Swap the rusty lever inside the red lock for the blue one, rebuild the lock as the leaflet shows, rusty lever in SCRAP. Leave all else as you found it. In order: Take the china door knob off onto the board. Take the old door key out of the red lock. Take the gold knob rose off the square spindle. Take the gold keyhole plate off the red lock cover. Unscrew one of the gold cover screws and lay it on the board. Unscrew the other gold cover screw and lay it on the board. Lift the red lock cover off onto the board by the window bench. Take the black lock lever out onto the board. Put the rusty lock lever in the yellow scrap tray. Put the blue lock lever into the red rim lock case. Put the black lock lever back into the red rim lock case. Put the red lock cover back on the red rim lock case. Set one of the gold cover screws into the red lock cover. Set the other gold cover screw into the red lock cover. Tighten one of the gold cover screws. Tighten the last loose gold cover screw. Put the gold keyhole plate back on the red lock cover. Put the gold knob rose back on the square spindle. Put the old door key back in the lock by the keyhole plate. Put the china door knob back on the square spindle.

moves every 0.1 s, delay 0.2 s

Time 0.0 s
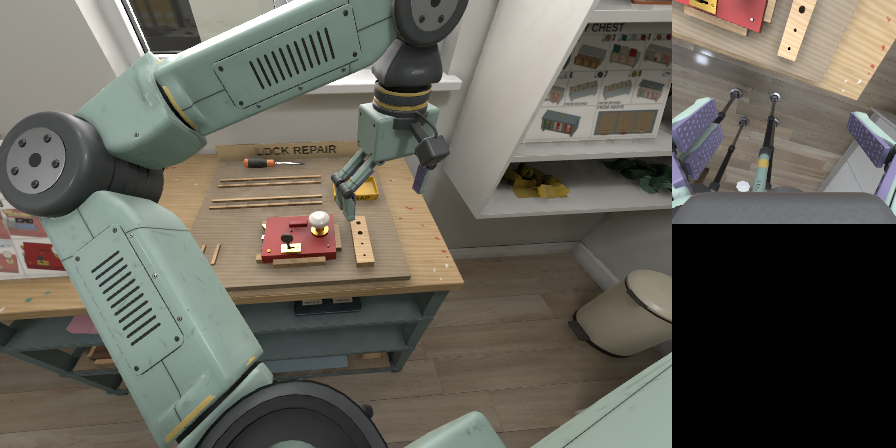C546 R520567326500600500593500538120e439538303 E477546

hold
B502502495
B507508482
B514517465
B521524451
B526528440
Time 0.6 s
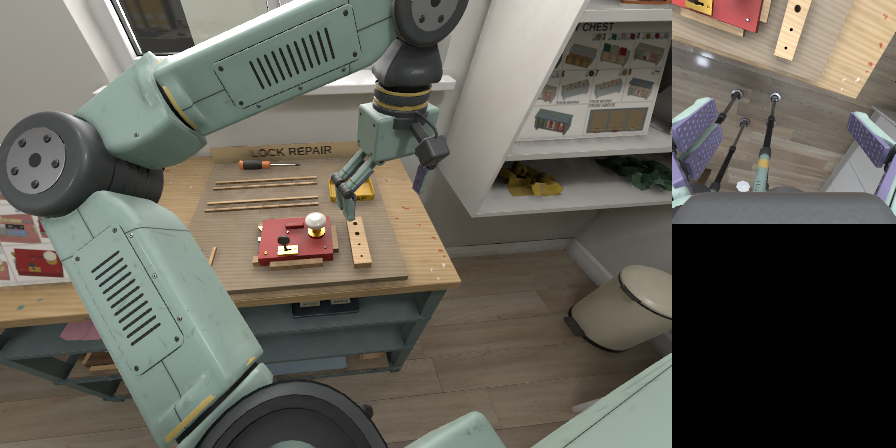C546 R520567326500600500593500538120e438538302 E477545

B528530435
B527530436
B524527441
B520522451
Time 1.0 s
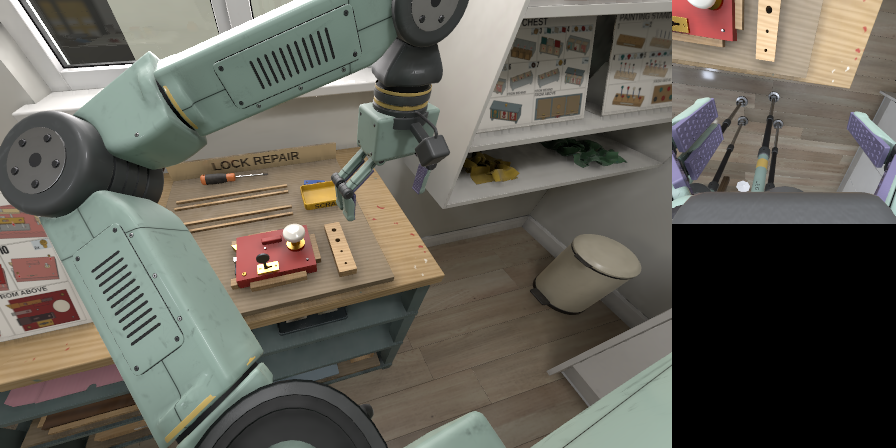C546 R520567326500600500593500538120e438538301 E477546

B514516466
B507508484
hold
hold
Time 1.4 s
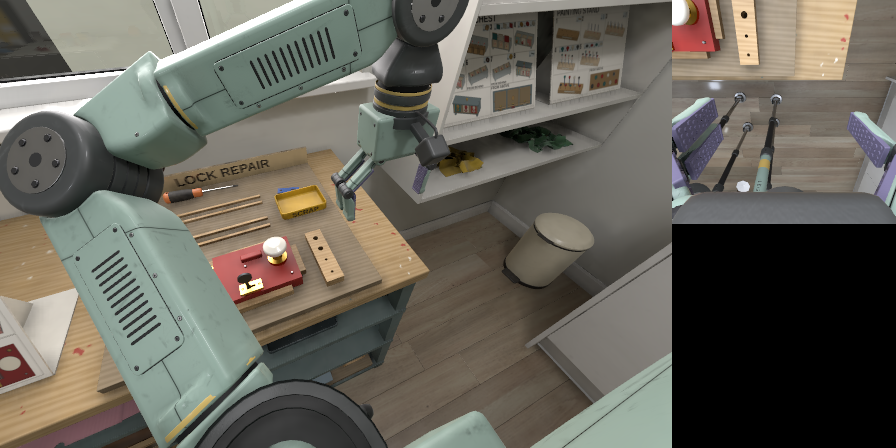C546 R520567326500600500593500538120e439538302 E477546

hold
hold
hold
hold
E505500
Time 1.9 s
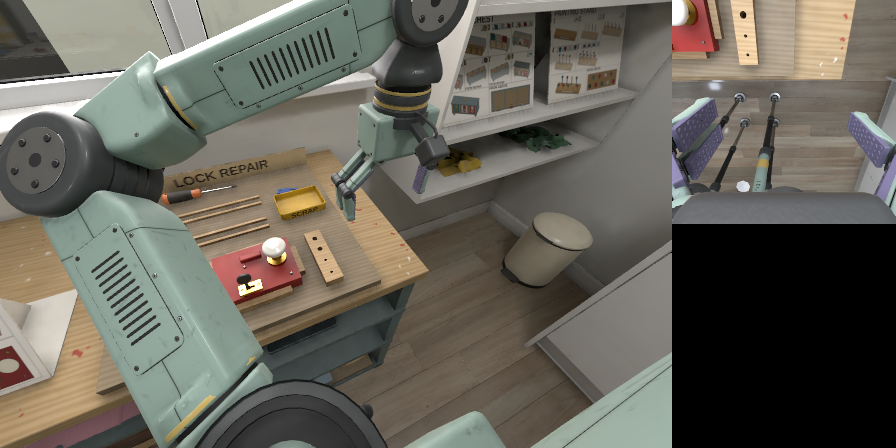C546 R520567326500600500593500538120e439538303 E477546

E526498
E559496
E592494
E613493
E615493
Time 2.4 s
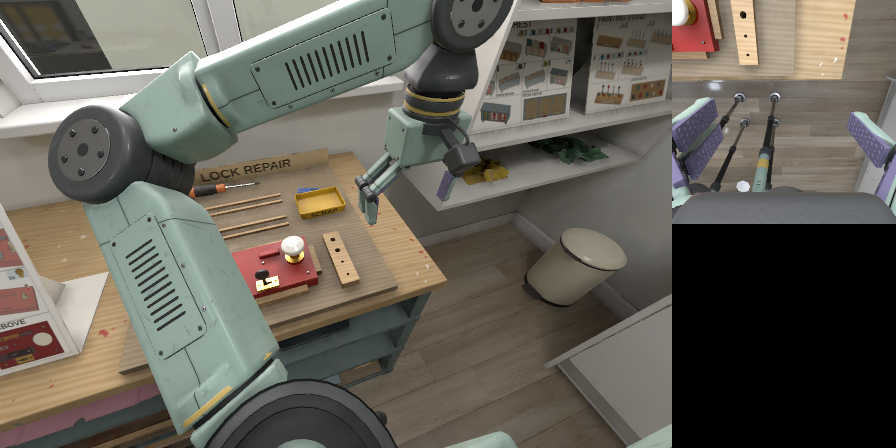C546 R533568322500600500597500525120e449539310 E485545

E596495
E563497
hold
hold
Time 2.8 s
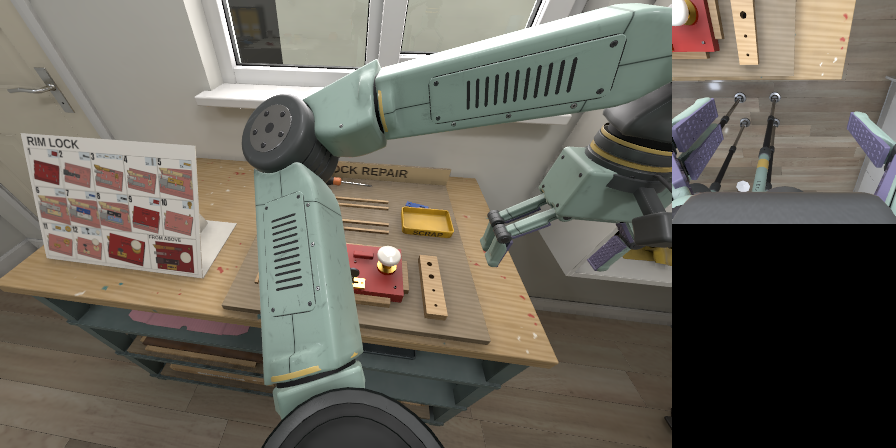C544 R571568297500600500598500480120e491539324 E511543

hold
hold
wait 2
R497497503500496500500
R493495508500491500460
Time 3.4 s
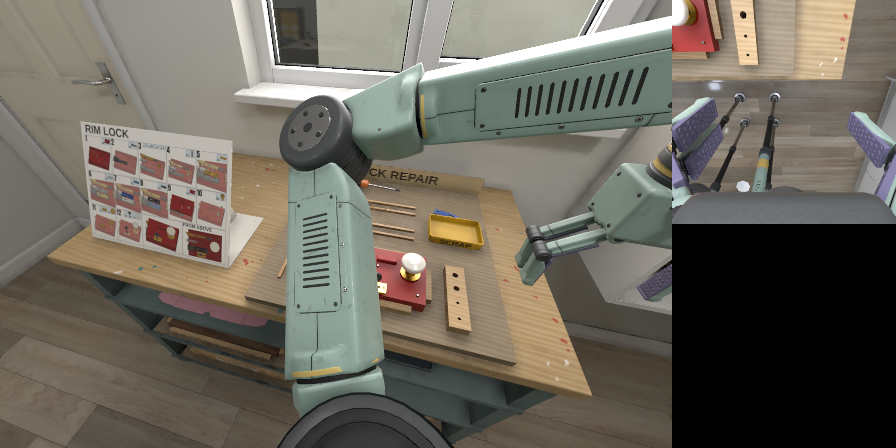C544 R577568292500600500596500473120e499539324 E515543

R484504517500479500460
R475517527500468500460
R467525535500458500460
R463528539500453500460
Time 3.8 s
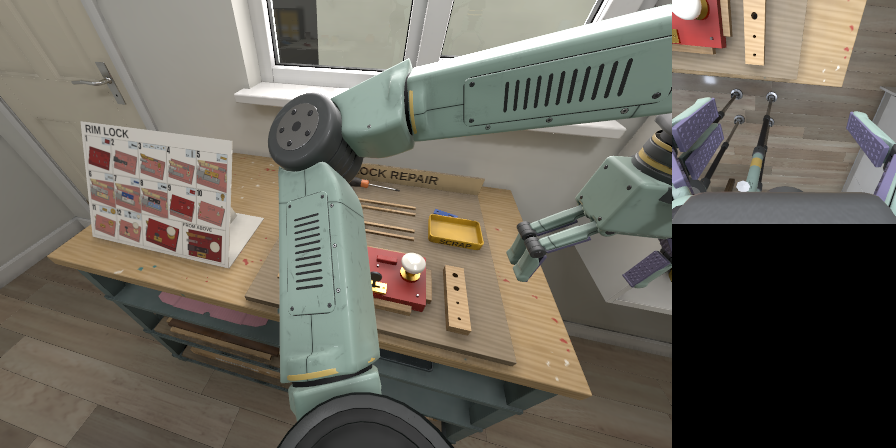C544 R573568296500600500599500488117e493539323 E515543

R462529540500452500460
R462529540500451500467e452502478
R462529540500451500500e458500477
R464528538500454501500e466500479
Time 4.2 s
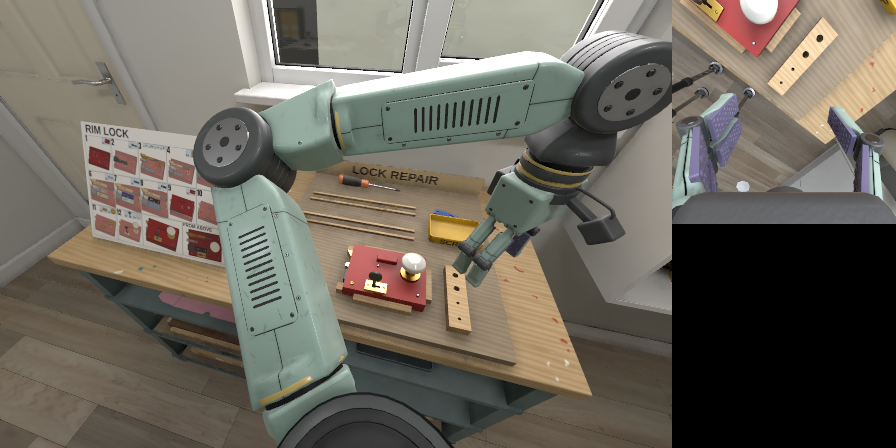C544 R559580311500600500586500551085e471541318 E515543

R472522530500464501500
R481515520501475500500e485507492
R491506510501488500500e492508499
R497502503501496500500e498504501
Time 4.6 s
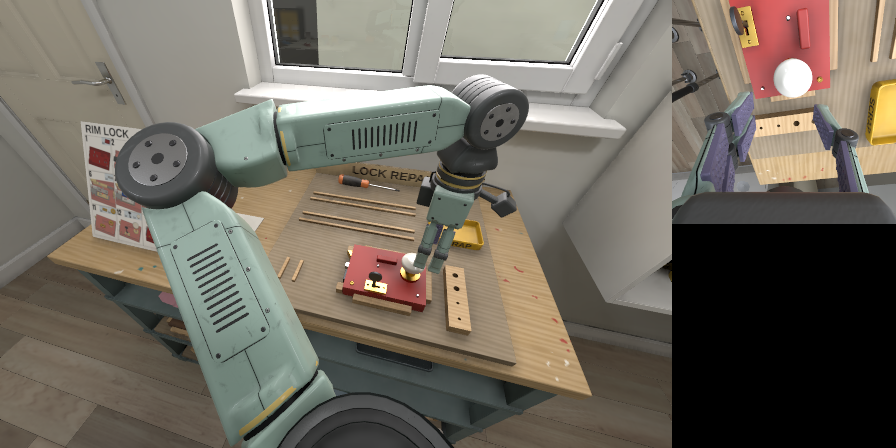C544 R544591327500600499537501593061e457542310 E515543

hold
hold
R499507501
R499515503
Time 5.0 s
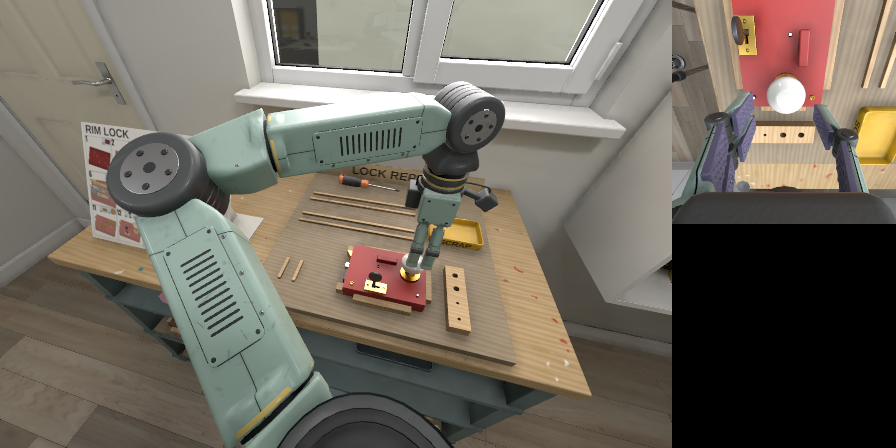C544 R542593330500600500526500596061e454544310 E515543

R499522503
R499524502
R499523500
R500517500500500500500
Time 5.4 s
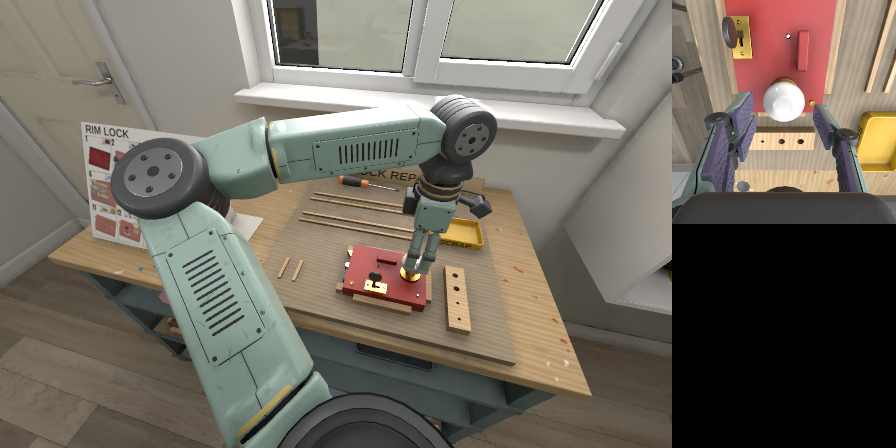C544 R542599331500600500527500596061e454547311 E515543

R500510500
R500503500
hold
hold
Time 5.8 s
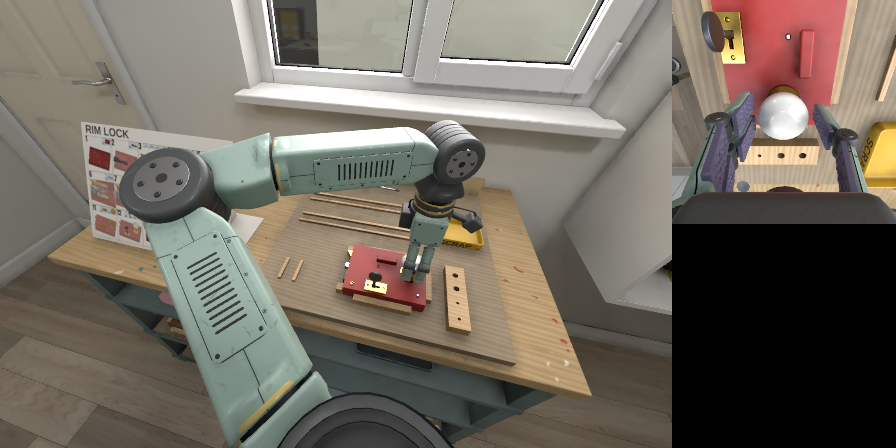C544 R541606331500600500527500596061e453550312 E515543

R500500500500500500460
R500500500500500500460
R500500500500500500460
R500500500500500500460
R500500500500500500460
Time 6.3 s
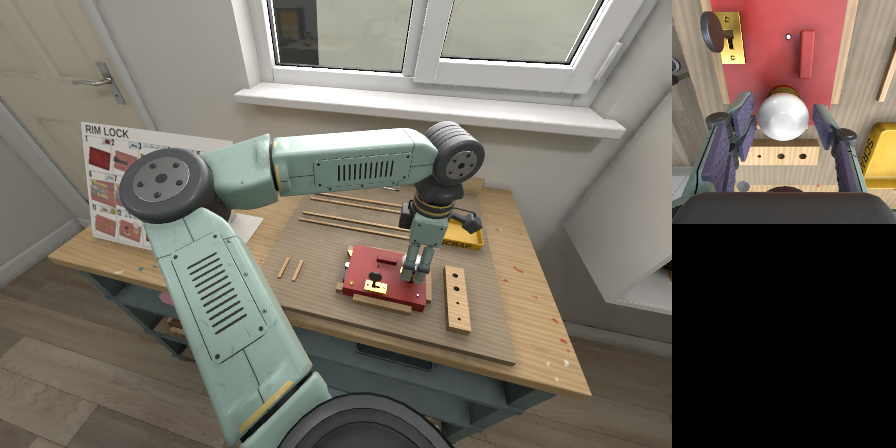C544 R541606331500600500527500596057e453550312 E515543

R500500500500500500490
R500500500500500500490
R500500500500500500490
R500495500
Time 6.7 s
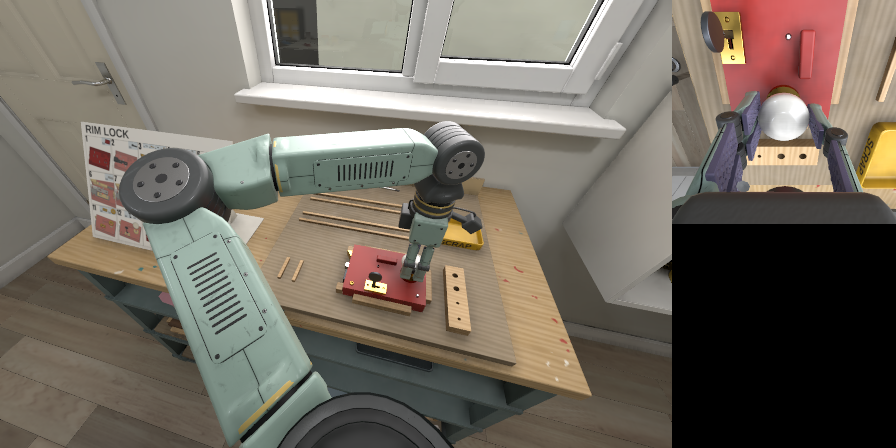C544 R541606331500600500527500596047e453550312 E515543

R500486500
R500480500
R500479500
R503486515
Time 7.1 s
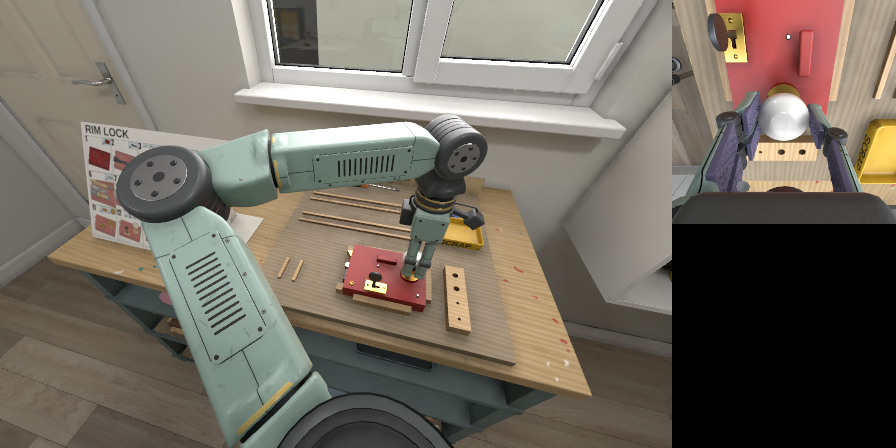C544 R541602331500600500527500596047e453549311 E515543

R509494542
R513502559
R513506558
R509511543501500500500
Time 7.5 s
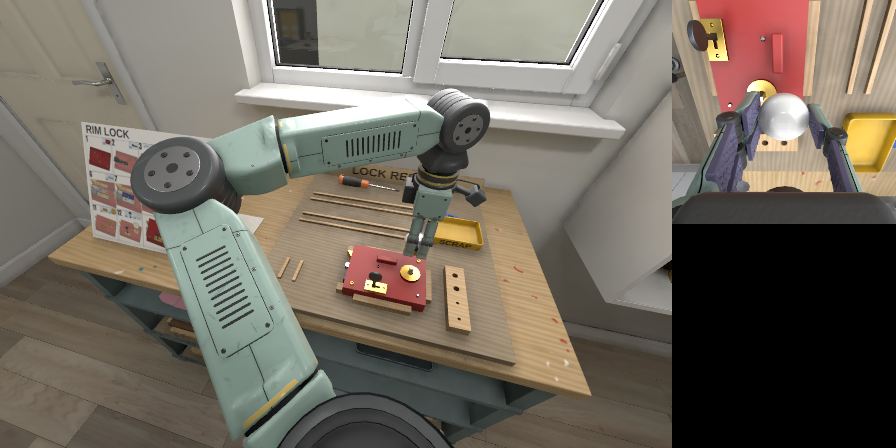C544 R544598342500600499527501596047e457547313 E515543

R505519524
R502526511
R501527503
R500524500
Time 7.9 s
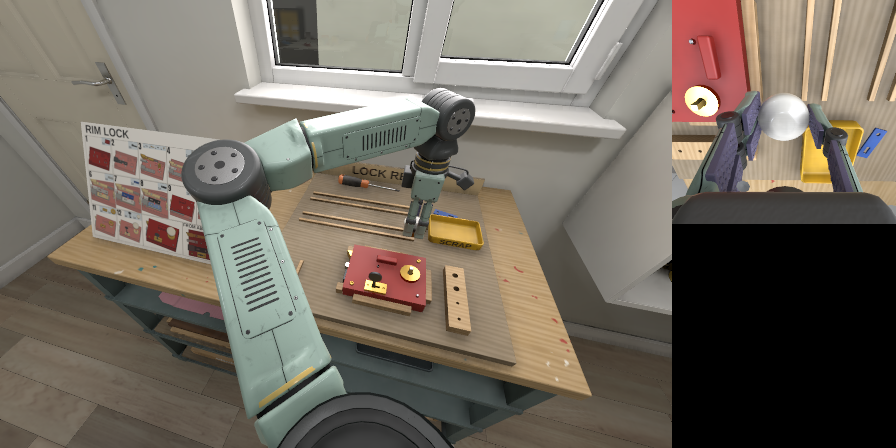C544 R547604357500600499527501596047e466551320 E515543

R499522500
R500516500
R500508500
hold
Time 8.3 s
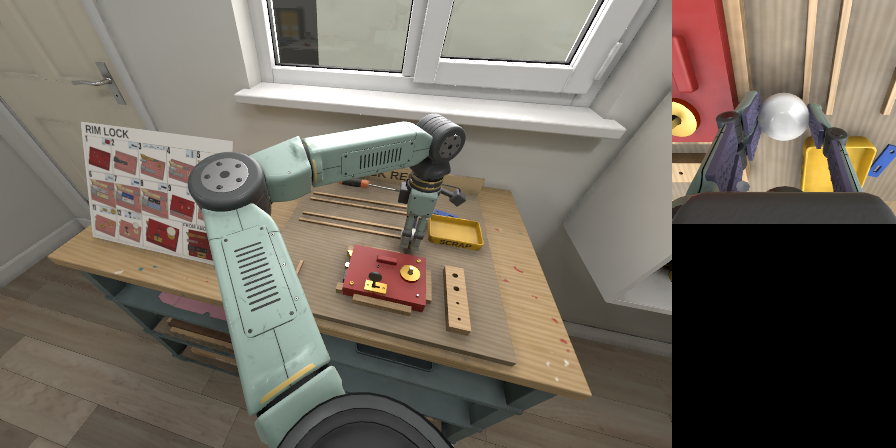C544 R547614358500600500527500596047e465556321 E515543

hold
R500500500500500500514
hold
hold
hold
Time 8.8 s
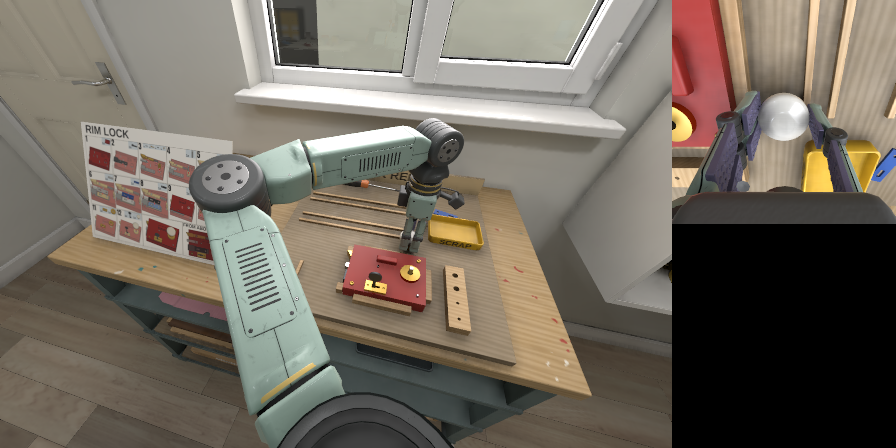C544 R547615357500600500527500596047e465557321 E515543

hold
hold
R500494500
R500482500
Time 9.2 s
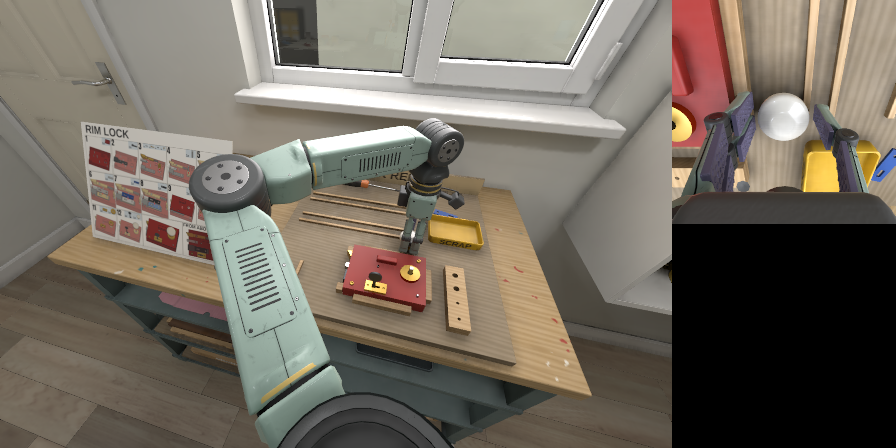C544 R547615357500600500527500596061e465557321 E515543

R500469499500499500500
R499460498499497501500
R494462492495490502500
R487472484489478504500
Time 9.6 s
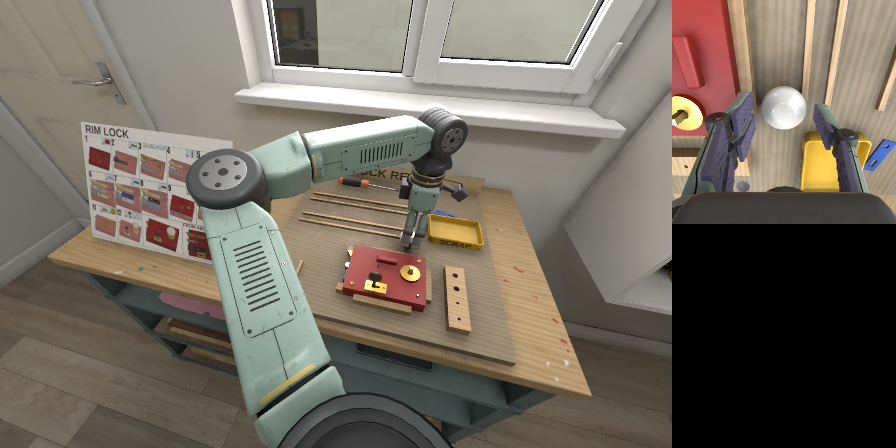C544 R547608357500600500526500597061e465554321 E515543

R481484477485468508479
R479493473483463511500
R477498471483461514500
R477499471484461517500
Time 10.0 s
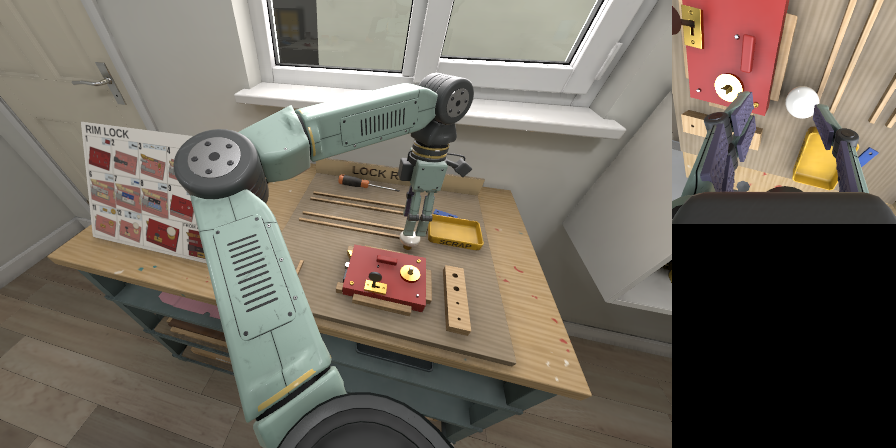C544 R543596351496599486498514599060e466546318 E515543

R476499470484462520500
R477499470484463523500e498490493
R476499470485464526500e497496495
R477500471486467528500e497496496
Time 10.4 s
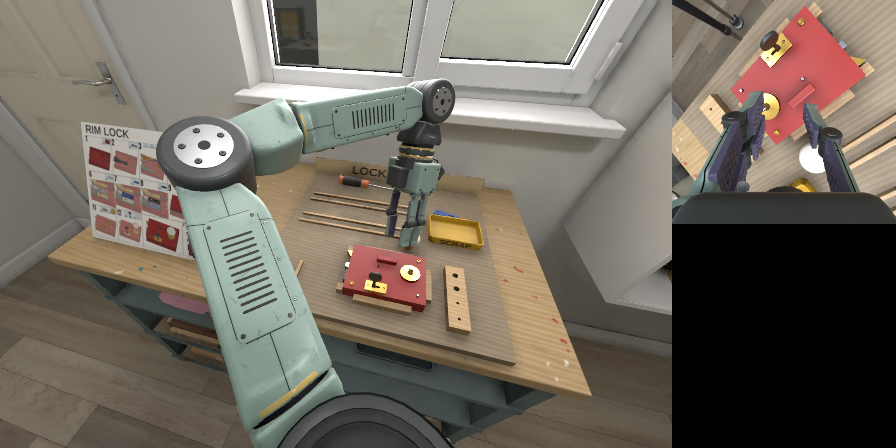C544 R533595339489591460442527577040e464541315 E515543

R479507474488472526500e493506499
R486517482491481519500e493513503
R492524490495490511500
R497525496498496505500
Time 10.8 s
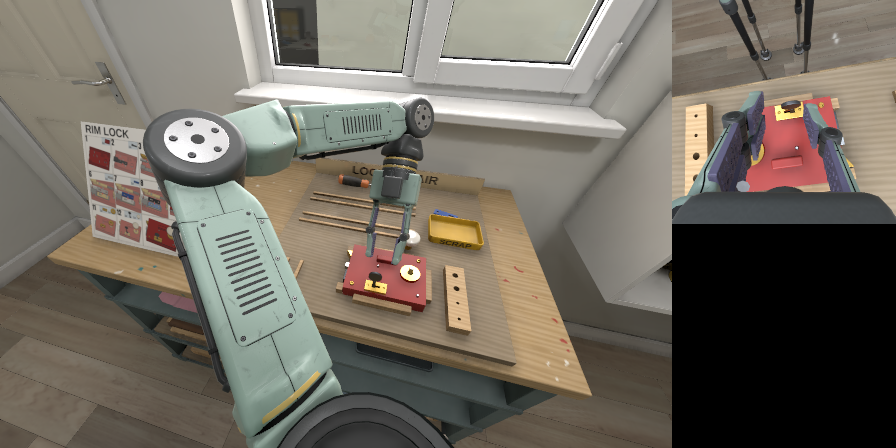C544 R523595328482575437407508536040e462540313 E515543

R499519499
hold
hold
hold
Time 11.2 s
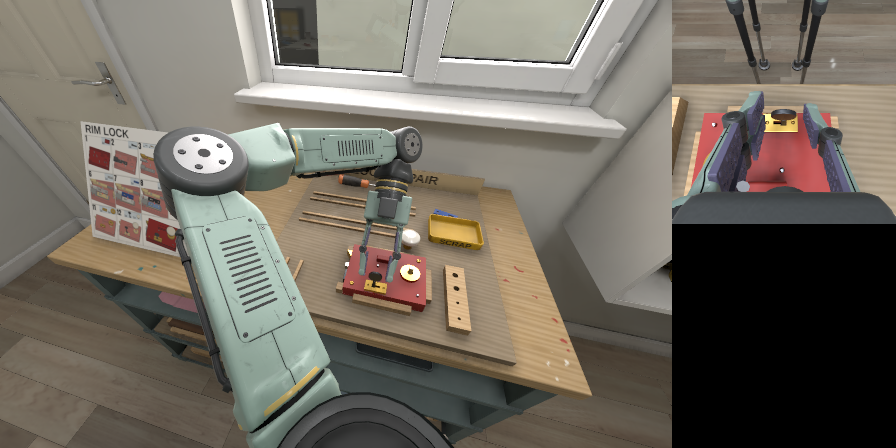C544 R521605325481570432404500527040e461545315 E515543

R500500500500500500460
hold
hold
hold
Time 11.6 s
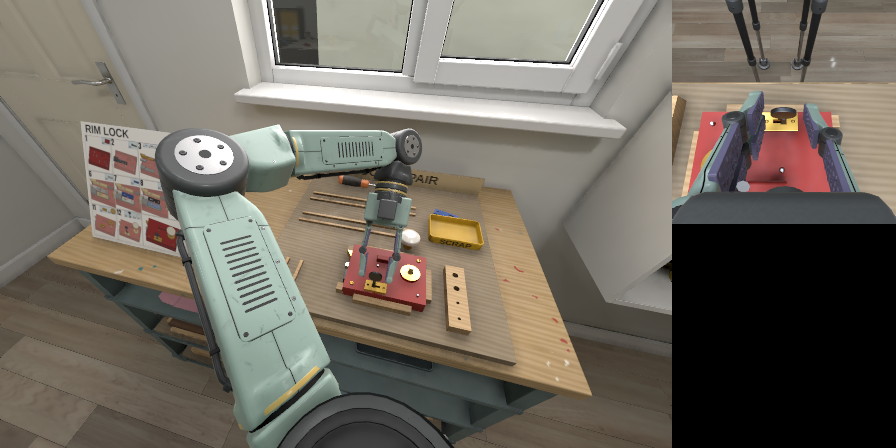C544 R521605325481571432404500527040e461545315 E515543

hold
hold
hold
hold
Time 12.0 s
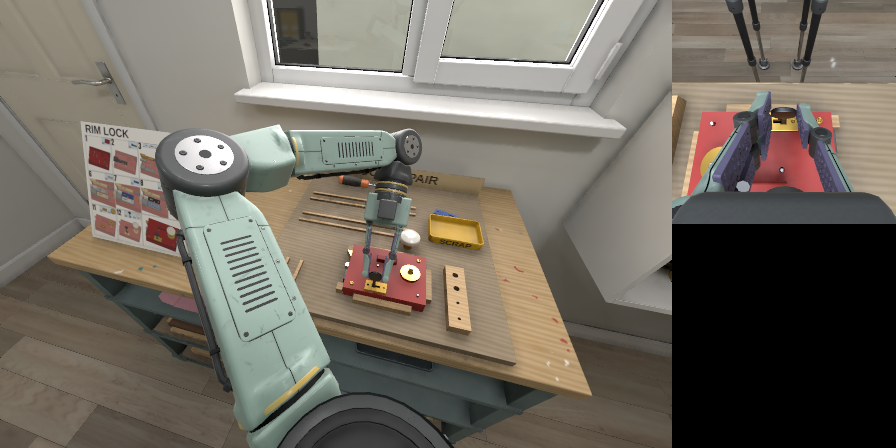C544 R521605325481571432404500527026e461545315 E515543

R500495500
R500487500
R500480500
R500478500
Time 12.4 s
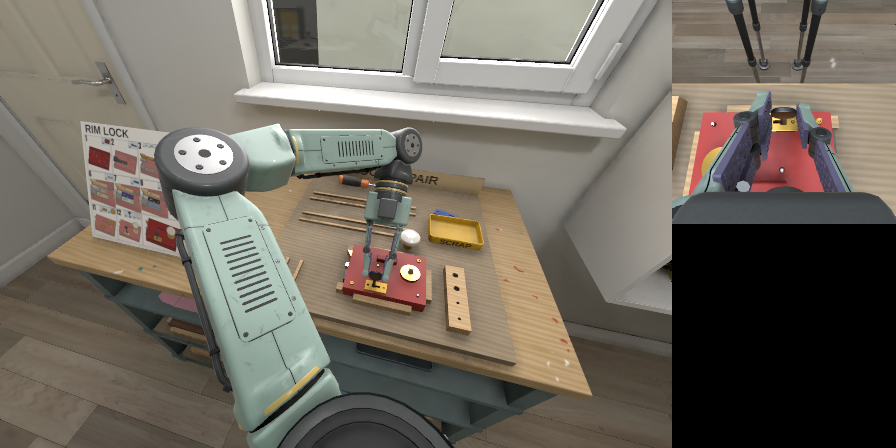C544 R521604325481570432404500527025e461545315 E515543

R504480502498505495500
R511485505496514486500e506506507
R518493507493524476500e512510512
R525501509491533468500e519510516
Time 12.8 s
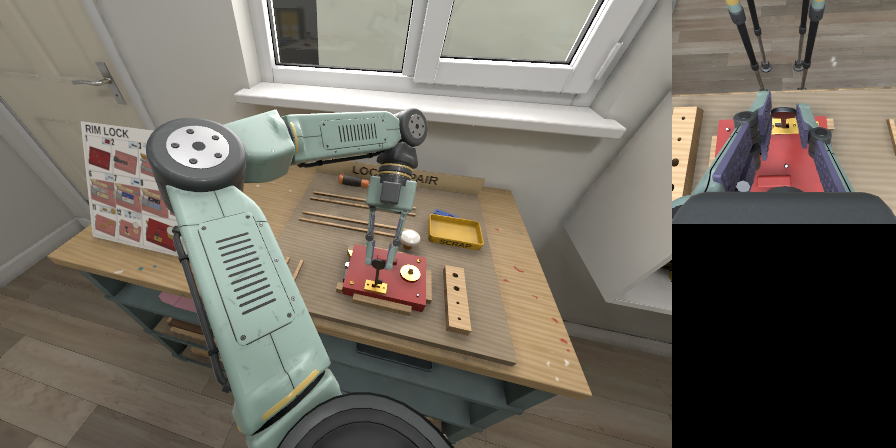C544 R523595326481571432405506532025e462542313 E515543

R528506510490539463500e523511517
R530508511490541460500e525511517
R530507512490541459500e526510515
R531507511490541459500e527508514
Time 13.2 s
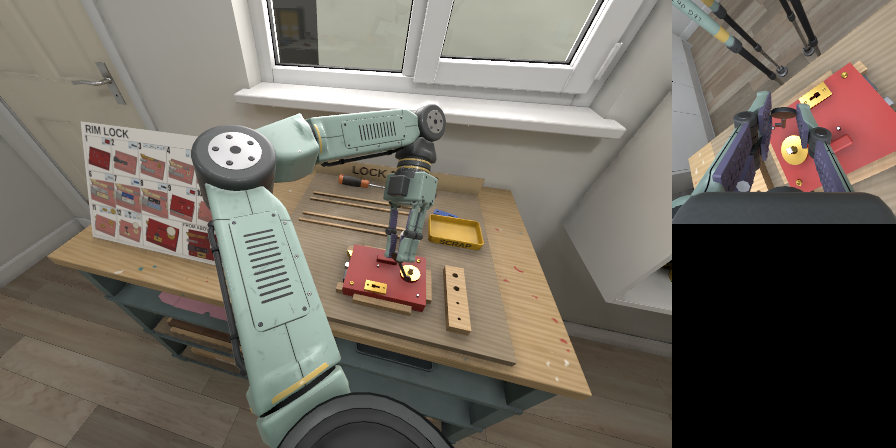C544 R533596329480570431445550567025e469546320 E515543

R530508511490540460500e527507512
R530508511490541460500e529507511
R529507511490541460500e529506509
R530507511490541459500e531505508
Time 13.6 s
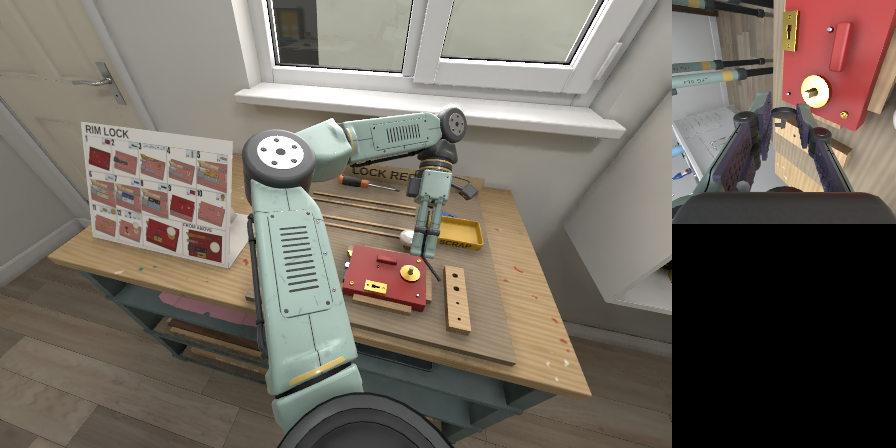C544 R546599334481570431524571566025e481550326 E515543

R530510511490540460500e531506507
R530514511490541459500e531510507
R528521511491538462500e529516507
R525528510492535466500e526524507
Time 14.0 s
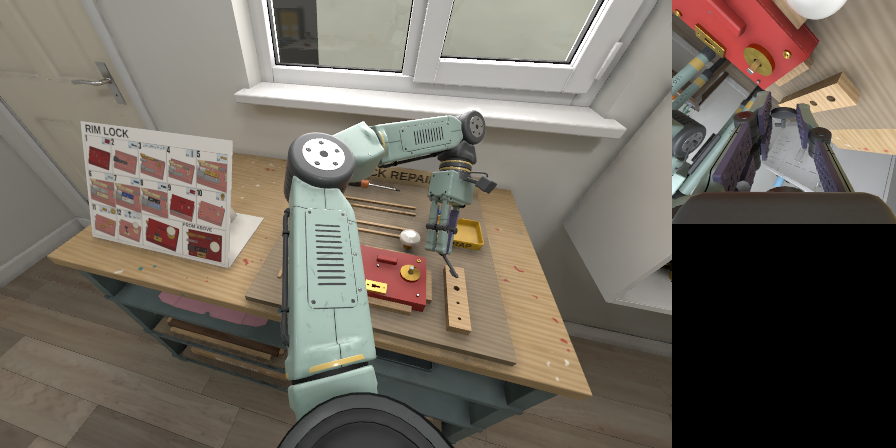C544 R559602339481570431588543520025e494553329 E515543

R519529507494526475500e519522505
R510525503497513487500e511509502
R502516501500504495500e503499500
R499507500e499498500
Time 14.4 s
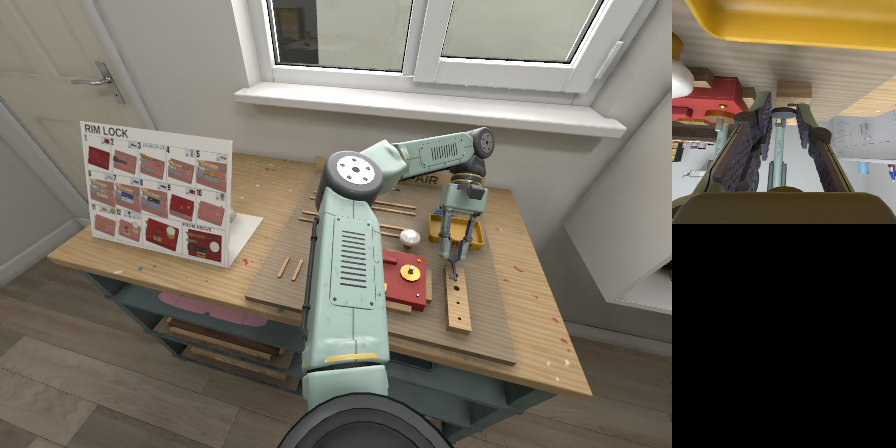C544 R568613342481570431597502475025e506562332 E515543

Re499498500
hold
hold
R501500500500500500515
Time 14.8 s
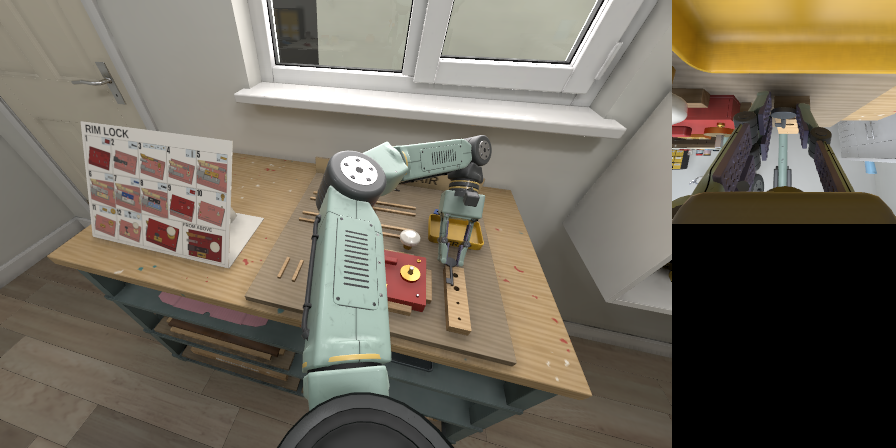C544 R568617342481571432596500473025e507562332 E515543

hold
R500500500
hold
hold
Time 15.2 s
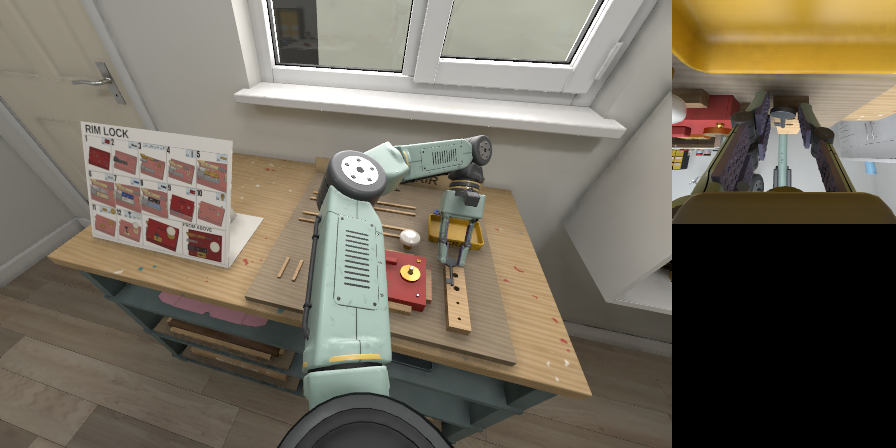C544 R569617342481571432596500473033e507562332 E515543

hold
R500494500
R500483500
R498474499501499500500
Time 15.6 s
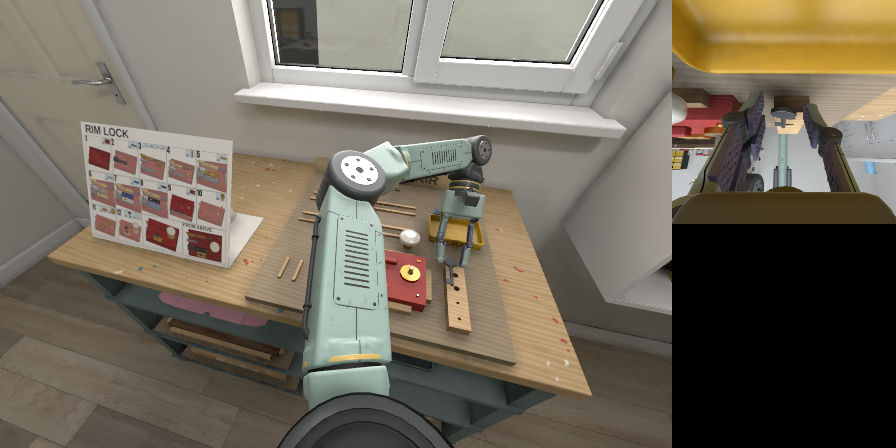C544 R568616342481571432596500473040e507562332 E515543

R496469498504498501500
R489473496510496502513
R480483491517492502500e462459484
R473493488523488502500e446460478
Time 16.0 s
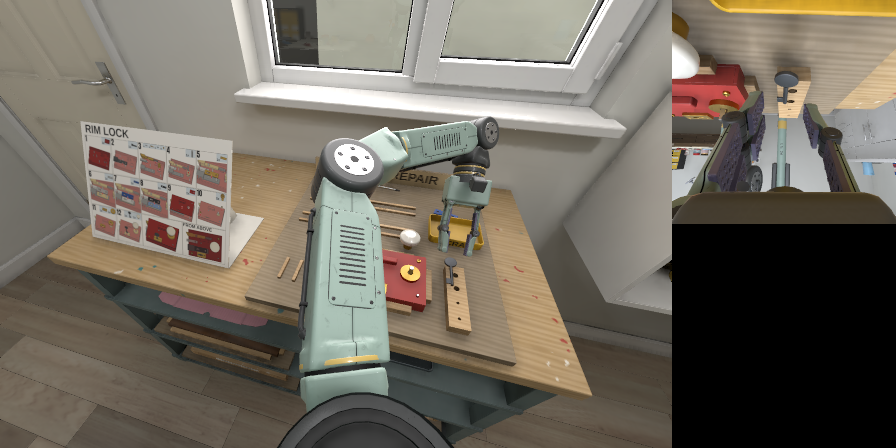C544 R567605342482574435597502475040e505556331 E515543

R470499486525486502500e440476478
R469501486526485501500e436492478
R470501487526485499500e438503478
R470501487525485497500e440512477
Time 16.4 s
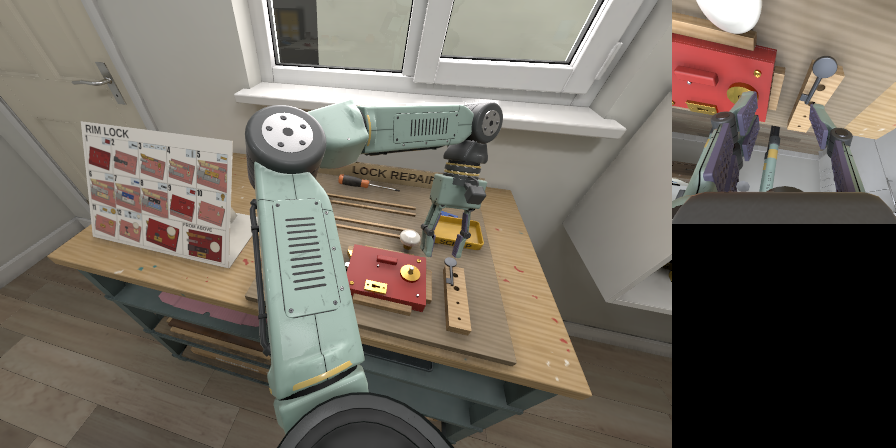C544 R556603336489591460599510495053e484542323 E515543

R469502486525484496500e442520476
R476506490519487496500e457522482
R488514495510493498500e478518493
R497521499
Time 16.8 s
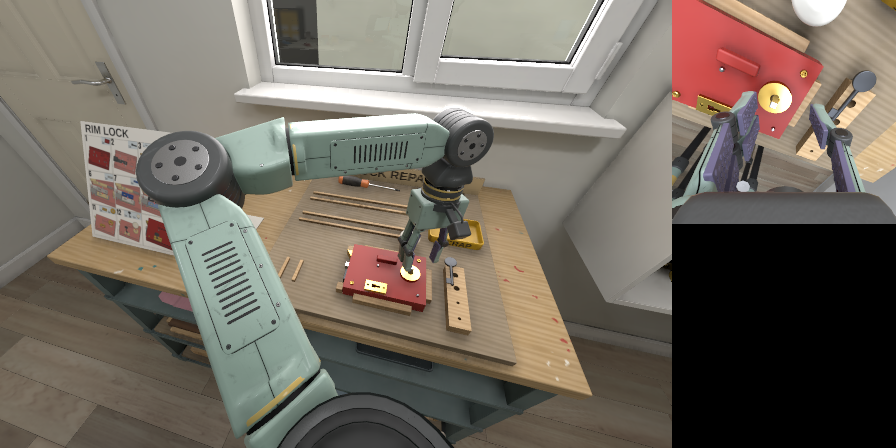C544 R543603331499600495598502520053e459546314 E515543

R501523500
R500516500
R500507499
hold
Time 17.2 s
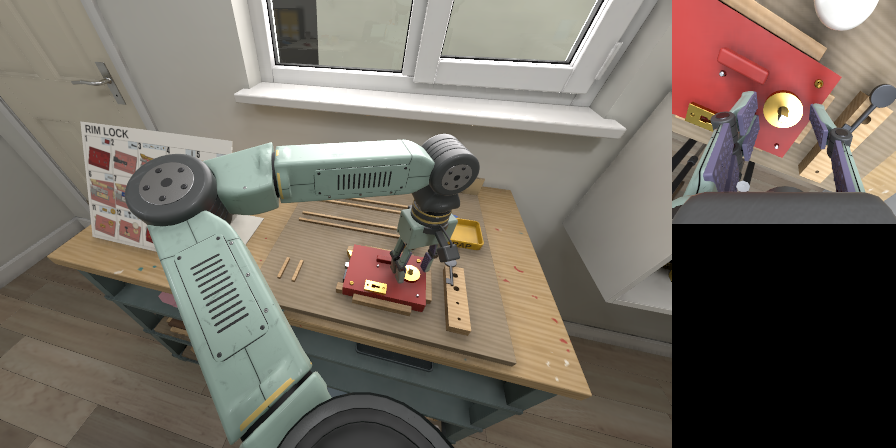C544 R542612330500600500597500523053e453552312 E515543

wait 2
R500500500500500500460
R500500500500500500460
R500500500500500500460
R500500500500500500460
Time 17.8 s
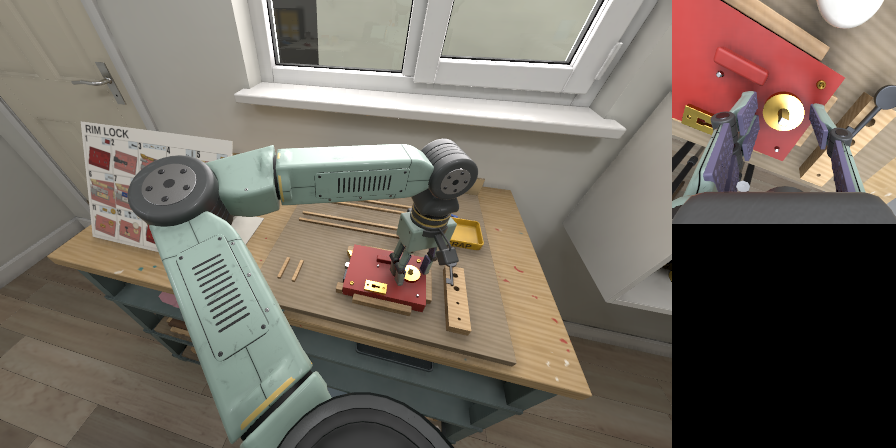C544 R542613330500600500597500523053e453553313 E515543

R500500500500500500460
R500500500500500500490
R500500500500500500490
R500500500500500500490
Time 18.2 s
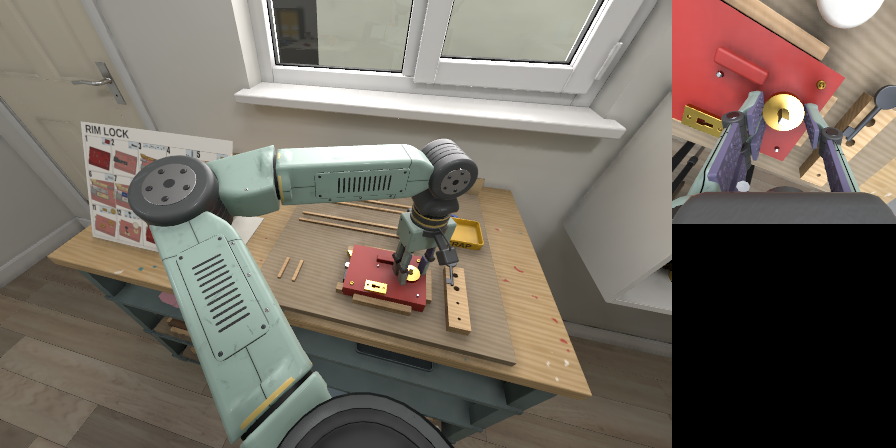C544 R542613330500600500597500523040e453553313 E515543

R500495501
R500487501
R500480500
R500476499
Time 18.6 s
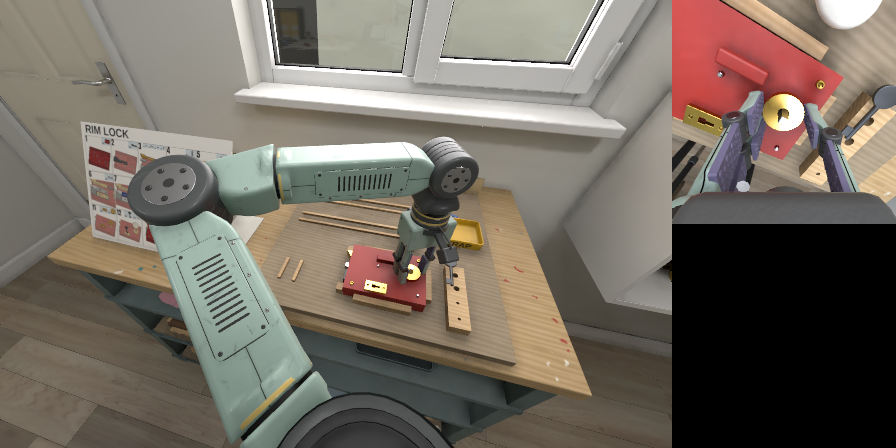C544 R542611331500600500597500523040e453553313 E515543

R496480508500504500500
R488489523500511500500
R481497539500518500500
R476500550500523500500
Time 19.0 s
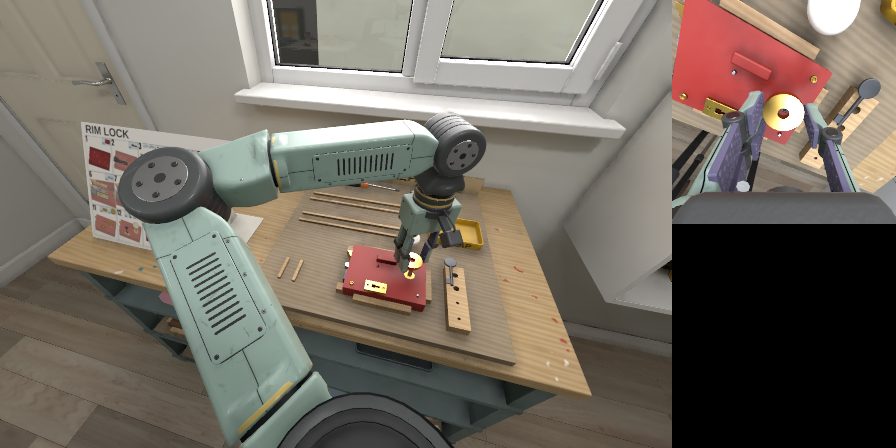C544 R540603333500600500598500519040e453549312 E515543

R475502552500524500500
R477506547501522501500
R482512536501517501500
R490520520501510500500
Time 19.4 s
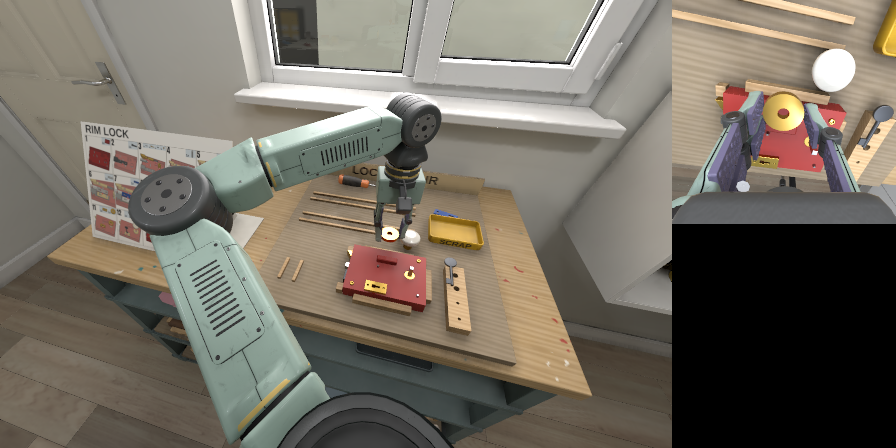C544 R531603353501600499599499486040e451557313 E515543

R496525509501505500500
R499527503
R501524500
R500522499
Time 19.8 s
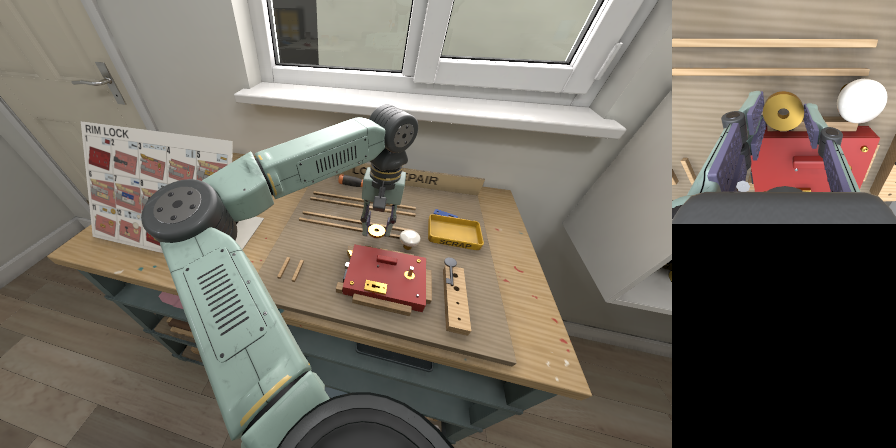C544 R527612361500600499596500473040e451563314 E515543

R500516500
R500507500
hold
hold
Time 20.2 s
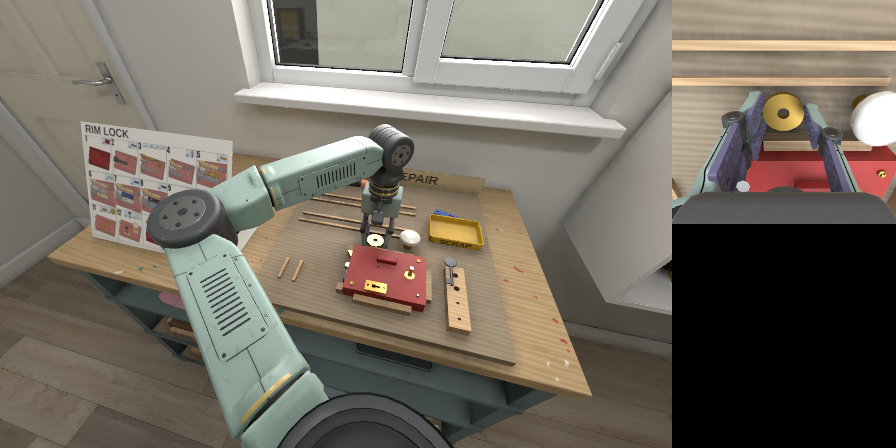C544 R527620361500600500596500473040e450567315 E515543

R500500500500500500513
hold
hold
hold
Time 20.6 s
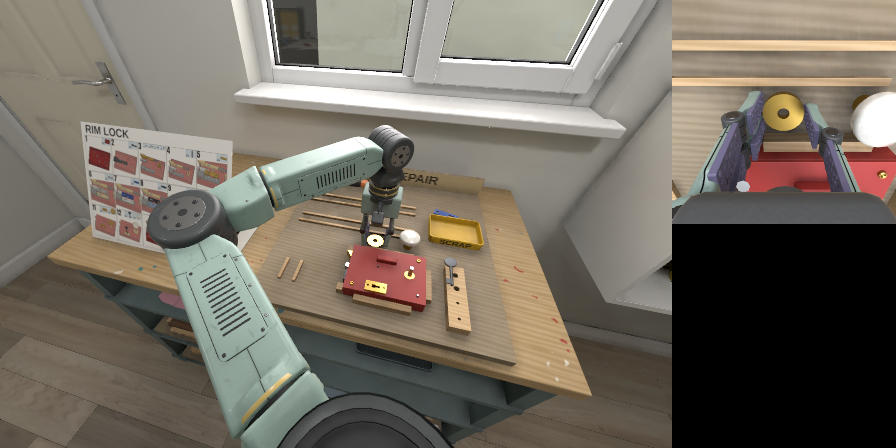C544 R527620361500600500596500473043e450567315 E515543

hold
hold
R500493500
R500482500
R500473497500497500500
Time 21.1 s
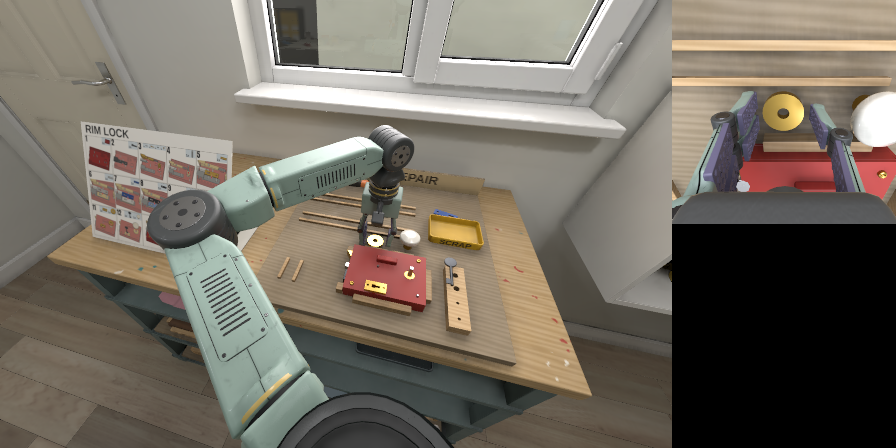C544 R527620361500600500596500473053e450567315 E515543

R499469492500491500500
R498474482500478500481
R496486469500463500500
R495495459500452500500e482480477
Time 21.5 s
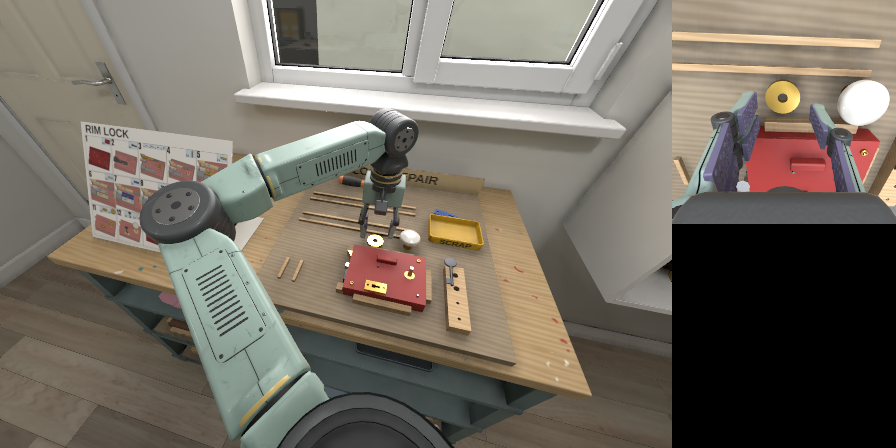C544 R527610360500600500598500479053e450562314 E515543

R493499453499446500500e482476473
R494499452499445500500
R494500452499444500500
R494503456499448500500e486487475
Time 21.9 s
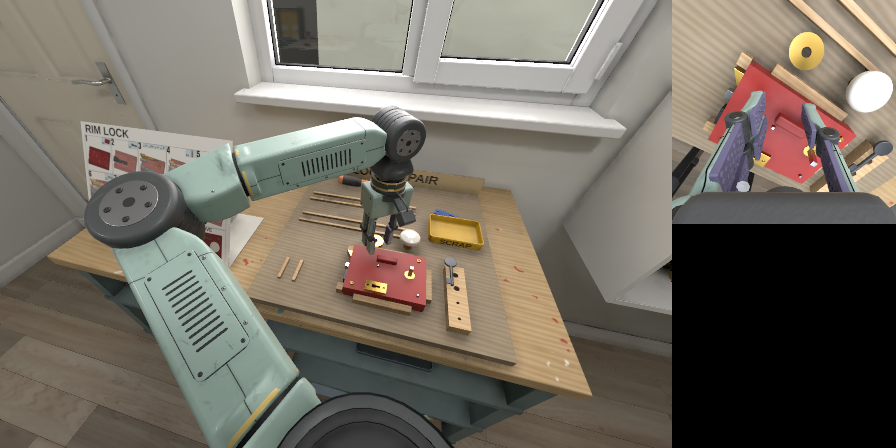C544 R525606344500600501591500542035e444553305 E515543

R495507463499456500500e487500483
R497513474499470499500e490504489
R499518489499486499500e495505497
R500517497e498506502
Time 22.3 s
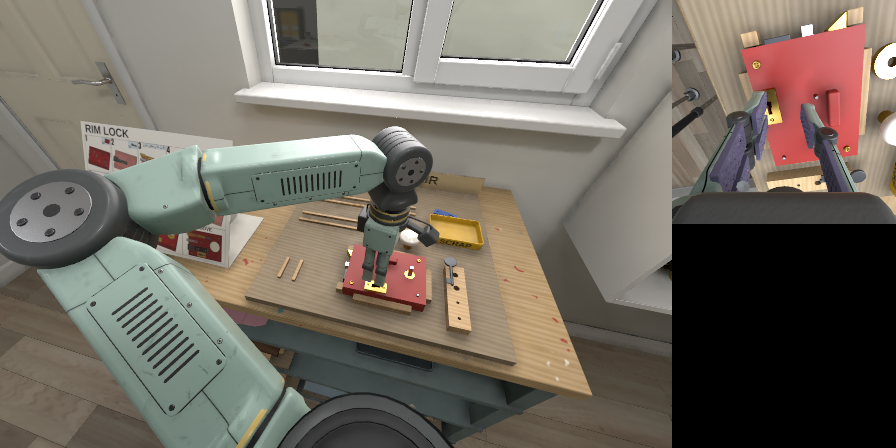C544 R522607325499600501538500593034e437547294 E515543

R500509500
hold
hold
R500501500500500501466
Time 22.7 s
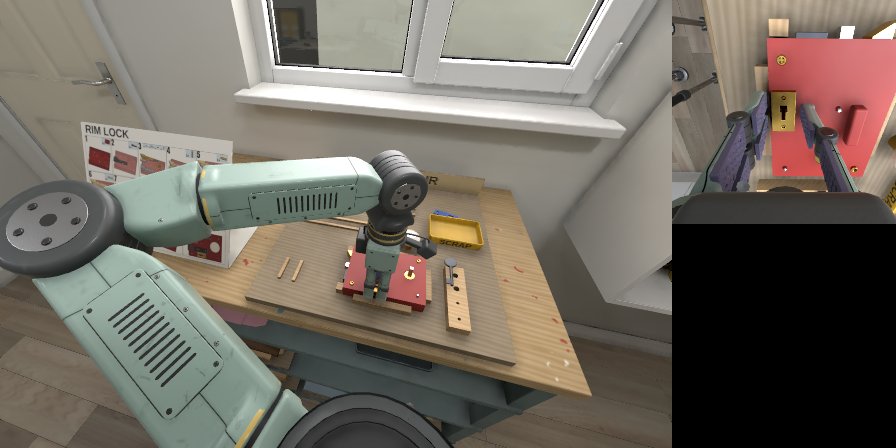C544 R522613322500600500526500597034e436549294 E515543

hold
hold
hold
hold
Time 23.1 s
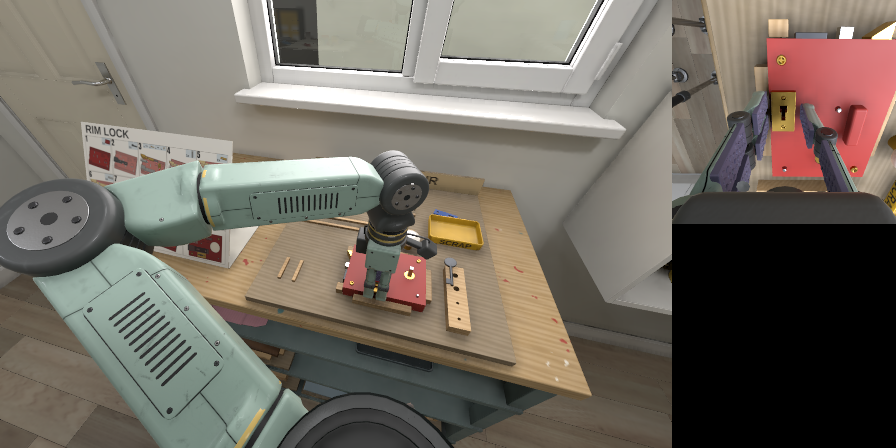C544 R522613323500600500526500597031e436549294 E515543

hold
R500496500
R500487500
R492484501
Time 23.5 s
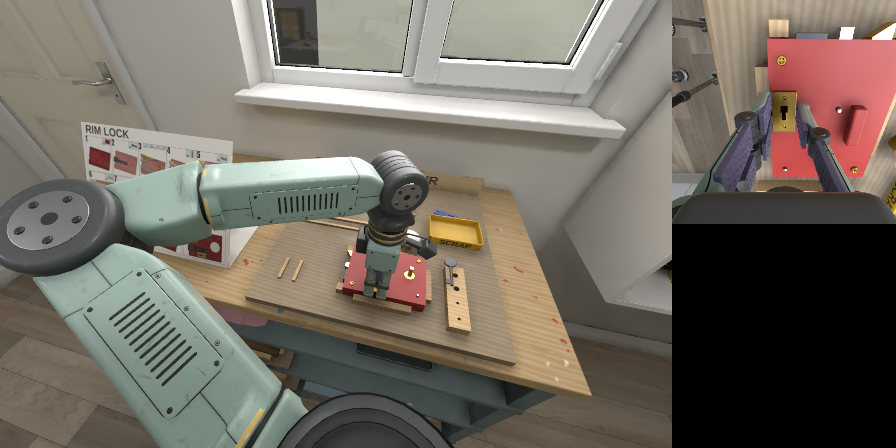C544 R522613322500600500526500597024e436549294 E515543

R478488502
R462495503
R449499504
R445503504
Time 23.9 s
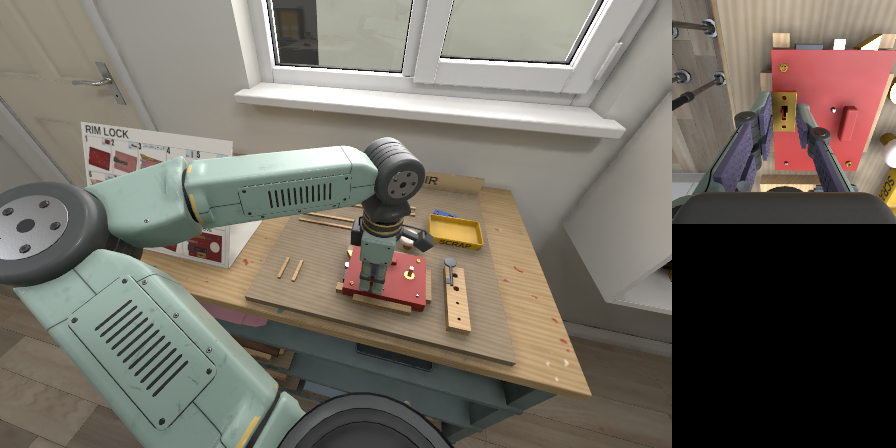C544 R518608323500600500526500597024e434548290 E515543

R451506503500500500500
R464513502
R482521501
R494525501
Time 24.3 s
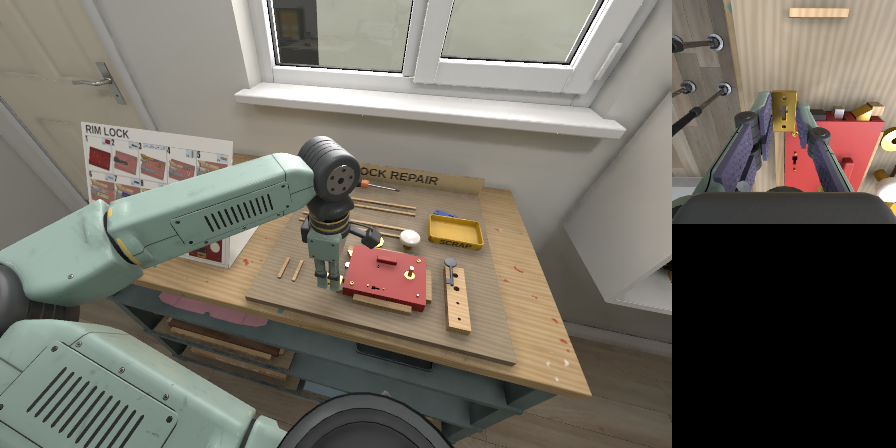C544 R496609325501600500526500597024e422556273 E515543

R499523501
R500517500
hold
hold
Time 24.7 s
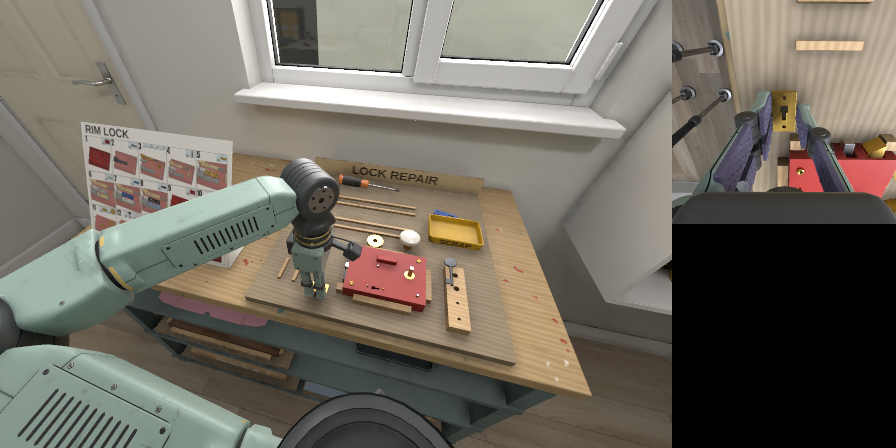C544 R491618325500600500526500597024e420561270 E515543

hold
R500500500
R500500500500500500510
hold
hold
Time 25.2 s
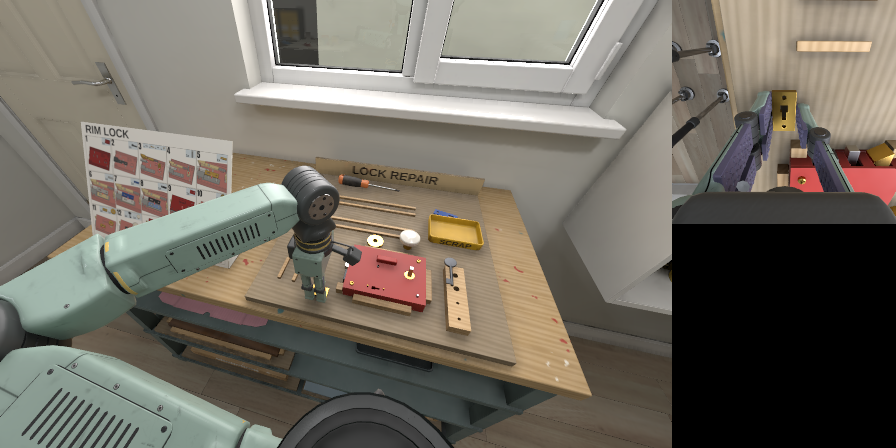C544 R491620325500600500526500597024e420562270 E515543

hold
hold
hold
R500494500
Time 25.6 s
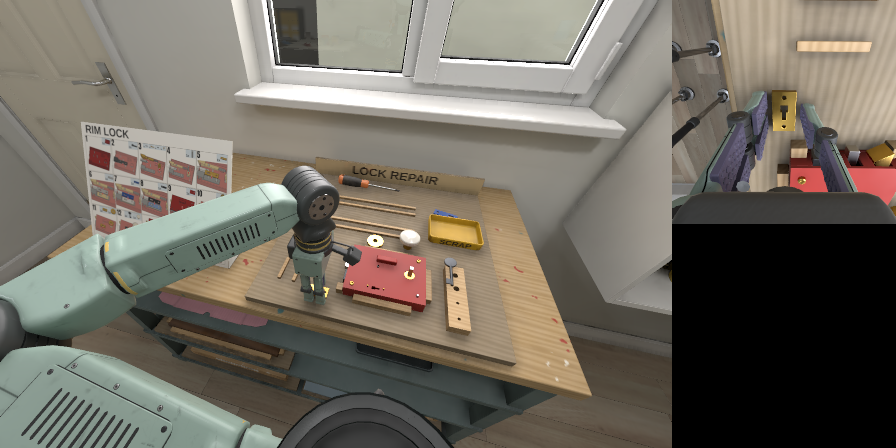C544 R491620325500600500526500597034e420562270 E515543

R500484500
R502476500500508500500
R505475500500521500500
R509480500500534500481
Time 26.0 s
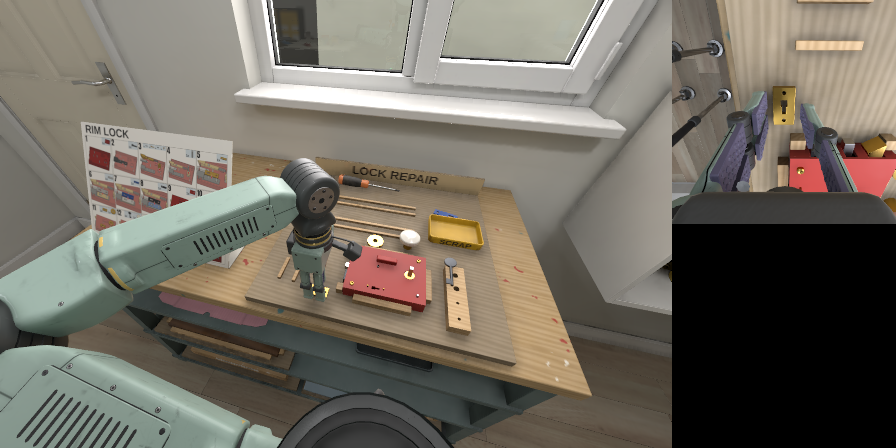C544 R491616325500600500527500596034e420561269 E515543

R512487500500546500500
R513494500499552500500e504508517
R513498500499554500500e506498514
R514500500500554500500e505500513
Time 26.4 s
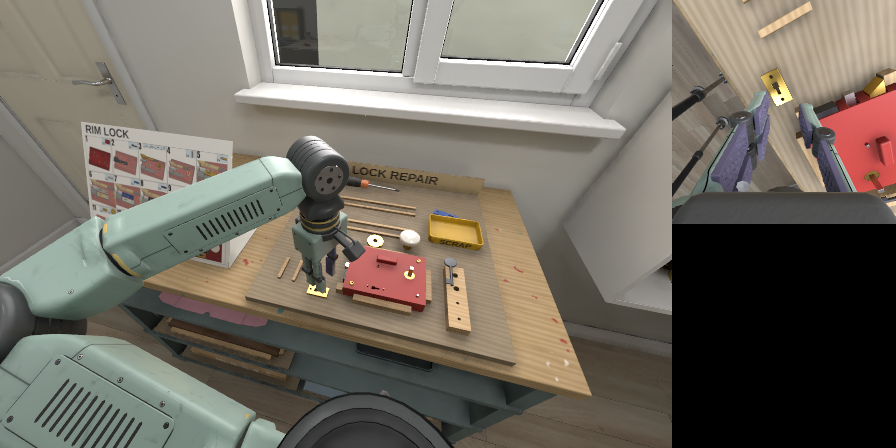C544 R496608325500600500574500568027e421561274 E515543

R514500500500555500500e506495512
R514500500500554500500e505500513
R513500500500553500500e505511517
R514502500500555499500e506520520
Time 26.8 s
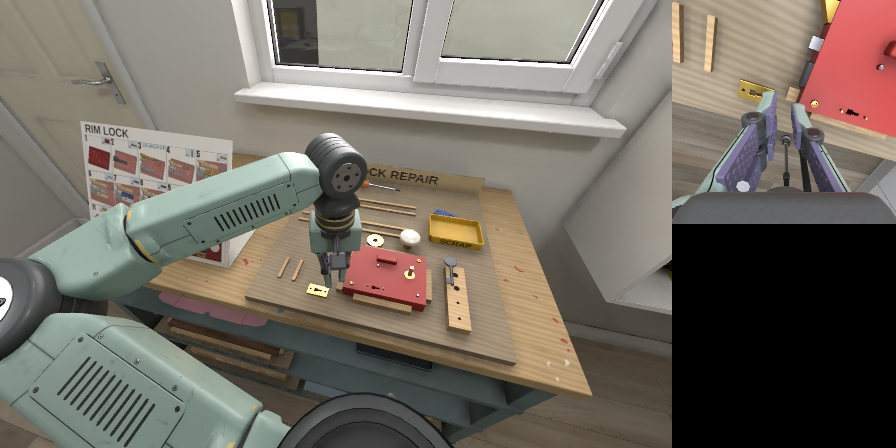C544 R501608325500600500600500495015e424561279 E515543

R515505500500558499500e506522520
R512509499500548500500e506519517
R505514499500523501500e503515509
R501513500500506500500e500511502
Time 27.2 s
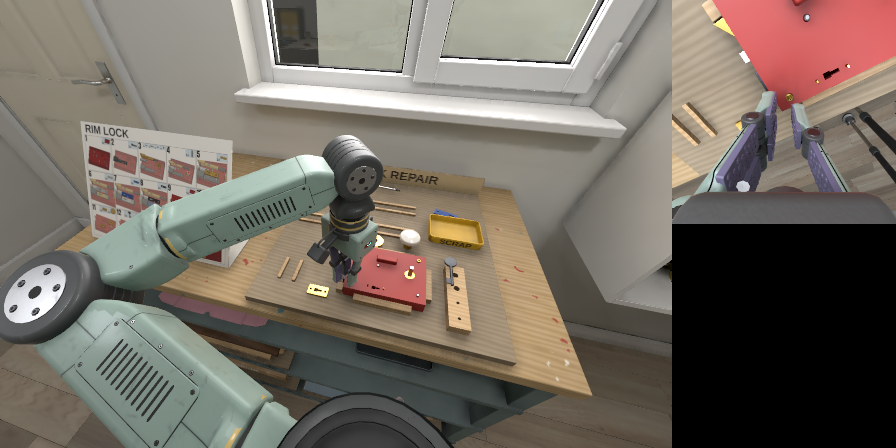C544 R507609325500600500565500424015e426567287 E515543

R500506500e499505499
Re500499499
R500500500
hold
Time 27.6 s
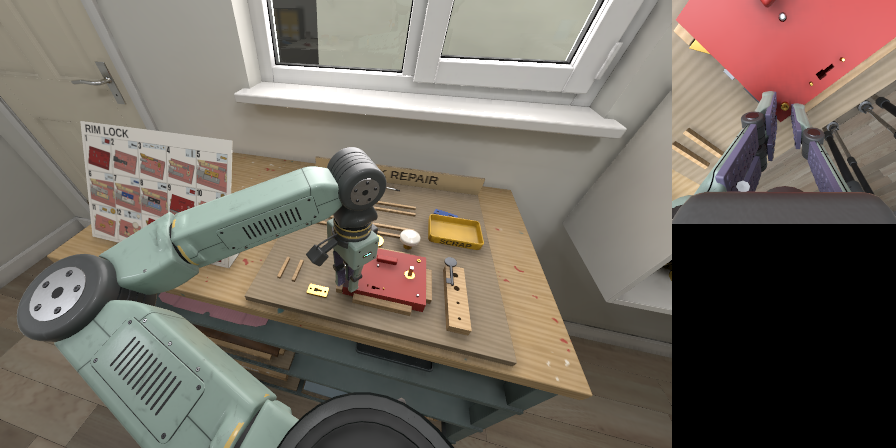C544 R508613324500600500556500417015e427572290 E515543

hold
R500501500
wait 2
R500501500500500500493
R500501500500500500493
R500501500500500500493
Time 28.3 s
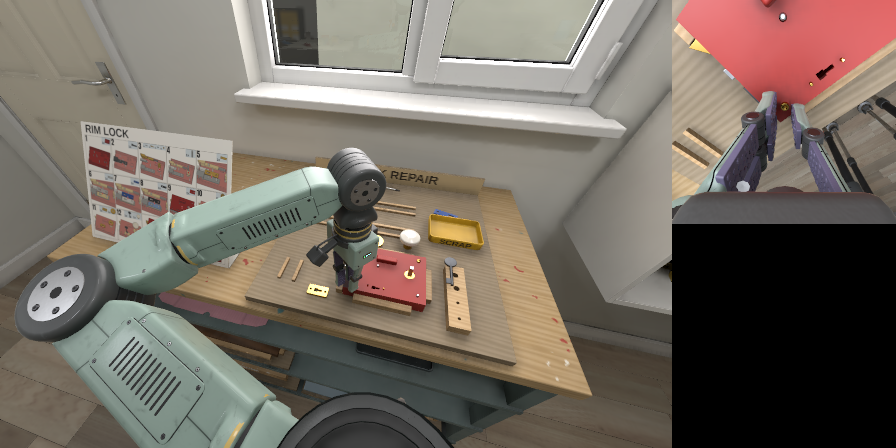C544 R508613325500600500556500417015e427571289 E515543

R500500500500500500490
hold
hold
R500500500500487500500
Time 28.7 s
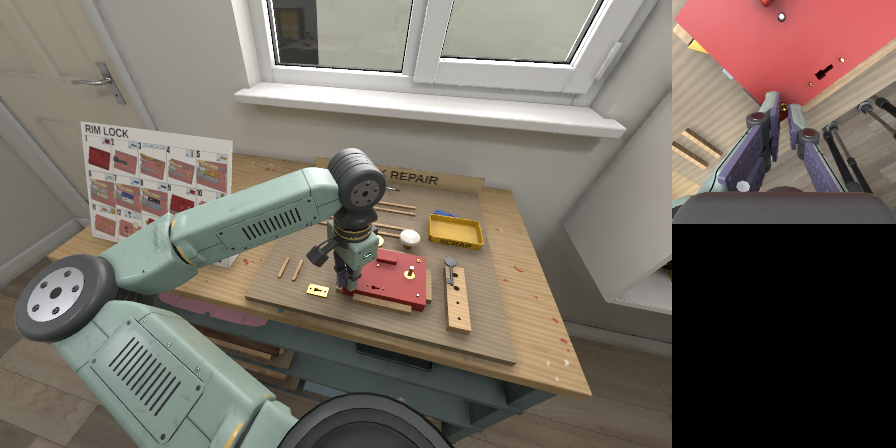C544 R508613324500600500556500417008e427572289 E515543

R502500499500463500500
R503500498500445500500
R504500499500440500500
R504500499500439500500
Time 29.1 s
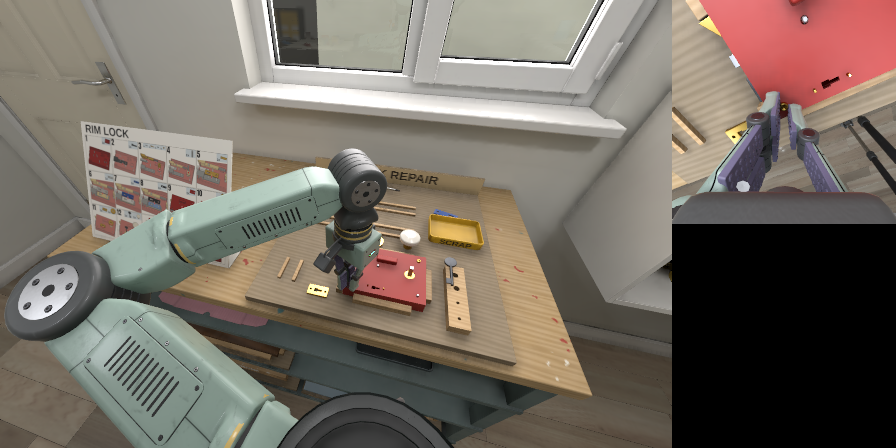C544 R509613324500600500580500441008e427569289 E515543

R504500500500440500500
R504500501500439500500e505471494
R503500502500440500500
R503500502500439500500
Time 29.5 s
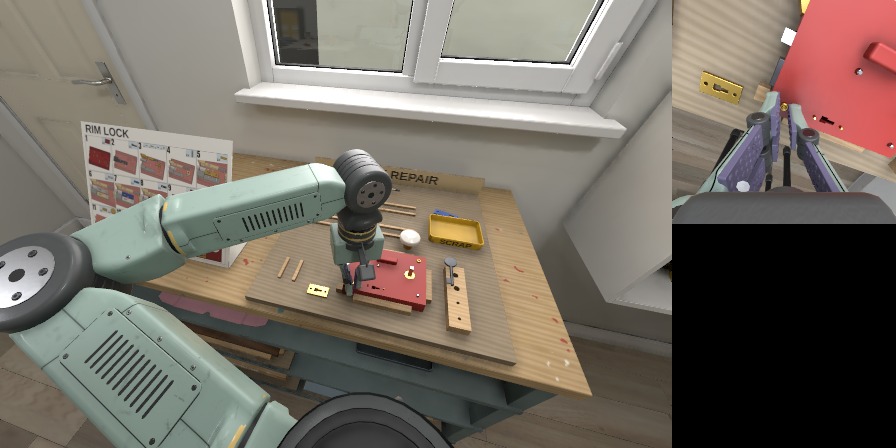C544 R510613324500600500597500525008e428560287 E515543

R503500503500439500500e504489500
R502500503500440500500e503493501
R501500504500438500500e501500502
R501500504500438500500e501500502
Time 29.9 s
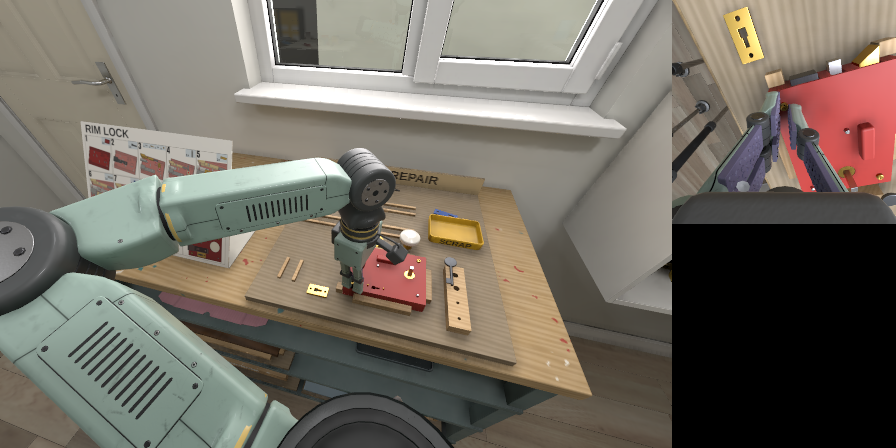C544 R511613325500600500543500590008e430550285 E515543

R500500504500440500500e499504502
R499500503501440500500e500499499
R499500503501440500500e499501499
R498500503501440500500e500503500
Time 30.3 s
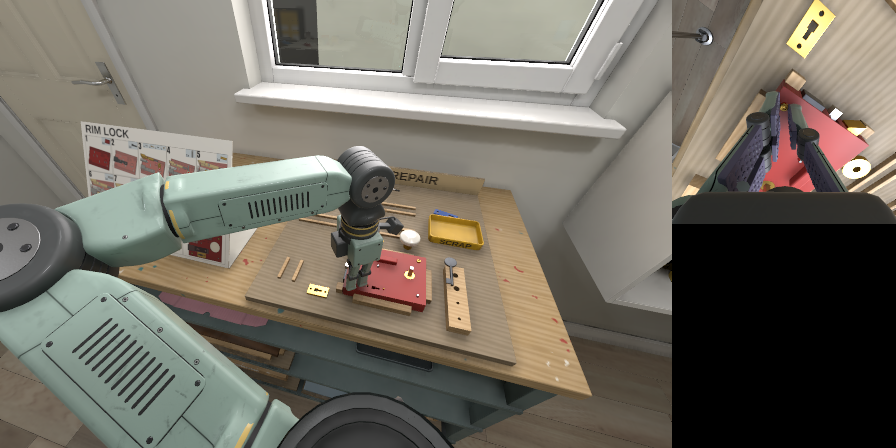C544 R511613326500600499456501590008e430550286 E515543

R498500502500440500500e499502499
R497500501500440500500e498501497
R497500501500440500500e499499497
R497500500500439500500e499500497
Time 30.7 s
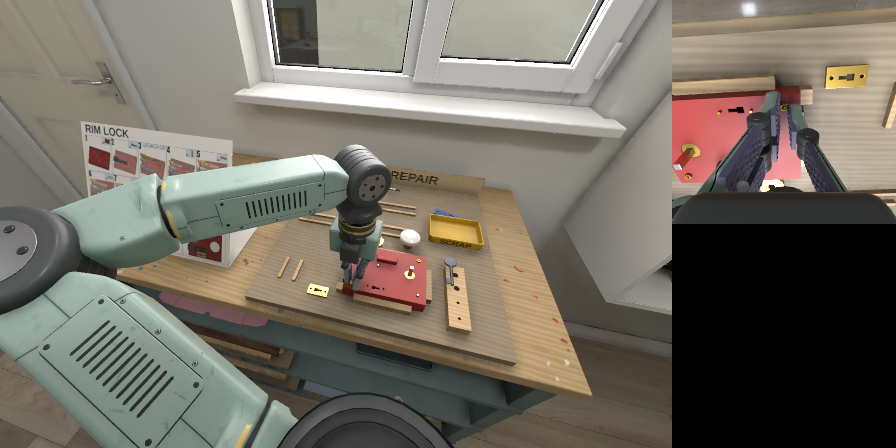C544 R510613327500600500403500523008e430550285 E515543

R497500499500439501500e499499497
R498500499500440501500e498499497
R498500498500440501500e498497496
R499500498500440500500
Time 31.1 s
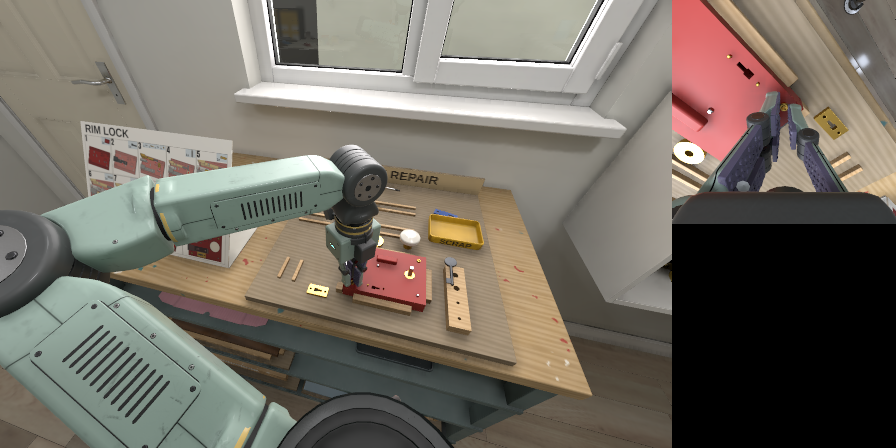C544 R509613326500600500421500439008e429550283 E515543

R499500497500439500500e500494495
R500500498500453501500e499500499
R500500499500476500500
R500500500500494500500
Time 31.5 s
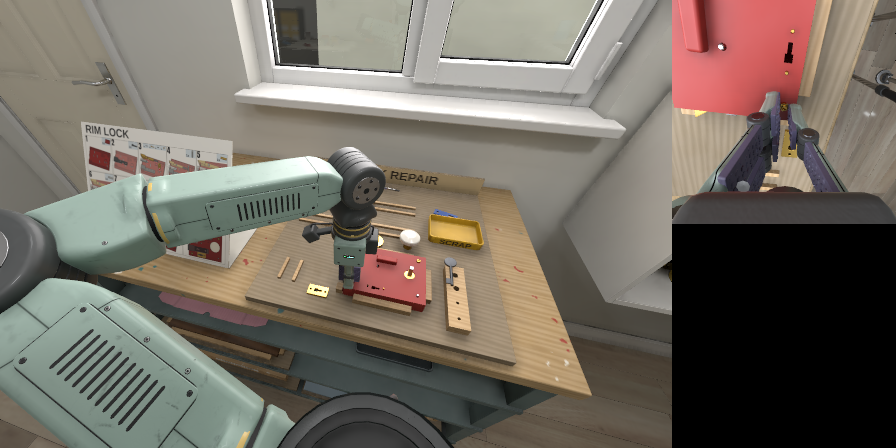C544 R508613325500600500496500400008e429547281 E515543

hold
hold
R500500500500500500510
R500500500500500500505
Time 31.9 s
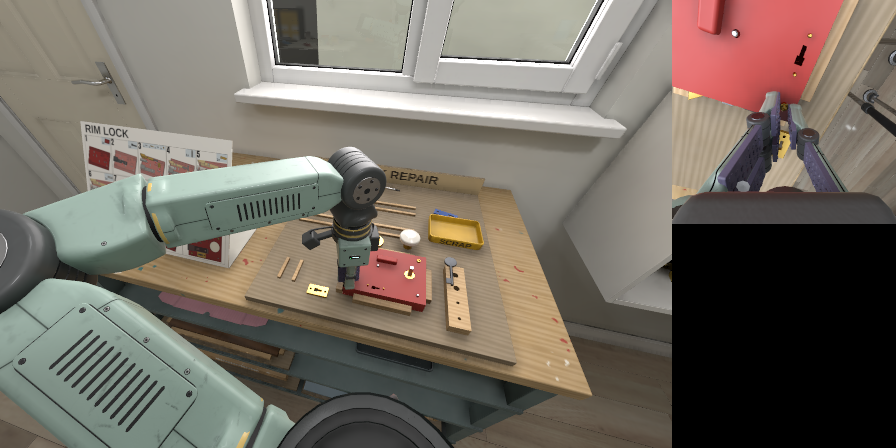C544 R508613325500600500508500400008e429547281 E515543

hold
hold
R500500501500513500500
R500500502500537500500
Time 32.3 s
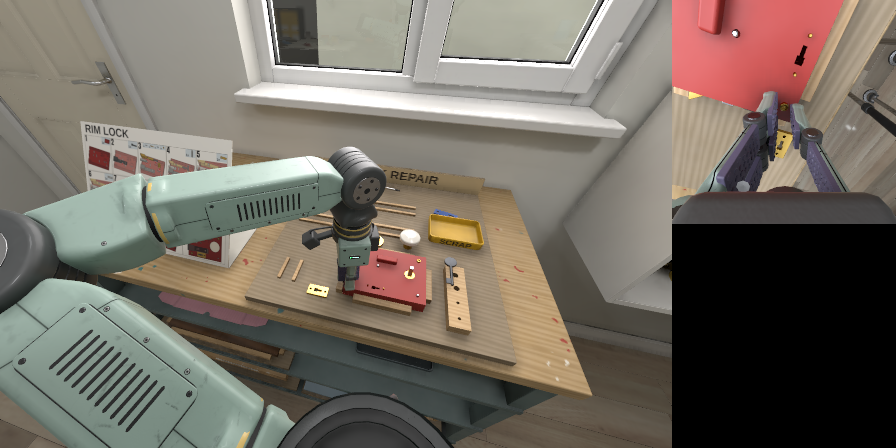C544 R508613325500600500508500400013e429547281 E515543

R501500503500554500500
R502500503500559500500e497527513
R502500503500559500500
R503500502500560500500
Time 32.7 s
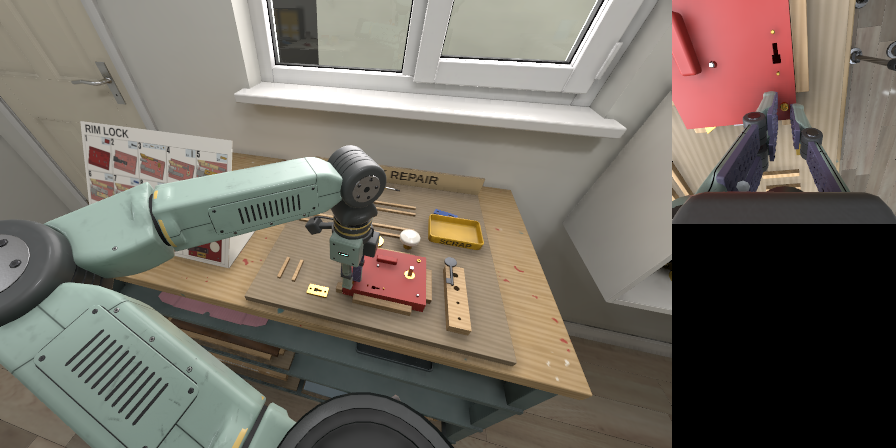C544 R508613326500600500453500412013e428553283 E515543

R503500502500561500500
R503500501500559500500
R503500500500559500500e500506504
R503500499500560500500
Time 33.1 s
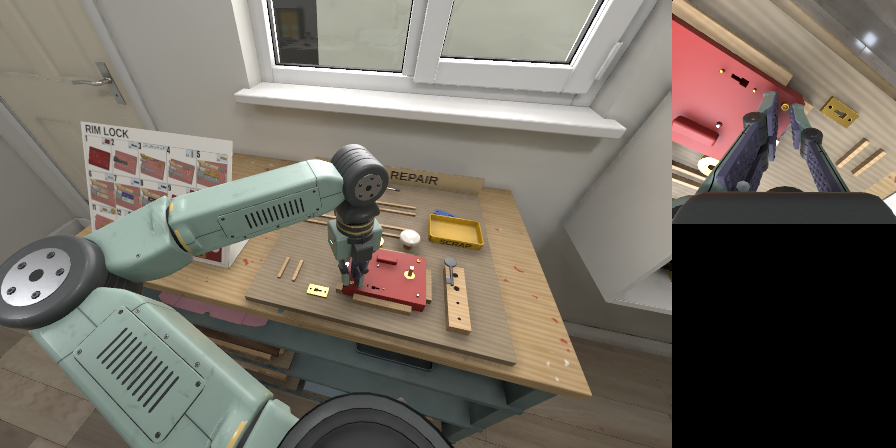C544 R509613327500600500402500479013e428563289 E515543

R503500498500560500500e501502503
R503501498500561500500e500499501
R502501498500559500500e499500500
R502500497500560499500e500498499
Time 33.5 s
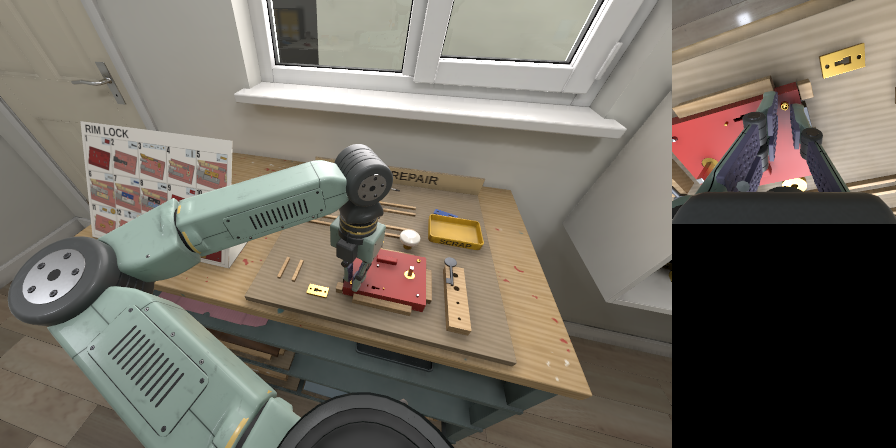C544 R511613326500600500421500562013e429566291 E515543

R501500497500559499500
R500500496500561500500e499498498
R500500496500560500500e499498498
R499500497500561500500e499496497
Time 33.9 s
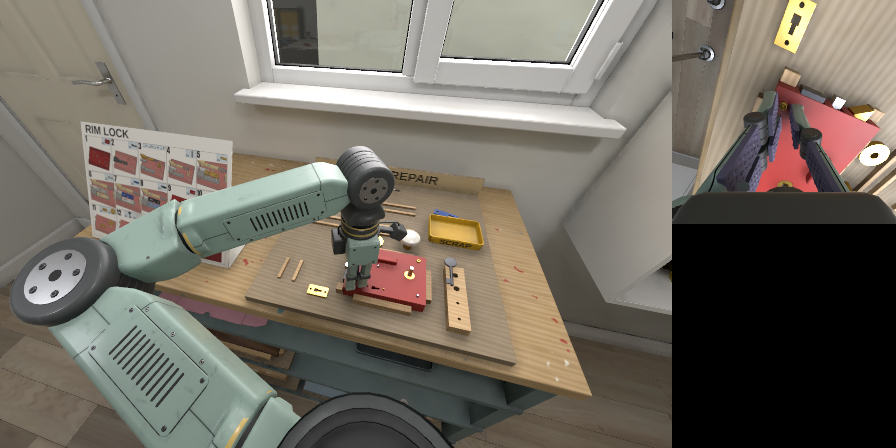C544 R511613325500600500496500600012e429566291 E515543

R498500498500559500500e497502497
R497500498500560500500e497497495
R497500498500561500500e498499496
R497500499500559500500e497503497
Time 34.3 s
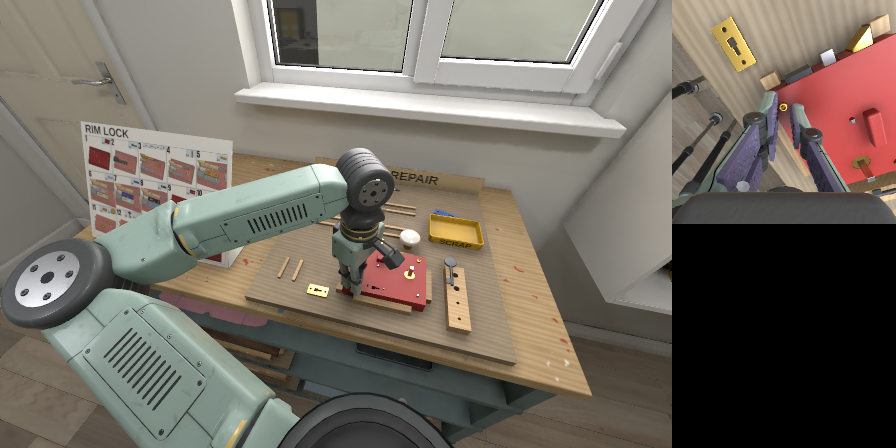C544 R511613324500600500575500566013e428565290 E515543

R497500500500561500500e498503498
R497501500500561500500e498506499
R497501500500560500500e499498497
R497501502500559500500e499503499
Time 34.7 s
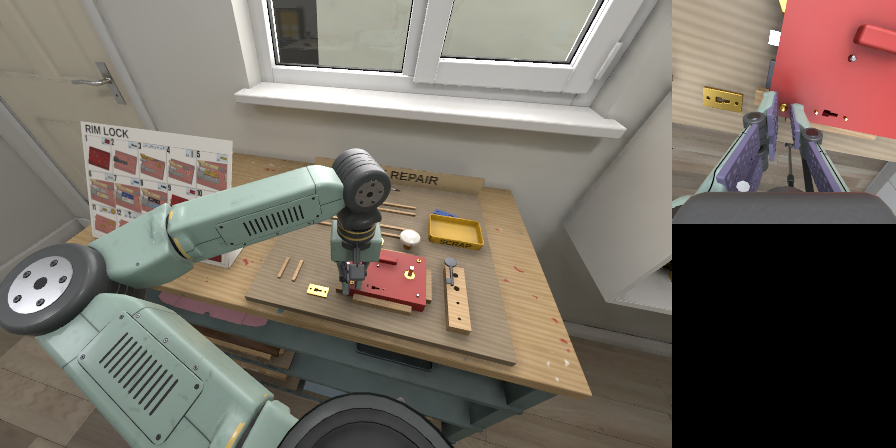C544 R509613324500600500599500484013e427566288 E515543

R498501502500547500500
R500501501500524500500
R500501500500507500500
R500501500500501500500
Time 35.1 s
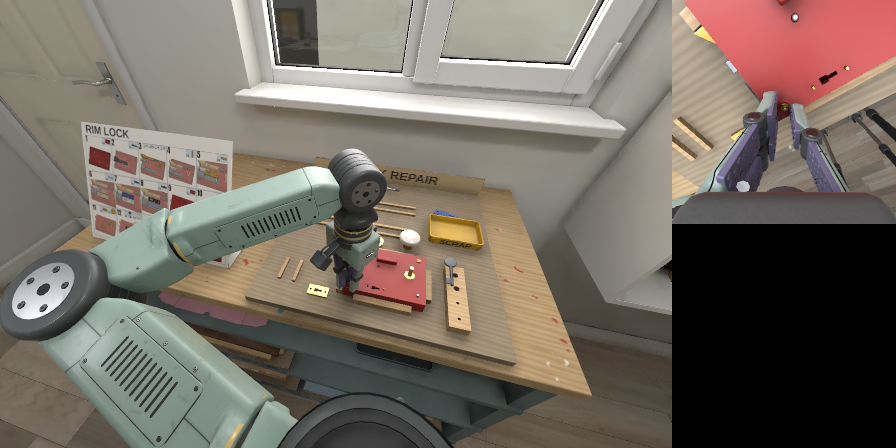C544 R508613324500600500563500422013e427568288 E515543

hold
hold
R501500500500500500494
R501500500500500500494
R500501500500499500494
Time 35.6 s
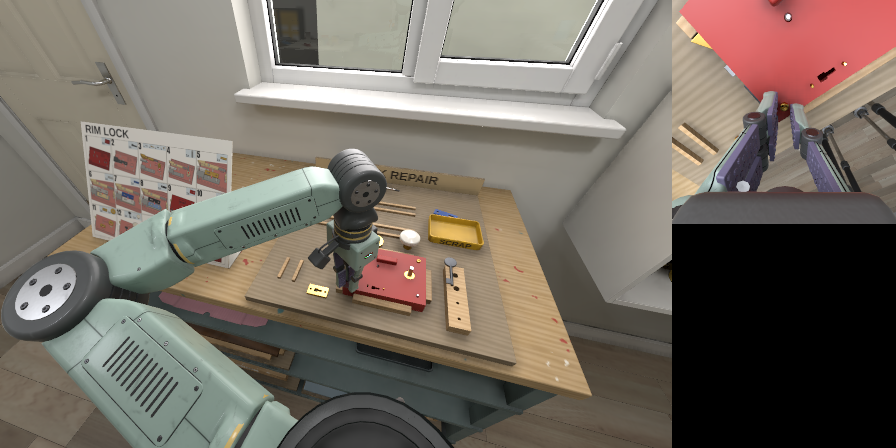C544 R508613324500600500561500421013e427569288 E515543

hold
hold
hold
R501500499499487500500
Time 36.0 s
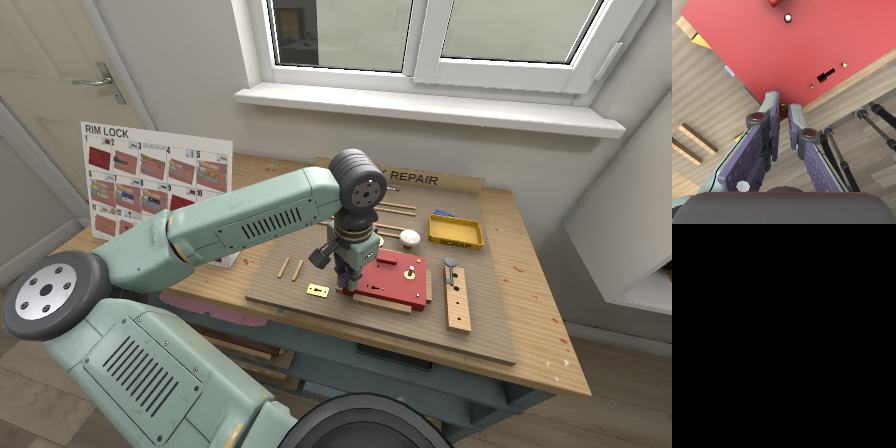C544 R508613324500600501561500421008e427569288 E515543

R502500499499463500500
R502500498500446500500e502477494
R503500499500441500500
R503500499500440500500
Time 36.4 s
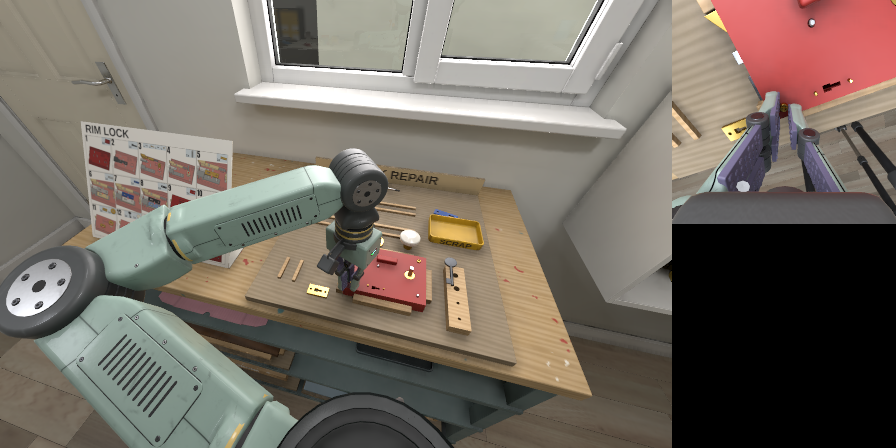C544 R509613324500600500585500447008e427566288 E515543

R504500500500439500500
R504500501500439500500e506471494
R503500501500440500500e506478496
R503500502500440500500e504490500
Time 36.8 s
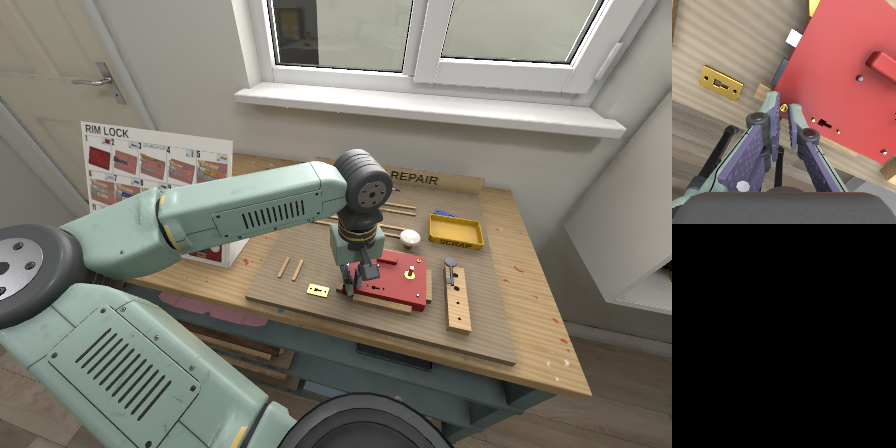C544 R510613324500600500594500533008e428555285 E515543

R503500503500440500500e500501503
R502500503500439499500e501500502
R501500503500439499500e500502501
R501500504500438500500e501498501
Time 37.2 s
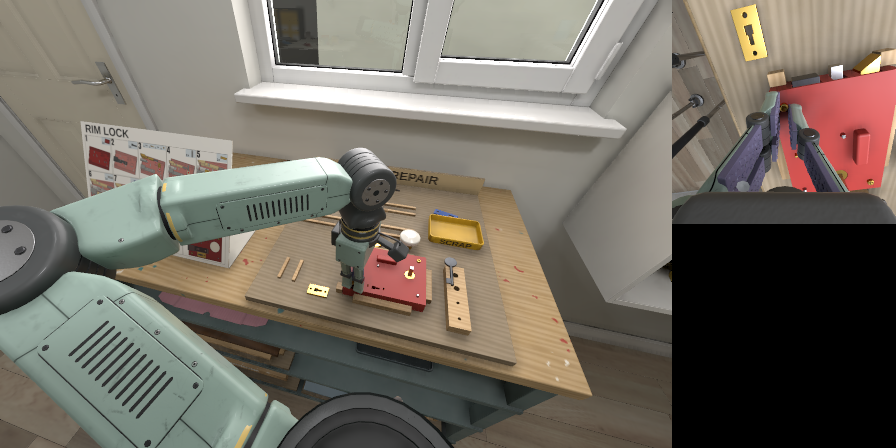C544 R511613325499600500535500594008e430550285 E515543

R500500504500438500500e500503502
R499500503501440500500e500499499
R499500503501438500500e498503499
R498500503500439500500e499501499
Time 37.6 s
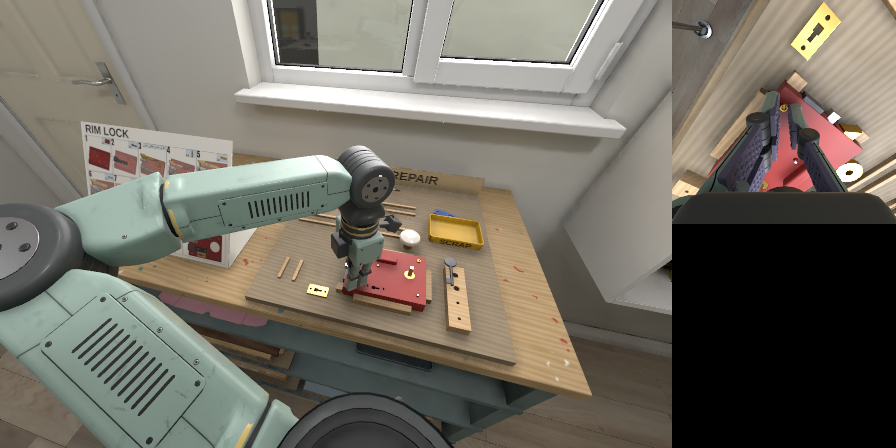C544 R511613326500600500448500586008e430549285 E515543

R498500502500439500500e497504499
R497500501501439500500e498499496
R497500501501440500500e497502496
R497500500500439500500e499498496
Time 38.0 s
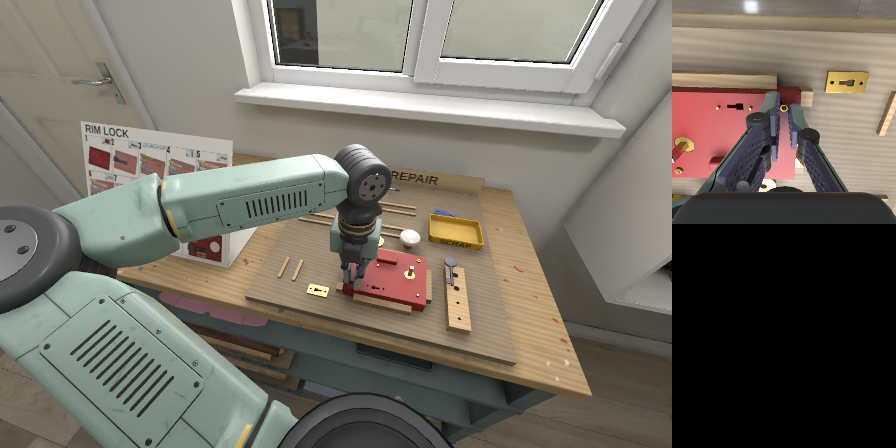C544 R510613327500600499401500513008e430550285 E515543

R497500499500439500500e499500497
R498500498500438500500e499496495
R498500498500438500500e499500497
R499500497500438501500e500492495
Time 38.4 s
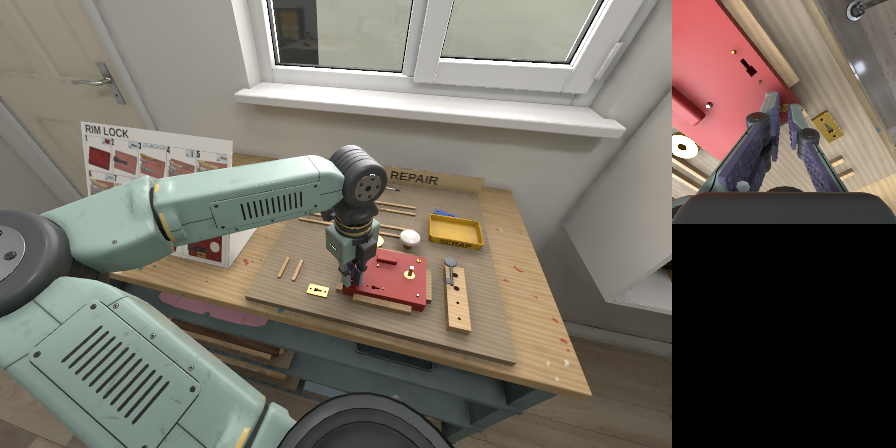C544 R508613326500600500427500432008e429550283 E515543

R499500497500439501500
R500500498500453500500
R500500499500476500500
hold
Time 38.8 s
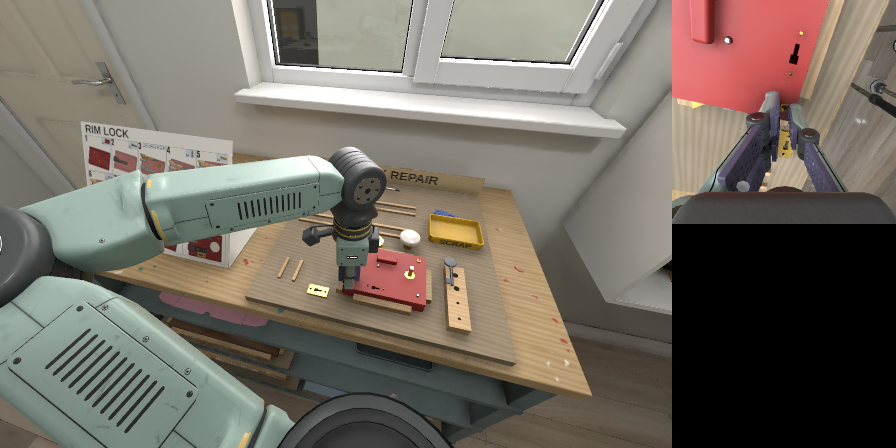C544 R508613325500600500506500400008e430545281 E515543

hold
R500500500500500500505
hold
hold
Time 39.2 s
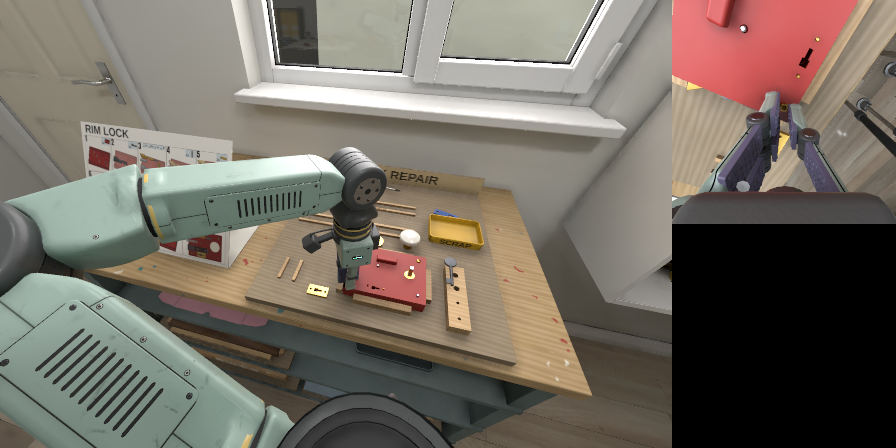C544 R508613325500600500518500402009e430542279 E515543

hold
R500500500500504500500
R500500502500525500500
R500500503500548500500
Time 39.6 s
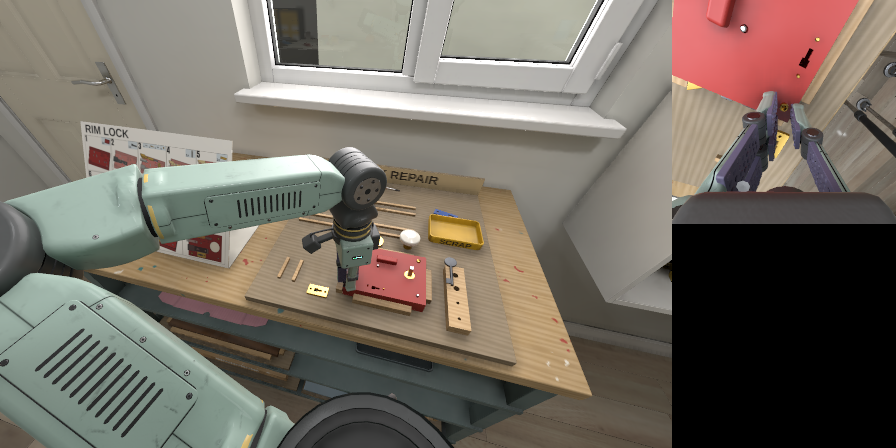C544 R508613325500600500517500402013e430542279 E515543

R500500503500559500500e495529513
R501500503500561500500
R502500503500561500500
R503501502500561500500
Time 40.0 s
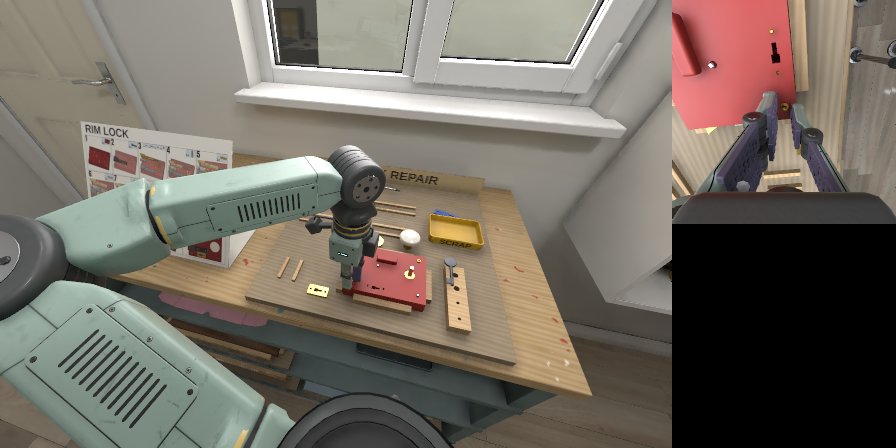C544 R508613326501600500451500413013e429550282 E515543

R504500501500562500500
R503500501501560500500e502523512
R503500500501561500500
R503501499500561500500e502505505
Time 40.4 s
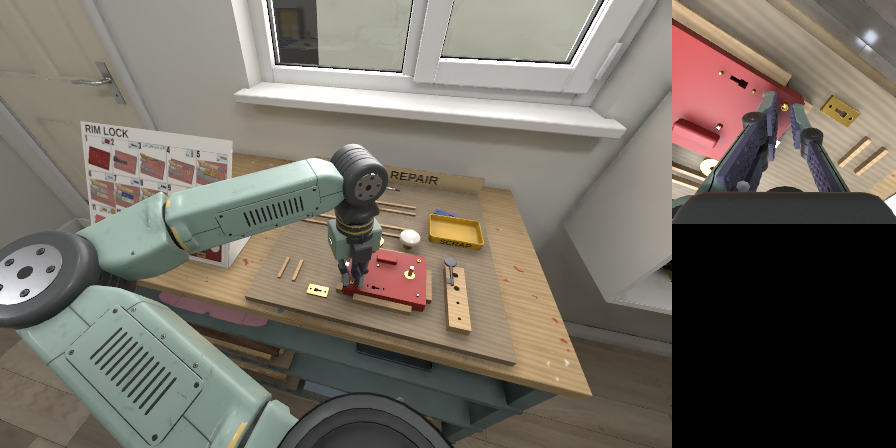C544 R509613327500600500401500483013e428560288 E515543

R503501499500561500500
R503500498500561500500e501500502
R502500497500561500500e501499501
R501500497500561500500e501500501
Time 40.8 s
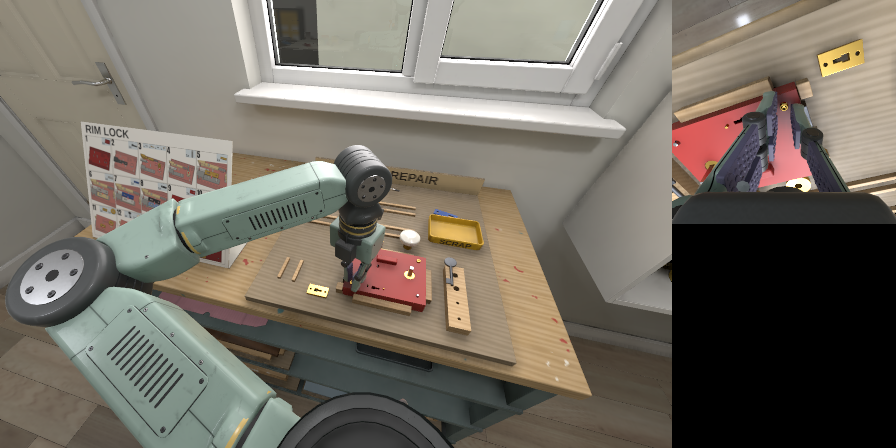C544 R511613327500600500425500566013e429566291 E515543

R501500497500560500500e499499499
R501500496500561500500e498499498
R499500496500562500500e499497497
R498500497500562500500e498504498
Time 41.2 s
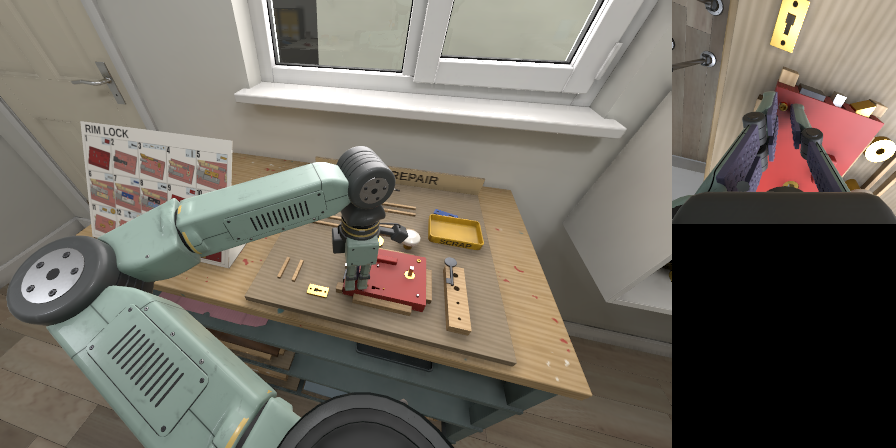C544 R511613325500600500503500600013e429565291 E515543

R498501497500562500500e498499496
R498501498500561500500e498504498
R497501499500561500500e499499497
R497501499499557500487e497502497
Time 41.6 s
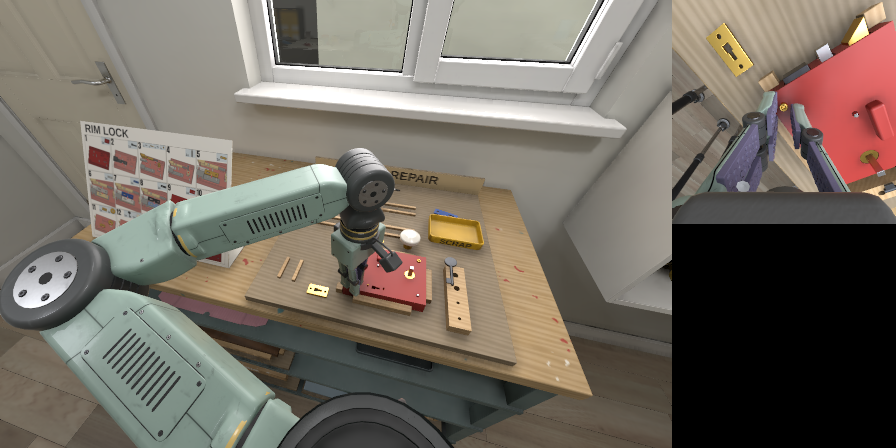C544 R511613324500600500581500559013e428565290 E515543

R498501499500536500500
R499501500500514500500
hold
hold
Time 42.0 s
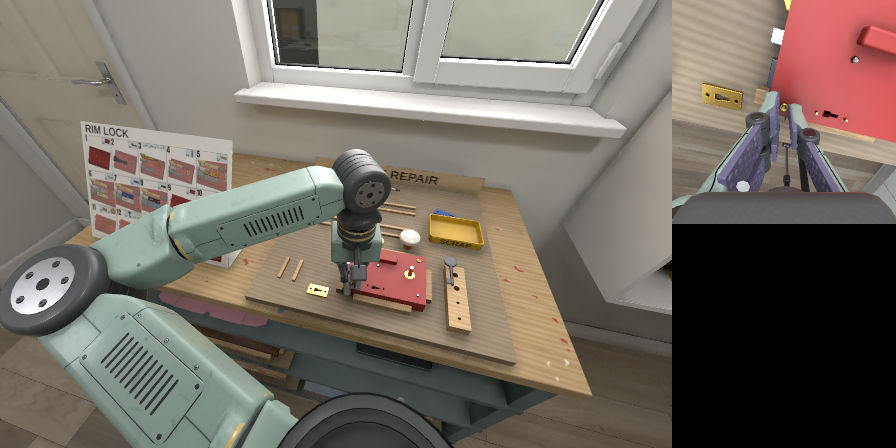C544 R510613324500600500600500498009e427566289 E515543

hold
R501500501500496500500
R502500501500475500500
R503500501500452500500
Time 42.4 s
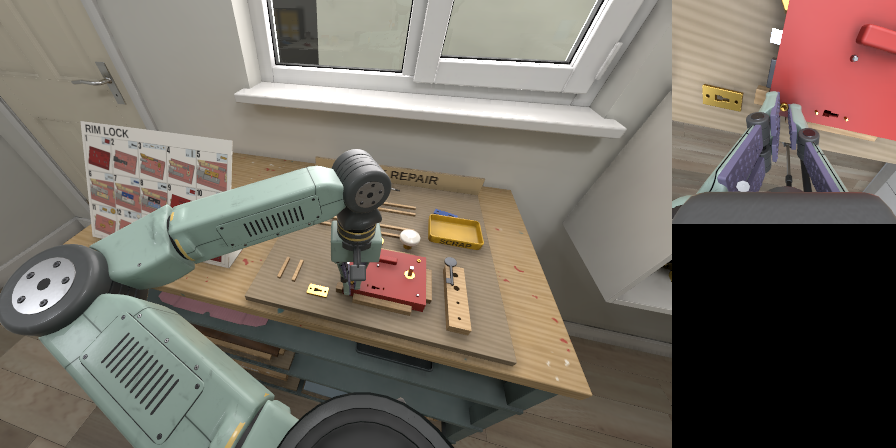C544 R509613324500600500600500498008e427567289 E515543

R503500502500441500500e502475494
R503500503500438500500
R502500503501440500500
R502500503501440500500
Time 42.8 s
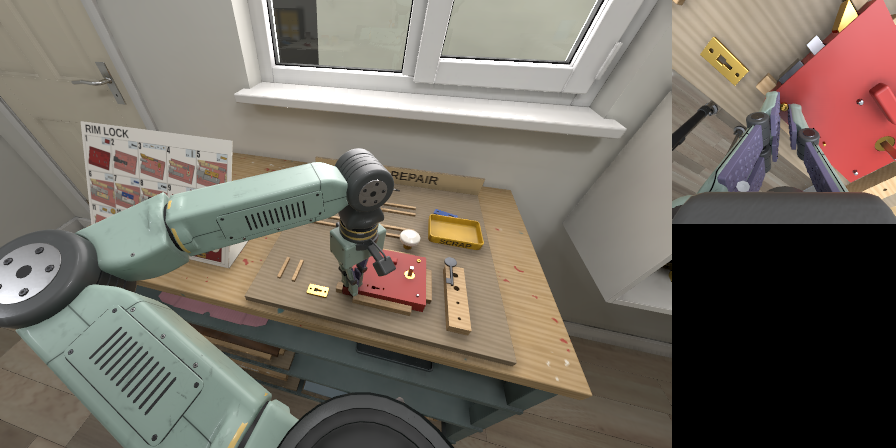C544 R511613324500600499578500562008e428560288 E515543

R501500504500438500500e504485497
R500500504500438500500e503490498
R500500504500437500500e501498500
R499500503501438500500e501498499
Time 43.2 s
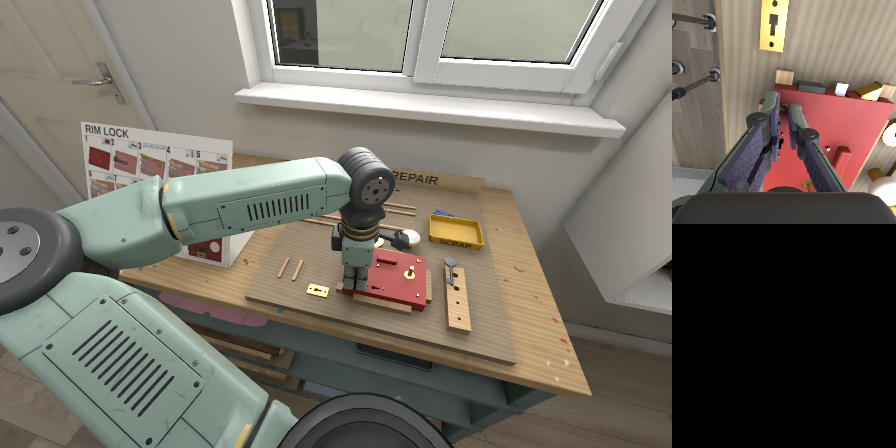C544 R511613325500600499502501600008e430551285 E515543

R498500503501438500500e500504501
R498500503500439500500e500499499
R498500502500439500500e499501499
R497500502500439500500e501496497
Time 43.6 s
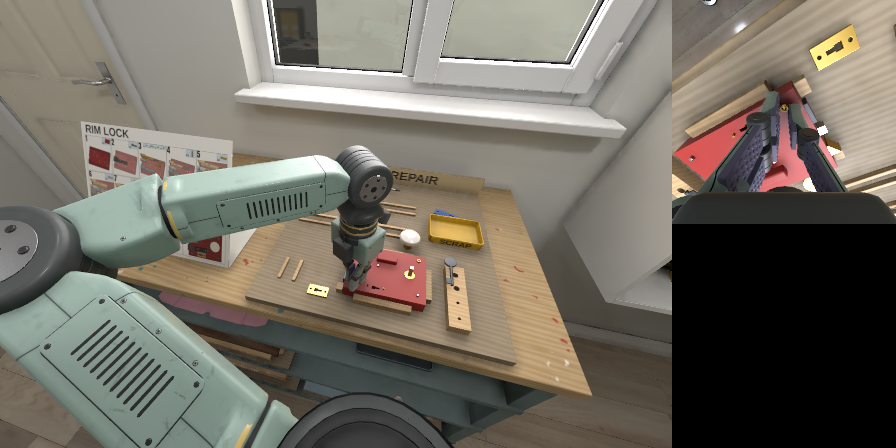C544 R510613326500600500422500563008e430550285 E515543

R497500501500438500500e498501497
R497500500500439501500e498501498
R497500499500438501500e498502498
R498500499500438501500e498497496
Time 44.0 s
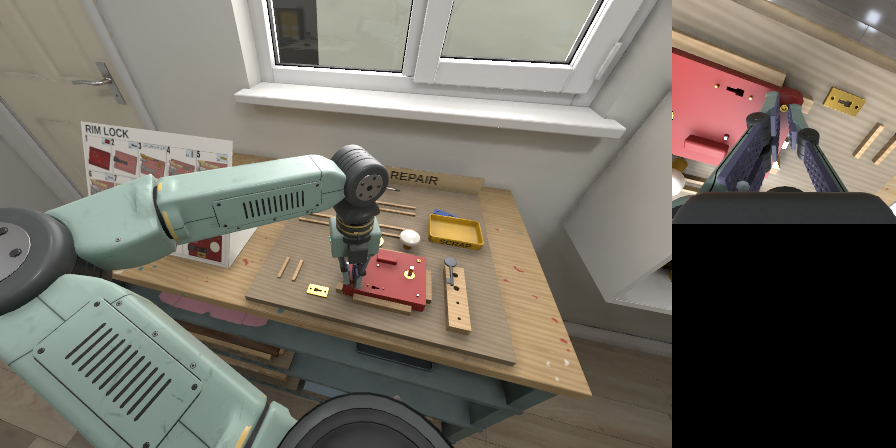C544 R509613327501600500402500479008e430550284 E515543

R498500498500438500500e500499497
R499500498500439500500e501491494
R499500497500438501500
R500500497500443501500e502489495
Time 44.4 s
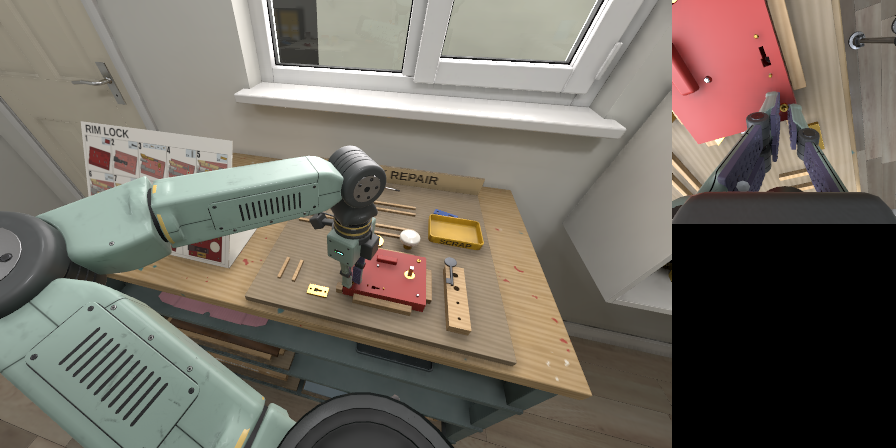C544 R508613326500600500455500410008e429549283 E515543

R500500498500464500500e499504501
R500500500500487500500
R500500500500497500500
hold
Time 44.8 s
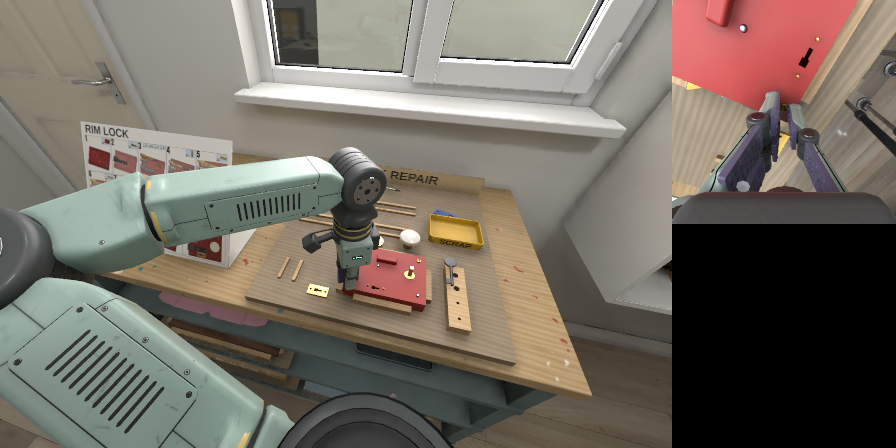C544 R508613325500600500519500402008e429546280 E515543

hold
R500500500500500500510
R500500500500500500505
hold
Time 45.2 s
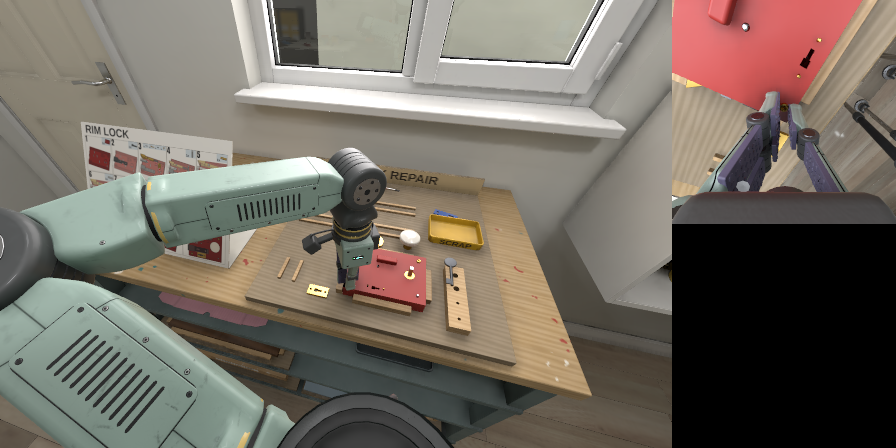C544 R508613325500600500520500402008e429546281 E515543

hold
R500500500500505500500
R500500502500525500500
R500500503500548500500
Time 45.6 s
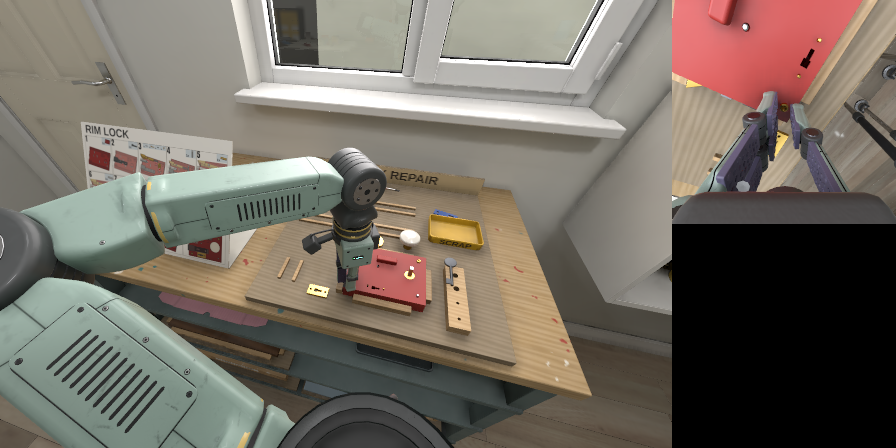C544 R508613325500600500520500402013e429546281 E515543

R501500503500558500500e496528512
R502500503500560500500
R502500503500561500500
R503500502500562500500
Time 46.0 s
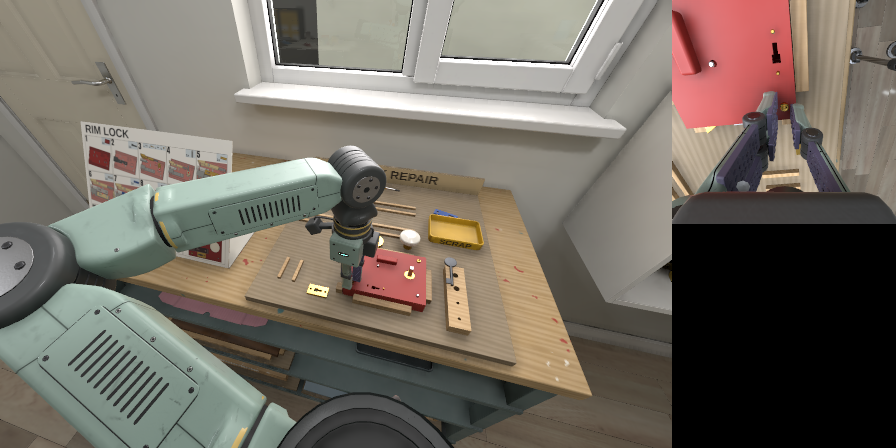C544 R508613326500600500454500411013e428554284 E515543

R503501501500562500500
R504501501500561500500
R503500501500562500500e501506505
R503500500500562500500
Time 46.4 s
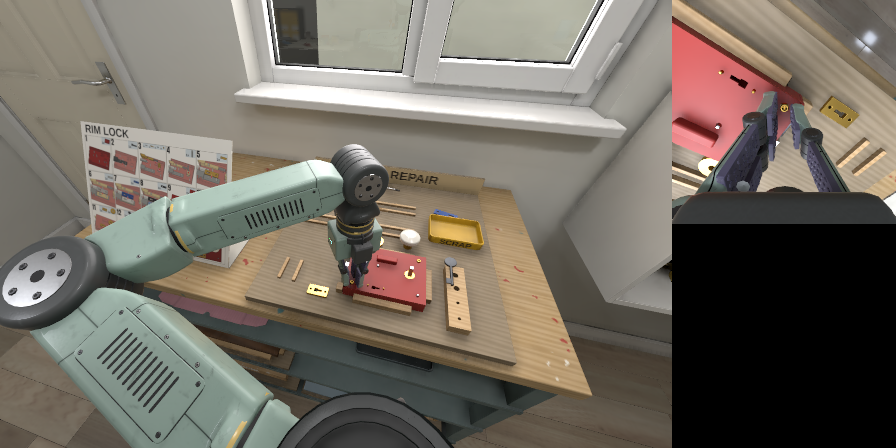C544 R509613327500600500402500481013e428563289 E515543

R503500498500561500500e500496500
R503500498500561499500
R502500497500561500500e500495499
R502500497500561500500e500498500
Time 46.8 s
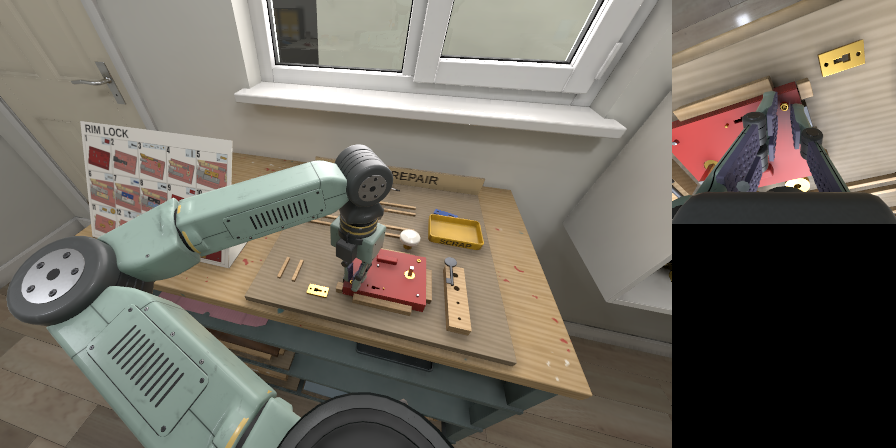C544 R511613326500600500424500565013e429566291 E515543

R501500496500562500500e499499499
R500500495500562500500e499500498
R499500497500562500500e498504499
R499500497500562500500e498500497
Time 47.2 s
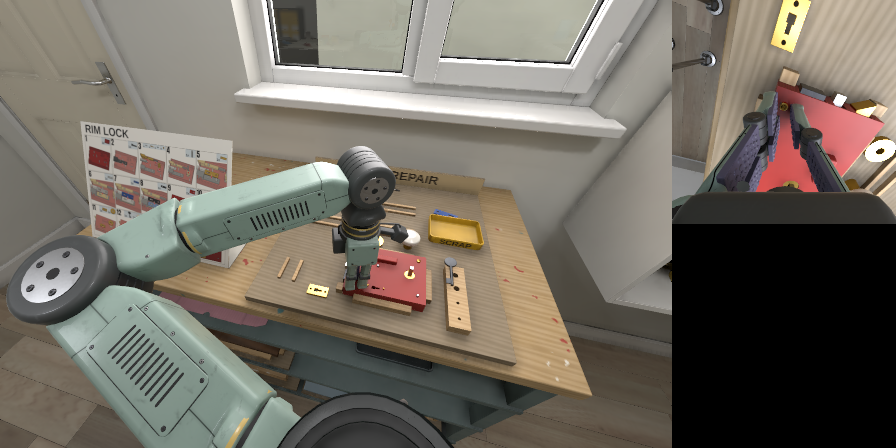C544 R511613325500600500503500600013e429565291 E515543

R498501498500562500500e498502497
R497501498500561500500e498497495
R497501498499561500500
R497501499500557500487e498498496
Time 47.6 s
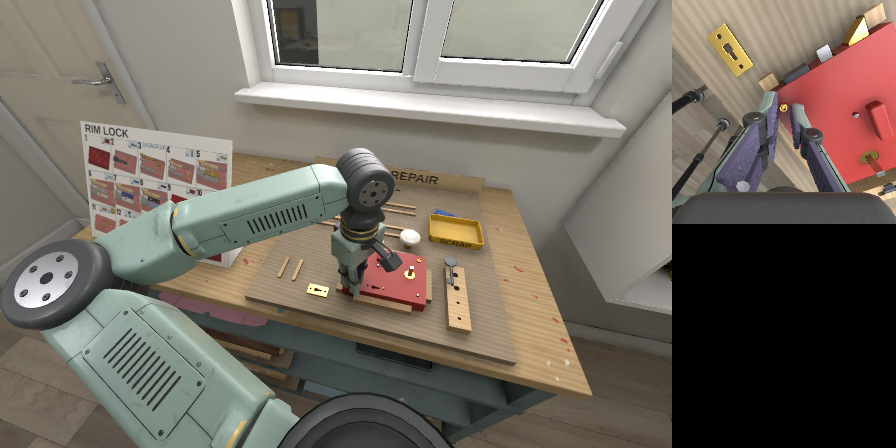C544 R510613324500600501581500559013e428565290 E515543

R498501500500537500500e498490494
hold
hold
hold
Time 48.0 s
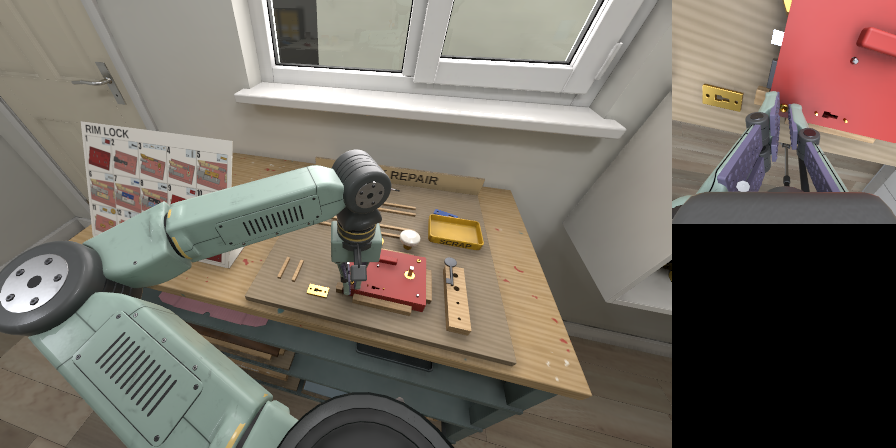C544 R509613324500600500600500498009e427564288 E515543

hold
R501500500500496500500
R502500500500475500500
R503500500500453500500
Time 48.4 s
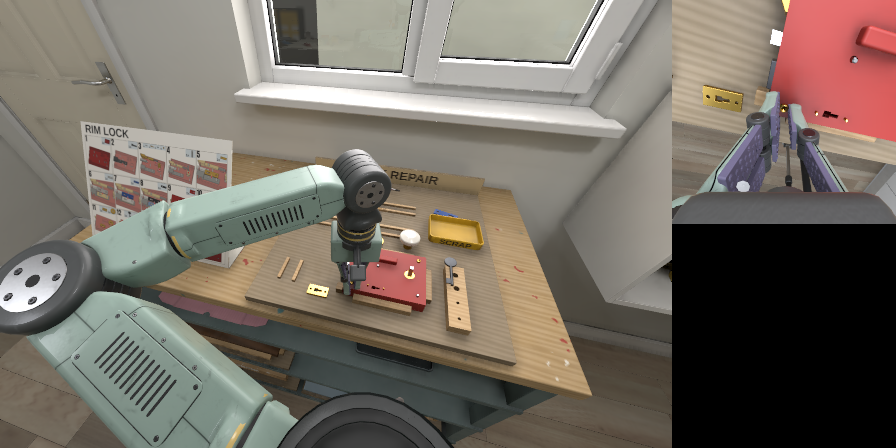C544 R509613324500600500600500498008e427564288 E515543

R503500501500442500500
R503500502500438499500
R503500502500438499500
R502500503500439500500e504483497
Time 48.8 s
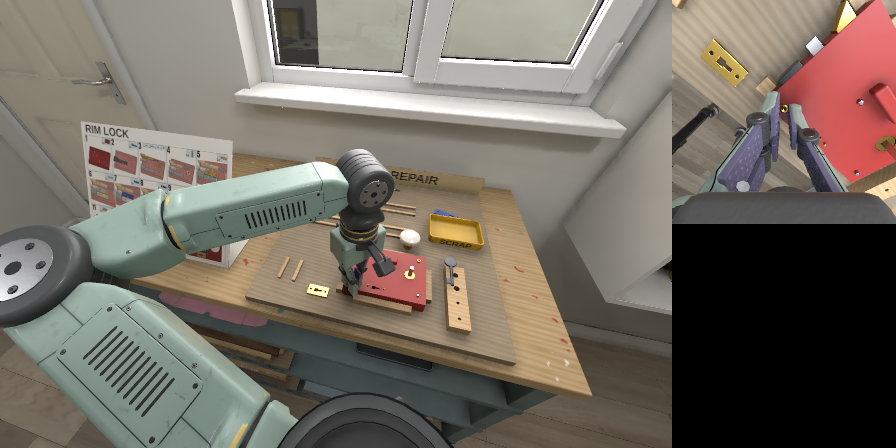C544 R510613324500600500579500561008e428557287 E515543

R502500503500439500500e503490499
R501500504500438500500e501502503
R500500504500438500500e501499501
R500500504500438500500e499502501
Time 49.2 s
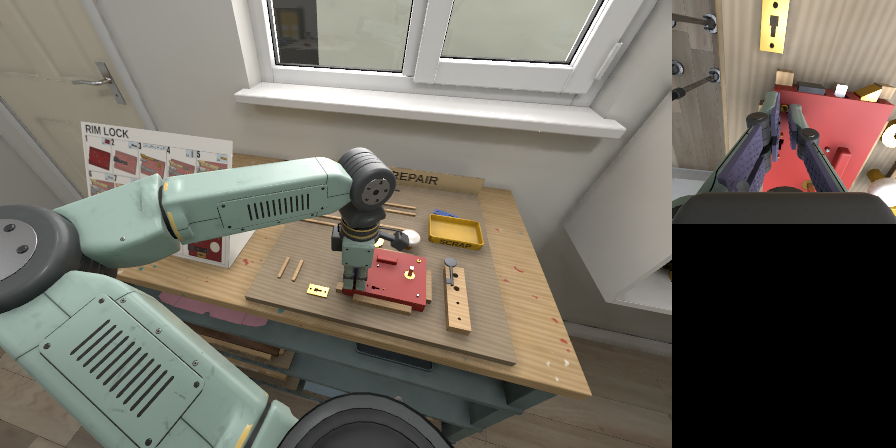C544 R511613325500600500502500600008e430550285 E515543

R499500503501438500500e499497497
R498500503501439500500e498501498
R498500502501440500500e498500497
R497500502500438500500e498504499
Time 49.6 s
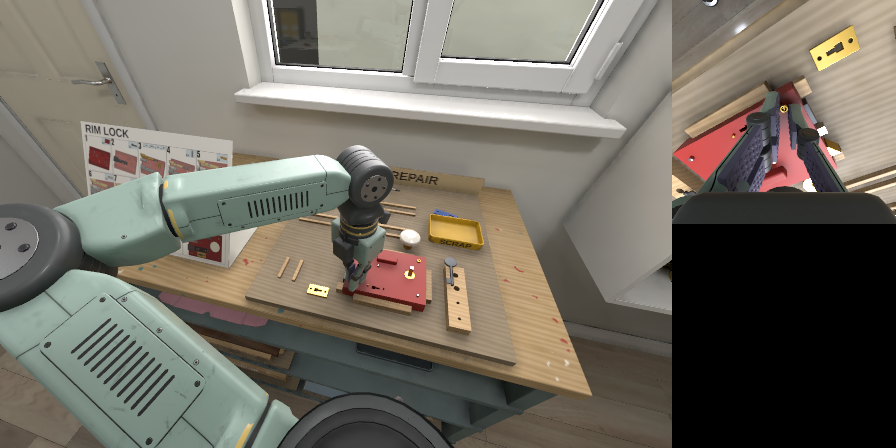C544 R511613326500600500423500564008e430549285 E515543

R497500501500438500500e499499497
R497500500500438500500e498502497
R497500500501438501500e499496495
R497500499500439501500e499499497
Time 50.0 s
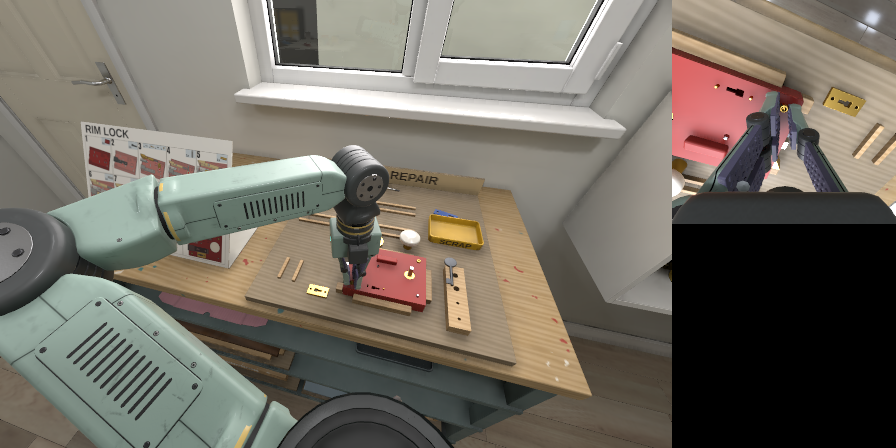C544 R509613327500600499402500479008e430550284 E515543

R498500498500438501500e498501498
R498500498500439500500e498501497
R499500497500438500500e501490494
R500500497500442500500
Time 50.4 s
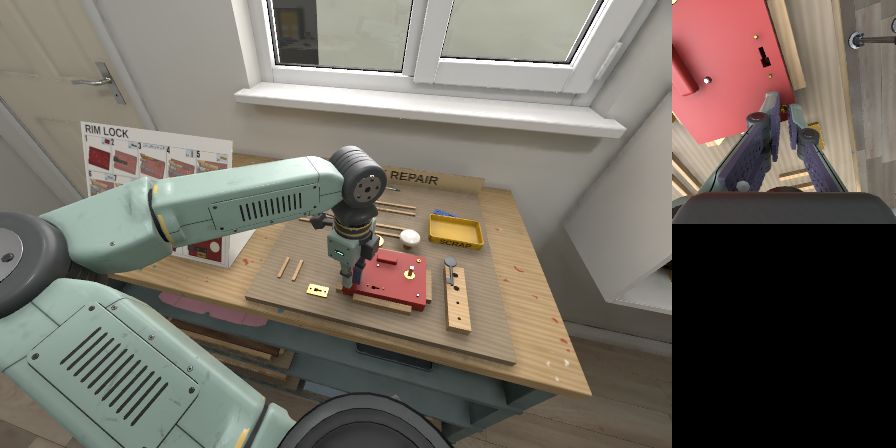C544 R508613326500600500455500411008e429550283 E515543

R500500498500463501500
R500500500500487501500
hold
hold
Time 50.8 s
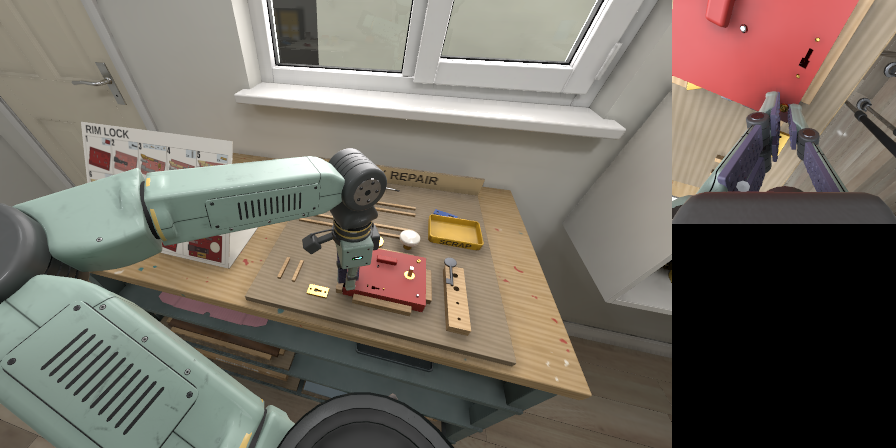C544 R508613325500600500519500402008e430544280 E515543

R500500500500500500510
R500500500500500500505
hold
hold
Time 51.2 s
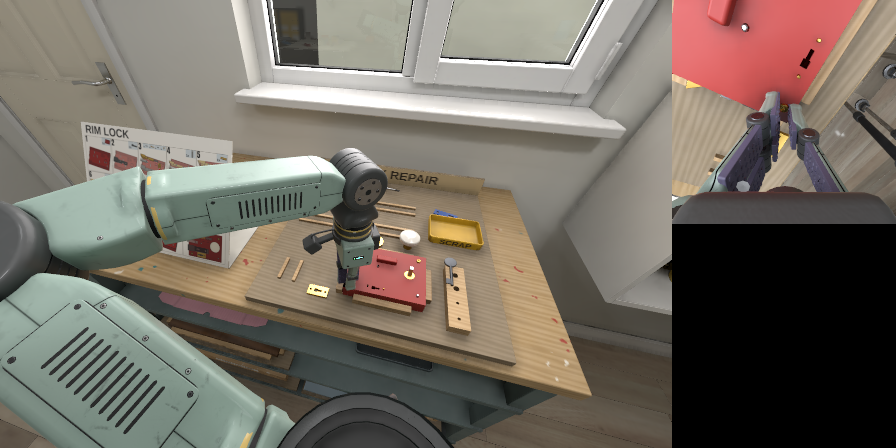C544 R508613325500600500520500402009e430544280 E515543

R500500500500504500500
R500500501500525500500
R500500503500547500500e493525509
R501500504500558499500
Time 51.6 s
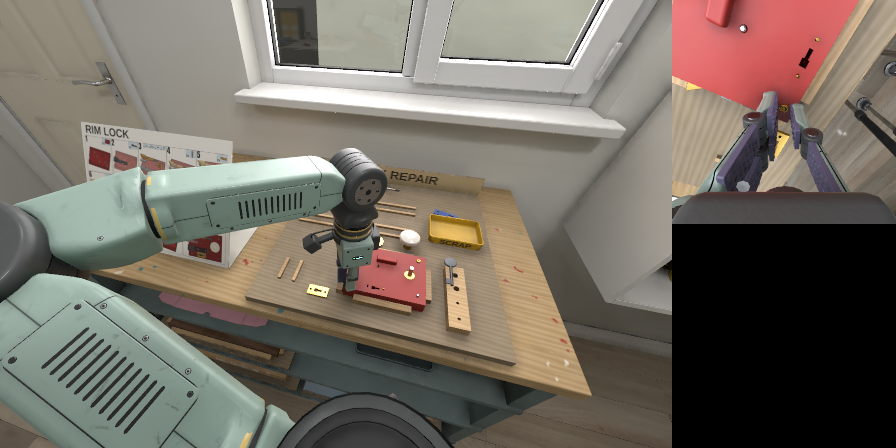C544 R508613325500600500513500401013e430544280 E515543

R501500503500561500500
R502500502500563500500
R503500502500563500500
R503500502500561500500e501525513
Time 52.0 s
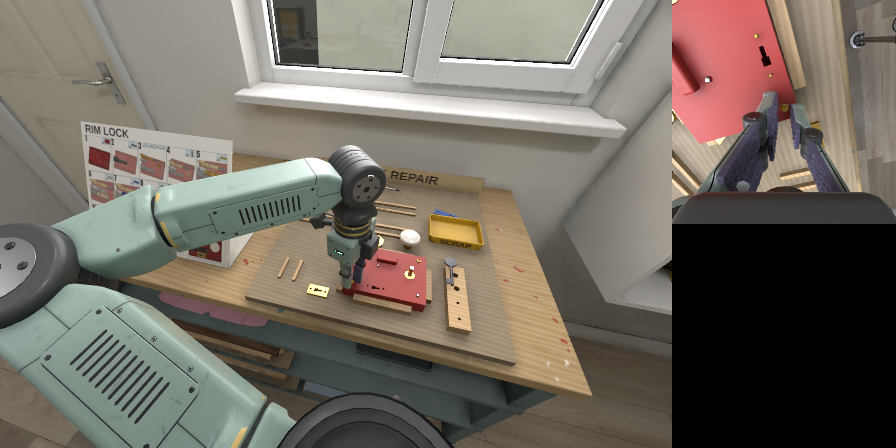C544 R508613326500600500435500424013e428554284 E515543

R503500501500561500500
R504501500500562500500e501514508
R503500500501562500500e502503504
R503500499500562500500e502502504
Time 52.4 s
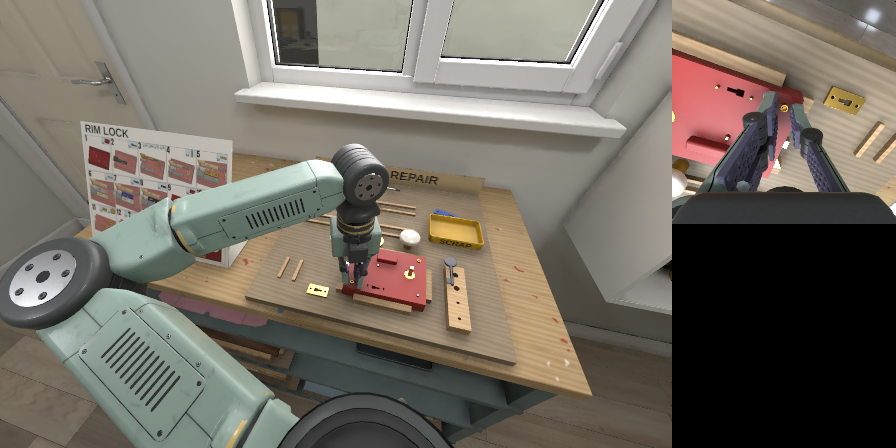C544 R510613327500600500400500503013e428564289 E515543

R503500498500561500500e501497501
R503501497500560500500
R501500497500562500500e500497499
R501500497500561499500e499499498
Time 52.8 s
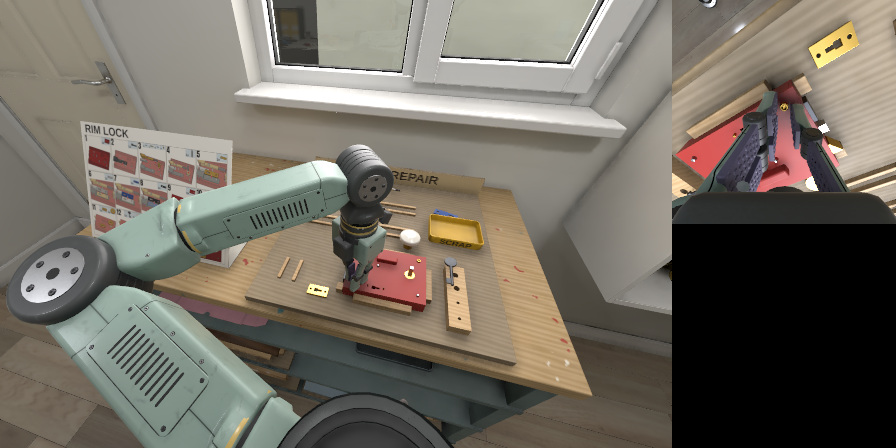C544 R511613326500600500440500580013e429565291 E515543

R500500495500562500500e498498497
R499500496500562500500e499500498
R498500497500561500500e499496496
R498500498500561500500e498500497
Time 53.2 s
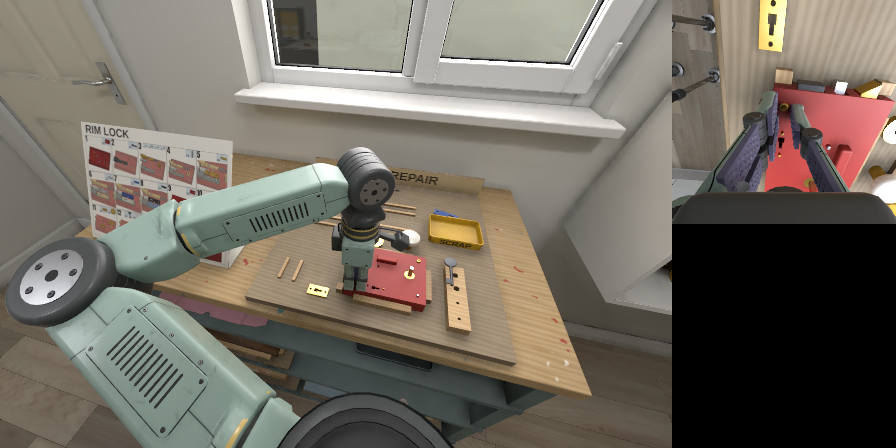C544 R511613325500600500526500596013e429566291 E515543

R497501498500561500500e498504498
R497501498500561500500e498502497
R497500499500558500487
R498501500500537500500
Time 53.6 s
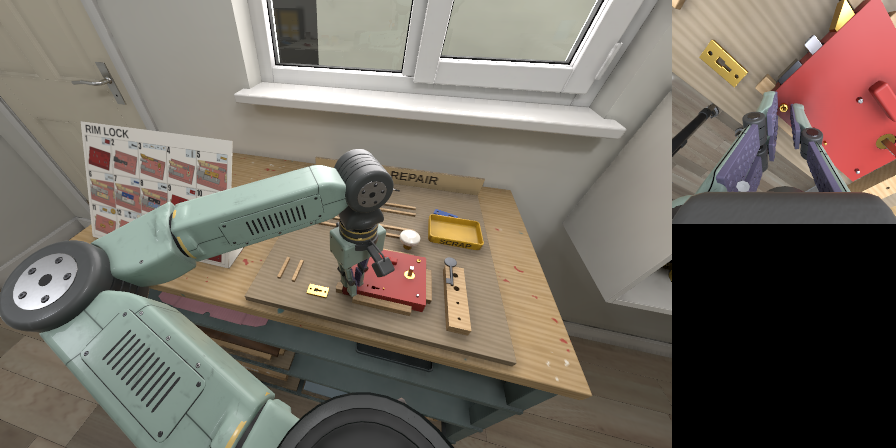C544 R510613324500600500592500540013e428566289 E515543

hold
hold
hold
hold
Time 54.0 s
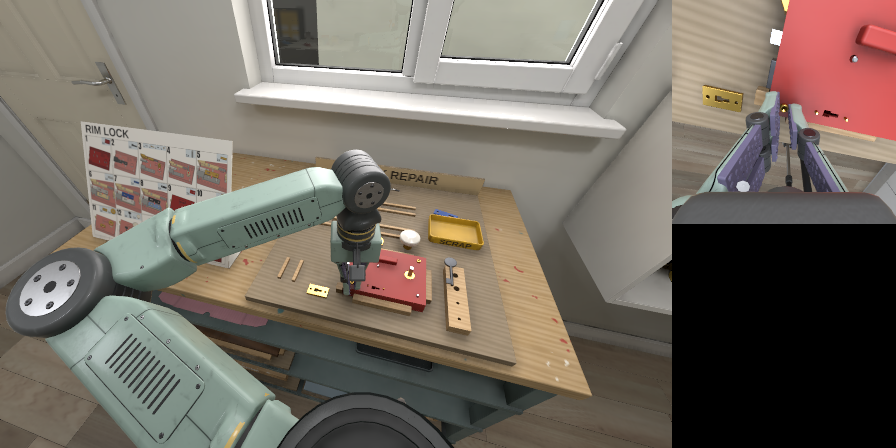C544 R509613324500600500600500497008e427569289 E515543

R501500500500496500500
R502500500500475500500e501488498
R503500501500453500500
R503500501500440500500
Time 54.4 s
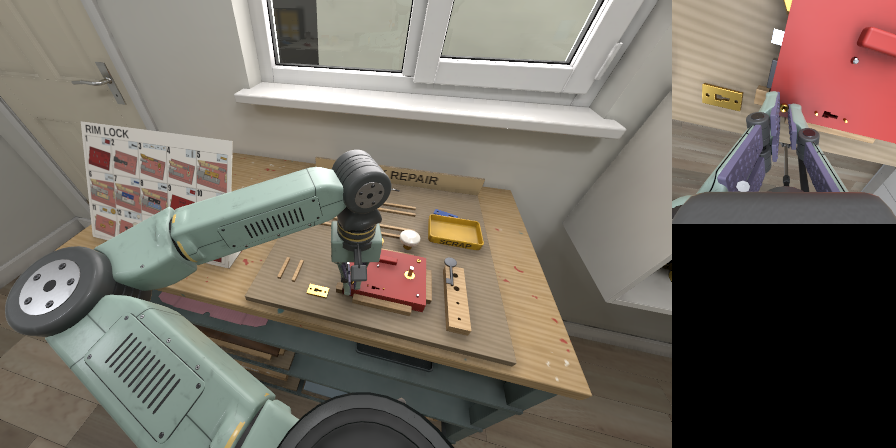C544 R510613324500600500600500503008e428568289 E515543

R503500502500440500500
R503500503500438500500e504471493
R502500503500439500500
R501500503500438500500
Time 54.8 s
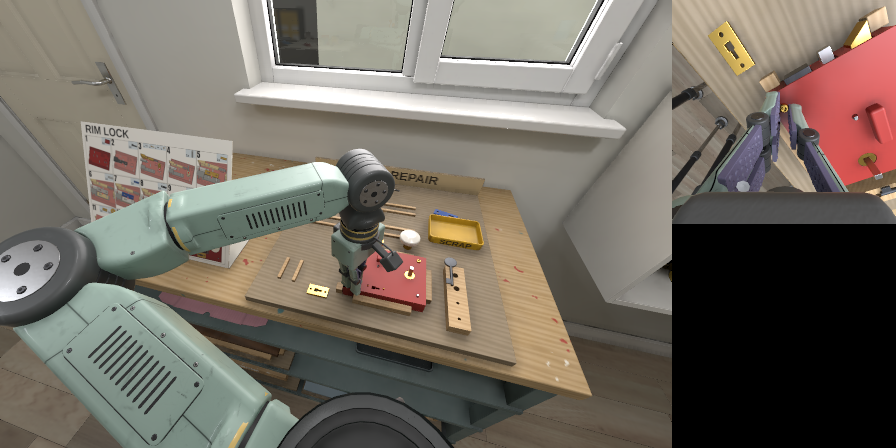C544 R511613324500600500564500577008e428559288 E515543

R501500504501438500500e502491498
R500500504501438500500e501497499
R499500503500439500500e500502501
R499500503500439500500e498503500
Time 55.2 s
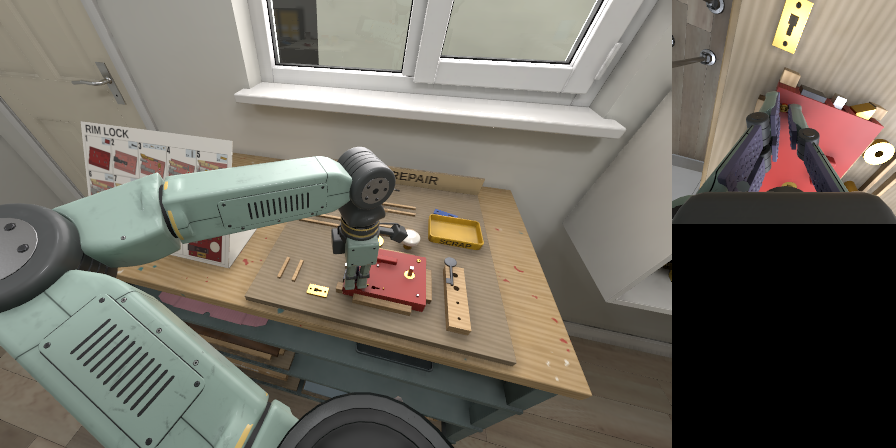C544 R511613326500600500479500598008e430549285 E515543

R498500503500439500500e499502500
R498500502501439500500e499500498
R497500502501439500500e499500497
R497500501500439500500e498504498
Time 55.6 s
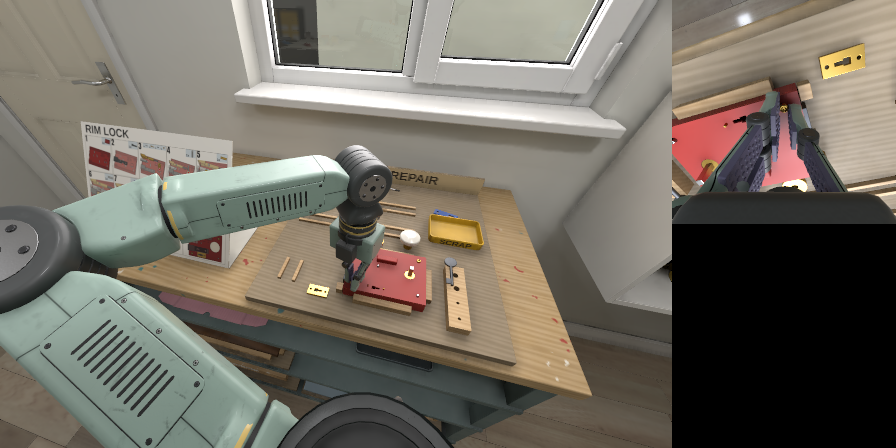C544 R510613327500600499410501545008e430550285 E515543

R497500500500439500500e499499497
R497500499500439501500e498501498
R497500499500438501500e499497496
R498499498500439500500e500499497
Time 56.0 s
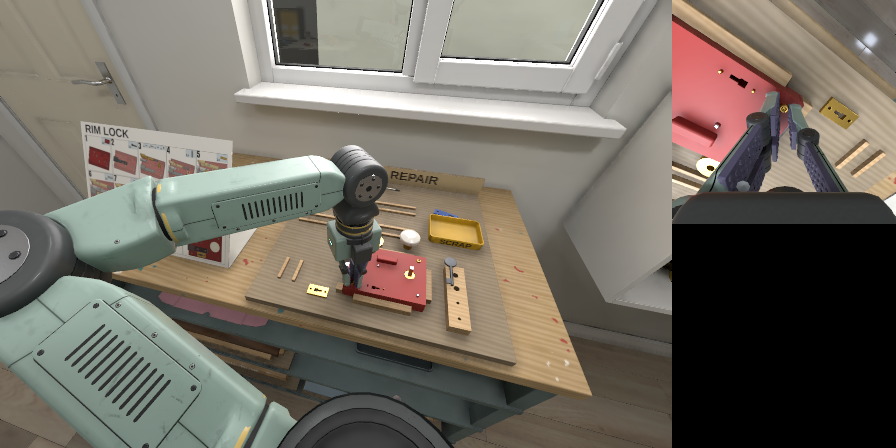C544 R509613327500600500409500458008e429550284 E515543

R498498497500438500500e500495495
R499497497500438500500
R500497497500443500500e504482492
R500498498500462500500e502492496
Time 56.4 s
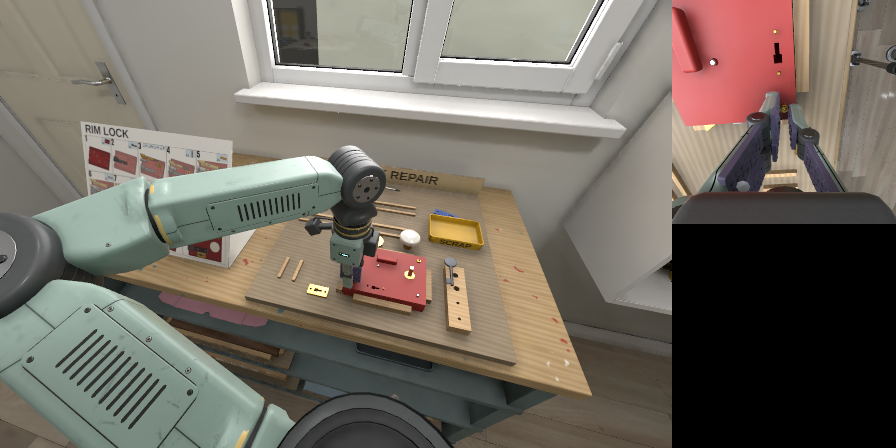C544 R508613326500600500476500403008e429549282 E515543

hold
hold
hold
R500492500
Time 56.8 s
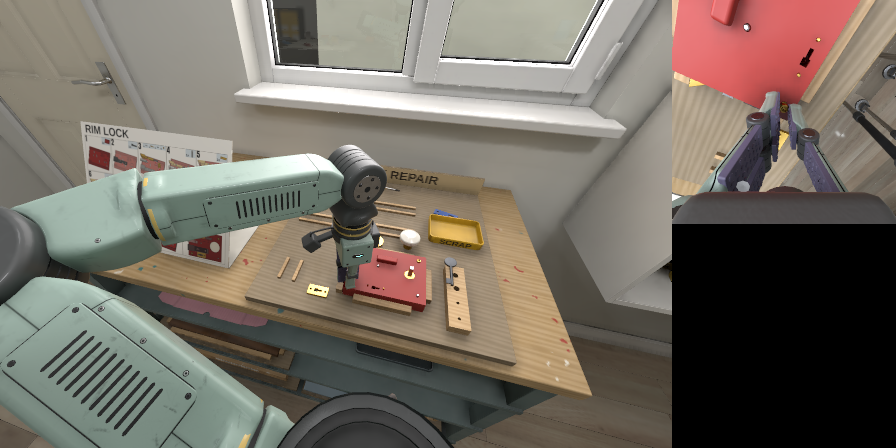C544 R508612325500600500520500402008e430545280 E515543

R502485499500503500500
R510484496500516500500
R521489493500533500500e508508521
R530495491500547501500e511514532
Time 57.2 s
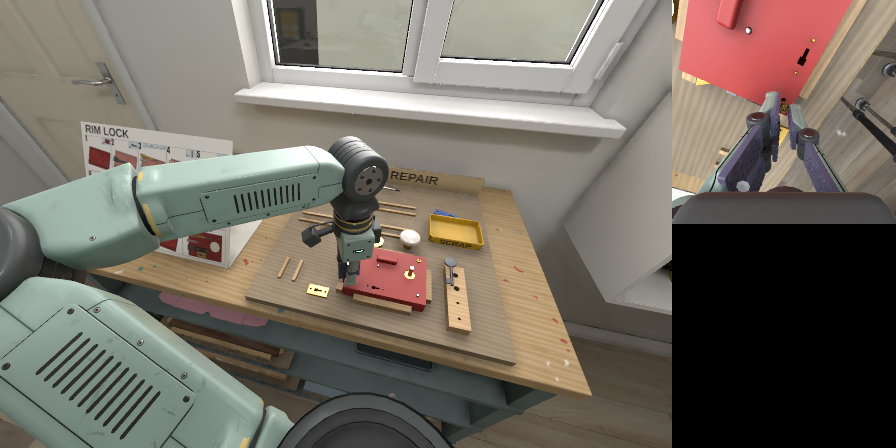C544 R509608325500600500515500401008e430544279 E515543

R535499489500555500500e517517539
R537500488500559500500e520518541
R537500488500560500500e523518541
R537501488499560500500e527519541
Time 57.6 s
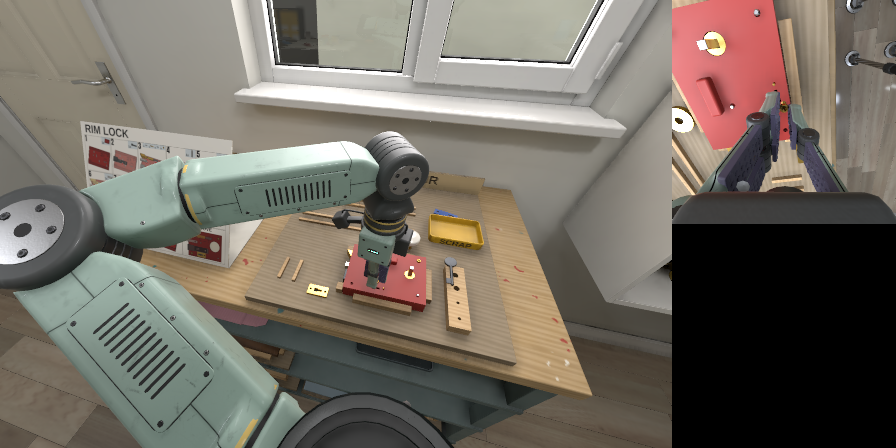C544 R522606320500600500447500415008e434548291 E515543

R538501488499560499500
R537500488500560499500
R537500488500560499500
R537500488500560500500e539507530
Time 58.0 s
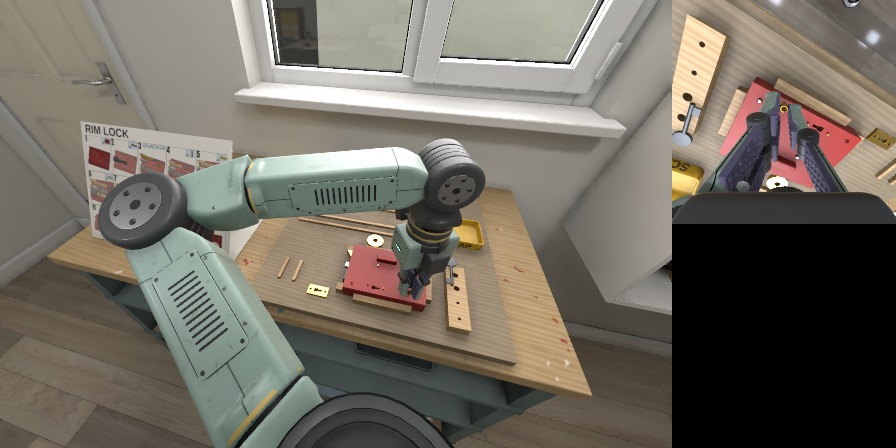C544 R537606315500600500401500487008e446556308 E515543

R537501488500560500500e540498524
R536502489500558499500
R534504489500555499500
R524511492500539499500
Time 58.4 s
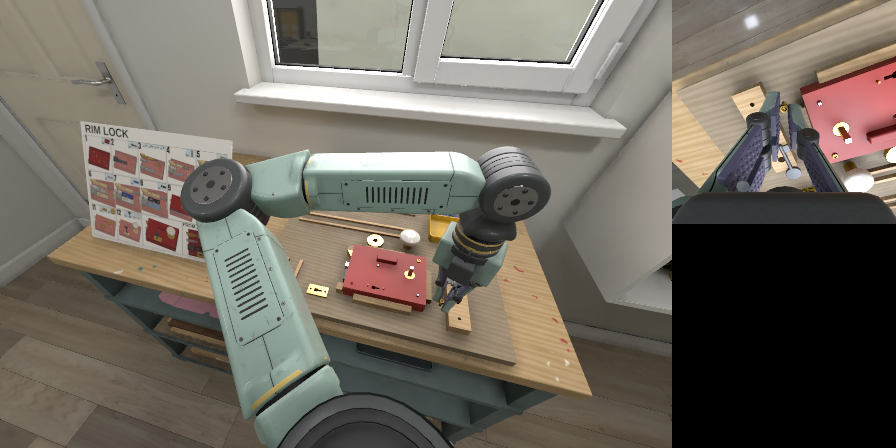C544 R553606310499600500427500568008e463558321 E515543

R514516495500522499500
R505512498500510499500
hold
R500501500
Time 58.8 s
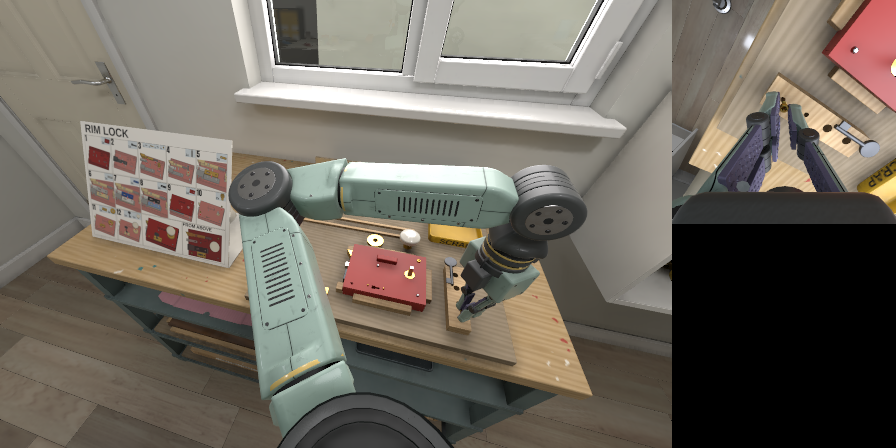C544 R562611307500600500469500595008e475563327 E515543

hold
hold
R500504500
R500508500
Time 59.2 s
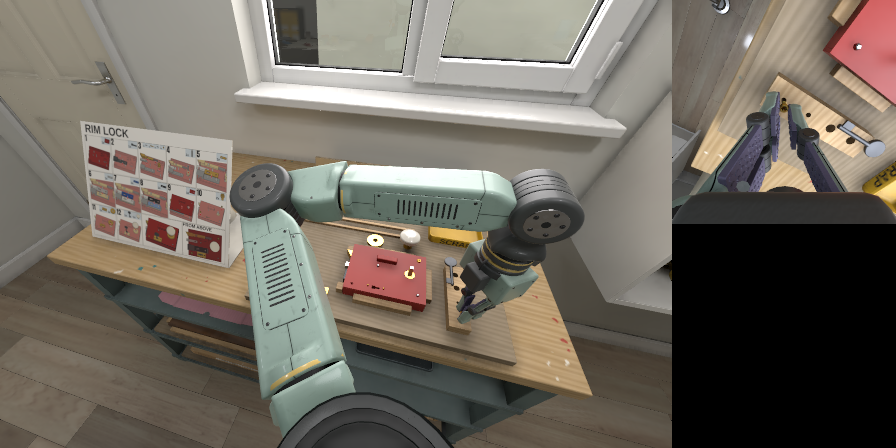C544 R562611307500600500470500595008e475564328 E515543

R500510500
R500509500
R500505500
R500502500
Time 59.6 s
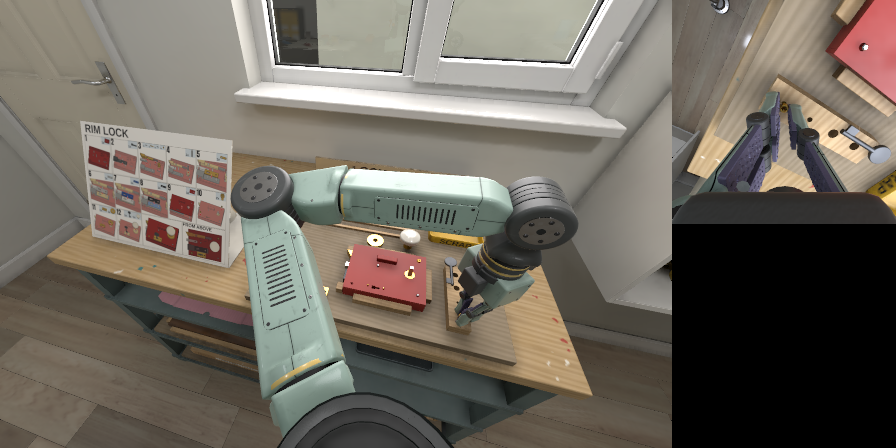C544 R562614307500600500470500595008e475566328 E515543

hold
hold
R500501500500500500510
R500501500500500500507
hold
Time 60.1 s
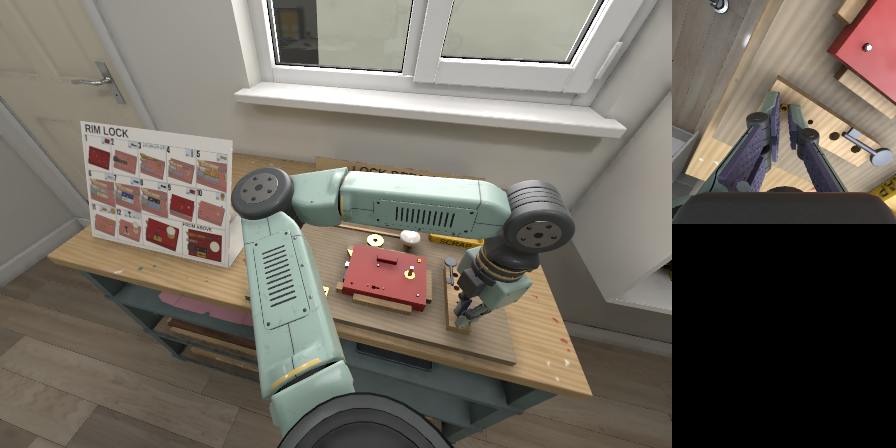C544 R562615307500600500469500595008e475566328 E515543

R500501500
R500494500
R500483500
R499474503500508500500e499481496
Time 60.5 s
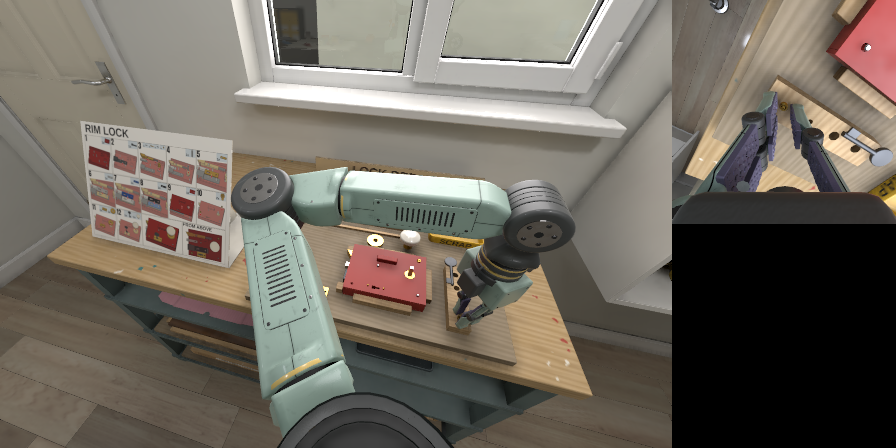C544 R562615307500600500470500595015e475566328 E515543

R496472507500522500500e496480494
R494478513500536500500e494495497
R491489518500548500500
R490497520500555500500
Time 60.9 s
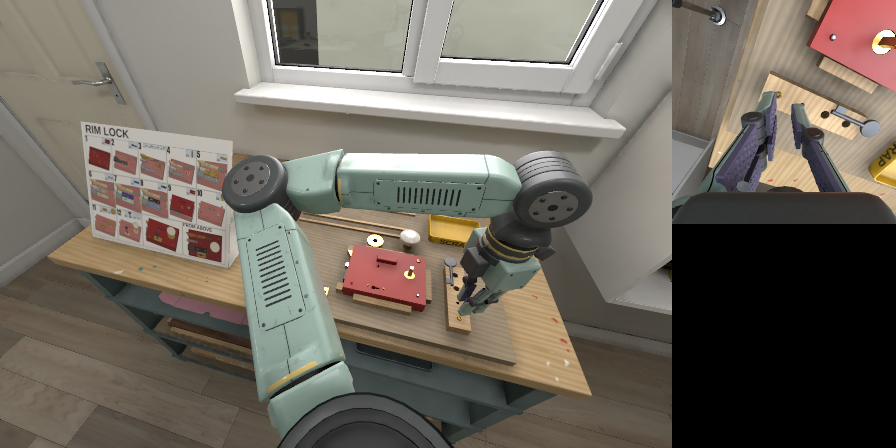C544 R561605309500600500491500600015e474560326 E515543

R491500519500555501500e492510499
R491500520500556501500e489497495
R490500520500555500500e489496494
R490500520500555500500e487494493
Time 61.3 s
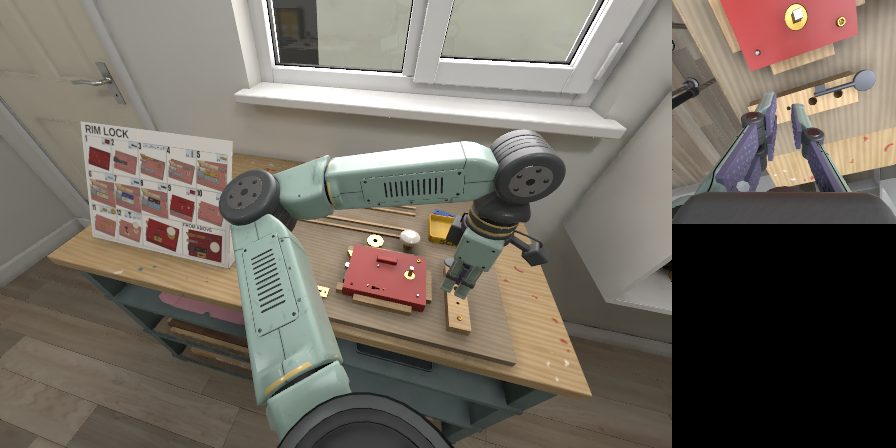C544 R557603317500600500563500577015e471566326 E515543

R491500519501555500500e490497495
R491500519501555500500e490494494
R491500519500555500500e492500496
R490500519500555500500e492497495
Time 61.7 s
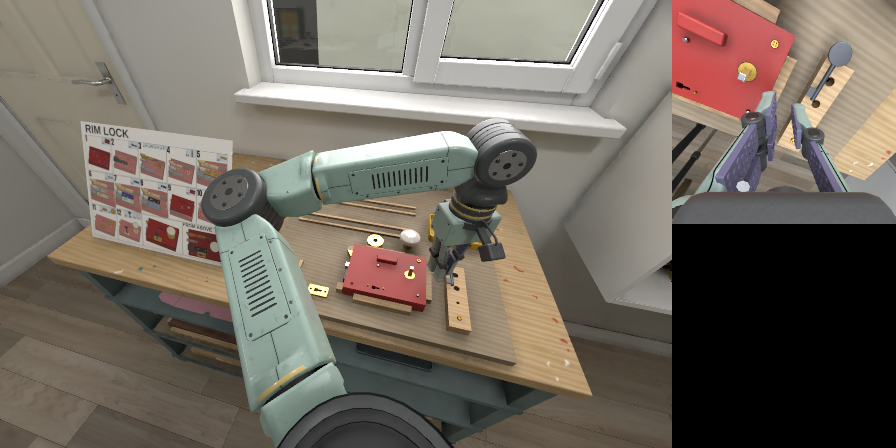C544 R553603325500600500600500507015e466564324 E515543

R491501519500555500500e493502497
R491503519500553500500e493502497
R492511517500549500500e493504497
R492518516501543500500e494509498
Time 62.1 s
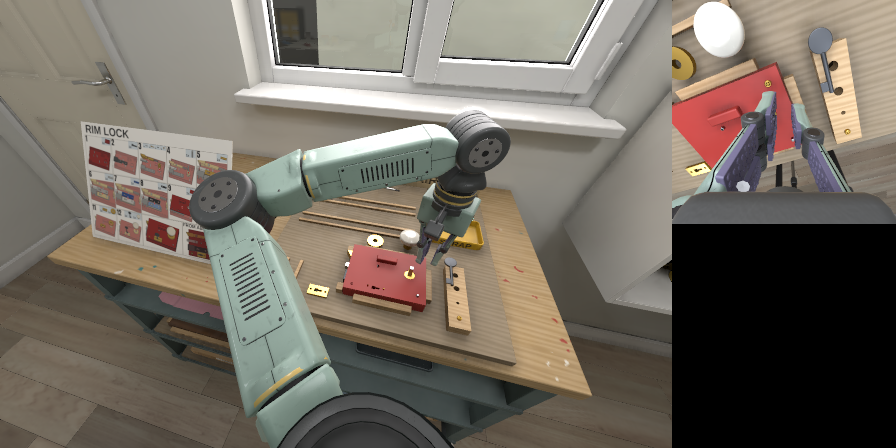C544 R550603334500600500575500433015e463564322 E515543

R495521509501525500500
R498522503500510500500
R500514499
hold
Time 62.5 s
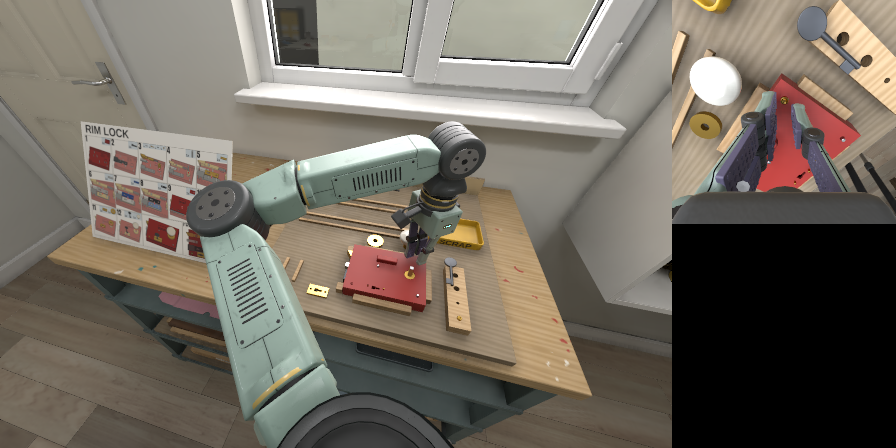C544 R547611339500600500533500406015e460568321 E515543

hold
R501501500500500500485
hold
hold
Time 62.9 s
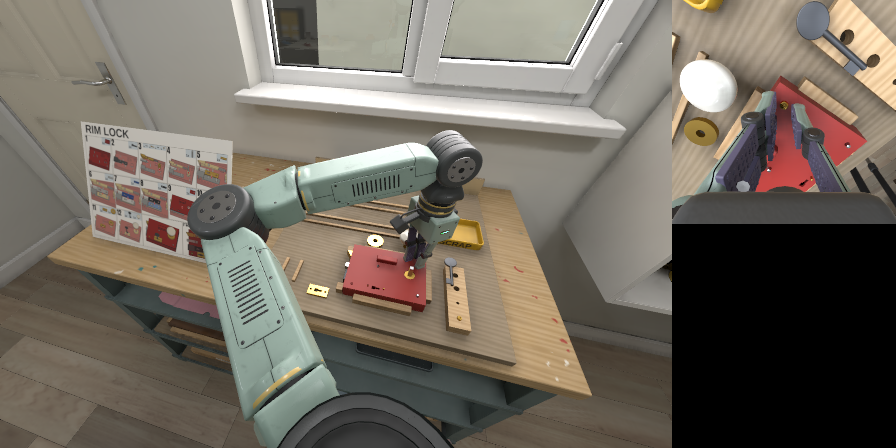C544 R547613339500600500533500406015e460570322 E515543

hold
R500500500
hold
R501500499500486500500
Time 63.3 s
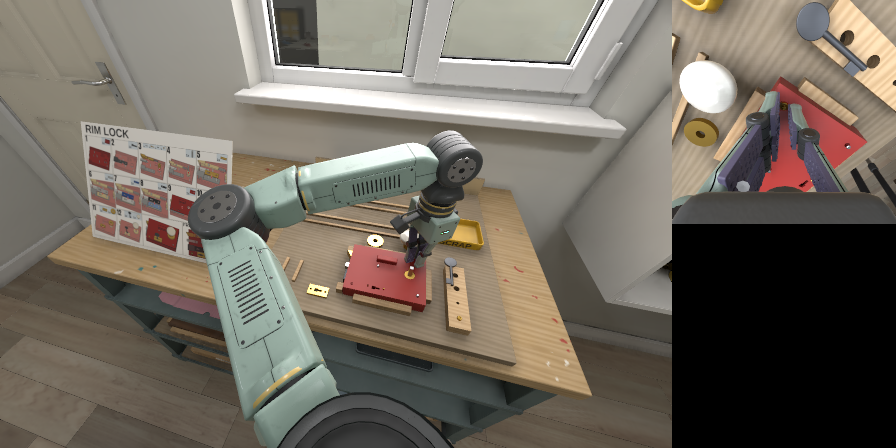C544 R547613339500600500533500406008e460570322 E515543

R502500498500463500500
R503500498500445500500
R503500498500441500500
R504500499500440500500
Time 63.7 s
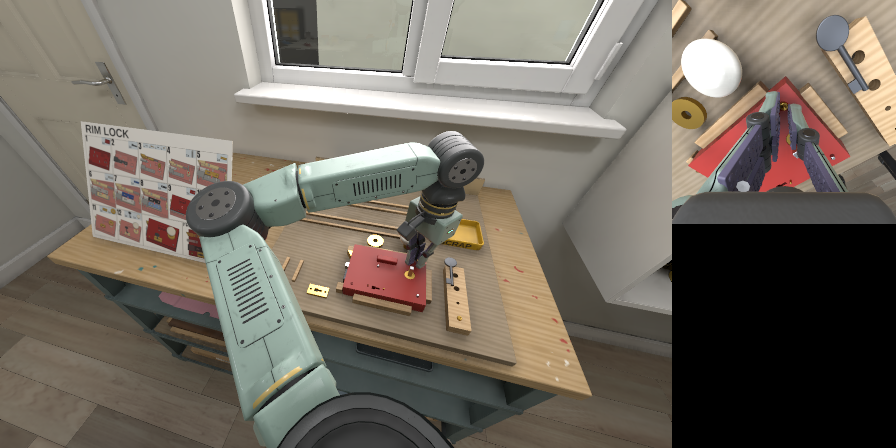C544 R547613338500600500564500423008e460568321 E515543

R504500500500438500500
R504500501500439500500
R504500501501439500500
R503500502501439500500
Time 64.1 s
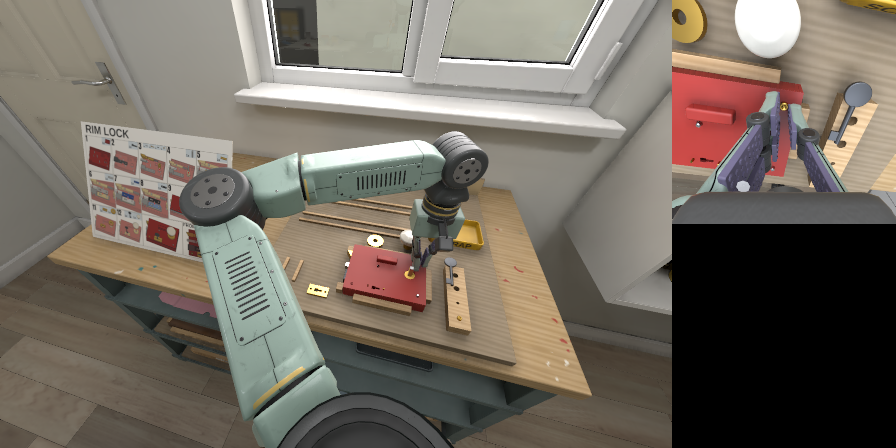C544 R549613338499600499600501500008e461562321 E515543

R503500503501440500500
R502500503501439500500
R502500504501438500500
R501500504500438500500e501495499
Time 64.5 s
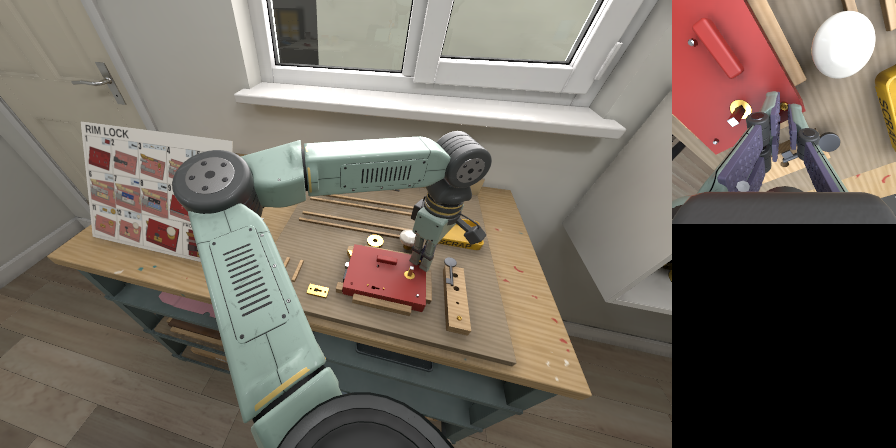C544 R550613338500600500563501577008e462554319 E515543

R500500504500439500500e500498499
R499500504501440500500e499503500
R499500503501439500500e499502500
R498500503501439500500e499496498
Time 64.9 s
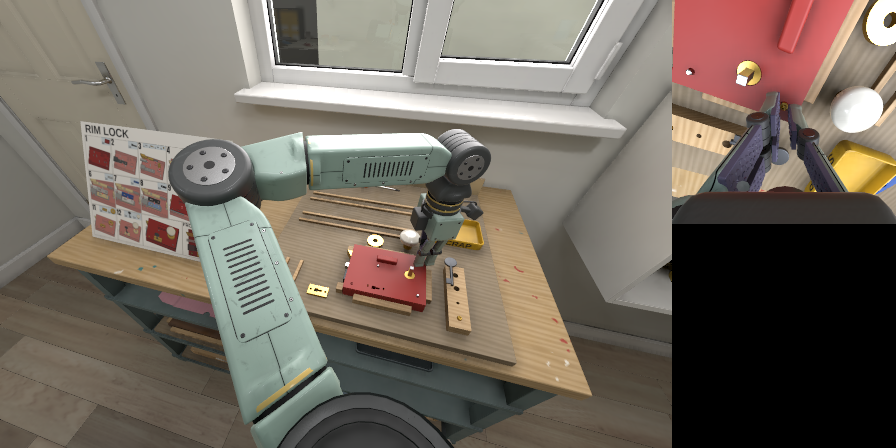C544 R550613340500600499479501598008e463550318 E515543

R498500502500439500500e498499499
R497500502500439500500
R497500501500439500500e497503499
R497500500500438500500e498501499
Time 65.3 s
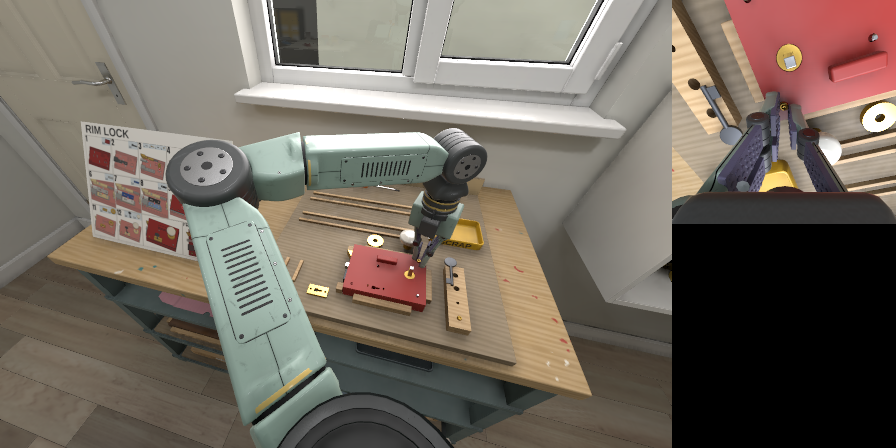C544 R549613341500600500411500545008e462550318 E515543

R497500499500439500500e498504500
R497500499500438501500e498499499
R498500498500439500500e499498498
R498500497500439500500e498499498
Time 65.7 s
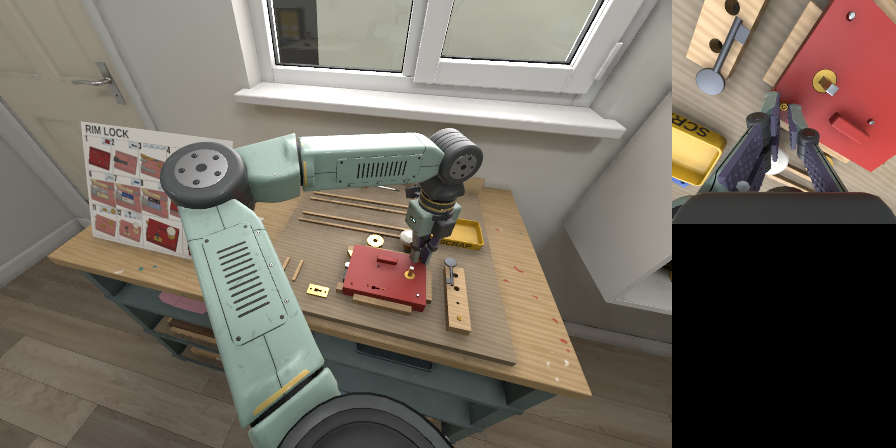C544 R548613341500600500409500458008e461550317 E515543

R499500497500440500500e499495497
R500500498500452500500
R500500499500476500500
hold
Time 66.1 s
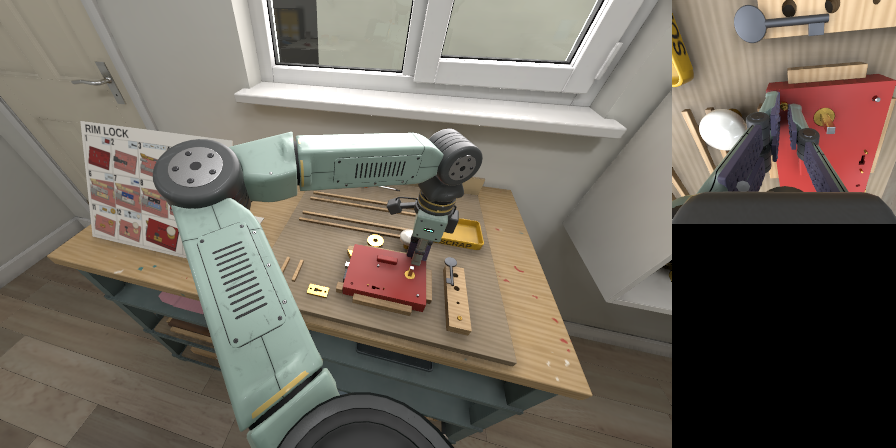C544 R547613340500600500474500404008e460549316 E515543

hold
hold
R501500500500500500510
R501500500500500500505
hold
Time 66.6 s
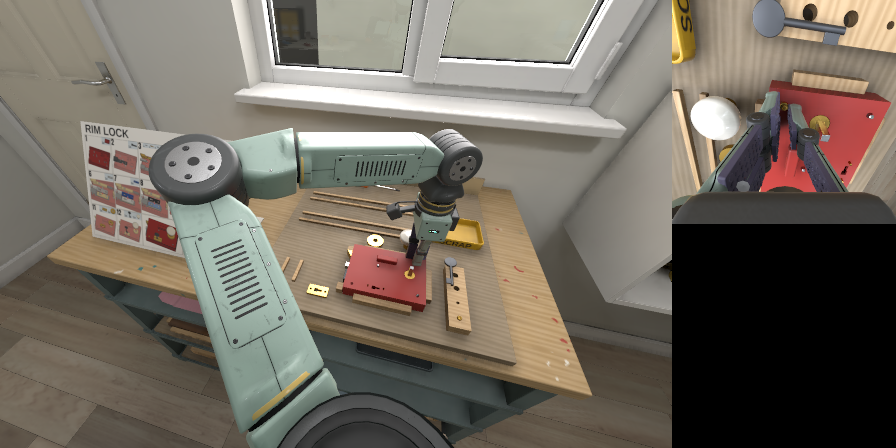C544 R547613340500600500486500401008e460547315 E515543

hold
R500500501500514500500
R500500502500537500500
R501500503500553500500
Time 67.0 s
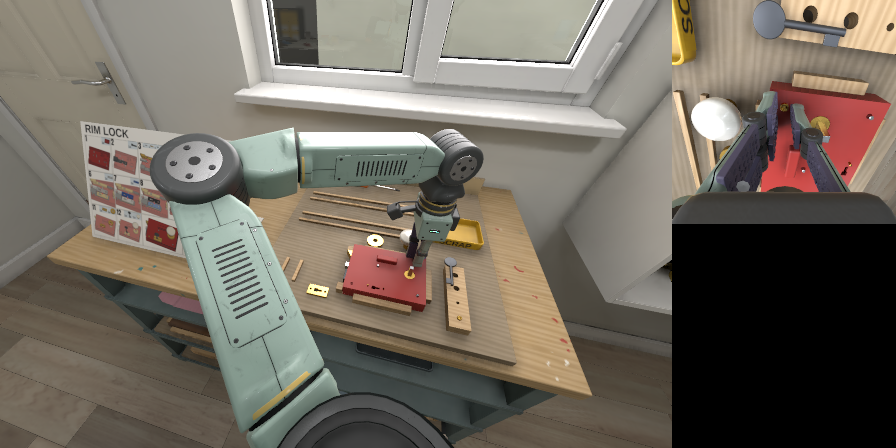C544 R547613340500600500486500401013e460547315 E515543

R502500503500559500500e501522509
R503500502500561500500
R503500502500560500500
R503500501500560500500
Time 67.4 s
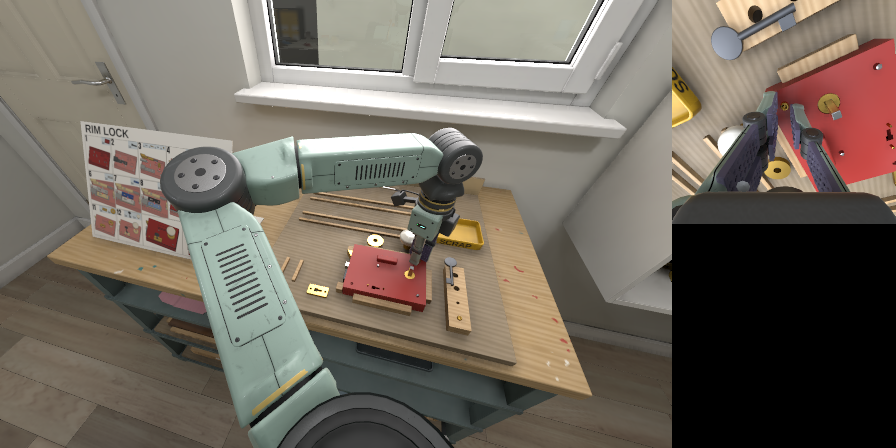C544 R548613341500600500427500432013e460554318 E515543

R503500500500560500500
R503501499500560500500
R504501499500561500500e504517506
R503500498500561500500e505517506
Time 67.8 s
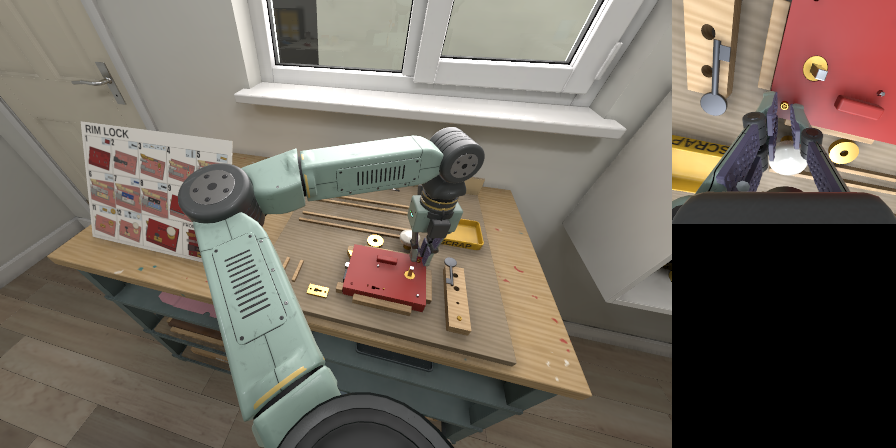C544 R549613341500600500401500512013e461561321 E515543

R502500497500560500500e503503502
R502500497500561500500e499495499
R501500497500560500500
R500500497500559500500e500505501
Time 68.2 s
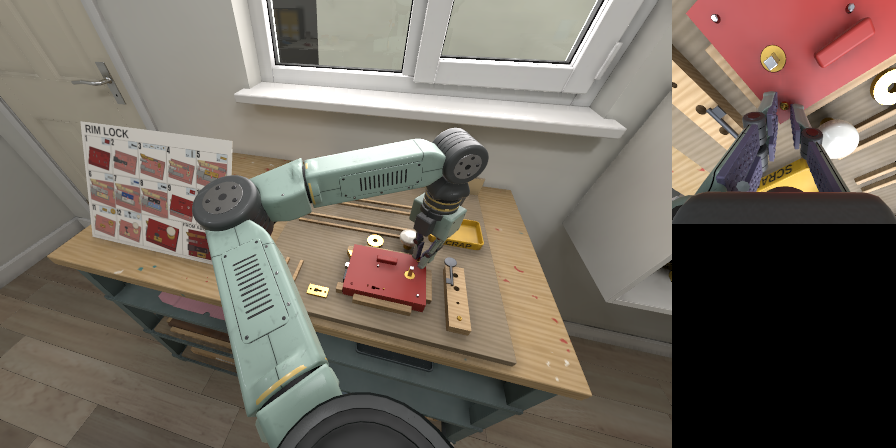C544 R550613340500600500446500584013e463566322 E515543

R500500497500561500500e497495498
R499500497500559500500
R498500497500559500500
R498501498500559500500e497498498
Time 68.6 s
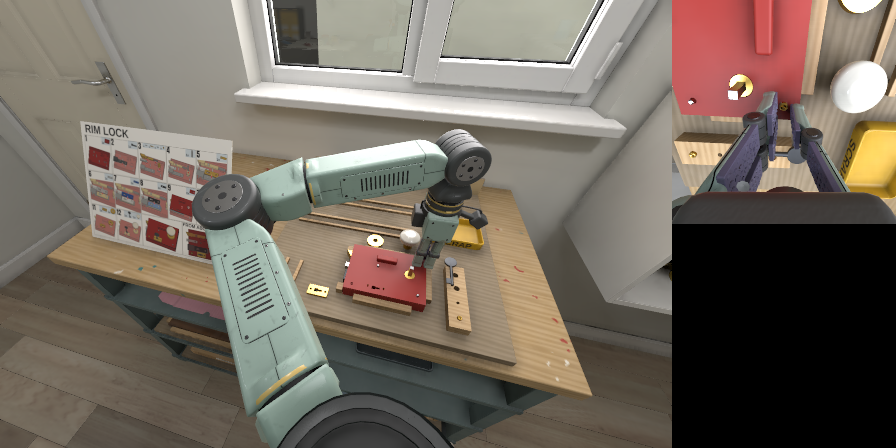C544 R550613339500600500532500595013e463565322 E515543

R497500498500560500500
R496500498500561500500
R497500500499561500500e495497497
R497500501500559500500
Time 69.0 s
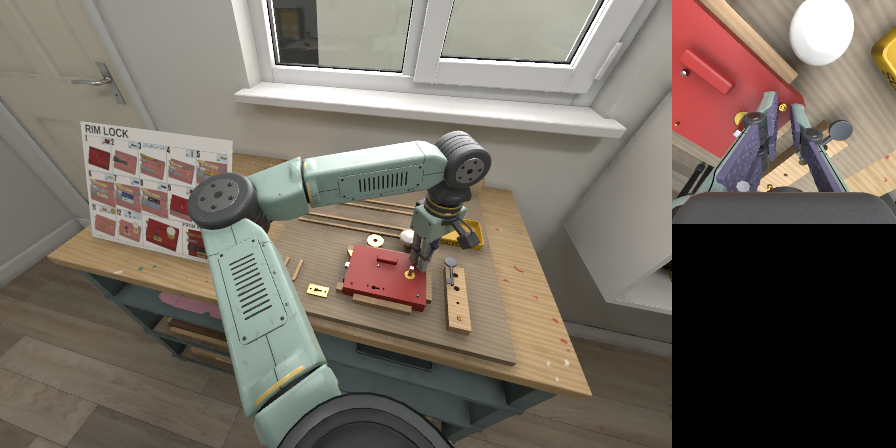C544 R549613338500600501593500537013e462565322 E515543

R497500501500559500500e499504500
R497501502500559500500
R498501503500561500500
R498501502500546500500
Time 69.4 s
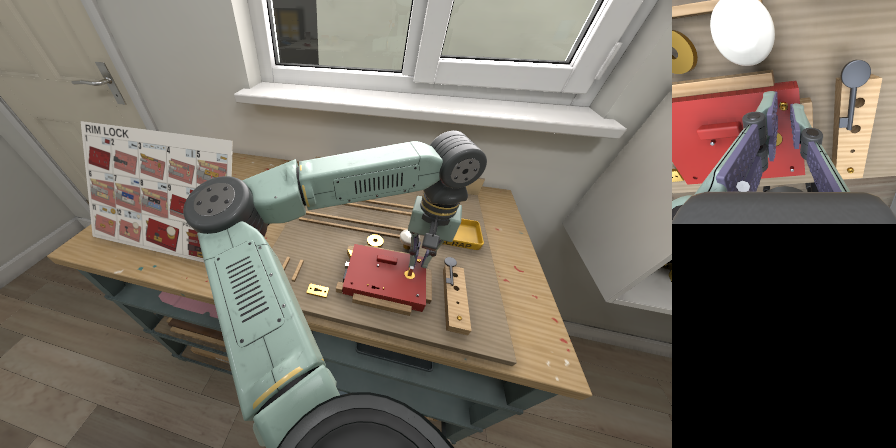C544 R548613338500600500588500452013e460566321 E515543

R500501501500523500500
hold
hold
hold
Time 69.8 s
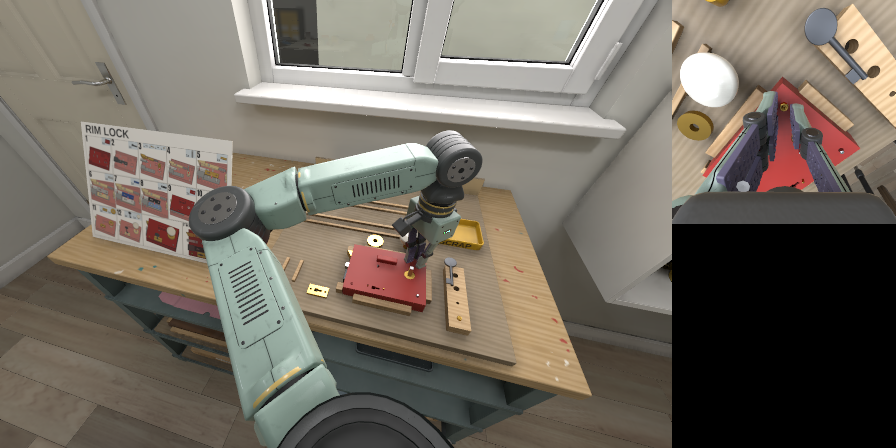C544 R547613339500600500541500409013e460571322 E515543

R500500500500500500487
hold
hold
hold
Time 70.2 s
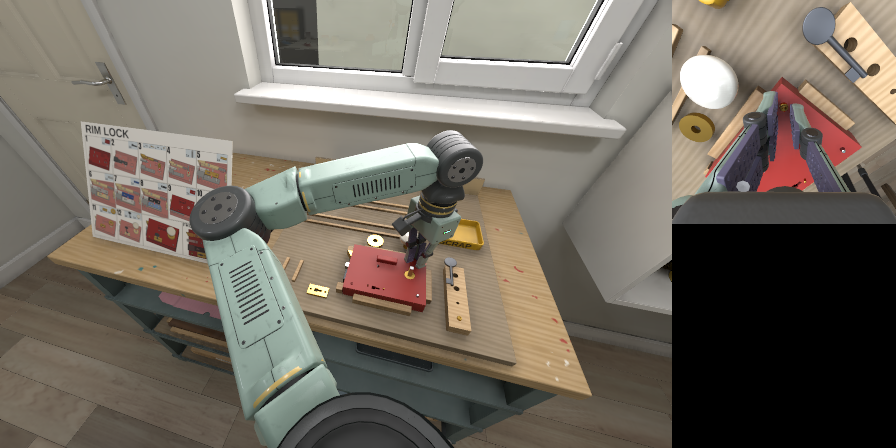C544 R547613339500600500540500408010e460571322 E515543

hold
hold
R501500499500486500500
R501500498500463500500
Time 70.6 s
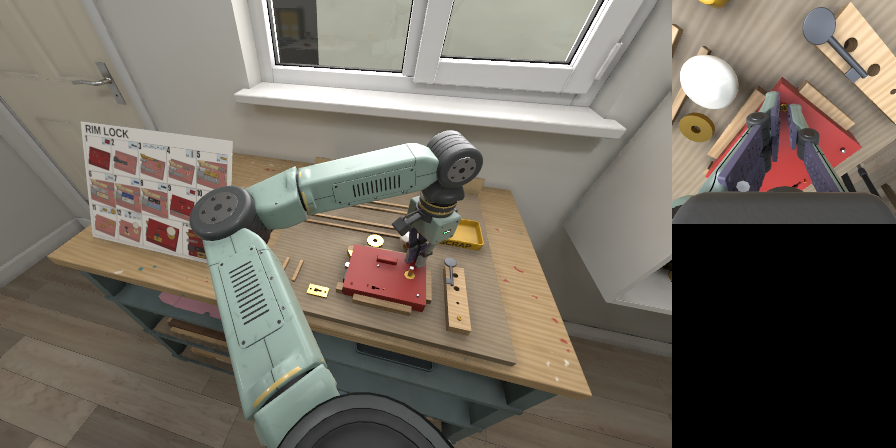C544 R547613339500600500540500408008e460571322 E515543

R502500498500446500500
R503500498500439500500
R503500499500439500500
R504500499500438500500
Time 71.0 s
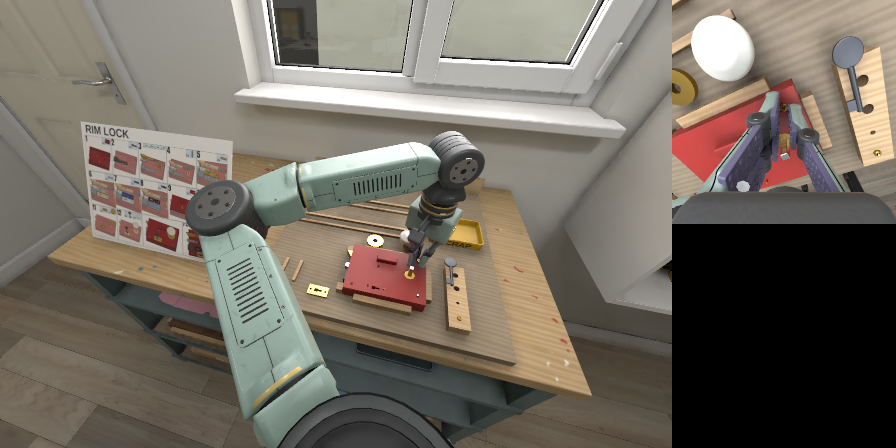C544 R548613338500600500583500444008e460568321 E515543

R504500500500440500500
R504500501500439500500
R503500502500440500500
R503500502500438500500
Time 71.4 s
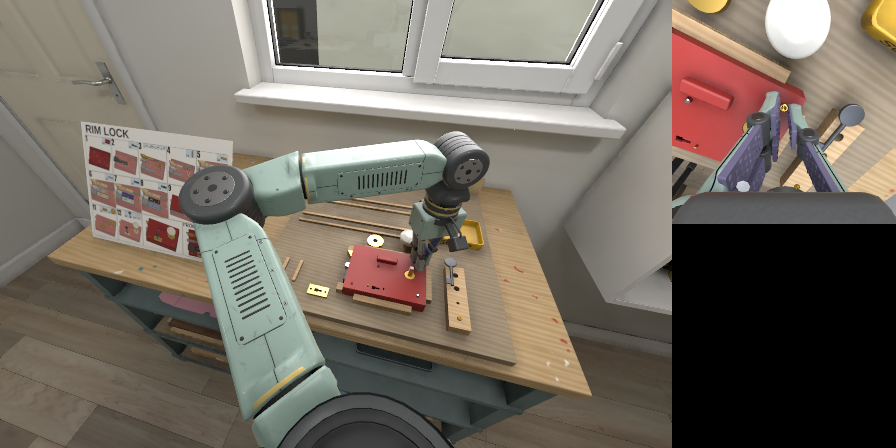C544 R549613338500600500596500530008e461561320 E515543

R503500503500439500500
R502500503501440500500
R501500503501440500500e501490497
R501500504501438500500e500497499
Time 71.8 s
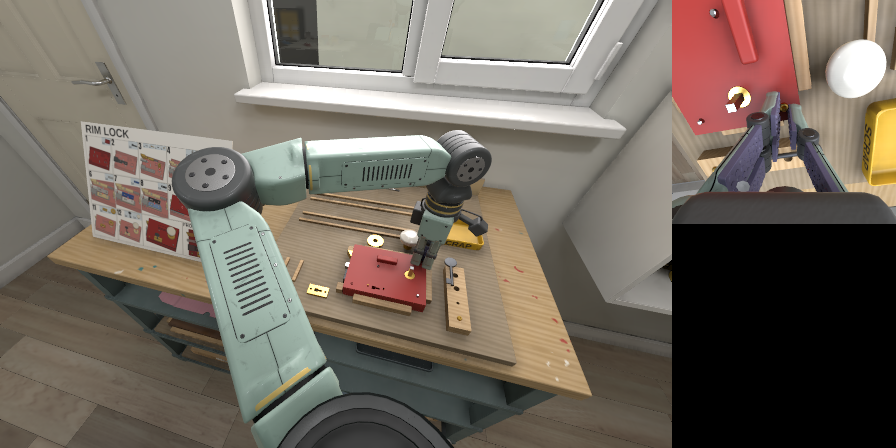C544 R550613339499600499536501593008e462553319 E515543

R500500504500439499500e500498499
R499500503501440500500e498503500
R499500503501440500500
R498500503500440500500e498503500
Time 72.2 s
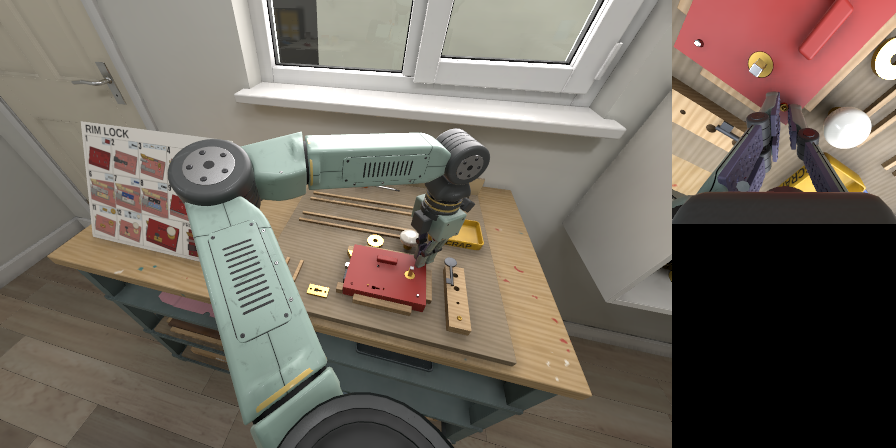C544 R550613340500600499449500586008e463550318 E515543

R498500502500438500500e497501499
R497500501501439500500e497497497
R497500500501439500500e497500498
R497500500500439500500
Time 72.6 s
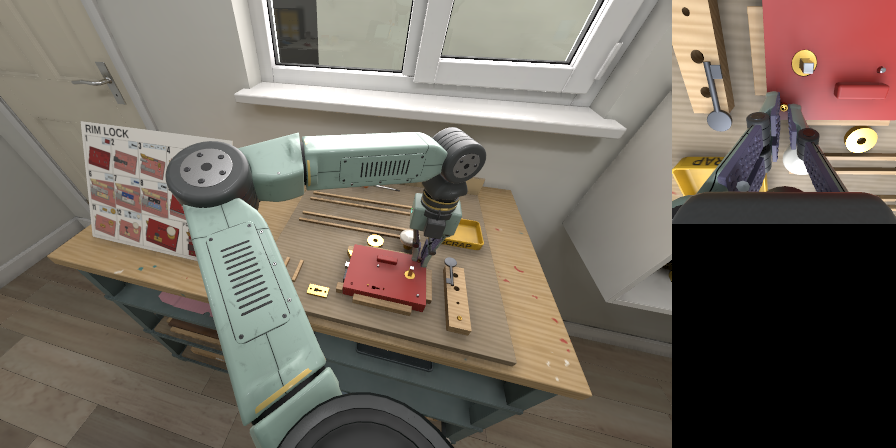C544 R549613341500600499401500515008e462551318 E515543

R497500499500439500500e497502499
R498500498500440501500e498500499
R498500498500439500500
R499500497500438500500
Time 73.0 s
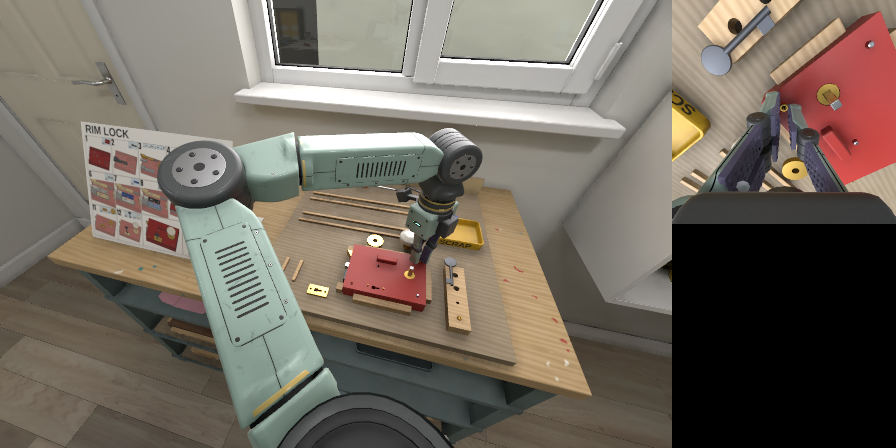C544 R548613341500600500425500434008e460550317 E515543

R499500498500453500500
R500500499500476500500
hold
hold
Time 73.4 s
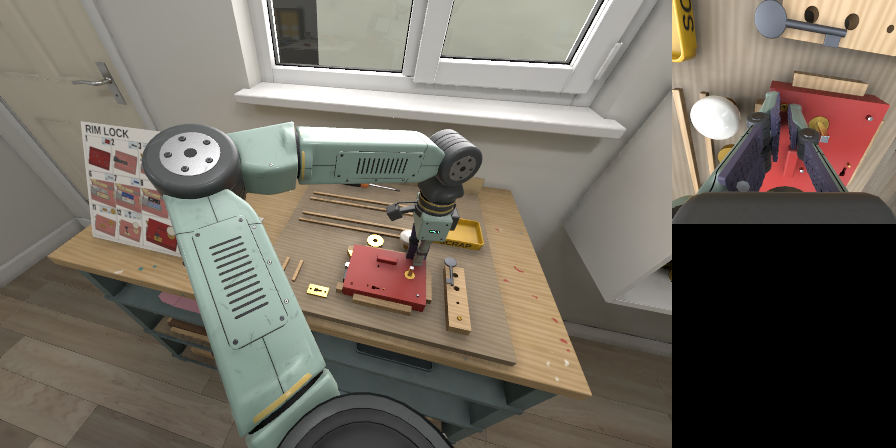C544 R547613340500600500492500400008e461544314 E515543

R500500500500500500510
R500500500500500500505
hold
hold
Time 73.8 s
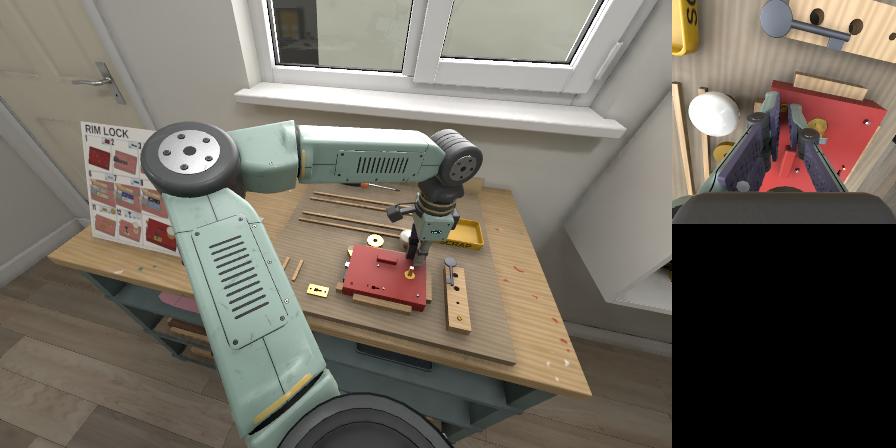C544 R547613339500600500494500400011e461543313 E515543

R500500500500504500500
R500500502500525500500
R501500503500548500500e499520509
R502500503500559500500
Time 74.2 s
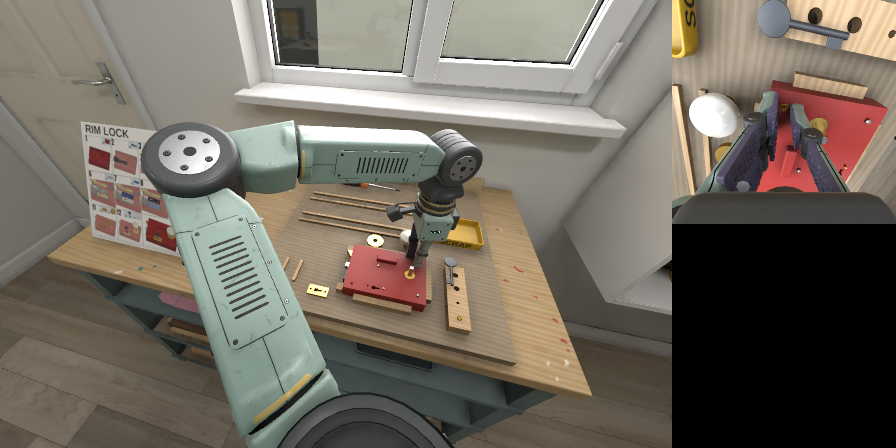C544 R547613340500600500488500401013e461543314 E515543

R502500503500560500500
R502500502500562500500
R503501501500562500500
R504501501501561500500e503520508
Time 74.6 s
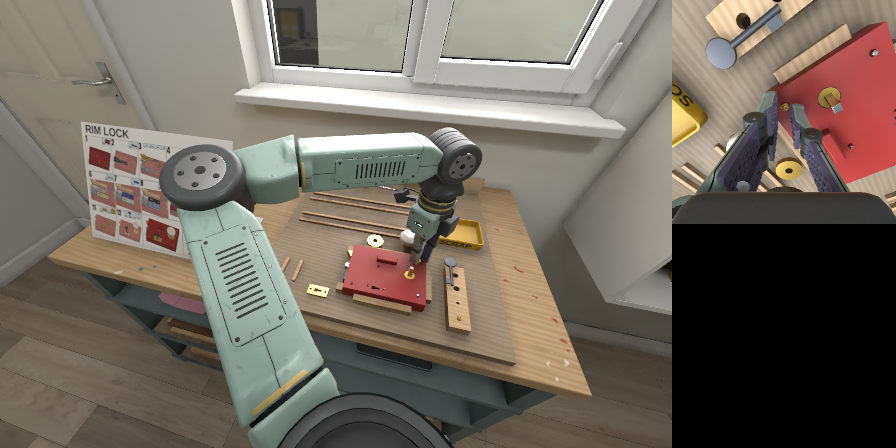C544 R548613341501600500417500444013e460551317 E515543

R504500500501562500500e504520508
R503500499500560500500
R503500498500561500500
R502501498500561500500
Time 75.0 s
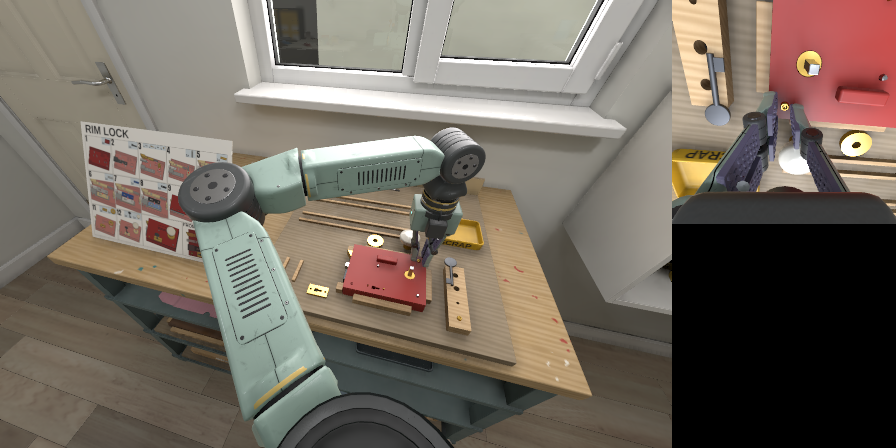C544 R549613341500600500404500529013e461560320 E515543

R502500498500562500500
R502500497500562500500e502505502
R501500497500561500500e501498500
R500500496500561500500
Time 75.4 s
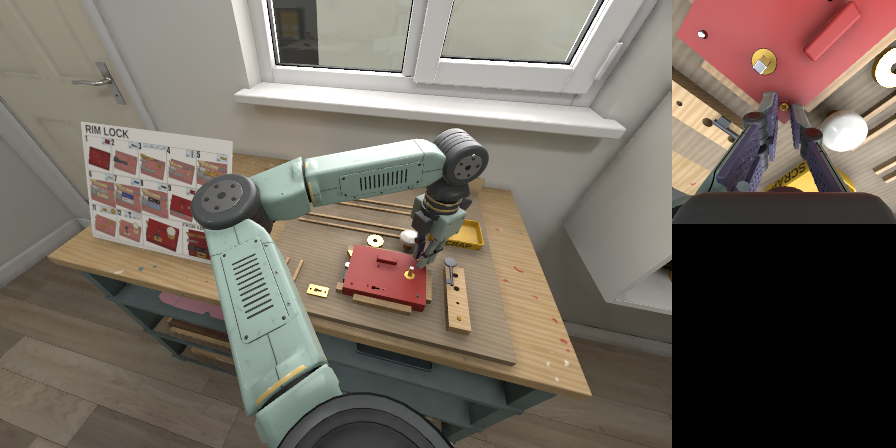C544 R550613340500600500463500593013e462565322 E515543

R499500497500561500500e499503500
R499500497500561500500e497496498
R498500497500561500500
R497500498500562500500e497503499
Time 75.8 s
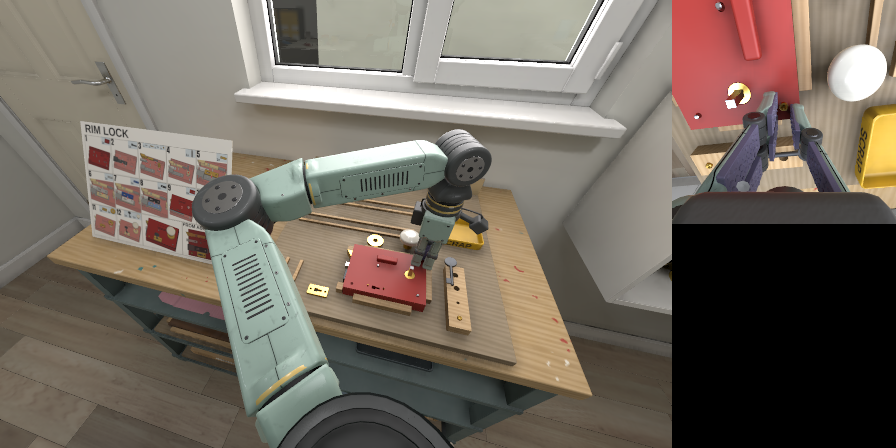C544 R550613339500600500549500587013e463566322 E515543

R497501499500561500500e496496497
R497501499500560500500
R497501499500557500487
R498501500499537500500
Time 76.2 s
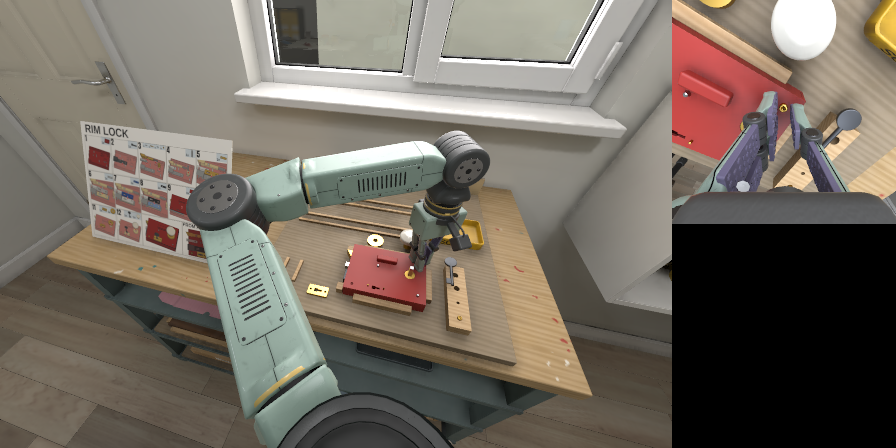C544 R549613338500600500599500517013e461565322 E515543

hold
R500500500500502500500
hold
hold
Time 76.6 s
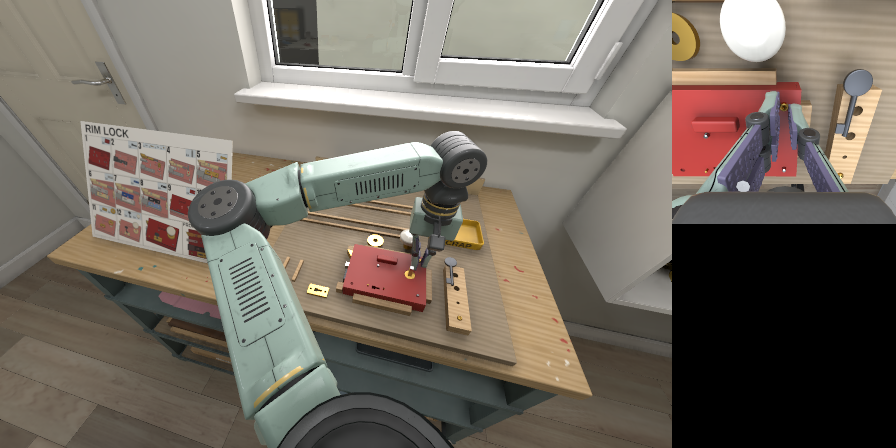C544 R548613338500600500596500473009e461568322 E515543

R501500500500496500500
R502500500500475500500
R503500500500452500500
R504500501500440500500
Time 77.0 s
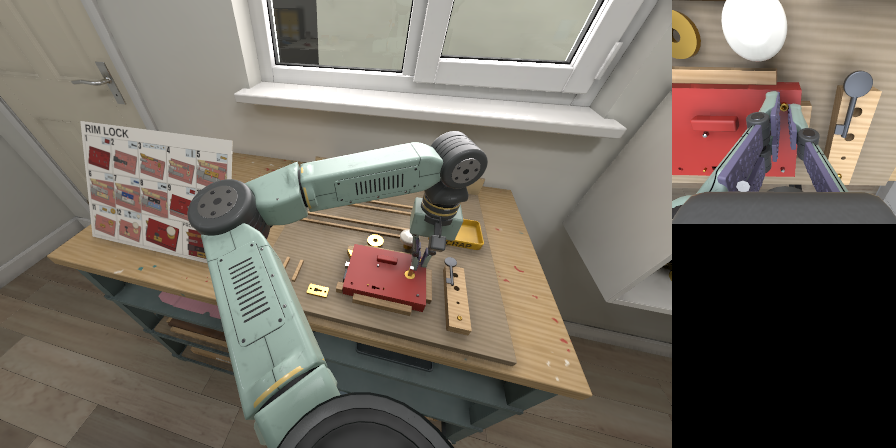C544 R548613338500600500598500479008e461568322 E515543

R503500502500440500500
R503500502501438500500
R502500503501439500500
R502500503500438500500
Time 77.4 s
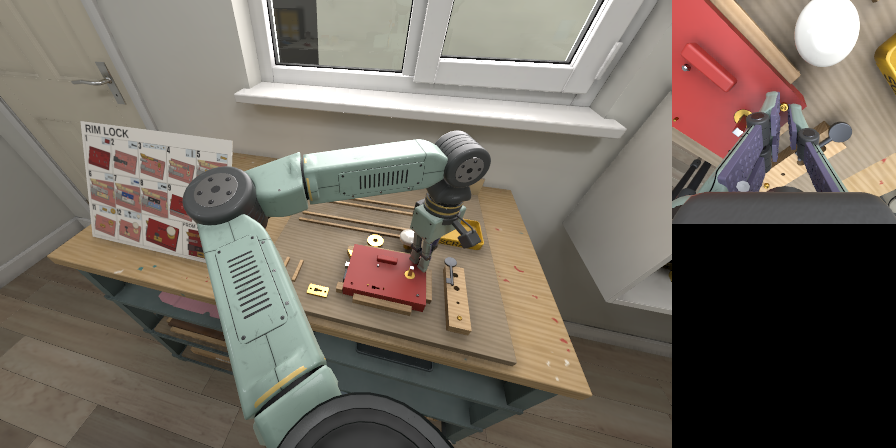C544 R550613338500600499580501559008e462562321 E515543

R501500504500438500500
R500500504501438500500
R500500504501440500500
R499500503500439500500e500495498
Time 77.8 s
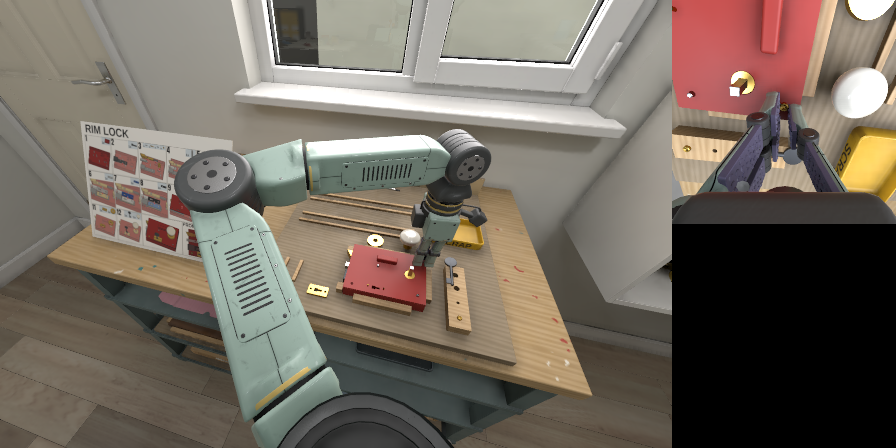C544 R550613339500600499503501600008e462554319 E515543

R498500503500438500500
R498500502500439500500e498501499
R497500502501439501500e498502500
R497500501500439501500e498502500
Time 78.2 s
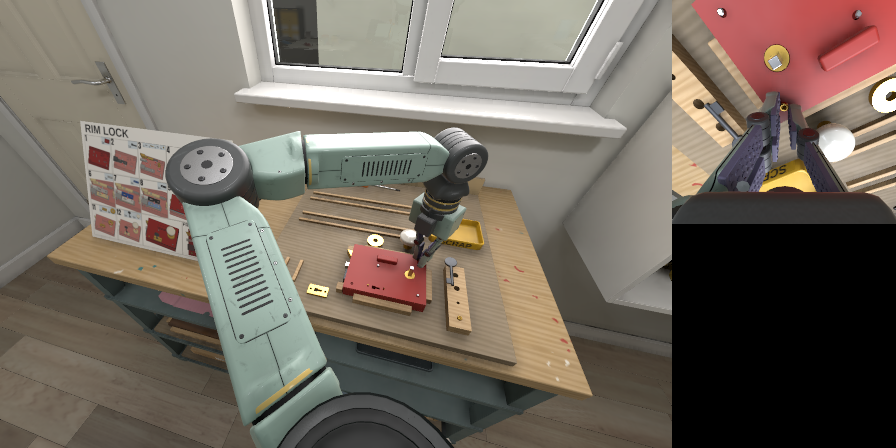C544 R550613341500600500424501565008e462550318 E515543

R497500500500439500500e498500499
R497500499500439500500e498496497
R497500499500439500500e496501498
R498500498500439500500e498498498
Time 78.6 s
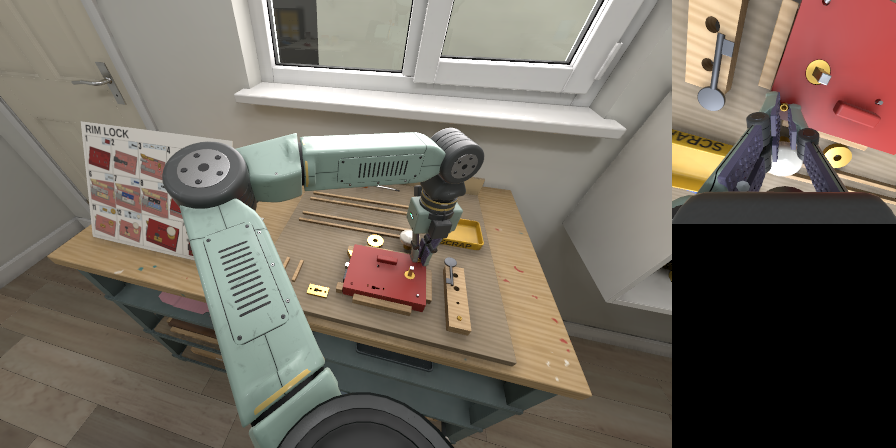C544 R548613341500600500402500480008e461551317 E515543

R498500498500438500500e499502500
R499500497500439500500e499499499
R500500497500442500500
R500500498499464500500
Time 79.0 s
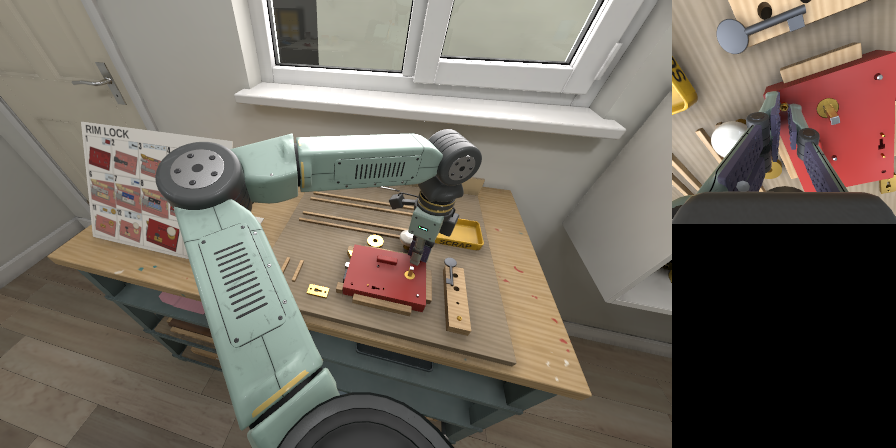C544 R547613340500600500454501411008e460550316 E515543

R500500500499486500500
hold
hold
R501500500501500500510
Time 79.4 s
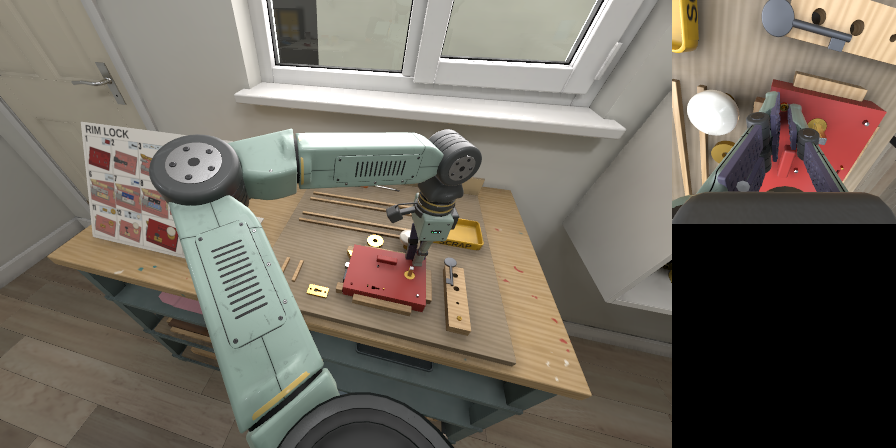C544 R547613339500600499496499400008e460547315 E515543

R501500500501500500505
hold
hold
R499500500500504500500
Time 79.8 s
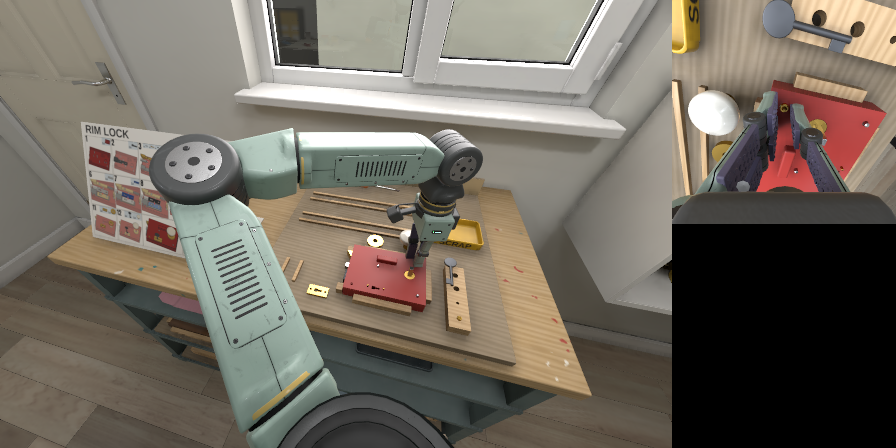C544 R547613340500600500496500400013e460547315 E515543

R500500501500525500500
R501500503500548500500
R502500503500558500500e501522509
R502500503500562500500
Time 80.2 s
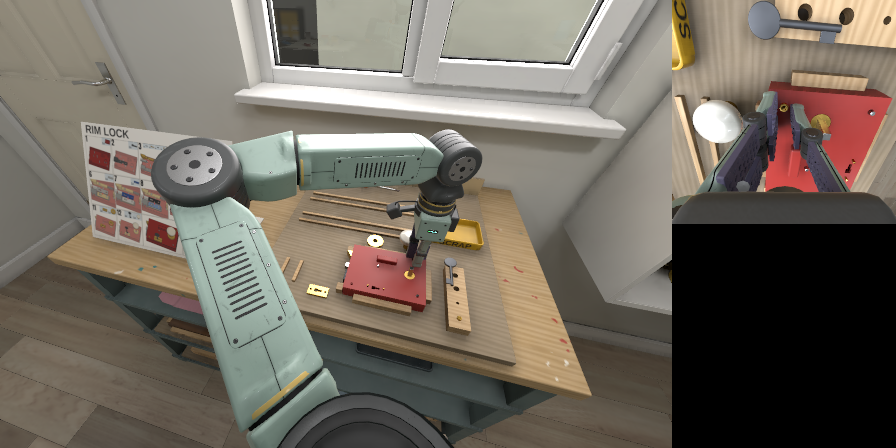C544 R547613340500600500472500404013e460548316 E515543

R502500502500561500500
R503500502500561500500
R503500501500561500500
R504500500500562500500e504519507
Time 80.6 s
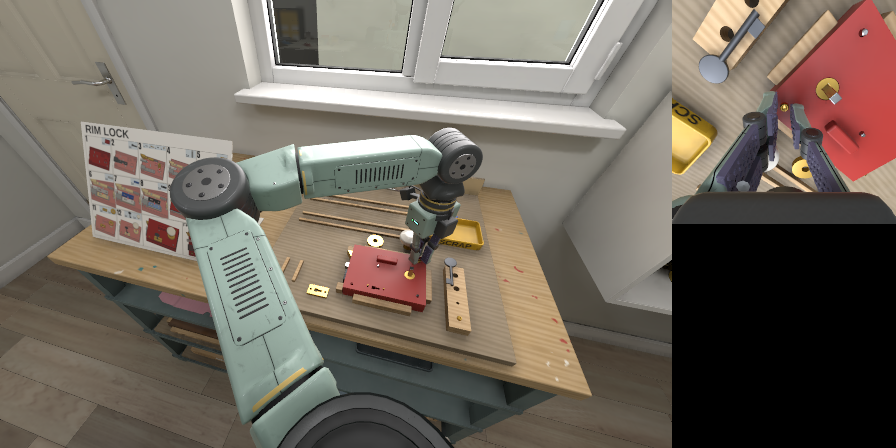C544 R548613341500600500408500461013e460557319 E515543

R503501499500561500500
R503501499501562500500
R503500498501562500500
R503500497500562500500e501496500
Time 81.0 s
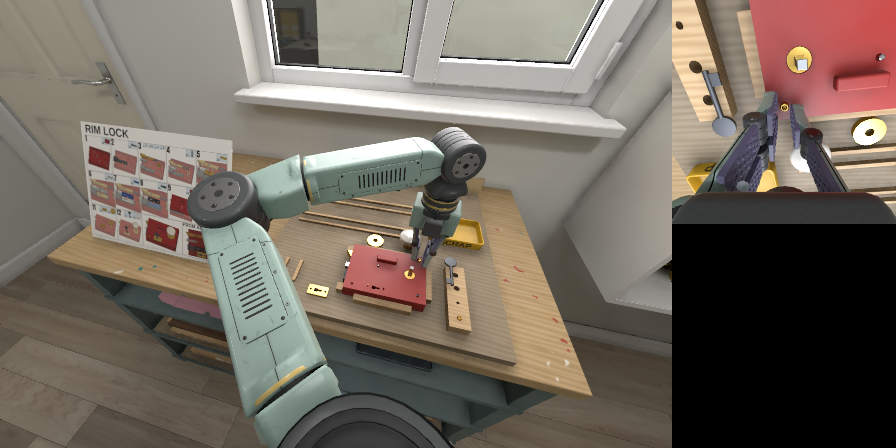C544 R550613341500600500412500548013e462564322 E515543

R502500497500562500500
R500500497500561500500
R500501496500561500500e499497499
R500500497500562500500e497495498
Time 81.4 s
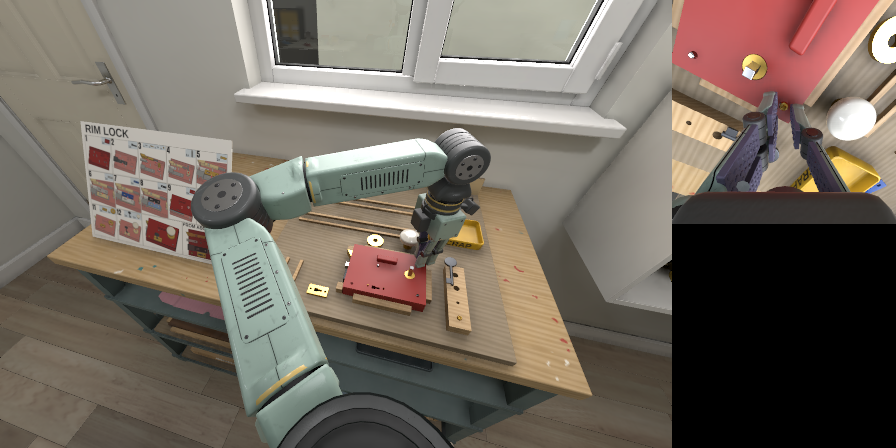C544 R550613340500600500483500598013e463565322 E515543

R498500497500561500500
R498501497499561500500e498501499
R498501498500561500500e498496498
R497501499500561500500
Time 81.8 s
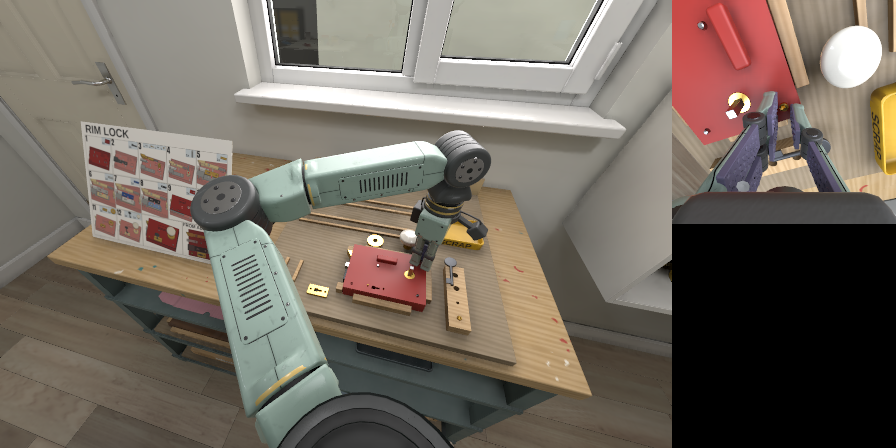C544 R550613338500600500567500574013e462566322 E515543

R496501499500562500500e498503499
R496501500500558500494e497495497
R498501500500537500487e497493497
R499501500500513500500
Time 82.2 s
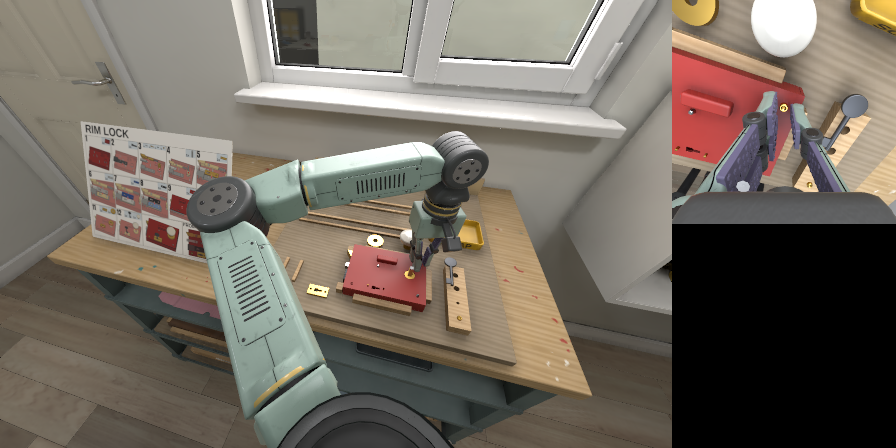C544 R549613338500600500600500495013e461566322 E515543

hold
hold
hold
R501500500500496500500
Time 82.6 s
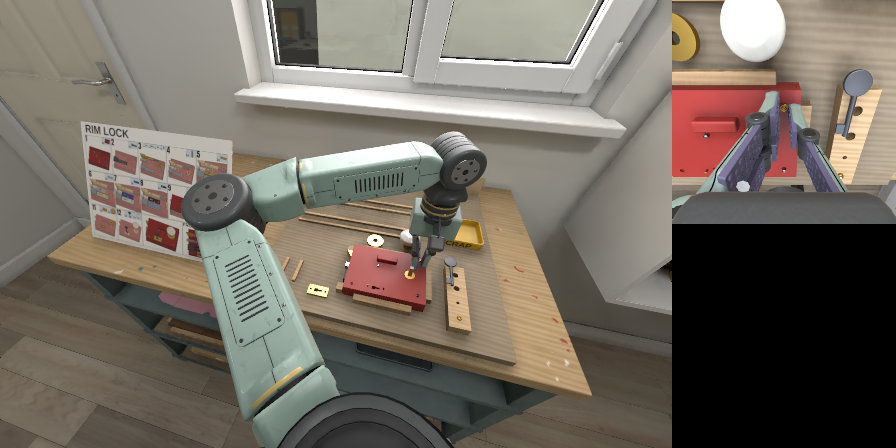C544 R548613338500600500596500473008e460564321 E515543

R502500500500475500500
R503500500500452500500
R504500501500441500500
R504500502500439500500
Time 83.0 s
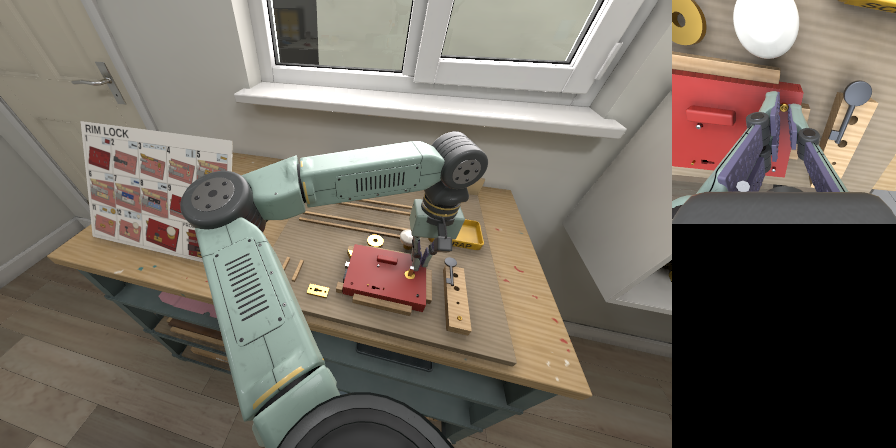C544 R549613338500600500600500497008e460563321 E515543

R503500502500439500500
R502500503500440500500
R502500503500439500500
R501500504501438500500
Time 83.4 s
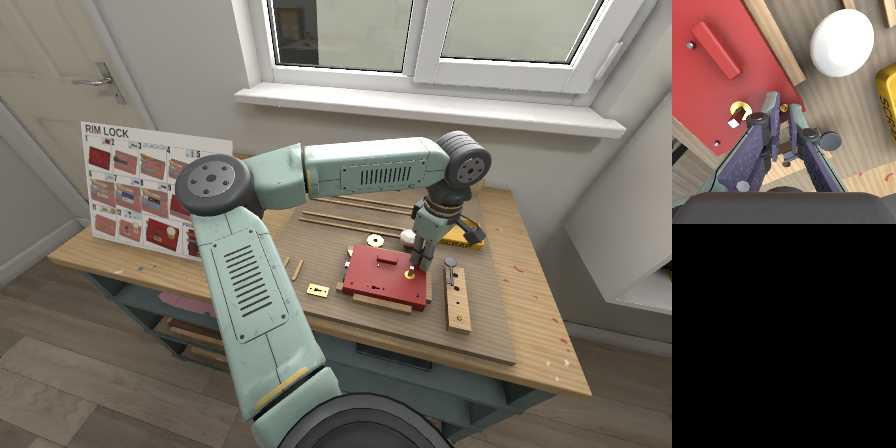C544 R550613338500600500565500576008e462556320 E515543

R500500504501439500500e501494498
R500500504501438500500e500500500
R499500503500439500500e500500500
R498500503500440500500e499501500
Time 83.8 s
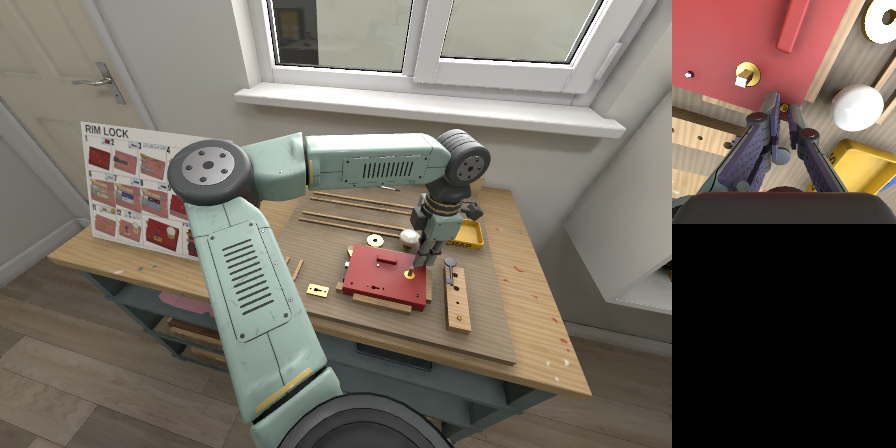C544 R550613340500600500480500598008e463550318 E515543

R498500502500438500500e499497498
R497500502500438500500e498502499
R497500501500438501500e498498498
R497500500500438501500e497503500
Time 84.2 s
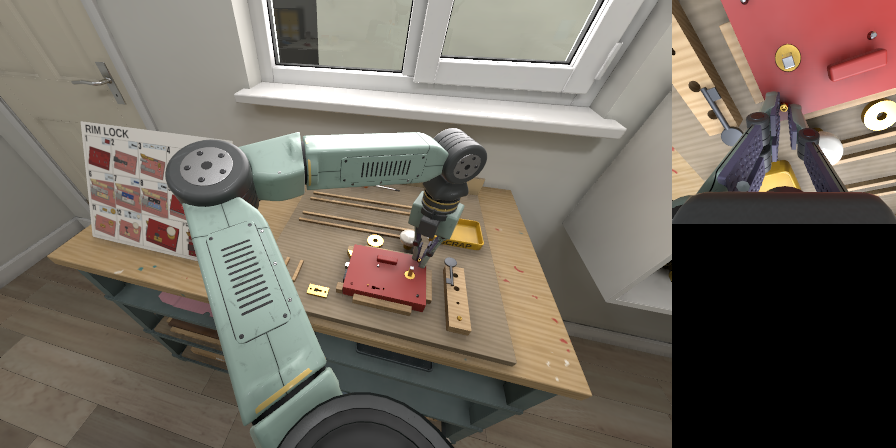C544 R550613341500600500412500547008e462550318 E515543

R497500499500438501500e497499498
R497500499500439500500e497500498
R498500498500439500500e498501499
R498500498500438500500
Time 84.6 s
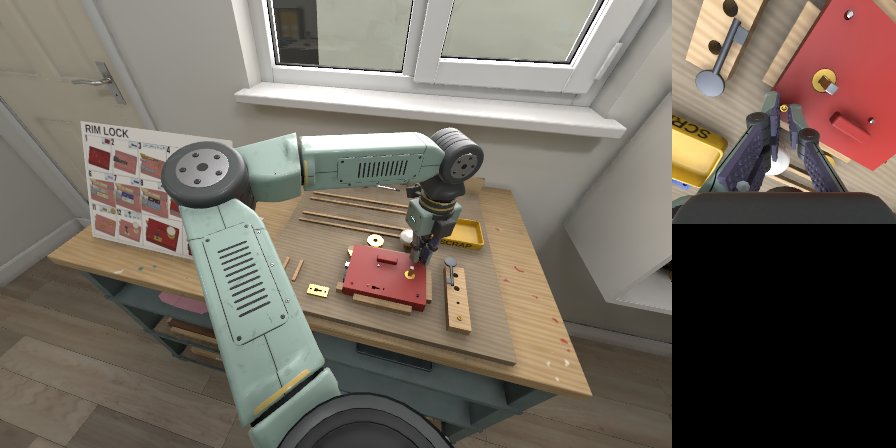C544 R548613341500600500408500460008e461550317 E515543

R499500497500439500500
R499500497500442501500e502480492
R500500498500464500500
R500500499500486500500
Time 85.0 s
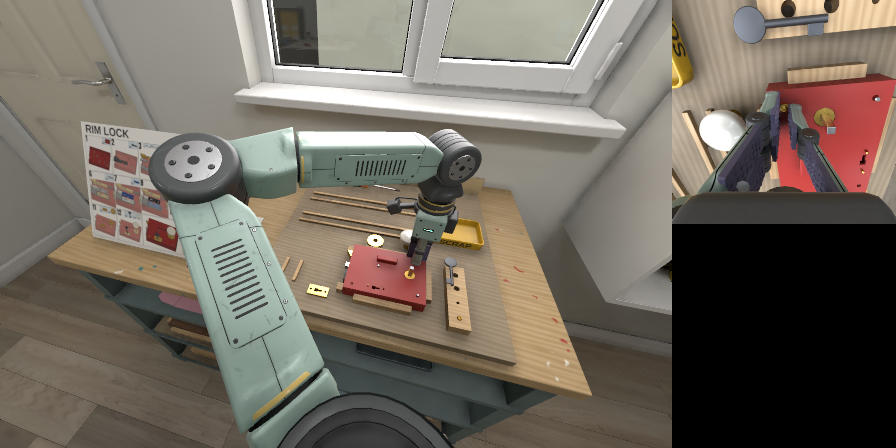C544 R547613340500600500475500403008e460547315 E515543

hold
hold
R501500500500501500510
R501500500500501500505
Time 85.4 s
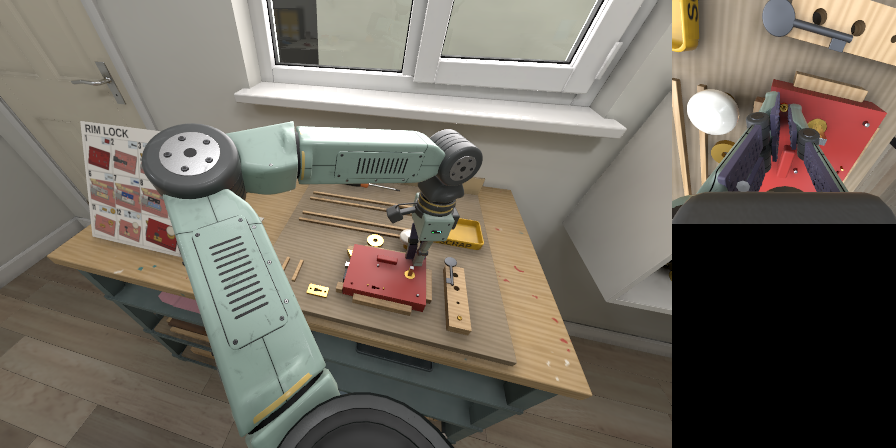C544 R547613339500600500496500400008e461544314 E515543

hold
hold
R499500501500504500500
R500500502500525500500
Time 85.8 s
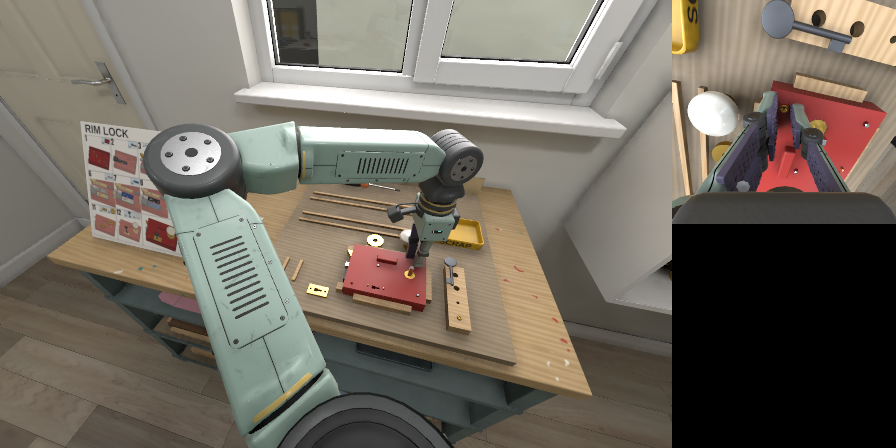C544 R547613339500600500496500400013e461544314 E515543

R501499503500547500500
R502500503500559500500
R502500503500560500500
R502500502500561500500e501522509
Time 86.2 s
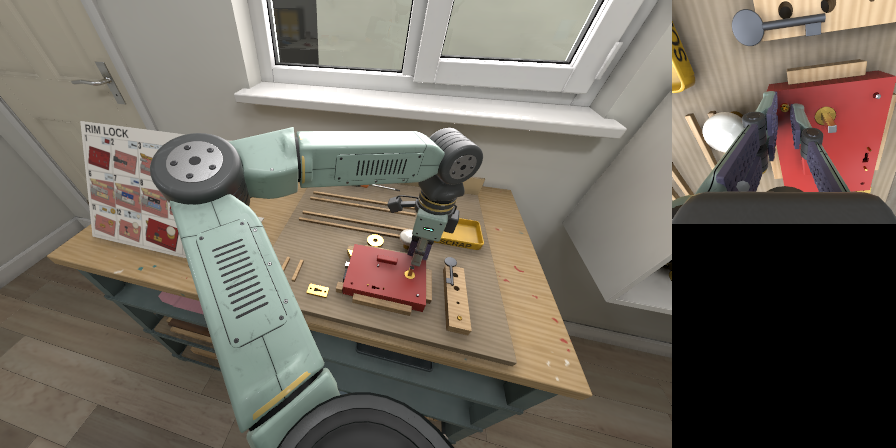C544 R547613340500600500452500412013e460547315 E515543

R503500501500562500500
R503501501500561500500
R503501500500561500500
R504500499500562500500
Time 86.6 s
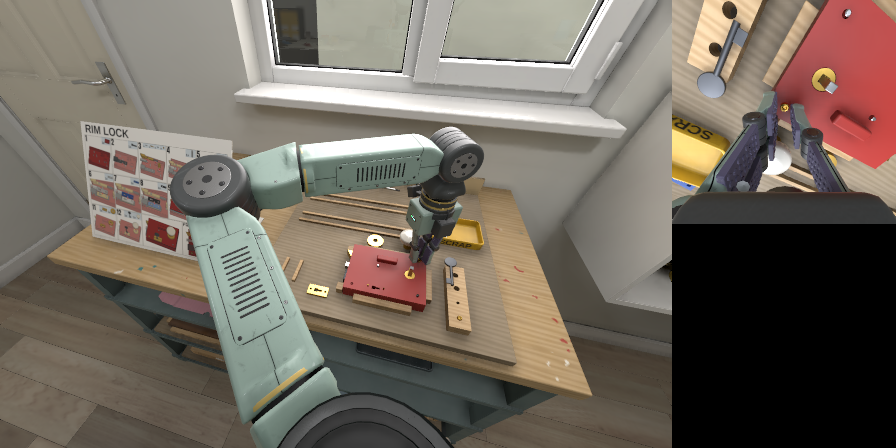C544 R549613341500600500402500482013e461556319 E515543

R504500498500561500500
R503500498500561500500
R502500498500562500500e502517505
R501500497500562500500e500504501
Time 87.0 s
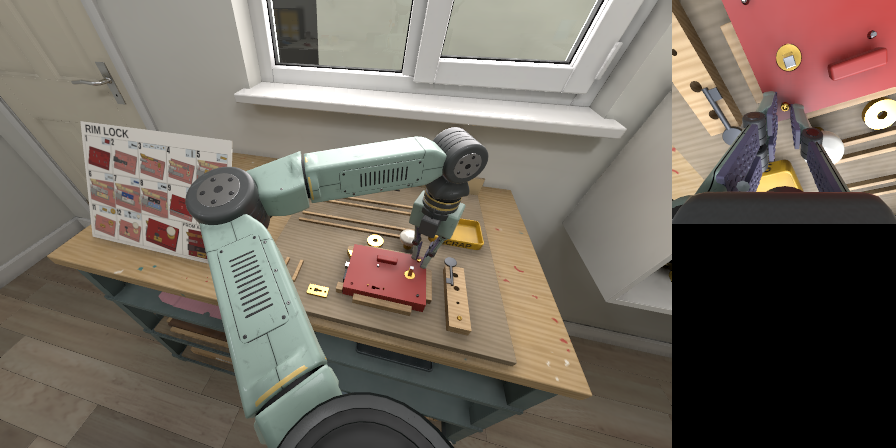C544 R550613341500600500425500566013e462562321 E515543

R501501497500561500500e499497499
R500500496500562500500
R500500496500562499500e498500499
R499500497500561499500e498497498
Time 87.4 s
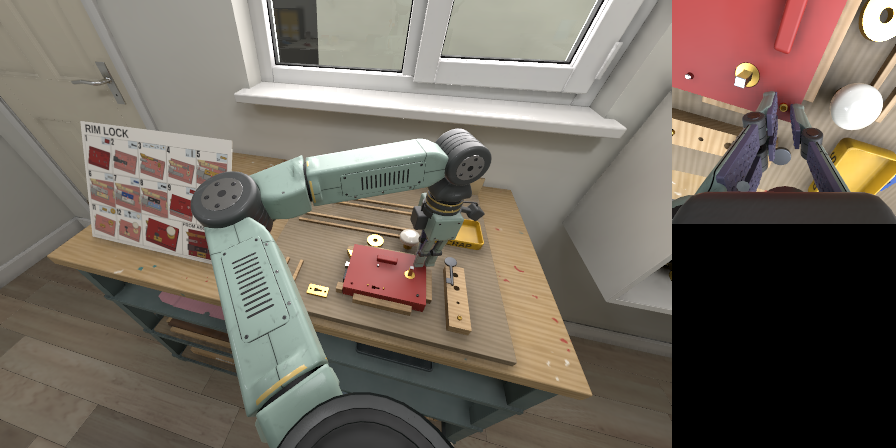C544 R550613339500600500505500600013e463565322 E515543

R498500498500562500500
R497501498500562500500e498507500
R497501499500562500500e496495497
R496501499500562500500
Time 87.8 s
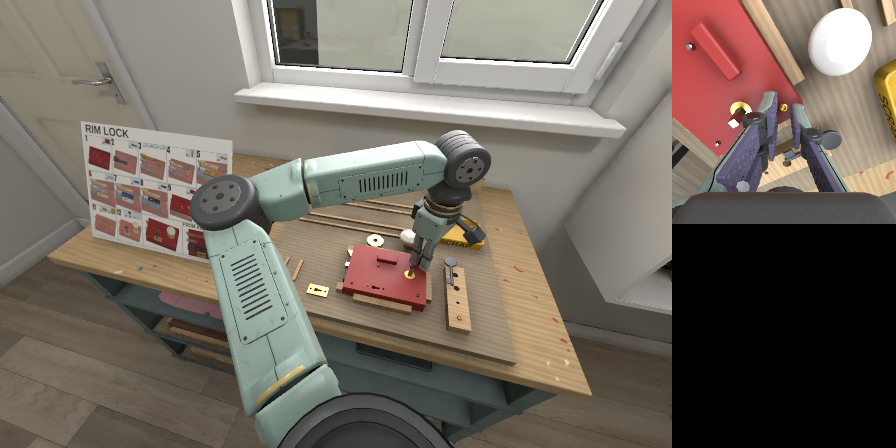C544 R550613338500600500581500558013e462566322 E515543

R497501500500557500487
R498501500500537500500
R499501501500514500500
R500500500
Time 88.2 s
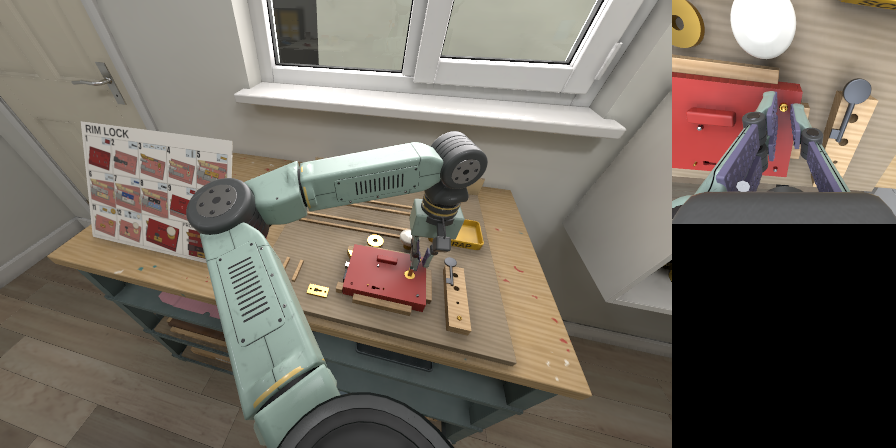C544 R549613338500600500598500479012e461567322 E515543

hold
hold
R501500500500495500500
R502500500500475500500
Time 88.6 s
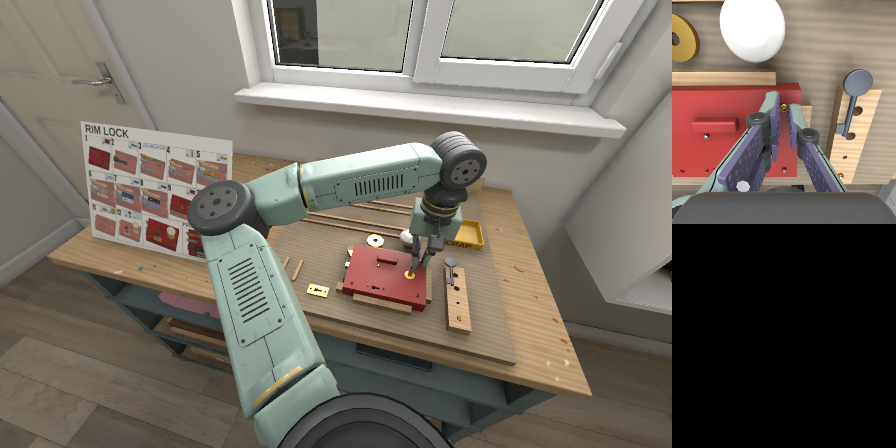C544 R548613338500600500596500473008e461568322 E515543

R503500500500452500500
R504500501500441500500
R504500501500439500500
R503500502500439500500
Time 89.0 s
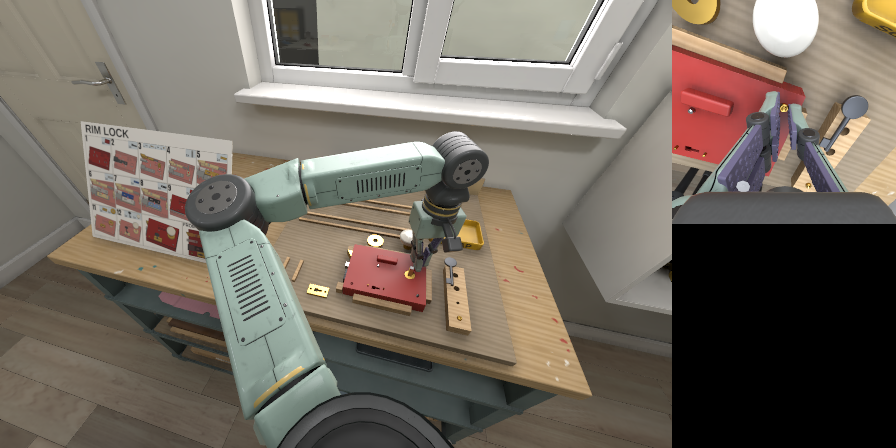C544 R549613338500600500598500520008e461565321 E515543

R503500503500439500500
R502500503500440500500
R501500503501439500500
R501500504501438500500
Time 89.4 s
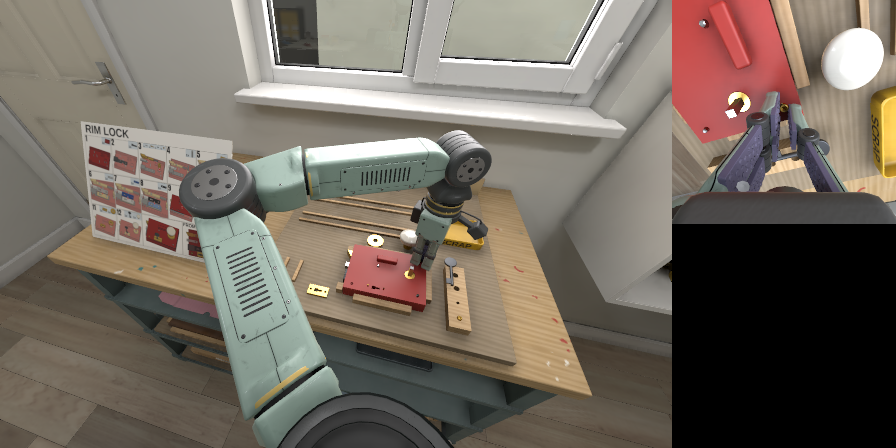C544 R550613339500600499547501588008e462558320 E515543

R500500504501439500500
R499500503500438500500e499496498
R498500503500438500500
R498500503500439500500e498503500
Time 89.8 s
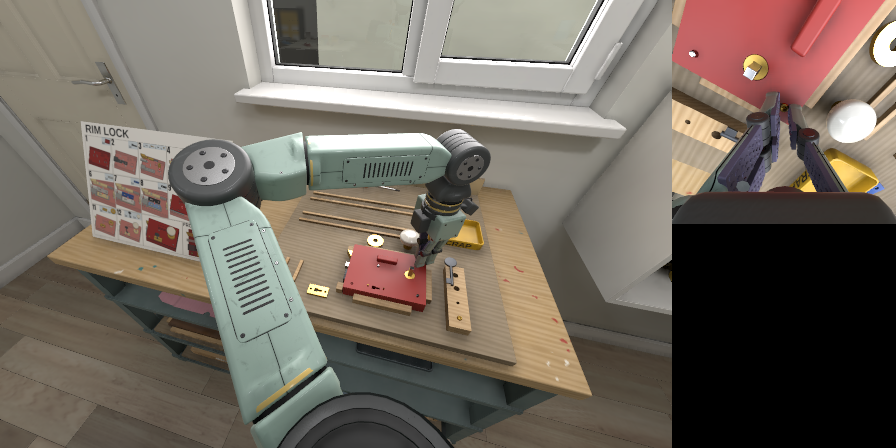C544 R550613340500600500459500591008e463550318 E515543

R497500502501439500500e497502499
R497500501501438500500e498496497
R497500500500438501500e498499499
R497500500500439501500
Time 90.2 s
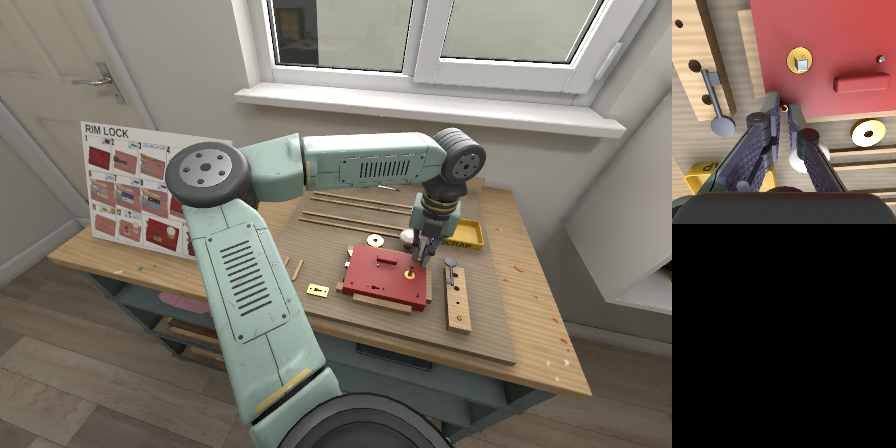C544 R549613341500600500403500525008e462551318 E515543

R497500499500438500500e497503499
R497499498500438500500e497501498
R498498498500439500500e498496497
R498497497500438501500e499496498
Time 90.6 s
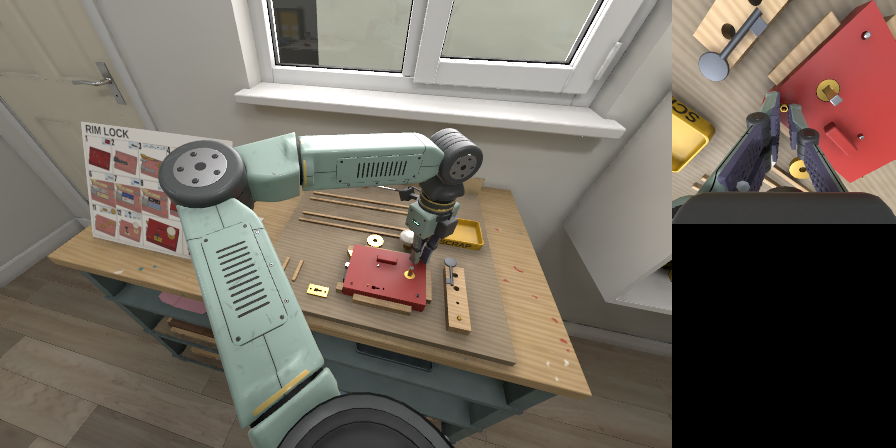C544 R548613341500600500420500440008e461550317 E515543

R499497497500443500500
R500499498500464500500
R500499499500486500500
R500500500
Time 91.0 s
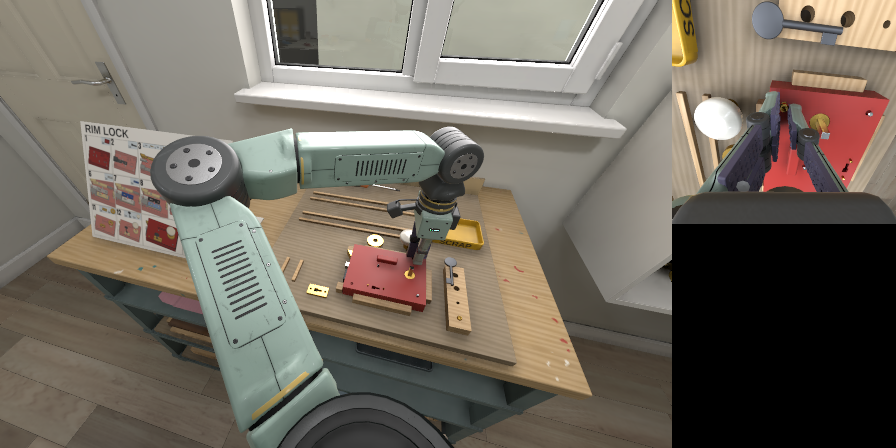C544 R547612340500600500491500400008e460548315 E515543

hold
R500499500
R500492500
R500485499500501500500
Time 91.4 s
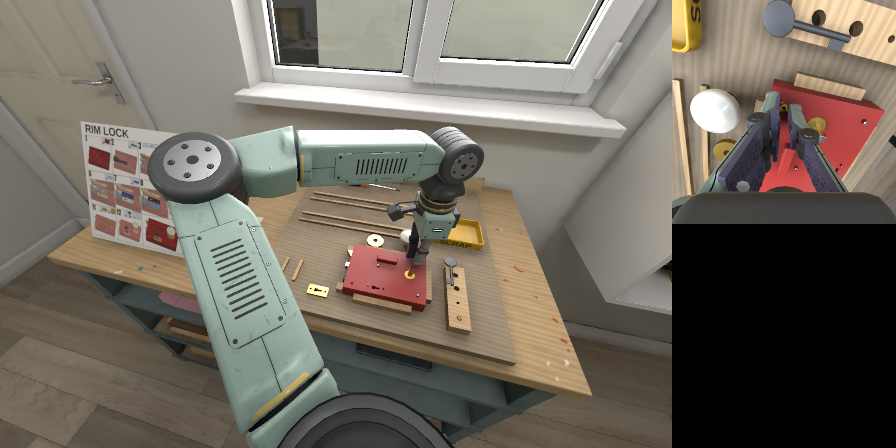C544 R547612340500600500496500400008e460546315 E515543

R502478496500508500500e502497500
R506475491500519500500
R512482484499535500500
R517492477499548501500
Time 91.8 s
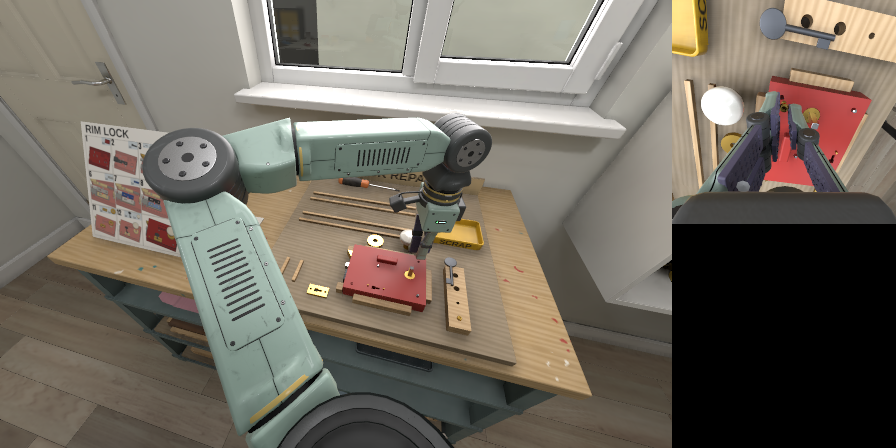C544 R548605338500600500487501401008e460545314 E515543

R520498474500555500500
R520500472500558500500e516518516
R519501473500557500500e518519516
R519502474500555500500e519519516
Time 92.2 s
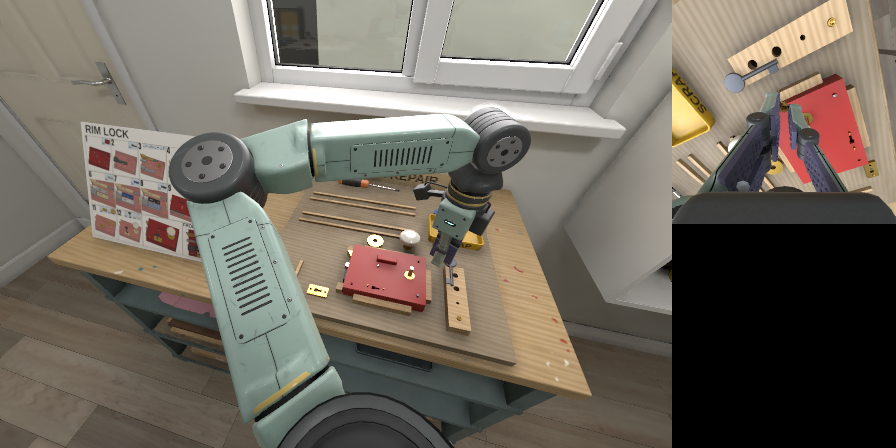C544 R555601329500600500426500433008e464548318 E515543

R516509477499548500500
R513518481499539500500
R507523490500522500500
R503524496500509500500
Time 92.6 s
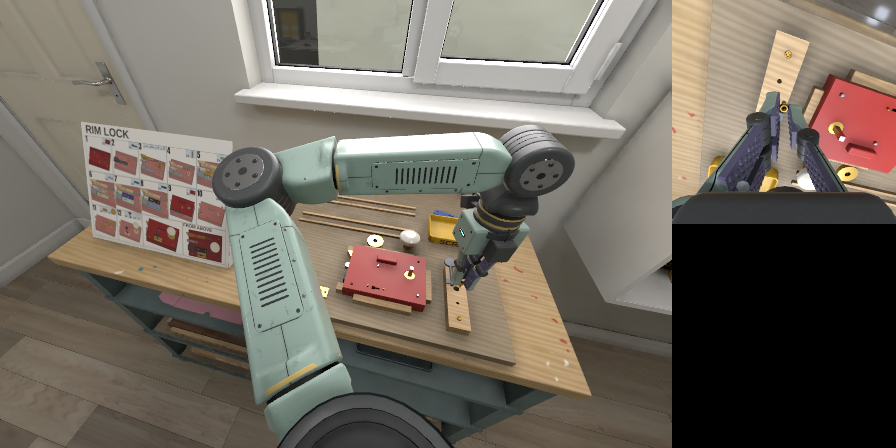C544 R562604318500600500400500502008e472556325 E515543

R500515499
R500505500
hold
hold
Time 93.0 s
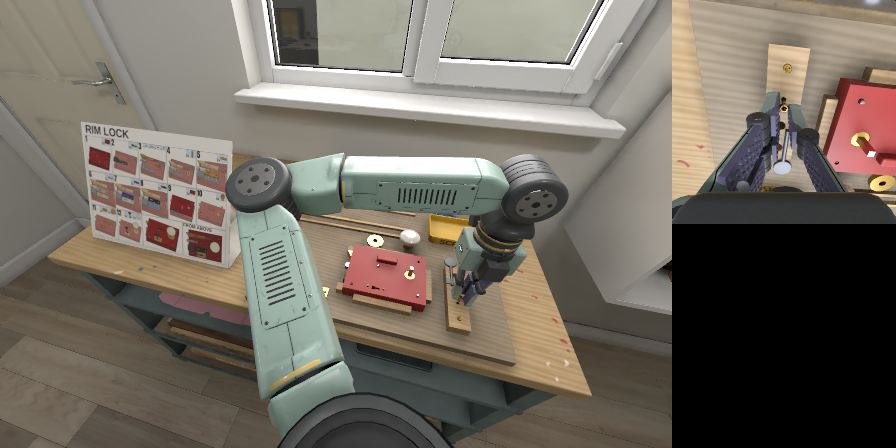C544 R563612316500600500401500516008e474561327 E515543

R500504500
R501508500
R501510500
R500509500
R499506500
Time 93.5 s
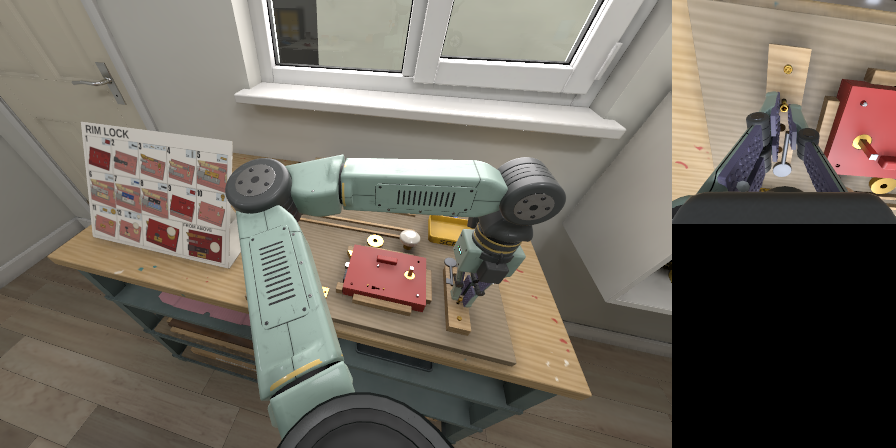C544 R563613316500600500401500516008e474562327 E515543

hold
hold
R500500500500500500510
R500500500500500500507
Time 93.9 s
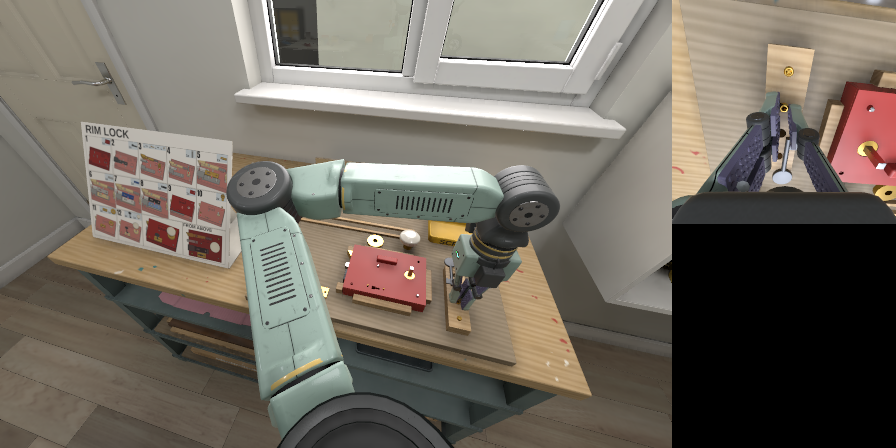C544 R563616316500600500401500516008e474563327 E515543

hold
hold
R501499500
R501488500
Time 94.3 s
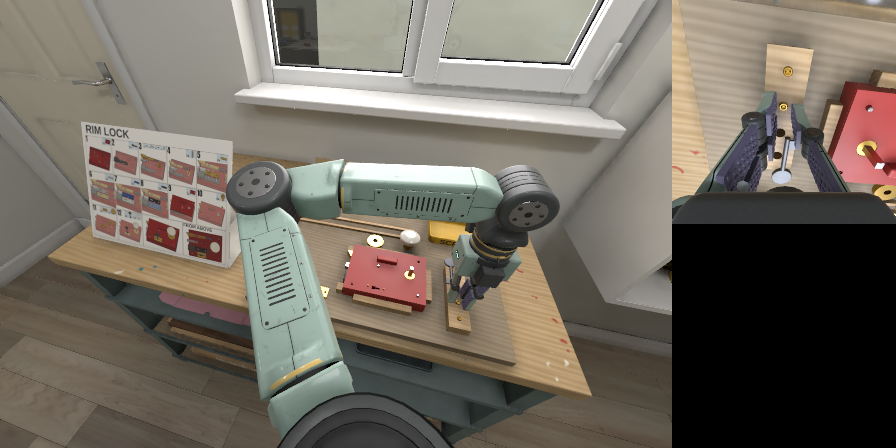C544 R563615316500600500401500516015e474563327 E515543

R499476501500502500500
R493470505500510500500
R486474510500522500510
R475485518500538500500e478508492
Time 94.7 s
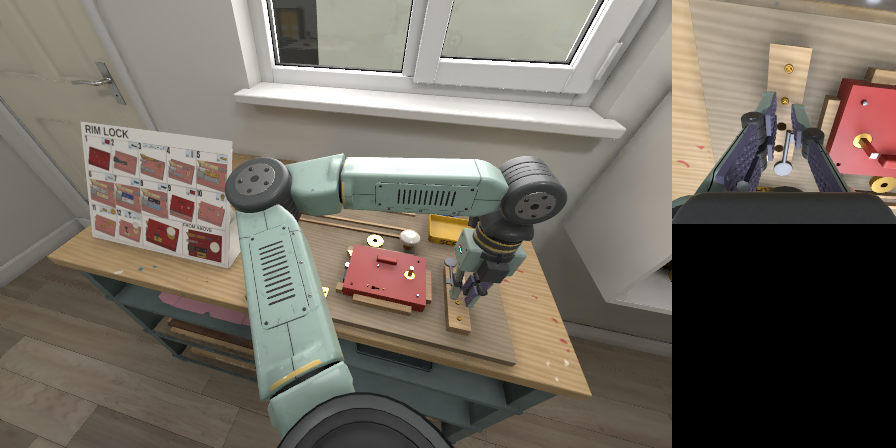C544 R563610316500600500401500517015e474561327 E515543

R467495523500551500500e472520491
R464500526500556500500e474529492
R465500526500556500500
R465501525500555501500
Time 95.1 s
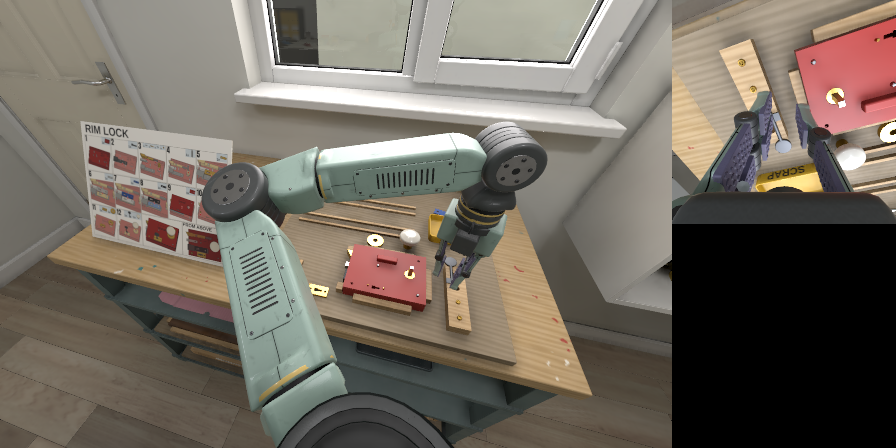C544 R554603323500600500422500563025e466563324 E515543

R466501524500552501500e477512487
R471506521500545501500e475495483
R477515517501536500500e478487482
R486521510501523500500e483487485
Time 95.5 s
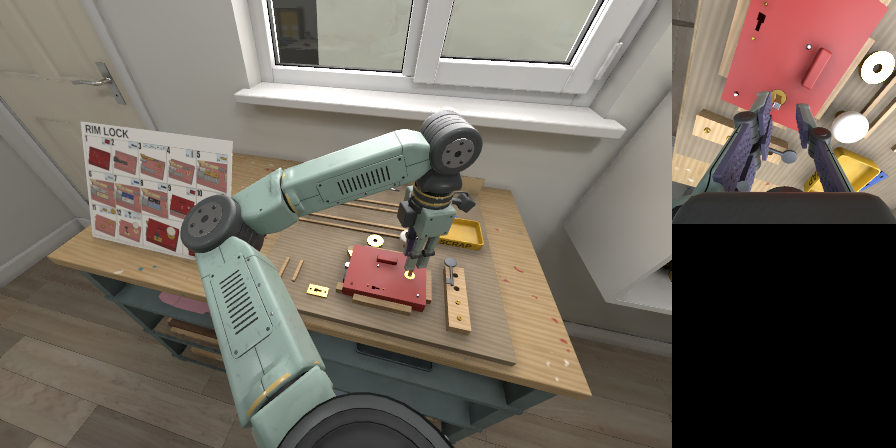C544 R539603334501600500490501600025e456573319 E515543

R494523504500510500500e488488489
R498517501e495490494
R500508500
hold
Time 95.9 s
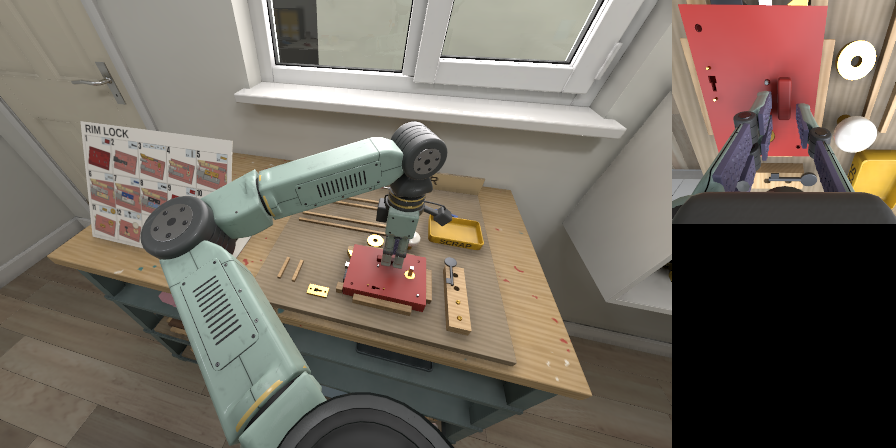C544 R533611339500600500526500596025e448568313 E515543

hold
R500500500500500500475
hold
hold
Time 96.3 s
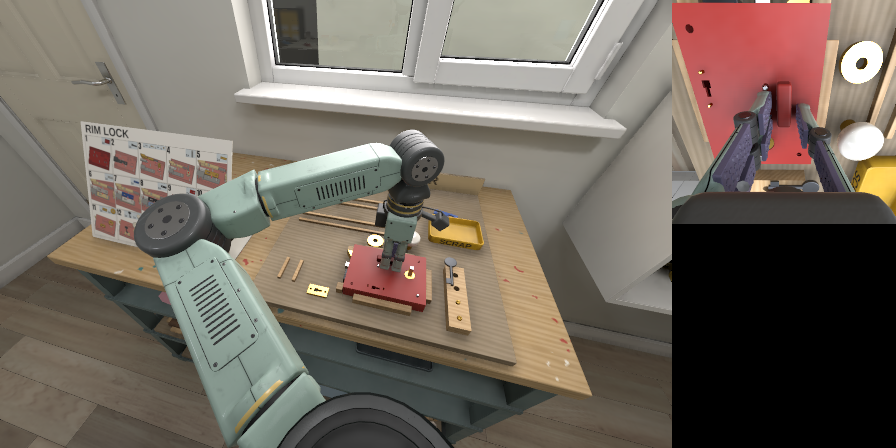C544 R533613339500600500527500596025e447567313 E515543

hold
hold
hold
R500499500
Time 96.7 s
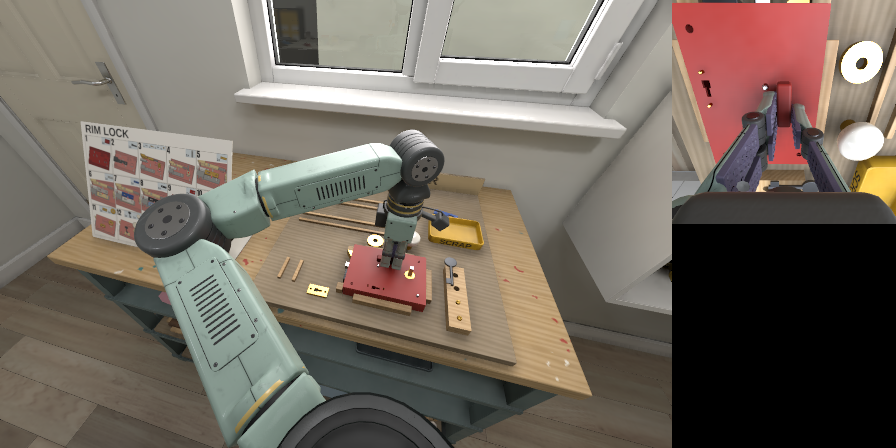C544 R533613339500600500527500596014e447567313 E515543

R500492500e501484497
R500485500e500474494
R500480500e501476495
R500479500
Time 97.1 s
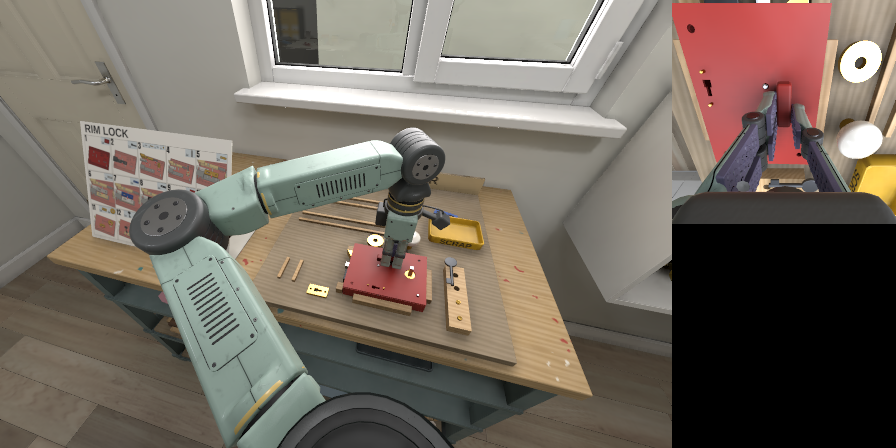C544 R533611339500600500527500596014e447565312 E515543

R500479500
R500482505
R503490526
R505496548
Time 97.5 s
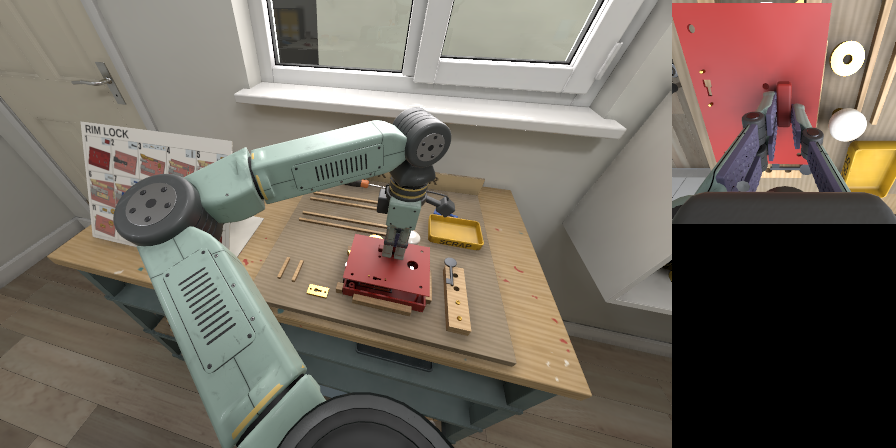C544 R533603339500600500527500596014e448558310 E515543

R506500557
R506500556
R506499555
R505499555
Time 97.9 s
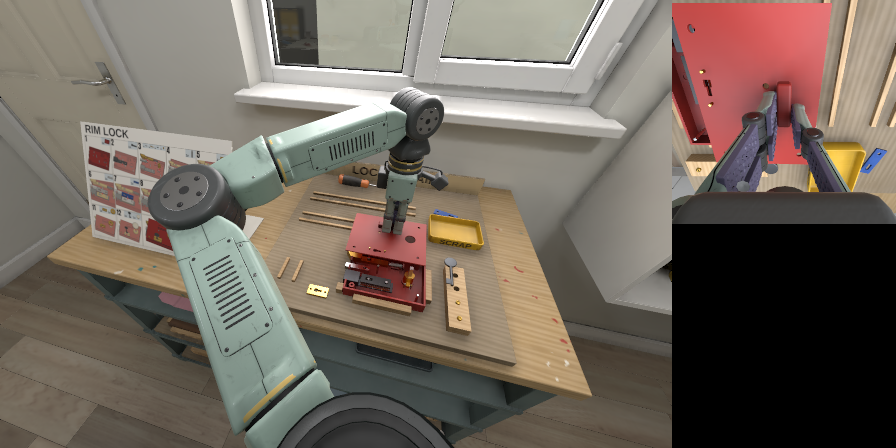C544 R535602358500600499527501596014e455558316 E515543

R505500555
R505503551
R504510540
R502519524
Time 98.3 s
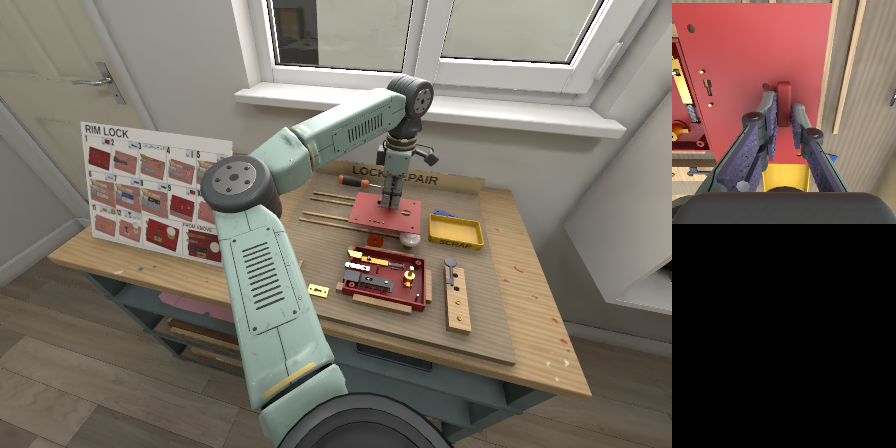C544 R537602381501600499527501596014e468558323 E515543

R501523512
R500524504501499501500
R500522500
R500518499
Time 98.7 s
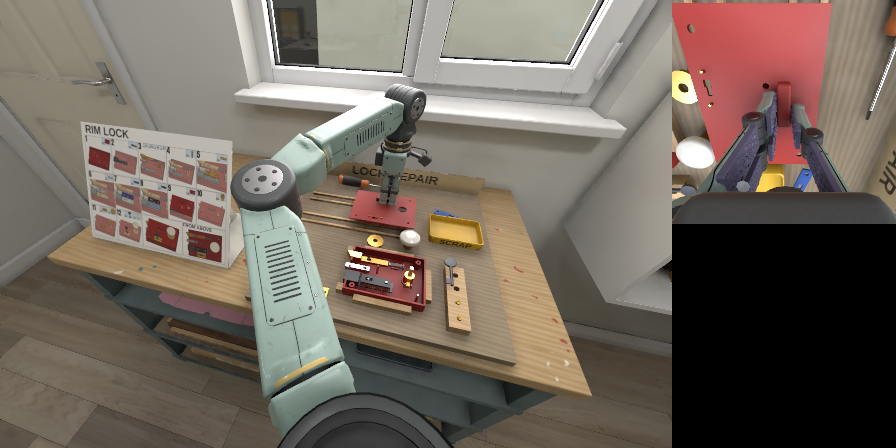C544 R539611390500600500526500596014e475562327 E515543

R500509499
R500502500
hold
hold
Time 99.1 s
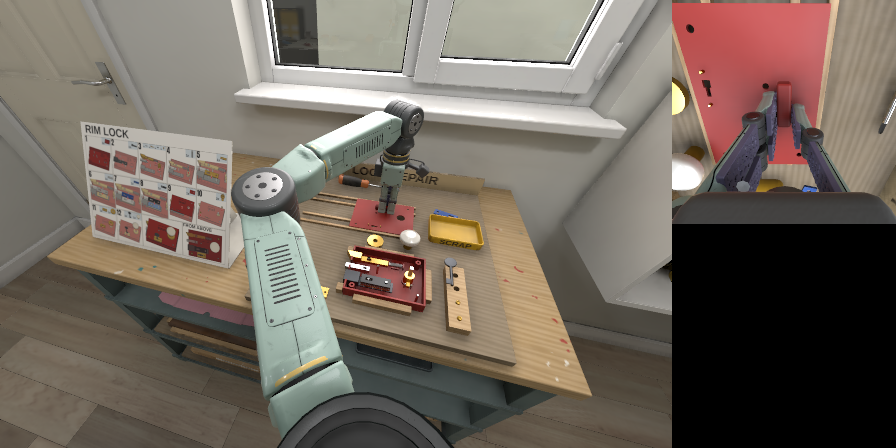C544 R539617390500600500526500597014e474566327 E515543

R500500500500500500511
hold
hold
hold
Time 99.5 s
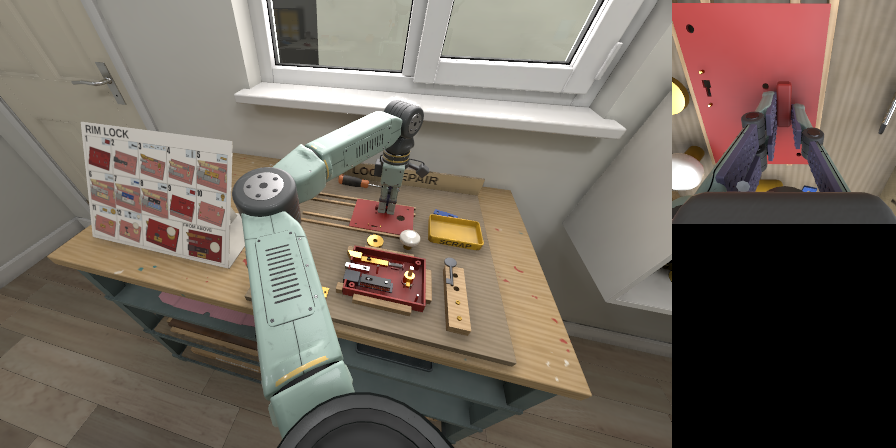C544 R539617390500600500526500597017e475566328 E515543

R500498500
R500488500
R499477498
R498472492
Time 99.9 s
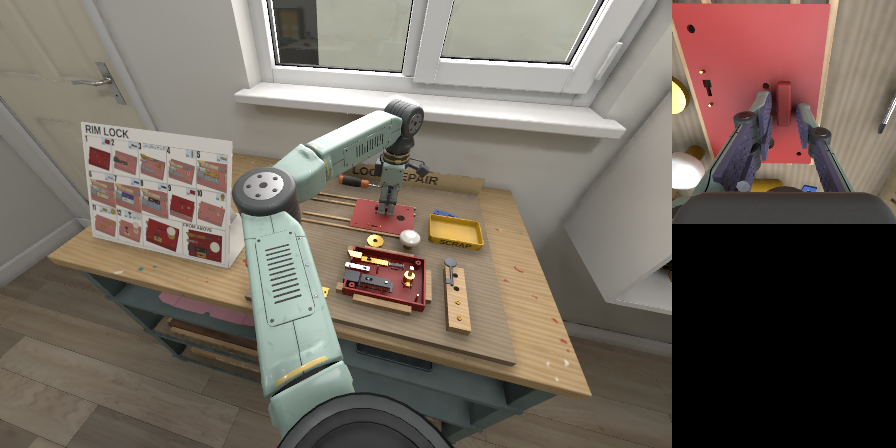C544 R539617390500600500526500597025e475566328 E515543

R496474484500500500504
R493484469
R489494454
R486499446
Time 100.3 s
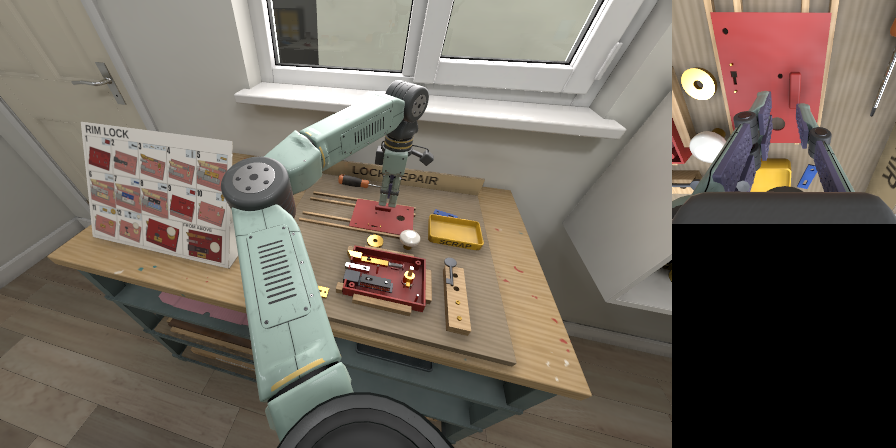C544 R537606385500600500526500597026e473561326 E515543

R486500442
R486500440499501500500
R486500442e467503476
R486500441
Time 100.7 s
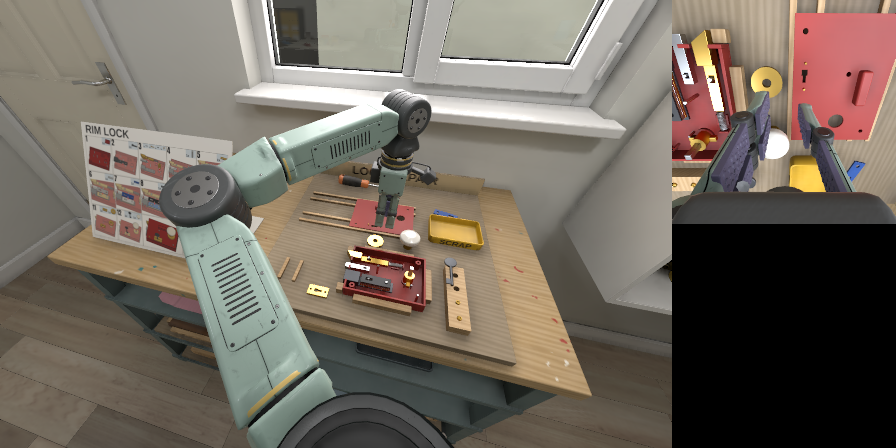C544 R532605363500600501526499597029e457559317 E515543

R487501443
R488502448
R490505458
R493511472
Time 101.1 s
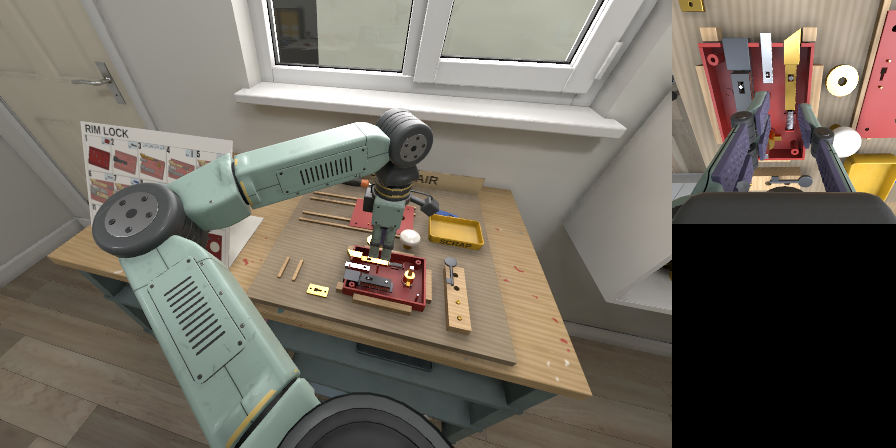C544 R525605339500600502527499596029e444559307 E515543

R497515486
R499511495
hold
hold
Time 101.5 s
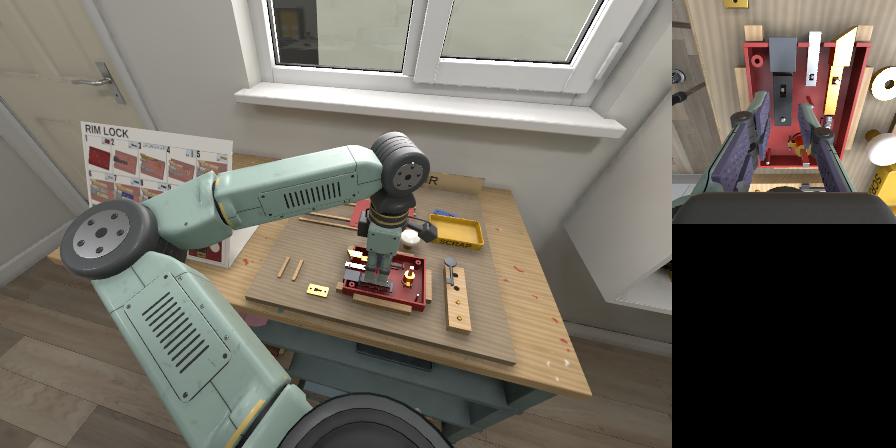C544 R523609328500600501527499596029e438561301 E515543

hold
R501506500
R501512500
R500515500
R500513501
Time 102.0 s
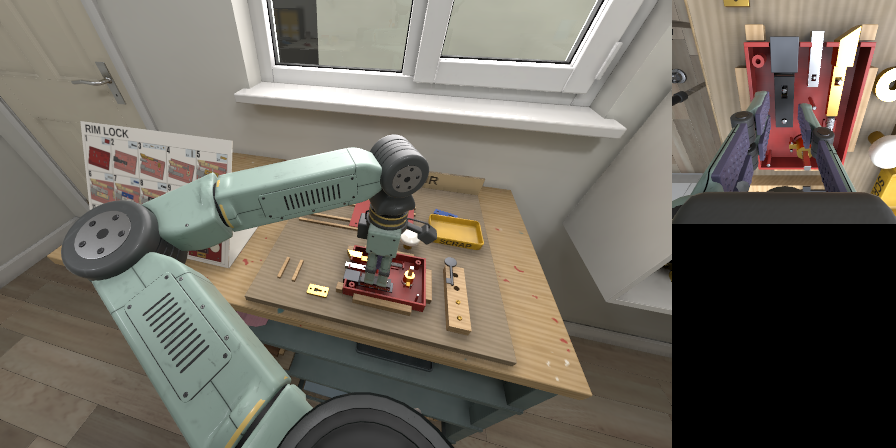C544 R523611328500600500527500596029e438561301 E515543

R500508500
hold
hold
hold
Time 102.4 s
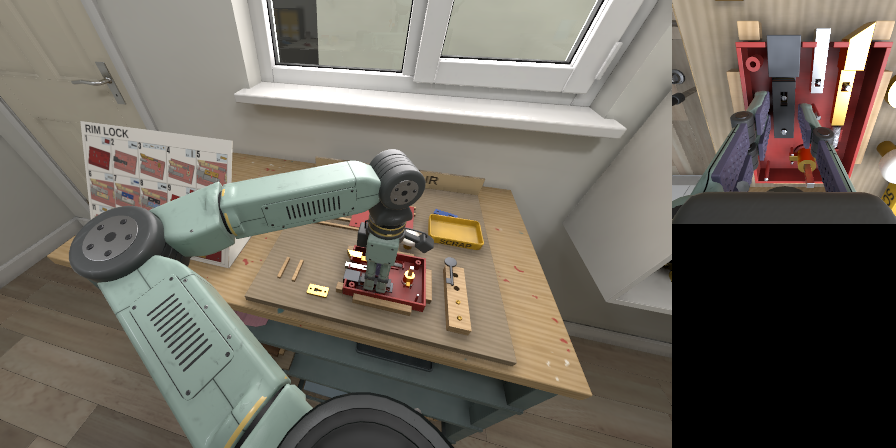C544 R523616328500600500527500596029e437564302 E515543

R500500500500500500471
hold
hold
hold
hold
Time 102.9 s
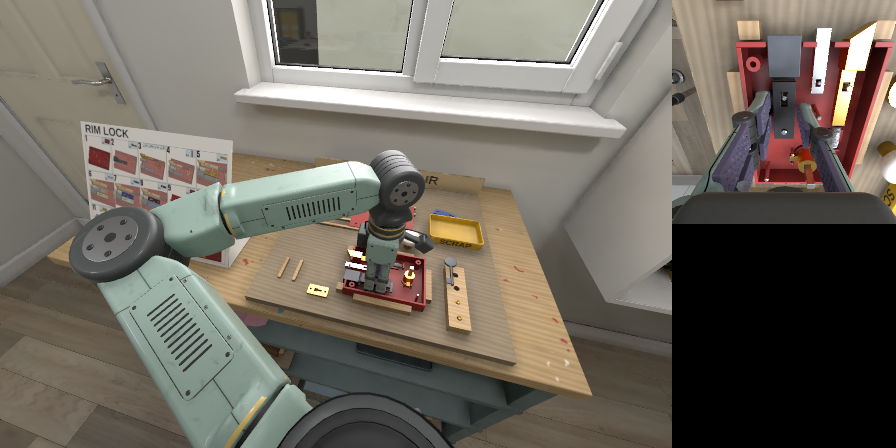C544 R523616328500600500527500596025e437564302 E515543

hold
R500494500
R500485500
R493480503
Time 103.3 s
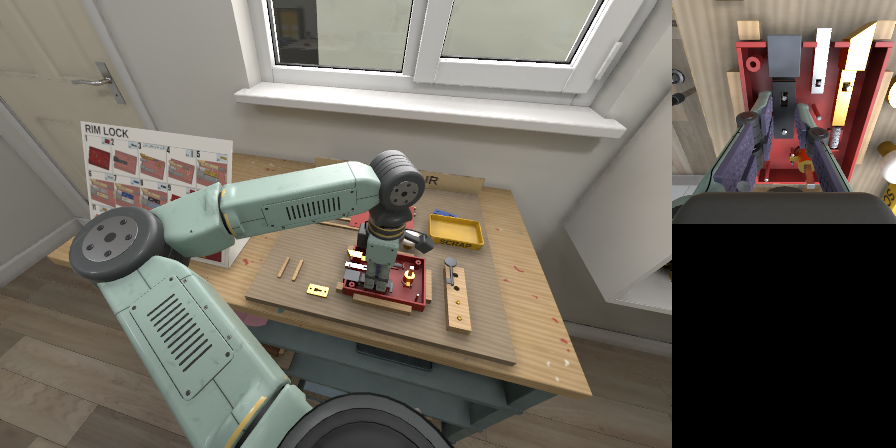C544 R523616328500600500527500596022e437564302 E515543

R480482507
R464488513e481499475
R450495518e476493463
R445501520500499500500e477497462
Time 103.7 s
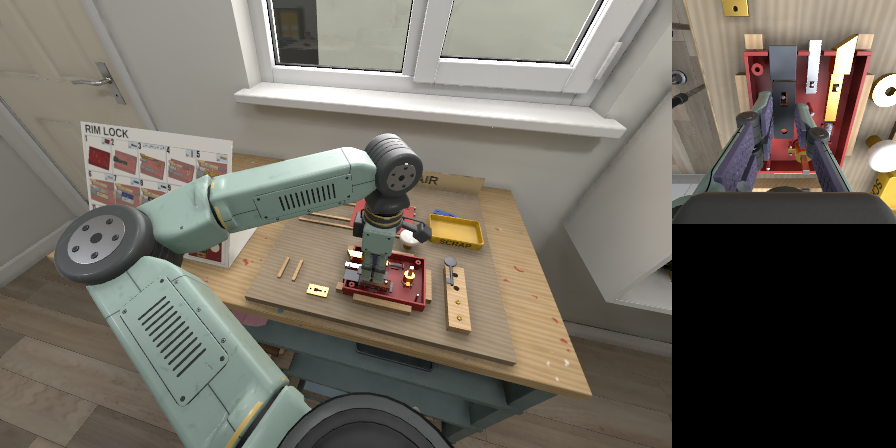C544 R519609330500600500527500596022e435562299 E515543

R449505518e482504469
R463512513e488512481
R479521507e493515491
R493525503e496513497
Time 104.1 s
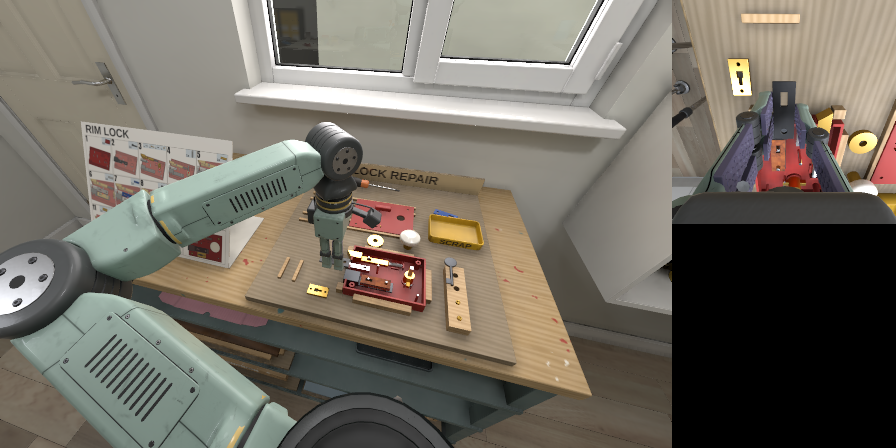C544 R498609338501600500526500597022e426562285 E515543

R499525501
R500517500
R500507500
hold
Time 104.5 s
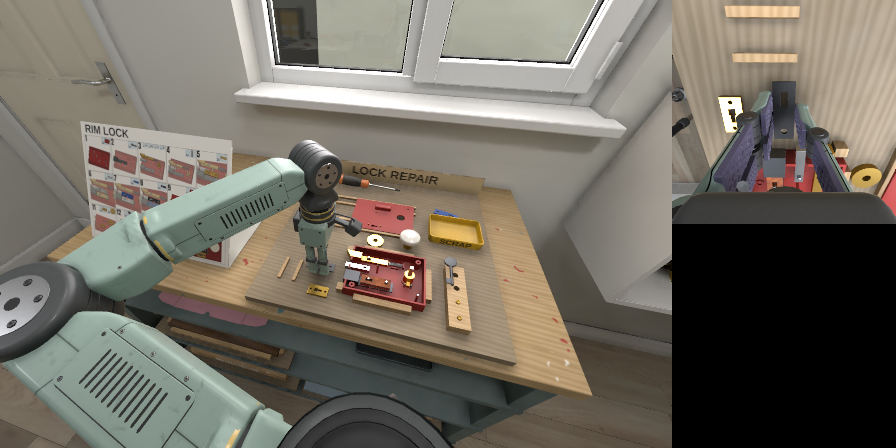C544 R493618340500600500526500597022e424567282 E515543

R500500500
hold
R500500500500500500510
R500500500500500500507
hold
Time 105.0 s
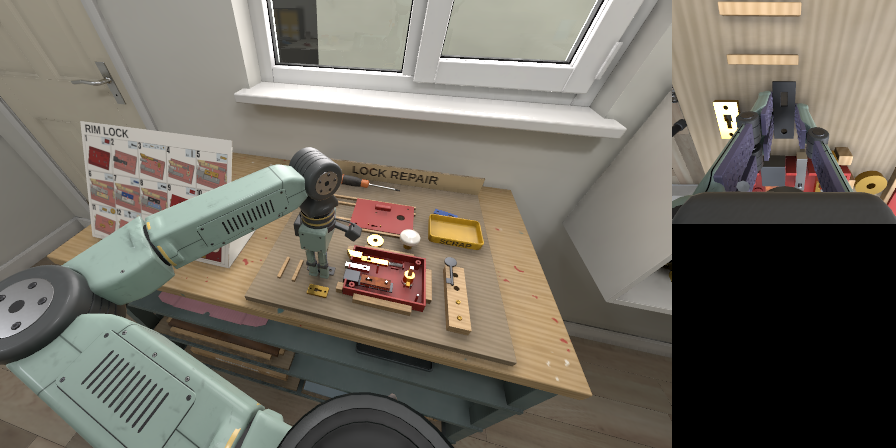C544 R493620340500600500526500597022e424568282 E515543

hold
R500494500
R500481500
R505472498
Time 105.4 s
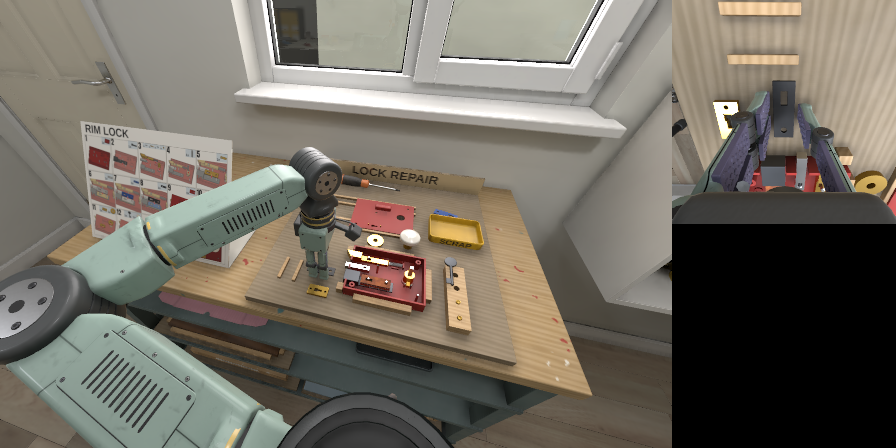C544 R493620340500600500526500597029e424568282 E515543

R513472495
R526479491
R543490485
R556498481
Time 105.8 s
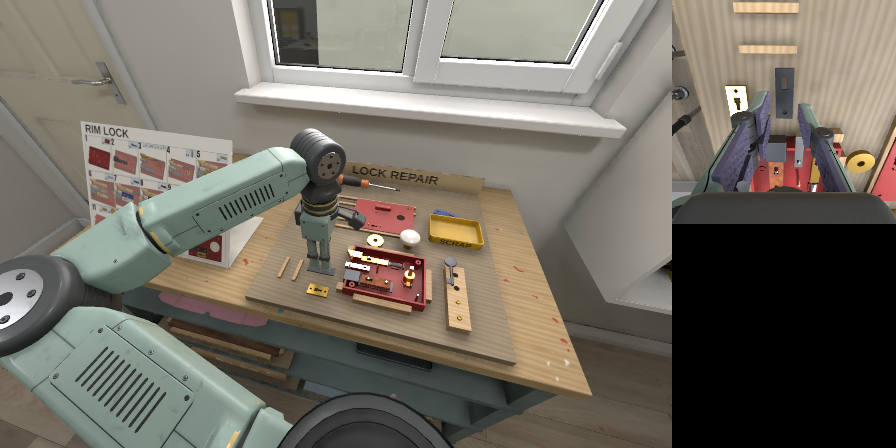C544 R495610339500600500526500597029e425563283 E515543

R562500478
R550504482
R525512490
R506518498
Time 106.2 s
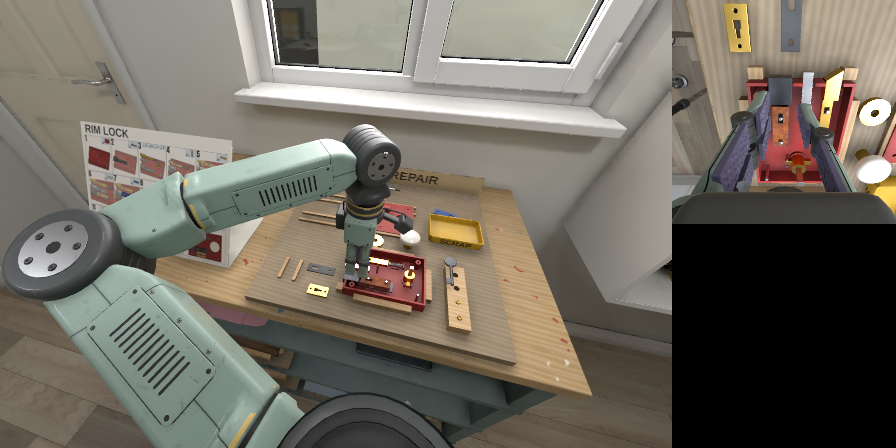C544 R516608331499600500526500597029e434557295 E515543

R500522500
R500518500
hold
R500502500
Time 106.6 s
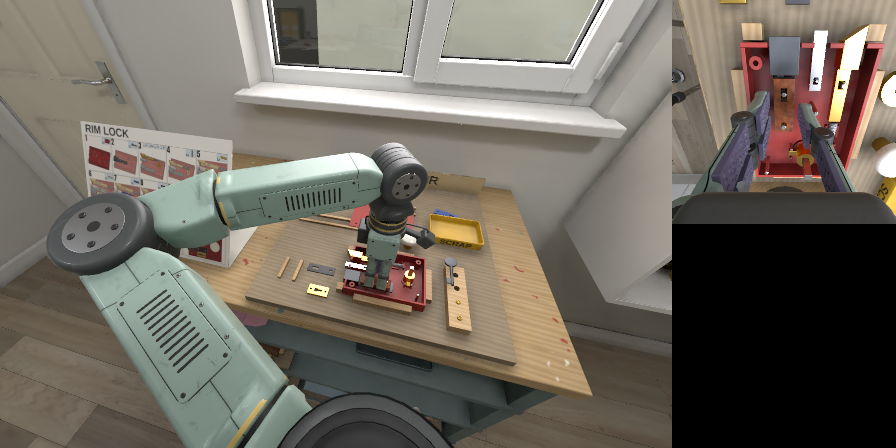C544 R523614328500600500526500597029e437558300 E515543

hold
hold
R500500500500500500471
hold
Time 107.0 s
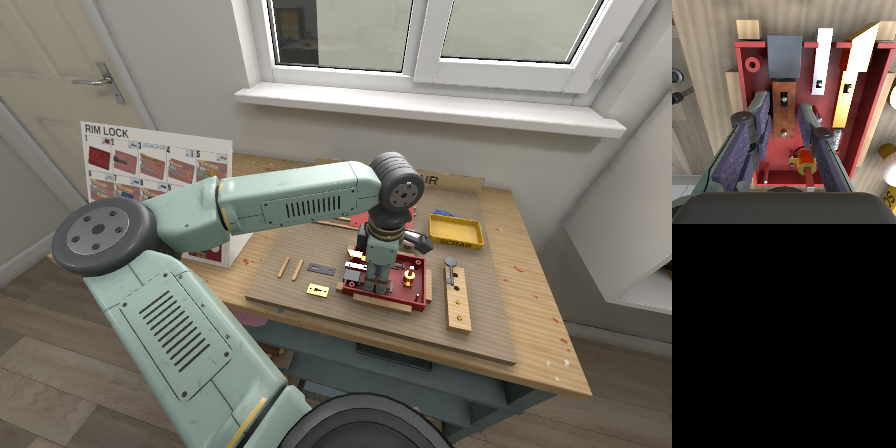C544 R523617328500600500526500597029e437559300 E515543

hold
hold
hold
hold
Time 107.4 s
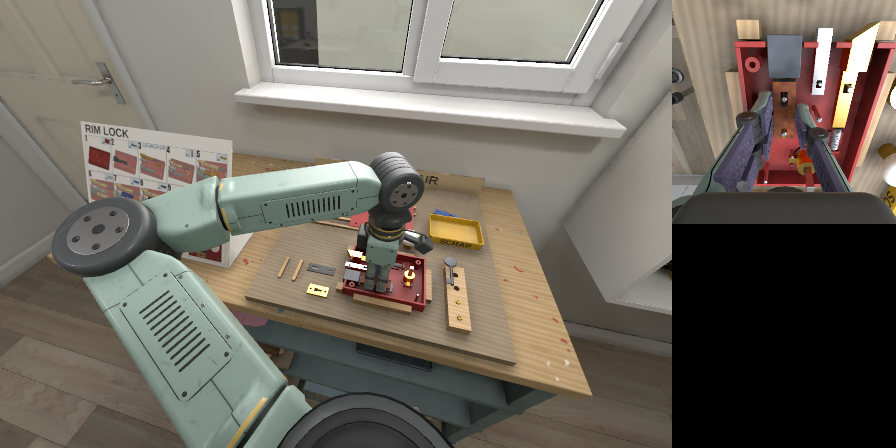C544 R523617328500600500526500597022e437559300 E515543

R500495500
R500487500
R501477501
R503470503
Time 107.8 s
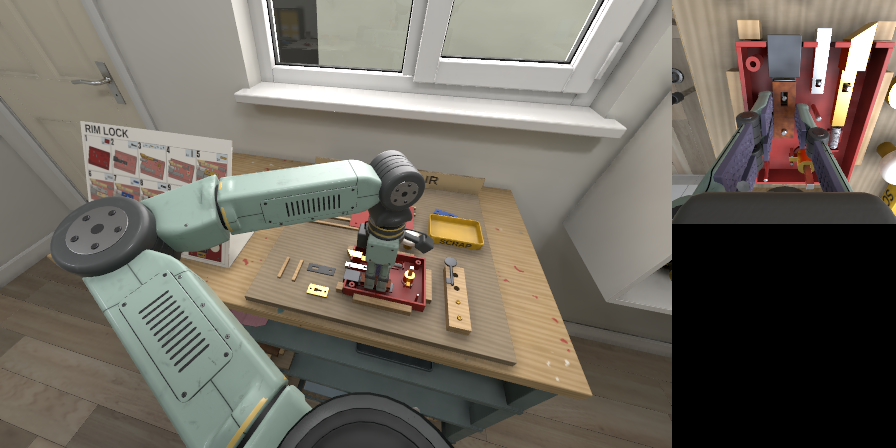C544 R523615328500600500526500597022e437559300 E515543

R511472508
R523482516
R536491525
R545497532500501500500
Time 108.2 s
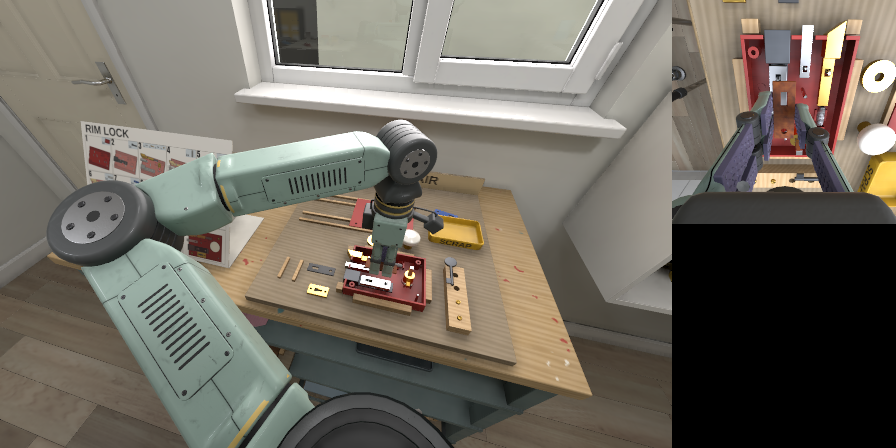C544 R526604331500600500526500597022e440554301 E515543

R549500535
R551500535
R551500535
R551500536
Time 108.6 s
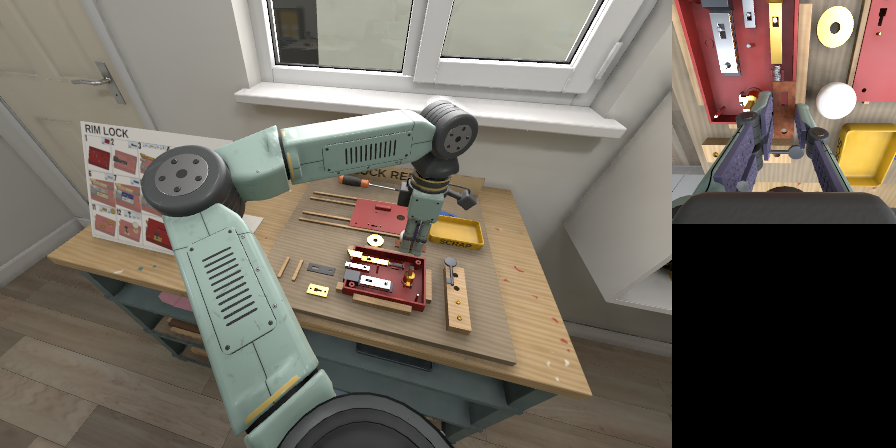C544 R545603343499600499527501596022e457551315 E515543

R550501536
R549501535
R543505530
R532512522
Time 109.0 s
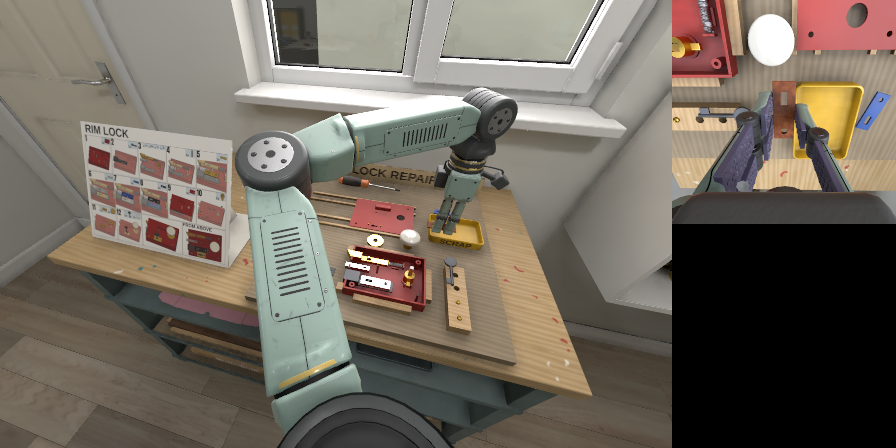C544 R567603358499600499527501596022e480551326 E515543

R519519514
R508523507
R502519503
R500510500
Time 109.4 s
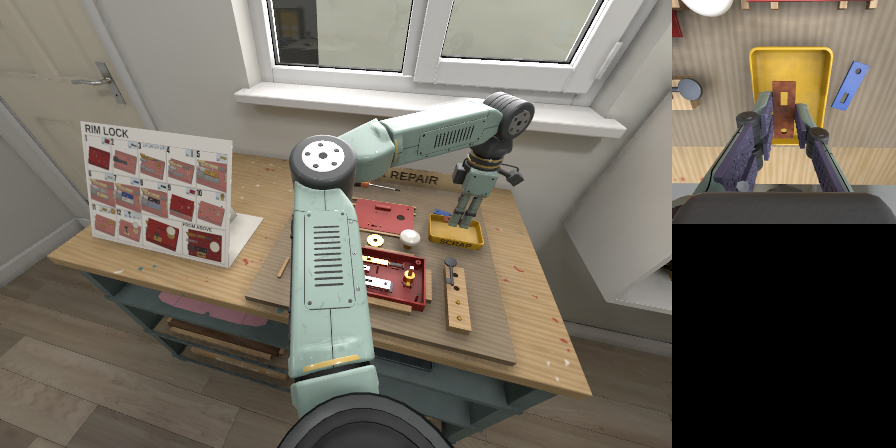C544 R579608366500600499527501596022e496554330 E515543

hold
hold
hold
R500507501
R501514501
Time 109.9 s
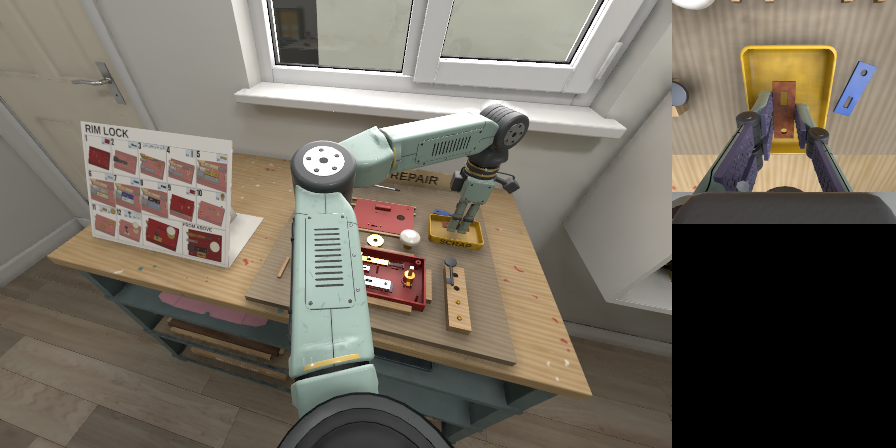C544 R579612367500600500527500596022e496557331 E515543

R501517500
R500515500
R499508500
R500503500
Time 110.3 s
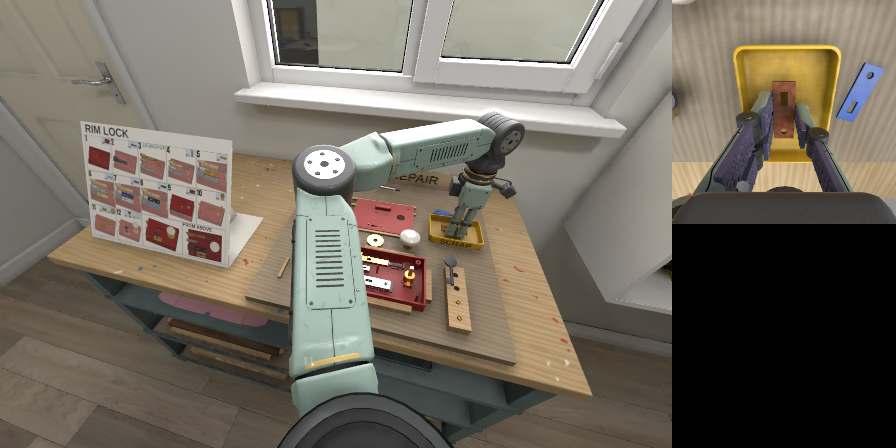C544 R579617367500600500527500596022e496559331 E515543

hold
hold
hold
R500500500500499500510
R500500500500499500507
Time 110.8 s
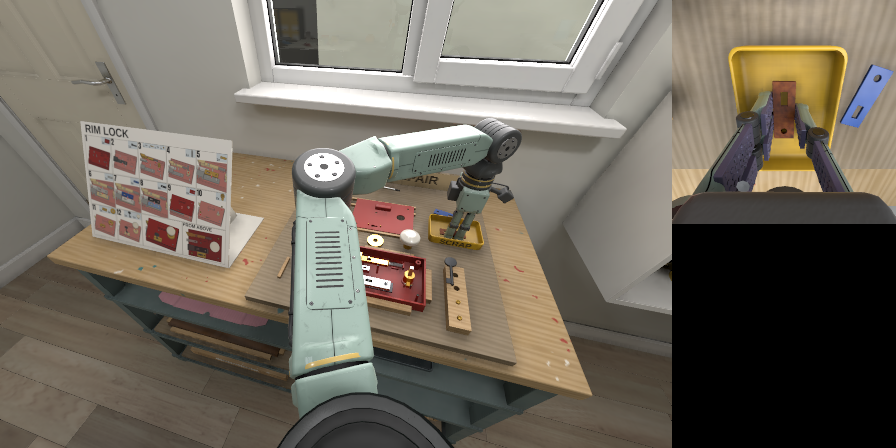C544 R579619367500600500527500596022e496560331 E515543

R500500500500500500500
hold
R500499500
R500490500
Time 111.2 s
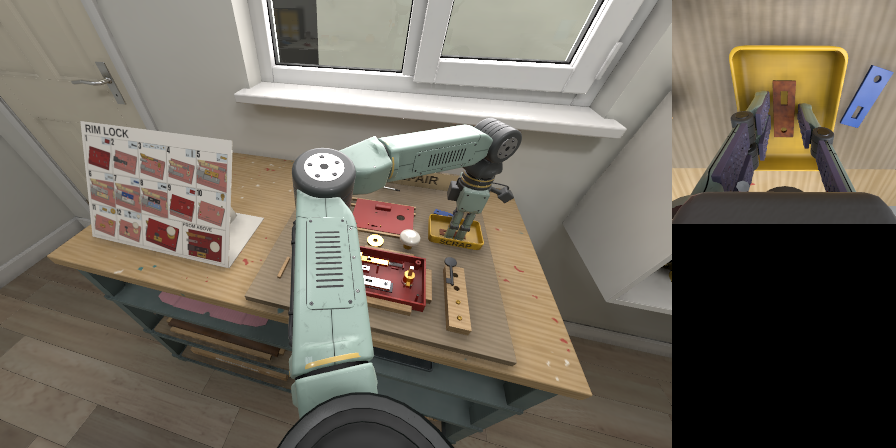C544 R579619367500600500526500596029e496560331 E515543

R500481501500498500500
R500478503500486500500
R500483507500472500500
R501490511500458500500
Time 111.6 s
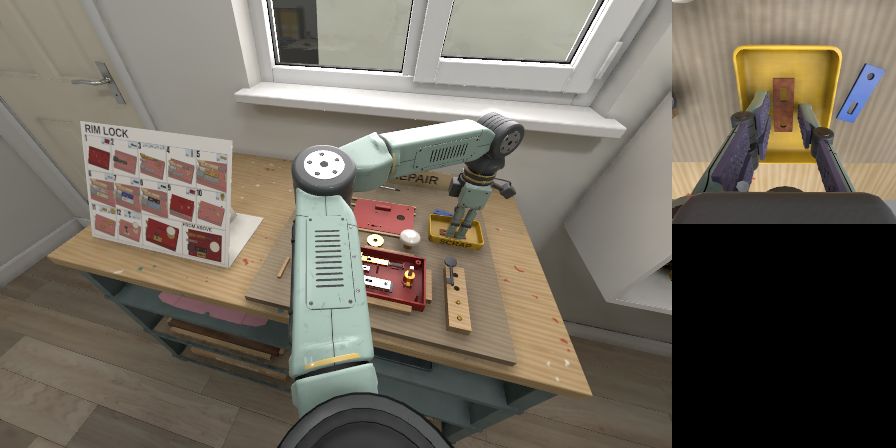C544 R579615367500600500525500597029e496558331 E515543

R502496513500450500500
R502500514500447500500
R501500514500445500500
R500500513500446500500
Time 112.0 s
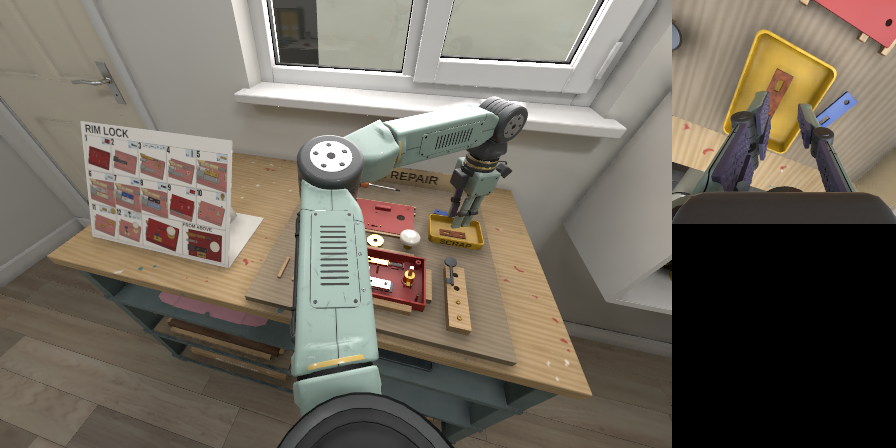C544 R580610371500600500471500596029e499554330 E515543

R501499514500445500500
R502500514500446500500
R502500514501446501500
R502500513501446501500
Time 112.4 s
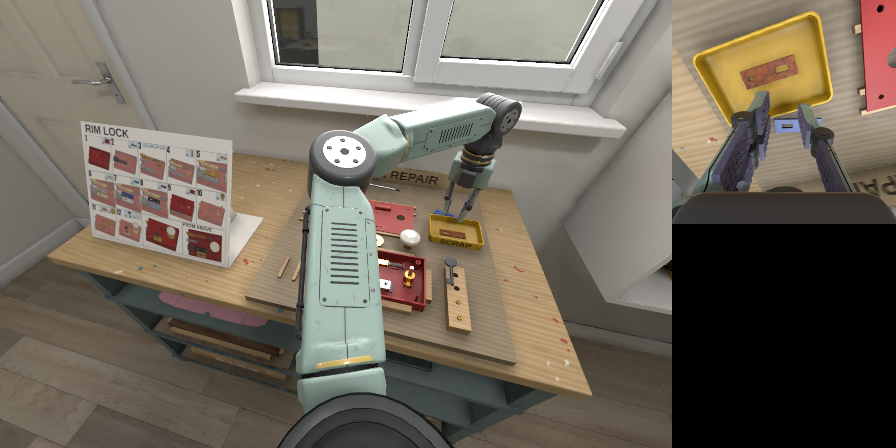C544 R580610377500600499411501546029e503552330 E515543

R501500514500445500500
R501500514500446500500
R501501514500447500500
R501505510501456500500
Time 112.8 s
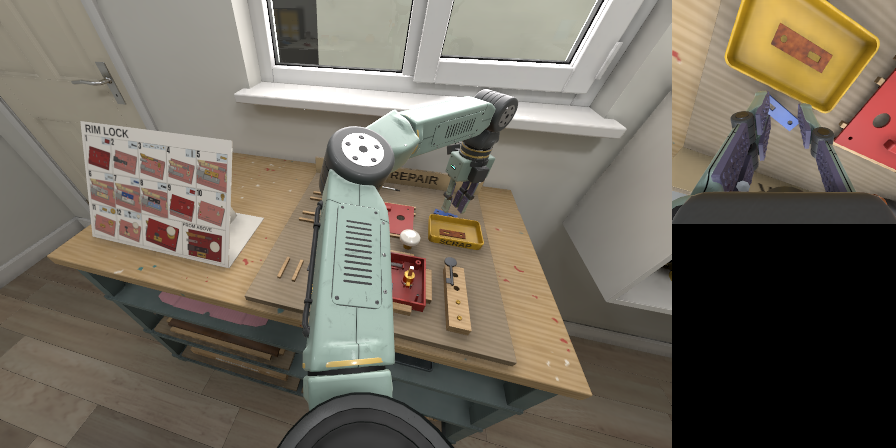C544 R581610383500600500405500469029e508551329 E515543

R500508508501467500500
R501506504500482500500
R501502502500494500500
R500500500
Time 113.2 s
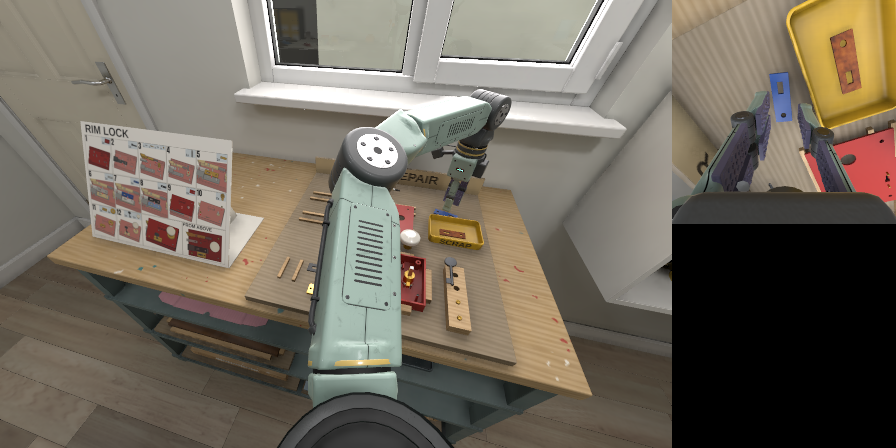C544 R581612387500600500443500418029e512551329 E515543

hold
R499501500500500500500
R500508500
R501515499
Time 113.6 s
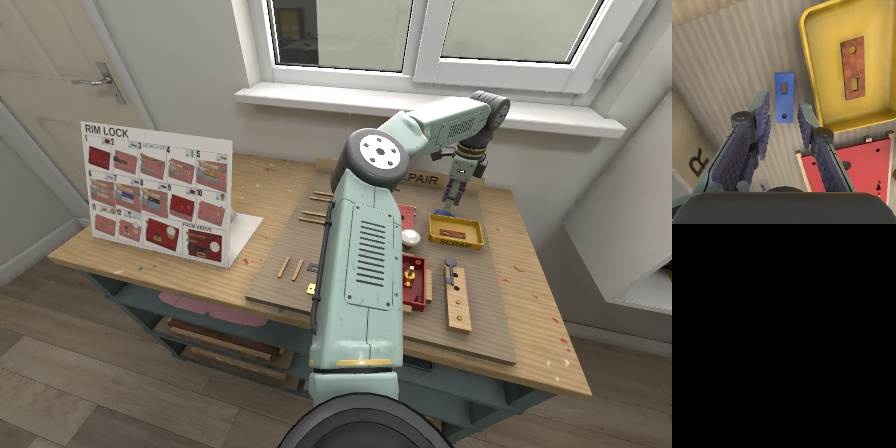C544 R582612388500600500448500415029e513552329 E515543

R501519499
R500517500
R500511500
hold
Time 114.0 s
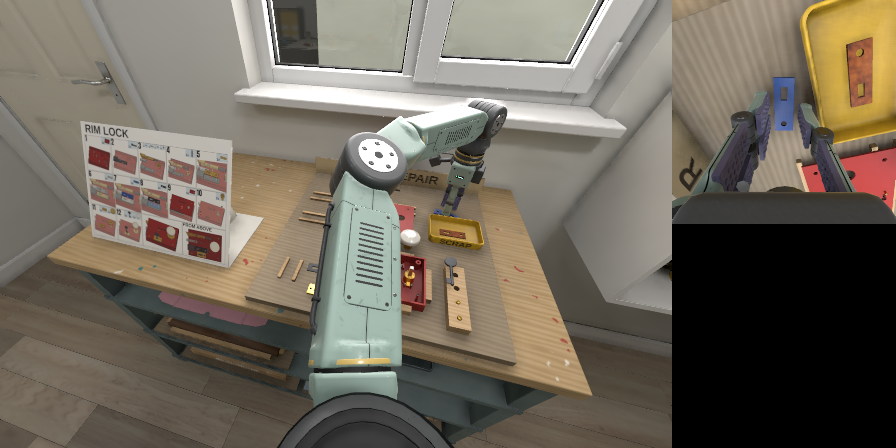C544 R582618387500600500448500415029e512554330 E515543

hold
R500501500500500500487
hold
hold
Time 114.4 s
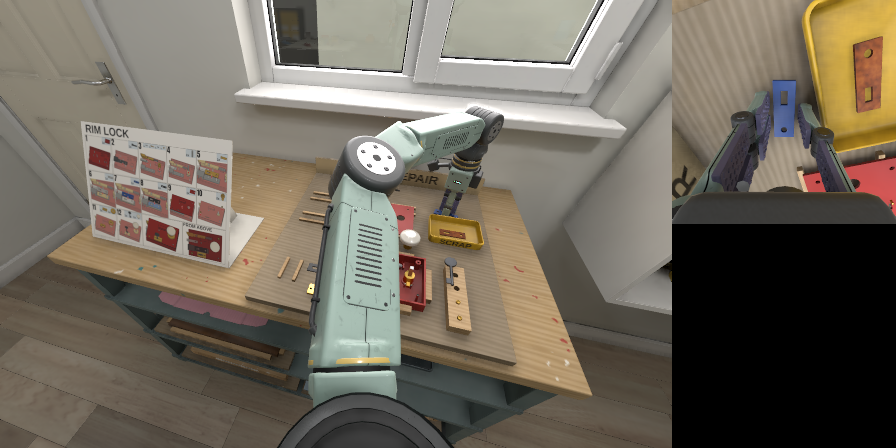C544 R582620388500600500448500415029e512555330 E515543

hold
hold
hold
R500494500500500500493
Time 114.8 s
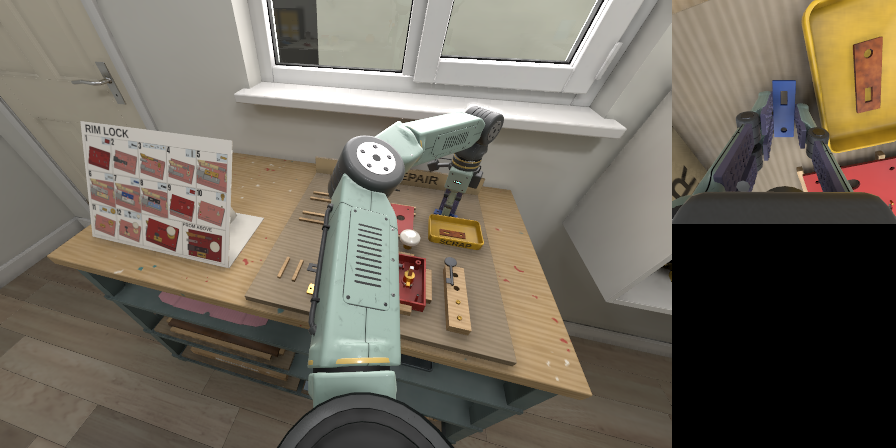C544 R582620387500600500448500415022e512555330 E515543

R500481500500500500504
R499467498500502500500
R497460495500505500500
R489466488500516500500
R477479477499532500500e463490497
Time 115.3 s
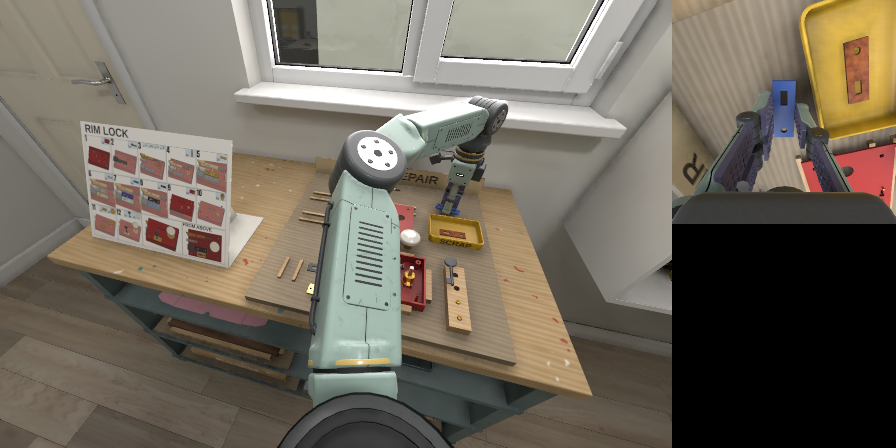C544 R582613387500600500447500415022e512552329 E515543

R466492467499546500500e445498497
R460498461499555500500e438500493
R458500457499559500500
R458500456499560500500
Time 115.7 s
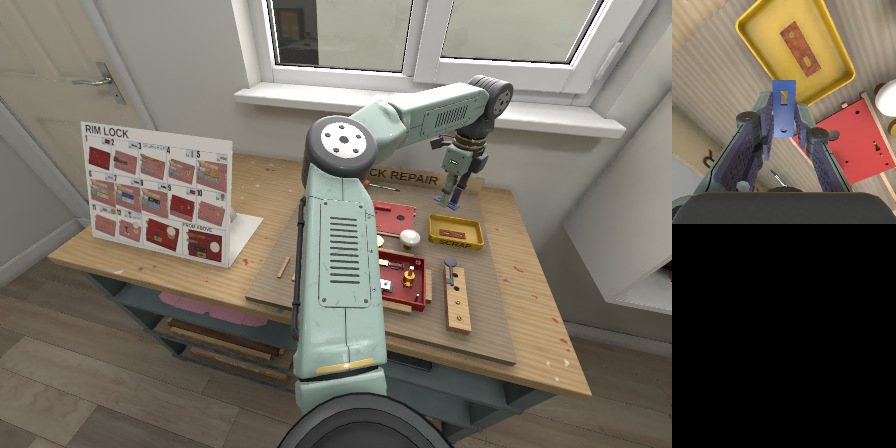C544 R573603379500600501417501444022e498547327 E515543

R457501456499561501500
R457501456499561501500
R458500455498561501500
R458500456498560501500
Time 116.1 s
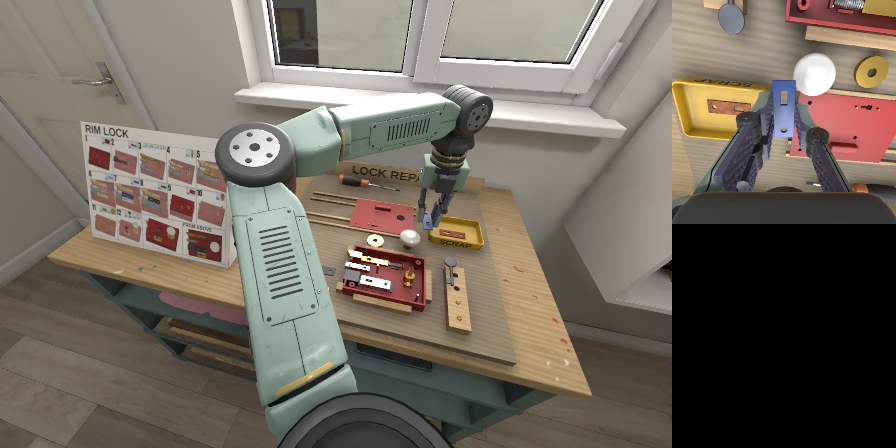C544 R555603361500600501404500527022e473547322 E515543

R458501456499561500500e454516474
R458501457499560500500
R463504461499553501500
R469511468498544501500e471518477
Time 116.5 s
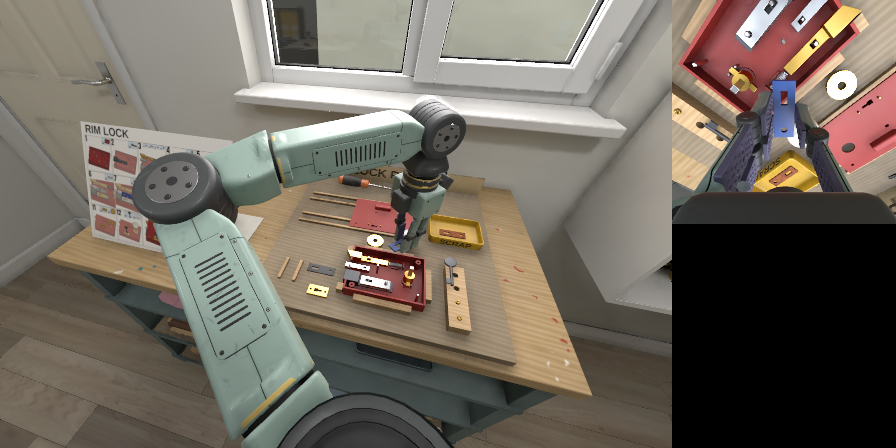C544 R537603342501600501461499592022e452553312 E515543

R480518480498529501500e481514484
R491524490499514500500
R498521496
R500510499500501500500
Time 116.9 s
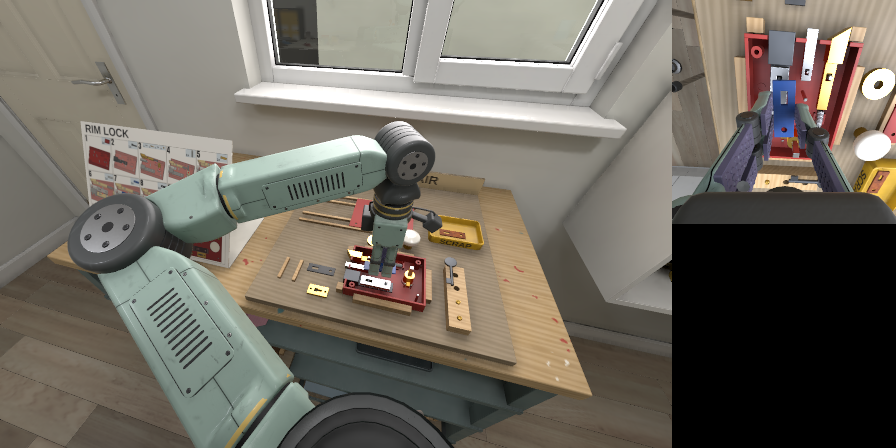C544 R524607329500600500523499597022e439560302 E515543

R500502500
hold
hold
R500504500
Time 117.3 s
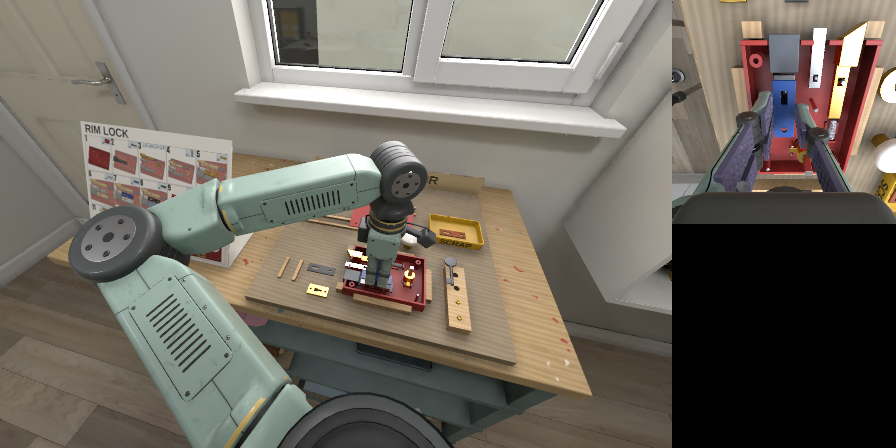C544 R523612328500600500527500596022e437564302 E515543

R500508500
R500510500
R500509500
hold
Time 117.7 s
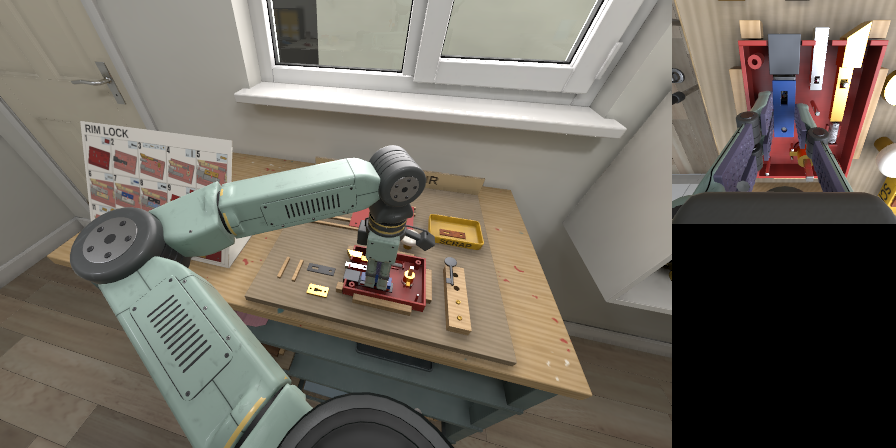C544 R523614328500600500527500596022e437564302 E515543

hold
hold
R500500500499500500510
R500500500499500500507
hold
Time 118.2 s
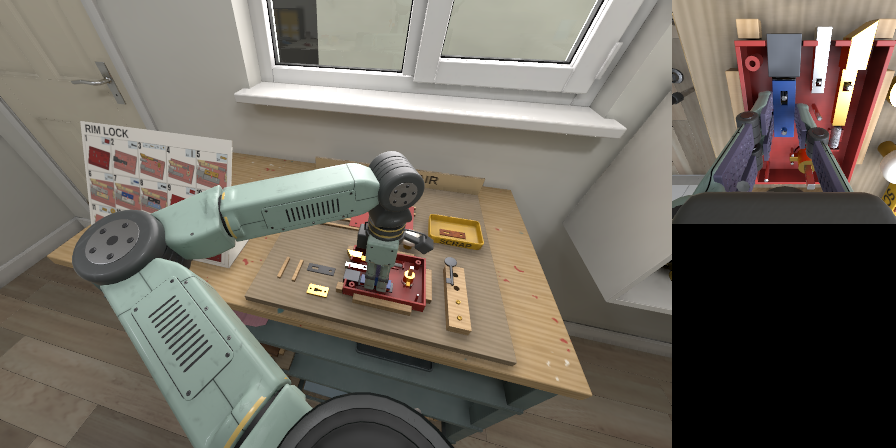C544 R523616328500600500527499596022e437566302 E515543

hold
R500494500
R500482500
R491477504
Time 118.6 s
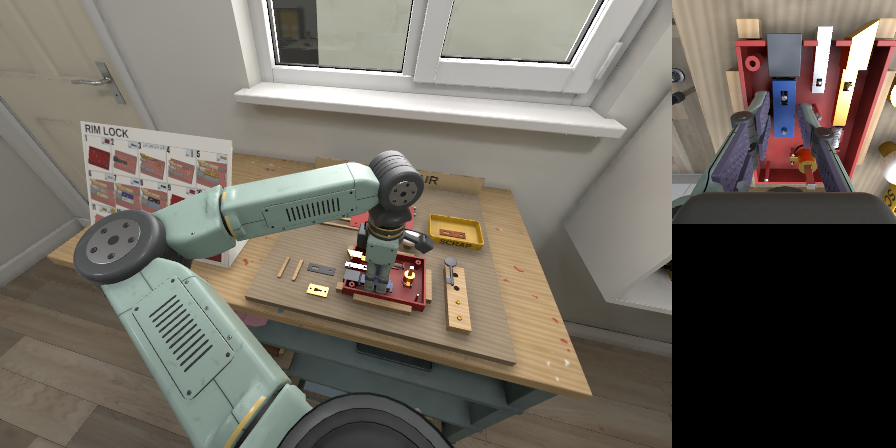C544 R523616328500600500527500596029e437566302 E515543

R475482509
R458490515e479488467
R445496520500499500500e475492460
R444502520e478503465
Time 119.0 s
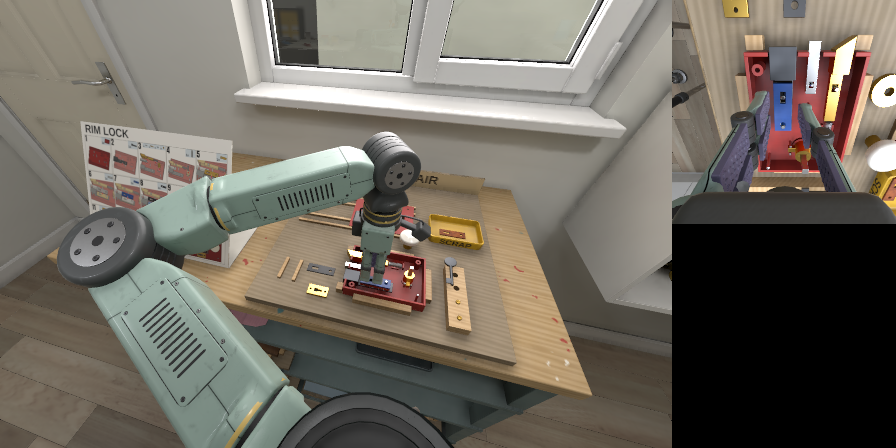C544 R519609330500600500527500596029e435563299 E515543

R453508517
R467515512
R484522506
R495522502
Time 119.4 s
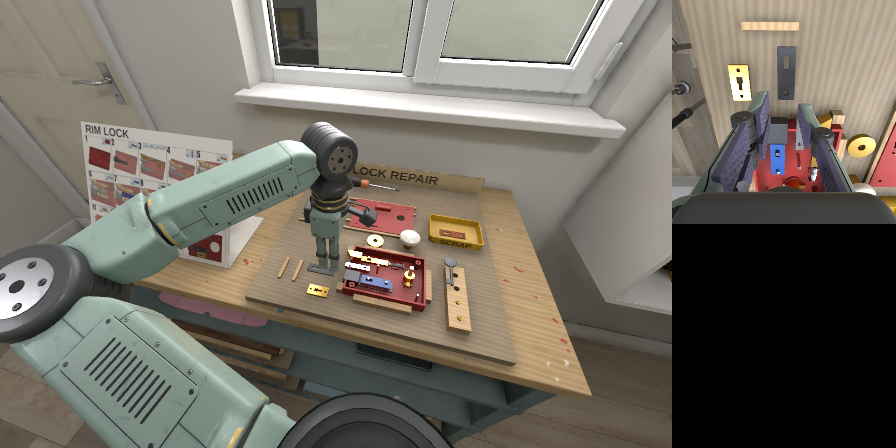C544 R497609338501600499526500597029e426563284 E515543

hold
R500502500
hold
R500500500
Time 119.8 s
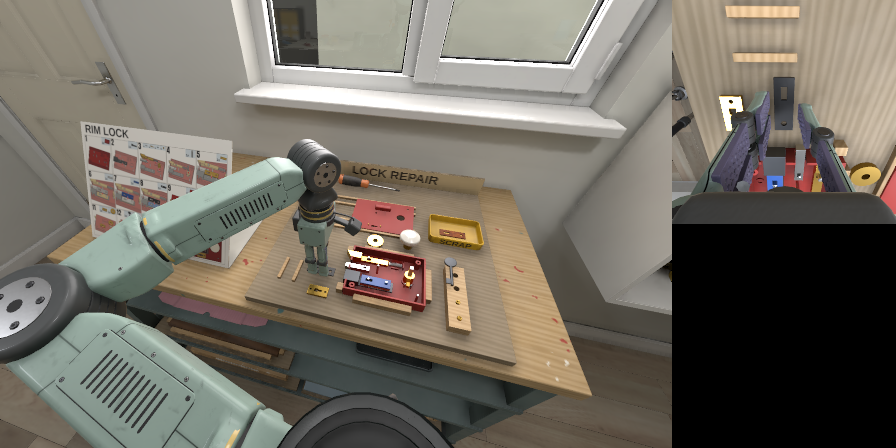C544 R493617340501600499526500597029e424568282 E515543

R500504500
R500512500
R500513500
R500508500
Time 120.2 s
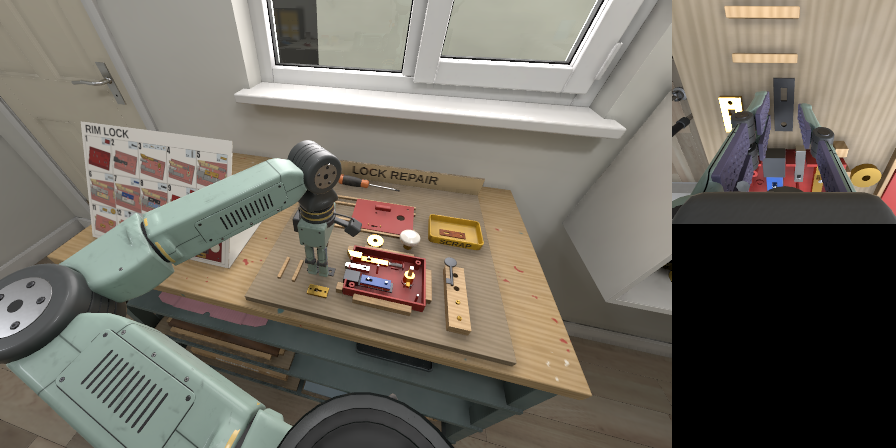C544 R493618340500600500526500597029e424568282 E515543

hold
R500502500500501500500
hold
hold
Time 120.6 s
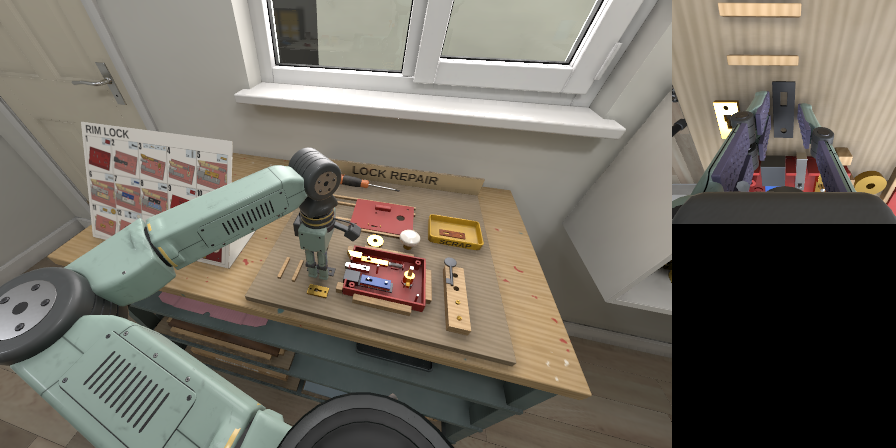C544 R493620340500600500526500597029e423569282 E515543

R500502500500500500490
R500502500500500500490
R500502500500500500490
R500502500500500500490
hold
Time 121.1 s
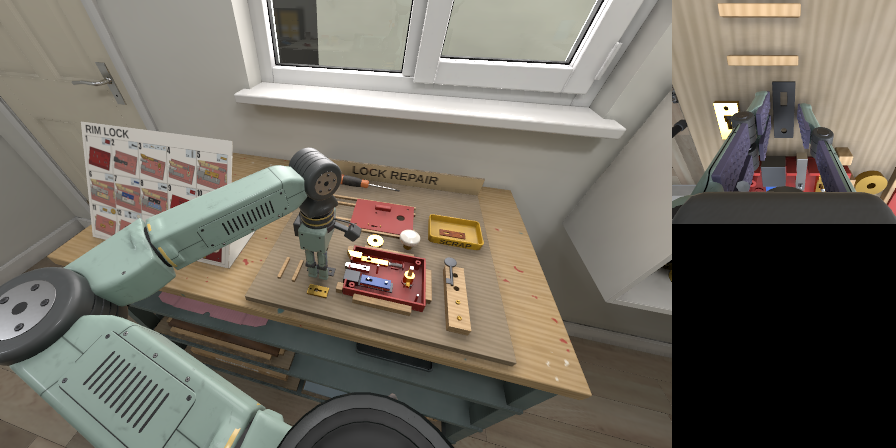C544 R493620340500600500526500596026e423569282 E515543

hold
R500494500500500500493
R500481500500500500504
R505471499
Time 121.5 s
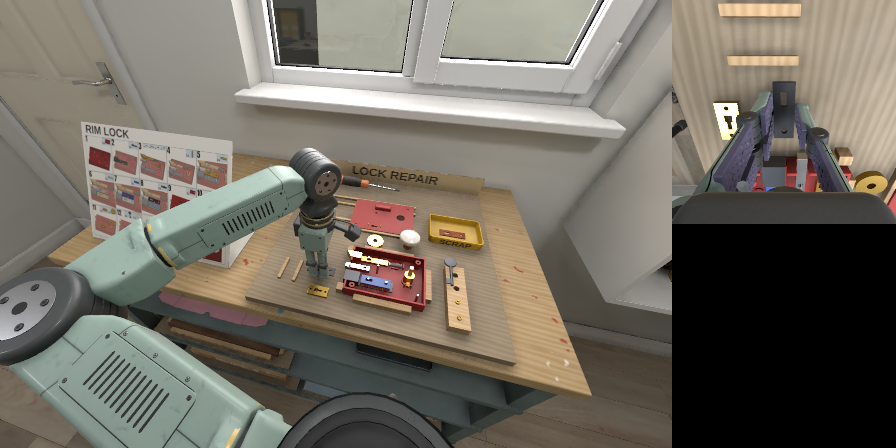C544 R492620340500600500526500596022e423569282 E515543

R514470495
R529479490
R546490484
R555498480
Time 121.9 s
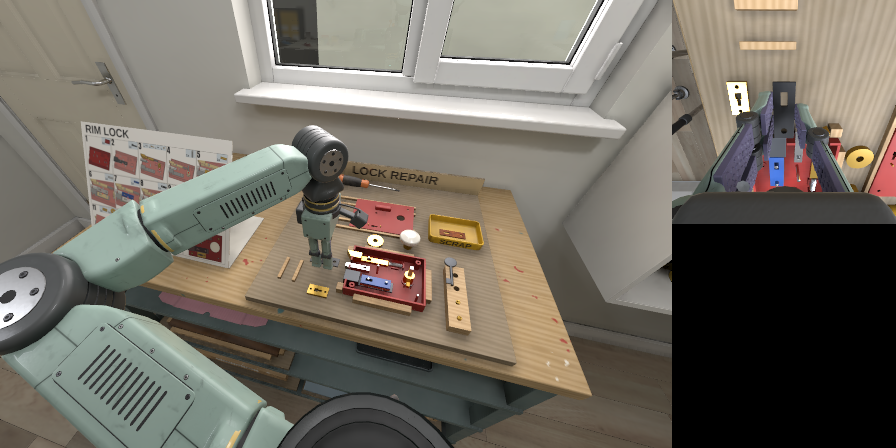C544 R496609338500600501526500596022e425564283 E515543

R554501481
R542506485
R526513490
R512513496
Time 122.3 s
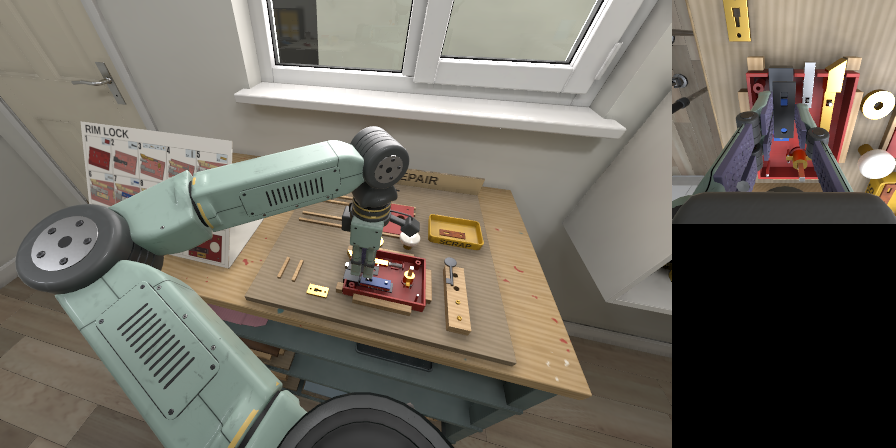C544 R518608330499600501527500596022e434558295 E515543

R504507499
hold
hold
R500507500
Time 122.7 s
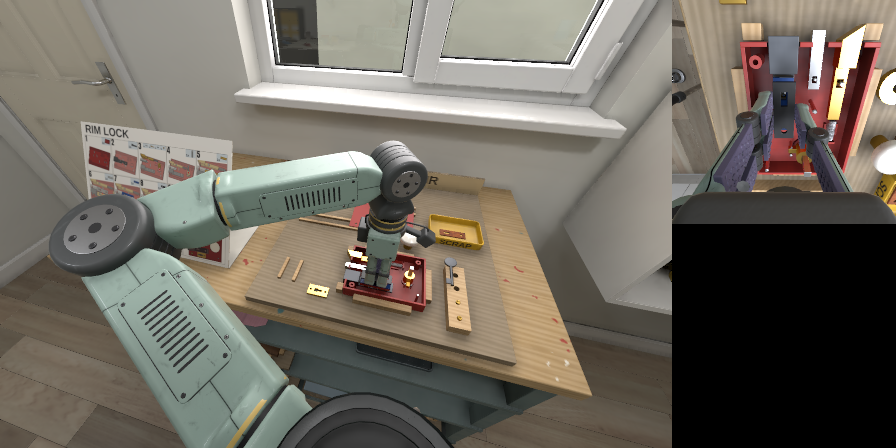C544 R523612328500600500526500596022e437558300 E515543

R500512500
R500509500
hold
R499500500
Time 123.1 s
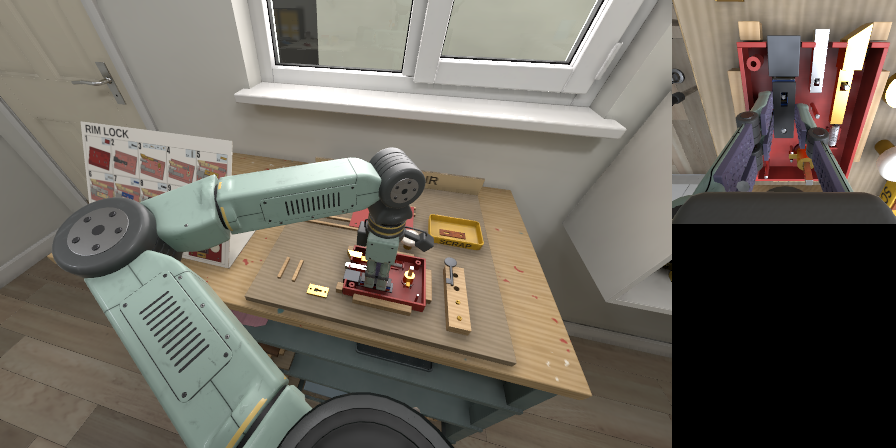C544 R523615328500600500526500596022e437559300 E515543

hold
hold
hold
R500500500500500500510
R500500500500500500507
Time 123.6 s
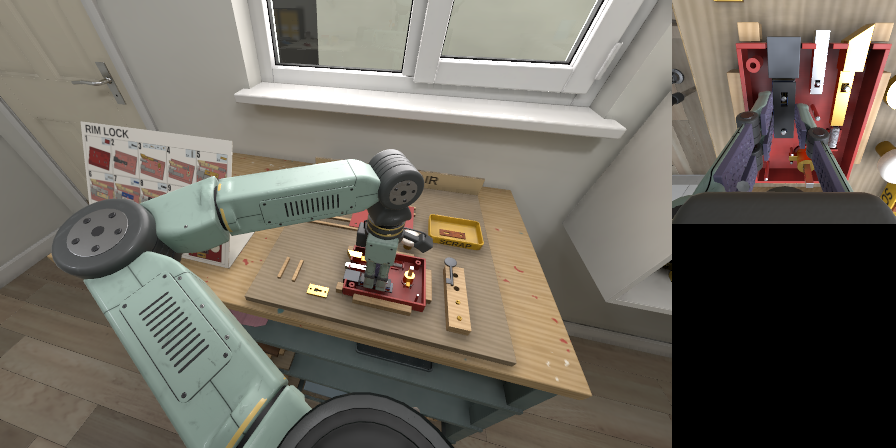C544 R523616328500600500526500596022e437560300 E515543

hold
hold
R500494500
R500483500
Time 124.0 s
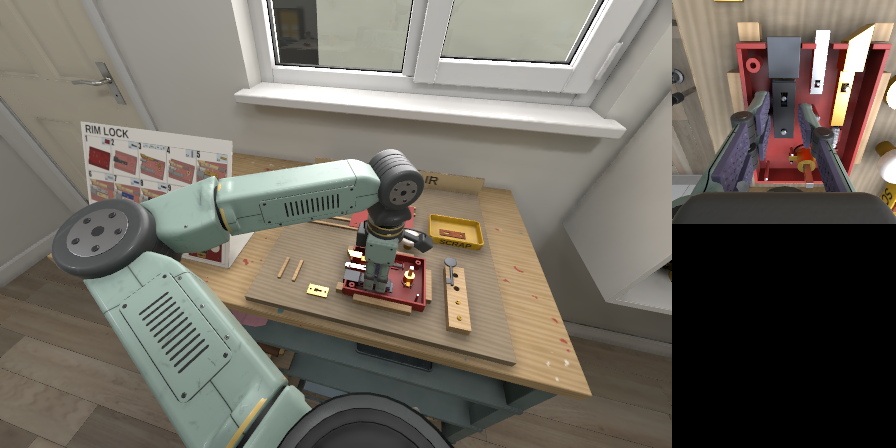C544 R523616328500600500526500596029e437560300 E515543

R501476505
R503476513
R507484526499500500496
R511492541
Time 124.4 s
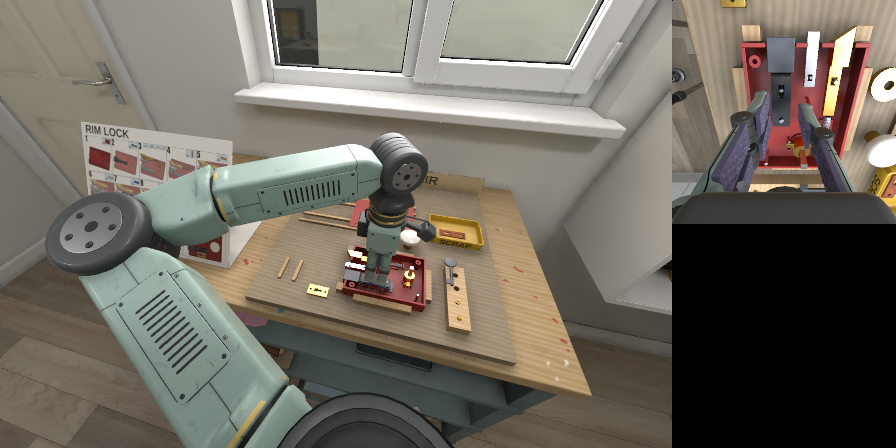C544 R523608330500600500527500596029e438557300 E515543

R513498552
R513500557
R513500557501499500500
R514501558
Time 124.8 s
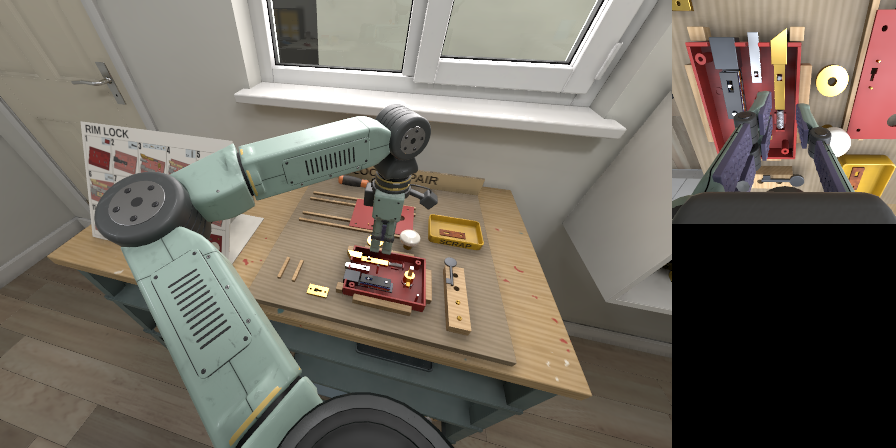C544 R528605348500600499526501596025e446555308 E515543

R515501559
R514501558
R512502553
R511506546
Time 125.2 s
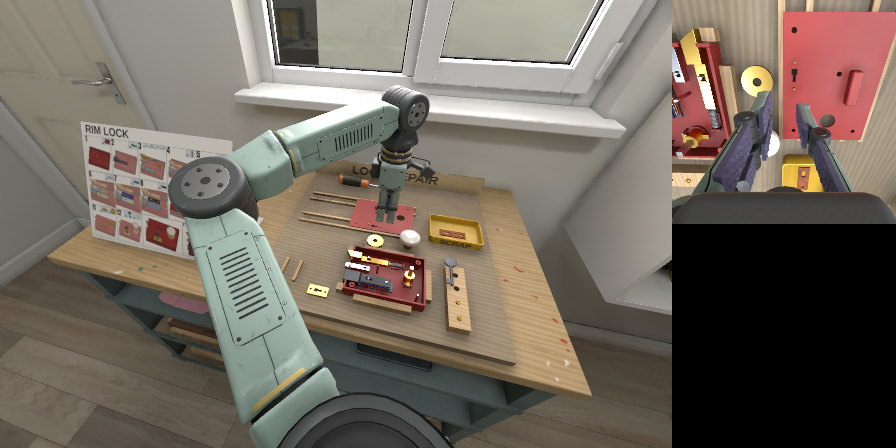C544 R534605372500600498526502597025e460557319 E515543

R508511533
R505517519
R502516508
R500509503
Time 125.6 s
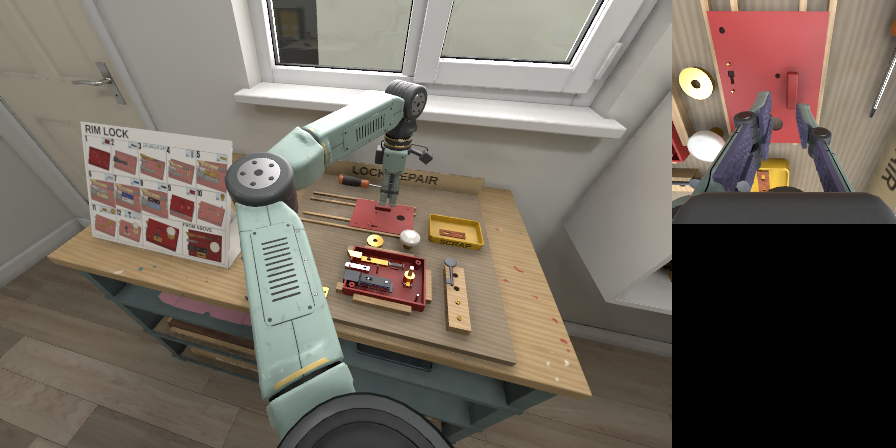C544 R538608389500600498526502597025e474559326 E515543

hold
hold
hold
R500506500
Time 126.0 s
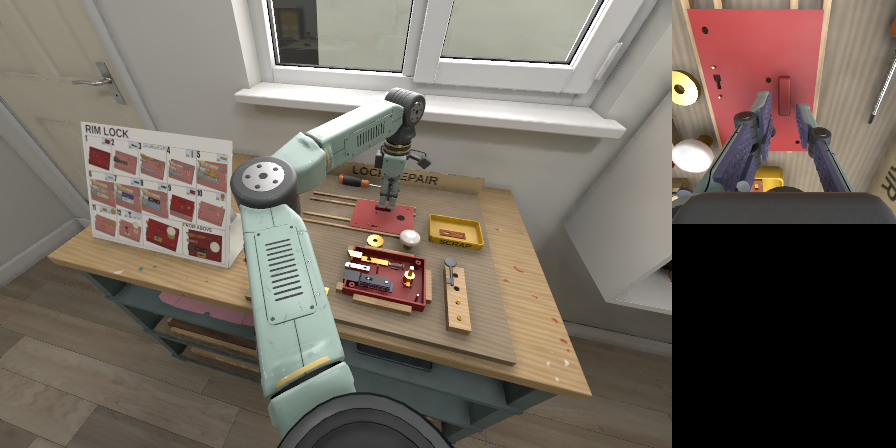C544 R539611390500600499526501597025e475561327 E515543

R500512500
R500515500
R500513500
R500508500
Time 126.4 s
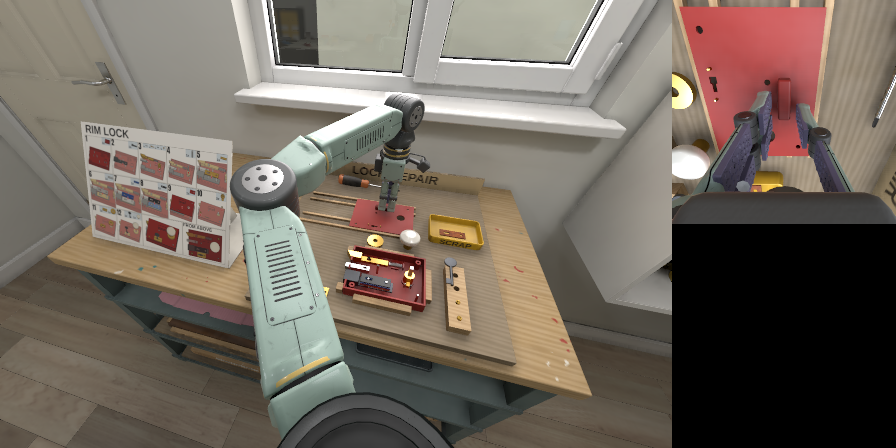C544 R539615390500600500526500597025e475562327 E515543

hold
hold
R500491500
R500482500
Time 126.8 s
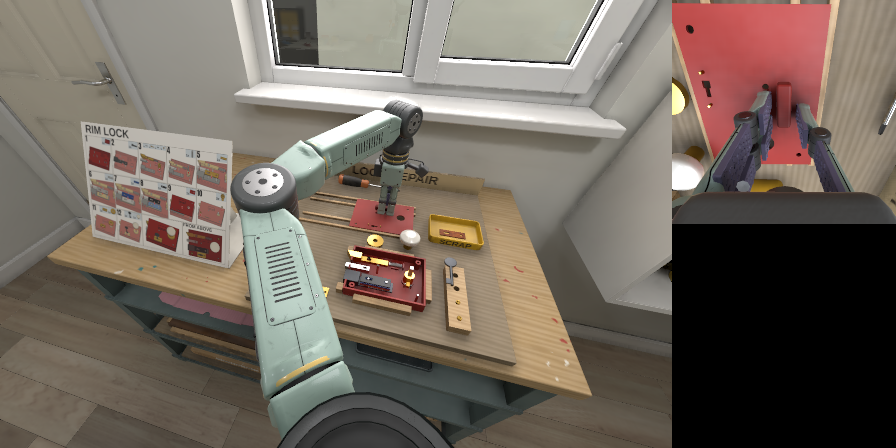C544 R538617390500600500526500597025e474564327 E515543

R501483500
R500491500
R500497500
hold
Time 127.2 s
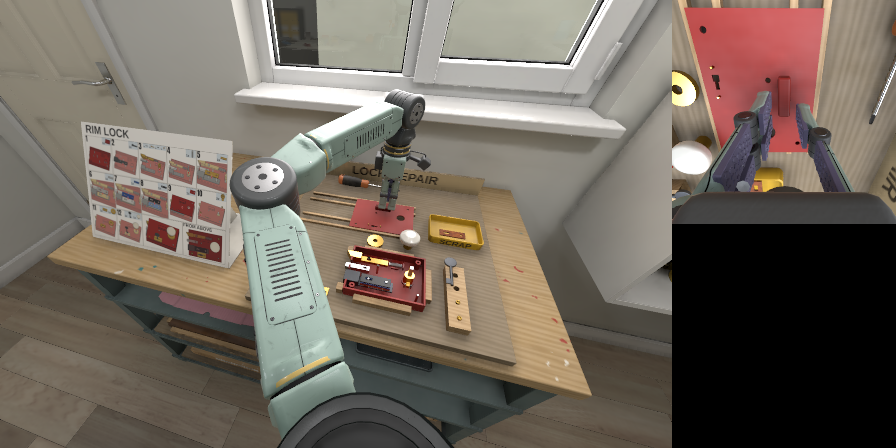C544 R539612390500600500526500597025e475561327 E515543

R500500500
hold
R500502500
R500506500
R500511500
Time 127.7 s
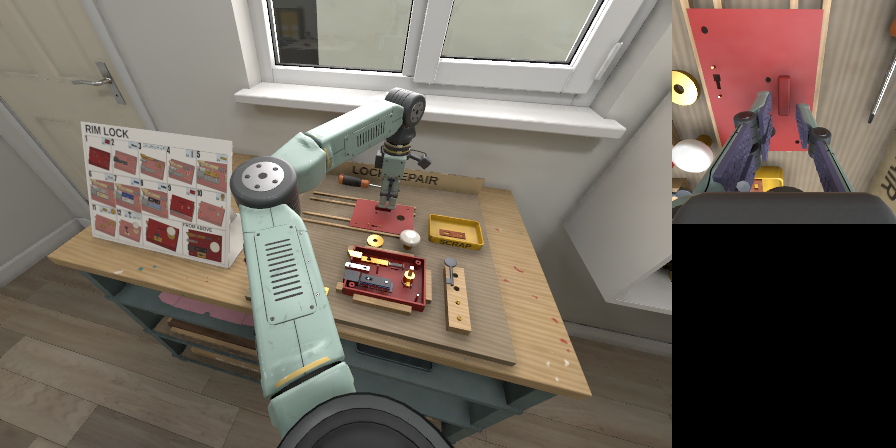C544 R539611390500600500526500597025e475561327 E515543

R500514500
R500514500
R500508500
R500503500
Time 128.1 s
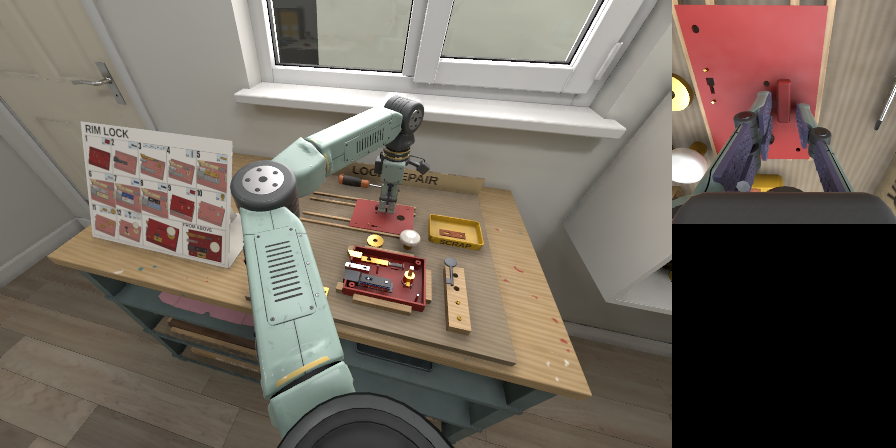C544 R539616390500600500526500597025e475563327 E515543

hold
hold
R500500500501500500475
hold
hold
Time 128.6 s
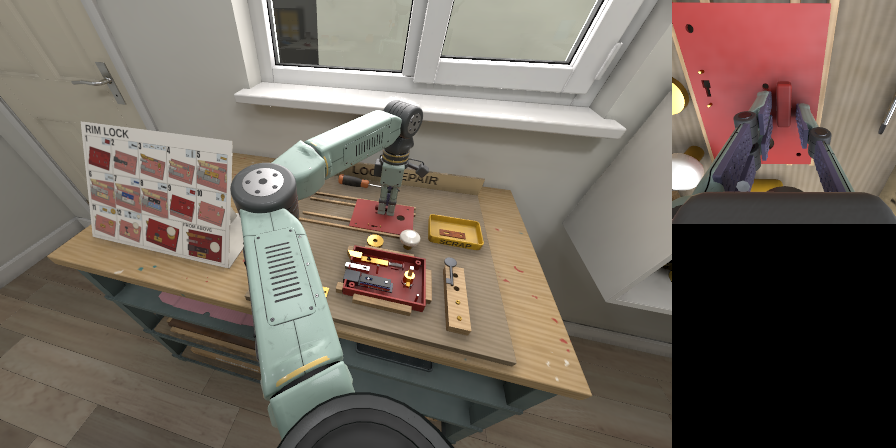C544 R539617390500600500526500597025e474564327 E515543

hold
hold
hold
R500494500
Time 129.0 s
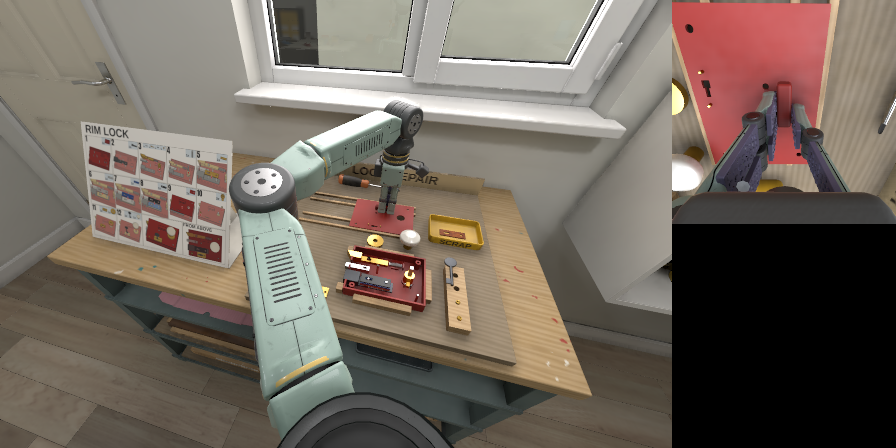C544 R539617390500600500526499597014e474564327 E515543

R500482500
R500469497
R500460492
R498466480499500501500
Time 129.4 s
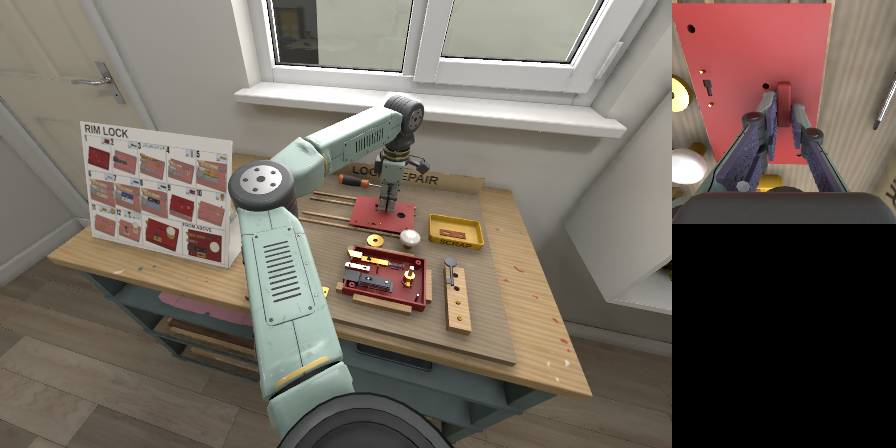C544 R538613390500600501526499597014e474562327 E515543

R496481464
R494493452
R494497446499501500500
R494498444
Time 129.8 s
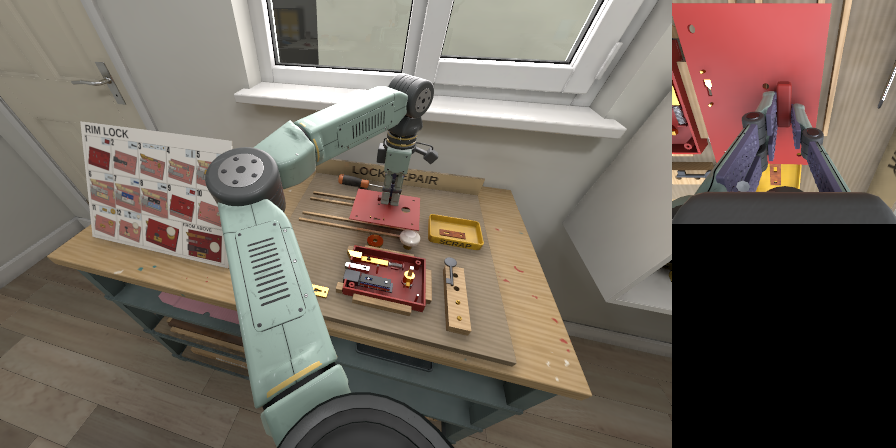C544 R537603379500600501526499597014e470556323 E515543

R494499443
R494499443
R495499446
R496501455
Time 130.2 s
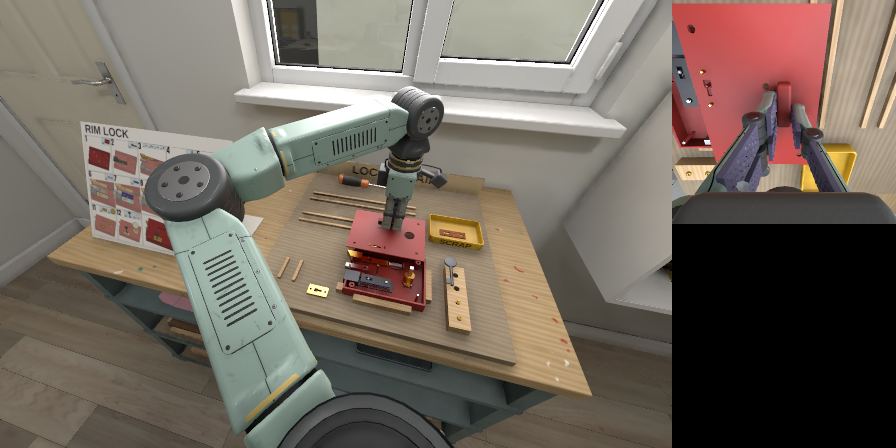C544 R534602356500600501526499596014e456553315 E515543

R497505470
R498507484
hold
hold
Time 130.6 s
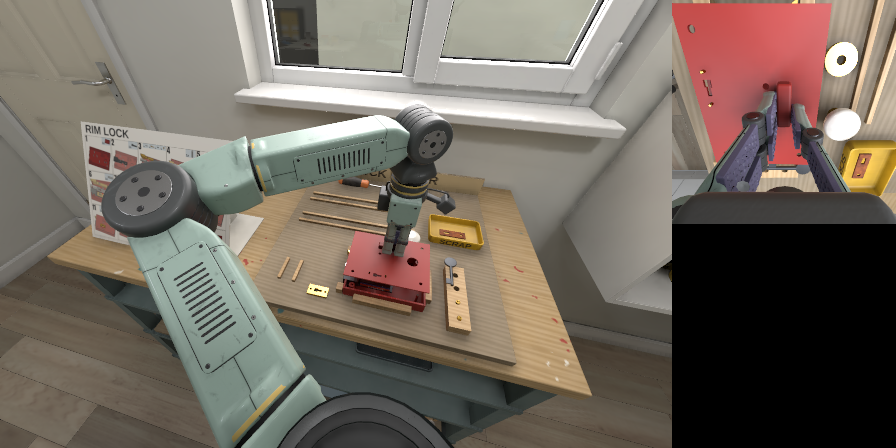C544 R533604339500600501526499596014e448553309 E515543

hold
hold
R500504500499500500500
R500509500498500501500
R500513500497500501500
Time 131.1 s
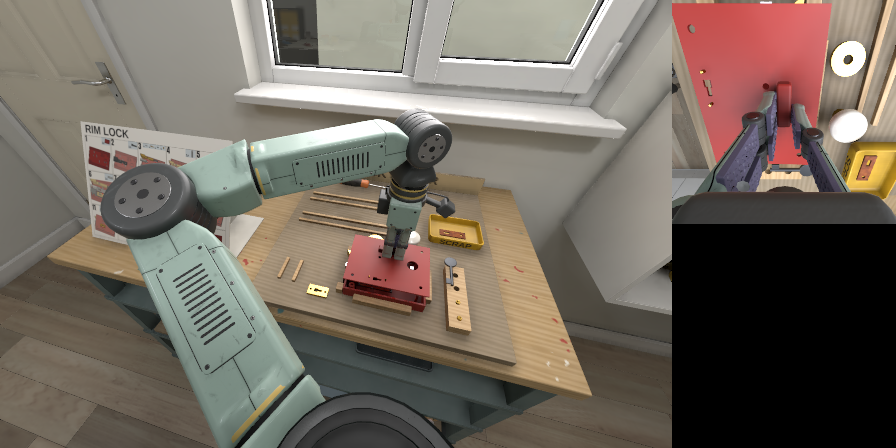C544 R533605339500600500526500596014e448553309 E515543

R500513500
R500512500
R499510500
R499505500
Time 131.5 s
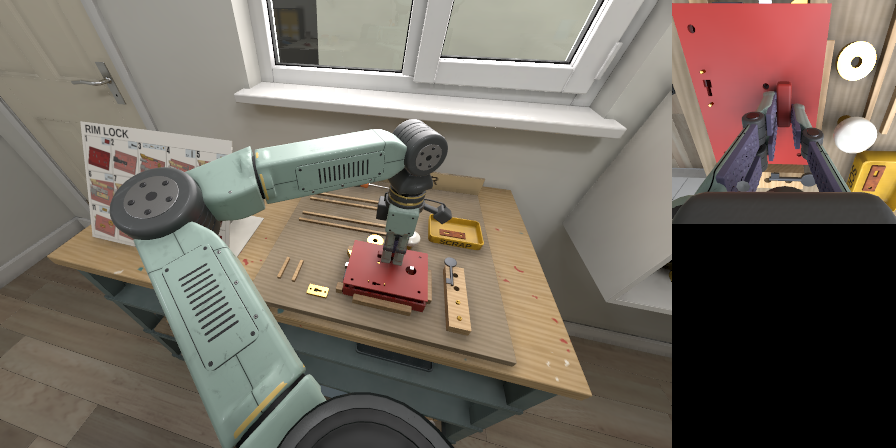C544 R533610339499600497526503596014e448556310 E515543

hold
hold
R500501500500500500511
hold
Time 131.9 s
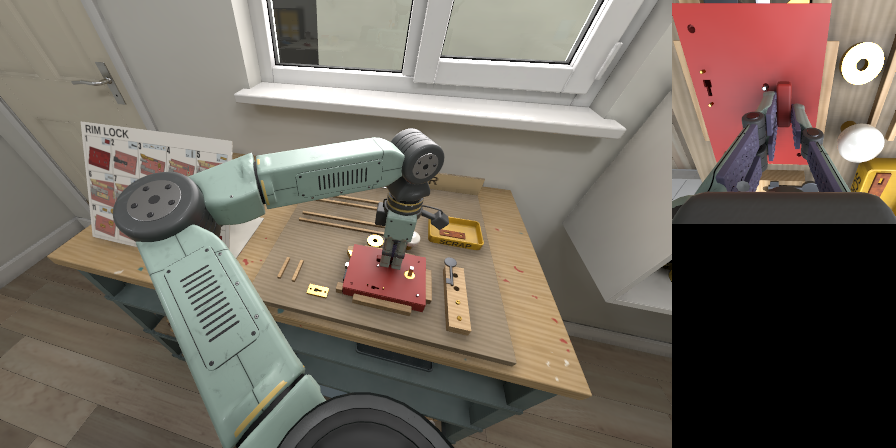C544 R533613339499600497526503596014e448557310 E515543

hold
R500501500
hold
hold
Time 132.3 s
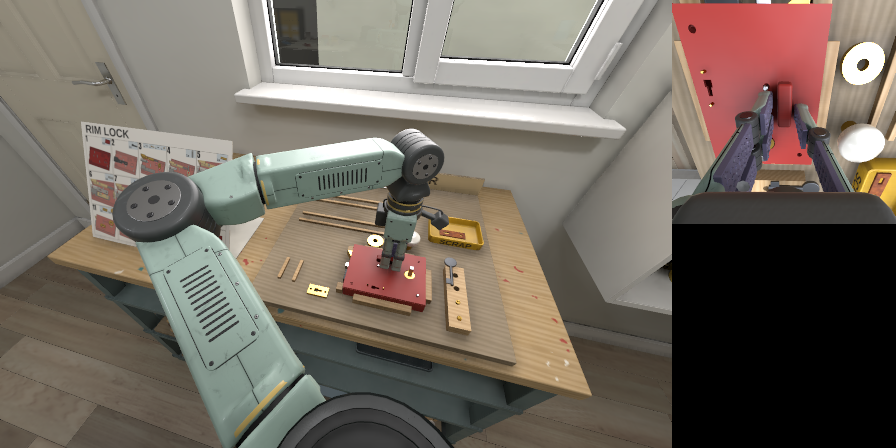C544 R533613339499600498526502596024e448557310 E515543

R500495500
R500485500
R504478497500495500500
R509477490500486500500
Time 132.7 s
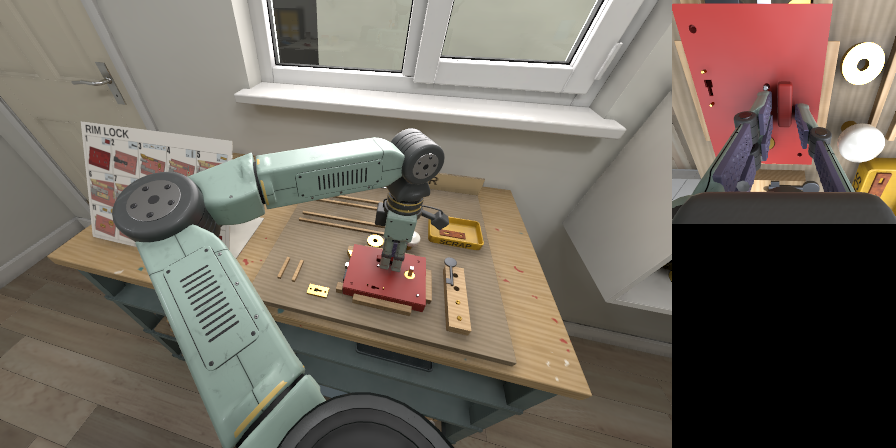C544 R532612339499600498526503596025e448557310 E515543

R518484481500474501490
R527492472501460501500
R532498466501451501500
R534500463501447500500
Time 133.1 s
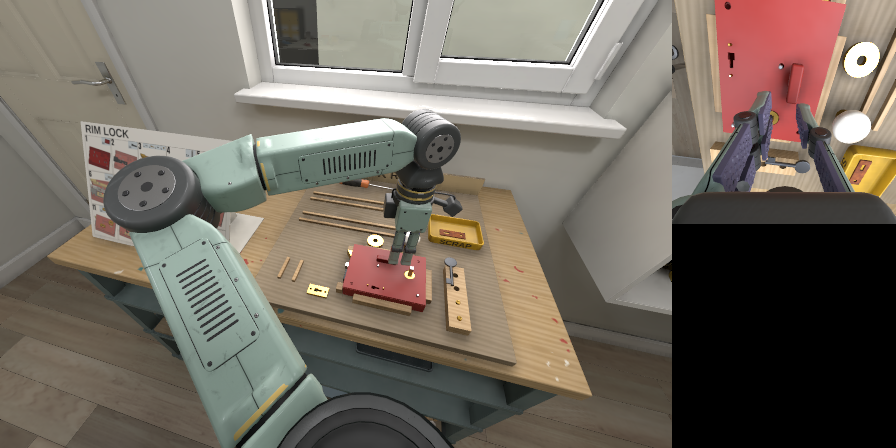C544 R536604335500600498506502600025e451550309 E515543

R534500464501448500500e526477504
R533500464501449500500e527496515
R530502468500454500500e526509521
R524509474500462499500e523515521
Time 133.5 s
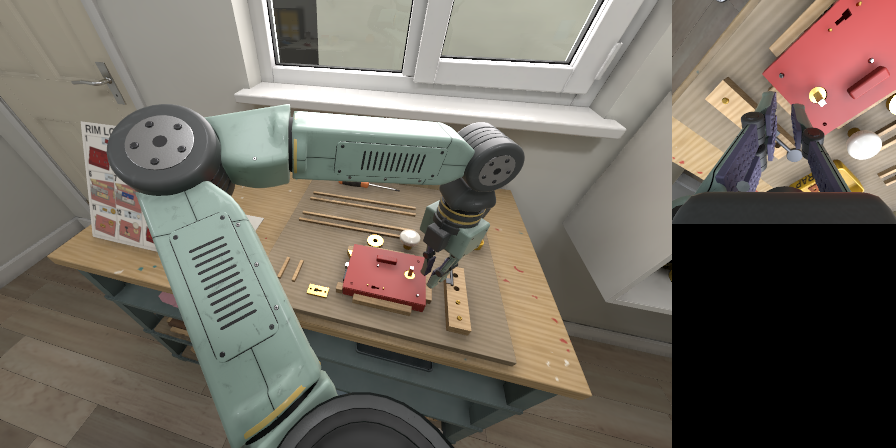C544 R550603320499600500438500579015e461536310 E515543

R517516482500474499500e517520520
R509520491500486499500e510526518
R503518497500495500500e505526514
R501511499
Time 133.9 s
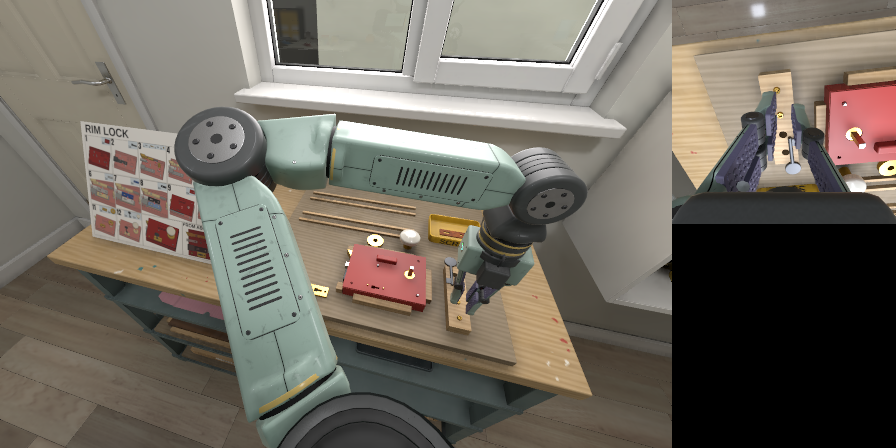C544 R560607309500600500406500534015e471542318 E515543

R500503500
hold
hold
R500508500
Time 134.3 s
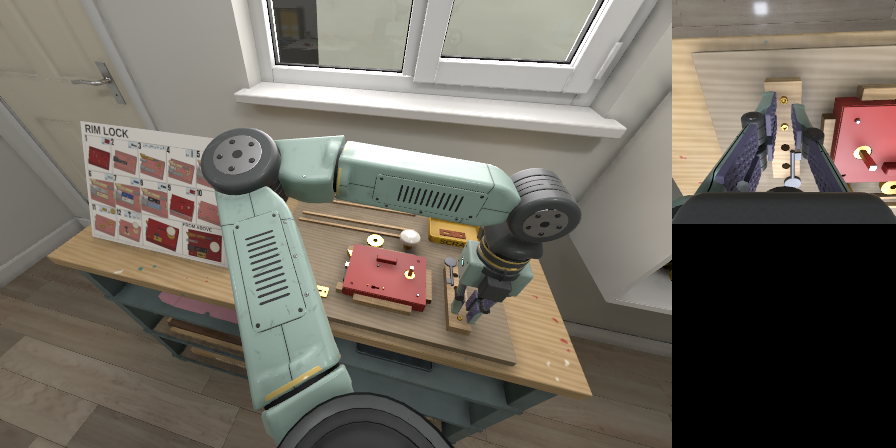C544 R561611308500600500405500530015e472548322 E515543

R500515499
R500512499
hold
R500502500
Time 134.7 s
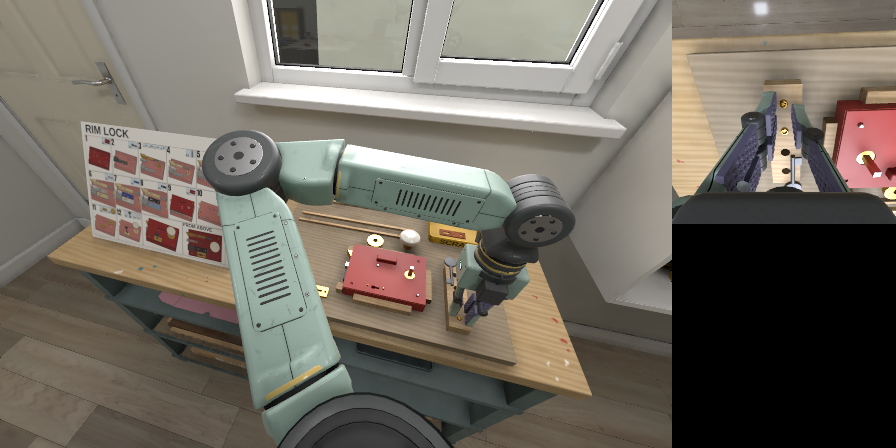C544 R561615308500600500405500530015e472549322 E515543

hold
R500502500500499500485
hold
R500502500500500500500
hold
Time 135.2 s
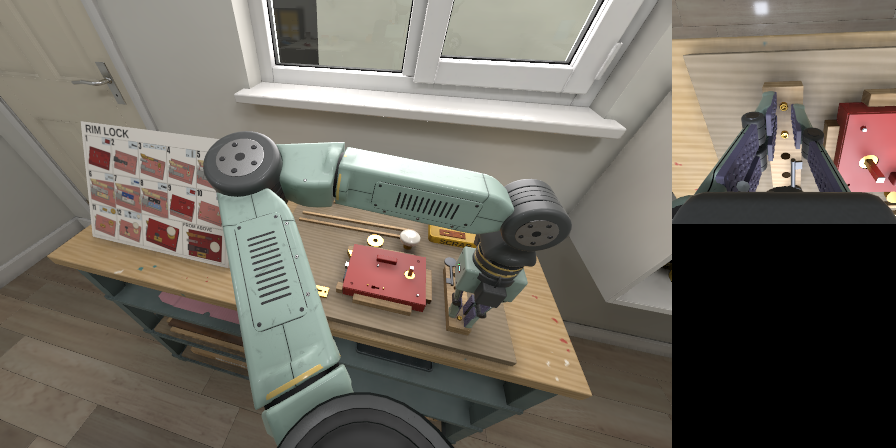C544 R561615308500600500405500530014e472550322 E515543

hold
hold
R499500500
R499495501
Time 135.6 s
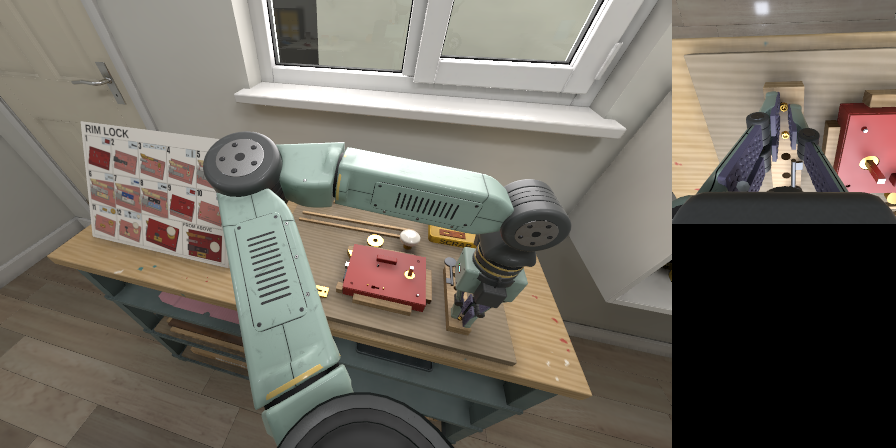C544 R561615308500600500404500530008e472550322 E515543

R500487501
R500479500
R497477501500497500500e497494496
R482482506500481500500e482507494
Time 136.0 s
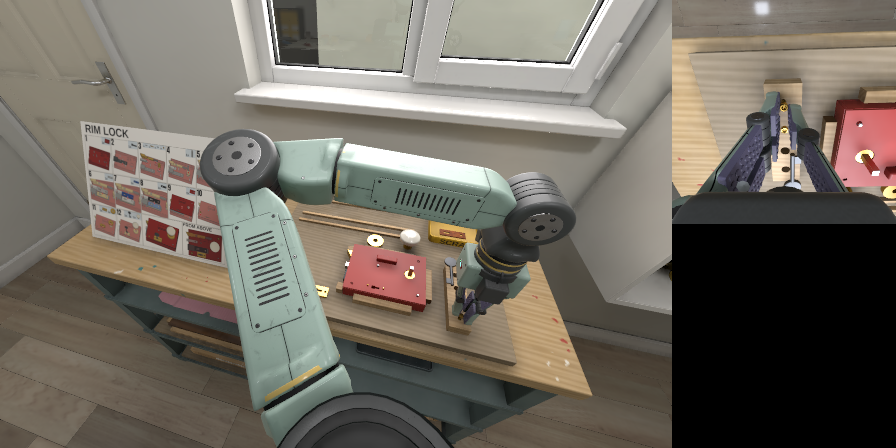C544 R561612308500600500405500530008e472549322 E515543

R465489511499463500500e463508484
R453495515499452500500e451498470
R449499516500448501500e451490461
R447500516500445501500e453499461
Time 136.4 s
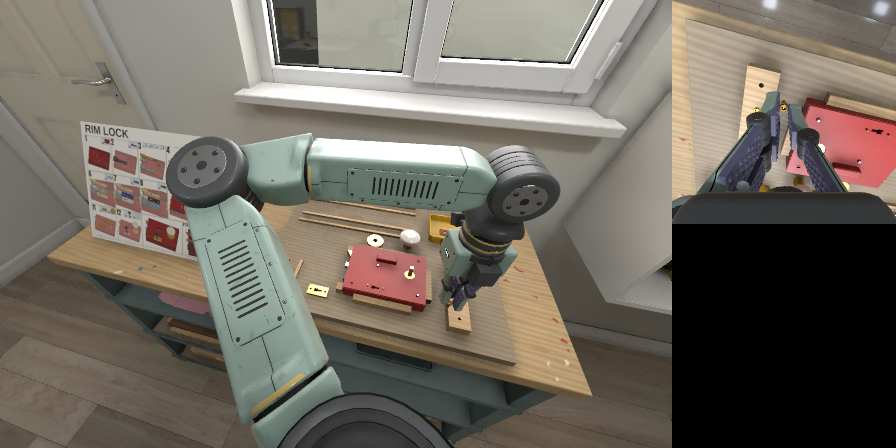C544 R551605311501600500400501494008e463549318 E515543

R448500516500446501500e457508463
R447500517500445501500e461503458
R448500517500446501500
R453500515500450501500
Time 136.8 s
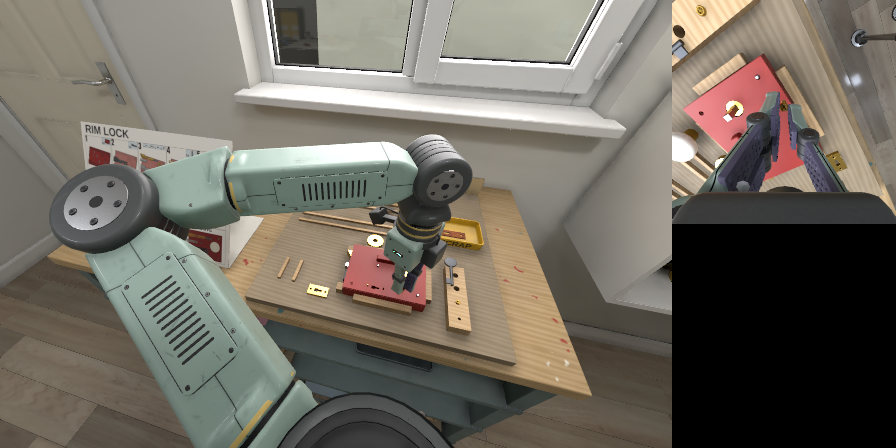C544 R529605318501600500434501425008e443549302 E515543

R459502513500457501500
R471507509500471500500
R485510505500484500500
R494508502
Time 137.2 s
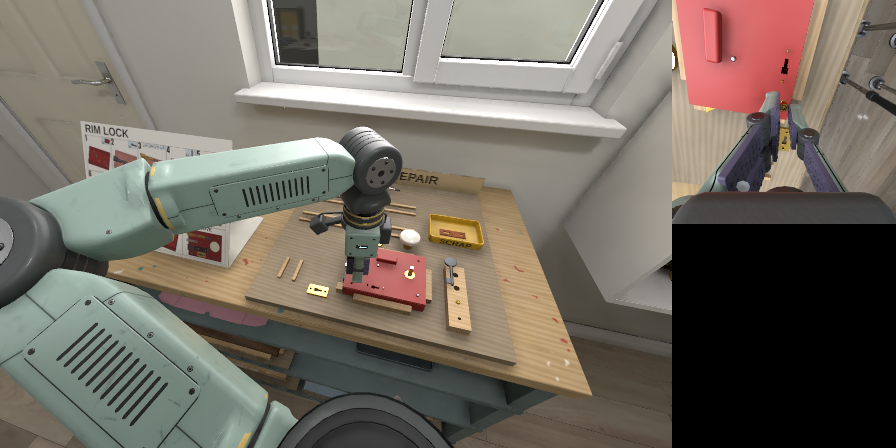C544 R510605324500600500497500400008e431546283 E515543

hold
hold
R500500500500500500500
R500501500
R501503500
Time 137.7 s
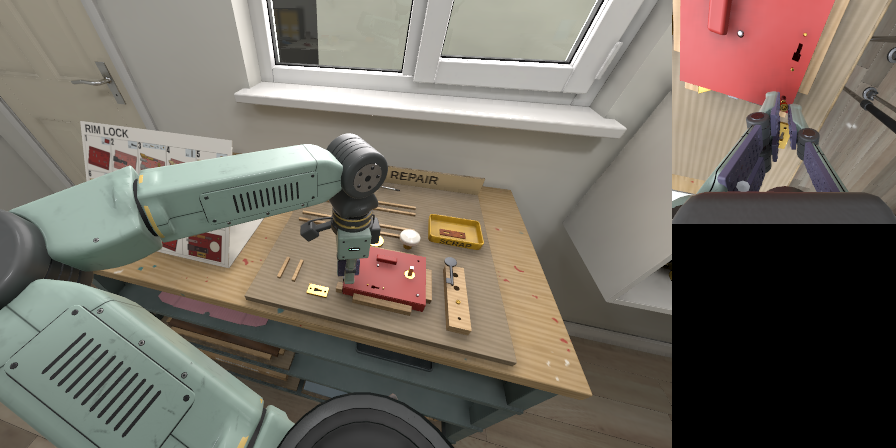C544 R508608325500600500506500400008e429546280 E515543

R501506500
R501506500
R500505500e498505502
R500505500
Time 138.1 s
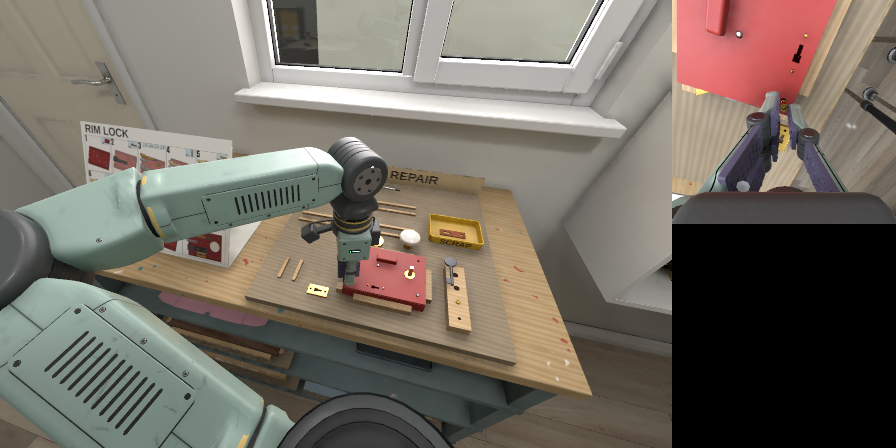C544 R508610325500600500506500400008e429546281 E515543

R500505500
R500505500
R500504500
hold
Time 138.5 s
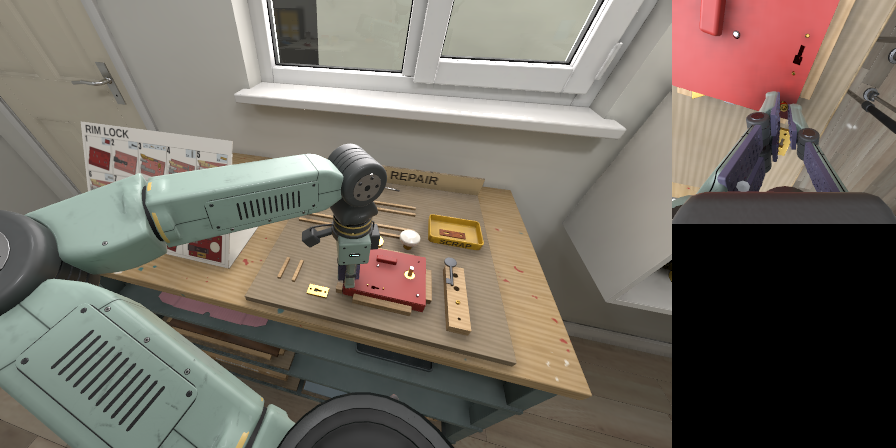C544 R508612325500600500506500400008e429548281 E515543

hold
R500502502500524500500
R500502503500548500500
R501502504500559500500
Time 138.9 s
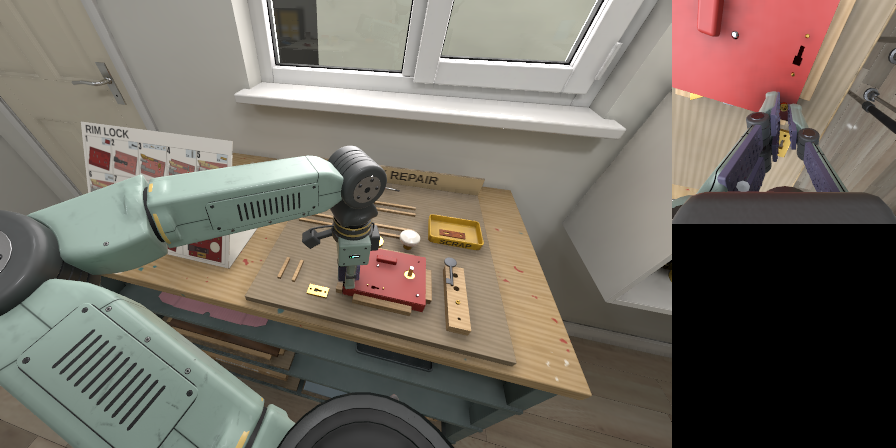C544 R508612325500600500503500400008e429548282 E515543

R501502503501560500500e497528511
R502502503501560500500
R502502502500559500500
R503502502500560500500
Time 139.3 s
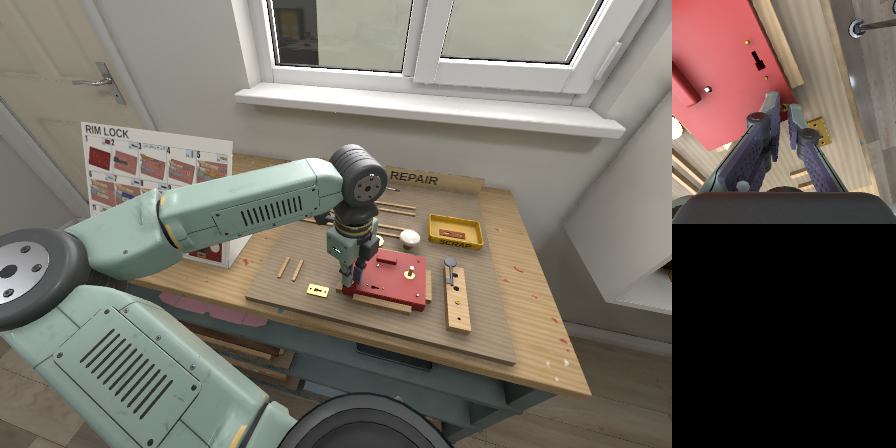C544 R508612326500600500427500431008e428557286 E515543

R503502501500560500500e501508505
R503502500500560499500
R503502500500561500500e500506503
R502502499500560500500e501499501
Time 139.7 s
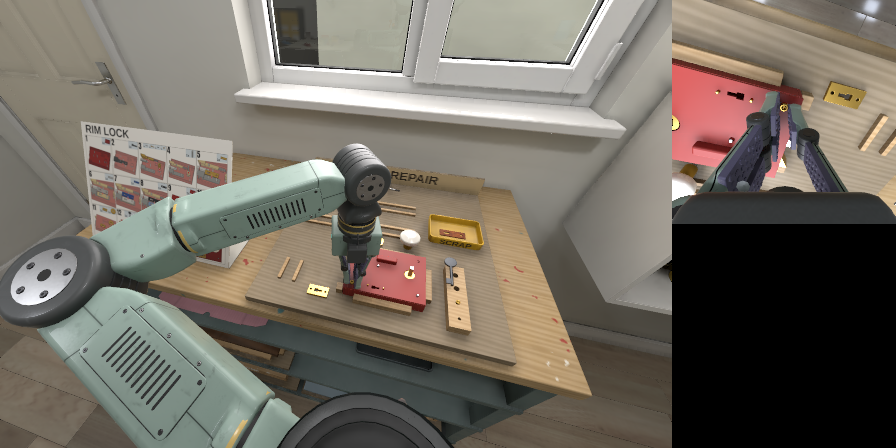C544 R510612327500600500401500511008e428564290 E515543

R502502499500560500500
R501502498500560500500e500498499
R501502498500561500500
R500502497500560500500e499497497
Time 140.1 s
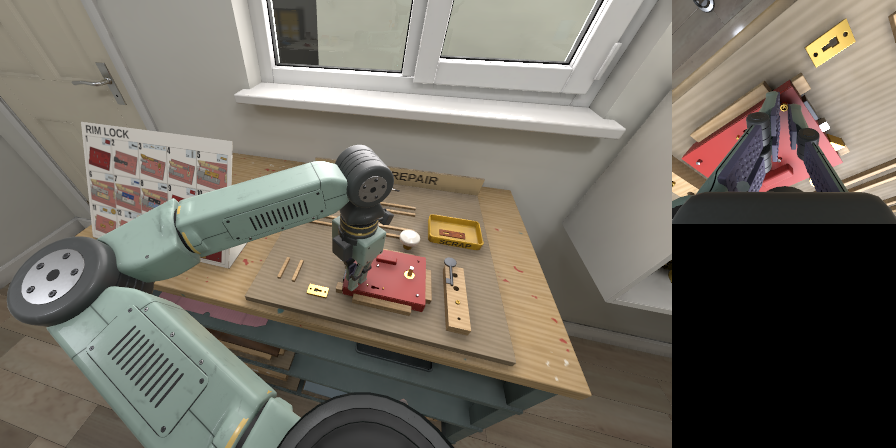C544 R511613326500600500445499584008e429566291 E515543

R500501497499560500500e498499498
R499502497500561500500e500499498
R498502498500560500500e499502498
R498502498500560500500e499505499
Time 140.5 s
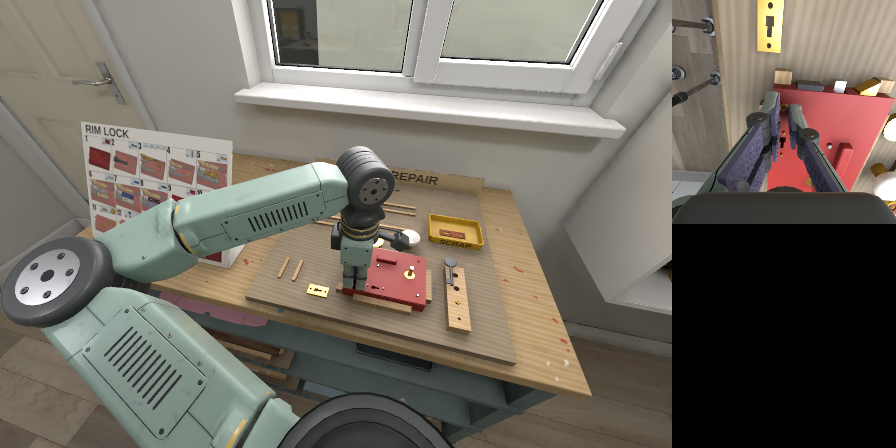C544 R511613325500600500529500596008e428565290 E515543

R497502499500559500500e499500497
R497502499500560500500e499500497
R497502500500559501500e498496496
R496502501500560501500
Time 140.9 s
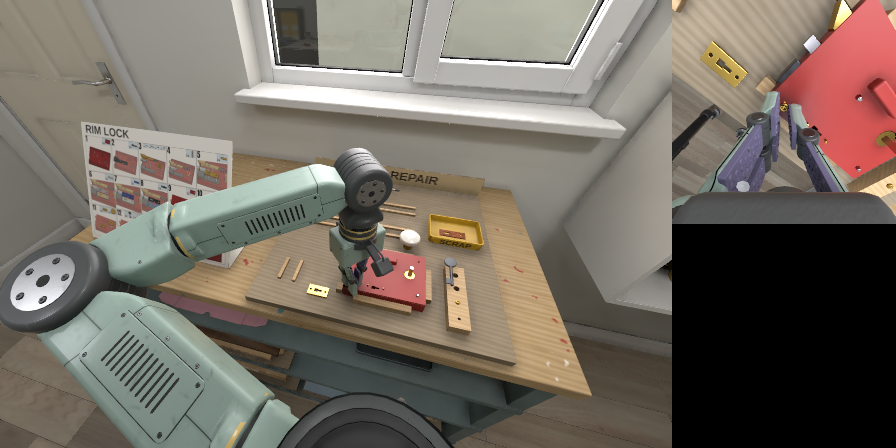C544 R510613324500600500592499539008e428566289 E515543

R496502501500561500500e499500497
R497501502500559500500e499500498
R497501502500555500500
R498501502500536500500
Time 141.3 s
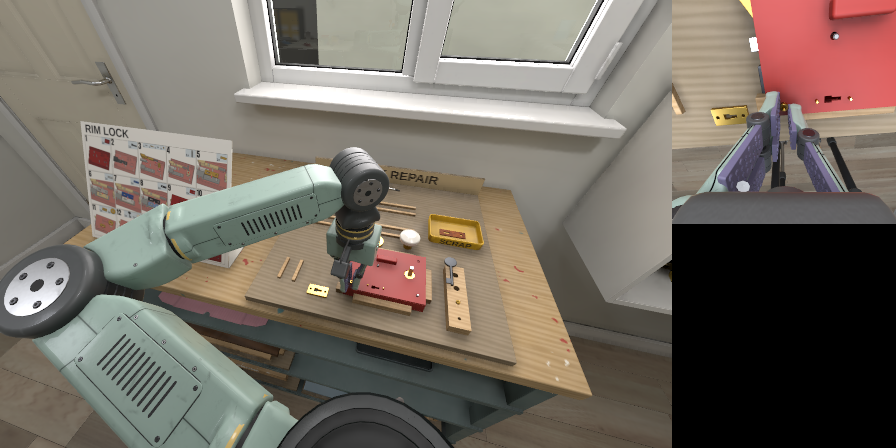C544 R509613324500600500589500455008e427566288 E515543

hold
hold
hold
R500501500500500500510
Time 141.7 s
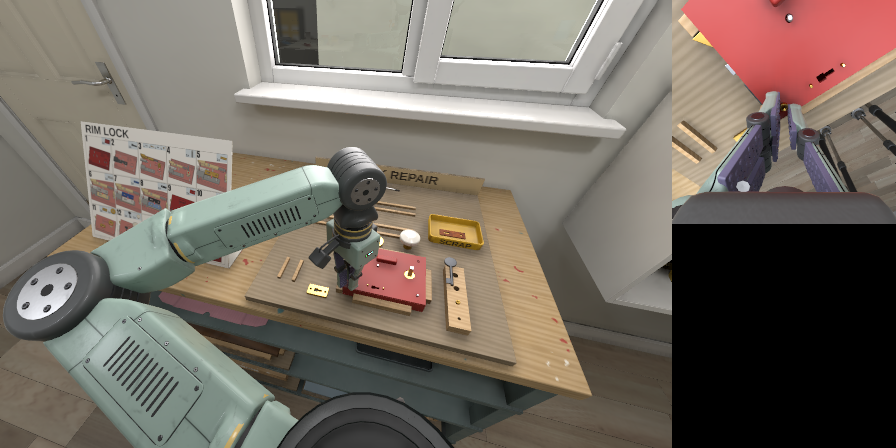C544 R508613324500600500563500422008e427569289 E515543

R500501500500500500507
hold
hold
R500495500
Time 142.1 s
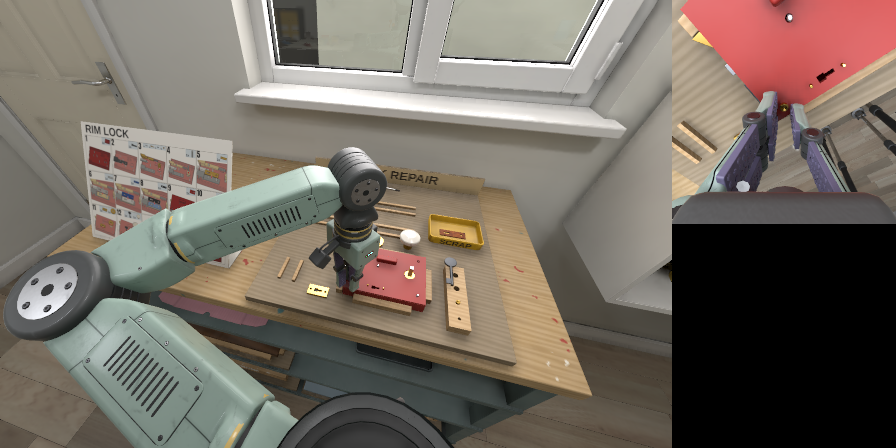C544 R508613324500600500563500422015e427569289 E515543

R500487500
R509484499500487500500
R525490497500465501500e515468514
R538497495500449501500
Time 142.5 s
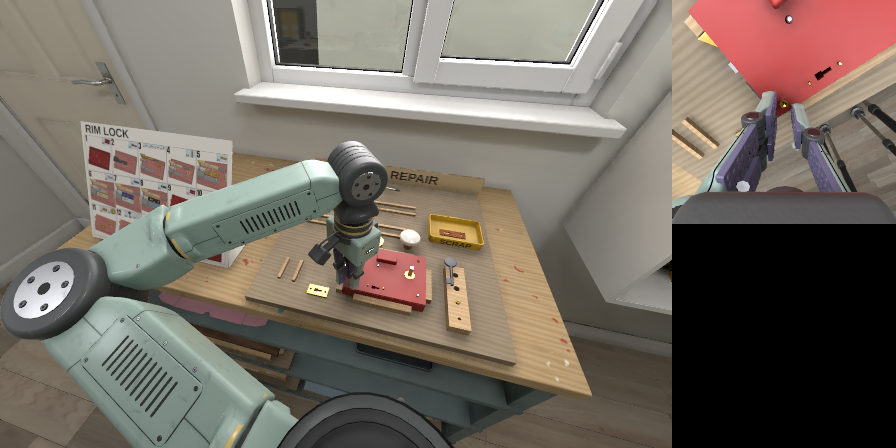C544 R509609324500600500564500424015e427568289 E515543

R543499493500441500500
R544500493500439499500
R543500493500440499500e535457516
R542500493500441499500
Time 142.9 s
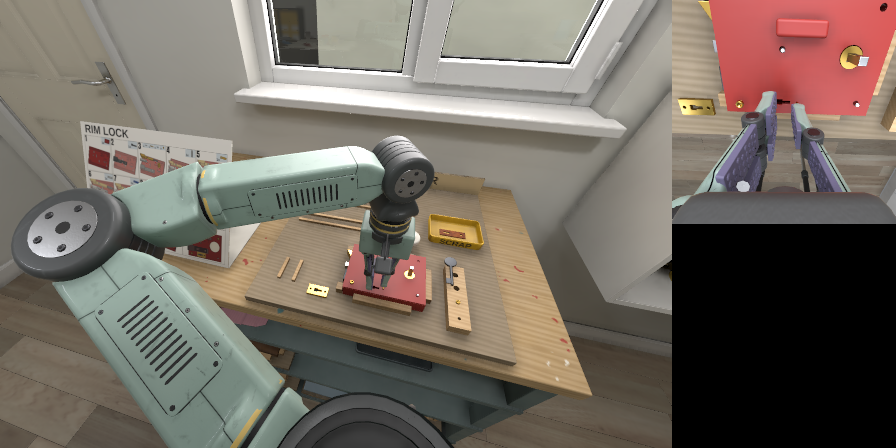C544 R524608322499600500599501487015e436553296 E515543

R540499494500443499500
R539500494500446499500e535482518
R538500494500448499500e532503527
R538500495500448499500e530513530
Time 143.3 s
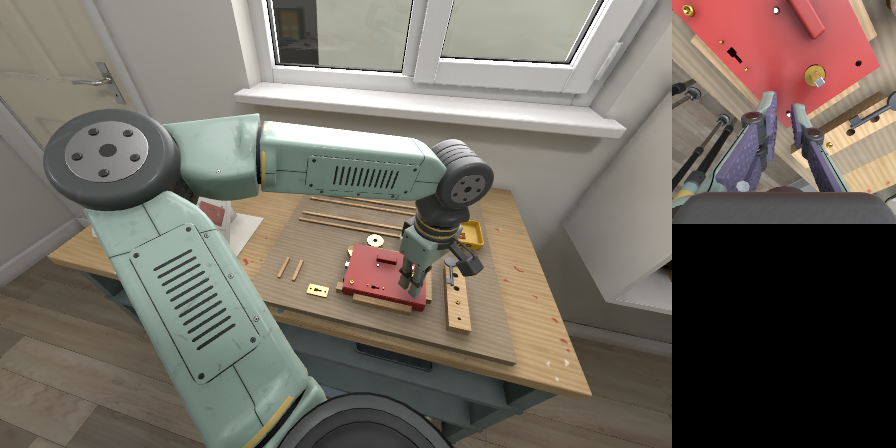C544 R542608319499600500575500566015e452535302 E515543

R538500494500447500500e531520533
R537501494501448500500e534525533
R530506495501458500500e528527528
R518512497500474500500e518525519
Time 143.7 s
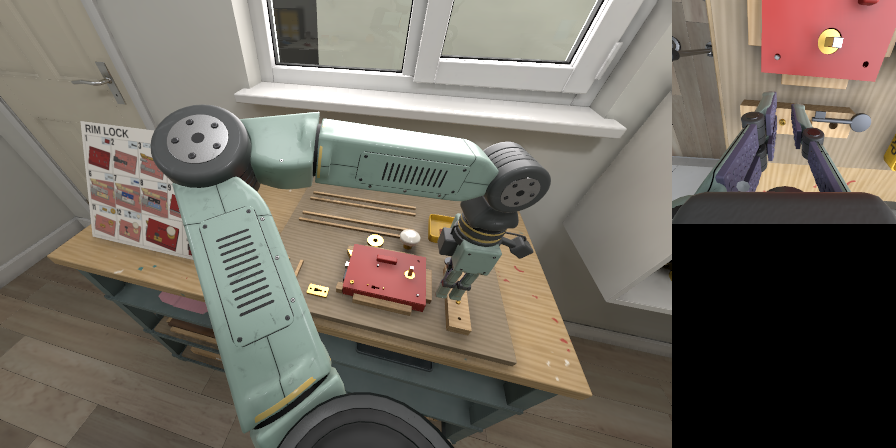C544 R558608316499600500509500600015e466539314 E515543

R509511499500486499500e508518511
R503506500
hold
hold
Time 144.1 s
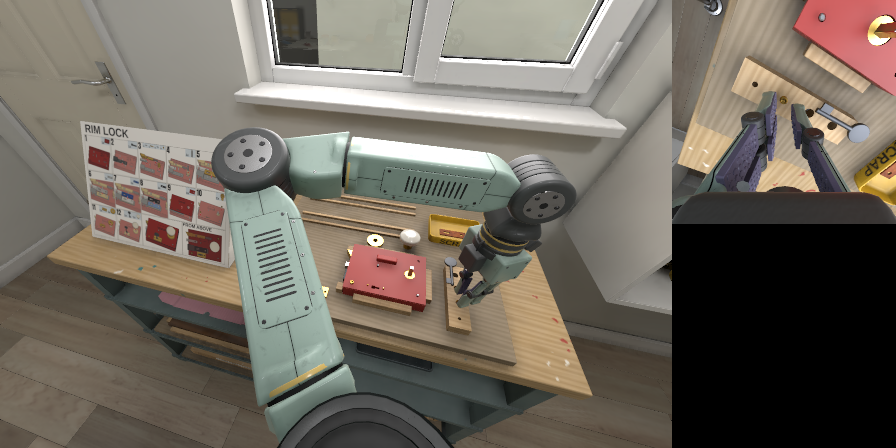C544 R565611315500600500474500597015e475549323 E515543

R500507500
R500514500
R500512500
hold
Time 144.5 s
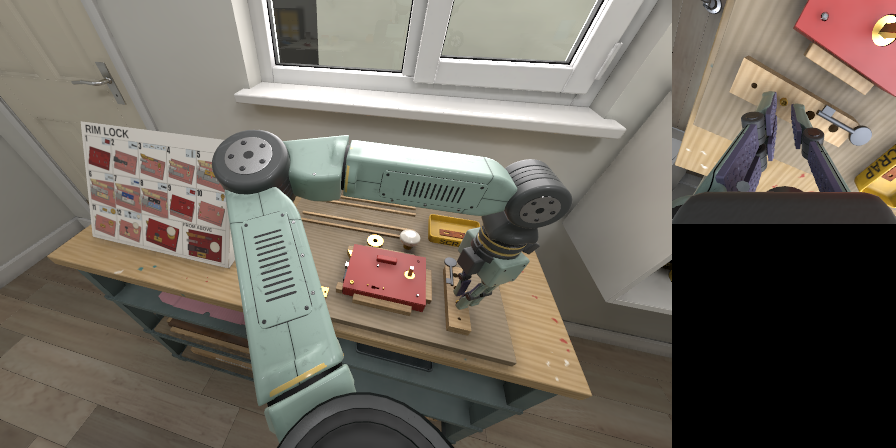C544 R565614315500600500474500597015e475549323 E515543

hold
R499502500500500500493
R499502500500500500493
R500502500500500500493
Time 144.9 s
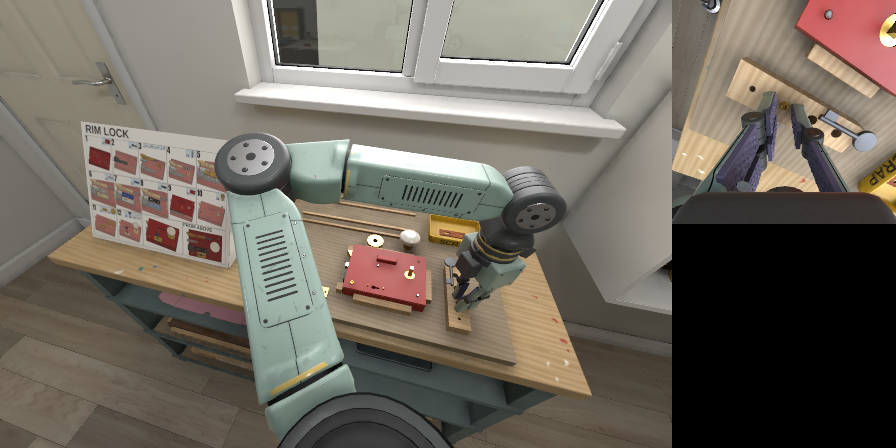C544 R565615315500600500474500597015e475551324 E515543

R500501500500500500491
hold
hold
R500497500
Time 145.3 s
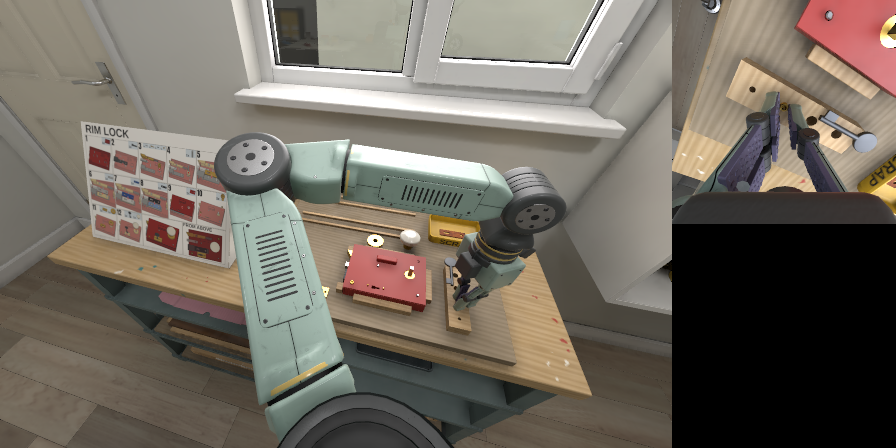C544 R565615315500600500474500597008e475551324 E515543

R500491500
R500482500
R500473500
R498471503500491500500e499499499
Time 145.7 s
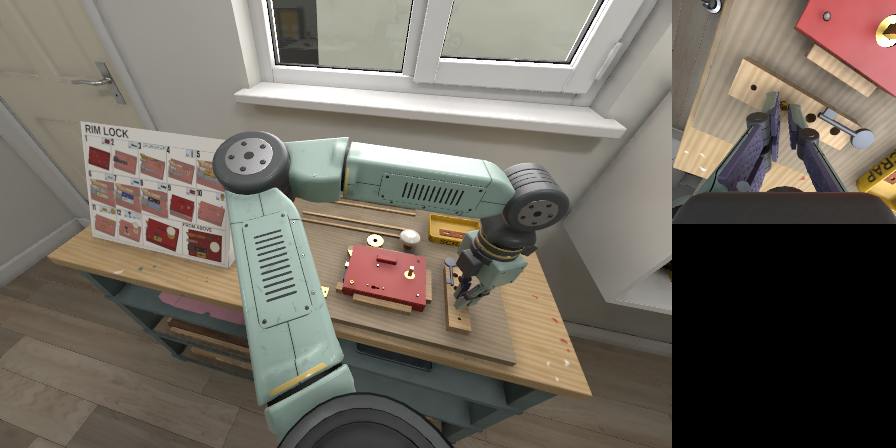C544 R565613315500600500474500597008e474550323 E515543

R494475508500476501500e496501499
R491483513499461501500e492493494
R489490516500451500500e490497494
R488496517500445500500e488497493
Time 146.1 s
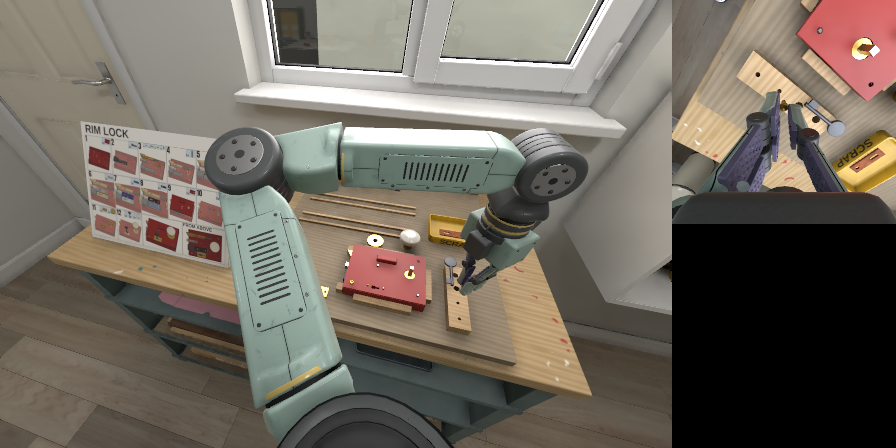C544 R563602317500600500453500588008e473548322 E515543

R487500517500445500500e488502495
R487500516500446500500e489501495
R488500517500445500500e490500495
R488500518500444501500e490499495
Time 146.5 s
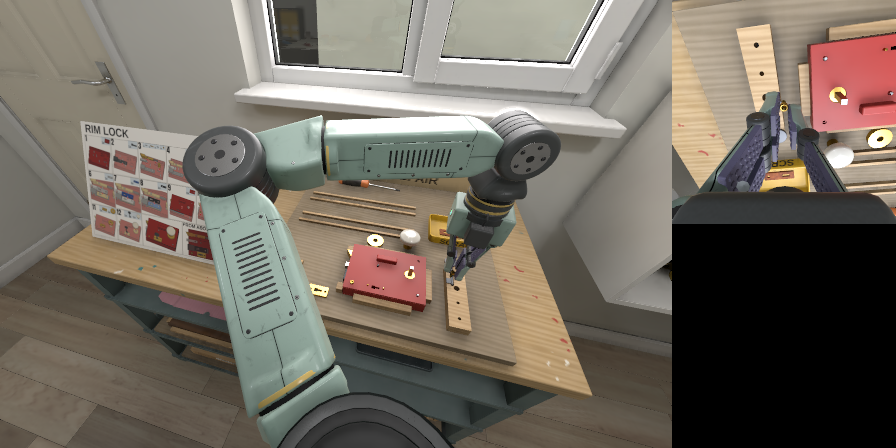C544 R558600324500600500404500529008e468547320 E515543

R487501517501446501500e491497494
R487500517501445500500e491503496
R487500517500444500500e491499494
R488504516500445500500e493492492
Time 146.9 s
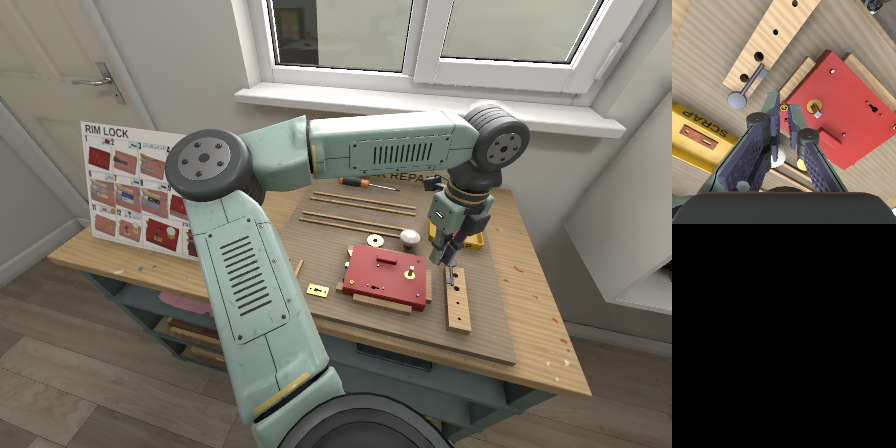C544 R553600331500600500413500451008e464547317 E515543

R488509516500448501500
R491514513500458500500
R495519507500477500500
R498517503501491500500
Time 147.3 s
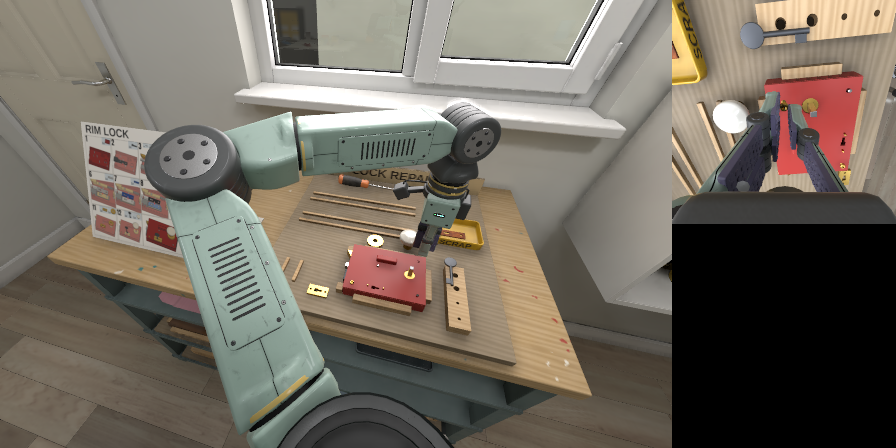C544 R548603339500600500472500404008e461544315 E515543

hold
R500502500
R500500500500500500500
hold
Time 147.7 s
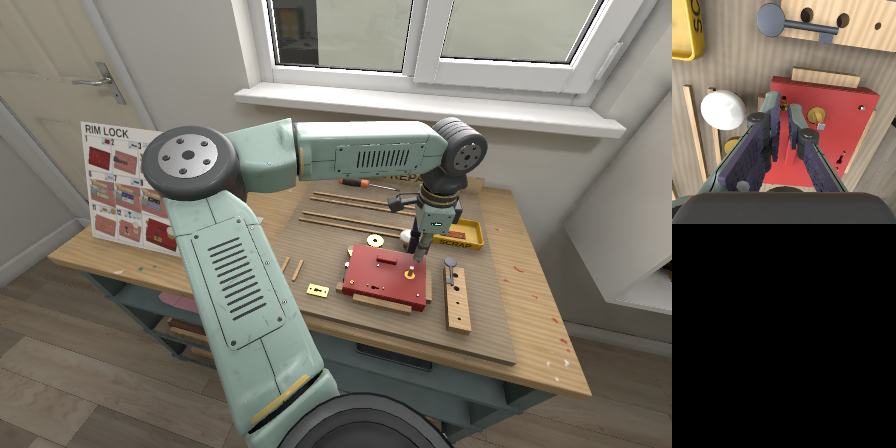C544 R547608340500600500485500401008e460544314 E515543

R500501500
R500504499
R501506499
R501506500
R500505500
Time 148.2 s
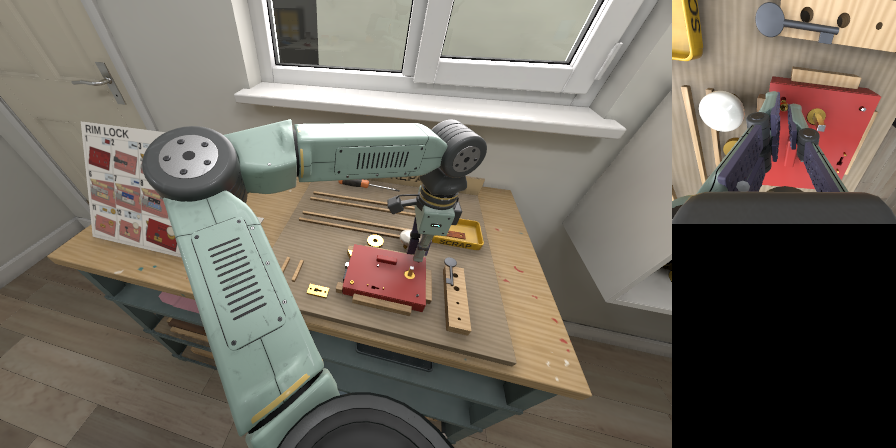C544 R547609340500600500486500401008e460544314 E515543

R500504500
R500504500
R500504500
R500504500
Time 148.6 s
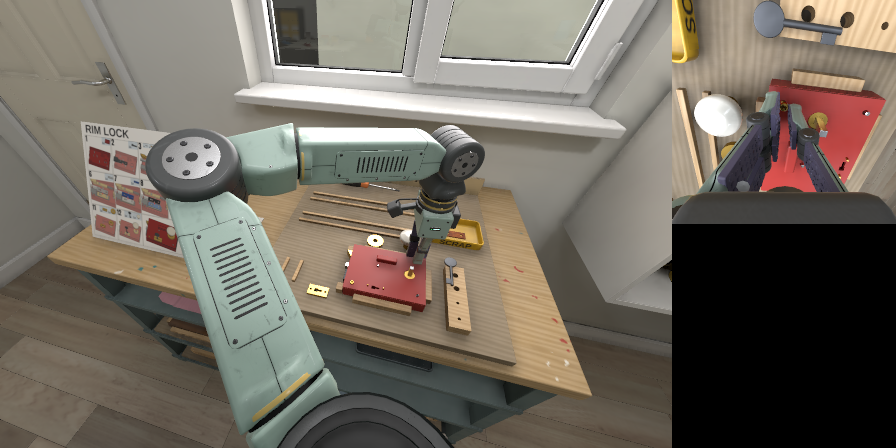C544 R547611340500600500486500401008e460545315 E515543

R500502500
hold
hold
R500501502500524500500
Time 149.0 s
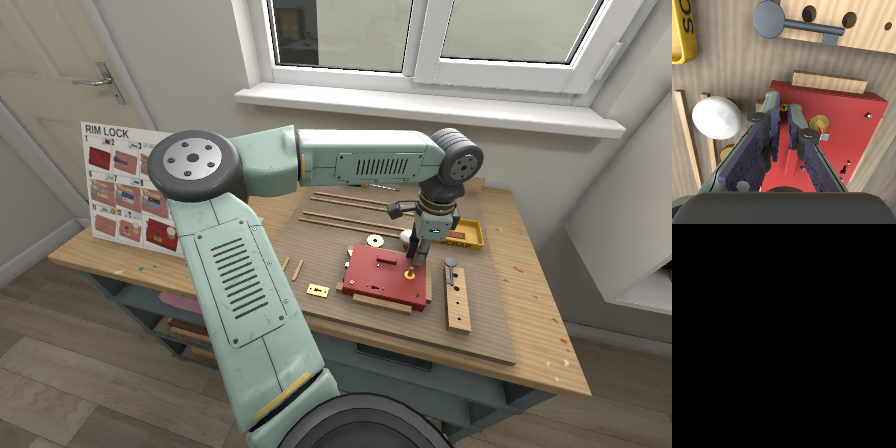C544 R547612340500600500485500401008e460546315 E515543

R501501503500548500500e498521508
R502501503500560500500
R502501503500560500500
R503501502500560500500
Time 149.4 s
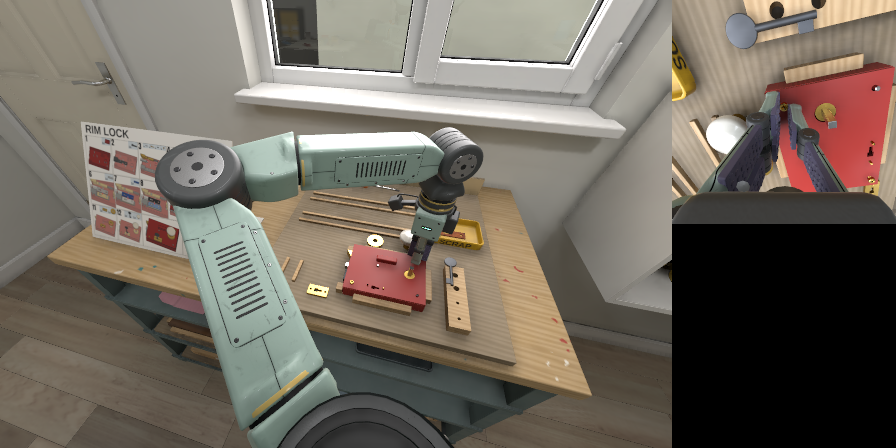C544 R547612340500600500444500417008e460550316 E515543

R503501502500560500500
R503501501500560500500
R503501500500561500500
R503501499500560500500e502519506
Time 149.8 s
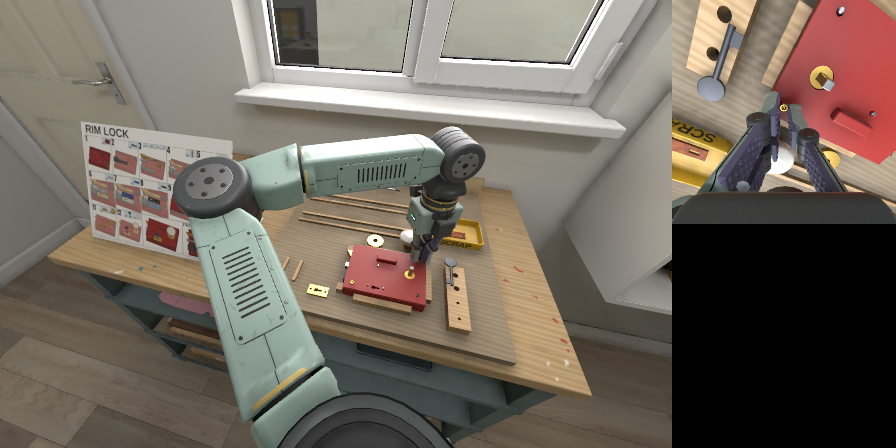C544 R549612341500600500401500489008e461557319 E515543

R503501499500559499500
R503501498499561500500
R502501498500560500500e503504502
R501501497500560500500e499497499
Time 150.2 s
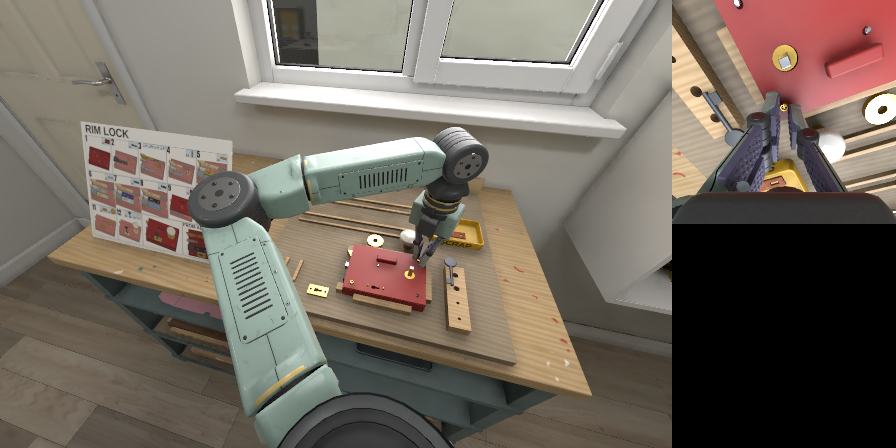C544 R550612341500600500428500569008e462564322 E515543

R501501497500560499500
R500501497499559500500e499502500
R499501497499559500500e498495498
R499501497500559500500
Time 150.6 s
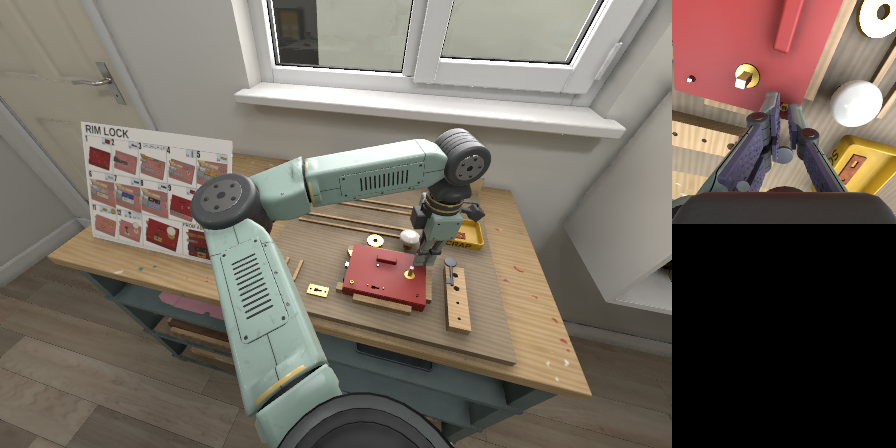C544 R550612339500600500508500600008e462565322 E515543

R498501497500560500500
R498501498500559500500e497498498
R497501499500560500500
R497501499500561500500
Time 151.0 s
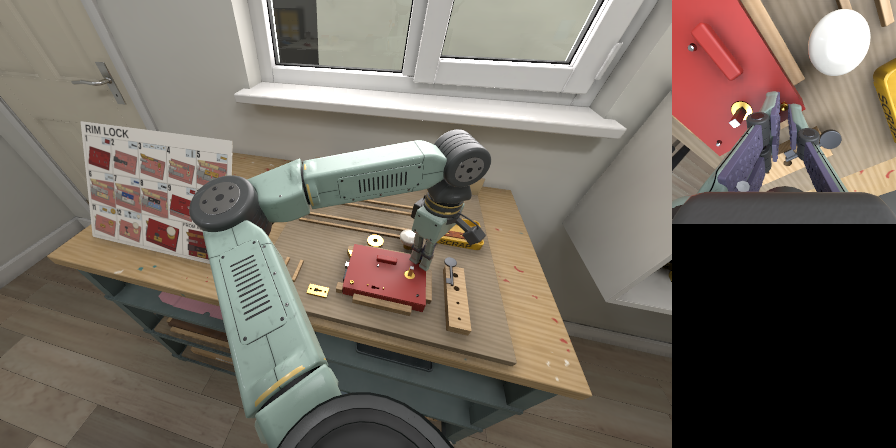C544 R550612338500600500581500559008e462566322 E515543

R497501500500560500500e498498498
R497501501500559501500e499493498
R497501501500559501500
R497501502500559500500
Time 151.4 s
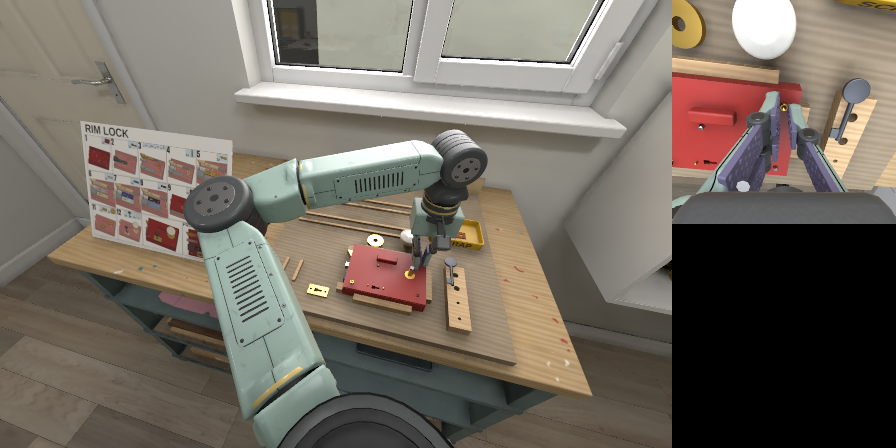C544 R548612338501600500597500475008e461566321 E515543

R498501502500556500500
R499501502500537500500
hold
hold
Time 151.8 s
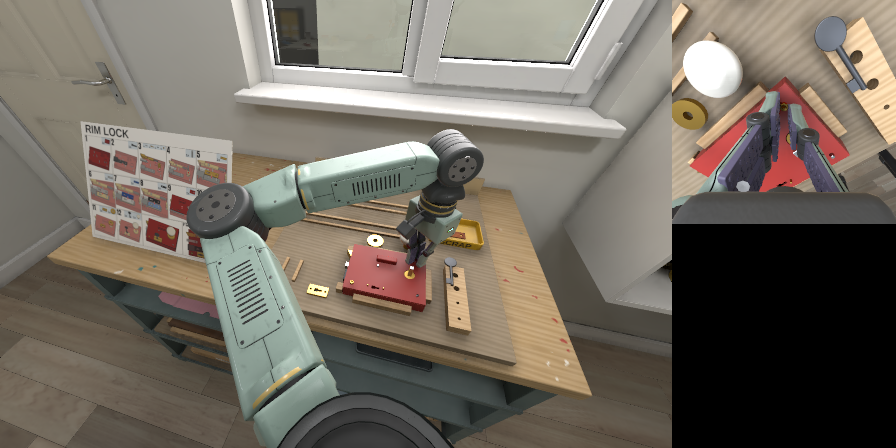C544 R547613339500600500548500412008e460569322 E515543

R500501500
R500501500500500500510
R500501500500500500505
hold
hold
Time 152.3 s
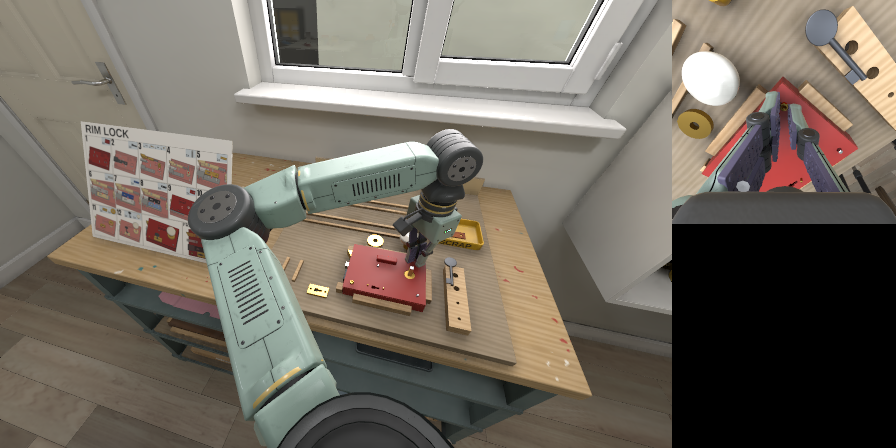C544 R547613339500600500543500410008e460570322 E515543

R500499500500496500500
R501499499500475501500
R502499498500453501500
R503500497500442500500
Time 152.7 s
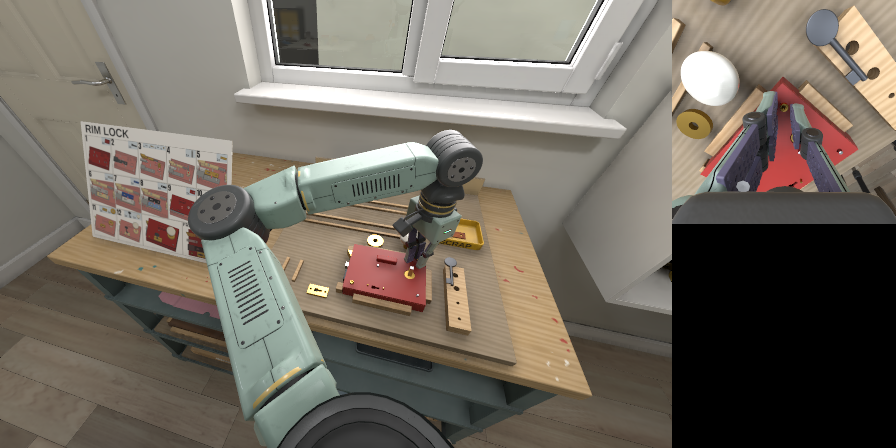C544 R547613339500600500545500411013e460570322 E515543

R502500498500441500500
R503500499500439500500
R504499500500439500500
R503500501500440500500
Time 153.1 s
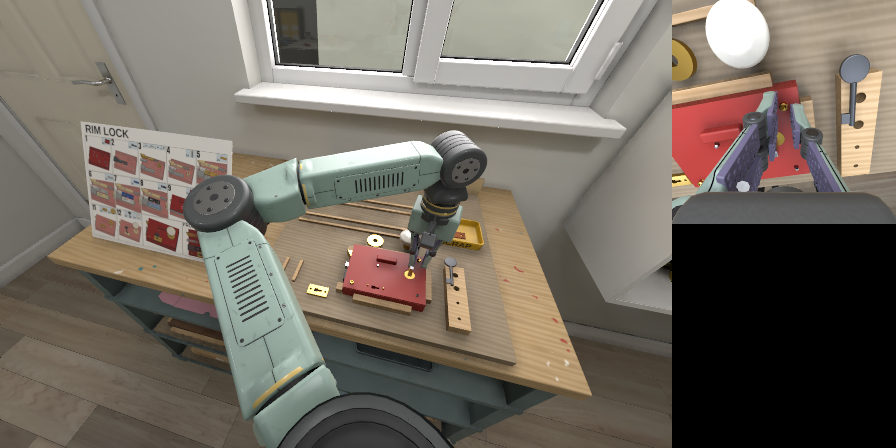C544 R548613338500600500594500466013e460564321 E515543

R503500501500441500500
R503500502501441500500
R502500503501441500500
R501500503500441499500
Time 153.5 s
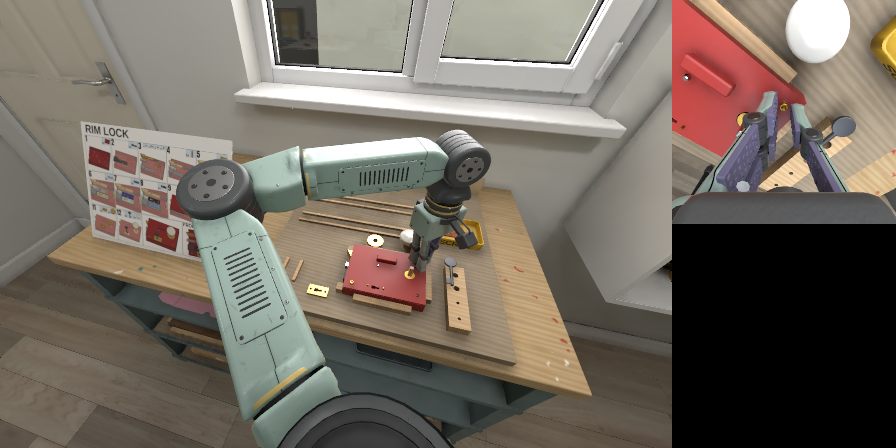C544 R550613338500600500586501551013e461557320 E515543

R501500503500440499500e501490497
R500499503500440500500e501497499
R499500503500440500500
R499500503500440500500e499501500
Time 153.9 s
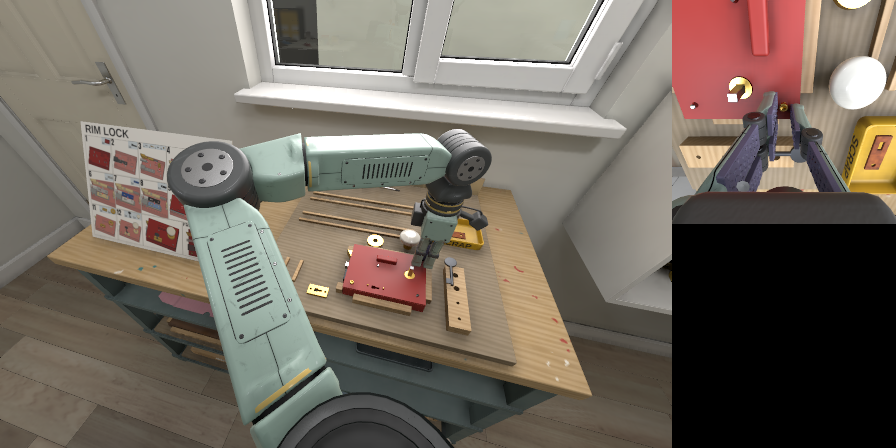C544 R550613339500600500516500599013e462551318 E515543

R498499503500440500500
R498500503500441500500e498504501
R497500502500441500500e498503500
R497500501500441500500e498502499
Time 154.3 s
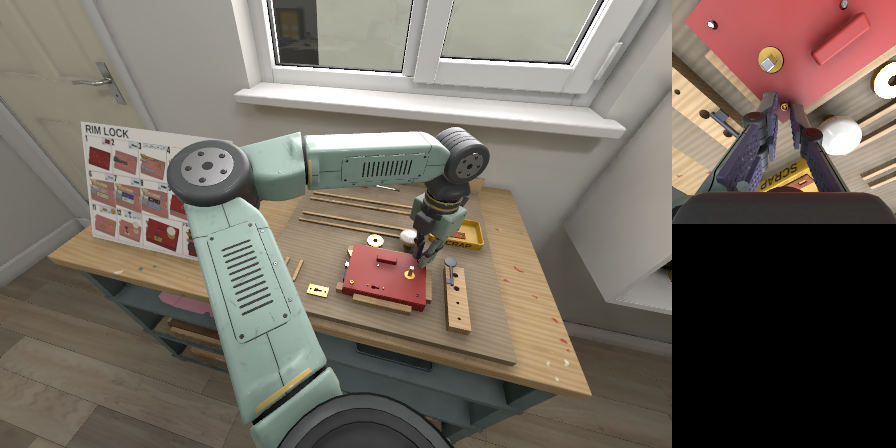C544 R550612340500600500434500575013e462550318 E515543

R496500500500440500500e498500498
R497500500500440500500e498496497
R497500499500440500500e498501499
R497501498500441501500e498500499
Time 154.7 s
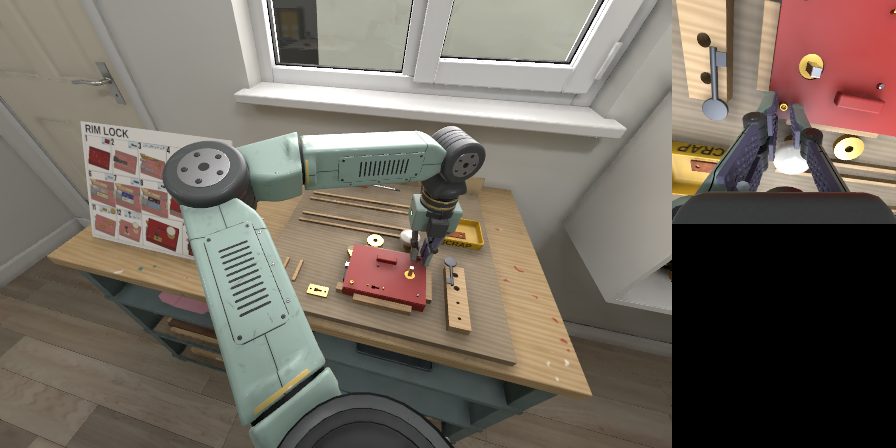C544 R549612341500600500400500498013e461550317 E515543

R498501498500441500500e498501499
R498500497500440500500e498501499
R499500497500443500500
R499500498500465500500
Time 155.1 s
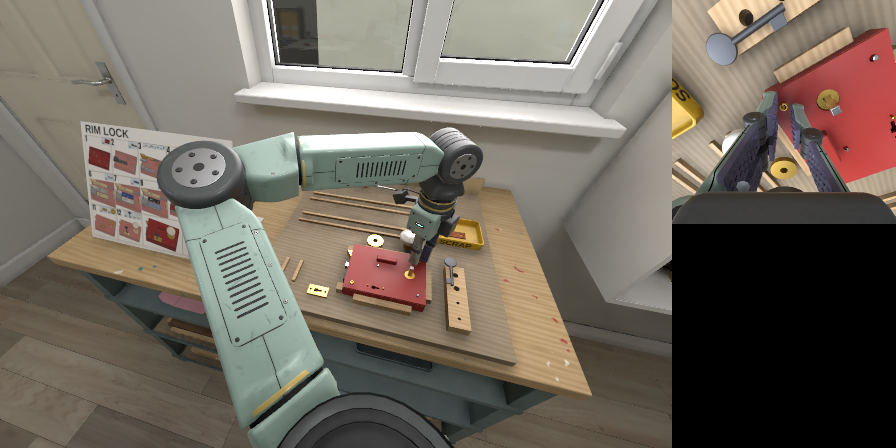C544 R547613340500600500436500423013e460550316 E515543

R500500500500487500500
R500500500
hold
R500500500500500500487
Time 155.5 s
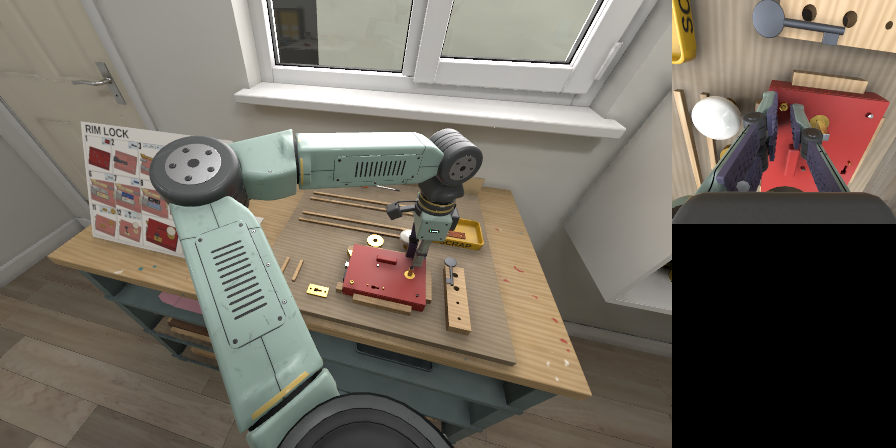C544 R547613340500600500486500401013e460548315 E515543

hold
R500500500
hold
hold
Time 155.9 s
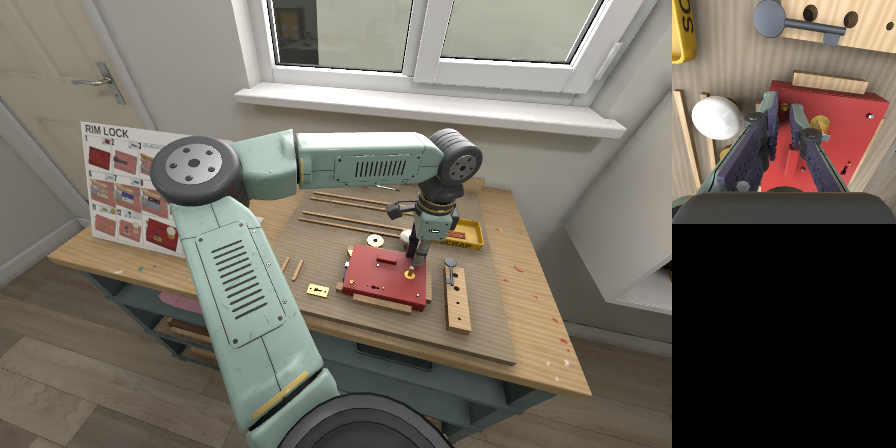C544 R547613340500600500486500401009e460548315 E515543

hold
R500500500500504500500
R500500501500525500500
R501500503500548500500
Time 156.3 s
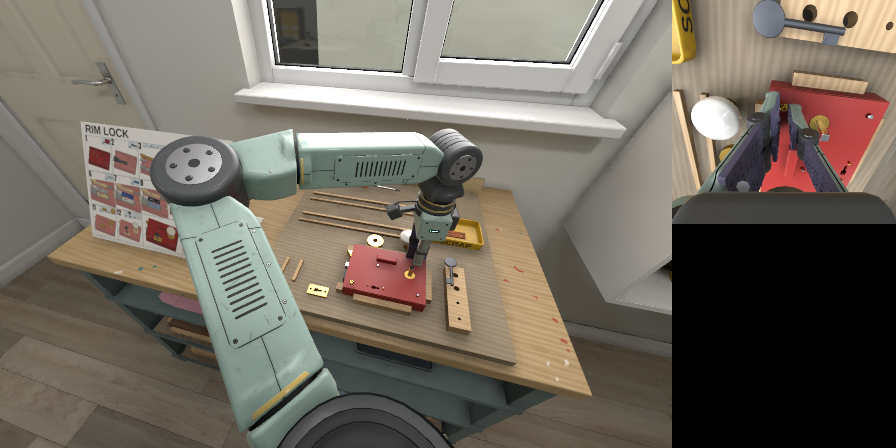C544 R547613340500600500486500401008e460548315 E515543

R502500503500559500500
R502500503500560500500e500522508
R503500502500561500500
R503500501500560500500
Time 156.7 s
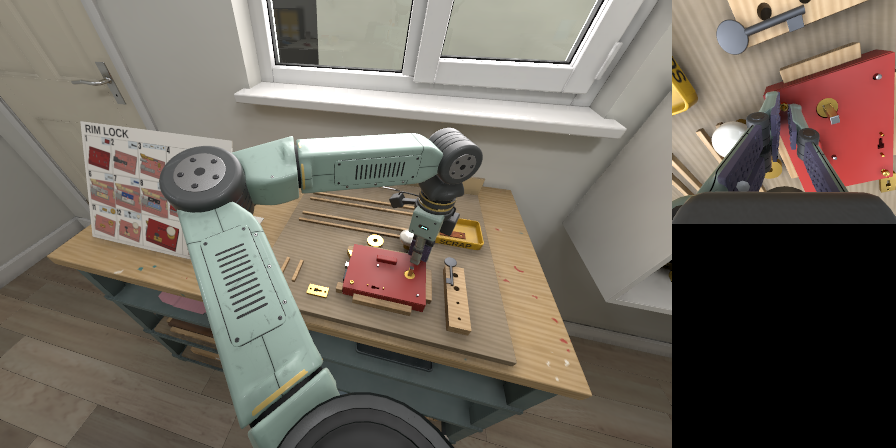C544 R547613340500600500435500424008e460553317 E515543

R503500500500561499500
R503500500500561499500
R503500499500562500500
R503500498500561500500e505517506
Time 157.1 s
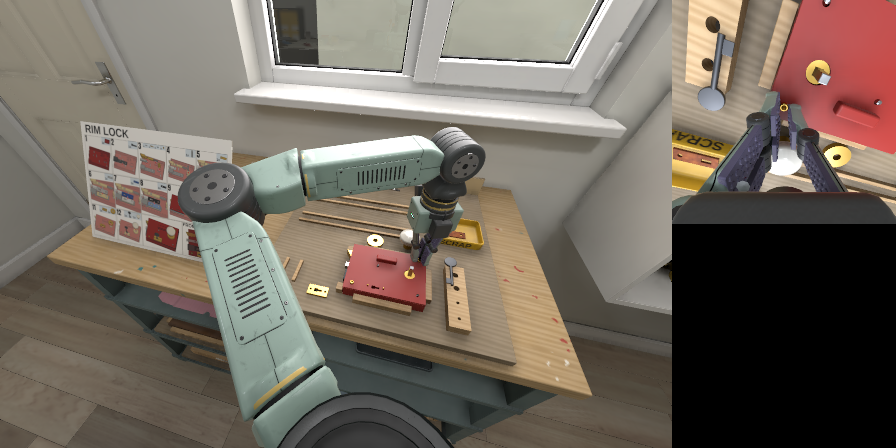C544 R549613341500600500400500503008e461561320 E515543

R503500498500561500500e502504502
R502500497500561500500e502496500
R501500497500561500500
R500500497499561500500e500505501
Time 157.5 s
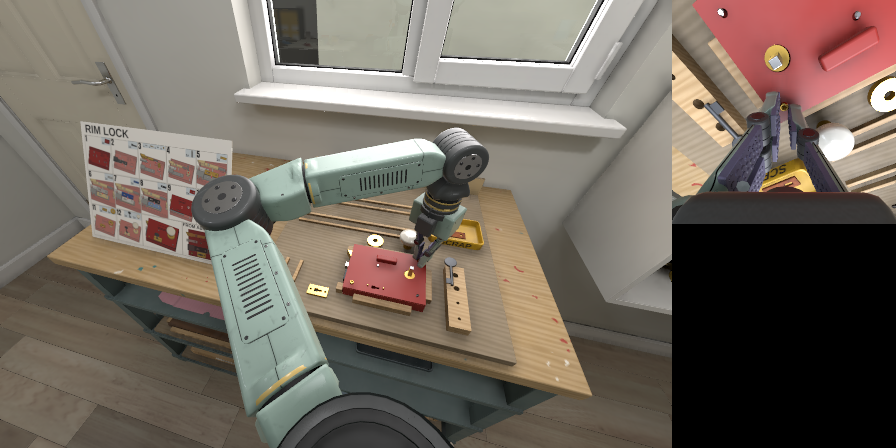C544 R550613340500600500440500580008e463565322 E515543

R500500497499560500500e499496499
R499500497500561500500
R498500497500561500500e498505500
R498500498500561500500e498497498
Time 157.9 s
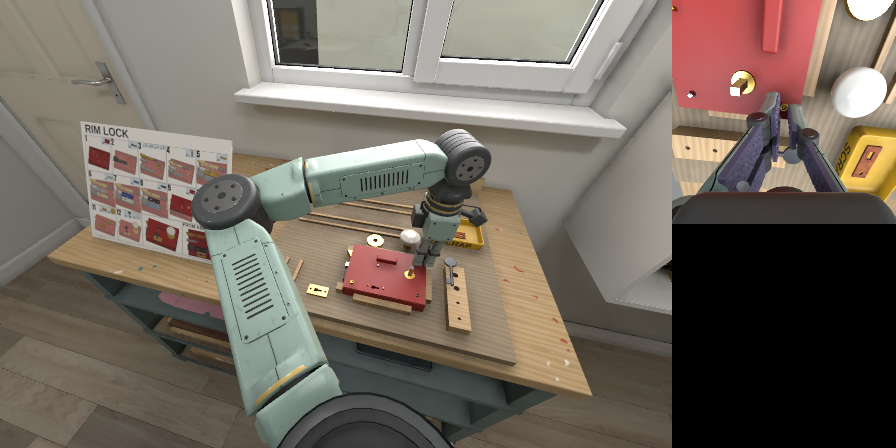C544 R550613339500600500524500597008e462565322 E515543

R497500498500561500500
R497500499500560500500e499505500
R497500500500560500500e497494497
R497500500500560500500
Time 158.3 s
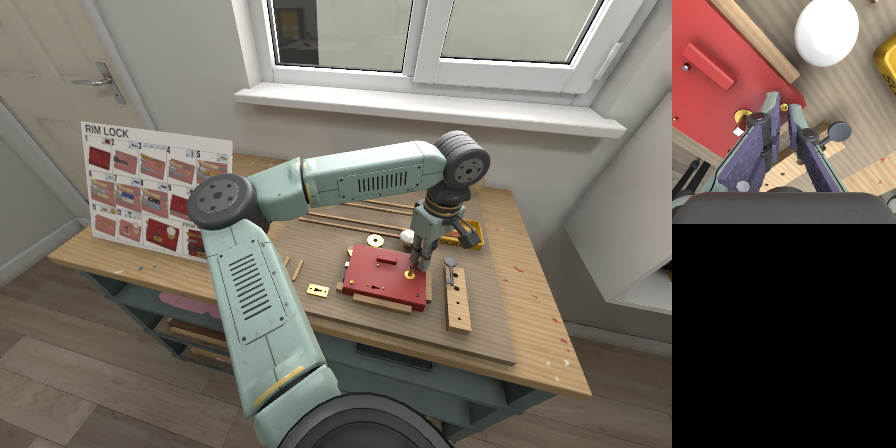C544 R549613338500600500591500541008e461566322 E515543

R497500501500561500500
R497500502500561500500
R498500502500560500500
R498500503500557500500
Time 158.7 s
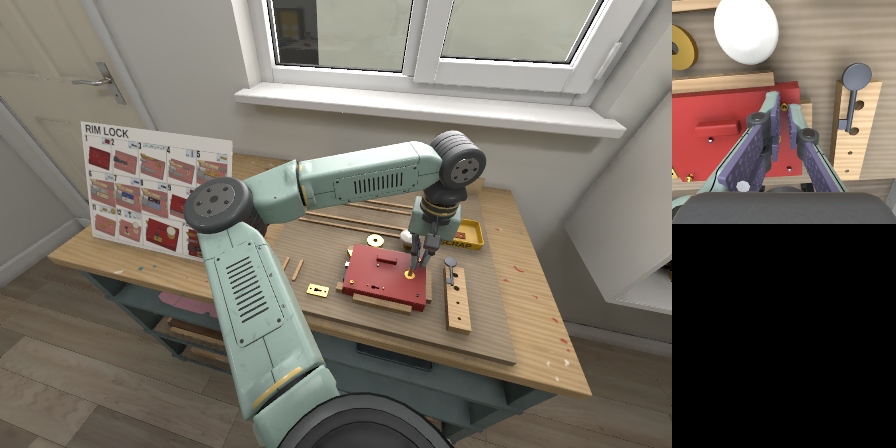C544 R548613338500600500589500455008e460567321 E515543

R499500502500537500500
R500500501500515500500
hold
hold
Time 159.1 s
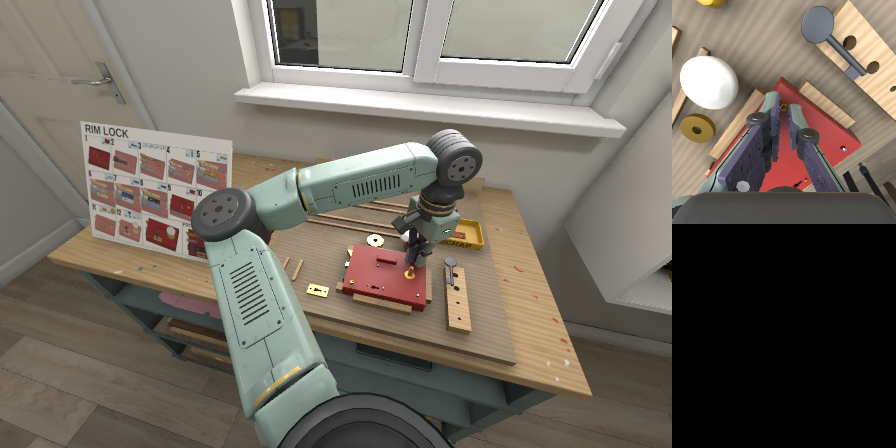C544 R547613339500600500536500407008e461572322 E515543

R500500500501500500510
R500500500501500500505
hold
hold
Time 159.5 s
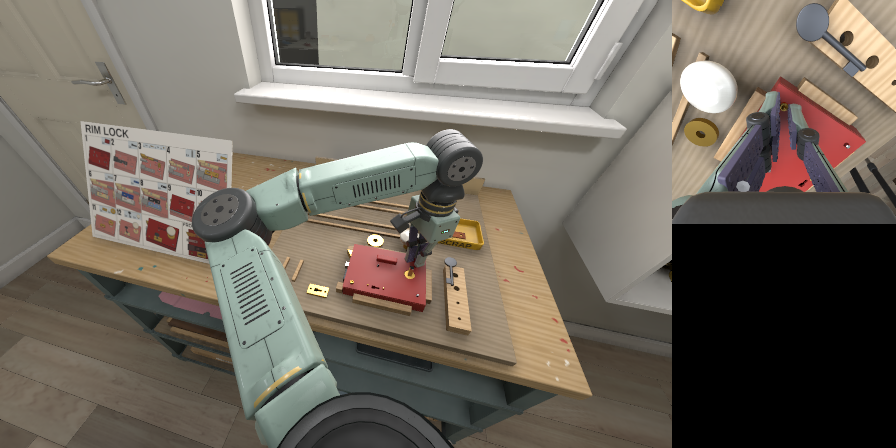C544 R547613339500600500533500406008e461572322 E515543

R500500500499495500500
R501500499500475500500e498484497
R502499498500453500500e497467493
R502499497500441500500
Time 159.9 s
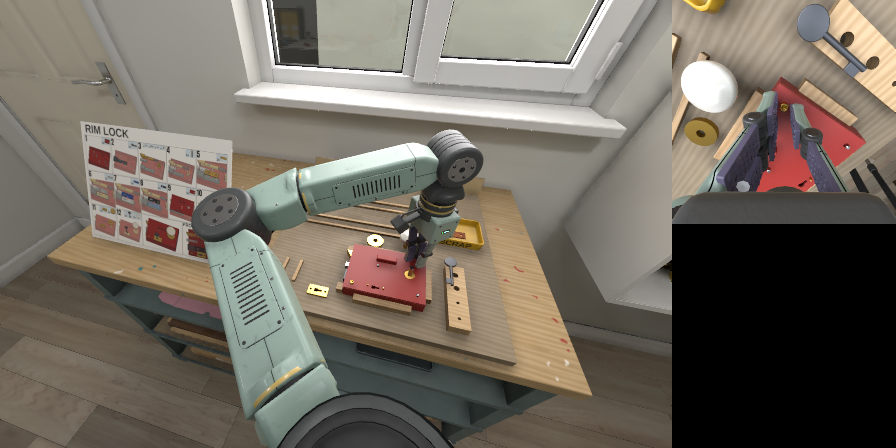C544 R547613339500600500535500406013e461572322 E515543

R502499498500438500500
R503500499500439500500
R503500499500438500500
R503500500500438500500e502489498
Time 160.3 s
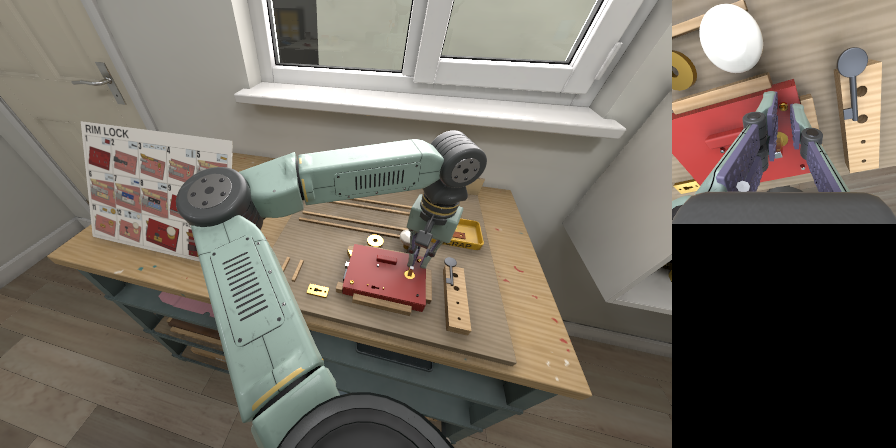C544 R548613338500600500590500457013e460560320 E515543

R503500501500438499500
R503500502500439499500
R503499503500439500500
R502499503500438500500e504489498
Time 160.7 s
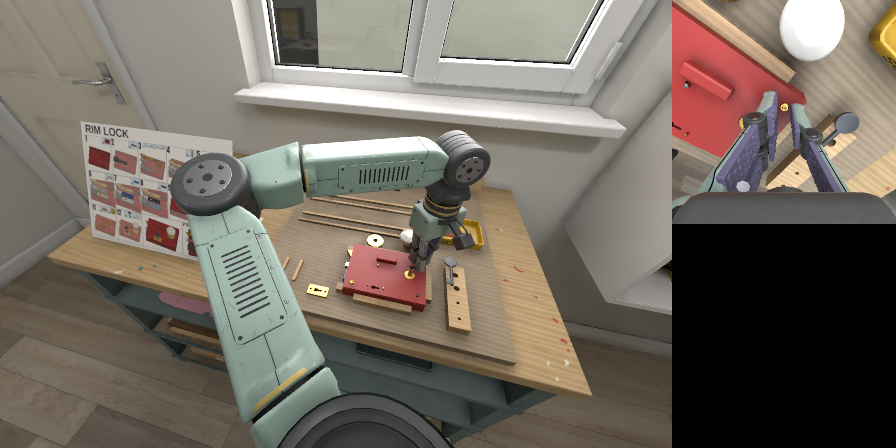C544 R549613338500600500589500545013e461555319 E515543

R501500503500438500500e502500501
R500501503500439500500e501504502
R500500503500438500500e501499500
R499500503500440500500e500503501
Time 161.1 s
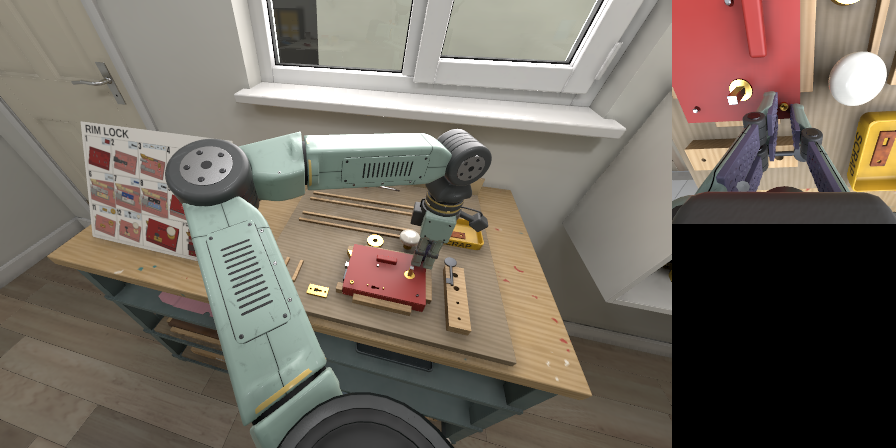C544 R550613339500600500522500598013e462550318 E515543

R498500503500439500500
R498500503500439500500e499502500
R497500502500439501500e499500499
R497500501500439500500e498499498
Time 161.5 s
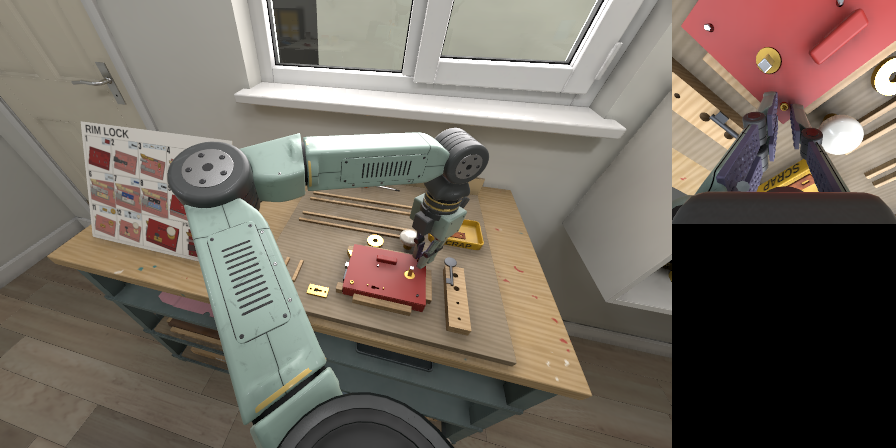C544 R550613340500600500436500577013e462550318 E515543

R496500500500438500500e497499498
R497500500500439500500e497496497
R497501499500442500487e497505500
R498500499500464500500
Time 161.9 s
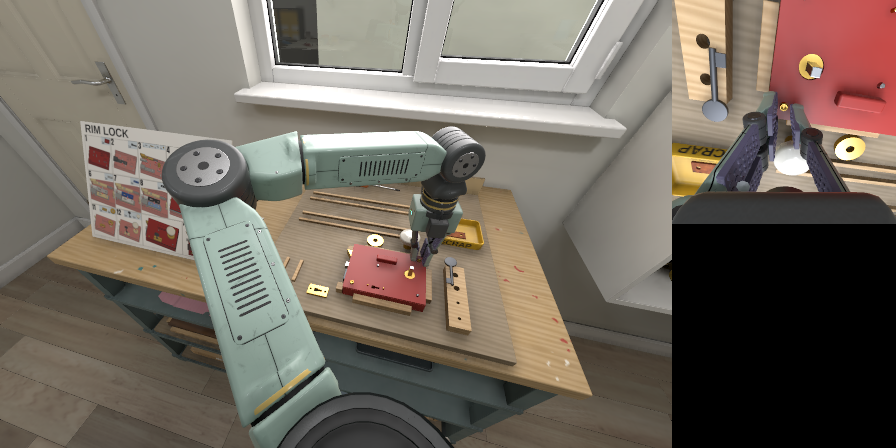C544 R549613341500600500400500499013e461550317 E515543

R499500500500486500500
hold
hold
hold
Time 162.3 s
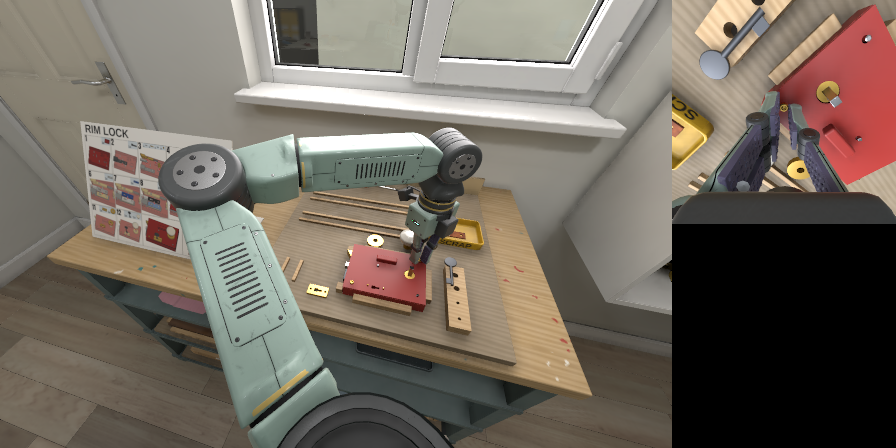C544 R548613341501600500416501446008e460551317 E515543

R500500500500505500500
R501500501500525500500
R503500501500548500500
R503500501500559500500e502520508
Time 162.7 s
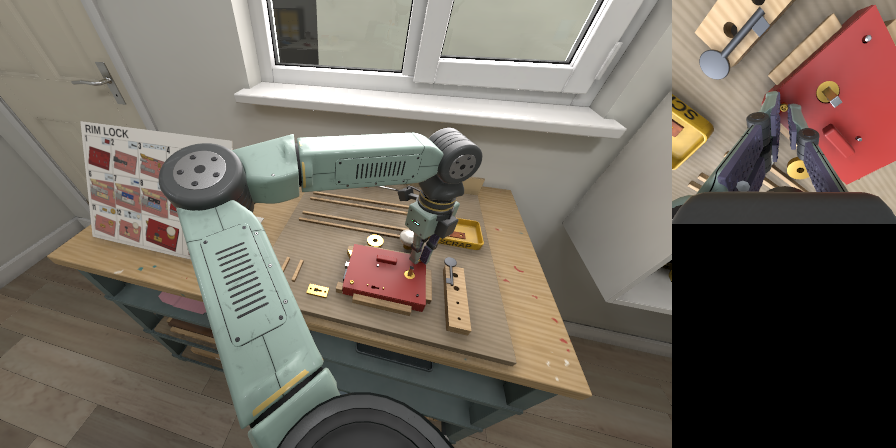C544 R548613341501600500415500448008e460551317 E515543

R503500500500560500500
R503500499500560500500
R503500499500561500500
R503500498500561499500
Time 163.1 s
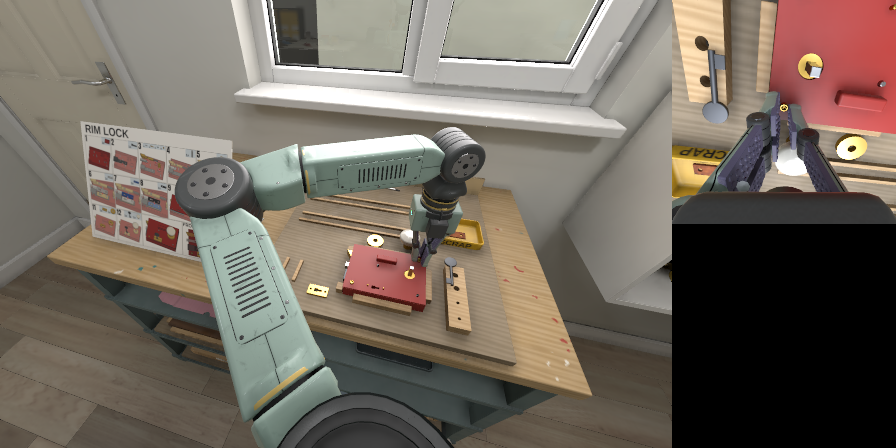C544 R549613341500600500403500523008e461558320 E515543

R502500497500561499500
R501500497500561499500
R501500497500561500500e501503501
R500500497500561500500e501499500
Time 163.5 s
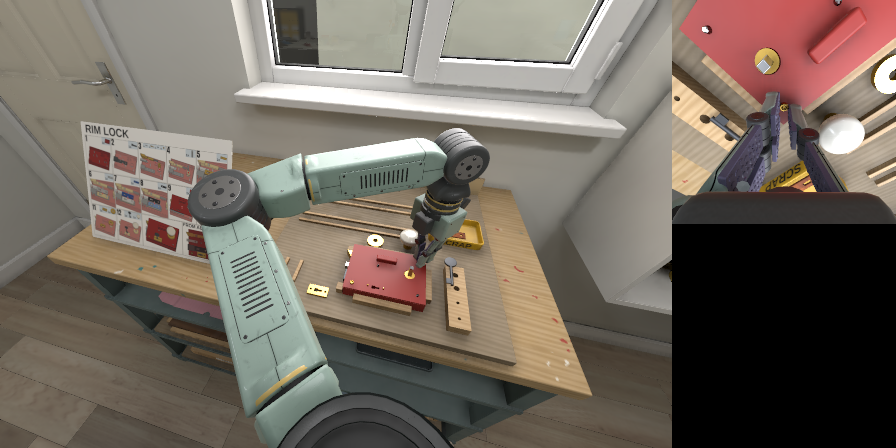C544 R550613340500600500457500590008e462564322 E515543

R499500497500562500500
R498500497499561500500e499499499
R498500497500562500500e499495498
R497500498500561500500
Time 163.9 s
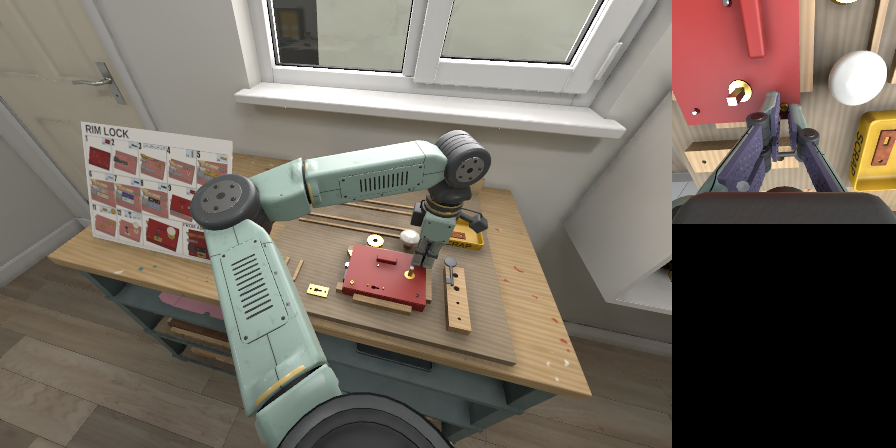C544 R550613339500600501543499590008e462566322 E515543

R497500499500561500500e499500499
R497500500500561500500e497494497
R497500500500562500500
R497500501500561500500e500503500
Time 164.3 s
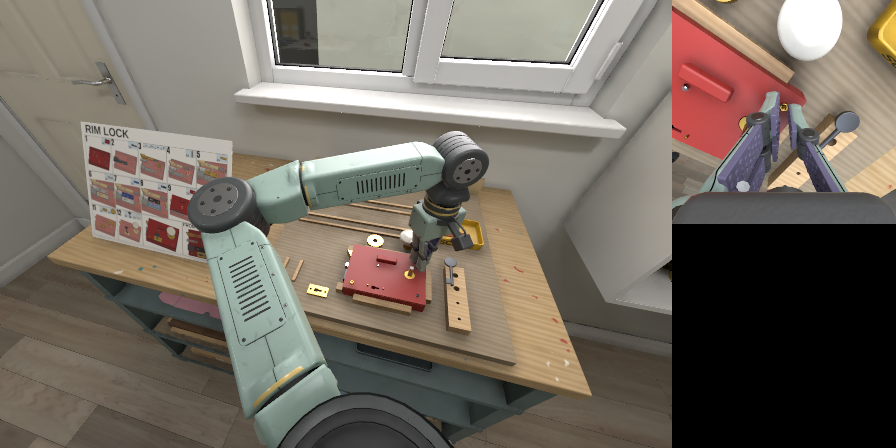C544 R549613338500600500597500522008e461566321 E515543

R497500502500562501500e497496498
R497500502500562500500
R498500502500558500500
R499500502500537500500
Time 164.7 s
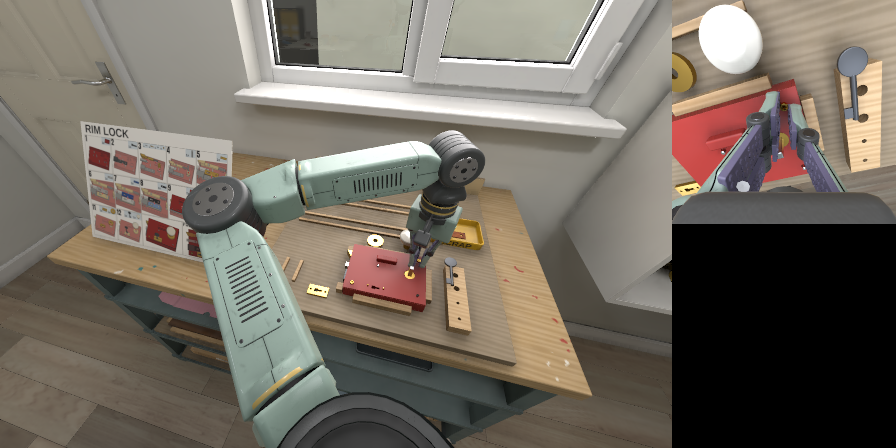C544 R548613338500600500578500437008e460565321 E515543

R500500501501514500500
R500500500
R500500500500500500500
R500500500500500500510
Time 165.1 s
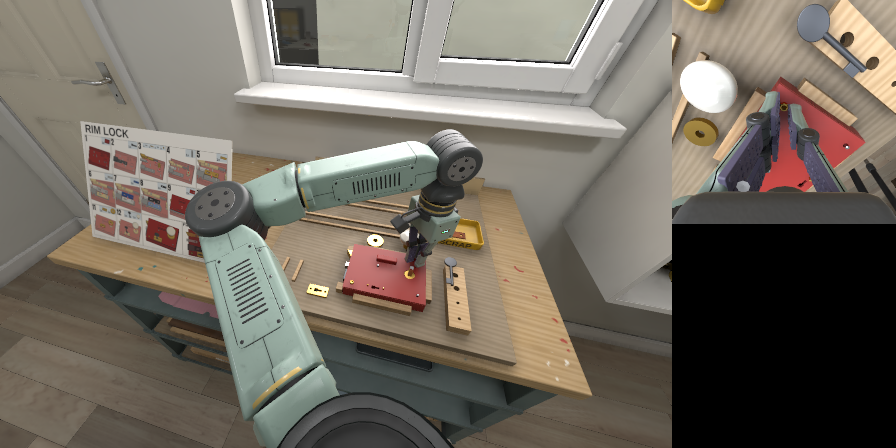C544 R547613339500600500533500406008e460568321 E515543

R500500500500500500505
hold
hold
R500500500500496500500
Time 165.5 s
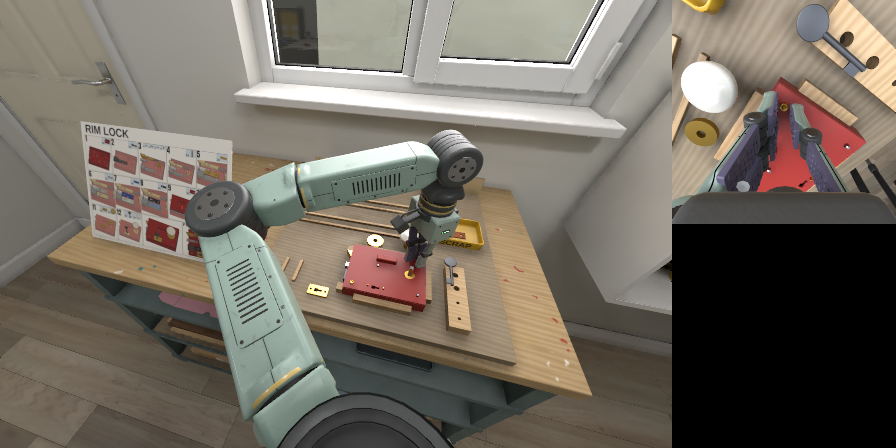C544 R547613339500600500533500406013e460568321 E515543

R501500499500475500500
R501500498500452500500
R502500497500441500500
R503499498500439500500
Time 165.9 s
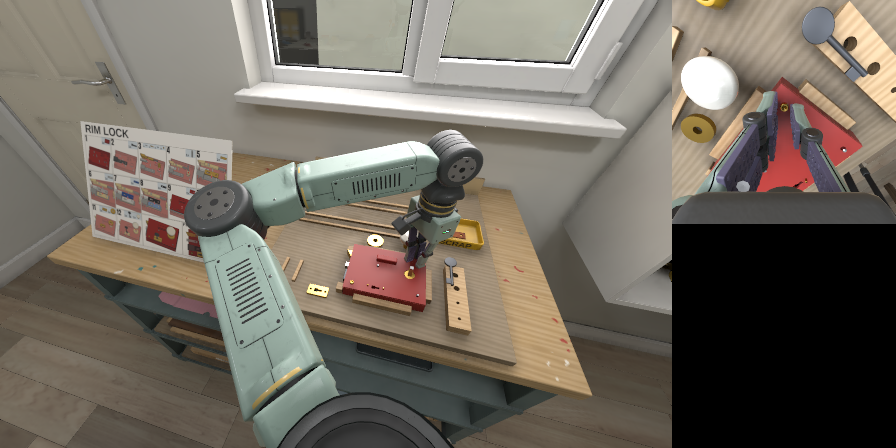C544 R547613339500600500546500411013e460567321 E515543

R503500499500439500500
R503500500500437500500
R503500500500438499500
R503500501500438500500
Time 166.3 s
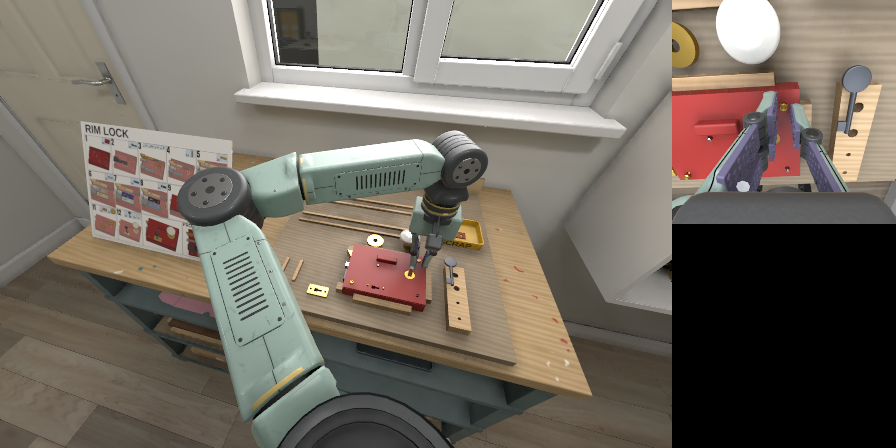C544 R548613338500600500598500479013e460560320 E515543

R503500502500438500500e504478495
R503500502500438500500
R502499503500439499500e501496499
R501500503500440499500
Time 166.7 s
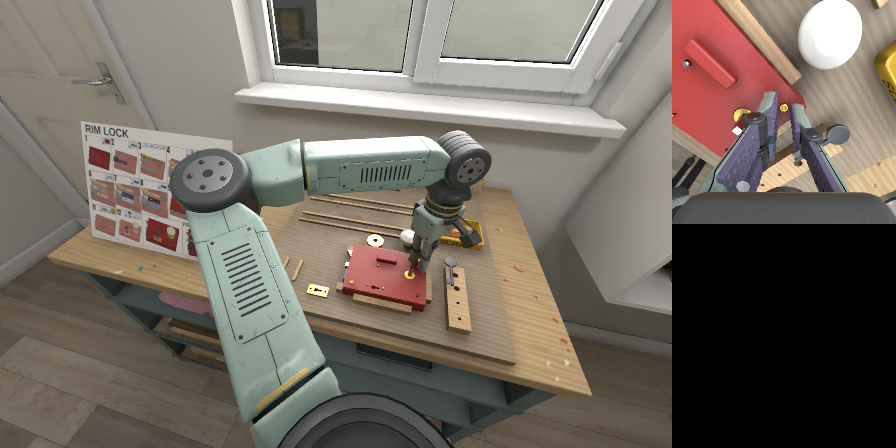C544 R550613338499600500577500564013e462552318 E515543

R500500504500438500500e500503501
R500500503500439500500e501501501
R500500503500439500500e500502501
R498500503500439500500e499501500
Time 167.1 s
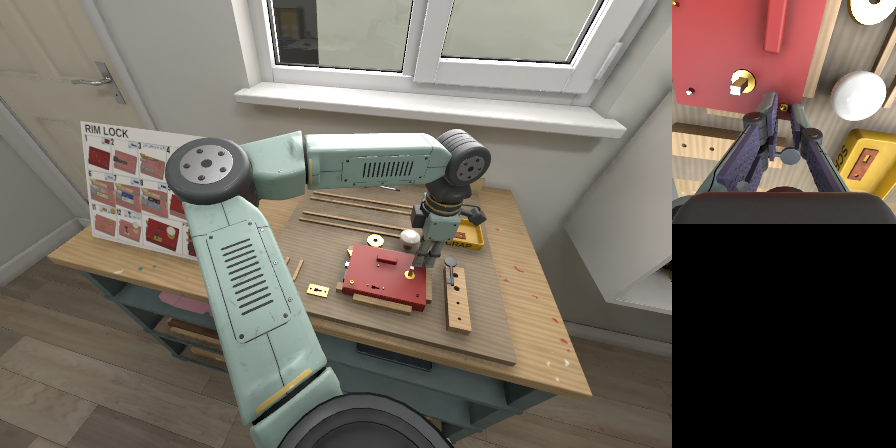C544 R550613340500600500499500600013e462550318 E515543

R497500502500439500500e499498498
R497500502500439500500e498502499
R497500501500438500500e498498498
R497501501500439500500e497504500
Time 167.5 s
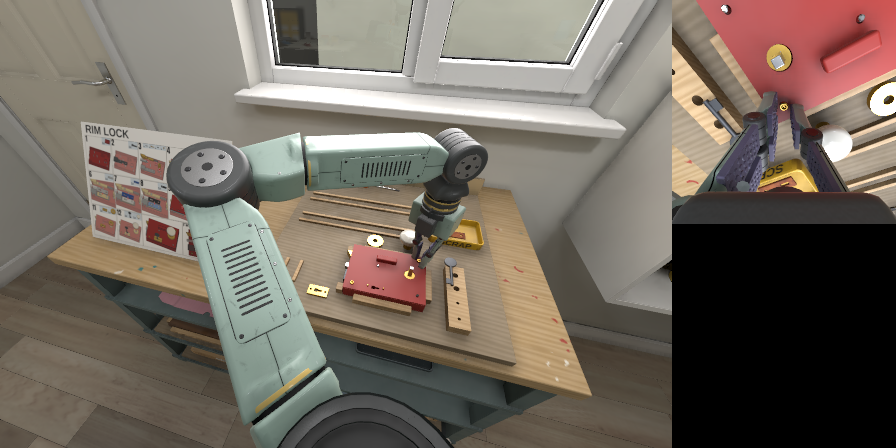C544 R550613341500600500421500562013e462550318 E515543

R496501499500438501500e497501499
R497500499500442500487
R498500499500463500500
R499500500500487500500
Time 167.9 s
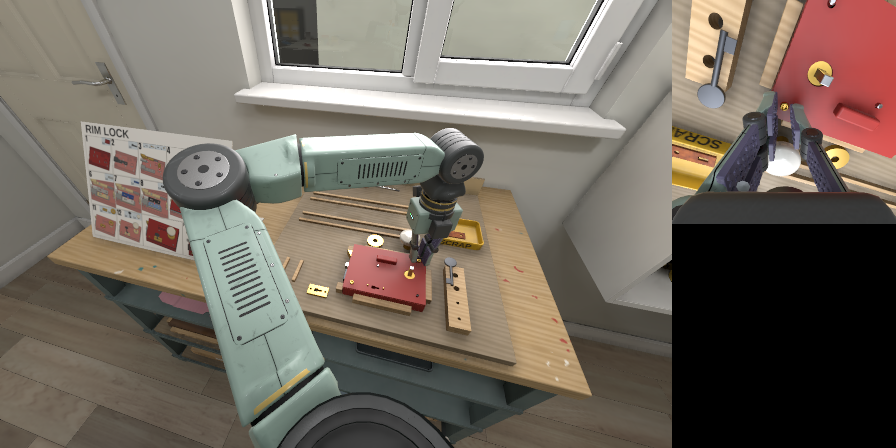C544 R548613341500600500403500477013e461551317 E515543

R500500500
hold
R500500500500500500500
R500500500500504500500
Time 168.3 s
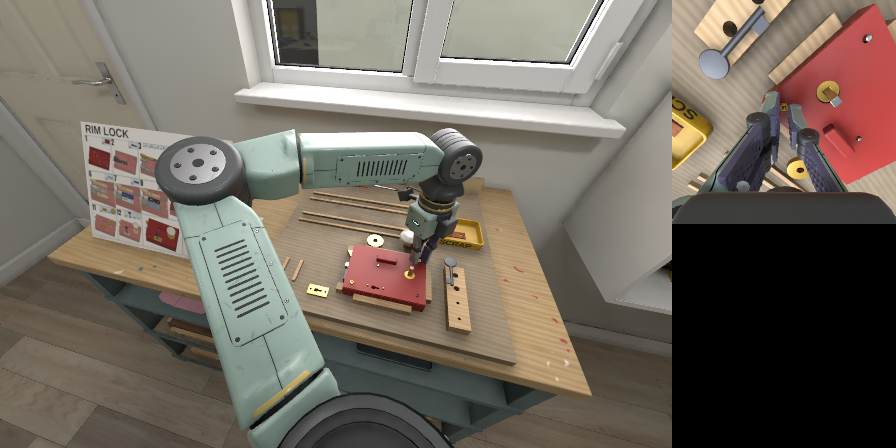C544 R548613341500600500416500446008e461548316 E515543

R501500501500525500500
R503500501500548500500
R503500500500560500500
R504500500500561500500
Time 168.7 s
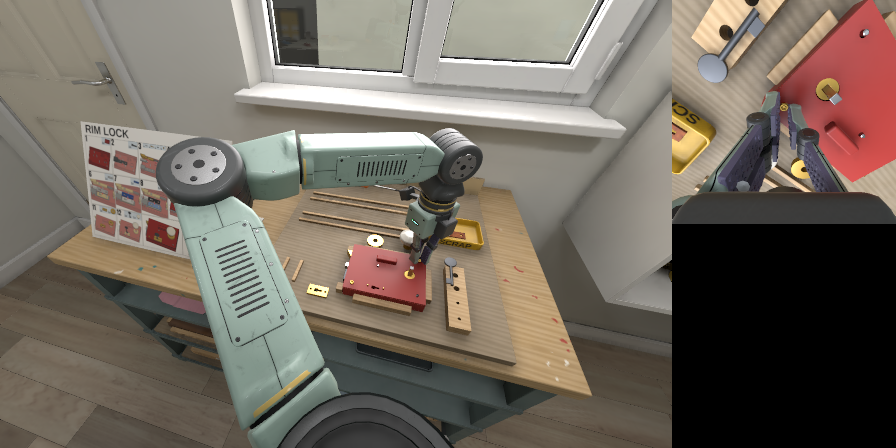C544 R548613341500600500409500459008e461549317 E515543

R503500499500562500500
R503500498500562500500
R502500498500561499500
R502500497499561500500e501521506
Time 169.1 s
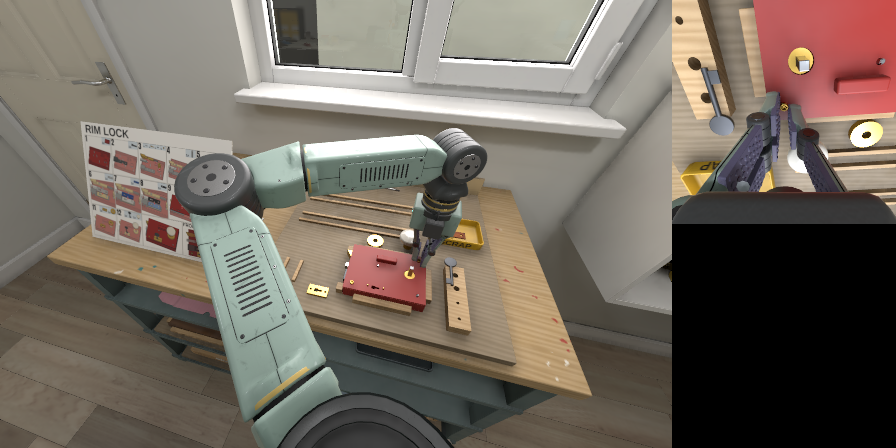C544 R549613341500600500411499545008e462557320 E515543

R501500497499562500500
R501500497500562500500
R500500497500560500500e500505501
R499500497500561500500e498495498
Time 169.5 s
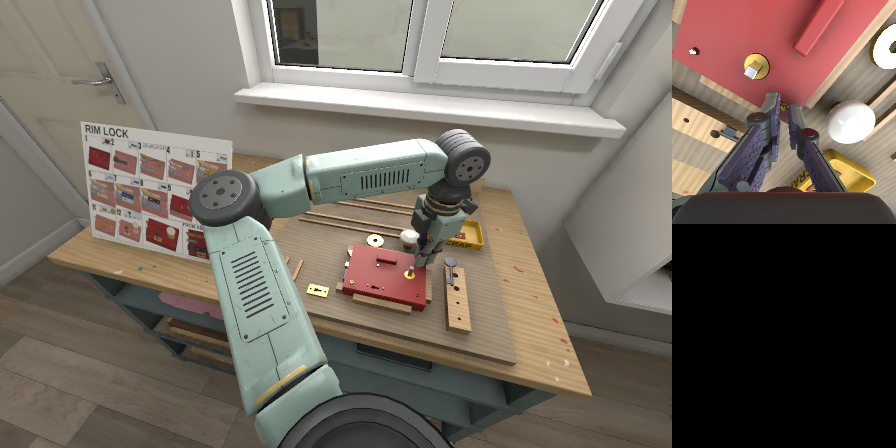C544 R550613340500600500479500598008e463564322 E515543

R498500497499561500500
R498500498500561500500
R497500498500561500500e497499498
R497500499500562500500e496495497
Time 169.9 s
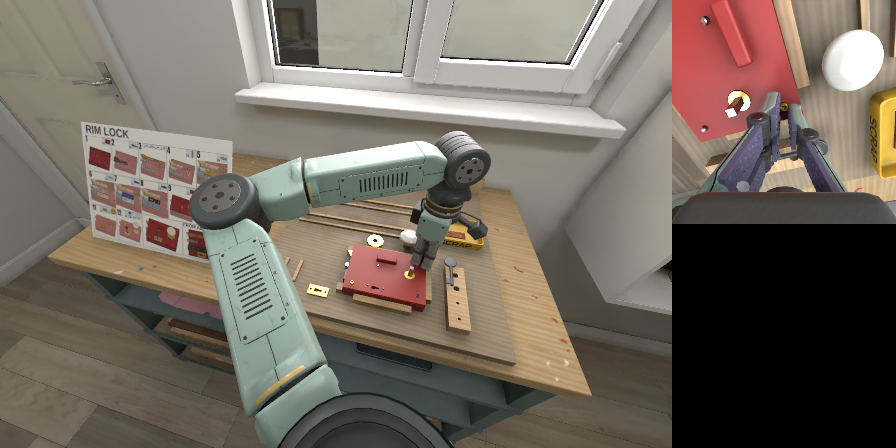C544 R550613338500600500563500578008e462566322 E515543

R497500500500561500500
R497500500500561500500e497494497
R497500501500561500500
R497500502500561500500
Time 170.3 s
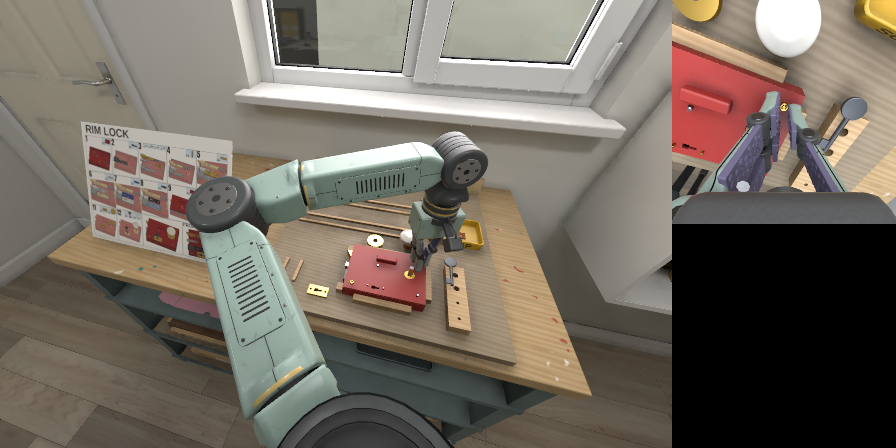C544 R549613338500600500600500499008e461567322 E515543

R497500503500563500500
R498500503501557500500
R499500502501535500500
R500500501500514500500
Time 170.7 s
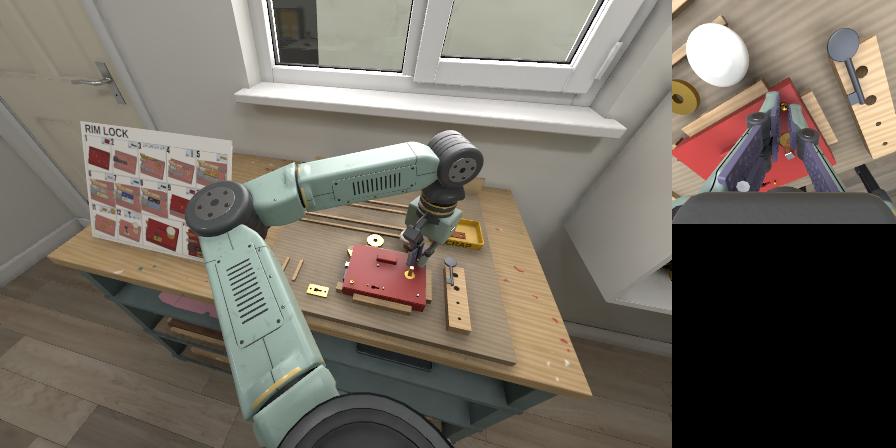C544 R547613338500600499561499421008e460569321 E515543

hold
hold
R500500500500500500510
R500500500500500500505
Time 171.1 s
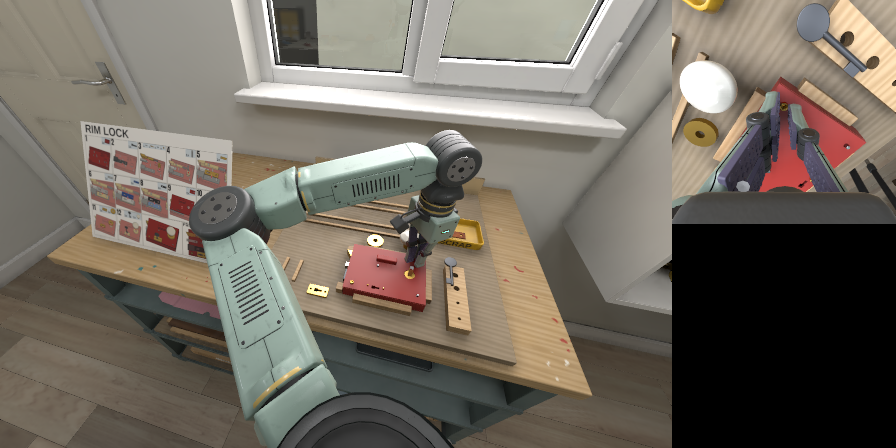C544 R547613339500600500533500406008e460571322 E515543

hold
R500501500
R500501500500496500500
R501500499500475500500
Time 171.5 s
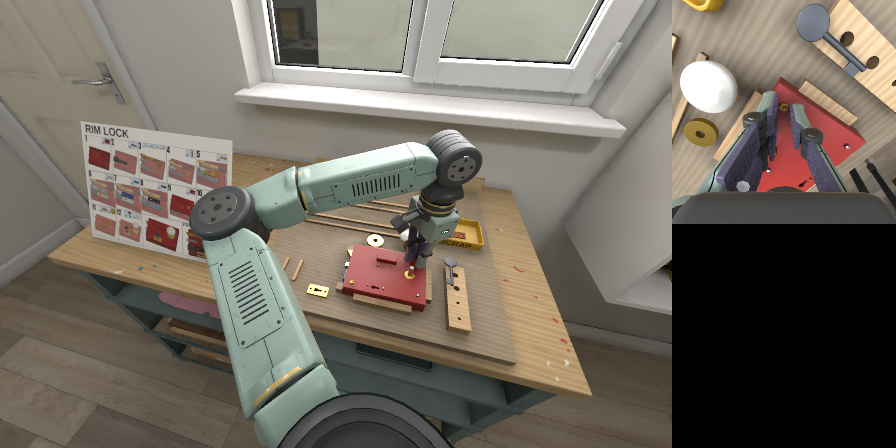C544 R547613339500600500533500406013e460571322 E515543

R502500497500453500500
R502500497500441500500
R502500498500438500500
R503500499500437500500
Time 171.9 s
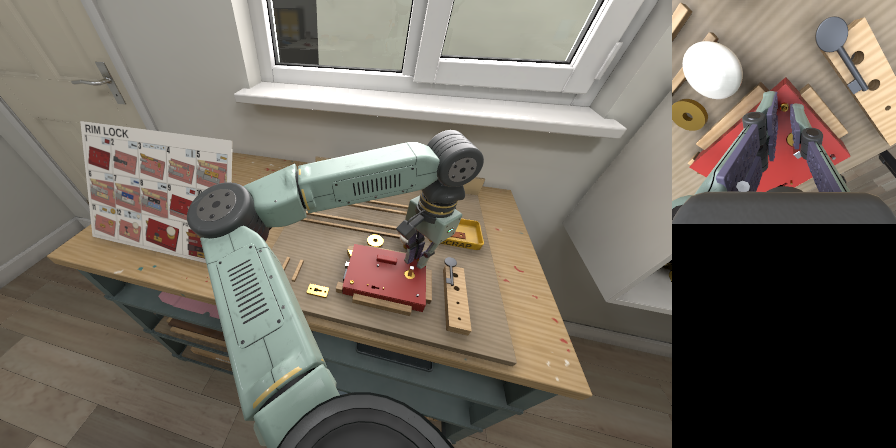C544 R548613338500600500563500422013e460568321 E515543

R504500499500439500500
R504500500500440500500
R503500502500439500500
R503500502500438500500
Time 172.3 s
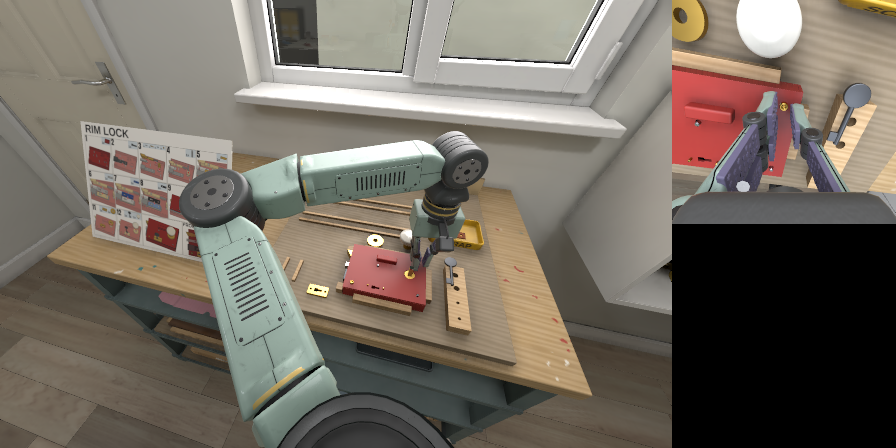C544 R549613338500600500600500502013e461561320 E515543

R502500502500438500500
R502500503500439499500
R501500504500438499500
R500500504500439500500e501495499
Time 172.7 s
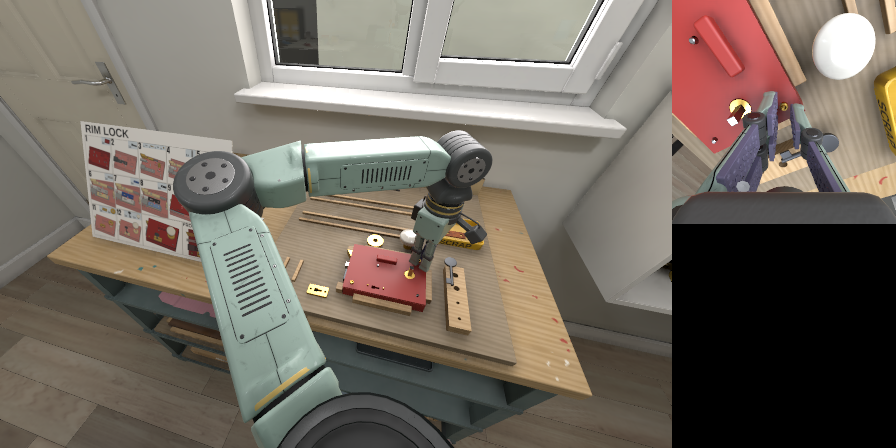C544 R550613338499600500562500579013e462554319 E515543

R499500503500439500500e501497499
R499500503500439500500e499504501
R498500503500437500500
R498500503500439500500e499502500
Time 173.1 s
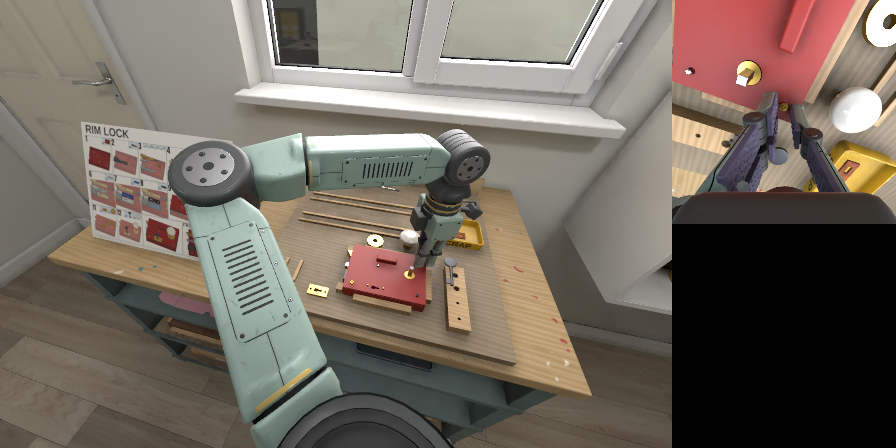C544 R550613340500600500478500597013e462550318 E515543

R497500502500439501500e498502500
R497501501500438500500e498498498
R497501500500438500500e497500498
R496501499500439500500e497498497
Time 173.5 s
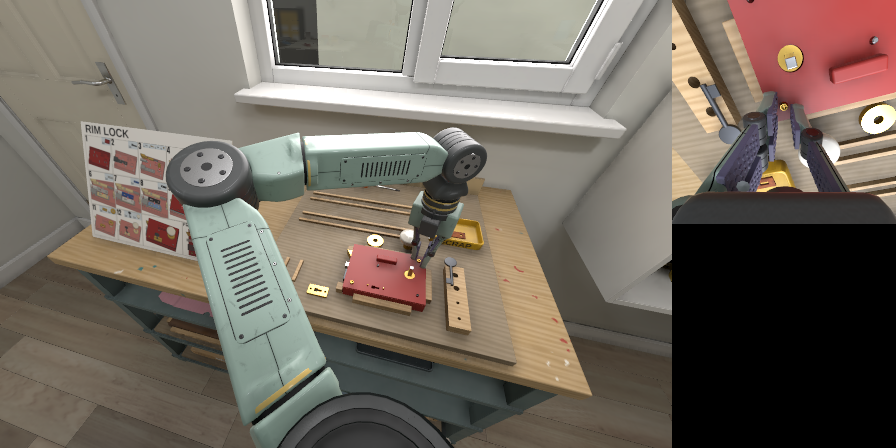C544 R549613341500600500410500543013e462551318 E515543

R497501499500442500487e497505500
R498501499500463500500e498508502
R500501500500485500500
hold
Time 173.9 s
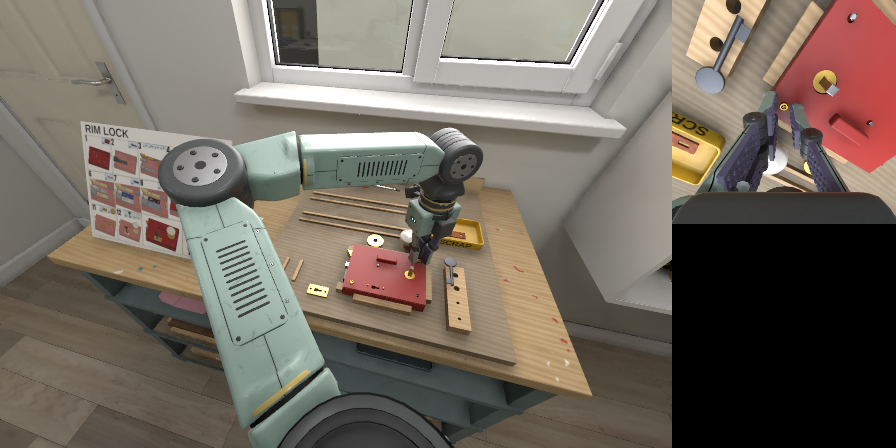C544 R548613341500600500409500458012e461550317 E515543

R500500500
hold
R500500500500505500500
R501500501500525500500
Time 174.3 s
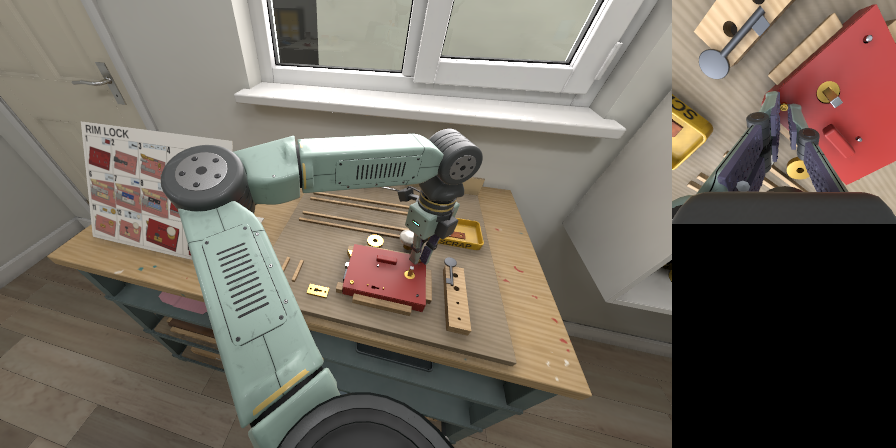C544 R548613341500600500416500446008e460552317 E515543

R503500501500547500500
R503500501500560500500
R503500500500561500500
R503500499500562500500e502521507
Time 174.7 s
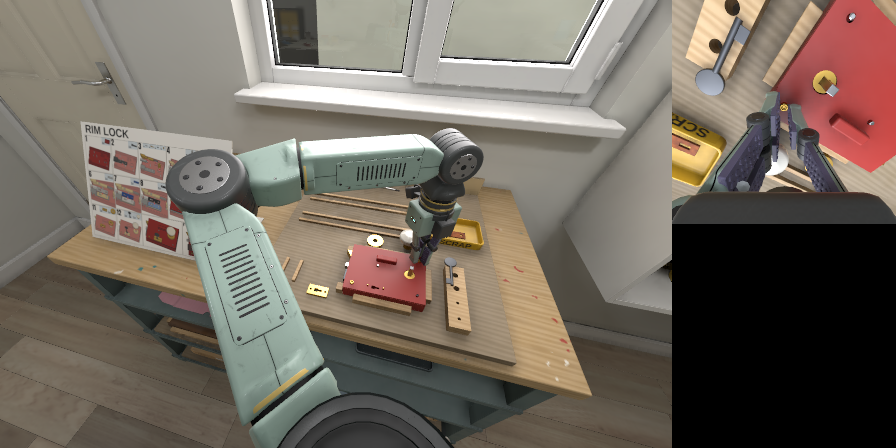C544 R548613341500600500402500479008e461554318 E515543

R503500498500561500500
R503500498500561500500
R502500497499562500500
R501500497499562500500
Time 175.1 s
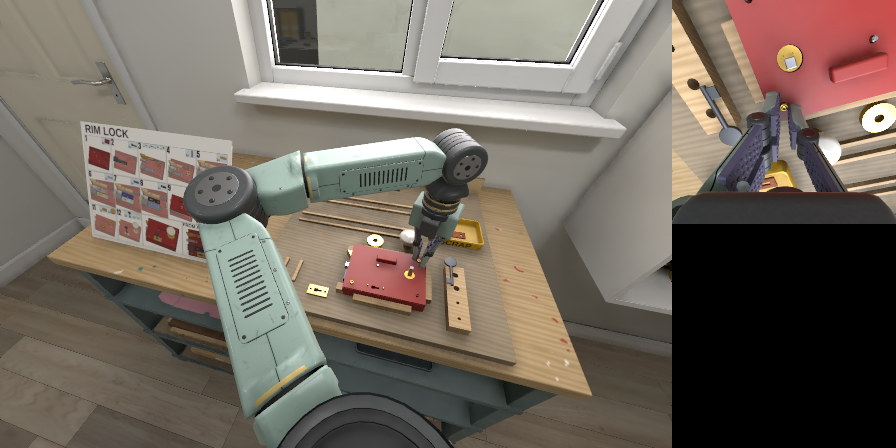C544 R550613341500600501422499563008e462562321 E515543

R500500497499562500500e500500500
R500500497500561500500e499497499
R499500497500561500500
R498500497500561500500e498497498
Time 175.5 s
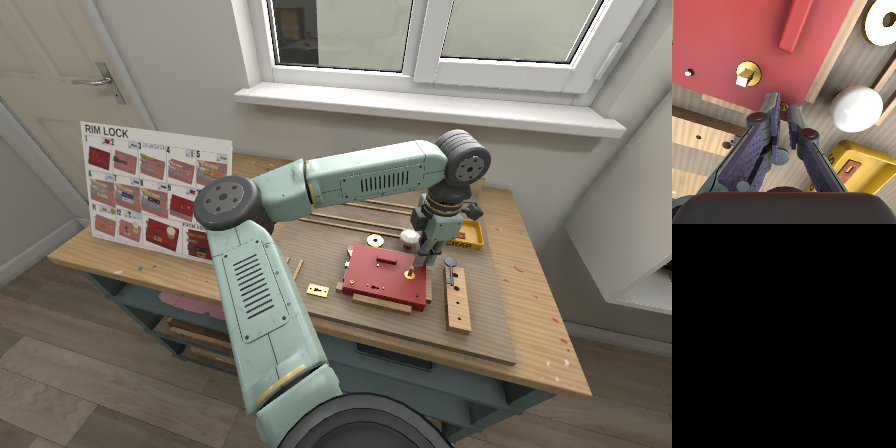C544 R550613339500600500501500600008e463566322 E515543

R498500498500561500500e496495497
R497500498500561500500
R497500499500561500500e498502499
R497500500500561500500e496495497
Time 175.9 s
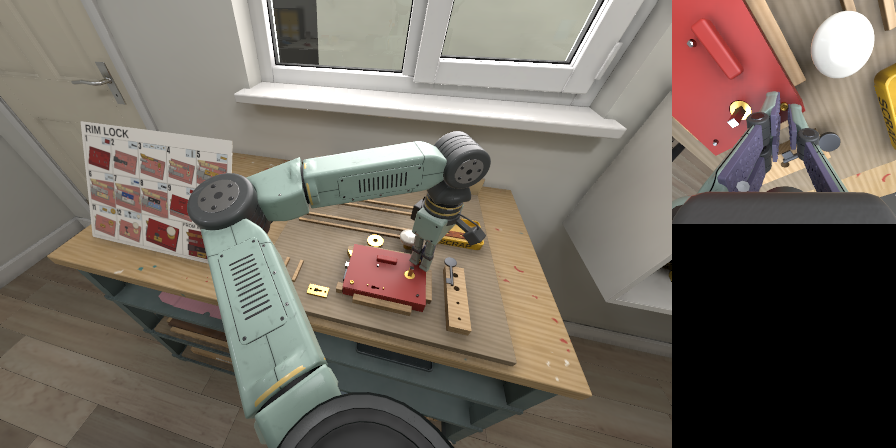C544 R550613338500600500579499561008e462565322 E515543

R497500500500562500500
R497500501500562500500e498501499
R497500502500562500500e498496498
R498500502500560500500
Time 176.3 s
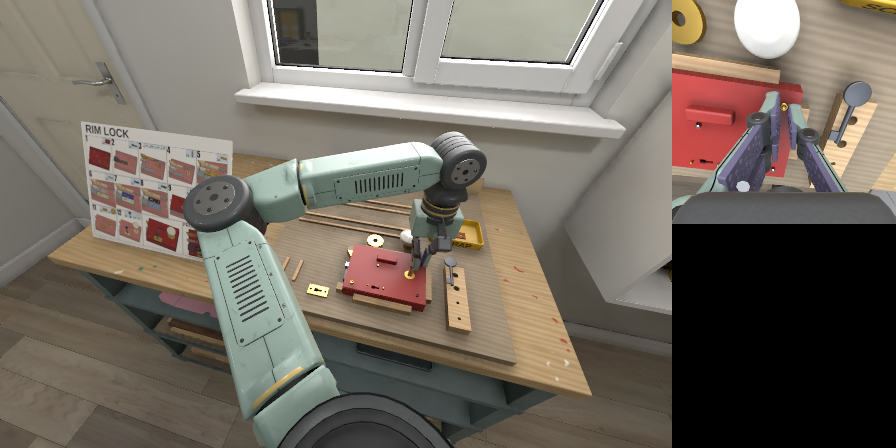C544 R548613338500600500597500478008e460566321 E515543

R498500503500557500500
R499500502500538500500
hold
hold
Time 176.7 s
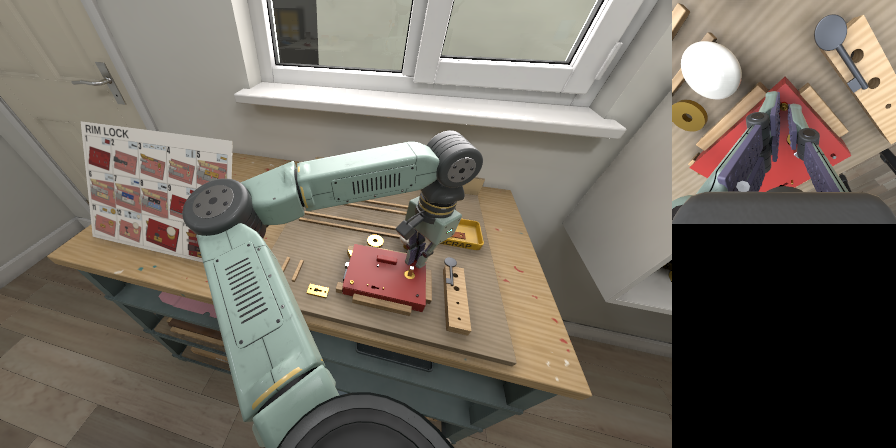C544 R547613339500600500545499411008e460567321 E515543

hold
R500500500500500500510
R500500500500500500507
hold
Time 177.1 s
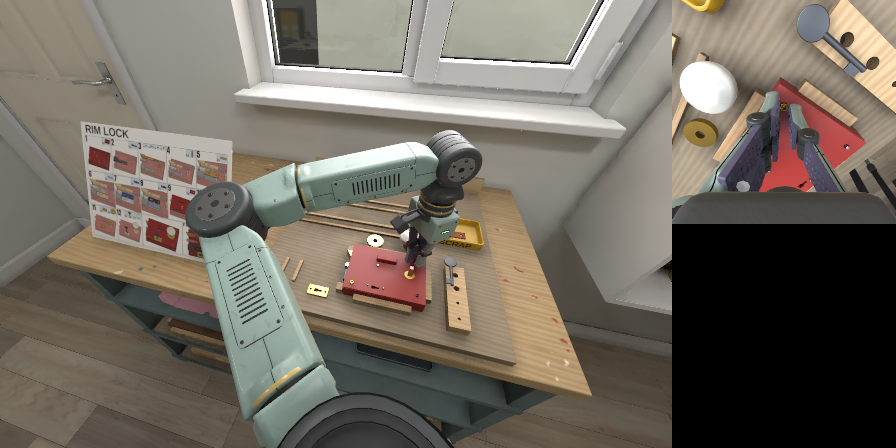C544 R547613339500600500533500406008e460568321 E515543

hold
R500495500
R500484500
R497478499500488500500
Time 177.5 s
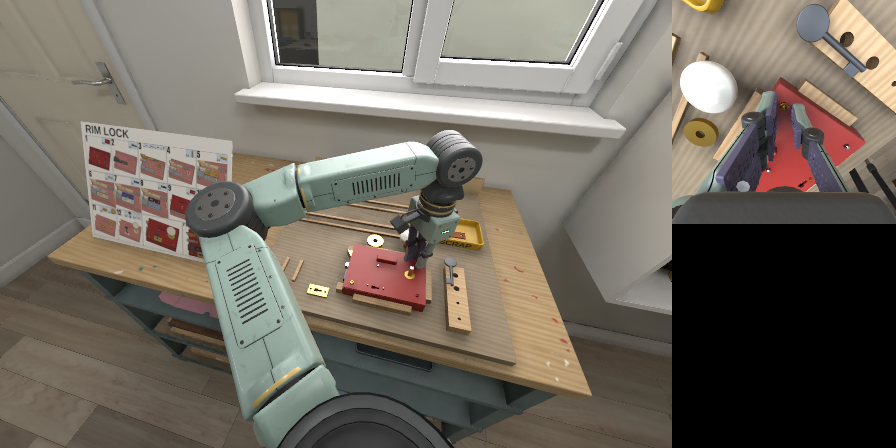C544 R547613339500600500533500406015e460568321 E515543

R492479497500467500500
R488485496500451500500
R487490495500443500500e487476485
R487496495500442500500
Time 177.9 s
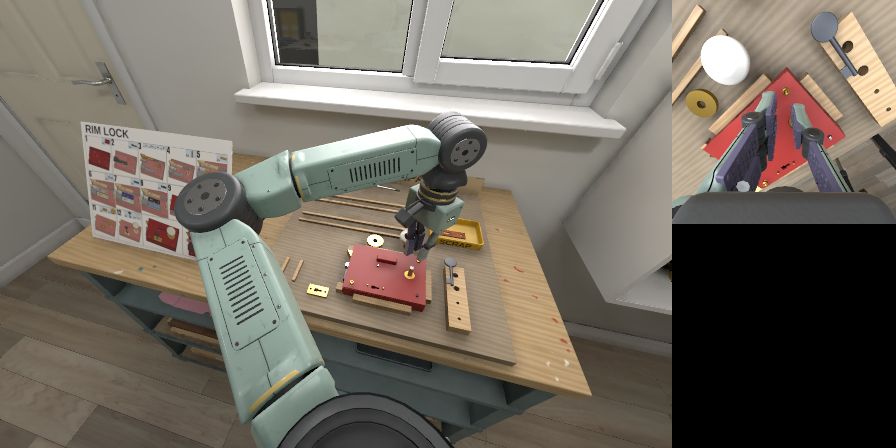C544 R545605338500600500561500421015e459563320 E515543

R486499496500441500500
R486500496499440500500
R487500495499440500500
R487500495500441500500e490485484
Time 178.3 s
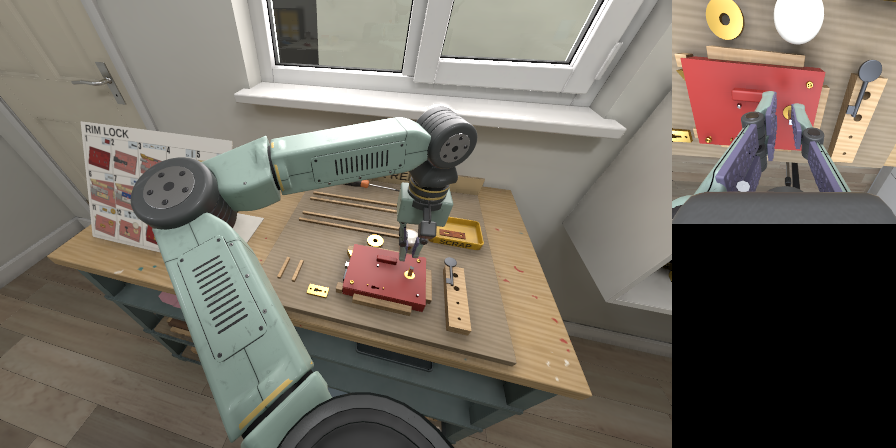C544 R539603336500600501600500493015e453554313 E515543

R487500495500441500500e490492487
R487500495500442500500e489500490
R487500496500442500500e489500490
R486500495500442500500e489501489
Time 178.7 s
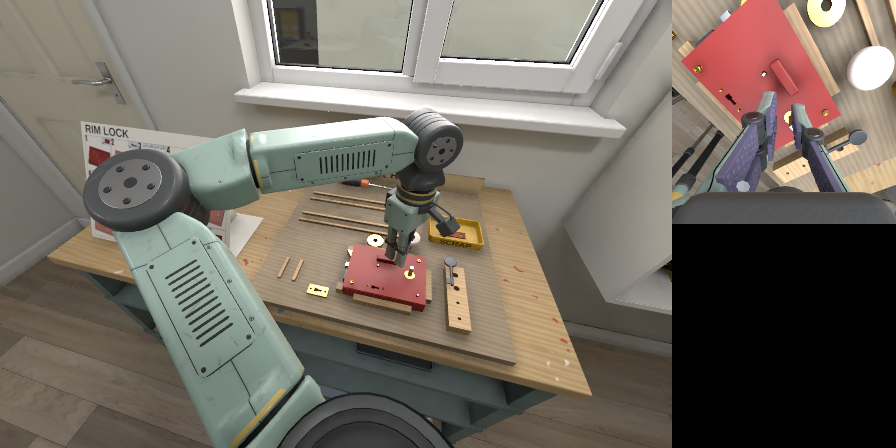C544 R534603334500600500569500572015e448548307 E515543

R486500495499441500500e489499488
R486500495499441500500e490500489
R487500496500442500500e490498488
R487500496500441500500e490504490
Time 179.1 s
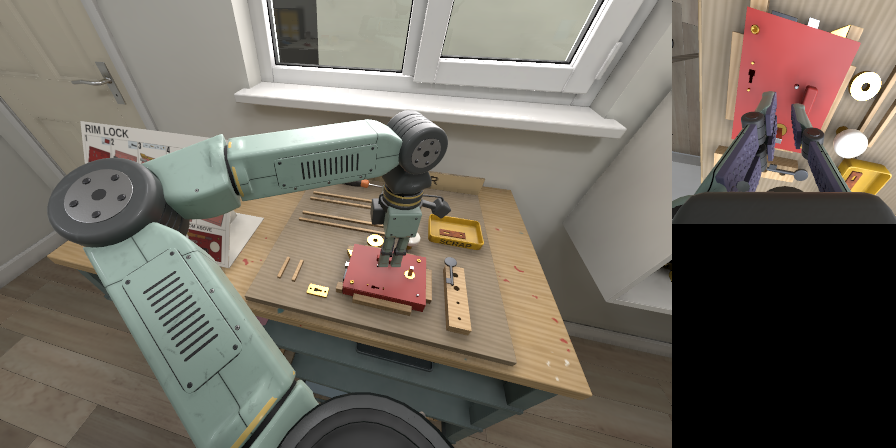C544 R528603332500600500491500600015e444548302 E515543

R487500495500441500500e490499487
R487500495500441500500e491502489
R487500495500442501500e491497487
R486500496499441500500e491501488
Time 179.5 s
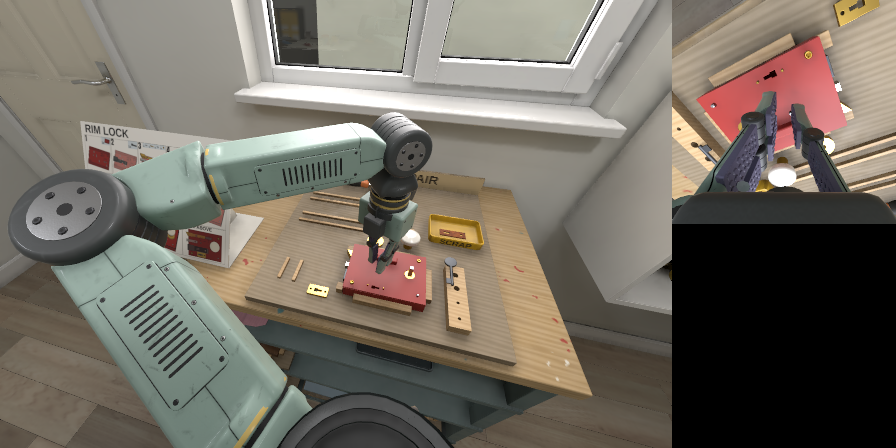C544 R522603330500600500419500558015e439548297 E515543

R486500496499442500500e492496486
R487500495500440500500e491501487
R487500495500442501500e492498486
R487501495500441500500e491503487
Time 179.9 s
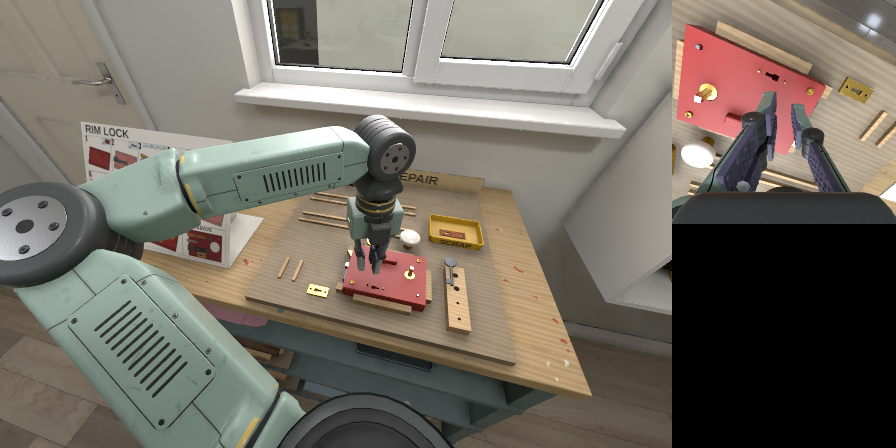C544 R517603329500600500403500476015e435548291 E515543

R487502495500441500500e492498485
R487506495500443500500e492504488
R487512496499443500500e493500486
R491518497499458500500e495497488
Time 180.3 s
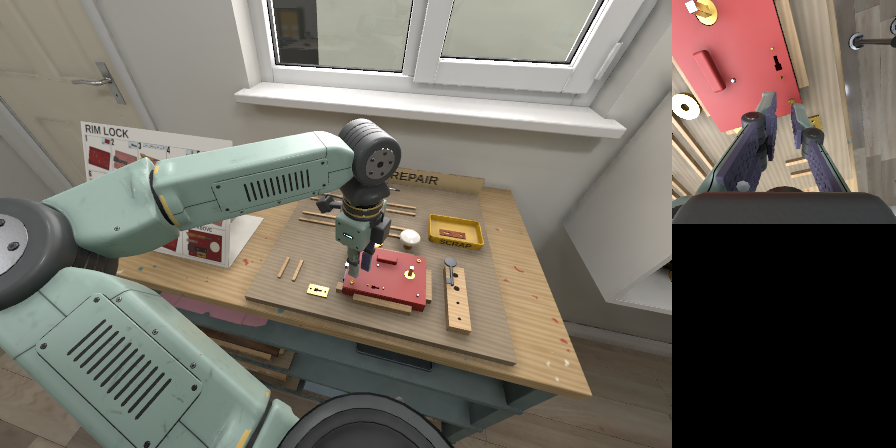C544 R511604326500600501455501411015e431548285 E515543

R496522498500480500500e498500495
R499518499e498505500
R500509500500500500500
hold
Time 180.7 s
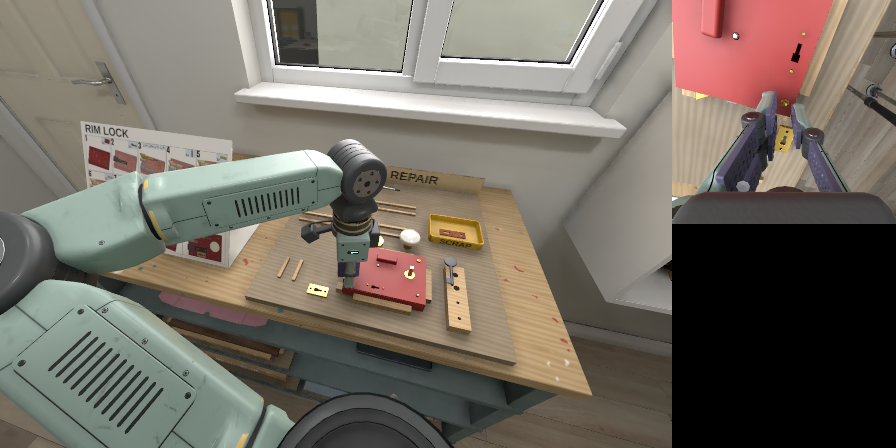C544 R508611325500600500502500400015e429547281 E515543

hold
R500500500
R500500500500500500485
hold
hold
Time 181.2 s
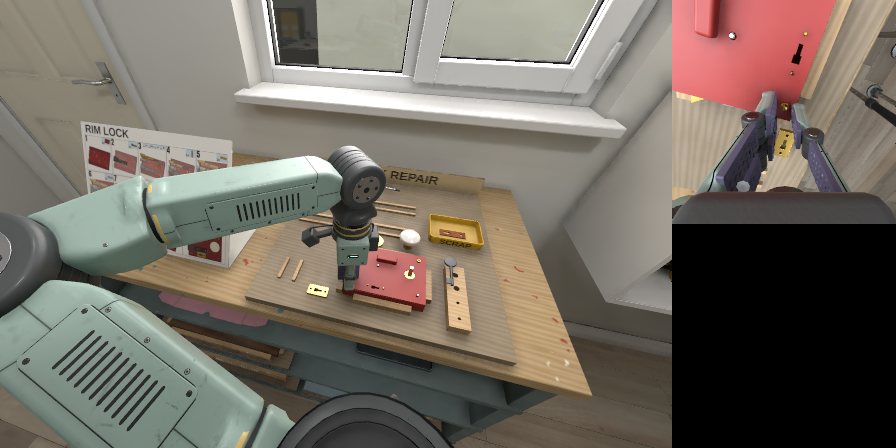C544 R508613325500600500502500400015e429548281 E515543

hold
hold
hold
R500500501500513500500
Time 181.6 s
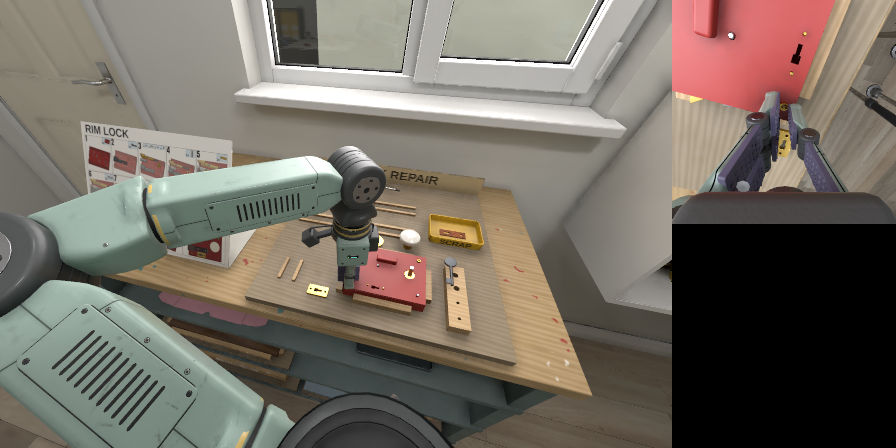C544 R508613325500600500502500400008e429548281 E515543

R501500502500536500500
R502500503500552500500
R502500503500559500500
R503500502500559499500e498528512
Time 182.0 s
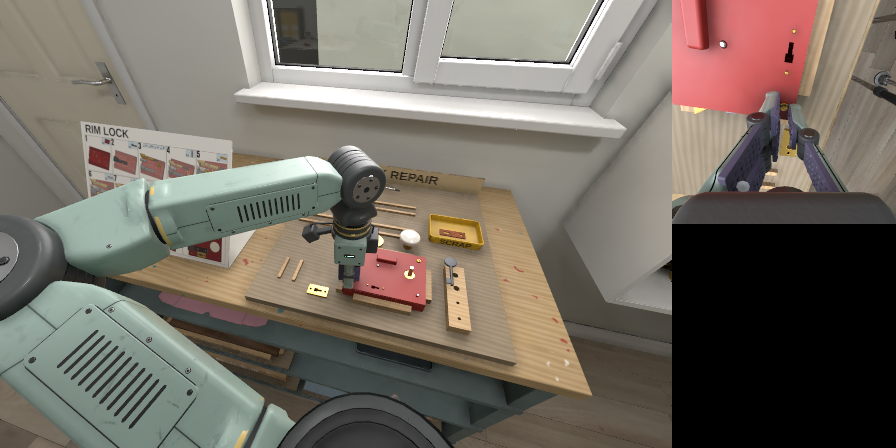C544 R508613326500600500479500402008e428551283 E515543

R503500502500559499500
R504500501500559499500
R504500500500559499500e502515508
R504500500500560499500e501504503
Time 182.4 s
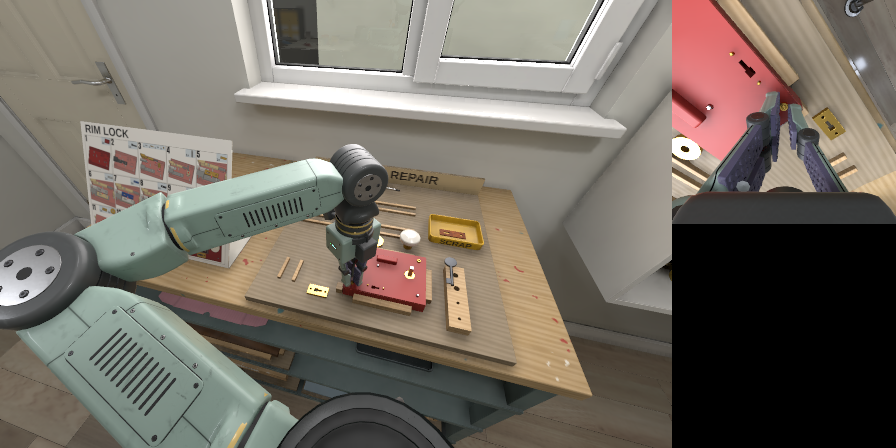C544 R509613327500600500412500453008e428561288 E515543

R504500499500559499500e502502503
R503500498500559500500e501497501
R503500498500560500500
R502500497500560500500e500503501
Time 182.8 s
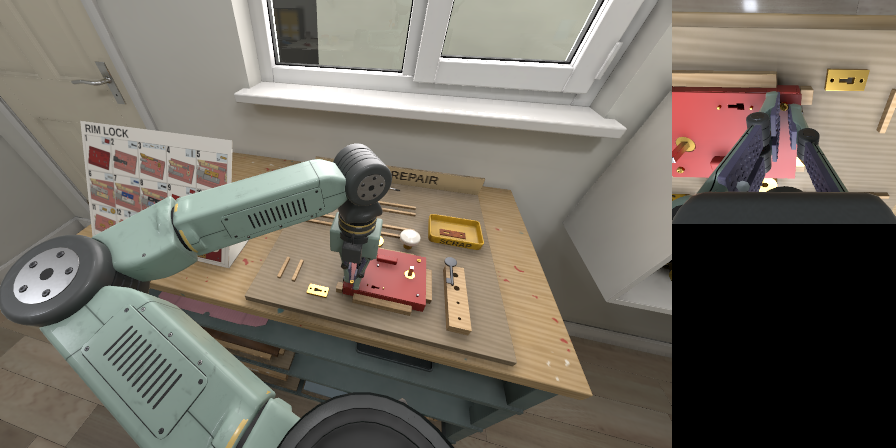C544 R510613327500600500407500536008e429565290 E515543

R502500497499560499500e500501500
R501500497499560500500e499501500
R500500497500560500500e499498498
R499500497500560500500
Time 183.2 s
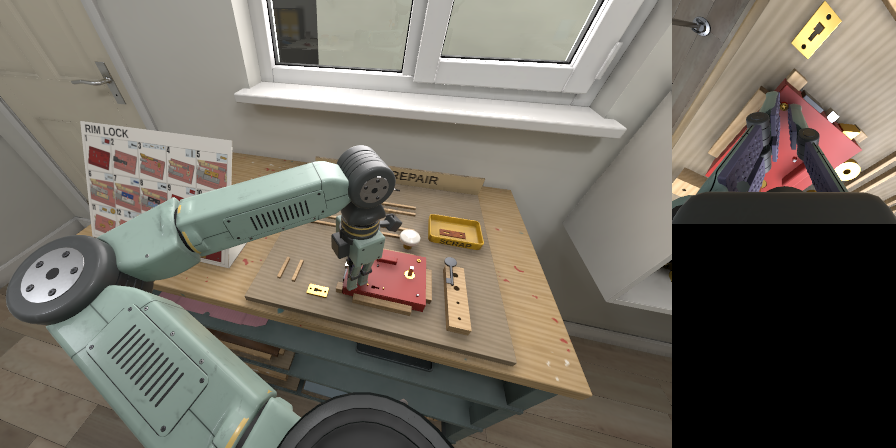C544 R511613326500600500467500594008e429565291 E515543

R499500497500559500500e499498497
R498500497500559500500e499499497
R498500498500558500500e498497496
R497500499500560500500e498501497
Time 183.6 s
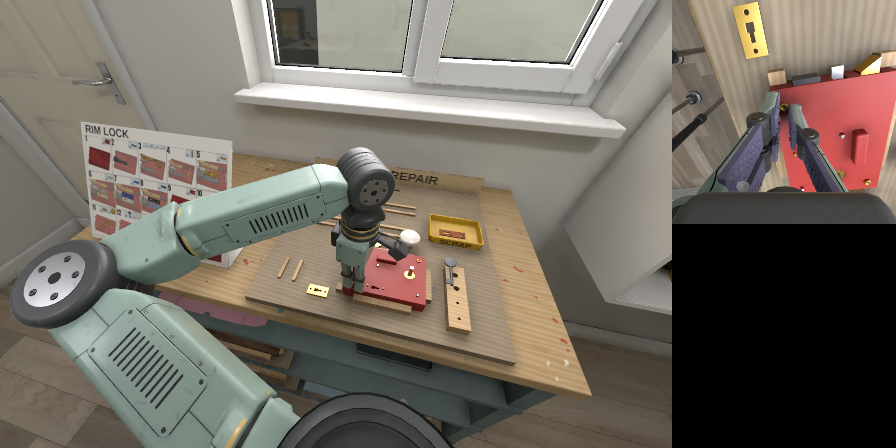C544 R511613324500600500552500585008e428566290 E515543

R497500499500559500500e499496496
R497500500500559500500e500499498
R497500501500560500500e499503499
R497500502500560500500e499500498
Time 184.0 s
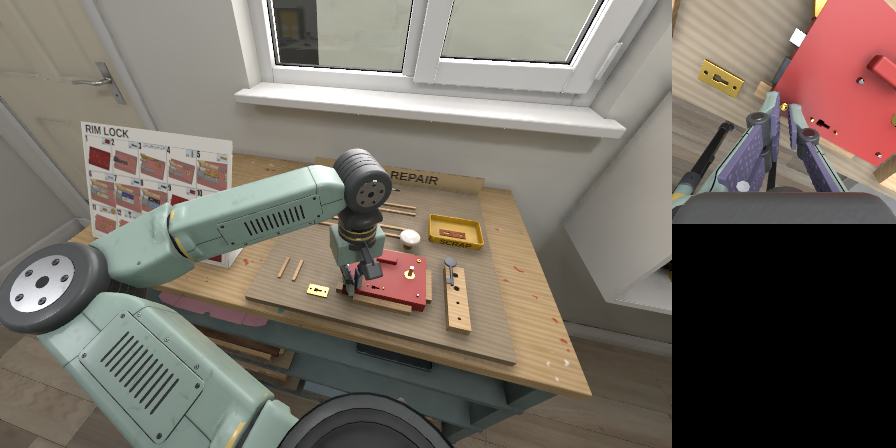C544 R510613324500600500598500517008e427565289 E515543

R498500502500559500500
R498500502501547500500
R500500501501523500500
hold
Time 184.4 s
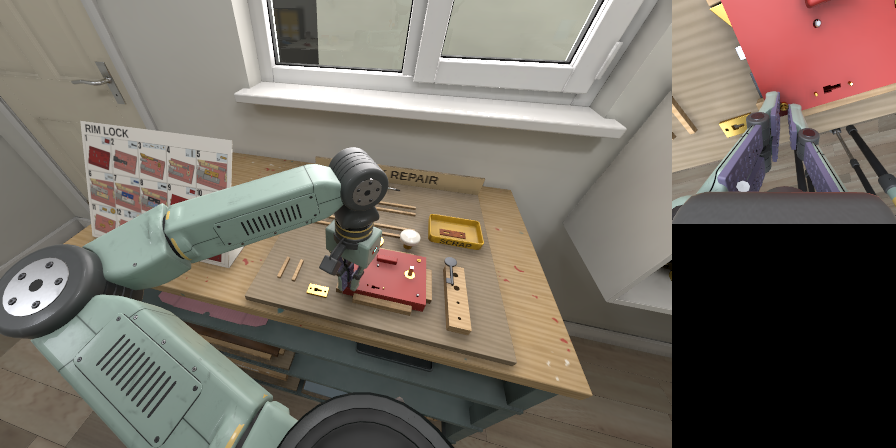C544 R508613324500600500576500435008e427567288 E515543

hold
R501500500500500500510
R500500500500500500505
R500500500
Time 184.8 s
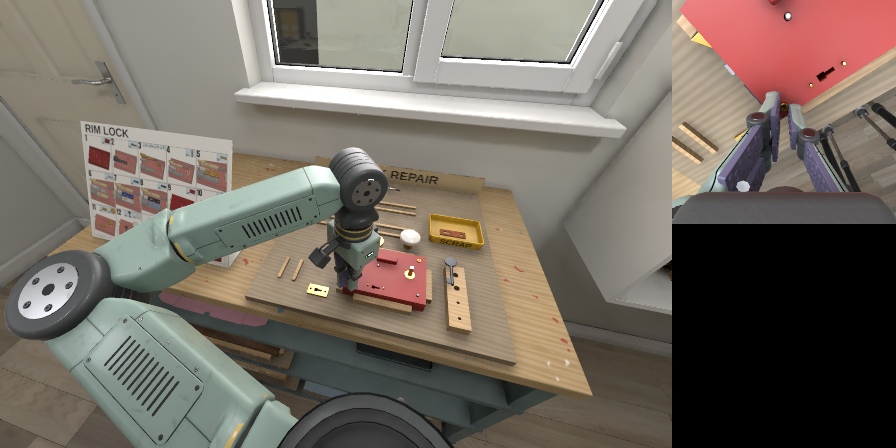C544 R508613324500600500561501421008e427569289 E515543

hold
hold
hold
hold
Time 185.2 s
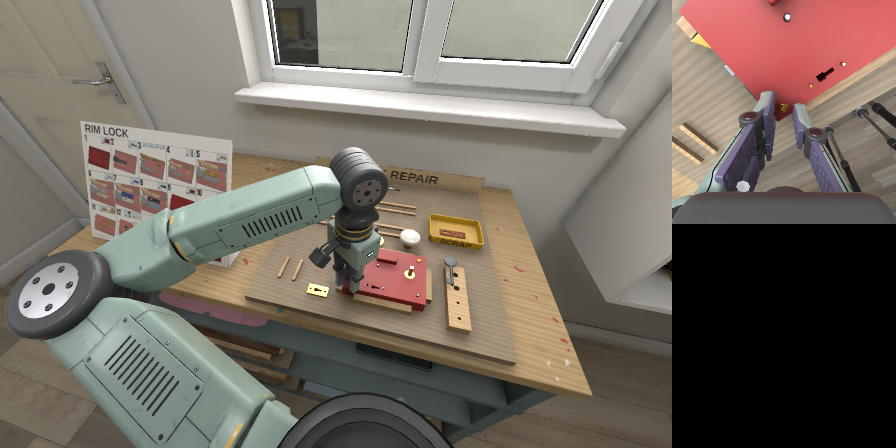C544 R508613324500600500561501421018e427569289 E515543

hold
R500500500500496500500
R501500499500476500500e499488496
R502499498500454500500
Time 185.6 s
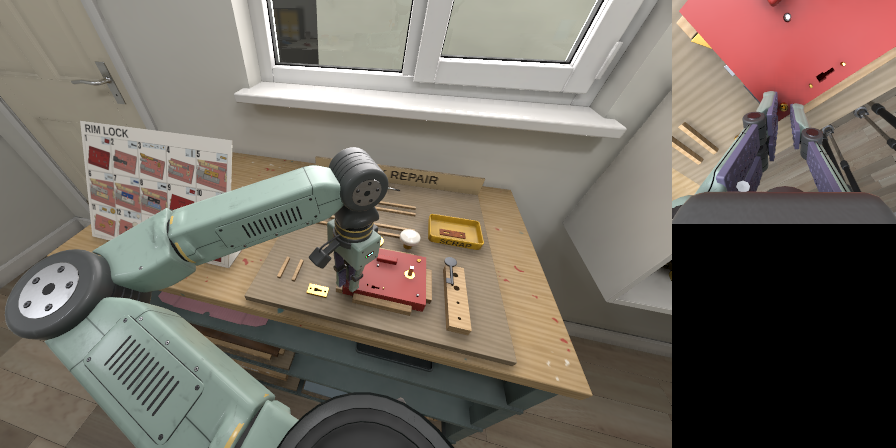C544 R508613324500600500561501421013e427569289 E515543

R503499498500442500500
R503500499500441499500
R503500500500440499500
R503500501500440500500e505471493
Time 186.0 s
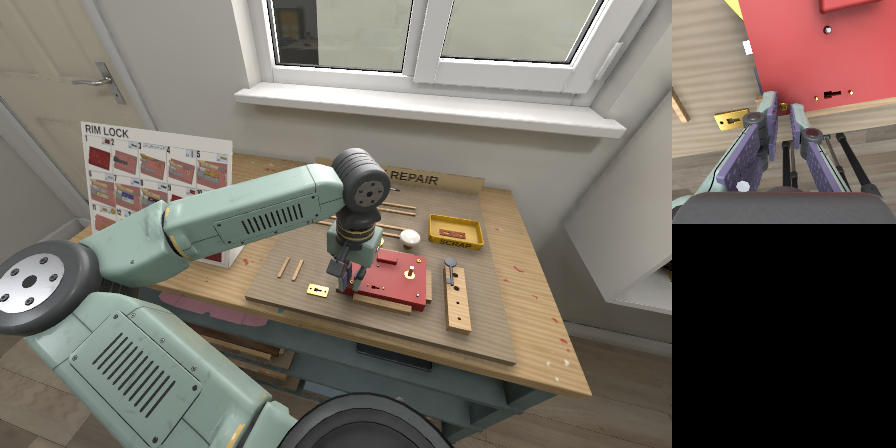C544 R509613324499600500594501466013e427562287 E515543

R503500502500440500500
R503500502500440500500e504483497
R502499502500441500500e502493500
R502500503500439500500e500502503
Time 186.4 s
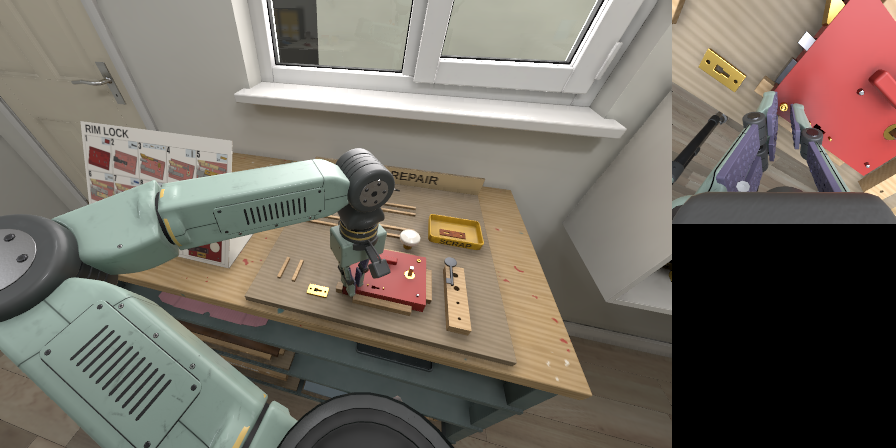C544 R510613324500600500586500551013e429551284 E515543

R501500503500441500500e501499501
R501500503500440500500e500502502
R500500503500440500500e500499500
R499500503501440500500e499504501
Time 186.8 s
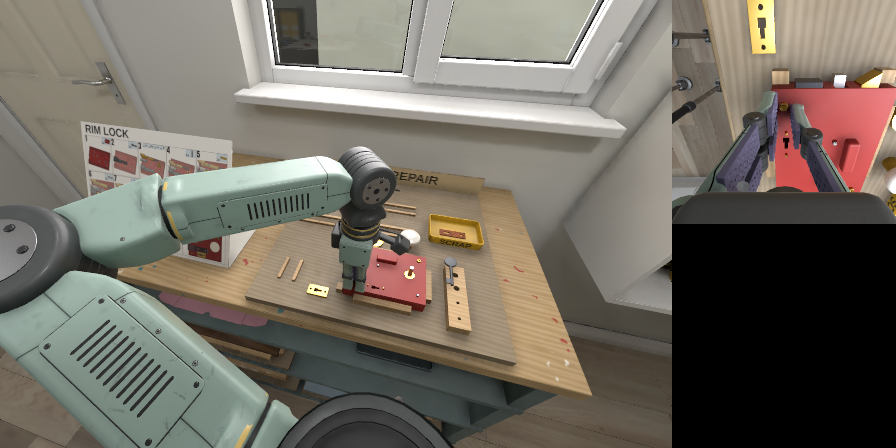C544 R511613325500600500517500598013e430549285 E515543

R498500503501439500500e500499499
R500499506501439500500e499501500
R499500506500439500500e501497499
R497500502500439500500e498502498
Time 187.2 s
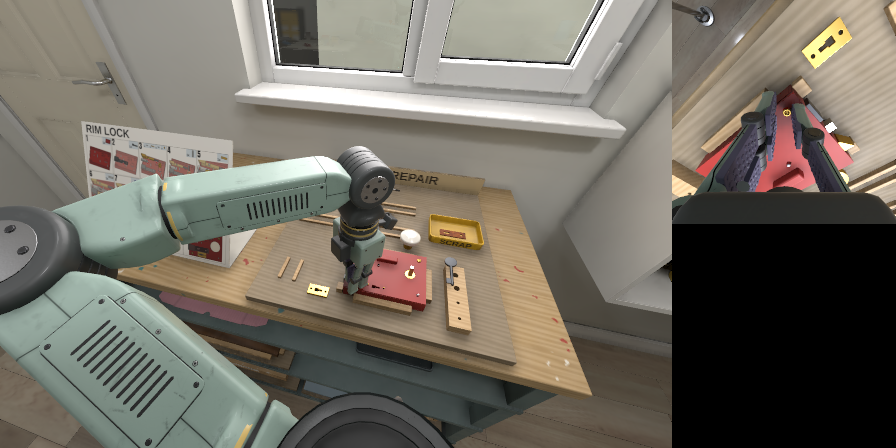C544 R511613326500600500436500577015e430550285 E515543

R496499500501440500500e497503497
R497500500501439500500e497503497
R497500499500440500500e498500496
R497500498500440500500e498499496
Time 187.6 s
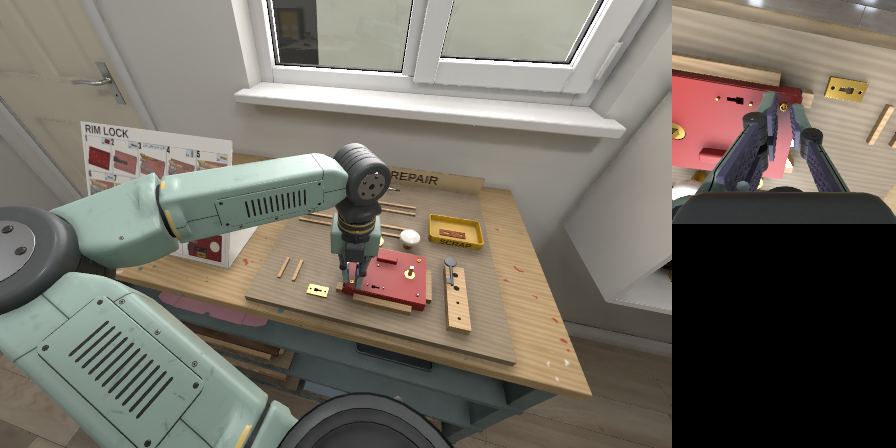C544 R510612327500600500400500499013e430550285 E515543

R498501498500441500500e499499497
R498501497500440500500e499499497
R499501497500439500500
R499500497500443500500
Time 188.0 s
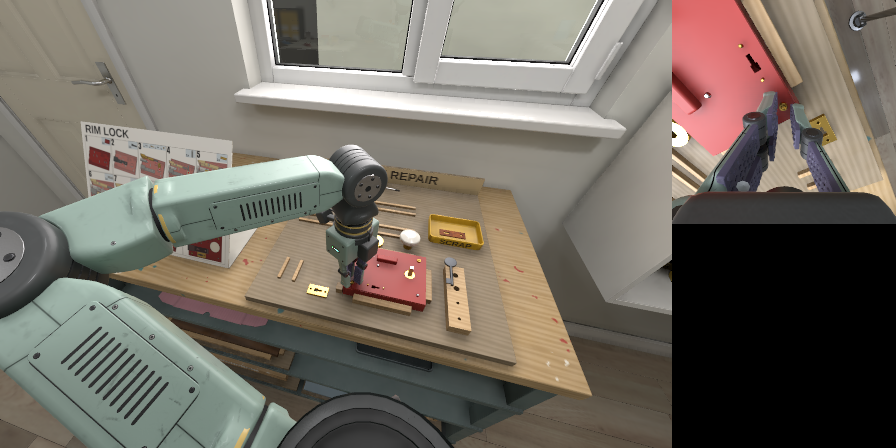C544 R508613326500600500436500423013e429550283 E515543

R500500498500465500500e504486494
R500500499500486500500
hold
hold
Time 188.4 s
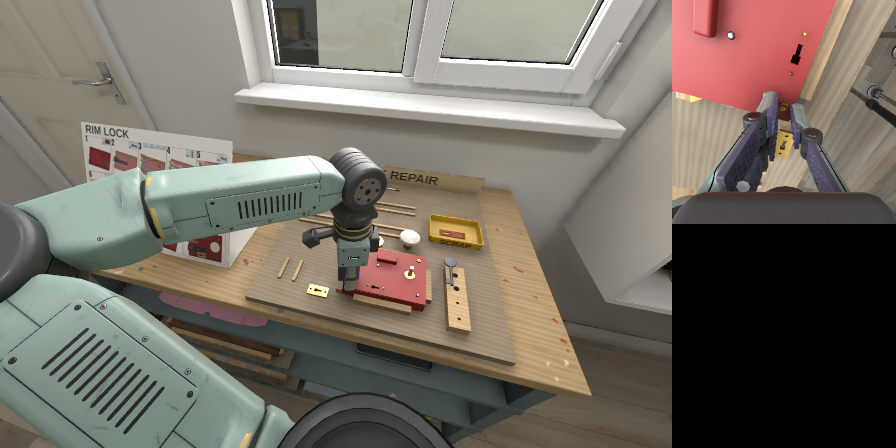C544 R508613325500600501505501400013e430544280 E515543

R500499500500501500487
hold
hold
hold
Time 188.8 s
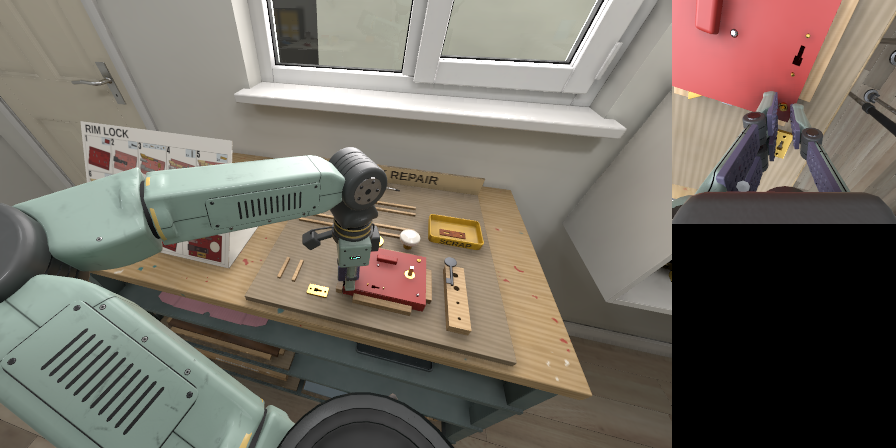C544 R508613325500600500507500400012e430544280 E515543

hold
hold
R500500500500504500500
R500500501499524500500
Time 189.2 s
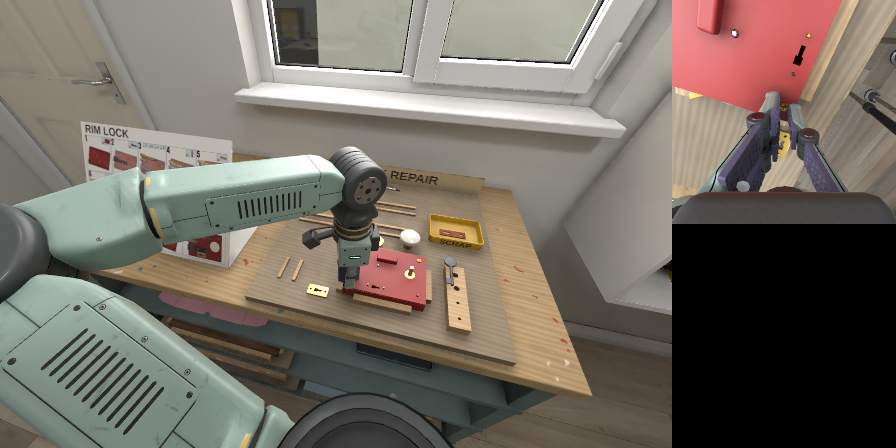C544 R508613325500600501507501400008e430544280 E515543

R500500502499547500500
R501500503500559500500
R502500502500560500500e496528513
R502500502500560500500
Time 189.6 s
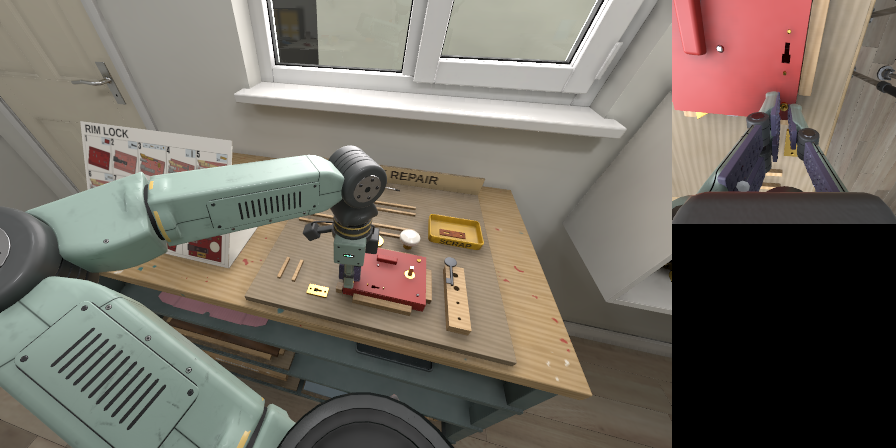C544 R508613326500600500472500404008e429548282 E515543

R503501501500560499500
R503501501500561499500
R503500500500561500500
R503500499500560500500e501515507
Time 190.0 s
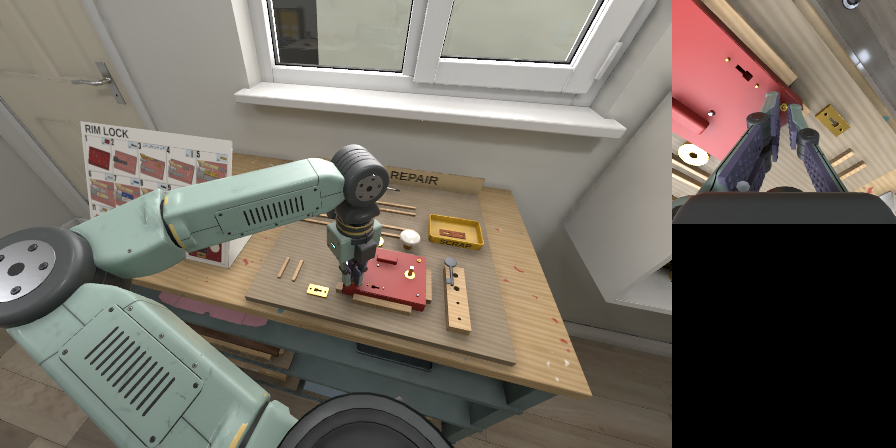C544 R509613327500600500408500461008e428559287 E515543

R503501498500561500500e502505504
R503501498499561500500e500504503
R502501497499561500500e501498501
R502501497499561500500
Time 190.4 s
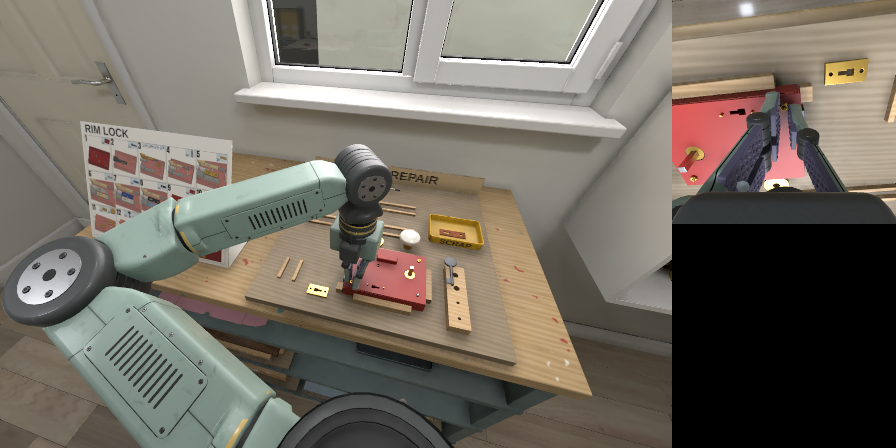C544 R510613327500600501412499547008e429565290 E515543

R501501496500560500500e499498498
R500501496500560500500e499500498
R500501496499561500500e499498498
R499501496499561500500e499501498
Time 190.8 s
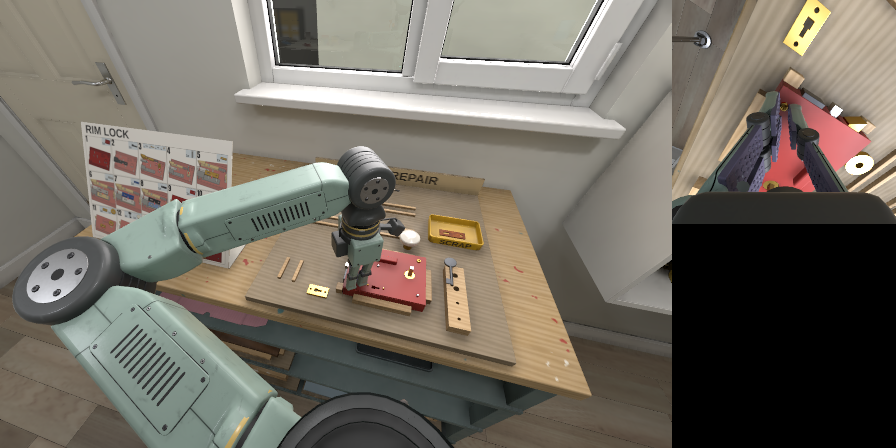C544 R511613326500600501481499598008e429565291 E515543

R498500497499560500500e497505498
R497501497500562500500e499501497
R497501498500562500500e498499496
R497501498500560500500e499497496
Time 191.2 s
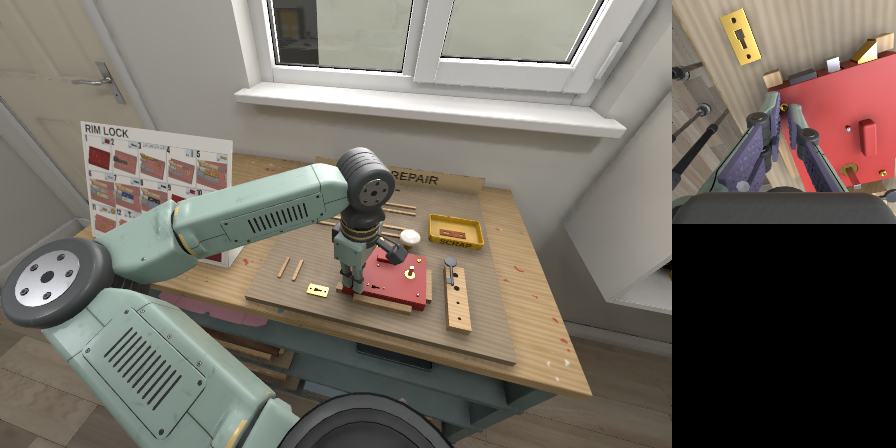C544 R511613324500600500564500577008e428566290 E515543

R497501499499561501500e498500498
R497501500500562501500e498498497
R497501500500561500500
R497501501500560500500
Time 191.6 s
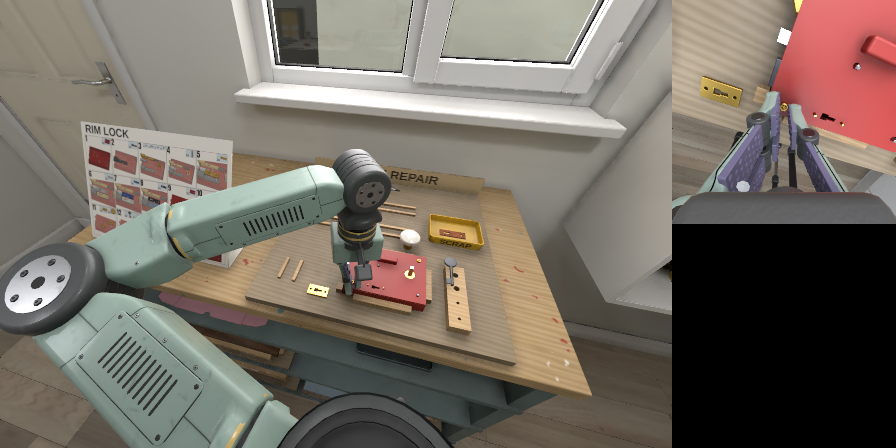C544 R510613324500600500600500497008e427565288 E515543

R498501502500557500500e501520506
R499500501500537500500
hold
hold
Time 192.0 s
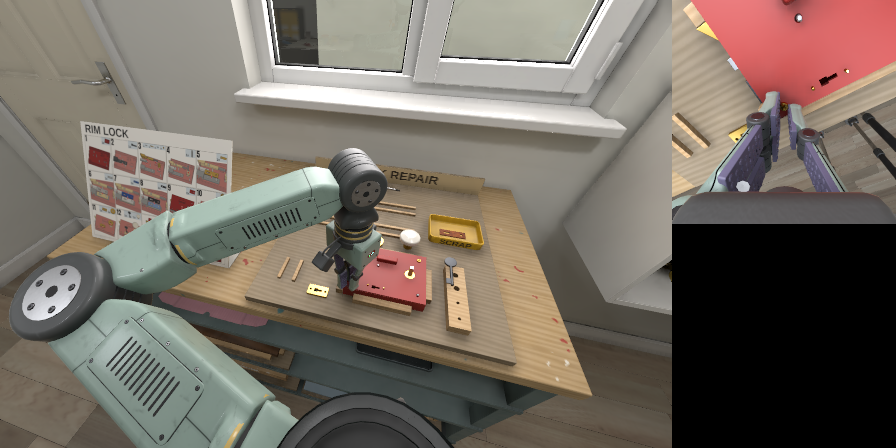C544 R508613324500600500563500422008e427571289 E515543

hold
R500500500499500500510
R500500500499500500505
hold
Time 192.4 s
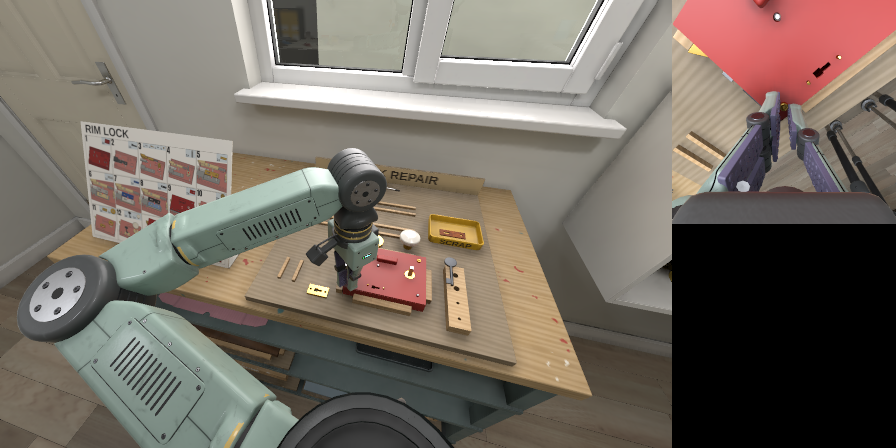C544 R508613325500600501552500415008e427572289 E515543

R500501500
R501500500500486500500
R502500499500462500500
R502500499500445501500
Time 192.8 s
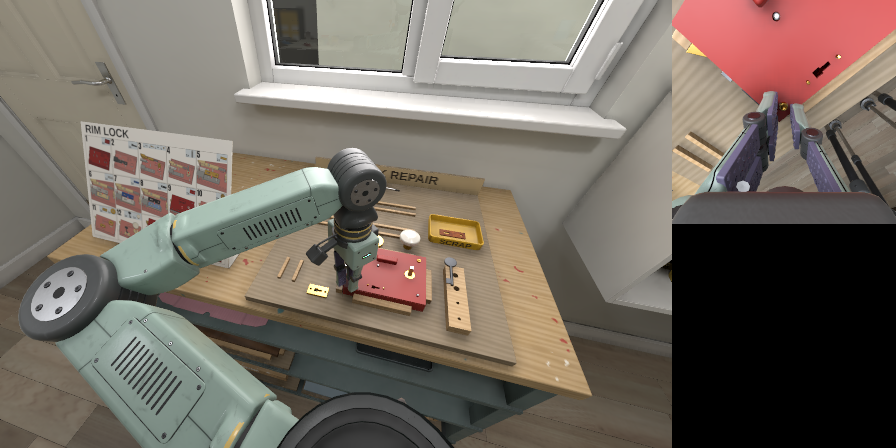C544 R508613324500600500554500416013e427572290 E515543

R502499498500441500500
R503499499500439500500
R504500500500438500500e503473494
R504500501500439500500e504471493
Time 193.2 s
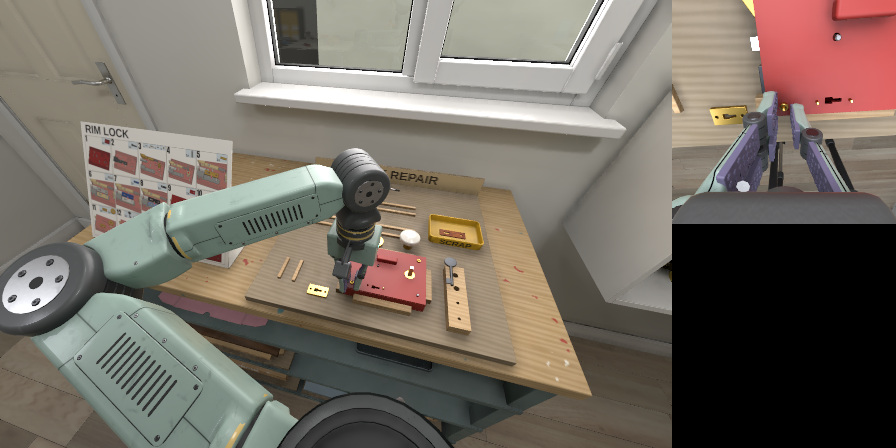C544 R509613324500600500598500478013e427565288 E515543

R503500501500438500500
R502500502500438500500
R502500503500439500500e503489499
R501500503500438500500e500497500
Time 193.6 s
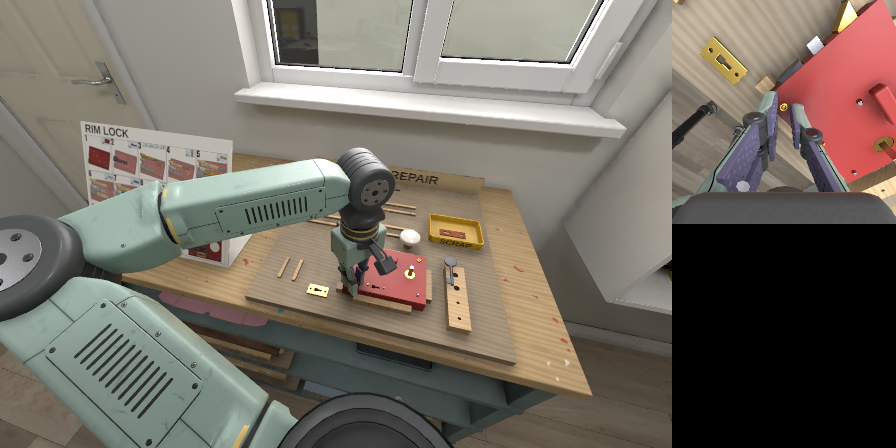C544 R511613324500600500578501562013e429553286 E515543

R501500503501439500500e500502502
R500500503501440500500e501498500
R500500503500439500500e500501501
R499500503500438500500e499503501
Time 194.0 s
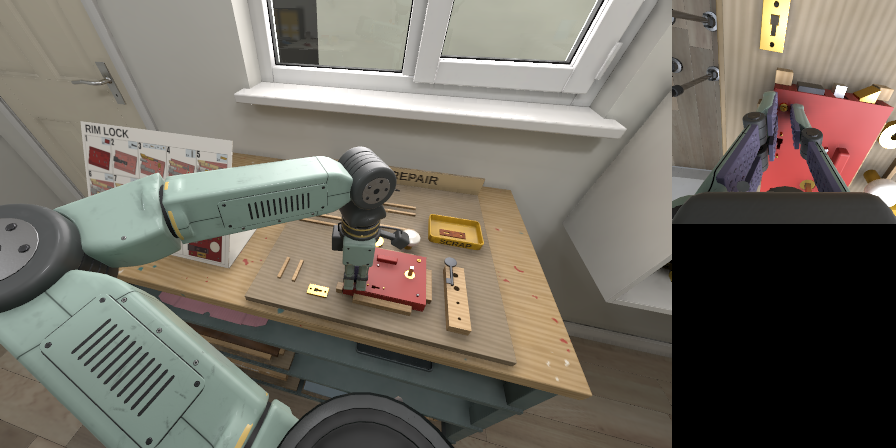C544 R511613325500600500500500600013e430550285 E515543

R499500504501439500500e499502500
R500500508502437499500e499501499
R499501504500437499500e500499498
R496500501500439500500e499499497
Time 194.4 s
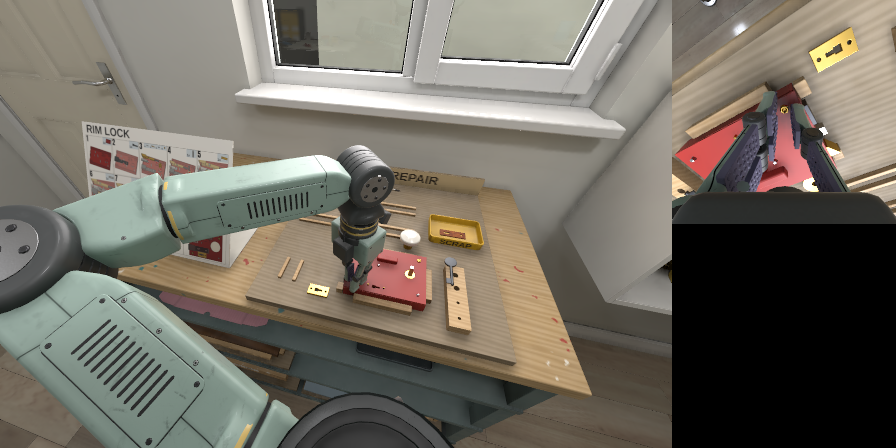C544 R511613327500600500422499562013e430550285 E515543

R496500500500439500500e499498496
R497501499500439500500e497504498
R497500498500438500500e498499496
R498500499500452500487
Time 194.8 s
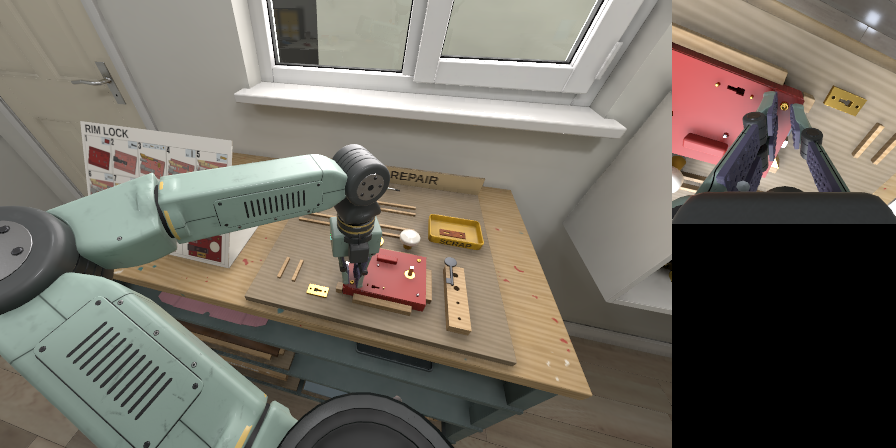C544 R509613327500600500403500477013e430549284 E515543

R499500499500475500500
hold
R500500500
hold
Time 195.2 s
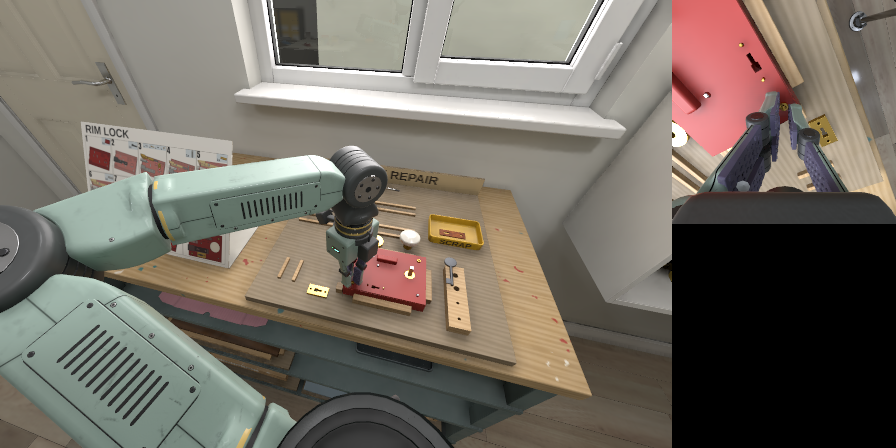C544 R508613327500600500429500429008e430548283 E515543

hold
R501500501500514500500
R502500501500537500500
R503500501500554500500
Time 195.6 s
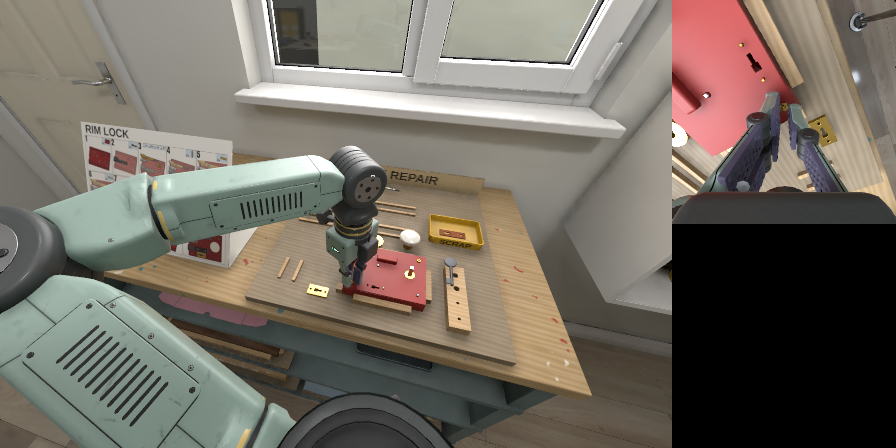C544 R508613327500600500427500431008e429548282 E515543

R504500501500561500500e497528513
R504500500500561500500
R504500499500562500500
R503500499500561499500
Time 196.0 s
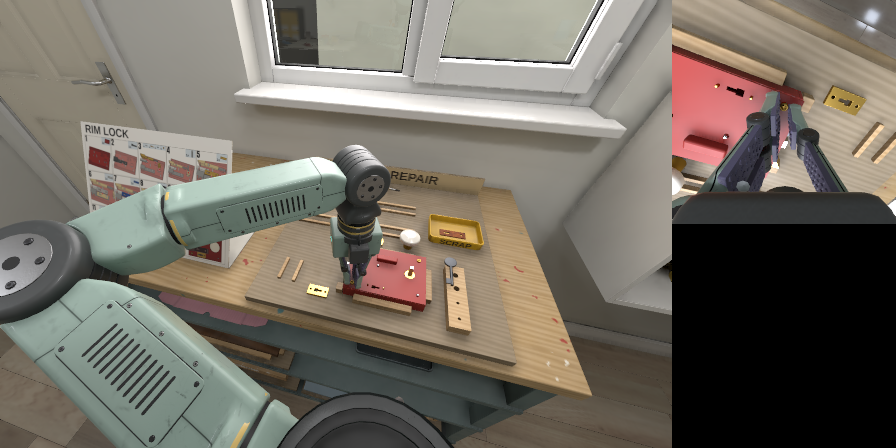C544 R510613327500600500400500502008e429556287 E515543

R503500498499561499500
R502500498499561500500e500506503
R502500497500560500500
R501500497500562500500e498498498
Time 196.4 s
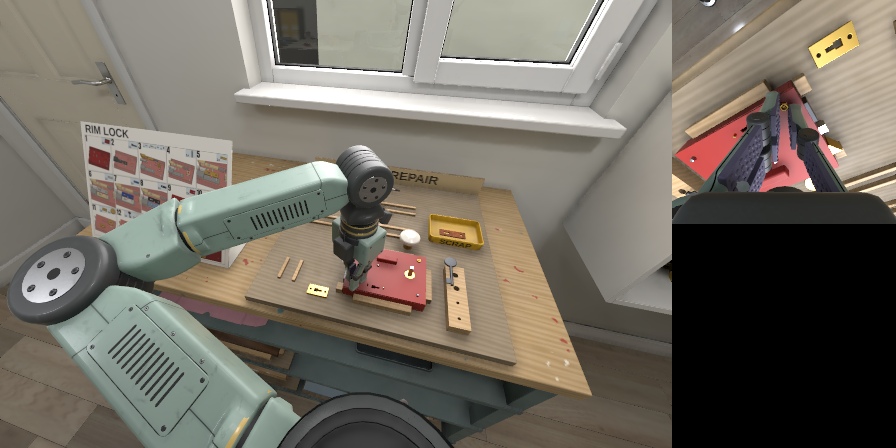C544 R511613326500600500439500579008e429565291 E515543

R500500497500563500500e498500498
R499500497500561500500e498499497
R498500497500560500500e499500497
R498500498499561500500e498496496
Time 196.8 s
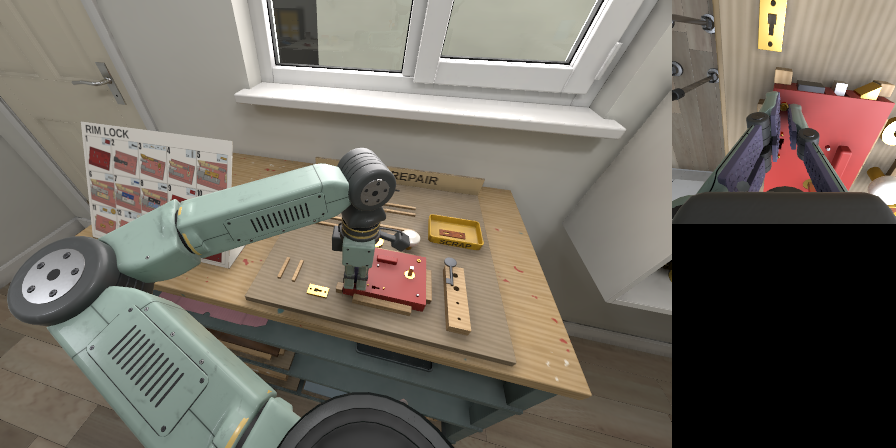C544 R511613325500600501524499597008e429566291 E515543

R497500498499561500500e499498497
R497500499500561500500e498504498
R497500500501560500500e499499497
R497500500500561500500e498499497
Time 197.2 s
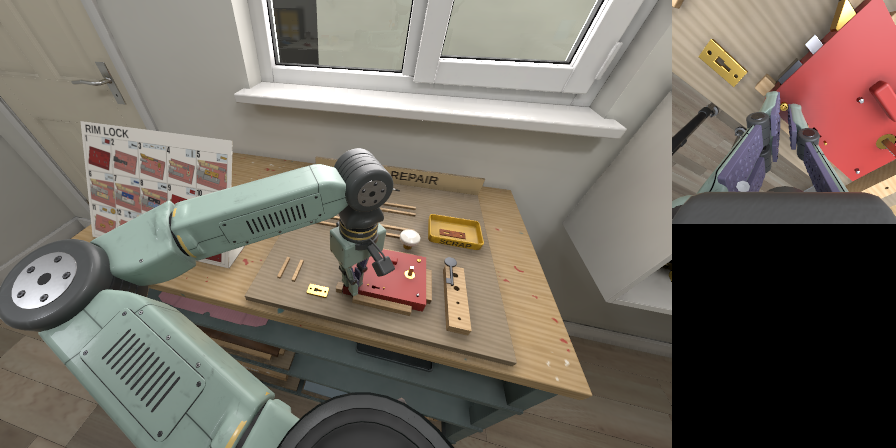C544 R510613324500600500591500541008e428565289 E515543

R497500501500563500500e498496496
R497500502500563500500
R497500503500561500500
R498500502500549500500e500515504
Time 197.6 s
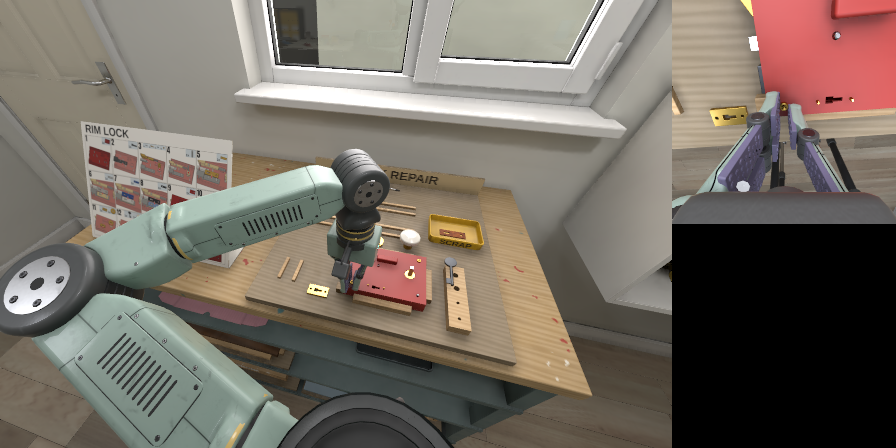C544 R509613324500600500589500455008e427565288 E515543

R499500501500524500500
R500500501
hold
hold
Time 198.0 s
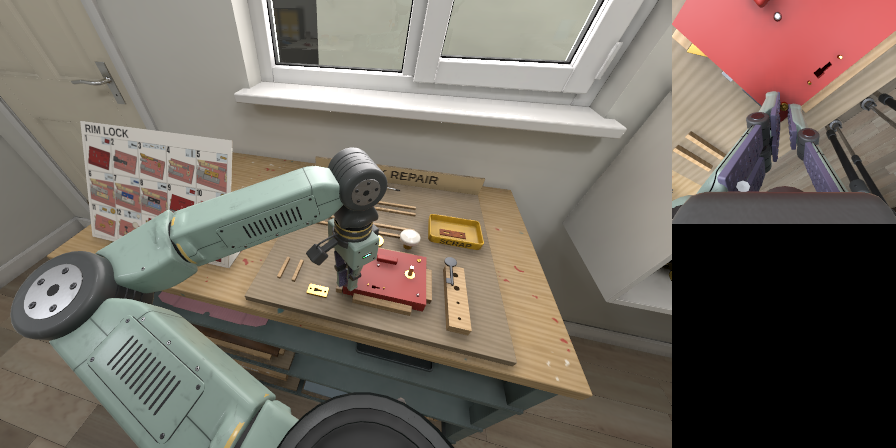C544 R508613325500600500552500415008e427570289 E515543

R500500500500500500510
R500500500500500500505
hold
hold
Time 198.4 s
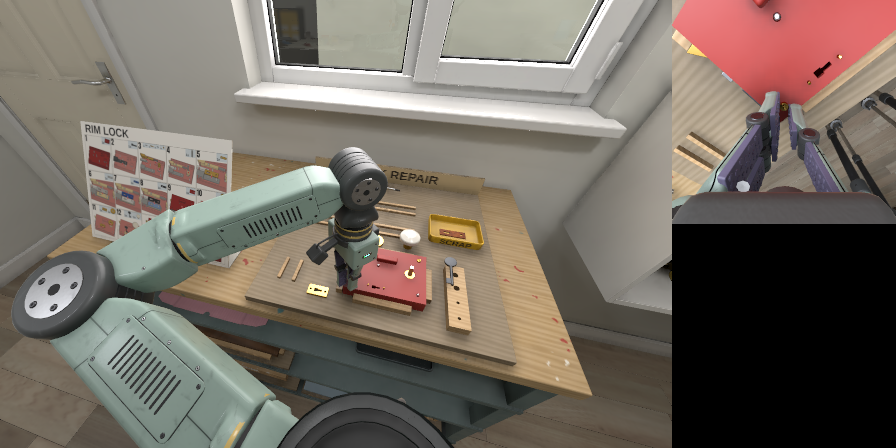C544 R508613325500600500552500415011e427570289 E515543

R501500500500486500500
R502500499500462500500
R502500498500445500500
R503500498500439500500
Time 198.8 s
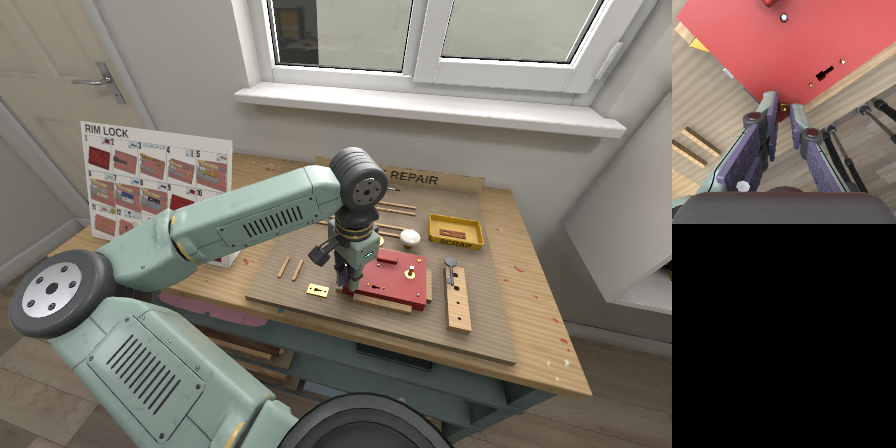C544 R509613325500600500563500423013e427569289 E515543

R503500499500438500500
R503500500500439500500
R503500500501438500500
R503500501501439500500e505471492
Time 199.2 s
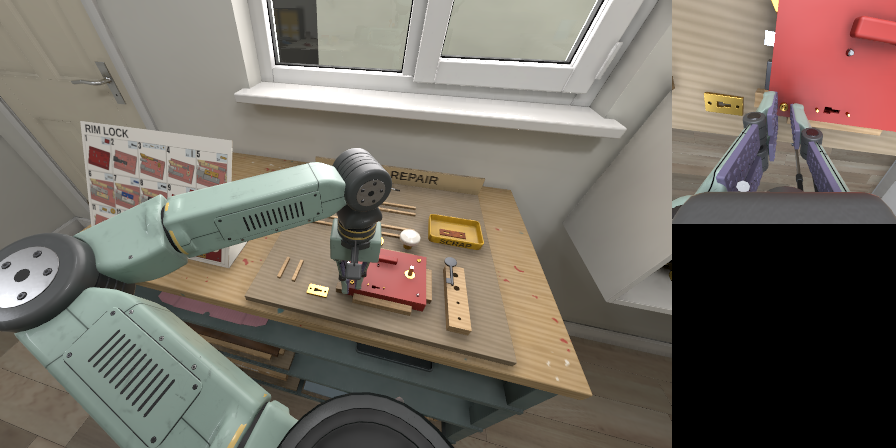C544 R510613324500600500600500500013e428560287 E515543

R503500502500438499500e505481496
R503500503500438499500e504491500
R502500503500438500500e502497502
R501500503500438500500e502497501
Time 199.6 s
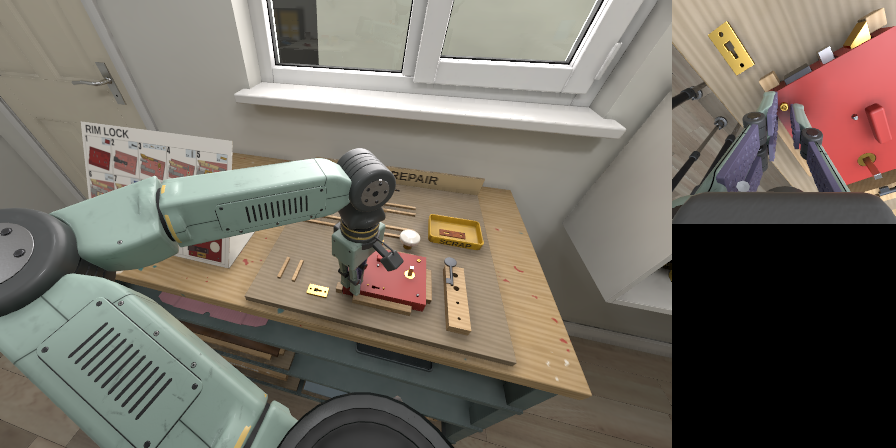C544 R511613325500600500563500578013e430550285 E515543

R500500504500439500500e500504503
R499500504500438500500e500501501
R499500503500439500500e499503501
R498500503501437500500e500498498
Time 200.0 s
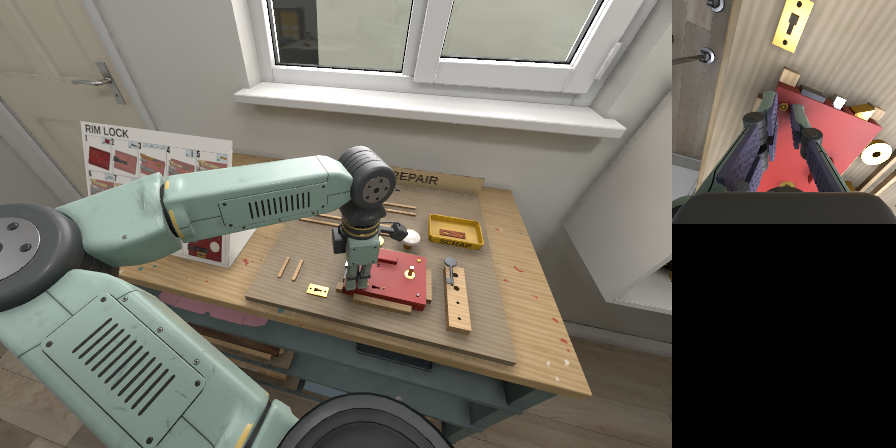C544 R511613326500600500478500598013e430550286 E515543

R500500507502438500500e499502500
R498502504500439500500e500498498
R497501501500438500500e498502498
R496501500500437500500e498497495
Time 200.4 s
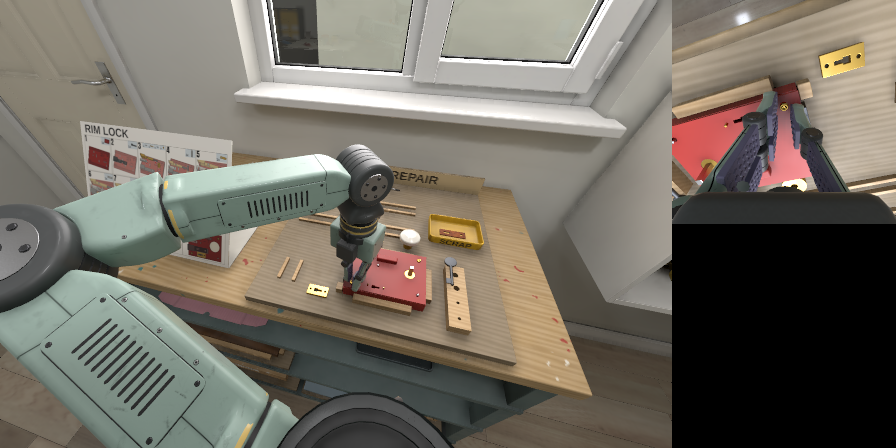C544 R510613327500600500410500544013e430550285 E515543

R497501500500452500487e498498496
R498501500500475500500
hold
hold
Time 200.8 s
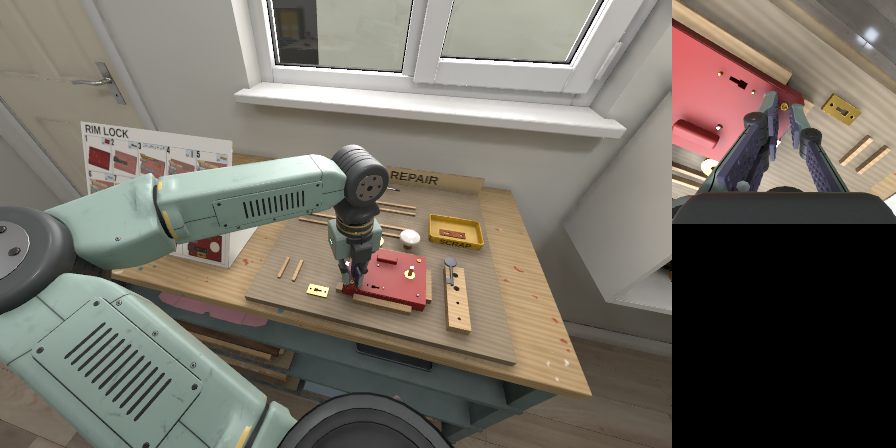C544 R509613327500600500405500469009e430549284 E515543

hold
hold
R501500500500514500500
R502500500500538500500
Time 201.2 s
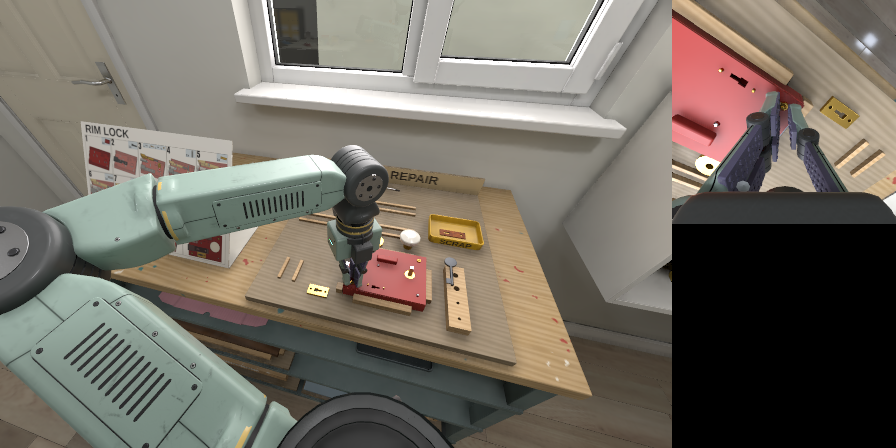C544 R509613327500600500405500467008e430549284 E515543

R503500500500555500500
R504500499500560500500
R503500498500562500500e499528512
R503500498500561500500
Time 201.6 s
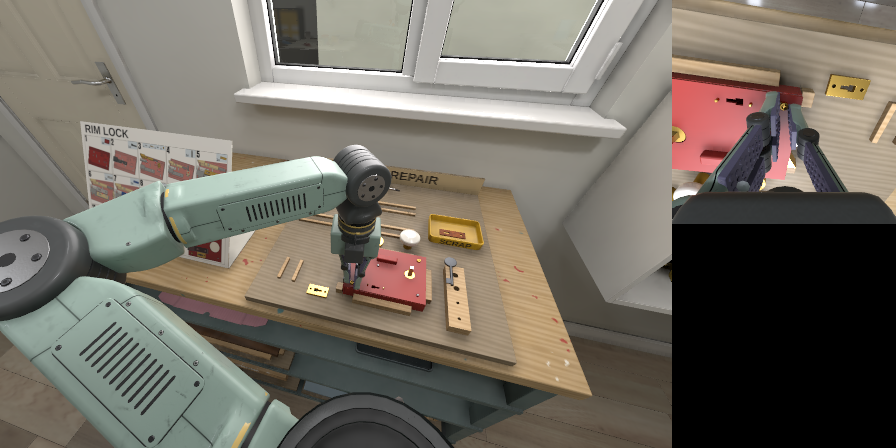C544 R510613327500600500403500524008e429554286 E515543

R502500497499560500500
R501500497499561500500e500508503
R500500497500561500500e500503500
R500500496500562500500e499502499
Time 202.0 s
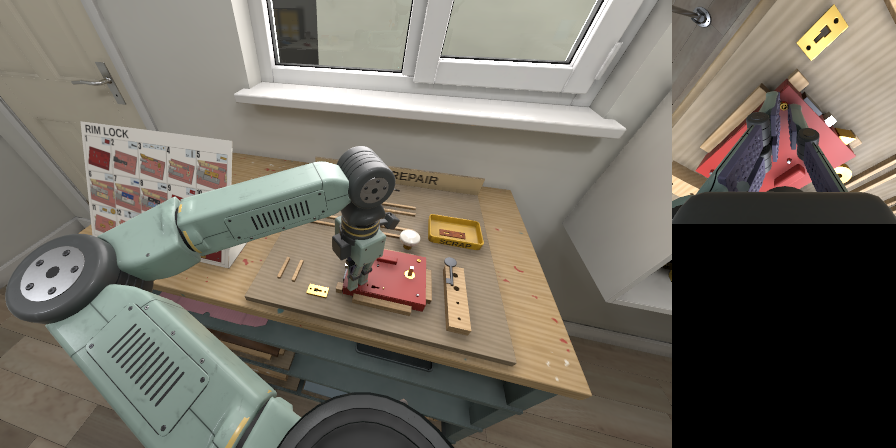C544 R511613326500600500458500591008e429565291 E515543

R499500497500561500500e499500498
R498500497499561500500e499503499
R497500498500562500500e498499496
R497500498500561500500e498501497
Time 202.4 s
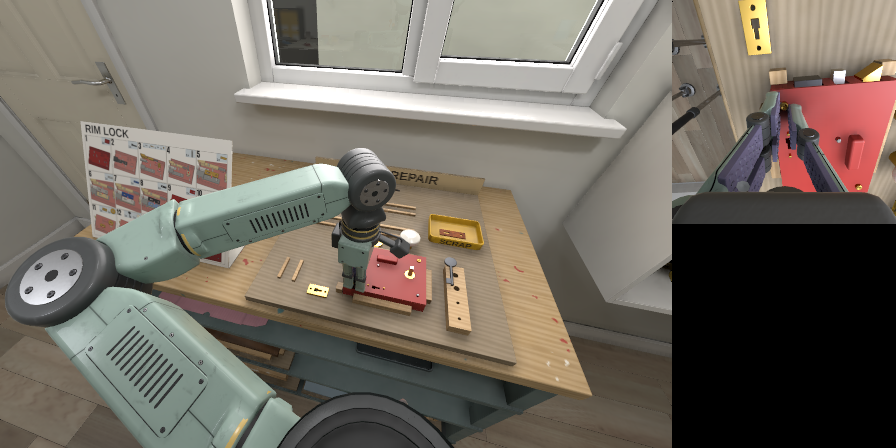C544 R511613325500600500545500589008e429566291 E515543

R497500499500561500500e498494495
R496500500500562500500
R496500501500562500500e498498496
R497500502500562500500e498501498
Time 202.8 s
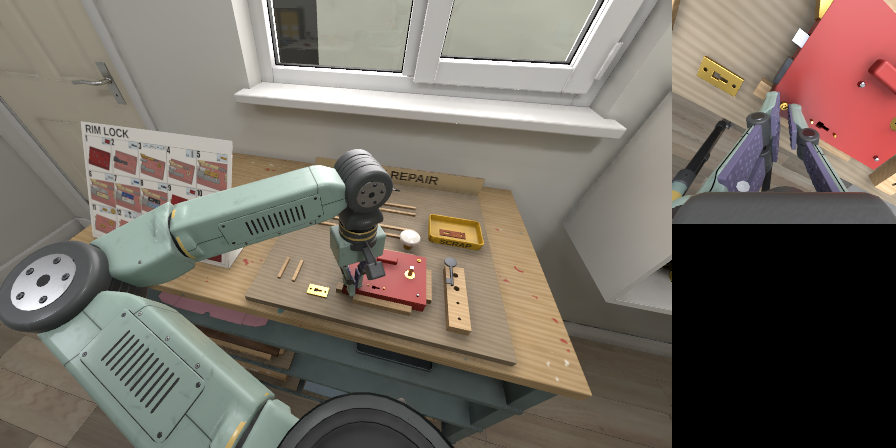C544 R510613324500600500598500521008e428566289 E515543

R497500502501561500500
R498500503500561500500
R498500502500547500500
R499500501500524500500
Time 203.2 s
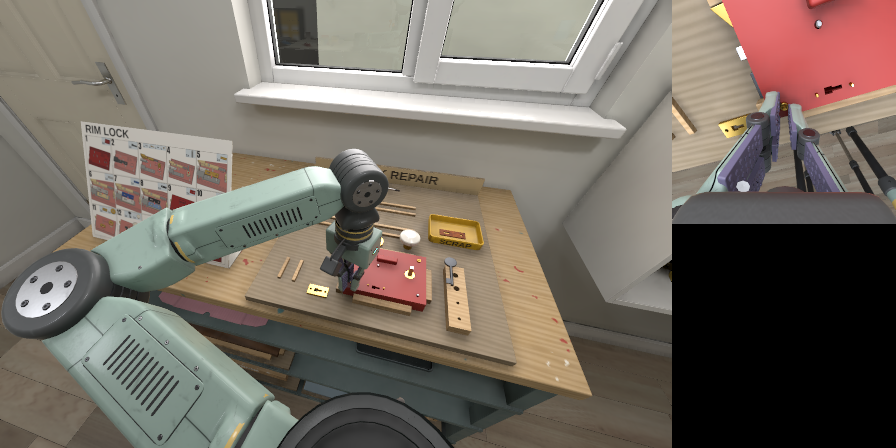C544 R509613324500600500577500436008e427568289 E515543

R500500500500507500500
R500500500
R500500500500500500500
R500500500500500500510
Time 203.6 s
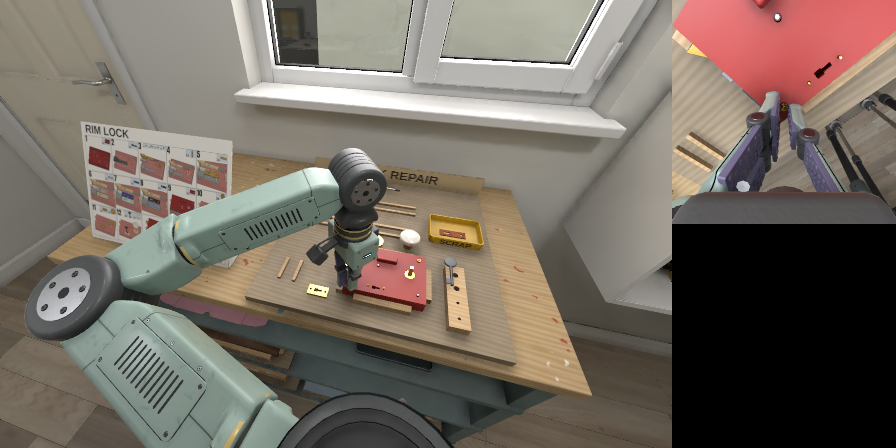C544 R508613325500600500552500415008e427573290 E515543

R500500500500500500507
hold
hold
R500496500
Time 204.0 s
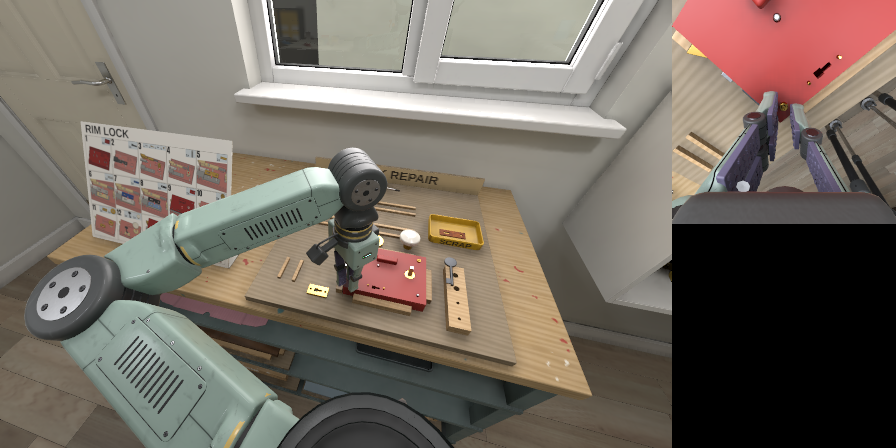C544 R508613325500600500552500415015e427573290 E515543

R500489500
R498486500500492500519
R495491500500479500500
R492496500500469500500e496485488
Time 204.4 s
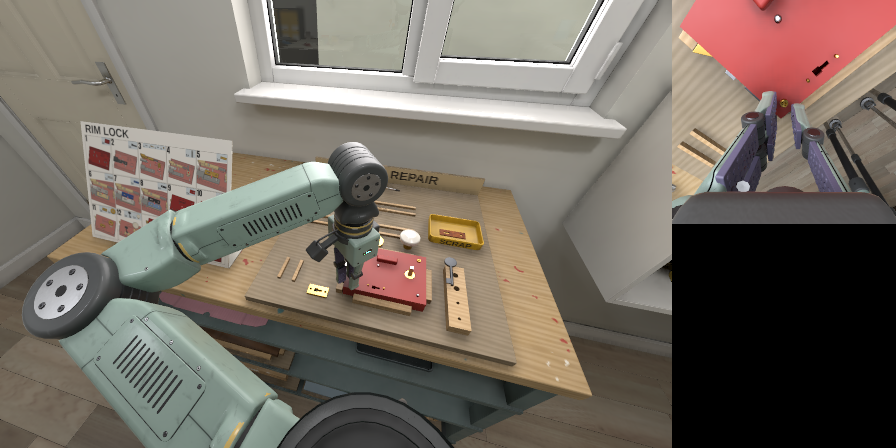C544 R508610325500600500553500415015e428572290 E515543

R491497500500466500500e494484485
R490498500500461500500
R487499501500451500500
R486500501500444500500
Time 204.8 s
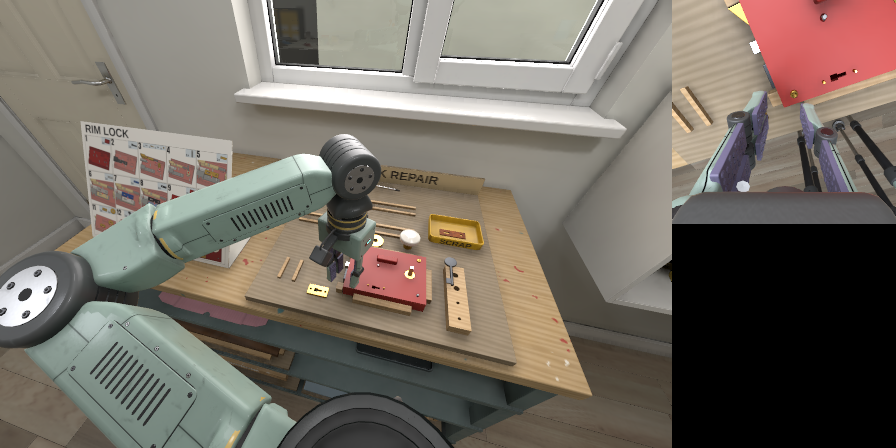C544 R505608325500600500585500447034e426566286 E515543

R485500500500443500500
R485500500500443500500e497477476
R485500500500443500500
R486502500500443500500
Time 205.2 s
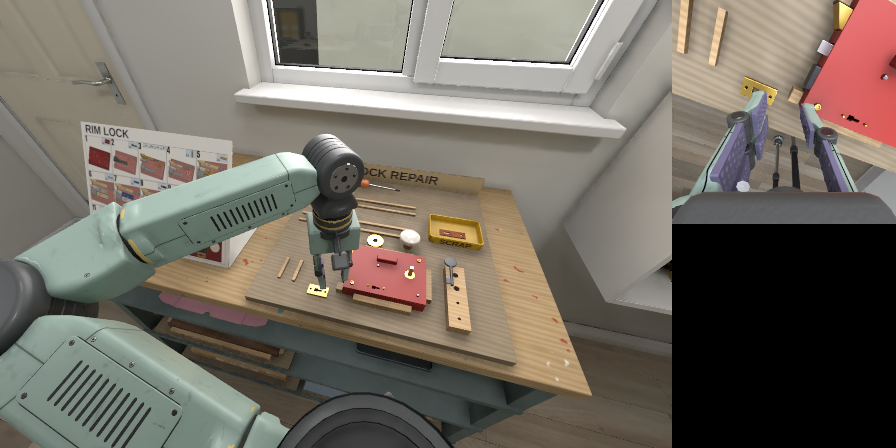C544 R499608325500600500597500524034e424559278 E515543

R485506501500442500500
R488512501500452500500
R492517500500467500500e495508495
R496516500500483500500e494516501
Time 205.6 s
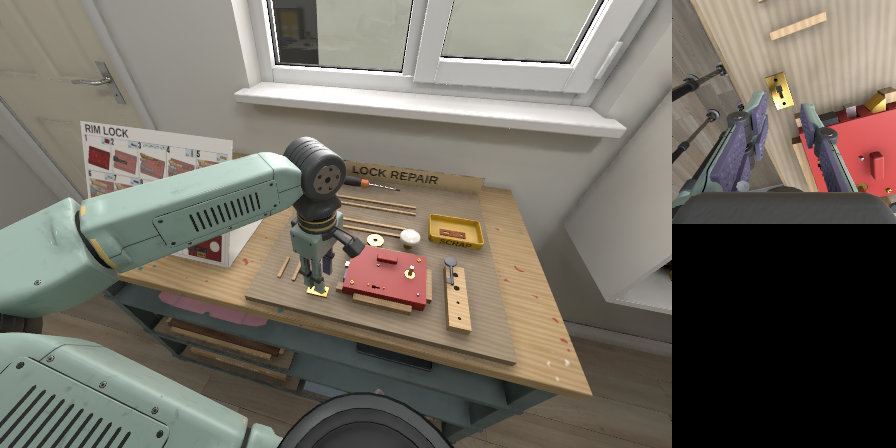C544 R493609325500600500547500588034e423549268 E515543

R498509500e496512501
Re499503500
R500499499501500500500
hold
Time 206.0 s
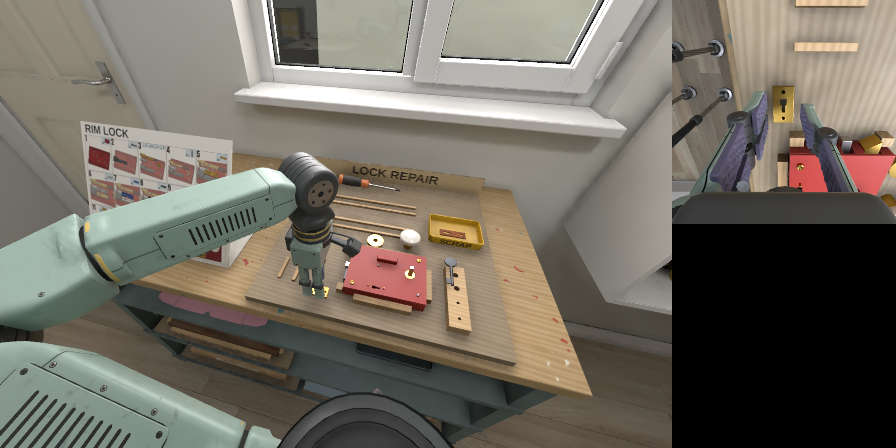C544 R491615325500600500527500596034e422553267 E515543

R500500500500500500500
R501503501
R501508500
R500512500
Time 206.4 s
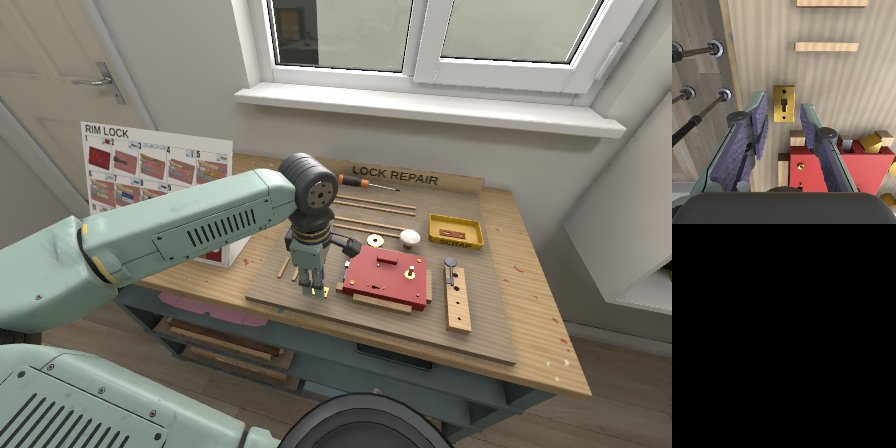C544 R491615325500600500526500596034e421553267 E515543

R500513500
R500509500
hold
hold
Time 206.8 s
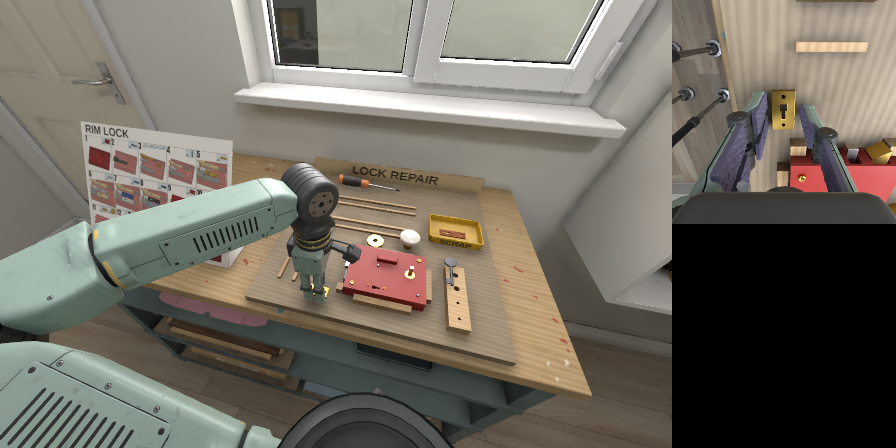C544 R491620325500600500526500596034e421555268 E515543

R500500500500500500466
hold
hold
hold
hold
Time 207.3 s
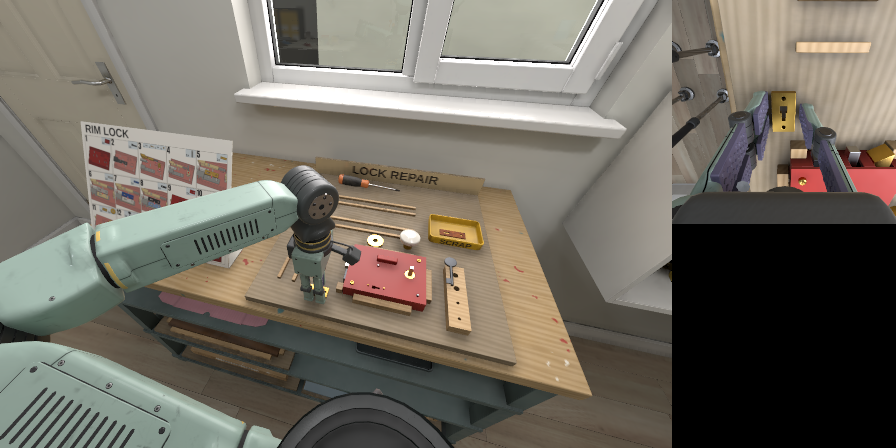C544 R491620325500600500526500596029e421555268 E515543

hold
R500498500
R500488500
R501476500
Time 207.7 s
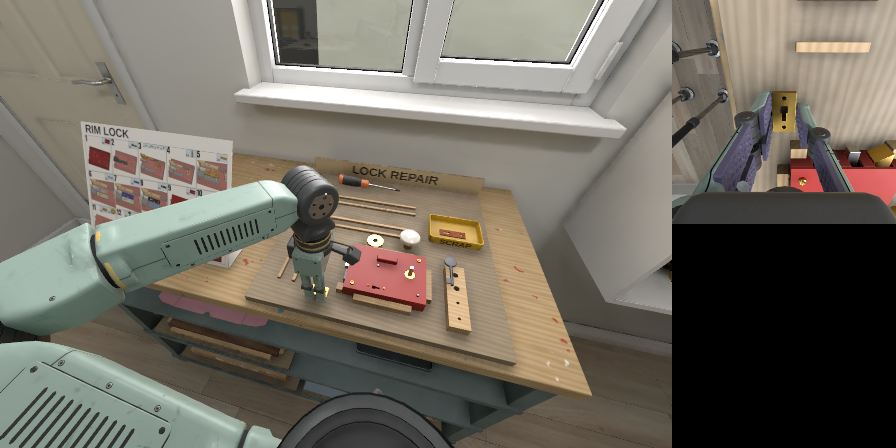C544 R491620325500600500526500596024e421555268 E515543

R508471499
R519474499
R536484498
R550495497e518500546
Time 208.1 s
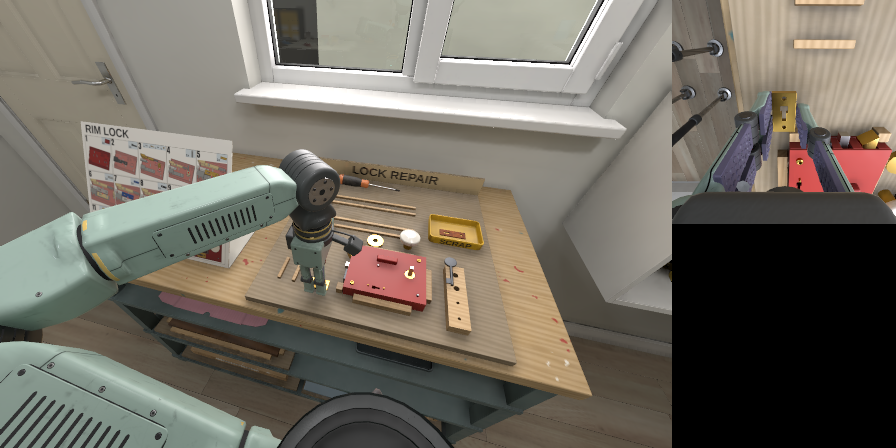C544 R492612325500600500526499596024e422552268 E515543

R556500496e523502552
R553501496e526497547
R536504497e520503534
R520507499e510516524
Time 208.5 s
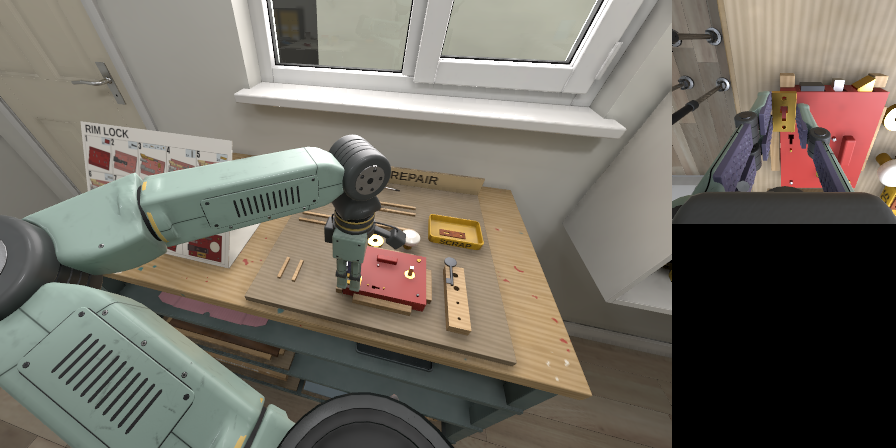C544 R511608323500600500527500596024e430549284 E515543

R508507500e503516513
hold
hold
hold
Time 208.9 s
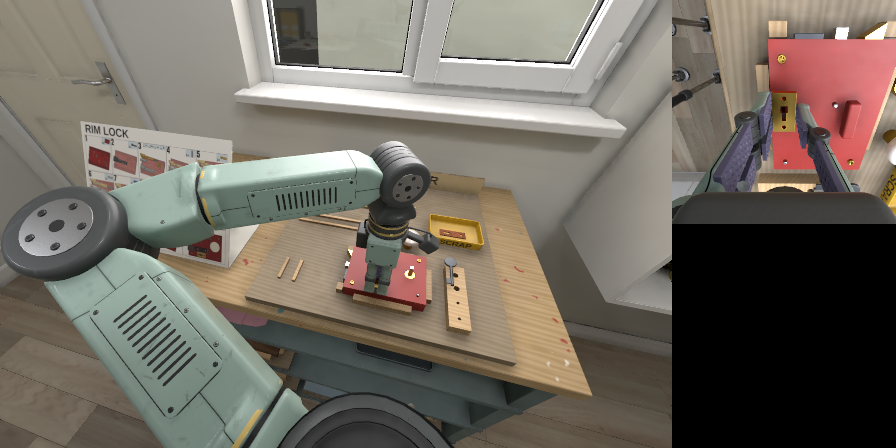C544 R522610323500600500526500596024e436552295 E515543

hold
R499502500
R499506500
R499509500
R500506500
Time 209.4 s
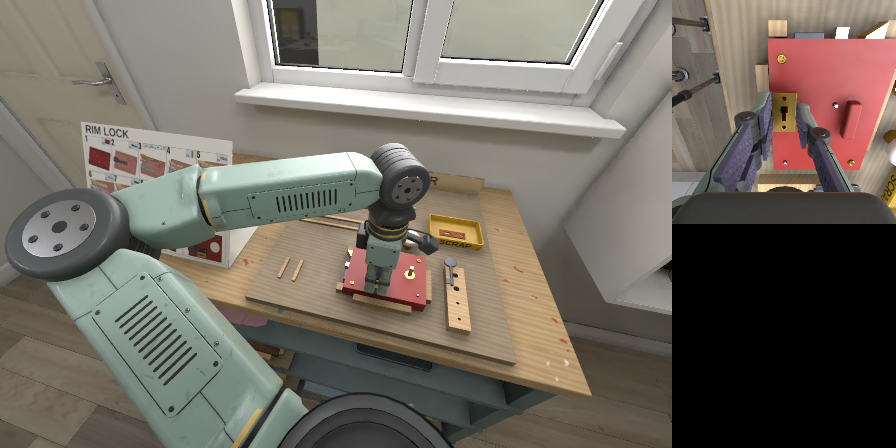C544 R522611323500600500526500596024e436552295 E515543

hold
hold
R500500500500500500510
hold
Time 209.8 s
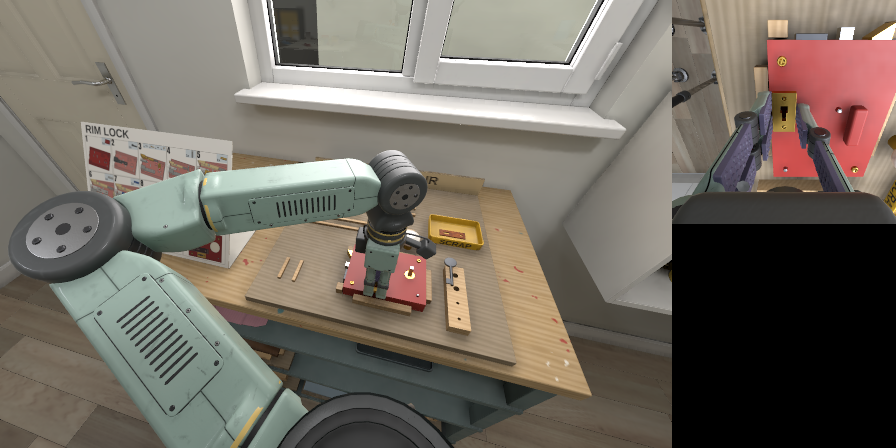C544 R522613323500600500526500596024e435554295 E515543

hold
hold
hold
hold
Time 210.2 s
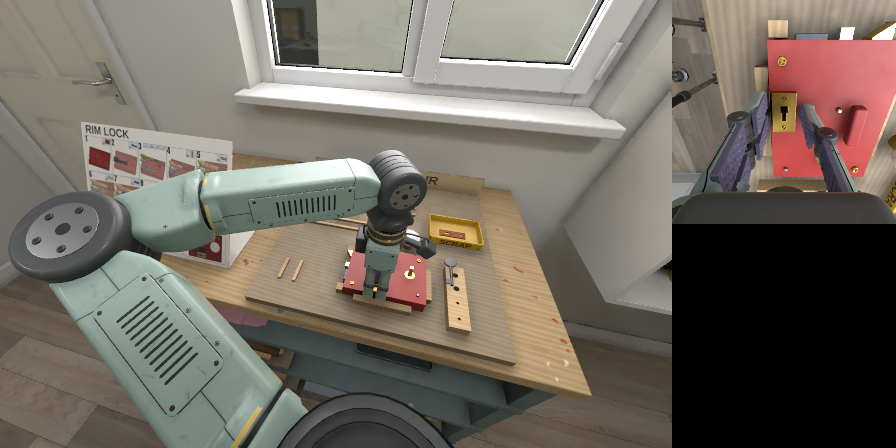C544 R522613323500600500526500596034e435553295 E515543

R500495500
R500486500
R501482509500491500500
R503486523500475501500
R505492536500460501519e514493514
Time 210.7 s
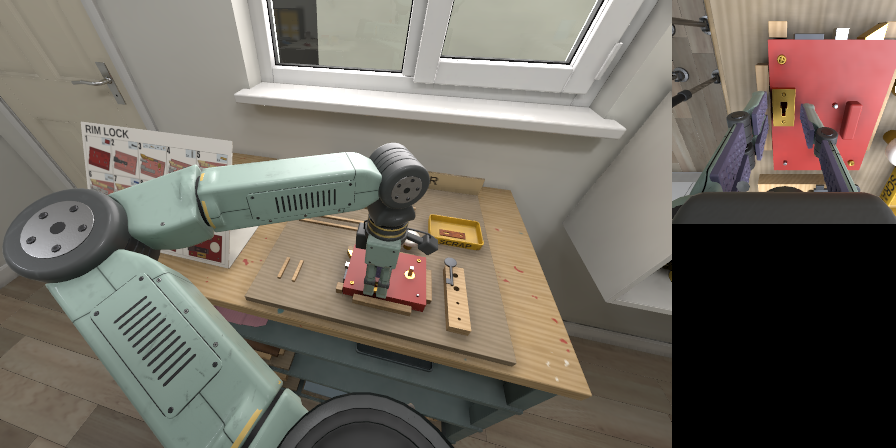C544 R522609323500600500525500597034e436552295 E515543

R506497544500450500500e516498518
R506500547500446500500e517501520
R505500548501446500500e518503521
R506501547501446500500e519500519
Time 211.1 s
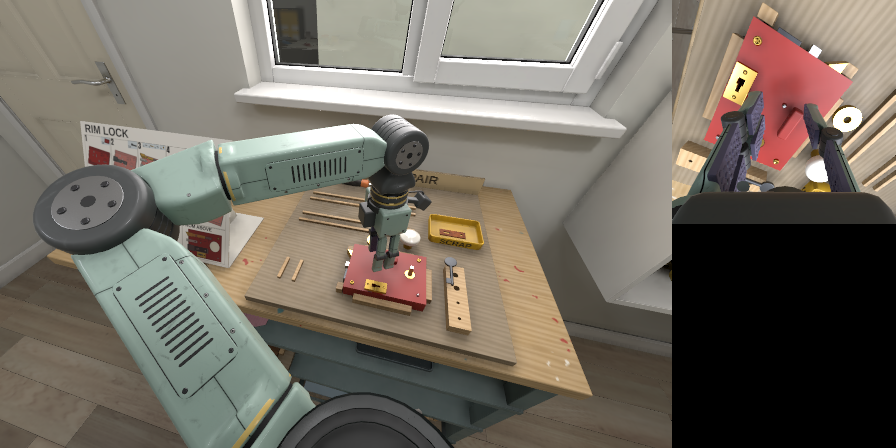C544 R524606338500600499466501594045e441548300 E515543

R505502543501450500500e520495516
R504505535501461500500e515506516
R502511520501477500500e506515512
R501513509501489500500e501514507
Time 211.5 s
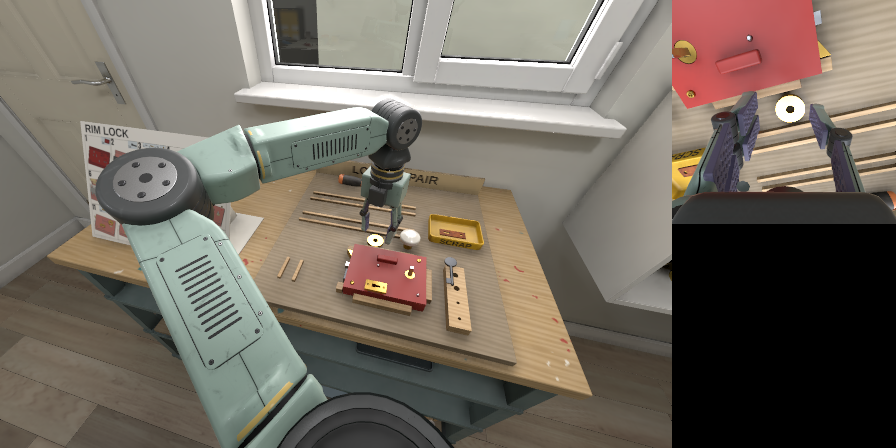C544 R527606358500600499410500544053e450548308 E515543

R501507503e500505502
hold
hold
hold
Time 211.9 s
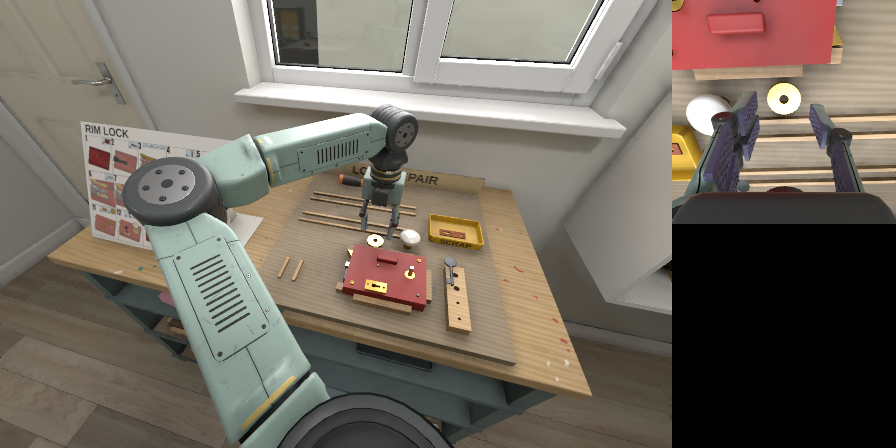C544 R527610361500600500405500531053e452553312 E515543

R500510500
R499519499
R499524499
R500521500
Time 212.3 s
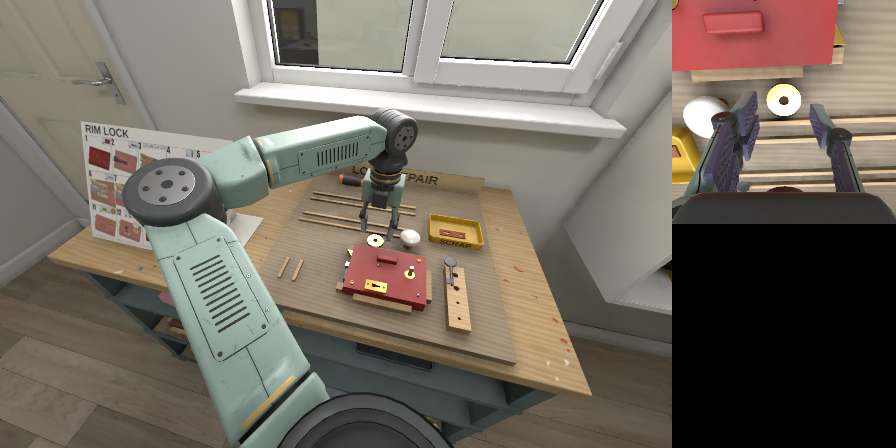C544 R527613361500600500405500531053e452553312 E515543

R501513500
hold
hold
hold
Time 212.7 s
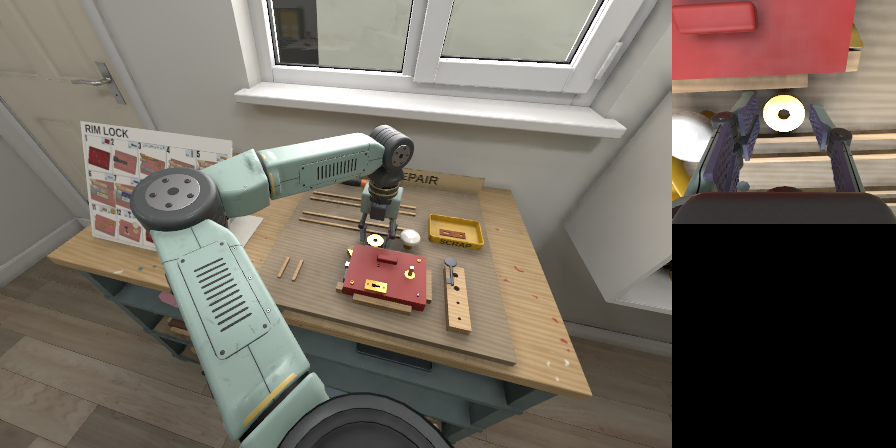C544 R527620361500600500405500531053e451557313 E515543

R499500500500500500460
R500500500500500500460
R500500500500500500460
R500500500500500500460
R500500500500500500490
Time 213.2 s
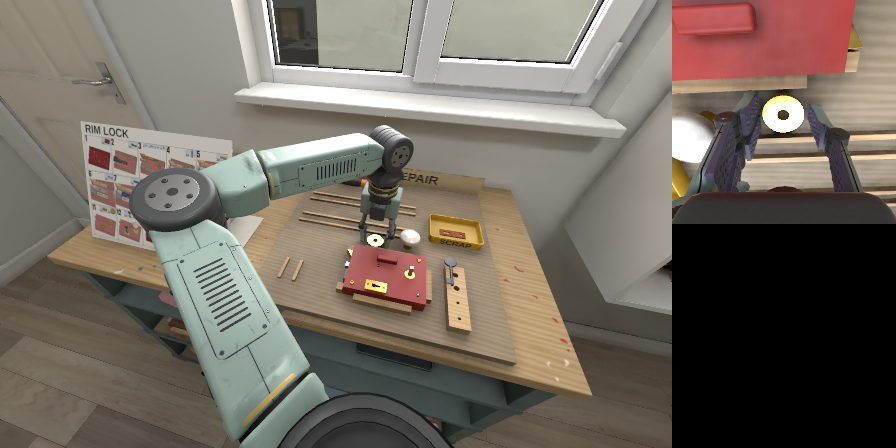C544 R527620361500600500405500531046e451557312 E515543

R500500500500500500490
R500493500500500500490
R500480500
R501467499500504500500
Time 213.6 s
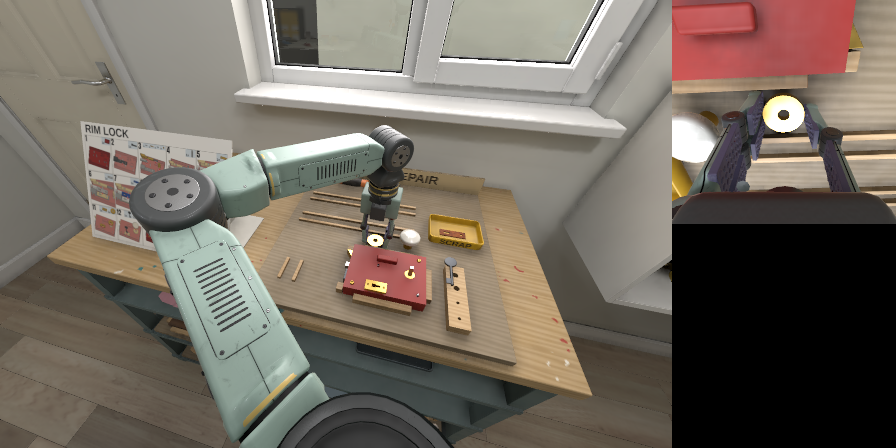C544 R527620361500600500405500531041e451557312 E515543

R502462496500511500500
R505468492500526500500
R508480486500544500500
R511492482499555500500
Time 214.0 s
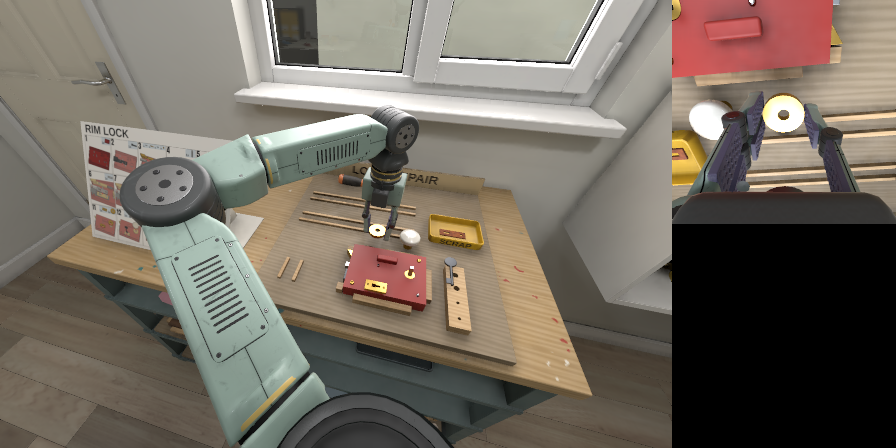C544 R527608360500600500407500538040e451552311 E515543

R511497481499560501500
R511500481500560500500
R511500480500562500500
R511500481500561500500e501503502
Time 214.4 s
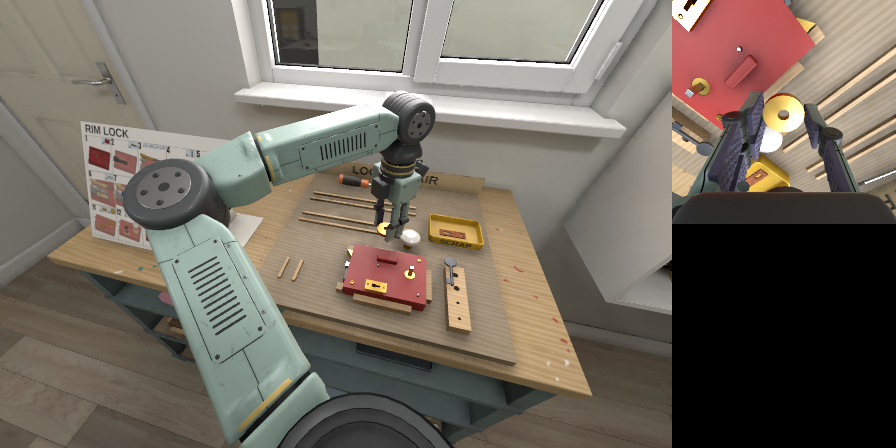C544 R531603354500600500456500590040e452554312 E515543

R511500481499560500500e503499502
R511500481499560500500e503499502
R511500481499561500500e503499502
R510502483500554500500e503502503
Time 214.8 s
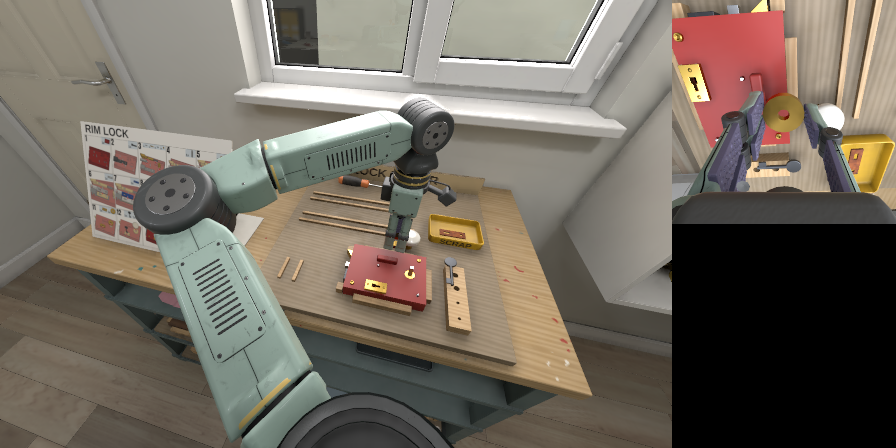C544 R536603345500600500543500590040e452557314 E515543

R508505486500543500500e502510505
R505505491499529500500
R502503496499513500500
hold
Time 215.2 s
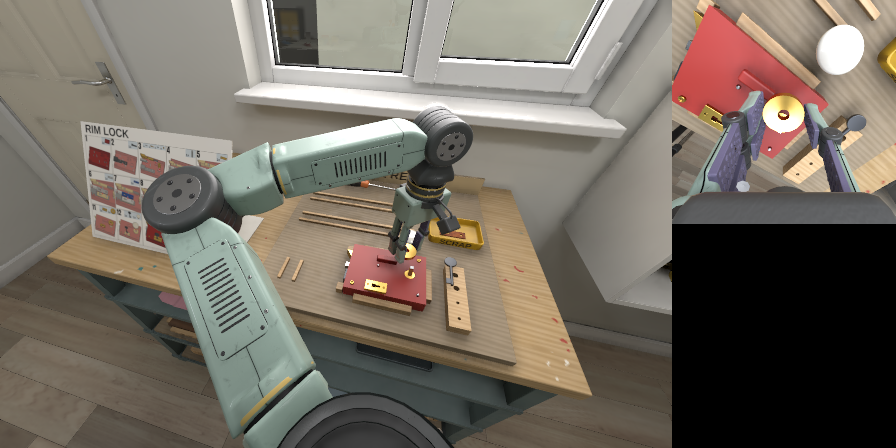C544 R540604338500600501594500534040e454559315 E515543

hold
hold
R502500492
R504501485
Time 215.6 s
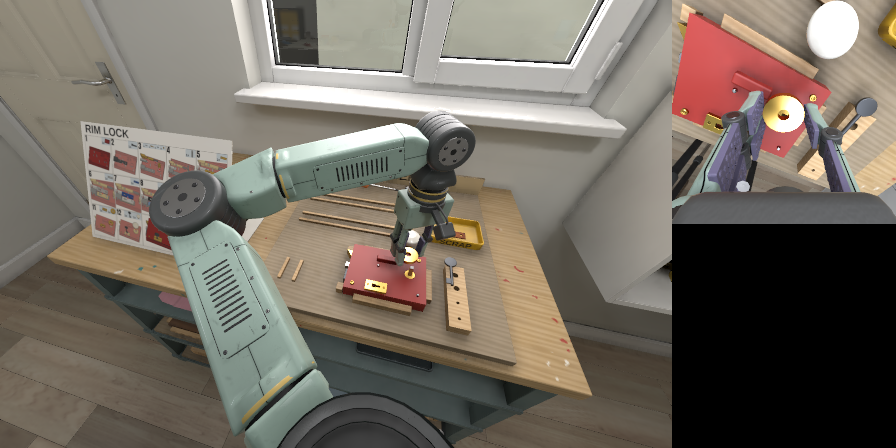C544 R540605337500600500597500523040e454560316 E515543

R504502485
R502505490
R501510495
R500514498
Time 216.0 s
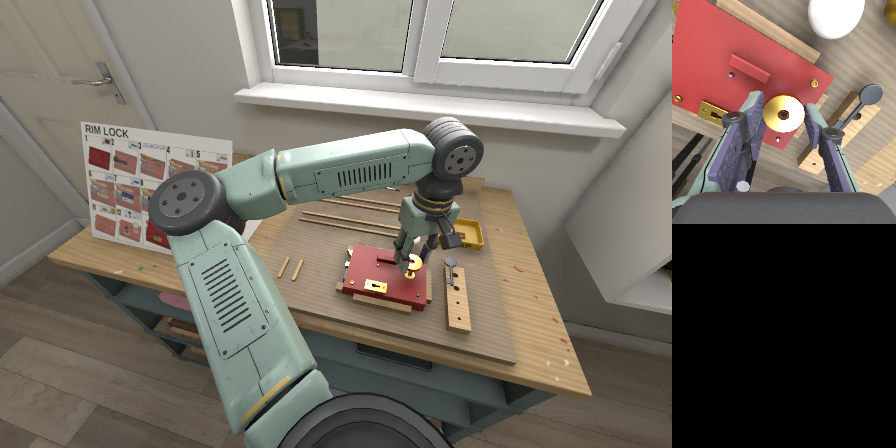C544 R542605332500600500597500523040e454560316 E515543

R500515500
R500514500
R500508500
R500503500
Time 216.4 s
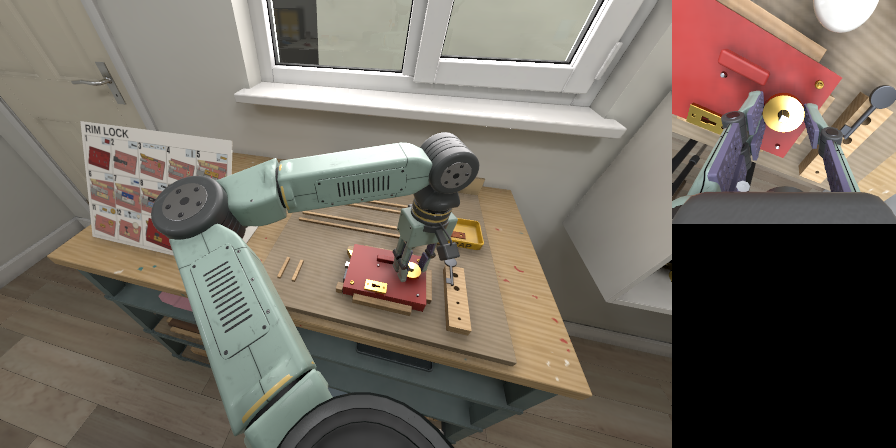C544 R542611331500600500597500523040e454562316 E515543

hold
hold
R500501500500500500512
hold
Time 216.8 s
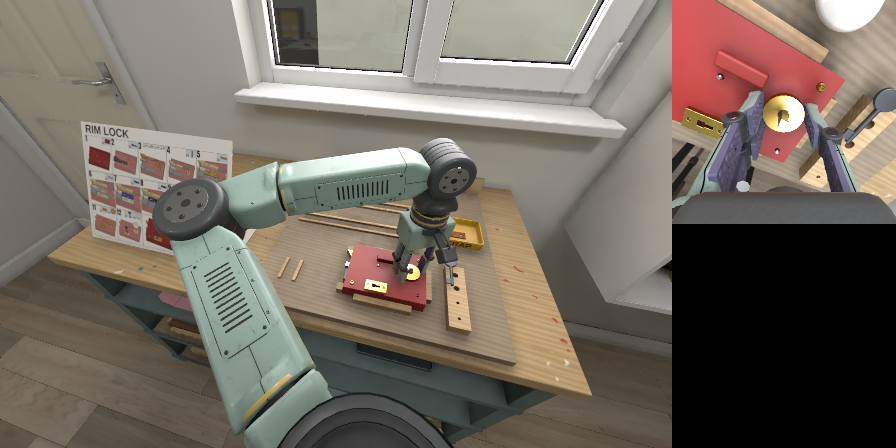C544 R542613331500600500597500523040e453563316 E515543

hold
hold
hold
hold
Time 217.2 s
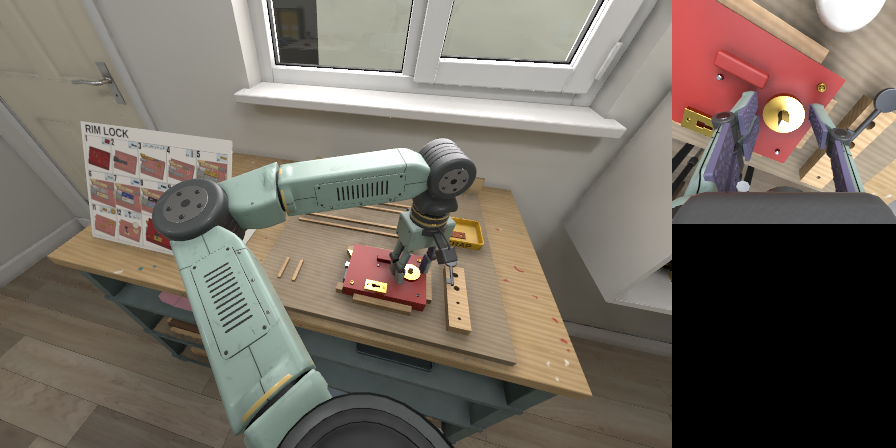C544 R542613331500600500597500523053e453564316 E515543

R500493500
R500481500
R500472500
R500469500
R510475504492505502487e517480506
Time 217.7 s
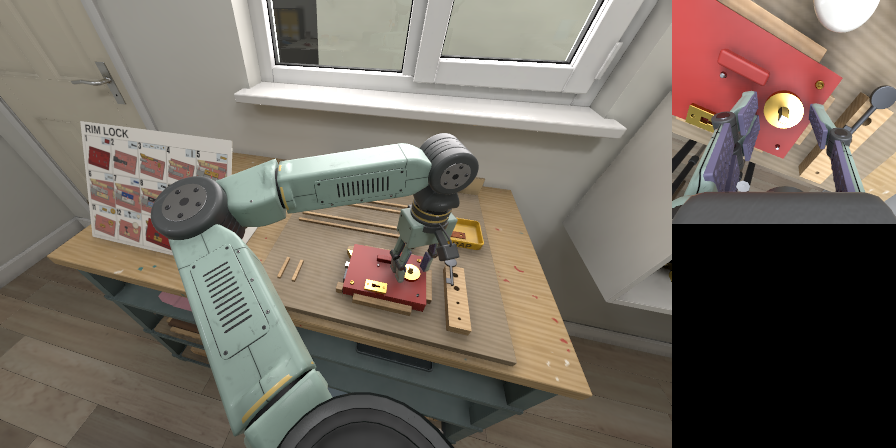C544 R542609331500600500597500523053e454562316 E515543

R526485511478514504500e545482522
R537495516469519504500e565488531
R537500516469519503500e566495527
R534499514471517500500e565502523
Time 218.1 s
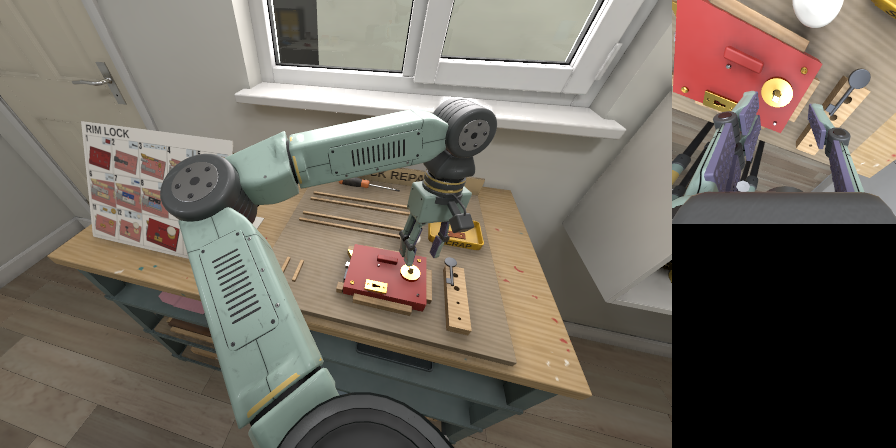C544 R547599333496599486599506513048e463554320 E515543

R533500514472516498500e566505518
R529506513475513498500e562500510
R524515510480510498500e556496504
R515522506487506498500e539495500
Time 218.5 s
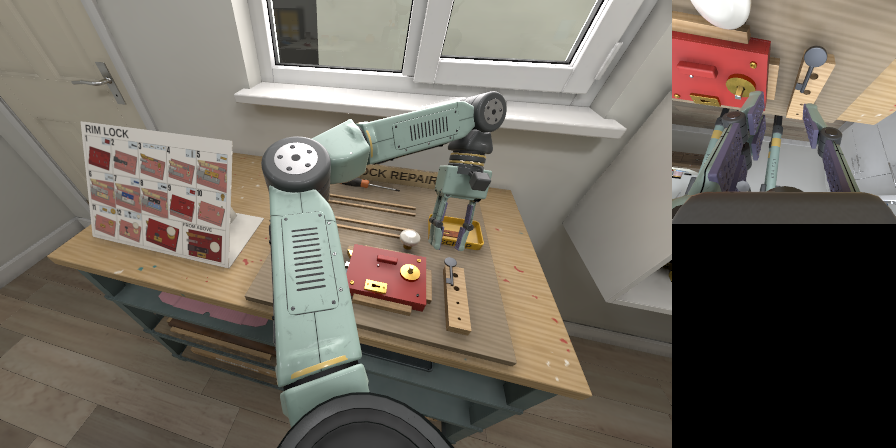C544 R561599339486583446598507484040e491554329 E515543

R505525503e516502501
R500521501e503505502
R499511500e499504502
R500503500e499500500
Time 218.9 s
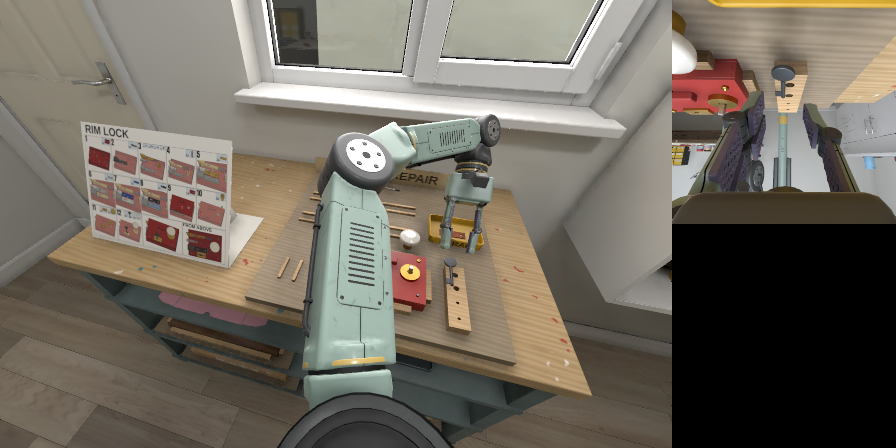C544 R569606342481570432596500473040e508554330 E515543

hold
R500500500500500500500
R499504500
R499511500
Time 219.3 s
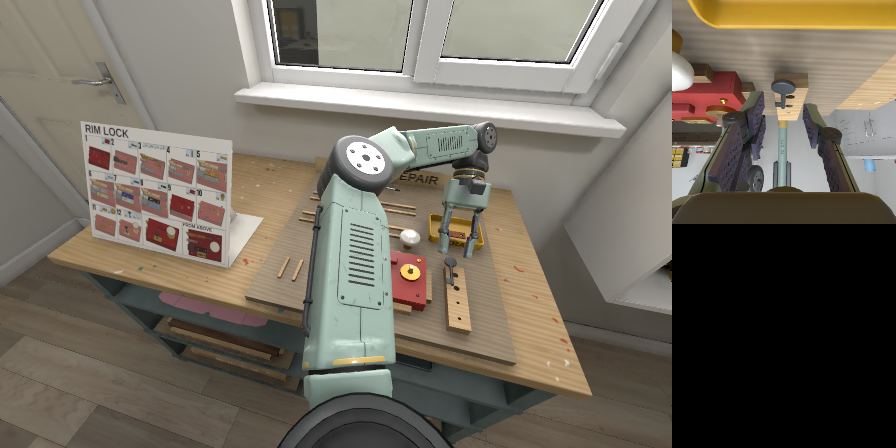C544 R569609342481571432596500474040e508555330 E515543

R499517500
R500518500
R500513500
R500506500
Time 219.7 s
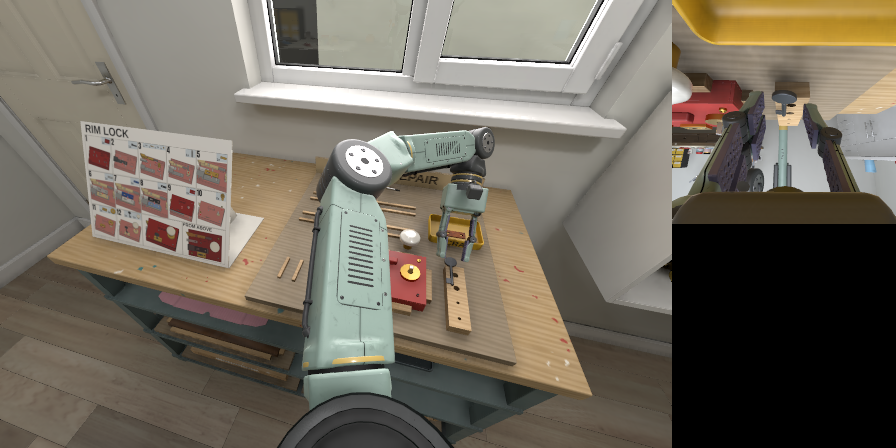C544 R568613342481571432596500474040e507557331 E515543

hold
hold
R500500500500501500460
hold
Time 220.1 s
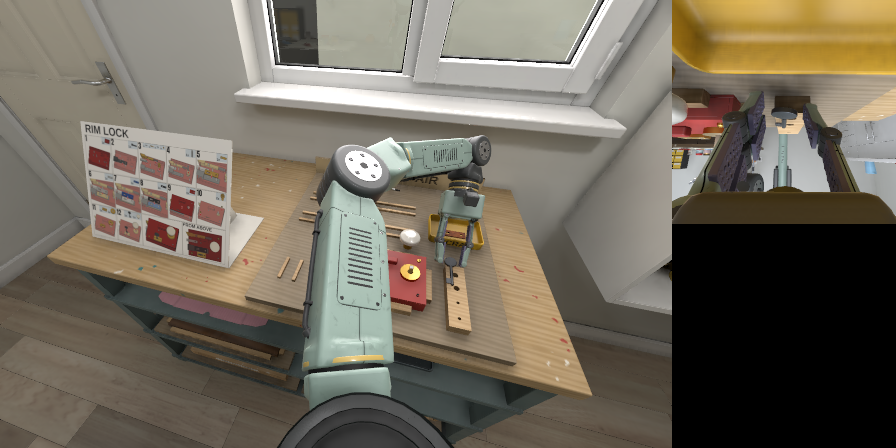C544 R568616342481571432596500474040e507559332 E515543

R501500500500500500500
hold
R500500500
hold
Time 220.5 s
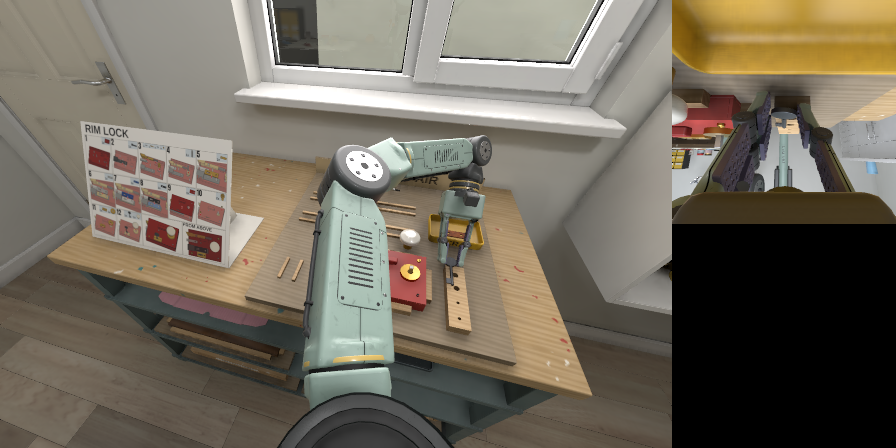C544 R568617342481571432596500473026e508559331 E515543

R499495500500499501500
R498487499501497502500
R493477497503489510500e493478494
R484470494505477522500e488465489
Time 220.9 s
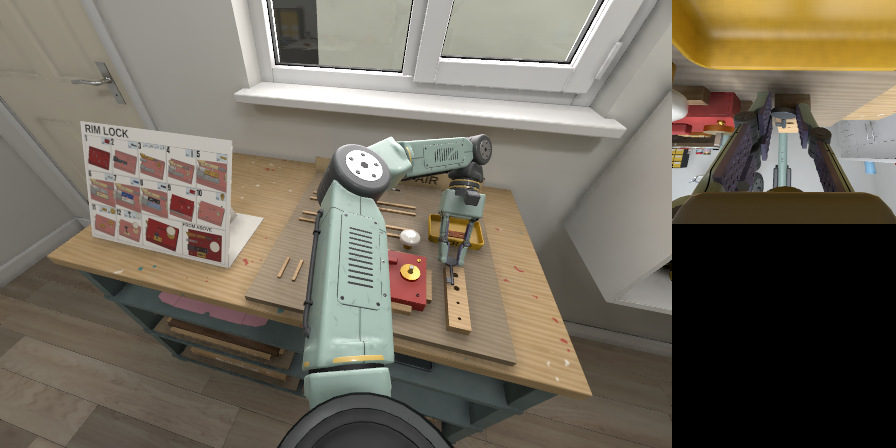C544 R568615342481571432597501474025e507559331 E515543

R476470492507467531500
R472477490509462535500e476469487
R471484489509459538500e469485491
R472489489508459539500e467496494
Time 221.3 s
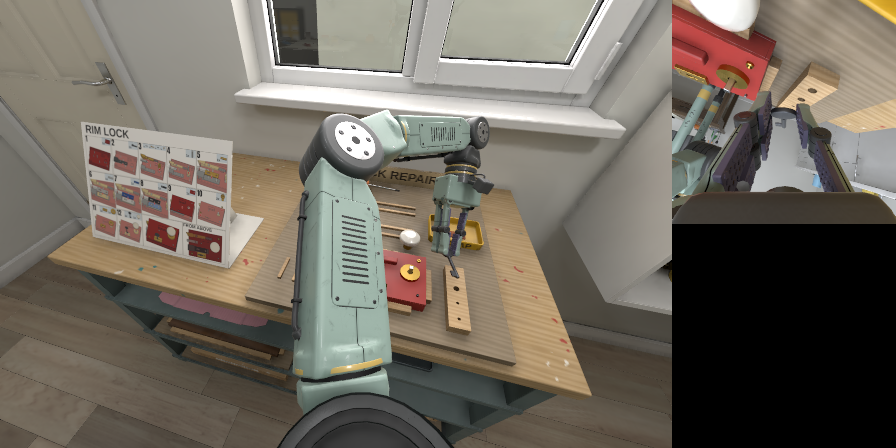C544 R560604339482571432593535512025e502546328 E515543

R471492490508458539500e466500494
R471493489508458539500e466501493
R470493489508458540500e467501491
R471493489508459539500e470498490
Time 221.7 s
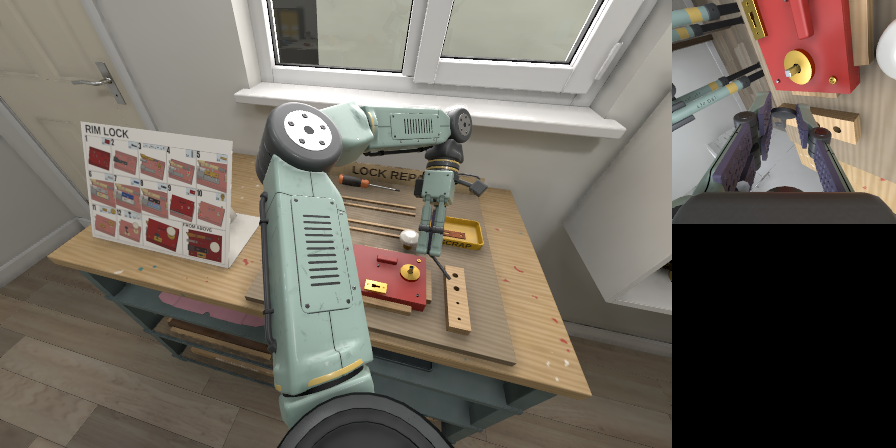C544 R548599335484571432538568562025e488541324 E515543

R471493489508459539500e470499489
R472493490507459539500e471502489
R471494490507459539500e472502487
R470494490507458540500e472499485
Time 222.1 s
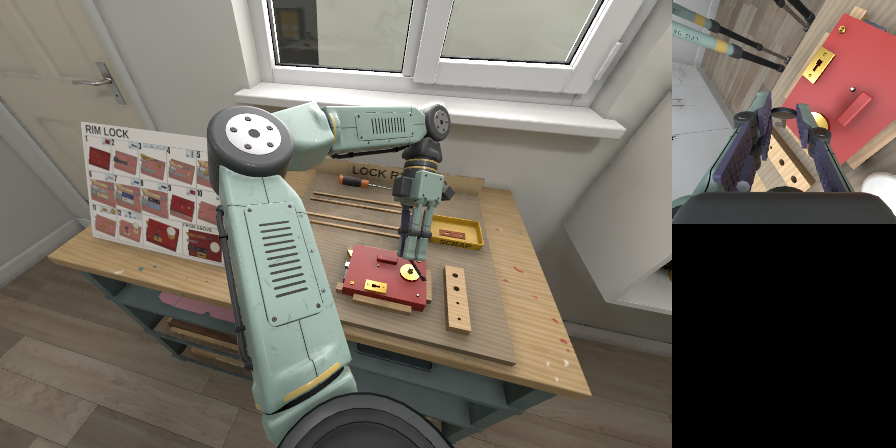C544 R536596330485571432458558570025e474541319 E515543

R473497490506462536500e476499486
R478504491505467531500e481500489
R486507495503478521500e488502493
R494504498501490510500e495502498
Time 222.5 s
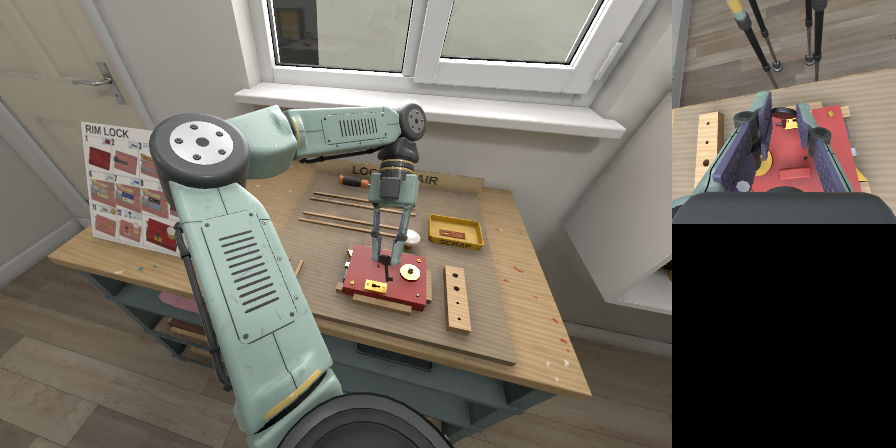C544 R524595326487571431406513532025e463541314 E515543

Re499502500
hold
hold
R499501500
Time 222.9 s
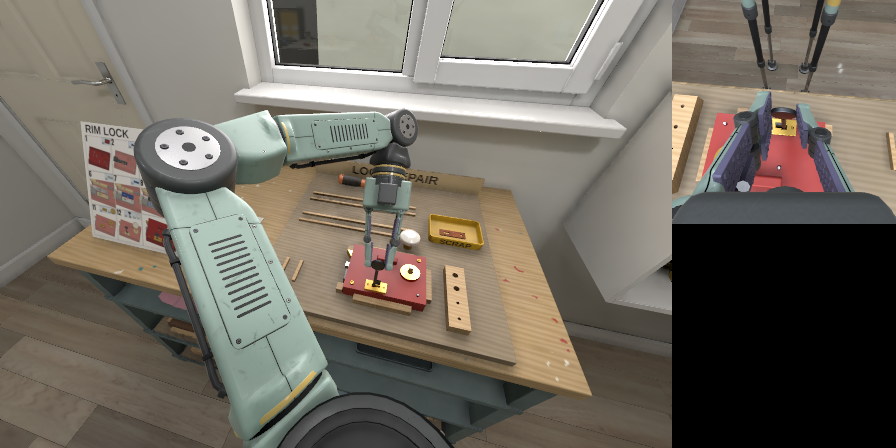C544 R521596325487571430402500518025e459541312 E515543

R499502500501500499500
R499502500
hold
hold
R501503500
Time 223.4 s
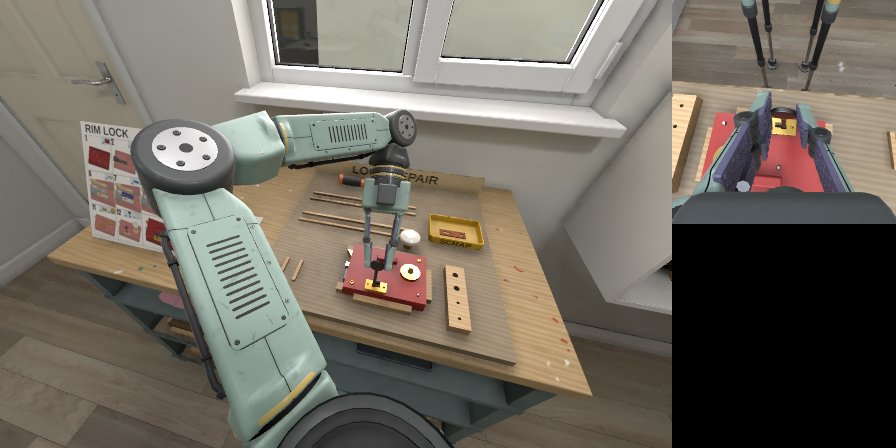C544 R521597325487571431402500518025e459541311 E515543

R501506500
R500505500
R500502500
hold
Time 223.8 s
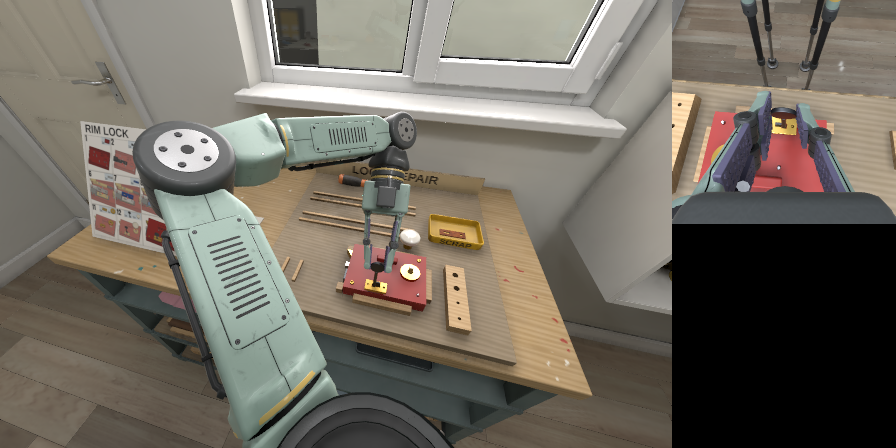C544 R521598325487571431402500518025e459542312 E515543

hold
R500503500
R500505500
R500504500
hold
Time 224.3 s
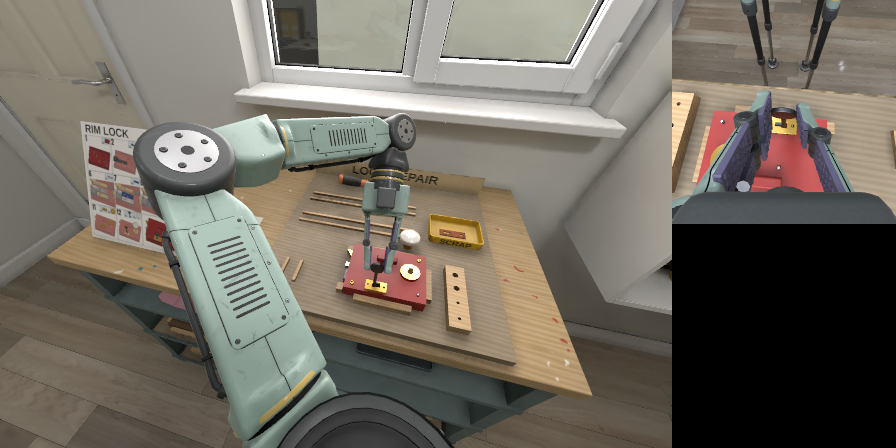C544 R521599325487571431402500518025e459542312 E515543

hold
R500500500
R500501500
R500504500
R500508500
R500510500
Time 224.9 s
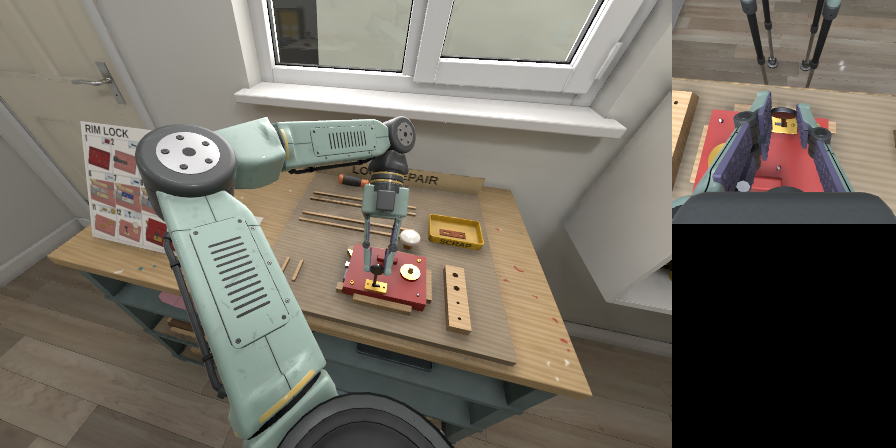C544 R521600325487571431402500518025e459543312 E515543

R500509500
R500507500
R500505500
R500503500
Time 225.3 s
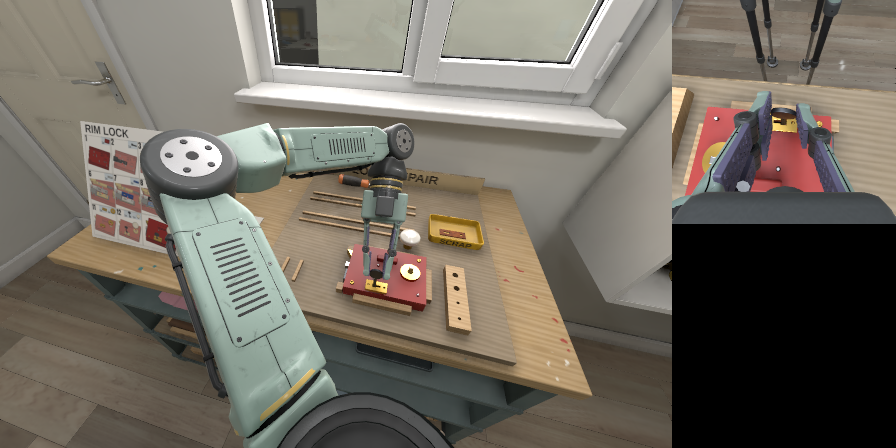C544 R521604325487571431402500518025e458545313 E515543

hold
hold
R500500499
R500498499
hold
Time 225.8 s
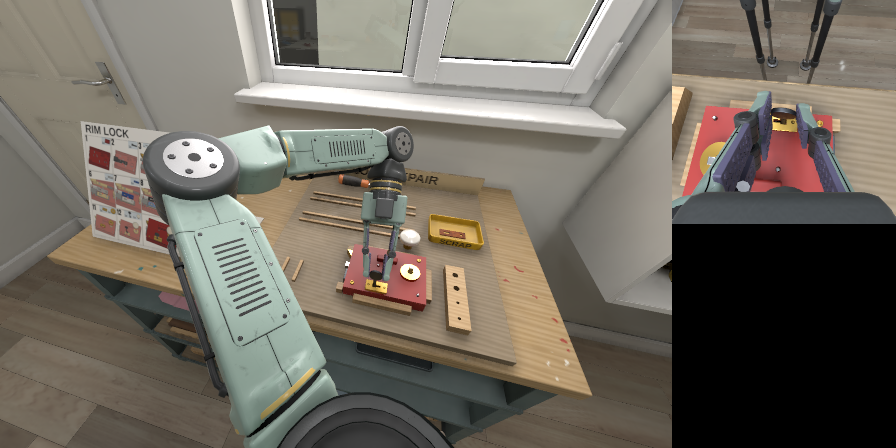C544 R521605325487571431402500518025e458546313 E515543

hold
R500502500
R500504500
hold
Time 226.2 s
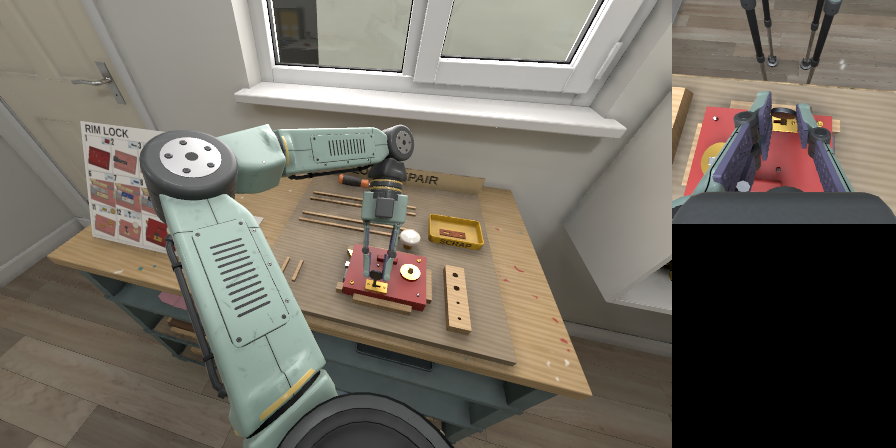C544 R521604325487571431402500518025e458545313 E515543

R500503500
hold
hold
R501500500
R501498501
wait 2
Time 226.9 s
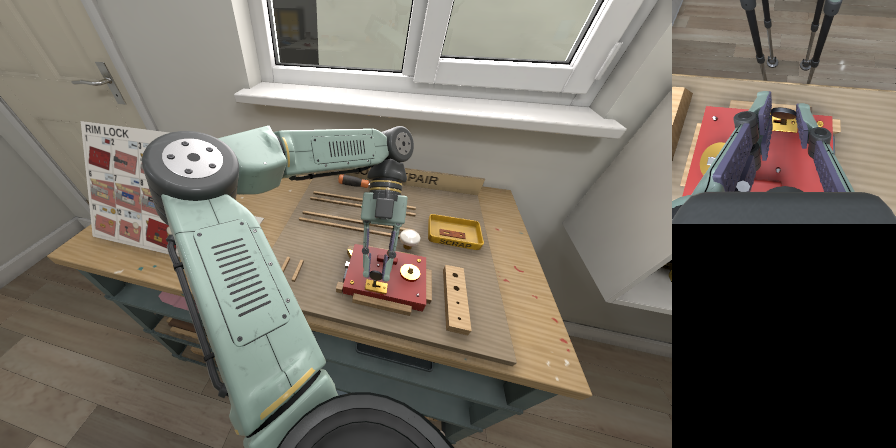C544 R521605325487571431402500518025e458545313 E515543

R500502500
R500504500
R500504500
R500503500
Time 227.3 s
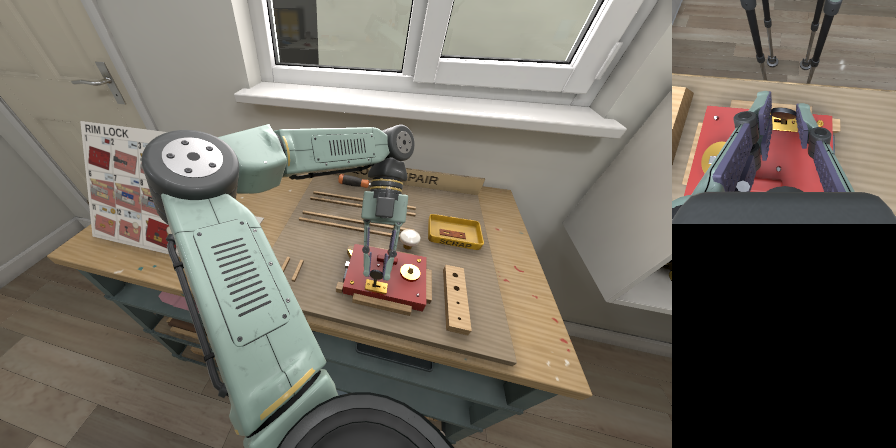C544 R521604325487571431402500518025e458545313 E515543

hold
hold
R499500500
R499498499
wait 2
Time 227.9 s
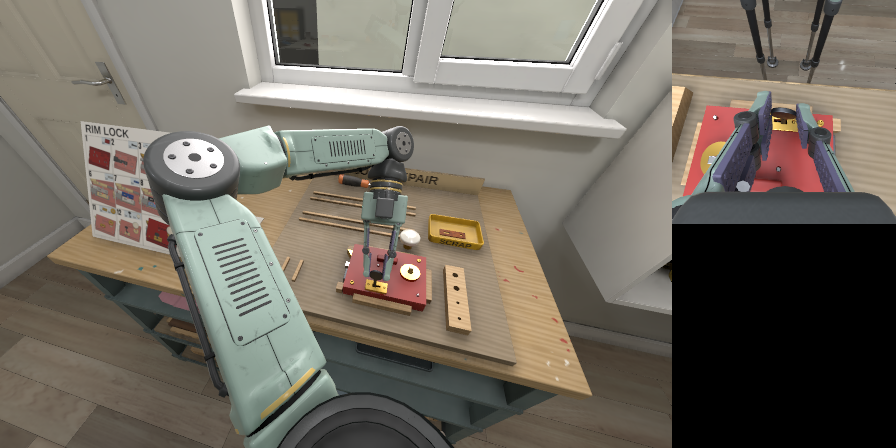C544 R521605325487571431402500518025e458545313 E515543

R500502500
R500504500
R500504500
hold
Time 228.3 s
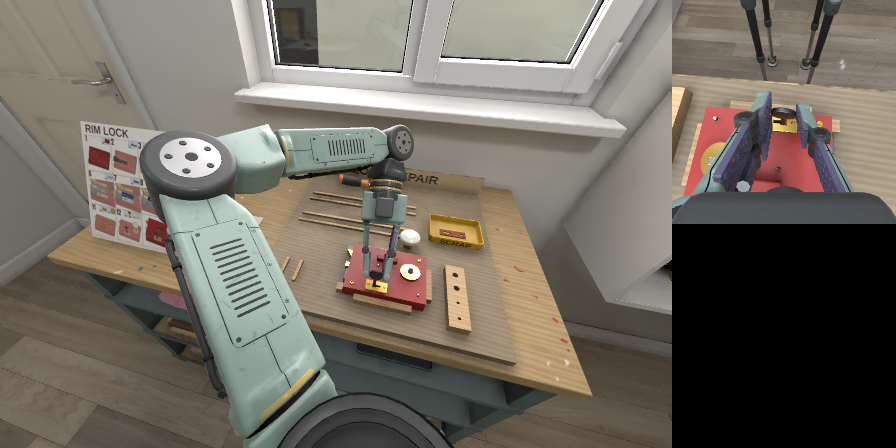C544 R521604325487571431402500518025e458545313 E515543

hold
R500500500
R500498501
hold
hold
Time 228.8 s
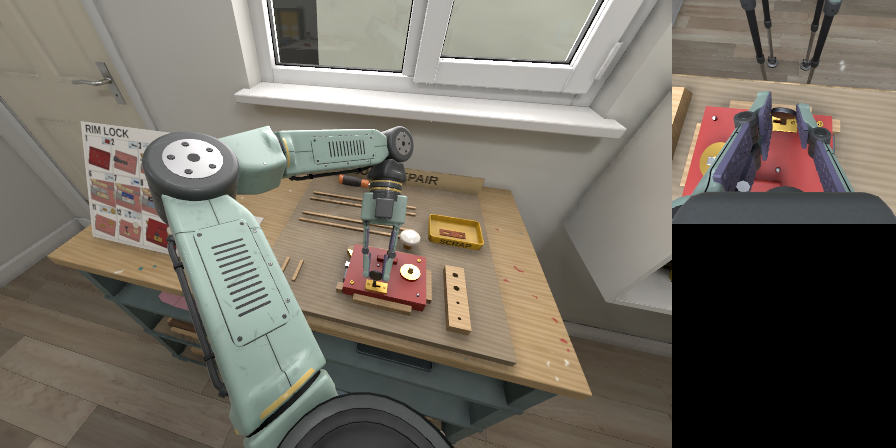C544 R521605325487571431402500518025e458546313 E515543

R500502500
R500504500
R500504500
hold
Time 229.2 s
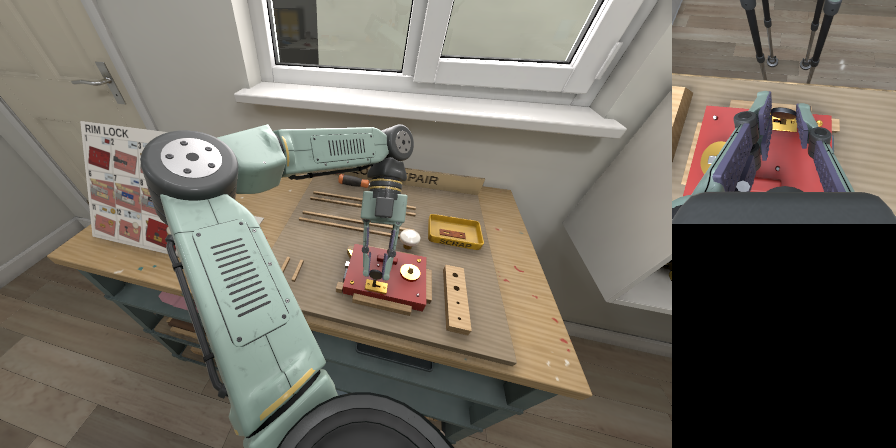C544 R521604325487571431402500518025e458545313 E515543

R500501500
hold
R500501500500500500515
hold
hold
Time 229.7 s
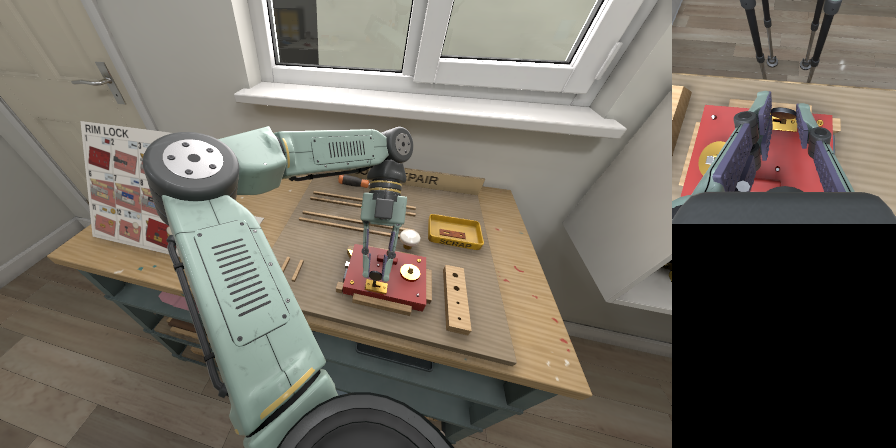C544 R521605325487571431402500518025e458546313 E515543

hold
hold
hold
R500498500
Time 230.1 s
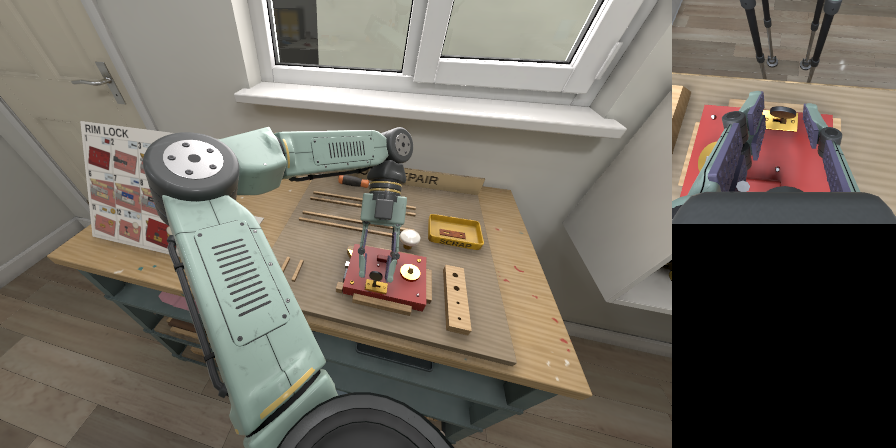C544 R521605325487571431402500518040e458546313 E515543

R500488500
R500477500
R500470500
R501470502501502498521
R508480510505511490500
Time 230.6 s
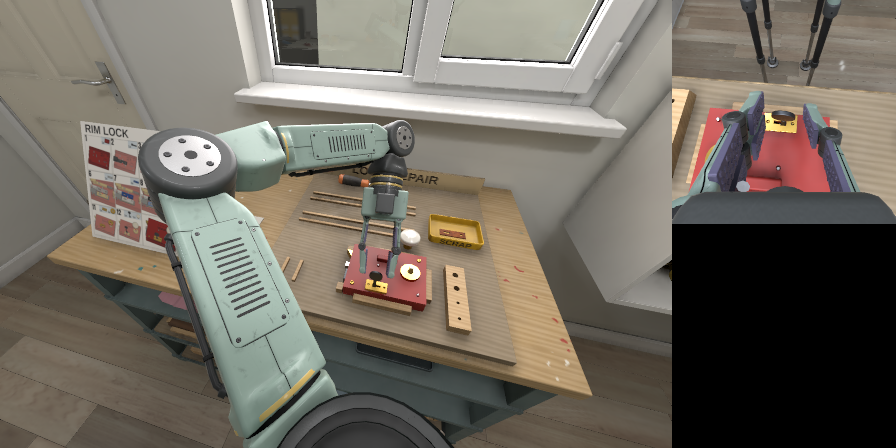C544 R521601325488571431402500518040e458544312 E515543

R515492519510522480500
R521501525513530475500
R522504527514533475500e505517512
R523505528515535477500
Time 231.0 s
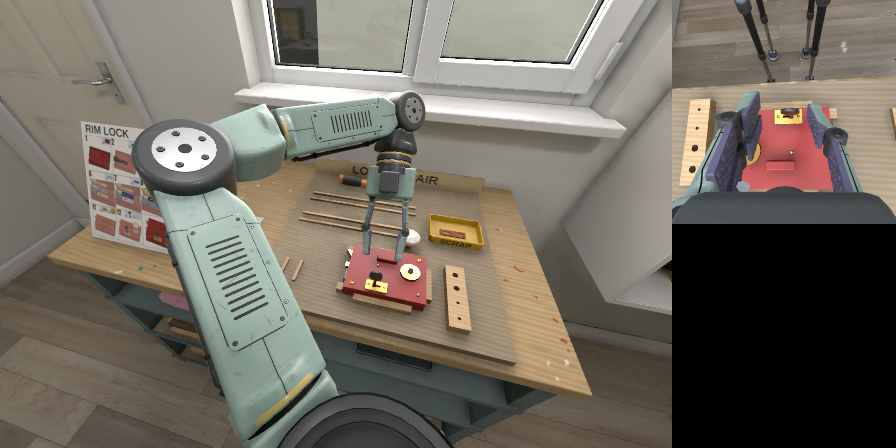C544 R524592329488578439407513534052e459543313 E515543

R522505528515536479500
R522505528516538481500e507510508
R522505528517540483500e506499503
R522505528518540487500e507500504
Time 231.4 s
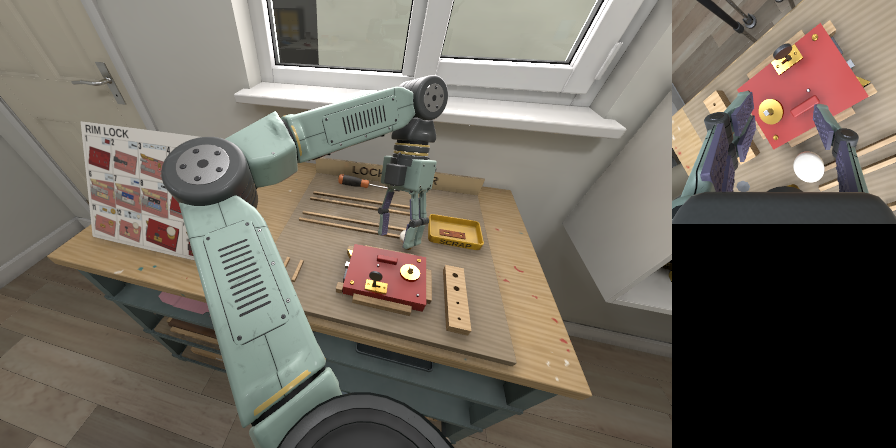C544 R534594341492592461443528577061e462550318 E515543

R522506527518539489500e506506506
R520513524516535492500
R515520519513527495500
R508525511507515498500
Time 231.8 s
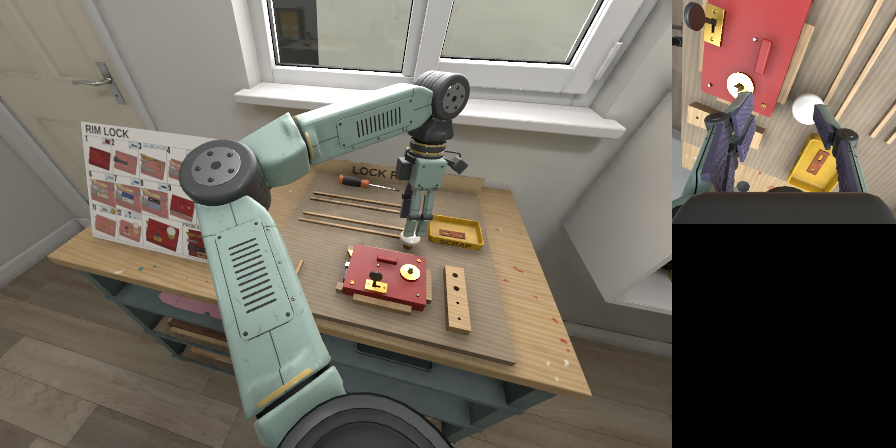C544 R543596352497599487500513599061e465552320 E515543

R503524504503506499500
R501515500
hold
R499501500
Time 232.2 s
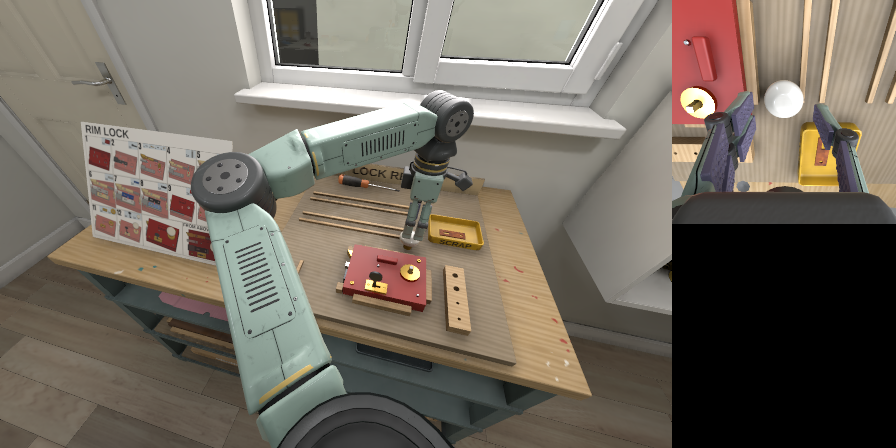C544 R547605357500600499527501596061e466557322 E515543

hold
hold
hold
R500509500
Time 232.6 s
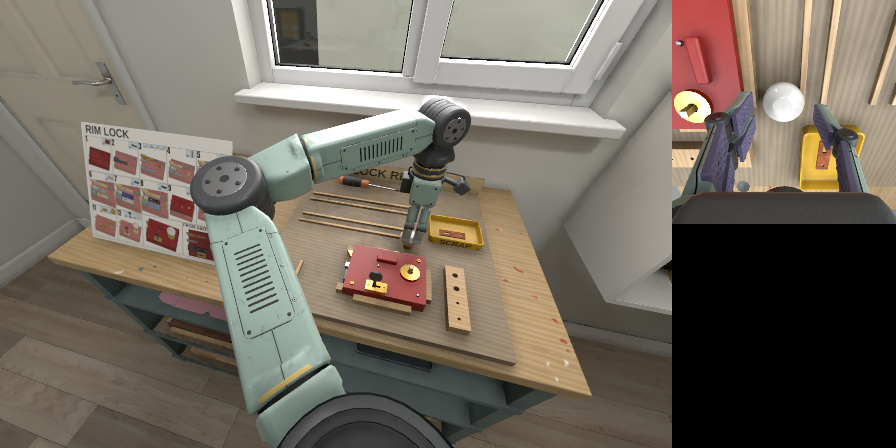C544 R547606358500600500527500596061e465558322 E515543

R501518500
R501523500
R500520500
R499512500
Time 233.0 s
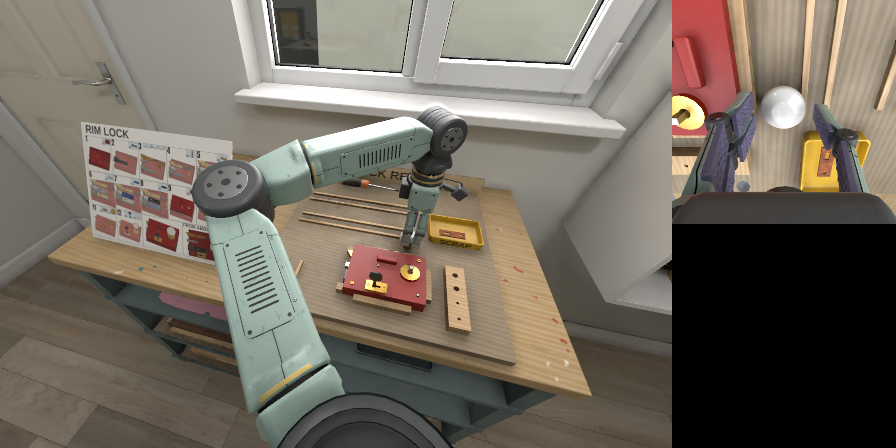C544 R548611358500600500527500596061e465560322 E515543

R500504500
hold
hold
R500500500500500500460
R500500500500500500460
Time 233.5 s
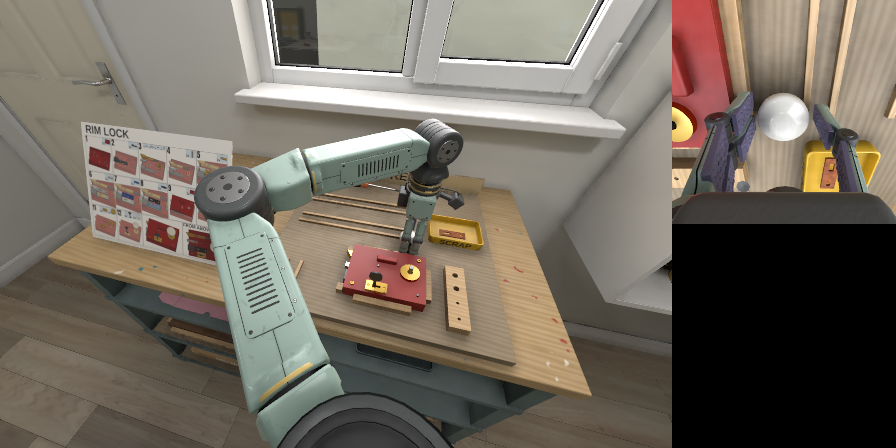C544 R548616358500600500527500596061e464562323 E515543

R500500500500500500460
R500500500500500500460
R500500500500500500490
R500500500500500500490
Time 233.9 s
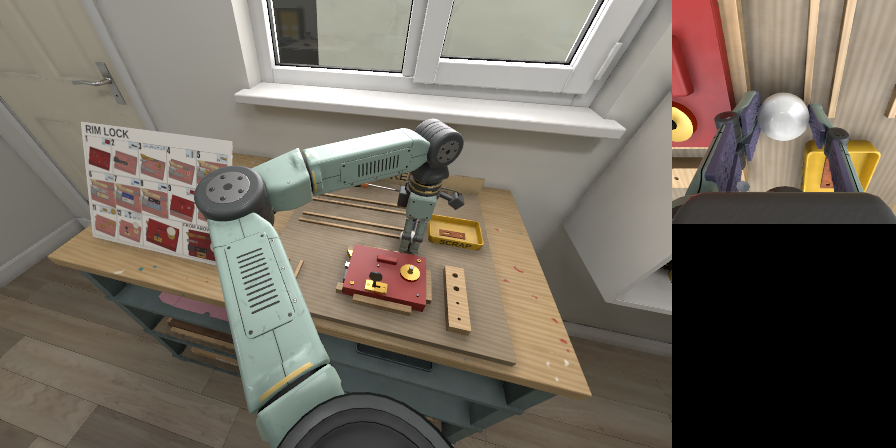C544 R548616357500600500527500596048e464562323 E515543

R500494500500500500490
R500484500
R500472500
R499463498
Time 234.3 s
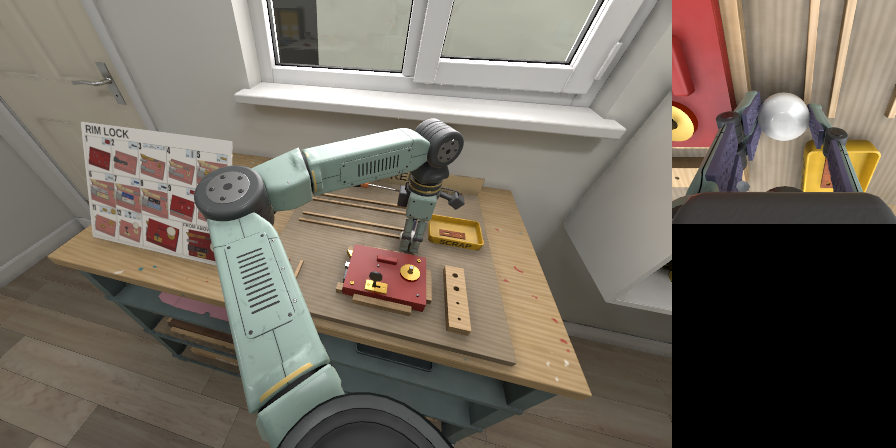C544 R548615357500600500527500596047e464562322 E515543

R496465491
R493477480
R488488468
R483495457
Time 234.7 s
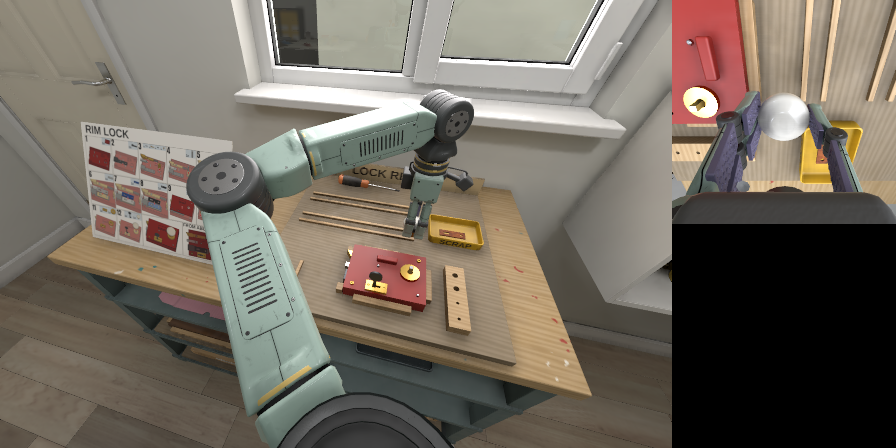C544 R547602356500600500527500596047e464555321 E515543

R481499452
R482500453499499501500
R486502462
R492505477
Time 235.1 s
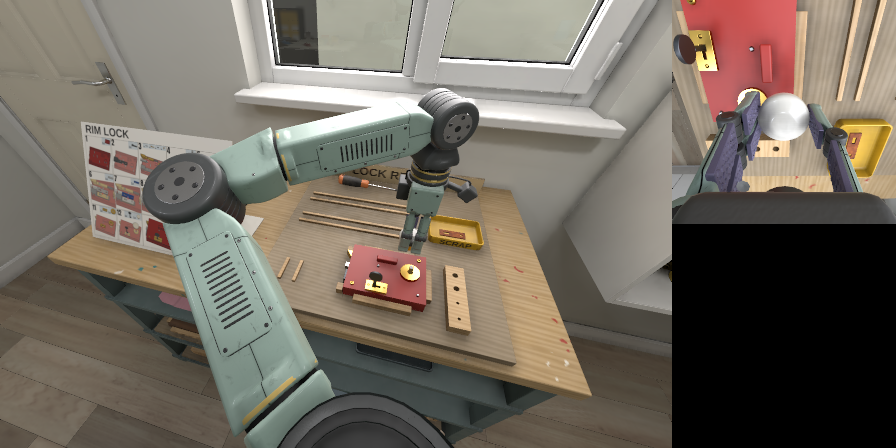C544 R540598340501600501527499596047e455553314 E515543

R496506490
hold
R500500499
hold
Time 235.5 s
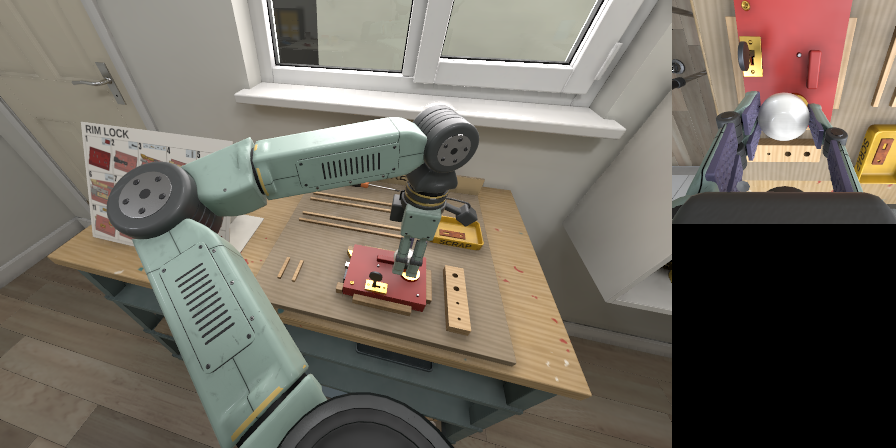C544 R536600329500600500526500597047e449553310 E515543

hold
R506500503
R512501505
R513502506500501500500
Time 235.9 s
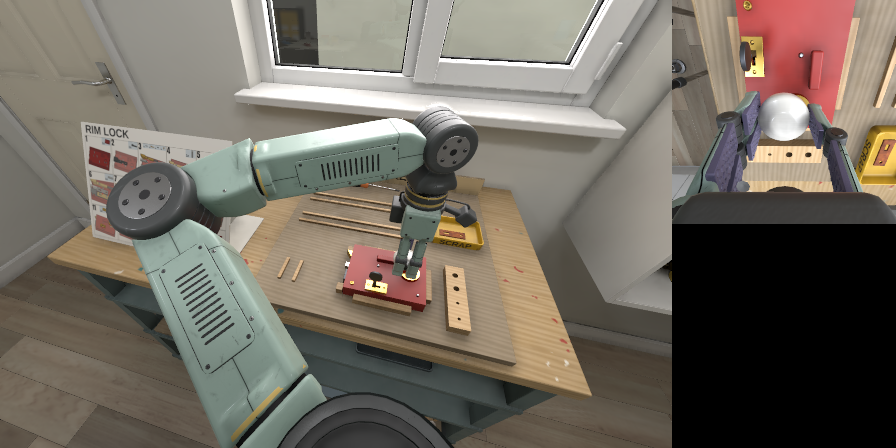C544 R536600328500600500526500597047e449553310 E515543

R511502506
R507504503
R503506501
hold
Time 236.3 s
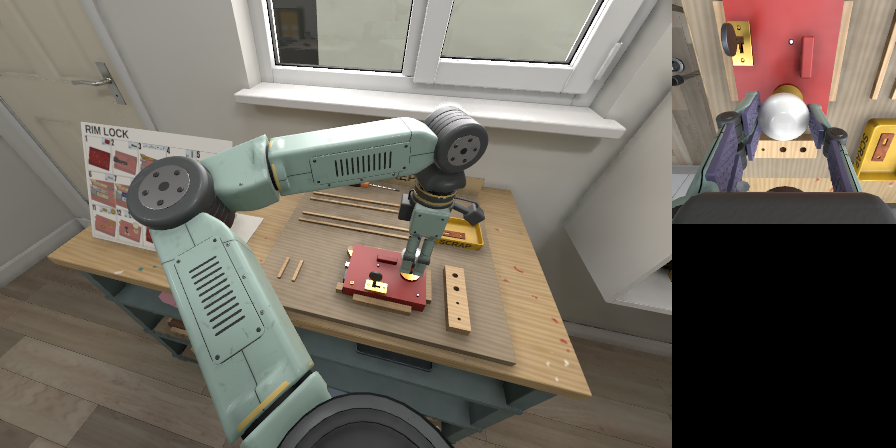C544 R541601331500600500527500596047e453553313 E515543

R500501500
hold
hold
R500507500
R500512500
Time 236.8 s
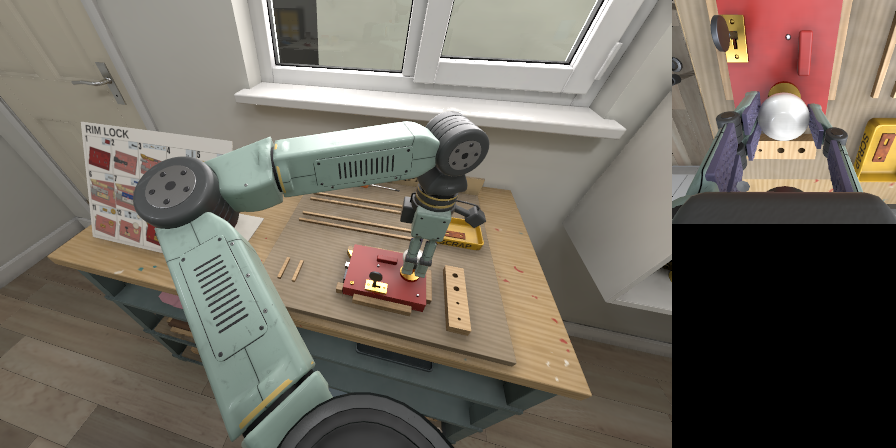C544 R542603331500600500527500596047e454554314 E515543

R500510500
hold
hold
R500501500500500500514
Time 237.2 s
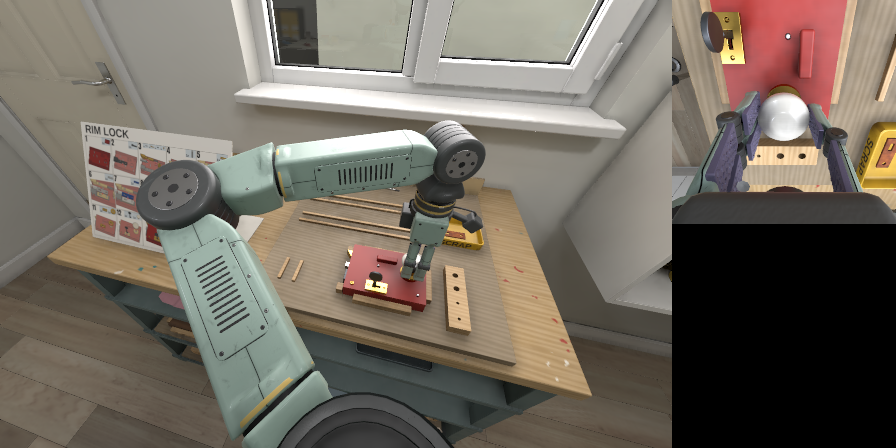C544 R542606331500600500527500596047e454555314 E515543

hold
hold
hold
hold
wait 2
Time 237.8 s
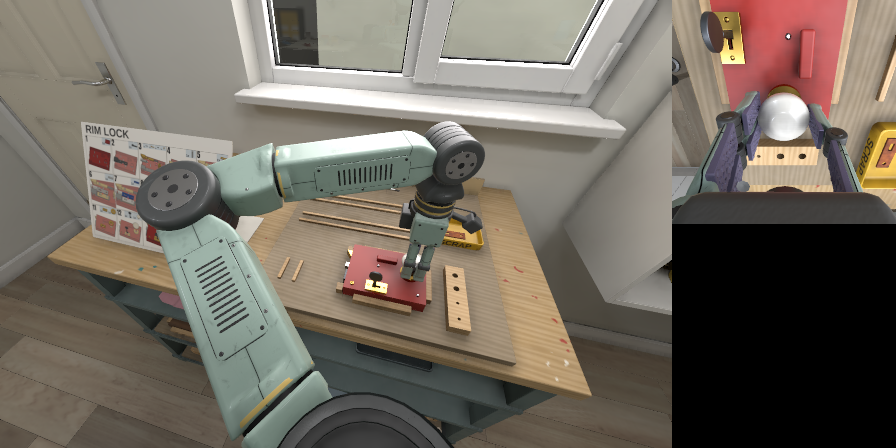C544 R542606331500600500527500596048e453555314 E515543

hold
R500498500
R500488500
R500476500
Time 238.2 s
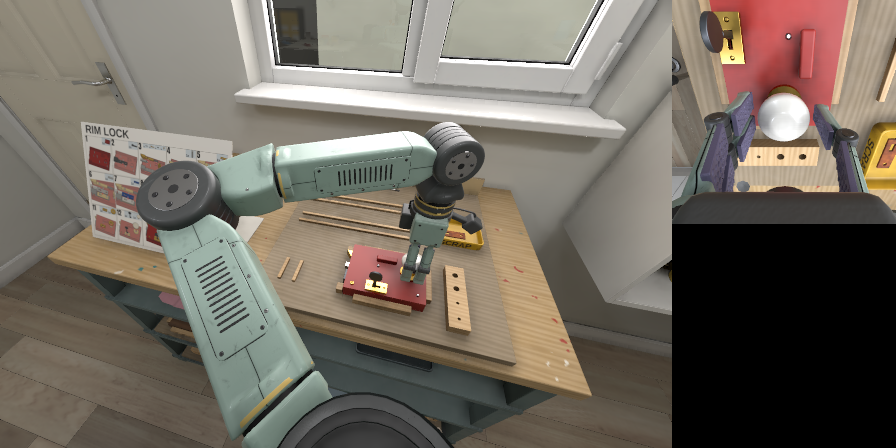C544 R542607331500600500527500596061e454555314 E515543

R500463500
R500457500500500500539
R500460500
R500471500
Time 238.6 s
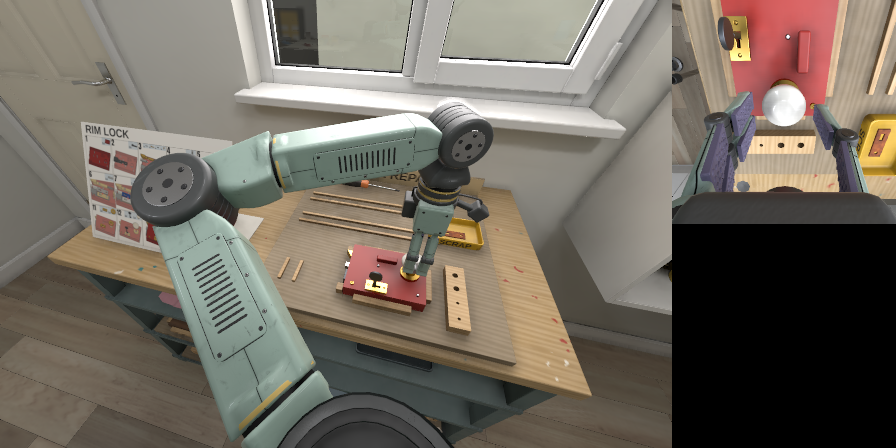C544 R542597331500600500527500596061e454551313 E515543

R500484500
hold
hold
hold
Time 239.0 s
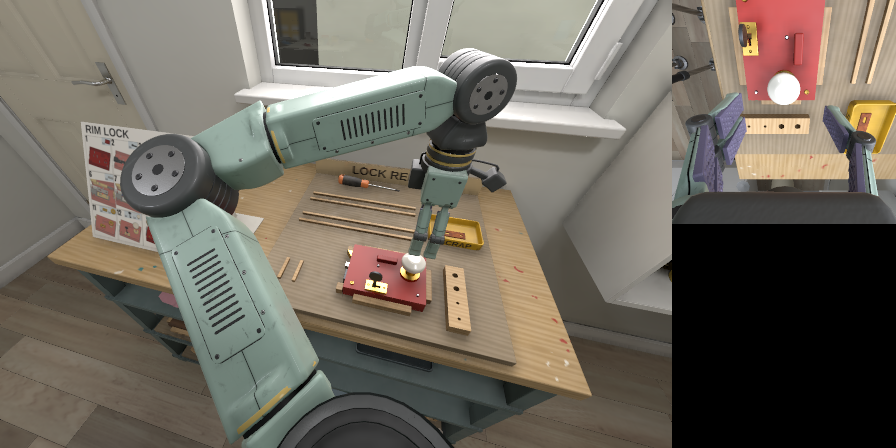C544 R542584331500600500527500596085e456545312 E515543

hold
hold
hold
hold
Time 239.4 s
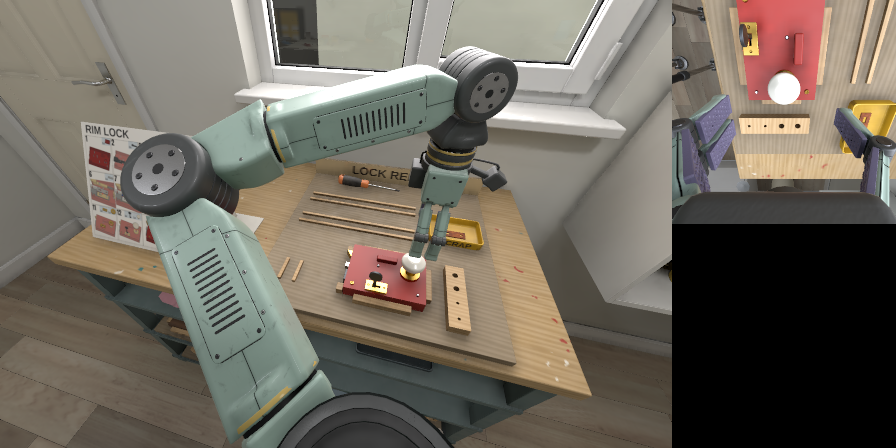C544 R542584331500600500527500596100e456545312 E515543

hold
hold
hold
hold
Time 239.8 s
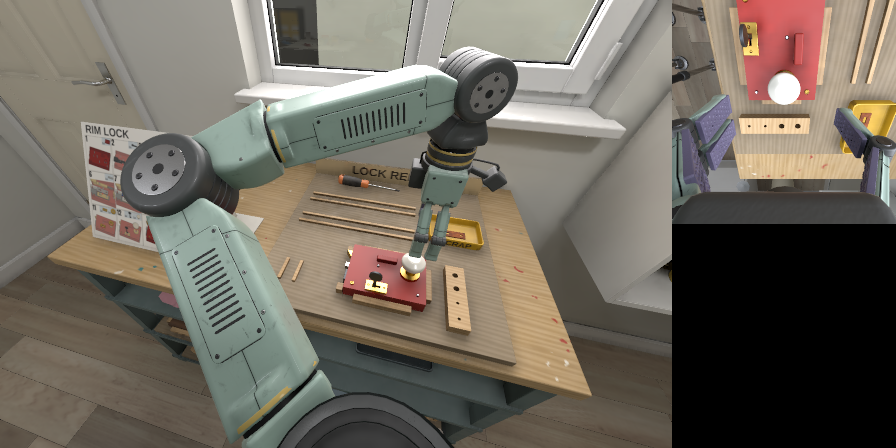C544 R542584331500600500527500596100e456545312 E515543

hold
hold
hold
hold
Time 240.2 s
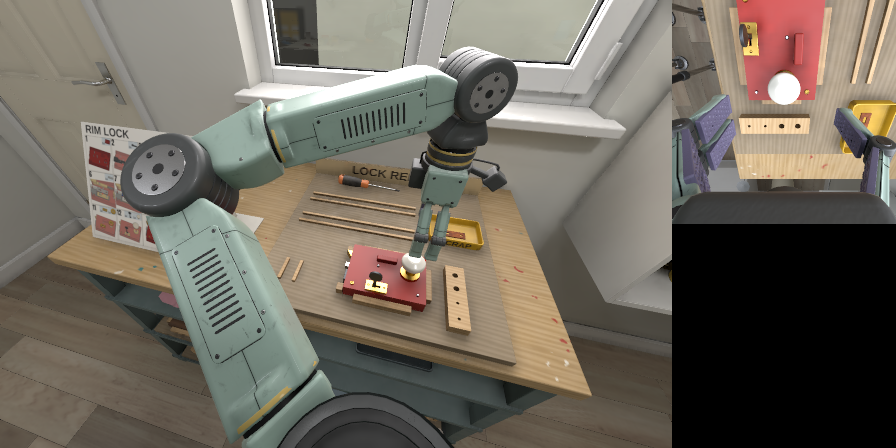C544 R542584331500600500527500596100e456545312 E515543

done
